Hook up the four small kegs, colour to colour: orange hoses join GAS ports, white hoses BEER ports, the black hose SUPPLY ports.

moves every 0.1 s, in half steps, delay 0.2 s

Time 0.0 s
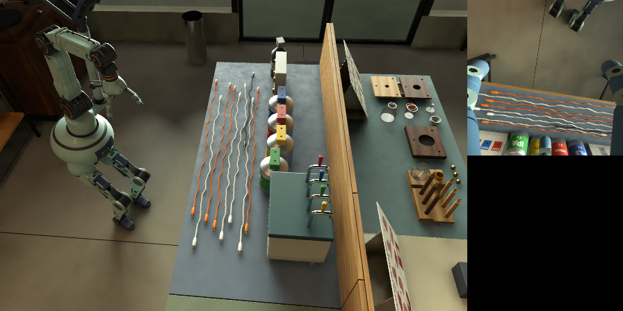C550 R370761545499600500543500590142t500418647i571541647m429541647e300710594

hold
E490502
E465506
E436512
E418515
E419515
E442511
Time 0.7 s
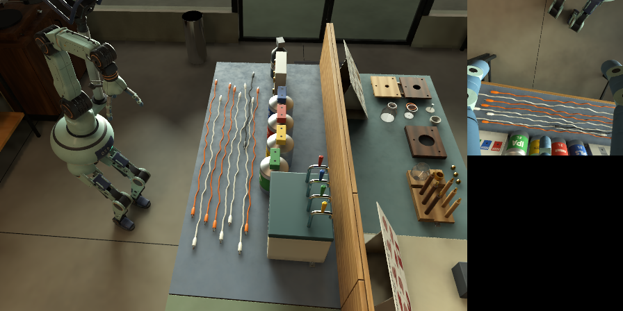C550 R370761545499600500543500590142t500418647i571541647m429541647e300710594

hold
hold
hold
hold
hold
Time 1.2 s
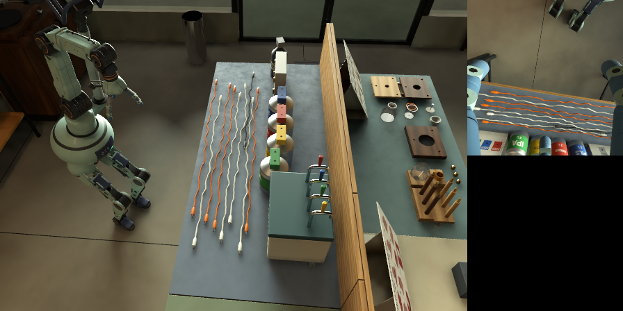C550 R370761545499600500543500590142t500418647i571541647m429541647e300710594

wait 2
B501501500
B502503501
B504506503
B506510504
B509513505
B511515506
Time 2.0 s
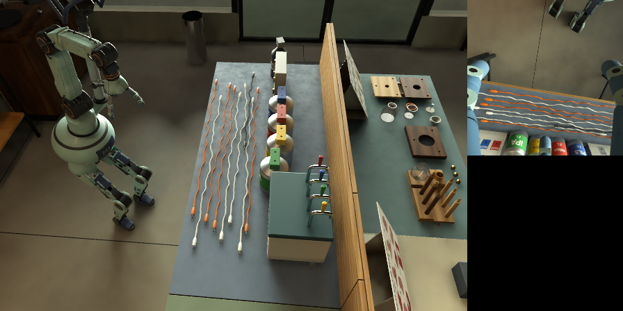C550 R372761546500600500542500591142t500418647i571541647m429541647e301710595

B512517507
B513520508
B515523510
B517525511
B518527511
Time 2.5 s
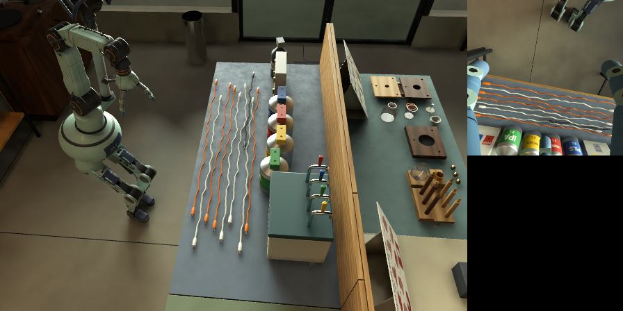C550 R385761555500600500540500592142t500418647i571541647m429541647e313710602

B520529512
B521531513
B522533513
B523535514
B524536515
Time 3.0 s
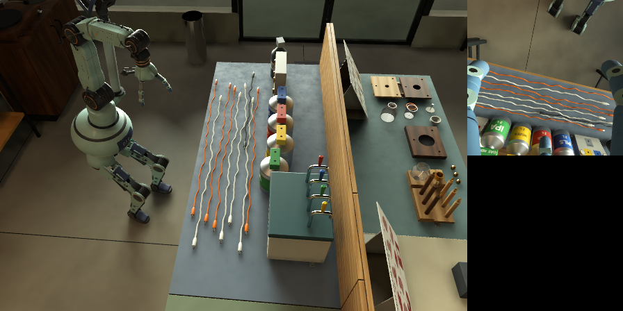C550 R404761569499600500535500594142t500418647i571541647m429541647e329710613

B525537515
B525538515
B526539516
B526539516
B526540516
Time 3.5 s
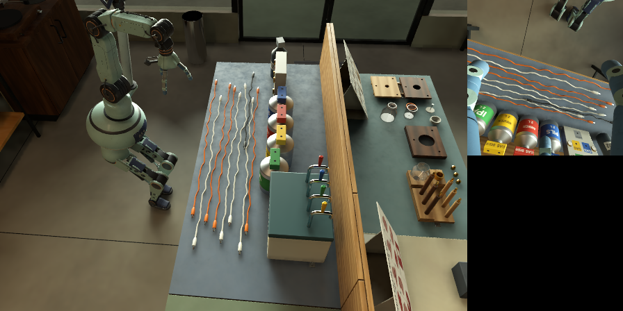C550 R424761586499600500530500595142t500418647i571541647m429541647e345710625

B527540517
B526540517
B526540516
B526539516
B526538515
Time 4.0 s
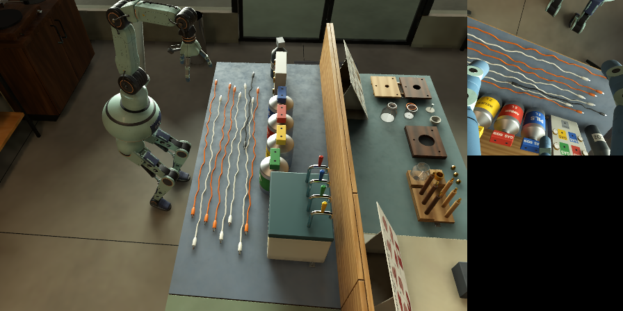C550 R446761608499600500524500597142t500418647i571541647m429541647e365710641

B525538515
B524536515
B523535515
B522533514
B521531513
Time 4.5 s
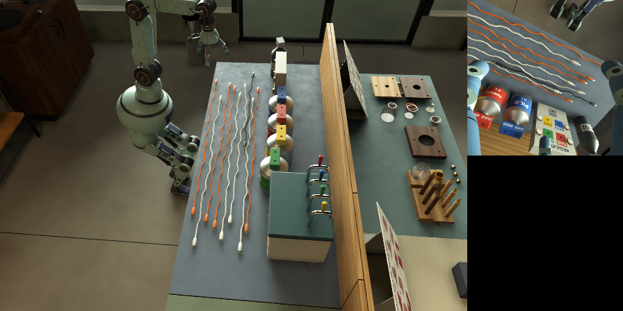C550 R468761632499600500518500598142t500418647i571541647m429541647e387710662

B520529512
B519528511
B517526510
B516523509
B514521509
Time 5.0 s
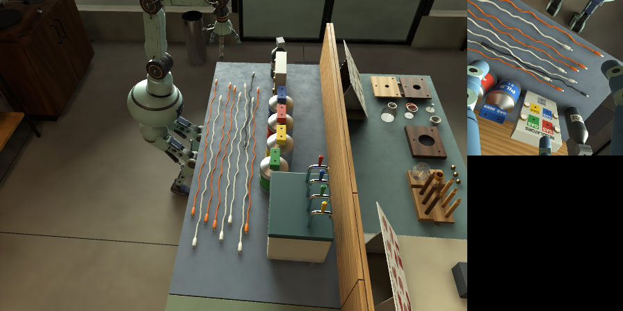C550 R481761648499600500514500599142t500418647i571541647m429541647e398710673

B512518508
B510515506
B509512505
B507510504
B505508503
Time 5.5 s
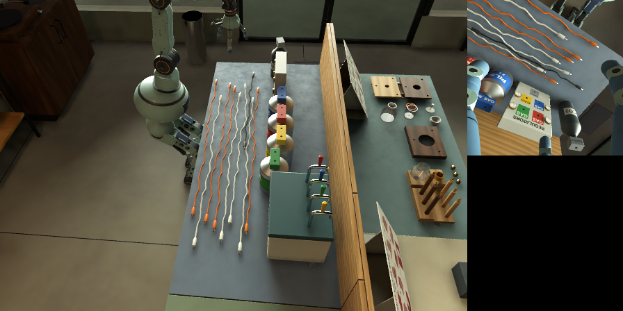C550 R490761660499600500511500599142t500418647i571541647m429541647e408710684

B503505502
hold
hold
hold
hold
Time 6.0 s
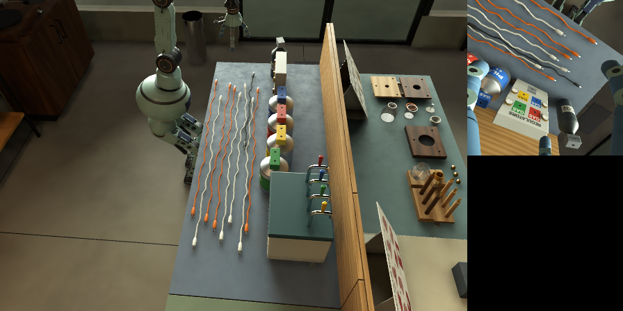C550 R492761663499600500510500599142t500418647i571541647m429541647e409710686

hold
hold
R501502502500502500500t500501500i499500500m501500500
R507516515505510502500t500512500i490494500m510494500
R514532526511520504500
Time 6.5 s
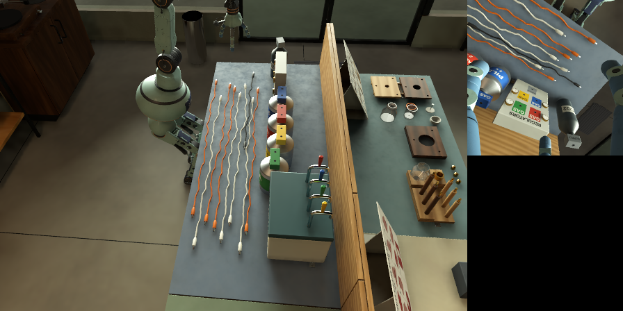C550 R492761663499600500511500599142t500418647i571541647m429541647e409710686

R522546538513528505500t500511499i491495499m509495499
R526554547516534506500t500507499i491495499m509495499
R528564555519540509500t500506500i490495500m510495500
R532572560521546508500t500505500i490494500m510494500
R533574562521548508500t500506500i489494500m511494500
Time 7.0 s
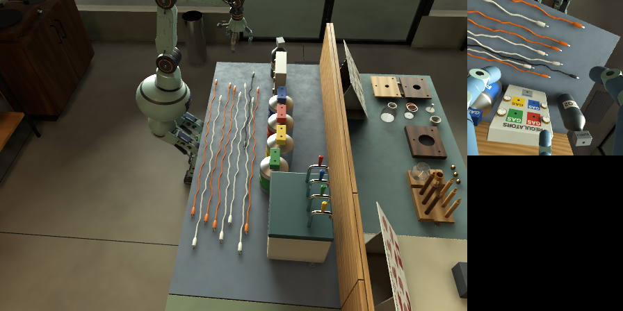C550 R498774675496599514538489592112t500434646i555532646m445532646e415711684

R534574564522548510500t500507500i490494500m510494500
R534574564522546510500t500508500i490494500m510494500
R534574564522546510500t500508500i490494500m510494500
R531574563521548508500t500509500i490494500m510494500
R531576563519548509500t500509500i490494500m510494500
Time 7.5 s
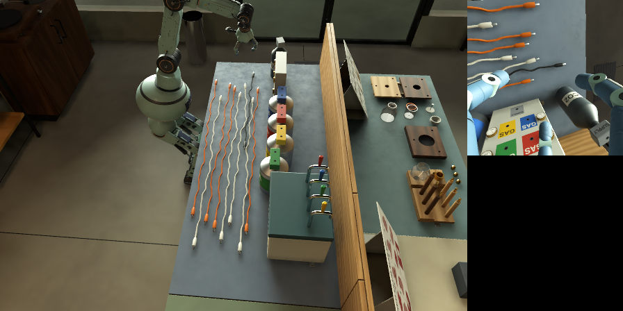C550 R507795693497594534575480562082t500445647i540523647m460523647e425713683

R532576560520546510500t500510500i490494500m510494500
R533580562520546510500t500512500i490494500m510494500
R531584558520546510500t500512500i489494500m511494500
R529588557518544509500t500512500i489494500m511494500
R526596552515540509500t500512500i494496500m509495500
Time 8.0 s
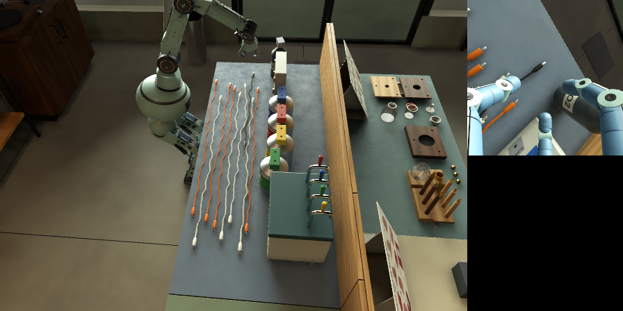C550 R516817710506586550596482520049t500461647i526515647m474515647e437717683

R524600546515536509500t500512500i495497500m505497500
R517598532511528506500t500512500i497498500m503498500
R511592519505518502500t500504498i492496497m507496497
R504576509503508501500t500513494i479488489m520488489
R501558502t500504499i495497498m505497498
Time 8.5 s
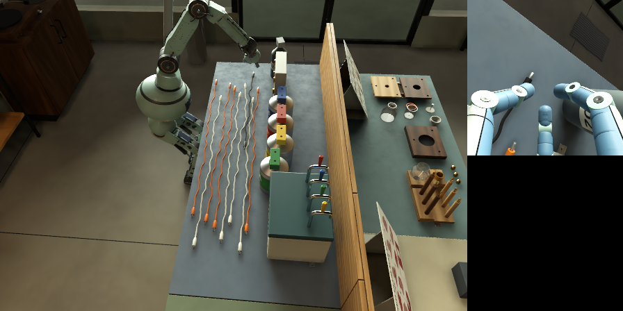C550 R521843721515582556599489490023t500478646i517510646m484509646e453726685

R499532498t500512496i489494494m511494494
R499510498499500498500t500496504i510506505m490507505
Rt500496503
hold
Rt500486501i495497502m505497502
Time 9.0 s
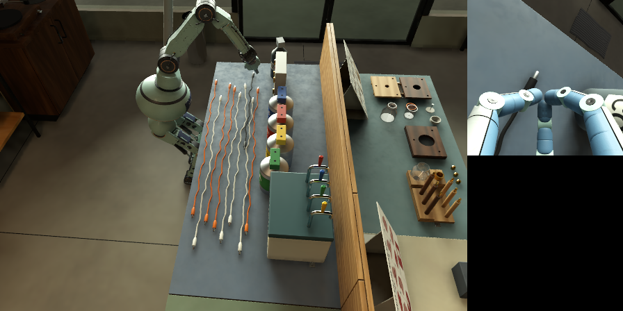C550 R521851721516581556599488489013t500483646i512507645m488507645e458730685

Rt500484501
Rt500487500i492496500
hold
hold
hold
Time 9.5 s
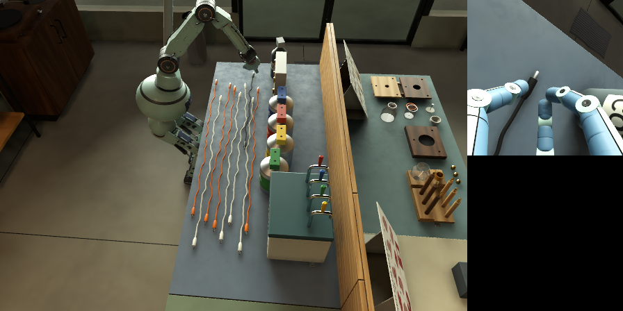C550 R521851721516581556599488489018t500467647i508504647m492505647e458730685

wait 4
R503518501500502500500
R503534503500506500500
R506540504500508500500
R504540505500506500500
R503538507500504500500
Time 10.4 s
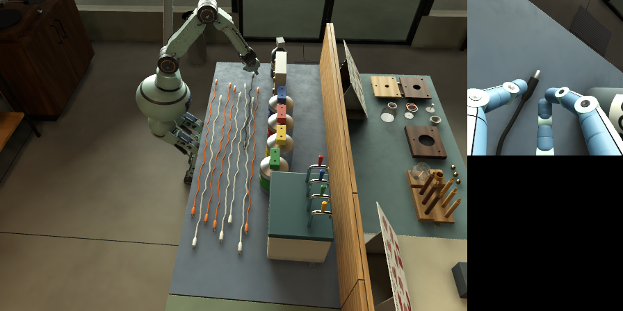C550 R522855721517581555598488486018t500466647i508504647m493504647e460732685

R502534508
R501526506
R501520502
R500510500
hold
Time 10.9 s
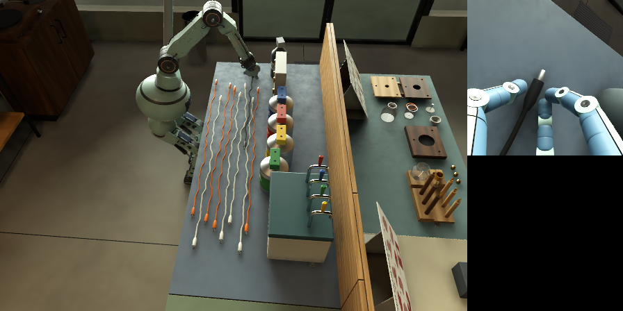C550 R522864723519581555598489484018t500466646i508504647m493504647e467738686

hold
R502502499t500504501i496498500m504498500
R502500499
Rt500505500
Rt500506500
R500502500t500506500
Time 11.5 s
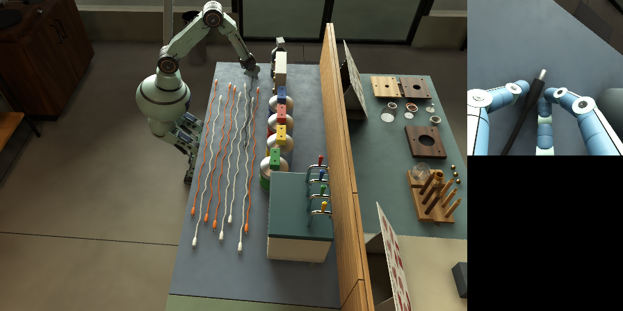C550 R522864723518582555598489484013t500470647i507503648m493503648e467738686

R500502500t500506500
R500504500t500506498i490495494m510495494
Rt500519491i474486480m526486480
Rt500530483i463480463m537479463
Rt500532480i460479457m540478457
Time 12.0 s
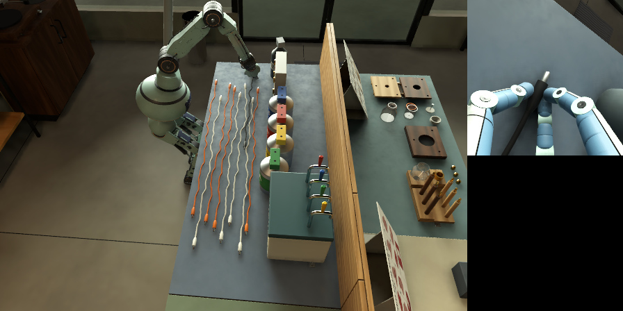C550 R522865723518581555598489484008t500476646i506502647m495503647e467738686

hold
Rt500530482
R500502500t500524487i465481466m534479466
Rt500521490i468482471m531481471
R500488500t500525487i464480465m535479465
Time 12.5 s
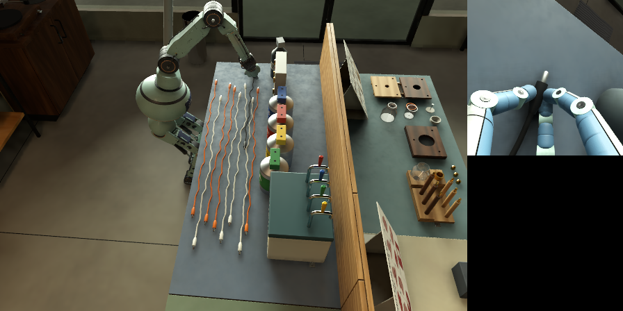C550 R522865723519581555598489484005t500479644i505502647m496503647e467738686

R501466502t500528484i461479459m537477459
R500442496503504503500t500527485i462480462m537478462
R497428484509512509500t500521489i468483471m531481471
R493434470516522517500t500521490i469483472m531482472
R490450459524532524500
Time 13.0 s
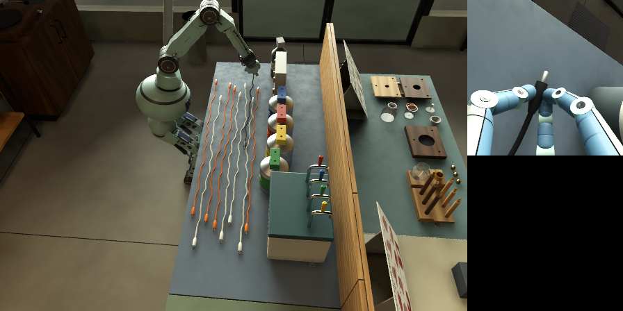C550 R522854722519580556597492479005t500478645i505502647m496503647e460732685

R487470449529538529500t500524487i465481467m534480467
R486486445529540530500t500523489i467482470m532481470
R487496444531542530500t500521490i468483472m531482472
R487502444531540530500
R485508443531540530500
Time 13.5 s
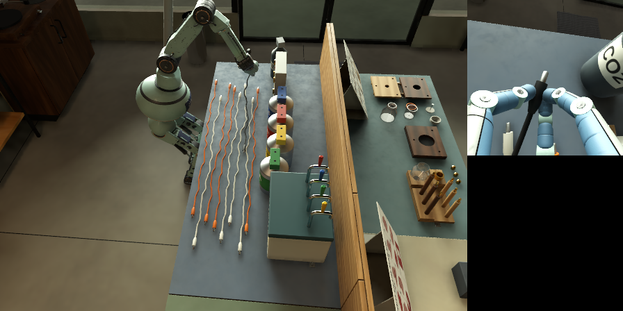C550 R519846709522569569582525449006t500478645i505502647m496503647e457730676

R485510443530540528500
R485512443530542528500
R487514442530542528500
R489518443532540527500
R491520442532540527500
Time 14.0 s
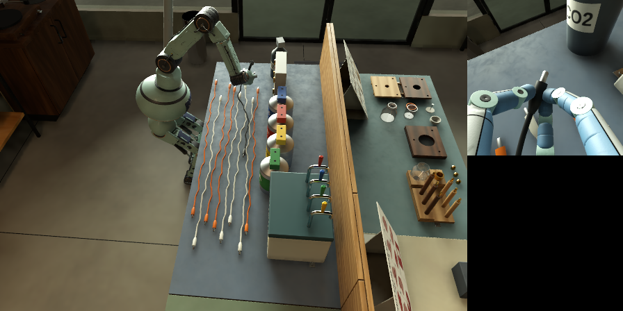C550 R515848695533556576550558436006t500478645i505501647m496503647e460734667

R494522443532542527500
R498526444532542527500
R510530445531540525500t500523489i467482470m532481470
R521536444532540522500t500521489i468483472m531482472
R537536452528534518500t500523489i467483470m532481470
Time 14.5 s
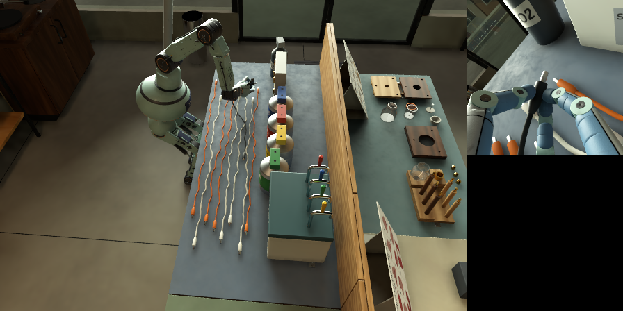C550 R515854678552542574504586449006t500478645i505501647m496503647e464745651

R556532463521524512500
R563522475512514508500t500526486i464481465m535479465
R560508488503506503500t500529483i461479459m538478459
R540500497t500527485i462480462m537478462
R518500501t500524487i465481467m534480467
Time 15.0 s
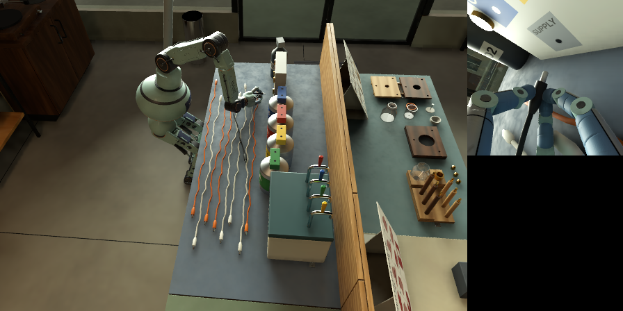C550 R529861668562535570486593466005t500478645i505501647m496503647e470757646

Rt500520490i468483472m530482472
hold
hold
R488498499502502499500
R474498497502506499500t500521490
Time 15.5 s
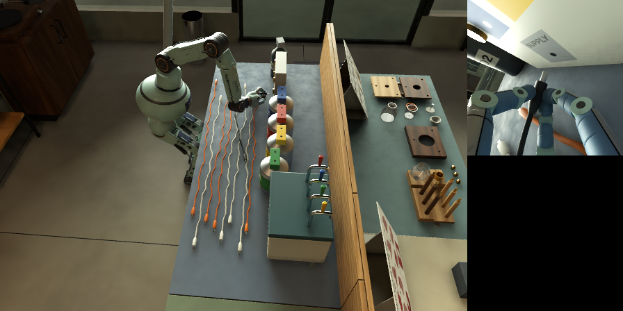C550 R532861668562536570486593465006t500478645i505502647m496503647e471757646

R474500497
hold
R498500501500500500500
hold
hold
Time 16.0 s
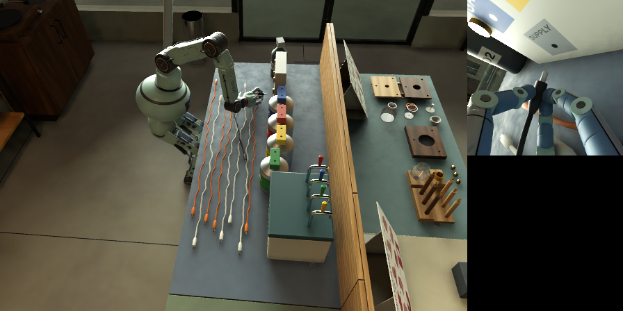C550 R528861668564535568486593466006t500478645i505501647m496503647e469756645

R506500499
R514500498
R517502499
R517502499
R519500498
R521498497499500498500
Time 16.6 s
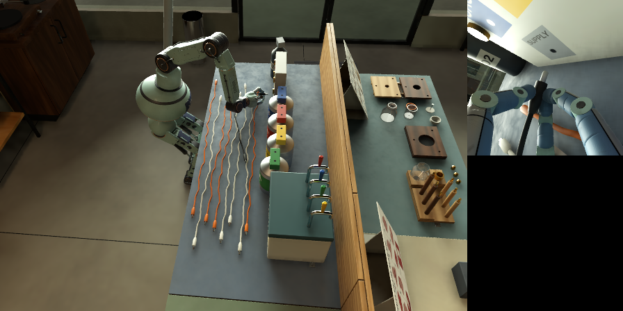C550 R530861668564535568486593466006t500478645i505501647m496503647e470757646

R520500500
R520500500
R515500500498498501500
R511500499
R510500498500500500500
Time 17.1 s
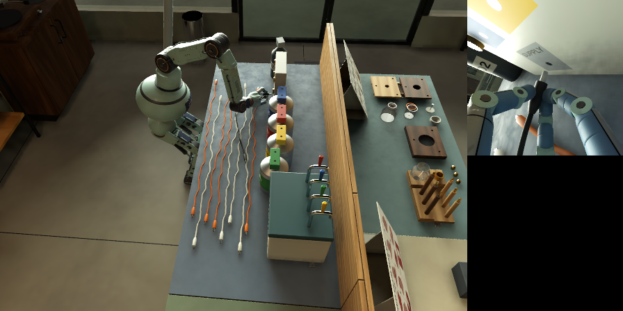C550 R536861667564535568486593466006t500478645i505501647m496503647e472758647

R508500498
R511500499
R513500499
R513500499t500522489i467483470m532481470
Rt500525486i464481465m535479464
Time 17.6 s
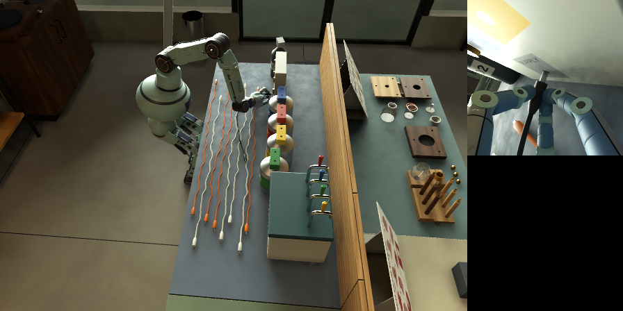C550 R538861667564535569486593465005t500478645i505501647m496503647e472759647

Rt500528484i462479460m538478459
Rt500529483i461479458m539477457
hold
R504500500
R495500503
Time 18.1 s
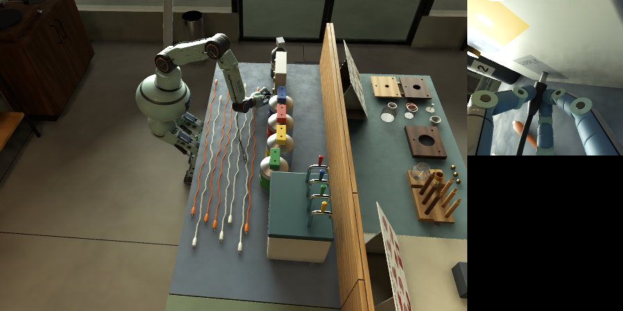C550 R538861667563535569487593465005t500479644i504502647m495503647e472759647

R488500503500500500500i461478457
R486500502t500526486i463480462m537478462
R491500500t500521490i468483471m531481471
Rt500520490i469483472m531481472
hold
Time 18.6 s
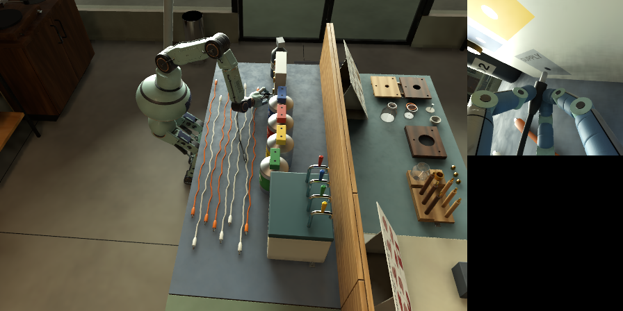C550 R536861667564535569487593465005t500479644i505502647m496503647e472758647

hold
R501500497500502500500
R503500497501504502500
R503500497
R505500497500502500500
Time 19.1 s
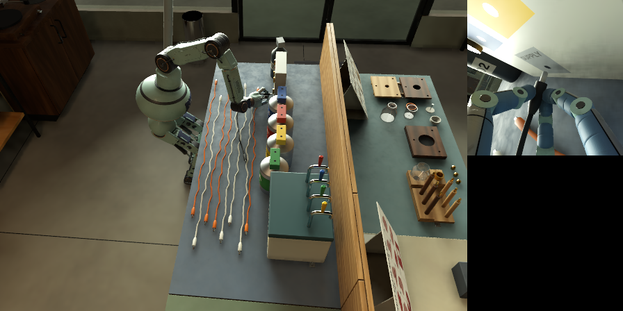C550 R536861667564535568486593466005t500478645i505501647m496503647e472758646

R506500499
R506500499
R508500498
R511500499
R509500500
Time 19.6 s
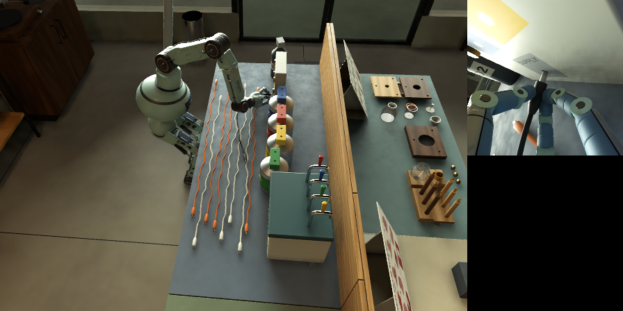C550 R538861666565535568485593466005t500478645i505501647m496503647e472758647

hold
Rt500524488i466482468m534480467
Rt500527485i463480462m537478462
R504500498t500531481i460478454m540476454
R511498499i459478452m541476452
R520498500t500531480
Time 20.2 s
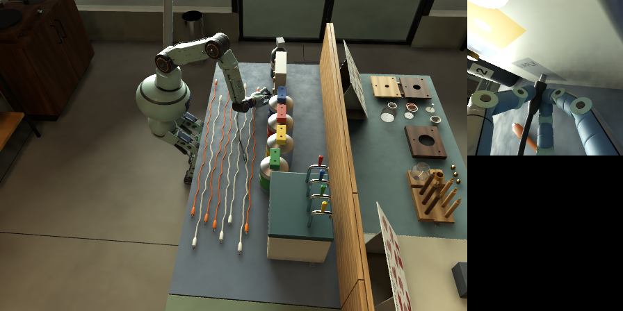C550 R539861666565535568486593466005t500479645i505501647m496503647e472759647

R523498498t500531481
R519498498
R517498499
hold
R507500501
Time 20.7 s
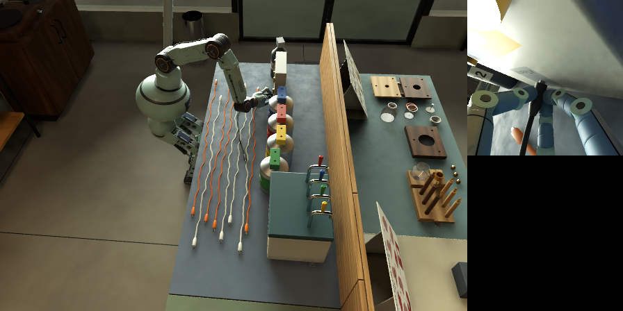C550 R541860666564535568486593466004t500480644i504502647m495504648e473759647

R500500500
R500500500
hold
hold
Rt500496499i486493489m515490487
Rt500480499i504503499m492503499
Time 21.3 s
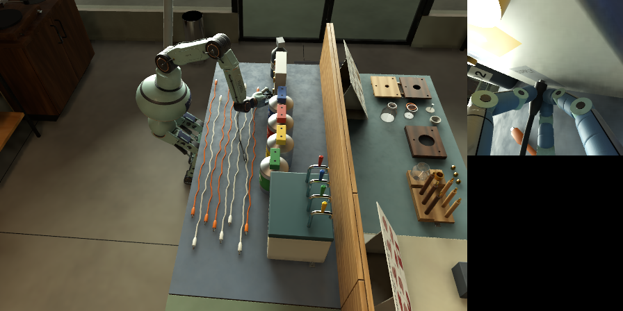C550 R541861666565535568485593466004t500480644i505502647m496504647e473759647

Rt500482498
Rt500481498m494504500
Rt500498502i502502501
Rt500506503
Rt500510503
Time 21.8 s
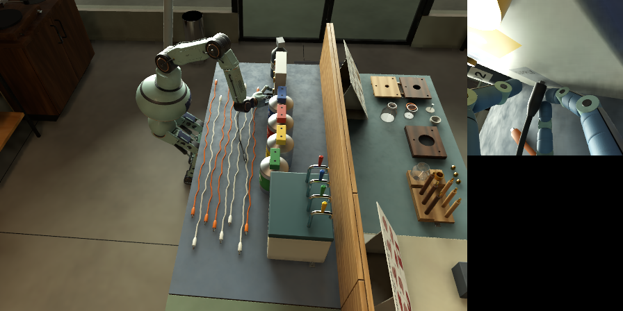C550 R541861666565535567485593466027t500458642i508504646m489506646e473759647

hold
hold
hold
hold
R491502504500520491500
R482504508500540480500
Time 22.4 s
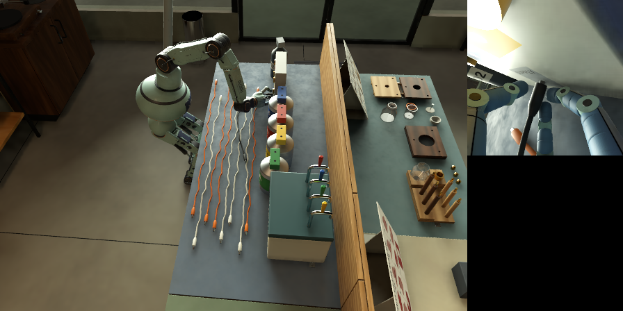C550 R541861666565535567485593466021t500468645i509505647m488507646e473759647

R476504511498548477500
R478506510497548479500t500499501
R484506508497540484500
R487508506499528487500t500499501m499502501
R492510506499516489500m497505501
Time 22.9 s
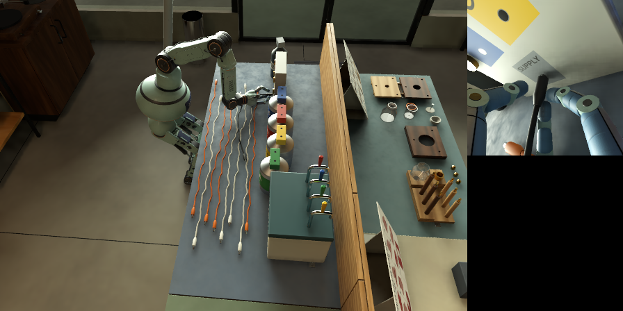C550 R537860667589523539489594469019t500468646i509505647m490504646e475759651

Rm496508502
Rm494511502
Rm494513502
Rm494513501
Rm495512500
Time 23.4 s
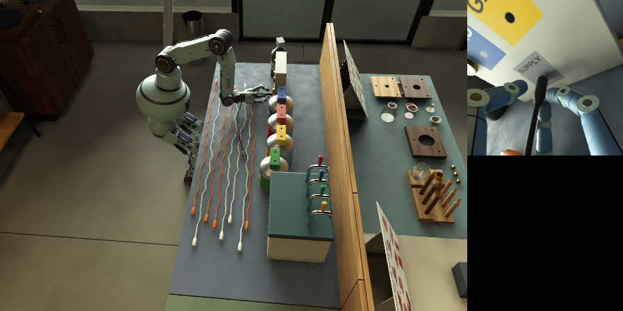C550 R536860667593523529487594469022t500467647i509505647m488507647e476759655

Rm496511500
Rt500502500i498499500m500501501
R494514507t500505500i496498500m502497501
R494512511t500505500i495498500m503497501
Rt500505500i495498500m498502500
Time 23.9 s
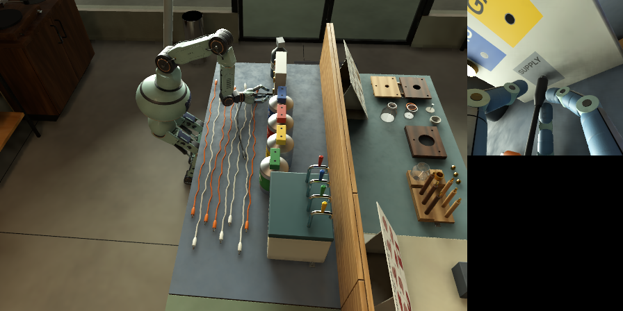C550 R536860667593523529487594469020t500468647i508504647m488507646e476759655

R498512505500498491500t500505500i495497500
Rt500505500i499500499m496504500
R499512503t500505500
Rt500505500
Rt500505500
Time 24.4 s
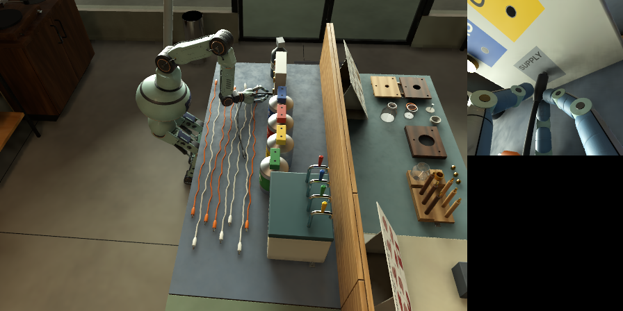C550 R536861668593522529488594469010t500477647i505503647m490503645e477760656

Rt500502500i498498499m501503501
Rt500516492i480488485m519492489
Rt500529482i466480467m532484472
Rt500536475i460477454m538481459
Rm538482460
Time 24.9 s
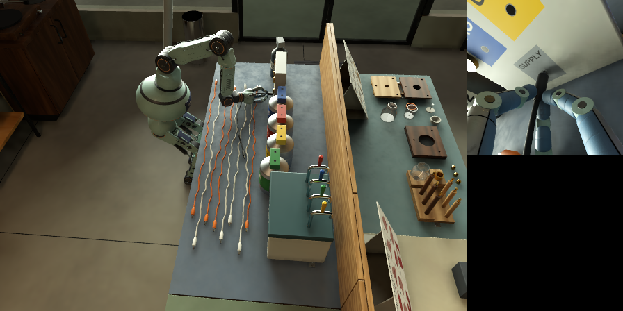C550 R535861669593522529488594469005t500481646i503502646m492501645e477760656

Rt500534477
hold
Ri464477456
hold
hold
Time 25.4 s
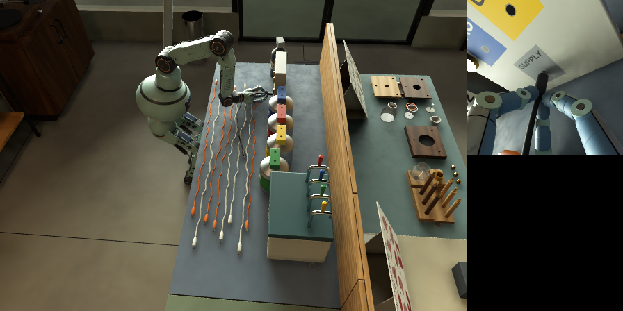C550 R535861669593521529488594469003t500482645i501503645m492501645e477760656

R510506502
R519506502
R522504501
R527504501i464476456
R529504500
R533504500t500532479m539481460
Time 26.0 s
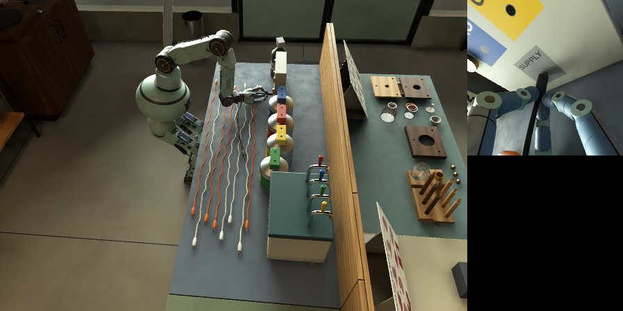C550 R536861669593521530488594469004t500483644i500504645m491501645e477761656

R538504500
R539502499
R539502499
hold
hold
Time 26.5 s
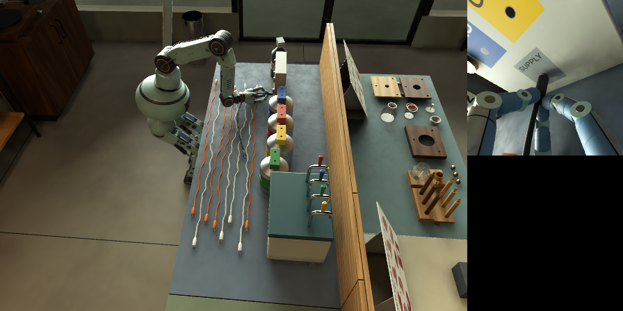C550 R537861668593521530489594469005t500485643i498505645m489502645e477761655

R542502500
R545502501
R544502500
R543502498
R544502500
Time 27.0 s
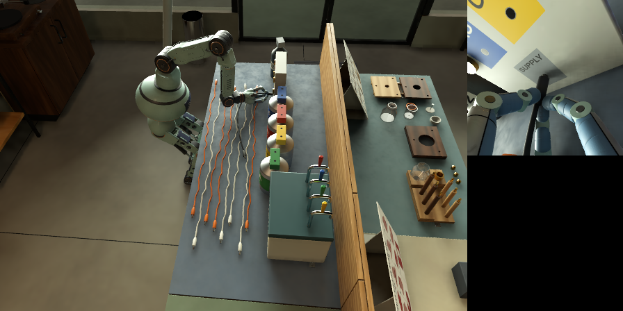C550 R537860668593521531489594469005t500485643i497505644m489502645e477761655

R543500502
R544502504
R544506504
R543506502t500528482i468474458
R544508500
hold
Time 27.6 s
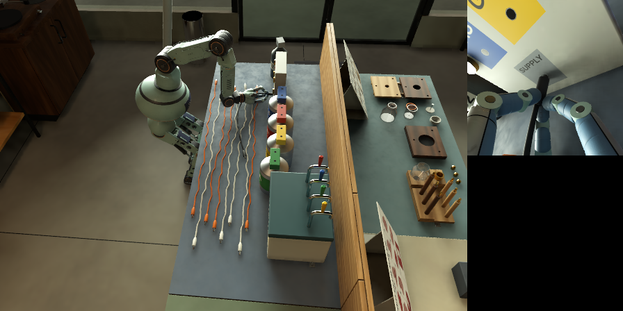C550 R537860668593521531489594469006t500486642i497506644m488503645e477761655

hold
R525506502
R511506504
R504506505
R504506505
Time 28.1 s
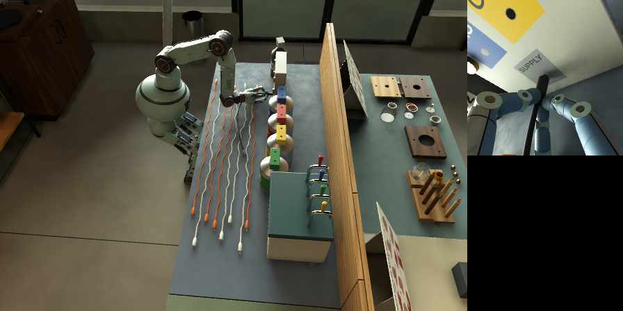C550 R537860668593520530489594469005t500485643i497505644m489502645e477761655

R504506505
hold
hold
Rt500511493i482484481m525489481
Rt500482499i511500502m493504499
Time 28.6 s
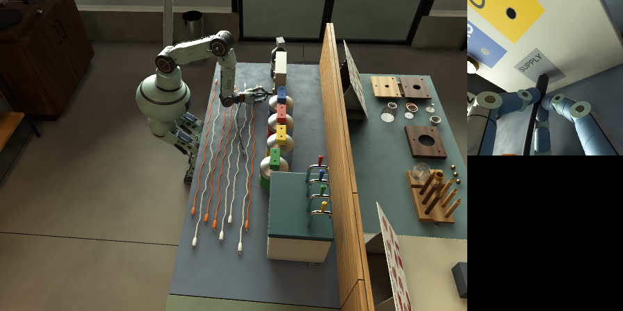C550 R536861668593520529489594469005t500485643i497505644m489501645e477761655

Rt500485497m491506499
Rt500485496m491508499
Rt500492500m489510501
Rt500500503i502501501m488512504
Rt500505504m488513507
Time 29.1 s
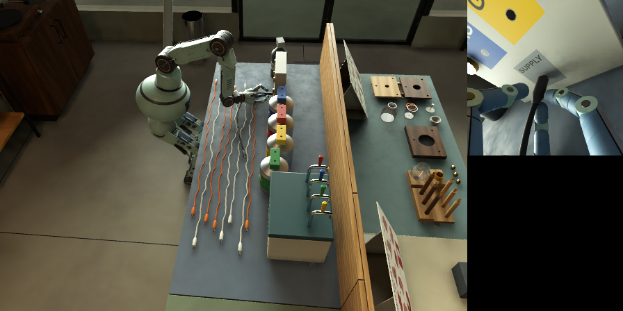C550 R537860668593521530489594469021t500467640i508504646m487502642e477760655

Rm491512506
Rm495508505
Rm501501501
Rt500501500m502499499
Rm502499498
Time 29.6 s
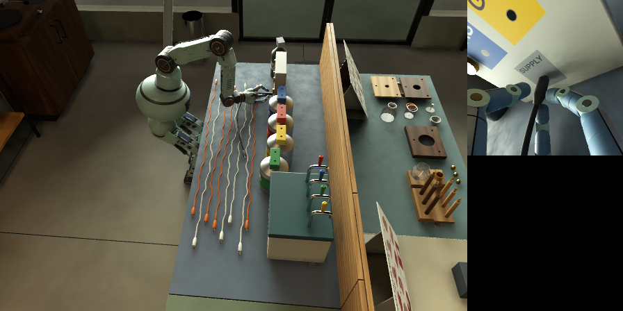C550 R537860668593521530489594469020t500472644i508505647m484504647e477760656

Rm501501498
hold
Rm498505499
Rm496507500
R502504504t500500503i495497500m499507503
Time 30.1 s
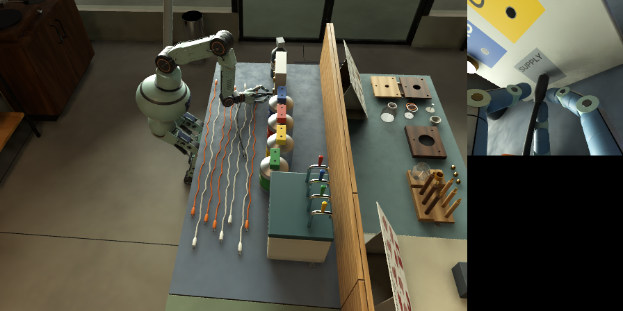C550 R537861668593521530489594469017t500472644i508505647m488501644e477761655

R499502507m498507503
R498502510t500501502i500500499
R499504507t500504500i501500499m497505501
R498506505t500506500
R499508503
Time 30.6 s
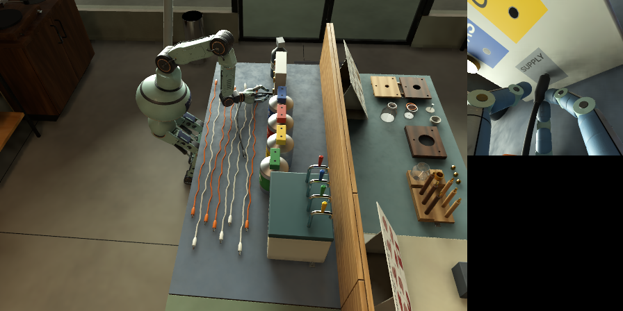C550 R536860669593520530489594469015t500473647i508505647m489504645e477760656

Rt500505500
Rt500505500
Rt500503499i496497498m502502500
Rt500518491i478487484m520492488
Rt500530481i465479466m533484472
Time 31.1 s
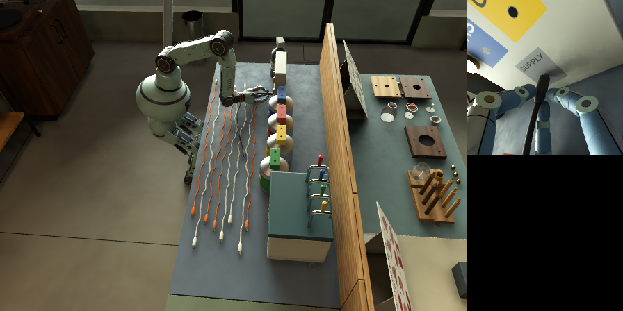C550 R536860669593520530489594469011t500479647i508505647m489503645e477761656

Rt500536475i462477456m537482462
Rt500535476i465476458
Ri466476459m536482463
hold
hold
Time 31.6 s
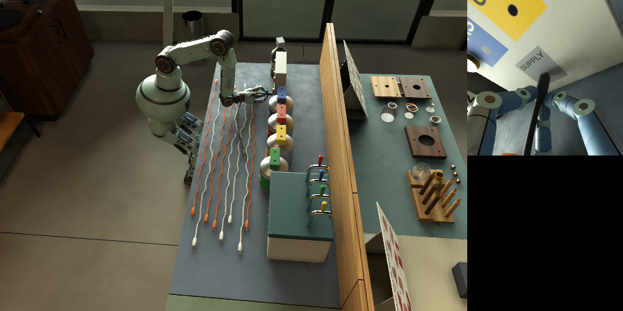C550 R536861669593520530489594469005t500482645i501505644m492501644e477761656

R507504501
R515504500
R522504499
R525504497
R529504496t500533478
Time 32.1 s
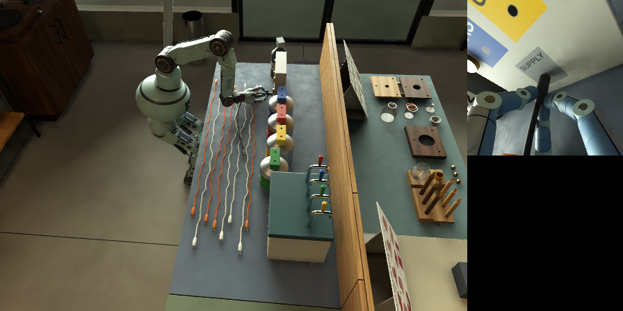C550 R537860669593520530490594469005t500482645i500505644m491501644e477761656

R533504496
R536504497i468476460
R535502499
R537502498
hold
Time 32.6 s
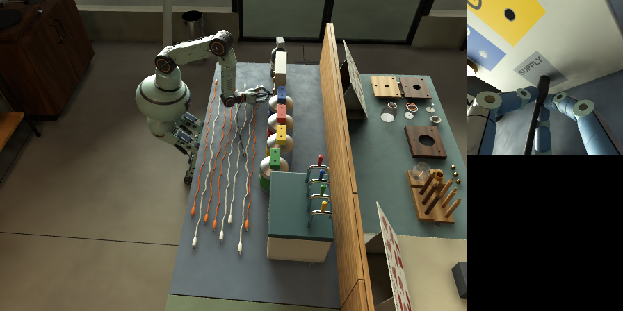C550 R538860669593520530490595469005t500483644i499506644m491502644e478761656

R534502497
hold
hold
R522504499
R509504500
R504506500
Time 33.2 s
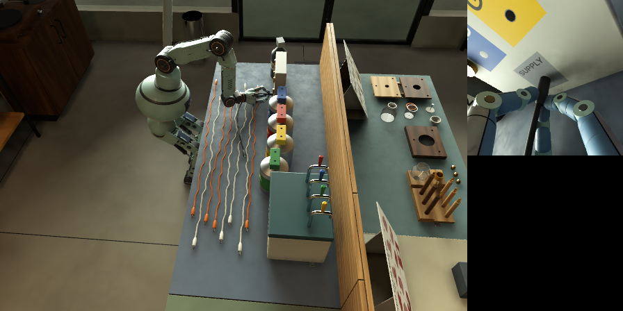C550 R538860669593520530490595469005t500483644i499506644m491502644e478761656

R503506501
R503506501
hold
hold
Rt500500497i498493496m507497495
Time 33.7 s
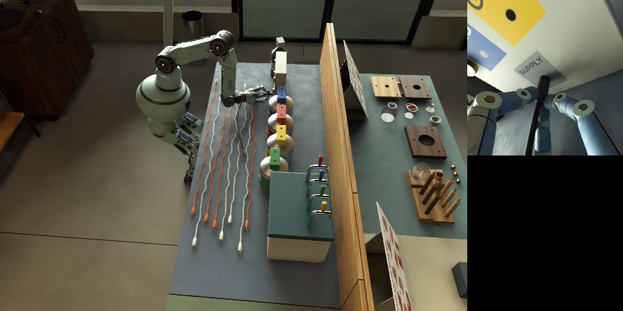C550 R538860669593520530490594469005t500483644i499506644m491501644e478761656

Rt500483498i511500503m492505499
Rt500485497m491506499
Rt500484497i509501503m491507499
Rt500494501i511501503m491509501
R498506505t500501503i504501501m492510503
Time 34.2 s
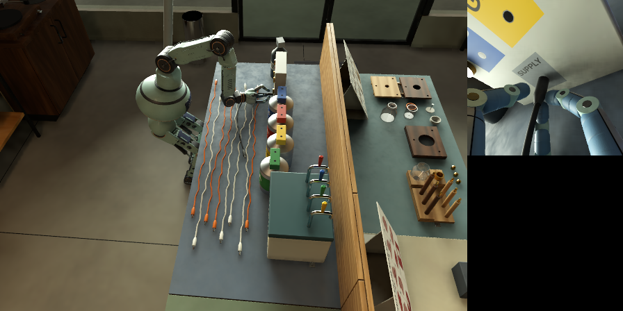C550 R539860668593521530489594469021t500467642i509505646m488502642e477760656

Rt500505503i500501500m493510505
Rt500505502i497500499m495510506
Rm499505504
Rt500500501m502502502
Rt500498501i499500500m503501501
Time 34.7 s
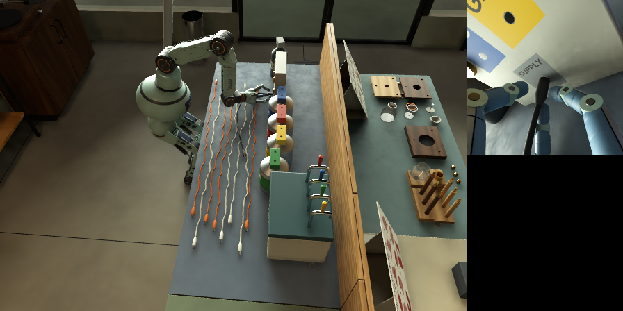C550 R538860668593521530489594469023t500469645i511506647m486504646e477760656

Rm503503501
Ri499500500m503505501
Rm504508501
Rm504510501
Rm503512500
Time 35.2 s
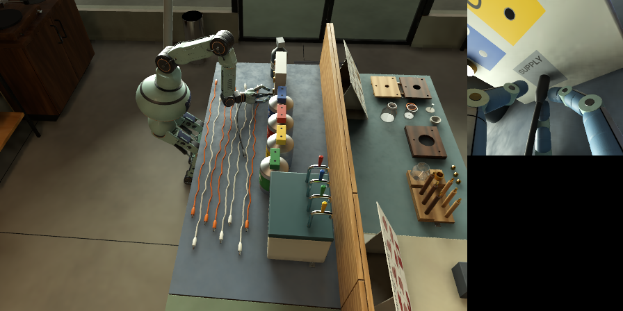C550 R538860669593520530489594469021t500468646i511506647m490503646e477761656

Rm501511499
R494504496i499499499m499510499
R473504488i499498499m498506500
R465504487m496502501
R479504492i500499500m494501502
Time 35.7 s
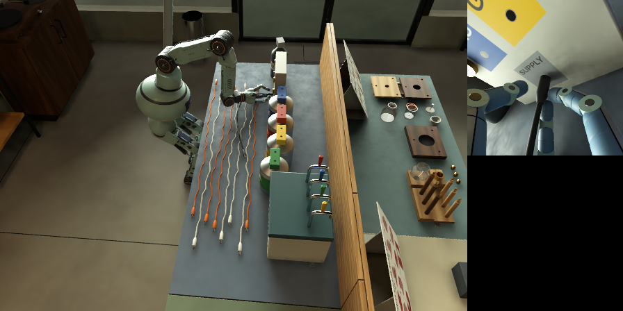C550 R536860668594520529489595469020t500468646i510506646m492506645e477760655

Ri500501500m492501503
Rm492502504
R500500500500500500500m493504504
Rm496506503
Rm502506500
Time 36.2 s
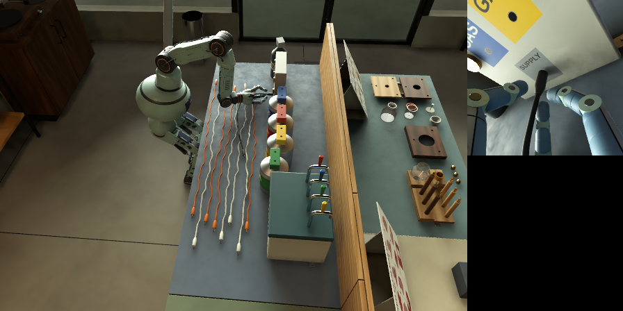C550 R534860667594521528488594469024t500468646i510506646m485504648e476760654

Rm507504497
Rm510503495
hold
Rm506503497
Rm504503499
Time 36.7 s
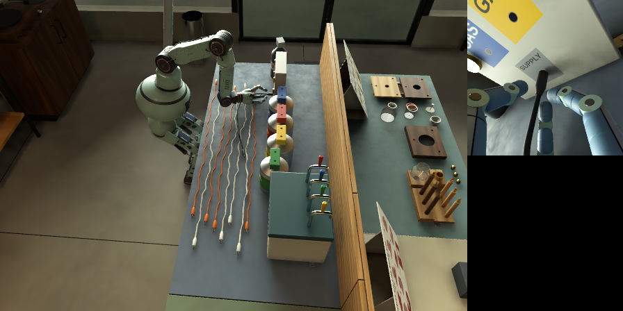C550 R534860667594521528488595469020t500467646i510506646m492507645e476760654

hold
R499500494496494500500
R494496483486486502500
R488492470477478502500
R485488463469470505500
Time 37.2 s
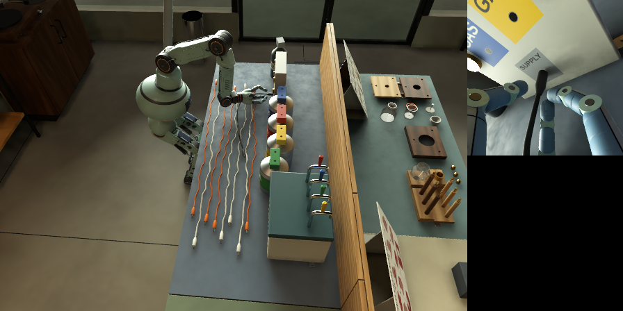C550 R533860666592523531489593465019t500468646i510506646m495508643e475758653

R483486457464464508500
R478482453459462508500
R476480447456460509500t500499501
R477480445454460510500
R477482445454460510500
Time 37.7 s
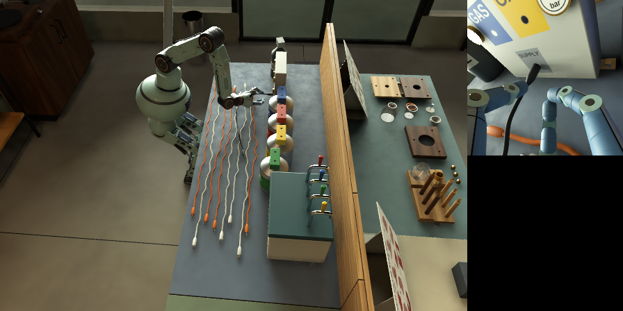C550 R527856654577542548500575434020t500467646i510506646m496509644e463747646

R477482447454460510500
R477480445454460510500
R476480447454460510500
R477482449454460510500
R478482448455462512500
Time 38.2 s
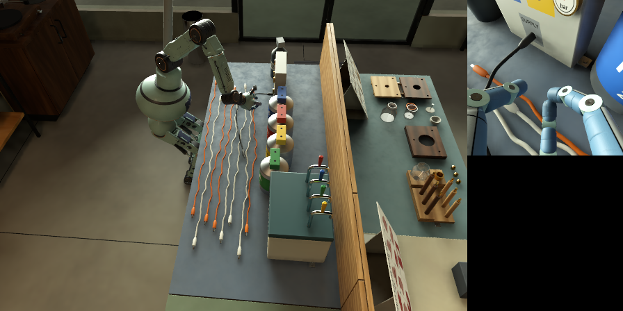C550 R520851639553570548525541413021t500466647i510506646m496509644e454737648

R477480447455462512500
R478480448455460512500
R477482451456460514500
R478482448454460515500
R478480448456460514500
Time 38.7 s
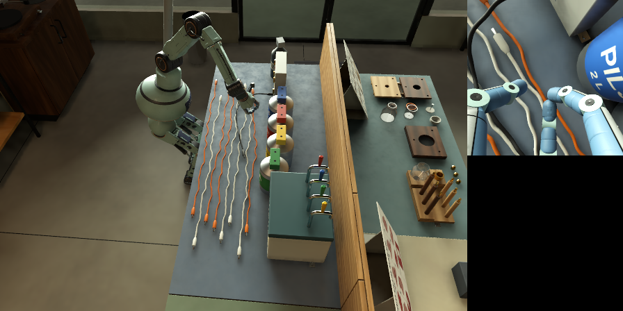C550 R513847624530591529555509417021t500466647i510506646m496509644e450731653

R477482451457462516500
R477482451457462516500
R480482452457460516500
R480484452457460516500
R480484452457458516500
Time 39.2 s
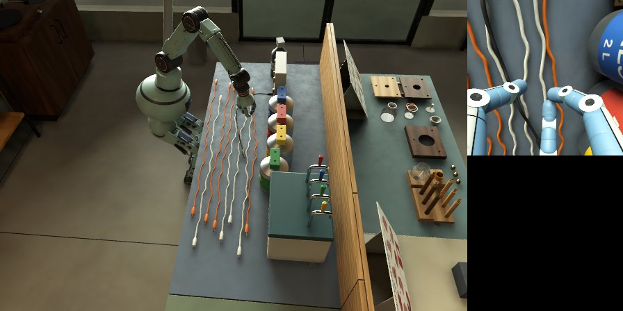C550 R507842608512599497582488444021t500466647i510506646m496509644e447728658

R480486456463462515500
R482488462466466513500
R485490467470470512500
R486494475477476508500
R491496484485484507500
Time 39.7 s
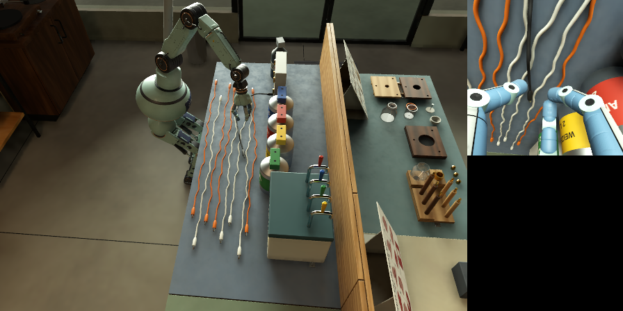C550 R502838596507595468597486478021t500466647i510506646m496509644e445725661

R497498493493494503500
hold
hold
hold
R501516484501494502500
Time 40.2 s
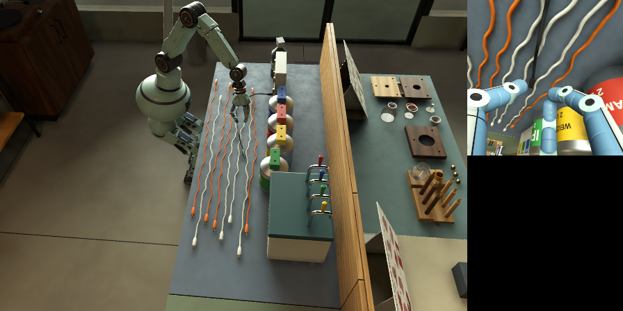C550 R501837593507592461599488489021t500466647i510506646m496509644e445725662

R505532467502486504500
R509544454503480503500
R511552447503478501500
R510554445500476500500
R508552450497478499500
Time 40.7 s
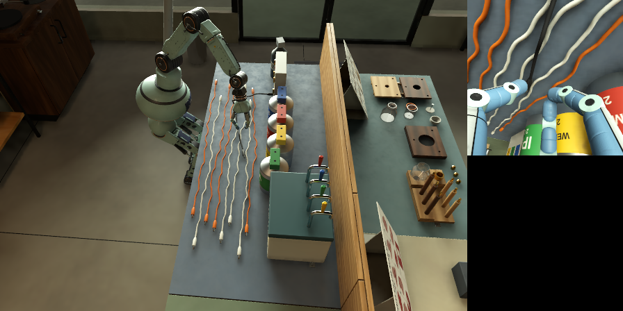C550 R502846584510593464599490502021t500466647i510506646m496509644e449731654

R507546457497482497500
R505534469497484497500
R501520482
hold
R500500500499500498500
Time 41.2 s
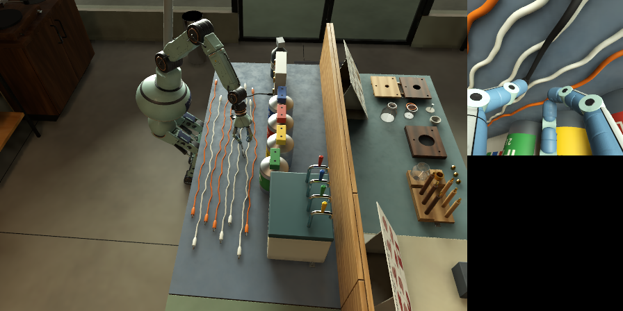C550 R504856574517592464598489518021t500466647i510506646m496509644e453738645

hold
hold
R502520504500506509500
R501536506499512518500
R502536504498508514500
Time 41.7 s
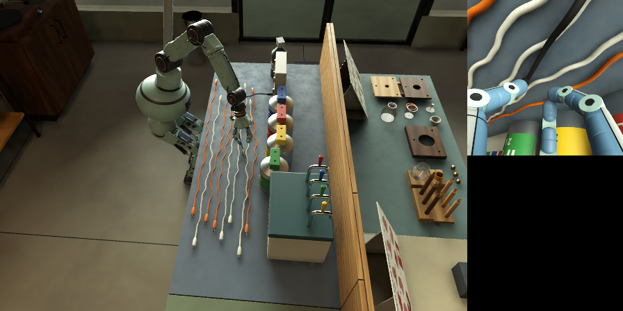C550 R504857574517592464598489517021t500466647i510506646m496509644e453738645

R501526502
R498518501
R499510498
R499506489
R499506478
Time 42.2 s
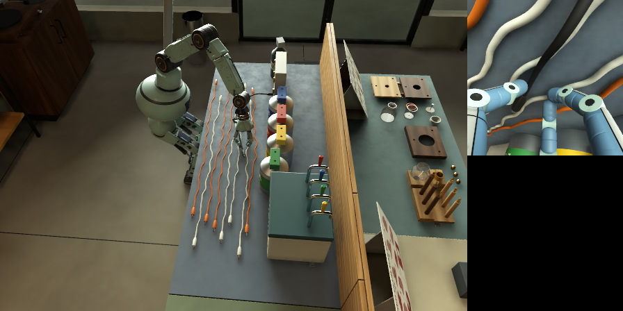C550 R504864575508592462599497513021t500467647i510506646m496509644e458744643

R498506472500502500500i501500501
R498504472
R499504474
R498506472
R498506472
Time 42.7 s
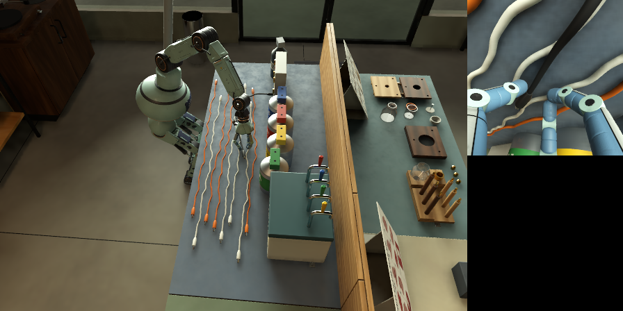C550 R504864569507592462599497512020t500467647i509506646m495510644e458746640

R499506474499500498500
R499506483500500491500
R496508491501500484500
R495508494501500488500
hold
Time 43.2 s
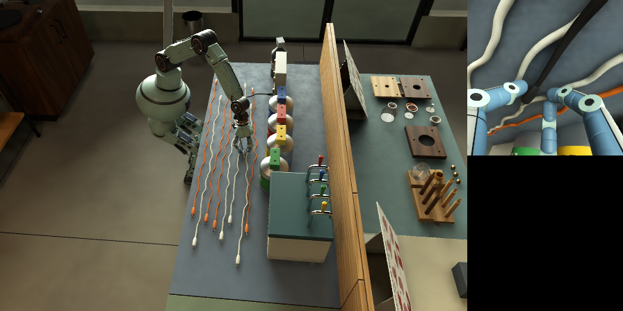C550 R504864565513592463599491512020t500468646i510506646m495510644e456746638

R503508497
Rt500497501
hold
R503500492
R506496489501500497500
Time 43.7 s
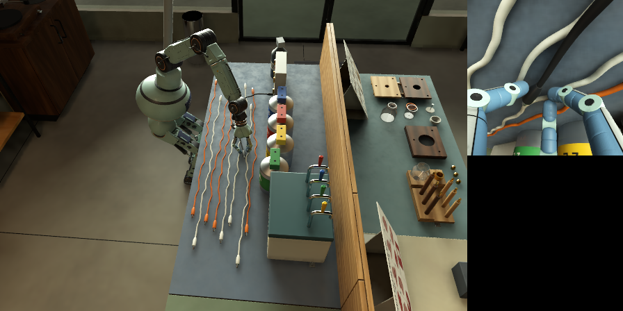C550 R503864565514592463599490511020t500468646i510506647m495510644e456746638

hold
R502502499
hold
R500502500
hold
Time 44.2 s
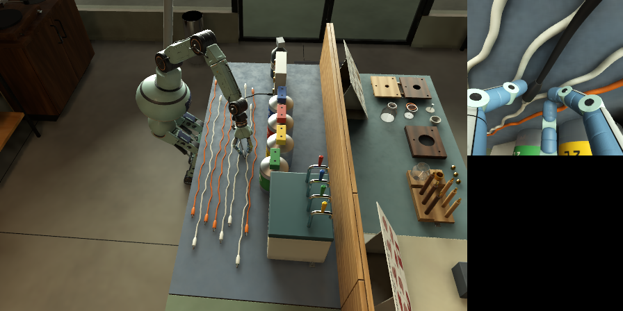C550 R504864563515592463599489511021t500466647i510506646m495510644e456747637

hold
R500504500t500505500i496498500m497495503
hold
R500506500t500505500i496497500m498495502
Rt500505500i496497500m503496500
R501506497t500501500i497497500m504497500
Ri496496500m505497500
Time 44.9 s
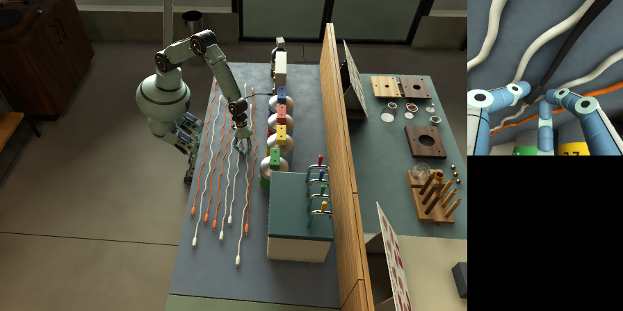C550 R504864564515592463599488511014t500472647i506505647m492505647e456747637

Ri496496500m506497499
R499508498t500499500i496496500m508497499
Rt500506498i494496496m510496494
Rt500518493i481488485m524489483
Rt500529487i469481470m536482467
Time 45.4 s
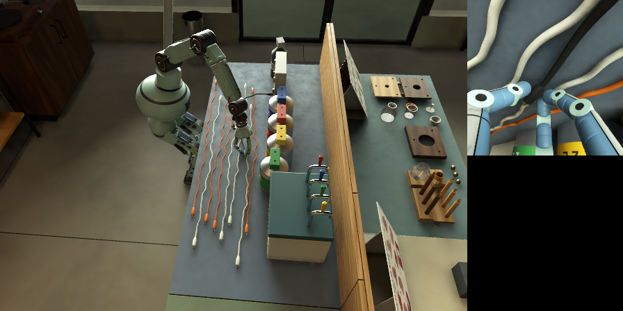C550 R504864564515592463599488512011t500472647i503503648m492502650e456747637

Rt500533481i463478458m542479455
Rt500530482i464478460m541480457
Rt500526485i467480466m538482463
R502488499t500521489i471482472m534483470
R502466499t500517492i475484478m530486476
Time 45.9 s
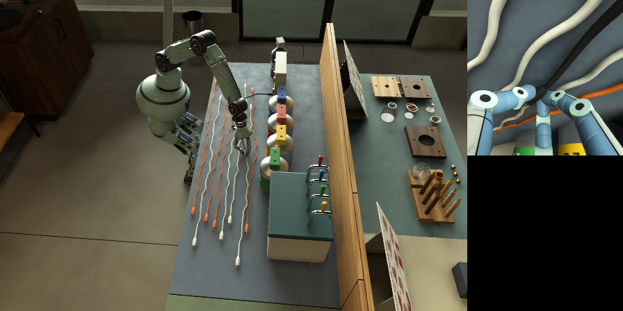C550 R504865564515592463599489511005t500479644i502502646m493501648e456747637

R501440513504500498500t500514494i479487483m526488481
R503424534508502498500t500510496i484490488m521491486
R505422557513502500500t500506498i489493492m516494490
R506424579522502501500t500503499i493495496m512497494
R507428596526504499500
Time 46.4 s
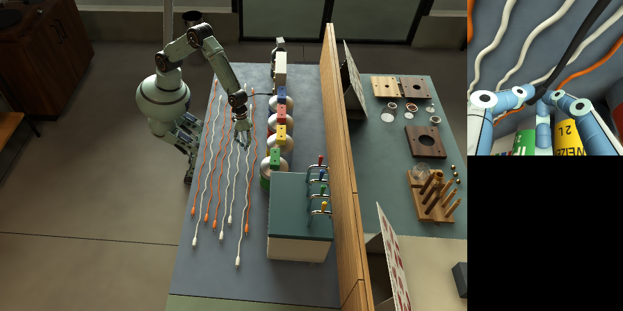C550 R505849571515594468599487510007t500477646i503502647m493501648e451737644

R508436602529504500500
R506444608530504499500i492497495
R507450611532504498500t500502500i490497495m512498494
R505458601530502497500t500500502i499503500m503503499
R504476560519500498500t500500502
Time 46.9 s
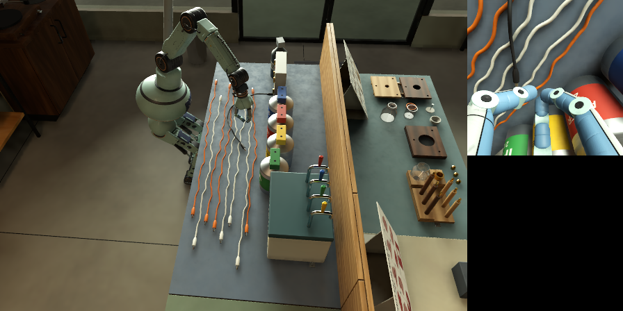C550 R506834596516598489599485503005t500480644i504499646m493499647e445728655

Rt500501502
Rt500504501
Rt500505500i498500499
Rt500506500
Rt500483500i501501499m500502499
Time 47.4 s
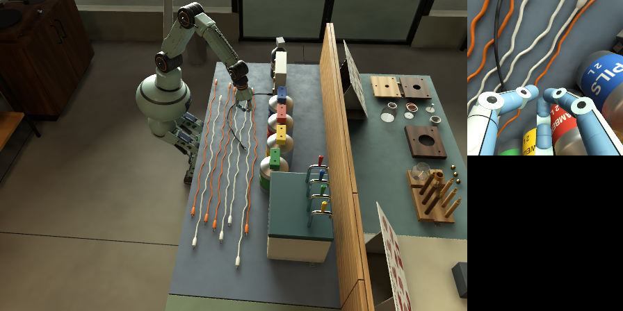C550 R507829607517599500599483501004t500484647i506503648m493502648e442724660

R500500500t500483500
Rt500483500
hold
Rt500497500
hold
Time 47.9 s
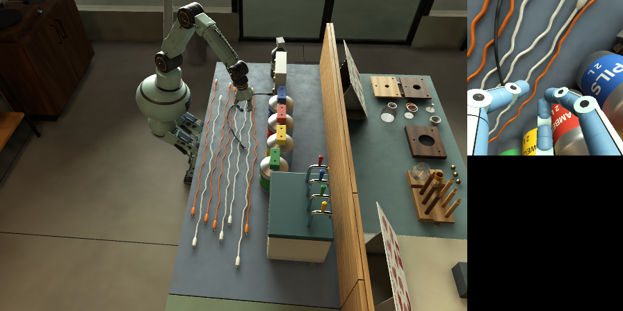C550 R507829607517599500599483501016t500468647i507504647m492503647e442724660

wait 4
R496500482493492499500
R491502462486484498500
R488504446479478497500
R486506436474472497500
R484510428472468496500
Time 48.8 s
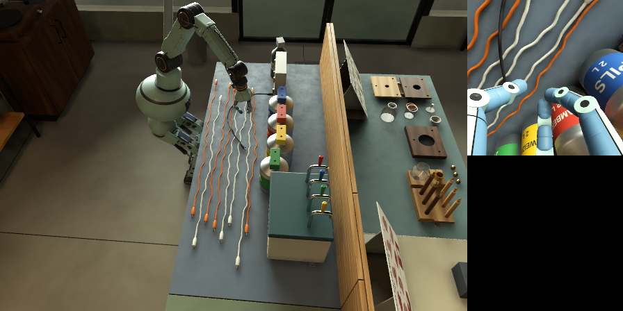C550 R506829603517598496598483507018t500466647i507504647m492504647e442724659

R483522420468464497500
R483548426470468496500
R488574441474476497500
R492584464483486497500
R496584482490492498500
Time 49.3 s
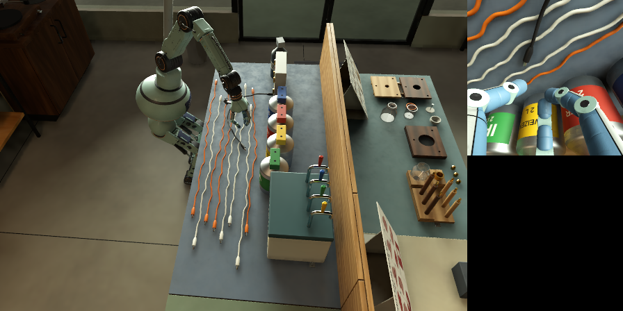C550 R502837581526594476589486542018t500466647i507504647m492504647e444728651

R499570494
R498556501
R499532503
hold
R500500500
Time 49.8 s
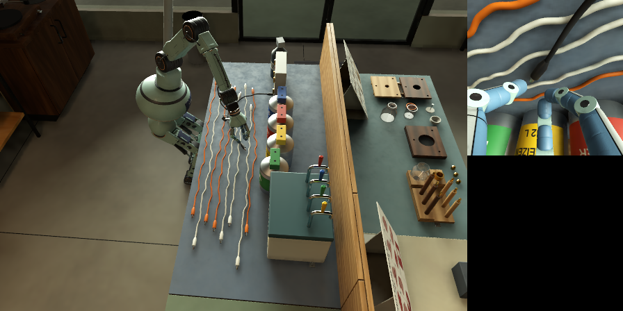C550 R501856578528592472587488548018t500466647i507504647m492504647e449735644

hold
R502502499
R507512501500504500500
R512524503500506500500
R508530503
R503526501
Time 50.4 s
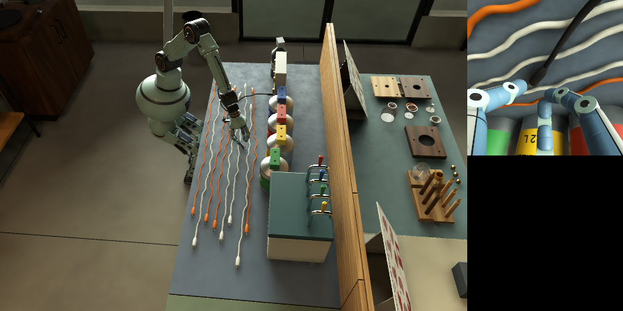C550 R502858578528592471588488546018t500466647i507504647m492504647e451737644

R503516501
R506506504
R505504502
R503508501
R500512500
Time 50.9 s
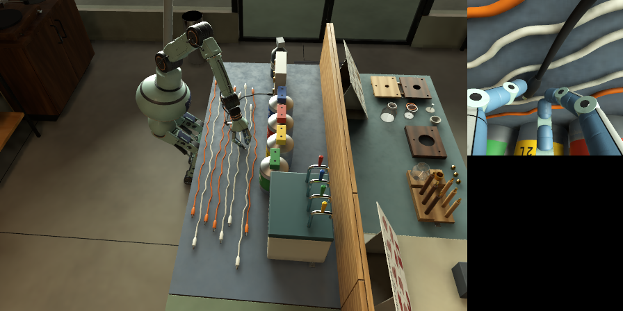C550 R503863578527592471588488546018t500466647i507504647m492504647e453739642

R500512500t500501499
R500508500t500502499
Rt500502499
hold
hold
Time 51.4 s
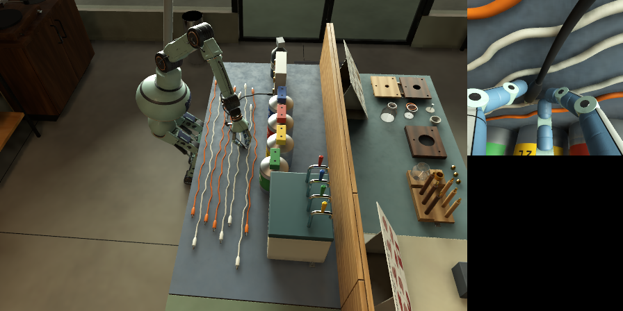C550 R503865578527592470588489546017t500467646i507504647m492504647e453740642

R502504504t500502501i496498500m504498500
R502502504
Rt500503501
Rt500504501i497499499
R503504501t500504500
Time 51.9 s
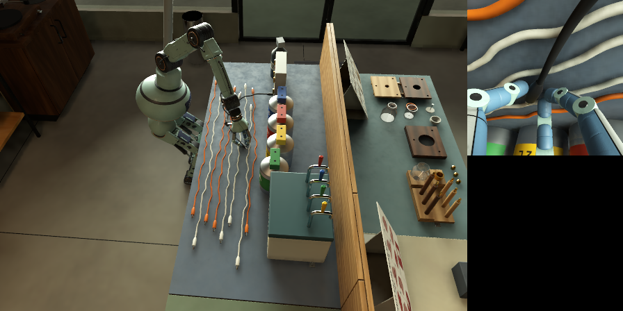C550 R503864578527592470588489546014t500469646i506503648m493503648e453740642

Rt500505500
R503506501t500505500
R503508501t500501500i496499498m505499498
Rt500513495i480490486m521490486
Rt500525488i467482471m534482470
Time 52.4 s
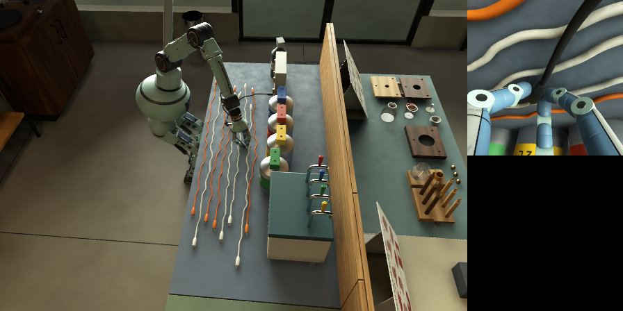C550 R503864578527592470588489546011t500473647i506502648m493503648e453740642

Rt500532481i460478456m540478455
Rt500531482i461480457m540479456
R503500501i461480458m540479457
R502480499500500500500
R501454502
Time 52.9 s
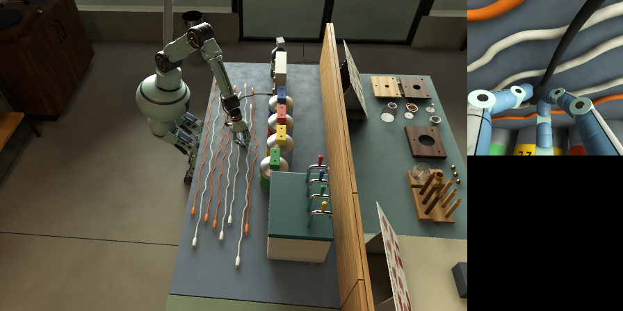C550 R503865578527592470588489546006t500476645i504500647m495501647e453740642

R499432516505502502500t500525487i465482466m535482465
R501420535515502504500t500521490i469484473m531484472
R504416560522504505500t500521490i468483471m533483470
R505420582528508504500t500525487i465481465m536481465
R505428597533510505500t500528485i462480460m538480460
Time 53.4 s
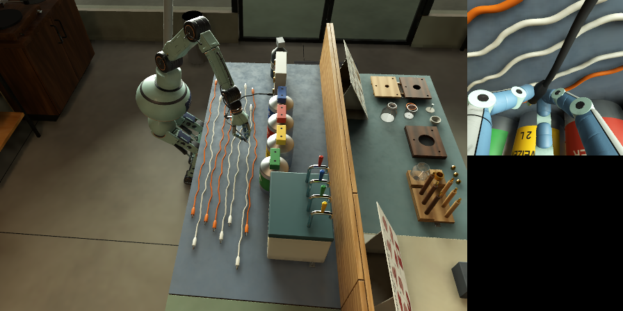C550 R503852582526593475589487545005t500477644i505501647m495501647e448733648

R506438603533508505500t500529483i461479457m539479457
R508444609535508504500
R507448611535510504500t500529484
R508452613537510503500t500528484
R510456612537510503500
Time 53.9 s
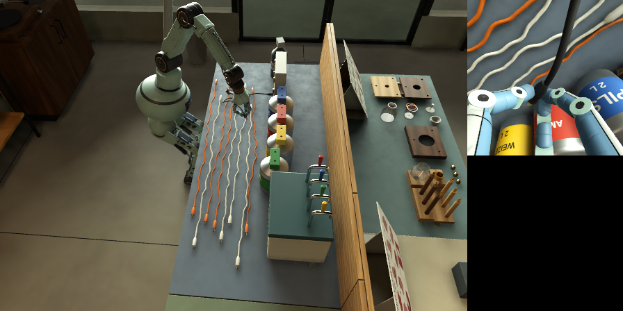C550 R505832611521598502593479531005t500477644i505501647m495501647e440722663

R511456614537510505500
R510456617537510505500
R509460615537508503500
R511462614537508503500
R513460615537510503500
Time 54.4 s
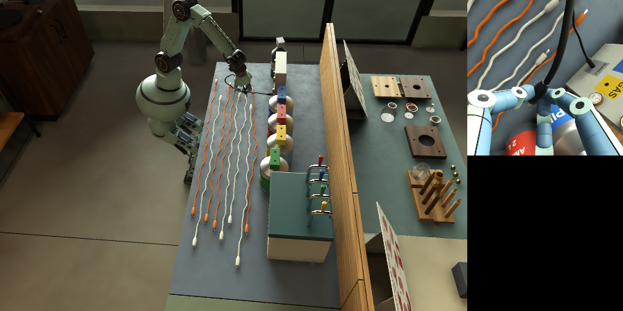C550 R507819643519593530596476514005t500478644i505501647m495501647e435718671

R513460615537510503500
R513462613537508503500
R516462616539510504500
R518462615539510504500
R519462612537508505500
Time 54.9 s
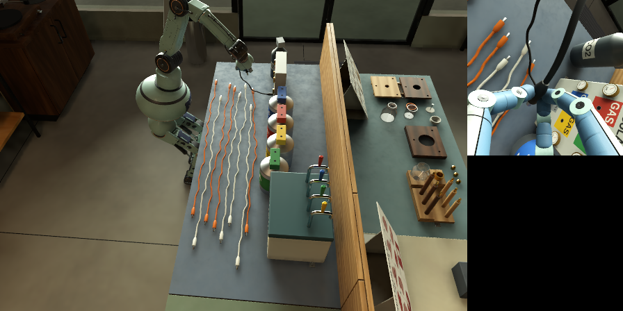C550 R511808674520580557597477498005t500478644i504501647m495501647e431716676

R525464612537508505500
R531464614538510507500
R538464610538510507500
R549464605537508505500
R565466593535508504500
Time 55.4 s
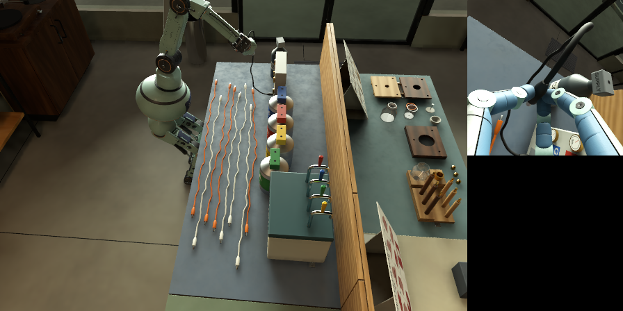C550 R517798706522559578597486483005t500478644i504501647m495500647e433716679

R585470580530508504500
R605478546521506503500
R618488516
R612498499506502499500
R600504493
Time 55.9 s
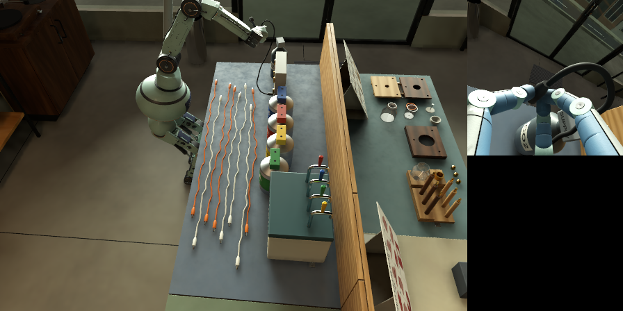C550 R539790725525540588597496475005t500478644i504501647m495500647e450725680

R580506492
R563508493
R536504497
R513502499
hold
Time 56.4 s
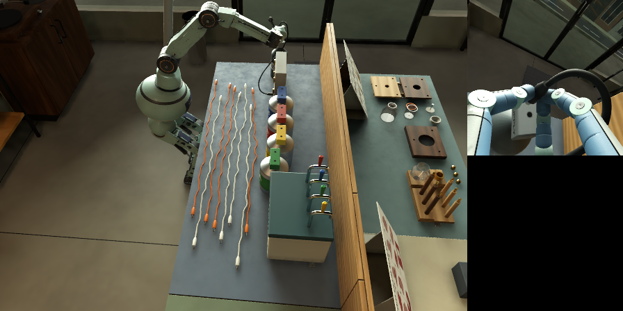C550 R561791724525538589597496475005t500478644i504501647m495500647e465737678

hold
R503506497497500499500
R504510494496500502500
R503512492496502502500
R501514493496502502500
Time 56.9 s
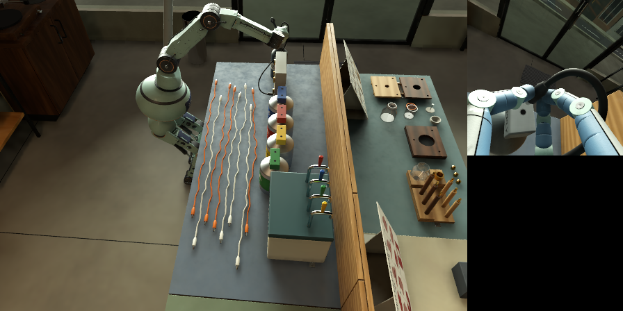C550 R562792723525539589597496474005t500478644i504501647m495500647e465737678

R500512496
R500510500
R500510500
R500510500t500526486i463480461m538481461
R500512500t500520491i468483471m533484471
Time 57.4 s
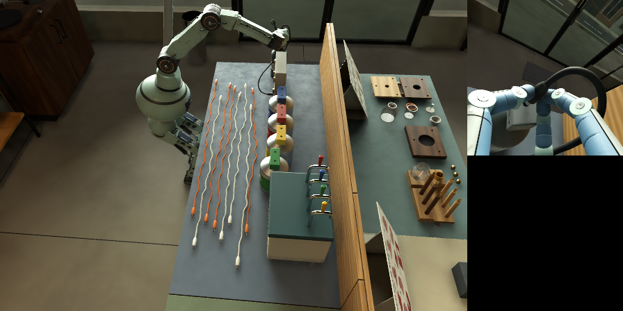C550 R562795722526540588596496473005t500478644i504501647m495500647e466737678

R500514500t500519492i470483473m532484473
Rt500522489i467482468m535483467
Rt500526486i464480462m537481462
Rt500529484i461479458m540480457
hold
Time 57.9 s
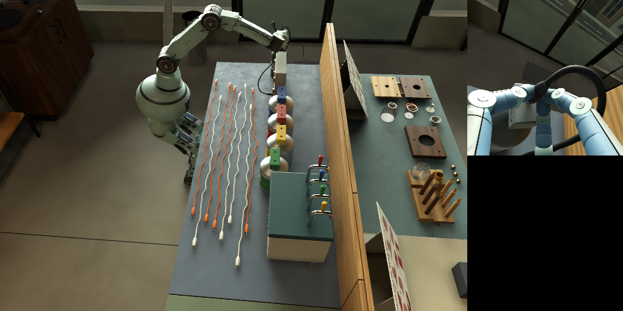C550 R562797722526540588596496474005t500477644i504501647m495500647e466738678

hold
R501508502
R501514502t500530482i460478454m541479453
R501520502i460478453m541478452
R501524502
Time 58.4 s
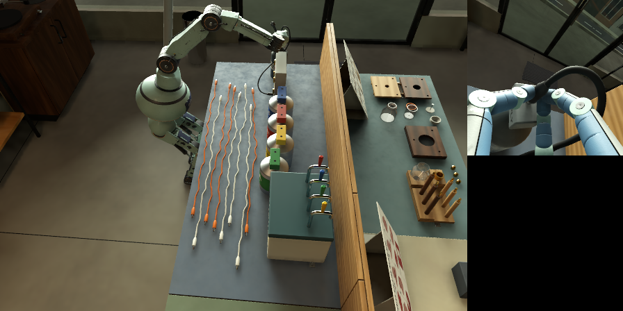C550 R562797722526540588596496473005t500478644i504502647m495501647e466738678

R501520502
R502520504
hold
R503508503
R503500503
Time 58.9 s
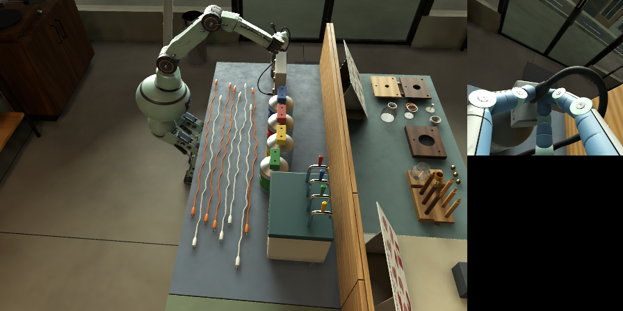C550 R562799722526540588596496473004t500479643i505502647m496501647e467739677

R502500504497498499500m541478452
hold
hold
Rt500509495i473485475m528486475
Rt500484500i507504500m496504500
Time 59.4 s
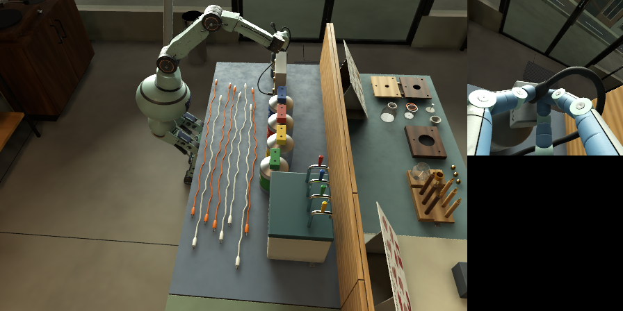C550 R562798722525541588597496474004t500479643i504502647m495501647e467739677

Rt500480499i508505500
Rt500480498
Rt500493501m498503500
Rt500506502i503502500m497503500
Rt500511502i501501500m496504500
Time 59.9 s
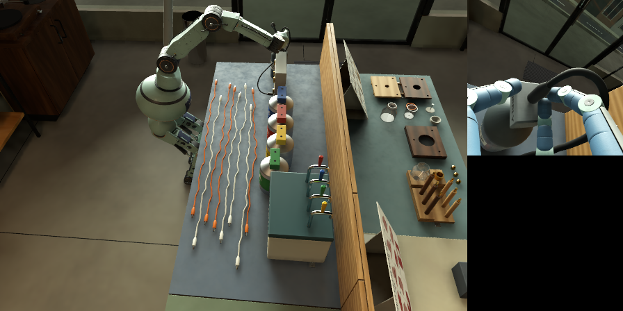C550 R562798722525541588597496474027t500457642i511506647m493504646e467739678

Rt500510501m495504501
Rm494503502
Ri499500500m495501503
Rm496498503
Rm498496503
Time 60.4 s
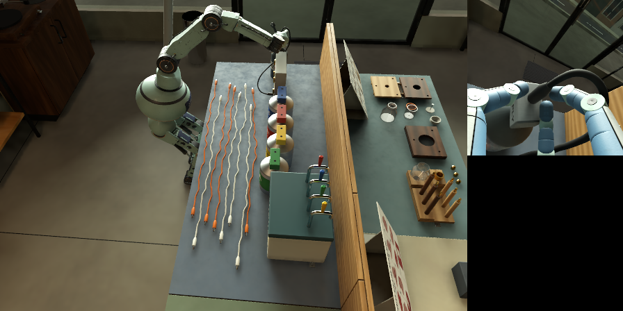C550 R562798722525541588597496474022t500470645i512507647m490508648e467739678

R501500502496500502500m500493502
R502494504481500507500m502491499
R501488506463500510500m504491496
R502482508450500512500m504498495
R502480510443500515500m502504497
R504482509444500517500m500509498
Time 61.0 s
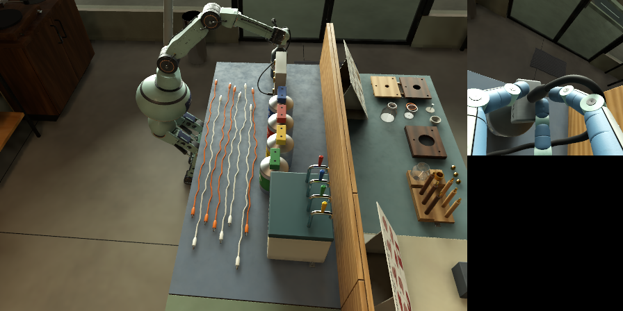C550 R562797722522558578597496476019t500470645i511507647m490501648e465737680

R506484508448500515500m500510498
R505488506459502510500t500499501m499503501
R503490505472502506500t500498502m499498502
R501494502486500504500t500497501i503501501m499496502
R501498502t500498501
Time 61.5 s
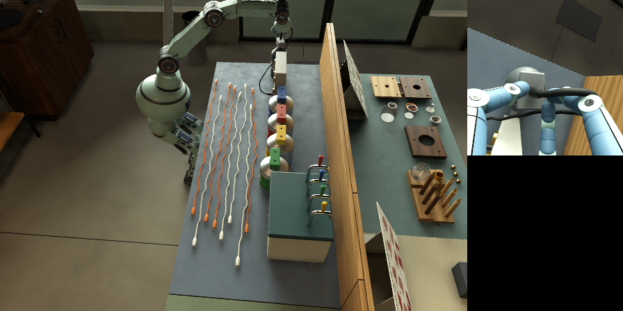C550 R563794723513589543597497477020t500469646i509506646m491508646e468740689

hold
Rm500499500
Rt500501500i501500501m501499500
R495500504t500505500i498498501m504497500
R487500506i498498501
R489500505t500505500i497498501m505497500
Rt500505500i496497500m505497499
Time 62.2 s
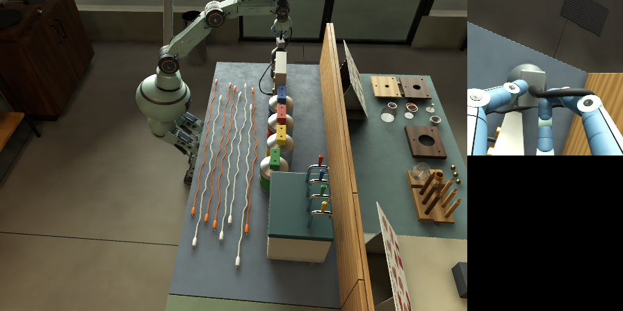C550 R562794724512590541597498477016t500469647i507505646m493504647e468739690

R503502501t500505500i500500499m501499499
Rt500505500i500500499
Rt500505500
R500500500t500501500i499499499m502499499
Rt500515494i480488487m521488486
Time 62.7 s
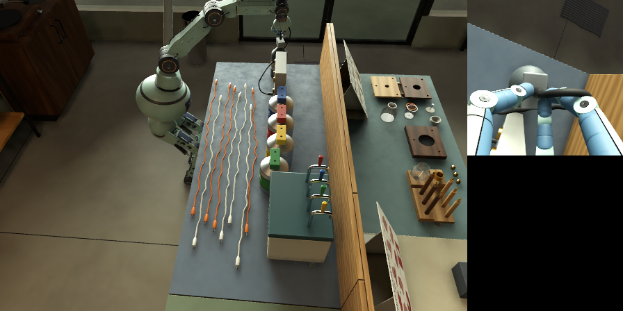C550 R562794724512590542597498477010t500476647i507504647m493504647e468739690

Rt500528484i466480469m535480468
Rt500535476i460477455m541477453
hold
hold
Rt500532479
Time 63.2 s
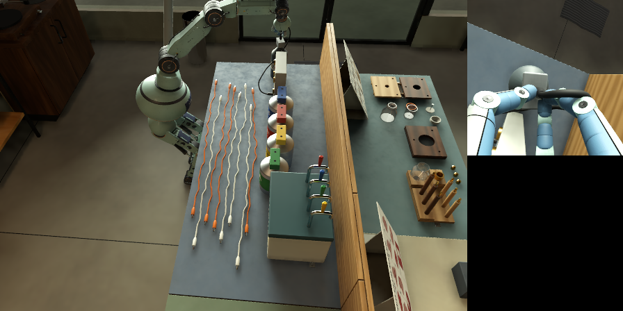C550 R562794724512590542597498477004t500480645i505503646m495503647e468739690

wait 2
Rt500512493i476486479m526485477
Rt500481499i509504501m495503500
Rt500483498
Rt500483497
Rt500494501i508505502
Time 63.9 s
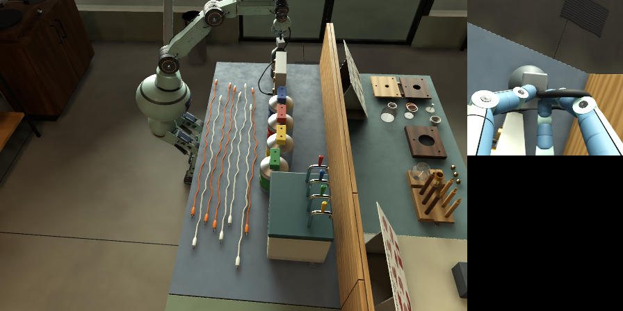C550 R562794724512590541597498477007t500477644i506502645m495501646e468739690

Rt500503502i505503501
Rt500506503i503502501
Rt500504502
hold
Ri502500501
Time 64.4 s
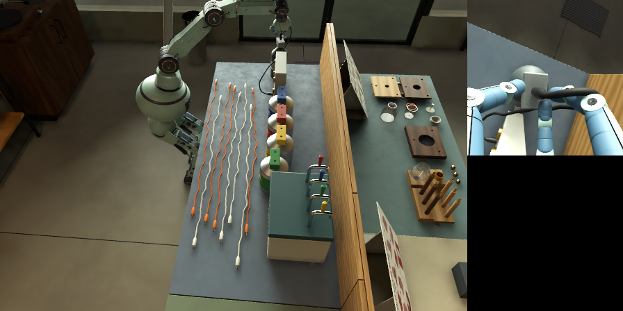C550 R562794724512590542597498477023t500467645i511507646m490506647e468739690

Rt500499501
hold
Rt500504501i497498501m504497500
R498498505t500505500
R496496506t500506500i496497500m505497500
Rt500506500i496497500m501500500
R501500502t500506500i500499500
Rt500506500
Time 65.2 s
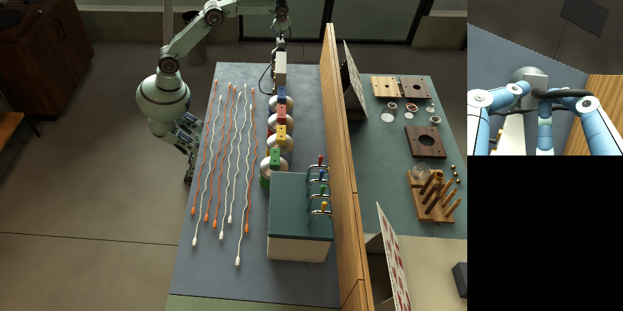C550 R561793724512590542597498477015t500472647i507505647m492504648e467739690

R502500504t500506500
Rt500506500
Rt500506500
Rt500508497i491493495m512493493
Rt500522488i474484479m529482477
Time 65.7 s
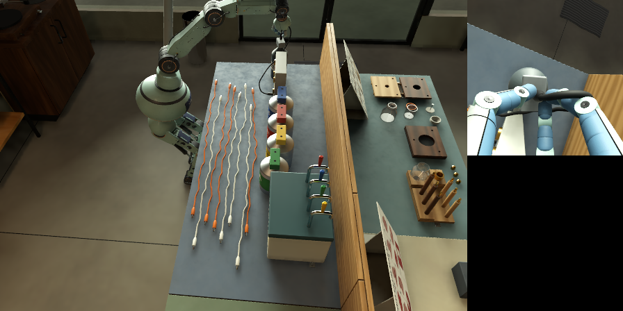C550 R562793724512590542597498477010t500479647i506505647m491506648e468739690

Rt500533477i463477461m541475458
Rt500536474i462476455m543474452
Rt500535475i463477457
hold
Rt500534476m542474453
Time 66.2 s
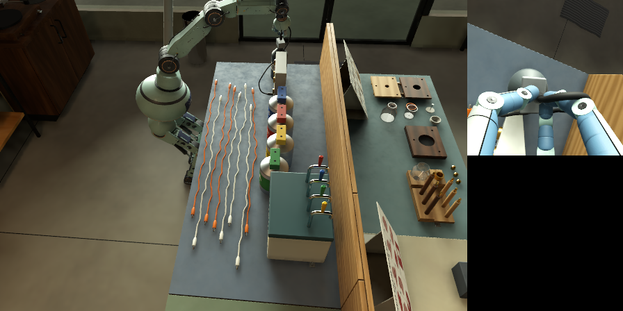C550 R562793724512590541597498477004t500483646i502504645m493506647e468739690

R500502504
hold
hold
R499508503
R498516501
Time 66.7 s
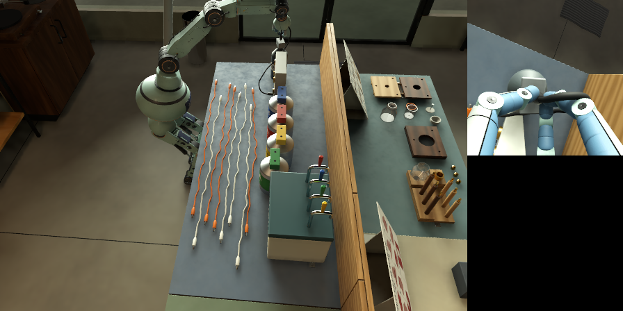C550 R562793724512590541597498477004t500483646i502503645m493506647e468739690

R498526501
R502538504
R503550507
R502560510
R503560512
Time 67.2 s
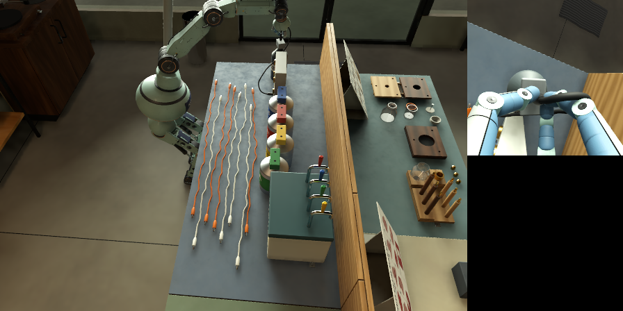C550 R561794723513590542597496477004t500484645i502504645m494507647e467738690

Rt500526481i468483462m533471457
Rt500524482i481488476m524473464
Rt500490509i526516523m482500515
Ri526517523
R498500496t500493507
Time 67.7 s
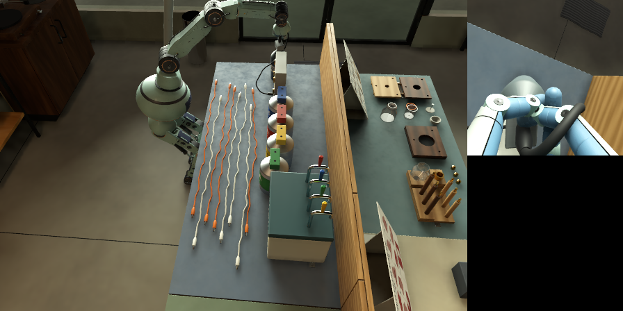C550 R562801725512590543597498477015t500498638i479485624m518500631e468739690

Rt500504501
Rt500510500
R501500497500500500500t500511499
Rt500514494i504502504m508488493
Rt500527483i488492490m525477475
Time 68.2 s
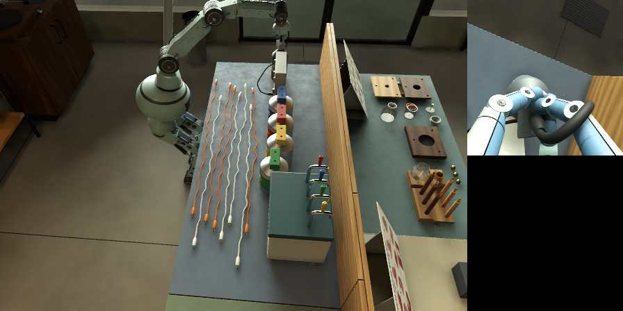C550 R562800725512590543597498477002t500490649i491496638m501507648e468739690

R499504494t500538470i477485474m536471455
Rt500540467i476485470m537470450
Rt500525481i490494487m522480476
Rt500490499i512507509m484503508
Rt500484502i512507512m484501509
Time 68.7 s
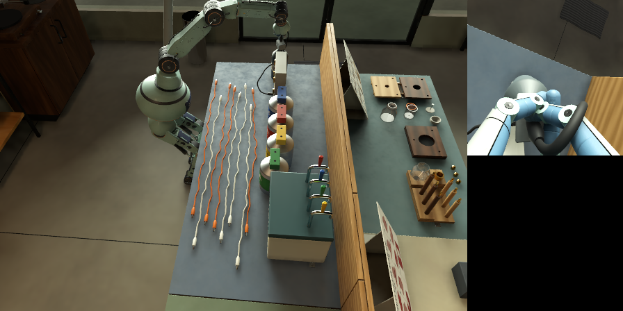C550 R562801726512589543597498477014t500502643i478488626m518502636e468739690

Rt500484504i511509513m483500508
Rt500484502i509515511m480495506
Rt500485501i507521511m479492505
Rt500485501i506522511m478493506
Rt500487500i507523510m476494506
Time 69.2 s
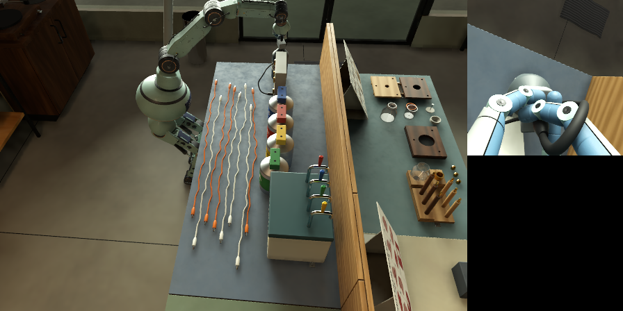C550 R562800726512590542597498477013t500487643i485486628m508506639e468739690

Rt500493499i507524510m473495507
Rt500498498i508525510m471496508
hold
Rt500501500i516506506m489505504
Rt500498502i517502504m485509504
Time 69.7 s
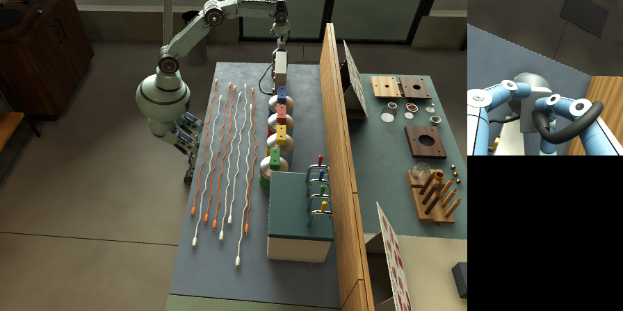C550 R562800726512590543597498477014t500472642i496500639m491511646e468739690

Ri518500503m481512504
R499502498t500496503i514504503m478512506
R503496497t500496503m476511506
R505492496498500501500t500495503m475509505
R503492497m476506504
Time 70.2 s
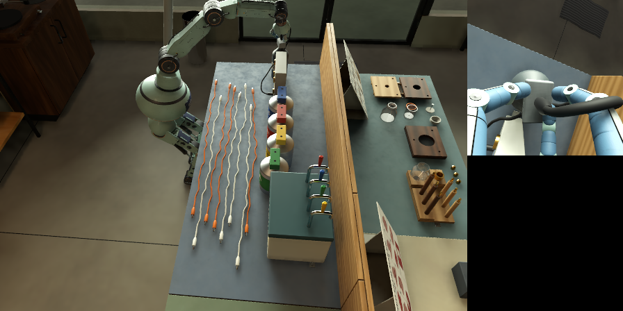C550 R562800725512590543597498477029t500471644i516511646m487515646e467739690

R503490497i503500500m480502504
R503488497499500503500m488498504
R503486497m499494502
R503484497498500501500m503494501
R502484499m503495501
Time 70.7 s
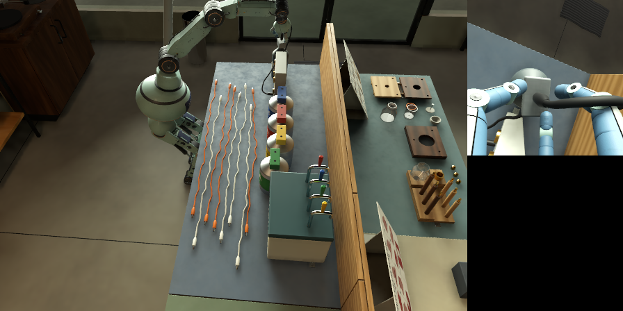C550 R562796724512590542597498477044t500466647i518512646m470518651e468740690

hold
R501494502m500499500
hold
hold
Ri495496501m512495496
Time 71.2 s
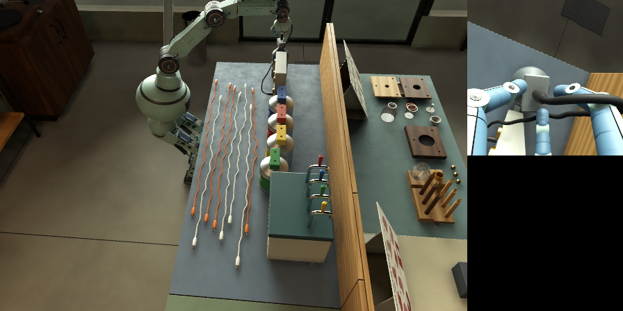C550 R563795723511591541597498477040t500466647i517511646m472512653e469740690

Rm519493495
Rm518494495
hold
hold
Rm504498498
Rm506497496
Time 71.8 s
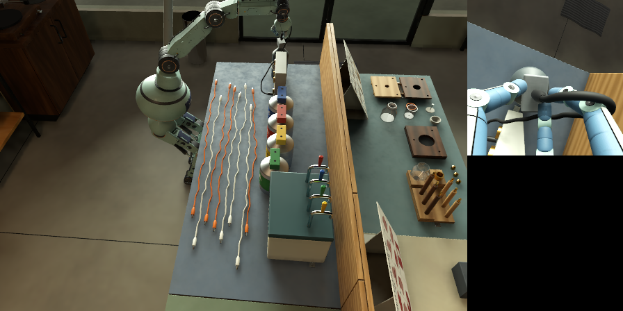C550 R563794723511590541597498477023t500466647i510507646m489506648e469740690

Ri502500500m507496495
Rm509496494
Rm509495494
hold
Rm506493496
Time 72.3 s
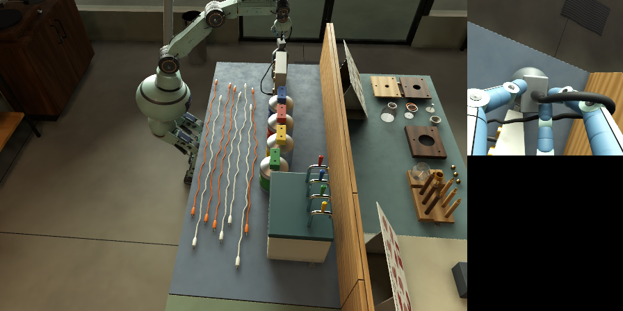C550 R563794723511591541597498477021t500466647i509507646m491506646e469740690

Rt500502500i501500501m502495500
R496494502t500506500i497498501m496500502
R494490501
R494492501t500506499i497497500
R499496503t500506500i497497500
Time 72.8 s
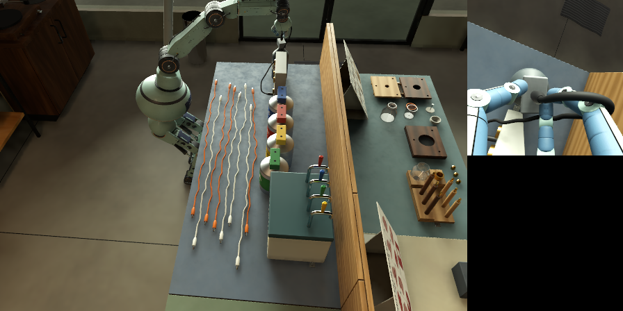C550 R563794723512591541597498477018t500470647i507505646m491507647e468740690

Rt500506500i501499500
Rt500505500
R499500503t500505500
Rt500505500
Rt500505500
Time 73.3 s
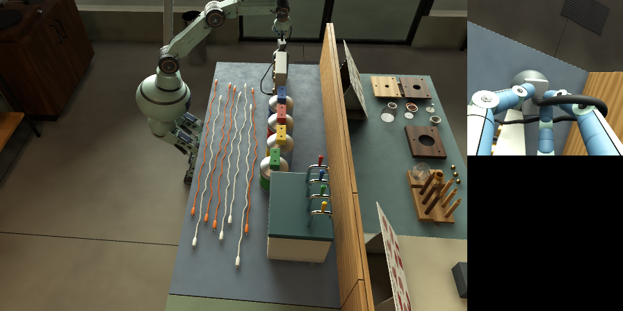C550 R563793723512591541597498477013t500477647i504504646m487509648e469740690

Rt500505500
Rt500505500
Rt500501500i500498500m503496498
Rt500515492i482488487m522485486
Rt500528482i468480470m536477469
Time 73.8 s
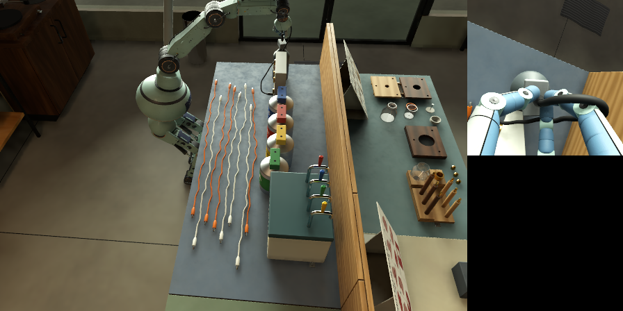C550 R563793722512591541597498477009t500484647i505505646m488510648e469740690

Rt500535474i463477456m542473455
Rt500529478i468482462m536474459
R499498498i479486473m527474465
Rt500517487i499499503m508485489
Rt500484511i530518533m473506523
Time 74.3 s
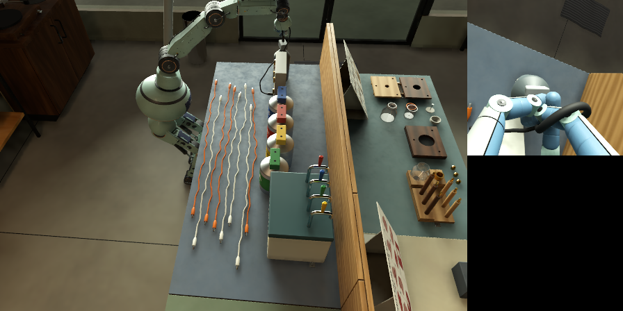C550 R563794724511590541597499477020t500503637i473484616m520498626e469740690

Rt500473511i509506505m481501514
Rt500484503i513510514m481501511
R499500498t500484501i510509505m485500503
Rt500484500i512509510m483495502
Rt500486500i512509508m481491500
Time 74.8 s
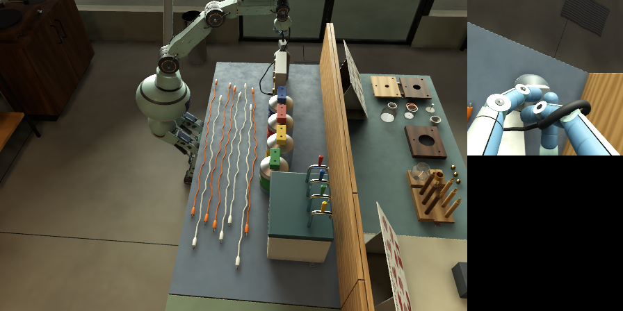C550 R563793723511590541597498477014t500484645i482487627m508503638e469740690

Rt500492499i513509509m480492501
Rt500499498i514509510m477493504
Rt500504497i514510510m472495508
Rt500503498i515510510m470496509
Ri515510509m469497508
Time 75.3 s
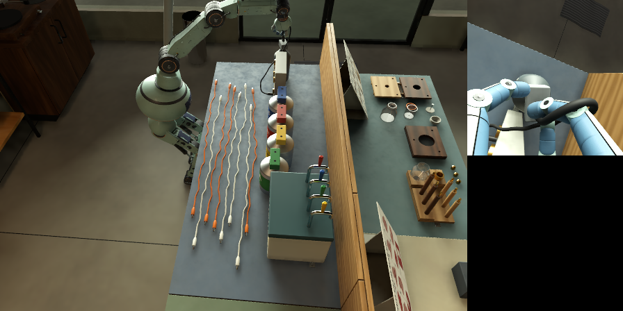C550 R563793723512590541597498477016t500471643i490493632m497506639e469740690

Ri515509509m469497507
Ri515510508m468497506
Rt500499501i516509507m468497506
Rt500498502i516508506m468497505
R500502500t500497503i516507506m468497505
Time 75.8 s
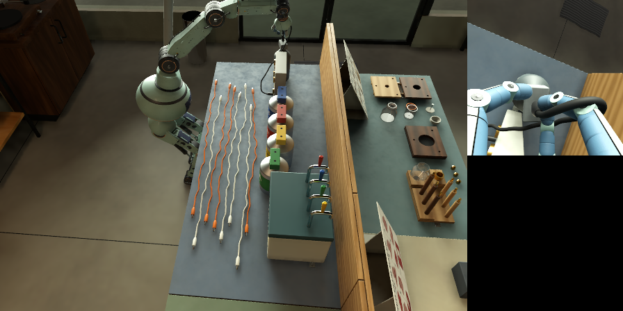C550 R563793723512590542597498477013t500474642i499502640m488511644e469740690

R504498505t500496503i516507503m492502500
R506498508t500496503i516507503m512505499
R506496508t500496502i511504502m518504498
R505496506i506502501m516502498
R503496505i504500500m510500498
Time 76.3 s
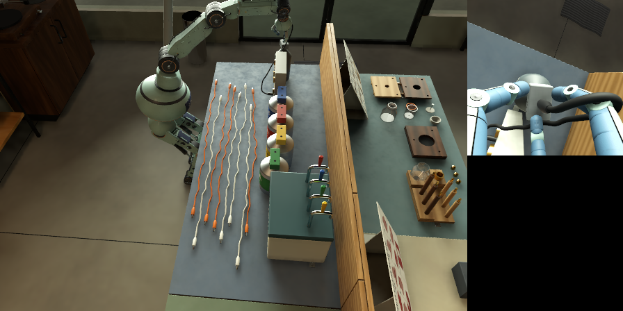C550 R564794723511590541597499477043t500468646i517512646m465511649e470742690

Rm505500499
Ri502500500m503500499
Rm501500500
hold
Rt500505500i497498500m504498500
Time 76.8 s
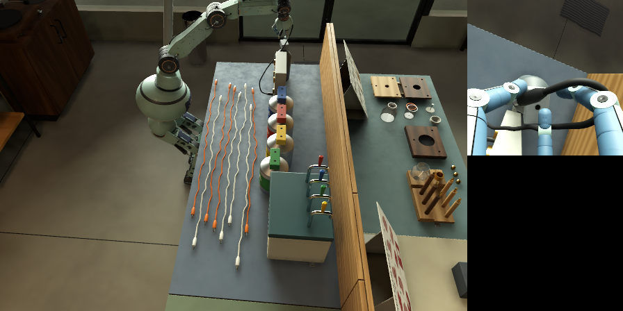C550 R564793724511591541597498477039t500466647i521512646m478512646e471742691

hold
Rt500505500i497498500m505498500
Rt500505500i496498500m504498500
Rt500505500i497498500m504497500
Rt500506500i497498500m504497500
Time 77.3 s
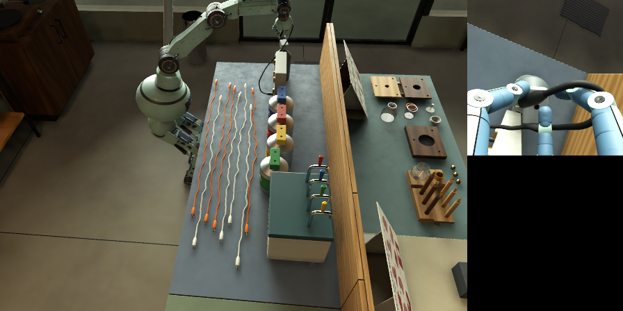C550 R564793724511591541597498477030t500471647i518510646m483510647e470742691

Rt500506500i497497500m504497500
Rt500506500i497498501m505498500
Rt500506500i497498501m505497500
Rt500506500i496497500m505497500
Rt500500499i495497500m505497500
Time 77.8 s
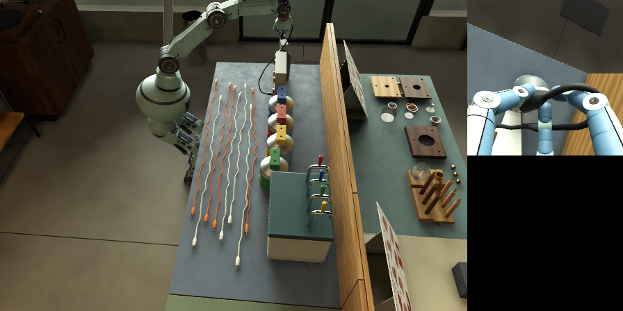C550 R564793724511591541597498477017t500479647i513508647m488507647e470742691

Ri495497499m505497499
Ri495497500m505497500
Ri495497500m505497500
Rm505497499
Ri493496499m506497499
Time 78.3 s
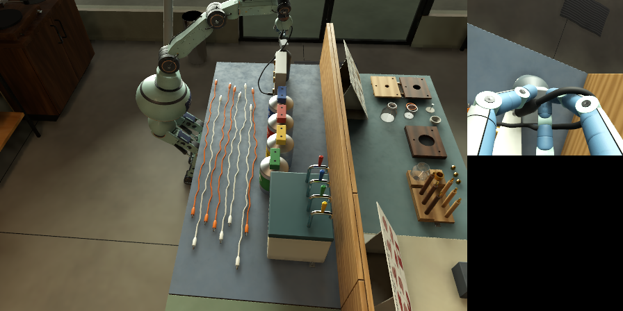C550 R564793724511591541597498477008t500480646i507504647m494503648e470742691

Rt500502500i495497497m506498497
Rt500509497i486493491m514494491
Rt500519491i475487480m526487479
Rt500526485i465482468m535483467
Rt500523486i464483466m537484465
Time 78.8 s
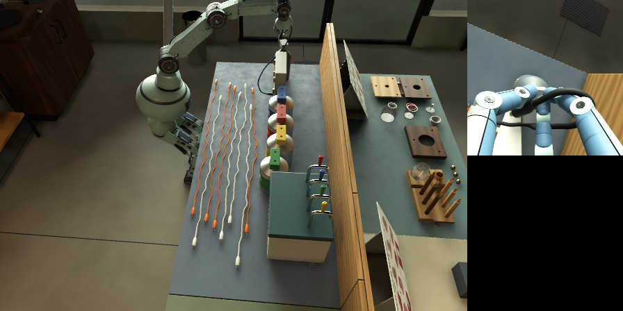C550 R564793724511591541597498477004t500482646i506501648m495499648e470742691

hold
Rt500498503i495502500m505503500
hold
Rt500499503i495501500
Rt500503501
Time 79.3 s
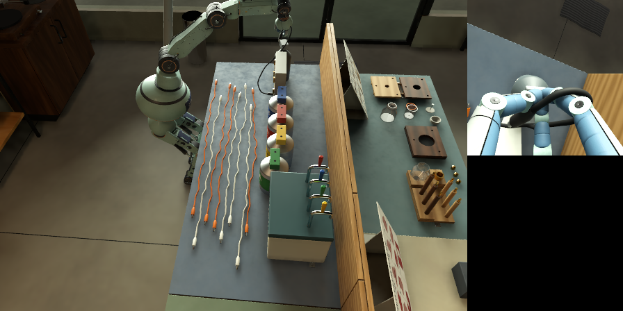C550 R564793724511591541597498477000t500487645i506500648m494499648e470742691

Rt500505500
Rt500506500
Rt500506499
Rt500507499
Rt500507499
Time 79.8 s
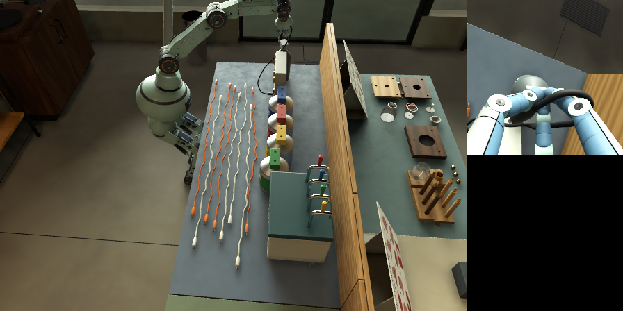C550 R564793724511591541597498477000t500490648i506503649m494501649e470742691

Rt500507499
Rt500508498
Rt500513493i481489488m519490488
Rt500521487i473483479m528484479
Rt500517490i476485483m524486483
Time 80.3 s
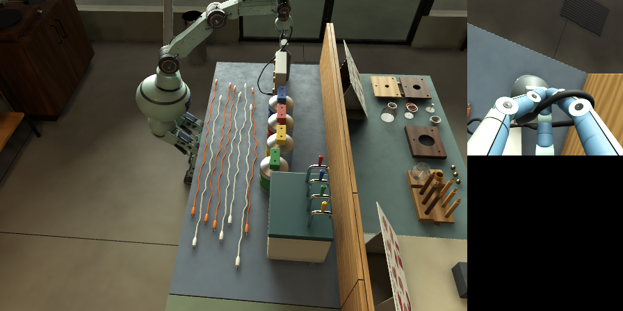C550 R564793724511591541597498477000t500493649i506505650m494504650e470742691

Rt500516490i477485483
hold
R487500501
R472502502498498501500
R457502502497498499500
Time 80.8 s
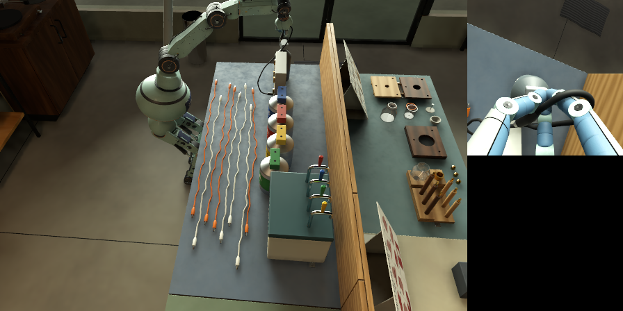C550 R564793724511591541597498477000t500494647i505504649m494503650e469741691

R446506503497498499500
R431510499496498500500
R422514494496498500500
R417518488496496500500m524486483
R417524483494496501500m524487483
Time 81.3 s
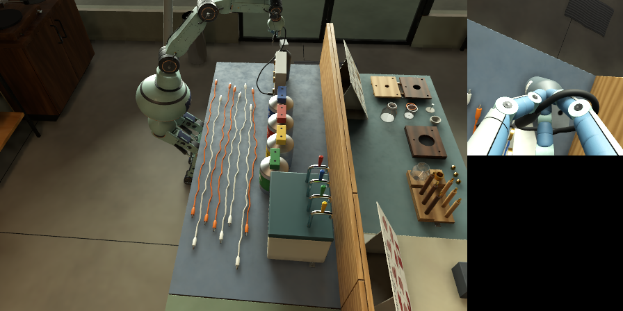C550 R549795724511591539598497478000t500494647i505504649m494503650e454727689

R418528476494496501500t500517490i476485482m525486482
R423528472493496499500t500519489i474483479m528485479
R426530464491496500500t500520488i473483478m528484478
R428532458491494500500t500520487i472483477m529484477
R435532455491494500500t500521487i472482477
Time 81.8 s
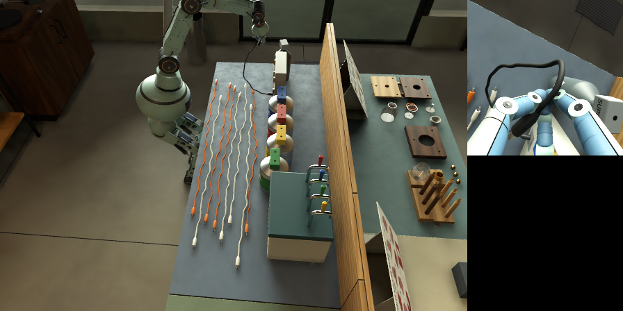C550 R529801719512593535598495481000t500494647i505504649m494503650e439718687

R439532449489494501500i471482476m530483476
R443532443487494500500t500522486i471482475m531483475
R447532438487492500500i470481474m531482474
R452532434487492500500t500524484i468480471m533481471
R457532432486492498500t500525483i467479469m535481469
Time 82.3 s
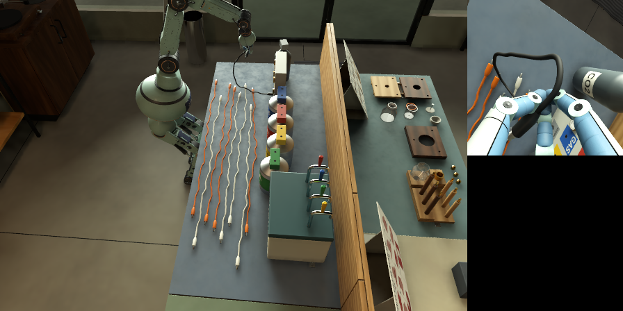C550 R510811704511596526599492488000t500495647i504504649m494503649e424713684

R462532427486492498500t500527481i465478466m537480466
R464530426486492498500t500529479i463477462m539478462
R467530425484492499500t500530478i462477460m540478460
R471528423484492499500
R475528421486492498500
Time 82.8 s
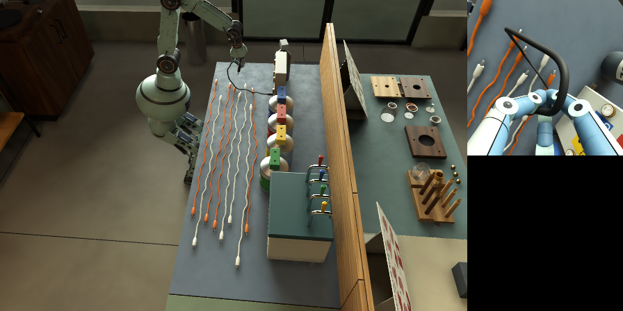C550 R499820684512598515599488497000t500495647i504504649m494503649e418711684

R478528420486492498500
R483526420484494499500
R485526419484494499500
R487526420486492498500
R489526419486492498500
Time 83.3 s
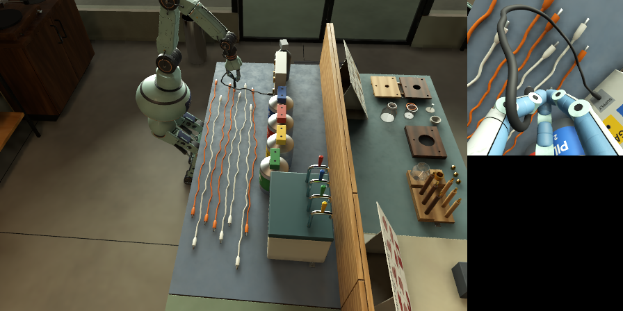C550 R493827664513599504599487505000t500495647i504504649m494502649e419711683

R493528417486492498500
R495528418486492498500
R497526418484492499500
R500526419484494499500
R502528420486494498500
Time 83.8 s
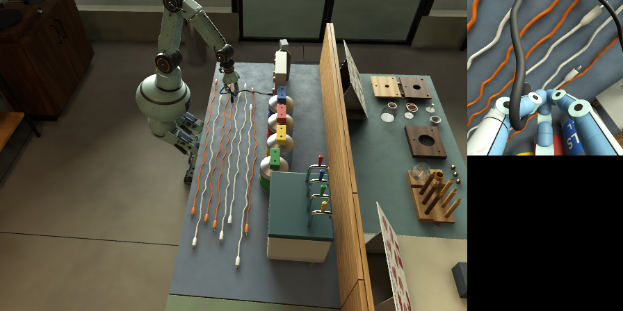C550 R490835639516598492598486516000t500495647i504504649m494502649e427714678

R505528416485492496500
R508528417485492496500
R509528419486492498500
R513528419486492498500
R515530418486494498500
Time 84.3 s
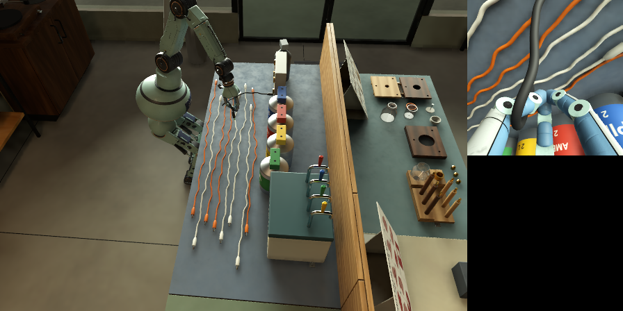C550 R490842617519596481596486525000t500495647i504504649m494502649e436719668

R518532419486494498500
R519534421488494497500
R518536425490496498500
R519538432490496498500
R515540442
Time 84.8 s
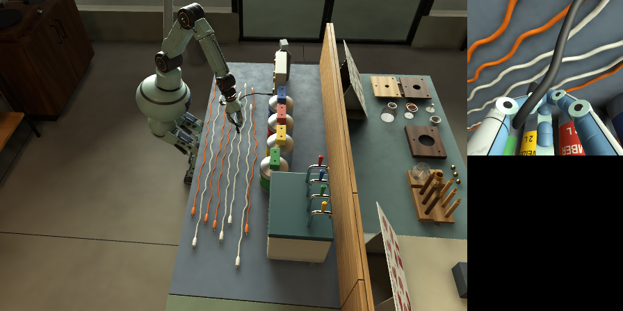C550 R494850596522594472594487532000t500495647i504504649m494503649e443726657

R512538455495498498500
R509530467
R506526475
R505516487
hold
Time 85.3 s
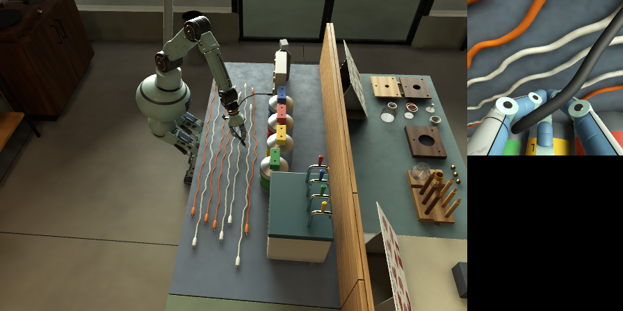C550 R498860582524592468593488535000t500495647i504504649m494503649e450735646

R500500500
hold
hold
hold
Rt500512490i479486482m523487481
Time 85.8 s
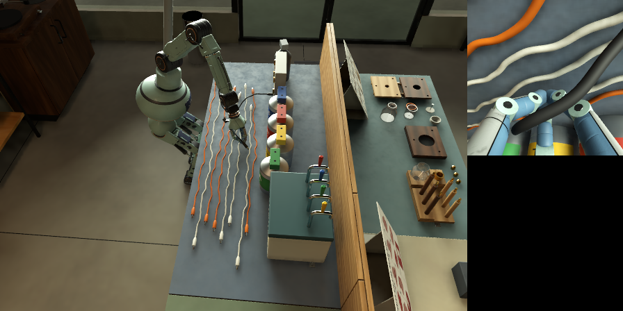C550 R499862580524592468593488535000t500495647i504504649m494503649e451737645

Rt500490499i509503501m493505501
Rt500490498
Rt500489499i508504500m493506500
Rt500485501i508504500m492505500
Rt500483502i508505500m492504500
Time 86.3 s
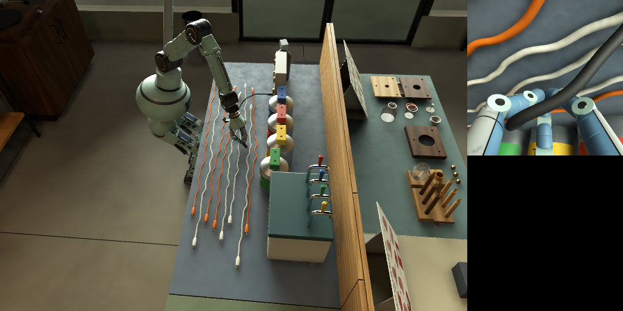C550 R499862580524592468593488535008t500487645i510506649m490506649e451737645

Rt500481501i507504499m492504499
Rt500483501i503502498m492504499
Rt500489500m496503498
hold
hold
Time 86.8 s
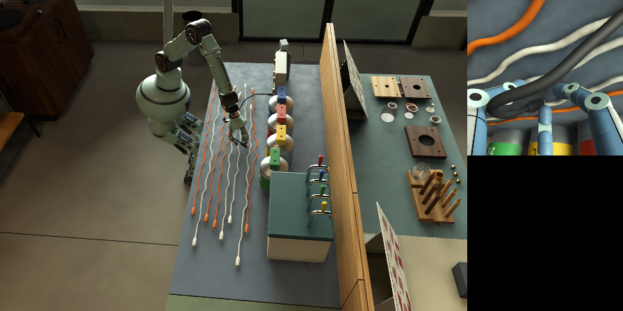C550 R499862580524592468593488535039t500462647i518510647m480511648e451737645

hold
hold
R492496493
R483492486
R476486482
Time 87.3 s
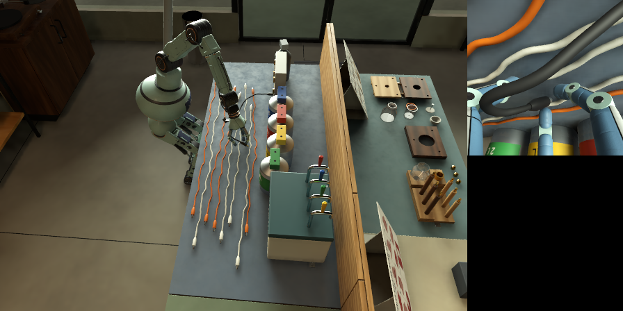C550 R498862580524592468593488535042t500458647i518510647m479513647e451737644

R476482480
R479476483
R481470487
R485464496
R489460505
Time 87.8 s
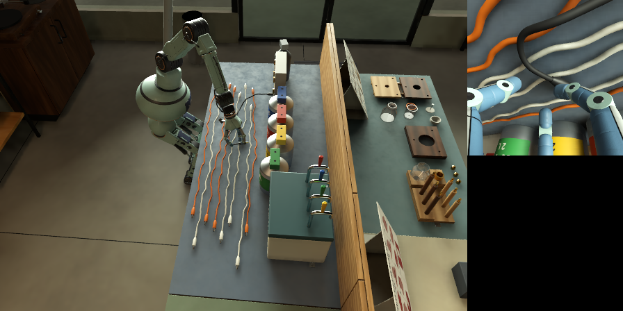C550 R493858576524592468593488535042t500458647i518510647m479513647e447734644

R495456513
R500456520
R505460524
R506466523
R505480515
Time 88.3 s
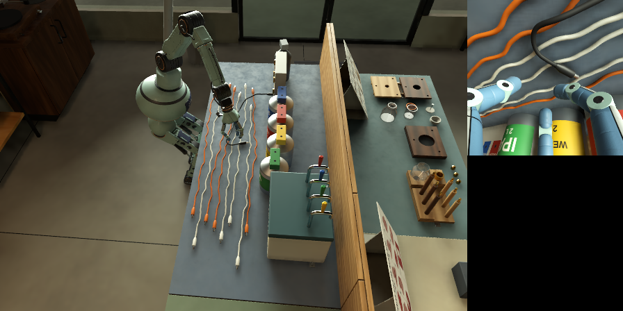C550 R491846578524592468593488535042t500458647i518510647m479513647e442727652

hold
R500500500
hold
Rt500506500i499499500m505497500
R502496499507508497500t500512500
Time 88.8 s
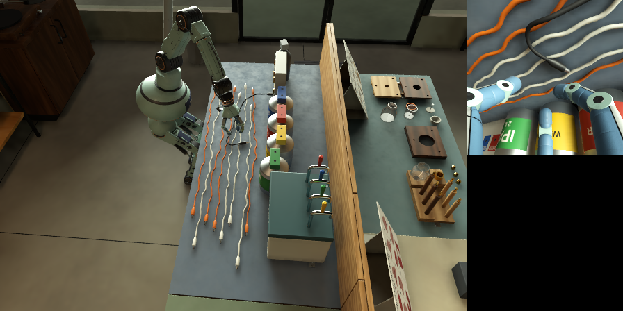C550 R492842581524592468593488535042t500458647i518510647m479513647e441725654

R503492497515520495500t500512500
R504490494523528492500t500512500
R504490494525534488500t500512500
R503488492531542486500t500503499i495497498m505497498
R505486491533546485500t500511495i484491491m516490491
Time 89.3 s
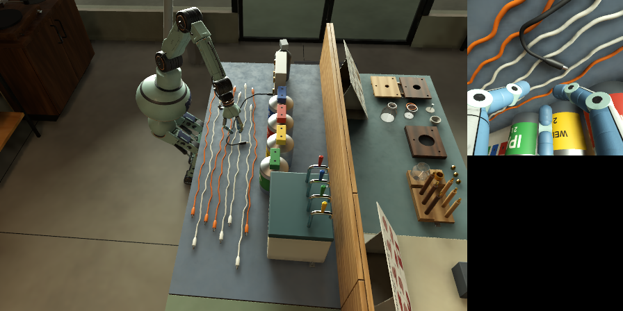C550 R492841581524594474596482522029t500471647i517510647m484510647e440726652

R504486489534548482500t500504499i496498498m504497498
R505488491534548482500t500511497i490495495m509494495
R503490492534548482500t500498503i509506505m490506505
R503492492532546483500
R502492490532548483500i509505504m491506504
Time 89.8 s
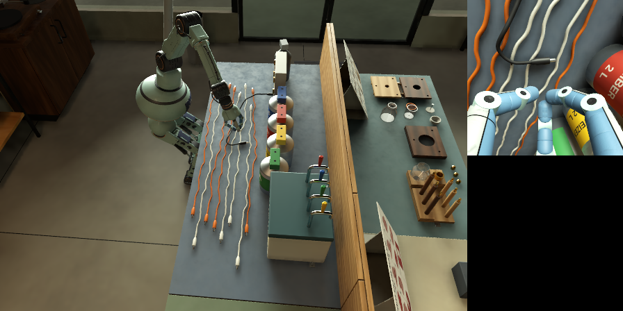C550 R494837579530595491591468472007t500483644i508505642m492504643e440728647

R503496492532548483500
R505500491534548482500
R503508492534546482500
R503524492534546482500
R503540492530544484500
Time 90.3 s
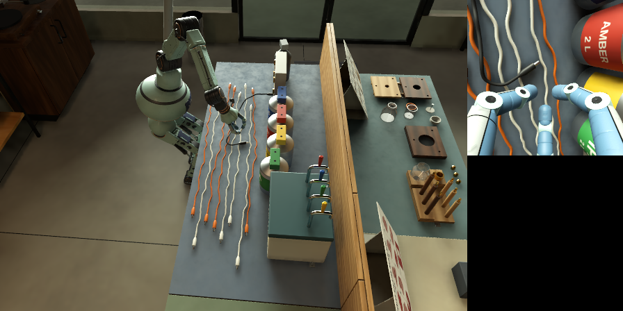C550 R495836577546589504558474423022t500480647i516509646m484510647e438731639

R502562495523534487500
R500578496516522491500
R498572496507510497500
R499556498
R501532502
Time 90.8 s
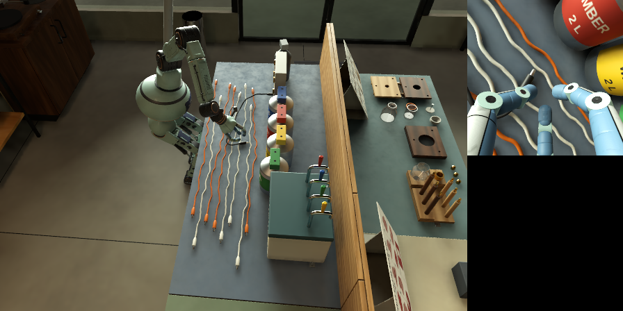C550 R496851575557582507528488405022t500480647i516509646m483510647e440740630

hold
hold
hold
R500500500t500486500i492496501m508495501
hold
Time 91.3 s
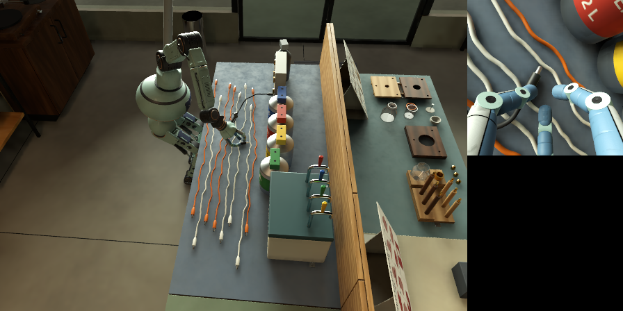C550 R496856575557582506528488405022t500480647i516509646m483510647e441742628

Ri491495500m509495500
hold
Ri497498499m503498499
hold
hold
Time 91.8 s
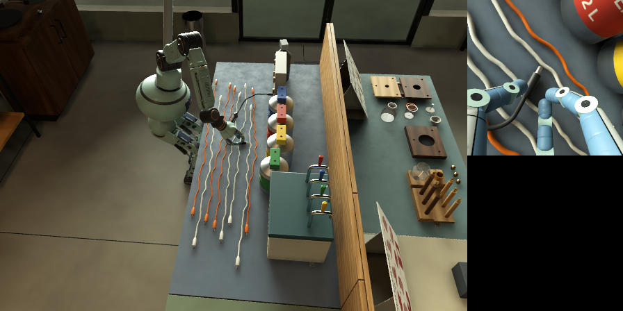C550 R496856575557582506528488405017t500467647i507504647m492504647e441742628

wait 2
R504506500500504504500
R509512500498508510500
R509514500497510512500
R509514500497510512500
R510520502
R511524499499502503500
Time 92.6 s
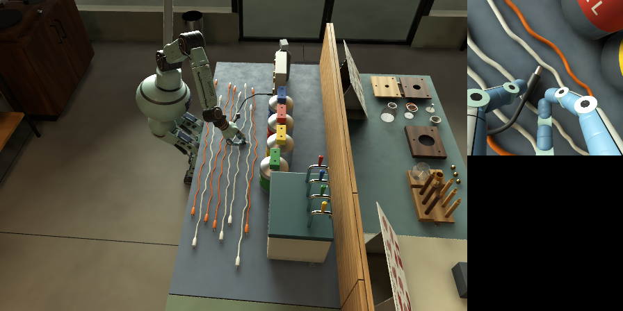C550 R497859575552585503524488404017t500467647i507504647m492504647e443742629

R507516492
R506506489
R502506490
R500508496t500500499
R500512500
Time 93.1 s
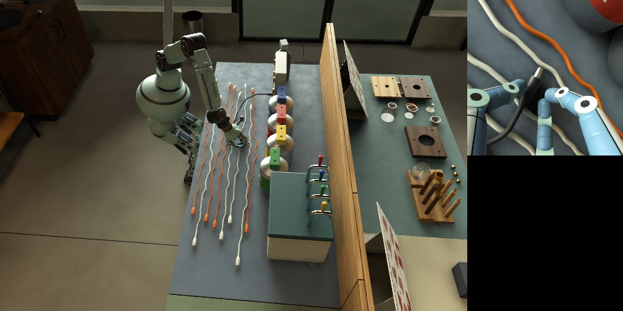C550 R499863574549587501522488403018t500466647i507504647m492504647e445745628

R500512500t500501499
R500508500
Rt500501501
hold
Rt500500502
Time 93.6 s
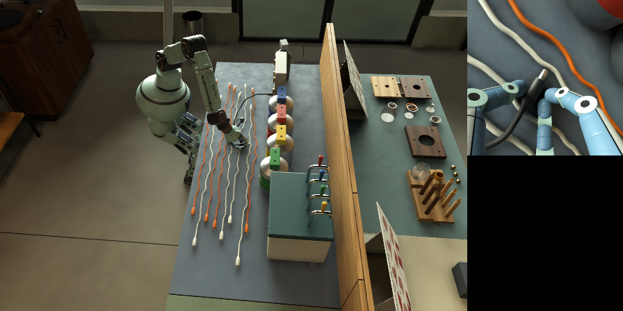C550 R499865574550587501522489403017t500467646i507504647m493504647e446746627

Rt500504501i496498500m504498500
R501502497m504498499
R501502497t500505500
Rt500504499i494497496m507497496
Rt500513495i481490486m520490486
Rt500524488i469483471m532483471
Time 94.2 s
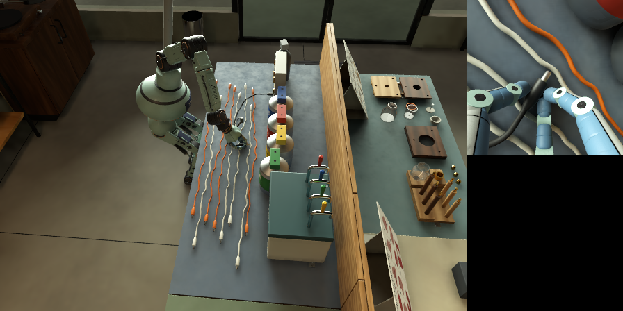C550 R499865573549587501522489403012t500471647i506502648m493502648e445746627

Rt500527486i466482466m535482466
R500502500t500520490i471485474m530485474
Rt500520491i470485474
hold
hold
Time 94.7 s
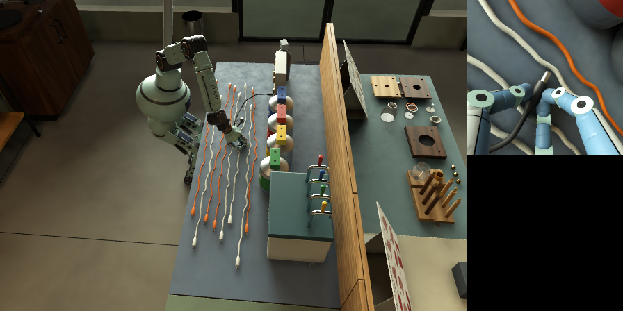C550 R499865573550587501522488403007t500475644i505501646m495501646e446746627

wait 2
R500478500
R501452502
R502430519497494503500
R505422540491486509500
R511420563485478516500t500522490i468484472m532484472
R515424581482472519500t500525488i466482467m534482467
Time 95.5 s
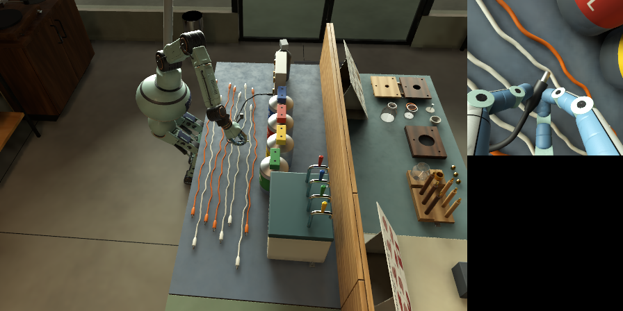C550 R500854576548588501525487404007t500475644i505501646m495501646e443737636

R516432592481470520500t500528485i463481462m537481462
R515438599478468519500t500529484i462480459m538480459
R515444603475466518500
R516448605477464517500
R516450607479464516500t500526486i464481463m536481463
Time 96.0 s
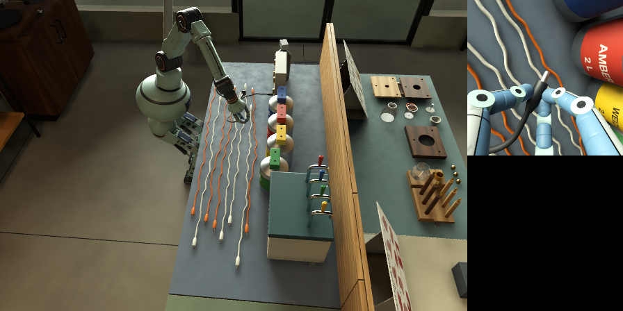C550 R503835599533594494553476419006t500476644i505501646m496501646e438722660

R516452607476464515500i463481462m537480462
R515456608477466513500i463481463m536481463
R515458610477464513500t500523489i466483468m533482468
R515460608477464513500t500520491i468484472m531483472
R513460609476464511500t500524488i465482467m534482467
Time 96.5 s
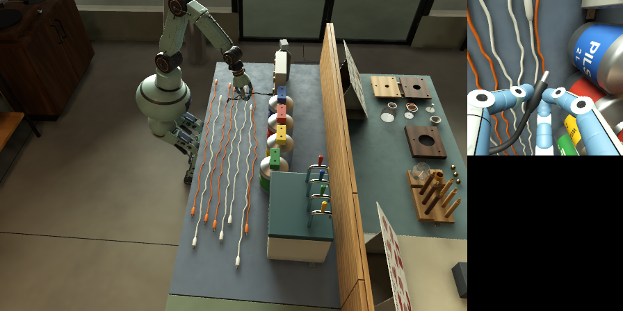C550 R507823626525595483577470444006t500476644i505501646m496501646e430715676

R513462609476464509500t500521490i468484471m531483471
R513464609477464506500t500524488i465482467m534482467
R515464608476464505500t500527486i463481462m537480462
R515464608474464505500t500528484i462480459m538480459
R517466609473464504500
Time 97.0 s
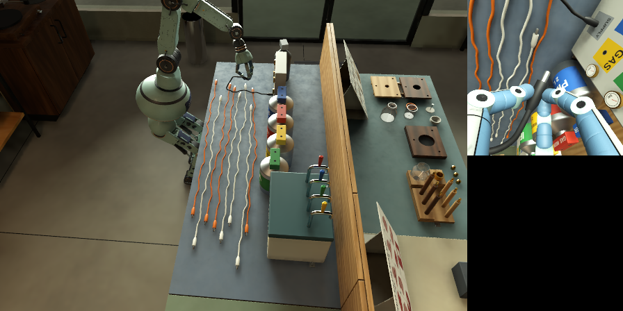C550 R511812655525592469593469482006t500476644i505501646m496501646e420712684

R517468609472464502500
R517470609471464500500
R519470608470466501500
R523468606469466499500
R527470606468466497500
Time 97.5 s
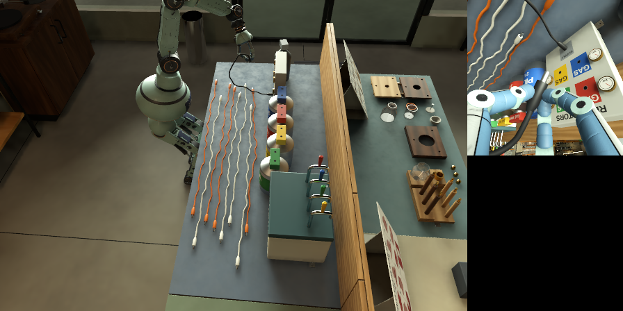C550 R516801688537580453592472526006t500477644i505501646m496501646e422712687

R534472603468466497500
R543474597468466497500
R559474590470468496500
R577476577472472496500
R598484545480482496500
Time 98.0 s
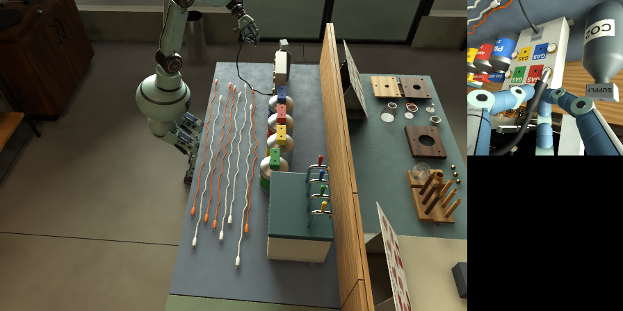C550 R526792716555563446578485561006t500477644i505501646m496501646e434717699

R612490514492490497500
R612498495497496499500t500527485
R600504487
R581506489
R559506490
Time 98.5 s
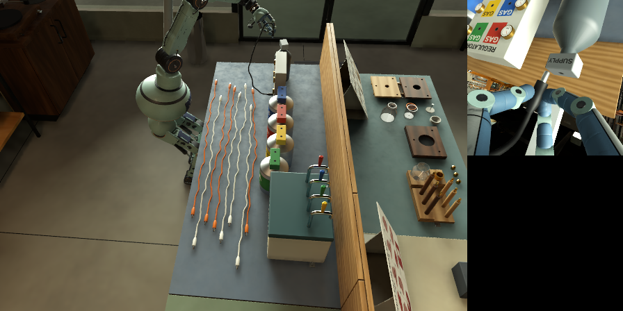C550 R554789724562556445570492571006t500477644i505501646m496501646e450728709

R534504493
Rt500523489i466482467m534482467
Rt500518492i470485474m530484474
hold
hold
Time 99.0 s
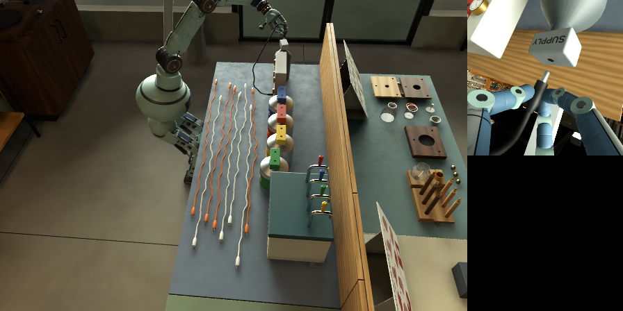C550 R565790722562556445570492571006t500476644i505501646m496501646e455732711

hold
hold
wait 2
R500488500497496503500
R503478501494492507500
R503474501493492508500
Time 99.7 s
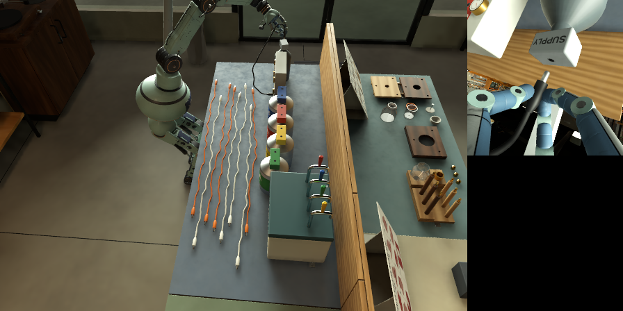C550 R564789722563556445569493572006t500476644i505501646m496501647e455732710

R503476501493492508500
R501486502
hold
hold
R500508500498500501500
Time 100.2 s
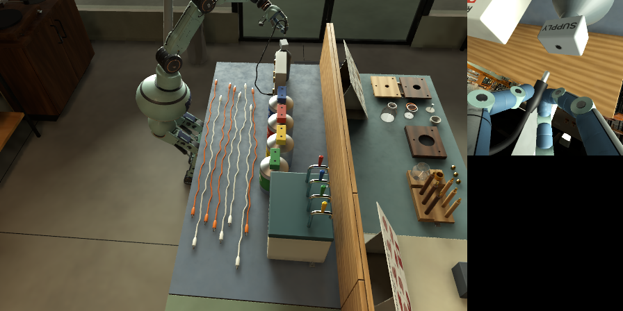C550 R565785723563557446565499576006t500476644i505501646m495501647e454731710

R500516500
R502518499
R502518499499498503500
R500518500
R498520501
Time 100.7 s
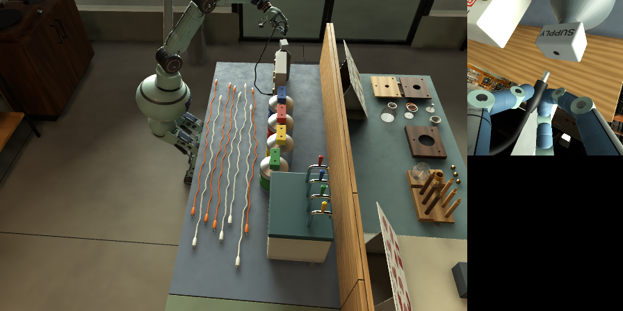C550 R565788722562557446565501576006t500476644i505501646m495501647e455732710

R500520500
R500518500498500501500
R500514500
R501510502
R500508500
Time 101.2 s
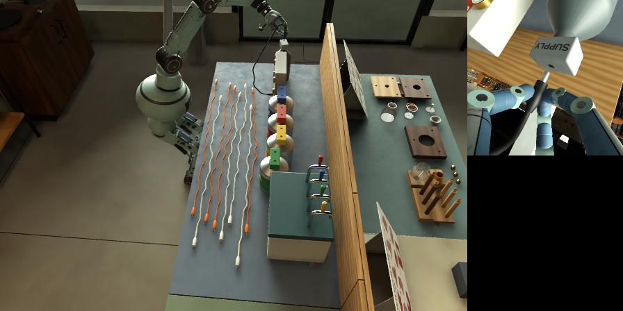C550 R565793722562557446565502576006t500476644i505501646m495501647e456733711

R500510500
R500512500
R500512500
R500508500
hold
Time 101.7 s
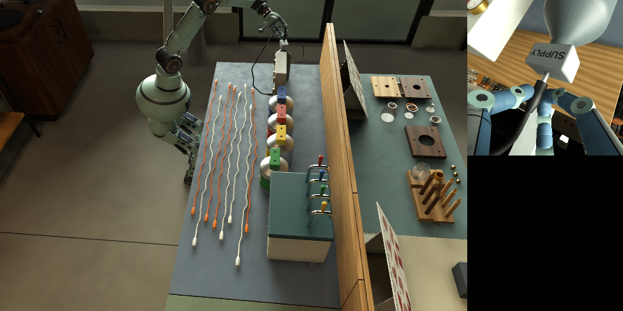C550 R565796722562557446565502576006t500476644i505501646m495501647e456733711

Rt500522489i467483469m533482468
R500504500t500525487i464481464m536481463
Rt500529483i461479457m539479456
R499510498t500530482i461479455m540479454
R499518498i460479455
R500520500
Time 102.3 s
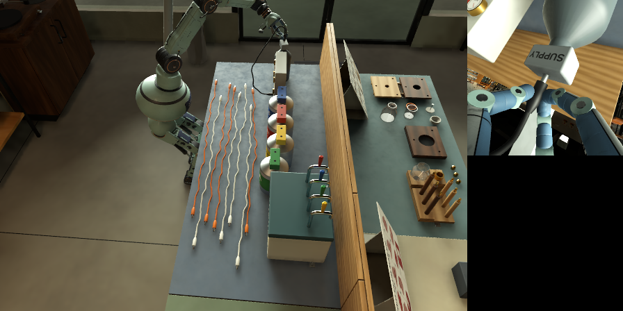C550 R565796722562556446565502576006t500476644i505501646m495501647e457734711

R500522500m541478453
R499516498t500529484
hold
R502506499
R500498500
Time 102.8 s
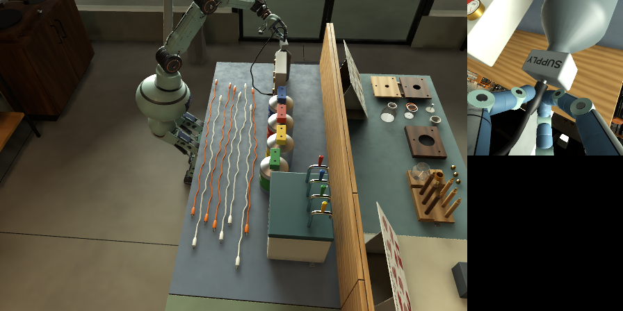C550 R565798722563556446565502576005t500478643i503502646m494501647e457734712

R500496500
Ri461478454
hold
hold
Rt500493500i488494491m515493488
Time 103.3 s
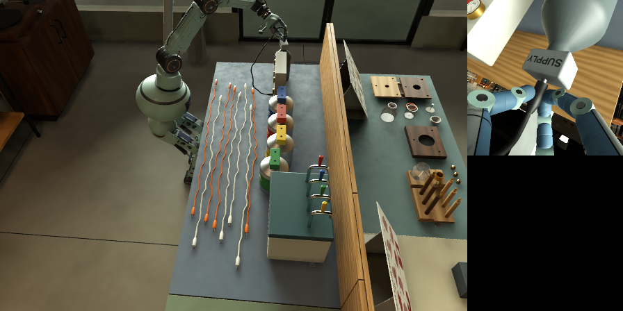C550 R565798722562557446565502576005t500478643i504502646m495502647e457734712

Rt500486500i504503500m493505500
Rt500482499i504504500
Rt500488499
Rt500499502
Rt500506503
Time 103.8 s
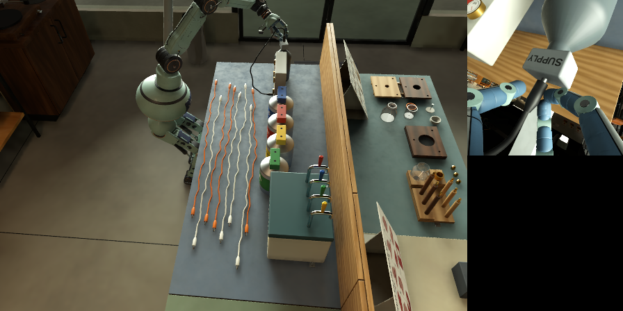C550 R565798722562557446565502576024t500461643i507504646m489505646e457734711

Rt500506503
hold
hold
hold
R503492497515500517500
R505484491529500535500
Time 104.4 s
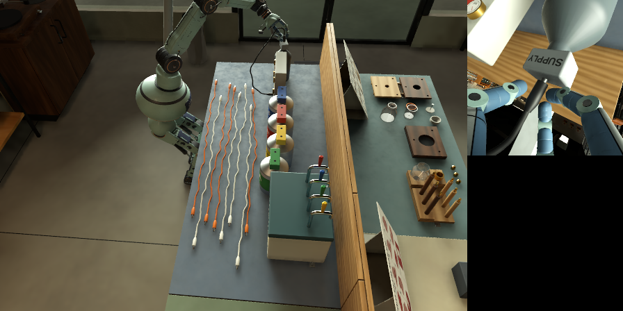C550 R565798722562557446565502576022t500466646i508505646m488506647e457734712

R507480490536500540500
R506480493536500540500
R505484497529500533500
R504490498520498524500
R502496499510498513500
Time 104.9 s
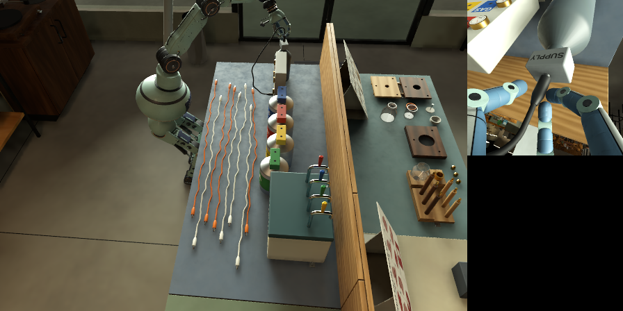C550 R565794721539585465565502576022t500466646i508505646m488506647e462737707

hold
hold
R494500496t500504500i496497500m505498500
R492502493
Rt500504500i496497500m505497500
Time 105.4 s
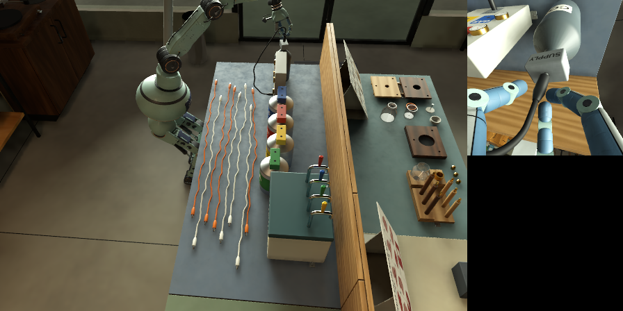C550 R566793721533590471564502577022t500466646i508505646m488506647e465739707

R502500499t500504501i501500500m505497500
Rt500504500m506497499
R502500499t500505500i501500499m506496499
R500500500t500505500m502499499
Rt500505500
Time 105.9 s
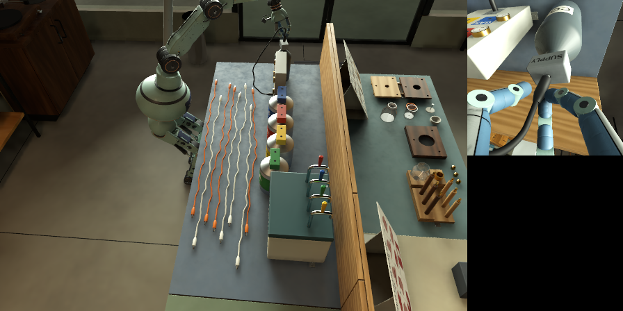C550 R565793721533590471564502577013t500473647i507504647m493504648e464738706

Rt500505500
Rt500501500m503498499
Rt500514494i482490488m520488486
Rt500527484i467481471m534480468
Rt500536476i460477456m541476452
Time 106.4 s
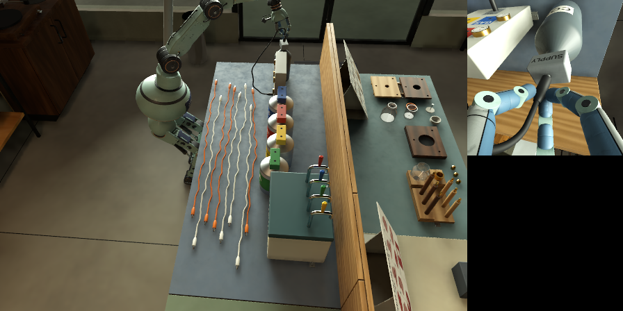C550 R565793720533590471564502577009t500478647i508505647m494504648e464738706

hold
Rt500533477
hold
Rt500532478
hold
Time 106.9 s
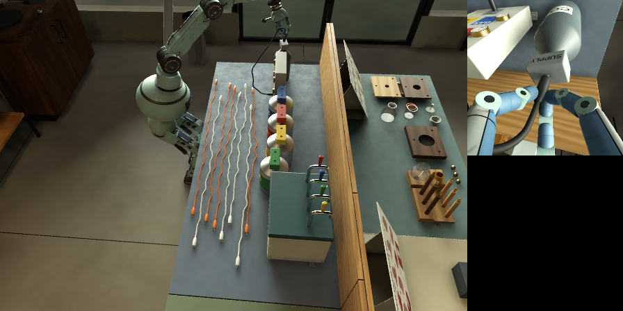C550 R565793721533590471564501577004t500482645i506505646m496503647e464738706

hold
R502506499
R502512499
R502524499
R502534499
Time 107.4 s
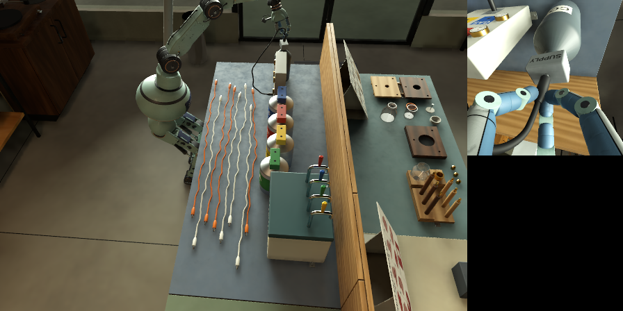C550 R565794721533590471564501577004t500482645i506505646m496504647e464738706

R504542498
R504550498
R504542498
R505542497
hold
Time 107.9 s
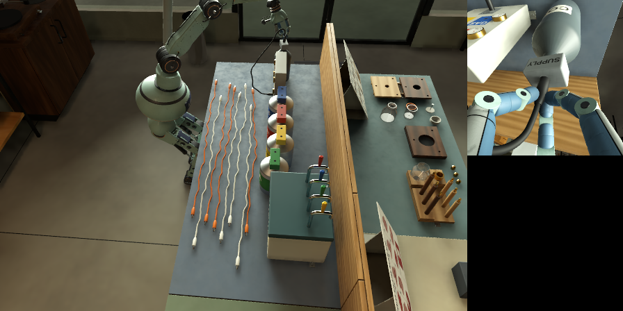C550 R565796721534589471564500577004t500483644i504505645m495504647e464738706

hold
R504520498
R504500498
R502498499
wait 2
Rt500499497i492493493m514492489
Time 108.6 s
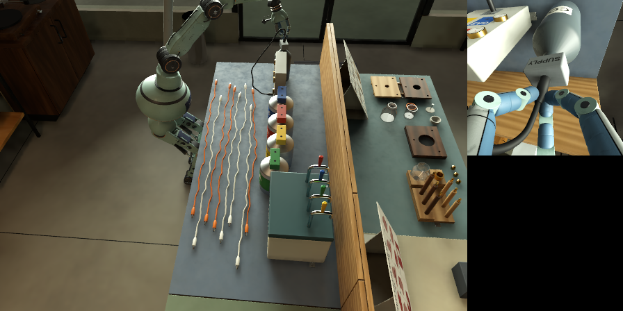C550 R565795721533590471564501577004t500482644i505505646m496504647e464738706

Rt500483498i505501501m492505500
R499500498t500485496
Rt500483497m496503501
Rt500493502i503501501
Rt500500504m502498500
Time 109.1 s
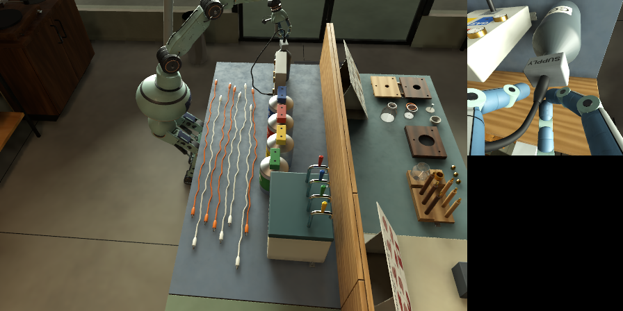C550 R565795721533590471564502577021t500467641i509506646m490507647e464738706

Rt500503505i501500500m501499500
hold
Rt500500502m499500500
hold
hold
R493476510
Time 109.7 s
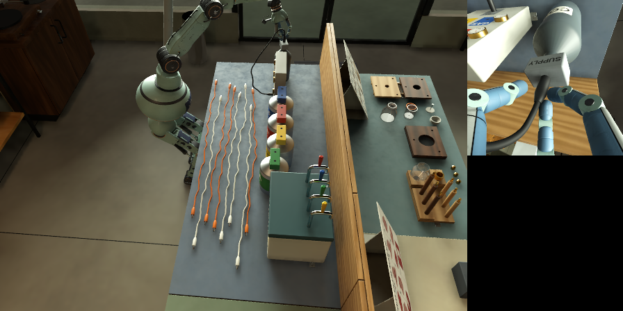C550 R565795721532590471564502577021t500467646i510506646m491506647e464738706

R486448522
R479426530
R474414534
R470404536501502502500
R465400525501504502500
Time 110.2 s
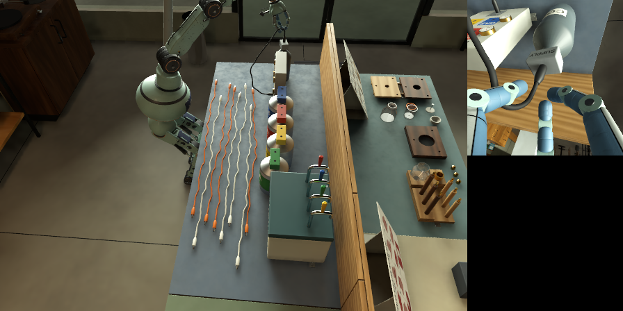C550 R561780727533590471564502577022t500467646i510506646m490506647e462738709

R457418478500510504500
R449444427502516508500
R447470395504520509500
R451492384504520509500
R454506382502518508500
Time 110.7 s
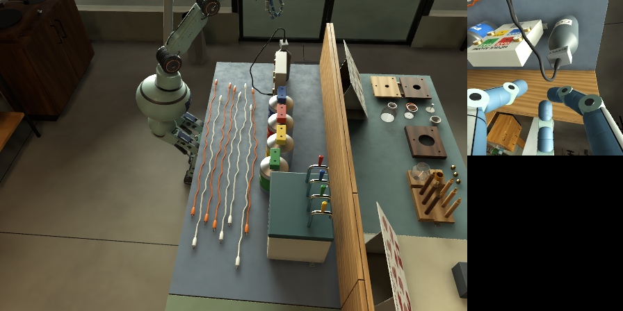C550 R549761717525592470572503569022t500467646i510506646m490506647e457731704

R458514385503518505500
R457518383502518504500
R457518383502518504500
R457520383501518502500
R460522384501518502500
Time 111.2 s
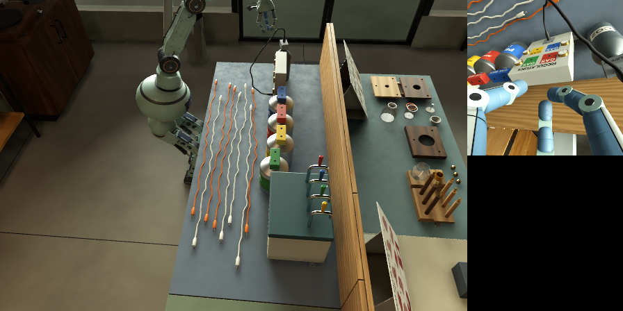C550 R536765684516594469583505556022t500467646i510506646m490506647e442720689

R458524385501516502500
R458526385502516499500
R458526385501516497500
R458526385499518498500
R456528386499518498500
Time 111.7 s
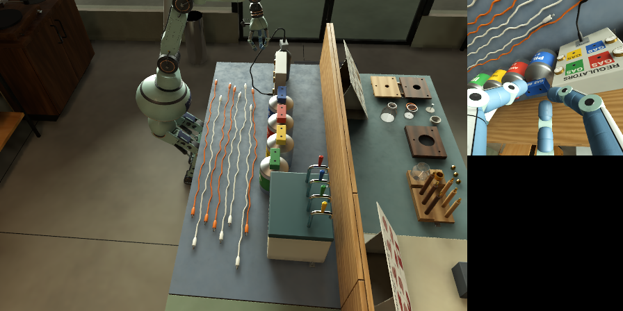C550 R524772653511594469590504543022t500467646i510506646m490506647e431715682

R458528385499516498500
R456528386499516498500
R456530386498516496500
R457530388498516496500
R457530388498516496500
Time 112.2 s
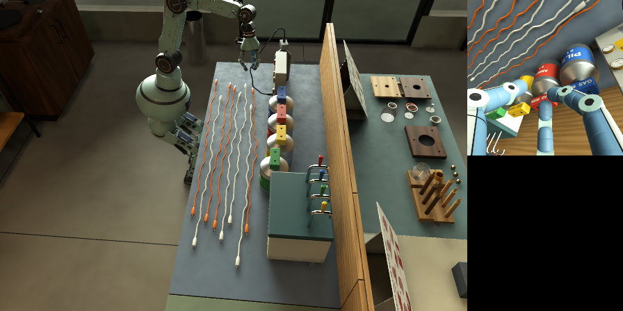C550 R512780621508594468596501528022t500467646i510506646m490506647e428714678

R456530386497516495500
R455530384497516495500
R457530388497516495500
R457530388497516493500
R455532389495514494500
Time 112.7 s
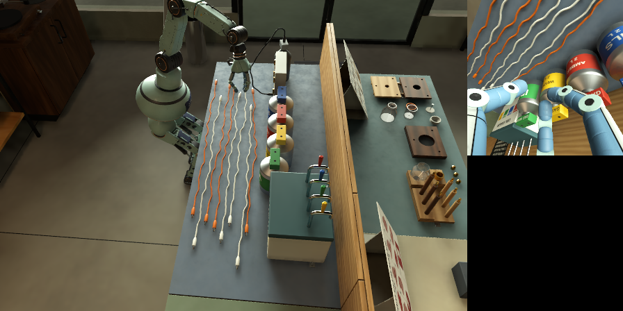C550 R501787593508594466599497515022t500467646i510506646m490506647e430716672

R455530393495514494500
R461528401497512495500
R467524414497510495500
R473520431496510495500
R477516447496508495500
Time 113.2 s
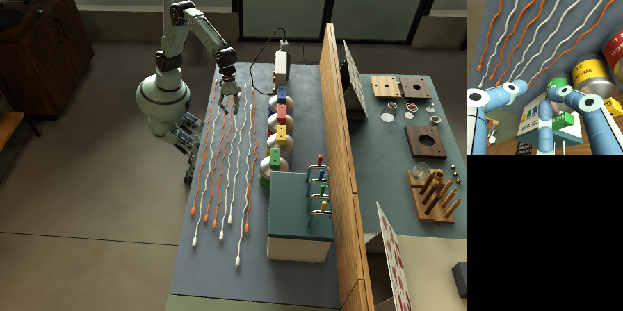C550 R488796562510592463600490501022t500467646i510506646m490506647e434721656

R488508470
hold
hold
hold
hold
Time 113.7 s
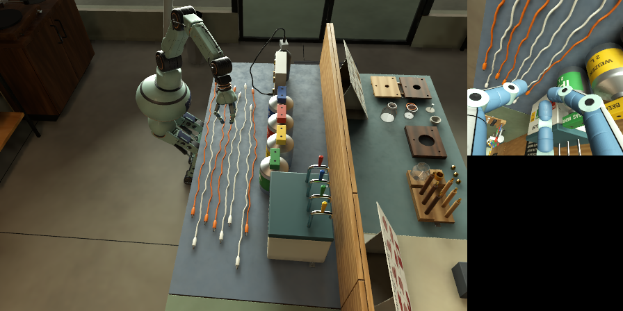C550 R485798555510592461599488498022t500466646i510506646m490506647e435723652

hold
R500502500
R500512500e502514499
R500528500e502528499
R498540501e503538501
R500548500e504542500
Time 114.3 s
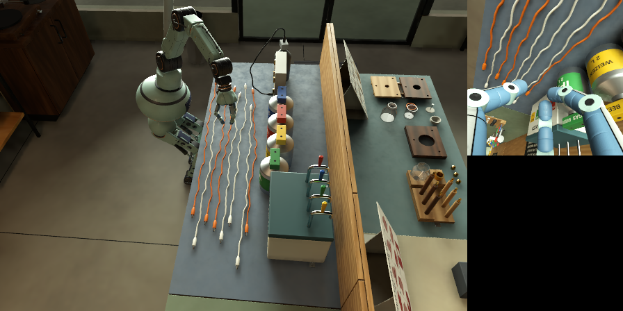C550 R485800555510592461599488498022t500466646i510506646m490506647e435724652

R502554499e506544499
R502550499e506542499
R500544500e505542502
R501540502e505544502
R501542502e507544501
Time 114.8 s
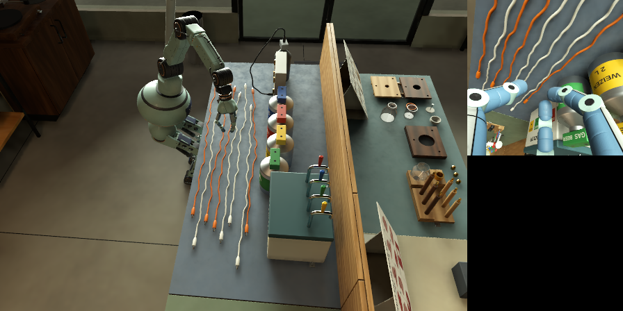C550 R485814554510592461599488498022t500466646i510506646m490506647e436735652

R502542499501500502500e507544501
R502540499e507542501
R500538500e506542504
R498536501e505540506
R498538501e507540506
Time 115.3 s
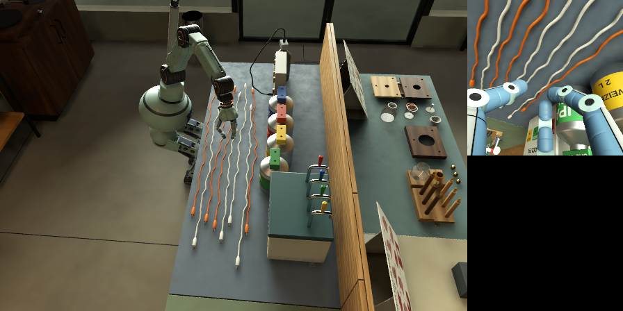C550 R485826555509592461599489498022t500466646i510506646m490506647e438749653

R500530500e505538506
R500518500e503530507
R498506501499500498500e500516504
hold
hold
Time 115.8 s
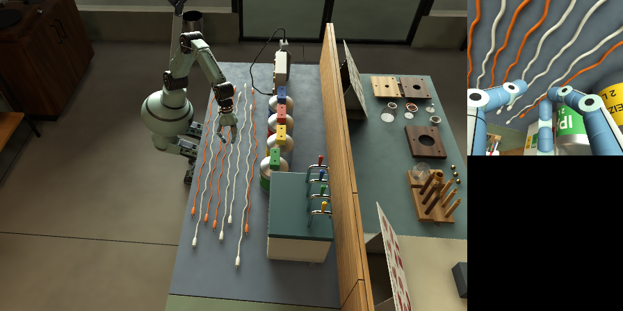C550 R485832555510592461599488498022t500466646i510506646m490506647e439758655

hold
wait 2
B500498500
B500495500
B501491500
B501487500
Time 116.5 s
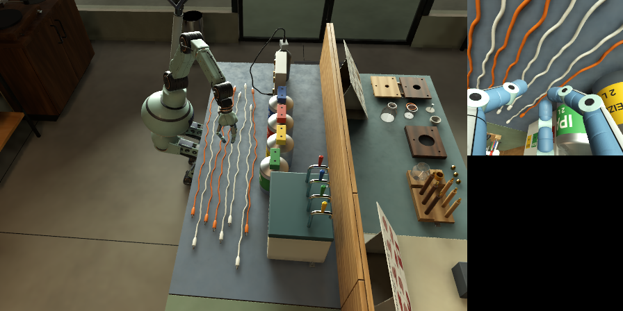C550 R485832554510592461599488498022t500466646i510506646m490506647e439758654

B501484500
R499500498 B501482500
B502480500
B502477500
B502474500
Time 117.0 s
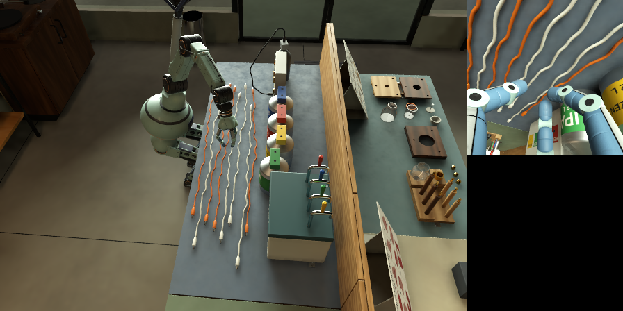C550 R484832546510592461599488498022t500466646i510506646m490506647e439758645

B502471500
B502470500
B502468500
B502466500
B502464500
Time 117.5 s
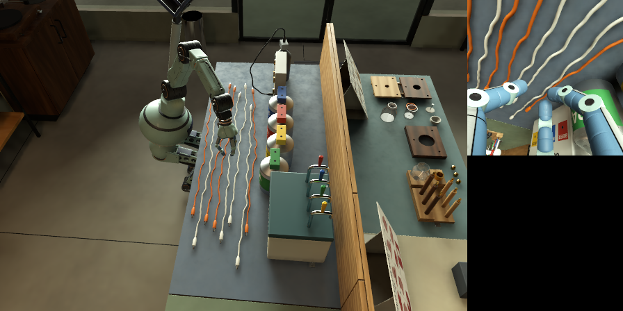C550 R484832531510592461599488498022t500466646i510506646m490506647e438758629

B503463500
B503462500
B503462500
B502461499
B502461499
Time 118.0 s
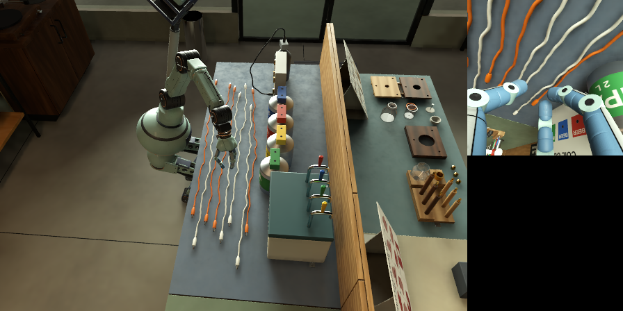C550 R484832513510592461599488498022t500467646i510506646m490506647e438758613

B503461500
B503462500
B503462500
B503463500
B502464500
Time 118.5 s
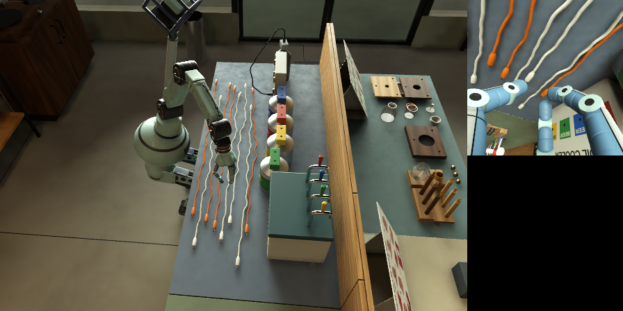C550 R483832491510592461599488497022t500467646i510506646m490506647e437758592

B502466500
B502468500
B502469500
B502471500
B502473500
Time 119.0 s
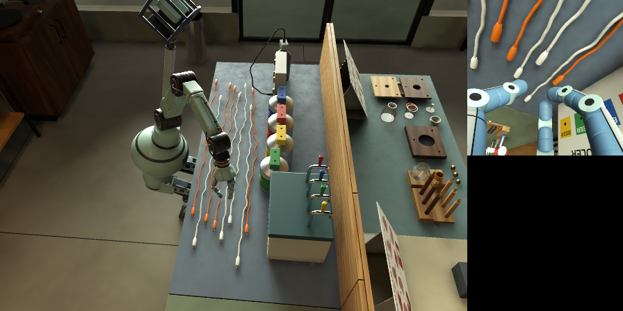C550 R482832470510592461599488497022t500466646i510506646m490506647e436758569

B502476500
B502479500
B501481500
B501484500
B501487500
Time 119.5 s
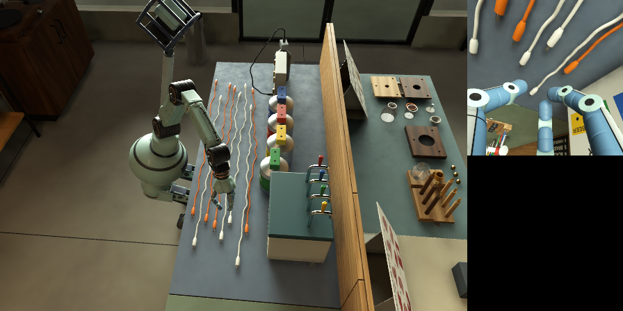C550 R481832457510592461599488497022t500467646i510506646m490506647e436758556

B501491500
B500494500
hold
hold
hold
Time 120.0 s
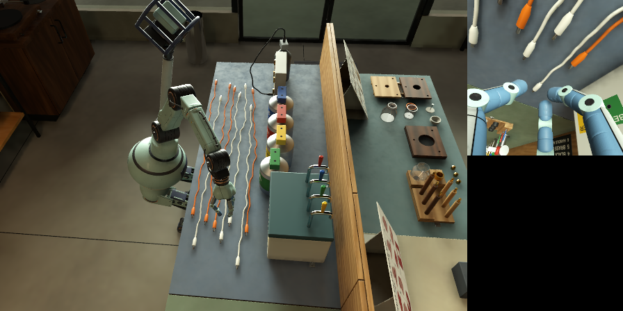C550 R481832451510592461599488497022t500467646i510506646m490506647e435758552

hold
hold
R523498498
R551498496
R572502493
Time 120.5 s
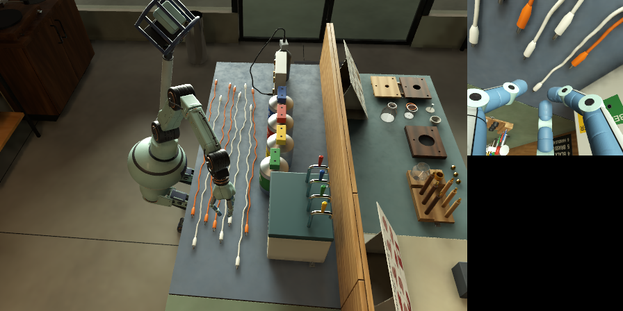C550 R481832451510592461599488497022t500466646i510506646m490506647e435758552

R582510491
R575540491
R561570494
R538582496
R517580499
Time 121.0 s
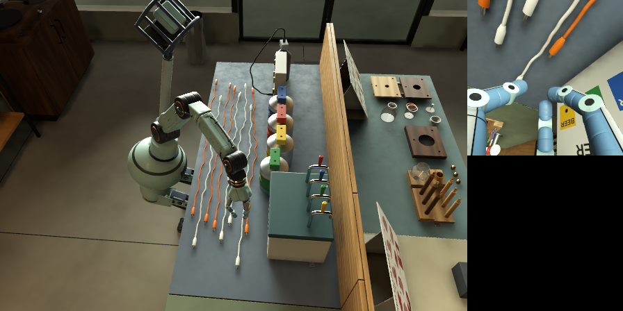C550 R501838449509592461599489497022t500466646i510506646m490506647e446767543

R504568500
R498552501
R498530501
hold
hold
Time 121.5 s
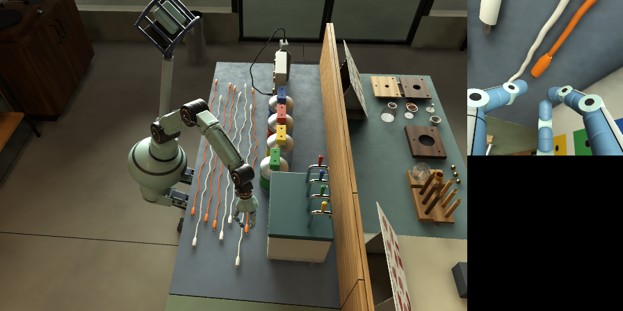C550 R504856449510592461599488497022t500466646i510506646m490506647e449771540

hold
R505512511501506502500
R508524518501512502500
R506530513500510500500
R503528505
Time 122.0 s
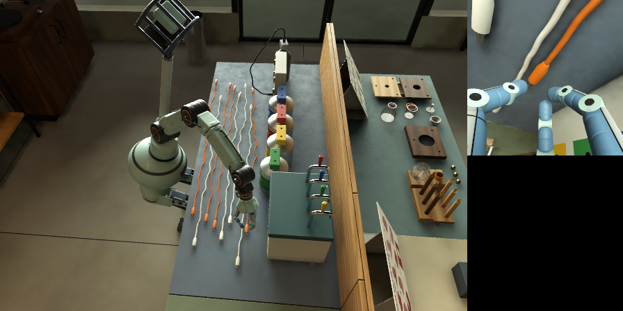C550 R505858450508592461599489494022t500466646i510506646m490506647e450771540

R506516499
R511506499
R508504498
R502508499
R500512500
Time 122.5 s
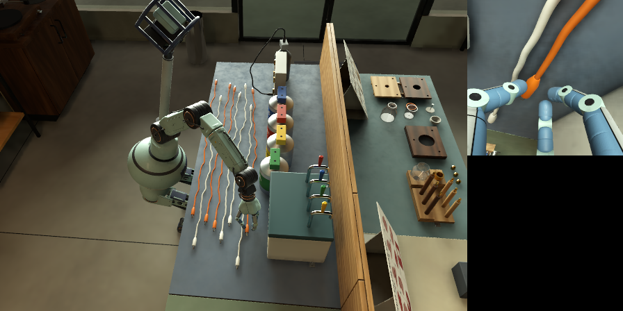C550 R507863451507592461599489491022t500466646i510506646m490506647e452773540

R502514499t500501500
R500508500
R500506500
hold
Rt500500501
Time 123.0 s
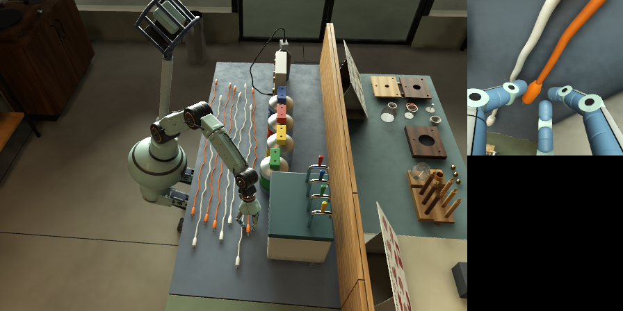C550 R507865451507592460599489491022t500467646i510506646m490506647e452774540

Rt500504500i496498500m505497499
hold
R502504499t500505500i496498500m505497500
Rt500504500i495498500m504498500
Rt500504501i496498500
R500504500t500505500
Rt500505500
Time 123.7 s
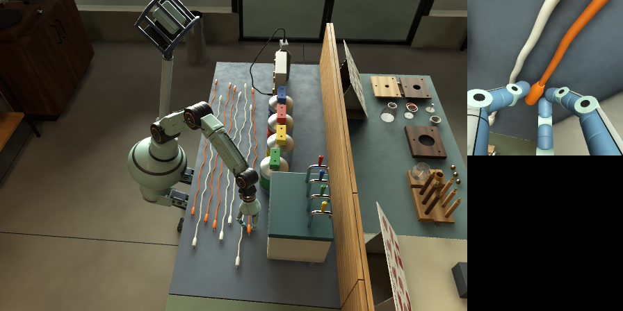C550 R507865451507592461599489491013t500471646i507504648m494503648e453774539

R502506499t500506500
R502508499t500507497i488494493m511494493
Rt500519491i473485479m526485479
Rt500530482i462479461m537479462
Rt500532481i461478457m539479458
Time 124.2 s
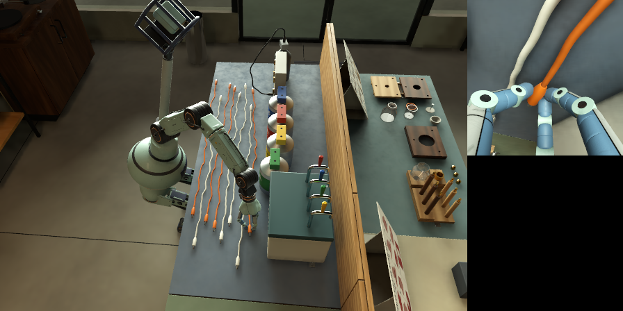C550 R507865451507592460599489491009t500475647i506503648m494503648e453774539

Rm539479458
R500500500
R500480500t500530482
R501454502t500528484i463479462m537480462
R496428511505502497500t500522489i468482471m532483471
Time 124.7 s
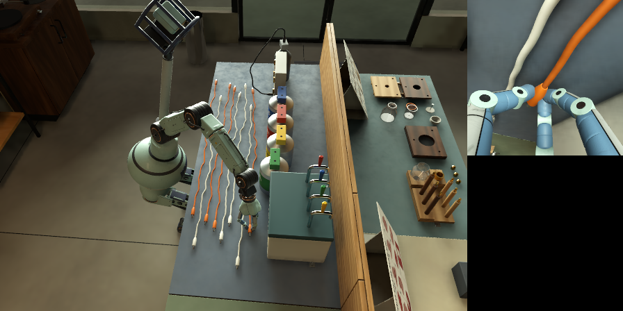C550 R507865451507592461599489492005t500478645i505502647m495502647e452774540

R491414524513506494500t500521490i470483473m530483473
R487408539522512485500
R481408555532516479500t500523488i468482470m532483470
R477418564537520474500t500526486i465481466m535481466
R477428568540522473500t500529483i463479460m537480461
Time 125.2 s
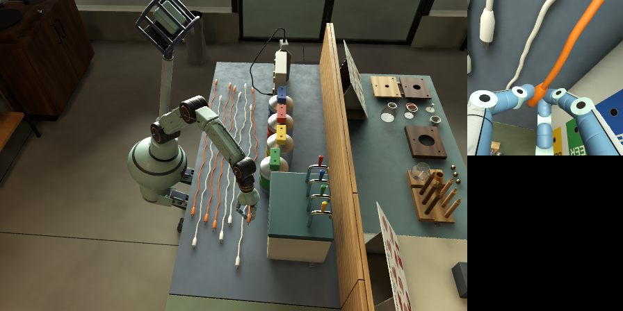C550 R505846457511594469598484485006t500477645i505502647m495502647e447767544

R476436573544522471500t500530482i461478458m539479458
R475442575546522470500
R475446575546522470500
R476448573546522472500
R477450574548522471500
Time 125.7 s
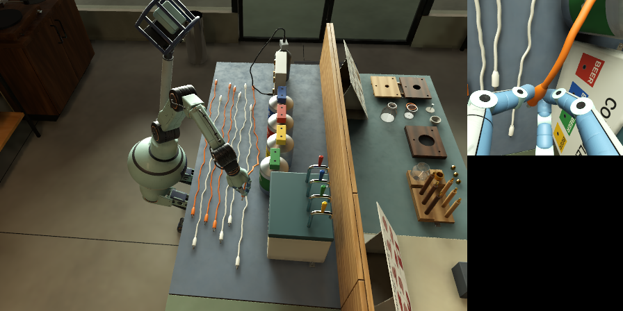C550 R499825479536593502584469455005t500478645i505502647m495502647e434756554

R480452575547522469500
R484454574546520470500
R489454576548522471500
R500456571548522471500
R512456569547520469500
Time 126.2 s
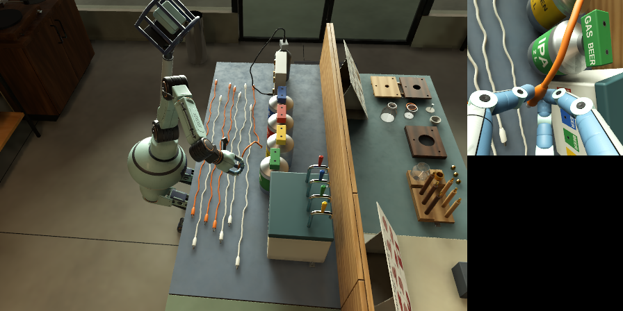C550 R495811500563573528563474427005t500478645i505502647m495502647e427751565

R539460561544518471500
R570464551541516474500
R596476526526510486500
R613488505514504491500
R614498493
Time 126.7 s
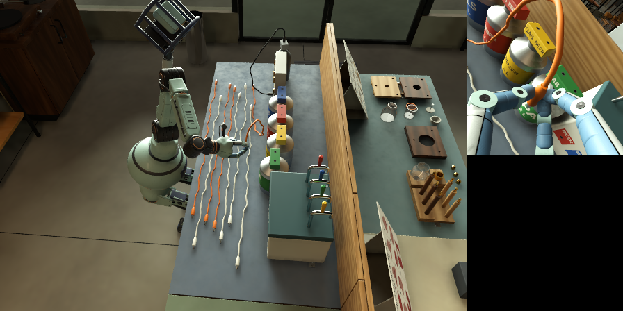C550 R507799516583541537543493410005t500478645i505502647m495502647e426750570

R599504489
R580506492
R563508493
R533506496
R510504498t500528484i463479461m537480462
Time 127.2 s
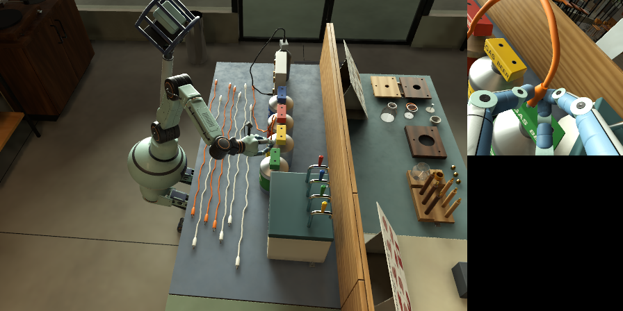C550 R531798515584538539543496410005t500478645i505502647m495502647e433753562

Rt500525487i466481467m534481467
Rt500521490i470483473m530483473
hold
R499500498503502501500
R498506496506504504500
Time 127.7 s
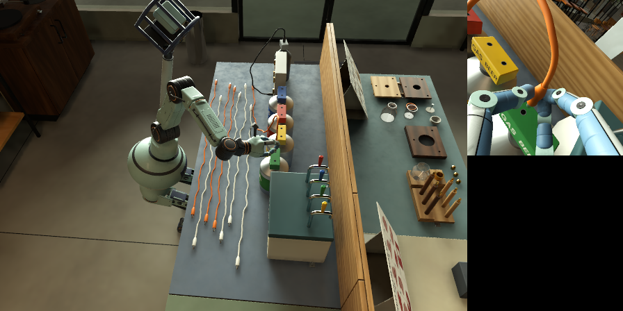C550 R536799514585537538543495410006t500478645i505502647m495502647e435755560

R496510495509504505500
R496512495509504505500
R497510495508504503500
R499510498
R500510500
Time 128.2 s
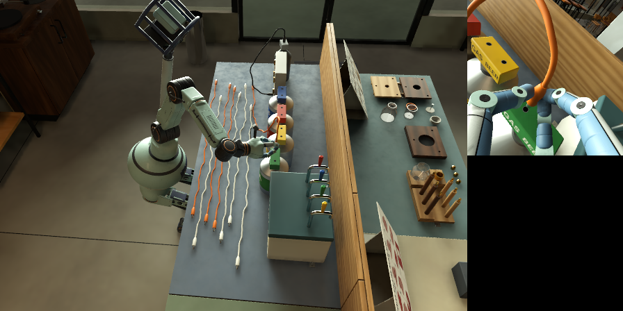C550 R535801513585538538540502408006t500477645i505502647m495502647e435755560

R500510500
R500510500
R500512500
R500512500
hold
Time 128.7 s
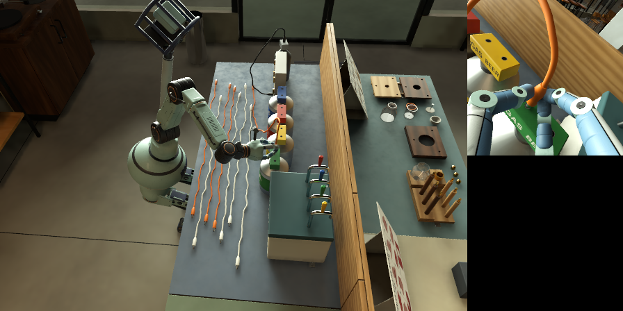C550 R535804513585538538539504408006t500477645i505502647m495502647e435755559

Rt500525487i466482468m533482469
Rt500528485i464480463m536480464
Rt500531482i461479458m538479459
R500506500t500532480i460478454m540478455
R500512500t500533480i460478453m540478454
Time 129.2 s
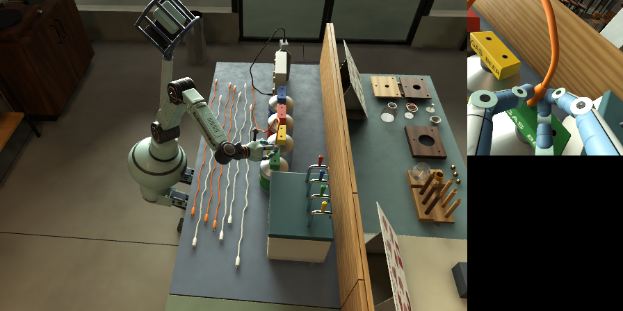C550 R535805513585537538539504408005t500478645i505502647m496502647e436755559

R500518500
R500522500t500532480
R502518499
Ri459478453
R502510499
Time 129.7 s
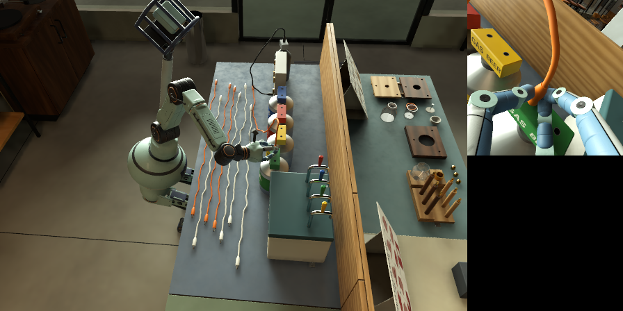C550 R534806513585537538539504408005t500478645i506502647m497502646e436756559

R502502499
R502496499
hold
Rt500531481i460478455m539478456
Rt500526486i464480464m534481465
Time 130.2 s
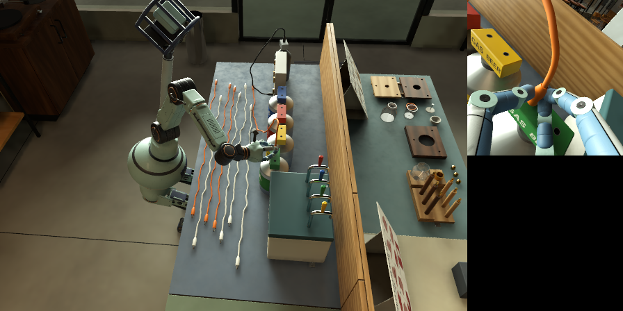C550 R535806513585537538539504408005t500478645i505502647m496502647e436756559

Rt500523488i467482469m531482470
Rt500495499i491496492m506497494
Rt500480499i506505500m496503500
Rt500482498
R500500500t500483499i505505501
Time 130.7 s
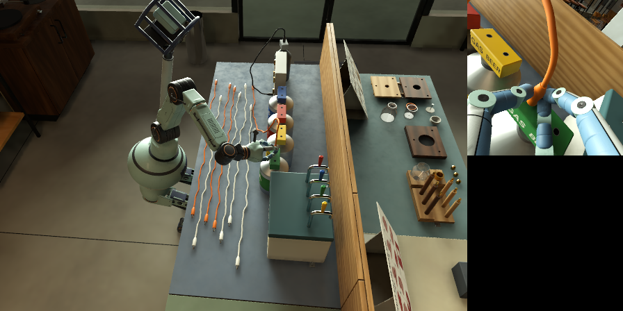C550 R535806513585538538539504408008t500474645i506501646m495501646e436755559

Rt500499501
Rt500506503m499501500
Rt500509503
hold
hold
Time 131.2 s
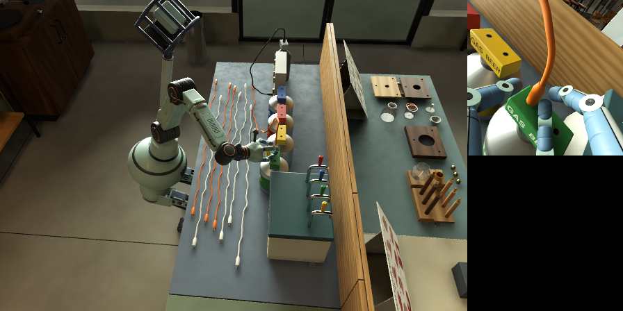C550 R535806513585538538539504408023t500464646i511507647m492505646e436755559

hold
hold
R503494501491500519500
R503488503483500539500
R505484506477500550500
R507484506475500556500
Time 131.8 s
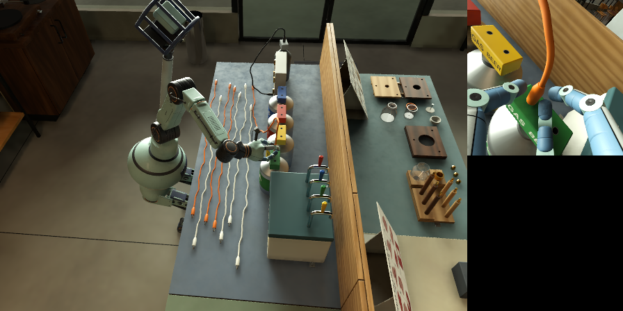C550 R535805513578552535539503408022t500466647i511507647m492505646e435755560

R509484505476500557500
R506486504478500552500
R505490502481502540500
R503494501488502526500
R501498502494500511500
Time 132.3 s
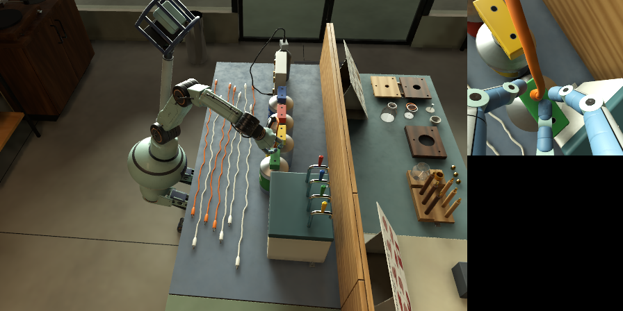C550 R536802514544587520538502407022t500466647i512507647m492505646e443759558

R500500500497500503500
hold
hold
R499502507t500505500i495497500m504497500
R497502512
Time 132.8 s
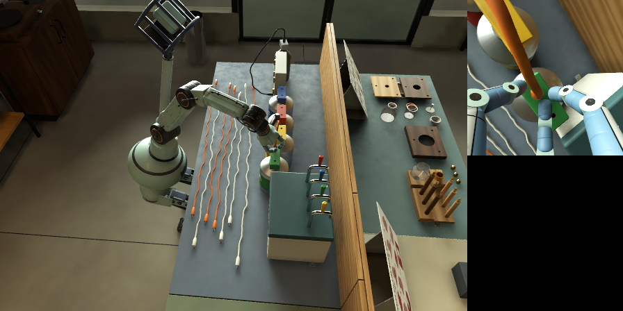C550 R536802514539590517537502407022t500466647i512507647m492505646e445760558

R497500508t500505500i495497499m504497500
R501500502t500505500i495497499m499499499
R502500499t500505500i498499499
R502500499t500505500
Rt500505500
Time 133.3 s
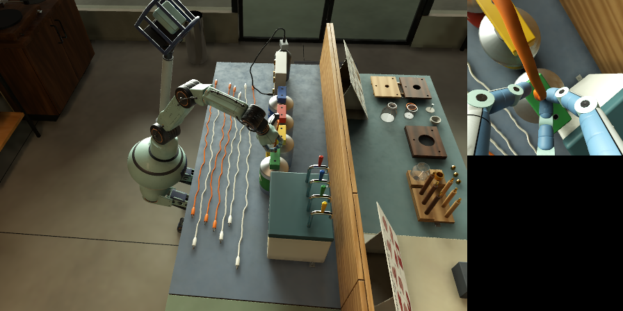C550 R535802515539590517537502407013t500474647i507504647m492506647e444760559

Rt500505500
Rt500505500
Rt500501500
Rt500513494i482490488m517489489
Rt500526485i468481471m532481472
Rt500535476i461477456m539477457
Ri463479457
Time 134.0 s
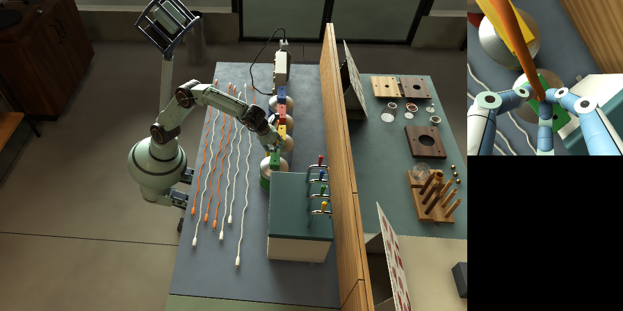C550 R536802515540590517537502407007t500480646i505503646m493505646e444760559

Ri462478457
hold
hold
R502506499
R502512499
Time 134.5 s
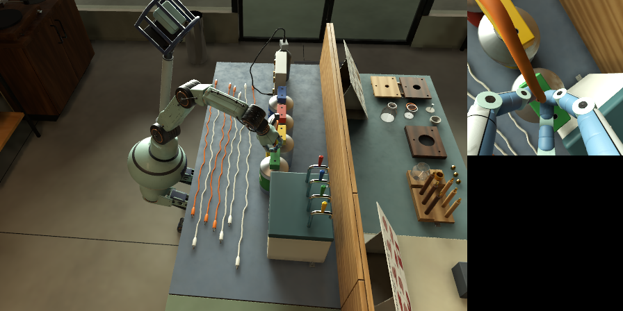C550 R535802515539590517537501407004t500482645i504503646m495506646e444760559

R502522499
R504532498503500501500
R503538497
R505544496
R503538497
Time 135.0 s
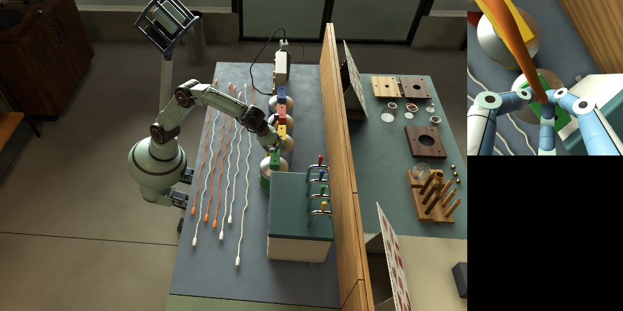C550 R536804515541590518537501407004t500483644i505503646m496507645e444759559

hold
hold
R503516497
R502500499
R500498500
hold
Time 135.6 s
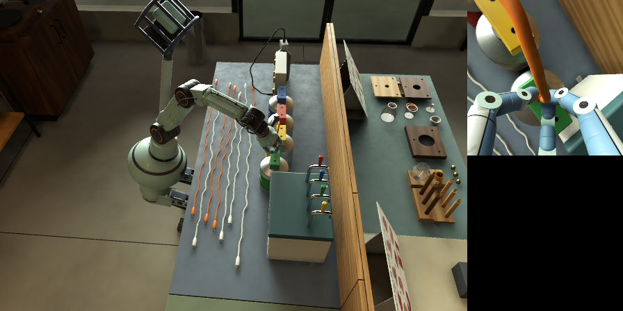C550 R536804515540590518537502407004t500483644i505503646m496507645e444760558

Rt500527484i465479465m532477467
Rt500522488i470482473m527480474
Rt500506496i485491489m511489491
Rt500483499i505502501m494499502
R500500500t500486496m494500501
Rt500487496
Rt500492500m496500500
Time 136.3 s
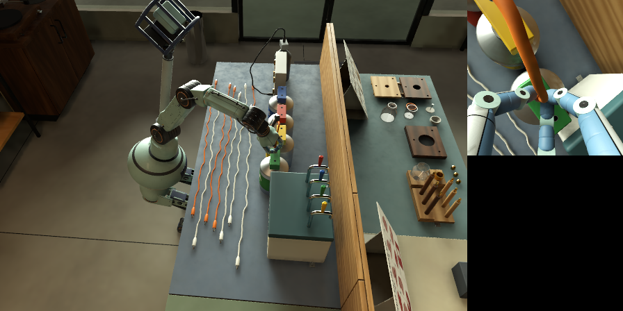C550 R536804515539590518537502407011t500476644i507503646m494506646e444760558

Rt500499503i501501500m496499501
Rt500502504
Rt500504502m500499500
Rt500502502m502500500
Rt500499501
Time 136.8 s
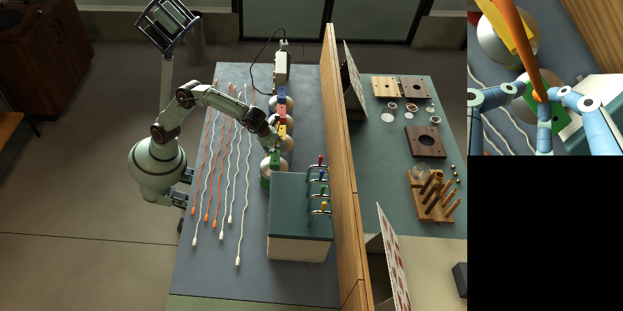C550 R536804515539590518537502407022t500468645i510506647m488505647e444760558

hold
hold
R491476491
R480452485m501500499
R468434488500498500500
R458426504501494502500t500499501
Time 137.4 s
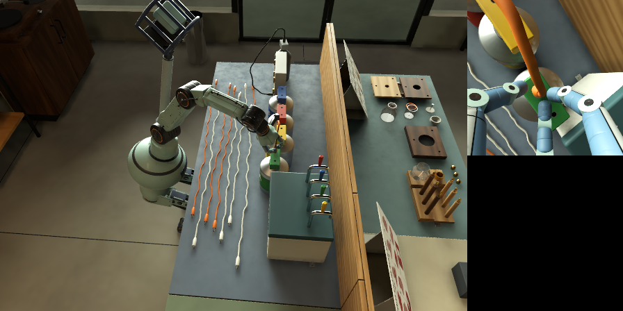C550 R535800514539590518537502407021t500467646i510506647m490506647e444760558

R449438541503486503500
R447462580505480502500
R452486606506476504500
R463506614508474503500
R475520613508474503500
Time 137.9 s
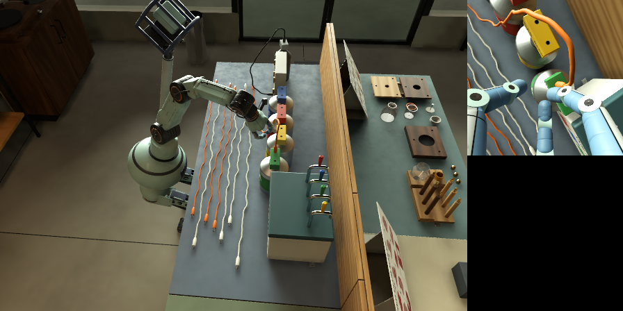C550 R521786528535590526550505414021t500466647i510506647m490506646e435754566

R481528615507474506500
R486534617507476506500
R491538614509476505500
R493542613509474505500
R495544613508476503500
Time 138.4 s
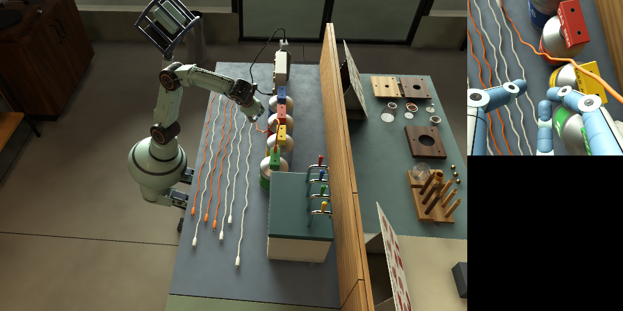C550 R515793560524589539568513428021t500466647i510506647m490506646e425749578

R498546614508476503500
R499548613508476503500
R501550612508476503500
R501550612508476503500
R501552612508478503500
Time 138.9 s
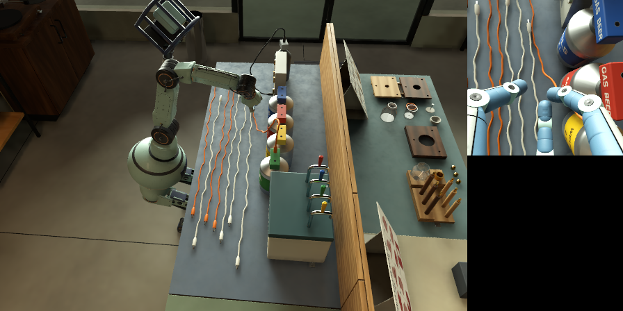C550 R514806592511587548582519447021t500466647i510506647m490506646e422748580

R502554609508478503500
R502556609508478503500
R502558609507478501500
R502560609507478501500
R502562609507480501500
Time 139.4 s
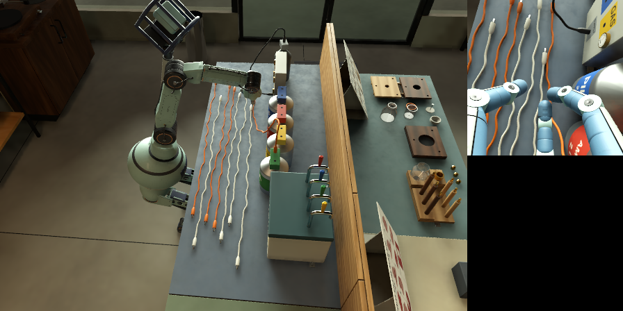C550 R513821622498584554591524467021t500466647i510506647m490506646e430750580

R502566605507482501500
R501572603507482501500
R501578597506482499500
R502582590506484499500
R502584572504488500500
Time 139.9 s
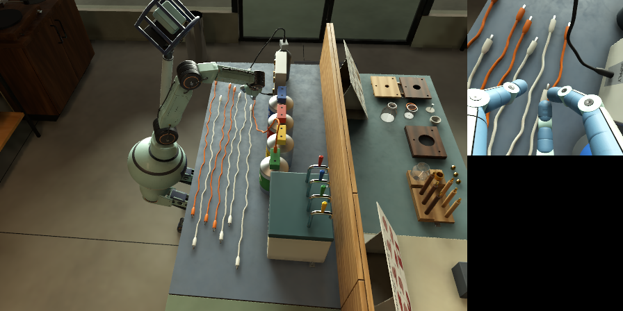C550 R513837648488581557595526484021t500466647i510506647m490506646e441755586

R503584549504492500500
R502572523502496499500
R501558506
R500532500
R502512499
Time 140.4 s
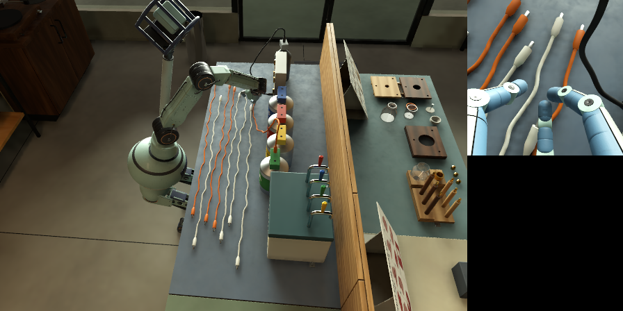C550 R513858661482580558596526493021t500466647i510506647m490506646e454764594

hold
R500500500
R500502500
R500508500
R503514501502500499500
R504514500
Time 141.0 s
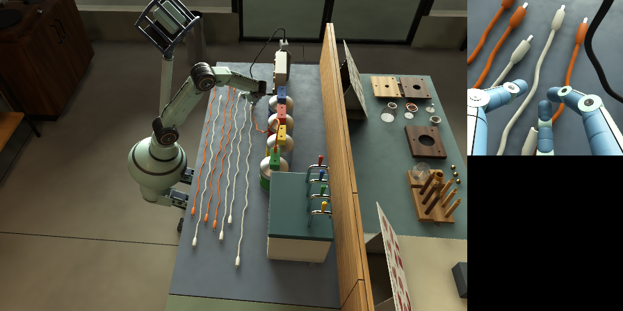C550 R513861661483580558596526493021t500466647i510506647m490506646e456765595

R507508497
R513504494m499500501
R519502493
R523502492
R522500490
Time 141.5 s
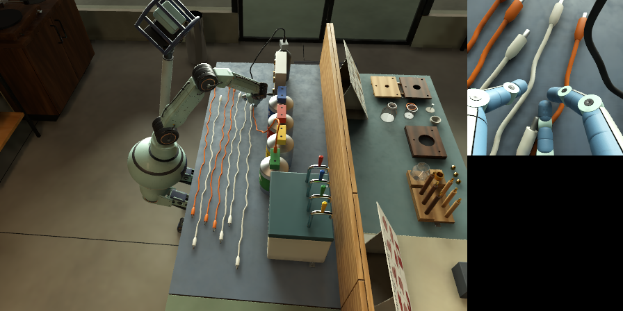C550 R515863661483579559596526493021t500466647i510506647m490506646e458766595

R522500490
R523500492m499501500
R523502492
R520500491
R511494495
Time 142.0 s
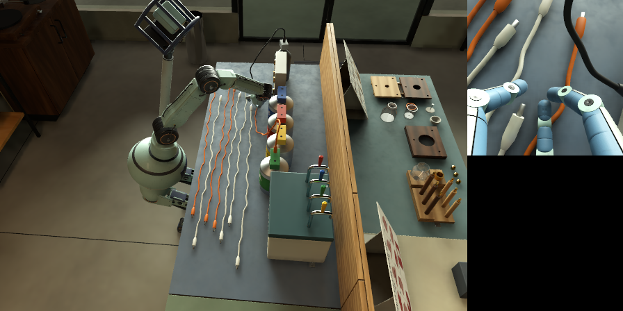C550 R521863658483579559596526493021t500466647i510506647m491505646e462770595

R500486500
R491474504
R487470501
R486478484500500487500
R483490464498500472500
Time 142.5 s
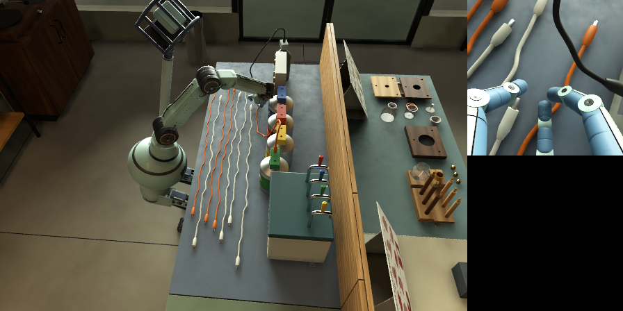C550 R522859658483579559596526493022t500466647i510506647m490505646e460768594

R481494454497500466500
R480496452497500466500
R481496454496500469500
R482496457495500471500
R490498474498500481500
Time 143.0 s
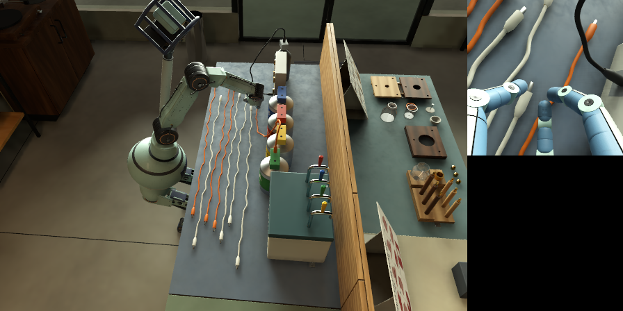C550 R518857647505582558600500493022t500466647i510506647m490505646e445757587

R496500491
hold
hold
R502512508498496501500
R503524516498494501500
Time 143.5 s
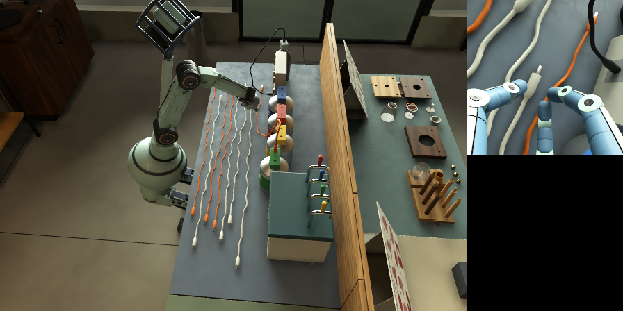C550 R516857642514581557599488493022t500466647i510506647m490505646e440754585

R504530518
R501532513500498500500
R501528506
R500520500
R500510500
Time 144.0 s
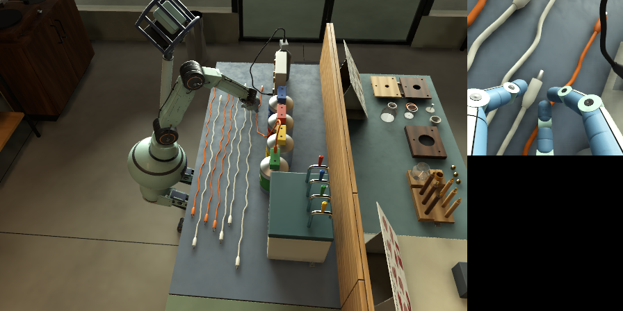C550 R517864646512582556599489496022t500466647i510506647m490505646e446758588

hold
Rt500499500
R500506500t500498500
Rt500505500i495497500m503497500
R500502500t500504501
R500500500
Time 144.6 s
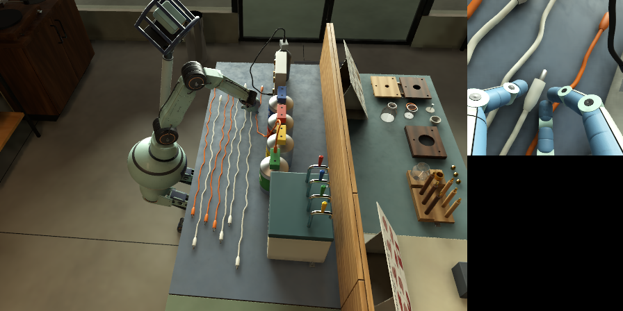C550 R517865646512582556599489496020t500467646i509505647m491506646e446758588

Rt500505500i495497499m504497500
Rt500506500i494497499
Rt500506500m505498500
R500502500t500501500i494498499m506497499
Rt500507497i489495493m511495493
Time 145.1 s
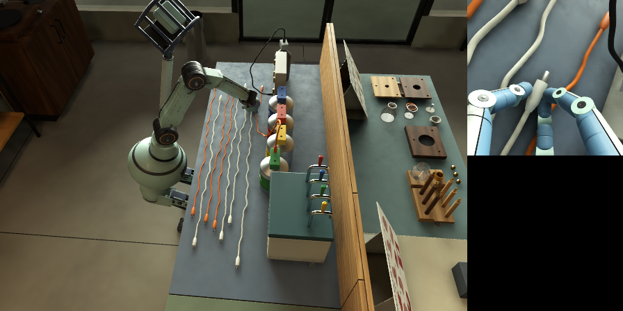C550 R517865646512582556599489496010t500474647i506502648m493503648e446758588

R501504502t500521490i473486478m526486479
Rt500532482i462480461m537480462
Rt500534480i460479456m539479458
hold
Rt500531481m538478458
R500498500
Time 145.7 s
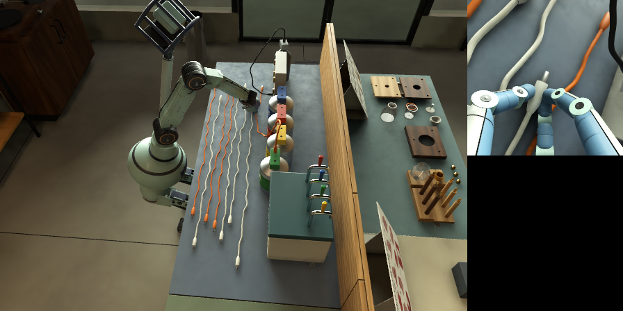C550 R517865646512582556599489496005t500478645i505502648m495503647e446758588

R500478500
R500454500t500528484i462479460m536479462
R497430493493498499500t500523488i467482469m531482471
R494418483487494495500t500522489i469483471m530482473
R488412466475488489500
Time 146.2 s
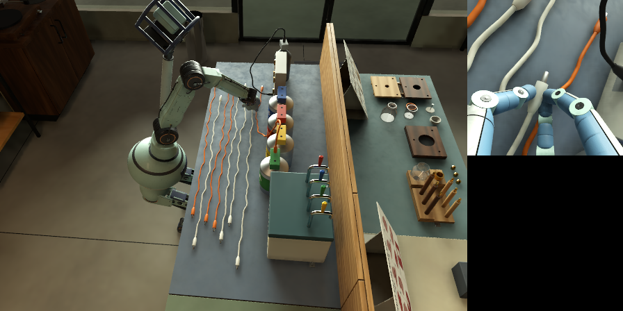C550 R516858646512582556599489496005t500479645i504502648m495503647e441755586

R484408450465486486500
R481416440458484482500t500525487i466481467m533481468
R483426435456482481500t500528484i463479461m536479463
R483434431451482481500t500531481i460478456m538478458
R482438429449484480500
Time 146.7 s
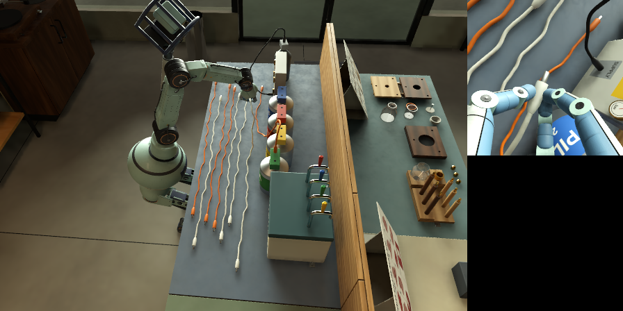C550 R513837635517592536597478511005t500478645i505502648m495503647e427749582

R481444430451484479500
R482448429451484479500
R485450430449484480500
R488450431450484482500
R492452431447484481500
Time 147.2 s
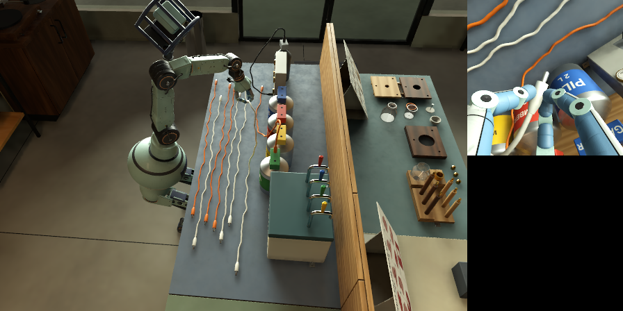C550 R509819613535594493587471540005t500479645i504502648m495503647e411746574

R497454431447486481500
R508454432447486481500
R522454434447488481500
R547458441450490483500
R576464449458492486500
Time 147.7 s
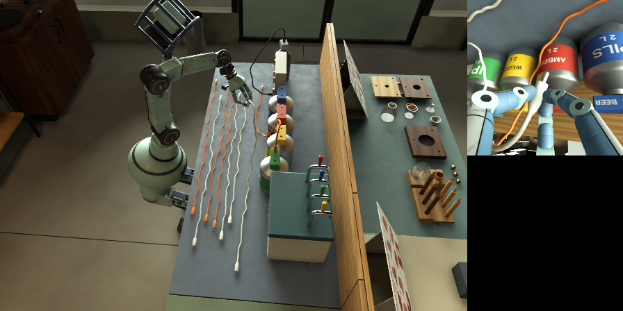C550 R510805593554573459575481564005t500479645i504502648m495503647e405746568

R600478464472494491500
R613490476
R608502485
R596506488497500499500
R576510493
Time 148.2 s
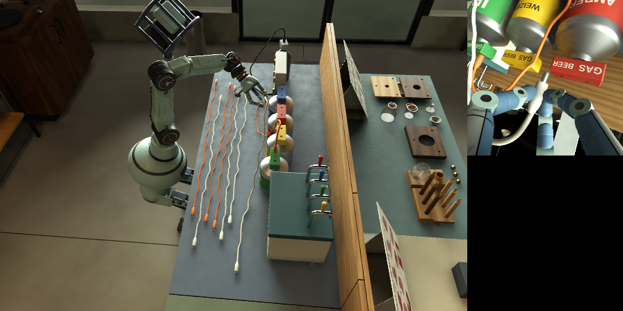C550 R533797582562556445570492571005t500479645i504502648m495503647e420747579

R560510496i461478456
R532506498
hold
R502500499t500528484i462479460m536479462
Rt500523488i467482469m531482471
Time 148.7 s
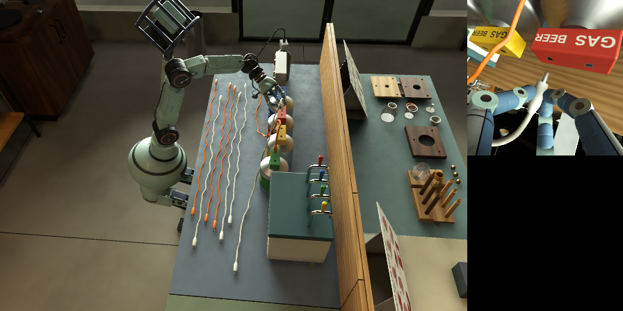C550 R549799580562556445570492571005t500479645i504502648m495503647e430750583

Rt500525487i466481467m533481468
R498502501498498501500t500528484i463479461m536479463
R497508499499496503500t500531482i461478456m538478458
R499512498499496507500t500527485i464480463m535479464
R501514497497496508500t500522489i469483472m530482473
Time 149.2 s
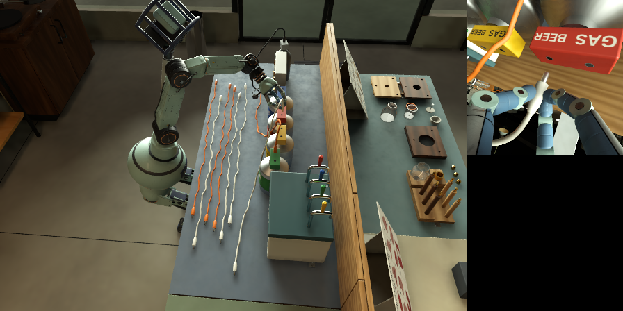C550 R549799580563556445569493572005t500479645i504502648m495503647e430750583

R501514497499496507500
R499510498
R500508500
R500510500
R500510500
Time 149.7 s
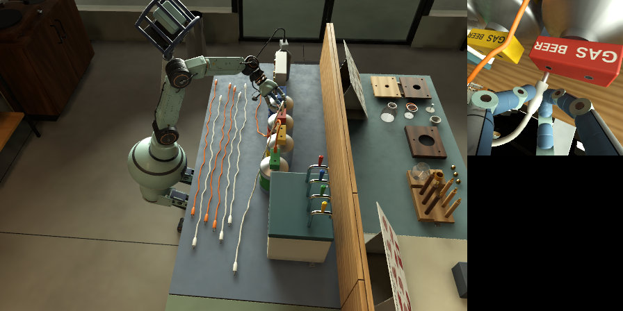C550 R549803580561559447567496574005t500478645i505502648m495503647e430750583

R500512500
R500512500
hold
Rt500525487i466481467m533481468
Rt500528484i463479462m536479463
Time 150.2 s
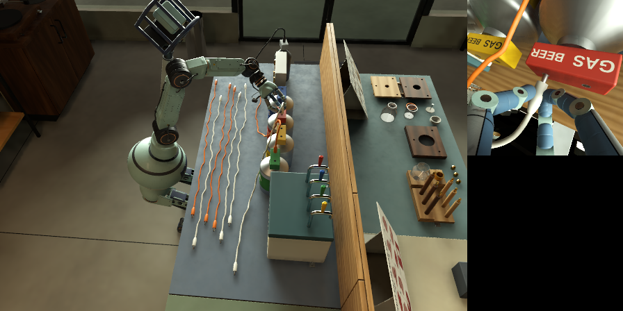C550 R549805580561558447567496574005t500478645i504502648m495503647e431750583

Rt500531481i461478456m538478458
R500508500t500533479i459477452m540477454
R500514500m540477453
R500518500i459477451
R502522499
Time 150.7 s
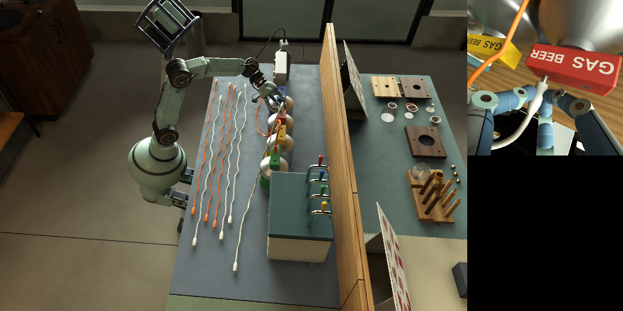C550 R549806580562558447567496574005t500479645i504502647m495503647e431750583

R502518499
hold
R502512499
R502504499
R502498499
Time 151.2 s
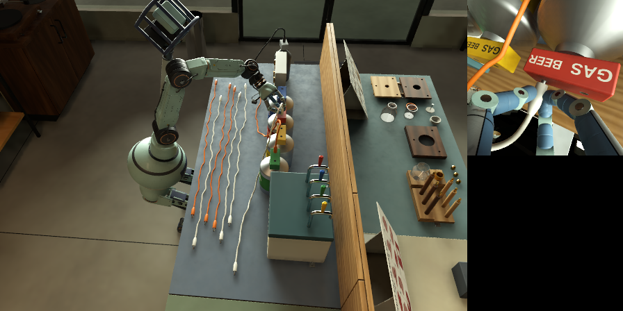C550 R548807580562558447567497574004t500480644i503502647m494503647e431750583

R502498499
Rt500531481i460477453m540477455
Rt500526486i464479463m535479464
Rt500523489i467481469m532481470
Rt500505497i482489485m518489485
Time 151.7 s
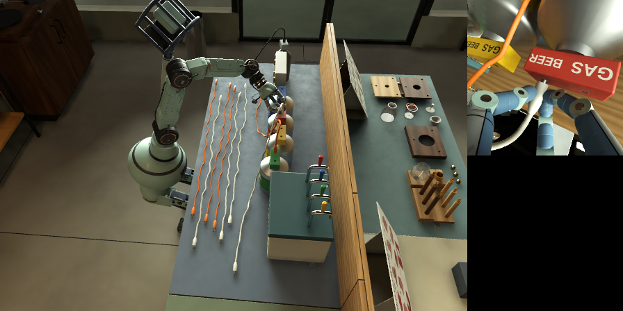C550 R549807579561559447567497574005t500479644i504502647m495503647e431750583

Rt500482499i505503499m494503499
Rt500483497
Rt500484496i504504500
Rt500496501m497503501
Rt500503503
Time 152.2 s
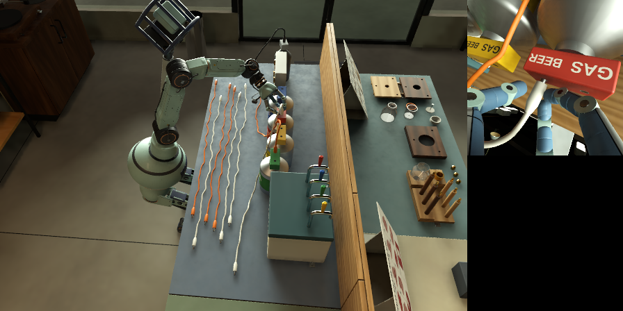C550 R549807580561559447567497574020t500464643i507503646m490505646e431750583

Rt500506504
hold
hold
hold
Rt500500501
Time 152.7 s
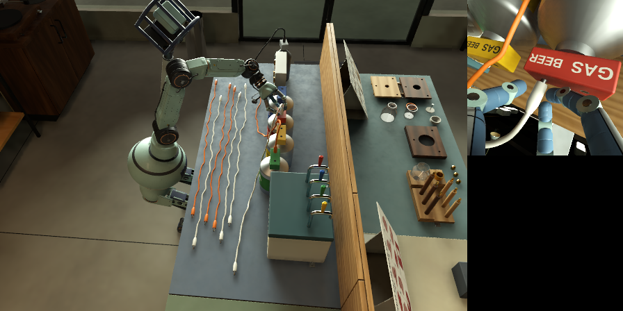C550 R549807579561559447567497574022t500466646i508505647m489507647e431750583

hold
hold
hold
hold
hold
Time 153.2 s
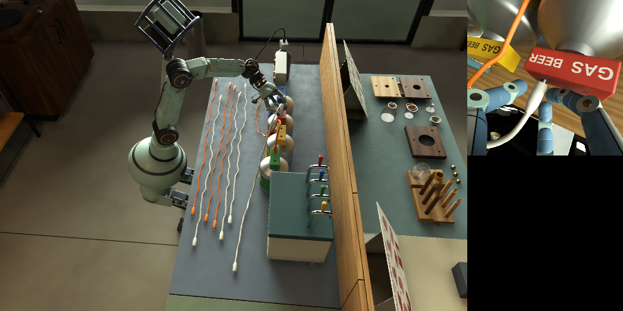C550 R549807579561559447567497574022t500466647i508505647m489507647e431750583

hold
R503492497514500516500
R504484494527500534500
R506480493534500539500
R506480495535500541500
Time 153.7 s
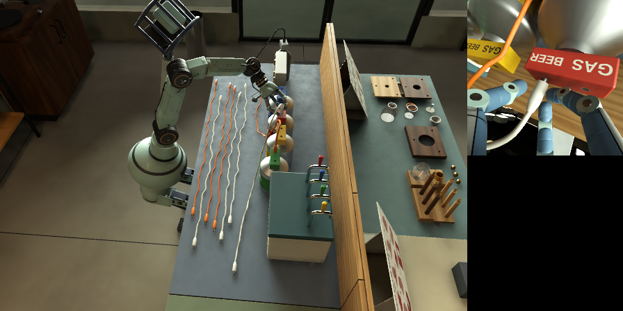C550 R549805579553570453568498573022t500466647i509505647m489507647e433751583

R505486497528498531500
R504492500521498521500
R500494500
R500498500502500504500
hold
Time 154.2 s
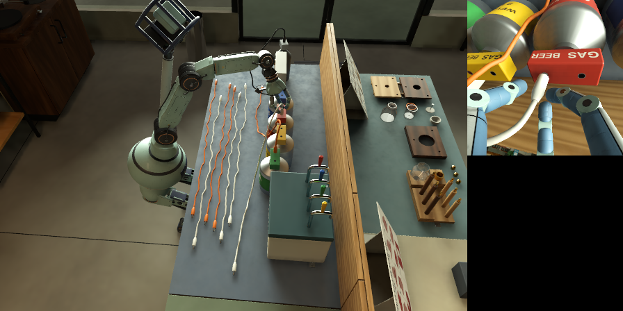C550 R550802579533590471568498573022t500466647i509505647m489507647e443756584

R500502500500500500500
hold
hold
hold
R496500495t500503500i498499500m502499500
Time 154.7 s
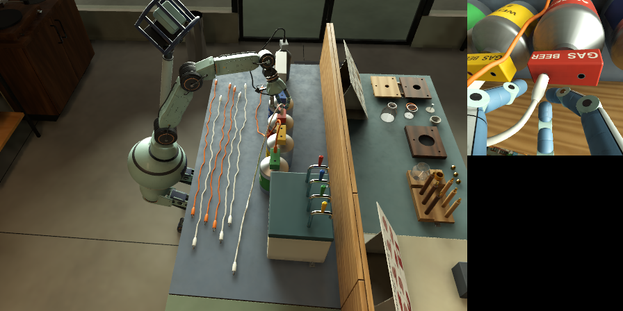C550 R549802579533590471568499573022t500466647i509505647m489507647e443756584

R491498491t500506500i496498500m504497500
Rm505497500
R499500498t500506500i500499500m505497500
R503502501t500506500i500499499m501500500
Rt500506500m500500499
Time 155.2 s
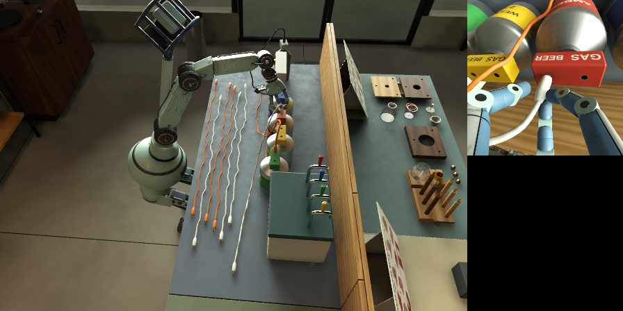C550 R548802578533590471568498573015t500472647i507505648m492505648e442755583

Rt500506500
Rt500506500
Rt500506500
Rt500507497i491494495m508495495
Rt500520489i475485480m525485481
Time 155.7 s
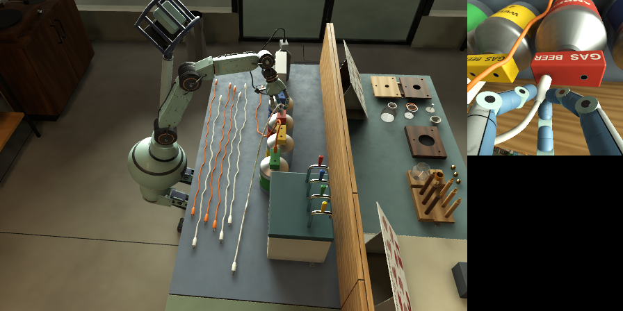C550 R548802578533590471568499573010t500480647i508505647m492505647e442755583

Rt500531479i463478462m536479464
Rt500535475i461476455m539477457
Rm537478458
Ri462476456
R501500497t500533477
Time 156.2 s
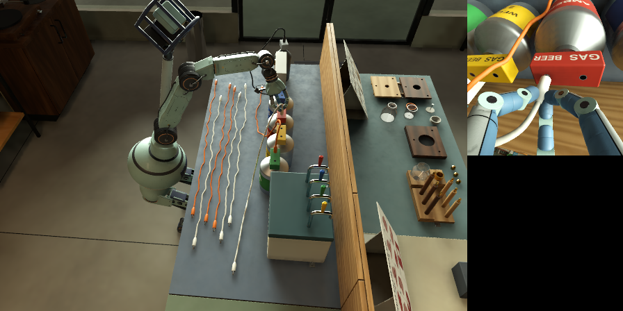C550 R548802578533590472568498573004t500483645i505505646m495504645e442755583

hold
hold
R501506497
R502514499
R502522499
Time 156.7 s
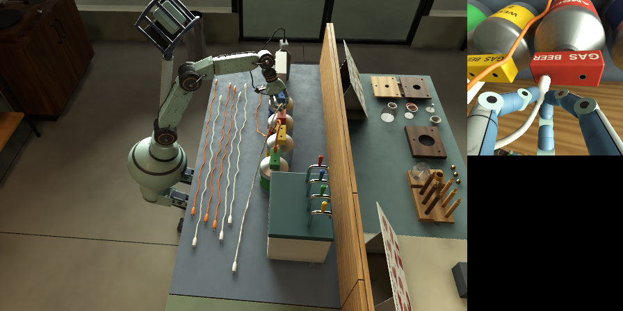C550 R549802578533590472568498573004t500484645i505505646m495504645e442755583

R504530498
R505538497
R507544497
R507538497
hold
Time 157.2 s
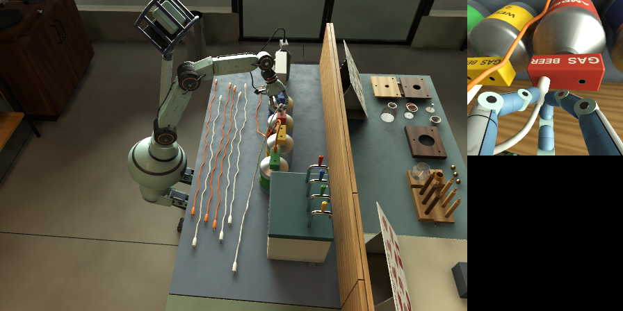C550 R548804579534589471568497573004t500485644i504506645m494505646e441755583

hold
hold
R508534488
R506518489
R505502491
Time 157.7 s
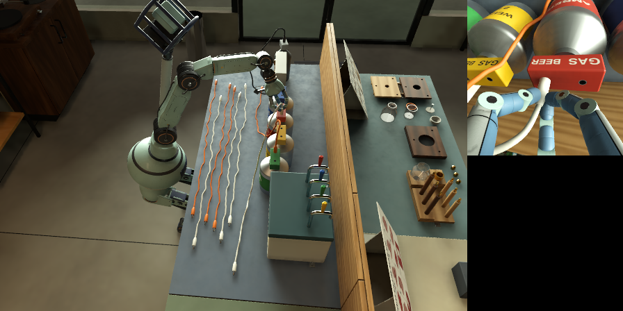C550 R548804580535589472568497573004t500485644i504506646m494506646e441755584

R505500491
hold
R501502493
hold
Rt500524485i467477465m533478466
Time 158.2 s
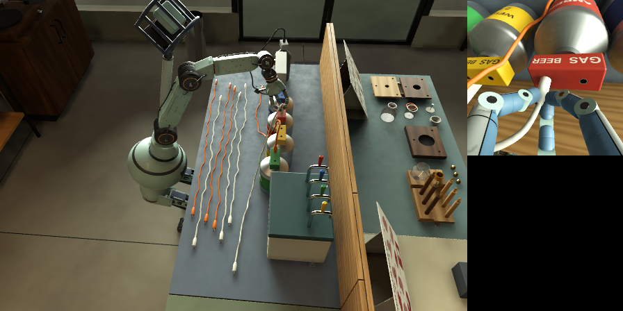C550 R548804579533590472568498573004t500485644i504506646m494506646e442755584

Rt500493498i495496493m505496493
Rt500485497i510506499m490506499
Rt500488495m491506499
Rt500482498i508506502m490506502
Rt500494502i505503503m495502502
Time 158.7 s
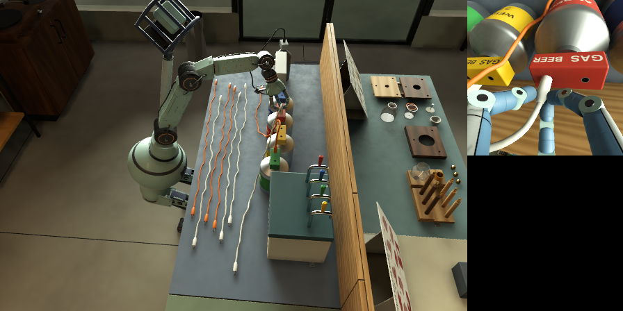C550 R548804579533590472568498573021t500474641i511511645m489509644e442755584

Rt500500504i501500504m501499502
Ri498497503m503498501
Rt500502503i497496500m503498501
Rt500499502i497495497m501498500
Ri496493495
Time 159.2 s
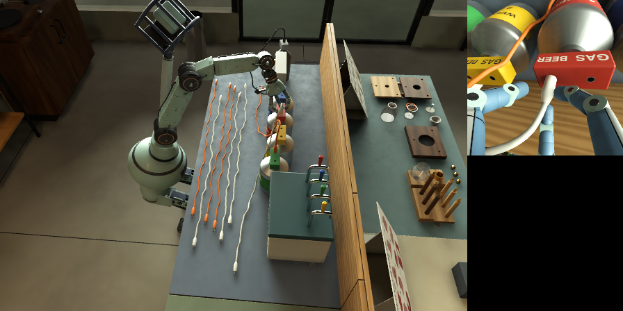C550 R549804579533590471568498573027t500469644i514512649m487510646e442755584

Ri496492495
Ri495491494
R499498498i493491493
R495482504i492491494
R489458514i491491495
R477436517501504497500i492495498
R466426516502512495500i501503503
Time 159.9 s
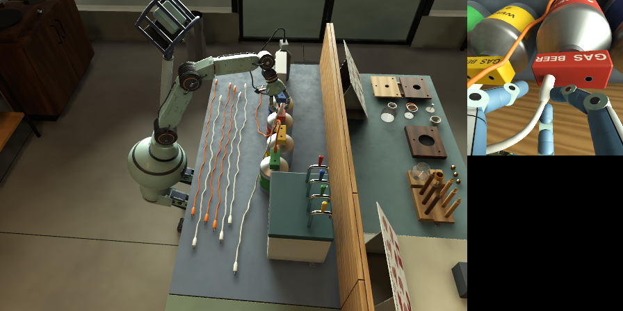C550 R548802580533590471568499573023t500468646i510504643m487508646e442755584

R455434494504526489500t500499501i506506505
R448448469508542483500i507506504
R449466451510550478500t500499501
R451480441509552476500i503502501
R454492433509552476500t500499500
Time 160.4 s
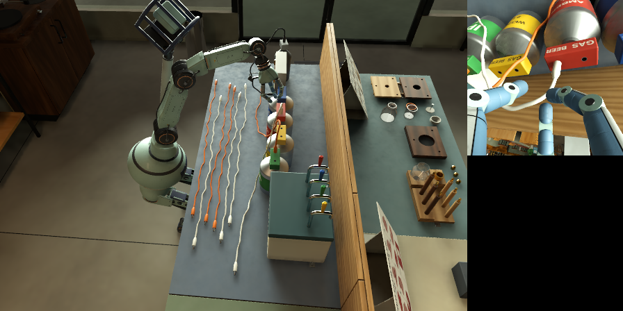C550 R537785577535588467583487554025t500467646i511506646m487508646e430750582

R457498432509552476500
R459502426509552476500
R462506423509552476500
R465512419507552477500
R467514420507552477500
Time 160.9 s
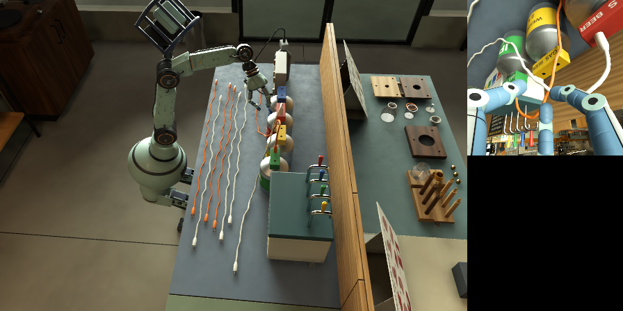C550 R526783561536583457593466513027t500466647i513508646m487508646e418747579

R469516419506550475500
R471516419506550475500
R474520415506550475500
R477522416504550476500
R476524414504550476500
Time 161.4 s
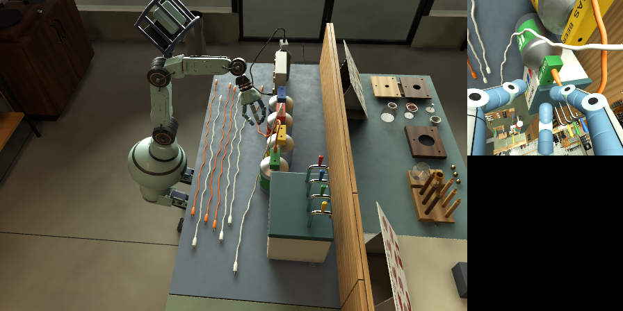C550 R516788535531578446574445463027t500466647i513508646m487508646e411746582

R477524413504550476500
R478526411506550475500
R481526412504548476500
R482526414504548476500
R481528412503548474500
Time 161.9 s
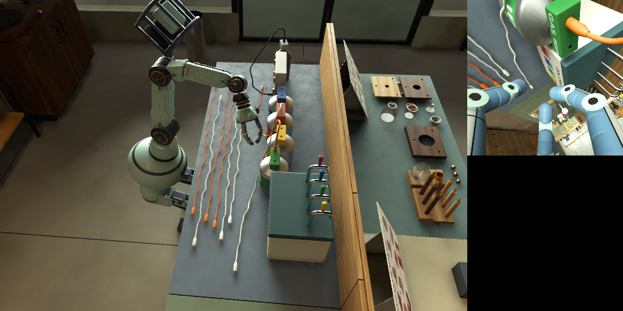C550 R510794511521575437534435433027t500466647i513508646m487508646e416747582

R481530412503548474500
R481532412503550474500
R483532411503548474500
R484532413503548474500
R485534415503548474500
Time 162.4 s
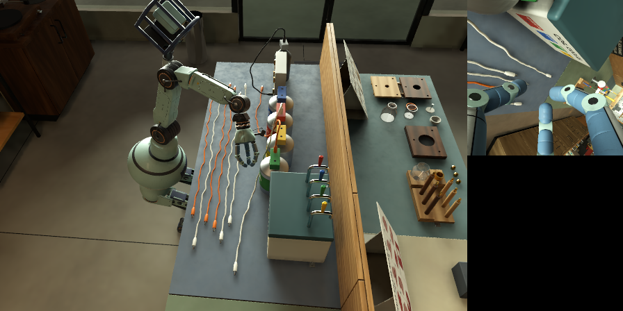C550 R504803487509575434484435425027t500466647i513508646m487508646e427750576

R485534415503548472500
R483536415501548473500
R484538417501548473500
R484538419503546472500
R484540419503546472500
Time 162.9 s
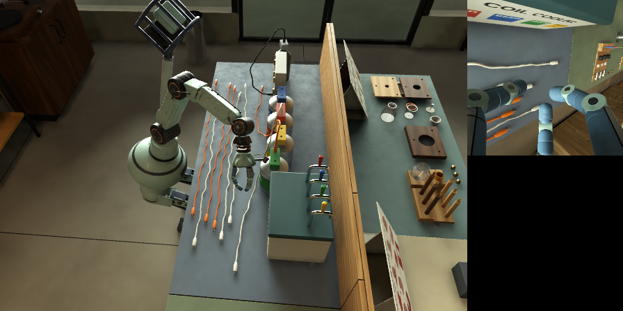C550 R499811465498576435441446439027t500466647i513508646m487508646e437754565

R484544422501546473500
R484548423501546473500
R484554423500548471500
R484560428500546471500
R488566441500538476500
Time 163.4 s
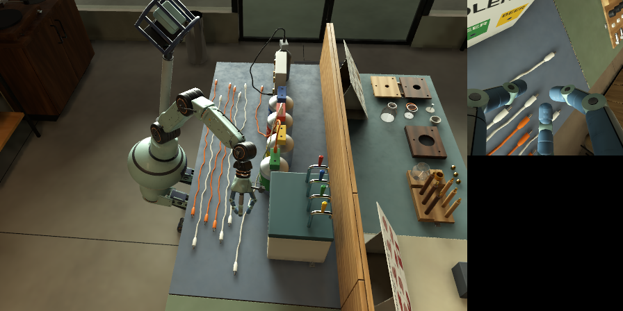C550 R494823443490579440409467473027t500466647i513508646m487508646e446765548

R490572454500532480500
R494570474499520487500
R498560492
R501538502
hold
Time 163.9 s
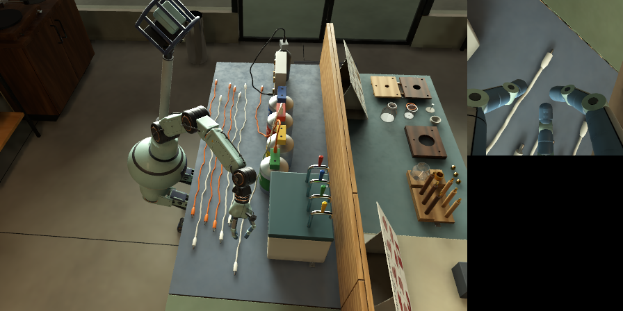C550 R491843429486582444401487506027t500466647i513508646m487508646e450776534

hold
R500500500
hold
R497504493
R490514474500502500500
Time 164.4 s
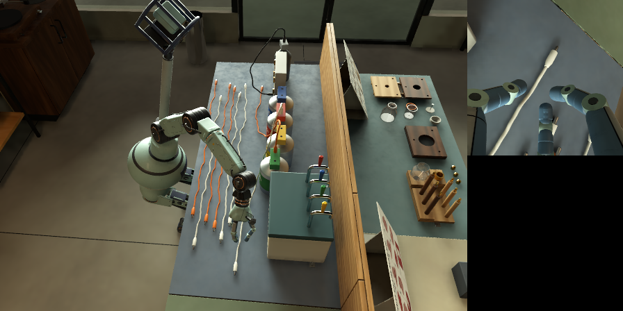C550 R491846429486581444401487505027t500466647i513508646m487508646e451776534

R484526452503504501500
R478536438503506501500
R476538434500506500500
R479532441
R484524457498502501500
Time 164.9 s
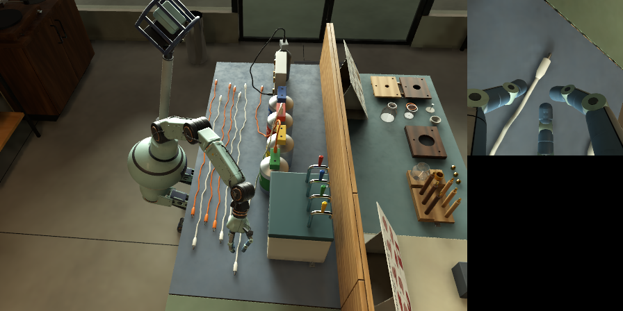C550 R487854416484582445401487509027t500466647i513508646m487508646e451787523

R490514478
hold
R500498500499500498500
hold
hold
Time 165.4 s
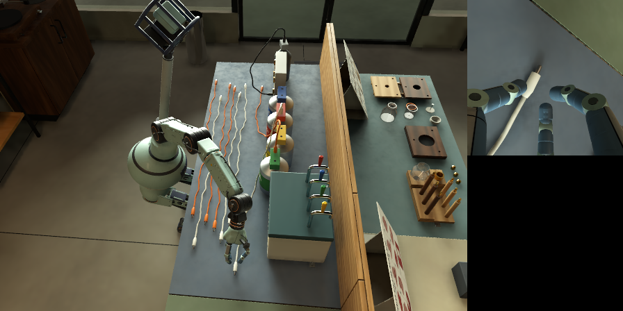C550 R484857410483582445401487510027t500466647i513508646m487508646e451792519

R501512493
R502524486
R501532482
R499532487
R499528494
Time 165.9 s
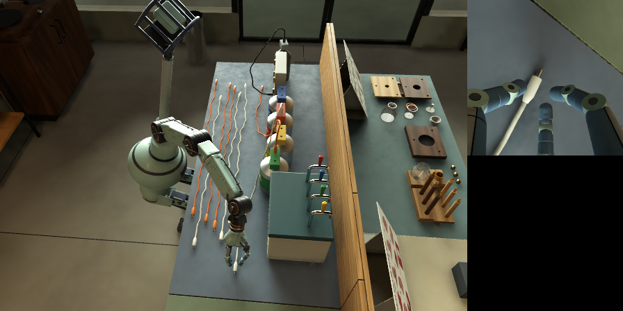C550 R484861408483582445401487510027t500466647i513508646m487508646e451796517

R499520498
R500510500
Rm498499501
Rm497498502
Rt500500501m496497503
Rt500504500i496498500m503497500
R500504500t500505500m504497500
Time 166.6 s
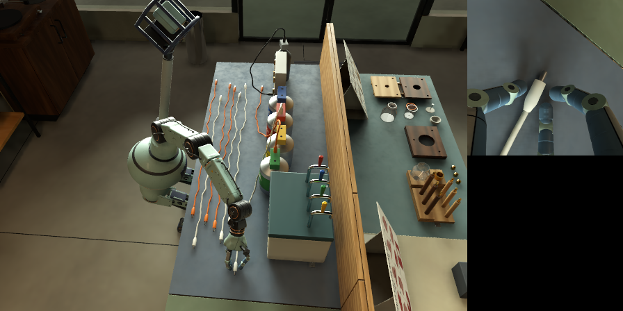C550 R484865407484582445401488510026t500466646i513508646m488508646e451797516

Rt500506500m504497500
Rt500505500i496497500m504497500
Rt500505500i496497500m504497500
Rt500505500i496497500m504497500
Rt500505500i495498500
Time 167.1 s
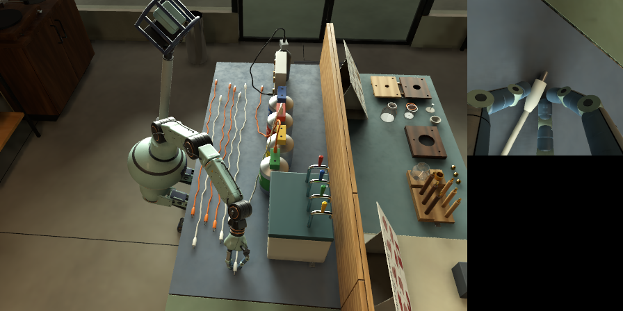C550 R484865407484582445401488510013t500473647i508504647m493504647e451797516

R497504499t500506498i492496495m508496495
R497506499t500518492i477487482m524487481
Rt500529483i466481465m535480464
Rt500532481i464480461m537479459
Ri464480461m538479459
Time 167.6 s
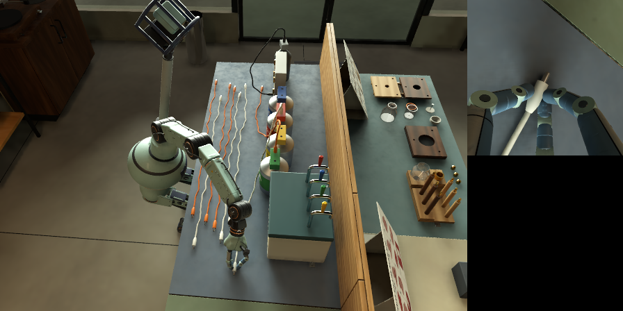C550 R484865407484582445401488510007t500477646i505502646m495502647e451797516

Ri464480461
hold
hold
R500480500
R501456502500498500500
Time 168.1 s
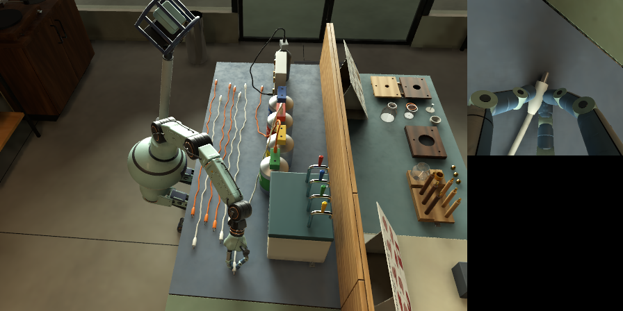C550 R484865407484582445401487510005t500479644i505502646m496503646e451797516

R502434510502492499500t500525487i468482469m533480468
R504428522504484500500t500520490i472484475m529483474
R502432543506472499500
R503440563508458498500t500522489i470483473m531482471
R502456576508450498500t500525486i467482468m534480466
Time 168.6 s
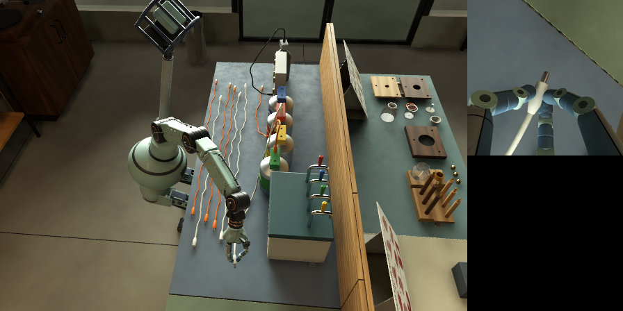C550 R485850412491583445401488497006t500478645i505502646m495503647e448786522

R503474582506448499500t500528484i465480464m536478462
R503486587504448500500t500530483i464480461m537478459
R504492589503448501500
R504498589501448502500t500529483
R505500591498448501500
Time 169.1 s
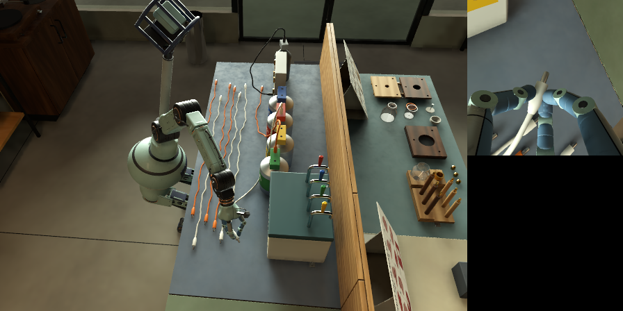C550 R487842435517585451414489451005t500479644i505503646m496504646e440764541

R507502591498448501500
R512504593496446502500
R518506591496448500500
R522508589493448499500
R534508583493450499500
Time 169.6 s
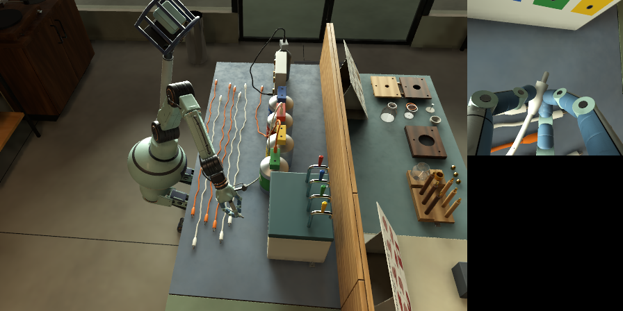C550 R490843461538584461446485417005t500479644i505503646m496504646e433755557

R549506577495454498500
R563504555495464498500
R572504531497476499500
R567504511t500527485i466480465m535478463
R555500499t500521489i471483473m530481472
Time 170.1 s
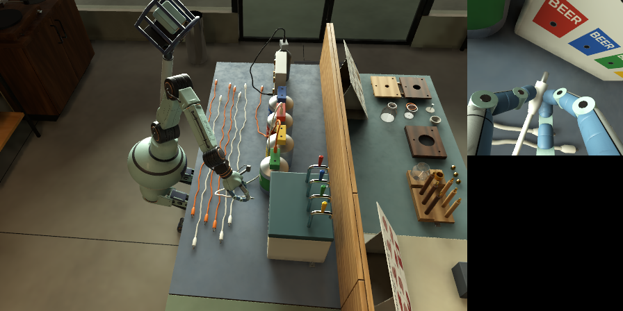C550 R505844478552581472479480404005t500479644i505503646m496504646e433754562

R530498497t500520490i472484475m529482474
hold
R500500500
hold
hold
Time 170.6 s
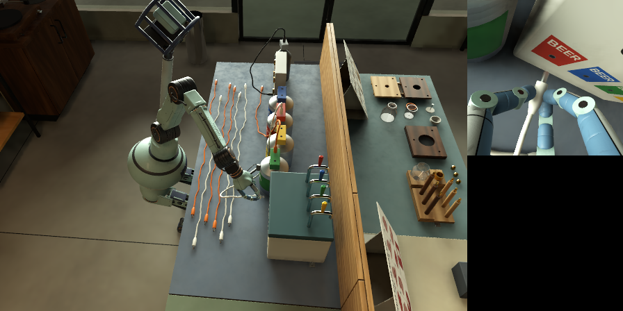C550 R512845478552581473480481404006t500479645i505502646m496504647e436755560

R506500499497498499500
R514500498
R516500497498498501500
R517500499498498501500
R513498500
R511500499
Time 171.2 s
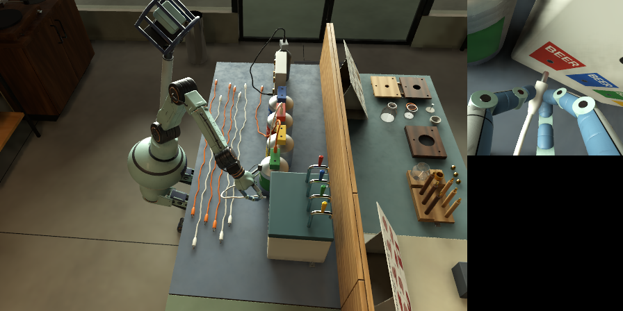C550 R515845477553581473482479404006t500479645i505502646m495504647e437756559

R508500498
R508500498
R511500499
R513500499
R509500500
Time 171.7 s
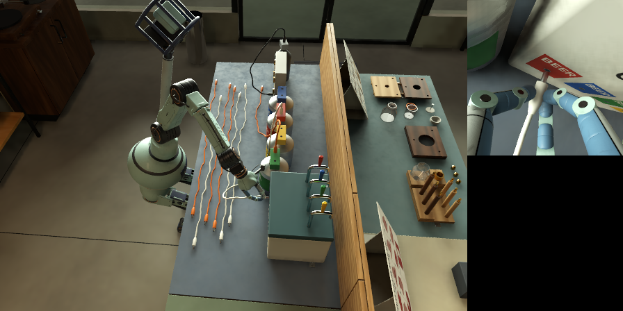C550 R518845477553580473482479404006t500479645i505502646m495504647e439757558

Rt500522489i470484473m531481471
Rt500525486i467482468m534479466
Rt500528484i465480463m536478461
R504500498t500530482i463479459m538477457
R509500500t500531481i462478457m539476455
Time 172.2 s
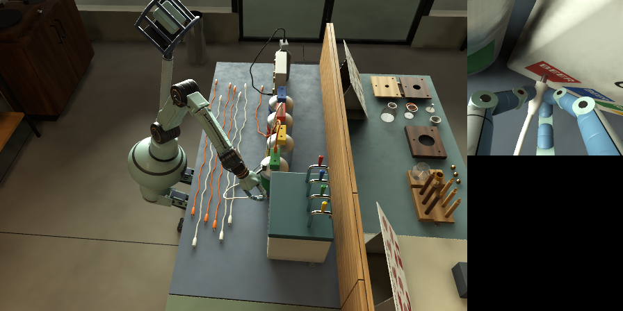C550 R519845477553581473482479404005t500479644i505502646m495504647e439757558

R515500500
R517500499m539476454
R520502500
hold
hold
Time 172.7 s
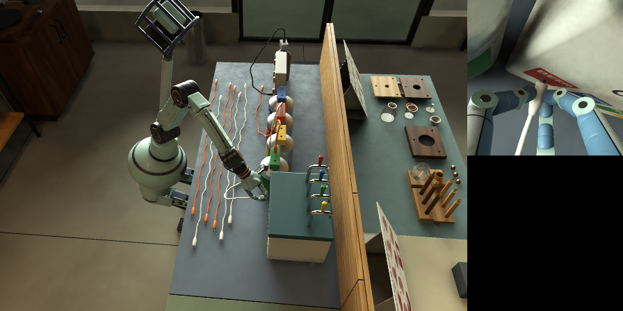C550 R521845477552581473482479404005t500480644i504503646m495504647e440758557

R502502499
R497500499
R496500502
R498500501i462478456
Rt500526486i466480465m535478463
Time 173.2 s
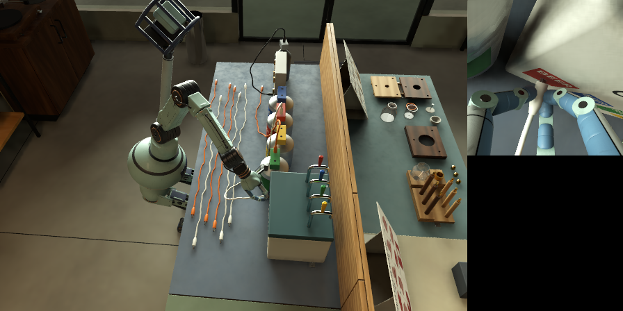C550 R521844477553581473482479404005t500480644i505503646m496504647e440758557

Rt500521490i470483473m531481471
Rt500504497i486492489m516489486
Rt500482500i504502501m493503500
Rt500482498
Rt500483497
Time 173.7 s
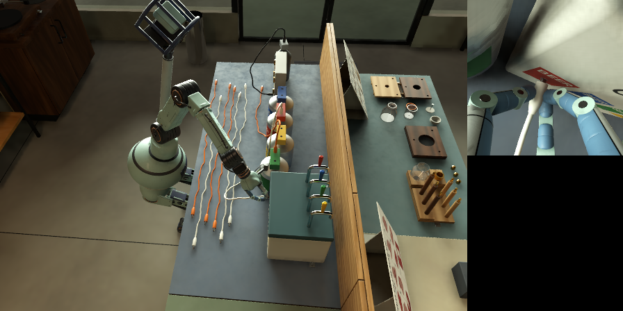C550 R521844477553580473482479404009t500475644i506501645m494503646e440758557

Rt500496500m495502500
Rt500505502m497501500
Rt500509503m499500500
hold
hold
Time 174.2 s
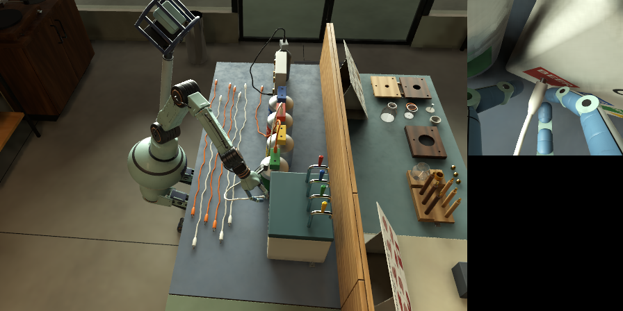C550 R521844477553580473482479404024t500464644i509504647m488507646e440758557

hold
Rt500501500
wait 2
R494504501499494483500
R487508500497490466500
R481508498496488458500m500498500
R483508497495488456500m500499500
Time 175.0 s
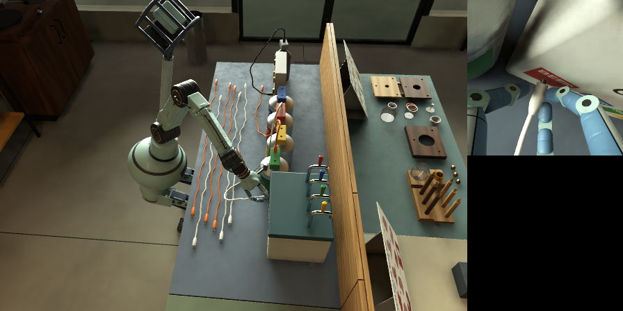C550 R520845477560576474483480403020t500470645i509505647m488508646e438757557

R485508496494488454500i499500499
R487506495493490461500
R491504495495494471500
R495502498498496486500t500498501
Rt500497501
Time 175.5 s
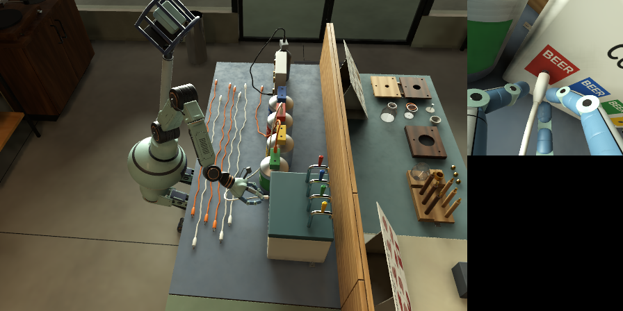C550 R516846477586547478485482403019t500470645i508505646m488506646e438759550

hold
Rt500498501
R501500502t500504500i497498500m504498500
R502498510t500504500
R504498514t500505500i496498500m504498500
Rt500504500i501500500m505498500
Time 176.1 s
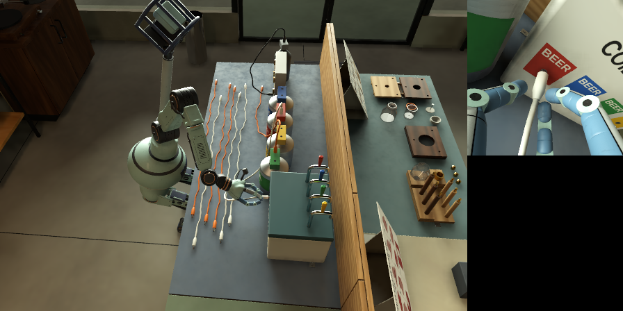C550 R516846477588543479486482403018t500469646i507504646m489506647e438759550

Rt500504501m505498500
R502500499t500504500i502499500m503498499
R501500497t500505500m501500499
Rt500505500m500500499
Rt500505500
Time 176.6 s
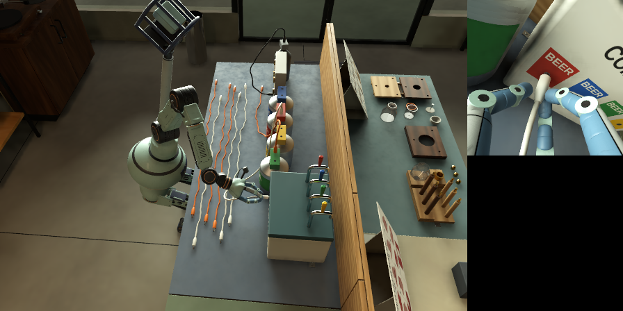C550 R516846478588543479486482403012t500475647i507505647m493504648e438759550

Rt500505500
Rt500508497i489493494m512493493
Rt500521488i473484478m528483477
Rt500532479i463478460m538477459
Rt500533477i462477456m539477456
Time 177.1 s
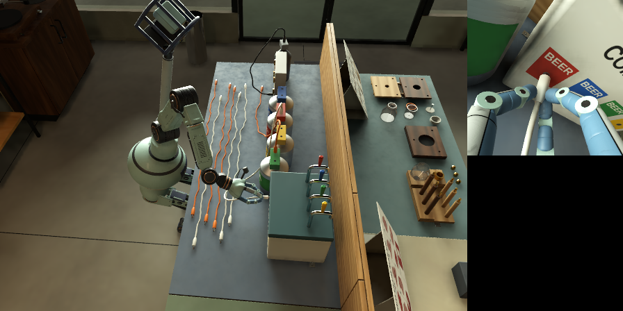C550 R516846478588543479486482403007t500481647i506504646m493505647e438759550

hold
R501502502500500500500t500532478i461477456
hold
hold
R507502501
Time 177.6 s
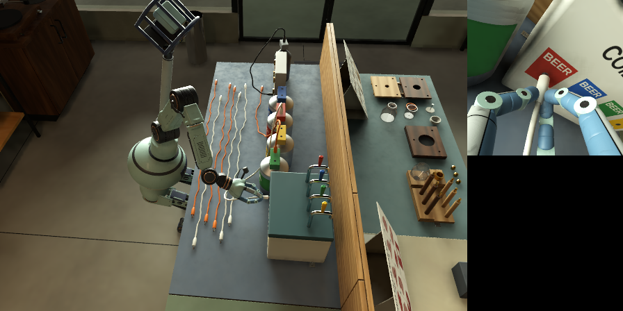C550 R517846478588543479485482403004t500483645i506504646m496505646e438759550

R514502502
R519502502
R522504501
R525504502
R528504503
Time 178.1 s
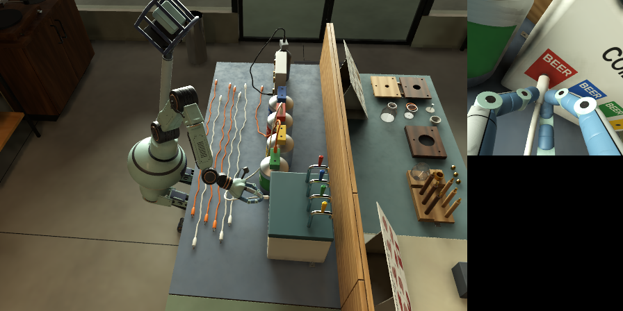C550 R517846478588543479485482403004t500483644i505505646m495505646e438759550

R531504501
R534504502
R534504502
R534504502
hold
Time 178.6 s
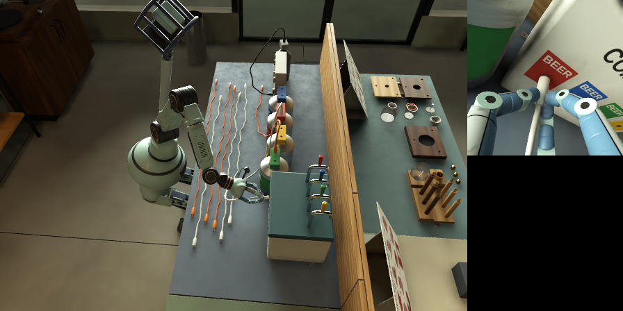C550 R518846478588543478485482403005t500485643i504506646m494506646e438760550

hold
hold
R516506501
R505504502
R503504501
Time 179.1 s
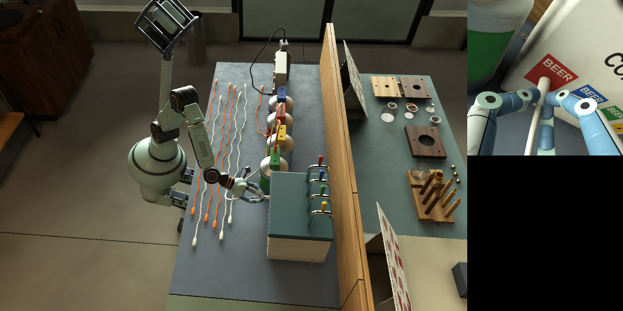C550 R519846478588543478485482403005t500485643i504507646m494506646e439760550

R500502500
R501502502
R501502502
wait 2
Rt500498498i492492493m512492491
Rt500483499i506500501m492505500
Rt500486497m490506500
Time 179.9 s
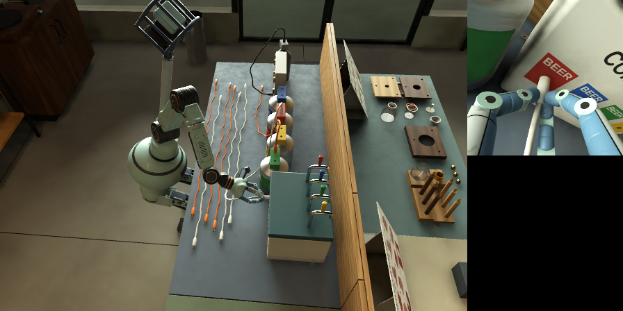C550 R518846478588543479485482403004t500484644i504506646m494506646e438759550

Rt500483498m494505501
Rt500495501i505500501m500500501
Rt500501503i505500501m504498501
Rt500505503i503499500m504498500
Rt500503502i499500500m502498500
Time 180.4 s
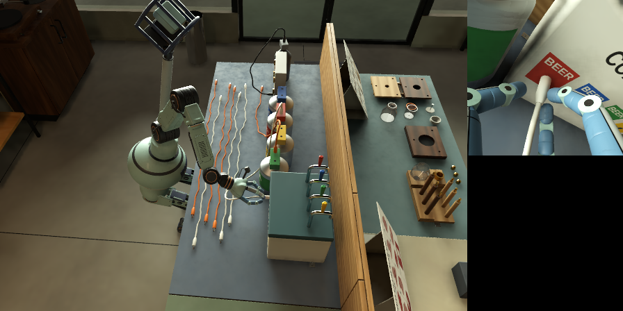C550 R518846478588543479486482403025t500466642i511506647m488509647e438760550

Rt500499502m500498500
Rt500497502
hold
hold
R477490502
R452476507
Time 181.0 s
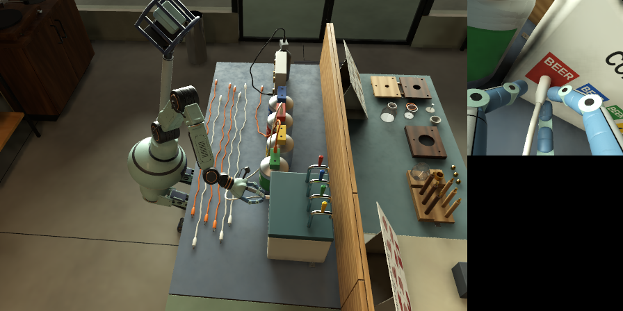C550 R518846478588543479486482403022t500467646i511506647m490506647e438760550

R437462512i499500500
R429450513
R427428514t500499500
R427410514503504501500
R426406508507512506500
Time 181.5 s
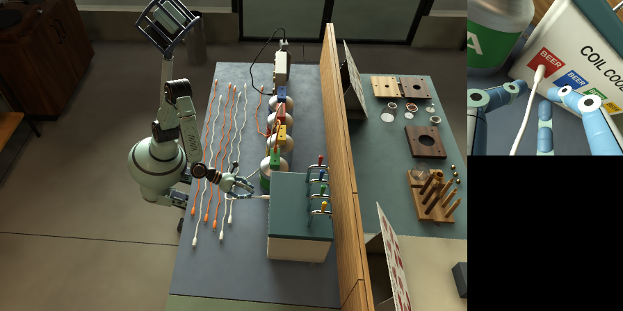C550 R502834481588543479485482403022t500467647i510506647m490506647e429753560

R424410498511520510500
R434428482517530517500
R445448468524540522500
R458472458526548523500
R470490450524552522500
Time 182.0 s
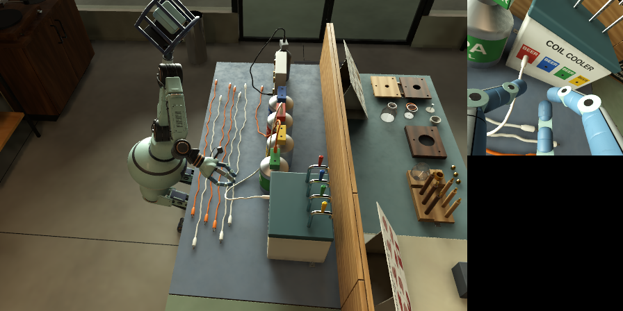C550 R484814479579553469469490405022t500466647i510506647m490506647e422748577

R481506445522554519500
R486516442521554517500
R492524440518556516500
R494530439515558513500
R496534438512558512500
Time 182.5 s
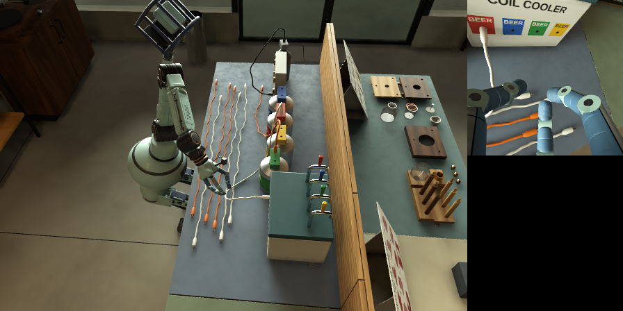C550 R476815465547574452429499429022t500466647i510506647m490506647e422748577

R496536438510558511500
R496538440507556510500
R498540444503556512500
R499536450501552511500
R499530459498544510500
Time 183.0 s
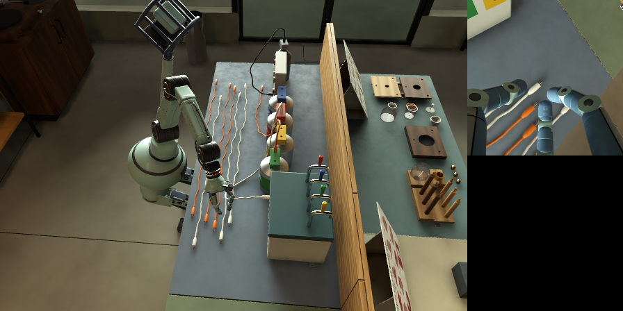C550 R474826446506583444402493480022t500466647i510506647m490506647e433755557

R498526468497536508500
R500520476496528506500
R500510487497516503500
hold
R498500501
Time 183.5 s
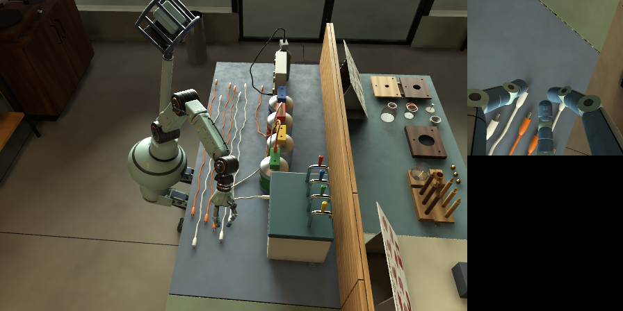C550 R473832438483582445401487510022t500466647i510506647m490506647e440762546

hold
hold
B500504500
B500511500
B500519500
B500526500
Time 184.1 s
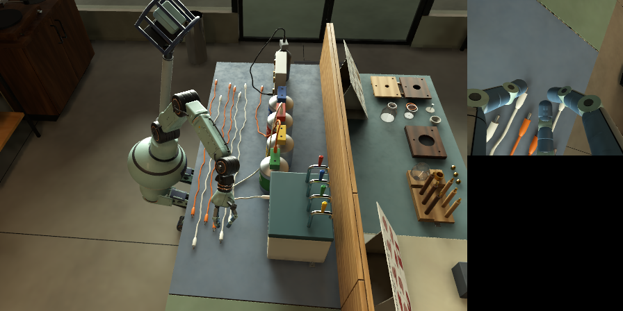C550 R473832439483582445401487510022t500466647i510506647m490506647e440762548

B500530499
B500531499
B500531500
B500529500
B501524500
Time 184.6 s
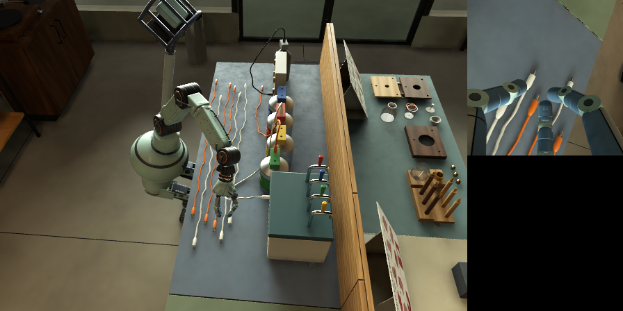C550 R474832454483581444401487510022t500466647i510506647m490506647e442762564

B501519500
B500511500
hold
hold
hold
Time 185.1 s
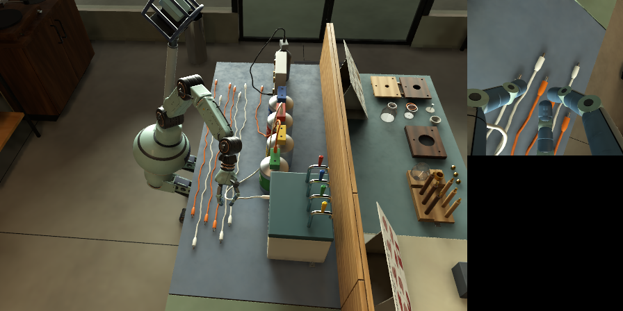C550 R476832465483581444401487510022t500466647i510506647m490506647e443762573

hold
hold
hold
R511510510
R519524518
R516548515
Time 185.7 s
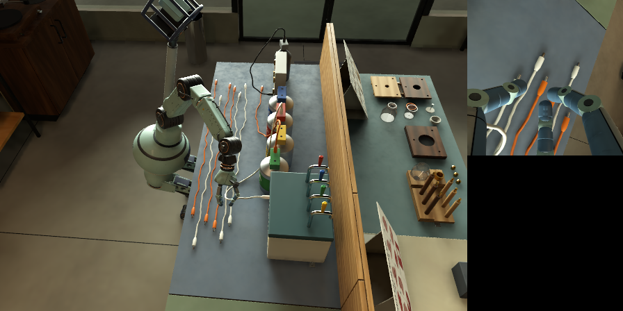C550 R476832464483581444401487510022t500466647i510506647m490506647e443762573

R509568509
R504576503
R503572501
R501564502
R500548500
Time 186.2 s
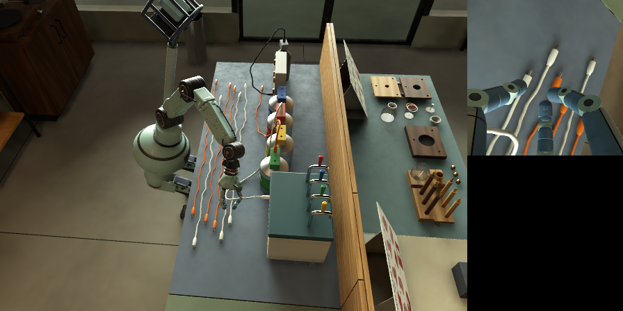C550 R479848467483581444401487510022t500466647i510506647m490506647e447765570

R500526500
R500508500
hold
hold
R498510490500498500500
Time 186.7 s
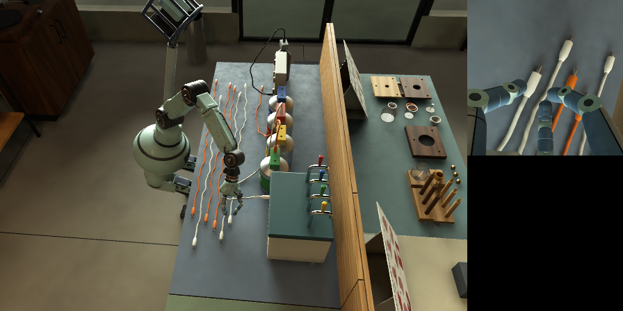C550 R479857468483581444401487510022t500466647i510506647m490506647e448767569

R496522482
R498532481500498500500
R499532487
R499528494
R500520500
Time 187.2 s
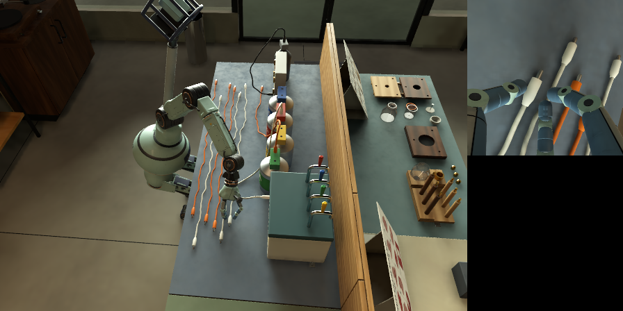C550 R479862464484581444401487509022t500466647i510506647m490506647e449769566

R501510502
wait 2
R501504497t500505500i495497500m502496501
R501502497
Rt500505500i495497499
R499502498t500505500i493496499m504495500
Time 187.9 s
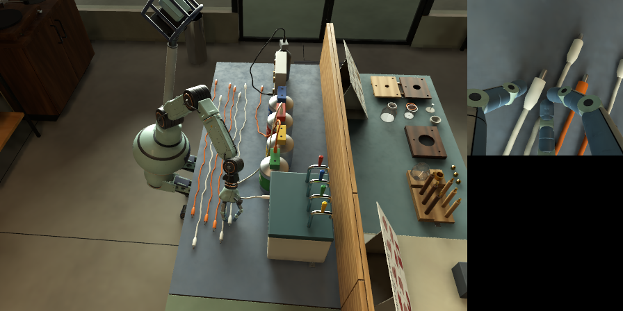C550 R479865464484581444401487509017t500468647i509505647m494506646e450771565

Rt500505500
Rt500505500i492497498m505495499
R501506497t500505500
Rt500507498i486494492m511492493
Rt500520491i469484477m527483478
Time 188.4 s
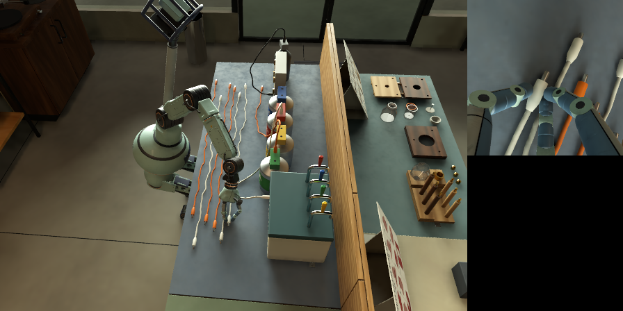C550 R478864464484581444401487509010t500475647i507502649m495504649e450771565

Rt500531482i458478458m538476460
Rt500533479i456477452m541476454
R500504500
hold
Rt500530482
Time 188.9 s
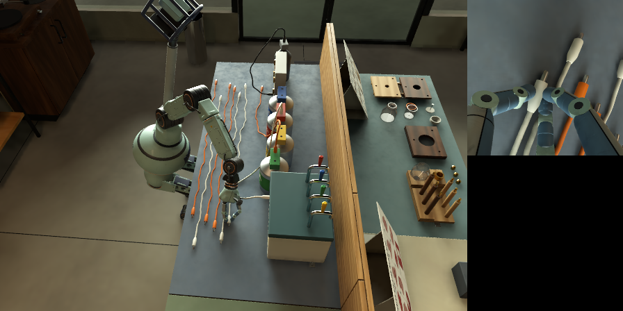C550 R479865464484581444401487509005t500478645i506501649m497503648e450771564

hold
hold
hold
hold
hold
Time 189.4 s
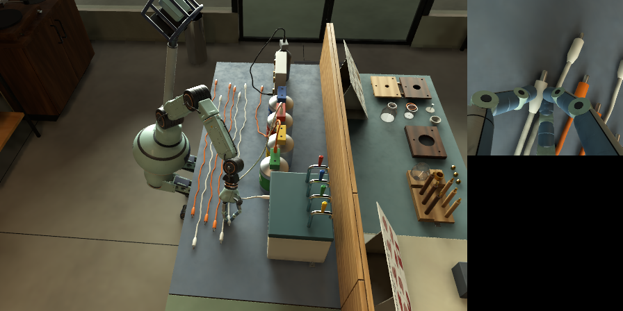C550 R479865464484581444401487509004t500480644i506501649m498503648e450771564

hold
hold
R500480500
R500456500500498500500
R499430498500492500500
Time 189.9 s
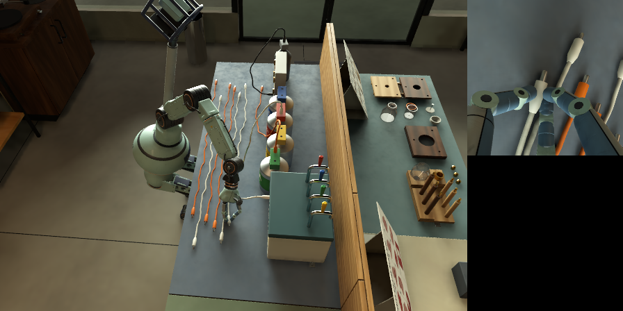C550 R479865464484581444401487509004t500480644i506501649m498503648e450770565

R499422498503482501500
R502426495503464501500
R504440494501450502500
R506458495498444505500
R508476498496442506500
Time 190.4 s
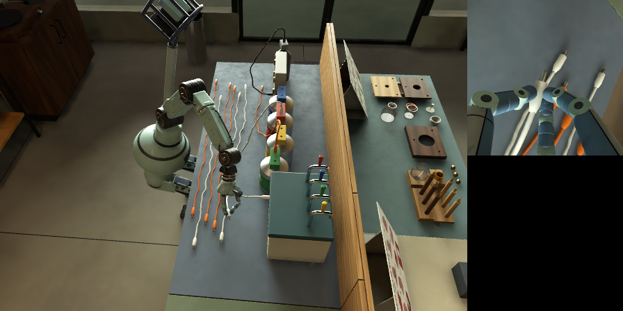C550 R479848463493582443401487494004t500480644i506501649m498503648e445764570

R510488498494440507500
R511496499491440509500
R513500500489440510500
R516504501487440510500
R522506501485440511500
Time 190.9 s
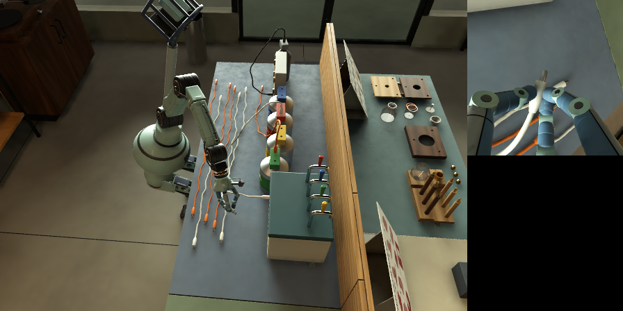C550 R483841463522579443423478440004t500480644i506501649m498503648e438759573

R530508499483442510500
R544508499482444508500
R558508497482446508500
R573506495485458507500
R579504494490474502500
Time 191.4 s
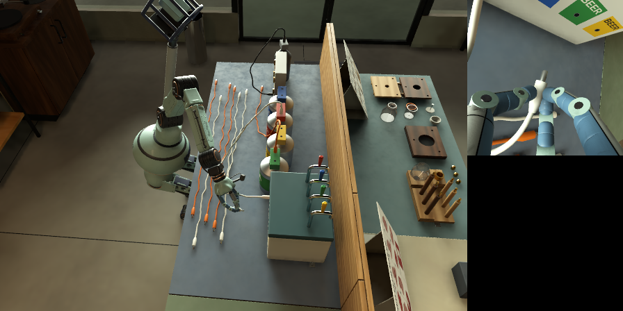C550 R492843463544574449465462414004t500480644i506501649m498503648e439762569

R573502495496486500500
R555500494
R531500496
R511500499
hold
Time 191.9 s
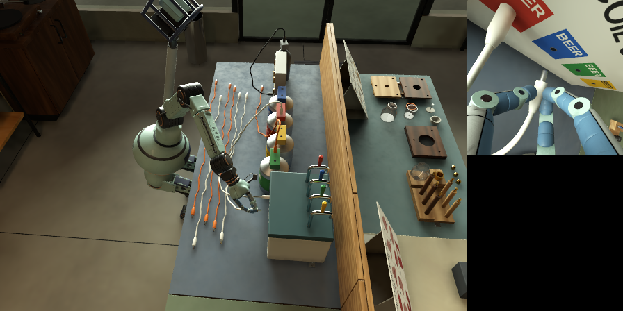C550 R509844461550573453481456412004t500480644i506501649m498503648e443767564

hold
hold
R506500499500502500500
R513500499502504499500
R517502499503504496500
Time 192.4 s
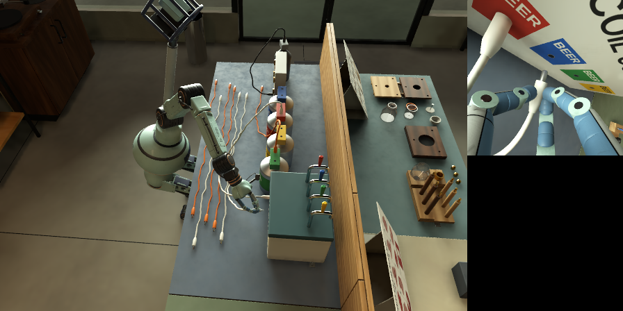C550 R510844461551572453481456412004t500480644i506501649m498503648e444767564

R517500499503504496500
R513500499
R510500498
R508500498
R509500500
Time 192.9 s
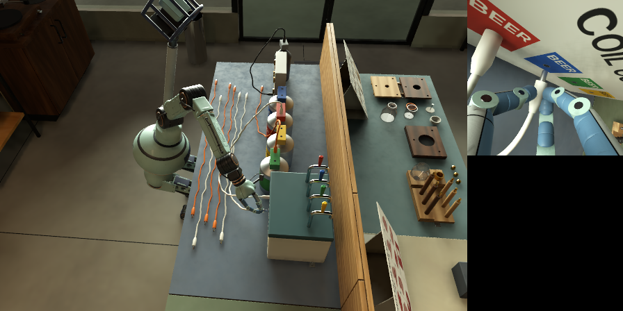C550 R514844461550572453477458412004t500480644i506501649m498503648e446769563

R511500499
R513500499
R508500498
hold
hold
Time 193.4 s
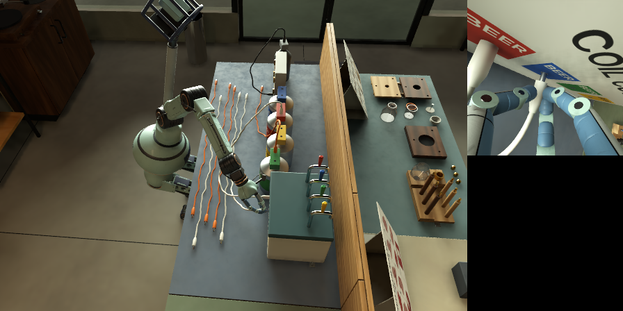C550 R517844460550572453477458412004t500480644i506501649m498503648e447770563

R511500499t500532480i455477449m540475451
R517502499i455477448m541475450
R517502499
R515502500
hold
hold
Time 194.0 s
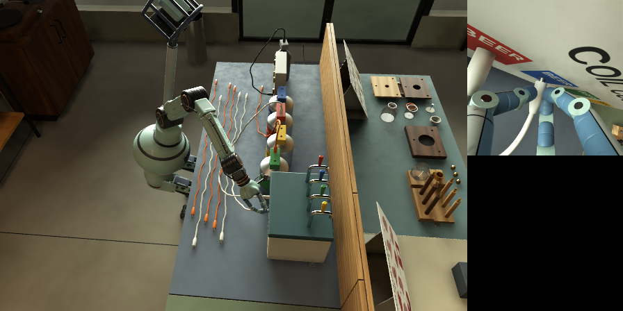C550 R519844460550572453478458412004t500480644i506501649m497503648e448771562

R504502498
R497502499
R496502500
Ri455476447
hold
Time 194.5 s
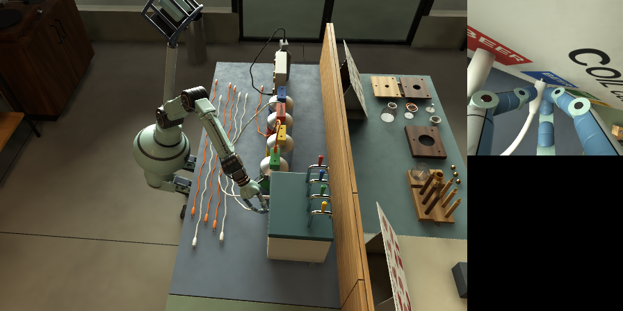C550 R519844460550572453478458412004t500480644i506501649m498504648e447770562

hold
Rt500498498i479491484m516489485
Rt500480500i503505499m489504501
Rt500482499i503505499
Rt500481498i502505499m492505500
Rt500497501
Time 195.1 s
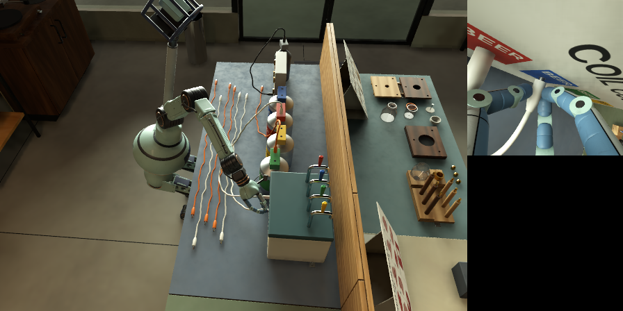C550 R518844460550572453477458412018t500466644i507503647m492505647e447770562

Rt500504503
Rt500508503
Rt500505502
hold
hold
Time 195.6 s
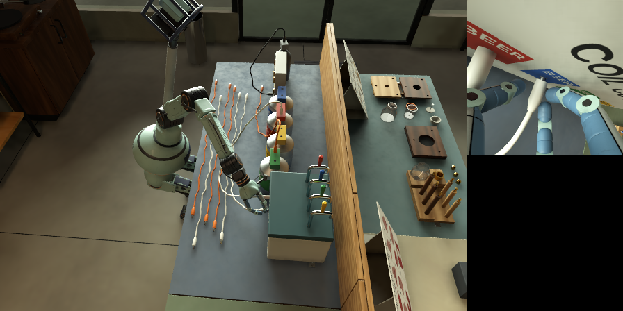C550 R518844460550572453477458412022t500466646i509505647m488507647e447770562

hold
R494504501500492487500
R489508501498484472500
R484508499497478464500
R483508497496474458500
R482506495494474454500
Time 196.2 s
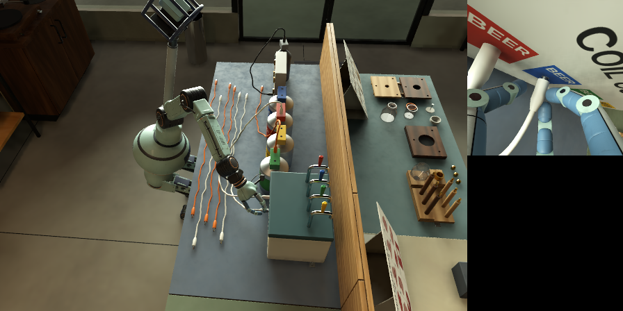C550 R517845461560567456478460411022t500466647i509505647m488507647e445770561

R487504495494480463500i499500500
R492502497495486476500
R496502500499492487500
R500500500
hold
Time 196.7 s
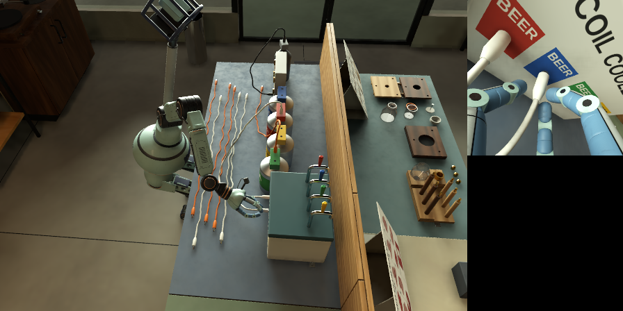C550 R514846460586540468483463409022t500466647i508505647m488507647e441775552

hold
R501504506t500505500i495497500m505498500
R501506513
R502502508t500505500m505497500
R503500501t500505500i500498499m505497500
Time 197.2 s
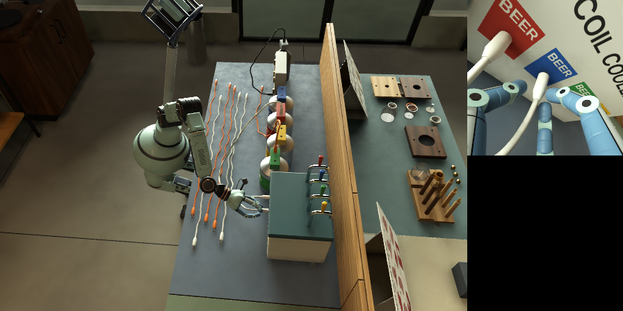C550 R514846461587539469484463408021t500467647i508505647m488507647e441775551

R502500499500500500500t500505500m505497499
R502500499t500505500m502499499
R502500499t500505500
Rt500505500
Rt500505500
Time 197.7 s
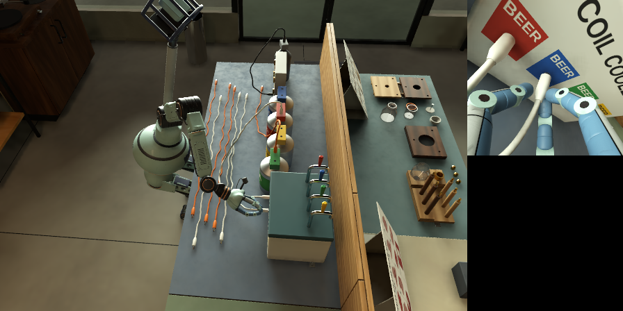C550 R514846461587539469483463409011t500476647i507505648m493504647e441775552

Rt500505500
Rt500507497i489493493m510494494
Rt500520489i473483478m527485479
Rt500531479i462477460m538478461
Rt500534476i460475454m540477455
hold
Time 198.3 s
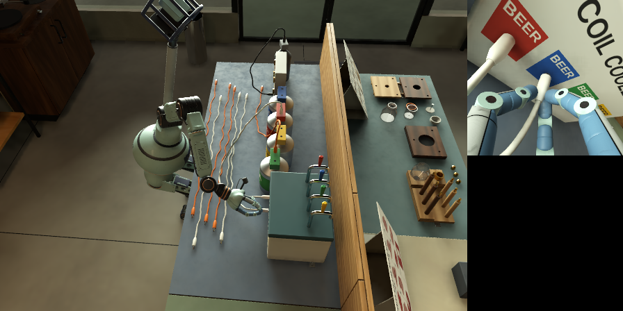C550 R515846461587539469483463409005t500482646i505505647m494503646e441775552

hold
R508502498
R514502498
R519500498
R523500498
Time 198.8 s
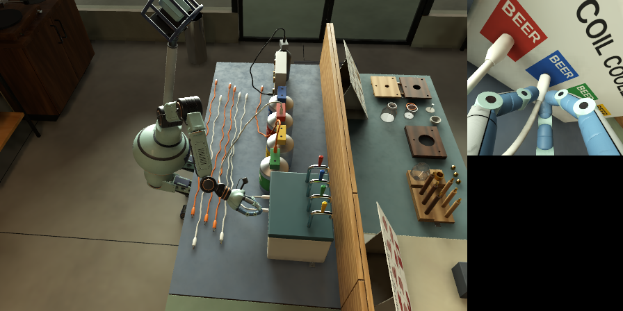C550 R515846461587539468483463409004t500483645i504505646m495503646e442775552

R526502499
R528502498
R528502498
R530504499
R531504501
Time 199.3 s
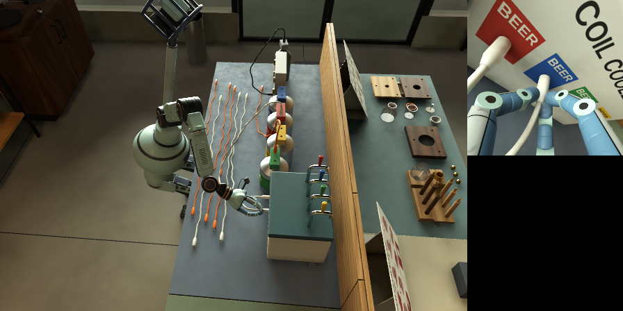C550 R516846461586539468483463409004t500484644i503506646m494504646e442775552

R531504501
hold
hold
R517502499
R506502499
R502500499
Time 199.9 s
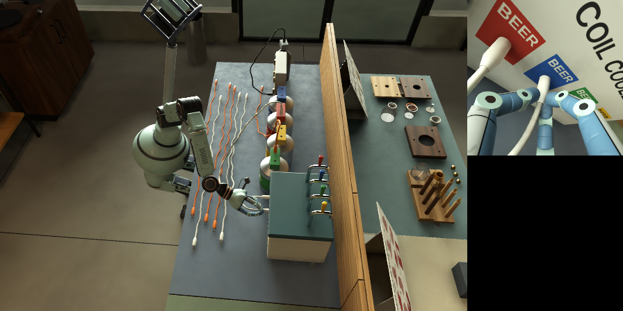C550 R516846461586539468483463409004t500484644i503507646m494504646e442775552

R502500499
hold
R503500501
hold
Rt500529482i464475459m538477459
Rt500510494i480484482m522487482
Rt500482499i507500500m493504500
Rt500485497
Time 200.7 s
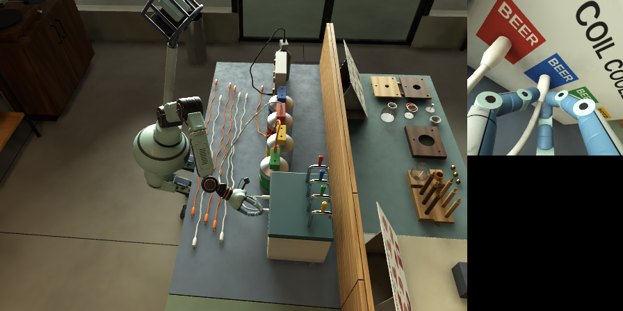C550 R516846461587539468483463409004t500484644i503506646m494504646e442775552

Rt500486496m497503501
Rt500492500i506500501m500501501
Rt500499503i504500501
Rt500500505i501500501
Ri499500500
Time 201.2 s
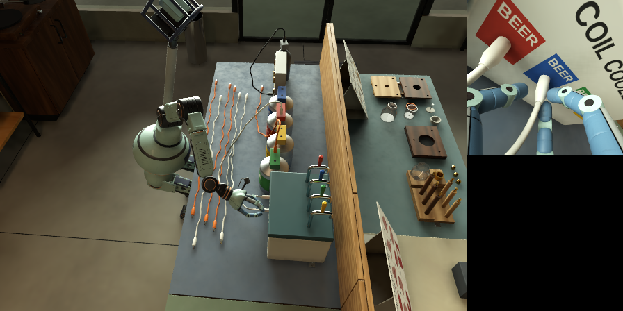C550 R516846461587539469483463409022t500467642i511506646m490506647e442775552

Rt500499502
hold
Rm499500500
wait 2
R478490504
R452478511
R435464517
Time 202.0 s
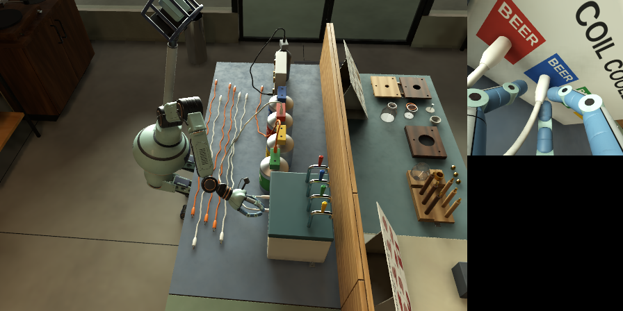C550 R516846461587539469484463409022t500467646i511506647m490506646e441774552

R429452522
R428430529
R432412538501496502500
R439410555503488505500
R450420572504480509500
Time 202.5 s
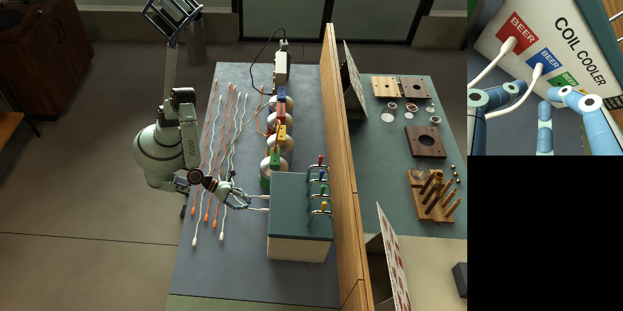C550 R498832467587539469483463409022t500467646i511506647m490506647e432762563

R462430588505474511500
R473440599507470515500
R485450604509466515500
R493460607509464515500
R501468612508464518500
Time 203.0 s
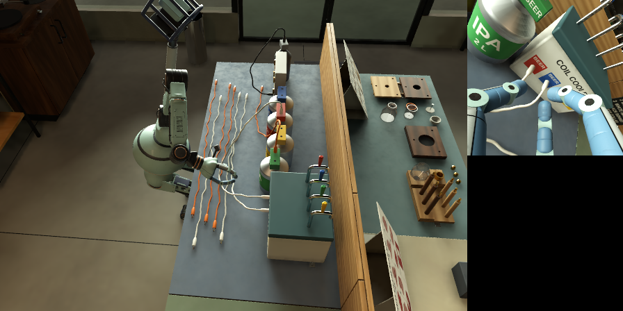C550 R487812490587548489506466406022t500467646i511506647m490506647e427753580

R507474614508464518500
R511480614510464517500
R513486613510464517500
R518490615508462516500
R519494617508462516500
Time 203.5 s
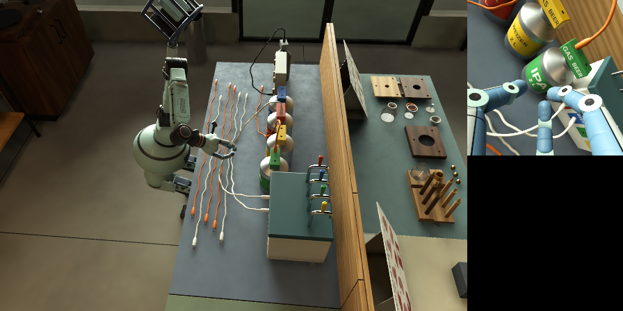C550 R488805521578560520540477411022t500467646i511506647m490506647e427749594

R521496616508464516500
R523500615508466516500
R524504617508466516500
R524506619505466515500
R524508617504468514500
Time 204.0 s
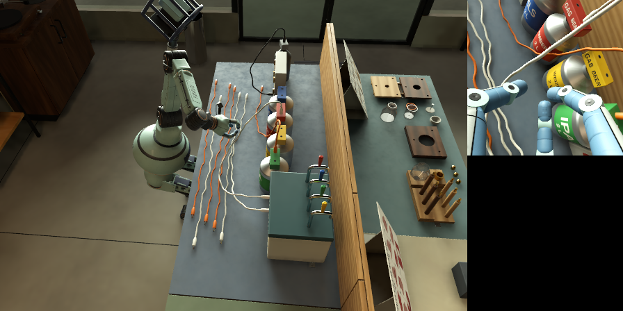C550 R492805550560568543566489426022t500467646i511506647m490506647e425748604

R524512619503470512500
R524518617502472508500
R524520617499474507500
R523524620498476505500
R523528620495480504500
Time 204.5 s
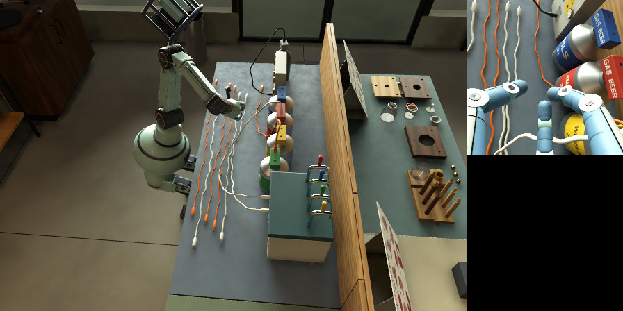C550 R498809586534572560586501450022t500467646i511506647m490506647e418747612

R521532616495482503500
R520534619496482500500
R521538616495484498500
R521544616494484496500
R518546615493486494500
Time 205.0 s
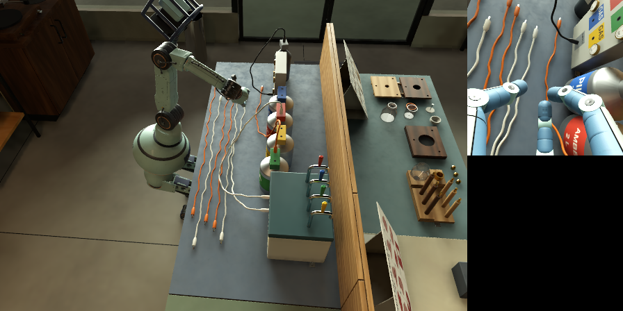C550 R503817618521576561594502466022t500467646i511506647m490506647e412746610

R517550611493488494500
R517554613492488493500
R519560608494488492500
R518568604494490492500
R514574593494492492500
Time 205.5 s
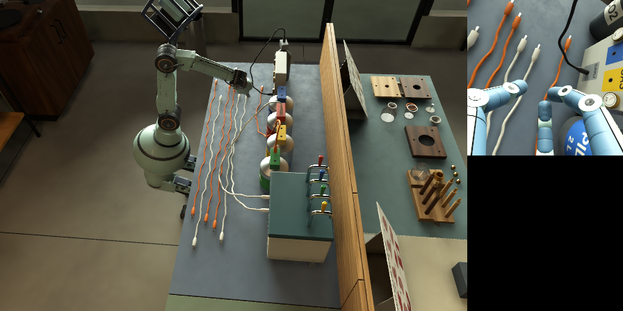C550 R508831648517580557598495479022t500467646i511506647m490506647e419747605

R510576575496494491500
R508576556497496495500
R505568529498498496500
R502556508
R500532500
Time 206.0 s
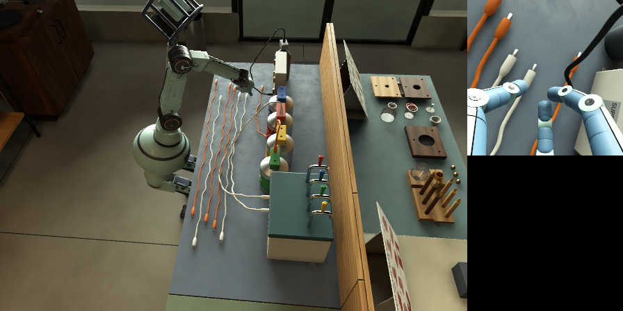C550 R511851668517582554598489485022t500467646i511506647m490506647e434750609

R500510500
hold
hold
R498508510
R497518517503500501500
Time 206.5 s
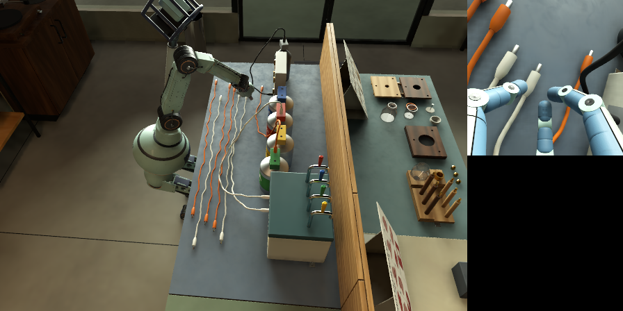C550 R511857668518582554598488485022t500467646i511506647m490506647e436751610

R499528516
R501532511500502500500
R501528506
R499520503
R500510500
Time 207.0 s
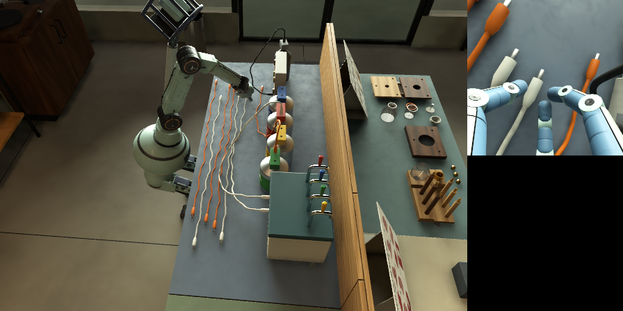C550 R511863671518582555598488485022t500467646i511506647m490506647e440753611

Rt500499501
hold
Rt500498502m499500501
Rt500504500i496498500m504498500
R501502502t500504500
R501500502t500505500i495498500m504497500
Rt500505500i495497500m504497500
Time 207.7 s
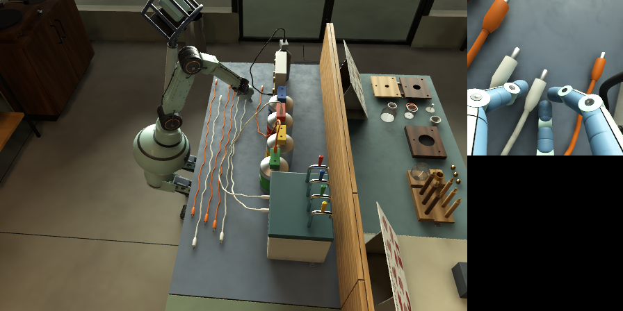C550 R510865671518582555598489484020t500468647i510506647m490506647e441753612

Rt500504500
Rt500505500
Rt500501500i497499498
R500502500t500510496i484492490m515492490
Rt500519491i474486479m526486479
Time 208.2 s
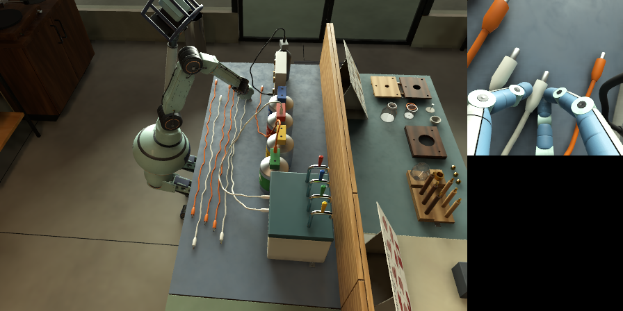C550 R510865671518582555598488484011t500474647i506503648m493503648e441753612

Rt500525487i468483471m532482471
R500502500i468483471m532483471
Rt500524488i468483470m533482470
Rt500524487i467482469m533482469
R500498500t500528484i463480462m537479462
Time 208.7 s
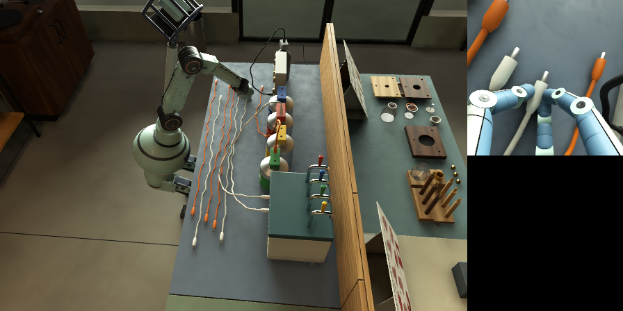C550 R510865671518582555598488484006t500477645i505501647m495502647e441753612

R500478500t500530482i462479458m538479458
R500454500
R498432492496496497500t500529483
R498420481489492494500
R497414466478488490500
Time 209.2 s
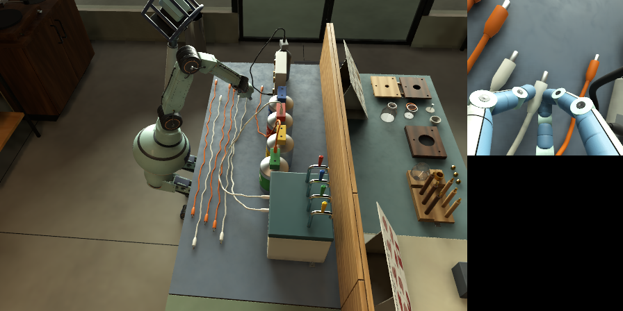C550 R511860671518582555598488484005t500478644i505501647m495503647e438752611

R497416451467484487500
R498426439459482484500
R500434434453482480500m538478459
R499440432451482481500
R499446432450482482500
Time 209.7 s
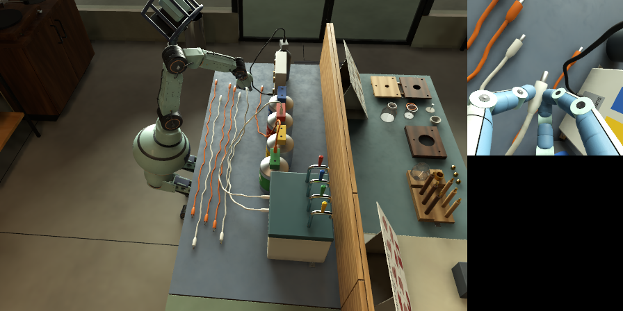C550 R510837658523591534597474504005t500478644i505501647m495503647e420747604

R501452431447482481500
R501452431447482481500
R501454436450484482500
R504456437448484482500
R506456438445486481500
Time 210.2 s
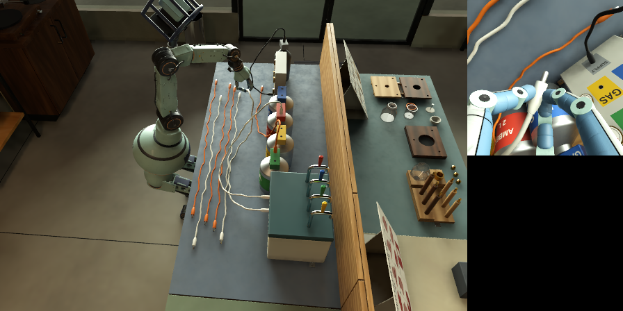C550 R510822639538593495588466534005t500478644i505501647m495503647e412746599

R512454441444486484500
R520452449444488484500
R531448457443492487500
R551446472447496490500
R573448486453498493500
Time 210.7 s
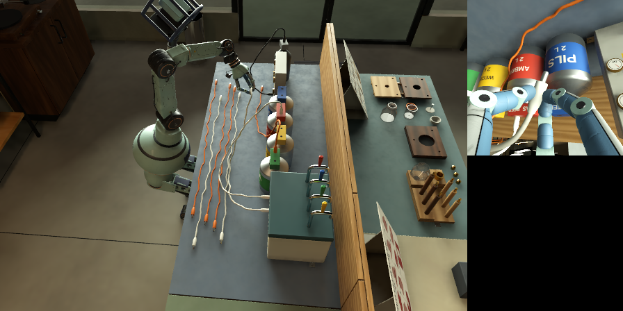C550 R515808622554573459577477560005t500478644i504501647m495503647e413746597

R595464491469500495500
R609482491485502496500
R604498491
R591506493
R574510494498498501500
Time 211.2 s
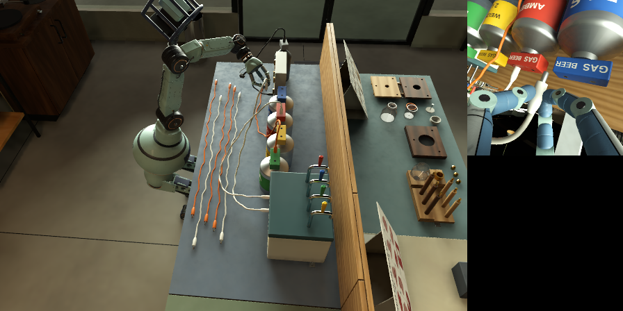C550 R538798617557556440576491564005t500478644i504502647m495503647e431749610

R556510496
R531506496
R511502499
hold
hold
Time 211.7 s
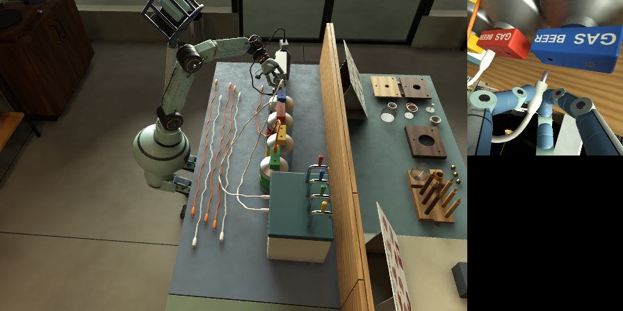C550 R553799616557556440576492565005t500478644i504502647m495503647e440753614

hold
R499506498498498501500
R497510499496498502500
R498512501497498504500
R498512501497498504500
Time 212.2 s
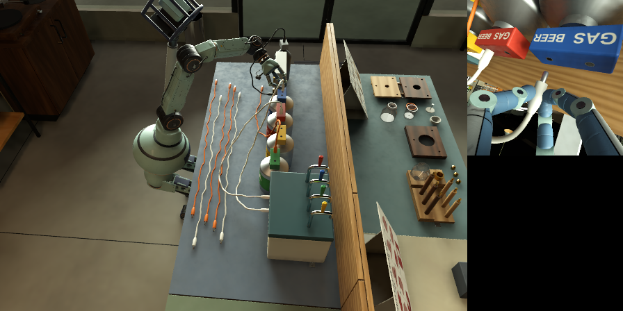C550 R553800616558556440575492566005t500478644i504501647m495503647e440753614

R500512500
R500510500
R500510500
R500510500
R500510500
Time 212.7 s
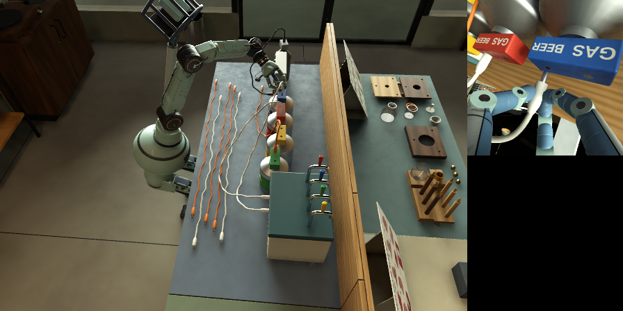C550 R553803616558556440574495566005t500478644i504501647m495503647e440753614

R500512500
hold
R500504500
hold
hold
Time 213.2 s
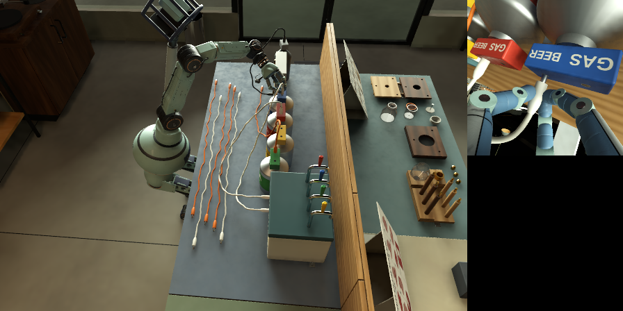C550 R553805616558555440575495566005t500478644i504502646m495503647e441753614

R500510500t500530482i461478455m540477455
R500516500t500531481i461478454m540477454
R500520500i461478454
R500518500
R502516499m541477453
R503512501t500530482
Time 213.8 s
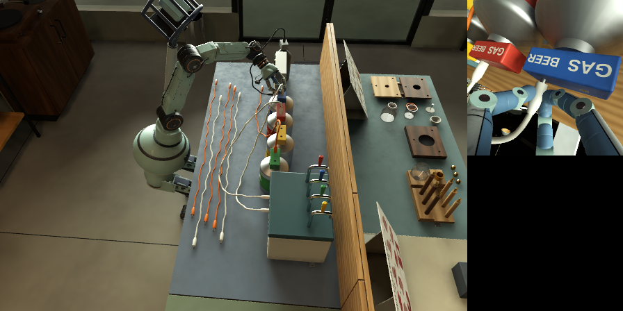C550 R553807616558555440574494566005t500479644i504502646m494503647e441753614

R503504501
R502496499
R502496499
hold
hold
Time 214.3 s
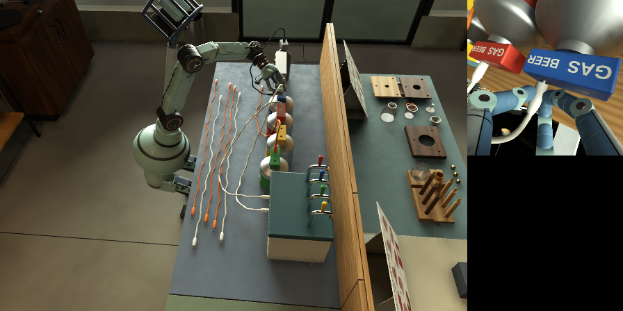C550 R553807616557556440575495566005t500479644i504502646m495503647e441754614

Rt500507496i478488481m524487479
Rt500483500i505503500m494504500
Rt500480499
Rt500480499
Rt500495501
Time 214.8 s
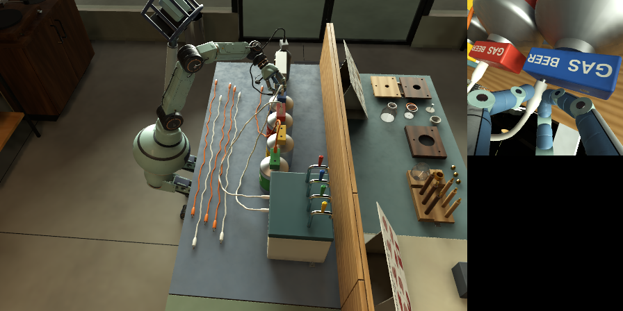C550 R553807616558556440575495566012t500471644i506501646m493503646e441753614

Rt500505502
Rt500509503
hold
hold
hold
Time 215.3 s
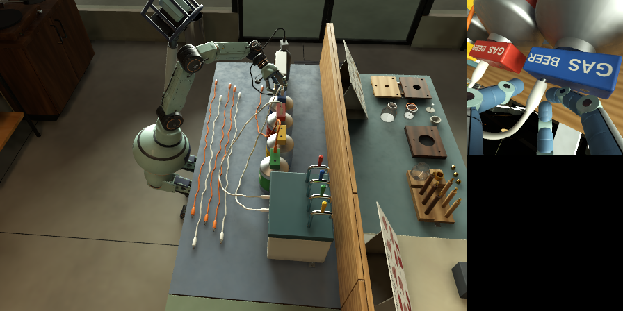C550 R553807616558556440575495566023t500465646i509505647m489507647e441753614

hold
R500492496517500517500
R503484492532500531500
R505478491540500539500
R506480493540500539500
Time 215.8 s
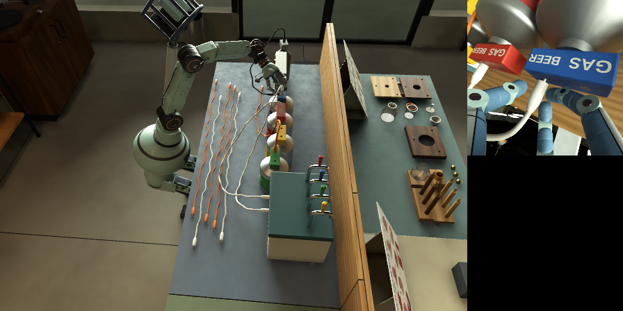C550 R553805615550568447575496566022t500466646i509505647m489507647e442754614

R505484496534500530500
R503490496523498520500
R500496500511498510500
hold
R500500500
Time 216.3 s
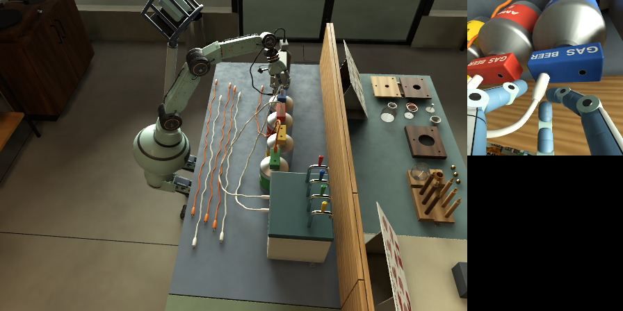C550 R553802614531590468576497565022t500466646i509505647m489507647e450758613

hold
Rt500505500i496498500m505497500
R496502495
R492502493501502502500i495498500
Rt500505500i499499500m505497499
R499500498i500498499m502499499
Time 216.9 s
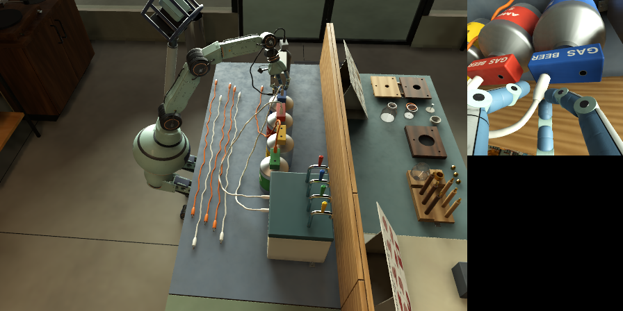C550 R553802614531590468576497565015t500471646i506504647m492505647e450758613

R502500499t500505500i500498499
Rt500505500
Rt500505500
R500500500t500505500
Rt500505500
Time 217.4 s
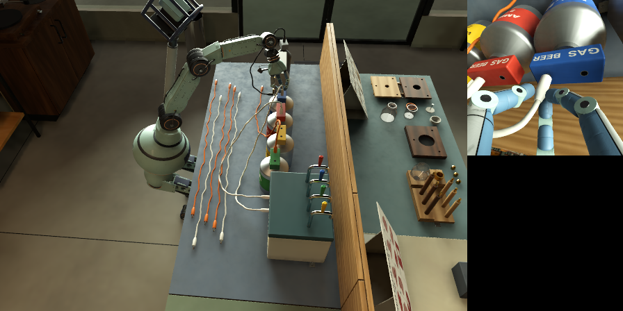C550 R553802614530590468576497564010t500478646i507505647m493505647e450758613

Rt500506498i491494495m509494495
Rt500519490i475484480m525485480
Rt500530480i463478461m537478462
Rt500528482i465479465m534480466
Rt500525486i468480471m531482472
Rt500527483i466478465m534480466
Rt500530480i463477460m537478461
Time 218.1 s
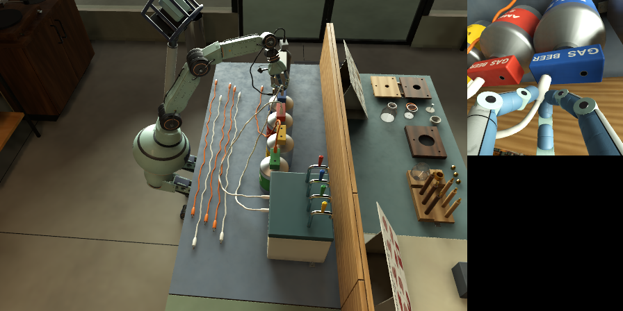C550 R553802614530590469576497564004t500482645i505505647m495503646e450758613

Rt500533477i461475454m539477455
hold
hold
R500504500
R503510501
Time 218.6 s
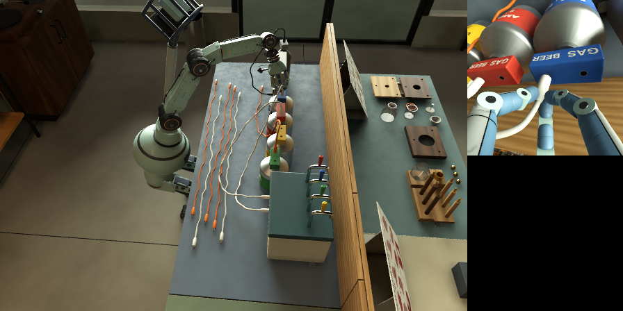C550 R553802614530590469577497564004t500483645i505505647m495503646e450758613

R503518501
R503526501498500501500
R503534501
R504540500
R504538498
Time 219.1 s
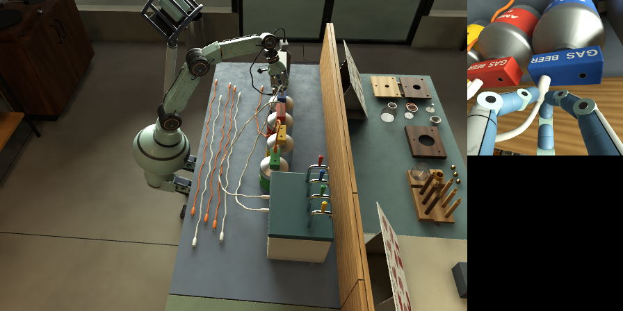C550 R553804614531590468576496564004t500484644i504505646m495504646e449758613

hold
Rt500529480
hold
hold
R503524492
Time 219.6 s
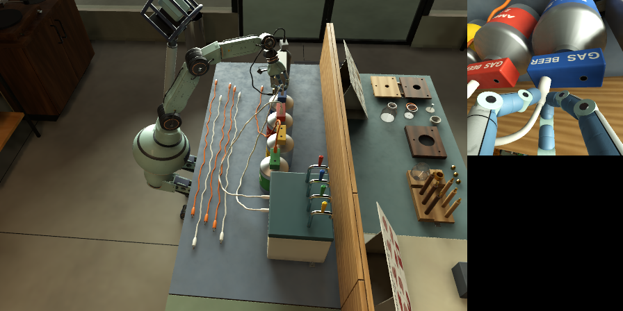C550 R553804615532589468576496565004t500486643i503507646m494506646e449758613

R504506494
R502498495
hold
R499500494
hold
Rt500527483i464475459m538476460
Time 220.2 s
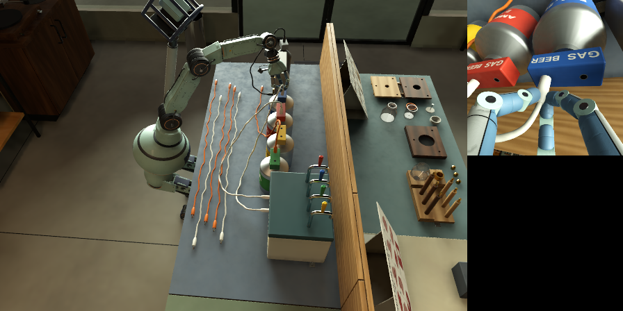C550 R553804615530590469576497564004t500485643i504506647m495505646e450758614

Rt500495498i492491491m510493491
Rt500485497i509501500m490506500
Rt500488495
Rt500484497m493505501
Rt500493502i510502501m498501501
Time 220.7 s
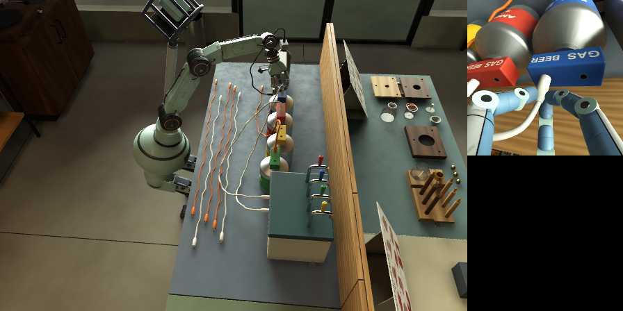C550 R553804615530590468576497564008t500479642i506505646m494505645e450758614

Rt500499504i511501501m501499501
Rt500503504i506500501
Rt500501503i498500500
Rt500499503i495499500m500499500
Rt500498502i495499499
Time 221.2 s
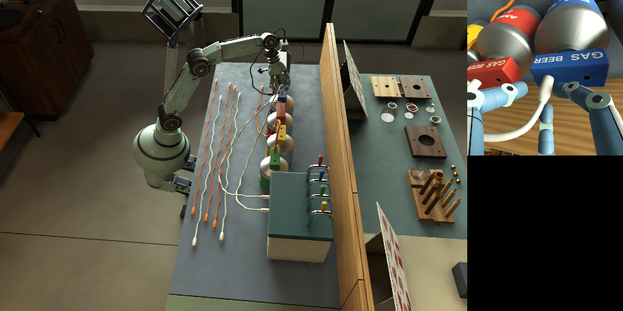C550 R553804614530590468577497564029t500468643i519509647m487509647e450758614

Rm499499500
Rt500499501i498500500
hold
R497486508i499500500
R492462517
R481440520499502498500
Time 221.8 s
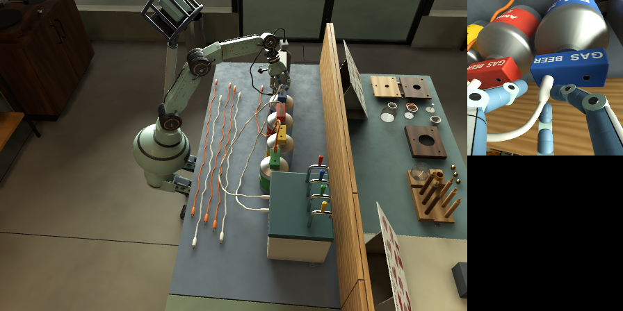C550 R553804615530590468577497564027t500466647i514508647m487508647e450758614

R468426517501510497500
R455432494505524491500
R445446466506540484500
R440462442507548481500
R442478432506552480500
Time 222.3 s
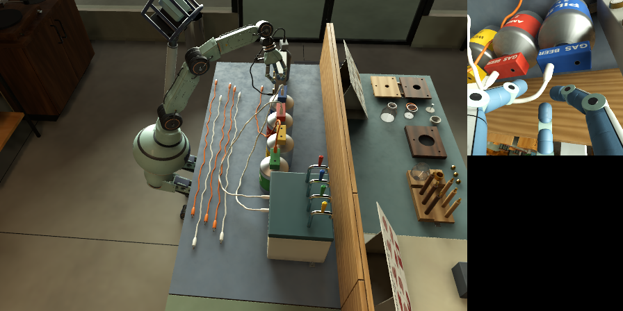C550 R546789618530589466582494557027t500466647i513508647m487508647e447757614

R445490424506552480500
R448496423506550480500
R453500418506550480500
R454504416506550480500
R455508413504548480500
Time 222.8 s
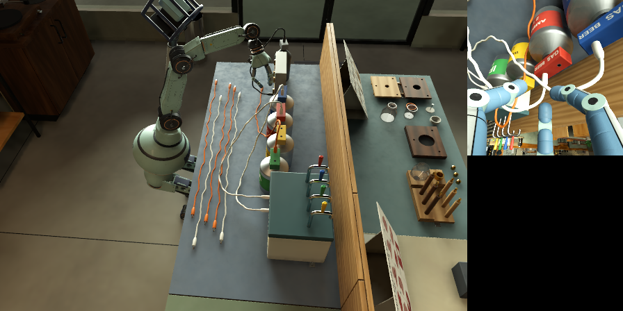C550 R529783596529585456595472508027t500466647i513508647m487508647e426748606

R454510411503548479500
R457512412503548479500
R459514411503548479500
R460516410503548479500
R460516409503548479500
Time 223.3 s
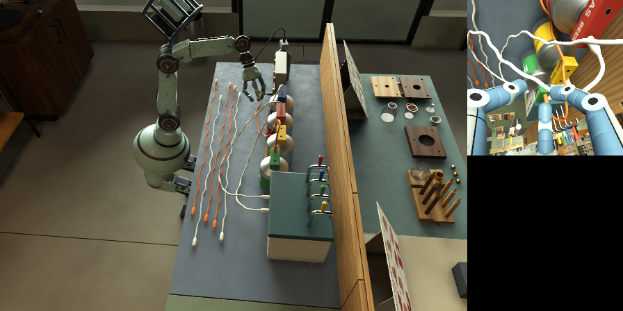C550 R517785572524582448581454465027t500466647i513508647m487508647e415746606

R461518408501546478500
R461520408501546478500
R461522408501546478500
R463524407501546478500
R463524407502546477500
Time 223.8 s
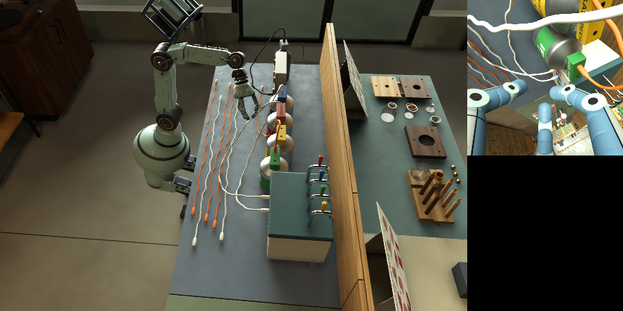C550 R507790549517579442551442436027t500466647i513508647m487508647e412746609

R463526407502546477500
R465528406501546478500
R465530406501546478500
R467532405500546476500
R467534405500546476500
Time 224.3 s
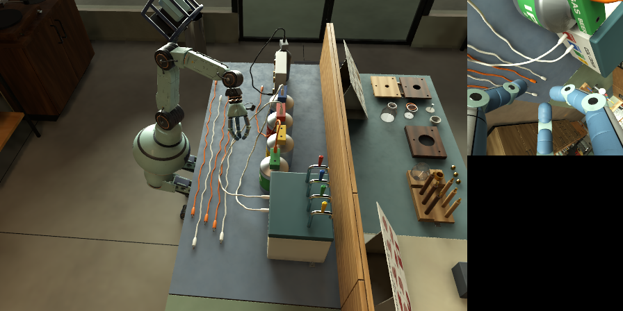C550 R495797520507578438501437422027t500466647i513508647m487508647e420747609

R469536409500544476500
R468540407500544476500
R470544408500544476500
R474544411500544476500
R474548411500546476500
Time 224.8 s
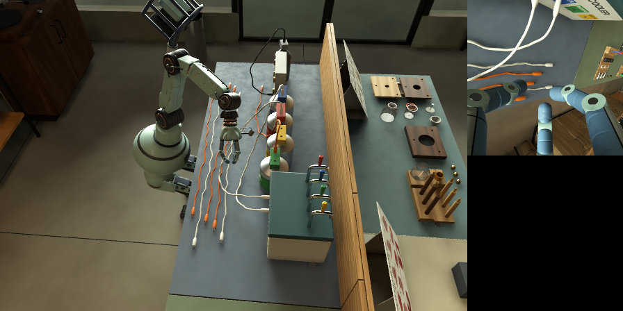C550 R485807495498578438454444431027t500466647i513508647m487508647e430750598

R476550414497544475500
R476556414497544475500
R476558416497544475500
R477562418497546475500
R480562423497544475500
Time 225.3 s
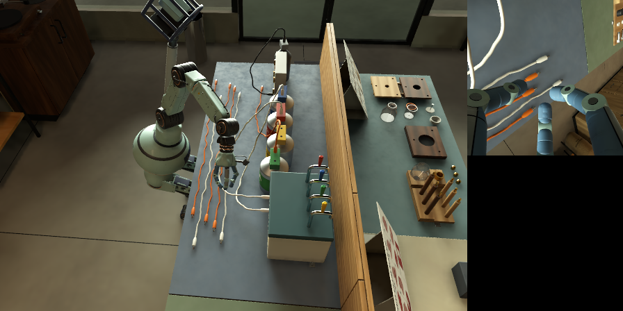C550 R477821471490579440418459460027t500466647i513508647m487508647e439757580

R480568428496542473500
R481574431497542475500
R486578441496536478500
R489580452496530482500
R492572473498518490500
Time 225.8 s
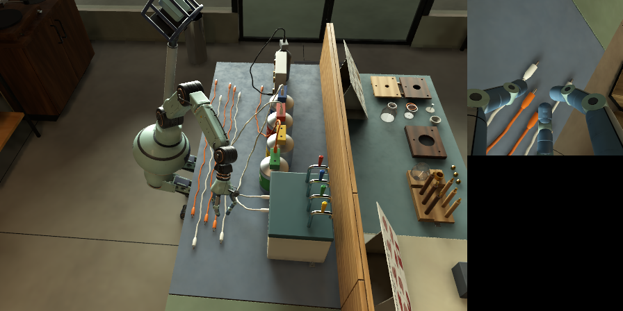C550 R471840451485581444402481499027t500466647i513508647m487508647e444770561

R498564490498506496500
R501540502
R502516504
hold
hold
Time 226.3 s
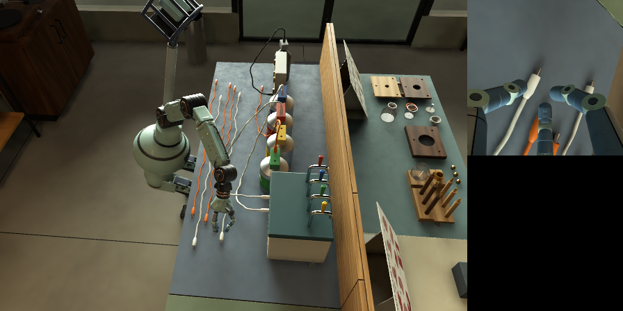C550 R470856446484581444401487510027t500466647i513508647m487508647e446775556

R496512491
R495526485
R497534484
R499534487
R499528494
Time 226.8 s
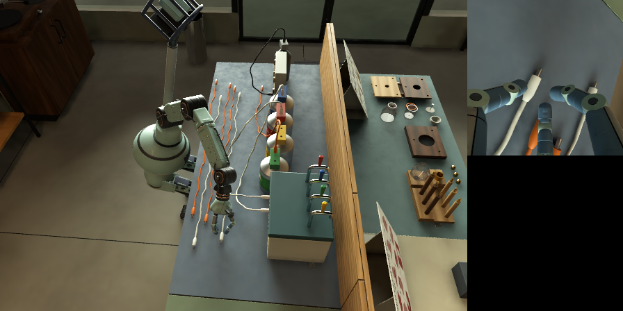C550 R470860444484581444401487510027t500466647i513508647m487508647e447777553

R499520498
R499512503m497501500
Rm496501500
Rt500499500m494502501
Rm493502502
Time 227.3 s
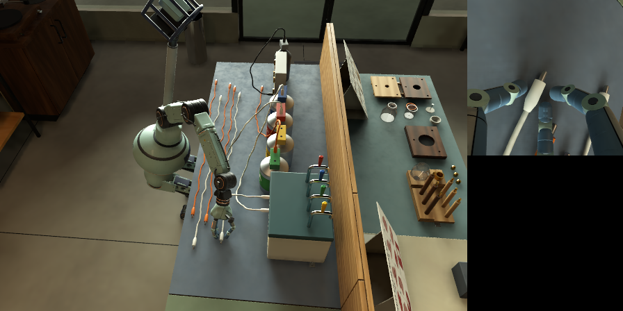C550 R469865443484581444401488510026t500467647i513508647m488507646e447779551

Rt500502500i498499500m500500501
R500504500t500505500i495497500m502499501
R500502500
Rt500505500i495497500m502498501
Rt500505500i495497499m503497500
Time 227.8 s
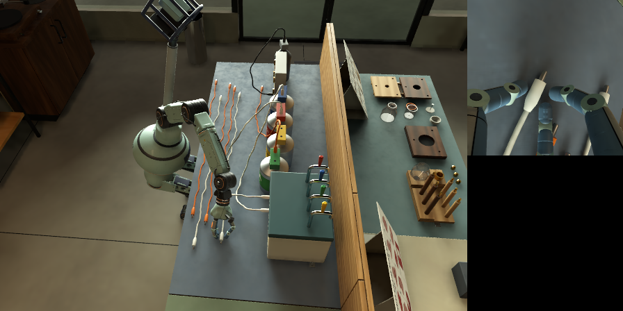C550 R470865443484581444401488510022t500469646i511506647m489507646e447779551

R498502501i495497499m503497500
Rt500505500i496498500m504497500
R500504500t500505500m504498500
Rt500499500m505498500
Rt500509497i488493492m512493493
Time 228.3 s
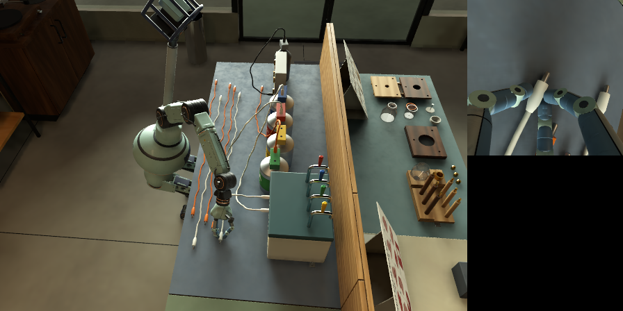C550 R469865443484581444401487510011t500475647i506503647m492504647e447779551

Rt500521489i473485477m526485478
Rt500532481i463479460m536479461
Rt500532480i463479458m536480460
Ri462479459m536479461
Rt500530482
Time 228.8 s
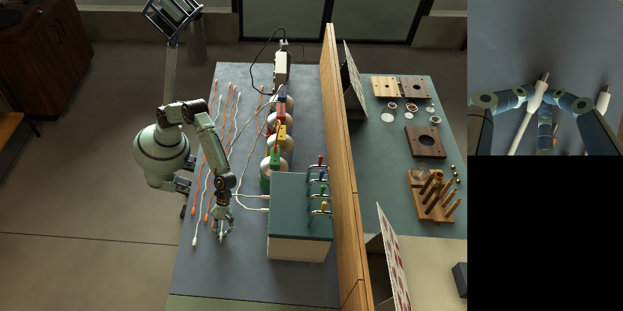C550 R469865443484581444401487510006t500478645i505502646m495503646e447779551

R500502500
R500494500
R500472500
R501446497500496500500t500526486i466480465m532480467
R502426495498486501500t500521490i471483474m527483476
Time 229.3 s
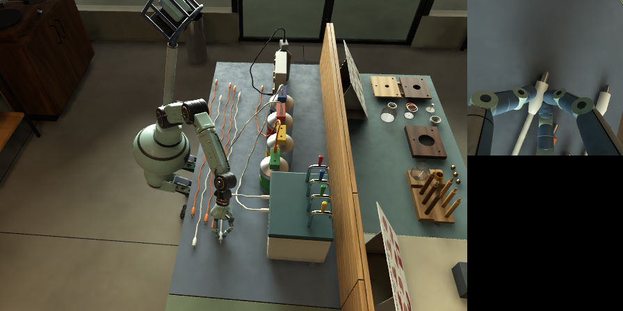C550 R469864443484581444401487510005t500479644i505502646m495504646e447778552

R505422491497474504500
R509430487496458506500
R514450482494446507500
R515468480491442509500
R515482480490442511500t500525487i468482469m530482471
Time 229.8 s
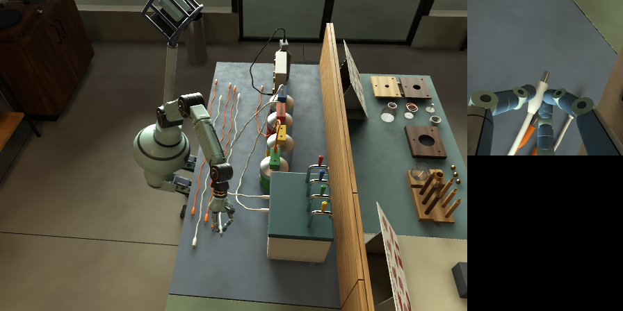C550 R471847441493580441402485491006t500479645i505502647m495504646e443773556

R517492479489440514500t500522489i471483474m527484475
R519498480485440516500i470483473m528483475
R522502481483442515500t500525487i468482469m530482471
R526504481481442516500t500523488i469483471m529483473
R530504479479444516500t500526485i466481466m532481468
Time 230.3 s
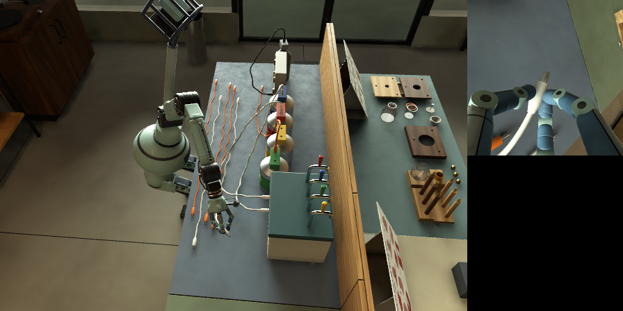C550 R477842435521574436426469440006t500479645i505502647m495504646e439771554

R539504480477446517500t500523488i469482471m529483473
R554508479477446517500
R569506481480450514500t500522490i471483474m527484476
R578506483485462509500t500523488i469482471m529483473
R580502487489478505500t500526485i466481466m532481468
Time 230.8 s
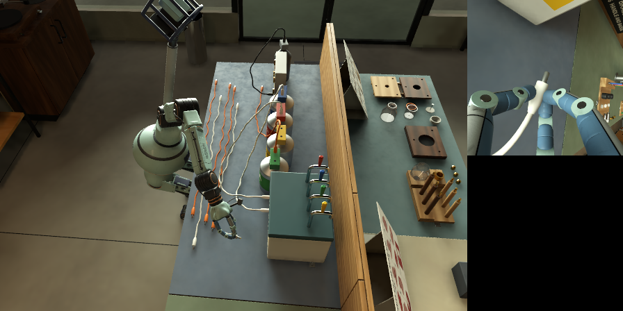C550 R489844429543567439469447421006t500479645i505502647m495504646e439778547

R569500492t500523488i469482471m529483473
R550500494t500522489i471483474m527484475
R525500497t500523488i469482471m529483473
Rt500522489i471483473m527483475
hold
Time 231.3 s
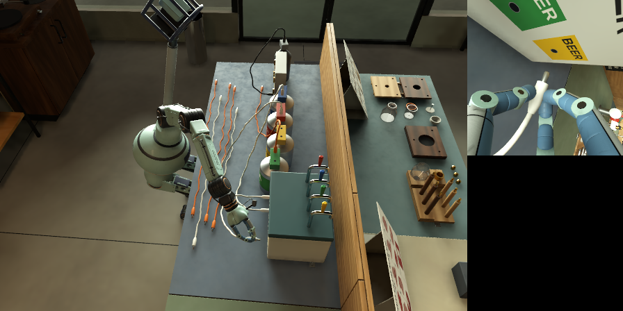C550 R507844427549565441482442421006t500479645i505503647m495504646e444786543

Ri471483474
R502500499498498501500
R509500500496494502500
R515500500496494502500
R520500500495494504500
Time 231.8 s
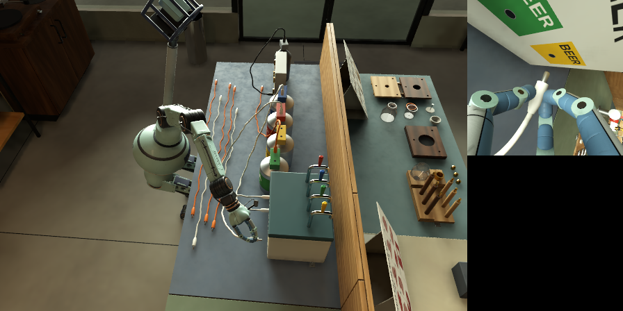C550 R507844427549564441483441421006t500479645i504503647m495504646e444786543

R518498500495494504500
R513498500
R508500498
R508500498
R511500499
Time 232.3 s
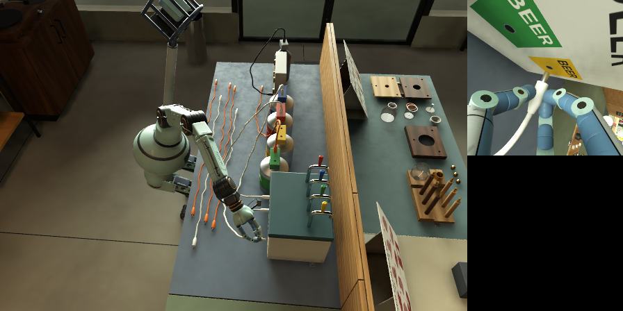C550 R511844427550564441488438422006t500479645i504503647m495504646e446788542

R513500499
R513500499
R506500499
Rt500523488i469482471m529483473
Rt500526486i467481467m532481468
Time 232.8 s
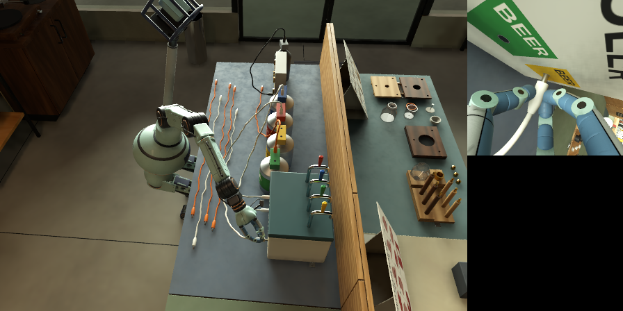C550 R514844426550564441488438422006t500479645i504502646m495504646e447790541

Rt500529483i464479461m535479463
R504500500t500532480i461478455m537478457
R511500499m538478457
R517502499t500532480
R520502500m538477456
R517502499
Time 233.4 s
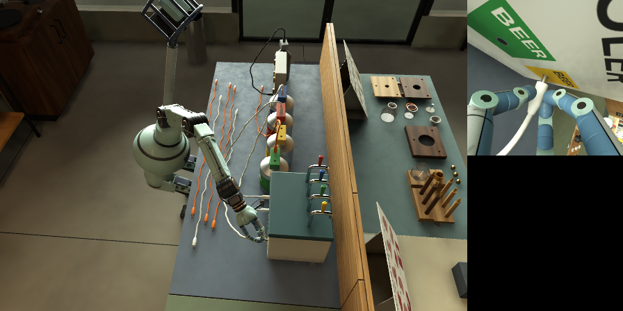C550 R515844426550564441488438422005t500480644i504503646m495504646e448791541

hold
R509502500i462477455
R500502500
R496502500
R496500500
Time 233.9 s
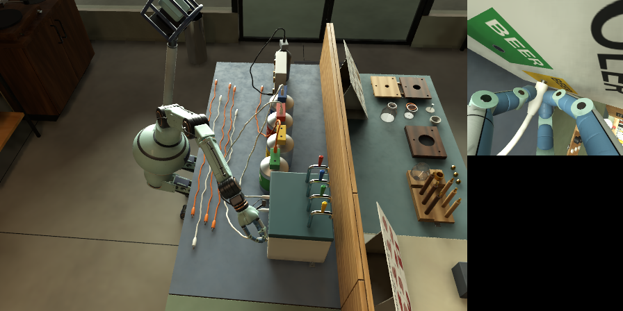C550 R516844426550564441488438422005t500480644i503503646m494504646e448792541

hold
R498500501
hold
Rt500505496i482489485m516490486
Rt500480499i505502500m494503500
Rt500482498
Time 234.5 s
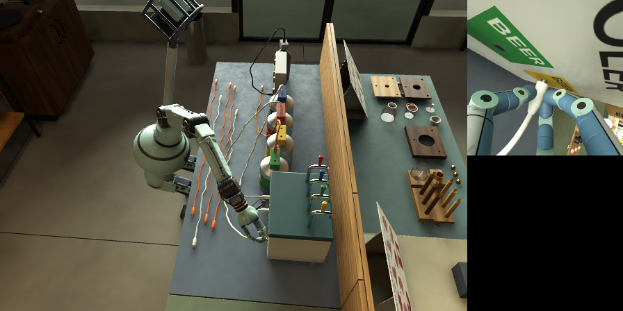C550 R516844426550563441488438423005t500479644i504503646m494504646e448791541

Rt500481498m495504501
Rt500495501
Rt500504503
hold
Rt500506502
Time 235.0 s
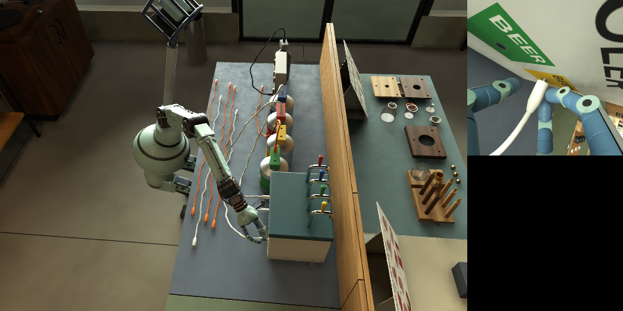C550 R515844426550564441488438422026t500459643i509505646m489506646e447791541

hold
Rt500501501
hold
hold
R494504501500488487500
R487508500498476472500
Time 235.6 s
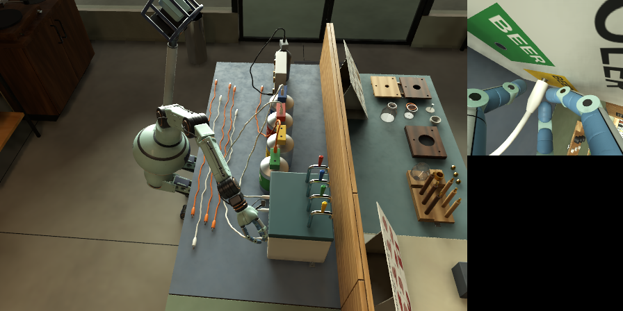C550 R515844426550564441488438422022t500466647i509505646m488507646e447791541

R480508494495470465500
R481508493495466460500
R481506493496468462500
R484504494495474469500i499500500
R490504498497484479500
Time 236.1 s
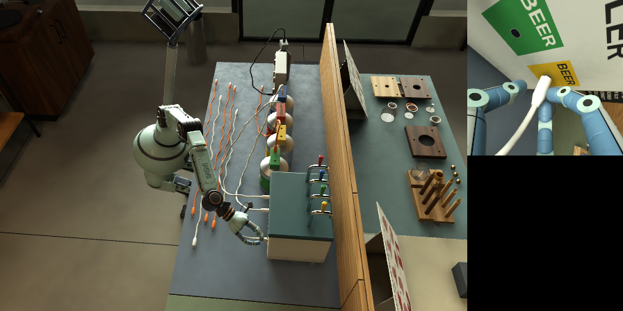C550 R512845426580542457490439421022t500466647i509505647m488507646e439795533

R497502499
hold
hold
hold
hold
R501506506t500505500i496497500m504498500
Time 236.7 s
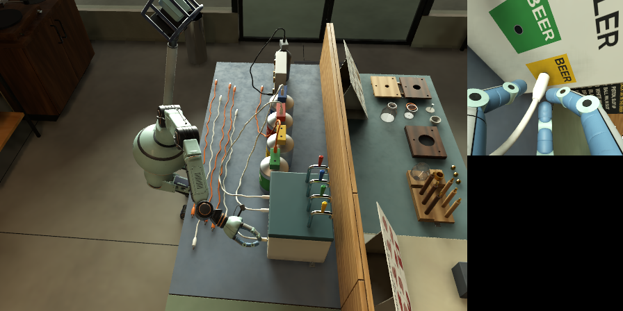C550 R511845426586534462490439421022t500466647i508505647m488507646e437799530

R501508511
Rt500505500i500499500m504498500
R501502502t500505500m504497500
R502500499t500505500m504497500
Rt500505500m500499500
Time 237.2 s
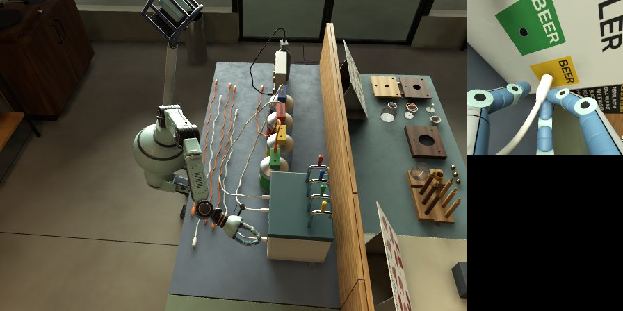C550 R511846427586534462489439421015t500472647i507507648m492505647e437798531

R500500500t500505500
R500500500t500505500i500498499
Rt500505500
Rt500505500
Rt500501500m501500499
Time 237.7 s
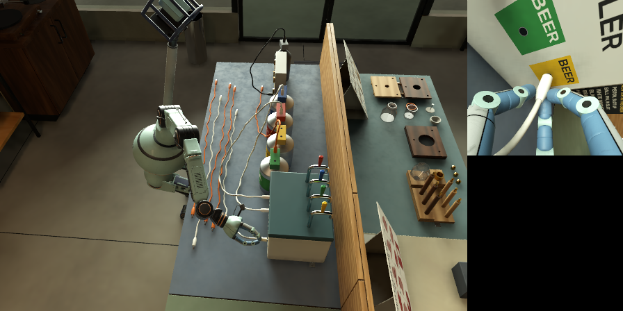C550 R511846427586534462490439421010t500480647i508507647m492504647e437798531

Rt500513494i483488488m518490488
Rt500526484i468480471m532482471
Rt500534475i461475456m539478457
Rt500534476
Rt500529481i468477466m534481466
Rt500524486i473480474m529484474
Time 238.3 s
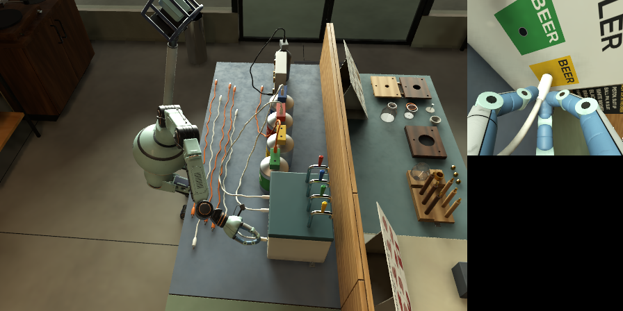C550 R511846427586534462490439421004t500483645i504507645m495503645e437798531

hold
R502500499
R508500498
R514500498t500526484i471479471m531482471
R521500497t500529482i468477466m534481466
R525498497t500531479i465476461m537479461
R529500500t500533477i464475458m538479458
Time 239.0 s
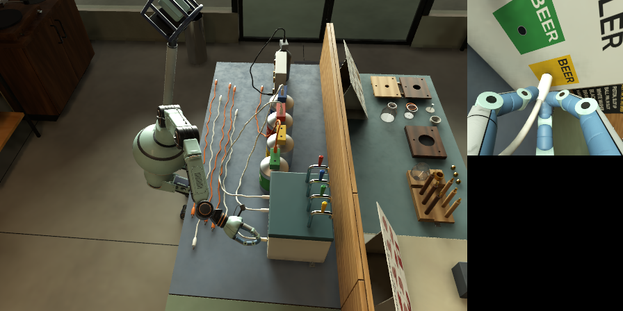C550 R511846426586534462489439421004t500483645i504506645m495503645e437799531

R529502500
R529500502t500532478
R534500502
R534500502
R535502504
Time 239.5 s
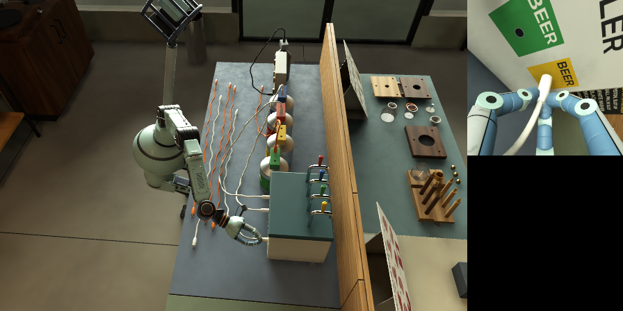C550 R513846426586535462490439421003t500484644i503507645m494503645e438800530

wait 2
R519500502
R505498502
R503498501
R501498502
hold
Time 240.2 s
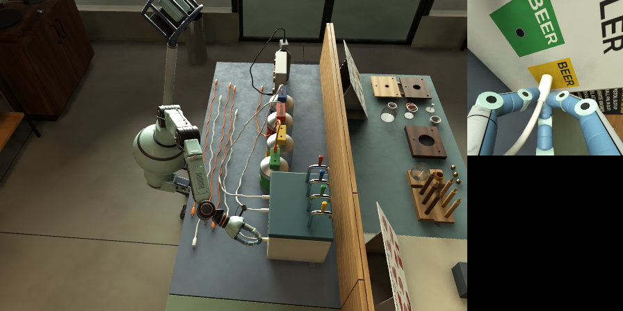C550 R513846426586534463490439421003t500485644i503507645m494503645e438799530

hold
Rt500499497i495492495m509495494
Rt500485498i507499502m496503502
Rt500488495m496503501
Rt500486496
Rt500491501i505499500m497502500
Rt500497504i506498500m499501500
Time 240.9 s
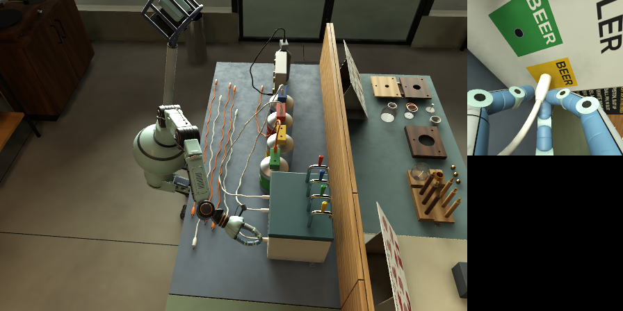C550 R513846426586534462490439421015t500473641i508507646m491505646e438799531

Rt500501505i507497500
Rt500503503i505497500
Ri499500500
Rt500500501i496502500
Rt500499501
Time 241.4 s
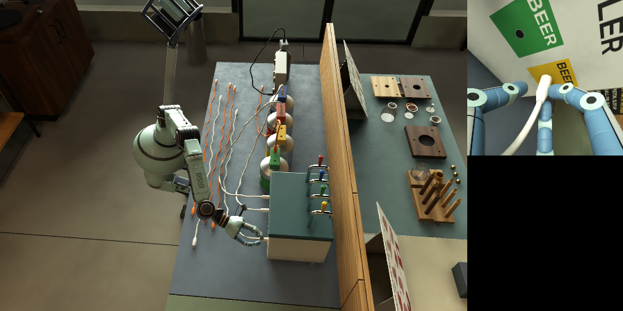C550 R513846426586534463490439421023t500468645i515504647m490506646e438799531

Rt500498501i497501500
R496498500
R477490507
R456480514
R439466522
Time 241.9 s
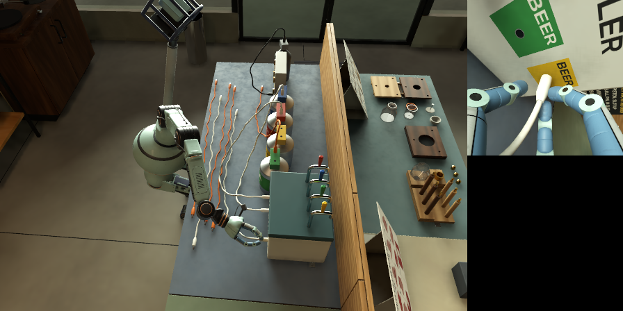C550 R512846426586534463490439421022t500467646i511506647m490506646e438799531

R429454527
R428434536501498502500
R433418545502494504500
R441418563502490510500t500499500
R449430581505484515500
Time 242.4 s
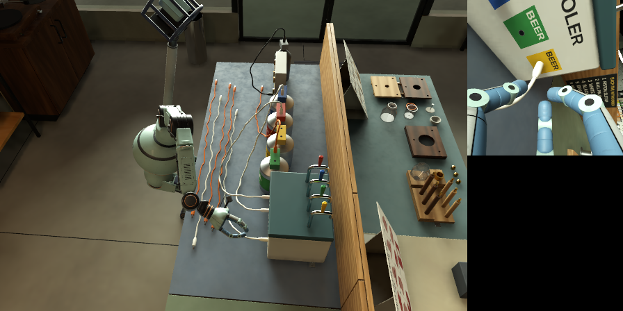C550 R494832434586534463490439421022t500467646i510506647m490506646e429780540

R462440597505480520500
R474452605507476523500
R483460610508474527500
R490468611510474526500
R494474615510474526500
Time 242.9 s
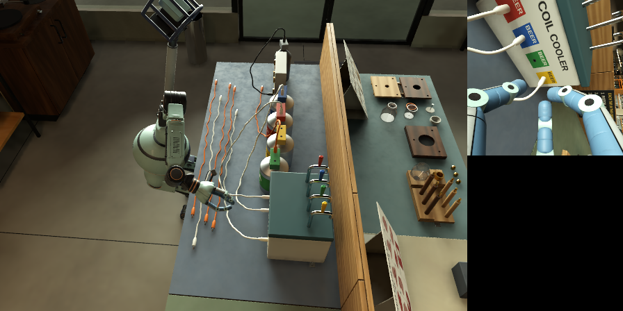C550 R483817456585547477510442419022t500466646i510506647m490506646e426765555

R497480616509472529500
R500484615509472529500
R505486615509472529500
R506490616509472529500
R508492617511472528500
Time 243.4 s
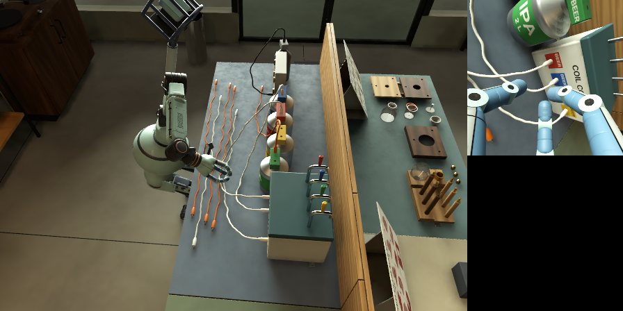C550 R481811487574567500542454421022t500466646i510506647m490506646e427755573

R508494617510472526500
R510496617508472527500
R511498618508472527500
R512500620510472526500
R511502618509474524500
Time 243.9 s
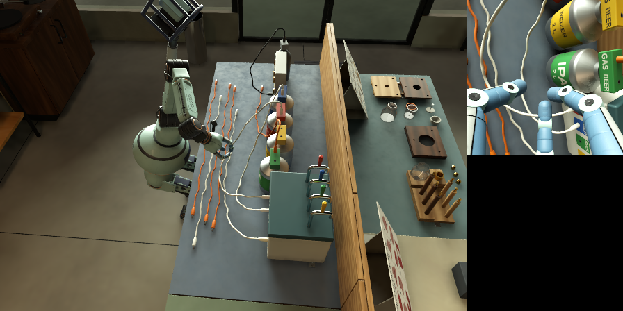C550 R483809523550583523571476434022t500466646i510506647m490506646e428750594

R512504616508474523500
R512506620507474521500
R511508618507474521500
R509510619507474519500
R509514619507476515500
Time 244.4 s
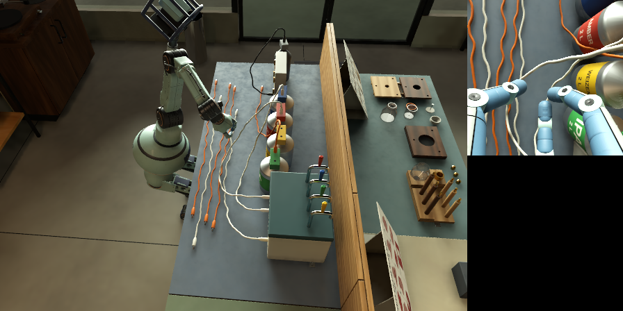C550 R485811556524589538588496452022t500466646i510506647m490506646e424748607

R508516622507478510500
R506518621505480506500
R504524622504482500500
R502528618506484495500
R504536617507486492500
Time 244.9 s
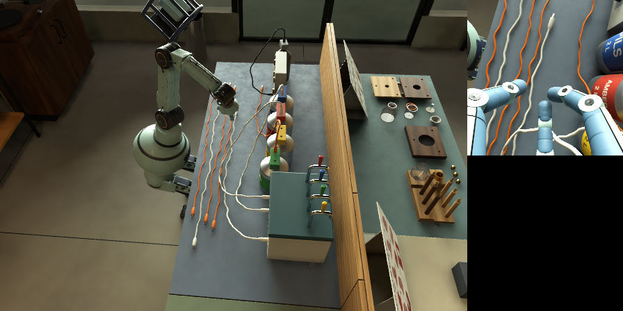C550 R486815589506589545596508472022t500466646i510506647m490506646e413746614

R509544613507488488500
R511554605508492485500
R517566598509494482500
R523580582509494481500
R527592567508496483500
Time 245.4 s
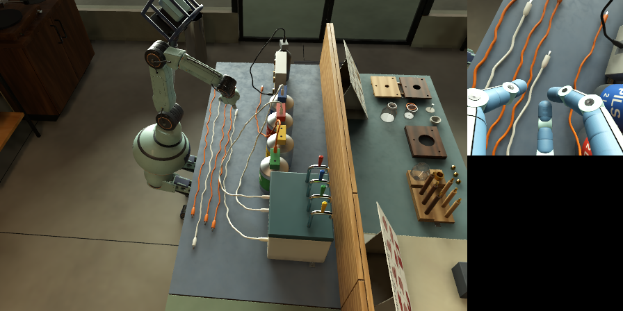C550 R488828619509586551599500483022t500466646i510506647m490506646e404745611

R524594546505500487500
R519588526502500490500
R510574511
R504556503
R502534499
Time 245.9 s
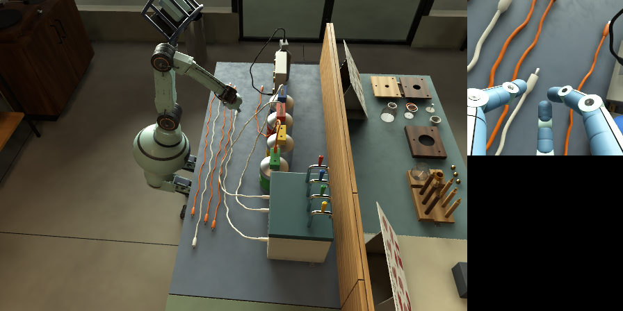C550 R494851633517582555598489486022t500466646i510506647m490506646e416746607

hold
hold
hold
R502508510502502499500
R506520517501504497500
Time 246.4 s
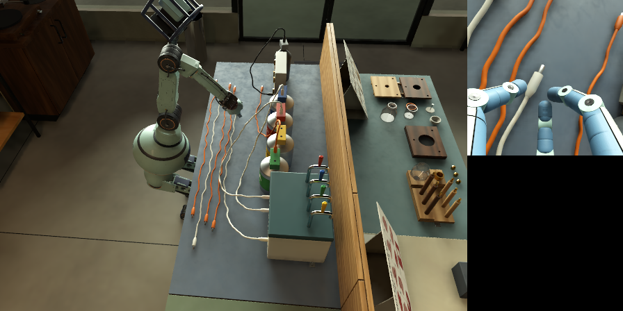C550 R494857633517582555598489485022t500466646i510506647m490506646e419747606

R505528515
R501530513
R501528506
R501520502
R500510500
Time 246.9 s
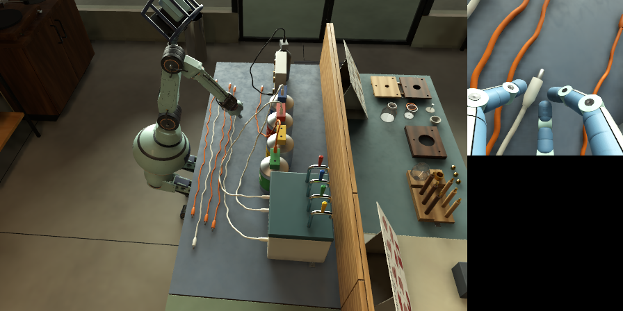C550 R495862636519582555598488484022t500466646i510506647m490506646e423747606

R500506500500500500500t500500501
hold
Rt500499502m500499501
R503504501t500504501i495497500m504497500
R503502501
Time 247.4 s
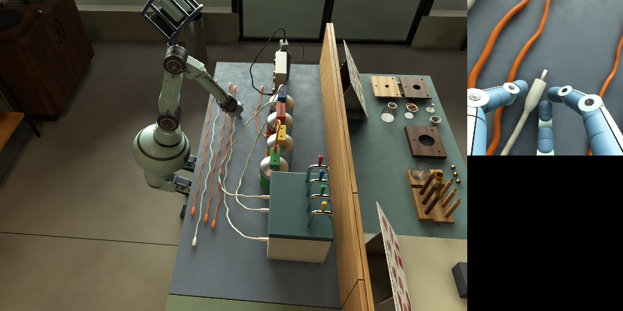C550 R494865636518581555598489484021t500467646i510506647m490506646e426748606

R503498501t500505500m505497500
Rt500506500i496498500m504498500
Rt500506500
R500500500t500506500
Rt500506497i490495494m509495494
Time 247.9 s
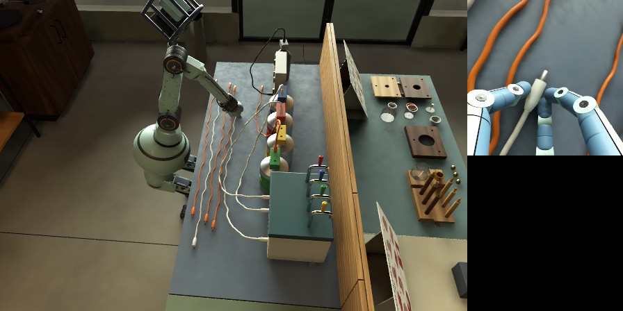C550 R495864636519582555598488484012t500473647i507503648m494503648e425748606

R500502500t500518491i475486480m525486480
Rt500529483i464480464m536479464
R500502500t500532481i461479458m539478458
hold
hold
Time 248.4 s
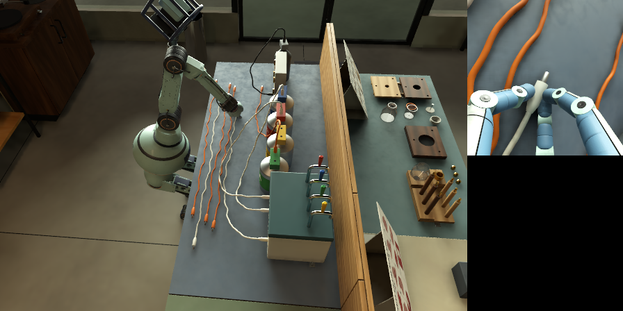C550 R495865636519581555598488484006t500478645i505502647m495502646e425748606

hold
R500478500
R498452501
R491430500496500497500
R481416498490498493500
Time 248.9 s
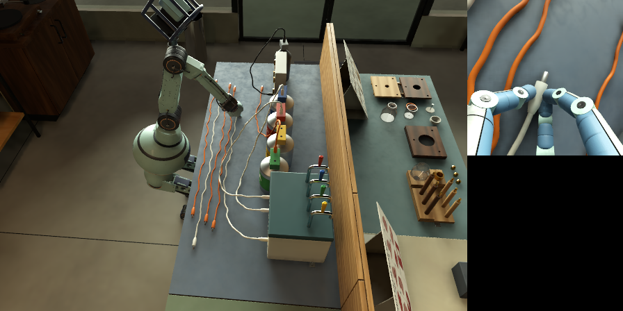C550 R495863636519581555598488484005t500479645i505502647m496503646e424748606

R468406488484494490500
R461398478476490487500
R460402461469488486500
R464408446462488485500
R473422433458488486500
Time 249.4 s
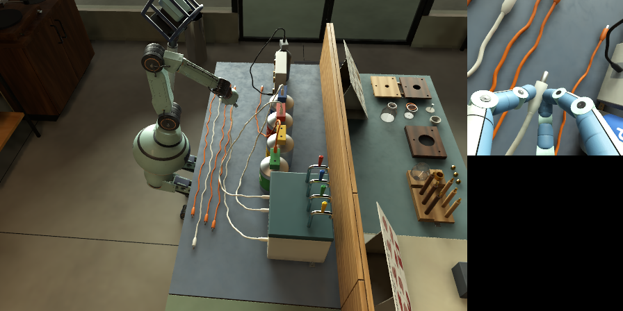C550 R488837632524587543597477491005t500479645i505502647m496503646e390746607

R483432422456488485500
R495444414454488486500
R502448409452488487500
R510454407451490490500
R515460405451490490500
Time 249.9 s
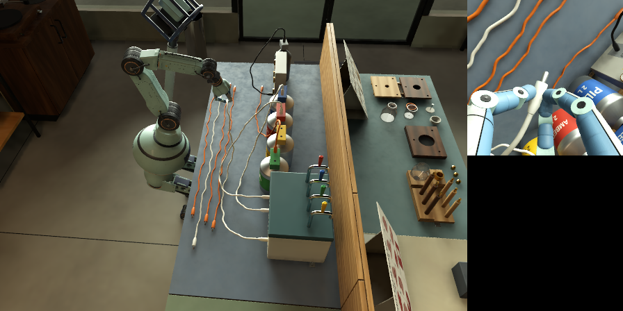C550 R483818611534593511592464514005t500479645i505502647m496503646e374749608

R521464404451490490500
R523468403449490491500
R528470403449490491500
R534472403450490492500
R541476404452490492500
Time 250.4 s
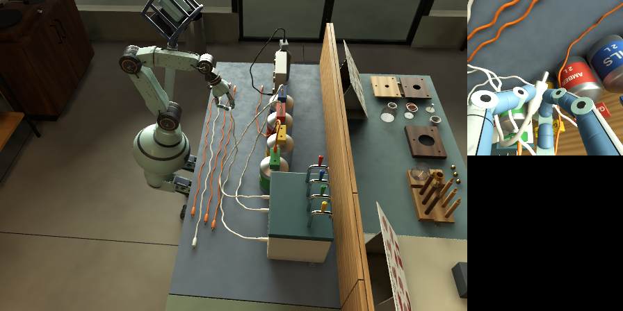C550 R488807585544586474586468539005t500479645i505502647m496503646e374750613

R548480405453490493500
R560482406455490494500
R571484412460490494500
R586488420465490496500
R599492434474492497500
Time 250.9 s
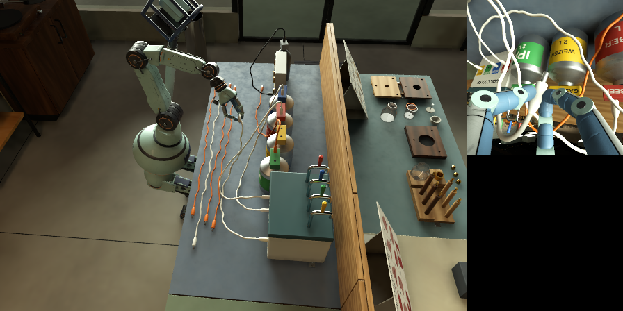C550 R499801561552569449581481556005t500479645i505502647m496503646e384747618

R610498453483494497500t500527484i463480461m536479461
R616500470t500524487i466481467m533480467
R609504482t500520490i470483473m529482473
R596508488t500516493i474486479m525485479
R577508490t500512495i478488484m521487484
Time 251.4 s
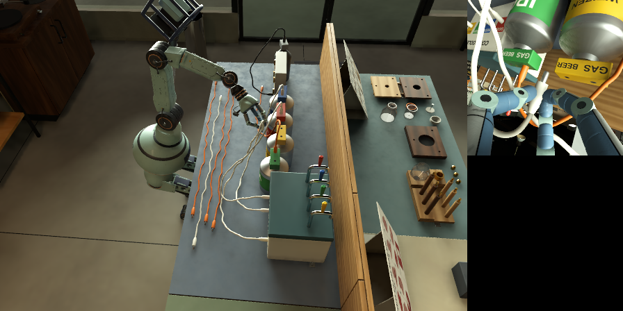C550 R529798545557556440577491564005t500479644i505502647m496503647e415746609

R558506493t500509497i483491489m516490489
R531504496t500505499i488494493m511493493
Rt500502499i492496495m508495495
Rt500504499i491496495m509496495
Rt500505498i490496494m511495494
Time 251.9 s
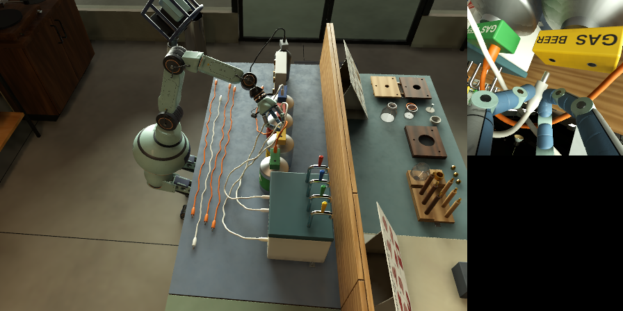C550 R545799543557556440576491564007t500477646i505501647m494502647e426748605

R502502499t500503499i489497494
Rt500503499i487497493m512496493
Rt500500502i494501500m505501500
hold
Rt500500502i494502500
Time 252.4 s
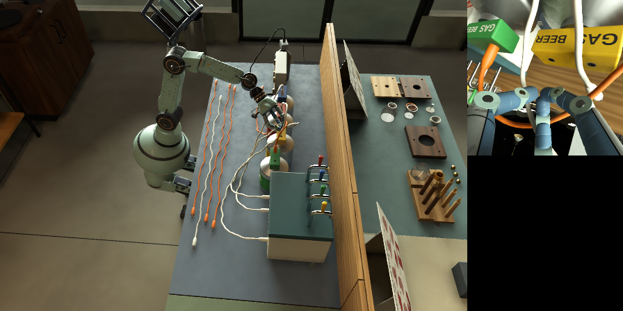C550 R545799543557556440576491564003t500483644i506498646m495499646e427748605

Rt500503501
Rt500504500m506499498
Rt500505500
Rt500505500
Rt500505500
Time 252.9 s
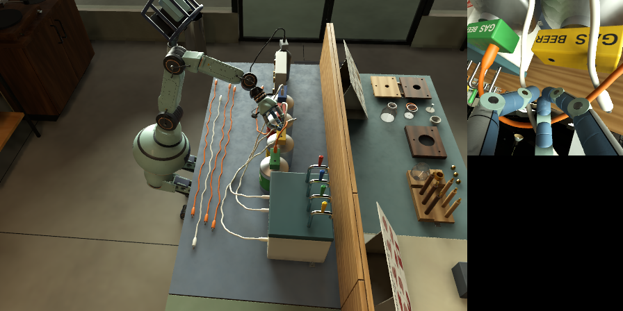C550 R545799543557556440576491564002t500485646i506500649m494501649e427748605

R498500501t500501500i502504498m498504498
R491490509t500493500i510509497m487510496
R484480518m486511495
R473476528498498501500m485510496
R467478533497492504500m489508498
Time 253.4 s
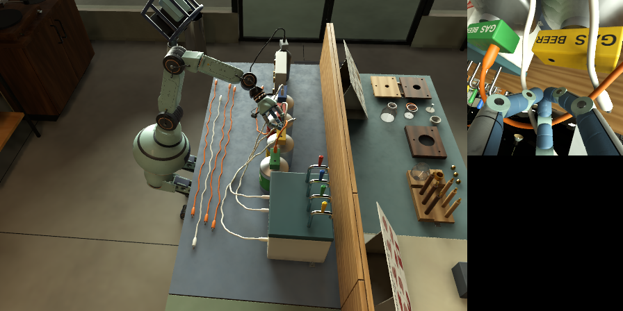C550 R543798544557556440576491564009t500485647i510505647m490506646e424748606

R457486536493480508500m493505500
R449496537486468513500m496503502
R444506535482460517500m501499503
R442516532481456520500m505497503
R446526525483456521500m506495502
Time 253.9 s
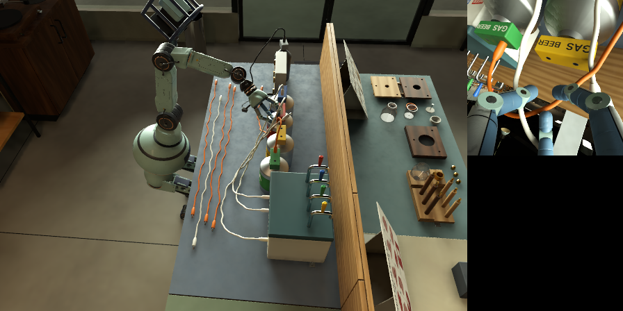C550 R534794553562555445567499575027t500481647i516509646m477514644e411746609

R448530520484460518500m505496501
R456528514487468515500
R463526511488472512500m502499500
R475520507492478511500
R482514504494484507500
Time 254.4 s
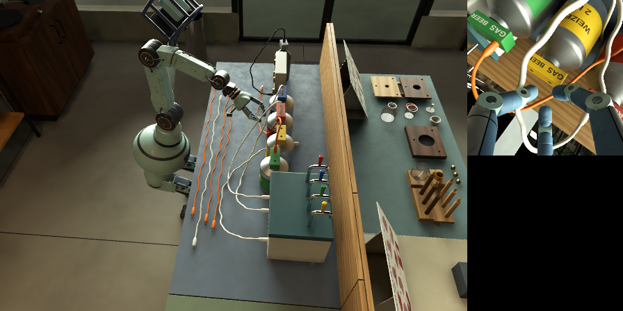C550 R519801560571559461534520592023t500481647i516510646m482510647e396746617

R490508502497490504500
hold
hold
hold
Rt500485500i491494501m510494500
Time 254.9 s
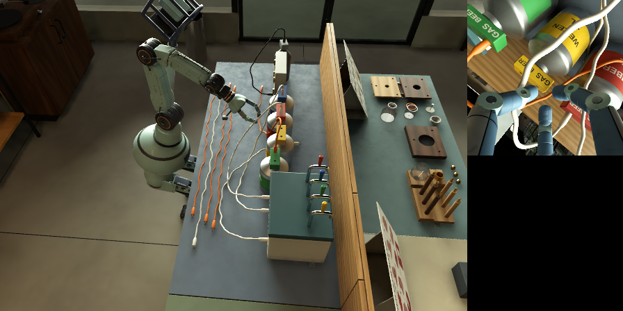C550 R515804561572561467521526594022t500481647i516510646m483510647e394746621

hold
Ri492495500
hold
hold
hold
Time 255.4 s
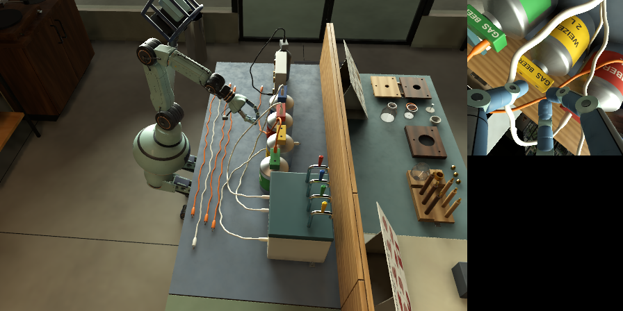C550 R515804561572561467521526594018t500467647i508504647m492504647e394746621

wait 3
R480484509
R462468522
R446456541499500503500
R441454554500500509500
R435464570500498520500
R429482579499498531500
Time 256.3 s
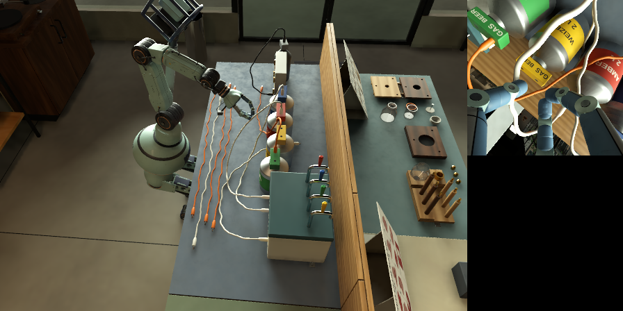C550 R508798566572561467520527594018t500466647i508504647m493504647e385748624

R440518574500498542500
R455552565501500550500
R474578554498502552500
R485592544496502553500
R495602527495502551500
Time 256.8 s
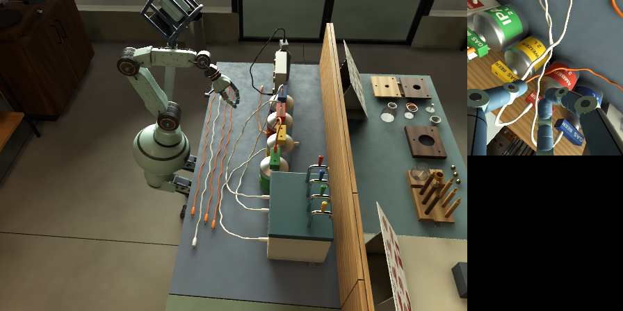C550 R491799585551580468510532594018t500466647i508504647m493504647e372750606

R502610508493504547500
R509610481493504536500
R514608454494504529500
R517598432496504520500
R522588419497502512500
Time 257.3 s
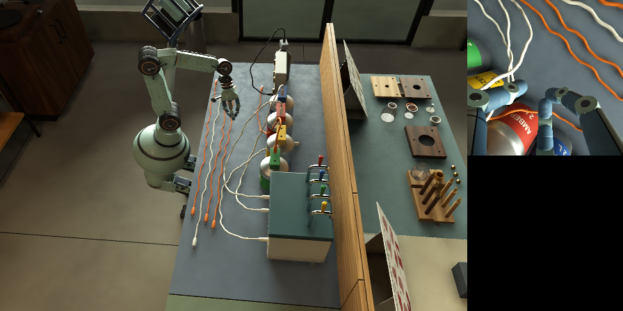C550 R489827589512591461498539592018t500466647i508504647m493504647e398745603

R522572419
R519556427498500501500
R515542438
R513532452
R507518472
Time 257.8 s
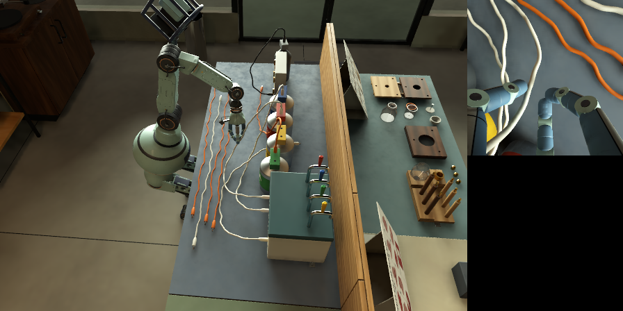C550 R493851567500591459495540591018t500466647i508504647m493504647e422747606

hold
hold
hold
hold
Rt500511501i500501501m499501502
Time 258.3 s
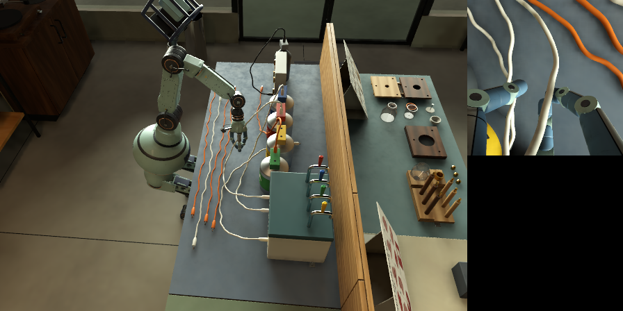C550 R495854562501591459495541591018t500466647i508504647m493504647e424748606

Rt500530501i500503504m497502505
Rt500549494i506508508m496502506
Rt500555483i507508507m492504507
Ri502504503m496502504
Ri499501501m498500501
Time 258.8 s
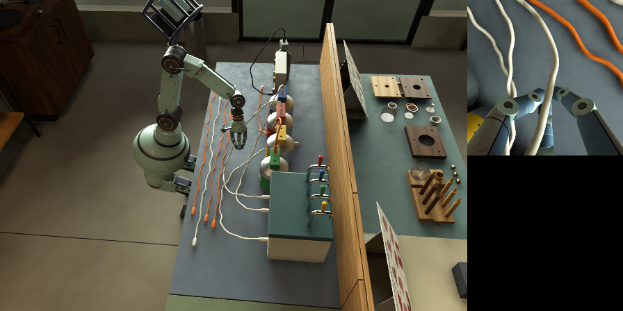C550 R495854563501591459495541591014t500512644i513511655m486508654e424748606

Rt500504497
Rt500497502i498498497m504497496
Rt500488508i496495485m504498486
Rt500476512i500495467m504499467
Rt500477510i505499461m495504459
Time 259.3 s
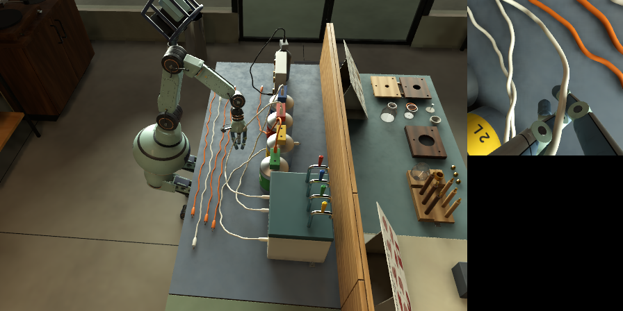C550 R495854563501591459495541591018t500527636i509509651m490505651e424748606

Rt500482508i508503470m491506468
Rt500486507i503504483
Rt500490504i502503491m497503496
Ri502502497m498501498
R501502493t500496501i502501497
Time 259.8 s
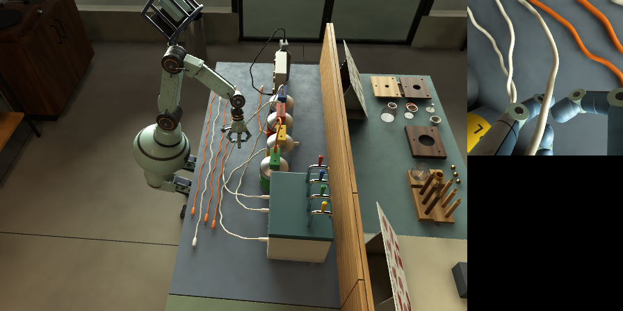C550 R495854563501591459495541591010t500504646i515509611m484509610e424748606

R505510463m500500498
R508518428502498499500
R506520404
R502520400
R498518406
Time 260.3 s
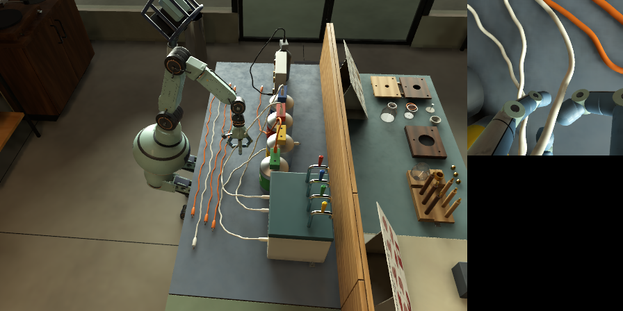C550 R496857549501592460495540592009t500500647i517510608m483509608e430749603

R495516414
R493516433
R495518456
R495522476
R496522491
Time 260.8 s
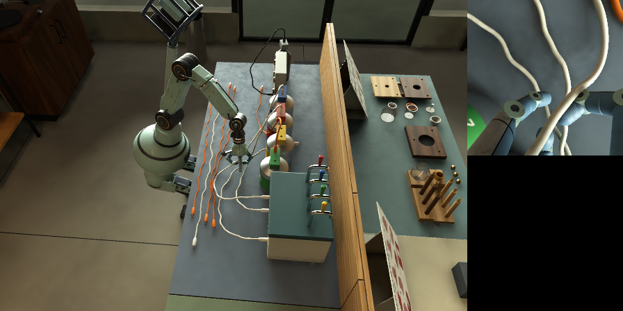C550 R495861530501592460495540592009t500500647i517510608m483509608e437752597

R496516500
R498508505
R499504516
R499502527
R498502534
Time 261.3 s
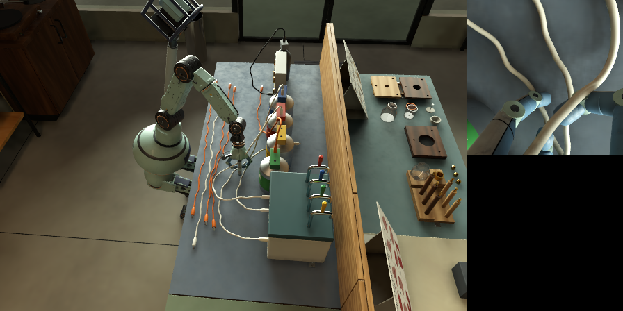C550 R494865529501591459494541591009t500500647i517510608m483509608e439753596

R496502539
R497500541
R497500541
R498500543
R497500546
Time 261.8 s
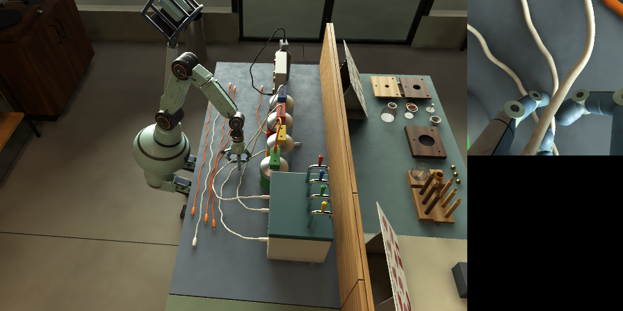C550 R494865539501591459495541591010t500500647i517510608m483509608e436752600

R498500547
R498500547
R500500547t500501500
R499500545
R495502546
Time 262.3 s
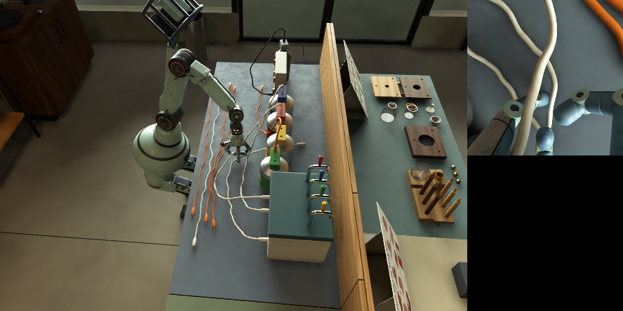C550 R493865552501591459495541591010t500499647i517510608m483509608e432750603

R495500546t500502499
R496500544
R495500537t500503498
R498500525t500504498
Rt500506497
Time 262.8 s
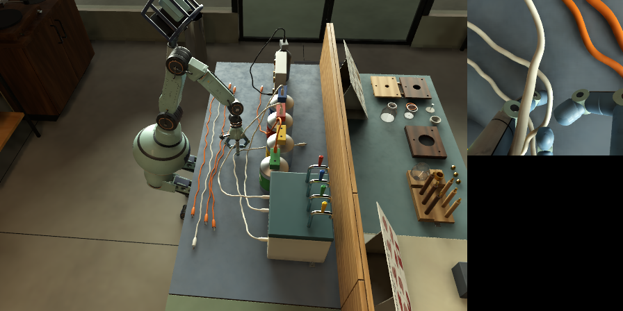C550 R492865564501591459495541591012t500497648i517510608m483509608e429749605

R499500503t500507496
Rt500508496
Rt500509495
Rt500509495
Rt500509495
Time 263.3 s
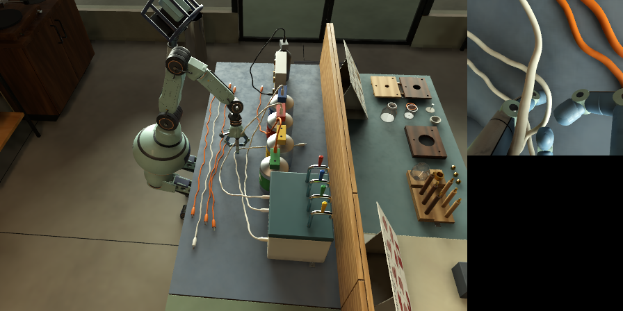C550 R492865565501591460495540591011t500498648i517510608m483509608e428749605

Rt500509495
R499500507500502500500t500509495
R496502515t500509495
R496502524t500510495
R496500533
R496500539t500512493
R495500542t500515491
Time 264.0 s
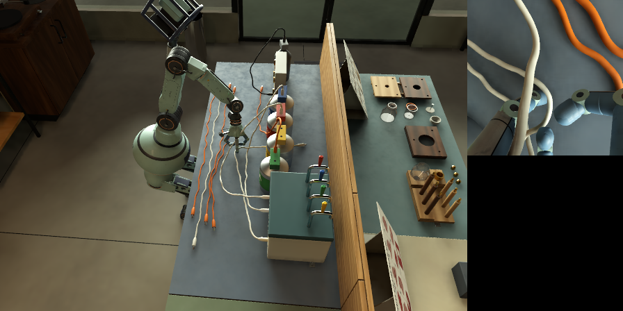C550 R491865568501591459495541591012t500496649i517510608m483509608e428749605

R496500544t500520489
R496500544500502500500t500523487
R495502542t500524486
R496502539t500516490
R496500539t500514491
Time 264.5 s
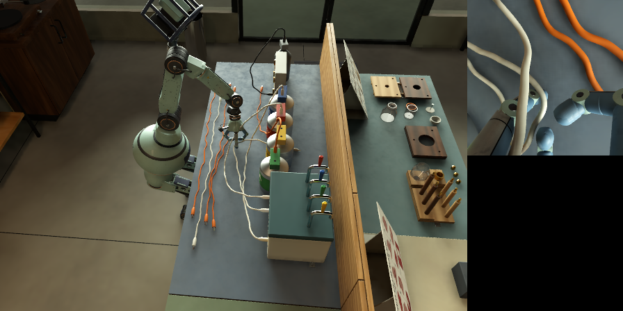C550 R491865576501591459495541591010t500500647i517510608m483509608e426748606

R497500541t500513492
R498500534t500515491
hold
Rt500518490
Rt500519489
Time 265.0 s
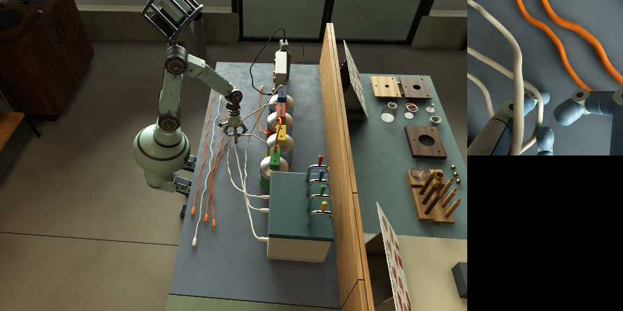C550 R490865584501591459495541591011t500497647i517510608m484509608e426748606

Rt500520489
hold
Rt500521488
R499498507t500521488
R501492497t500521487
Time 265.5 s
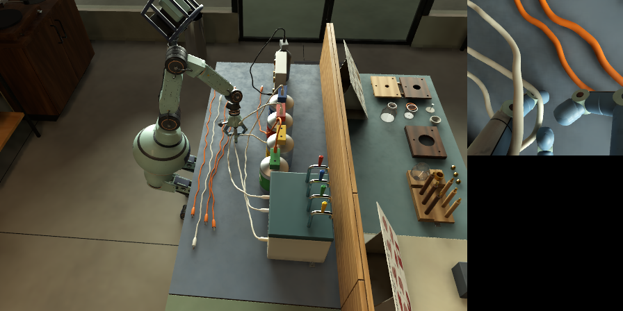C550 R490865584501591460495540591011t500497648i517510608m484509608e426748606

R502488490t500521488
R501486484t500519488
R500486485t500516490
R499486489t500512492
R500490496t500509494
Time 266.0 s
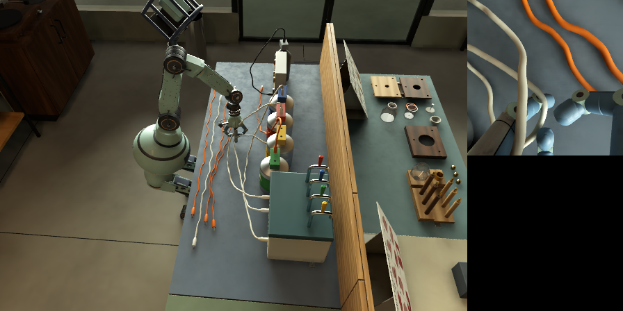C550 R490863580501591460495540591015t500507643i517510608m483510608e424748606

Rt500506496
Rt500504497
Rt500502498
Rt500501499m502499500
Rt500500499
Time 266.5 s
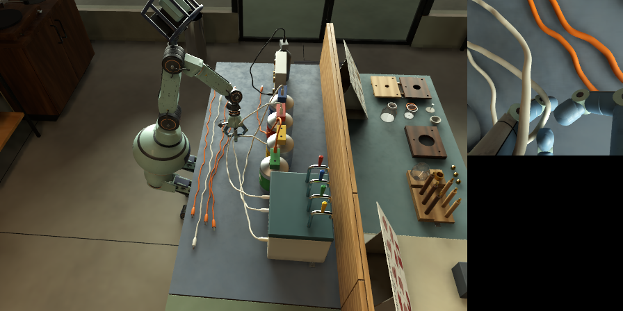C550 R490861579501591459496541591016t500509642i517510608m483510608e423747606

Rt500500499i498499501m503498501
R500500500i492495503m508495503
Rt500503499m508495503
Ri492495503m508495502
Ri492495502m508495502
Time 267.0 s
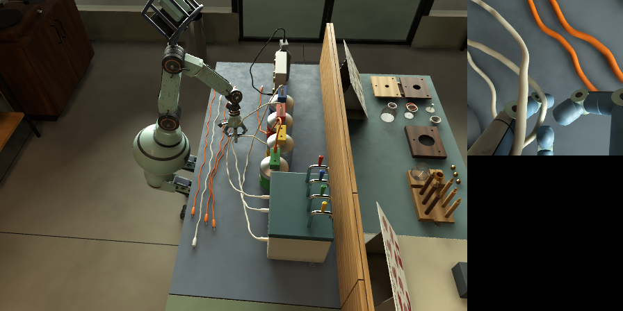C550 R490861579501591459496541591006t500503644i513507611m487507611e423747606

Ri491495502m509495502
Ri491496501m509495501
Ri490496501m509496501
Ri490497501m510496501
Ri489498501m510497501
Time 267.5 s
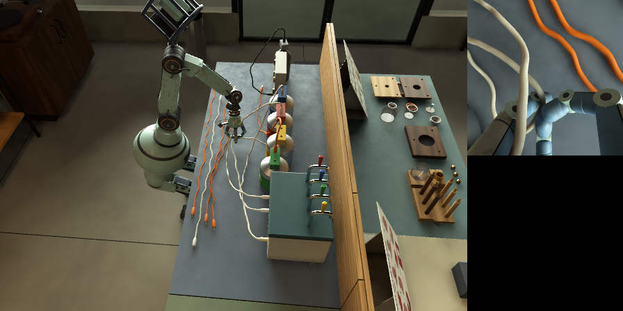C550 R490861579501591459496541591000t500501647i507501618m492502619e423747606

Ri489498501m511497501
Ri488499501m511498501
Rm511498501
Ri487500500m512499501
Ri487501500
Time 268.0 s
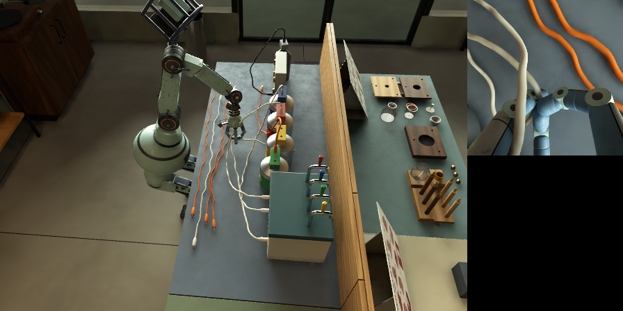C550 R490861579501591459496541591000t500495650i506495623m493498624e423747606

Ri488502501m512499500
R498496496500498500500i489502501m512500500
R493486485500494500500i489503502m512500501
R487476482500492500500i490504502m511501501
R482470491498490501500i491504503m511501501
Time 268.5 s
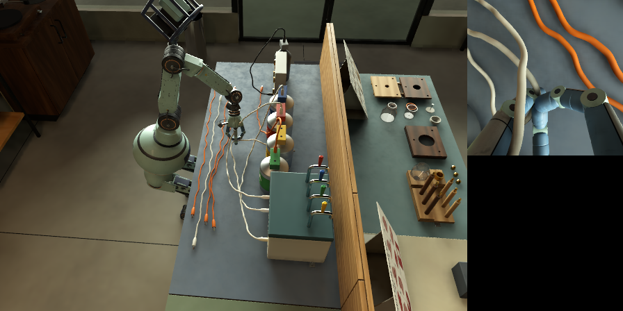C550 R490861579501591459495541591000t500492651i505493627m494496628e423747606

R479464499498490501500i491505503m510502502
R480460500500488500500m509502502
R479458499500488500500i492505504m509502503
R479458499500488500500m508503503
R479456499501488502500i493506504
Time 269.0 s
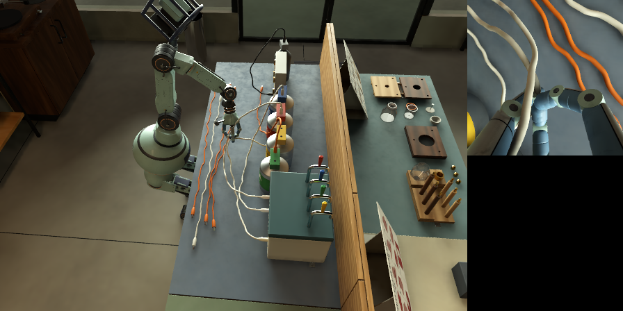C550 R485851576506591459485541590000t500491652i505492630m495495630e408745607

R479454497499488503500i493507504m507504503
R479456497498486501500
R480456496500486500500
R484458494500488500500
R487462495500492500500
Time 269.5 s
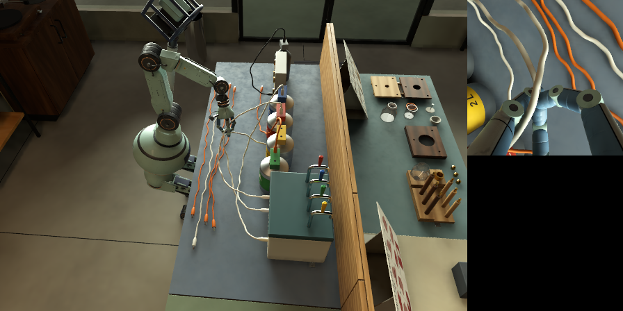C550 R480839576511591460474541587001t500491652i505492631m495495631e393746610

R491470495500494500500
R496484497
hold
hold
hold
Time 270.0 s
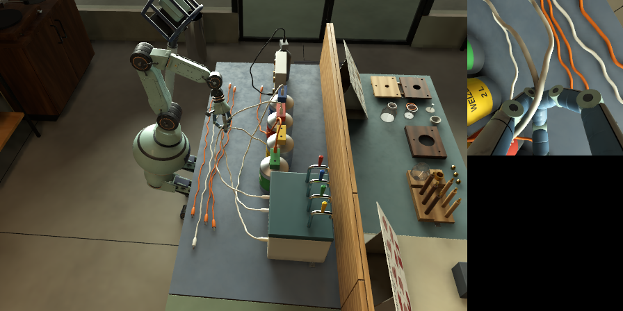C550 R477832574513591461469541586001t500491652i505492631m495495631e387746611

R493486494498496501500
R487470486498492501500
R483458483496488502500
R485452483492486502500
R485446483492486502500
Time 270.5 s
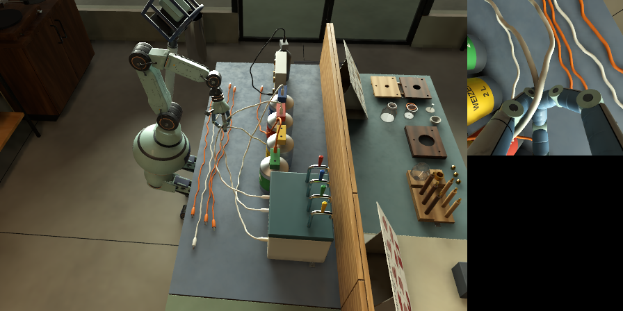C550 R475828572515591461465541584001t500491652i505492631m495495631e383747614

R485444483492486502500
R490444483490484502500
R493442481488482503500
R497442479488482503500
R501440478488482503500
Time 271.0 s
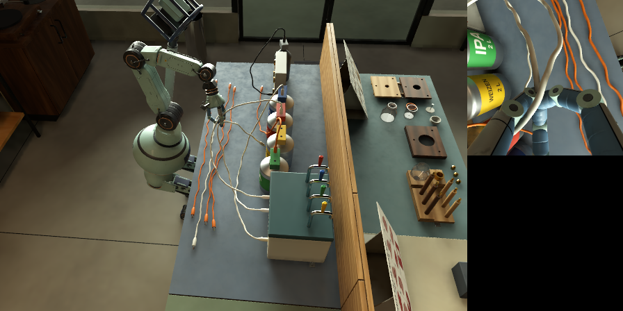C550 R472813568519588457452547574001t500491652i505492631m495495631e377749620

R503440479486482504500
R506440480486482504500
R507444481487482506500
R508446483487484506500
R508450485489484505500
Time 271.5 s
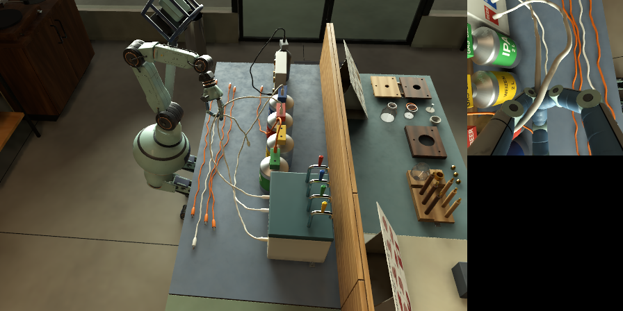C550 R473796562524584451439552559001t500491652i505492631m495495631e378750625

R507454488491486504500
R506460493493490503500
R505472496
R501484497497498499500
hold
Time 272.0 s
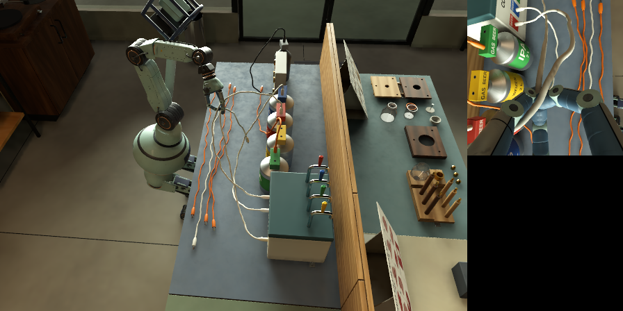C550 R475784558527581447430554547001t500491652i505492631m495495631e381749626

hold
hold
R499484498498504501500
R497470495495506503500
R497464495493506503500
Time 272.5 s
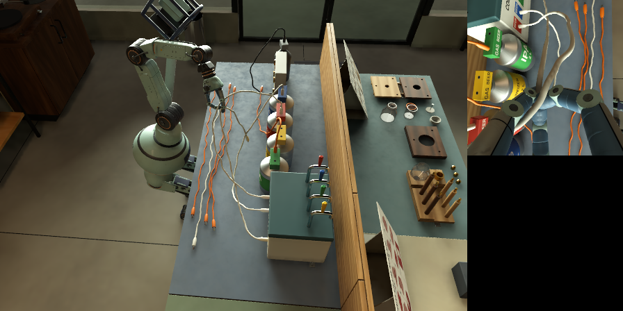C550 R475783558527580447430554546001t500491652i505492631m495495631e381749626

R497464495493506503500
R497464493495506503500
R497464493495508503500
R497464493493508503500
R497466495493506503500
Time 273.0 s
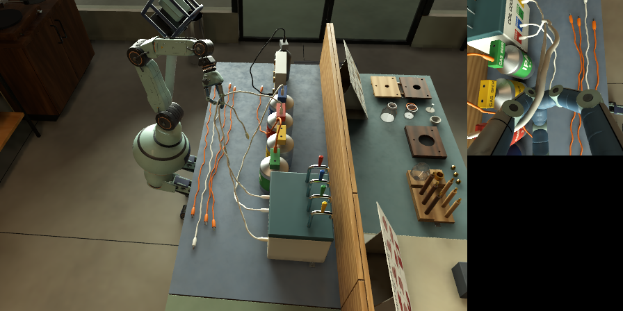C550 R475773556522578441431555547001t500491652i505492631m495495631e383748622

R496478497i493507504
Rm507504503
hold
hold
hold
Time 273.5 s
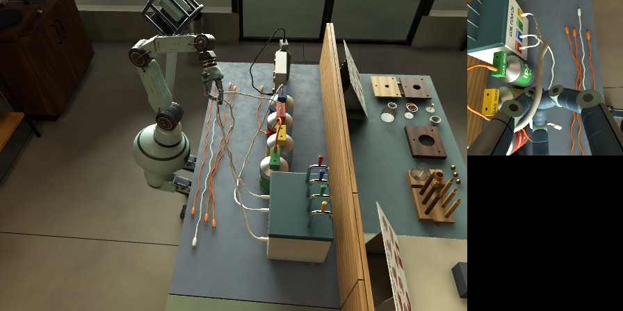C550 R474768554518576438432555548001t500491652i505492631m495495631e385748620

hold
hold
hold
hold
hold
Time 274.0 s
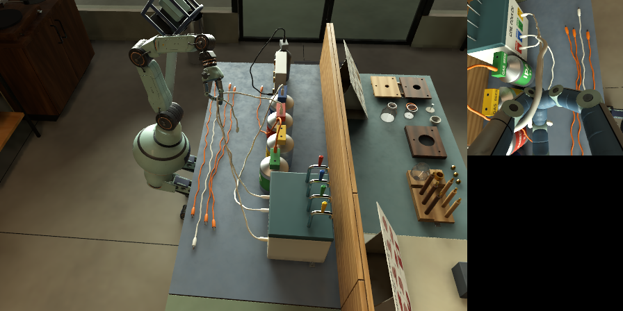C550 R474768554518576438432555548001t500491652i505492631m495495631e385748620

hold
hold
hold
hold
hold
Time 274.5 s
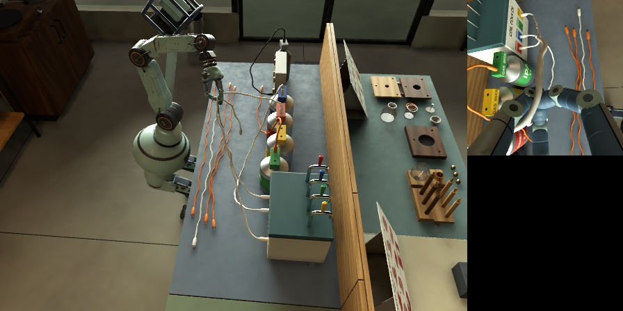C550 R474768554518576438432555548001t500490652i505492631m495495631e385748620

Rm507504504
hold
Ri493507504
Ri493507505
hold
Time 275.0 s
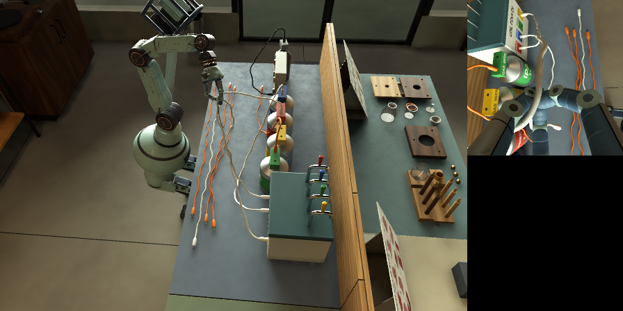C550 R474768554518576438432555548001t500490652i505492631m495495632e385748620

Ri494507505
Rm506504504
hold
Rm506505504
hold
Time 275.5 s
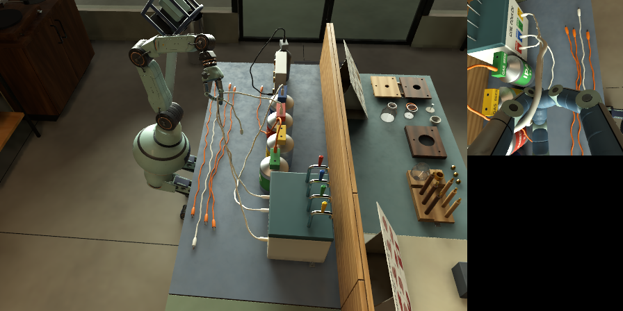C550 R474768554518576438432555548002t500489652i505492632m496495632e385748620

hold
Ri494507505m505505504
hold
hold
Rm504505504
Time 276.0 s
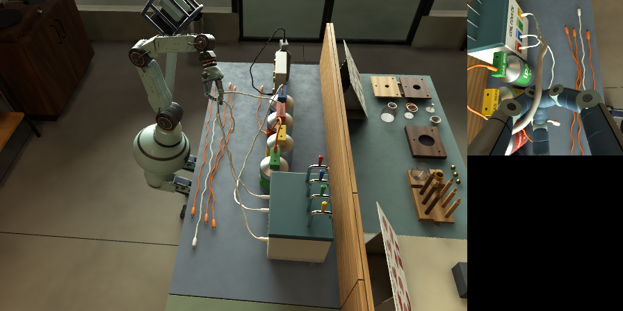C550 R474768554518576438432555548003t500487653i506492633m496495633e385748620

hold
hold
hold
hold
hold
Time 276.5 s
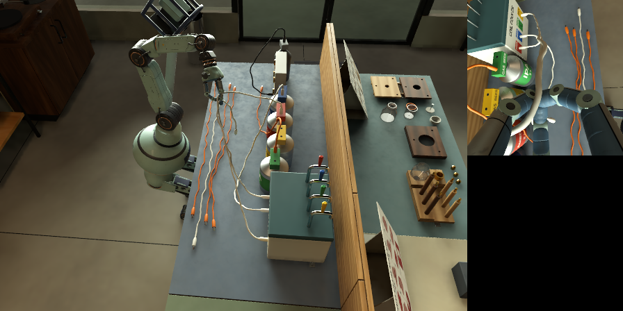C550 R474768554518576438432555548003t500487653i506492633m496495634e385748620

hold
hold
hold
hold
hold
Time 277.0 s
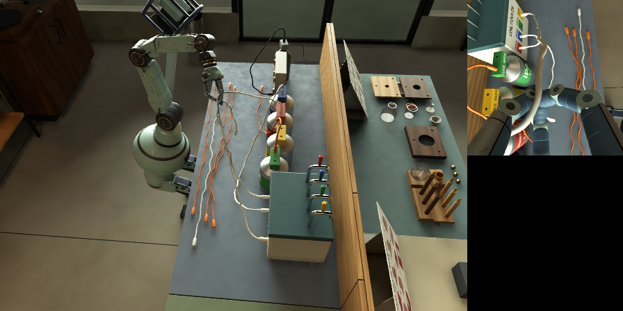C550 R474768554518576438432555548003t500487653i506492633m496495634e385748620

hold
hold
R498502501497496499500
R497506504495490498500
R493512508492484497500
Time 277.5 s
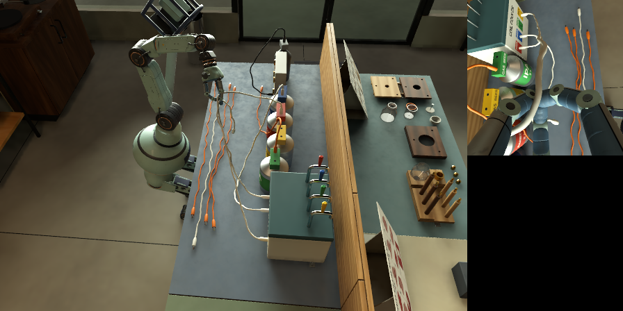C550 R474768554518576438432555547003t500487653i506492633m496495634e384748621

R493520512489480494500
R490534520488476493500
R489544527489474494500
R489554534490476498500
R489560534493480499500
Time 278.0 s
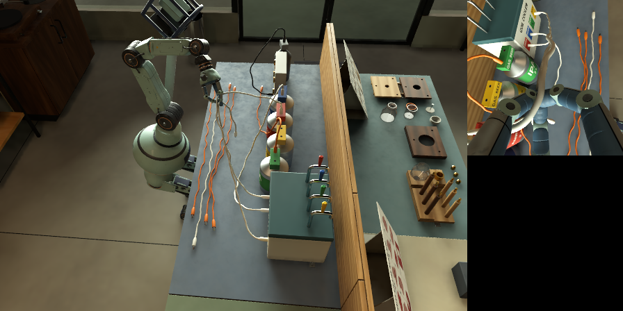C550 R473774557532570436427562530003t500487653i506492633m496495634e370752622

R490562531498486505500
R492564526502494510500
R497560512507500515500
R496556502508504518500
R499552489506508522500
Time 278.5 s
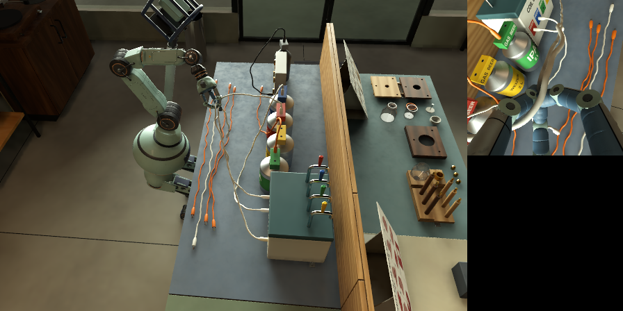C550 R471791565538569438422559519003t500487653i506492633m496495634e361755612

R502548475501508522500
R505546463499510522500
R506544455499510522500
R509542454499510521500
R508544452498510519500
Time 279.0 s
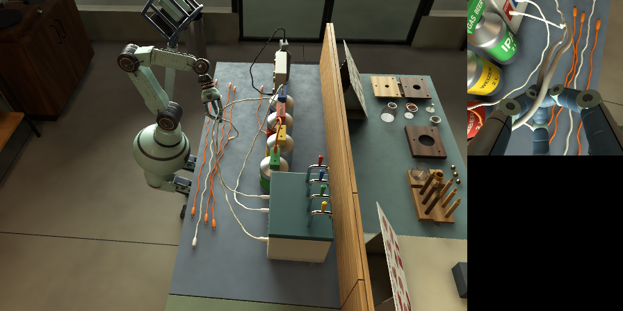C550 R470804560520576439414544526003t500487653i506492633m496495634e373750617

R511546453500510513500
R513546457502508510500
R514548458503510507500
R514548463506510504500
R513548467509510500500
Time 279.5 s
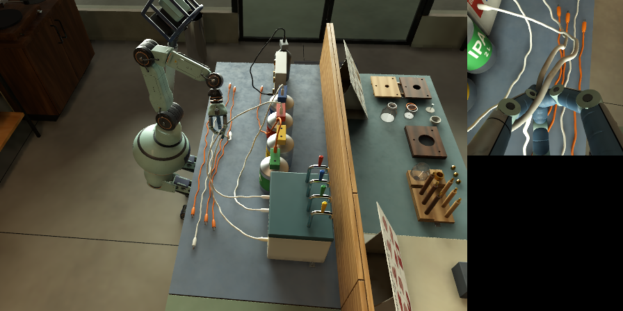C550 R473818546501579439411529535003t500487653i506492633m496495634e396746618

R513546472510512498500
R513542476509512496500
R513536481506508495500
R509526487505506496500
R507520490505506497500
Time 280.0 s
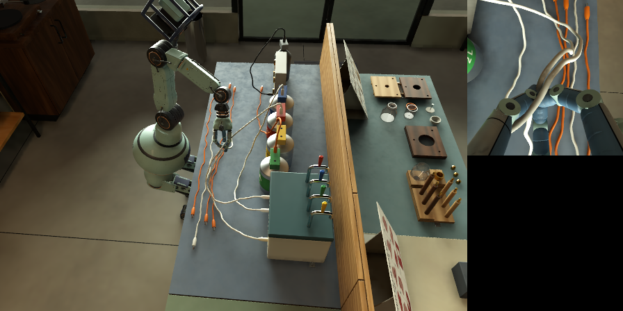C550 R476830538496584446416526547003t500487653i506492633m496495634e410746614

hold
hold
R498500501
hold
hold
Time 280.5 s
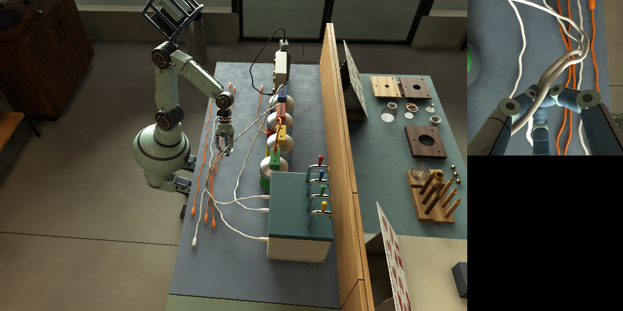C550 R477834537495586448418526551003t500487653i506492633m496495634e413746613

R502500499
R506500499500502496500
R513496500501504493500
R520486504502506490500
R522474510504510489500
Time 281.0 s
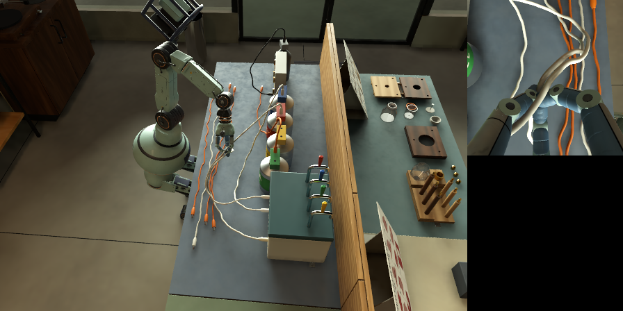C550 R479833537497586449419528552003t500487653i506492633m496495634e413746613

R523454516505510487500
R525438521507510486500
R523430525509506487500
R522430527509504487500
R520438524507502488500
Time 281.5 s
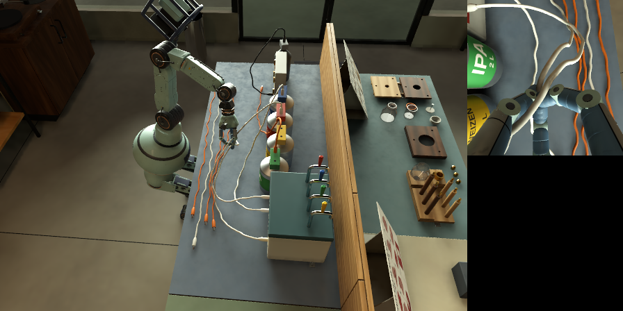C550 R485820541503588454428534560003t500487653i506492633m496495634e410746614

R520450519505498487500
R523472511500498480500
R522496505493498477500
R518520496493500479500
R512538488494500487500
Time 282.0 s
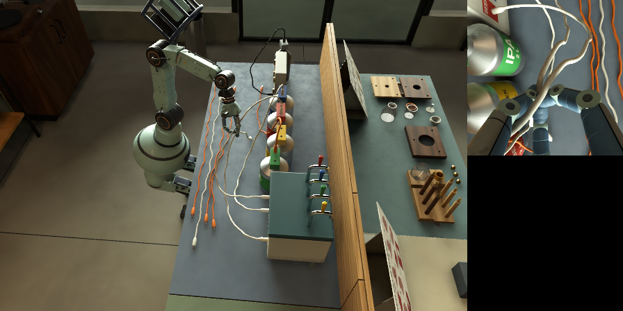C550 R492810546518587455434545561003t500487653i506492633m496495634e405746617

R504548480499500498500
R497556475503500507500
R492558473506500513500
R490560474507500515500
R490560474505500511500
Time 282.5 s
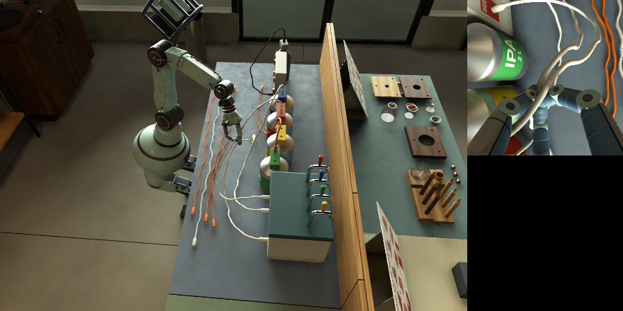C550 R492823540518588455434544561003t500487653i506492633m496495634e411746615

R491560476501500506500
R491556480
R492556482499498498500
R492556484
R493552485499500498500
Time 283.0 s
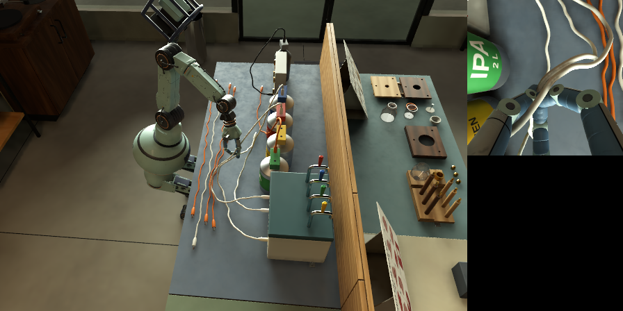C550 R490839534513589457432540562003t500487653i506492633m496495634e419747610

R496546486
R495540489
R495530494
R496522495
R498514496
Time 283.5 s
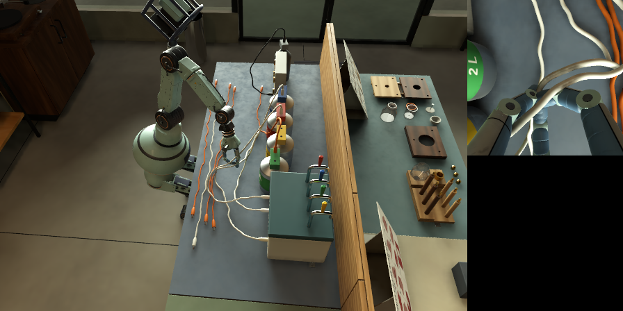C550 R488850531514589457432541561003t500487653i506492633m496495634e423747607

hold
hold
hold
hold
R496496502496496502500
R495490504493492503500
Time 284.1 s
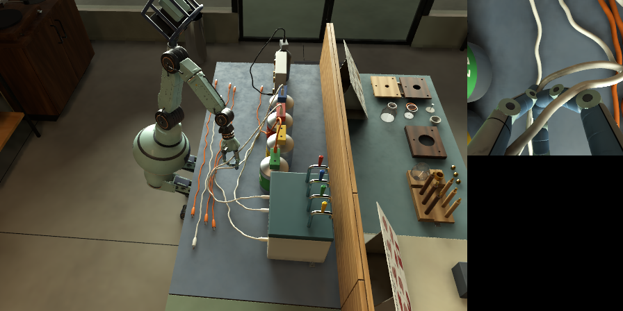C550 R488853531514589456432541561003t500487653i506492633m496495634e425748606

R492484506490488502500
R490482507488486503500
R489478510485482505500
R488474512484482508500
R484472514485486511500
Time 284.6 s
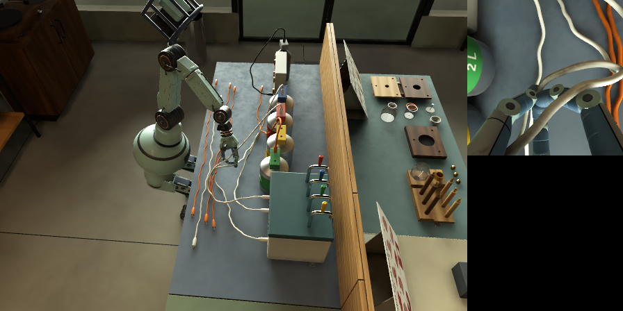C550 R486849532516585450425544550003t500487653i506492633m496495634e419747610

R486470513490488516500
R487468515496492520500
R489470514499498522500
R492472511499502522500
R493478508500502518500
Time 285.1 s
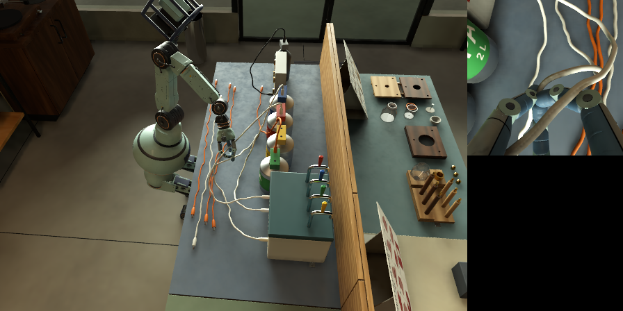C550 R482840536511582444415537537003t500487653i506492633m496495634e412746613

R493484508500502513500
R494486507501502511500
R498492505501500506500
R501498502
hold
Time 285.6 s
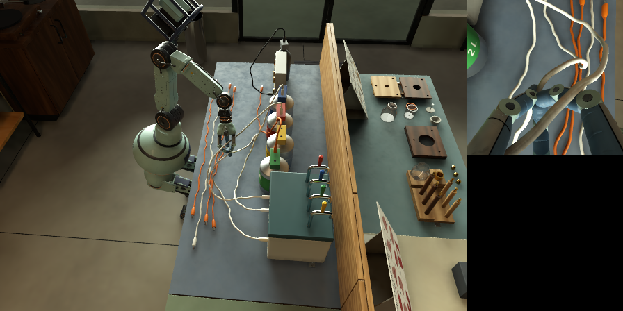C550 R480836538499583444411525539003t500487653i506492633m496495634e412746612

hold
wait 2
R500510496499496498500
R500520491497492495500
R501528488495490489500
R500534487494488487500
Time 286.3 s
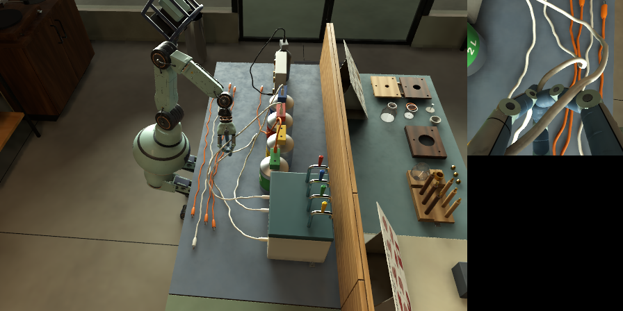C550 R480837538501583444411526537003t500487653i506492633m496495634e412746612

R502540486497490493500
R504544485500492500500
R505542487503496507500
R506536489505500511500
R505530491504500509500
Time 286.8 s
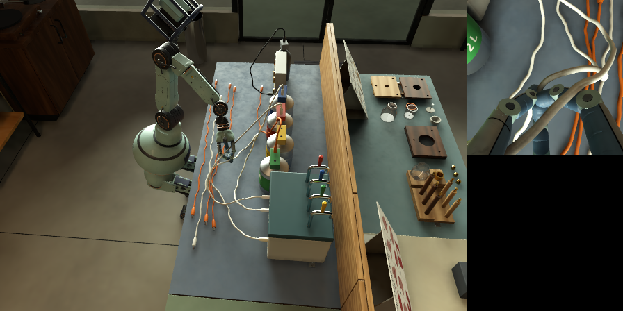C550 R481847534510581442409531528003t500487653i506492633m496495634e417746610

R504522494503500507500
R501510497
hold
hold
Rt500519491i496506505m503504505
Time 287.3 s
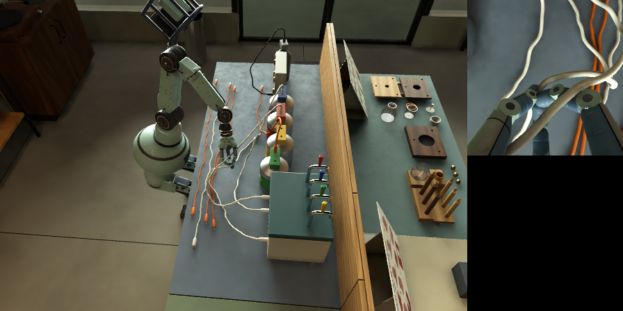C550 R482853532504583445408524530003t500487653i506492633m496495634e423747607

Rt500504497i506511512m491511512
Rt500475502i530525519m469522518
Rt500445498i554540518m443540517
R499502498t500441496i556538506m441538504
Rt500455491i543529495m459527495
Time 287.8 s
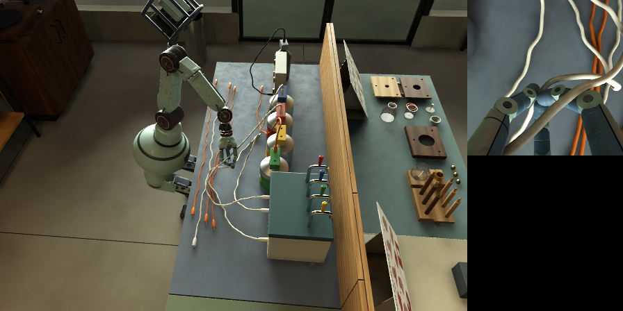C550 R482853532504583445408525530010t500482653i511500642m489503643e423747607

Rt500477493i525517493
Rt500487494i515511494
Rt500493496i510507495
Rt500496497
Rt500497498i503502498m499500500
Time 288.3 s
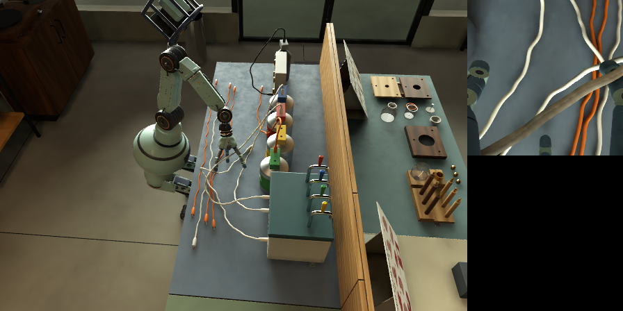C550 R482853532504583445408524530142t500416646i573542646m430541647e423747607

R500498500i500501500
R499490507t500499500i498499501
R497482512t500502501
Rt500503502i497497502
Rt500504502i497497502
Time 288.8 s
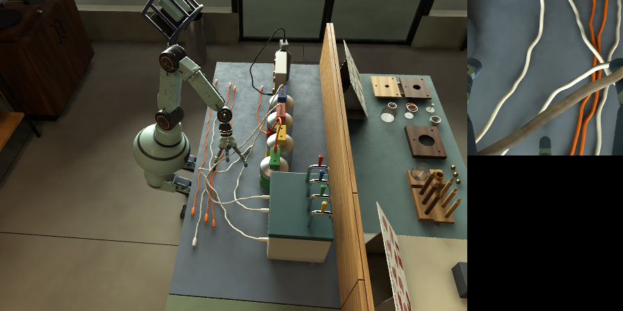C550 R482851533504583445408525529142t500412643i576545644m429541646e421747608

Rt500504502i496497502
R500500500t500503502
Ri497498501
R499496503i498498501
R496484511
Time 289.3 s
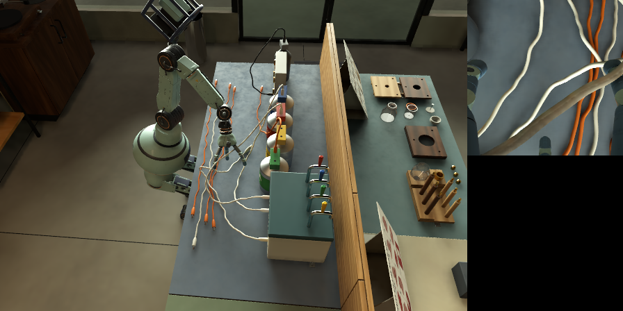C550 R481850534504583445408524530142t500417646i572542646m429541647e420747608

R494470520
R490456531i499499501
R486446537
R485438543
R485438544
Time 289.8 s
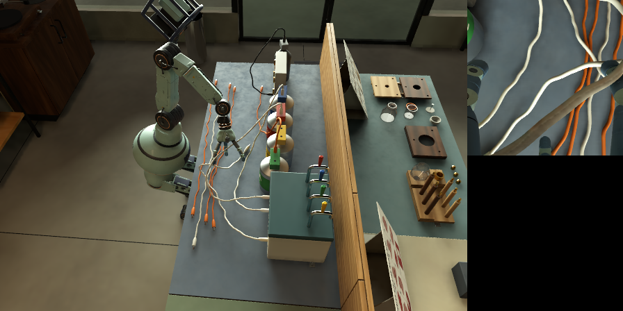C550 R480844538504583445408525530142t500418647i570540647m429541647e414746612

R486440542i500501500
R486446537i501501499
R490454531
R491464524
R495474518
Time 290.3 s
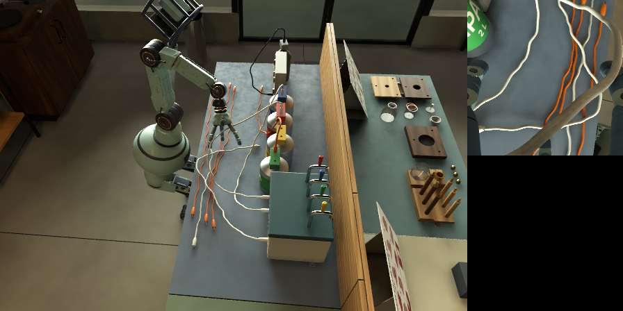C550 R476827550505583444408525529142t500418647i570541647m429541647e396746617

R497482512i501500500
hold
hold
hold
hold
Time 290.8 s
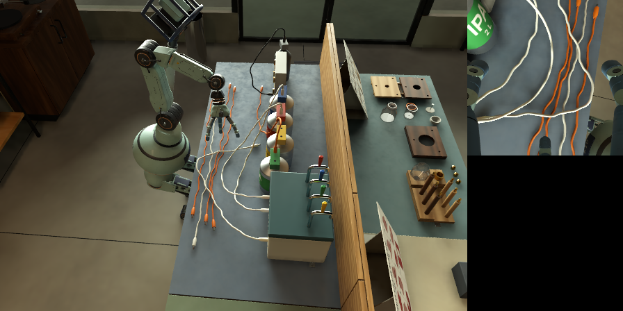C550 R475821554504583444408525529142t500418647i571541647m429541647e393746617

hold
hold
hold
hold
hold
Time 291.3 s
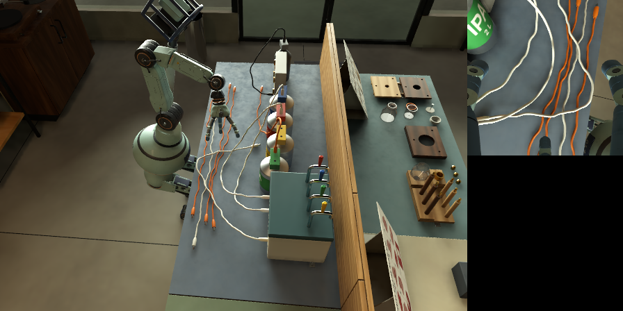C550 R475821554504583445408525530142t500418647i571541647m429541647e393746617

hold
hold
hold
hold
R497500504t500501500i499499500m501499500
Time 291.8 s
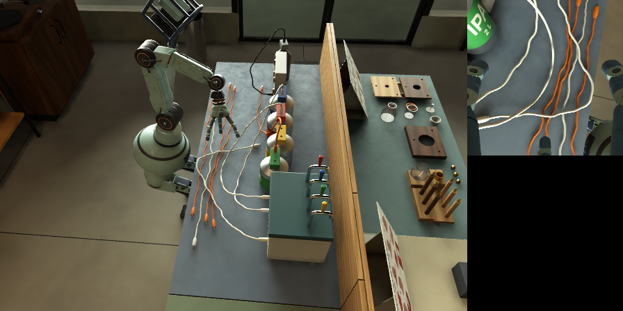C550 R475821554504583445408524530142t500418647i571541647m429541647e393746617

R486500522t500512500i489494500m511494500
R471500542i490494500
R460498561501508497500t500511499i491495499m510495499
R453500575505520496500t500507499i491495499m509495499
R457502578510534493500t500506500i490495500m510494500
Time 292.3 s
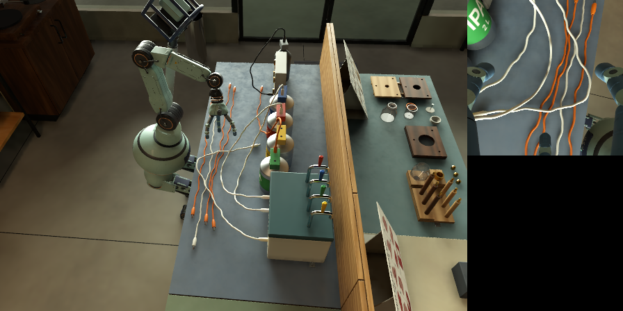C550 R471821558504583444408525529128t500427647i562536647m438536647e387747615

R466502573515548489500t500505500i490494500m511493500
R477502564514556487500t500506500i489494500m511493500
R482502557512560488500t500507500i490494500m511494500
R488502550513560490500t500508500i490494500m511494500
R492502544513560490500t500509500i490494500m511494500
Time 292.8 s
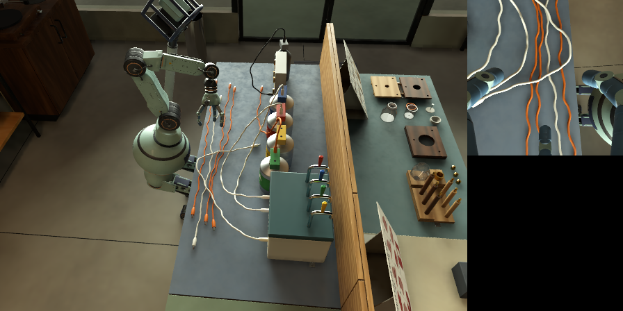C550 R460822580493587452430530565097t500438647i547527647m454527646e381748602

R495502542512560488500t500509500i490494500m510494500
R498502538510560489500t500509500i490494500m510494500
R499500536510560489500t500510500i490494500m510494500
R501500535510560489500t500512500i489494500m510494500
R503502534508560489500t500512500i489494500m510494500
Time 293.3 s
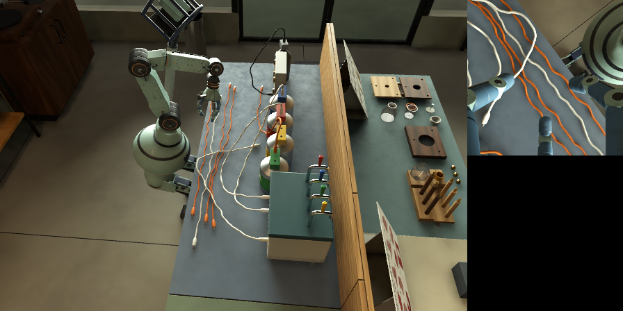C550 R458822591481592467474528593068t500450647i534520647m467519647e385747602

R502502532508560489500t500512500i489494500m510494500
R504502531510560489500t500512500i495497500m504498500
R505502529510560489500t500512500i495497500m505497500
R506502528508560489500t500512500i497498500
R505502529509558491500t500503499i493496498m507496498
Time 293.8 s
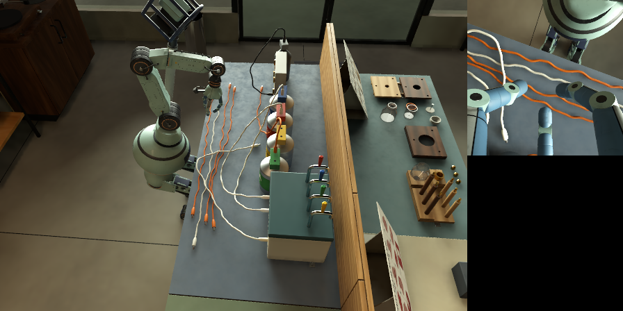C550 R459823601478597489537519591033t500470647i520512647m481511647e387746605

R506502526511560490500t500513494i480488490m519489490
R507502525511560490500t500504499i495497498m505497498
R509504524509560491500t500512496i489494494m511494494
R508504523509560491500t500497504i510506505m490506505
R509506520511560490500t500496503
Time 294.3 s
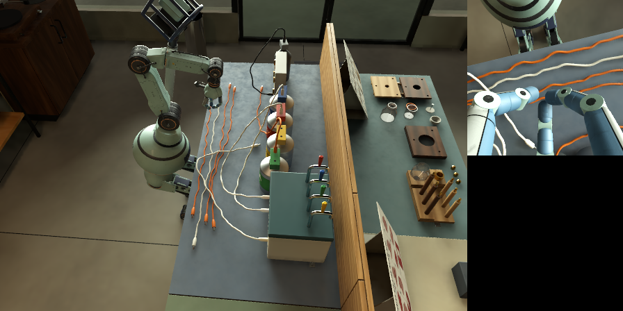C550 R461823609486599508582507557006t500484644i508504643m493504642e383747607

R511506519511560490500t500494503
R514506516511560490500
R515508513513558490500
R516510510513558490500
R519512507513560490500
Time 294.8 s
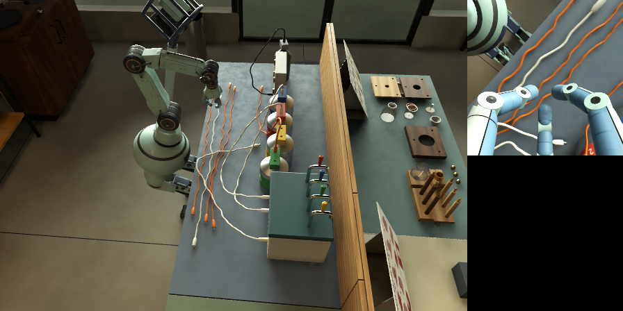C550 R465825615503598520600496504021t500481647i516509647m484509647e377749611

R522514501515558489500
R524516495515558489500
R528520489514558487500
R534524482516556486500
R542530472516556486500
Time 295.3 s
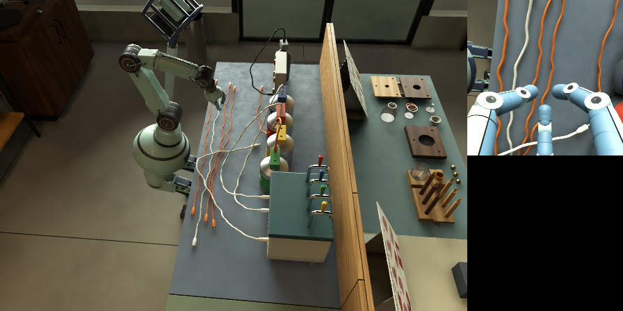C550 R471829615523594525588490454022t500481647i517509647m484509647e372750615

R548538462515554484500
R557546447511550482500
R564550435508542483500
R571552425504532485500
R577552418499522489500
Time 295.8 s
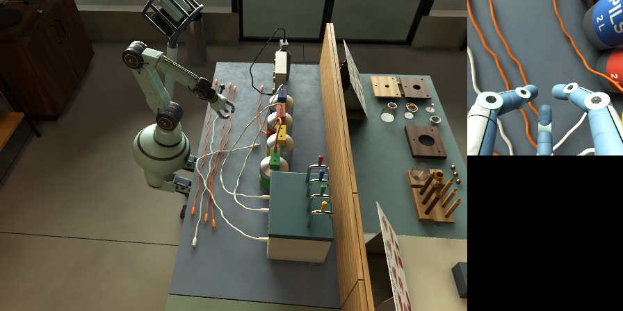C550 R483838606548586519552490415022t500481647i517509647m484509647e378749621

R577548415
R577544415
R566538419
R549530424
R530522435
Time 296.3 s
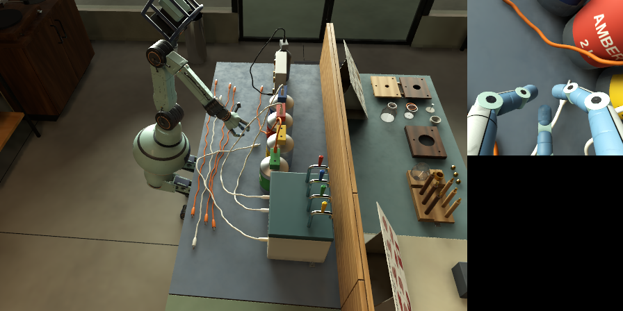C550 R503851584556582511536488407022t500481647i517509647m484509647e410746614

R518518448
R508510470
hold
R500500500
hold
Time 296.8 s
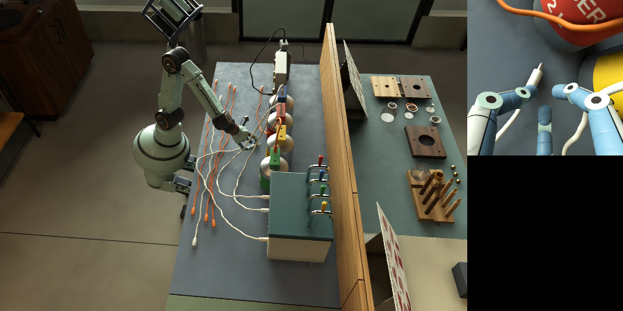C550 R511857568556582511536488408022t500481647i517509647m484509647e426748605

Rt500488500i492496500m508495500
Rt500485500i490495500m509495500
hold
Ri495497499
hold
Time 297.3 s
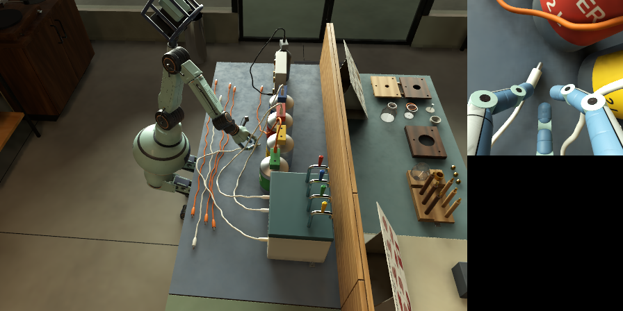C550 R511857568556582511536488408021t500472647i512507647m488506647e426748605

hold
Rm501500500
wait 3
R514512507502498499500
R525526511502494499500
R522532510
R513530505
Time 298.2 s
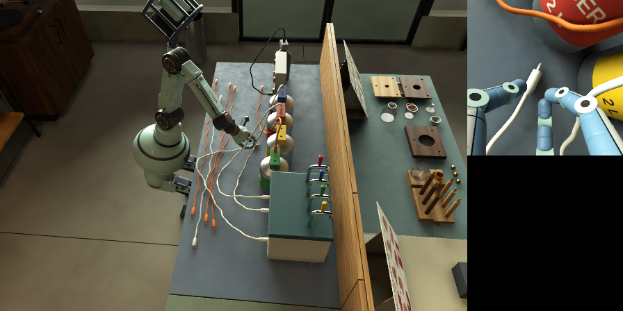C550 R513858569556582512537488408018t500466647i507504647m492504647e429749602

R506526504
R503520501
R500510500
hold
hold
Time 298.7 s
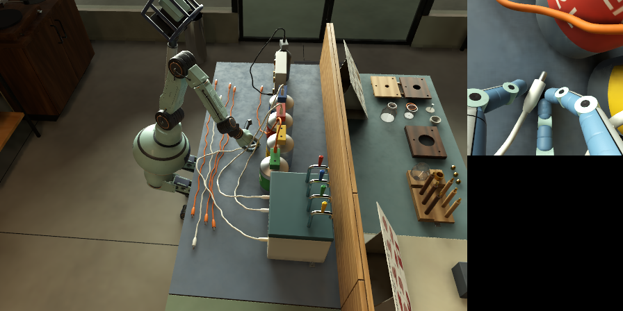C550 R516865571556581514538489408017t500467646i507504647m492504647e433751600

R501504497t500504501i495497500m505497500
R501500497
Rm506497499
Rt500506500i493497499m507497499
R500502500t500506499
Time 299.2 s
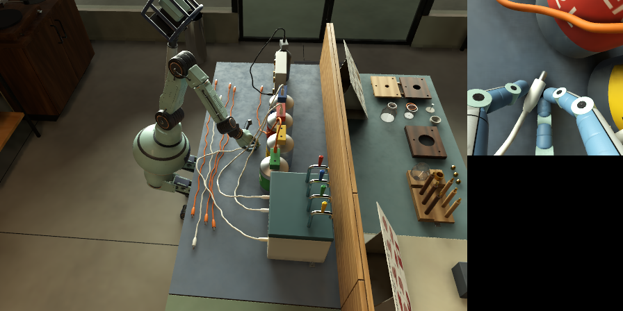C550 R516865570556582514539489408013t500470647i506502648m494502648e433751600

Rt500506500m506498498
R500504500t500508497i485494491m513494492
Rt500521491i469485476m529485477
Rt500532482i458478457m540478458
R500504500t500534480i457478452m542477453
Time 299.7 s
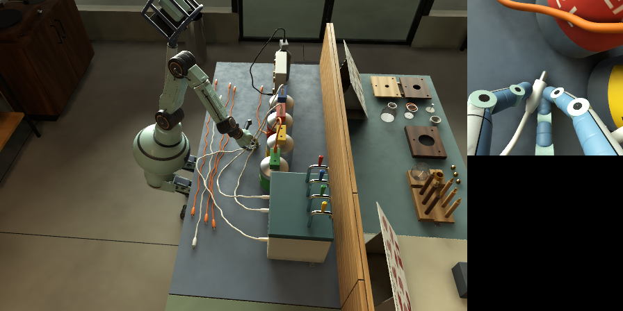C550 R516865570556582513538488408008t500475646i506501649m495501649e433751600

hold
hold
R500478500
R500452500500498500500
R497430493496490495500t500530483i459479457m540478457
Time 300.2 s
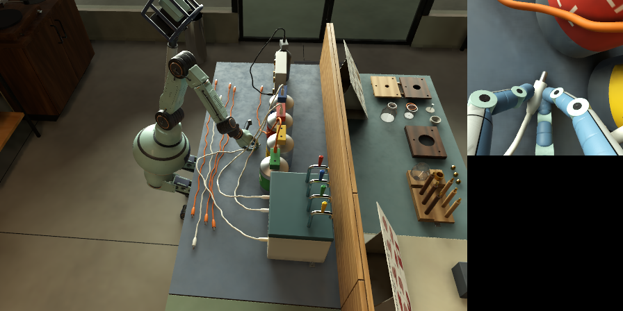C550 R516863570556582513538488408006t500477645i505500649m496501648e432750601

R493420485490478493500t500525487i464482466m535481467
R493420475482464491500t500523489i465482469m533482470
R494428468476454487500t500526486i462481463m536480464
R494440463475450483500t500530484i459479458m539478459
R494450463472448482500t500532481i457478452m542477453
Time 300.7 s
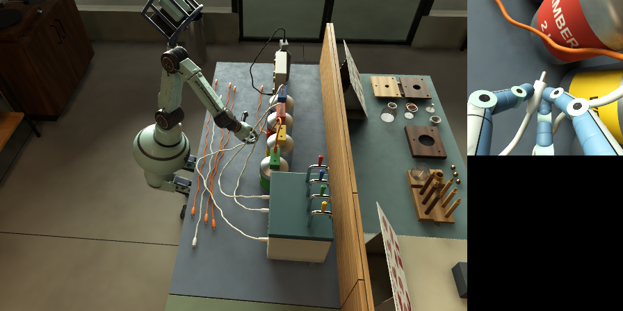C550 R514845566558579517555477420006t500476646i505501649m496501648e425748605

R496456462469448481500
R495460465468450479500
R494462468468452478500
R494464468465452477500
R492466468463454478500t500527485i461480461m537479462
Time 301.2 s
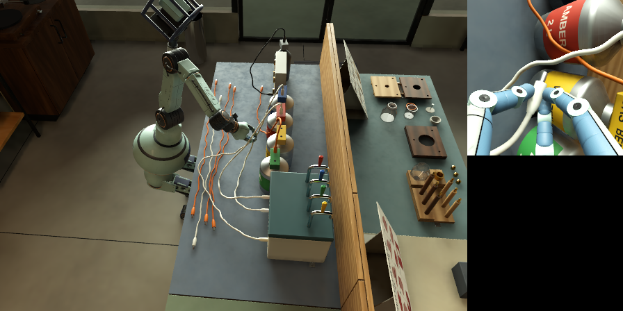C550 R513831556563574525577445469006t500477645i505501649m496501648e426748604

R491466471461458478500t500523489i465482469m533482469
R490464474460458477500
R491466476460458477500
R491466476458458476500
R492466477459460477500m534482469
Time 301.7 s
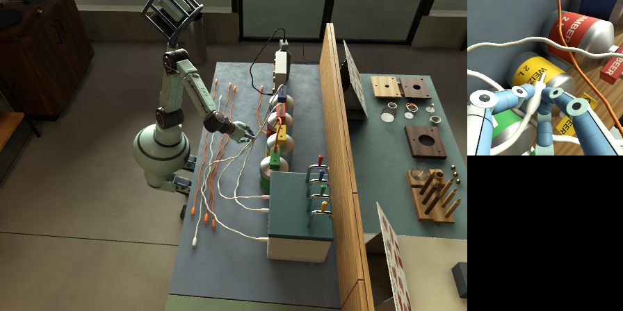C550 R510821548567569526565428523006t500477645i505500649m496501649e427748602

R493464479456460476500t500525487i464482466m536481466
R496464482454462477500t500528485i461481461m538479461
R498466486452466478500t500530483i459479456m541478456
R499464489450468479500t500532481i458479453m542477453
R505462496448472478500
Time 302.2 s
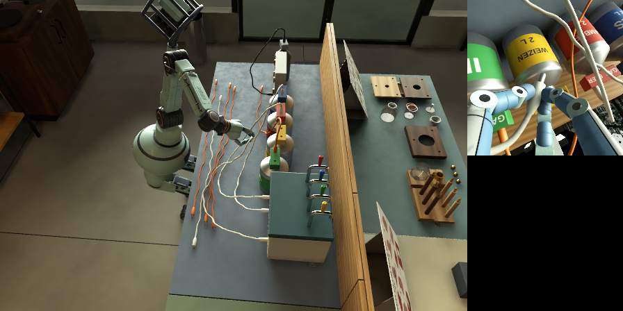C550 R509811543573565524533437571005t500477645i505500648m496501648e426748603

R512462501444480480500t500529483i459480457m540478457
R522460514441492483500t500523488i464483467m535481467
R534464522445502486500t500522489i466483469m534481469
R564472519460508490500t500525487i463482464m537480464
R592484508477510493500t500528484i460480458m540478458
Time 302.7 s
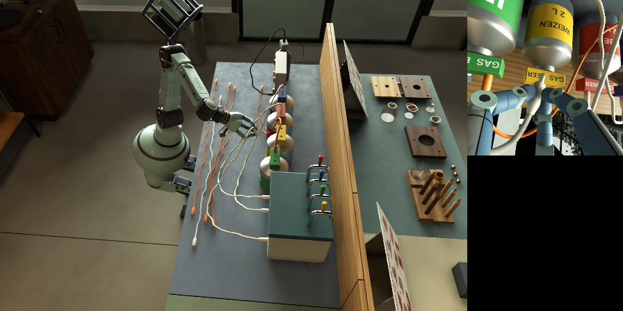C550 R514801544580559502513478597005t500478645i505500649m496502649e419747615

R600496497489506496500t500531482i458479453m542477453
R596502493
R580506491
R563508493
R533504496
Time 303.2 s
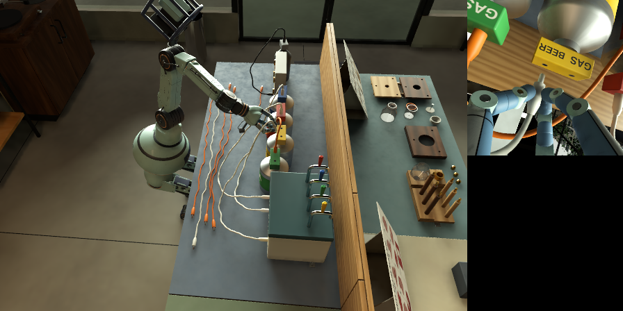C550 R537799543582557492517489598005t500478645i505500648m496502649e422747608

hold
R500500500
hold
hold
hold
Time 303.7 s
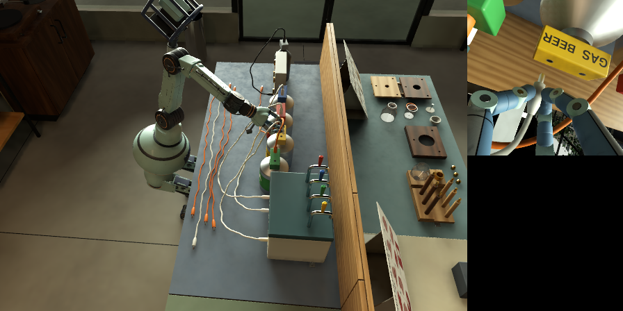C550 R543800543582557492517489598005t500478645i505500648m496502649e427748604

R502500504500500509500
R503502507500500520500
R504502509502500523500
R503500507502500523500
R503500507500500524500
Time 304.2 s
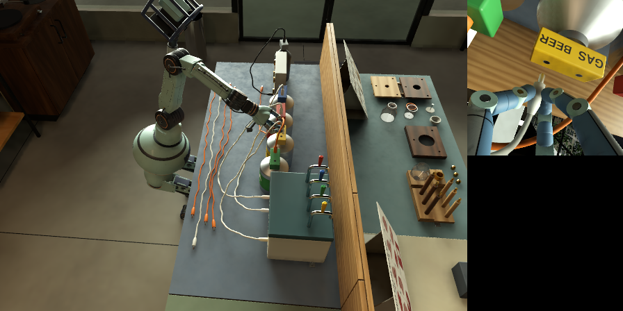C550 R543800544575566493518490598005t500478645i505500648m496502649e428749603

R503502505500502524500
hold
R503500501500500504500
R500498500
hold
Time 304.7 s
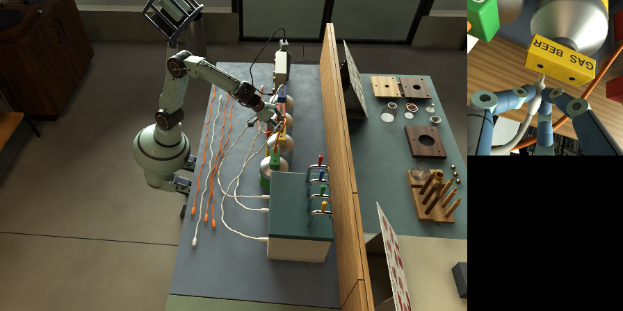C550 R544801545564576493520492598005t500478645i505500648m496502649e432750600

hold
R499502498
R500504496501500497500
R500504491
R498506490501500497500
R499506494
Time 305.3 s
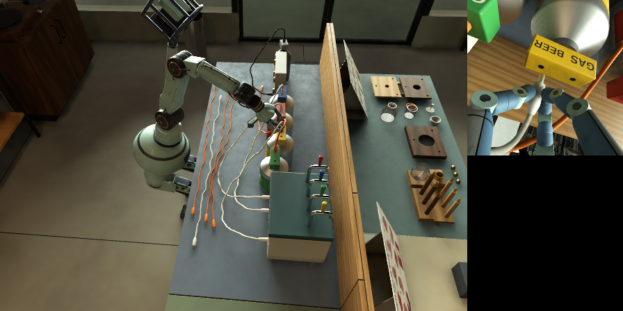C550 R544802544565576493520491598005t500478645i505500648m496502649e432750600

R499508498
R500508500
R500508500
R500510500t500528484i460480458m540478458
R500512500t500522489i465483468m535481468
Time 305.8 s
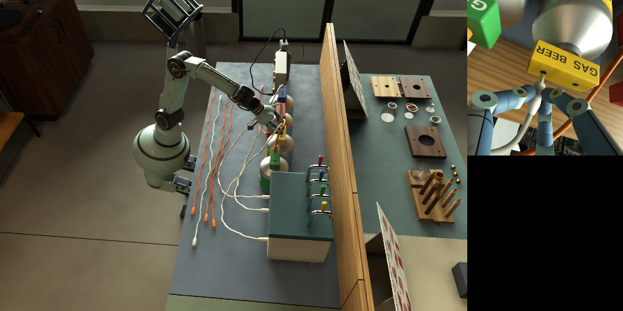C550 R543804543566575493520491598005t500478645i505500648m496502649e432750600

R500512500t500523488i464482467m535480466
Rt500526486i461481461m538479461
Rt500529483i459479456m541477455
Rt500531482i458479453m542477453
hold
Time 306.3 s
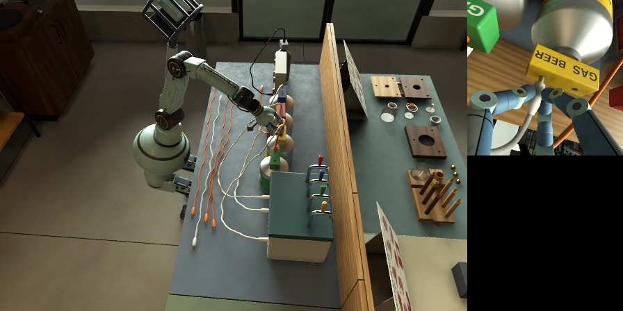C550 R543805543566575493520491598005t500478645i505500648m496502649e432750600

hold
hold
R502510499t500531481i457478451m543476450
R504518498t500532480i456478449m543475448
R504522498i456478448
R504518498
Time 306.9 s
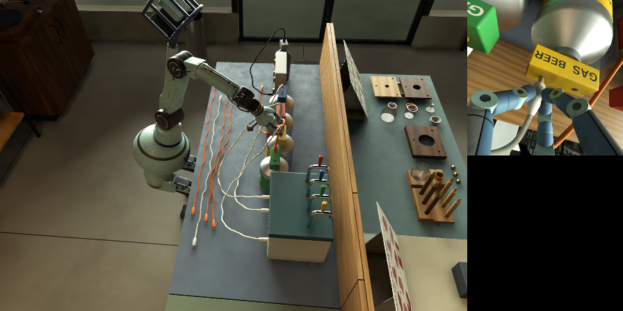C550 R543806543566575493520491598004t500479644i505500648m496502649e433750599

R502516499i457477449
Rt500527485i460479456m541476455
R504506498t500524487i463480462m538478461
R502498499t500520491i466482469m535480468
R502498499t500516493i470485475m531482474
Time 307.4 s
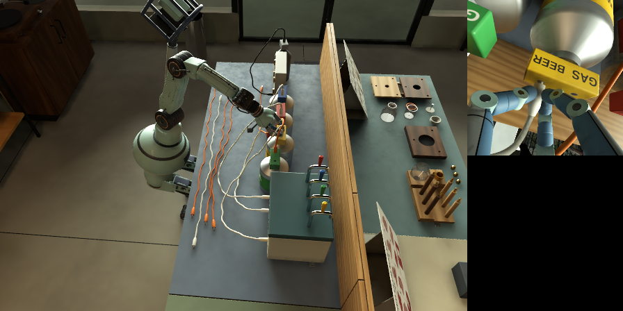C550 R543807543566574493520492598004t500480644i504500648m495503649e433750600

Rt500513495i474487480m526485479
Rt500509497i479490486m522488485
Rt500505499i484494491m516491490
Rt500500499i491497495m510495494
Rt500485499i506506500m490506500
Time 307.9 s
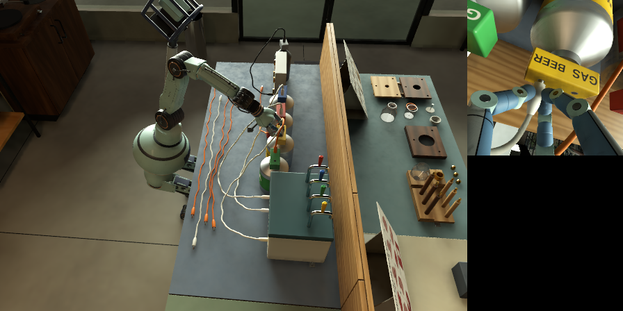C550 R543806543566575493520491598006t500477645i505500649m495502649e433750599

Rt500482498
Rt500482497i504505499m492505500
Rt500496500i501502498m498502498
Rt500505502
Rt500508503
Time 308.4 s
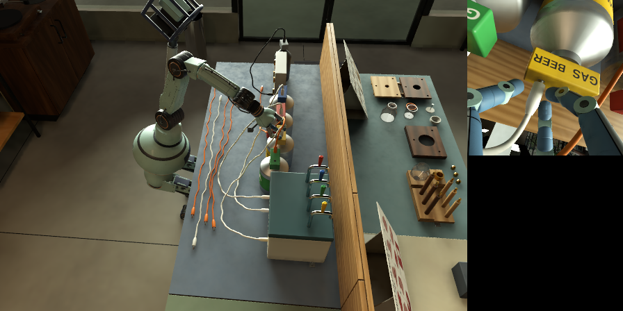C550 R543807543566575493520491598029t500458643i509505648m487507649e433751599

hold
hold
hold
R500498500501500502500
R504492498503500512500
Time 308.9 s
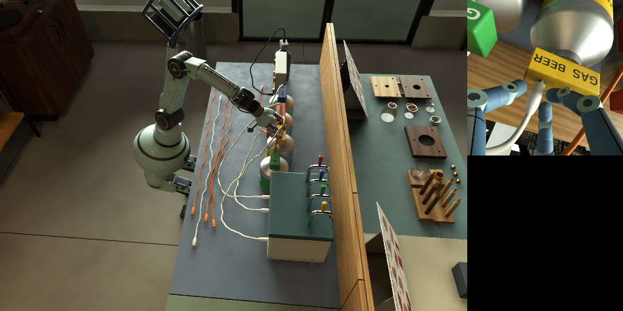C550 R543807543566575493520491598022t500466646i509505646m488507647e433751599

R505486497504500522500
R507484497502500528500
R505482497502500528500
R505486497502500523500
R503492496501500517500
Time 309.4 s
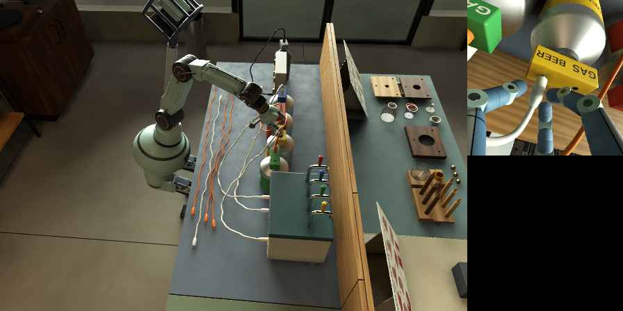C550 R544803543550586495521493597022t500466646i509505646m488507647e440754594

R501496497
R500498500501500502500
hold
hold
R499498494t500504500i496498500m504497500
R498498490
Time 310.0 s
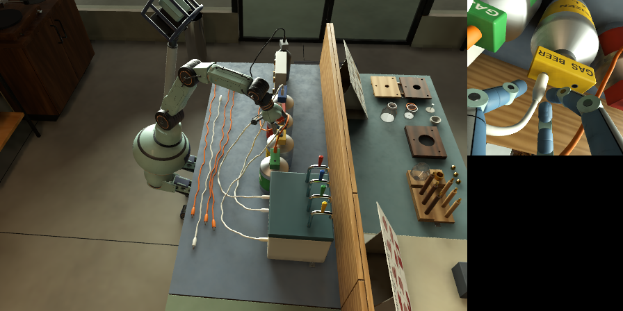C550 R544802542543590496522494597022t500466646i509505646m488507647e444757591

Rt500504500i496498500m504497500
R500500500t500504501i501500500m505497500
R501500502t500504501m501500500
R501500502t500504500m500500499
Rt500506500
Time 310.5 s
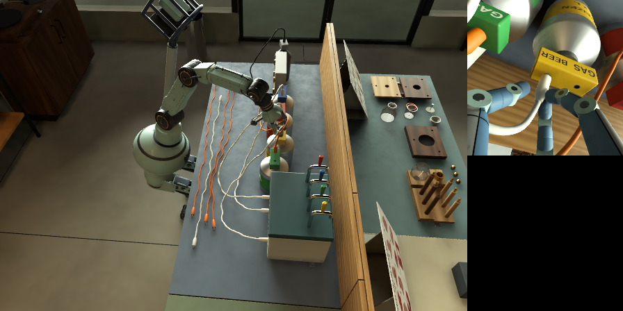C550 R544802541543590496522494597014t500472647i507505647m492504648e444757591

Rt500506500
Rt500505500
Rt500506500
Rt500506500
Rt500514494i483490489m516491490
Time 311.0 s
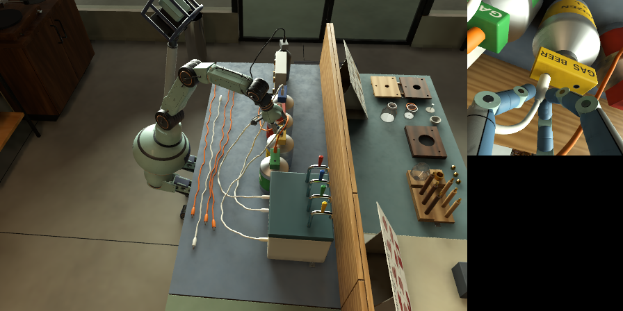C550 R544802541543590496522494597010t500479647i508505647m492505646e444757591

Rt500527484i468481472m532482473
Rt500536474i460476455m540476456
Rm538477457
Rm537477458
Rt500533476
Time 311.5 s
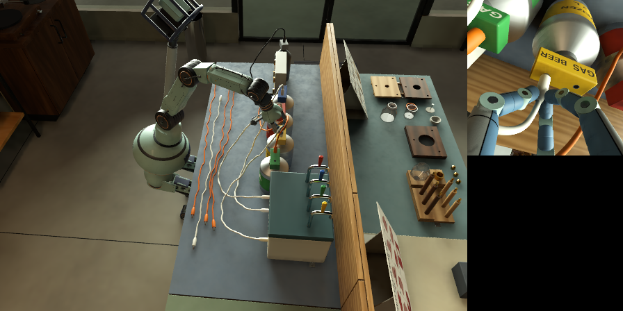C550 R544802541543590496522494597004t500483646i506504646m495504645e444757591

hold
R502502499
R503506501
R504512500
R506522499
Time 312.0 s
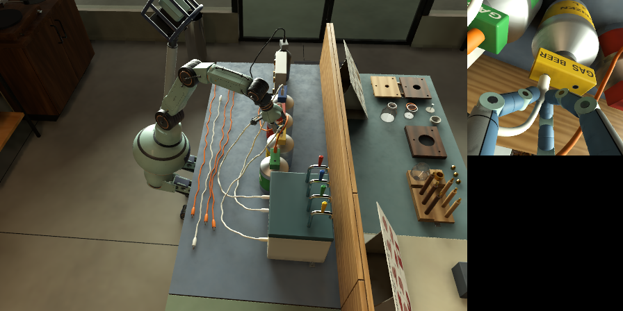C550 R544802542543590496522494597004t500484645i506505646m495504645e444757591

R506530499
R508538498
R508538498
R508538498
hold
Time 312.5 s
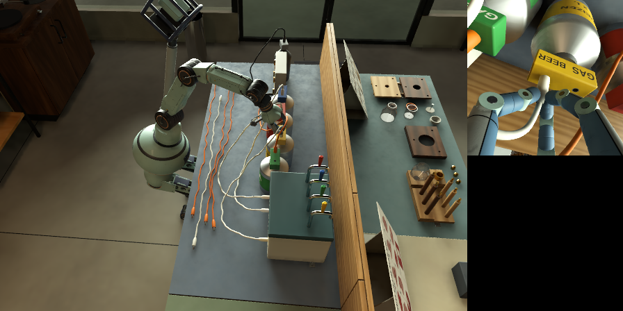C550 R544804542545589495522494597004t500484645i505505646m495505645e444756592

hold
R505518497
R504502498
R504500498
hold
hold
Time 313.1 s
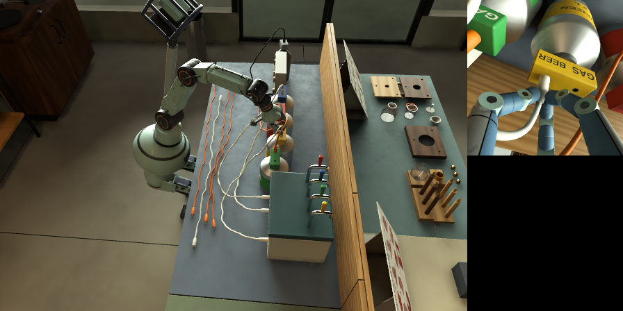C550 R544804542543590496522494597004t500484645i505505646m495505645e444757592

Rt500517490i473482475m526484477
Rt500485499i504502498m493504500
Rt500486497i510506500m490506500
Rt500488495i508506501m489507501
Rt500487500i505503502m494504502
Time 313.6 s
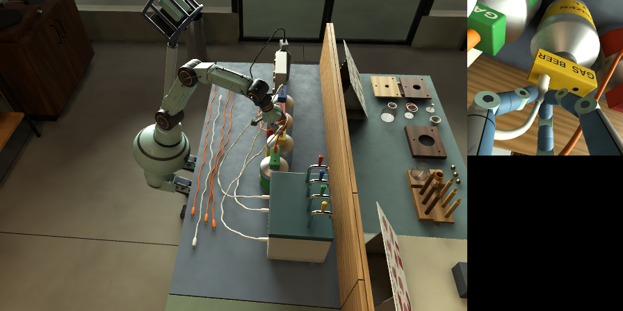C550 R544804542543590496522494597013t500475643i508506645m492506644e444757591

Rt500494504m498500502
Rt500497505i500499500
Ri500499500m501498500
hold
Rt500501501
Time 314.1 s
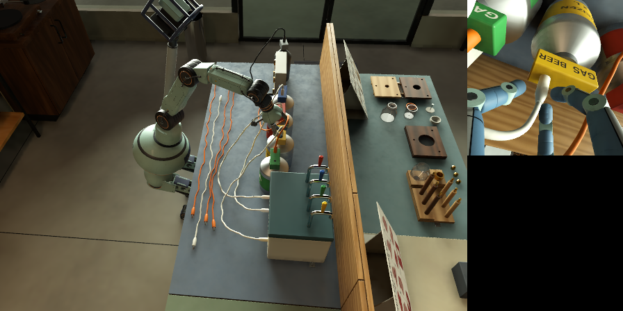C550 R544804542543590496522494597028t500465645i513509646m486509647e444757591

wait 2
R491476504
R479452507
R466436512
R455428517504504503500
R438430533510510507500
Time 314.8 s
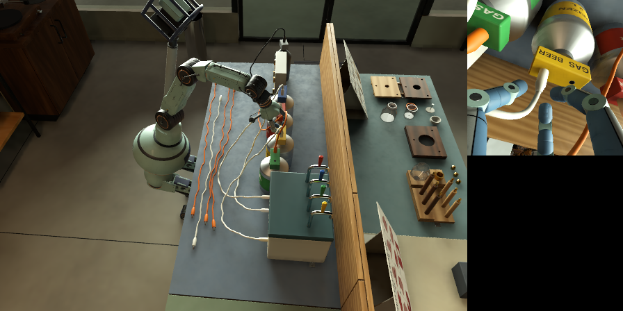C550 R541797543543590496522494597027t500466647i513508646m487508646e443756592

R425440548515516508500
R419462562521524512500
R422486569525530517500
R428506573529532520500
R434522575530534521500
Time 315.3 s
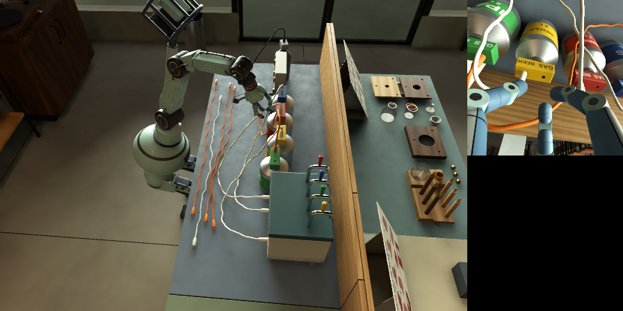C550 R520782557535593503540482590027t500466647i513508646m487508646e429749602

R442536574530536521500
R448548573532536521500
R454556572532534521500
R460562571530534521500
R467566571530534521500
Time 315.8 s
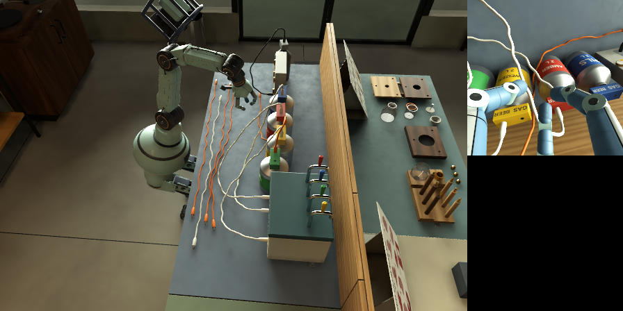C550 R505792577522595520571470564027t500466647i513508646m487508646e418746610

R470570567530534521500
R472574568530534521500
R476574566530532521500
R479576565528532522500
R481574559525530519500
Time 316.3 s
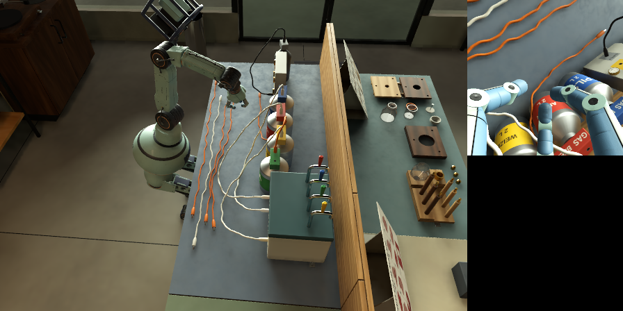C550 R496812597513591540592474529027t500466647i513508646m487508646e411746613

R483568554524528518500
R487562548521526517500
R493550536517520512500
R494538529512516507500
R494520516506508504500
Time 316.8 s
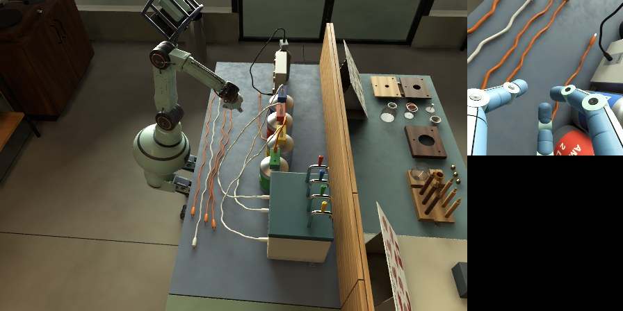C550 R492829612511583555599486500027t500466647i513508646m487508646e412746612

hold
R500500500
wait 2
B499502500
B498506500
B497510500
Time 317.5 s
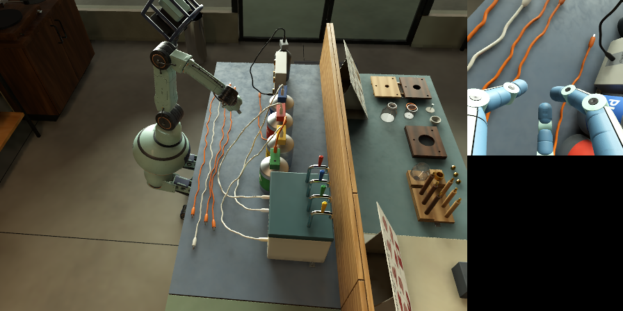C550 R492832614512581557599488497027t500466647i513508646m487508646e411746612

R501500502 B496514500
B494518500
B493521500
B492525501
B491528501
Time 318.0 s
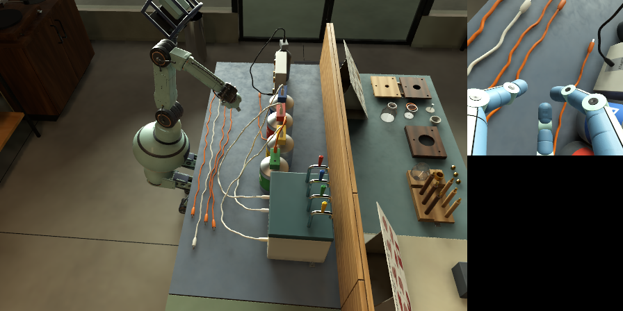C550 R490832621512581557599488497027t500466647i513508646m487508646e410746620

B490531500
B489533500
B488535500
B488536501
B488537501
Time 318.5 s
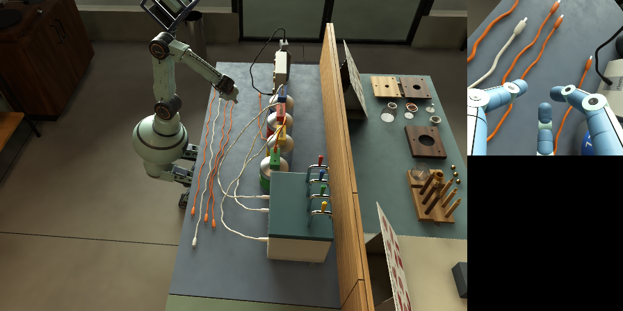C550 R487832638512581557599488497027t500466647i513508646m487508646e406746638

B488538500
B488538500
B488538500
B488537501
B488535501
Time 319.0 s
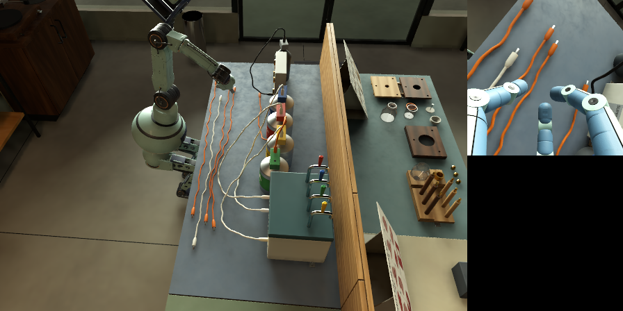C550 R482832659511581557599488497027t500466647i513508646m487508646e402746659

B489534500
B490532500
B490530500
B491527500
B492524500
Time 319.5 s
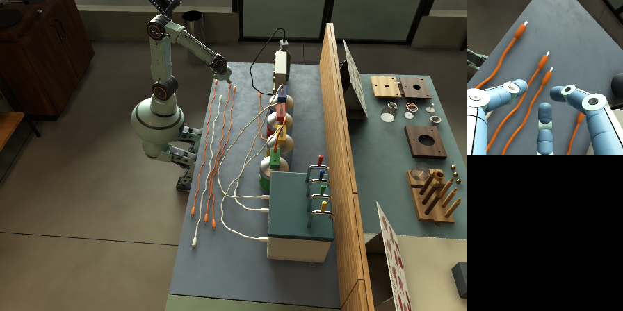C550 R478832679511582557599488497027t500466647i513508646m487508646e397746678

B494520501
B495516501
B496513500
B497509500
hold
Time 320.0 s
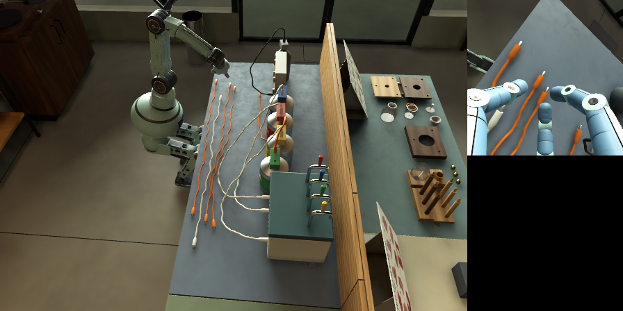C550 R475832691511582557599488497027t500466647i513508646m487508646e395746688

hold
hold
hold
hold
R516498477498500501500
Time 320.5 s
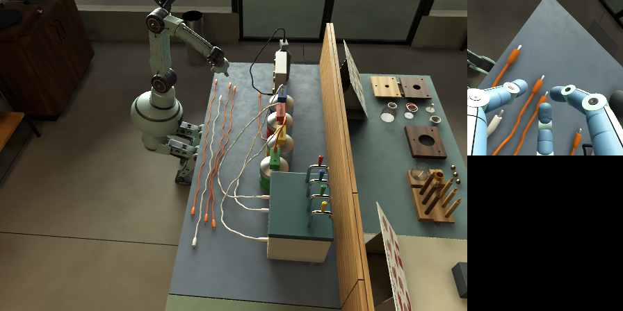C550 R475832692511581557599488497027t500466647i513508646m487508646e395746689

R533496452
R547494434496500502500
R556492421
R568494407496500500500
R573496400496500500500
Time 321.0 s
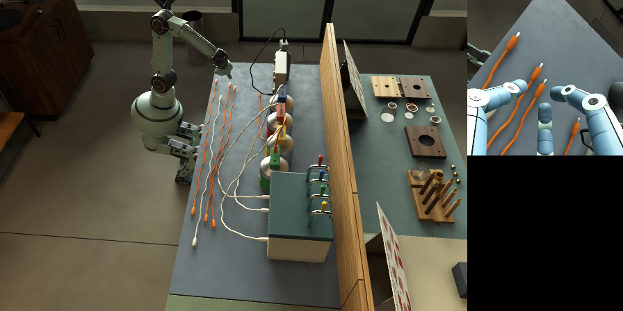C550 R483830681510583555599489498027t500466647i513508646m487508646e407748684

R576500397496502500500
R579506398
R580520406
R586536414502502499500
R588558438505504498500
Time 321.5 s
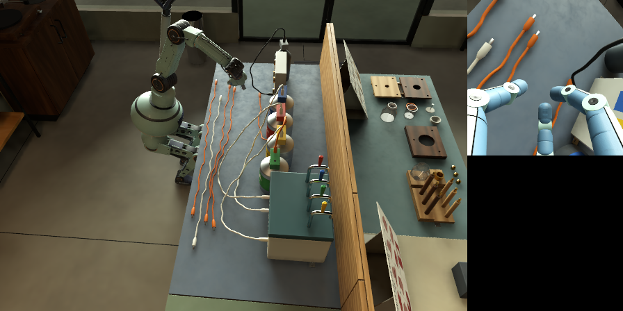C550 R501830656510584553599490498027t500466647i513508646m487508646e425755672

R584576462507504497500
R575582492505504498500
R565576517
R548560528
R533546529
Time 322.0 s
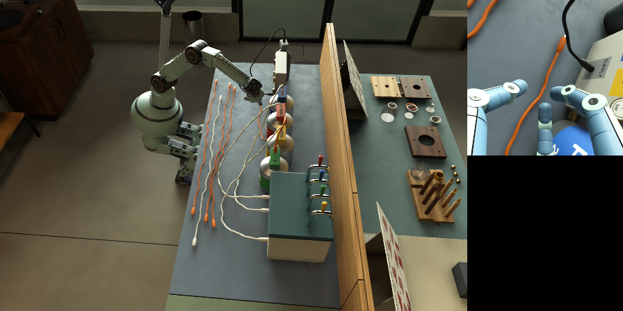C550 R525848642512581557599489495027t500466647i513508646m487508646e449777655

R516524517
hold
R501500502
hold
R501500502
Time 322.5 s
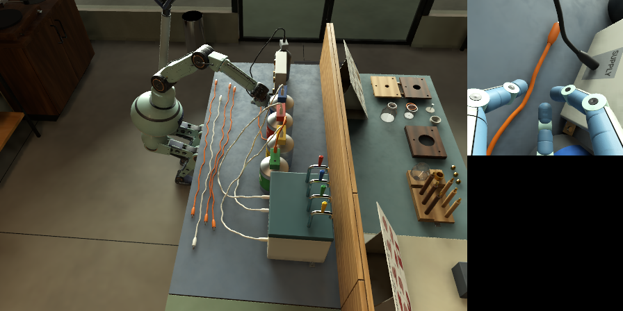C550 R531857647512582556599489495027t500466647i513508646m487508646e452780655

R500508513
R500518529502498499500
R499522536
R499522536
R501520535499498498500
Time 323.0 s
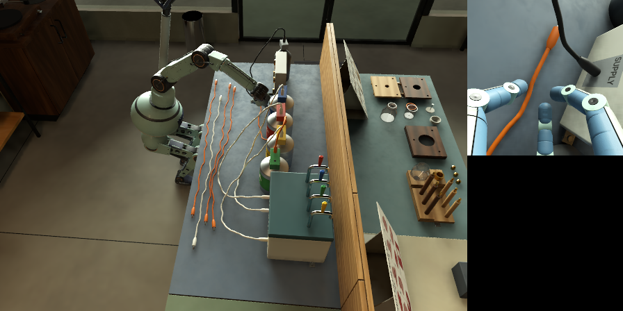C550 R531860652512581557599488495027t500466647i513508646m487508646e452779657

R502520532
R499520518
R498518505
hold
R500508500t500499500m498500501
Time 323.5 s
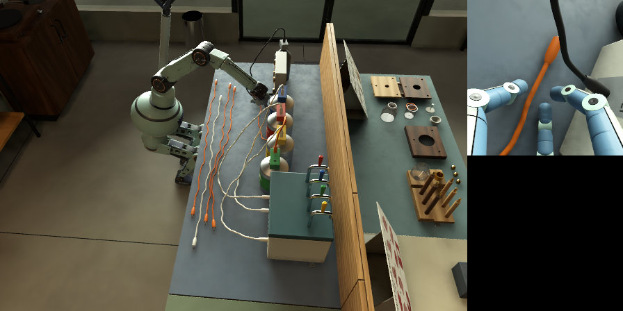C550 R530865658512581557599488496026t500467646i513508646m488508646e452778660

Rt500497501m497499502
Rm496499502
Rt500504500i496497500m503497500
Rm503497500
Rt500504500i496497500m503497500
Rt500504500i496497500m504498500
Rt500504500i496497500m504498500
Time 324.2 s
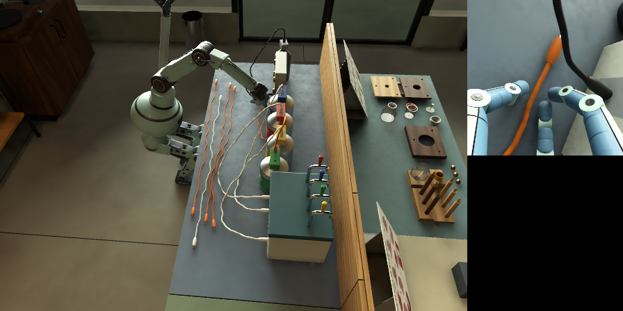C550 R530865658512581557599488496020t500469646i510506647m490506646e452778660

Rt500504500i496497500m504498500
Rt500499501i497499500
Rt500511496i485492490m515492490
Rt500523490i471484476m528484477
R503506501t500531483i464481463m535481464
Rt500523487i465485466m534484467
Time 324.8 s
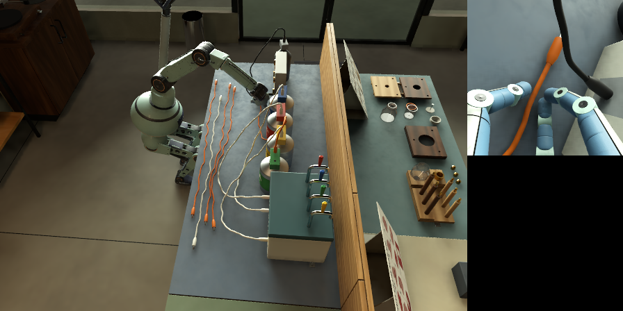C550 R530865658512581557599488496007t500477645i506500646m495500646e453779660

Rt500517492i470489475m530487475
Rt500509496i475493482m526490481
Rt500503499i481496489m519494488
Rm519494489
Rt500507497i478495486m523492485
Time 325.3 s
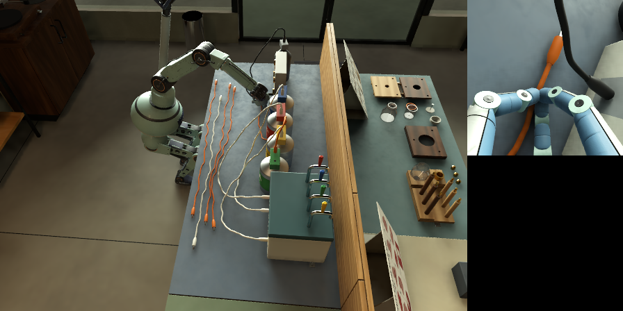C550 R530865658512581557599488496002t500485642i504495644m495498645e453778660

Rt500511495i474493481m527490480
Rt500514493i471491477m530488476
Rt500517491i468489473m533486471
Rt500519489i466488469m535484467
Rt500521488i464487466m537484465
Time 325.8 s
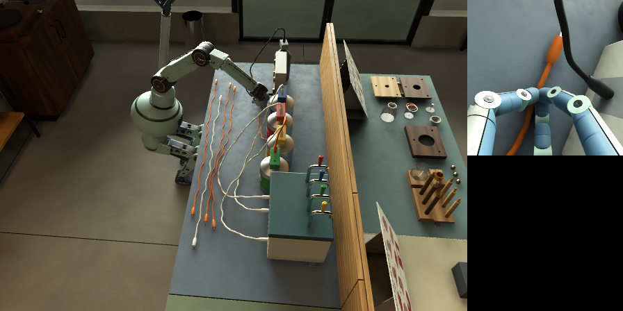C550 R530865658512581557599488496002t500485643i504495644m495498646e453778660

R496500500t500521487
R488498499
R478498495500498500500
R467498495500496500500t500519489i465488468m535484467
R458500495500494500500t500513493i471491477m530487476
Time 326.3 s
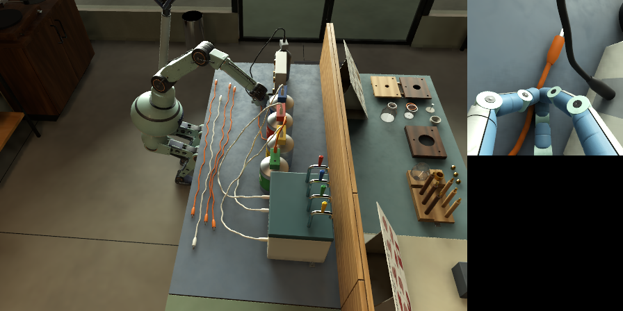C550 R529865658512581557599488496001t500485643i504495645m495498646e452778660

R453500493501492502500t500508497i477494485m524491484
R449500495501490502500t500505498i480496488m521493487
R449500495500492500500m521492486
R450500497498492501500t500507497i478495487m522491486
R454500497
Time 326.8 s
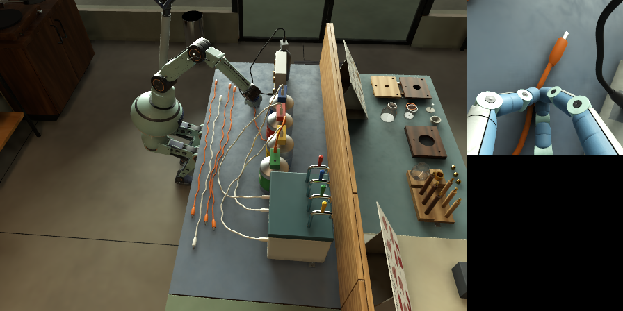C550 R516865657509581558599488503002t500485643i505495646m495499647e446771661

R462500500500496500500
R470502501t500509496i476494484m524490483
R480502500t500508497i477495486m522491485
R491502500t500509496i476493484m524490483
Rt500512494i472491480m528487479
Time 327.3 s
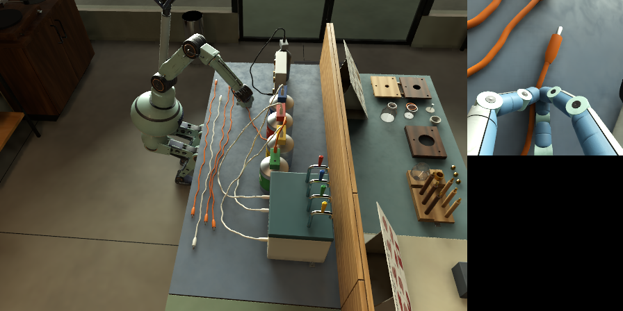C550 R506865656507581558599487506002t500485644i505495646m495499647e441767662

Rt500515491i468489475m531485474
Rt500518490i465488471m534484470
Rt500520487i463487466m536482465
R501502502t500519489i463487465m536482464
Rt500481503i493504495m506500495
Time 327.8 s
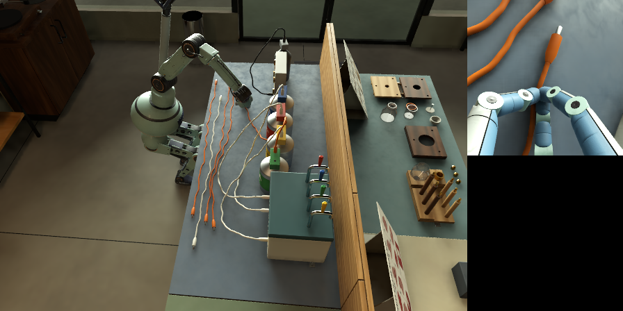C550 R505865656507581558599487506001t500486643i505495646m496499647e441767662

Rt500480503i502509500m497505499
hold
Rt500487502i501508501m498504500
Rt500484503
Rt500481503
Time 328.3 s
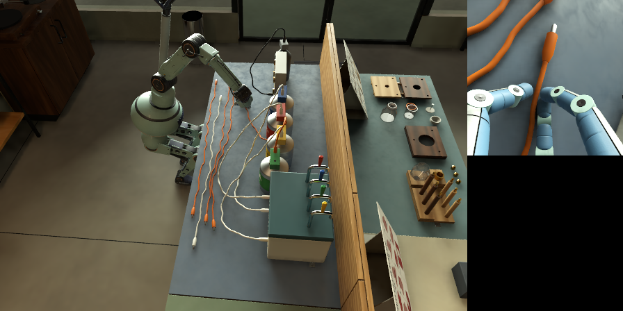C550 R505865656506581558599488506013t500472645i507501646m493504647e441767662

Rt500480504
hold
R498506501500500500500t500489503
Rt500495503
Rt500501502
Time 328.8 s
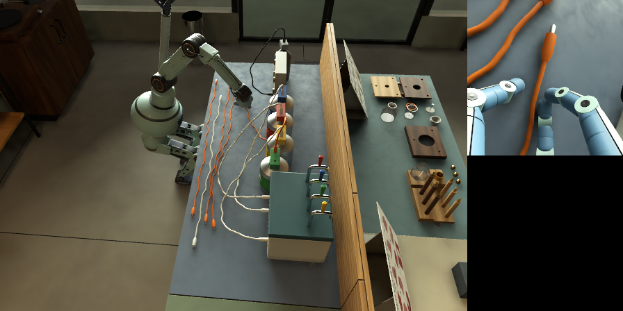C550 R505864656506581558599488506020t500462647i507504647m492504647e441767662

Rt500505501
Rt500508499
R502494504t500510497
R504472505t500510495
R502446514t500501498
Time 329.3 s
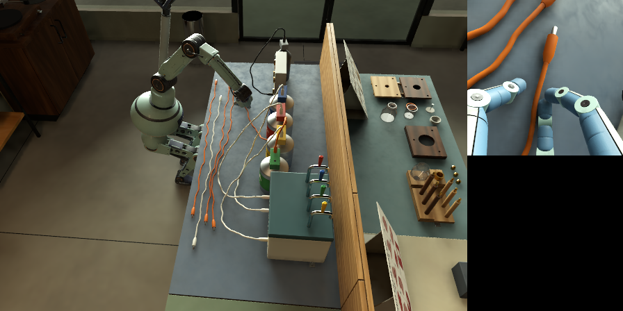C550 R505864656505581558599489507018t500465648i507504647m492504647e441767662

R500430529t500495501
R493422547500502500500t500493502
R484418562500506500500
R472428574500508500500t500497501
R459444583500510500500
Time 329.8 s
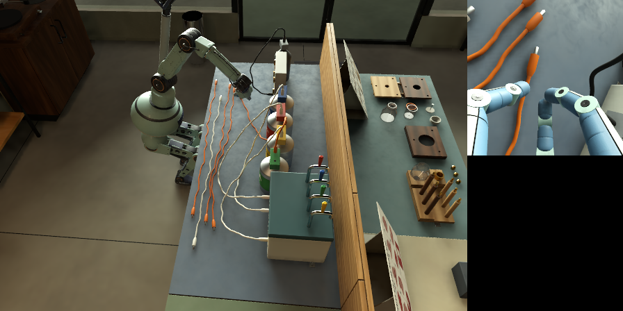C550 R504848664507581558599488505016t500468646i507504647m492504647e431758671

R452480582500512500500
R454526572502512499500
R469560552502508499500
R485574525
R495570509
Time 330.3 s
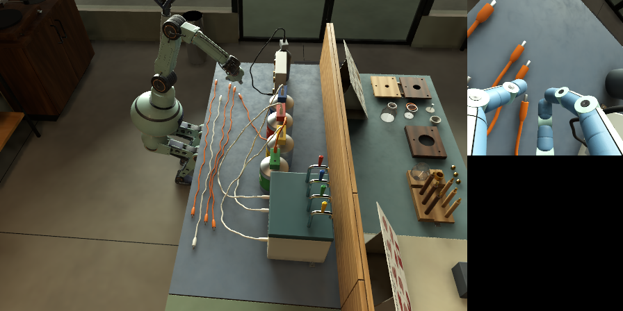C550 R493843685513581556599487495018t500466647i507504647m492504647e415750681

R500558500
R500538500
R500518500500502500500
hold
hold
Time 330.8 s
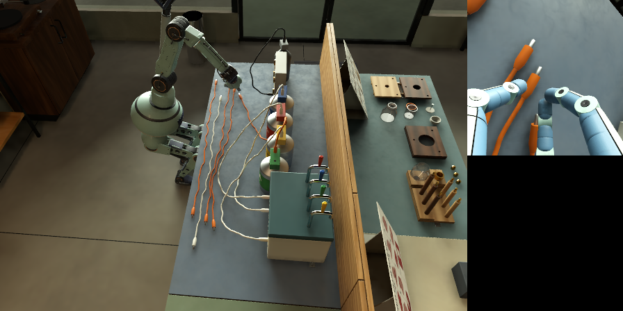C550 R492857687514581557599487494018t500466647i507504647m492504647e421752679

hold
R500500500
R499508503499504503500
R499516507499508503500
R499524512501506502500
R499528512
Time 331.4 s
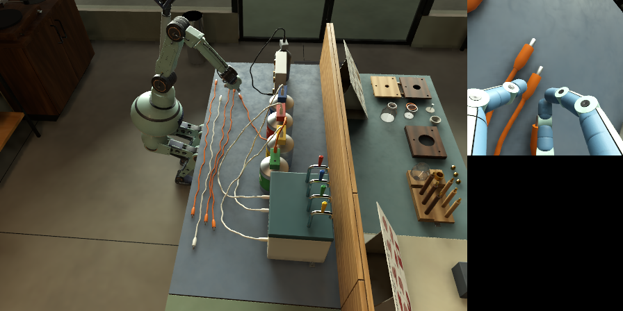C550 R492859687514582556599488492018t500466647i507504647m492504647e421752679

R501526506
R501520502
R500510500
Rm501499500
hold
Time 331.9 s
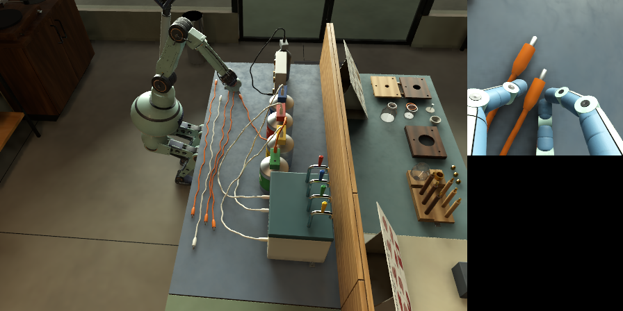C550 R492864689515581556599489490017t500467646i507504647m493504647e424754678

Rm501499500
Rt500502500i498499500m503499500
R500504500t500505500i496498500m504498500
R502500499
hold
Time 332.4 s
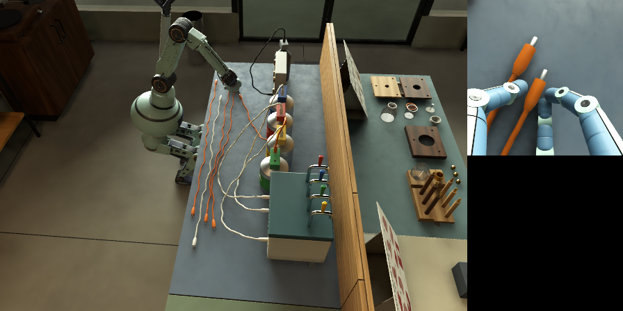C550 R492865689514581556599490490016t500467646i507504647m493504647e424754678

Rt500505500
Rt500505500
Rt500505500
R500502500t500506498i487494493m513494493
Rt500517492i474487481m526486480
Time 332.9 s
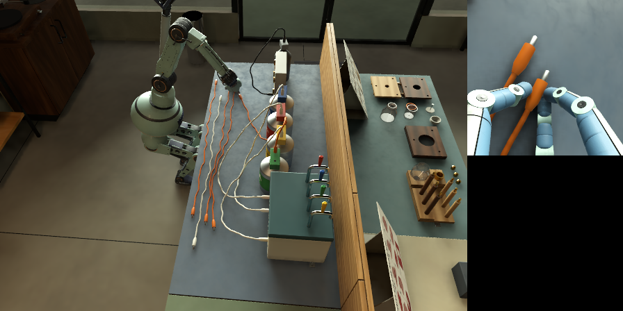C550 R492865689515582556599489490010t500474647i507502648m494503648e424754678

R500504500t500527485i464481466m536480465
Rt500530482i462480460m538479459
Rt500530482i461479457m539478456
hold
R500500500
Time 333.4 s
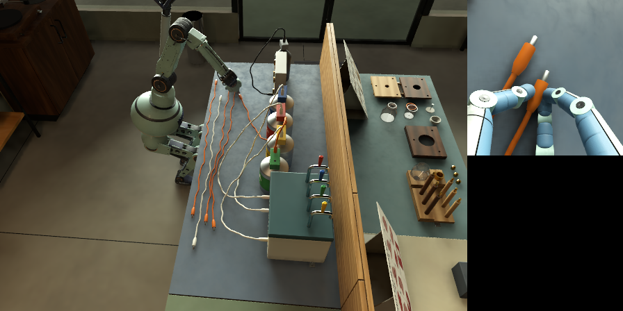C550 R492865689515581556599489490005t500478645i505501647m496502647e424754678

R500484500t500528484
R500462500
R501438493502506504500
R504424485506516508500
R506426475513530514500
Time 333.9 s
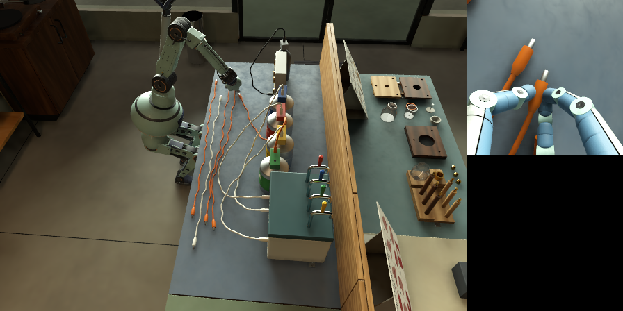C550 R492859689515581556599489489005t500478644i505501647m496503647e420752679

R508442470516542517500
R509456463520552519500
R508470461521554521500
R511482462521554521500
R513488461520554519500
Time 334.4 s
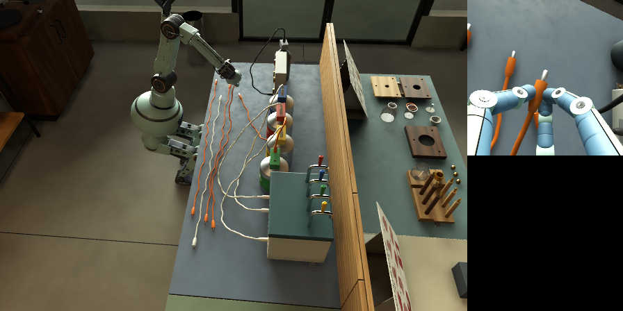C550 R494844682523577559591504459005t500478644i505501647m496503647e414750681

R514492463520554519500
R516494464520554519500
R522496466522554519500
R527496468522554519500m538477457
R534498469522554519500
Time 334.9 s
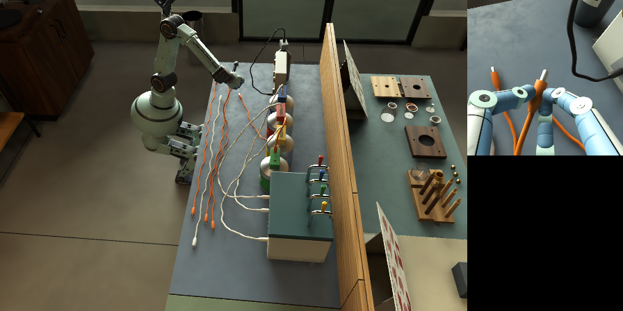C550 R499840671541571557551534421005t500478644i505501647m496503647e414750680

R539498471522554519500
R551500472522552519500
R563500475521550517500
R576500478517542514500
R580500483510530508500
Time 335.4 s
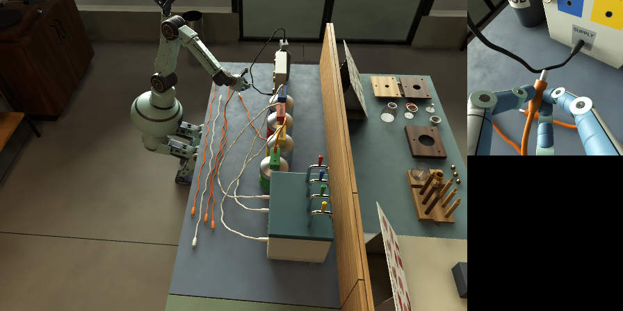C550 R511839662555569547501556417005t500478644i506501647m496503647e418751677

R576500487506518504500
R565500492503506501500
R540500497
R515500500
hold
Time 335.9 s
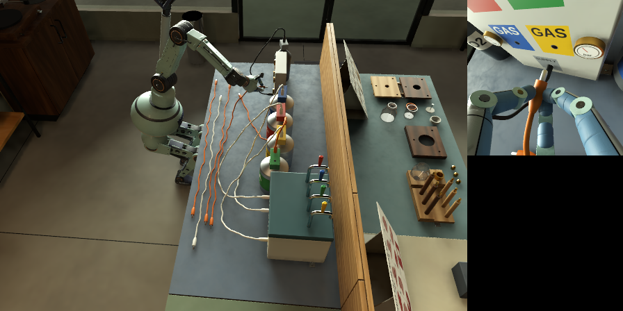C550 R530840658559569542482562424005t500478644i506501647m496503647e428756672

hold
R506500499502504499500
R513500499502506499500
R515500500502506499500
R514500498502504499500
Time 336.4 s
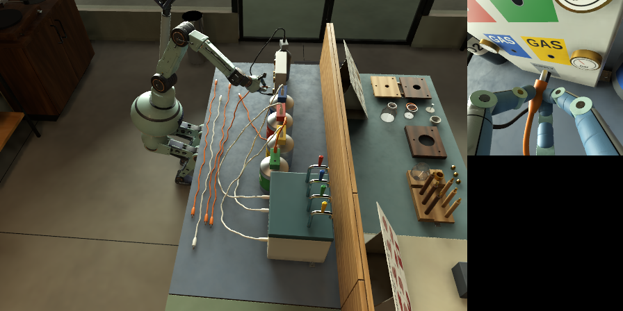C550 R532840658560568541481562424005t500478644i506501647m496503647e428756672

R511500499502502499500
R509500500
R508498498
R510498498
R513500499
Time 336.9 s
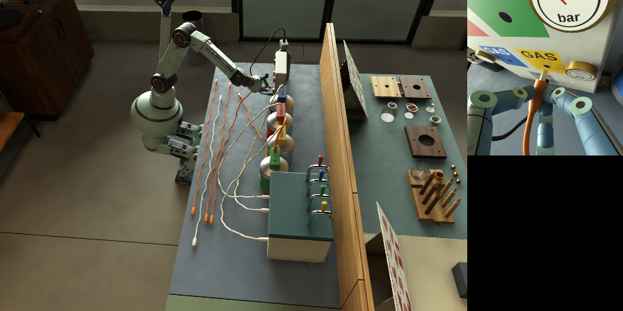C550 R536840658562568541479563426005t500478644i506501647m496503647e430757671

R513502499
R509500500
hold
hold
hold
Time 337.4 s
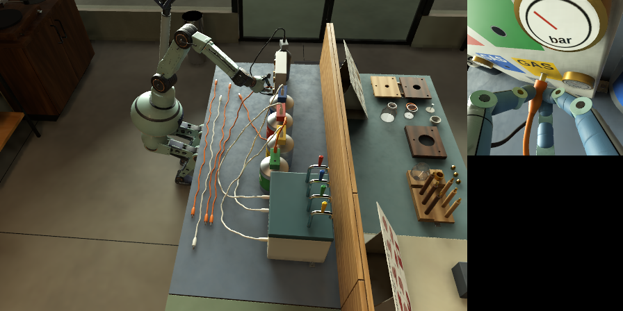C550 R538839658561568541479563426005t500479644i505501647m496503647e431758671

R509500500t500529482i459479454m540476453
R513500500t500530482i459478453m540476452
R517500499
R515500500
hold
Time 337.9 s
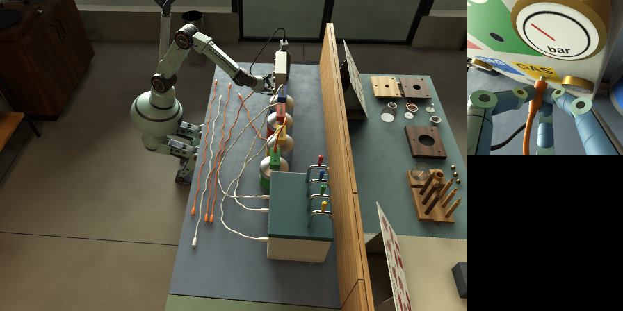C550 R539839657561568541479563425005t500479644i505501647m496503647e432759671

hold
R503500501
R498500501
R496500502
Ri459478452
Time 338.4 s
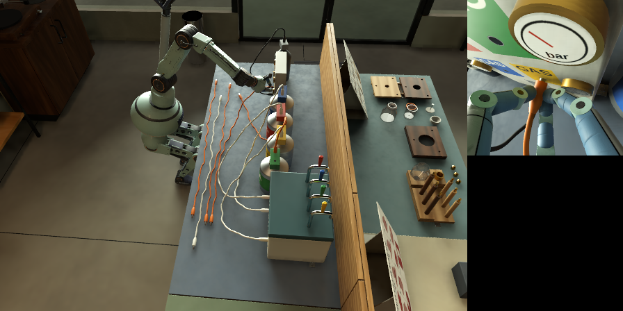C550 R539839657561568541479563425005t500479644i505501647m496503647e432759670

hold
hold
Rt500495499i486494489m514491487
Rt500480499i503504499m491504500
Rt500482498
Rt500483499m493505501
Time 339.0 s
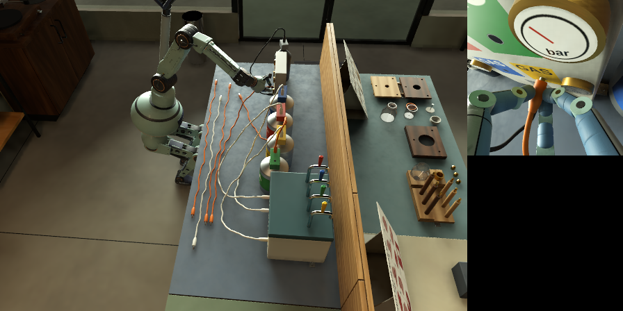C550 R539840657562568540479563426010t500472643i506500646m495502646e432759671

Rt500499502m495502501
Rt500507503m495501500
Rt500510502m496500499
Rm499499499
Rt500503500m502499500
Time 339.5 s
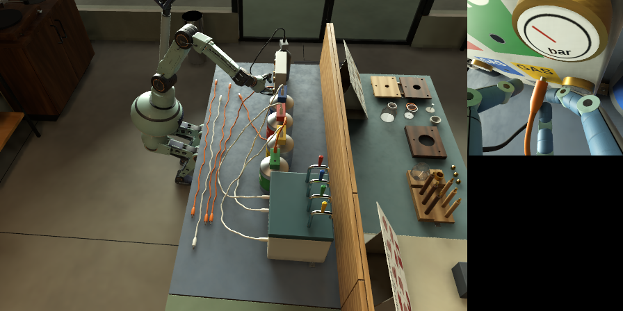C550 R539839658562568540479563426024t500466645i508505646m486508647e432759671

hold
Rm503499500
Rm504499500
R500500500501502497500m505498499
R495502504498512481500m505498499
R486506508497524464500m504497498
R480508509496530458500m502497498
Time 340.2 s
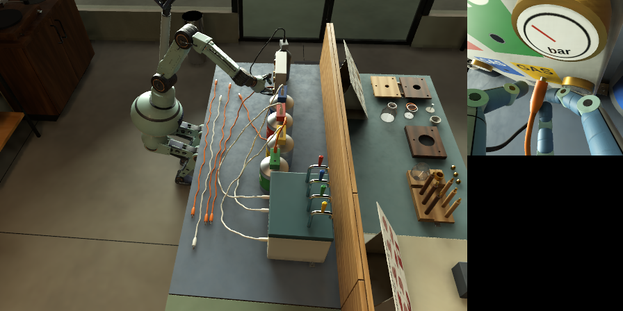C550 R539839658562567540479564426020t500468645i509505646m489507647e432759671

R483512506494530459500m498496498
R486510502496524467500m494497499
R489506501497520475500m491499500
R496502500498512486500t500499500m496502501
Rt500499501m500503502
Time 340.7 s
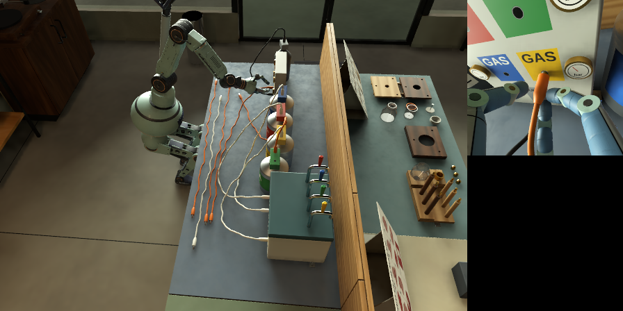C550 R536841659588542520484567428018t500468645i509505646m491504645e425754676

Rt500498501
hold
Rt500503501i497498500m504499500
R502496504i496498500m505498500
R501490506t500504500i496498500
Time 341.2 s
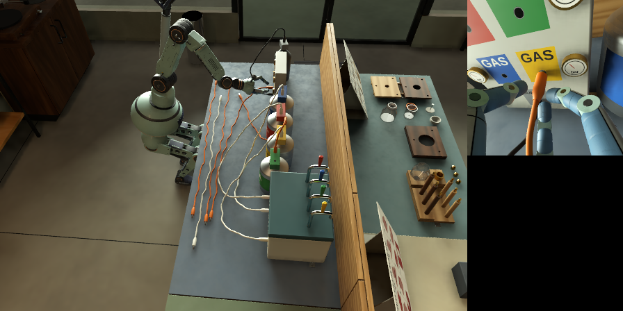C550 R535841659592537515485567428022t500467646i509505646m488506647e425754676

Rt500505500i496497500m505497500
R500498500t500505500i501499500m505497500
R501502497t500505500m506496499
Rt500505500i501500499m501499499
Rt500505500
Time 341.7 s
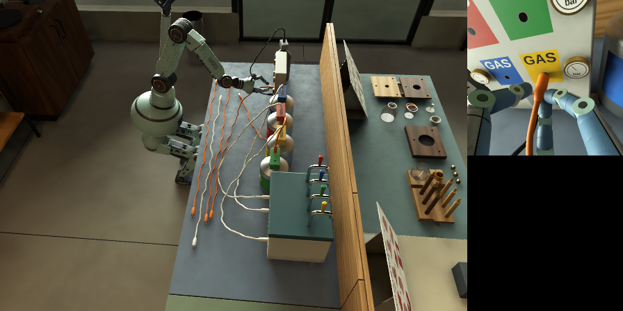C550 R535840659592537515485567428011t500475647i507504647m493504648e424754677

Rt500505500
Rt500505500
Rt500512495i485491490m517490489
Rt500525486i469482474m533481472
Rt500535475i460477455m542475452
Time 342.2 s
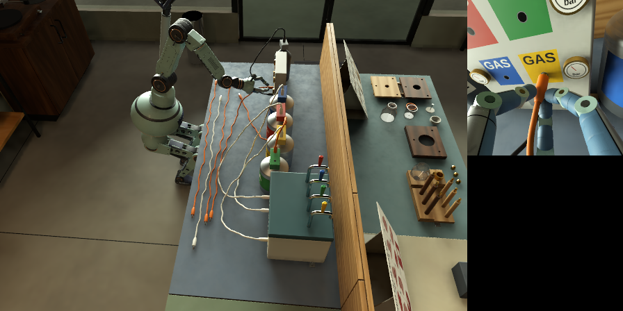C550 R535840659592537515485567428009t500480647i507504647m492505648e424754677

Rt500534476i461478456m541476453
Rt500529481i464480464m536478462
Rt500526483i466481467m534479466
Rt500529481i463480462m536477461
Rt500532477i461478456m539476454
hold
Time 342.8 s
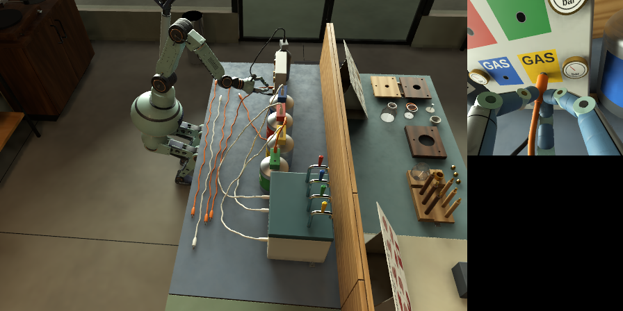C550 R535840659592537515485567428003t500483645i506503646m496504646e424754677

R501500502t500532478
R507500501
R514500502
R519500502
R521500503
R524500504
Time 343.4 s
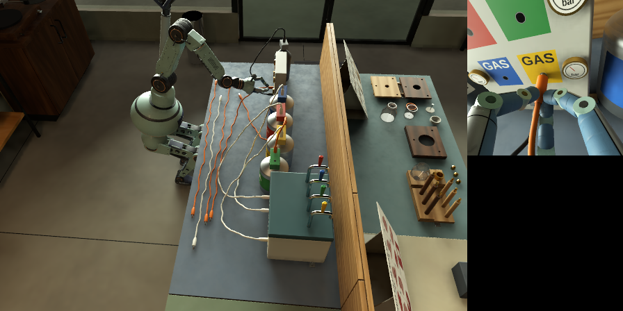C550 R536840659592537515484567428003t500483645i505503646m496504646e424754677

R528500503
R530502504
R530504504
R527504505
R527502505
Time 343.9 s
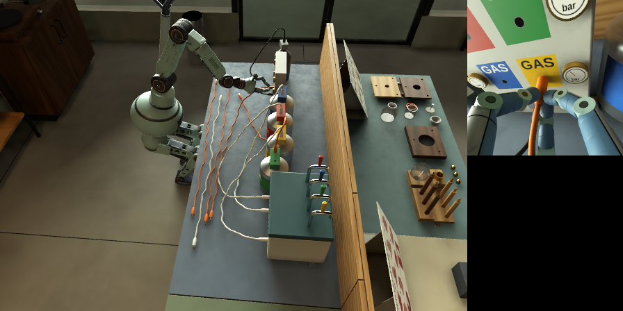C550 R537840659592537515484567428003t500484644i505503646m496505646e426754676

hold
hold
R516502506
R509502505
R504502505
R502502504
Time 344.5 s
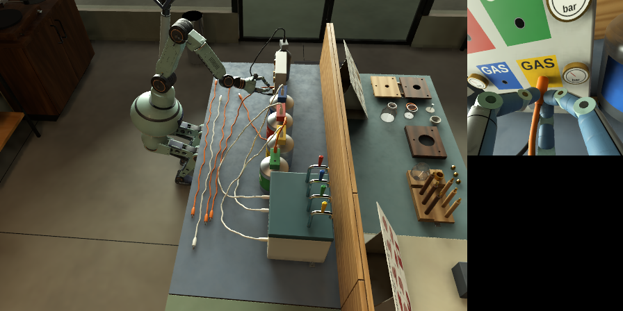C550 R537840659592537515484567428003t500484644i505503646m496505646e425754677

hold
hold
Rt500498497i490494492m512491490
Rt500485497i505503501m494501500
R502500505t500487495
Rt500484497
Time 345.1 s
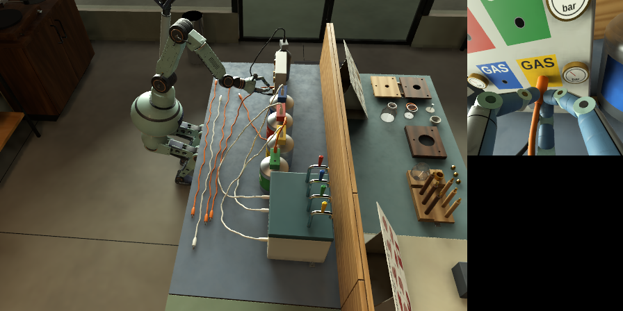C550 R537840659592537514484567428004t500481644i506502645m495504646e425754677

Rt500492502m495500501
Rt500498505i502501501m494499501
Rt500503504i501500500m494498501
Rm497499500
Rt500501502m501500500
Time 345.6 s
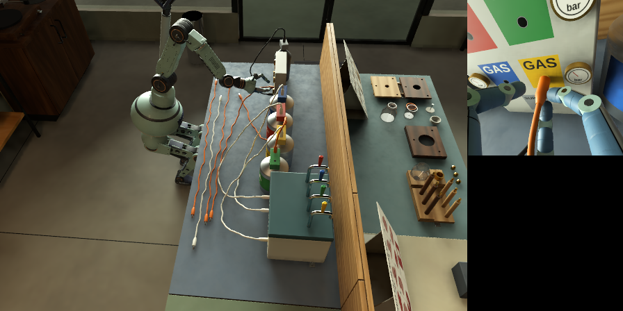C550 R537840659592537515485567428023t500466643i510506647m488506647e425754677

Rt500499502m503501500
Rt500498502
hold
R495500498
R475494494
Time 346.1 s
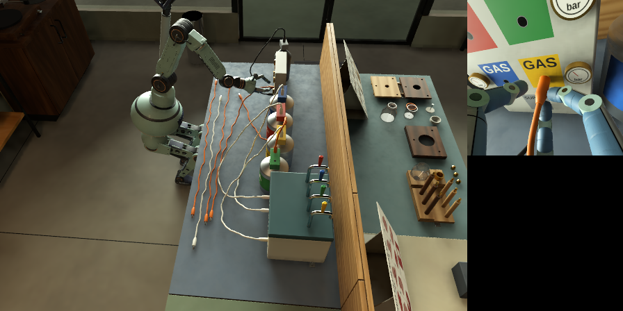C550 R537840659592537515485567428022t500467646i510506647m489506647e425754677

R453486489
R436470485
R425458486
R423434487498498501500
R429416493496494500500
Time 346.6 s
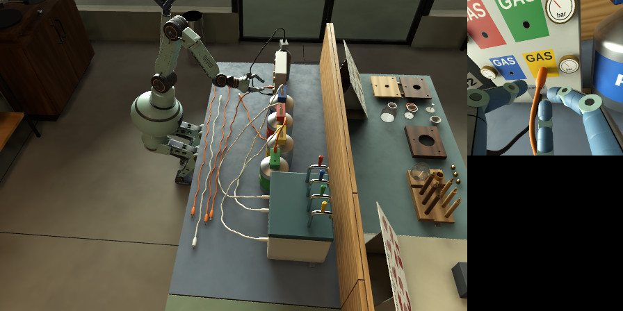C550 R524834656592537515485567428022t500467647i511506647m490506647e414750681

R443418504486480498500
R460432514476466496500
R480460518470456496500
R493484519468450497500
R499500518469448494500
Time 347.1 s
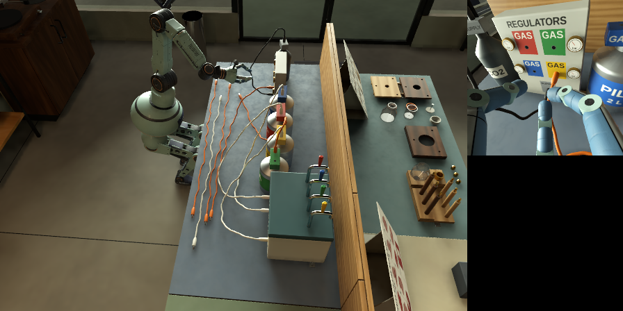C550 R510816658589537527501557418022t500467647i511506647m490506647e400746690

R499506516471448494500
R497510512473448493500
R496514511472446491500
R496518511473448490500
R496518511474448492500
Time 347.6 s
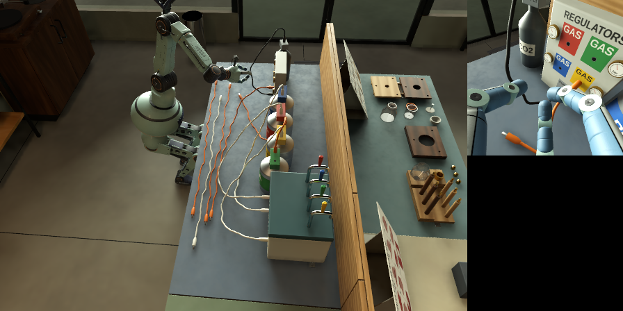C550 R509817663571544555545532416022t500467647i511506647m490506647e408748684

R496520511473446493500
R496522511474448492500
R495524509474448492500
R495526509474446492500
R495528509474446492500
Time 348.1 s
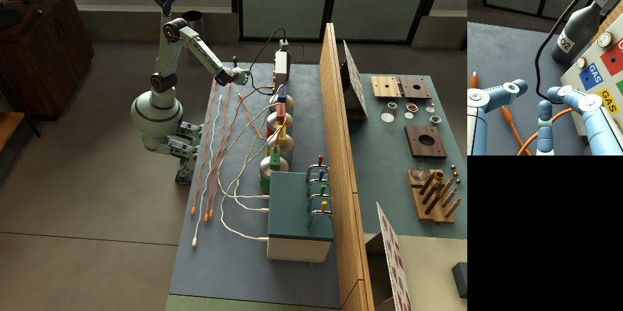C550 R507823667540557572585506448022t500467647i511506647m490506647e421753674

R495532509476448491500
R495536509476448491500
R496540511476448491500
R496552511476448491500
R495562509477452493500
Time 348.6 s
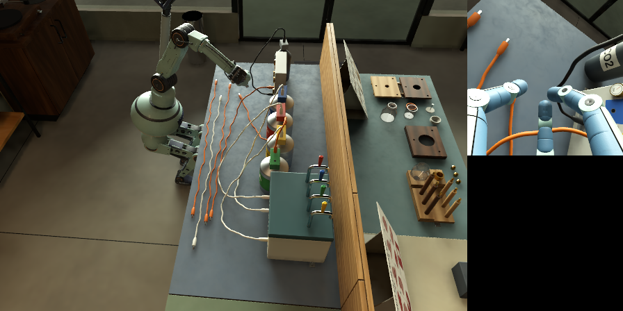C550 R504832669511571570599492492022t500467647i511506647m490506647e428757670

R498572505482462495500
R498576505488474497500
R499570503493488499500
R500554500497496499500
R499530498
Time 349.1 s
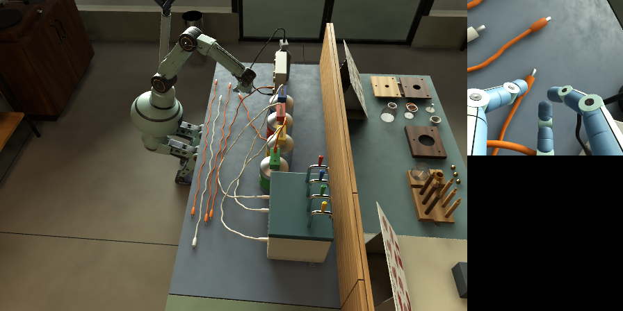C550 R503852671492581558595489529022t500467647i511506647m490506647e438763669

hold
R500500500
hold
R501502502500502500500
R499512507500506500500
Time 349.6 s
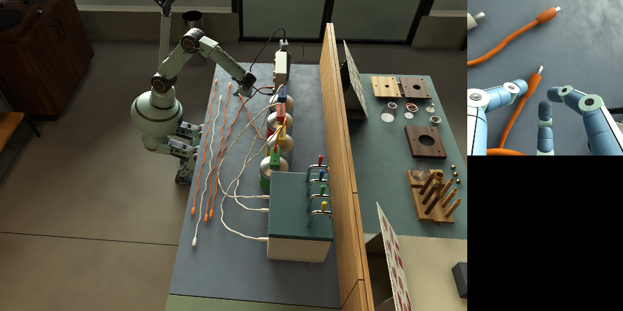C550 R503856670492581558595488530022t500467647i511506647m490506647e439764668

R494524511500508500500
R495530513
R496532511
R499528507
R499520503
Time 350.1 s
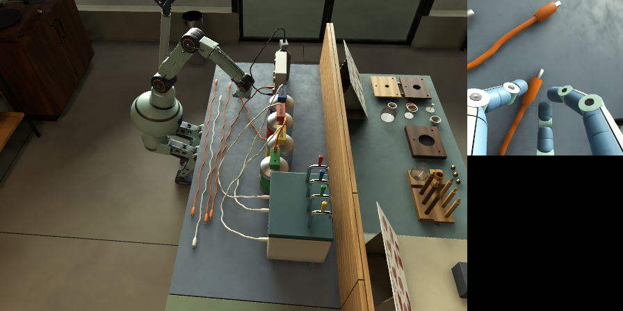C550 R502862673494581558596488526022t500467647i511506647m490506647e440764669

R500510500
Rt500499500
hold
Rt500498501m499499499
Rt500504501i496498500m504497500
hold
R502502499t500505500i496498500
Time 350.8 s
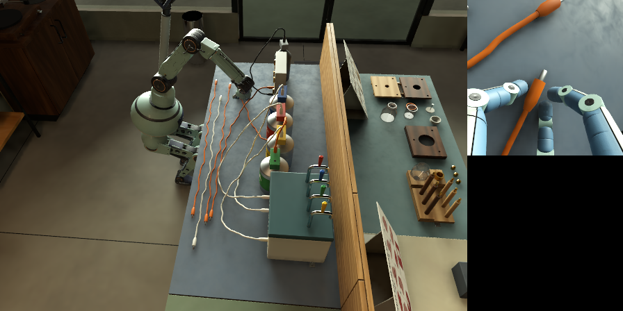C550 R502865673494581558596489526021t500467646i511506647m490506646e441765669

Rt500506500i495498500m505497500
Rt500506500i495497500m505497500
Rt500505500i494497499m506497499
R500504500t500501500i493497499m503499499
Rt500515494i481490487m520489486
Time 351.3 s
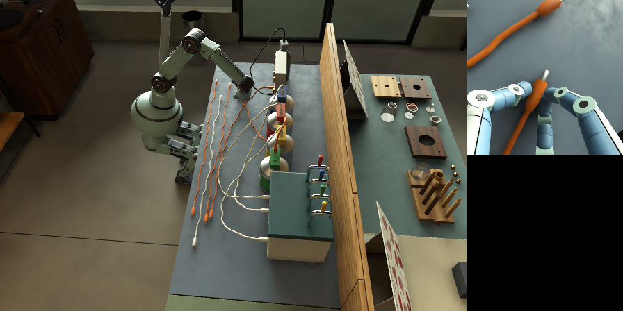C550 R502864673494581558596489526011t500473647i507503648m494503648e441765669

R501506502t500527486i467482470m533481470
Rt500535479i459478454m542477454
R500504500i460479456
hold
Rt500532481m540477455
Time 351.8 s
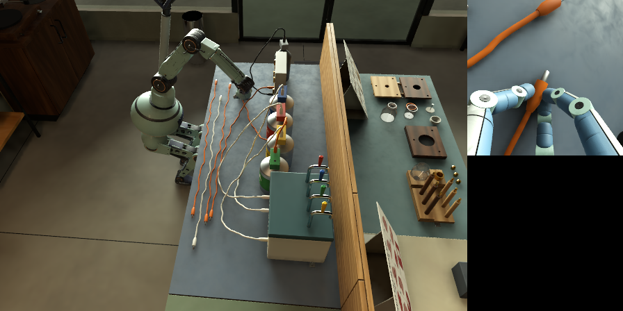C550 R502865673494581558596489526006t500477646i505501648m495502648e441765669

R502498499
R502478499
R496454502t500530483i462480460m539478459
R482432508t500524488i467483469m534481469
R465418514t500523489i469483471m532482471
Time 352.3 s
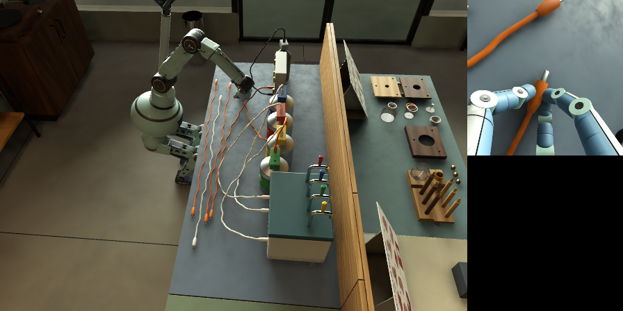C550 R502862673494581558596489526005t500478645i505501648m496502648e439763670

R450404521500502500500
R438394524501506502500t500525488i467482469m534480468
R437392522502512504500t500528485i464481464m537479463
R445392519505520506500t500531482i462479458m539478457
R457396513507534510500t500532481i461479456m541477455
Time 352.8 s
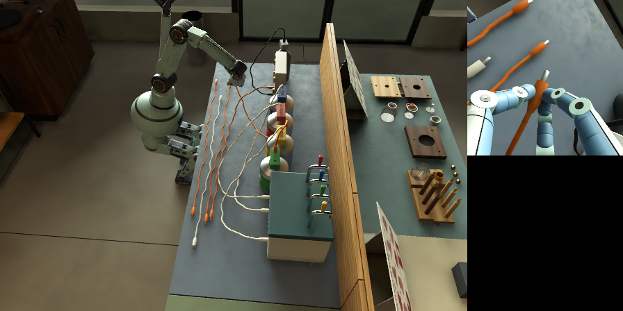C550 R492839678496581558597488523006t500478645i505501648m495502648e423753677

R469410505508548514500
R486434498512556517500
R502458490513558518500m540476455
R517478484513560518500
R524492480512560517500
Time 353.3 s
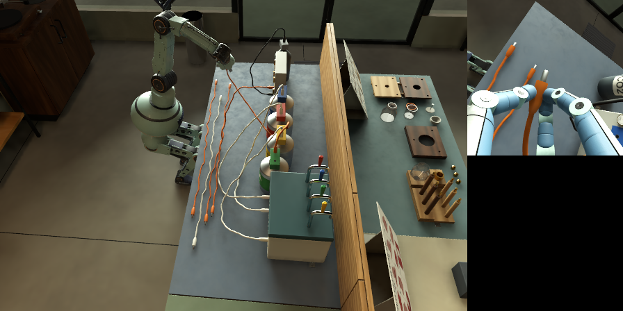C550 R482813680512577562598499481005t500479645i505502648m496503648e403747687

R529500478512560517500
R533504476512560517500
R535508475512560517500
R539510475512560517500
R543512474515560518500
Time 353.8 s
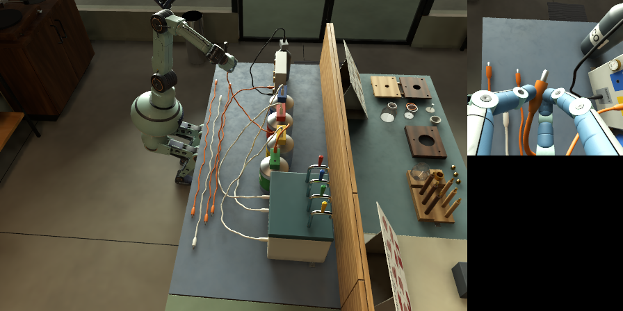C550 R491812674534574558572519433005t500479645i505502648m496503648e401746689

R546514475515558518500
R549516473514558516500
R556516472514560516500
R564516473513558514500
R575516472514556511500
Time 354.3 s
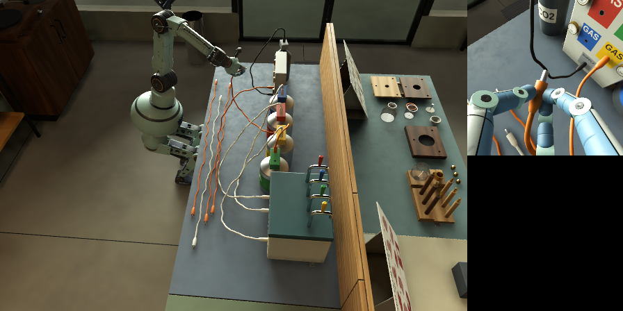C550 R504816666551574544522538410005t500479645i505502648m496503648e403747687

R584512477511544510500
R586508481508530507500
R577504487503516503500
R560502492
R536500497
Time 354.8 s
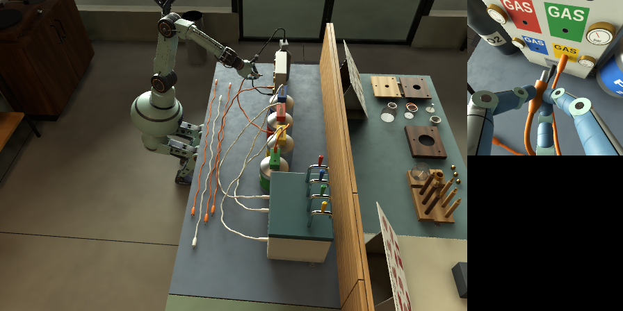C550 R525819659558576530481548414005t500479645i505502648m496503648e415750680

hold
hold
hold
R507500501
R515498500
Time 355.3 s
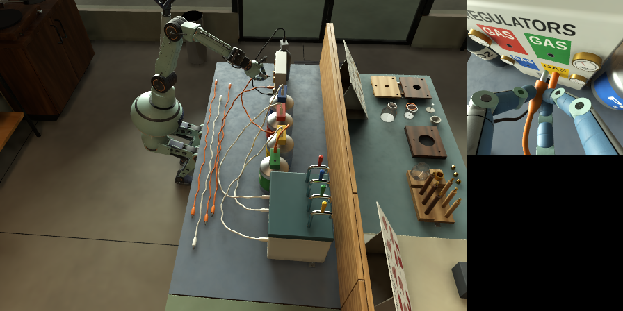C550 R531819658558576529481547414005t500479645i505502648m496503648e419751678

R518498501502502499500
R515498500
R513498499500500500500
R511500499
R509500500
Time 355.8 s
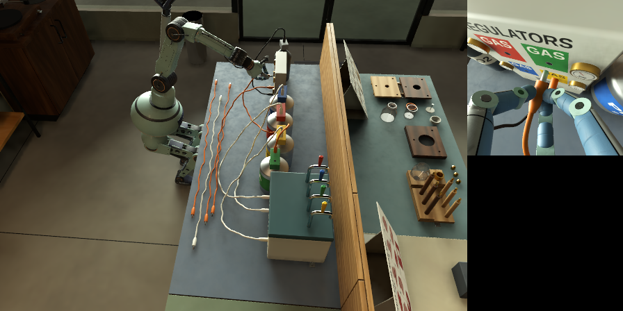C550 R535819658559575529480548415005t500479645i505502648m496503648e421752677

R508500498
R512500497
R513500499
R509500500
hold
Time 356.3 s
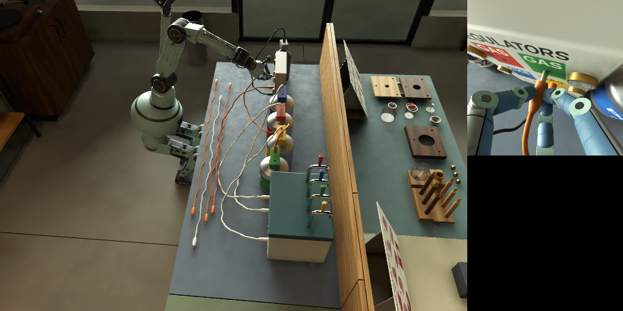C550 R538819658559576529480548415005t500479645i505502648m496503648e424754676

hold
R509500500t500532480i459477452m542475451
R515500500i459477451m542475450
R517500499
R518502501t500532480
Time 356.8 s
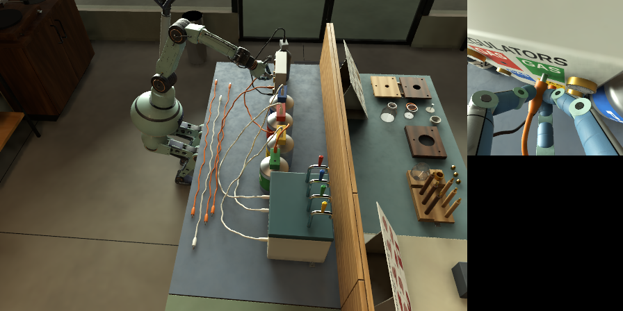C550 R539819658558576529481548414005t500479645i504502648m495503648e425754676

R513500500
R511500499
R504500500
R498500501
R496500502
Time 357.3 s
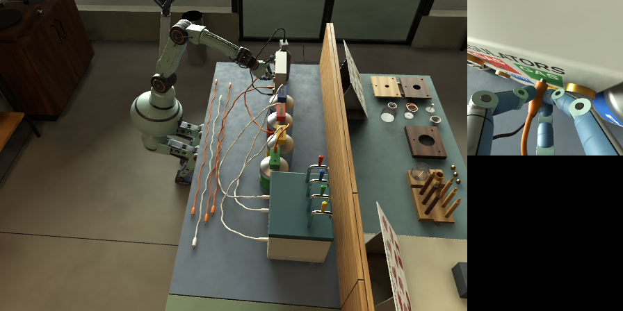C550 R540819658558576529481548414004t500480644i504502648m495504648e426755675

hold
hold
Rt500516492i470483471m531481469
Rt500482500i504503499m499499497
Rt500481499m491504500
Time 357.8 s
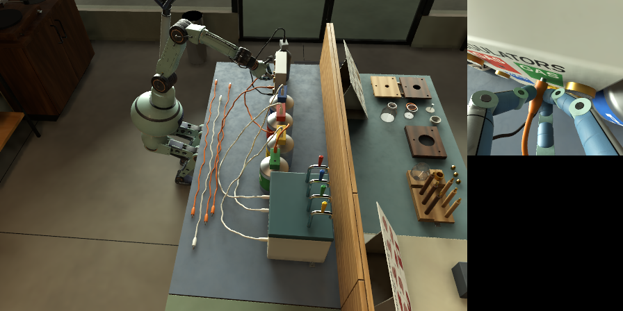C550 R540819658559576529480548414005t500479644i505502648m496504648e425754676

Rt500482497m493504499
Rt500493500m494503500
Rt500504501i501502500m493502499
Rt500508502i502502500m493502499
Rt500508502i502502501m494500500
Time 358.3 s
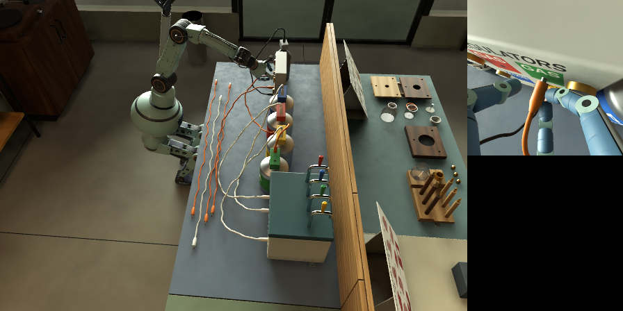C550 R539819658559576529480548414025t500461644i508505646m488508646e425754676

Ri503502501m499499500
Ri503501502m503499501
Rt500501500i503500502m507498501
Ri503499502m510497500
R500502500500502496500i502498501m512496499
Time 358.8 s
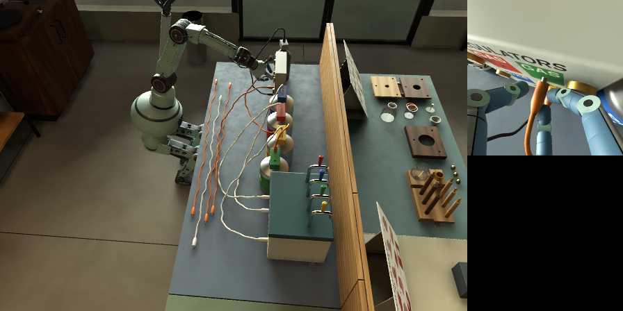C550 R539819658559576529480548414023t500469646i509506647m485508647e425754676

R495504504499508478500i501497500m512495497
R488506508496516462500i500497499m508495496
R483508506496520458500m501495496
R484510503495520460500i497500498m490497499
R486510502495518465500i498502499m485497500
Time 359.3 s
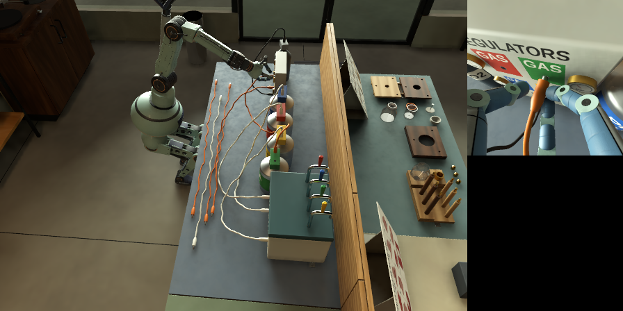C550 R538820658577560521483551415016t500469645i511503647m497506646e416750680

R486510504497516470500m484497499
R491506500498512477500m491502501
R497504499499506487500t500498500m501504501
Rt500498501m505504502
R500500500t500497501m506502501
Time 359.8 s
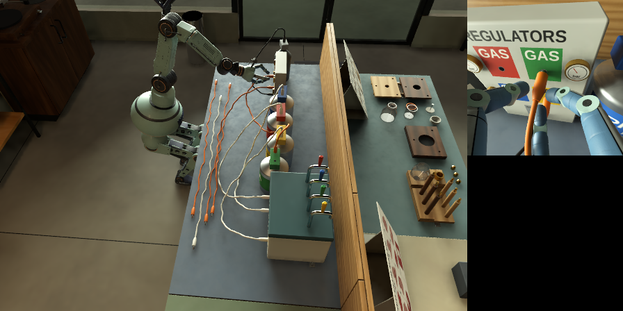C550 R535821658591541509485552416023t500469645i508505646m482505645e411749683

hold
hold
R501498502t500501500i499500500
R501494506t500504500i496498500m504498500
R501490511m504498500
Rt500504500i496497500m505498500
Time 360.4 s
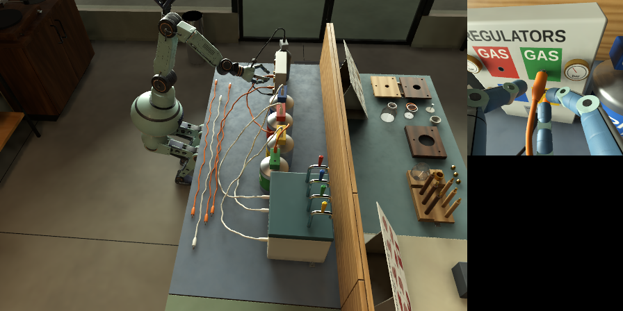C550 R535821659591541509485552416021t500467646i508505646m488507647e411749683

R500500500t500504500i501499499m505498500
Rt500504500i501499499m500500499
Rt500504500m500500499
R500500500t500504500
Rt500504500
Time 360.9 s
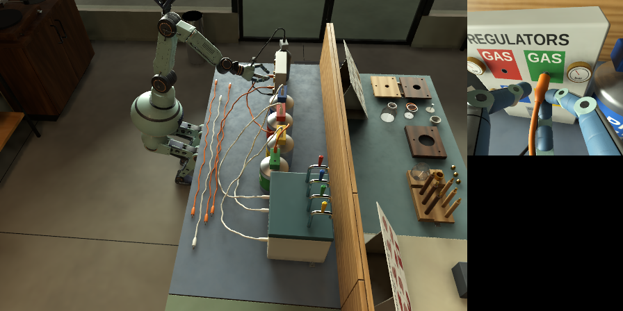C550 R535820659591541509485552416014t500474646i507505647m491505647e410748683

Rt500504500
Rt500504500
Rt500504500
Rt500504500
Rt500501500i499498499m501499499
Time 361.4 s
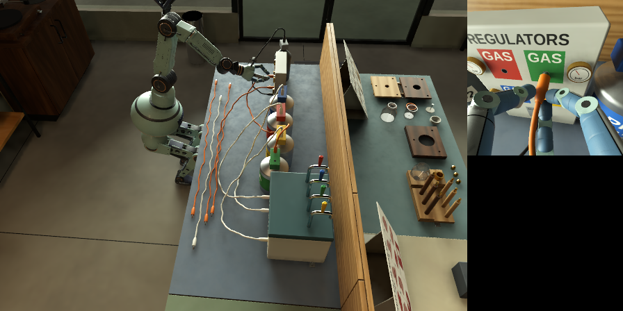C550 R535820659591541509485552416011t500480646i507505647m491506647e410748683

Rt500514493i482488487m518489488
Rt500527484i468480471m532481472
Rt500534476i461476456m539477458
R500500500m537478459
hold
Rt500532478m536478460
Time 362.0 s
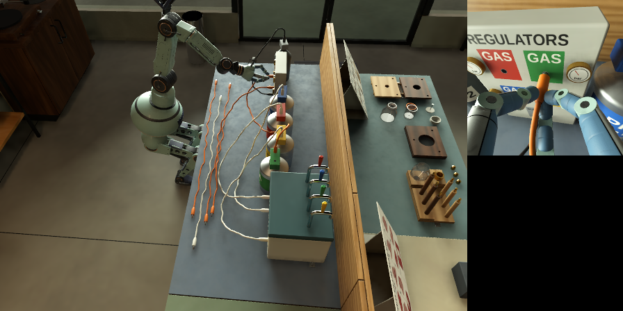C550 R535820659591540509485552416004t500483645i505505646m494504645e410748683

R507502501
R514500502
R519500502
R522500501
R525502502
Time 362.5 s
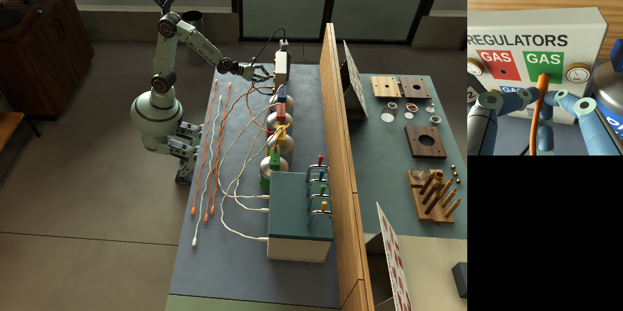C550 R536820659591540508485552416004t500484644i504505646m494505645e411749683

R527504501
R531504501
R534504502
Rt500530480i465475458
R532504503
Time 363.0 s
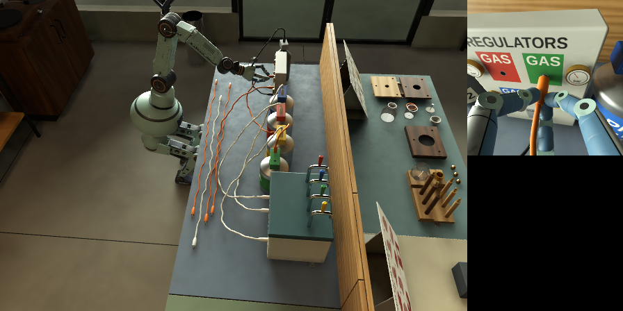C550 R536820659591541509485552416004t500486643i502506645m493506645e412749682

hold
hold
R536506501
R540508501
R540506501
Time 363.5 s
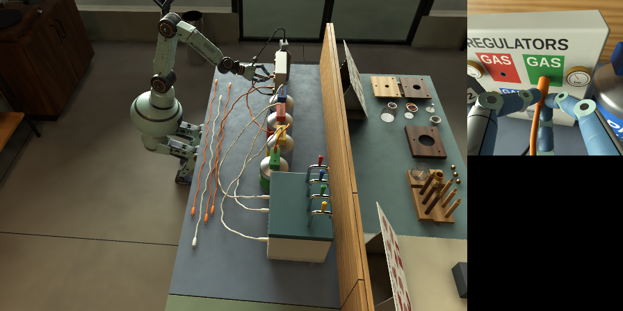C550 R537819659591541509485552416004t500486643i502507645m492506645e412749682

R539506500
R538506502
R539506504
R539508504
R538512502499500498500
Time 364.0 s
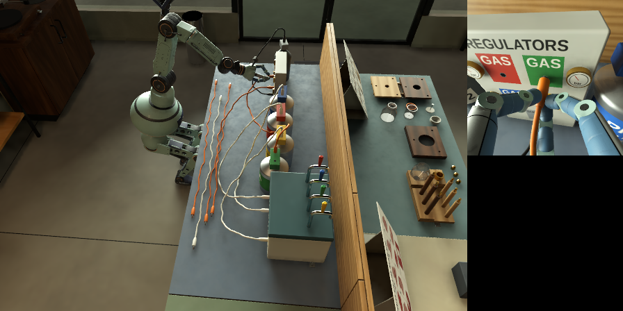C550 R537819659591541509485552416005t500487642i501508645m491507646e412749682

R538512500
R537510499
hold
hold
R527508501
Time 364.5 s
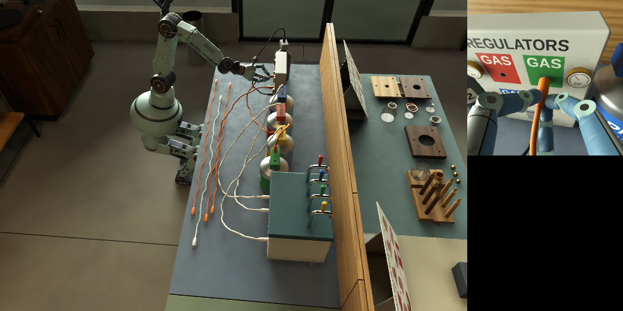C550 R537819659591540509486552416005t500487642i501508645m491506646e412749682

R516504501
R512502501
R510502502
hold
hold
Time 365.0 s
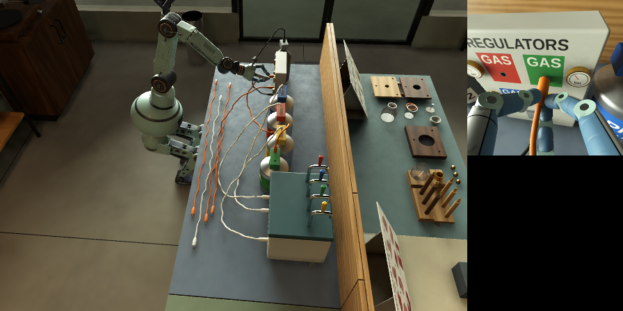C550 R537819659591540509485552416004t500487643i501507645m492506646e411749683

Rt500497498i496491496m512493492
Rt500485498i507498502m492505500
Rt500487495i507498502m491506499
Rt500486496i507499502
Rt500492501i508498502m499501501
R500498500t500498504i508496501m503498501
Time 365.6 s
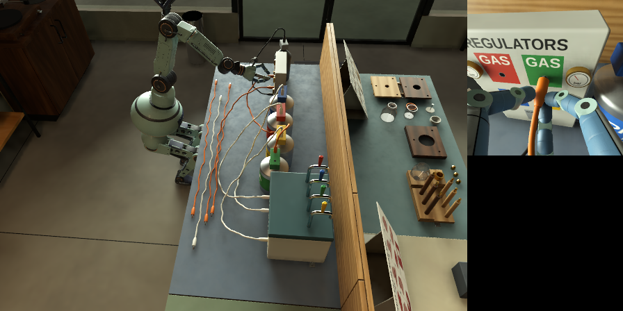C550 R537820659591540509485552416015t500476640i505506646m487508645e412749682

Rt500502504i507495500m505497501
R500500500t500504502i501497499
Rt500500503i496501499m502498500
Rt500497503i494503499m501498500
Rm501497500
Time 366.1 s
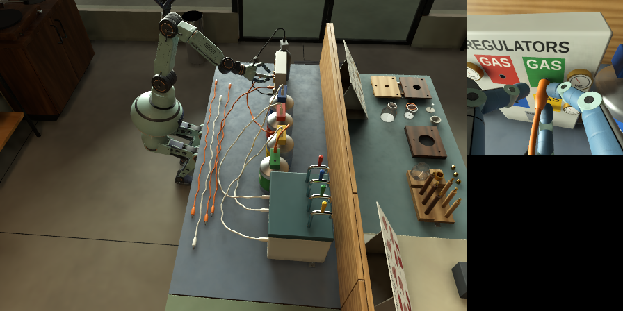C550 R538820659591540509485552416022t500471643i514502647m488509646e412749682

Ri495502500m502496501
Rt500502501i499501500m499500500
R493500503
R486502504t500503501
R487502501t500504501
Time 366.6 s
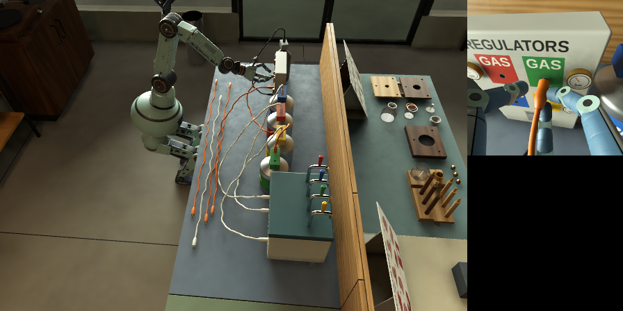C550 R538820659591540509485552416021t500469646i509506647m488507647e411749683

R495502498t500504500
R498502496t500505500
Rt500505500
Rt500505500
Rt500505500
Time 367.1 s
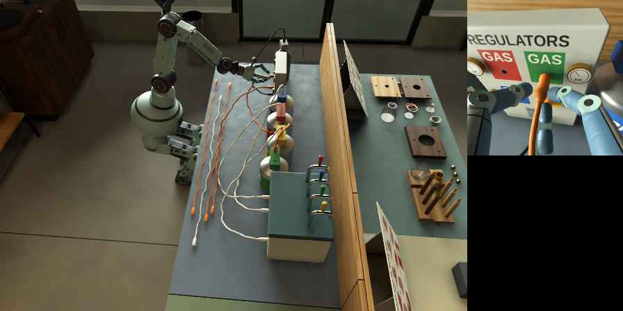C550 R536820659591540509485552416018t500474647i510506647m488508646e411748683

Rt500505500
Rt500505500
Rt500503498i495497497m504497498
Rt500506497i491495495m508495496
Ri492495496
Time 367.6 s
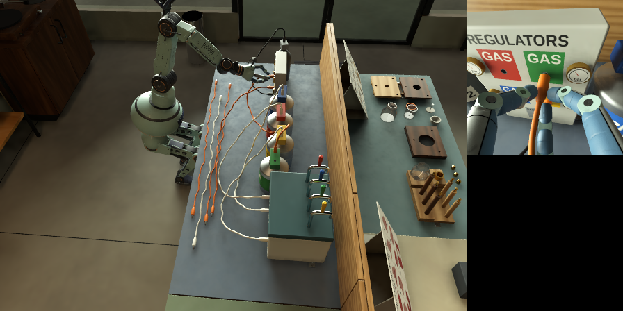C550 R535820659591540509485552416014t500481647i510506647m487508646e410748683

Rm505497498
Rt500506498i493496497m505497498
Rt500507497i492495495m506496497
Rt500508497i491494495m507496496
Rt500509496i490494494m508495495
Rt500510496i489493493m509495495
Rt500511495i488493492m510494494
Ri487492491m510493493
Rt500512495i486491491m511493493
Rt500513494i485491490m512492492
Rt500514494i484490489m513492492
Rt500515493i483489488m514491491
Rt500497499i500500499m498501498
Rt500483499i504502500m490505499
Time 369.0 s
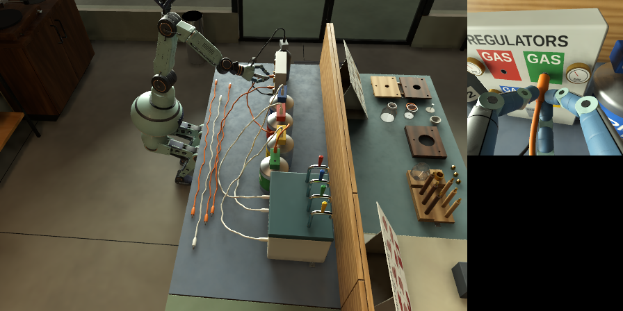C550 R535820659591540509485552416006t500483646i506504646m493505644e410748683

Rt500486497i505503500
Rt500483498i505503500m491505500
Rt500493501i501501501m499500502
Rt500498503i499499501m502498503
Ri498498501m504497503
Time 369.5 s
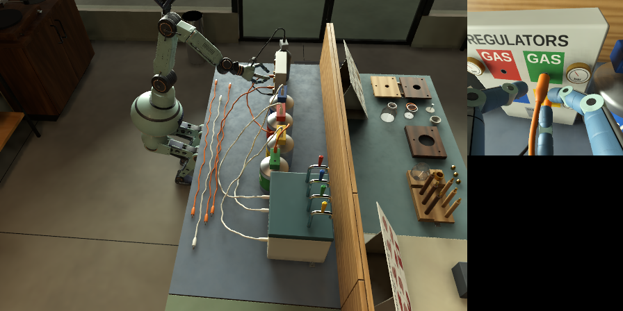C550 R536820659591540509485552416029t500464644i511507646m484510643e411748683

Rt500502501
hold
hold
Ri499500500
hold
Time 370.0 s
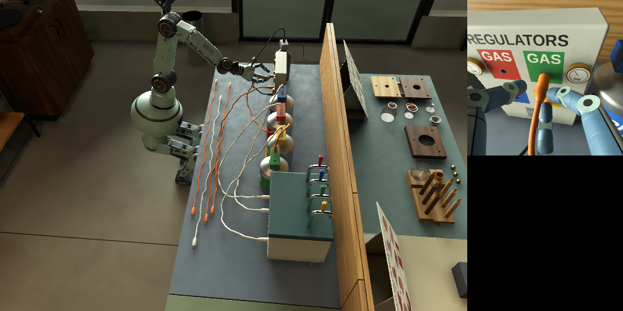C550 R536820659591540509485552416023t500466647i509505647m488508646e411748683

hold
R501502502t500505500i496497500m504497500
R501502506
R500502504t500505500i500499500m504497500
R500502500t500505500i500500499m504497500
Rt500505500m505497500
R502502499t500505500m505497500
Rt500505500m500500499
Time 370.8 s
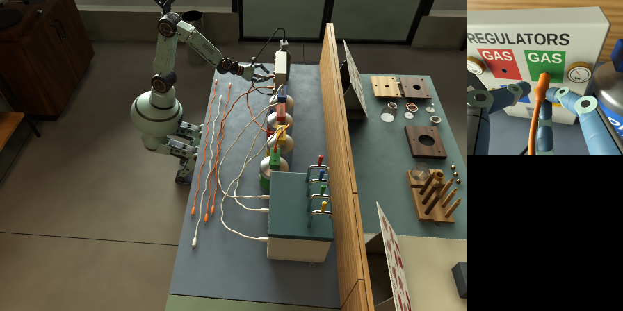C550 R535820659591540509485552416014t500473647i509505647m492505647e411748683

Rt500505500
R500500500t500505500
Rt500505500
Rt500507497i490494495m510494495
Rt500521488i474484479m527484479
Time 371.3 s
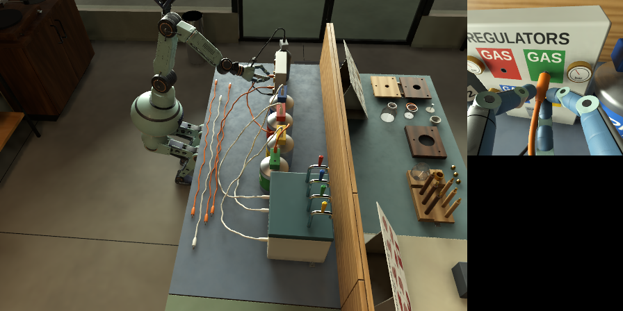C550 R535821659591540509485552416010t500480647i509505647m493505647e411749683

Rt500533478i462478461m538478461
Rt500535476i461477456m539477456
hold
Rt500533477
hold
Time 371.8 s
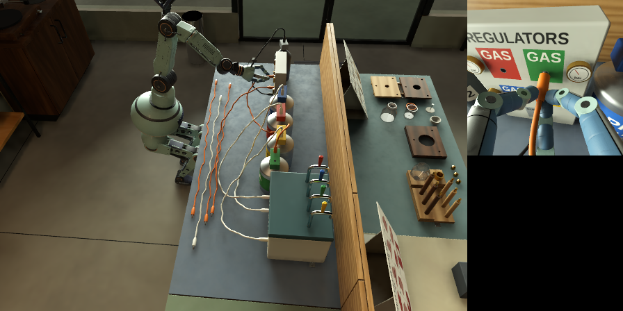C550 R536821659591540509485552416004t500483645i506505646m496504645e411749683

hold
R507500501
R515498500
R520498500
R524498500
R527500501
R530500499
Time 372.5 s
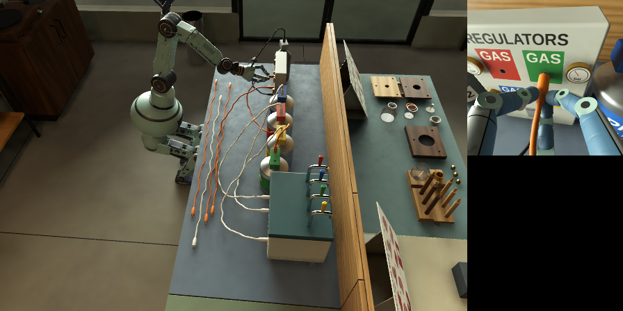C550 R536820659591540509485552416004t500484644i505506646m496504646e412749682

R535502499
R538502500
R531504501
R531502501
hold
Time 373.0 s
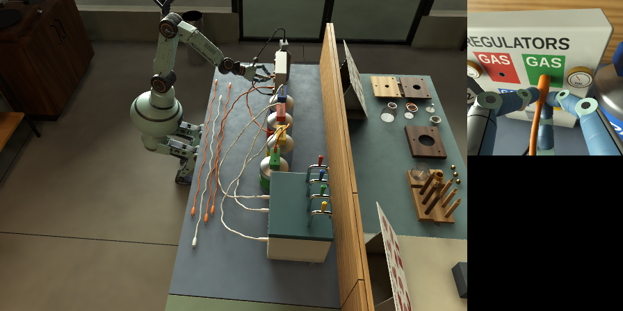C550 R538820659591540509485552416004t500484644i504507645m495505646e413749682

hold
R520502500
R508500498
R504498498
R502498499
R503498501
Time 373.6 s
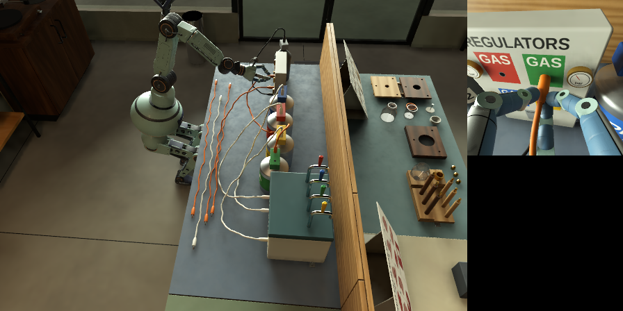C550 R537820659591541509485552416004t500484644i504506645m495504646e412749682

R503498501
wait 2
Rt500499497i493492494m511493491
Rt500483498i506500501m492505500
Rt500485497m491506500
Rt500482498m496504501
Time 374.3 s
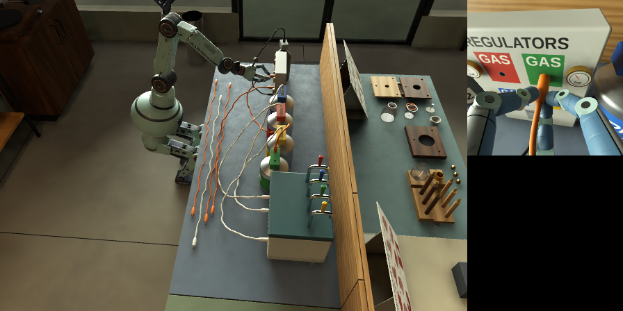C550 R537820659591541509485552416008t500479643i506505645m494503645e412749682

Rt500494502i504501502m500500501
Rt500501503i502500501m503498501
Rt500505503i501500500m502498500
Rt500502502
Rt500500502i499500500m500499500
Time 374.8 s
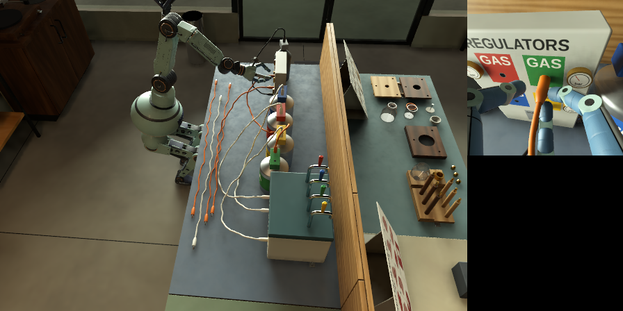C550 R537820659591540509485552416023t500466644i511506647m490507646e412749682

Rt500499501m499499500
Rt500499501
hold
R496498500
R476492496
R454484490
R435470488
R428456491
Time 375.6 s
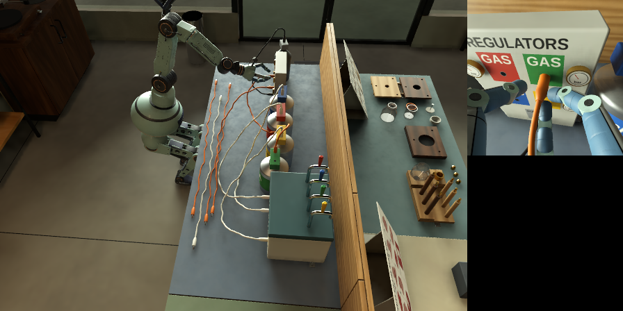C550 R534819658591540509485552416022t500466646i510506647m490506646e407748684

R427434494
R430416501495500504500
R433414517483494510500
R442430533469486514500
R458462539461476516500
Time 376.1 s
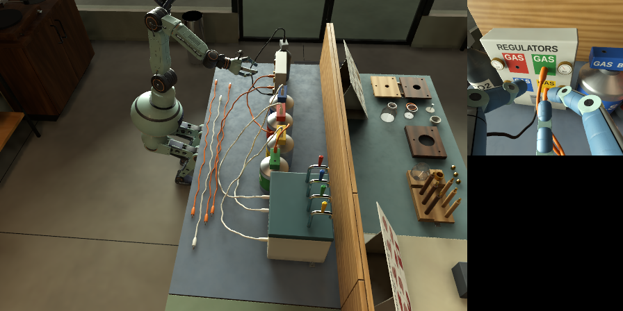C550 R515802658590542508485549414022t500466646i510506647m490505646e386746697

R469494538462464517500
R477520532464456517500
R479532527467452515500
R480538523473450512500
R478542519475450512500
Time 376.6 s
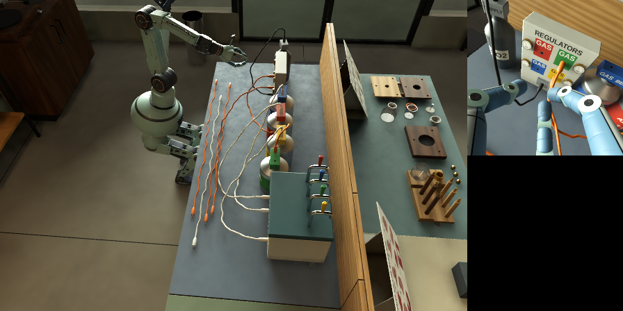C550 R504798667580558517509516402022t500466646i510506647m490505646e381746699

R474544516476448511500
R471546513479444507500
R468548508481444507500
R466548507483444506500
R463546506485444505500
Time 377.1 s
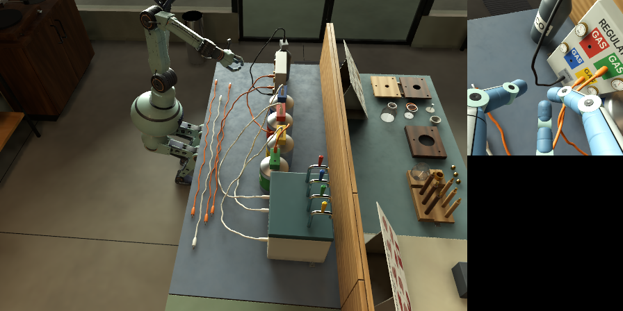C550 R496810673560570538555498417022t500466646i510506647m490505646e389746696

R462546504486444502500
R464546503487444501500
R464546503489446501500
R468540502489450501500
R470536501492456502500
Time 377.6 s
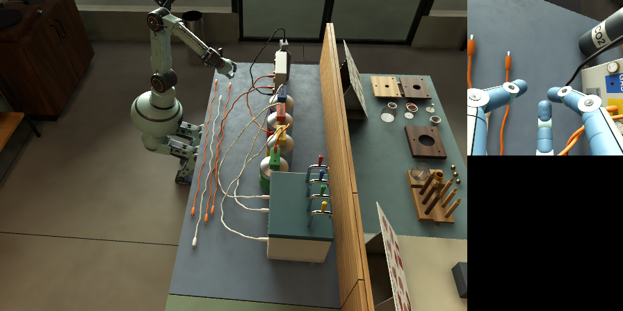C550 R486823675534578553590490457022t500466646i510506647m490505646e399746690

R476528500494466501500
R481522502496472500500
R490512502496484502500
hold
hold
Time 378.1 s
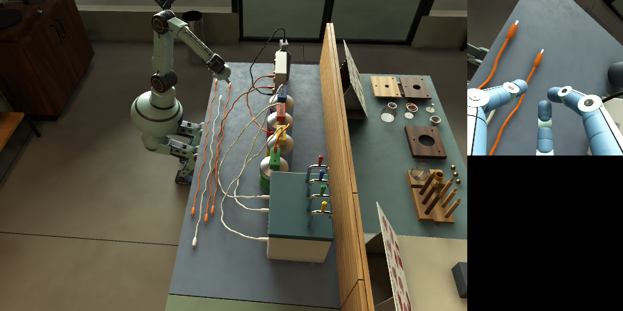C550 R478831675515581557599488490022t500466646i510506647m490505646e403747687

hold
B499503500
B497509500
B495516500
B493523500
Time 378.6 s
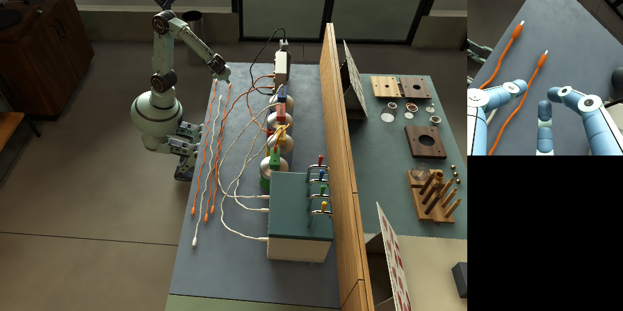C550 R478832676514581556599489491022t500466646i510506647m490505646e403747688

B491528500
B490531500
B490533500
B490534500
R500500500 B490533500
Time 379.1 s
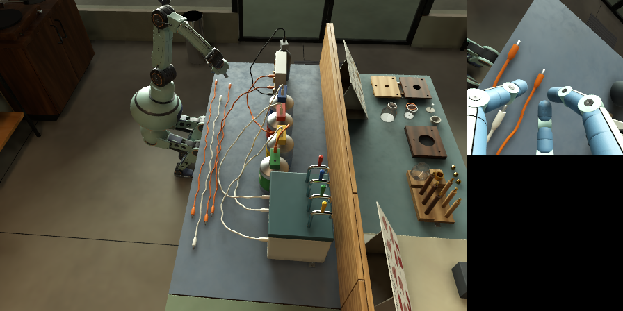C550 R475831690515581556599489491022t500466646i510506647m490505646e401747700

B490531500
B491528500
B493524500
B495518500
B496512500
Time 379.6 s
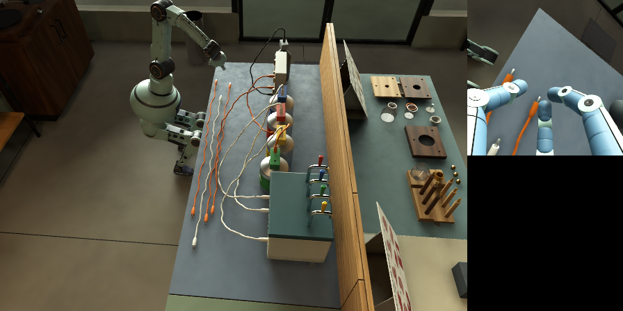C550 R471831709515582556599489491022t500466646i510506647m490505646e397747721

hold
hold
hold
hold
hold
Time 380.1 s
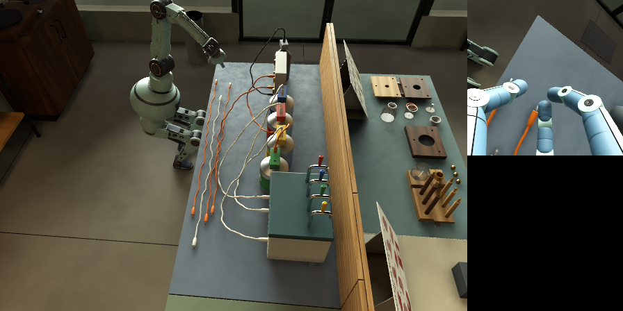C550 R470831712515581556599489491022t500466646i510506647m490505646e396747724

hold
R484502483
R467510467
R468538468
R479570479
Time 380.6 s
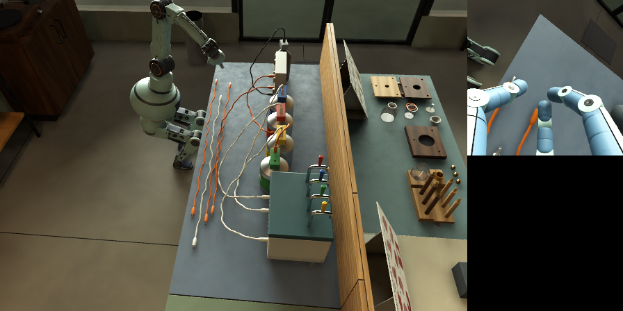C550 R467832709515581556599489491022t500466646i510506647m490505646e396747724

R490582487
R495582494
R497570499
R500554500
R500530500
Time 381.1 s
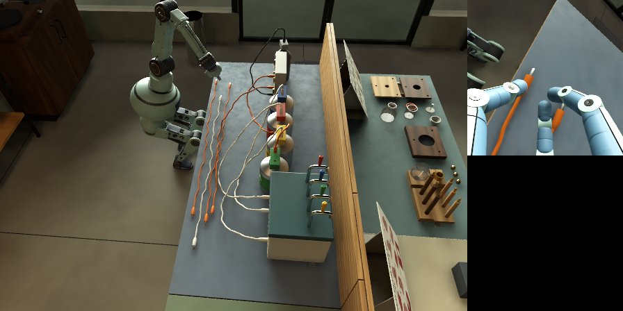C550 R464852706515581557599489491022t500466646i510506647m490505646e404749718

hold
hold
hold
R499512507499498498500
R498526514
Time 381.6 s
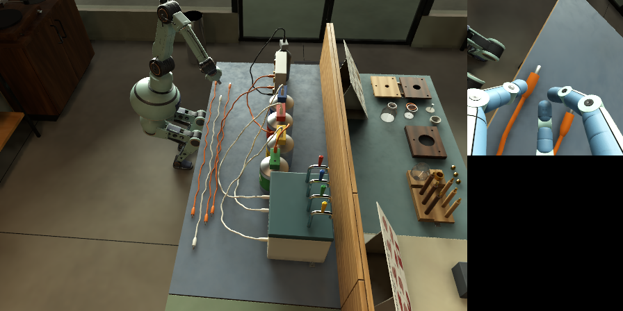C550 R463856706515581556599489491022t500466646i510506647m490505646e406749717

R498532514
R501532511
R501528506
R501520502
R500510500
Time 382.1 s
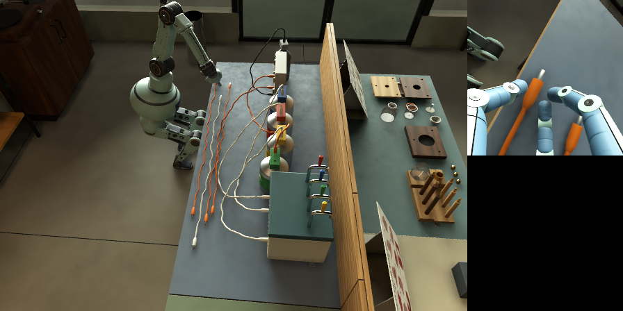C550 R463864709515581556599488492022t500466646i510506647m490505646e409751715

Rt500499501
Rt500498502m500501501
Rt500497502
Rt500504501i495497500m504498501
R502504499t500505500m504497500
R502500499i495497500m505497500
R503500501t500506500i496497499m504497499
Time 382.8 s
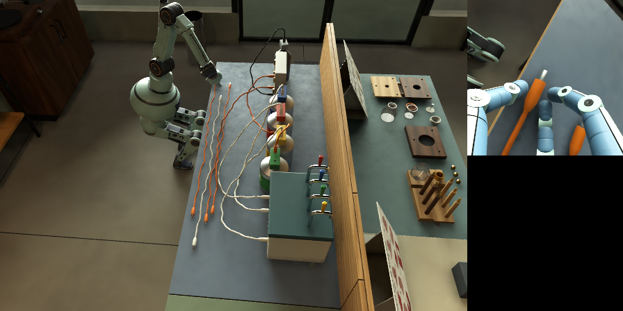C550 R463864709514581556599489492018t500468647i508505647m492505647e409751714

Rt500505500
R500500500t500505500
Rt500505498i491496495m509496495
R500502500t500516493i478488484m522488484
R500504500t500526486i467482469m534481469
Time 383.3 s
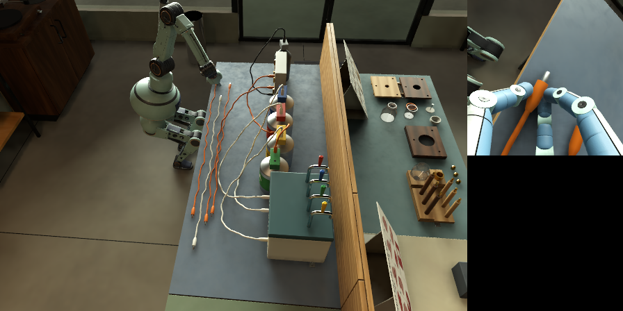C550 R463864709514581556599488492010t500475647i506503648m493503648e409751714

Rt500528484i465481465m535480465
Ri465481465m535480465
Rt500529483i463479460m537479460
Rt500529482i462479458m538478458
R502498499t500529483
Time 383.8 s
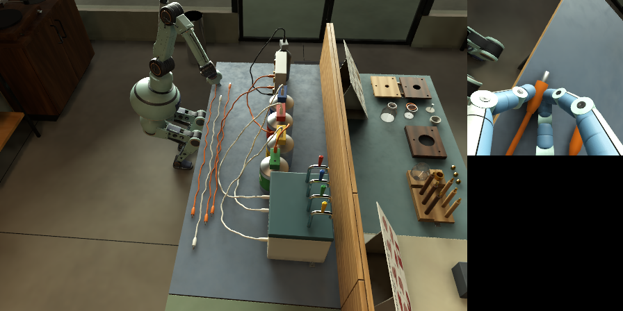C550 R463865709515581556599488492005t500478645i505502647m495503647e409751714

R500478500t500527485i464480462m536479462
R500454500t500521489i469483471m531482471
R504434498500508500500t500520491i470483474m529482474
R512420492500518504500i470483473
R521418484502530508500
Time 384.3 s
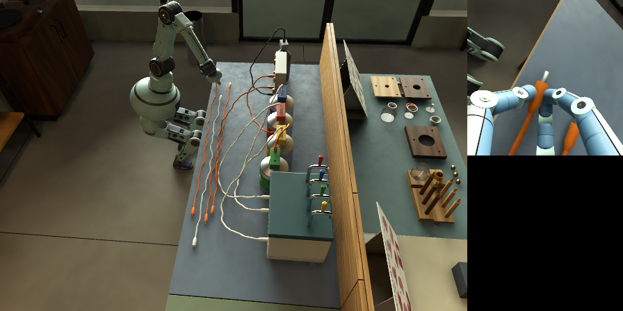C550 R463858709515582556599488491005t500479644i505502647m495503647e404749718

R529422476503542512500t500524487i467482468m533481468
R535430471504552514500t500527485i464480464m535480464
R539440469502556514500t500530482i462479458m538478458
R540450466504556514500
R541454466505556511500t500529483
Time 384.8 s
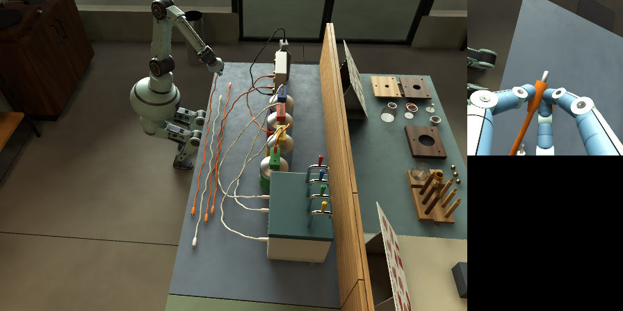C550 R471837702527583549590498456005t500478645i505502647m495503647e396747725

R541458464505556511500
R539462465505556511500
R540464462506558508500
R538466463509558505500
R539468460510560502500
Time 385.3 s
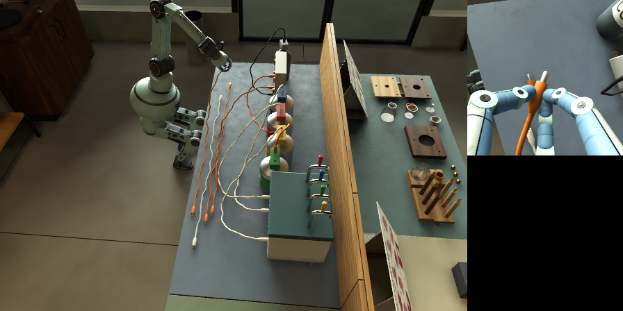C550 R483826692539585535554509417005t500479644i505502647m496503647e395747725

R541474459510560502500t500524488i466481467m533480467
R548482460511558499500t500521489i468483471m531481471
R559492462510556498500t500524487i466481466m534480466
R578512469510548498500t500527484i463480461m536478461
R595532476507536497500t500529483i462479458m537478458
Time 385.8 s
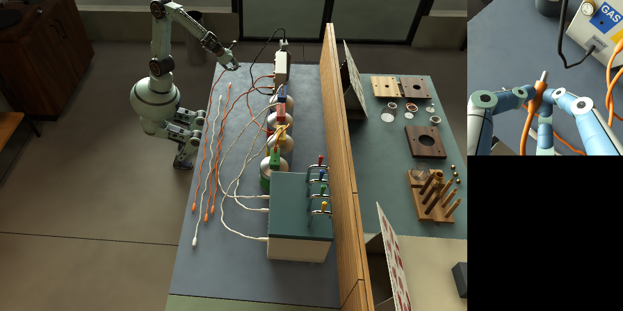C550 R495819681552583517503519402005t500479644i505502647m496503647e397747723

R602550486504522498500
R596560498
R587562502501502497500
R574554503
R562540500
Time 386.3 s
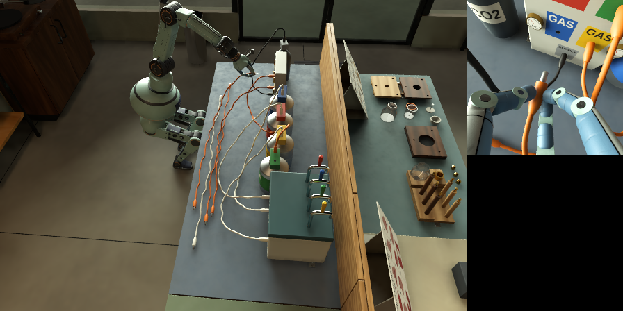C550 R518828676556583509480523405005t500479644i505502647m496504647e412752714

R549526497
R528514498t500526485i463480462m535478462
R509504500t500521489i468483471m530481471
Rt500519491i470484474m529482474
hold
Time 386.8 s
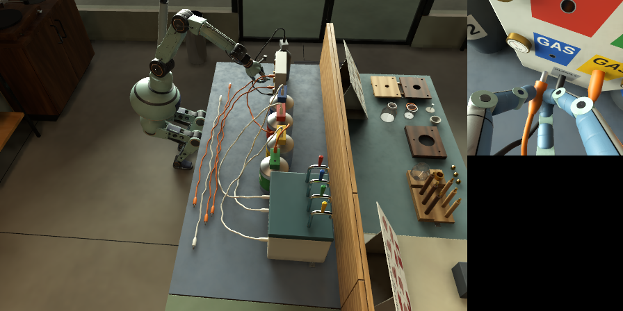C550 R533838676556582509481524405005t500479644i505502647m496504647e424759708

Ri470484473
R506500499500502500500m529482473
R514500498
R518500496501502502500t500520490
R516500497501504502500
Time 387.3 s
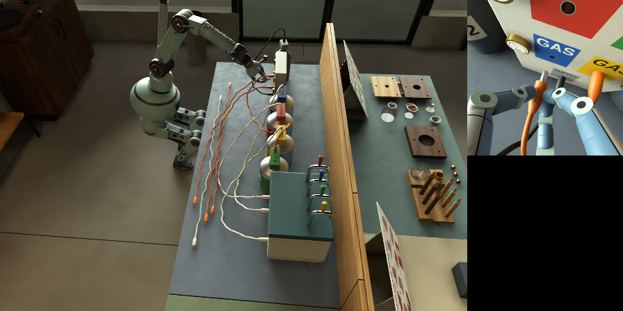C550 R534838676557582508480524405006t500478645i505502647m496504647e425759708

R513500500
R509500500
R508500498
R509500500
R511500499
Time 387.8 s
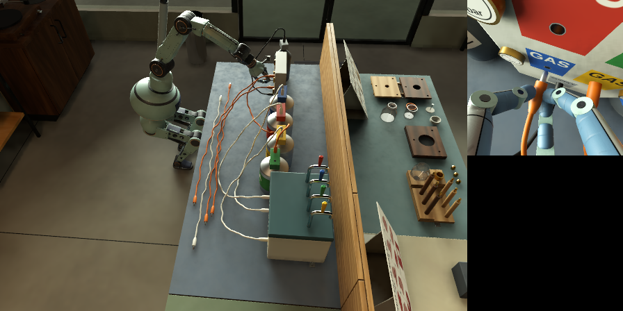C550 R538838675556582508478524405006t500478645i505502647m496504647e428761707

R513500499
R510500498
hold
Rt500523488i467482468m532480468
Rt500526486i464481464m535479464
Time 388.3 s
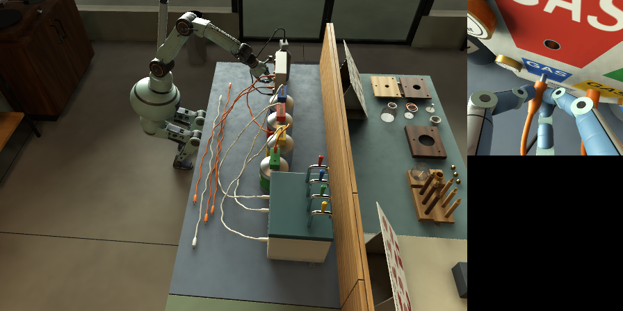C550 R540838675556582508478524405005t500479644i505502647m495504647e429762707

Rt500530482i461479456m538477456
R509500500t500531481i460478454m539476454
R513500500
R517500499
R517502499
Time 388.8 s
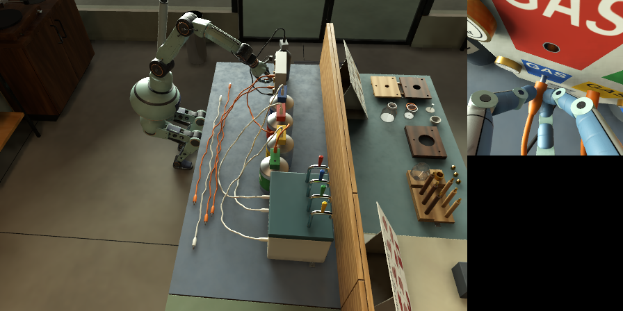C550 R540838675556582508478524405005t500480644i505502647m496504647e430762706

hold
hold
R503502501
R496500502
hold
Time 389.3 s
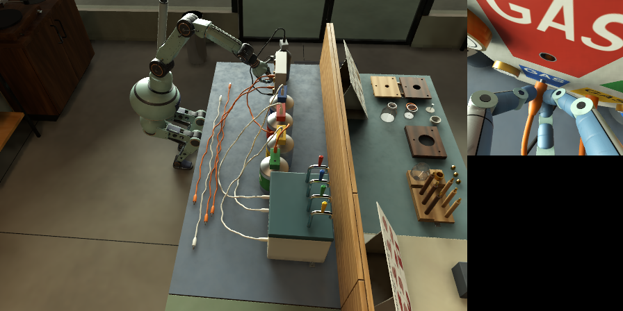C550 R542838675556582508478524405005t500480644i505502647m496504647e431763706

R498500501
R498500501
hold
Rt500513493i471484474m528482473
Rt500481500i504503500m494502499
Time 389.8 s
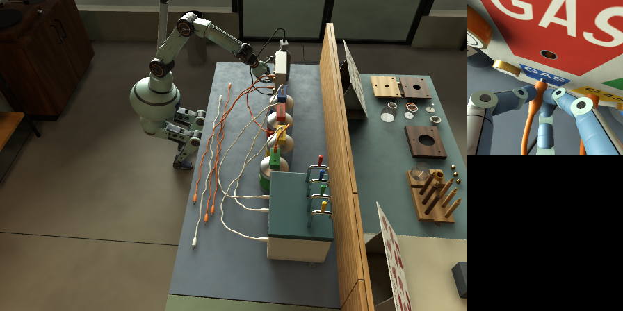C550 R541838675556582508478524405005t500480644i505502647m496504647e430763706

Rt500481499m493503500
Rt500482498
Rt500494501m495503501
Rt500505502m494502501
Rt500509502m494501500
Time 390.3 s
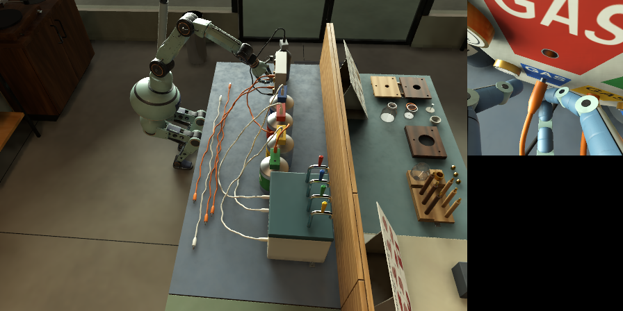C550 R541838675556582508478524405026t500460643i508505647m489507647e430763706

Rm498500500
Rt500503501m502499500
Rt500500501m503499500
Rt500499501
Rm503499499
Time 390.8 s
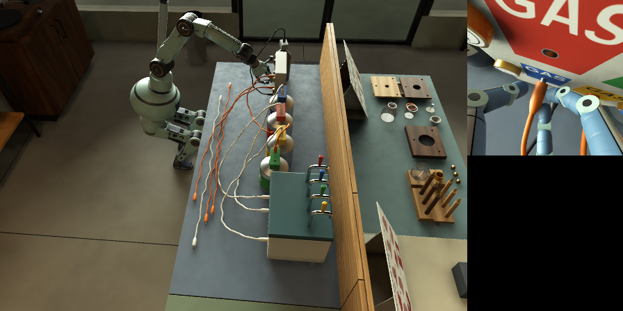C550 R541838675556582508478524405022t500468645i509505647m486508647e430763706

Rm504498499
Rm505498498
Rm504497498
R497502503500502485500
R489506505497504464500m501497499
R482506504494506459500m499497499
R483508501494508463500m495497500
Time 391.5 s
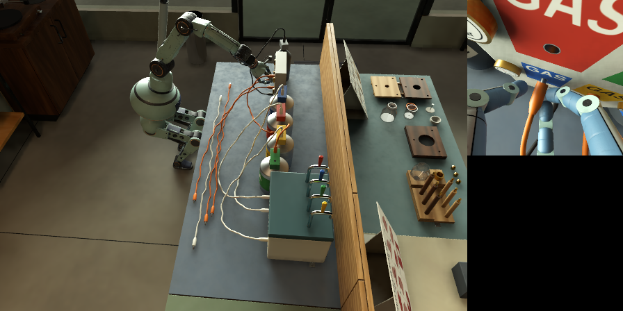C550 R541838675566575506480526405020t500467646i509505647m491507646e426760708

R487508501497506469500m493498501
R489508501497504470500m492500502
R491506500497506470500m499502502
R493506499496506471500t500499501m502502501
R495502498496504482500m504502500
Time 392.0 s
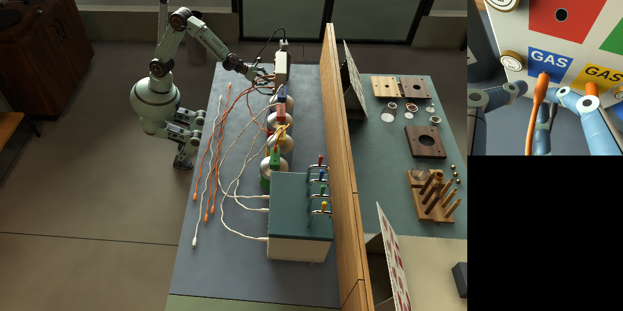C550 R537840676586552499482528406024t500467646i509505647m484505647e422757710

Rm503501499
hold
hold
hold
R502498505t500504500i497498500m503498500
R503496512t500506500i495497500m504498500
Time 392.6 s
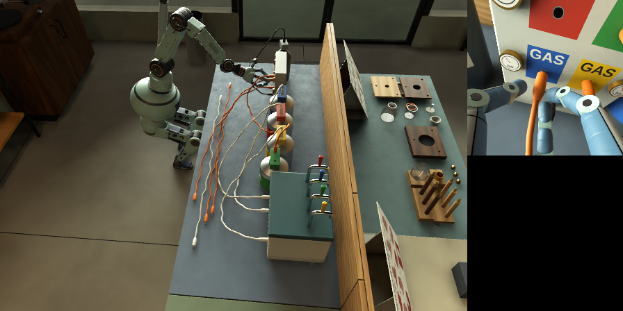C550 R537840675589545497483528405022t500466647i509505647m488507647e422757710

Rt500506500m504497500
R500500500t500506500i500499499m505497500
Rt500506500m501500500
R502500499t500506500
R502500499t500506500
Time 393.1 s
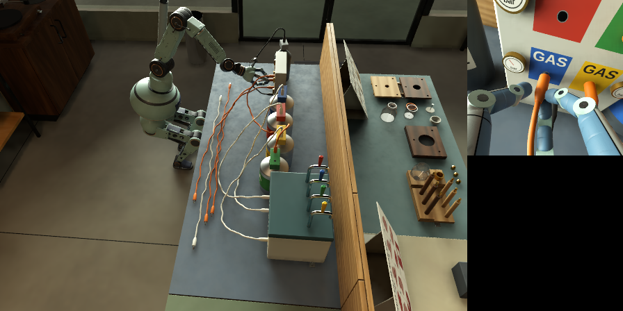C550 R537840676589545497483528405012t500475647i507505647m492505647e421757711

Rt500506500
Rt500501499m501499499
Rt500514493i483489488m518489487
Rt500526484i469481471m532480471
Rt500535476i461477456m539477457
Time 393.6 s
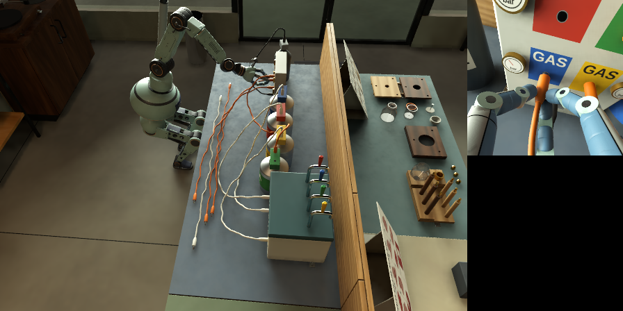C550 R537840676589545497483528405010t500480647i507505647m492505647e422757711

Ri462477458
hold
Rt500532478
hold
hold
R507500501
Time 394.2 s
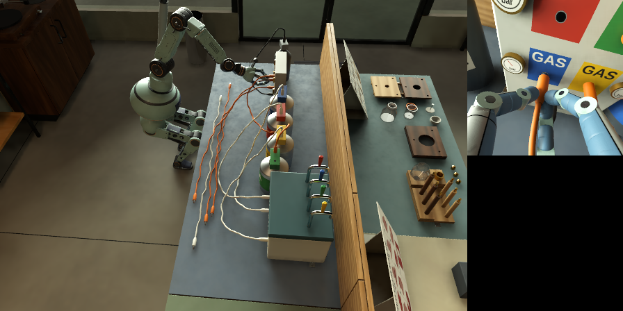C550 R537840676590544497483528406004t500483645i505505646m495504645e422757710

R513500500
R519500502
R521502502
R525502502
R527502501
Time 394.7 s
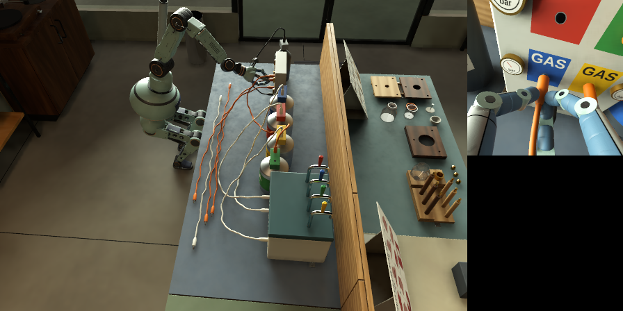C550 R538840676589545497483528406004t500483644i504505645m495505645e422757710

R531502501
R534504502
R534504502
R534502502
hold
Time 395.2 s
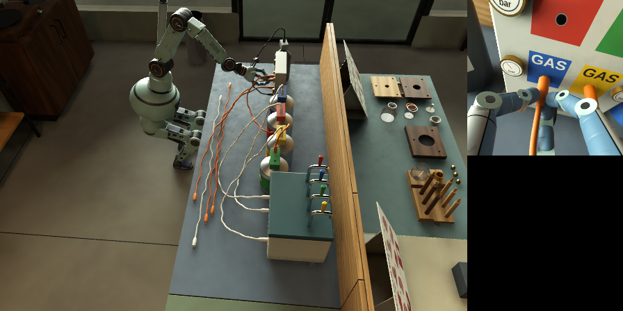C550 R538839676589545497483528405005t500485643i503507645m494506645e423758710

hold
hold
hold
R516504501
R509502500
R504502500
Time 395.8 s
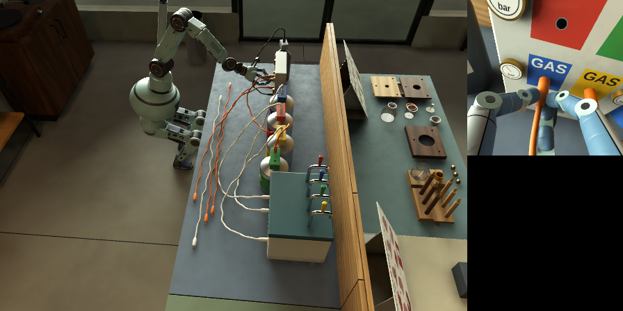C550 R539839676589545497483528406005t500485643i503507645m493506646e423758710

R503502501
R503500501
hold
hold
Rt500498498i495492495m511493492
Rt500483498i507499501m492505499
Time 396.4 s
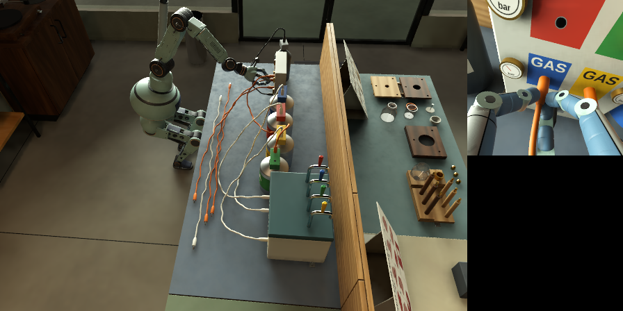C550 R539839676589545497483528406005t500485643i503506645m494506646e422757710

Rt500486496m491506499
Rt500484497m494505500
Rt500495501i507501502m500501501
R500500500t500501503i507501502m503498501
Rt500505504i503500501m504498501
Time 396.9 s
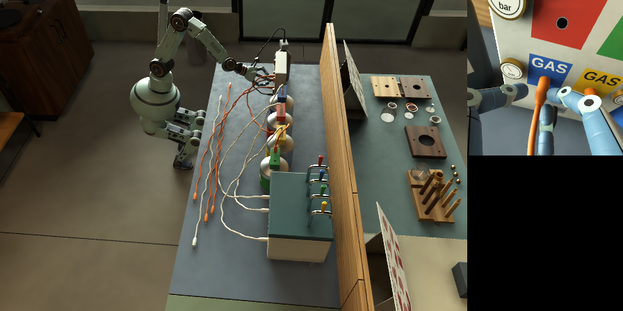C550 R539839676589545497483528405025t500466640i510506646m487510645e423757710

Rt500502504i498500500m502498501
Rt500499503m501498501
Rt500497502
hold
Rm500499500
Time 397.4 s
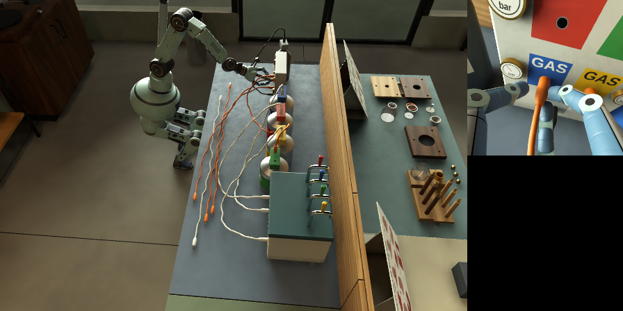C550 R539839676589545497483528405022t500467646i511506647m490507647e423757710

R496498500
R476490496t500499500
R454478490
R436460485
R428446482
R424426484500498500500
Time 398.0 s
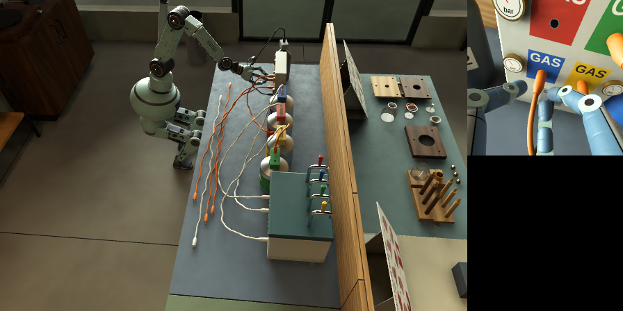C550 R530834674590544497483528405022t500466646i511506647m490506647e415753713

R423412487499496498500
R420408488496486500500
R419420491491474504500
R426444501484460507500
R437470511480450509500
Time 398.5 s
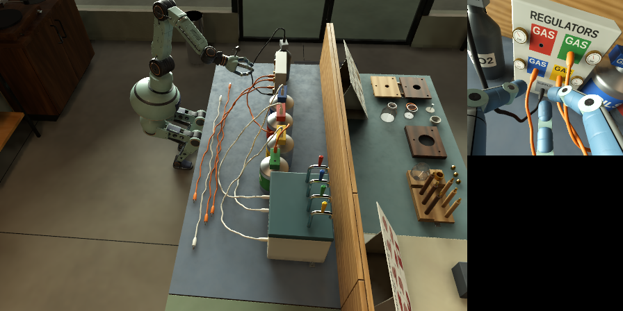C550 R509812671590544505493525403022t500466646i511506647m490506647e397747724

R453494517478446510500
R462510524476442509500
R471524529476442509500
R477532531475442507500
R479536532477442506500
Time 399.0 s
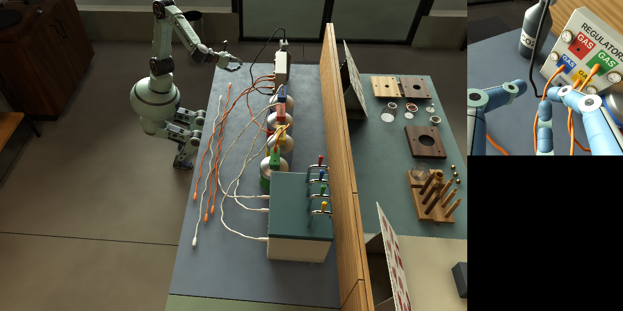C550 R495811677575556536540505409022t500466646i511506647m490506647e400748721

R482540532478442506500
R485546533478444506500
R485550533478444504500
R485554533478444504500
R487562534478444504500
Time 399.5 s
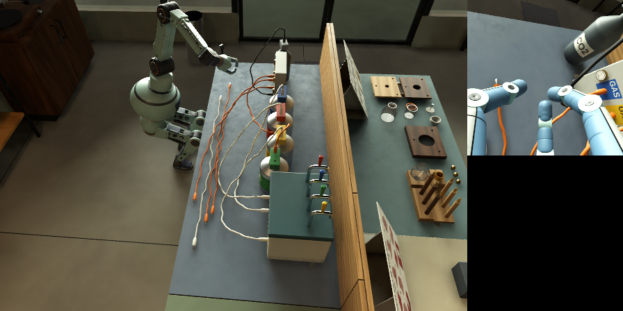C550 R489823687547569555581491442022t500466646i511506647m490506647e406750714

R488574532480448505500
R489584529482452504500
R492588521486464502500
R495586513490478502500
R496574506496490502500
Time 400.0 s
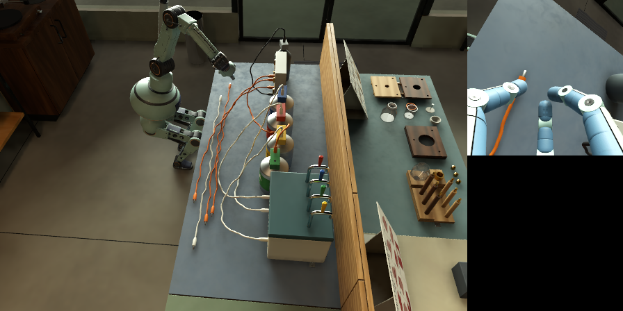C550 R486841695520579558598487484022t500466646i511506647m490506647e413753710

R498558501
R499532498
hold
R500500500
hold
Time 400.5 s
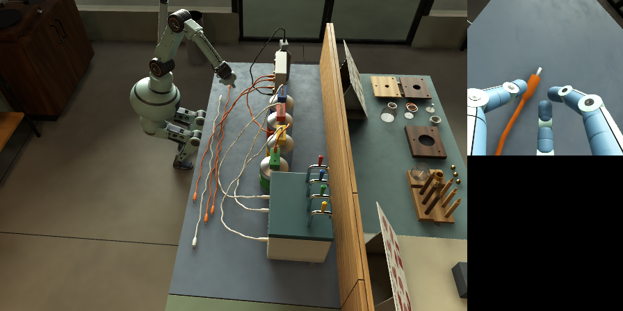C550 R485856696515581557599488492022t500466646i511506647m490506647e420757706

R501502502
R502512504498502501500
R502522508498504501500
R501530511500504500500
R501532511
R501528506
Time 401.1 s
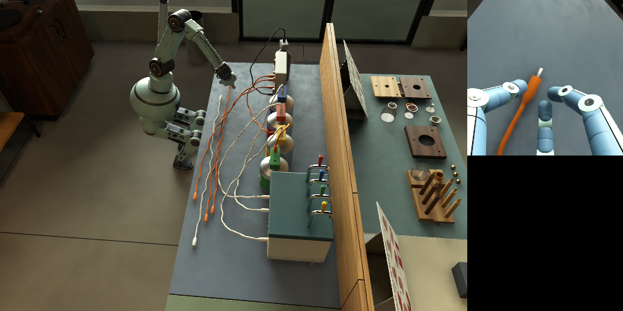C550 R485861698516581556599488489022t500466646i511506647m490506647e421757706

R501520502
R500510500
Rt500499501
Rt500499502m499499501
Rt500498503m498499501
Rt500504501i495497500m504497500
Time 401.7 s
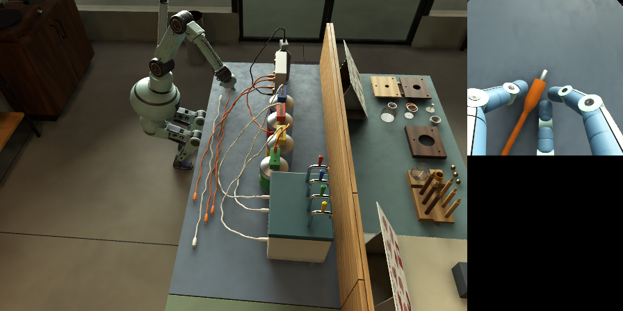C550 R485865698515581556599489489021t500467646i511506647m491506647e423758705

R503504501t500505500m505497500
R503500501t500506499i494497499
Rt500506499i495498499m504498499
Rt500505500i496498499
R500500500t500505500m503499499
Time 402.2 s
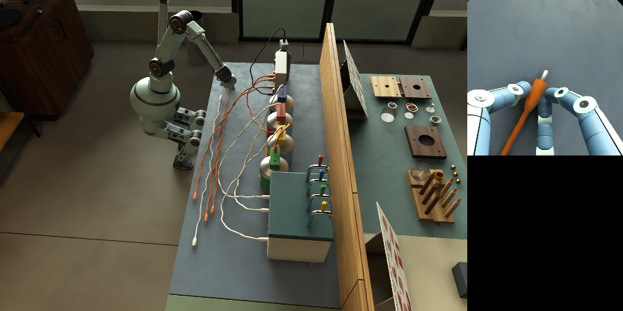C550 R485864698515581556599489489012t500472647i507504647m493503647e423758705

R500502500t500506498i490494494m511495494
Rt500518491i475486480m526486480
R502504499t500529483i464480463m537479463
Rt500531481i462479458m538479458
Ri461479458m538478458
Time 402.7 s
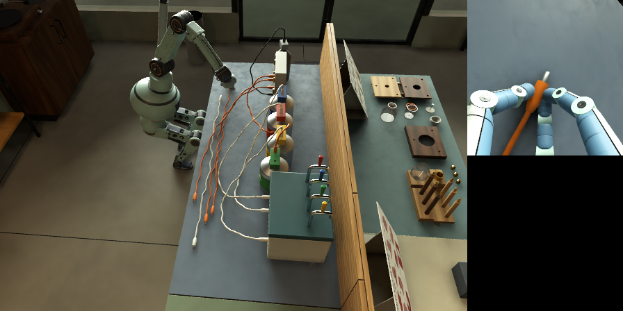C550 R485865698516581556599488489007t500477646i506502647m495502647e422758705

hold
hold
R500478500
R502452499
R501432497501508502500
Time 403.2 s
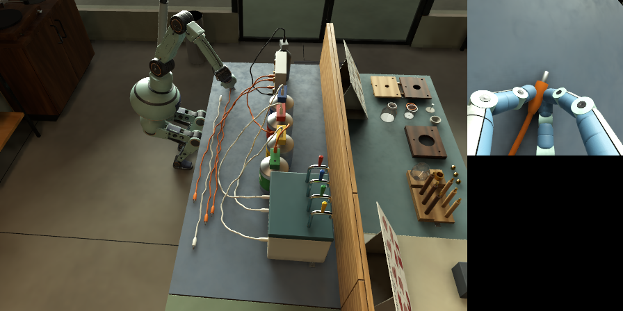C550 R485863698516581556599488489005t500479644i505502647m496503647e422758706

R504422494502518504500
R506418489505532506500
R508418483509544509500
R508430479512552512500
R509442476512556512500
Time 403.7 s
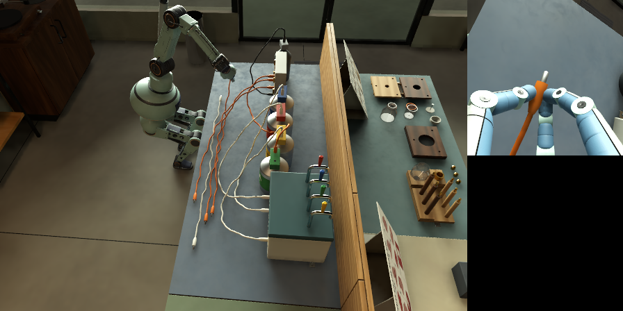C550 R487842696525580554594493467005t500479644i505502647m496503647e412752712

R511450475512556512500
R511452475512556512500
R512458477510556513500
R513462476509556511500
R515462475511558510500
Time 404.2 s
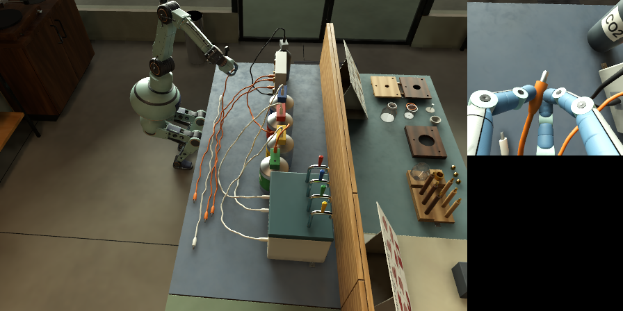C550 R490828689542579545564509424005t500479644i505502647m496503647e405749717

R518464476513558509500
R524466476513558509500
R533470476513556509500
R551472477513554509500
R569478477513552509500
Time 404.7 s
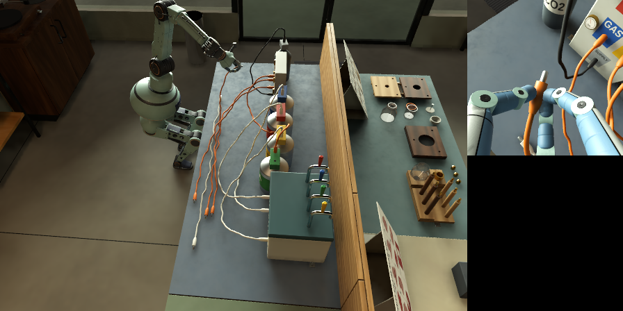C550 R497819681554579528514523404005t500479644i506502647m496504647e400748721

R588490482510542507500
R602500486508530503500
R602508493504516500500t500528484
R591512496
R573510497
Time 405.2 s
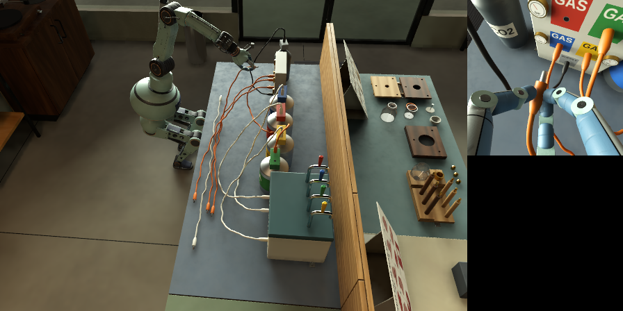C550 R521817676557581516481531407005t500479644i506502647m496504647e413752713

R556508497
R530504497
hold
R501500502
hold
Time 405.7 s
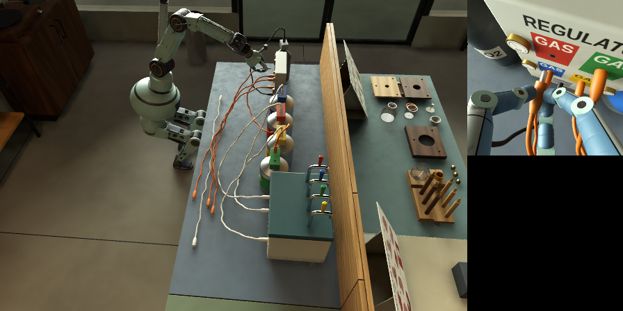C550 R533819676557581516481531407005t500479644i506502647m497504647e422757708

R500500500
R502498499500502500500
R508498498503506501500
R515500500505506502500
R517500499505506502500
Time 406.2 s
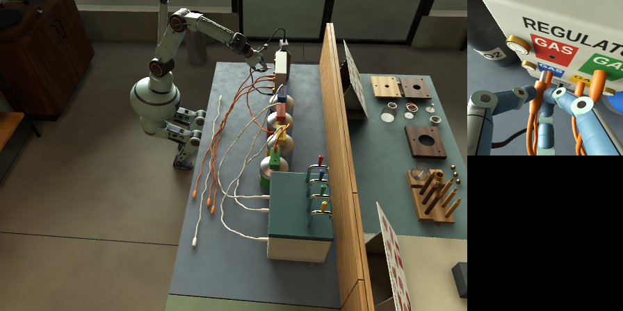C550 R534818675557580515480532407005t500479644i506502647m497504646e422757708

R517500499504506500500
R513500499
R510500498500502500500
R508500498
R511500499
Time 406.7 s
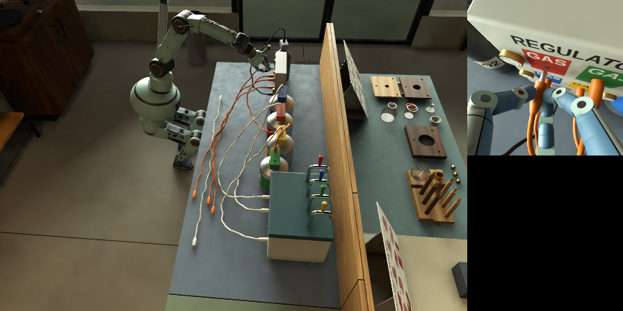C550 R538818675557580515476535409005t500479644i506502647m497504646e425760707

R513500499
R513500499
hold
hold
hold
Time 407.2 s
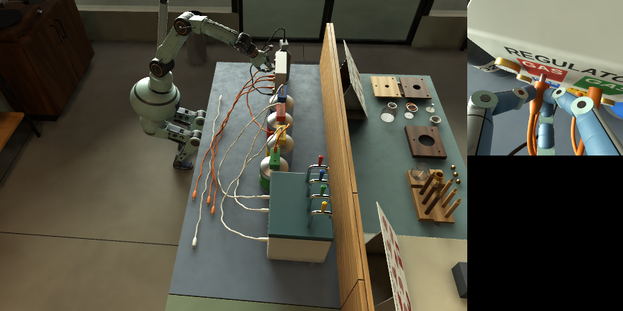C550 R540818675557581515476534409005t500480644i506502647m497504646e427761706

R509500500t500529483i460479456m538476456
R514500502t500530482i459478454m538475455
R518500501m539475454
R516500501
hold
hold
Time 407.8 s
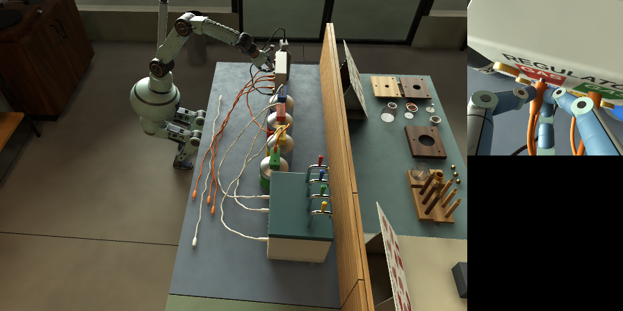C550 R542818674557581515476534409005t500480644i505502647m497504647e429762705

R503502503
R499500503
R498500501
R499500503i459478453
hold
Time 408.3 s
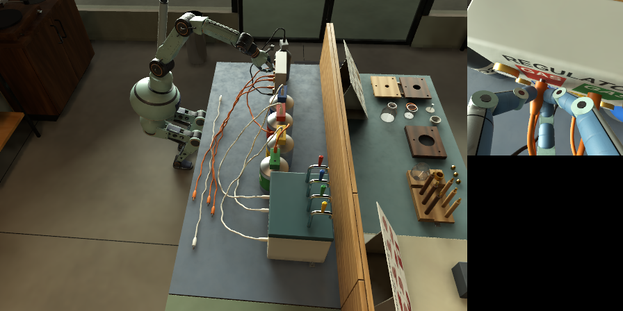C550 R542818675557581515476534409005t500480644i506502647m497505647e429762705

hold
Rt500513493i470484473m527481473
Rt500481500i503503500m494501499
Rt500481499m491502500
Rt500482498
Rt500495500m493502501
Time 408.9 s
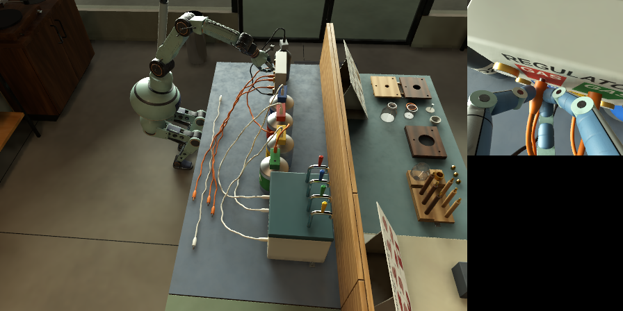C550 R542818675557581515475534409011t500472644i506501646m494504646e428762705

Rt500505502m492501501
Rt500509502m492500501
Rm494498500
Rt500504500m499497500
Rm505496499
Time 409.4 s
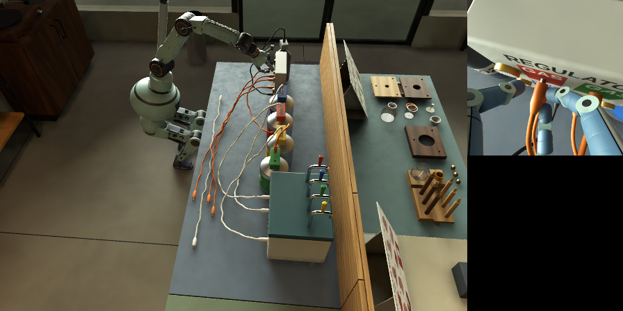C550 R542818675557581515475534409025t500466644i509505647m485508647e428762706

Rm511495498
Rm515496497
R500500500500500496500m517496495
R495502502499506478500m516496494
R485506505497510460500m508496495
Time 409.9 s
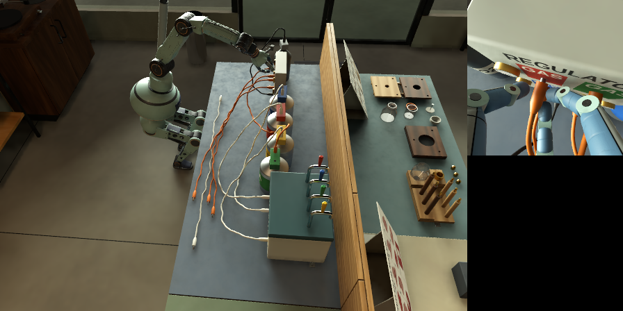C550 R541818675558580515476535409017t500470644i509505647m493507647e428761706

R480508505494512454500m498496496
R481510502494512459500t500499501m490497500
R486510502496512462500m484499503
R487508501497510469500t500499501i498500499m477501506
R491508500495508476500m477503505
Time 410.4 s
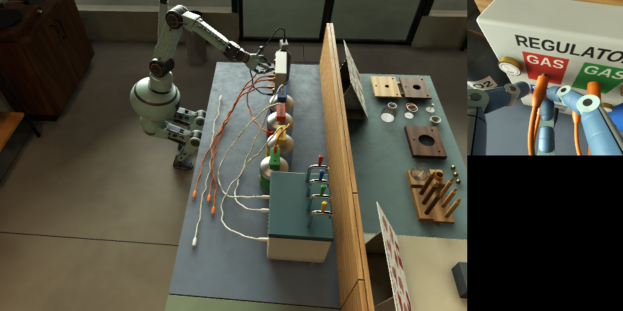C550 R538820675584553505481540410018t500469645i510505647m491505644e415753713

R495504498498504486500t500499500m496503502
Rt500498501m508502500
R500500500m512500498
Rm509499498
hold
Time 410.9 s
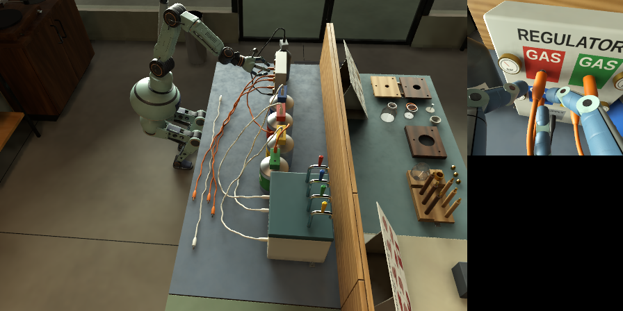C550 R537821675590543501482540410025t500467646i509505647m484508648e414753714

hold
hold
R502496505t500505500i496498500m504498500
R503494512
Rt500505500i495497500m504497500
R501500502t500505500i500499499m504497500
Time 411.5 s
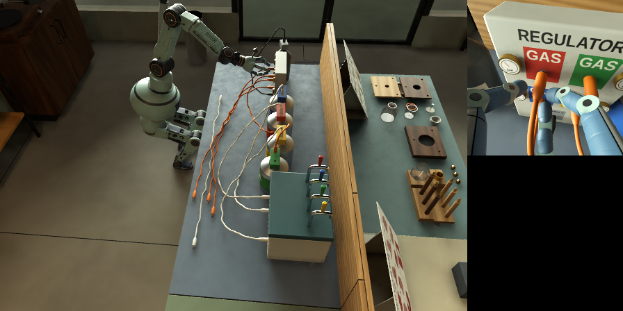C550 R537820676590543501482540410019t500469647i507504647m489506647e413752714

Rt500505500m500499500
R500500500t500505500
R500500500t500505500
Rt500505500
Rt500505500
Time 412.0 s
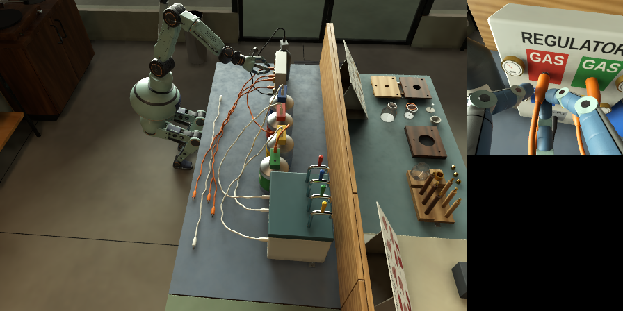C550 R537820676590543501482540410013t500476647i507505647m491505647e413752714

Rt500505500
R500500500t500513494i484490489m518490489
Rt500526484i469481472m533481472
Rt500535475i461476456m541476455
hold
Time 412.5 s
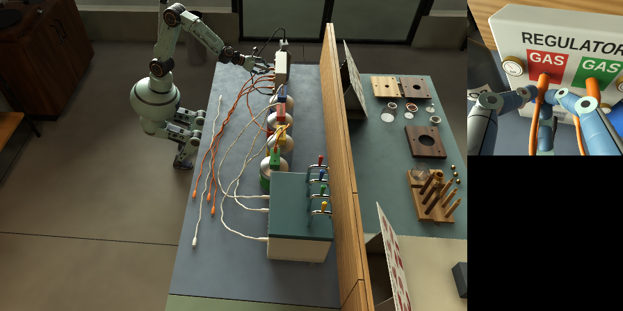C550 R537820676590543501482540410006t500482646i506504646m494505646e414753714

Rt500531479i463478460m535477461
Ri462478459m535477460
Rt500532477i461477456m537476457
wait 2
R507500501
R516500501
R521500502
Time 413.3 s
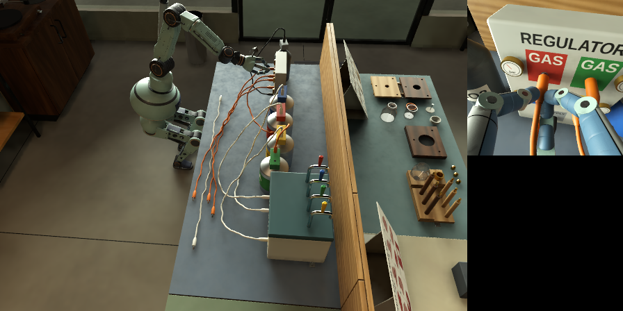C550 R537820676590543501482540410004t500484645i506504646m496505645e414753714

R522502501
R525504502
R529504502
R532506503
R535506504
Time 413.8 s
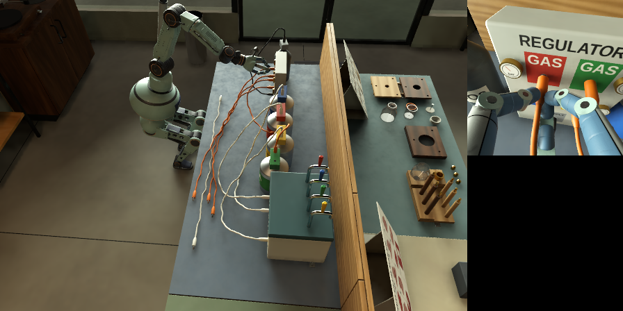C550 R538819676590543501482540410003t500485644i505505645m495506646e414753713

hold
R530508504
hold
hold
R517506503
R508504503
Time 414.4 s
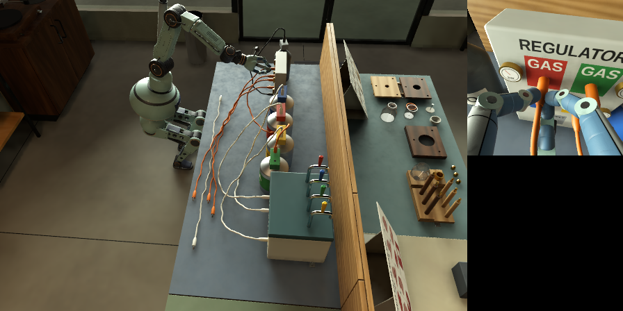C550 R539819676590543501482540410004t500486644i505506646m495506646e415753713

R503502503
R501502502
hold
hold
Rt500514491i474483476m525482477
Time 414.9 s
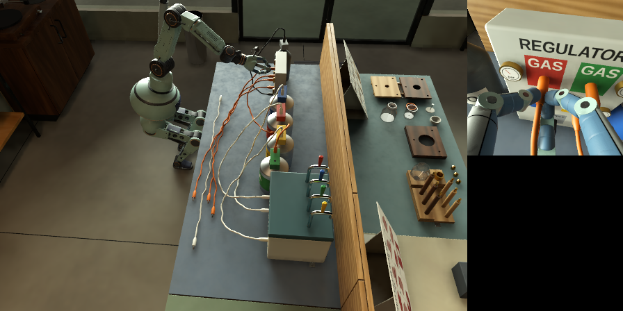C550 R539819676590543501482540410003t500486644i505505646m496506646e414753714

Rt500484499i505501501m494500501
Rt500486497
Rt500487495m495501501
Rt500489500m495500501
Rt500497503i503501501m494499501
Rt500501504i502500500m494498501
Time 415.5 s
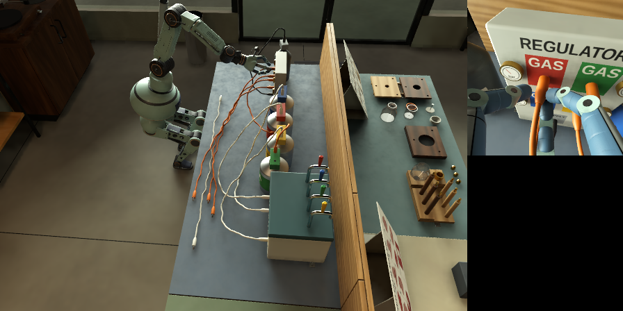C550 R539819676590543501482540410018t500471640i509506647m491507646e415753714

Ri501500500m495497501
Ri499500500m500499500
Rt500499502i499500500m503501500
Rt500497502m503501499
hold
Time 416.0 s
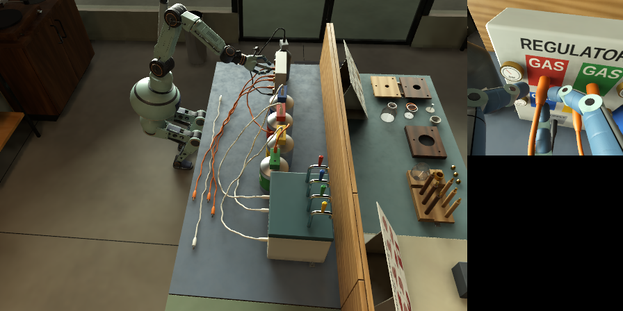C550 R539819676590543501482540410021t500470644i511506647m487505647e415753713

R496498500
R477490497m501500500
R454480495
R434466495t500499501
R426452497
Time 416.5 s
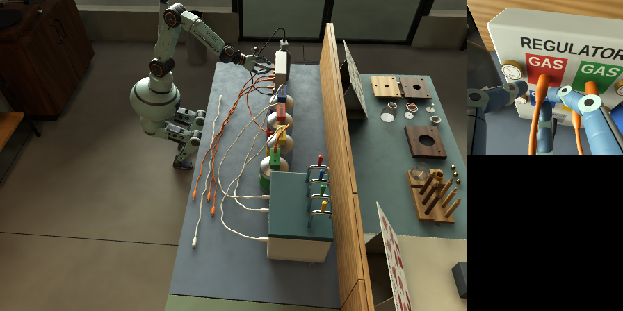C550 R536818676590543501482540410022t500467646i510506647m490506647e411751715

R425430495498498501500
R427414489497496503500
R426416472492486510500
R422430454485476516500
R423456438479472521500
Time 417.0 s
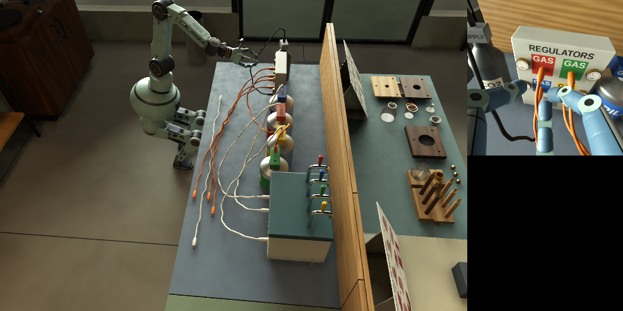C550 R516800674590544503484538409022t500466647i510506647m490506647e395747726

R427478432473470523500
R432496428470468525500
R435508426465468525500
R439518425465466525500
R442524426465466525500
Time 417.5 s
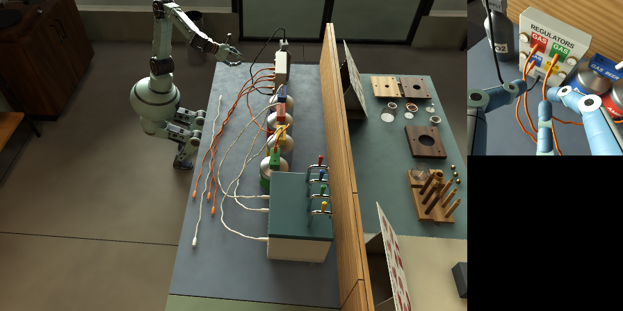C550 R497792659579561513503518402022t500466647i510506647m490506647e399747723

R443530425464468523500
R445534424464468523500
R445536424464468523500
R446536426464468523500
R449536427467468524500
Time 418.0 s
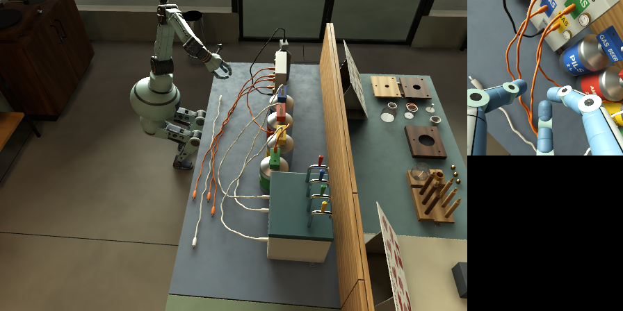C550 R480799639559580511532489406022t500466647i510506647m490506647e405750710

R449538427467468524500
R451540426467468524500
R449540427467468524500
R449540427467466524500
R448540425467466524500
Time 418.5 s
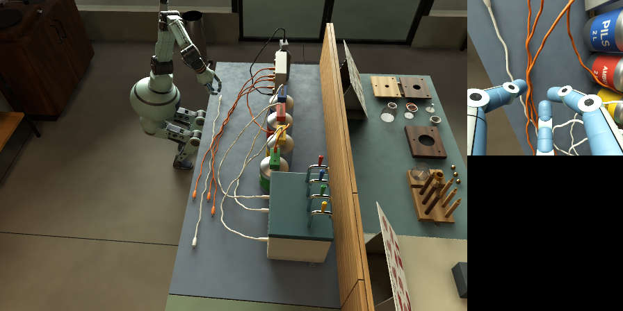C550 R465810618539592500563473427022t500466647i510506647m490506647e408753699

R451540426469468523500
R451540426469468523500
R451540426467466524500
R452540429470468525500
R457536434473472523500
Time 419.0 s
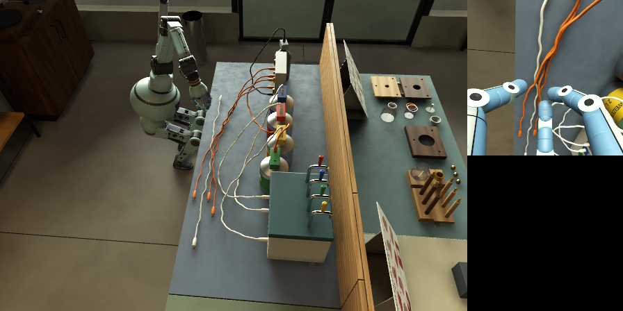C550 R449822596520596479589474464022t500466647i510506647m490506647e409757691

R463532442476476520500
R468526455481480515500
R478520466485484511500
R489510481492492506500
hold
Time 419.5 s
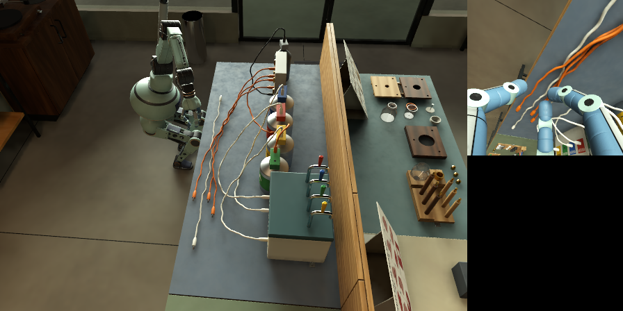C550 R438831580509592463599487491022t500466647i510506647m490506647e409759686

R500500500498500501500
hold
hold
B501498500
B502495500
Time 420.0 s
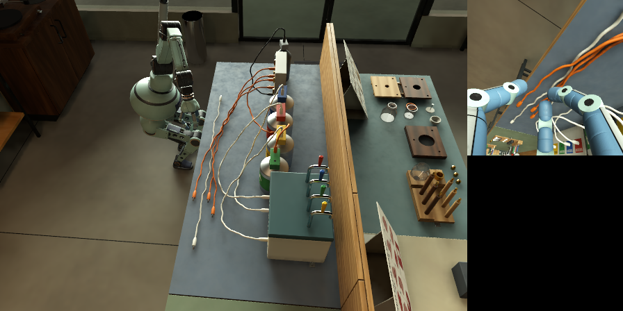C550 R437831578508591461599488494022t500466647i510506647m490506647e409759686

B503492500
B504489500
B505486500
B506483500
B507479500
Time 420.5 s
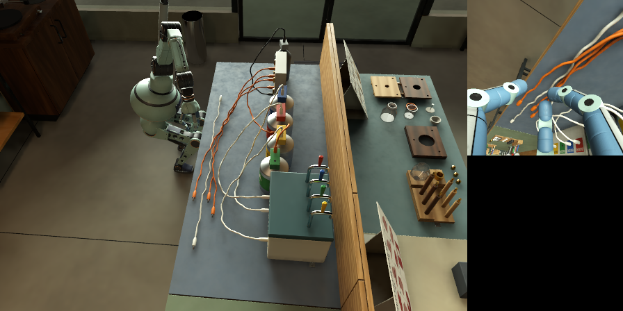C550 R438831574509591460599488494022t500466647i510506647m490506647e410759681

B508477500
B509475499
B509472499
B510470500
B511468500
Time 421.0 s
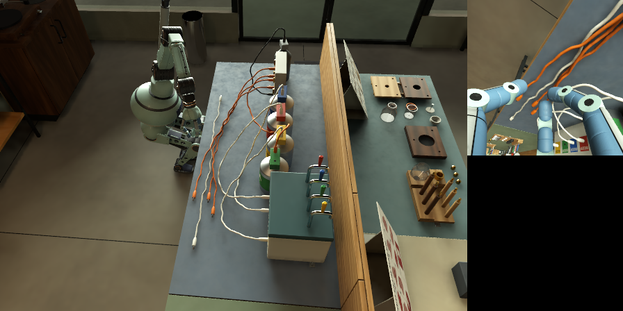C550 R441831562508591460599488494022t500466647i510506647m490506647e413759667

B512466500
B513465500
B513463499
B513462499
B513462500
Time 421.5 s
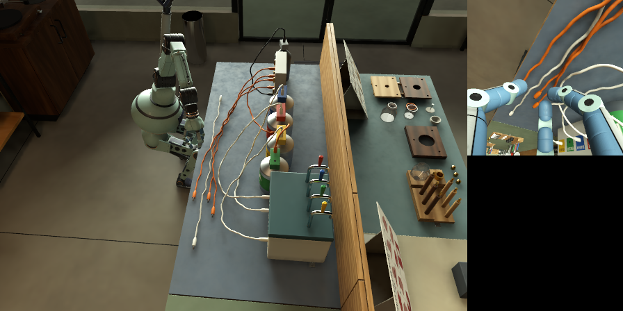C550 R445831543508591461599488494022t500466647i510506647m490506647e418759648

B514461500
B514461500
B514461499
B513462499
B513462500
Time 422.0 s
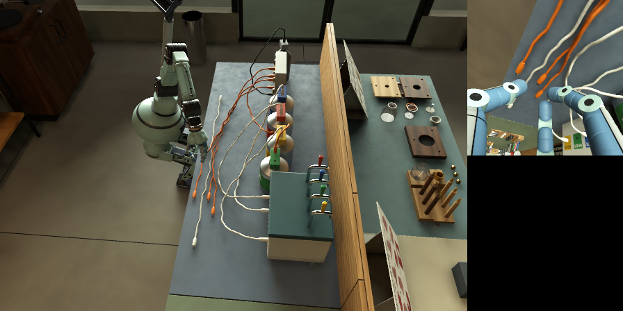C550 R450831520508591461599488494022t500466647i510506647m490506647e423759626

B513463500
B513464500
B512466499
B511467499
B511469500
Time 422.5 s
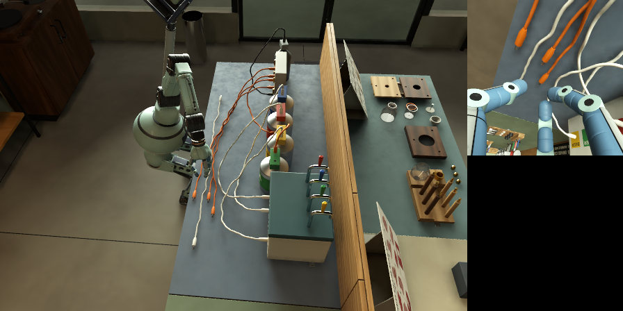C550 R455831499508591461599488494022t500466647i510506647m490506647e428759605

B510471500
B509473500
B508476500
B508478500
B507481500
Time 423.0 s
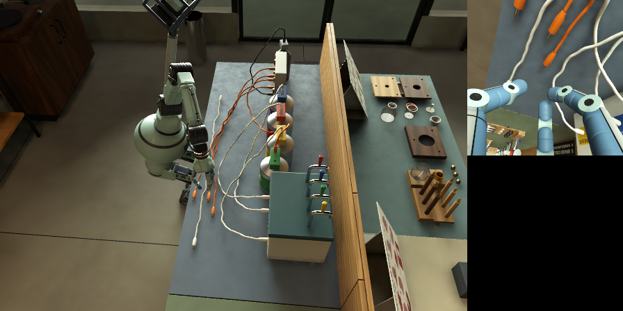C550 R459831483508592461599488493022t500466647i510506647m490506647e432759589

B506485500
B504488500
B503491500
B502494500
B501497499
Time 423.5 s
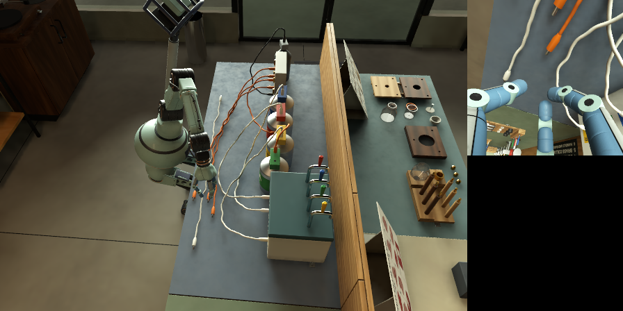C550 R461831474508592461599488493022t500466647i510506647m490506647e434759581

hold
hold
hold
hold
R514510507500498500500
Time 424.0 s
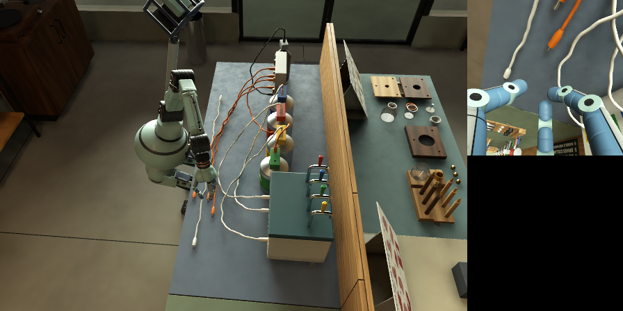C550 R461831472508592460599488493022t500466647i510506647m490506647e434759580

R528524513500496500500
R525546510
R513568505500498500500
R505578502
R502576499
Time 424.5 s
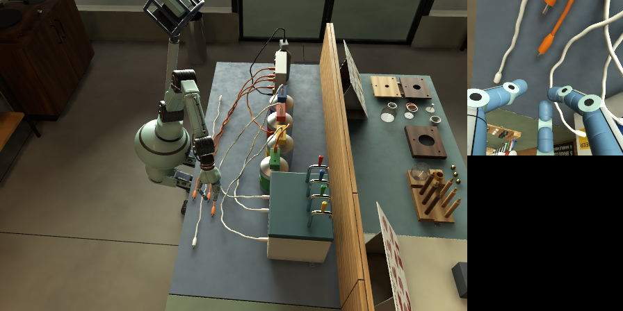C550 R466841474509592461599488495022t500466647i510506647m490506647e436760580

R500564500
R500550500
R500528500
hold
hold
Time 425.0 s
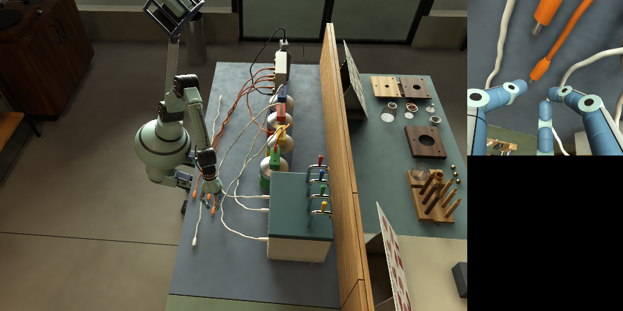C550 R466856474509592461599488496022t500466647i510506647m490506647e438763575

hold
R499512507500504500500
R500524513500508500500
R500530509500506500500
R501532502
R500528500
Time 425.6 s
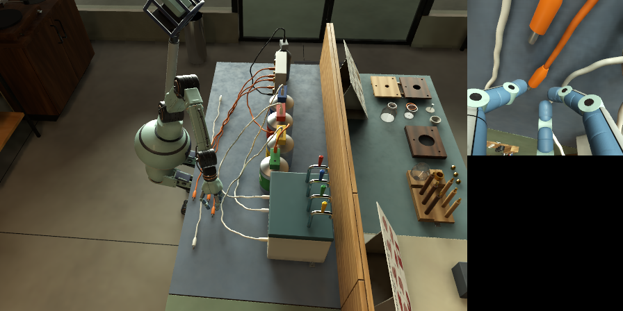C550 R466859476508592460599488493022t500466647i510506647m490506647e438763576

R501522502
hold
R500506500
hold
hold
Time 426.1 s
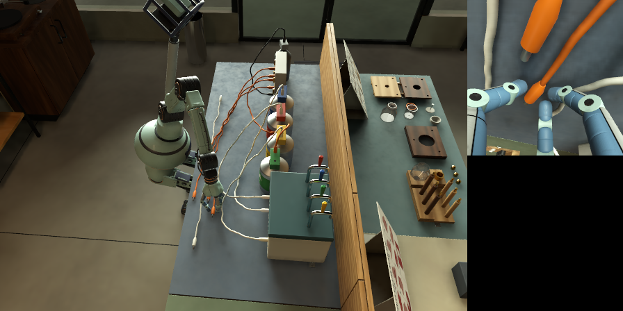C550 R466864476507591460599489492022t500467646i510506647m490506647e440764574

R502504499t500504500i495497500m505497500
R502502499
Rt500505500
Rt500504500i494497499m505497499
R500502500t500504500i494497499m506497499
R500504500t500504500i497499499m503499499
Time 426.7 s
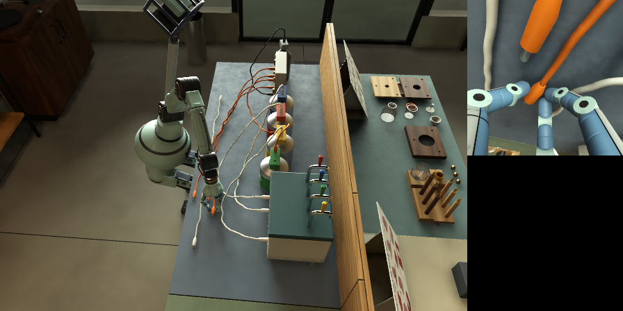C550 R466865476507592460599489492013t500471646i507503648m493503647e440764574

Rt500504501
Rt500506498i489494493m511495493
R502506499t500518492i473485480m527486480
Rt500529483i462479462m538479463
Rt500531481i460478456m540479457
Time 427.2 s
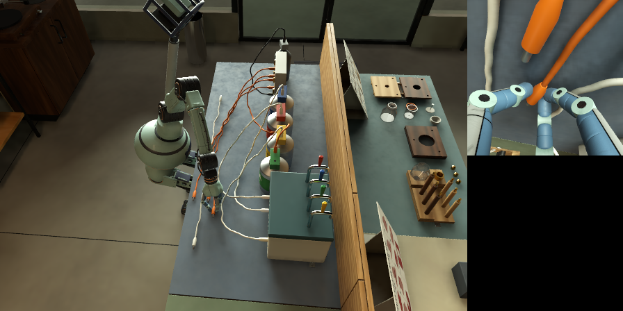C550 R465865476507592460599489492009t500475646i506502648m494502647e440764574

Ri460479457
R500500500
R500480500t500529483m539479458
R500456500t500527486i462479461m537480462
R499432507503502496500t500521490i467482470m532483471
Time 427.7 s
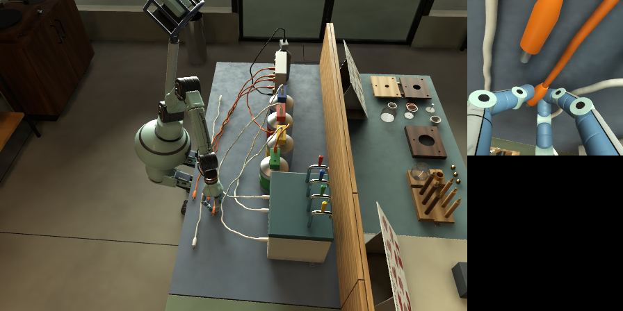C550 R466863476507592461599488492005t500478644i505502647m496501647e439764575

R499418516508506494500t500520490i468483472m531484473
R501410530517512485500
R502408543524518480500
R506412555528520476500t500522489i467482469m533483470
R509422562533522471500t500525486i464480464m535481465
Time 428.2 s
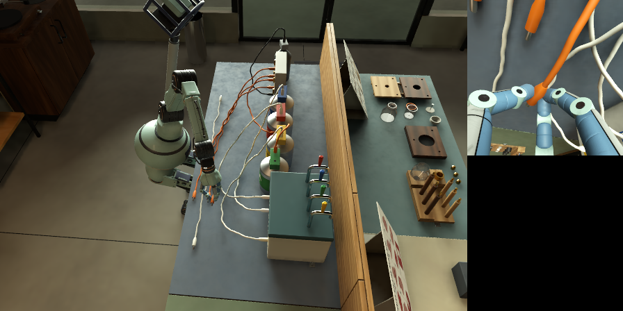C550 R466841483514594470596480481006t500477645i505502647m495501647e435758582

R513428567534524469500t500528484i461479459m538480460
R515436570535522470500t500530483i460478457m539479458
R520442572537522470500
R523448573537522470500t500529483
R527450576538522469500
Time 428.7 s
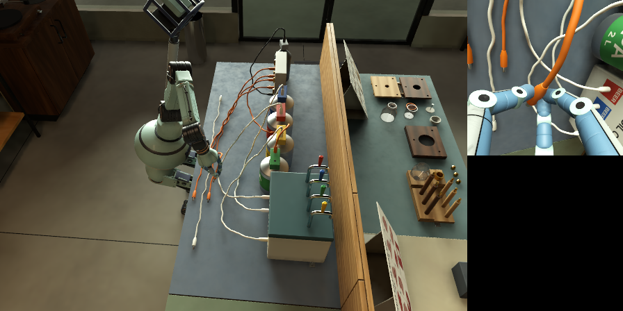C550 R470824500533594491583466456005t500477645i505502647m496501647e431754589

R531454576538522469500
R535458574537522470500
R538460577539522471500
R544462575539522471500
R549466572538520469500
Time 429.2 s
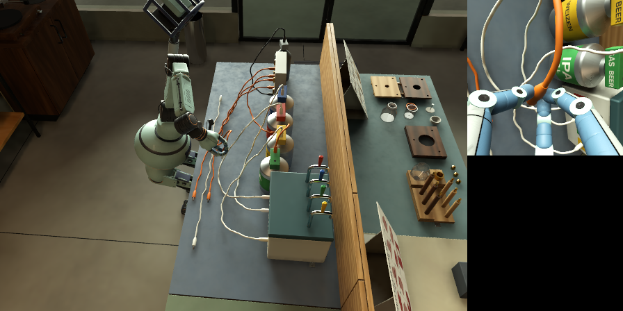C550 R480809523561578512558466426005t500477645i505501647m496501647e428750601

R557470570538520469500
R564476567537518471500
R576480564536518474500
R586484557535516475500
R600488548529512477500
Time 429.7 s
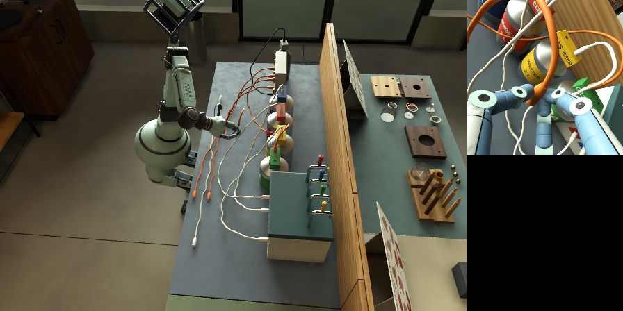C550 R495801540581555521537481409005t500477645i505501647m496501647e427748610

R607492536521510484500
R615496519514506491500
R613498507
R605502502501502497500
R592506503
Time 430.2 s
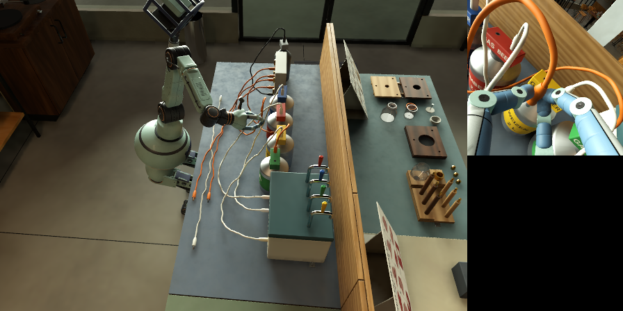C550 R527798550589539523527495404005t500477645i505501647m496501647e429749609

R574508503
R556508502
R532504503
R512502501
hold
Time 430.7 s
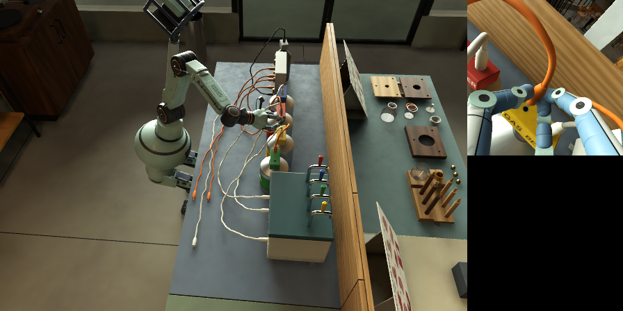C550 R545799551590538522526495404005t500477645i505501647m496501647e435752603

hold
hold
R498504496505502502500
R497510495508502503500
R498512492508502503500t500527485i462479461m537480462
R497512495506504504500t500522489i467482469m532483470
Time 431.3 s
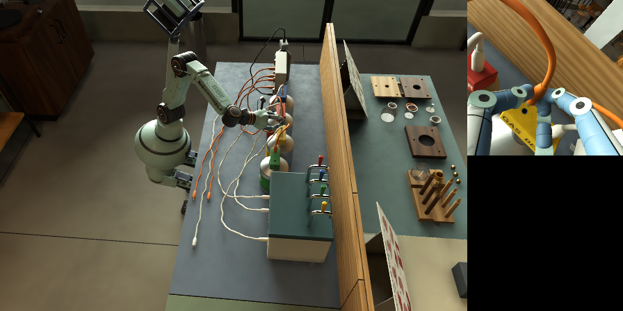C550 R545800551590538522525497403005t500477645i505501647m496501647e436752603

R498510496504502503500t500525487i464481465m535481466
R500510500t500528484i461479459m538480460
R500510500t500530483i460478457m539479458
R500510500
R500512500t500529483
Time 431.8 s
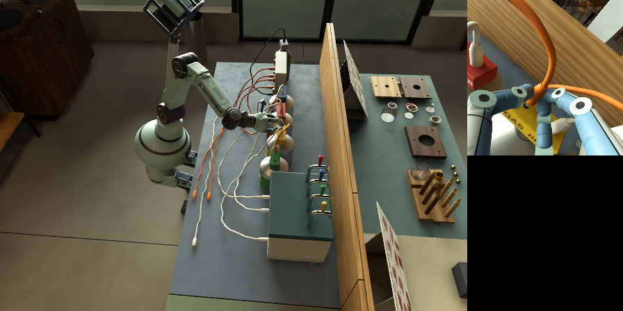C550 R545803550589539522524501403005t500477645i505501647m496501647e437753601

R500512500
R500508500
Rt500526486i462480462m536481463
Rt500529483i460479456m538479458
hold
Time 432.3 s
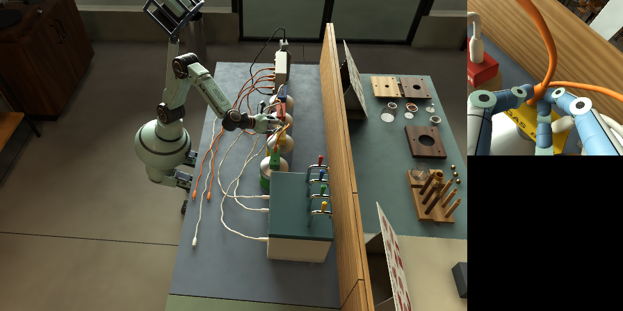C550 R544805550589539522524501403005t500477645i505501647m496501647e437753601

R500504500t500531482i459478454m539479456
R500510500t500531481i458478452m540478454
R500516500
R500520500m540478453
R500518500t500531481
R502516499
R502512499i457477451
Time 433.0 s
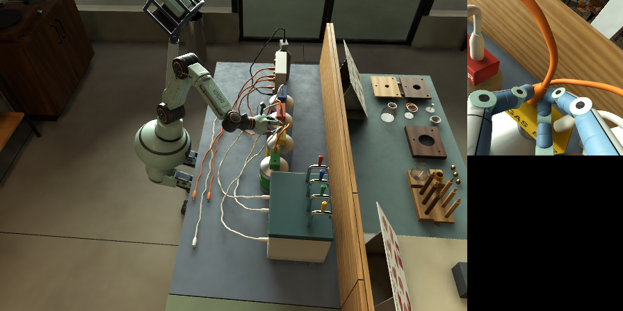C550 R544807550590538522524501403005t500478644i506501647m497501646e438753600

R502504499
R502496499
R502496499
Rt500529483i459478455m539479457
Rt500530483i459478454m539479456
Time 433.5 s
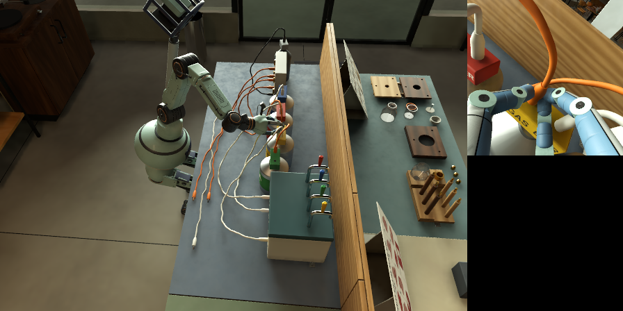C550 R544807550589539522524501403005t500478644i505501647m496501647e437753601

Rt500531481i458477451m540478453
Rt500514493i469483471m529484473
Rt500484500i501502497m495504500
Rt500480499i507506500
Rt500480498i506507500
Rt500493501
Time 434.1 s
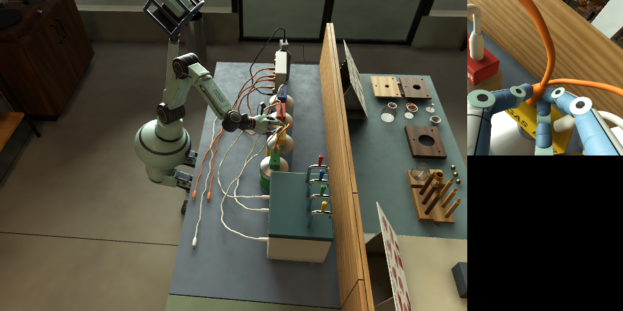C550 R545806550589539522524501403011t500471644i506501646m494501646e437753601

Rt500505502
Rt500509503
Rt500507502
hold
hold
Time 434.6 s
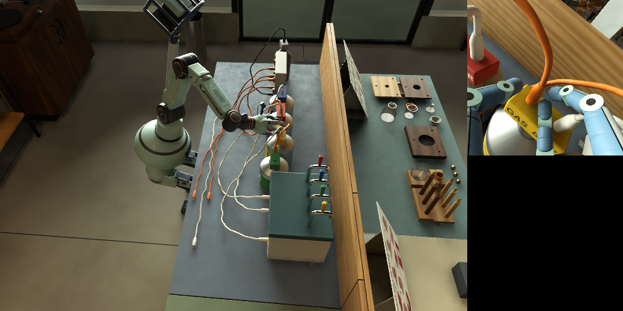C550 R544806550589539522524501403024t500464646i512507647m491505647e437753601

hold
R503494501496500520500
R504488505490498540500
R505484506487498552500
R506484504486500560500
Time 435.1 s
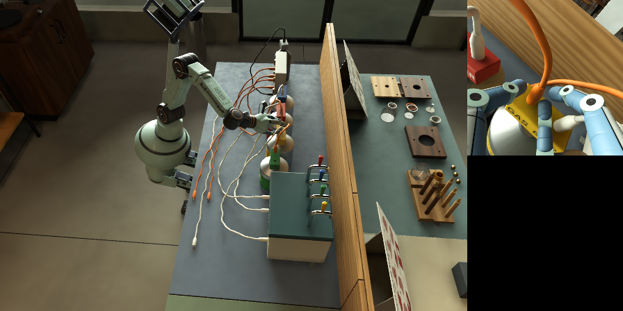C550 R545805550583552522524501403022t500466647i512507647m491505647e438753601

R507484501484502560500
R507486501485502553500
R504490500488502541500
R503494501493502528500
R500498500497500512500
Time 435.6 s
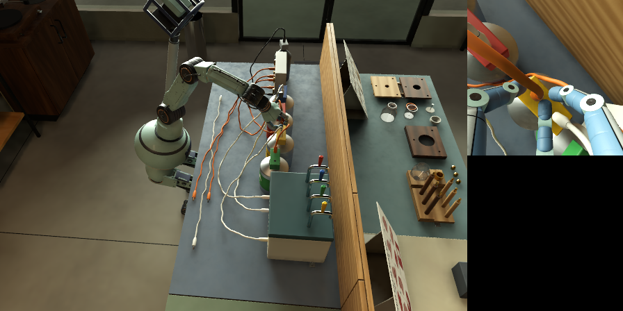C550 R546802551547587512524501403022t500466647i512507647m491505647e447759596

R500500500
hold
R500500500500500500500
Rt500505500i495497500m505497500
R501500506
R501500511t500505500
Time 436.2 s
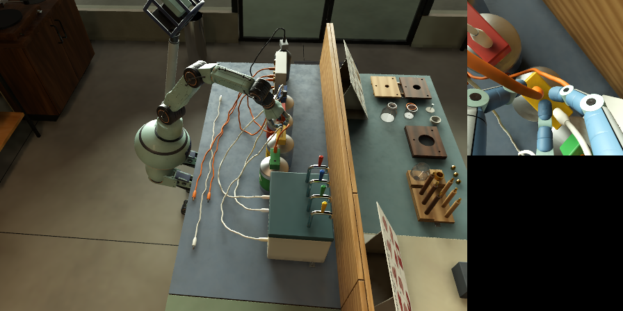C550 R545802551542590511523501403022t500466647i512507647m491505647e450761595

R499500507t500505500i495497499m501499499
R501502502t500505500i495497499
R502502499t500505500
Rt500505500i499499499m501498499
Rt500505500
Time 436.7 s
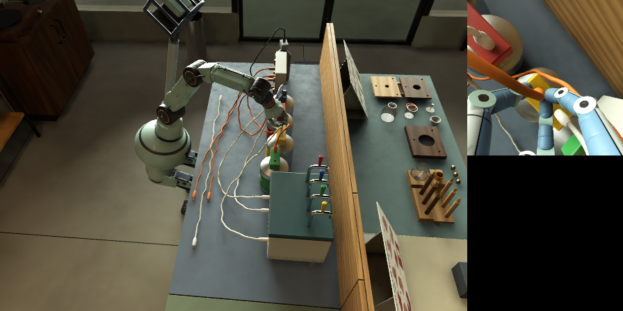C550 R545802552542590511523501403011t500475647i507504647m493505647e449760595

Rt500505500
Rt500506500
Rt500507497i489494494m510493494
Rt500520489i473485479m527483478
Rt500532478i462478460m538476459
Rt500535475i460477454m540475453
Ri461478455
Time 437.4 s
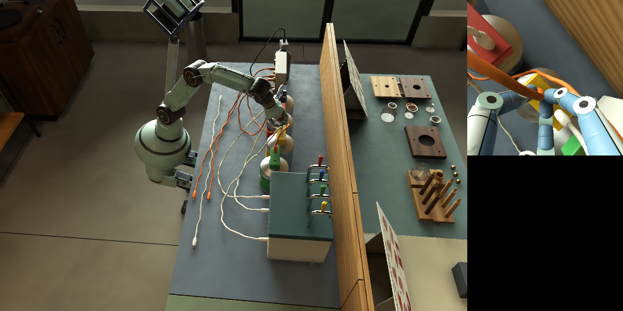C550 R545802552542590511523501403005t500481646i505503646m494505647e449760595

Rm539475454
Rt500533477
hold
hold
R502506499
R504512498
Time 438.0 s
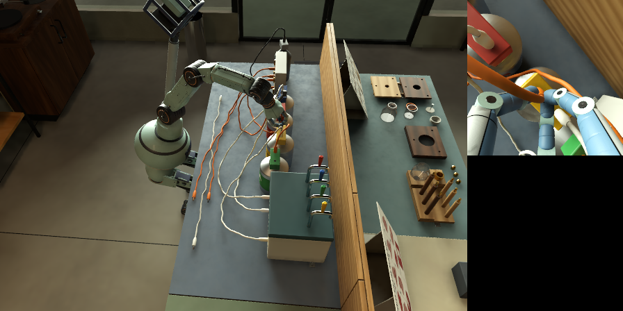C550 R545802552542590511523501403004t500483645i505503646m496506647e449760595

R504522498
R504532498
R503540496
R503542496
R505542496m537474455
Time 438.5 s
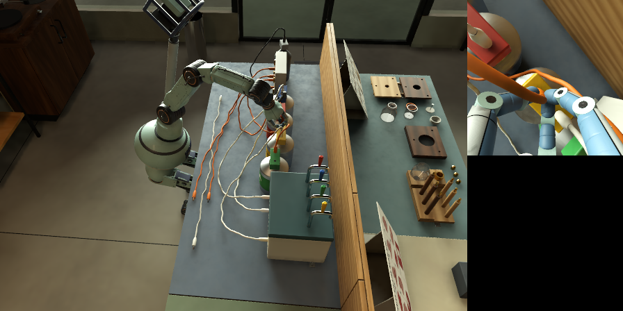C550 R545804551544589511524500403004t500484645i506503646m497506646e449760596

R505542496t500531479
hold
hold
R504518498
R504500498
R502498499
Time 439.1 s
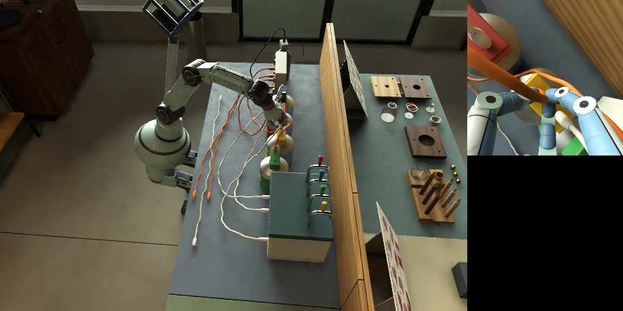C550 R546804551543589511523501403004t500484644i506503646m498507646e449760595

R500498500
hold
Rt500527483i463479464m533476464
Rt500508495i480489485m517485485
Rt500483499i507505501m489501501
Rt500486496i507505500
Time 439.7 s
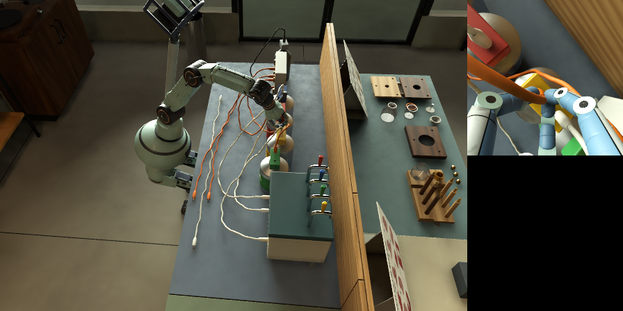C550 R546804551542590511523501403004t500483645i506503646m497506646e450761595

Rt500487495
Rt500491501m494502501
Rt500496504m498501500
Rt500499505
Rt500501503
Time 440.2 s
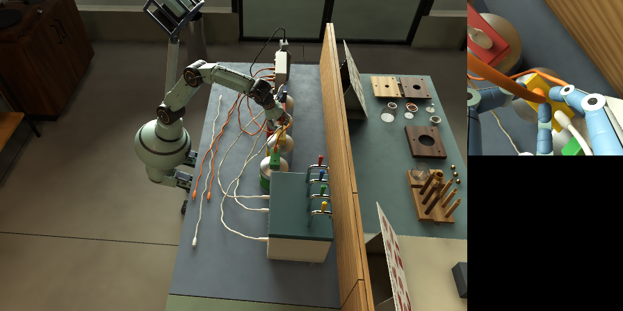C550 R546804551542590511523501403027t500466642i513508646m487507647e450761595

hold
hold
hold
R491478495
R480452490
R466434483498498501500
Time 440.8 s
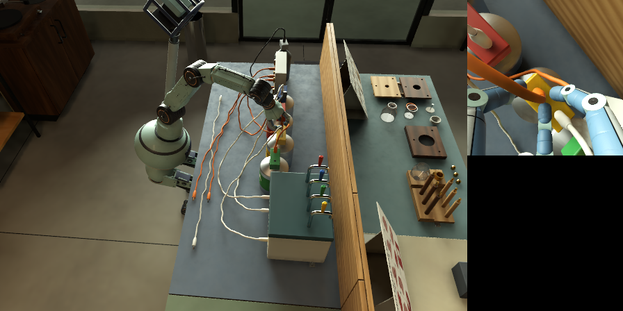C550 R545802551542590511523501403027t500466646i513508646m486508647e449761595

R454430477496494502500
R431444466489486505500
R413466457483478510500
R406492449477472513500
R406516445475468514500
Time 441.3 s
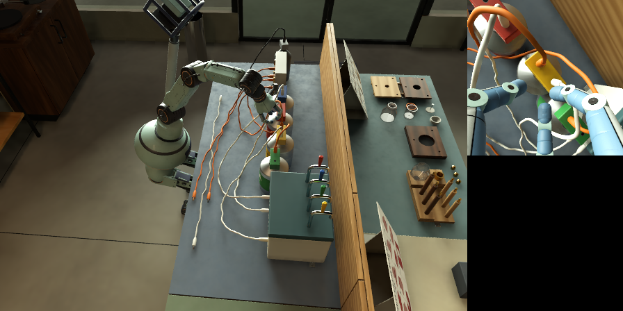C550 R529787543538592508533495406027t500466646i513508646m486508647e445759593

R408530446476466515500
R413538446476466515500
R415546445475468516500
R413550446475466516500
R419552450475466516500
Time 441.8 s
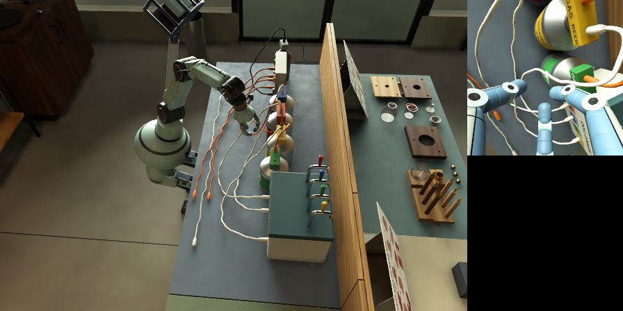C550 R504795528525597497562481424027t500466646i513508646m486508647e437754598

R418558448475466516500
R421560449476468515500
R423564448477468517500
R427570448475468518500
R432572450476468515500
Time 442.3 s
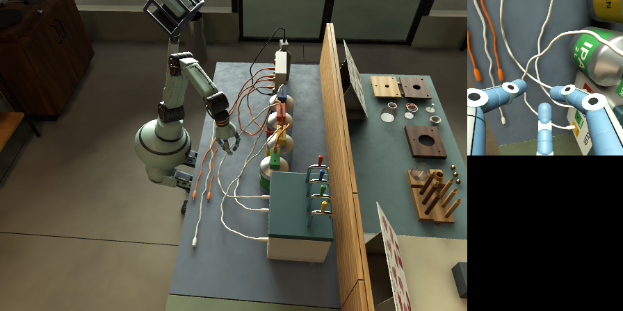C550 R481810513515597482585478452027t500466646i513508646m486508647e432751602

R436580453476468515500
R440588453477470517500
R451596457479474516500
R461602463482476513500
R475598474486482509500
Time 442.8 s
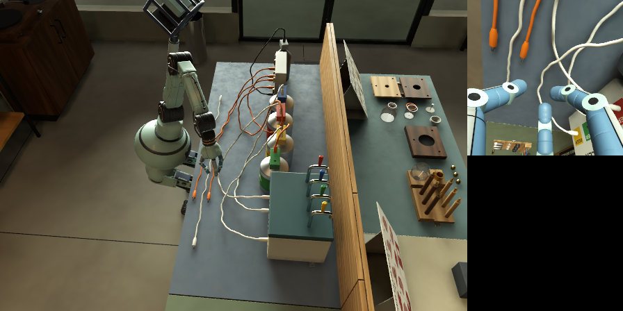C550 R464833500509594466597484482027t500466646i513508646m486508647e431751601

R486590484492490506500
R494576492495496504500
R499558498
R501532502
hold
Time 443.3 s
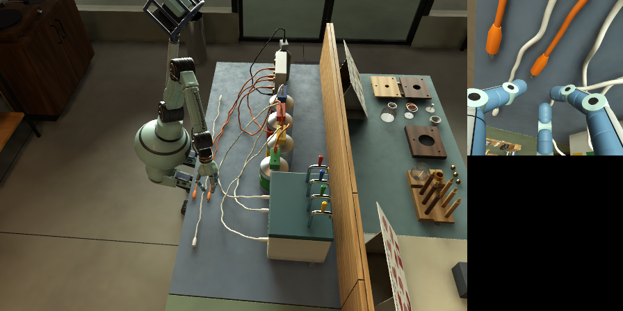C550 R460855496507592461599489492027t500466646i513508646m486508647e434754593

R500500500
hold
R500502500
R498514501500502500500
R496528502501504497500
R499534503
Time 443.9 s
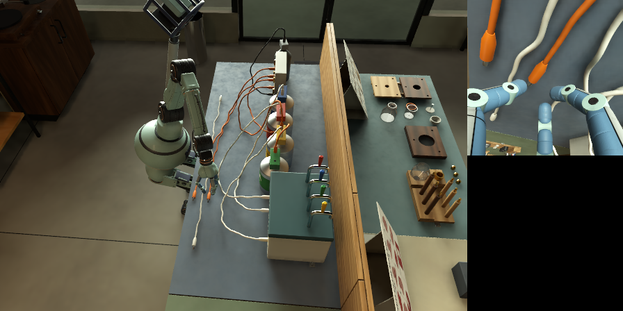C550 R460856496507591460599489492027t500466646i513508646m486508647e434754593

R499532503500500500500
R500528500
R500520500
R500512500
Rt500500501
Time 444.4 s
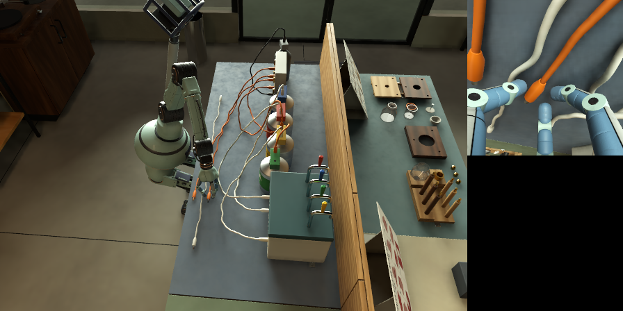C550 R460864497507592460599488491027t500466646i513508646m486508647e436756589

Rt500499502
Rt500499503
Rt500504501i496497501m505498500
R503504501t500505500i496497500
R502502499t500506500i496497500m505497500
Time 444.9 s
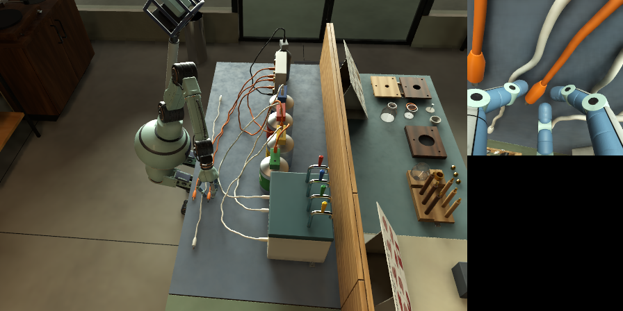C550 R460864497507592460599489491025t500468647i513508647m487507647e436756589

Rt500506500i495497500m505497500
Rt500506500i495497500m505497500
Rt500506500i495497500m505497500
R503502501t500501499i497499499m502499499
R503504501t500513494i483490488m517491488
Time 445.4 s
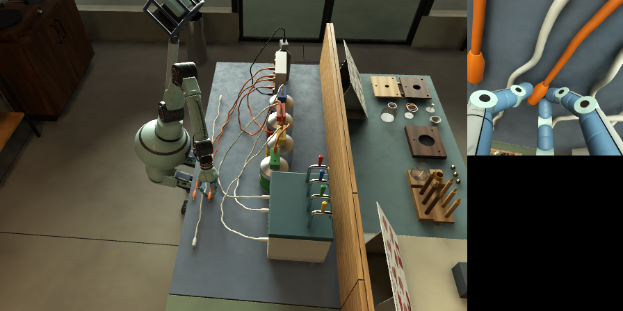C550 R460864497507592461599488491011t500476647i507504648m493504648e436756589

Rt500526486i470482472m530483472
R500504500t500534480i462478459m537479459
Rt500532480i463479460
Rt500531481m536479461
Rm536479461
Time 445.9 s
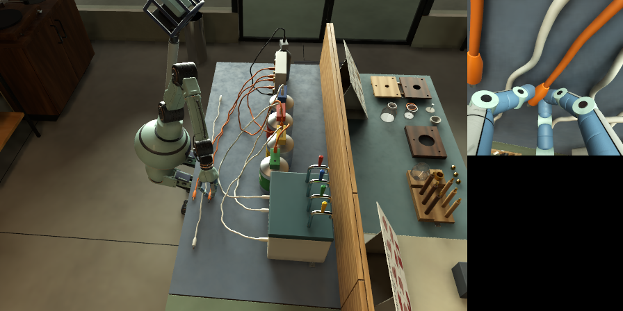C550 R460865497507592460599488491005t500479645i505503646m495503646e436756589

R500498500
R500478500
R500452500t500528484i466479464m534480464
R500430513505502497500t500522488i471482473m529483473
R502416528514502496500t500521489i472483475m528484475
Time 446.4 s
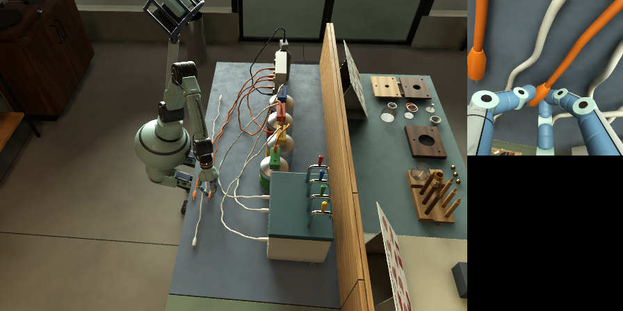C550 R460862497507592461599488491005t500479645i505504646m495503646e435755590

R508412549525504493500t500524487i469481470m531482470
R515414566532506489500t500527484i466480465m534480465
R521420578538508487500t500530482i464478461m536479461
R526428585540508486500
R531436589542508485500
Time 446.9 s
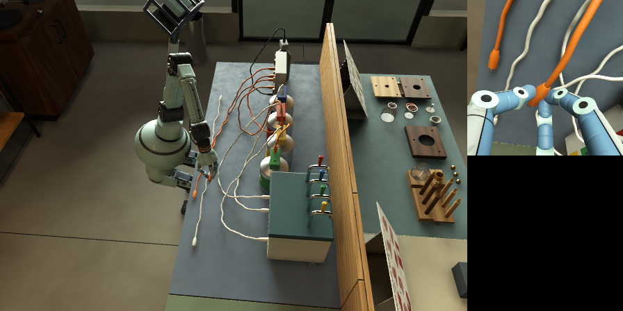C550 R462839509513597478597483484005t500479645i505504646m495503646e430751601

R533440590544508486500
R536446591546508485500
R539448592545508483500
R541450591545506483500
R543452592546506485500
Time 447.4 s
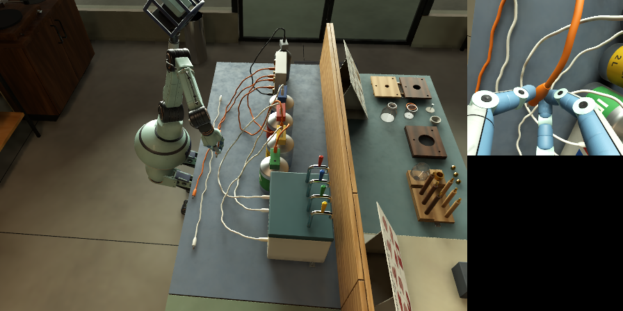C550 R473821537528594518592479467005t500479645i505504646m495503646e428749608

R546456589546508485500
R550458592545510483500
R553460590545510483500
R559462587545510483500
R566466584545514483500
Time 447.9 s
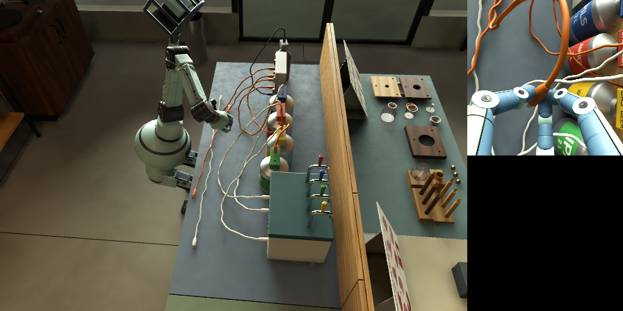C550 R486808563543575550586482452005t500479645i505504646m495503646e427748612

R571470581543516482500
R578474576539520484500
R588480569535526486500
R598486558529534486500
R603492545521542488500
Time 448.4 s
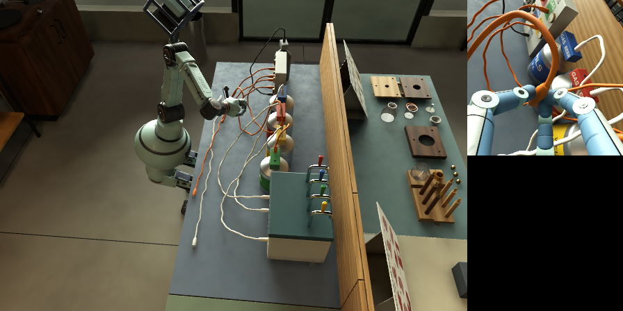C550 R507799585562547563574491434005t500479645i505504646m496503646e424747617

R605496530513548494500
R602500516505550497500
R597504503502544499500
R590506498502536499500
R574506492500524500500
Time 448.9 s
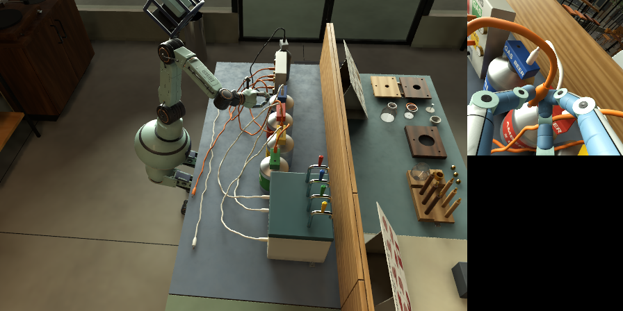C550 R533798591583538540545495411005t500479645i505504646m496503646e419747621

R558504491500514500500
R533502495
R513502499
hold
R500500500500502500500
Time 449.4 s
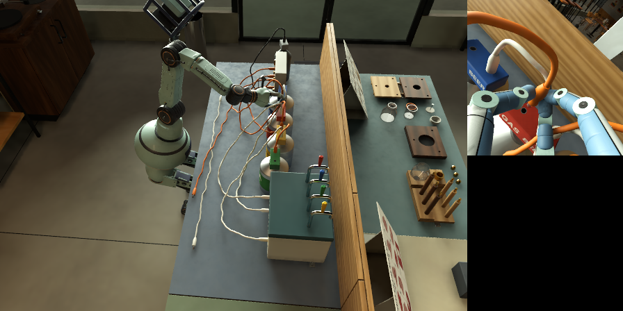C550 R548799589588538527531495405005t500479645i505504646m496503646e423747617

hold
hold
hold
R501506497503500501500
R498512496507502501500
R498514496507504501500
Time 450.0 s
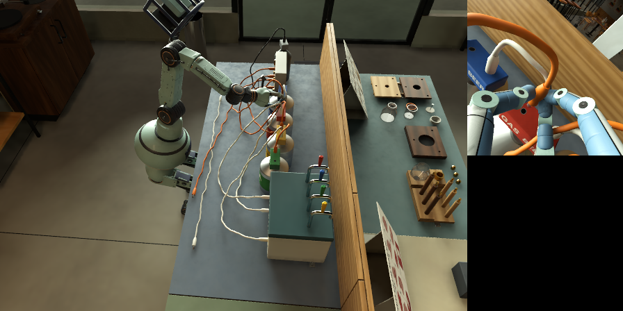C550 R548799589589538527531495405005t500479645i505504646m496503646e423747617

R498514496507502501500
R499512498
R502512499
R503512501
R502512499
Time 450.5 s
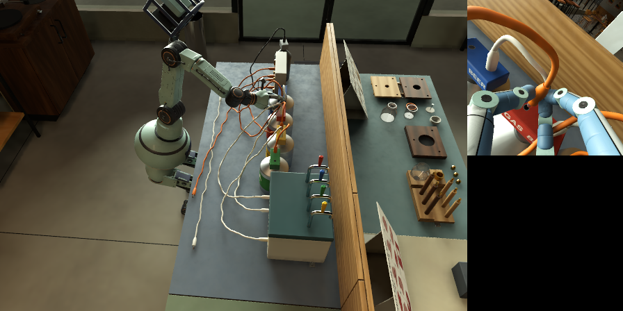C550 R548802589589537527529500404005t500479645i505503646m496503646e424747616

R502514499
R502516499i463479460
R502514499
hold
hold
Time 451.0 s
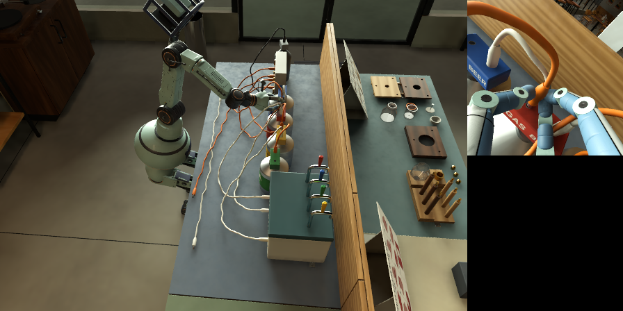C550 R548804589589537527529500404005t500479645i505503646m496503646e425748616

hold
R502512499
R502518499t500532480i462478457m537478458
R504522498t500532479i461478456m537478457
R504524498
R505524497i460478455
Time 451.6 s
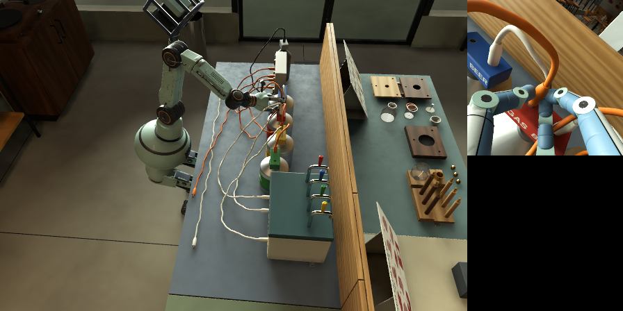C550 R547806589589537527529500404005t500479645i506503646m497503645e425748616

R505516497
R505508496
R505500496
hold
hold
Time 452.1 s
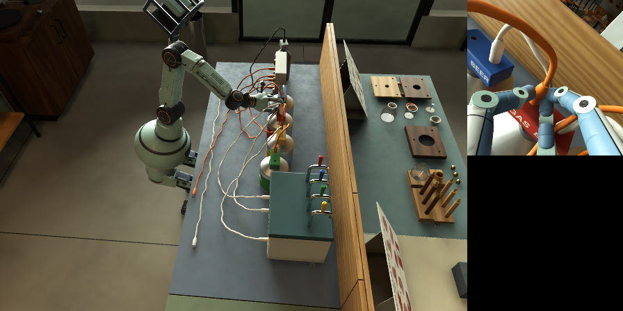C550 R547807589589537527529500404005t500480644i507503647m498503645e425748616

hold
Rt500498498i487494490m506495494
Rt500480499i505504500m494502501
Rt500481498
R502502499t500479499
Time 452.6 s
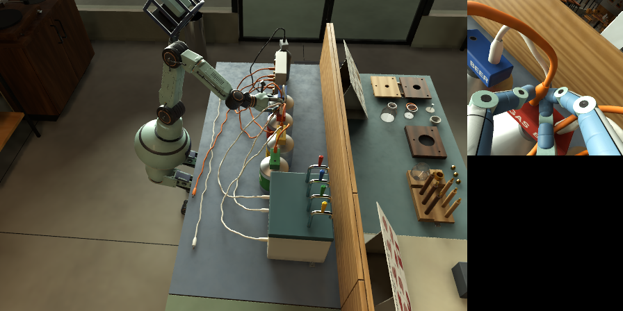C550 R547806589589538527529500404007t500476644i508502646m497502645e425748616

Rt500497501
Rt500506503m491504504
Rt500511503m486507505
Rm481509506
Rm487506505
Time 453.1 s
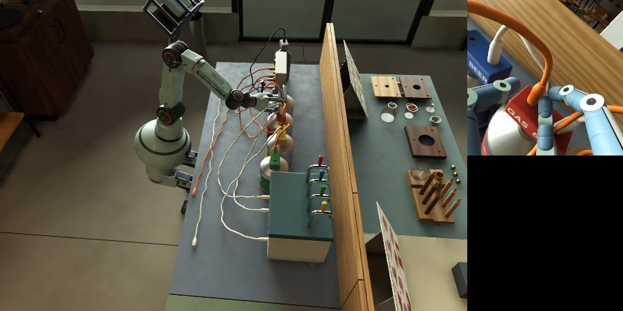C550 R547806589589537527529500404021t500462645i512507647m497502644e425748616

Rm494503503
Rm499501501
Rt500499500m499501501
Rm498501501
hold
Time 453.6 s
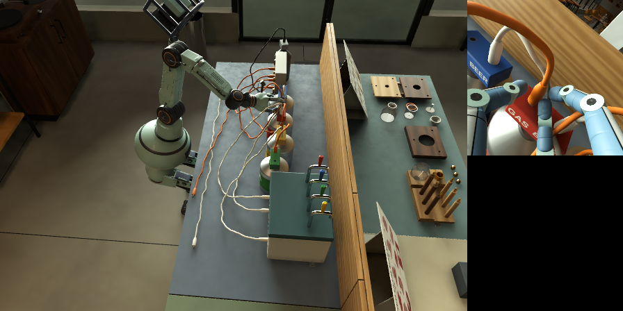C550 R547806589589537527529500404019t500467646i512507647m494503645e425748616

R505500502497500512500
R506492504490498531500
R506486504486498546500
R508484503483498554500m496502502
R510484502482500557500m495502502
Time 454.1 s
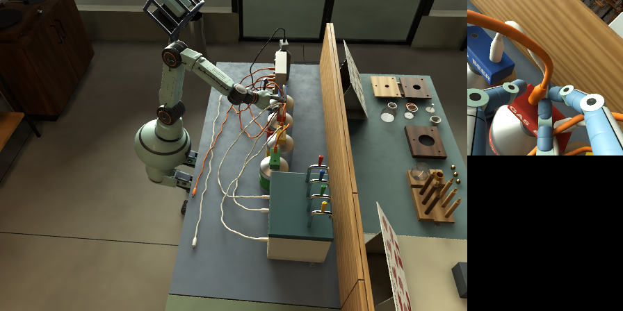C550 R548805590579556525530500405020t500466646i512507647m494504645e425748616

R512486501481502558500m496501502
R509490500483502550500m498500501
R506494499488502536500m500500501
R502498499494500520500
R500500500497500508500m501500500
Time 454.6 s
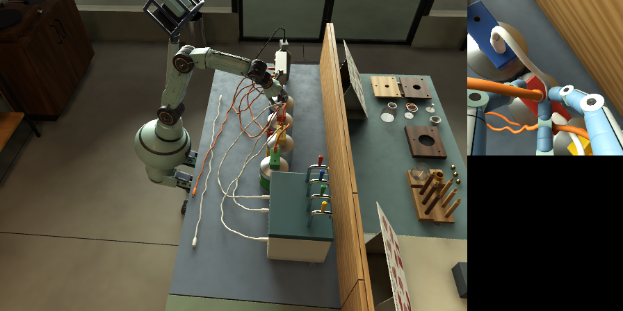C550 R549802590545588514529500404022t500466646i512507646m491505647e439753610

hold
hold
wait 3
R503502501
hold
hold
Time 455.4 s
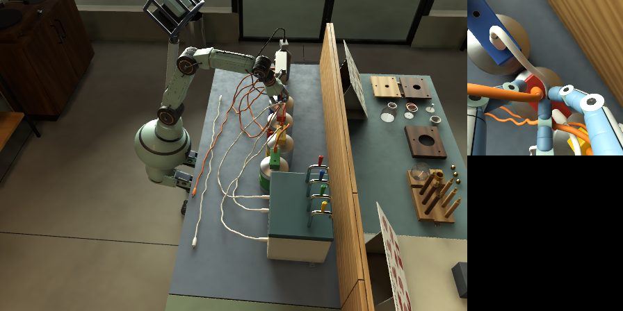C550 R549802590542590513529500404022t500466646i512507646m492505647e441753610

hold
R496500506t500504500i496498500m505497500
R494500511
Rt500504500i496497500m503498499
R501502502t500504500i494496499m501499498
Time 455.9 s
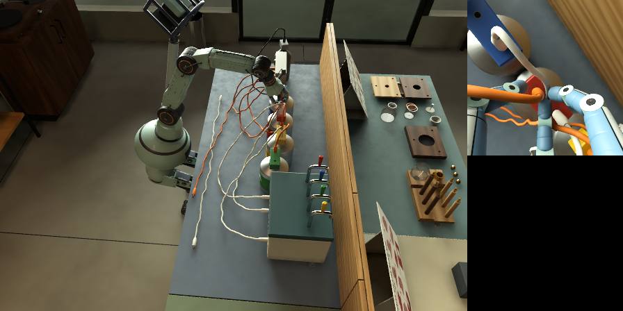C550 R549802591542590513529500404019t500469646i511507647m492505648e440753610

R502502499t500504500i494496499
R502500499t500504501i493496499
Rt500504500i493496498
Rt500505500i493495498
Rt500506500i497497498
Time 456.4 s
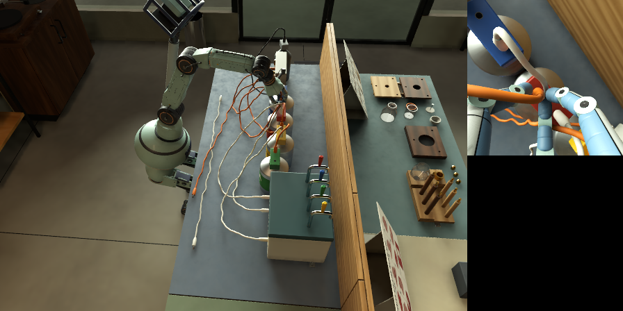C550 R549802590542590513529500404013t500475647i507505648m492505647e440753610

Rt500505500
Rt500507497i488492492m510494494
Rt500521489i470481476m527484479
R500502500t500532479i459474457m538478461
Rt500535476i458474450m539476455
Rm538476456
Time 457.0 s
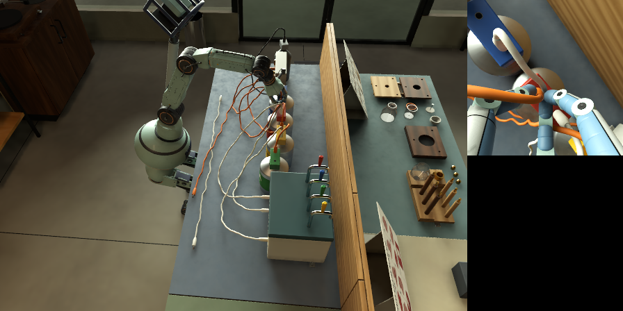C550 R549802590542590513529500404006t500480646i504504648m494504646e440753610

hold
Rt500532479
Rt500531479
hold
R499504503
R501510502
R503518501
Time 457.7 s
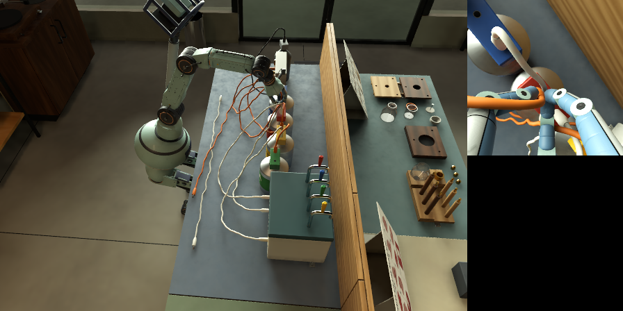C550 R549802590542590512529499404004t500483644i505504648m496506646e440753610

R503526501
R501534502m536475457
R503542501
R504542500t500529481i455474448m534474458
Rm532474460
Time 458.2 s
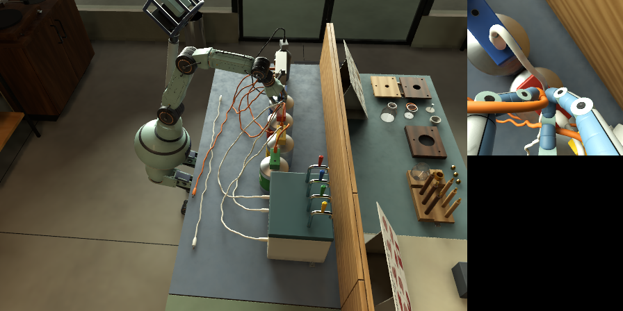C550 R549804590543589512529499404004t500484643i508504649m501507644e440753610

hold
hold
R504516500
R503502501
R503500501
R501502502
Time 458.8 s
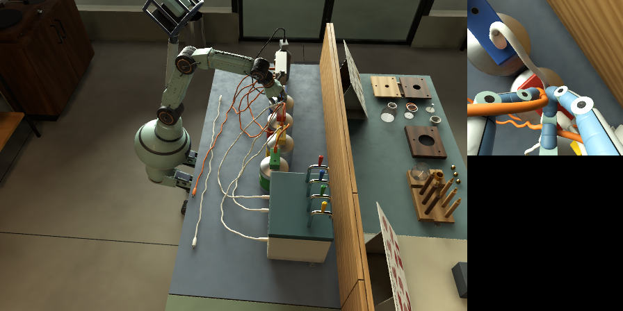C550 R549804590542590513529500404005t500484643i508503649m501506644e440753610

hold
hold
Rt500498498i479490484m502492495
Rt500483499i503503499m489500503
Rt500486497m489500503
Rt500484497i501503498
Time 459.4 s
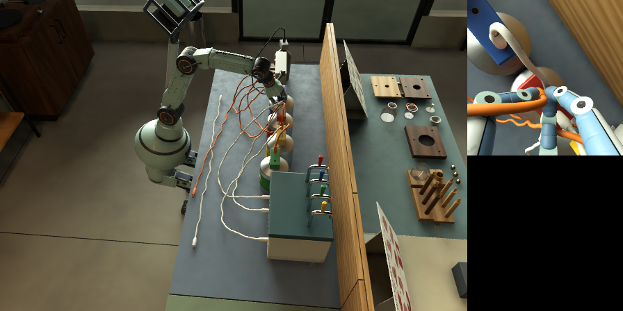C550 R549804590542590512529499404006t500481643i509502649m500506644e440753610

Rt500493501m492500502
Rt500500503i500501499m491498502
Rt500504504m489498502
Rt500505502m489497502
Rm491498502
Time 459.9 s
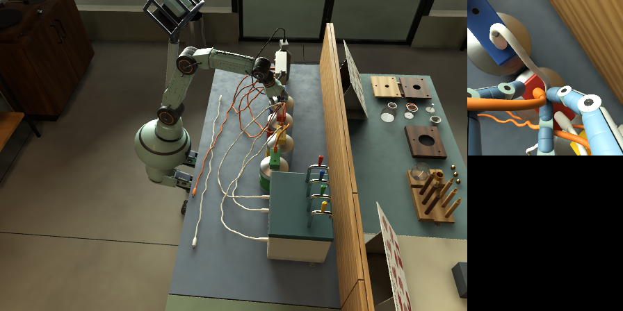C550 R549804590542590513530500404021t500467643i510506646m490506646e440753610

Rt500500501m502501500
Rt500497501m507502499
Rt500497502m508502499
Rt500497501
hold
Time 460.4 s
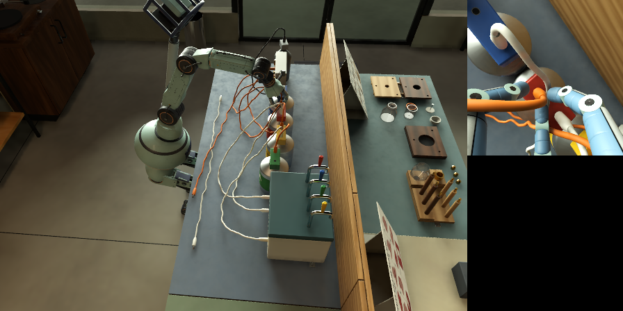C550 R549804590542590513530500404024t500468645i511506647m484505648e440753610

R495488494
R482468484t500500501
R466446479
R454428477
R441420473498498501500
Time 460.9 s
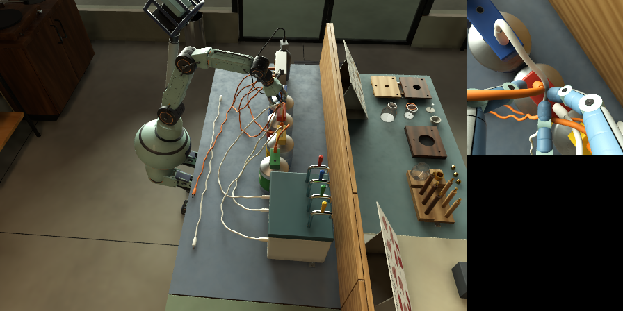C550 R546800588542590513529500404023t500466646i510506646m489506647e439753610

R427424466496494502500
R413442450492490506500
R406470436485484509500
R407498429481478511500
R410518425479474512500
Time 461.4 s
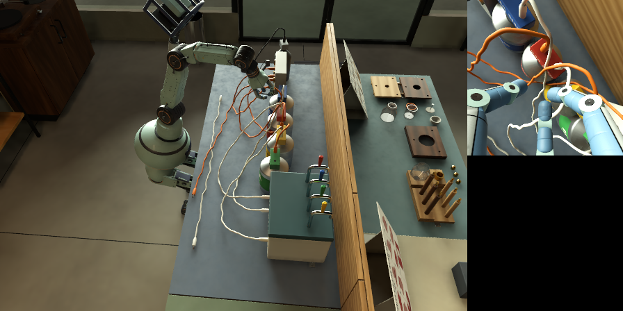C550 R524781576538592510537495407022t500467647i510506646m489506647e429749613

R413534423478474515500
R417544422476474515500
R420548423478474515500
R420552423478474515500
R420556423478474515500
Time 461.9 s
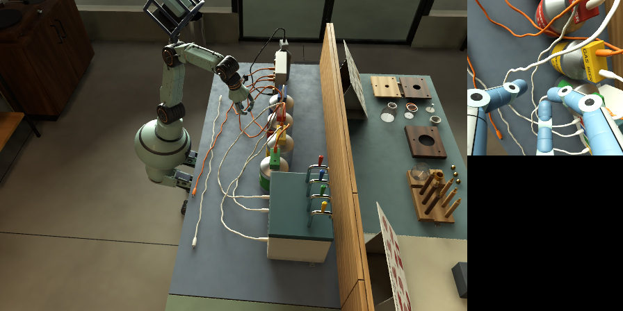C550 R500789555527596500559484421022t500467647i510506646m489506647e424748617

R422558424478474515500
R422560424478472515500
R425560425478472515500
R425562425478474515500
R426564426478474515500
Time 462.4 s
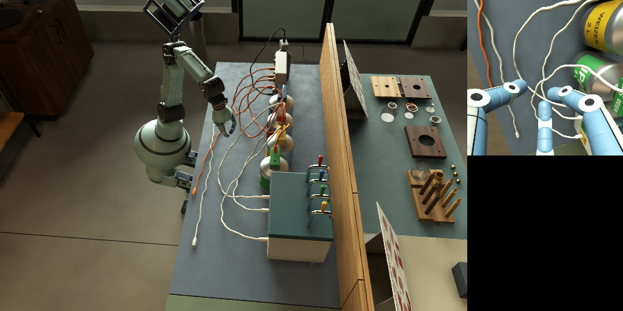C550 R480803536518598489577479440022t500467647i510506646m489506647e424747618

R426568426478474515500
R427570428480474514500
R430572431480474514500
R430576431480474514500
R435584436481476516500
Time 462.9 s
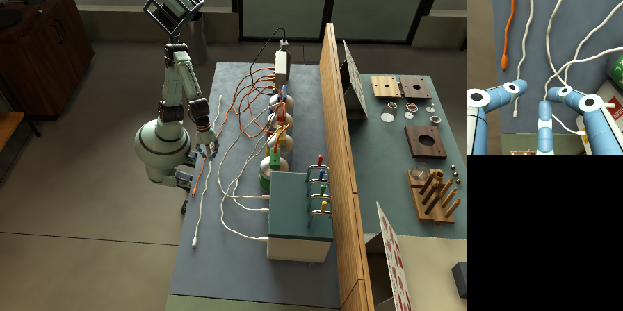C550 R460821516511596474592480465022t500467647i510506646m489506647e426748615

R439592440483478515500
R452592454485484511500
R465594468488488508500
R480584481492492506500
R492568493
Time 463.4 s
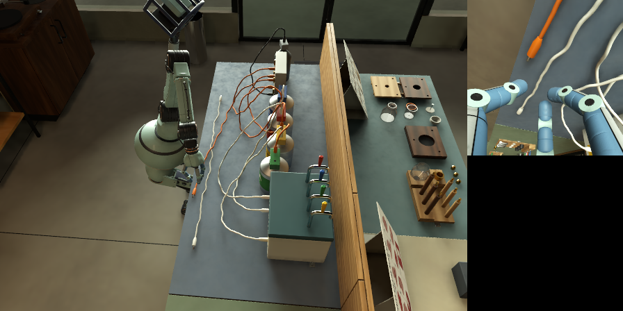C550 R444846500507592462598487488022t500467647i510506646m489506647e428750602

R500544500
R501518502
hold
hold
R499504503500502500500
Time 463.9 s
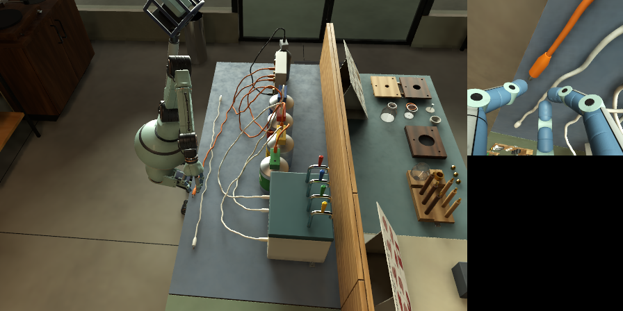C550 R443856500506592460599489489022t500467647i510506646m489506647e430751597

R498514514501506497500
R495524527501512497500
R497530521
R500532509
R500528500
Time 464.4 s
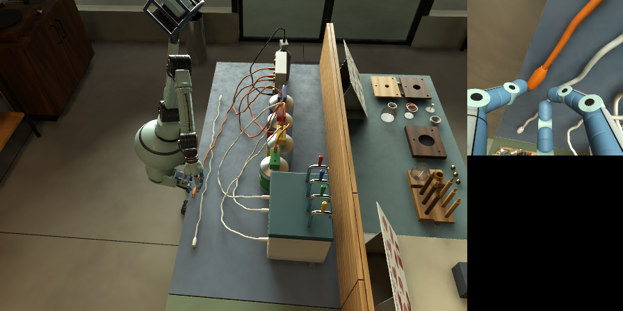C550 R442860503505592460598488484022t500467647i510506646m489506647e430751598

R500522500
hold
Rt500498500
Rt500497500
Rt500496500
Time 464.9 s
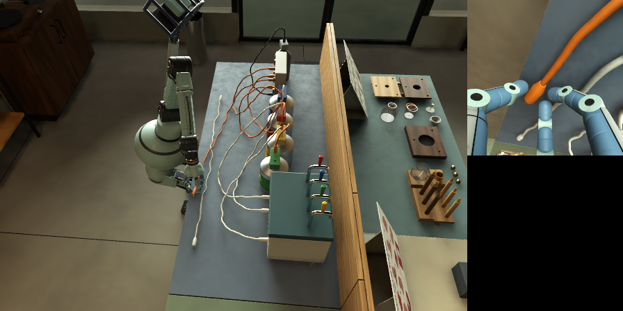C550 R442864504504591460598488483021t500468646i510506646m489506647e431752596

Rt500503501i496498500m505497499
R501504502t500503501
R501500502i496497500m505497499
Rt500504500i496497500m504498500
R502502499t500504500i496498500
Rt500505500
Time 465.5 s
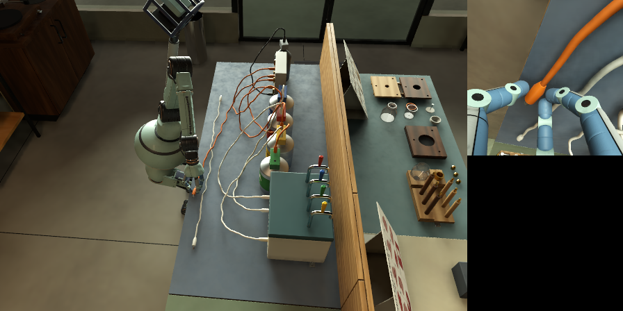C550 R442864504504592460598488483015t500470646i507504647m493503647e431752596

R502504499t500504500m503499499
Rt500504501
Rt500511496i482490488m518491488
R502506499t500523488i468482472m531483472
Rt500532480i460478456m539478457
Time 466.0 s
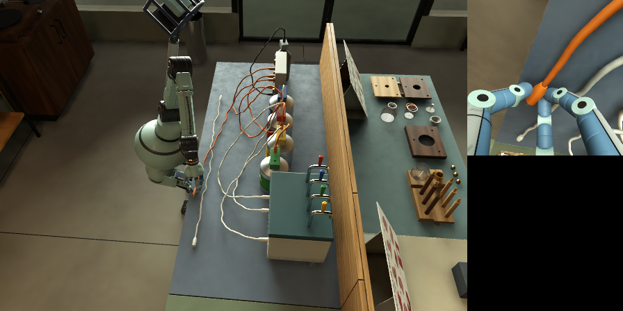C550 R442864504504592460598488483011t500474647i507503648m493503648e431752596

Ri461479457
Rm539479459
R503502501t500529483
R502486499
R500464500
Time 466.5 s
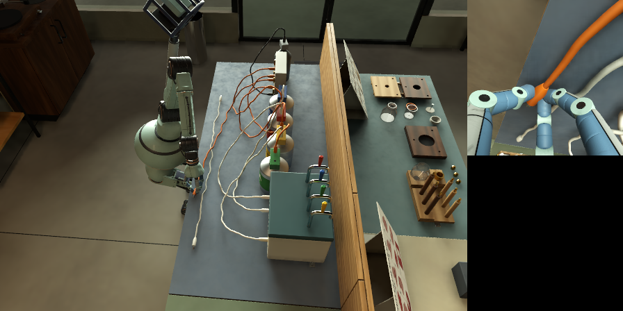C550 R442865504505592460598488484005t500478644i505502647m495501646e431752596

R504440509504500498500t500525486i464479463m536481464
R512426525510500498500t500520490i469482472m531484473
R525420544519500498500m531483472
R535424561527500496500t500524488i465480466m534482467
R544430575531500496500t500527485i462479461m537480462
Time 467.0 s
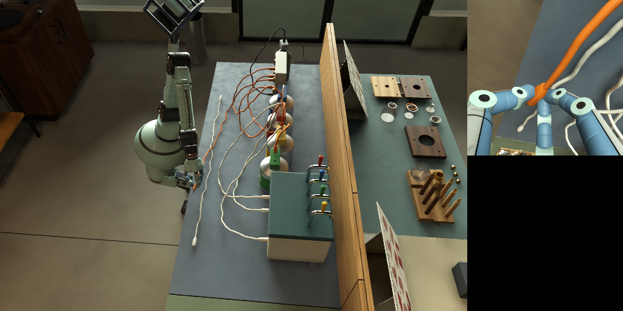C550 R444851508506593465598487483006t500478644i505502647m495501647e428749606

R548434584536500496500t500529483i461478457m538479458
R550442587536500496500
R552448588538500496500
R553450590538500496500
R555454589538500496500
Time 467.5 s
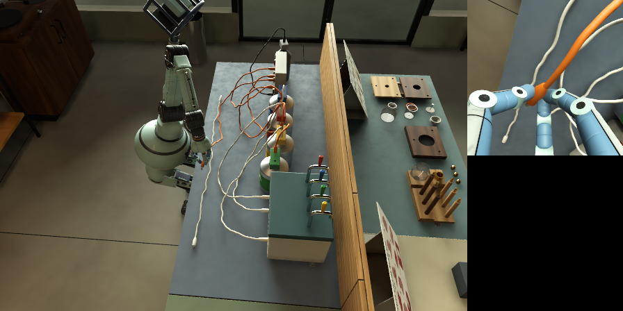C550 R457833530509599494597490479005t500478645i505502647m495501646e426748614

R555454594538500496500
R555456594538500496500
R557458593540502495500
R557458593540502495500
R556460591540502495500
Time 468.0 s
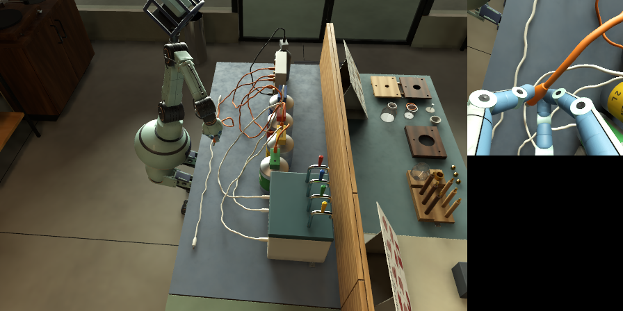C550 R471820555512596526597494475005t500478645i505502647m495501646e425748616

R555460594540502495500
R557462593539502493500
R557462593537504494500
R559462594538506491500
R559462594537510489500
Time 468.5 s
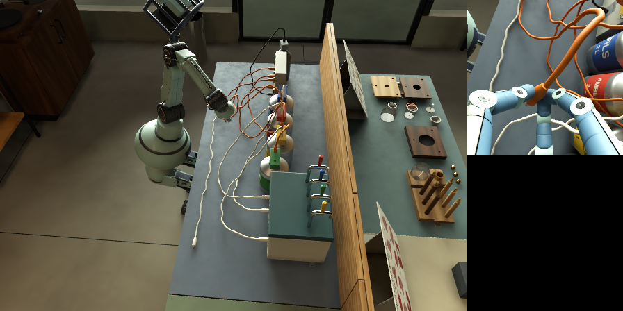C550 R486809581517581556596499472005t500478645i505502647m495501646e425748616

R558462592534514488500
R560464591532518487500
R559466589531524486500
R560468587527532483500
R563474579521540479500
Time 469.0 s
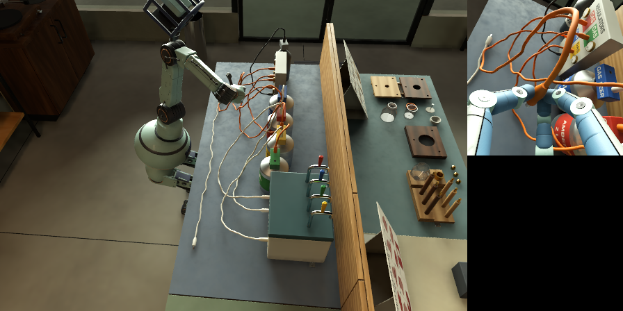C550 R503798607532559574592501460005t500478645i505502647m495501646e420747621

R564480567517546479500
R574488554514552482500
R584496538509554487500
R595508524506552493500
R600518511503550496500
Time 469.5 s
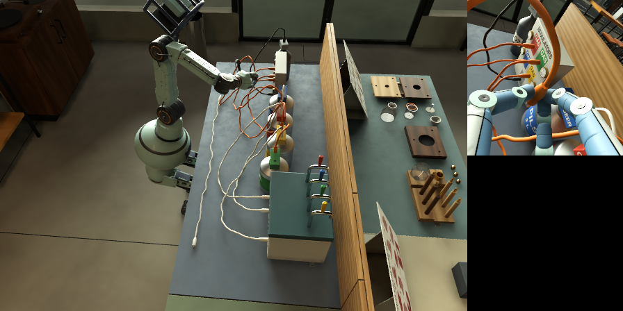C550 R520792624564541565573496431005t500478645i505502647m495501646e407745626

R595524500500544500500
R584528491500536500500
R572524488500528500500
R559520490500520500500
R537512494t500529483
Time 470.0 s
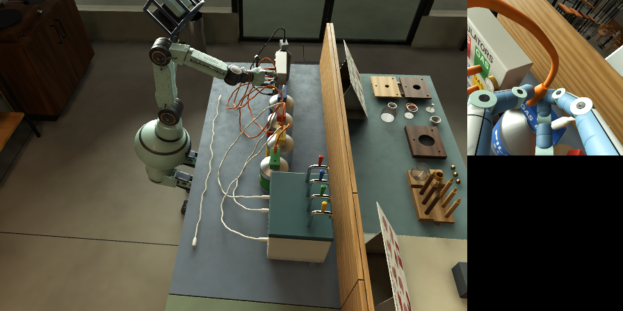C550 R546796626586538535540495408005t500478645i505502647m495501646e410745618

R515508495500504500500t500526486i464480463m536481464
Rt500521490i469483472m530484473
Rt500520490
hold
hold
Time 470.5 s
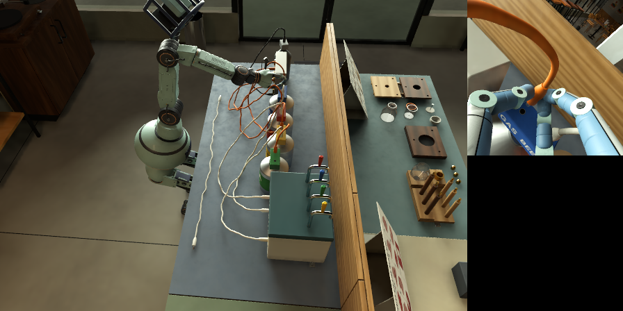C550 R554799624588538527531495405006t500478645i505502647m495501647e417746617

R500498500
hold
hold
R499504498504502503500
R498510496504502505500
R498512496505502506500
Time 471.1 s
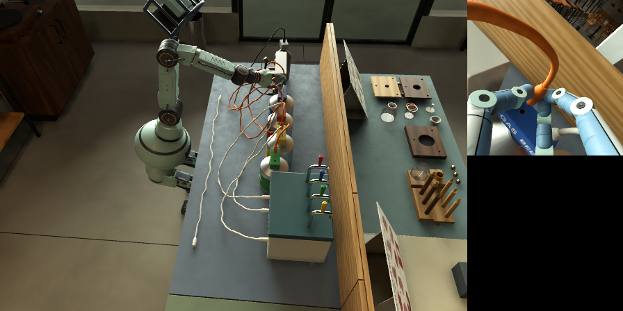C550 R554799624589538527531495405006t500477645i505502647m495501647e417746617

R498512496503502507500
R499512498
R499510498
R500510500
R500510500
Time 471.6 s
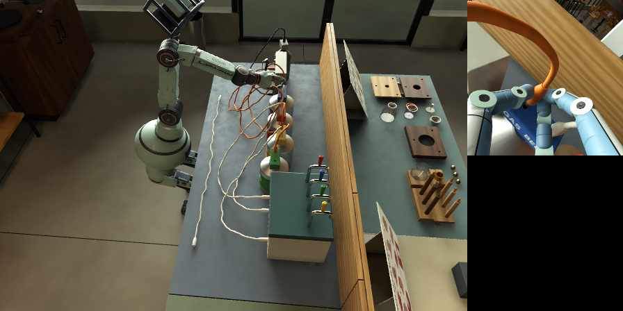C550 R553802623587541526529499404006t500477645i505502647m495501647e417746617

R500512500
R500514500
hold
R500504500t500521490
Rt500524488i466481468m533482469
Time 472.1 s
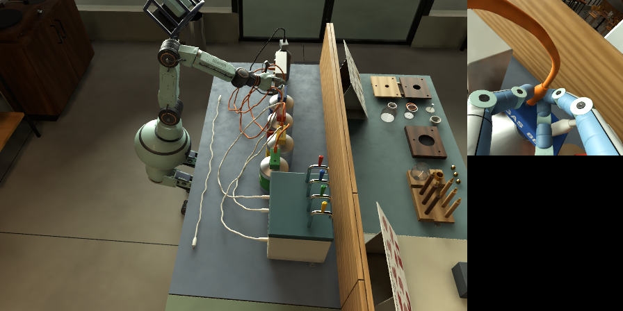C550 R553805623587541526529499404006t500477645i505502647m495501647e418746616

Rt500527485i463480462m536481463
Rt500531481i460478455m539479456
R502508499t500532480i459477453m540478454
R503514501
R503518501t500531481
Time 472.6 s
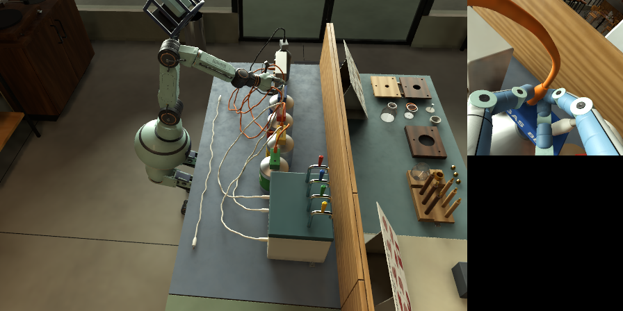C550 R553805623587541526529499404005t500478644i505502647m496501646e418746616

R503518501
hold
R502510499i459477452
R502504499
R502496499
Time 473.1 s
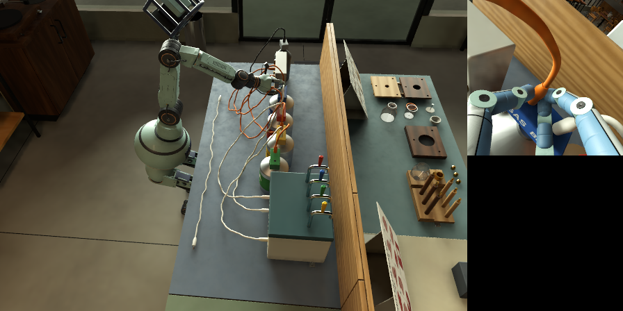C550 R553807623587541526529500404005t500478644i505502647m496501646e419746616

hold
Rt500529483i461478456m538479457
R500498500t500530482i460478455
Rt500531481i459477453m540478454
Rt500514493i470483472m529485474
Rt500484500i503502498m496504500
Rt500480499i507505499
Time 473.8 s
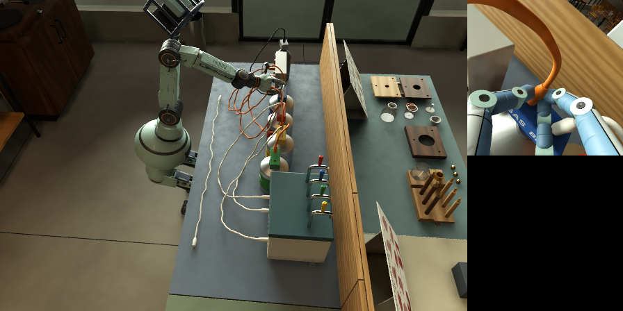C550 R553806623587542526529499404005t500478644i505502647m496501647e419746616

Rt500480498i506506500
Rt500492501
Rt500504502
Rt500509503
hold
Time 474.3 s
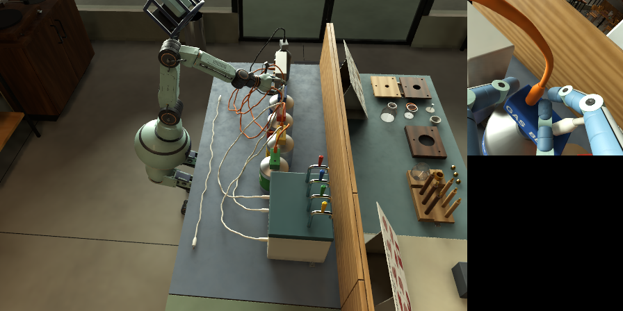C550 R553806623587541526529499404026t500459645i511507646m492505646e419746616

R500500500
hold
hold
R501498502498500510500
R502494504495500522500
R504490503491500528500
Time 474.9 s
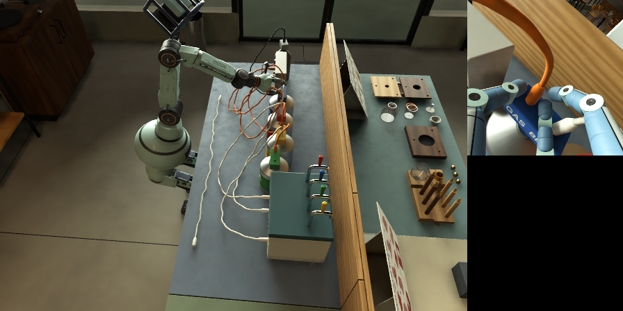C550 R553806623587542526529499404022t500466646i511507647m492505647e419746616

R504490500490500531500
R504490500490500536500
R504492500489500538500
R505492502485500543500
R506490504484500547500
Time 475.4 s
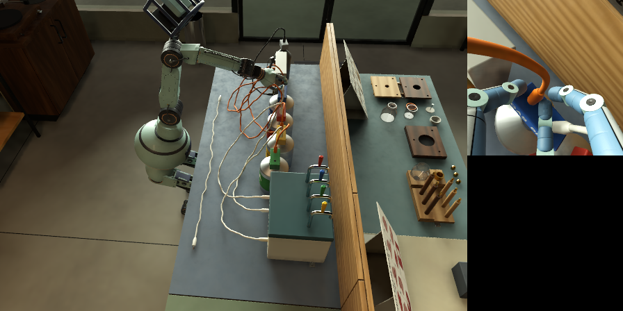C550 R554804624571567522530500405022t500466646i511507647m492505647e425748616

R507490501485502544500
R504494500489502534500
R500496500495500518500
hold
hold
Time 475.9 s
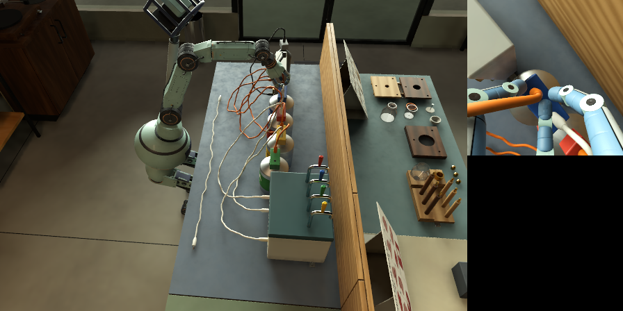C550 R555802624544589513529499404022t500466646i511507647m492505647e440753616

hold
R501500502i499499500m501499500
R499500507t500504500i496497500m504497500
R499502512
Rt500504500i495497500m502498500
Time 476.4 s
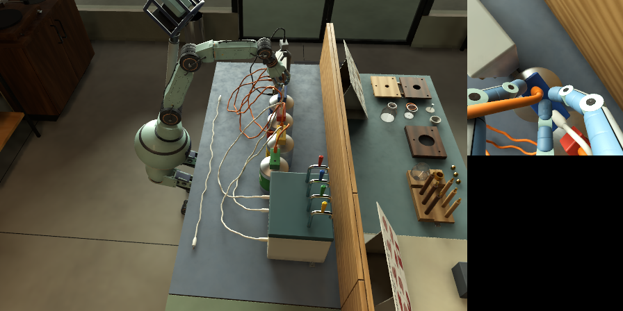C550 R554802625542590513529500404020t500467646i511506647m493505647e441753616

R501500502t500504500i495497500m499499499
R502502499t500504501i495497500
R502502499t500504500i499500499
Rt500505500
Rt500506500
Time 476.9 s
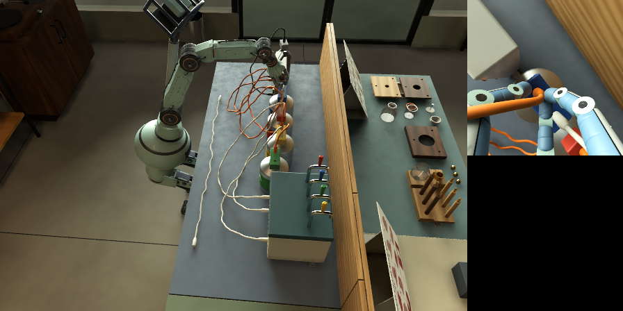C550 R554802626542590513529500404013t500473647i507503648m492505647e441753616

hold
R500500500t500505500
Rt500505500
Rt500507497i491495495m508494495
Rt500520489i475486480m525485480
Rt500531479i464479463m536478463
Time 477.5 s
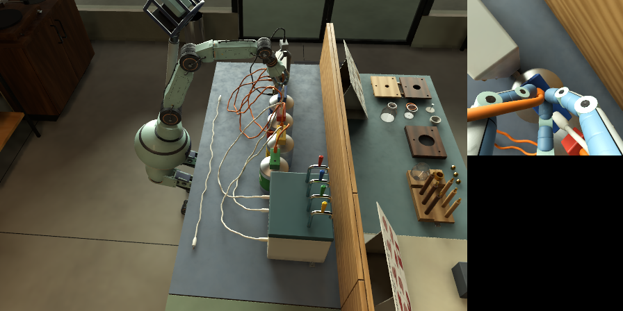C550 R554802626542590513529500404009t500480647i507504647m492506647e441753616

Rt500535475i462478456m539476456
Rt500534476i462478457m538476457
Rt500533477
hold
Rm536475458
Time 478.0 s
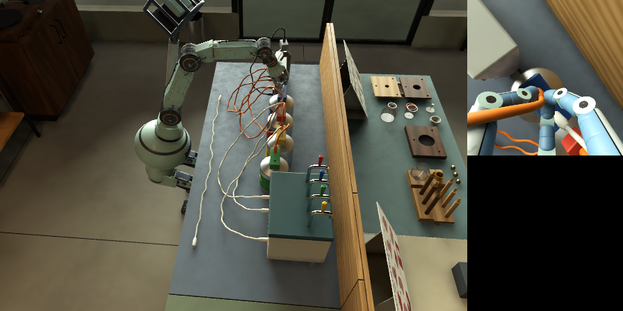C550 R554802625542590512529499404004t500483645i505503645m496506645e441753616

R502506499
R502512499
R502520499
R504530498
R504536500499500503500
R504538500t500532478
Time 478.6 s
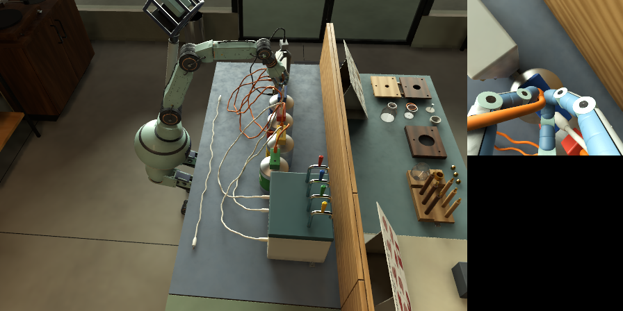C550 R554804625543589513529500404004t500483645i505503645m497506645e441753616

R504538500
hold
hold
R502518499
R500502500
R500500500
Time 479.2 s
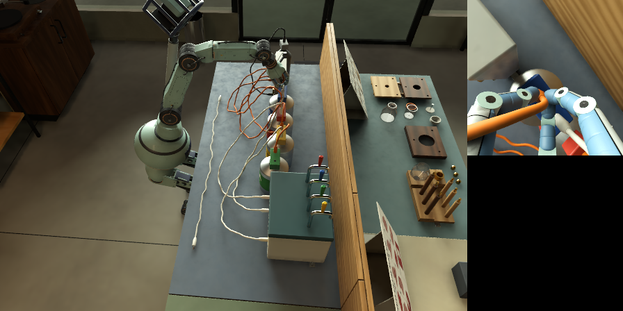C550 R554804625544589513529500404004t500484644i506503645m497507645e441753616

hold
Rt500529482i464479463m533476464
Rt500526485i467481468m530478469
Rt500511493i479488484m517485485
Rt500484498i505503501m493499501
Rt500487495
Rt500488495
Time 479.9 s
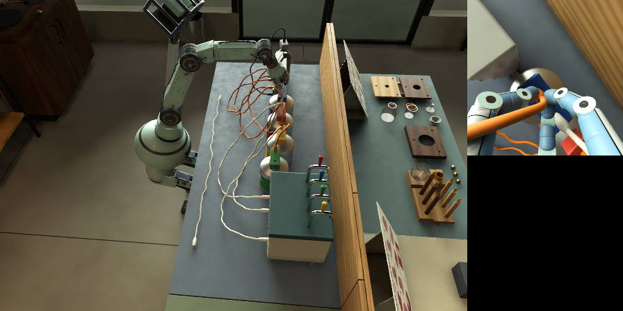C550 R555804625542590512529499404005t500482645i506503646m496506645e441753616

Rt500490501m496500502
Rt500496504m495500502
Rt500500505m495499502
Rm498499500
Rm501500499
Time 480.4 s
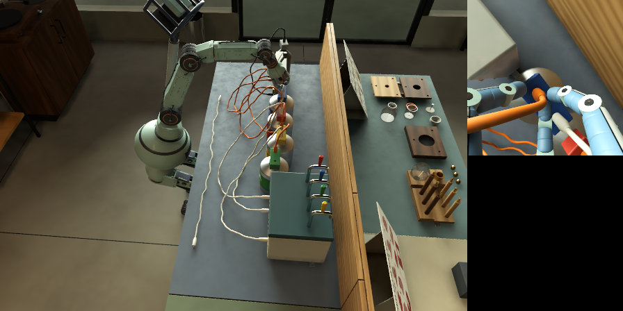C550 R554804625542590512529499404023t500466643i510506647m488506648e441753616

Rt500500501m503500499
Rt500499501
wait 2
R487478491m502500499
R472454482m503501499
R459432477m501500499
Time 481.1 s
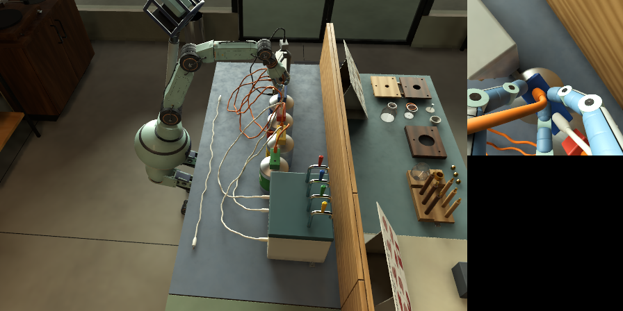C550 R554804625542590512529499404022t500467646i510506647m489506647e441753616

R452422472t500499500
R440420457501506502500m499500500
R430428440500512504500
R429450419498520505500
R432474406496528506500
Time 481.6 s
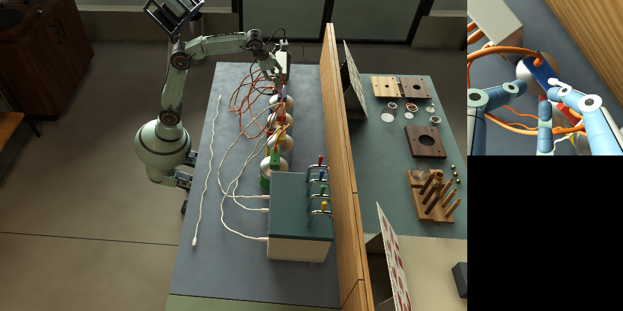C550 R539782614542590511525500403022t500466646i510506647m490506646e429749615

R435492398495532509500
R438504392495534509500
R442516390495536509500
R445522391495536509500
R445524391494536507500
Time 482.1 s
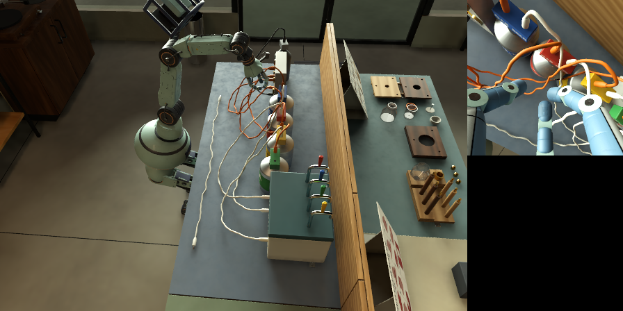C550 R523780589538593499500498400022t500466646i510506647m490506646e421747617

R446528390494536507500
R446532393493536508500
R447534392493536508500
R447534392494534505500
R446538390493534503500
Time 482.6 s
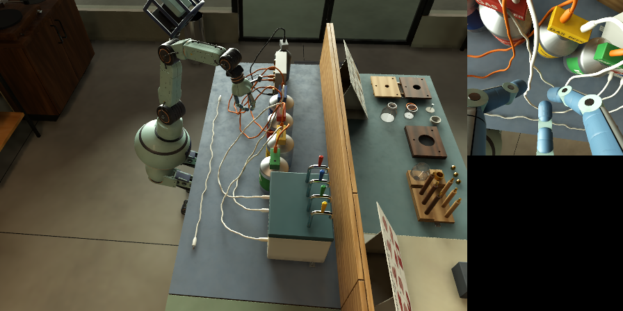C550 R507787559529594484468494406022t500466646i510506647m490506646e420747620

R446538393493536503500
R446540393493536503500
R445542391492534502500
R444542394492534502500
R444542394492534502500
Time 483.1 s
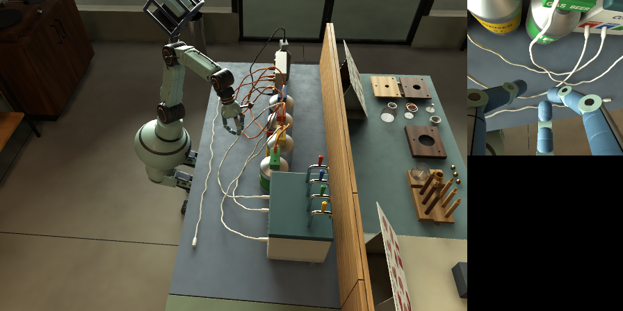C550 R492796530520594471440488421022t500466646i510506647m490506646e425748616

R444544394492534502500
R444546394491534500500
R444546394491534500500
R445546396491532500500
R445548397490532498500
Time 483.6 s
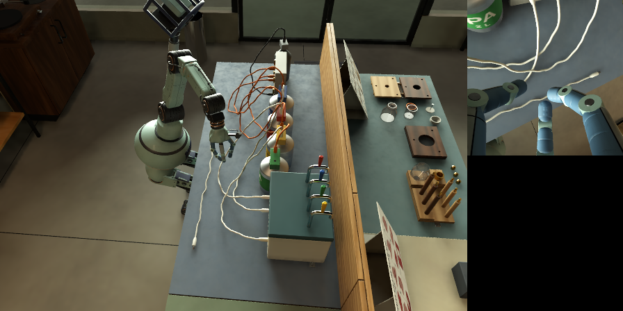C550 R474808499508591460417484447022t500466646i510506647m490506646e431751602

R444550398490532498500
R444552398488532499500
R444556398488530497500
R444558400489530496500
R445562402489530496500
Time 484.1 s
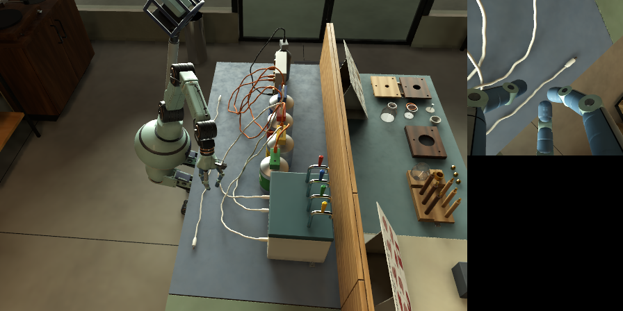C550 R459821471497588452405483475022t500466646i510506647m490506646e434757584

R445566402487530495500
R449572409487528495500
R451578415489526496500
R462582432490522498500
R473584451492516497500
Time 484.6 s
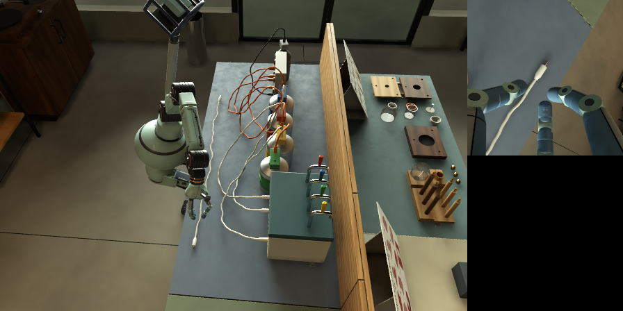C550 R445837449487584447401485500022t500466646i510506647m490506646e434766567

R485576474495508498500
R496564491
R500536500
R501512502
hold
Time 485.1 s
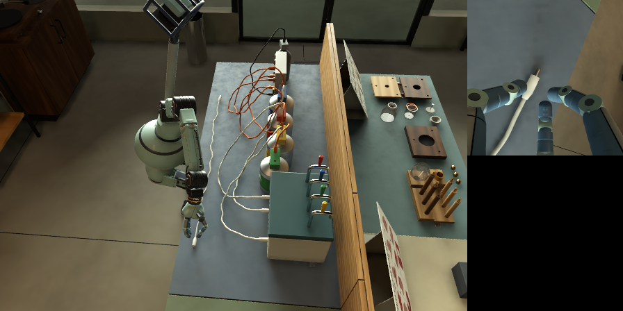C550 R440856440483582445401487511022t500466646i510506647m490506646e435776556

hold
R499512494
R498526490
R497534488
R498532490
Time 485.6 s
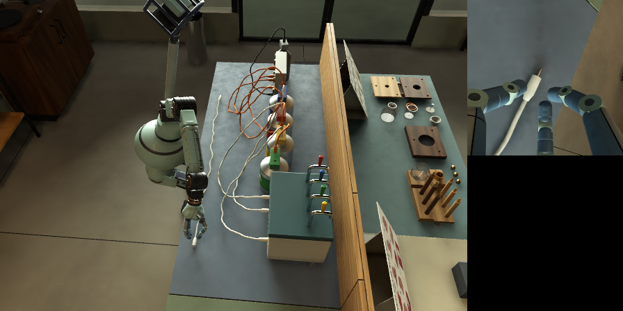C550 R440859439483582445401487510022t500466646i510506647m490506646e435778554

R499526494
R501520497499498498500
R500510500
R498504501500500500500t500499501
Rm500500501
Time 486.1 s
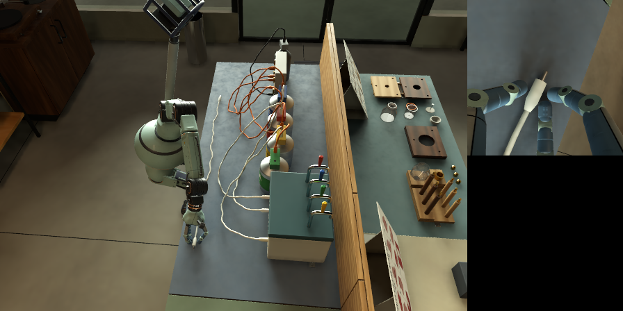C550 R440865437485581444401488510022t500467646i510506647m490506646e435781552

Rt500499502
Rt500504500i495497500m504498500
Rt500505500m504497500
Rt500506500m505497500
Rt500505500i496498500m504497500
Rt500505500
Rt500505500
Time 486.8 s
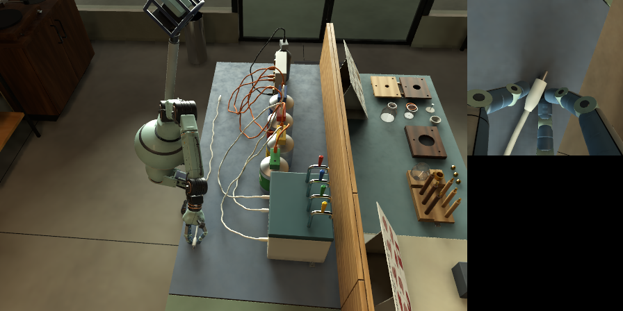C550 R440865437485581444401488510013t500471647i507504647m493504647e435780552

R498504501t500501500
R498506501t500512495i481490487m518490487
Rt500525487i468482471m532482471
Rt500533480i461479457m540478457
Rm539479458
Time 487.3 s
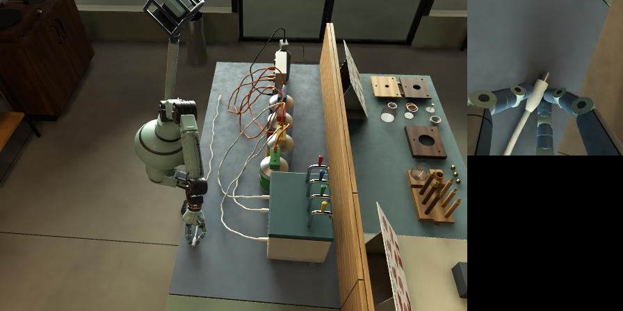C550 R440865437485581444401488510009t500475646i506502648m494502648e435780552

R500504500t500531482
R500504500t500529483
R500500500i461479458
R500480500
R502454499500498500500
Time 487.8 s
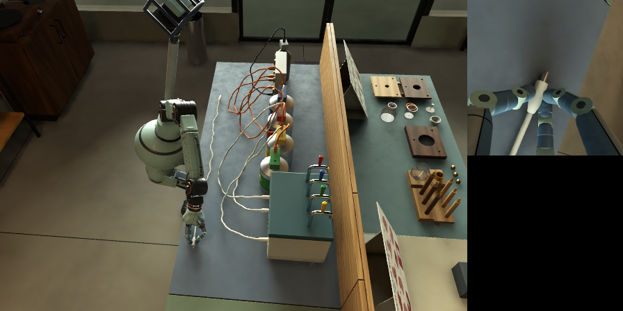C550 R439865437484581444401488510005t500478644i505501647m496502647e435781552

R510428502498490501500t500524488i465482467m534480467
R520416504496478502500t500520491i469484473m530483474
R535424508497462504500m530483473
R549442510496450506500t500521490
R559460512495442509500t500523489i468483471m532482471
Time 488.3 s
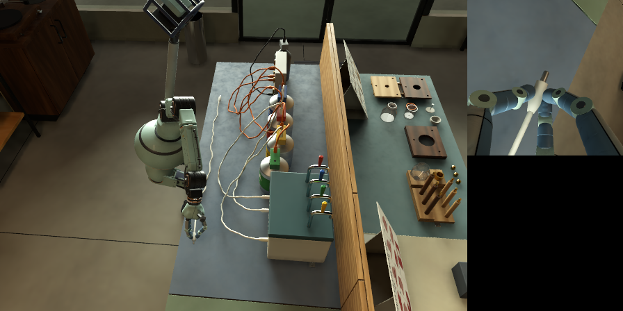C550 R442851438489580442401487502006t500478645i505501647m496503647e434775556

R561476513494440511500t500526486i465481465m535480465
R564486514493440512500t500529484i462480461m537479461
R567492515490440511500t500530483i461479458m538478458
R569498516490440511500
R570500513488440512500
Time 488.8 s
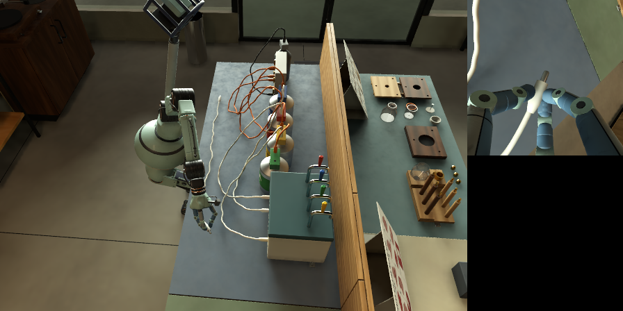C550 R460841441516577439417476449005t500478645i505501647m496502647e434770563

R576504511487440510500
R582508510487442510500
R589512507487446510500
R597512503486450509500
R597510499489462505500
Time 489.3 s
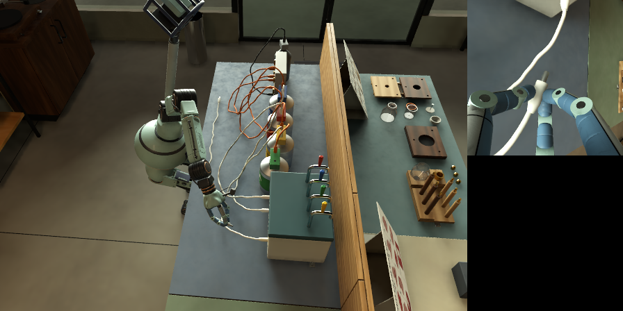C550 R482842445540574445458462418005t500478645i505502647m496503647e437774560

R590508495493476503500
R576504493496488502500t500526485i464480463m536479463
R559500494t500521489i468483471m531482471
R531500496t500520490i470484473m530483473
hold
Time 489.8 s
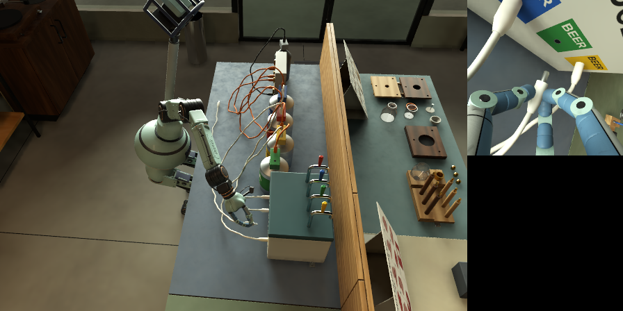C550 R504844444550572452482455413005t500478645i505502647m496503647e443782555

R500500500499500498500
hold
hold
R507498497498496501500
R514498496
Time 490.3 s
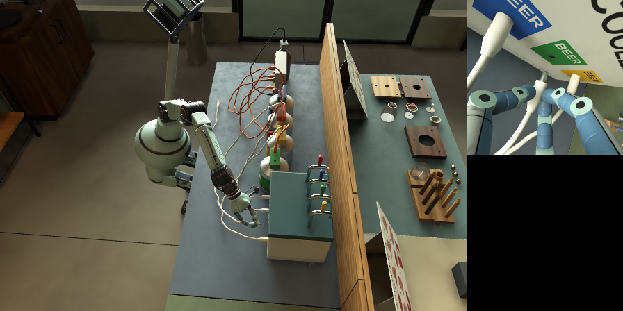C550 R509844444550572452481454413005t500478644i505501647m495502647e445784554

R516500497498496501500
R517498499496494502500
R514498498
R513500499
R511500499
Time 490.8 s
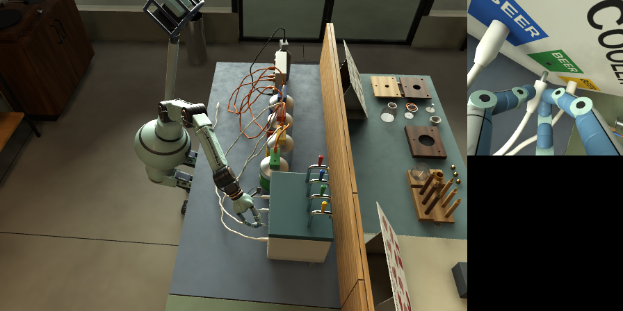C550 R512844443551571452485452413005t500478644i505501647m495502647e446787552

R508500498
R510500498
R513500499
hold
Rt500521490i468483471m532482471
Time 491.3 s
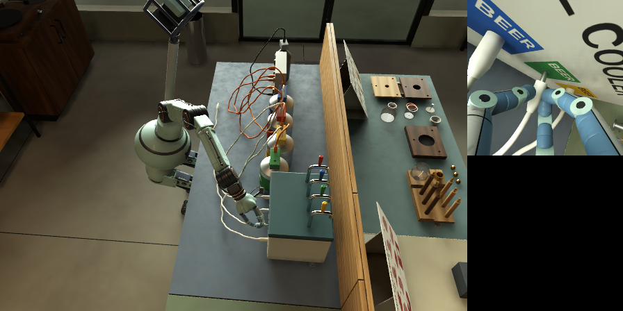C550 R515844443552571452485452413005t500478644i505501647m495502647e447789551

Rt500524487i465482466m535480465
Rt500527485i463480461m537479461
R504502500t500530482i461479456m539478455
R511502499t500531481i460479454m540477453
R517502499
R520500500t500529482
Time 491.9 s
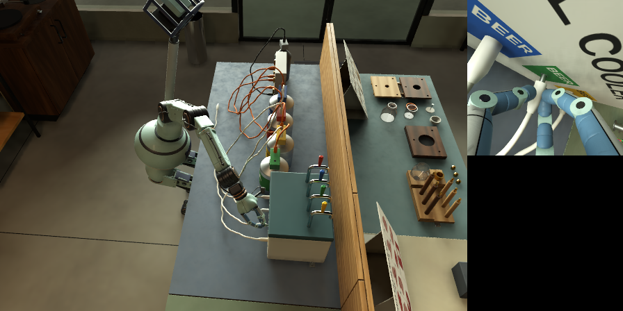C550 R516844443551571452486452413004t500479644i504501647m495503647e447789551

R520502500t500526486i463479460m538478459
Rt500522489i466481466m535480465
Rt500521490i467482468m534480467
R504504500
R497502499m535480466
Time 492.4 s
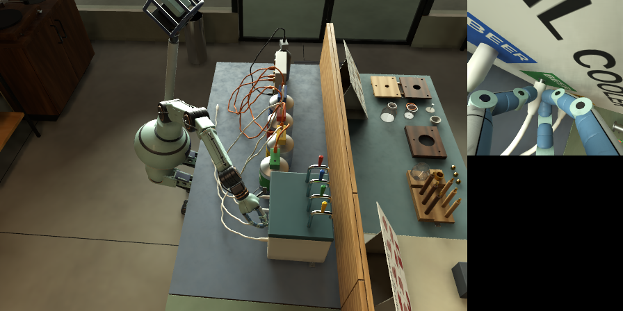C550 R517844442551571452486452413004t500480643i504501646m495503647e448791551

R497502499
hold
R500502500
Rt500520490i468483470m533481469
R500502500t500504497i481490485m520488483
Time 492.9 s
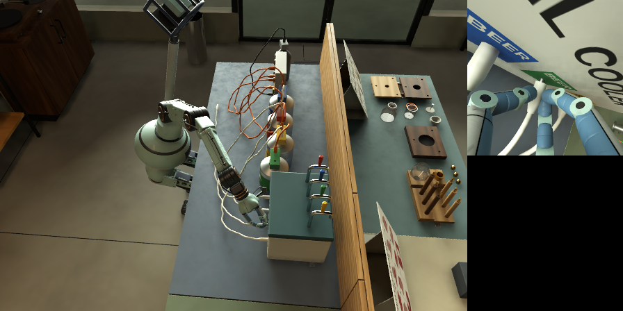C550 R517844443552571452485452413004t500480644i504501647m495503647e448790551

Rt500481500i504504500m493504500
Rt500481499
Rt500481498m494505500
Rt500495501m497503500
Rt500504503
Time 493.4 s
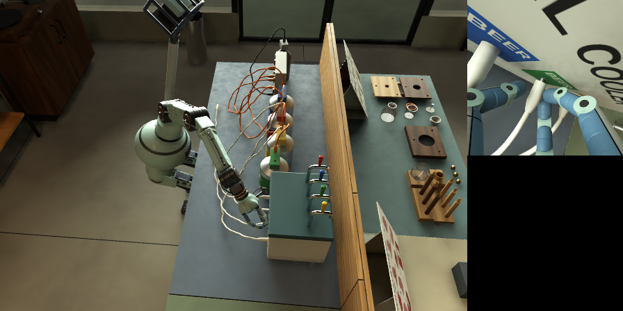C550 R517844443552571452485452413023t500461643i507504646m490506647e448790551

hold
Rt500505502
hold
Rt500501501
hold
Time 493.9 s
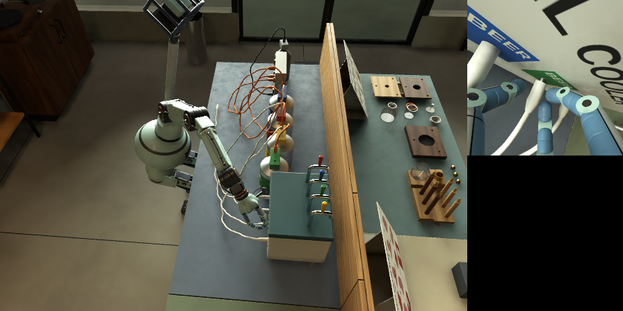C550 R517844443552571452485452413022t500466646i508505647m489507646e448790551

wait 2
R492506502500488482500
R483510501497476461500
R476510496496472453500
R478510495493472452500
R482508495495478460500
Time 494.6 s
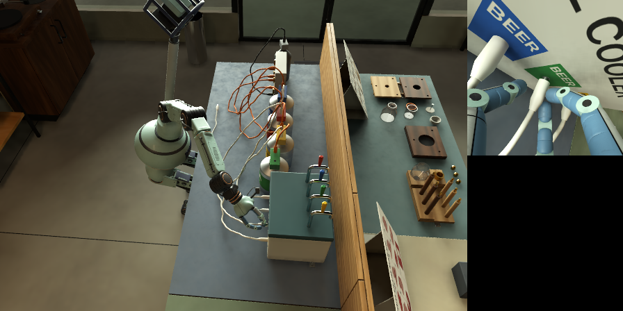C550 R515845443572557460487454412022t500466647i508505647m488507646e443789549

R487504495495484471500
R495502498498490486500
hold
hold
hold
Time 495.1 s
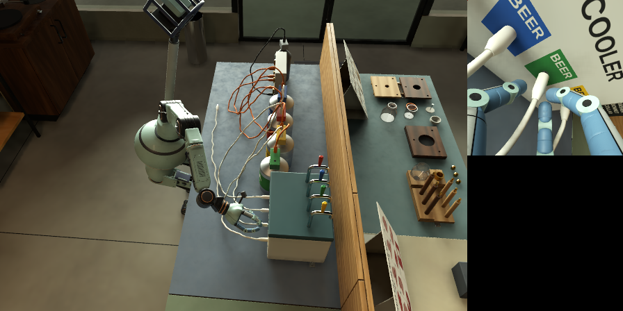C550 R513846443587538468488454412022t500466647i508505647m488507646e438795543

R499504507t500505500i495497500m504498500
R500506513
Rt500505500m504497500
Rt500505500i500499499m504497500
R501502497t500505500m505497500
R501500497t500505500m501500499
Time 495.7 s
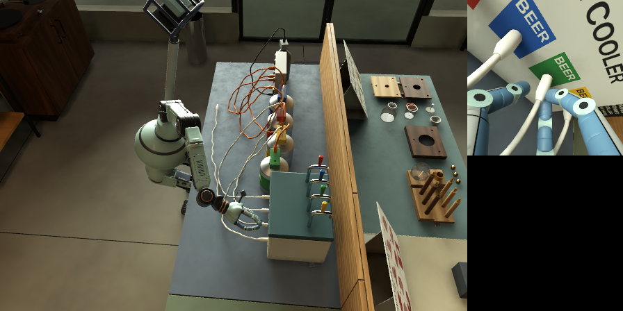C550 R512846444587538468488454412015t500471647i506506648m491505647e439793544

Rt500505500
Rt500505500
Rt500505500
Rt500505500
Rt500501500i498498499
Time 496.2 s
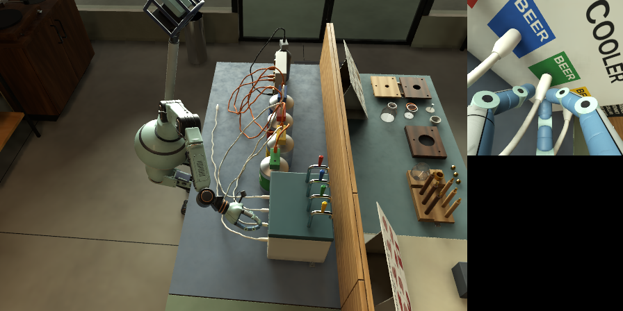C550 R513846444587538468488454412010t500479647i507506647m492505647e439794544

Rt500514493i482488487m517490488
Rt500527484i468480470m531482472
Rt500535475i461476454m538478458
Ri461476455m537478459
hold
R500502500500500500500t500533477
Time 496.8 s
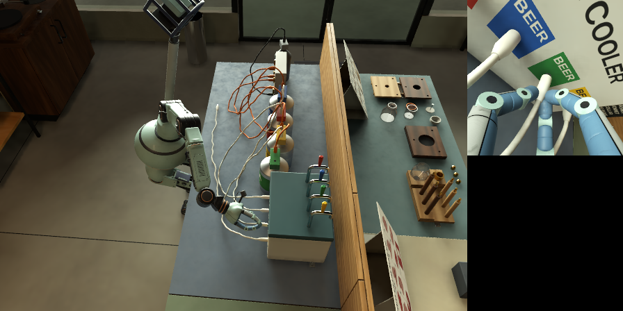C550 R513846444587538468488454412004t500483645i505506646m495503645e439794544

hold
hold
R508502498
R514502498
R522500499
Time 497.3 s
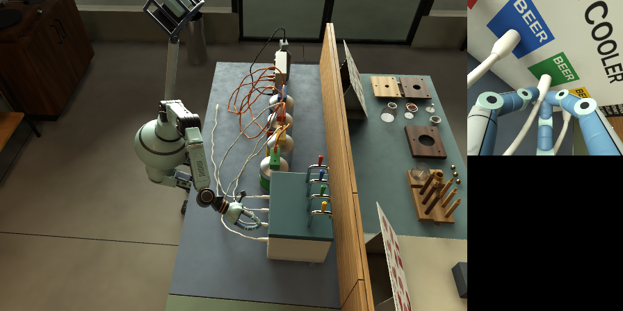C550 R513846444587538468488454412004t500484645i504506646m495504645e439794544

R526500499
R529500500
R534502502
R536504501
R538504502
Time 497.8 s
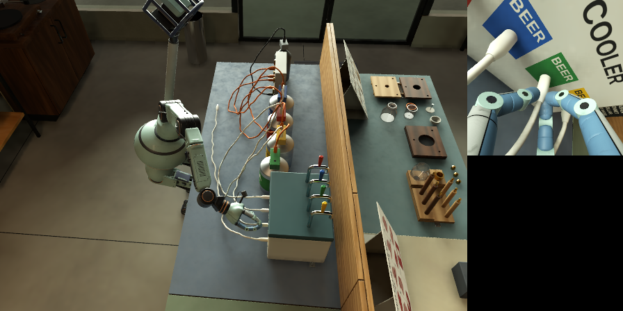C550 R514846443587538468488454412004t500484645i504506646m495504645e439795543

R538504502
R538506502
hold
hold
R522504501
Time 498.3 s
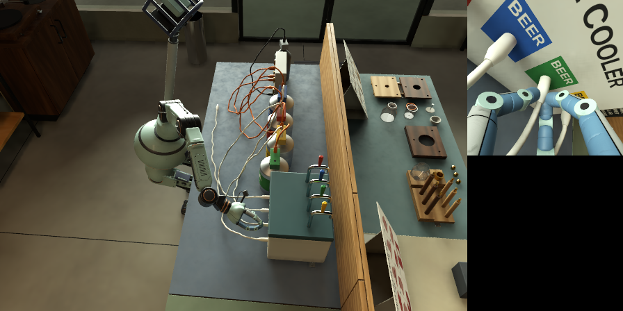C550 R515846444586539468488454412004t500485644i503507646m494505645e440795544

R506504499
R502502499
R502502499
R503502501
hold
hold
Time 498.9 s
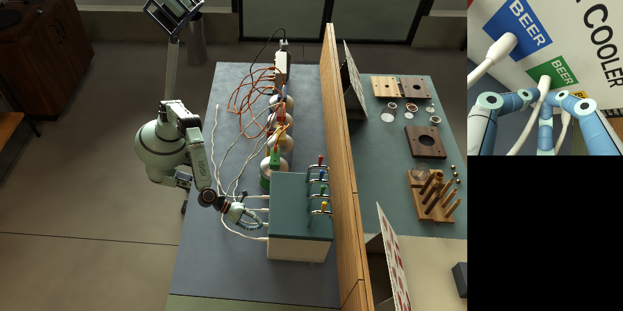C550 R514846444587538468488454412004t500485644i503507646m494504645e439794544

Rt500499497i492491492m509494493
Rt500485498i507499501m492505500
Rt500487495m495503500
Rt500486496m497503501
Rt500491501i506500501m501500501
R500500500t500497504i506500501
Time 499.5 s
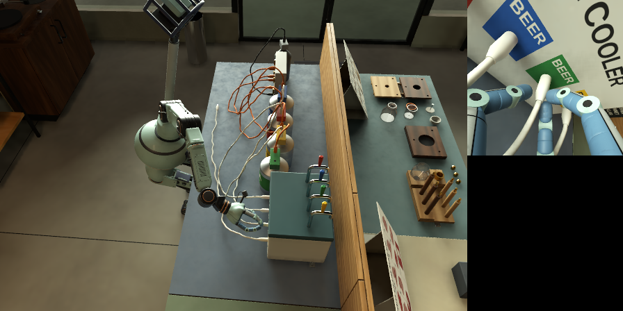C550 R514846444587538468488454412017t500472641i508506646m490507645e439794544

Rt500501504i503500500
Rt500502503i499500500
Rt500500503i497500500m499500501
hold
Rt500498501
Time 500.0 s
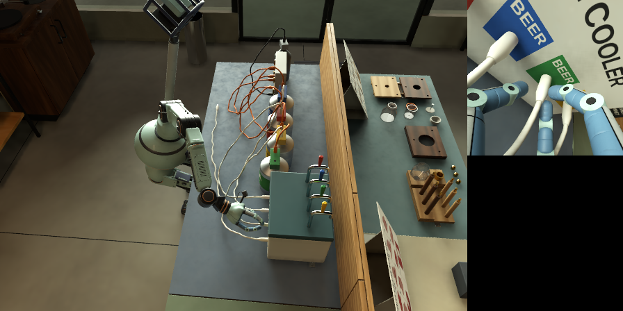C550 R514846444587538468488454412022t500467646i511506647m491506646e439794543

hold
R497498499
R480492500
R461484503
R450474506
R446466508
R439446511
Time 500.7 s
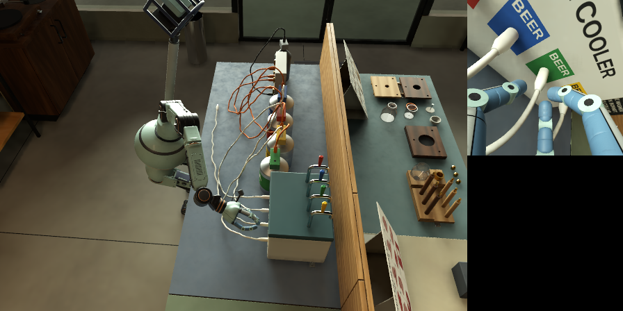C550 R509843444587538468488454412022t500466646i511506647m490506646e437792544

R437428516
R439422520
R448432520
R468460513
hold
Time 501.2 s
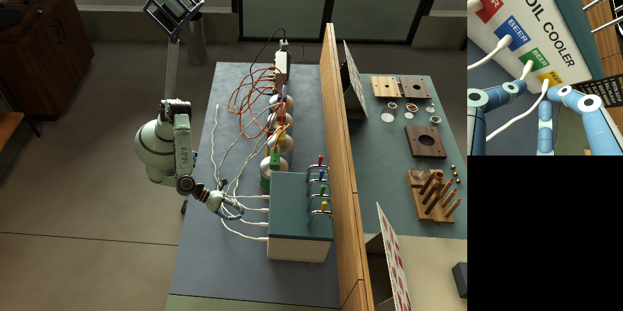C550 R491825449587538468488454412022t500466646i511506647m490506646e429777552

hold
hold
hold
B499497500
B498492500
B496486500
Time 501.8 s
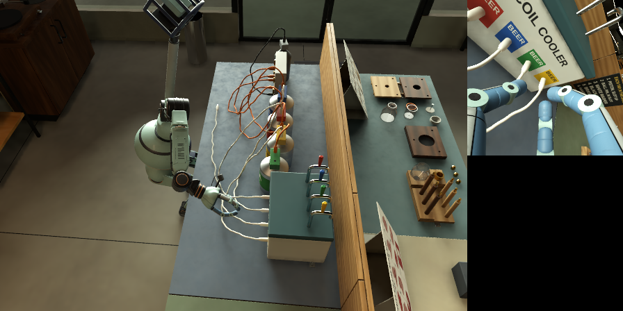C550 R490823449587538468488454412022t500466646i511506647m490506646e428776553

B494481500
B493476501
B492472501
B491469500
B490466500
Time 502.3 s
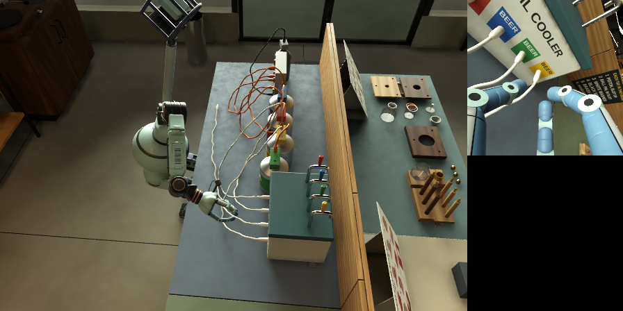C550 R487823441587538468488454412022t500466646i511506647m490506646e425776545

R498500501 B489465501
B489464501
B490464500
B491466500
B491469501
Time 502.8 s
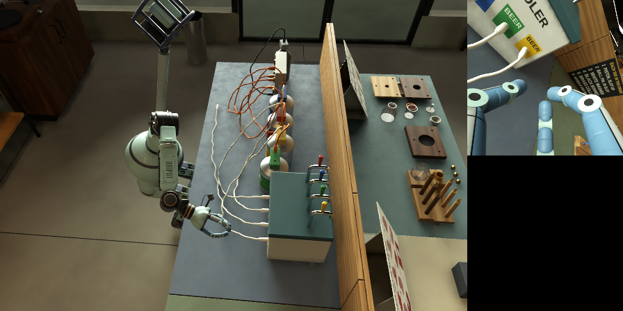C550 R479823424587538469488454412022t500466646i511506647m490506646e418776527

B491472501
B492475500
B494479500
B496484500
B497490500
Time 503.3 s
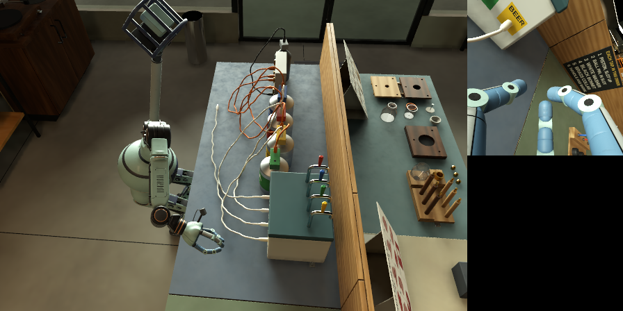C550 R472823407587538469489454412022t500466646i511506647m490506646e410776509

hold
hold
hold
hold
hold
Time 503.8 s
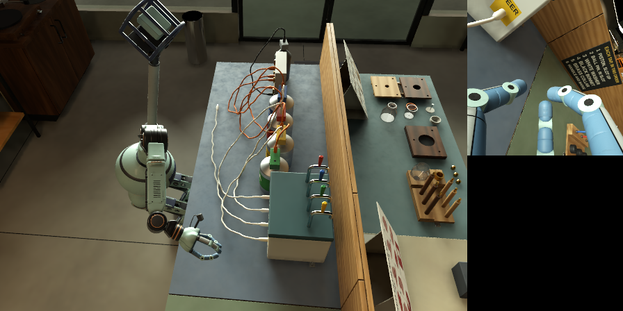C550 R471823403587538469489454412022t500466646i511506647m490506646e409776507

hold
R499500527502494504500
R498500554504488509500
R499500575506482513500
R500500590507478515500
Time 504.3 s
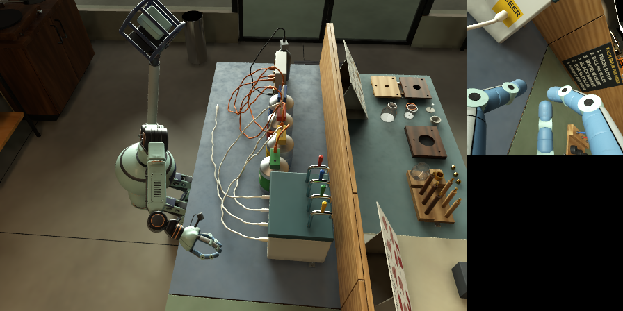C550 R471824407587540472492455411022t500466646i511506647m490506646e410773510

R501500607508474516500
R500498619508472518500
R500500623509470520500
R501500621509470520500
R501500621509470520500
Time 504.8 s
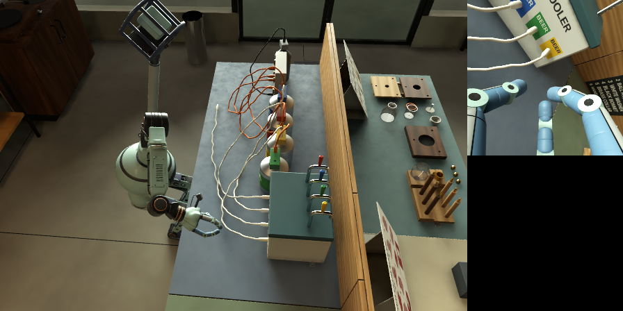C550 R471823435584553493517461410022t500466646i511506647m490506646e411763524

R501500625509470520500
R502500623508472518500
R502500624507472519500
R502502623507470521500
R502502623509470520500
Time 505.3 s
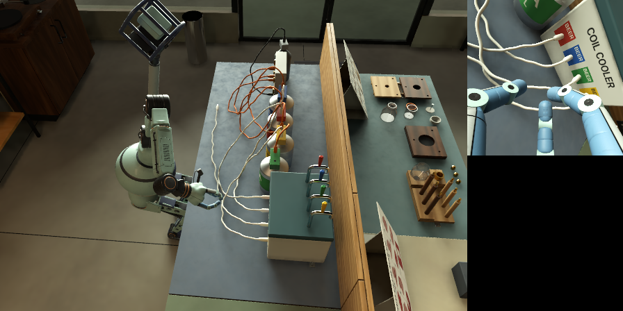C550 R471824469573566518546472416022t500466646i511506647m490506646e412754542

R502502623508472518500
R504502624508472516500
R504504624508472516500
R504506624506472517500
R504506624505472515500
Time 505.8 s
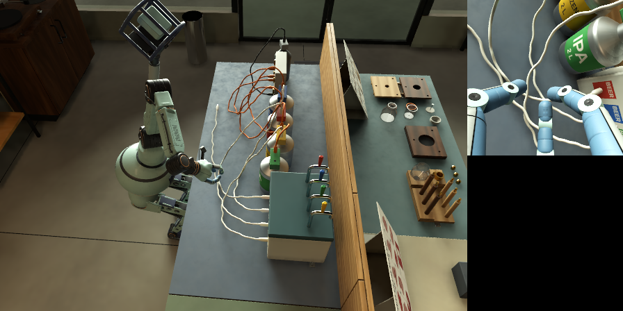C550 R471825500556575537568485428022t500466646i511506647m490506646e411750556

R504506624504474514500
R505506625504474514500
R507506625503476512500
R505508625502476510500
R503508626502478508500
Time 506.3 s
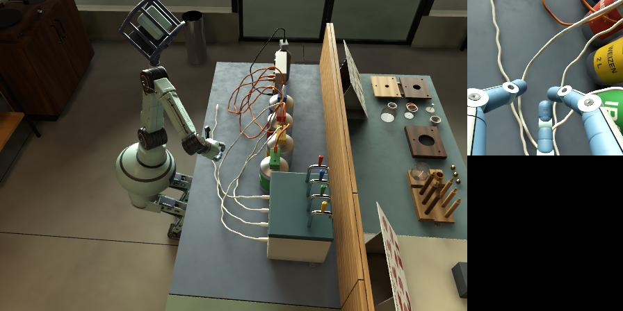C550 R472827538532580552586499449022t500466646i511506647m490506646e403747573

R502508624500480504500
R501508625499482503500
R498510629498482501500
R497510627497482499500
R497510627498484496500
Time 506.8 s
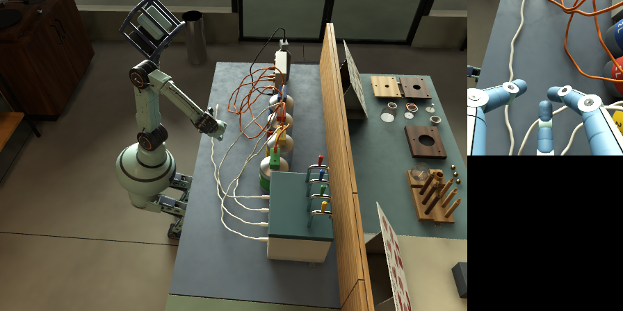C550 R472830573517582555594504466022t500466646i511506647m490506646e390745577

R494512626500486496500
R493514627499486494500
R493516629498486492500
R492520625500486491500
R491526623502488490500
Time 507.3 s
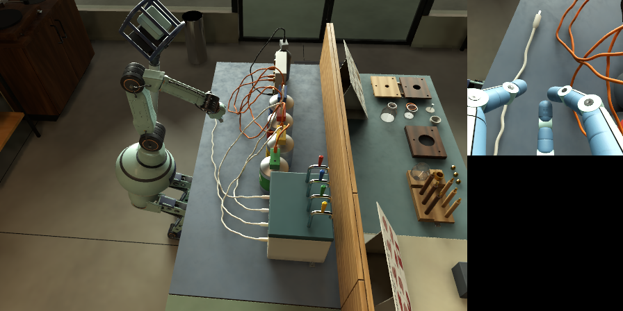C550 R470834607511583554598500480022t500466646i511506647m490506646e384745567

R490534621502490490500
R490544617501490488500
R493556594502490490500
R493566571503492492500
R497564537
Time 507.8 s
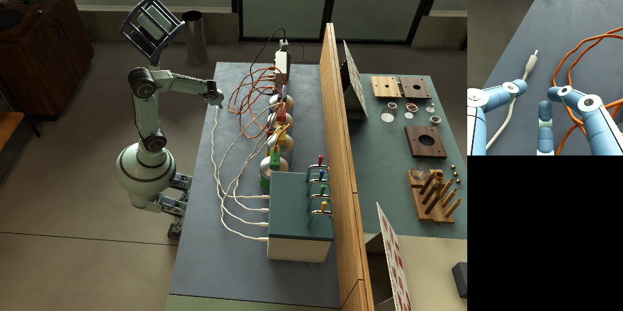C550 R468843639513583555599491491022t500466646i511506647m490506646e399746565

R499556512
R500534500
hold
hold
hold
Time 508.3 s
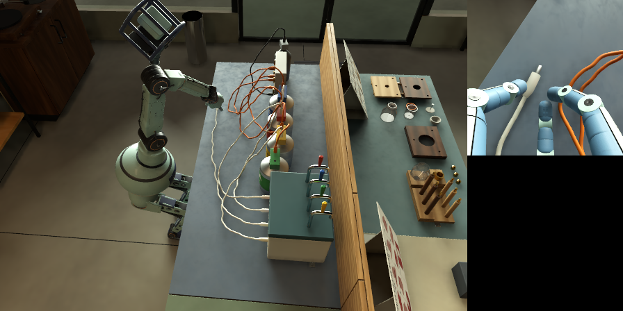C550 R467857645513582556599488493022t500466646i511506647m490506646e407748570

hold
hold
R501500502
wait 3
R500512509
R499524516
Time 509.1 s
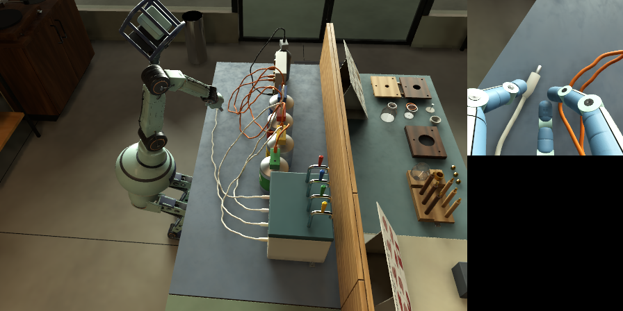C550 R467857646514582556599488493022t500466646i511506647m490506646e407748570

R499532516
R501532511
R501526506
R501518502
R499510498
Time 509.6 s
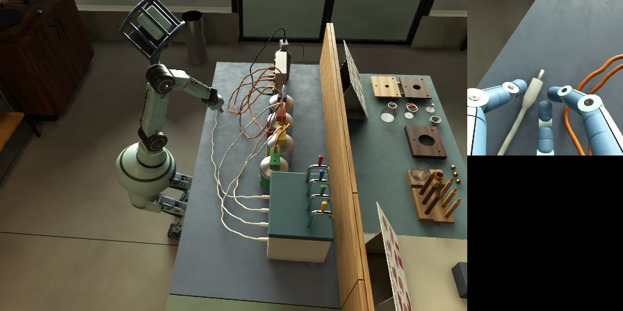C550 R467864649513582556599488493022t500466646i511506647m490506646e413750574

Rt500500501
hold
Rt500499502m499499501
Rt500504500i495497499m503497500
R503502501m504497500
R503500501t500505500i495497500m505497500
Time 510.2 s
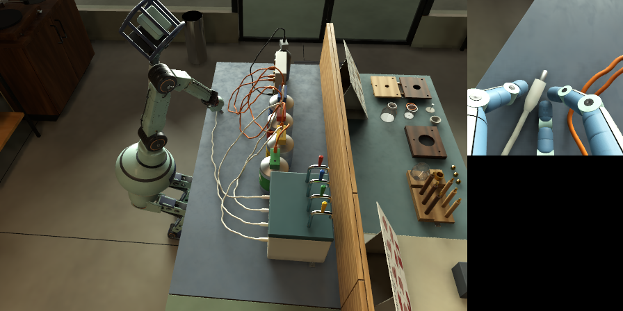C550 R467865649513582556599489493021t500467647i510506647m490506647e413750574

Rt500505500i496498500m505498500
Rt500504501
Rt500505500
R500500500t500503500
R500502500t500513495i482491488m518490488
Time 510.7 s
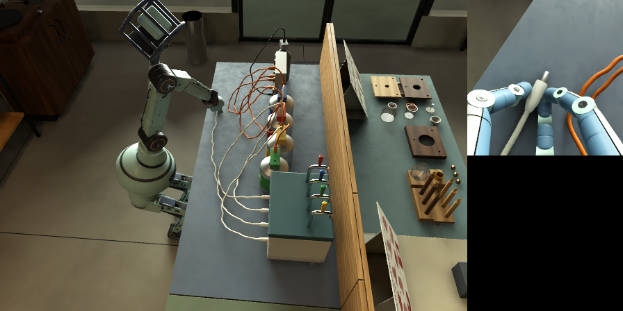C550 R467865649513582556599488493011t500473647i507503648m493503648e413750574

R500504500t500522489i471484475m529483475
Rt500520490i472485477m528484477
Rt500522488i469484473m530483473
Rt500525486i467482468m533481468
Rt500527484i464480463m536479463
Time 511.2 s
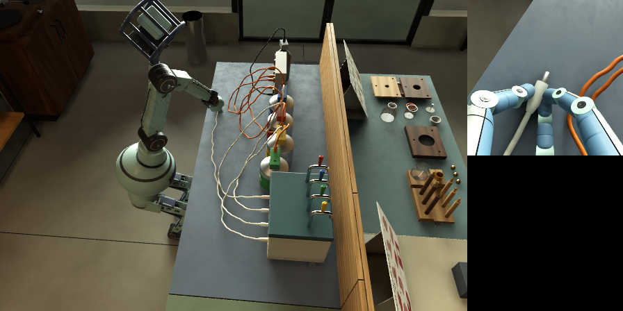C550 R467865649514582556599488493006t500477646i505502647m495503647e414750575

R500500500t500529482i462479458m538478458
R500484500
R500460500t500525486i464480464m535479464
R501438488499496498500t500519491i470483473m530482473
R505424469497492495500
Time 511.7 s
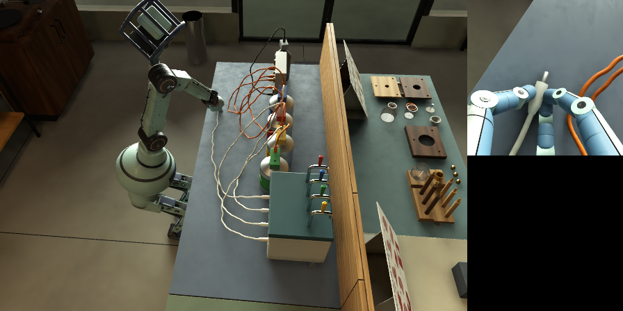C550 R467862649514582556599488493005t500479644i505502647m496504647e411749573

R510418445493484490500
R514420425489478485500t500522488i467482469m532480469
R517424408485474483500t500526486i464480464m535479464
R520432400485472483500t500528483i462479459m538478458
R521440398484470483500t500529483i462479458m538477458
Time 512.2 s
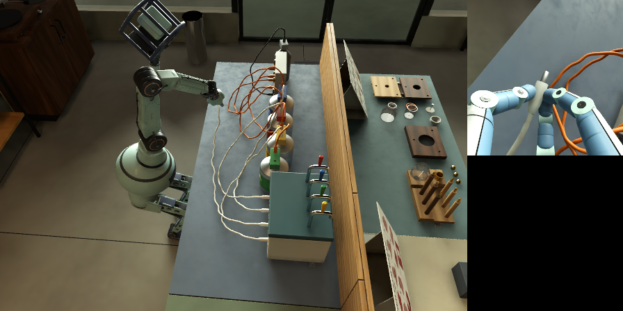C550 R469844638514583554598481505006t500479645i505502647m496503647e397746565

R523446397483470482500
R524450394484470481500t500528483
R524450390484470481500
R527454391484470481500
R528456390484470481500
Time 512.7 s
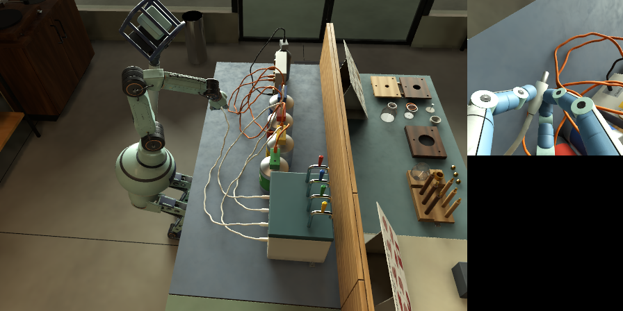C550 R475827609515587546588467534005t500479644i505502647m496503647e384745566

R528460390482470480500
R528462388482472480500
R528462388484472479500
R528464388485472476500
R529466387482472475500
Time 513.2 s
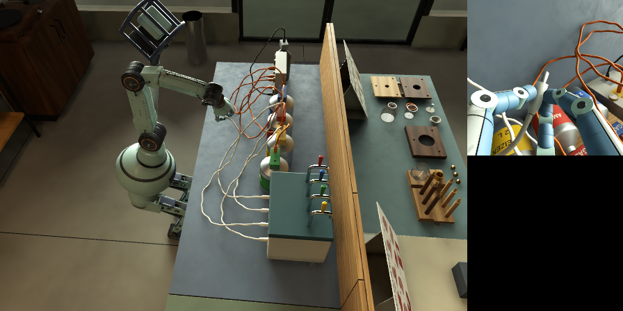C550 R482815579520590538568459561005t500479644i505502647m496504647e385745574

R529468387481472473500
R530470389482474471500
R528474390481478469500
R528476390477480464500
R527480393474484459500
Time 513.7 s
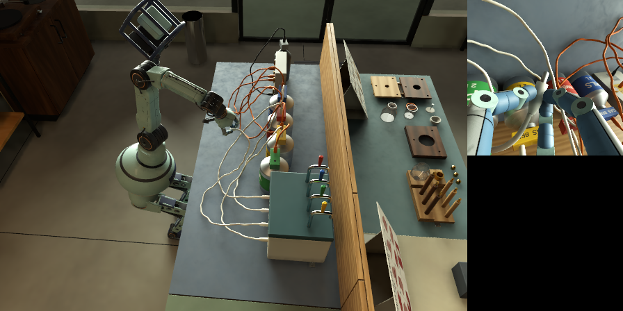C550 R490805545534589531537457583005t500479644i505502647m496504647e398746576

R529484401473488455500
R531486409469494453500
R536488421466502450500
R544492438464510451500
R567496454465516459500
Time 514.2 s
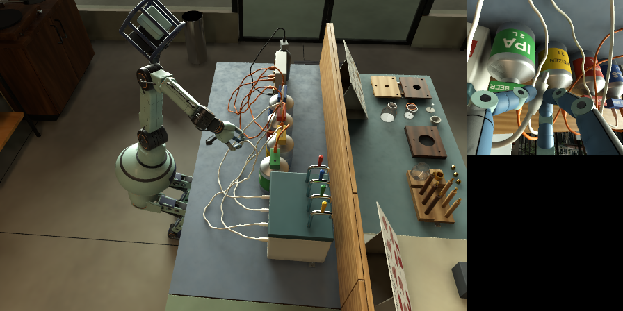C550 R498799518564576515512471595005t500479644i505502647m496504647e401747575

R590498467471518470500
R602502477480512481500
R599506485492506493500
R586506491499502498500
R572508493
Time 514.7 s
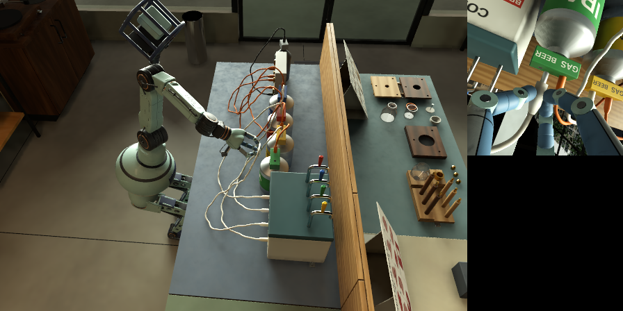C550 R520798508582556491517491598005t500479644i505502647m496504647e406748569

R542506496
R517502499t500525486i464480464m535479463
Rt500519491i470483473m530482473
hold
hold
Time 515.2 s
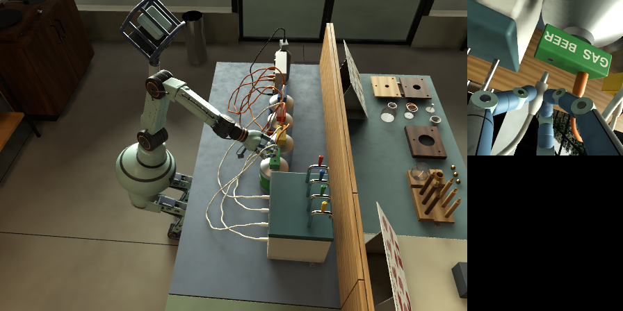C550 R533799506582556491517491598005t500479644i505502647m496504647e413750564

hold
hold
hold
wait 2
R500504500499500503500
R500510500500500504500
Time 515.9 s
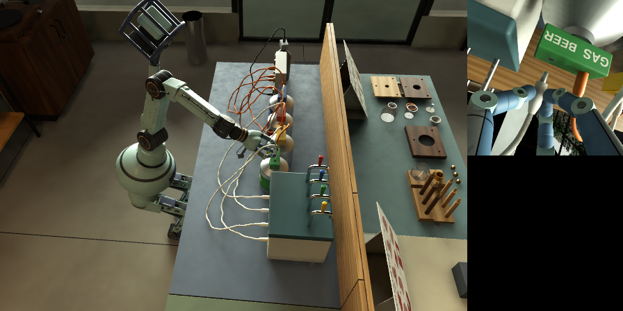C550 R533799506582556491517491598006t500478645i505502647m496503647e413750564

R500512500501498506500
R500510500499498507500
R499510498
R500508500
R500508500
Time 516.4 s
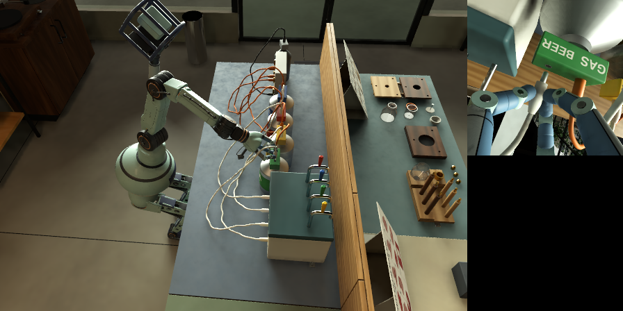C550 R532802506580560491517492598006t500478645i505502647m496503647e414750564

R500510500
R500512500
R500512500
R500508500
R500504500
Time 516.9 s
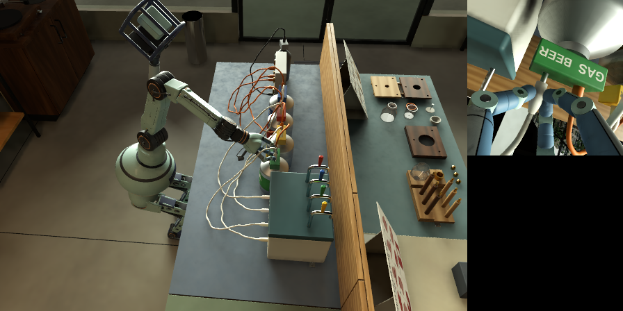C550 R532805506580560491517492598006t500479645i505502647m496503647e414750563

Rt500523488i467482469m533480468
Rt500526485i464480463m535479463
R500504500t500530482i461478456m539477456
R500510500t500531481i460478454m539476454
R501516497m540476453
R501520497
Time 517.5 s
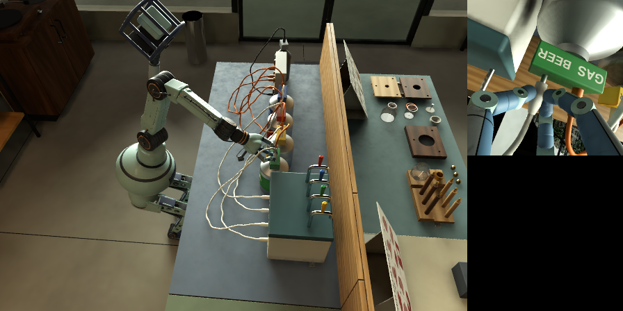C550 R532805506580559491517492598005t500479644i505502647m496504647e414750563

R502522499
R502514499
hold
R502504499
R502498499
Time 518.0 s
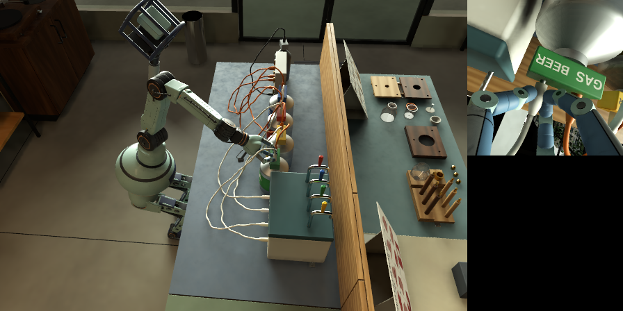C550 R532807506580559491517492598004t500480644i504502647m495504647e414751563

R501496497
Rt500528484i462478458m538477457
Rt500523488i466481467m534479466
Rt500525486i464480462m536478462
Ri463479460m537478460
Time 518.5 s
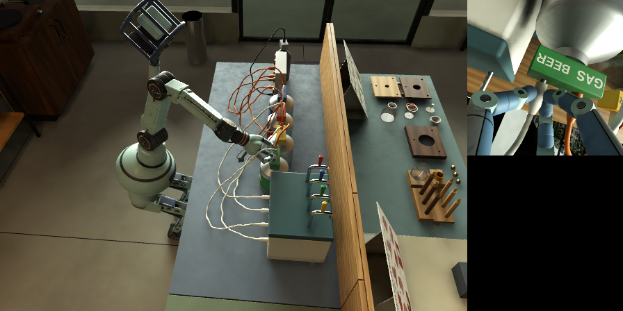C550 R533807506580560491517492598005t500480644i505502647m496504647e415751563

Rt500491500i494497495m508494492
Rt500481499i504503500m493503500
Rt500482498
Rt500485499
Rt500499501m497502500
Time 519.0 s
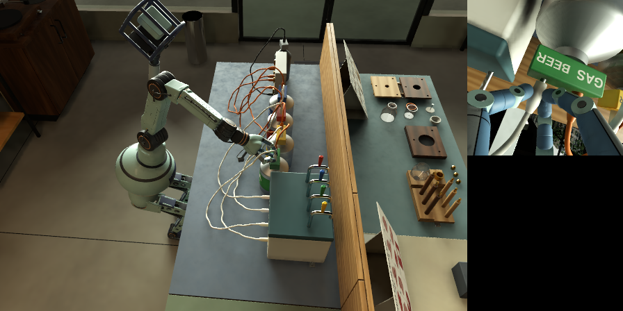C550 R533806506580560491517492598016t500467644i507502646m493504646e415751563

Rt500505503
Rt500507503
hold
hold
hold
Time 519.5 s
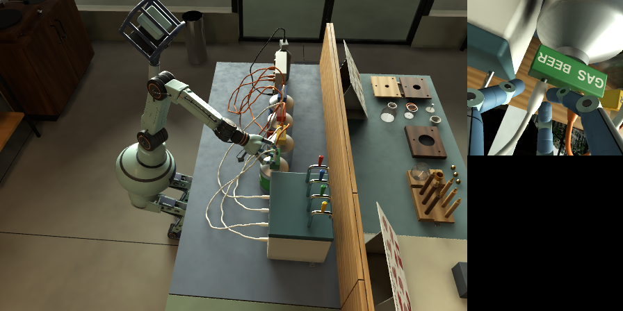C550 R532806506580560491517492598023t500465646i509505647m488507646e415751563

R501498502502500504500
R505492502503500521500
R509484500504498538500
R507482497505500548500
R506482495504500551500
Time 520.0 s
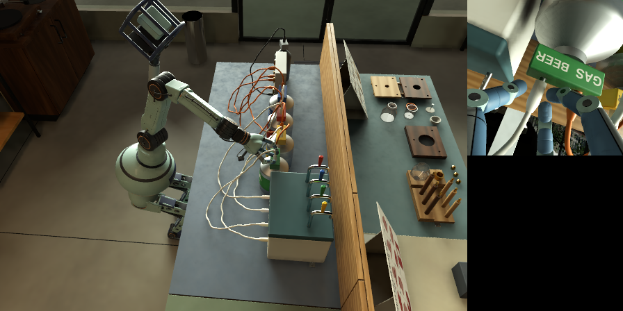C550 R533805507573568493517492598022t500466646i509505647m488507646e418752561

R505486496504500542500
R503492497502502528500
R502494499500500515500
hold
R500500500
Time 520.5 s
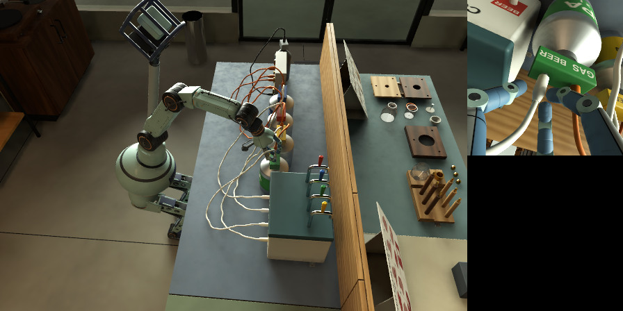C550 R534802506544590495520496598022t500466646i509505647m488507646e432761552

hold
hold
hold
Ri499499500m501500500
R499500494t500504500i495497500m504498500
R497500488
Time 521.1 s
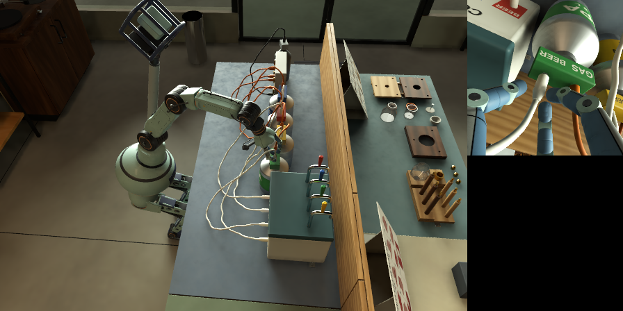C550 R534802506543590496519496598022t500466646i509505647m488507646e433761552

Rt500504500i495497499m504497500
R500500500t500504500i500499499m504497500
Rt500504501m505497500
R501502502t500504501m506497500
Rt500505500m501500499
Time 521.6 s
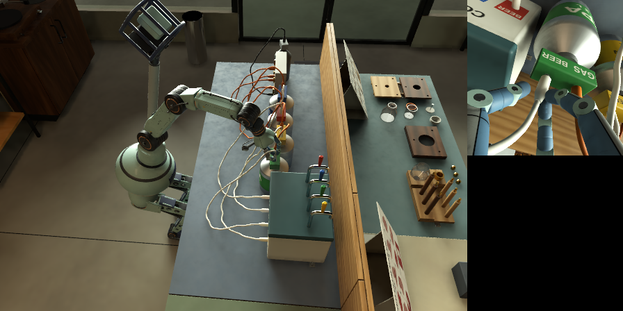C550 R533802505543590496519496598014t500472646i506505648m492504647e433761551

Rt500506499
Rt500506499i499499499
Rt500505500
Rt500501500i498498499m503499499
Rt500514494i481488487m520489487
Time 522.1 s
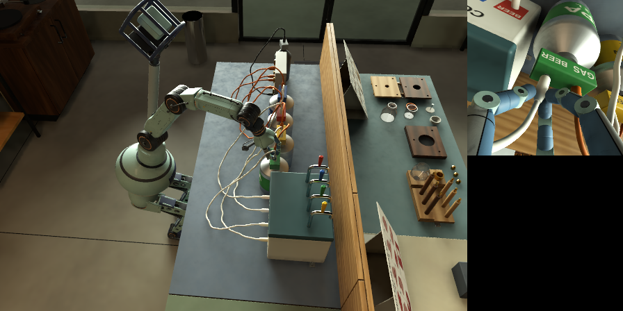C550 R533802505543590495519496598009t500479647i507505647m492505647e432761552

Rt500527484i467480470m534480470
Rt500535476i460476454m540477454
hold
Ri461476455m539478456
hold
hold
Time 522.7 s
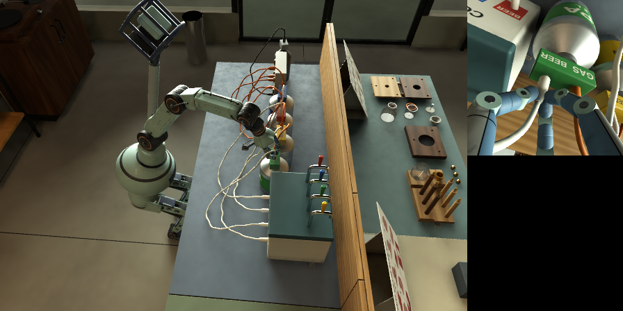C550 R533802505543590496519496598004t500482645i505504646m495503646e433761552

R502504499
R503512501
R504522500
R506530499
R507540497
R507546497
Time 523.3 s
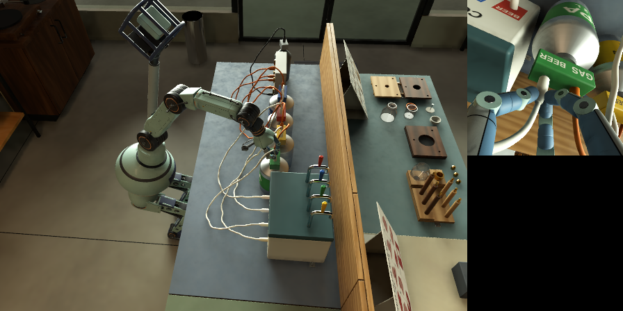C550 R533803505544590495519496598004t500483644i505505646m495504646e432760552

R507544497
Rt500531480
hold
hold
R505518497
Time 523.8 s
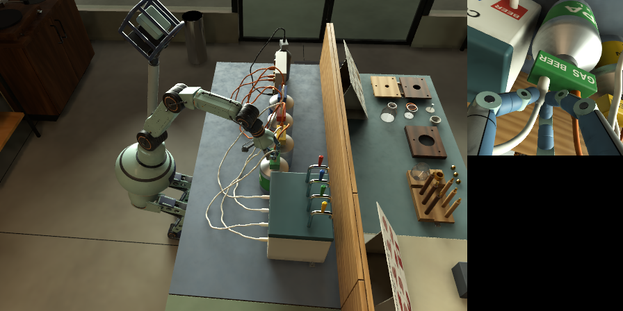C550 R533804505545589495519497598004t500483644i504505646m494504646e431760553

R503502497
R501500497
hold
hold
Rt500512493i476483478m525485478
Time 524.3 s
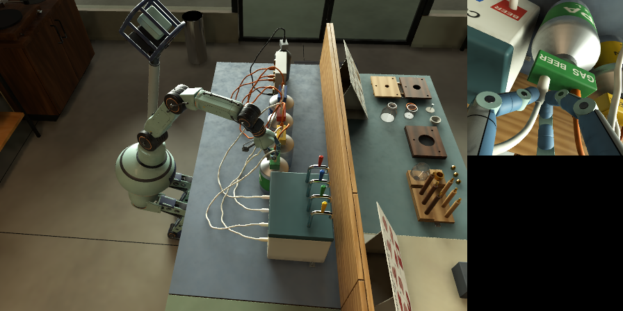C550 R533804505543590496519496598004t500483644i504505646m495504646e432761552

Rt500482499i509502500m493504499
Rt500485497m490506499
R499500498t500485496m491507500
Rt500491501i507503502m496503502
Rt500497504i503502501m499500502
Rt500501505
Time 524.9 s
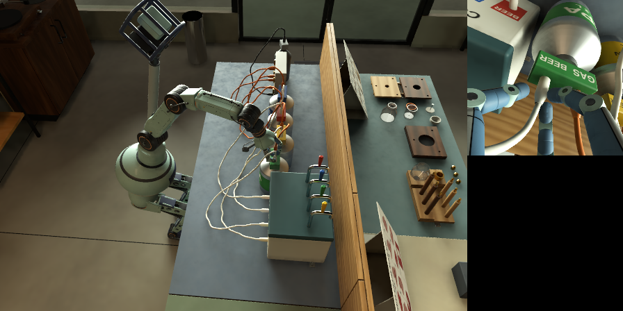C550 R533804505543590496519496598026t500467641i512507646m487509645e432761552

Rt500502503i499500500
Ri499500500
hold
hold
R487494506
R471484513
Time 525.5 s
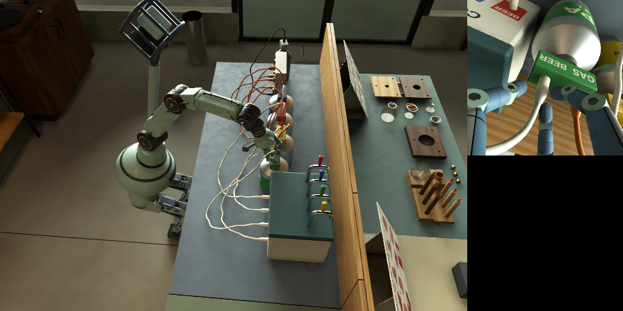C550 R533804505543590495519496598027t500466646i513508647m487508647e432761552

R464474523
R466470531
R469458534
R468444530
R460434523
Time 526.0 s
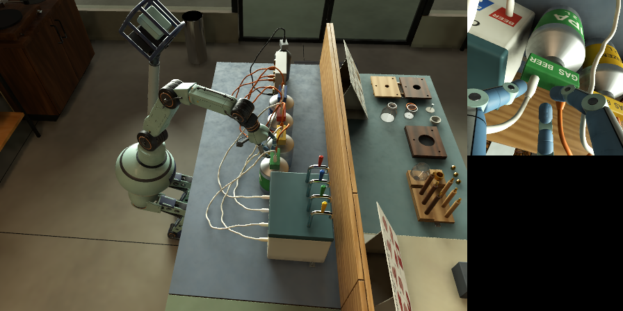C550 R526798511543590495519496598027t500466646i513508647m487508647e424755558

R457436516
R471458509
hold
hold
hold
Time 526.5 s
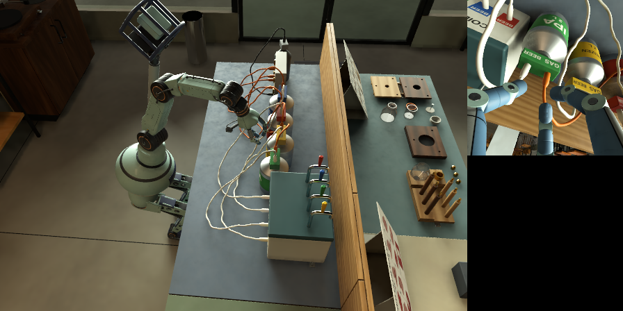C550 R517784516543590495519496598027t500466646i513508647m487508647e418752561

R481496511502500504500t500503501i513507500m487507500
R463492524502500508500t500491501i524513500m477513500
R450486534501500511500t500479500i532518500m468518500
R442484542501500513500t500468499i535520499m465520499
R433484546502500514500t500463499i535521499m465520499
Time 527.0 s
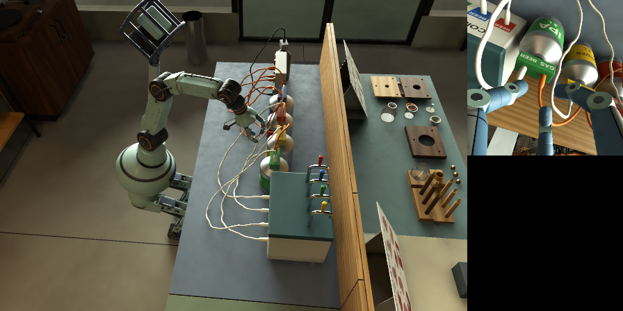C550 R512783519540592496519496598051t500463647i528516647m473516647e414750564

R426482550501500517500t500474500i528516499m472516499
R430484548502500514500t500485500i517510499
R440486541502500514500t500493499
R450488534501500513500
R463492526502500508500t500498500
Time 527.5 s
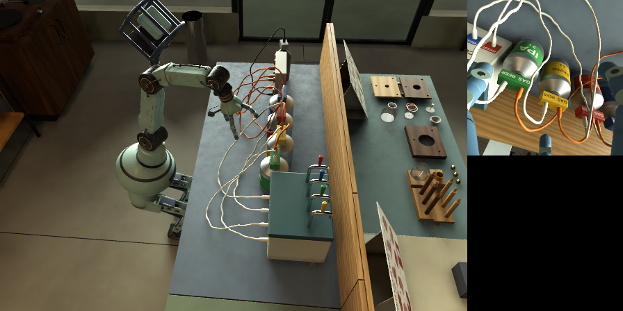C550 R493778532528596497520497598142t500421647i570541647m430541647e402747572

R481496516t500499500
R494498505
R500500500501500502500
hold
hold
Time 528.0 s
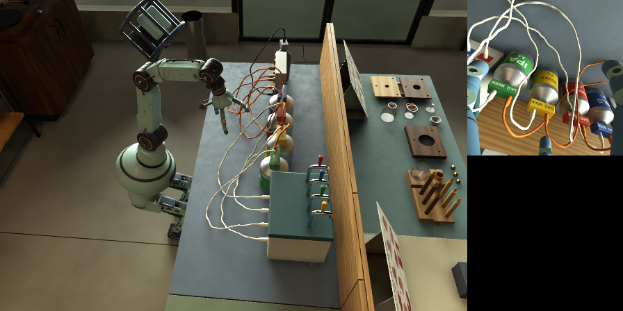C550 R486777537523597498520497598142t500418646i571541647m429541647e398746574

hold
hold
hold
hold
hold
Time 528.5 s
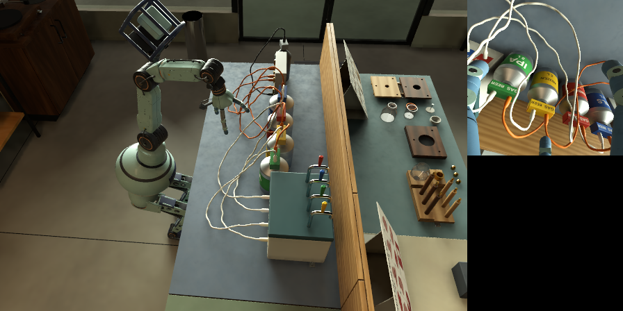C550 R486777537523597498520497598142t500418646i571541647m429541647e399746574

hold
hold
hold
hold
hold
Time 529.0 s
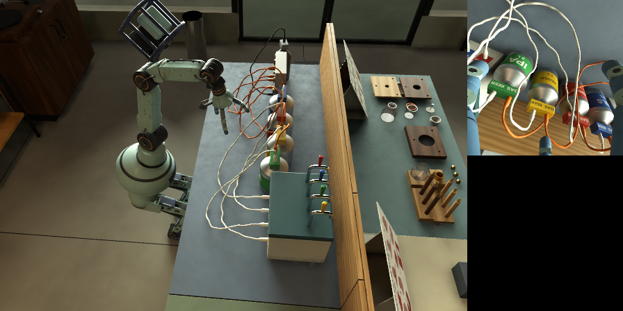C550 R487777537523597498520497598142t500418646i571541647m429541647e399746574

done
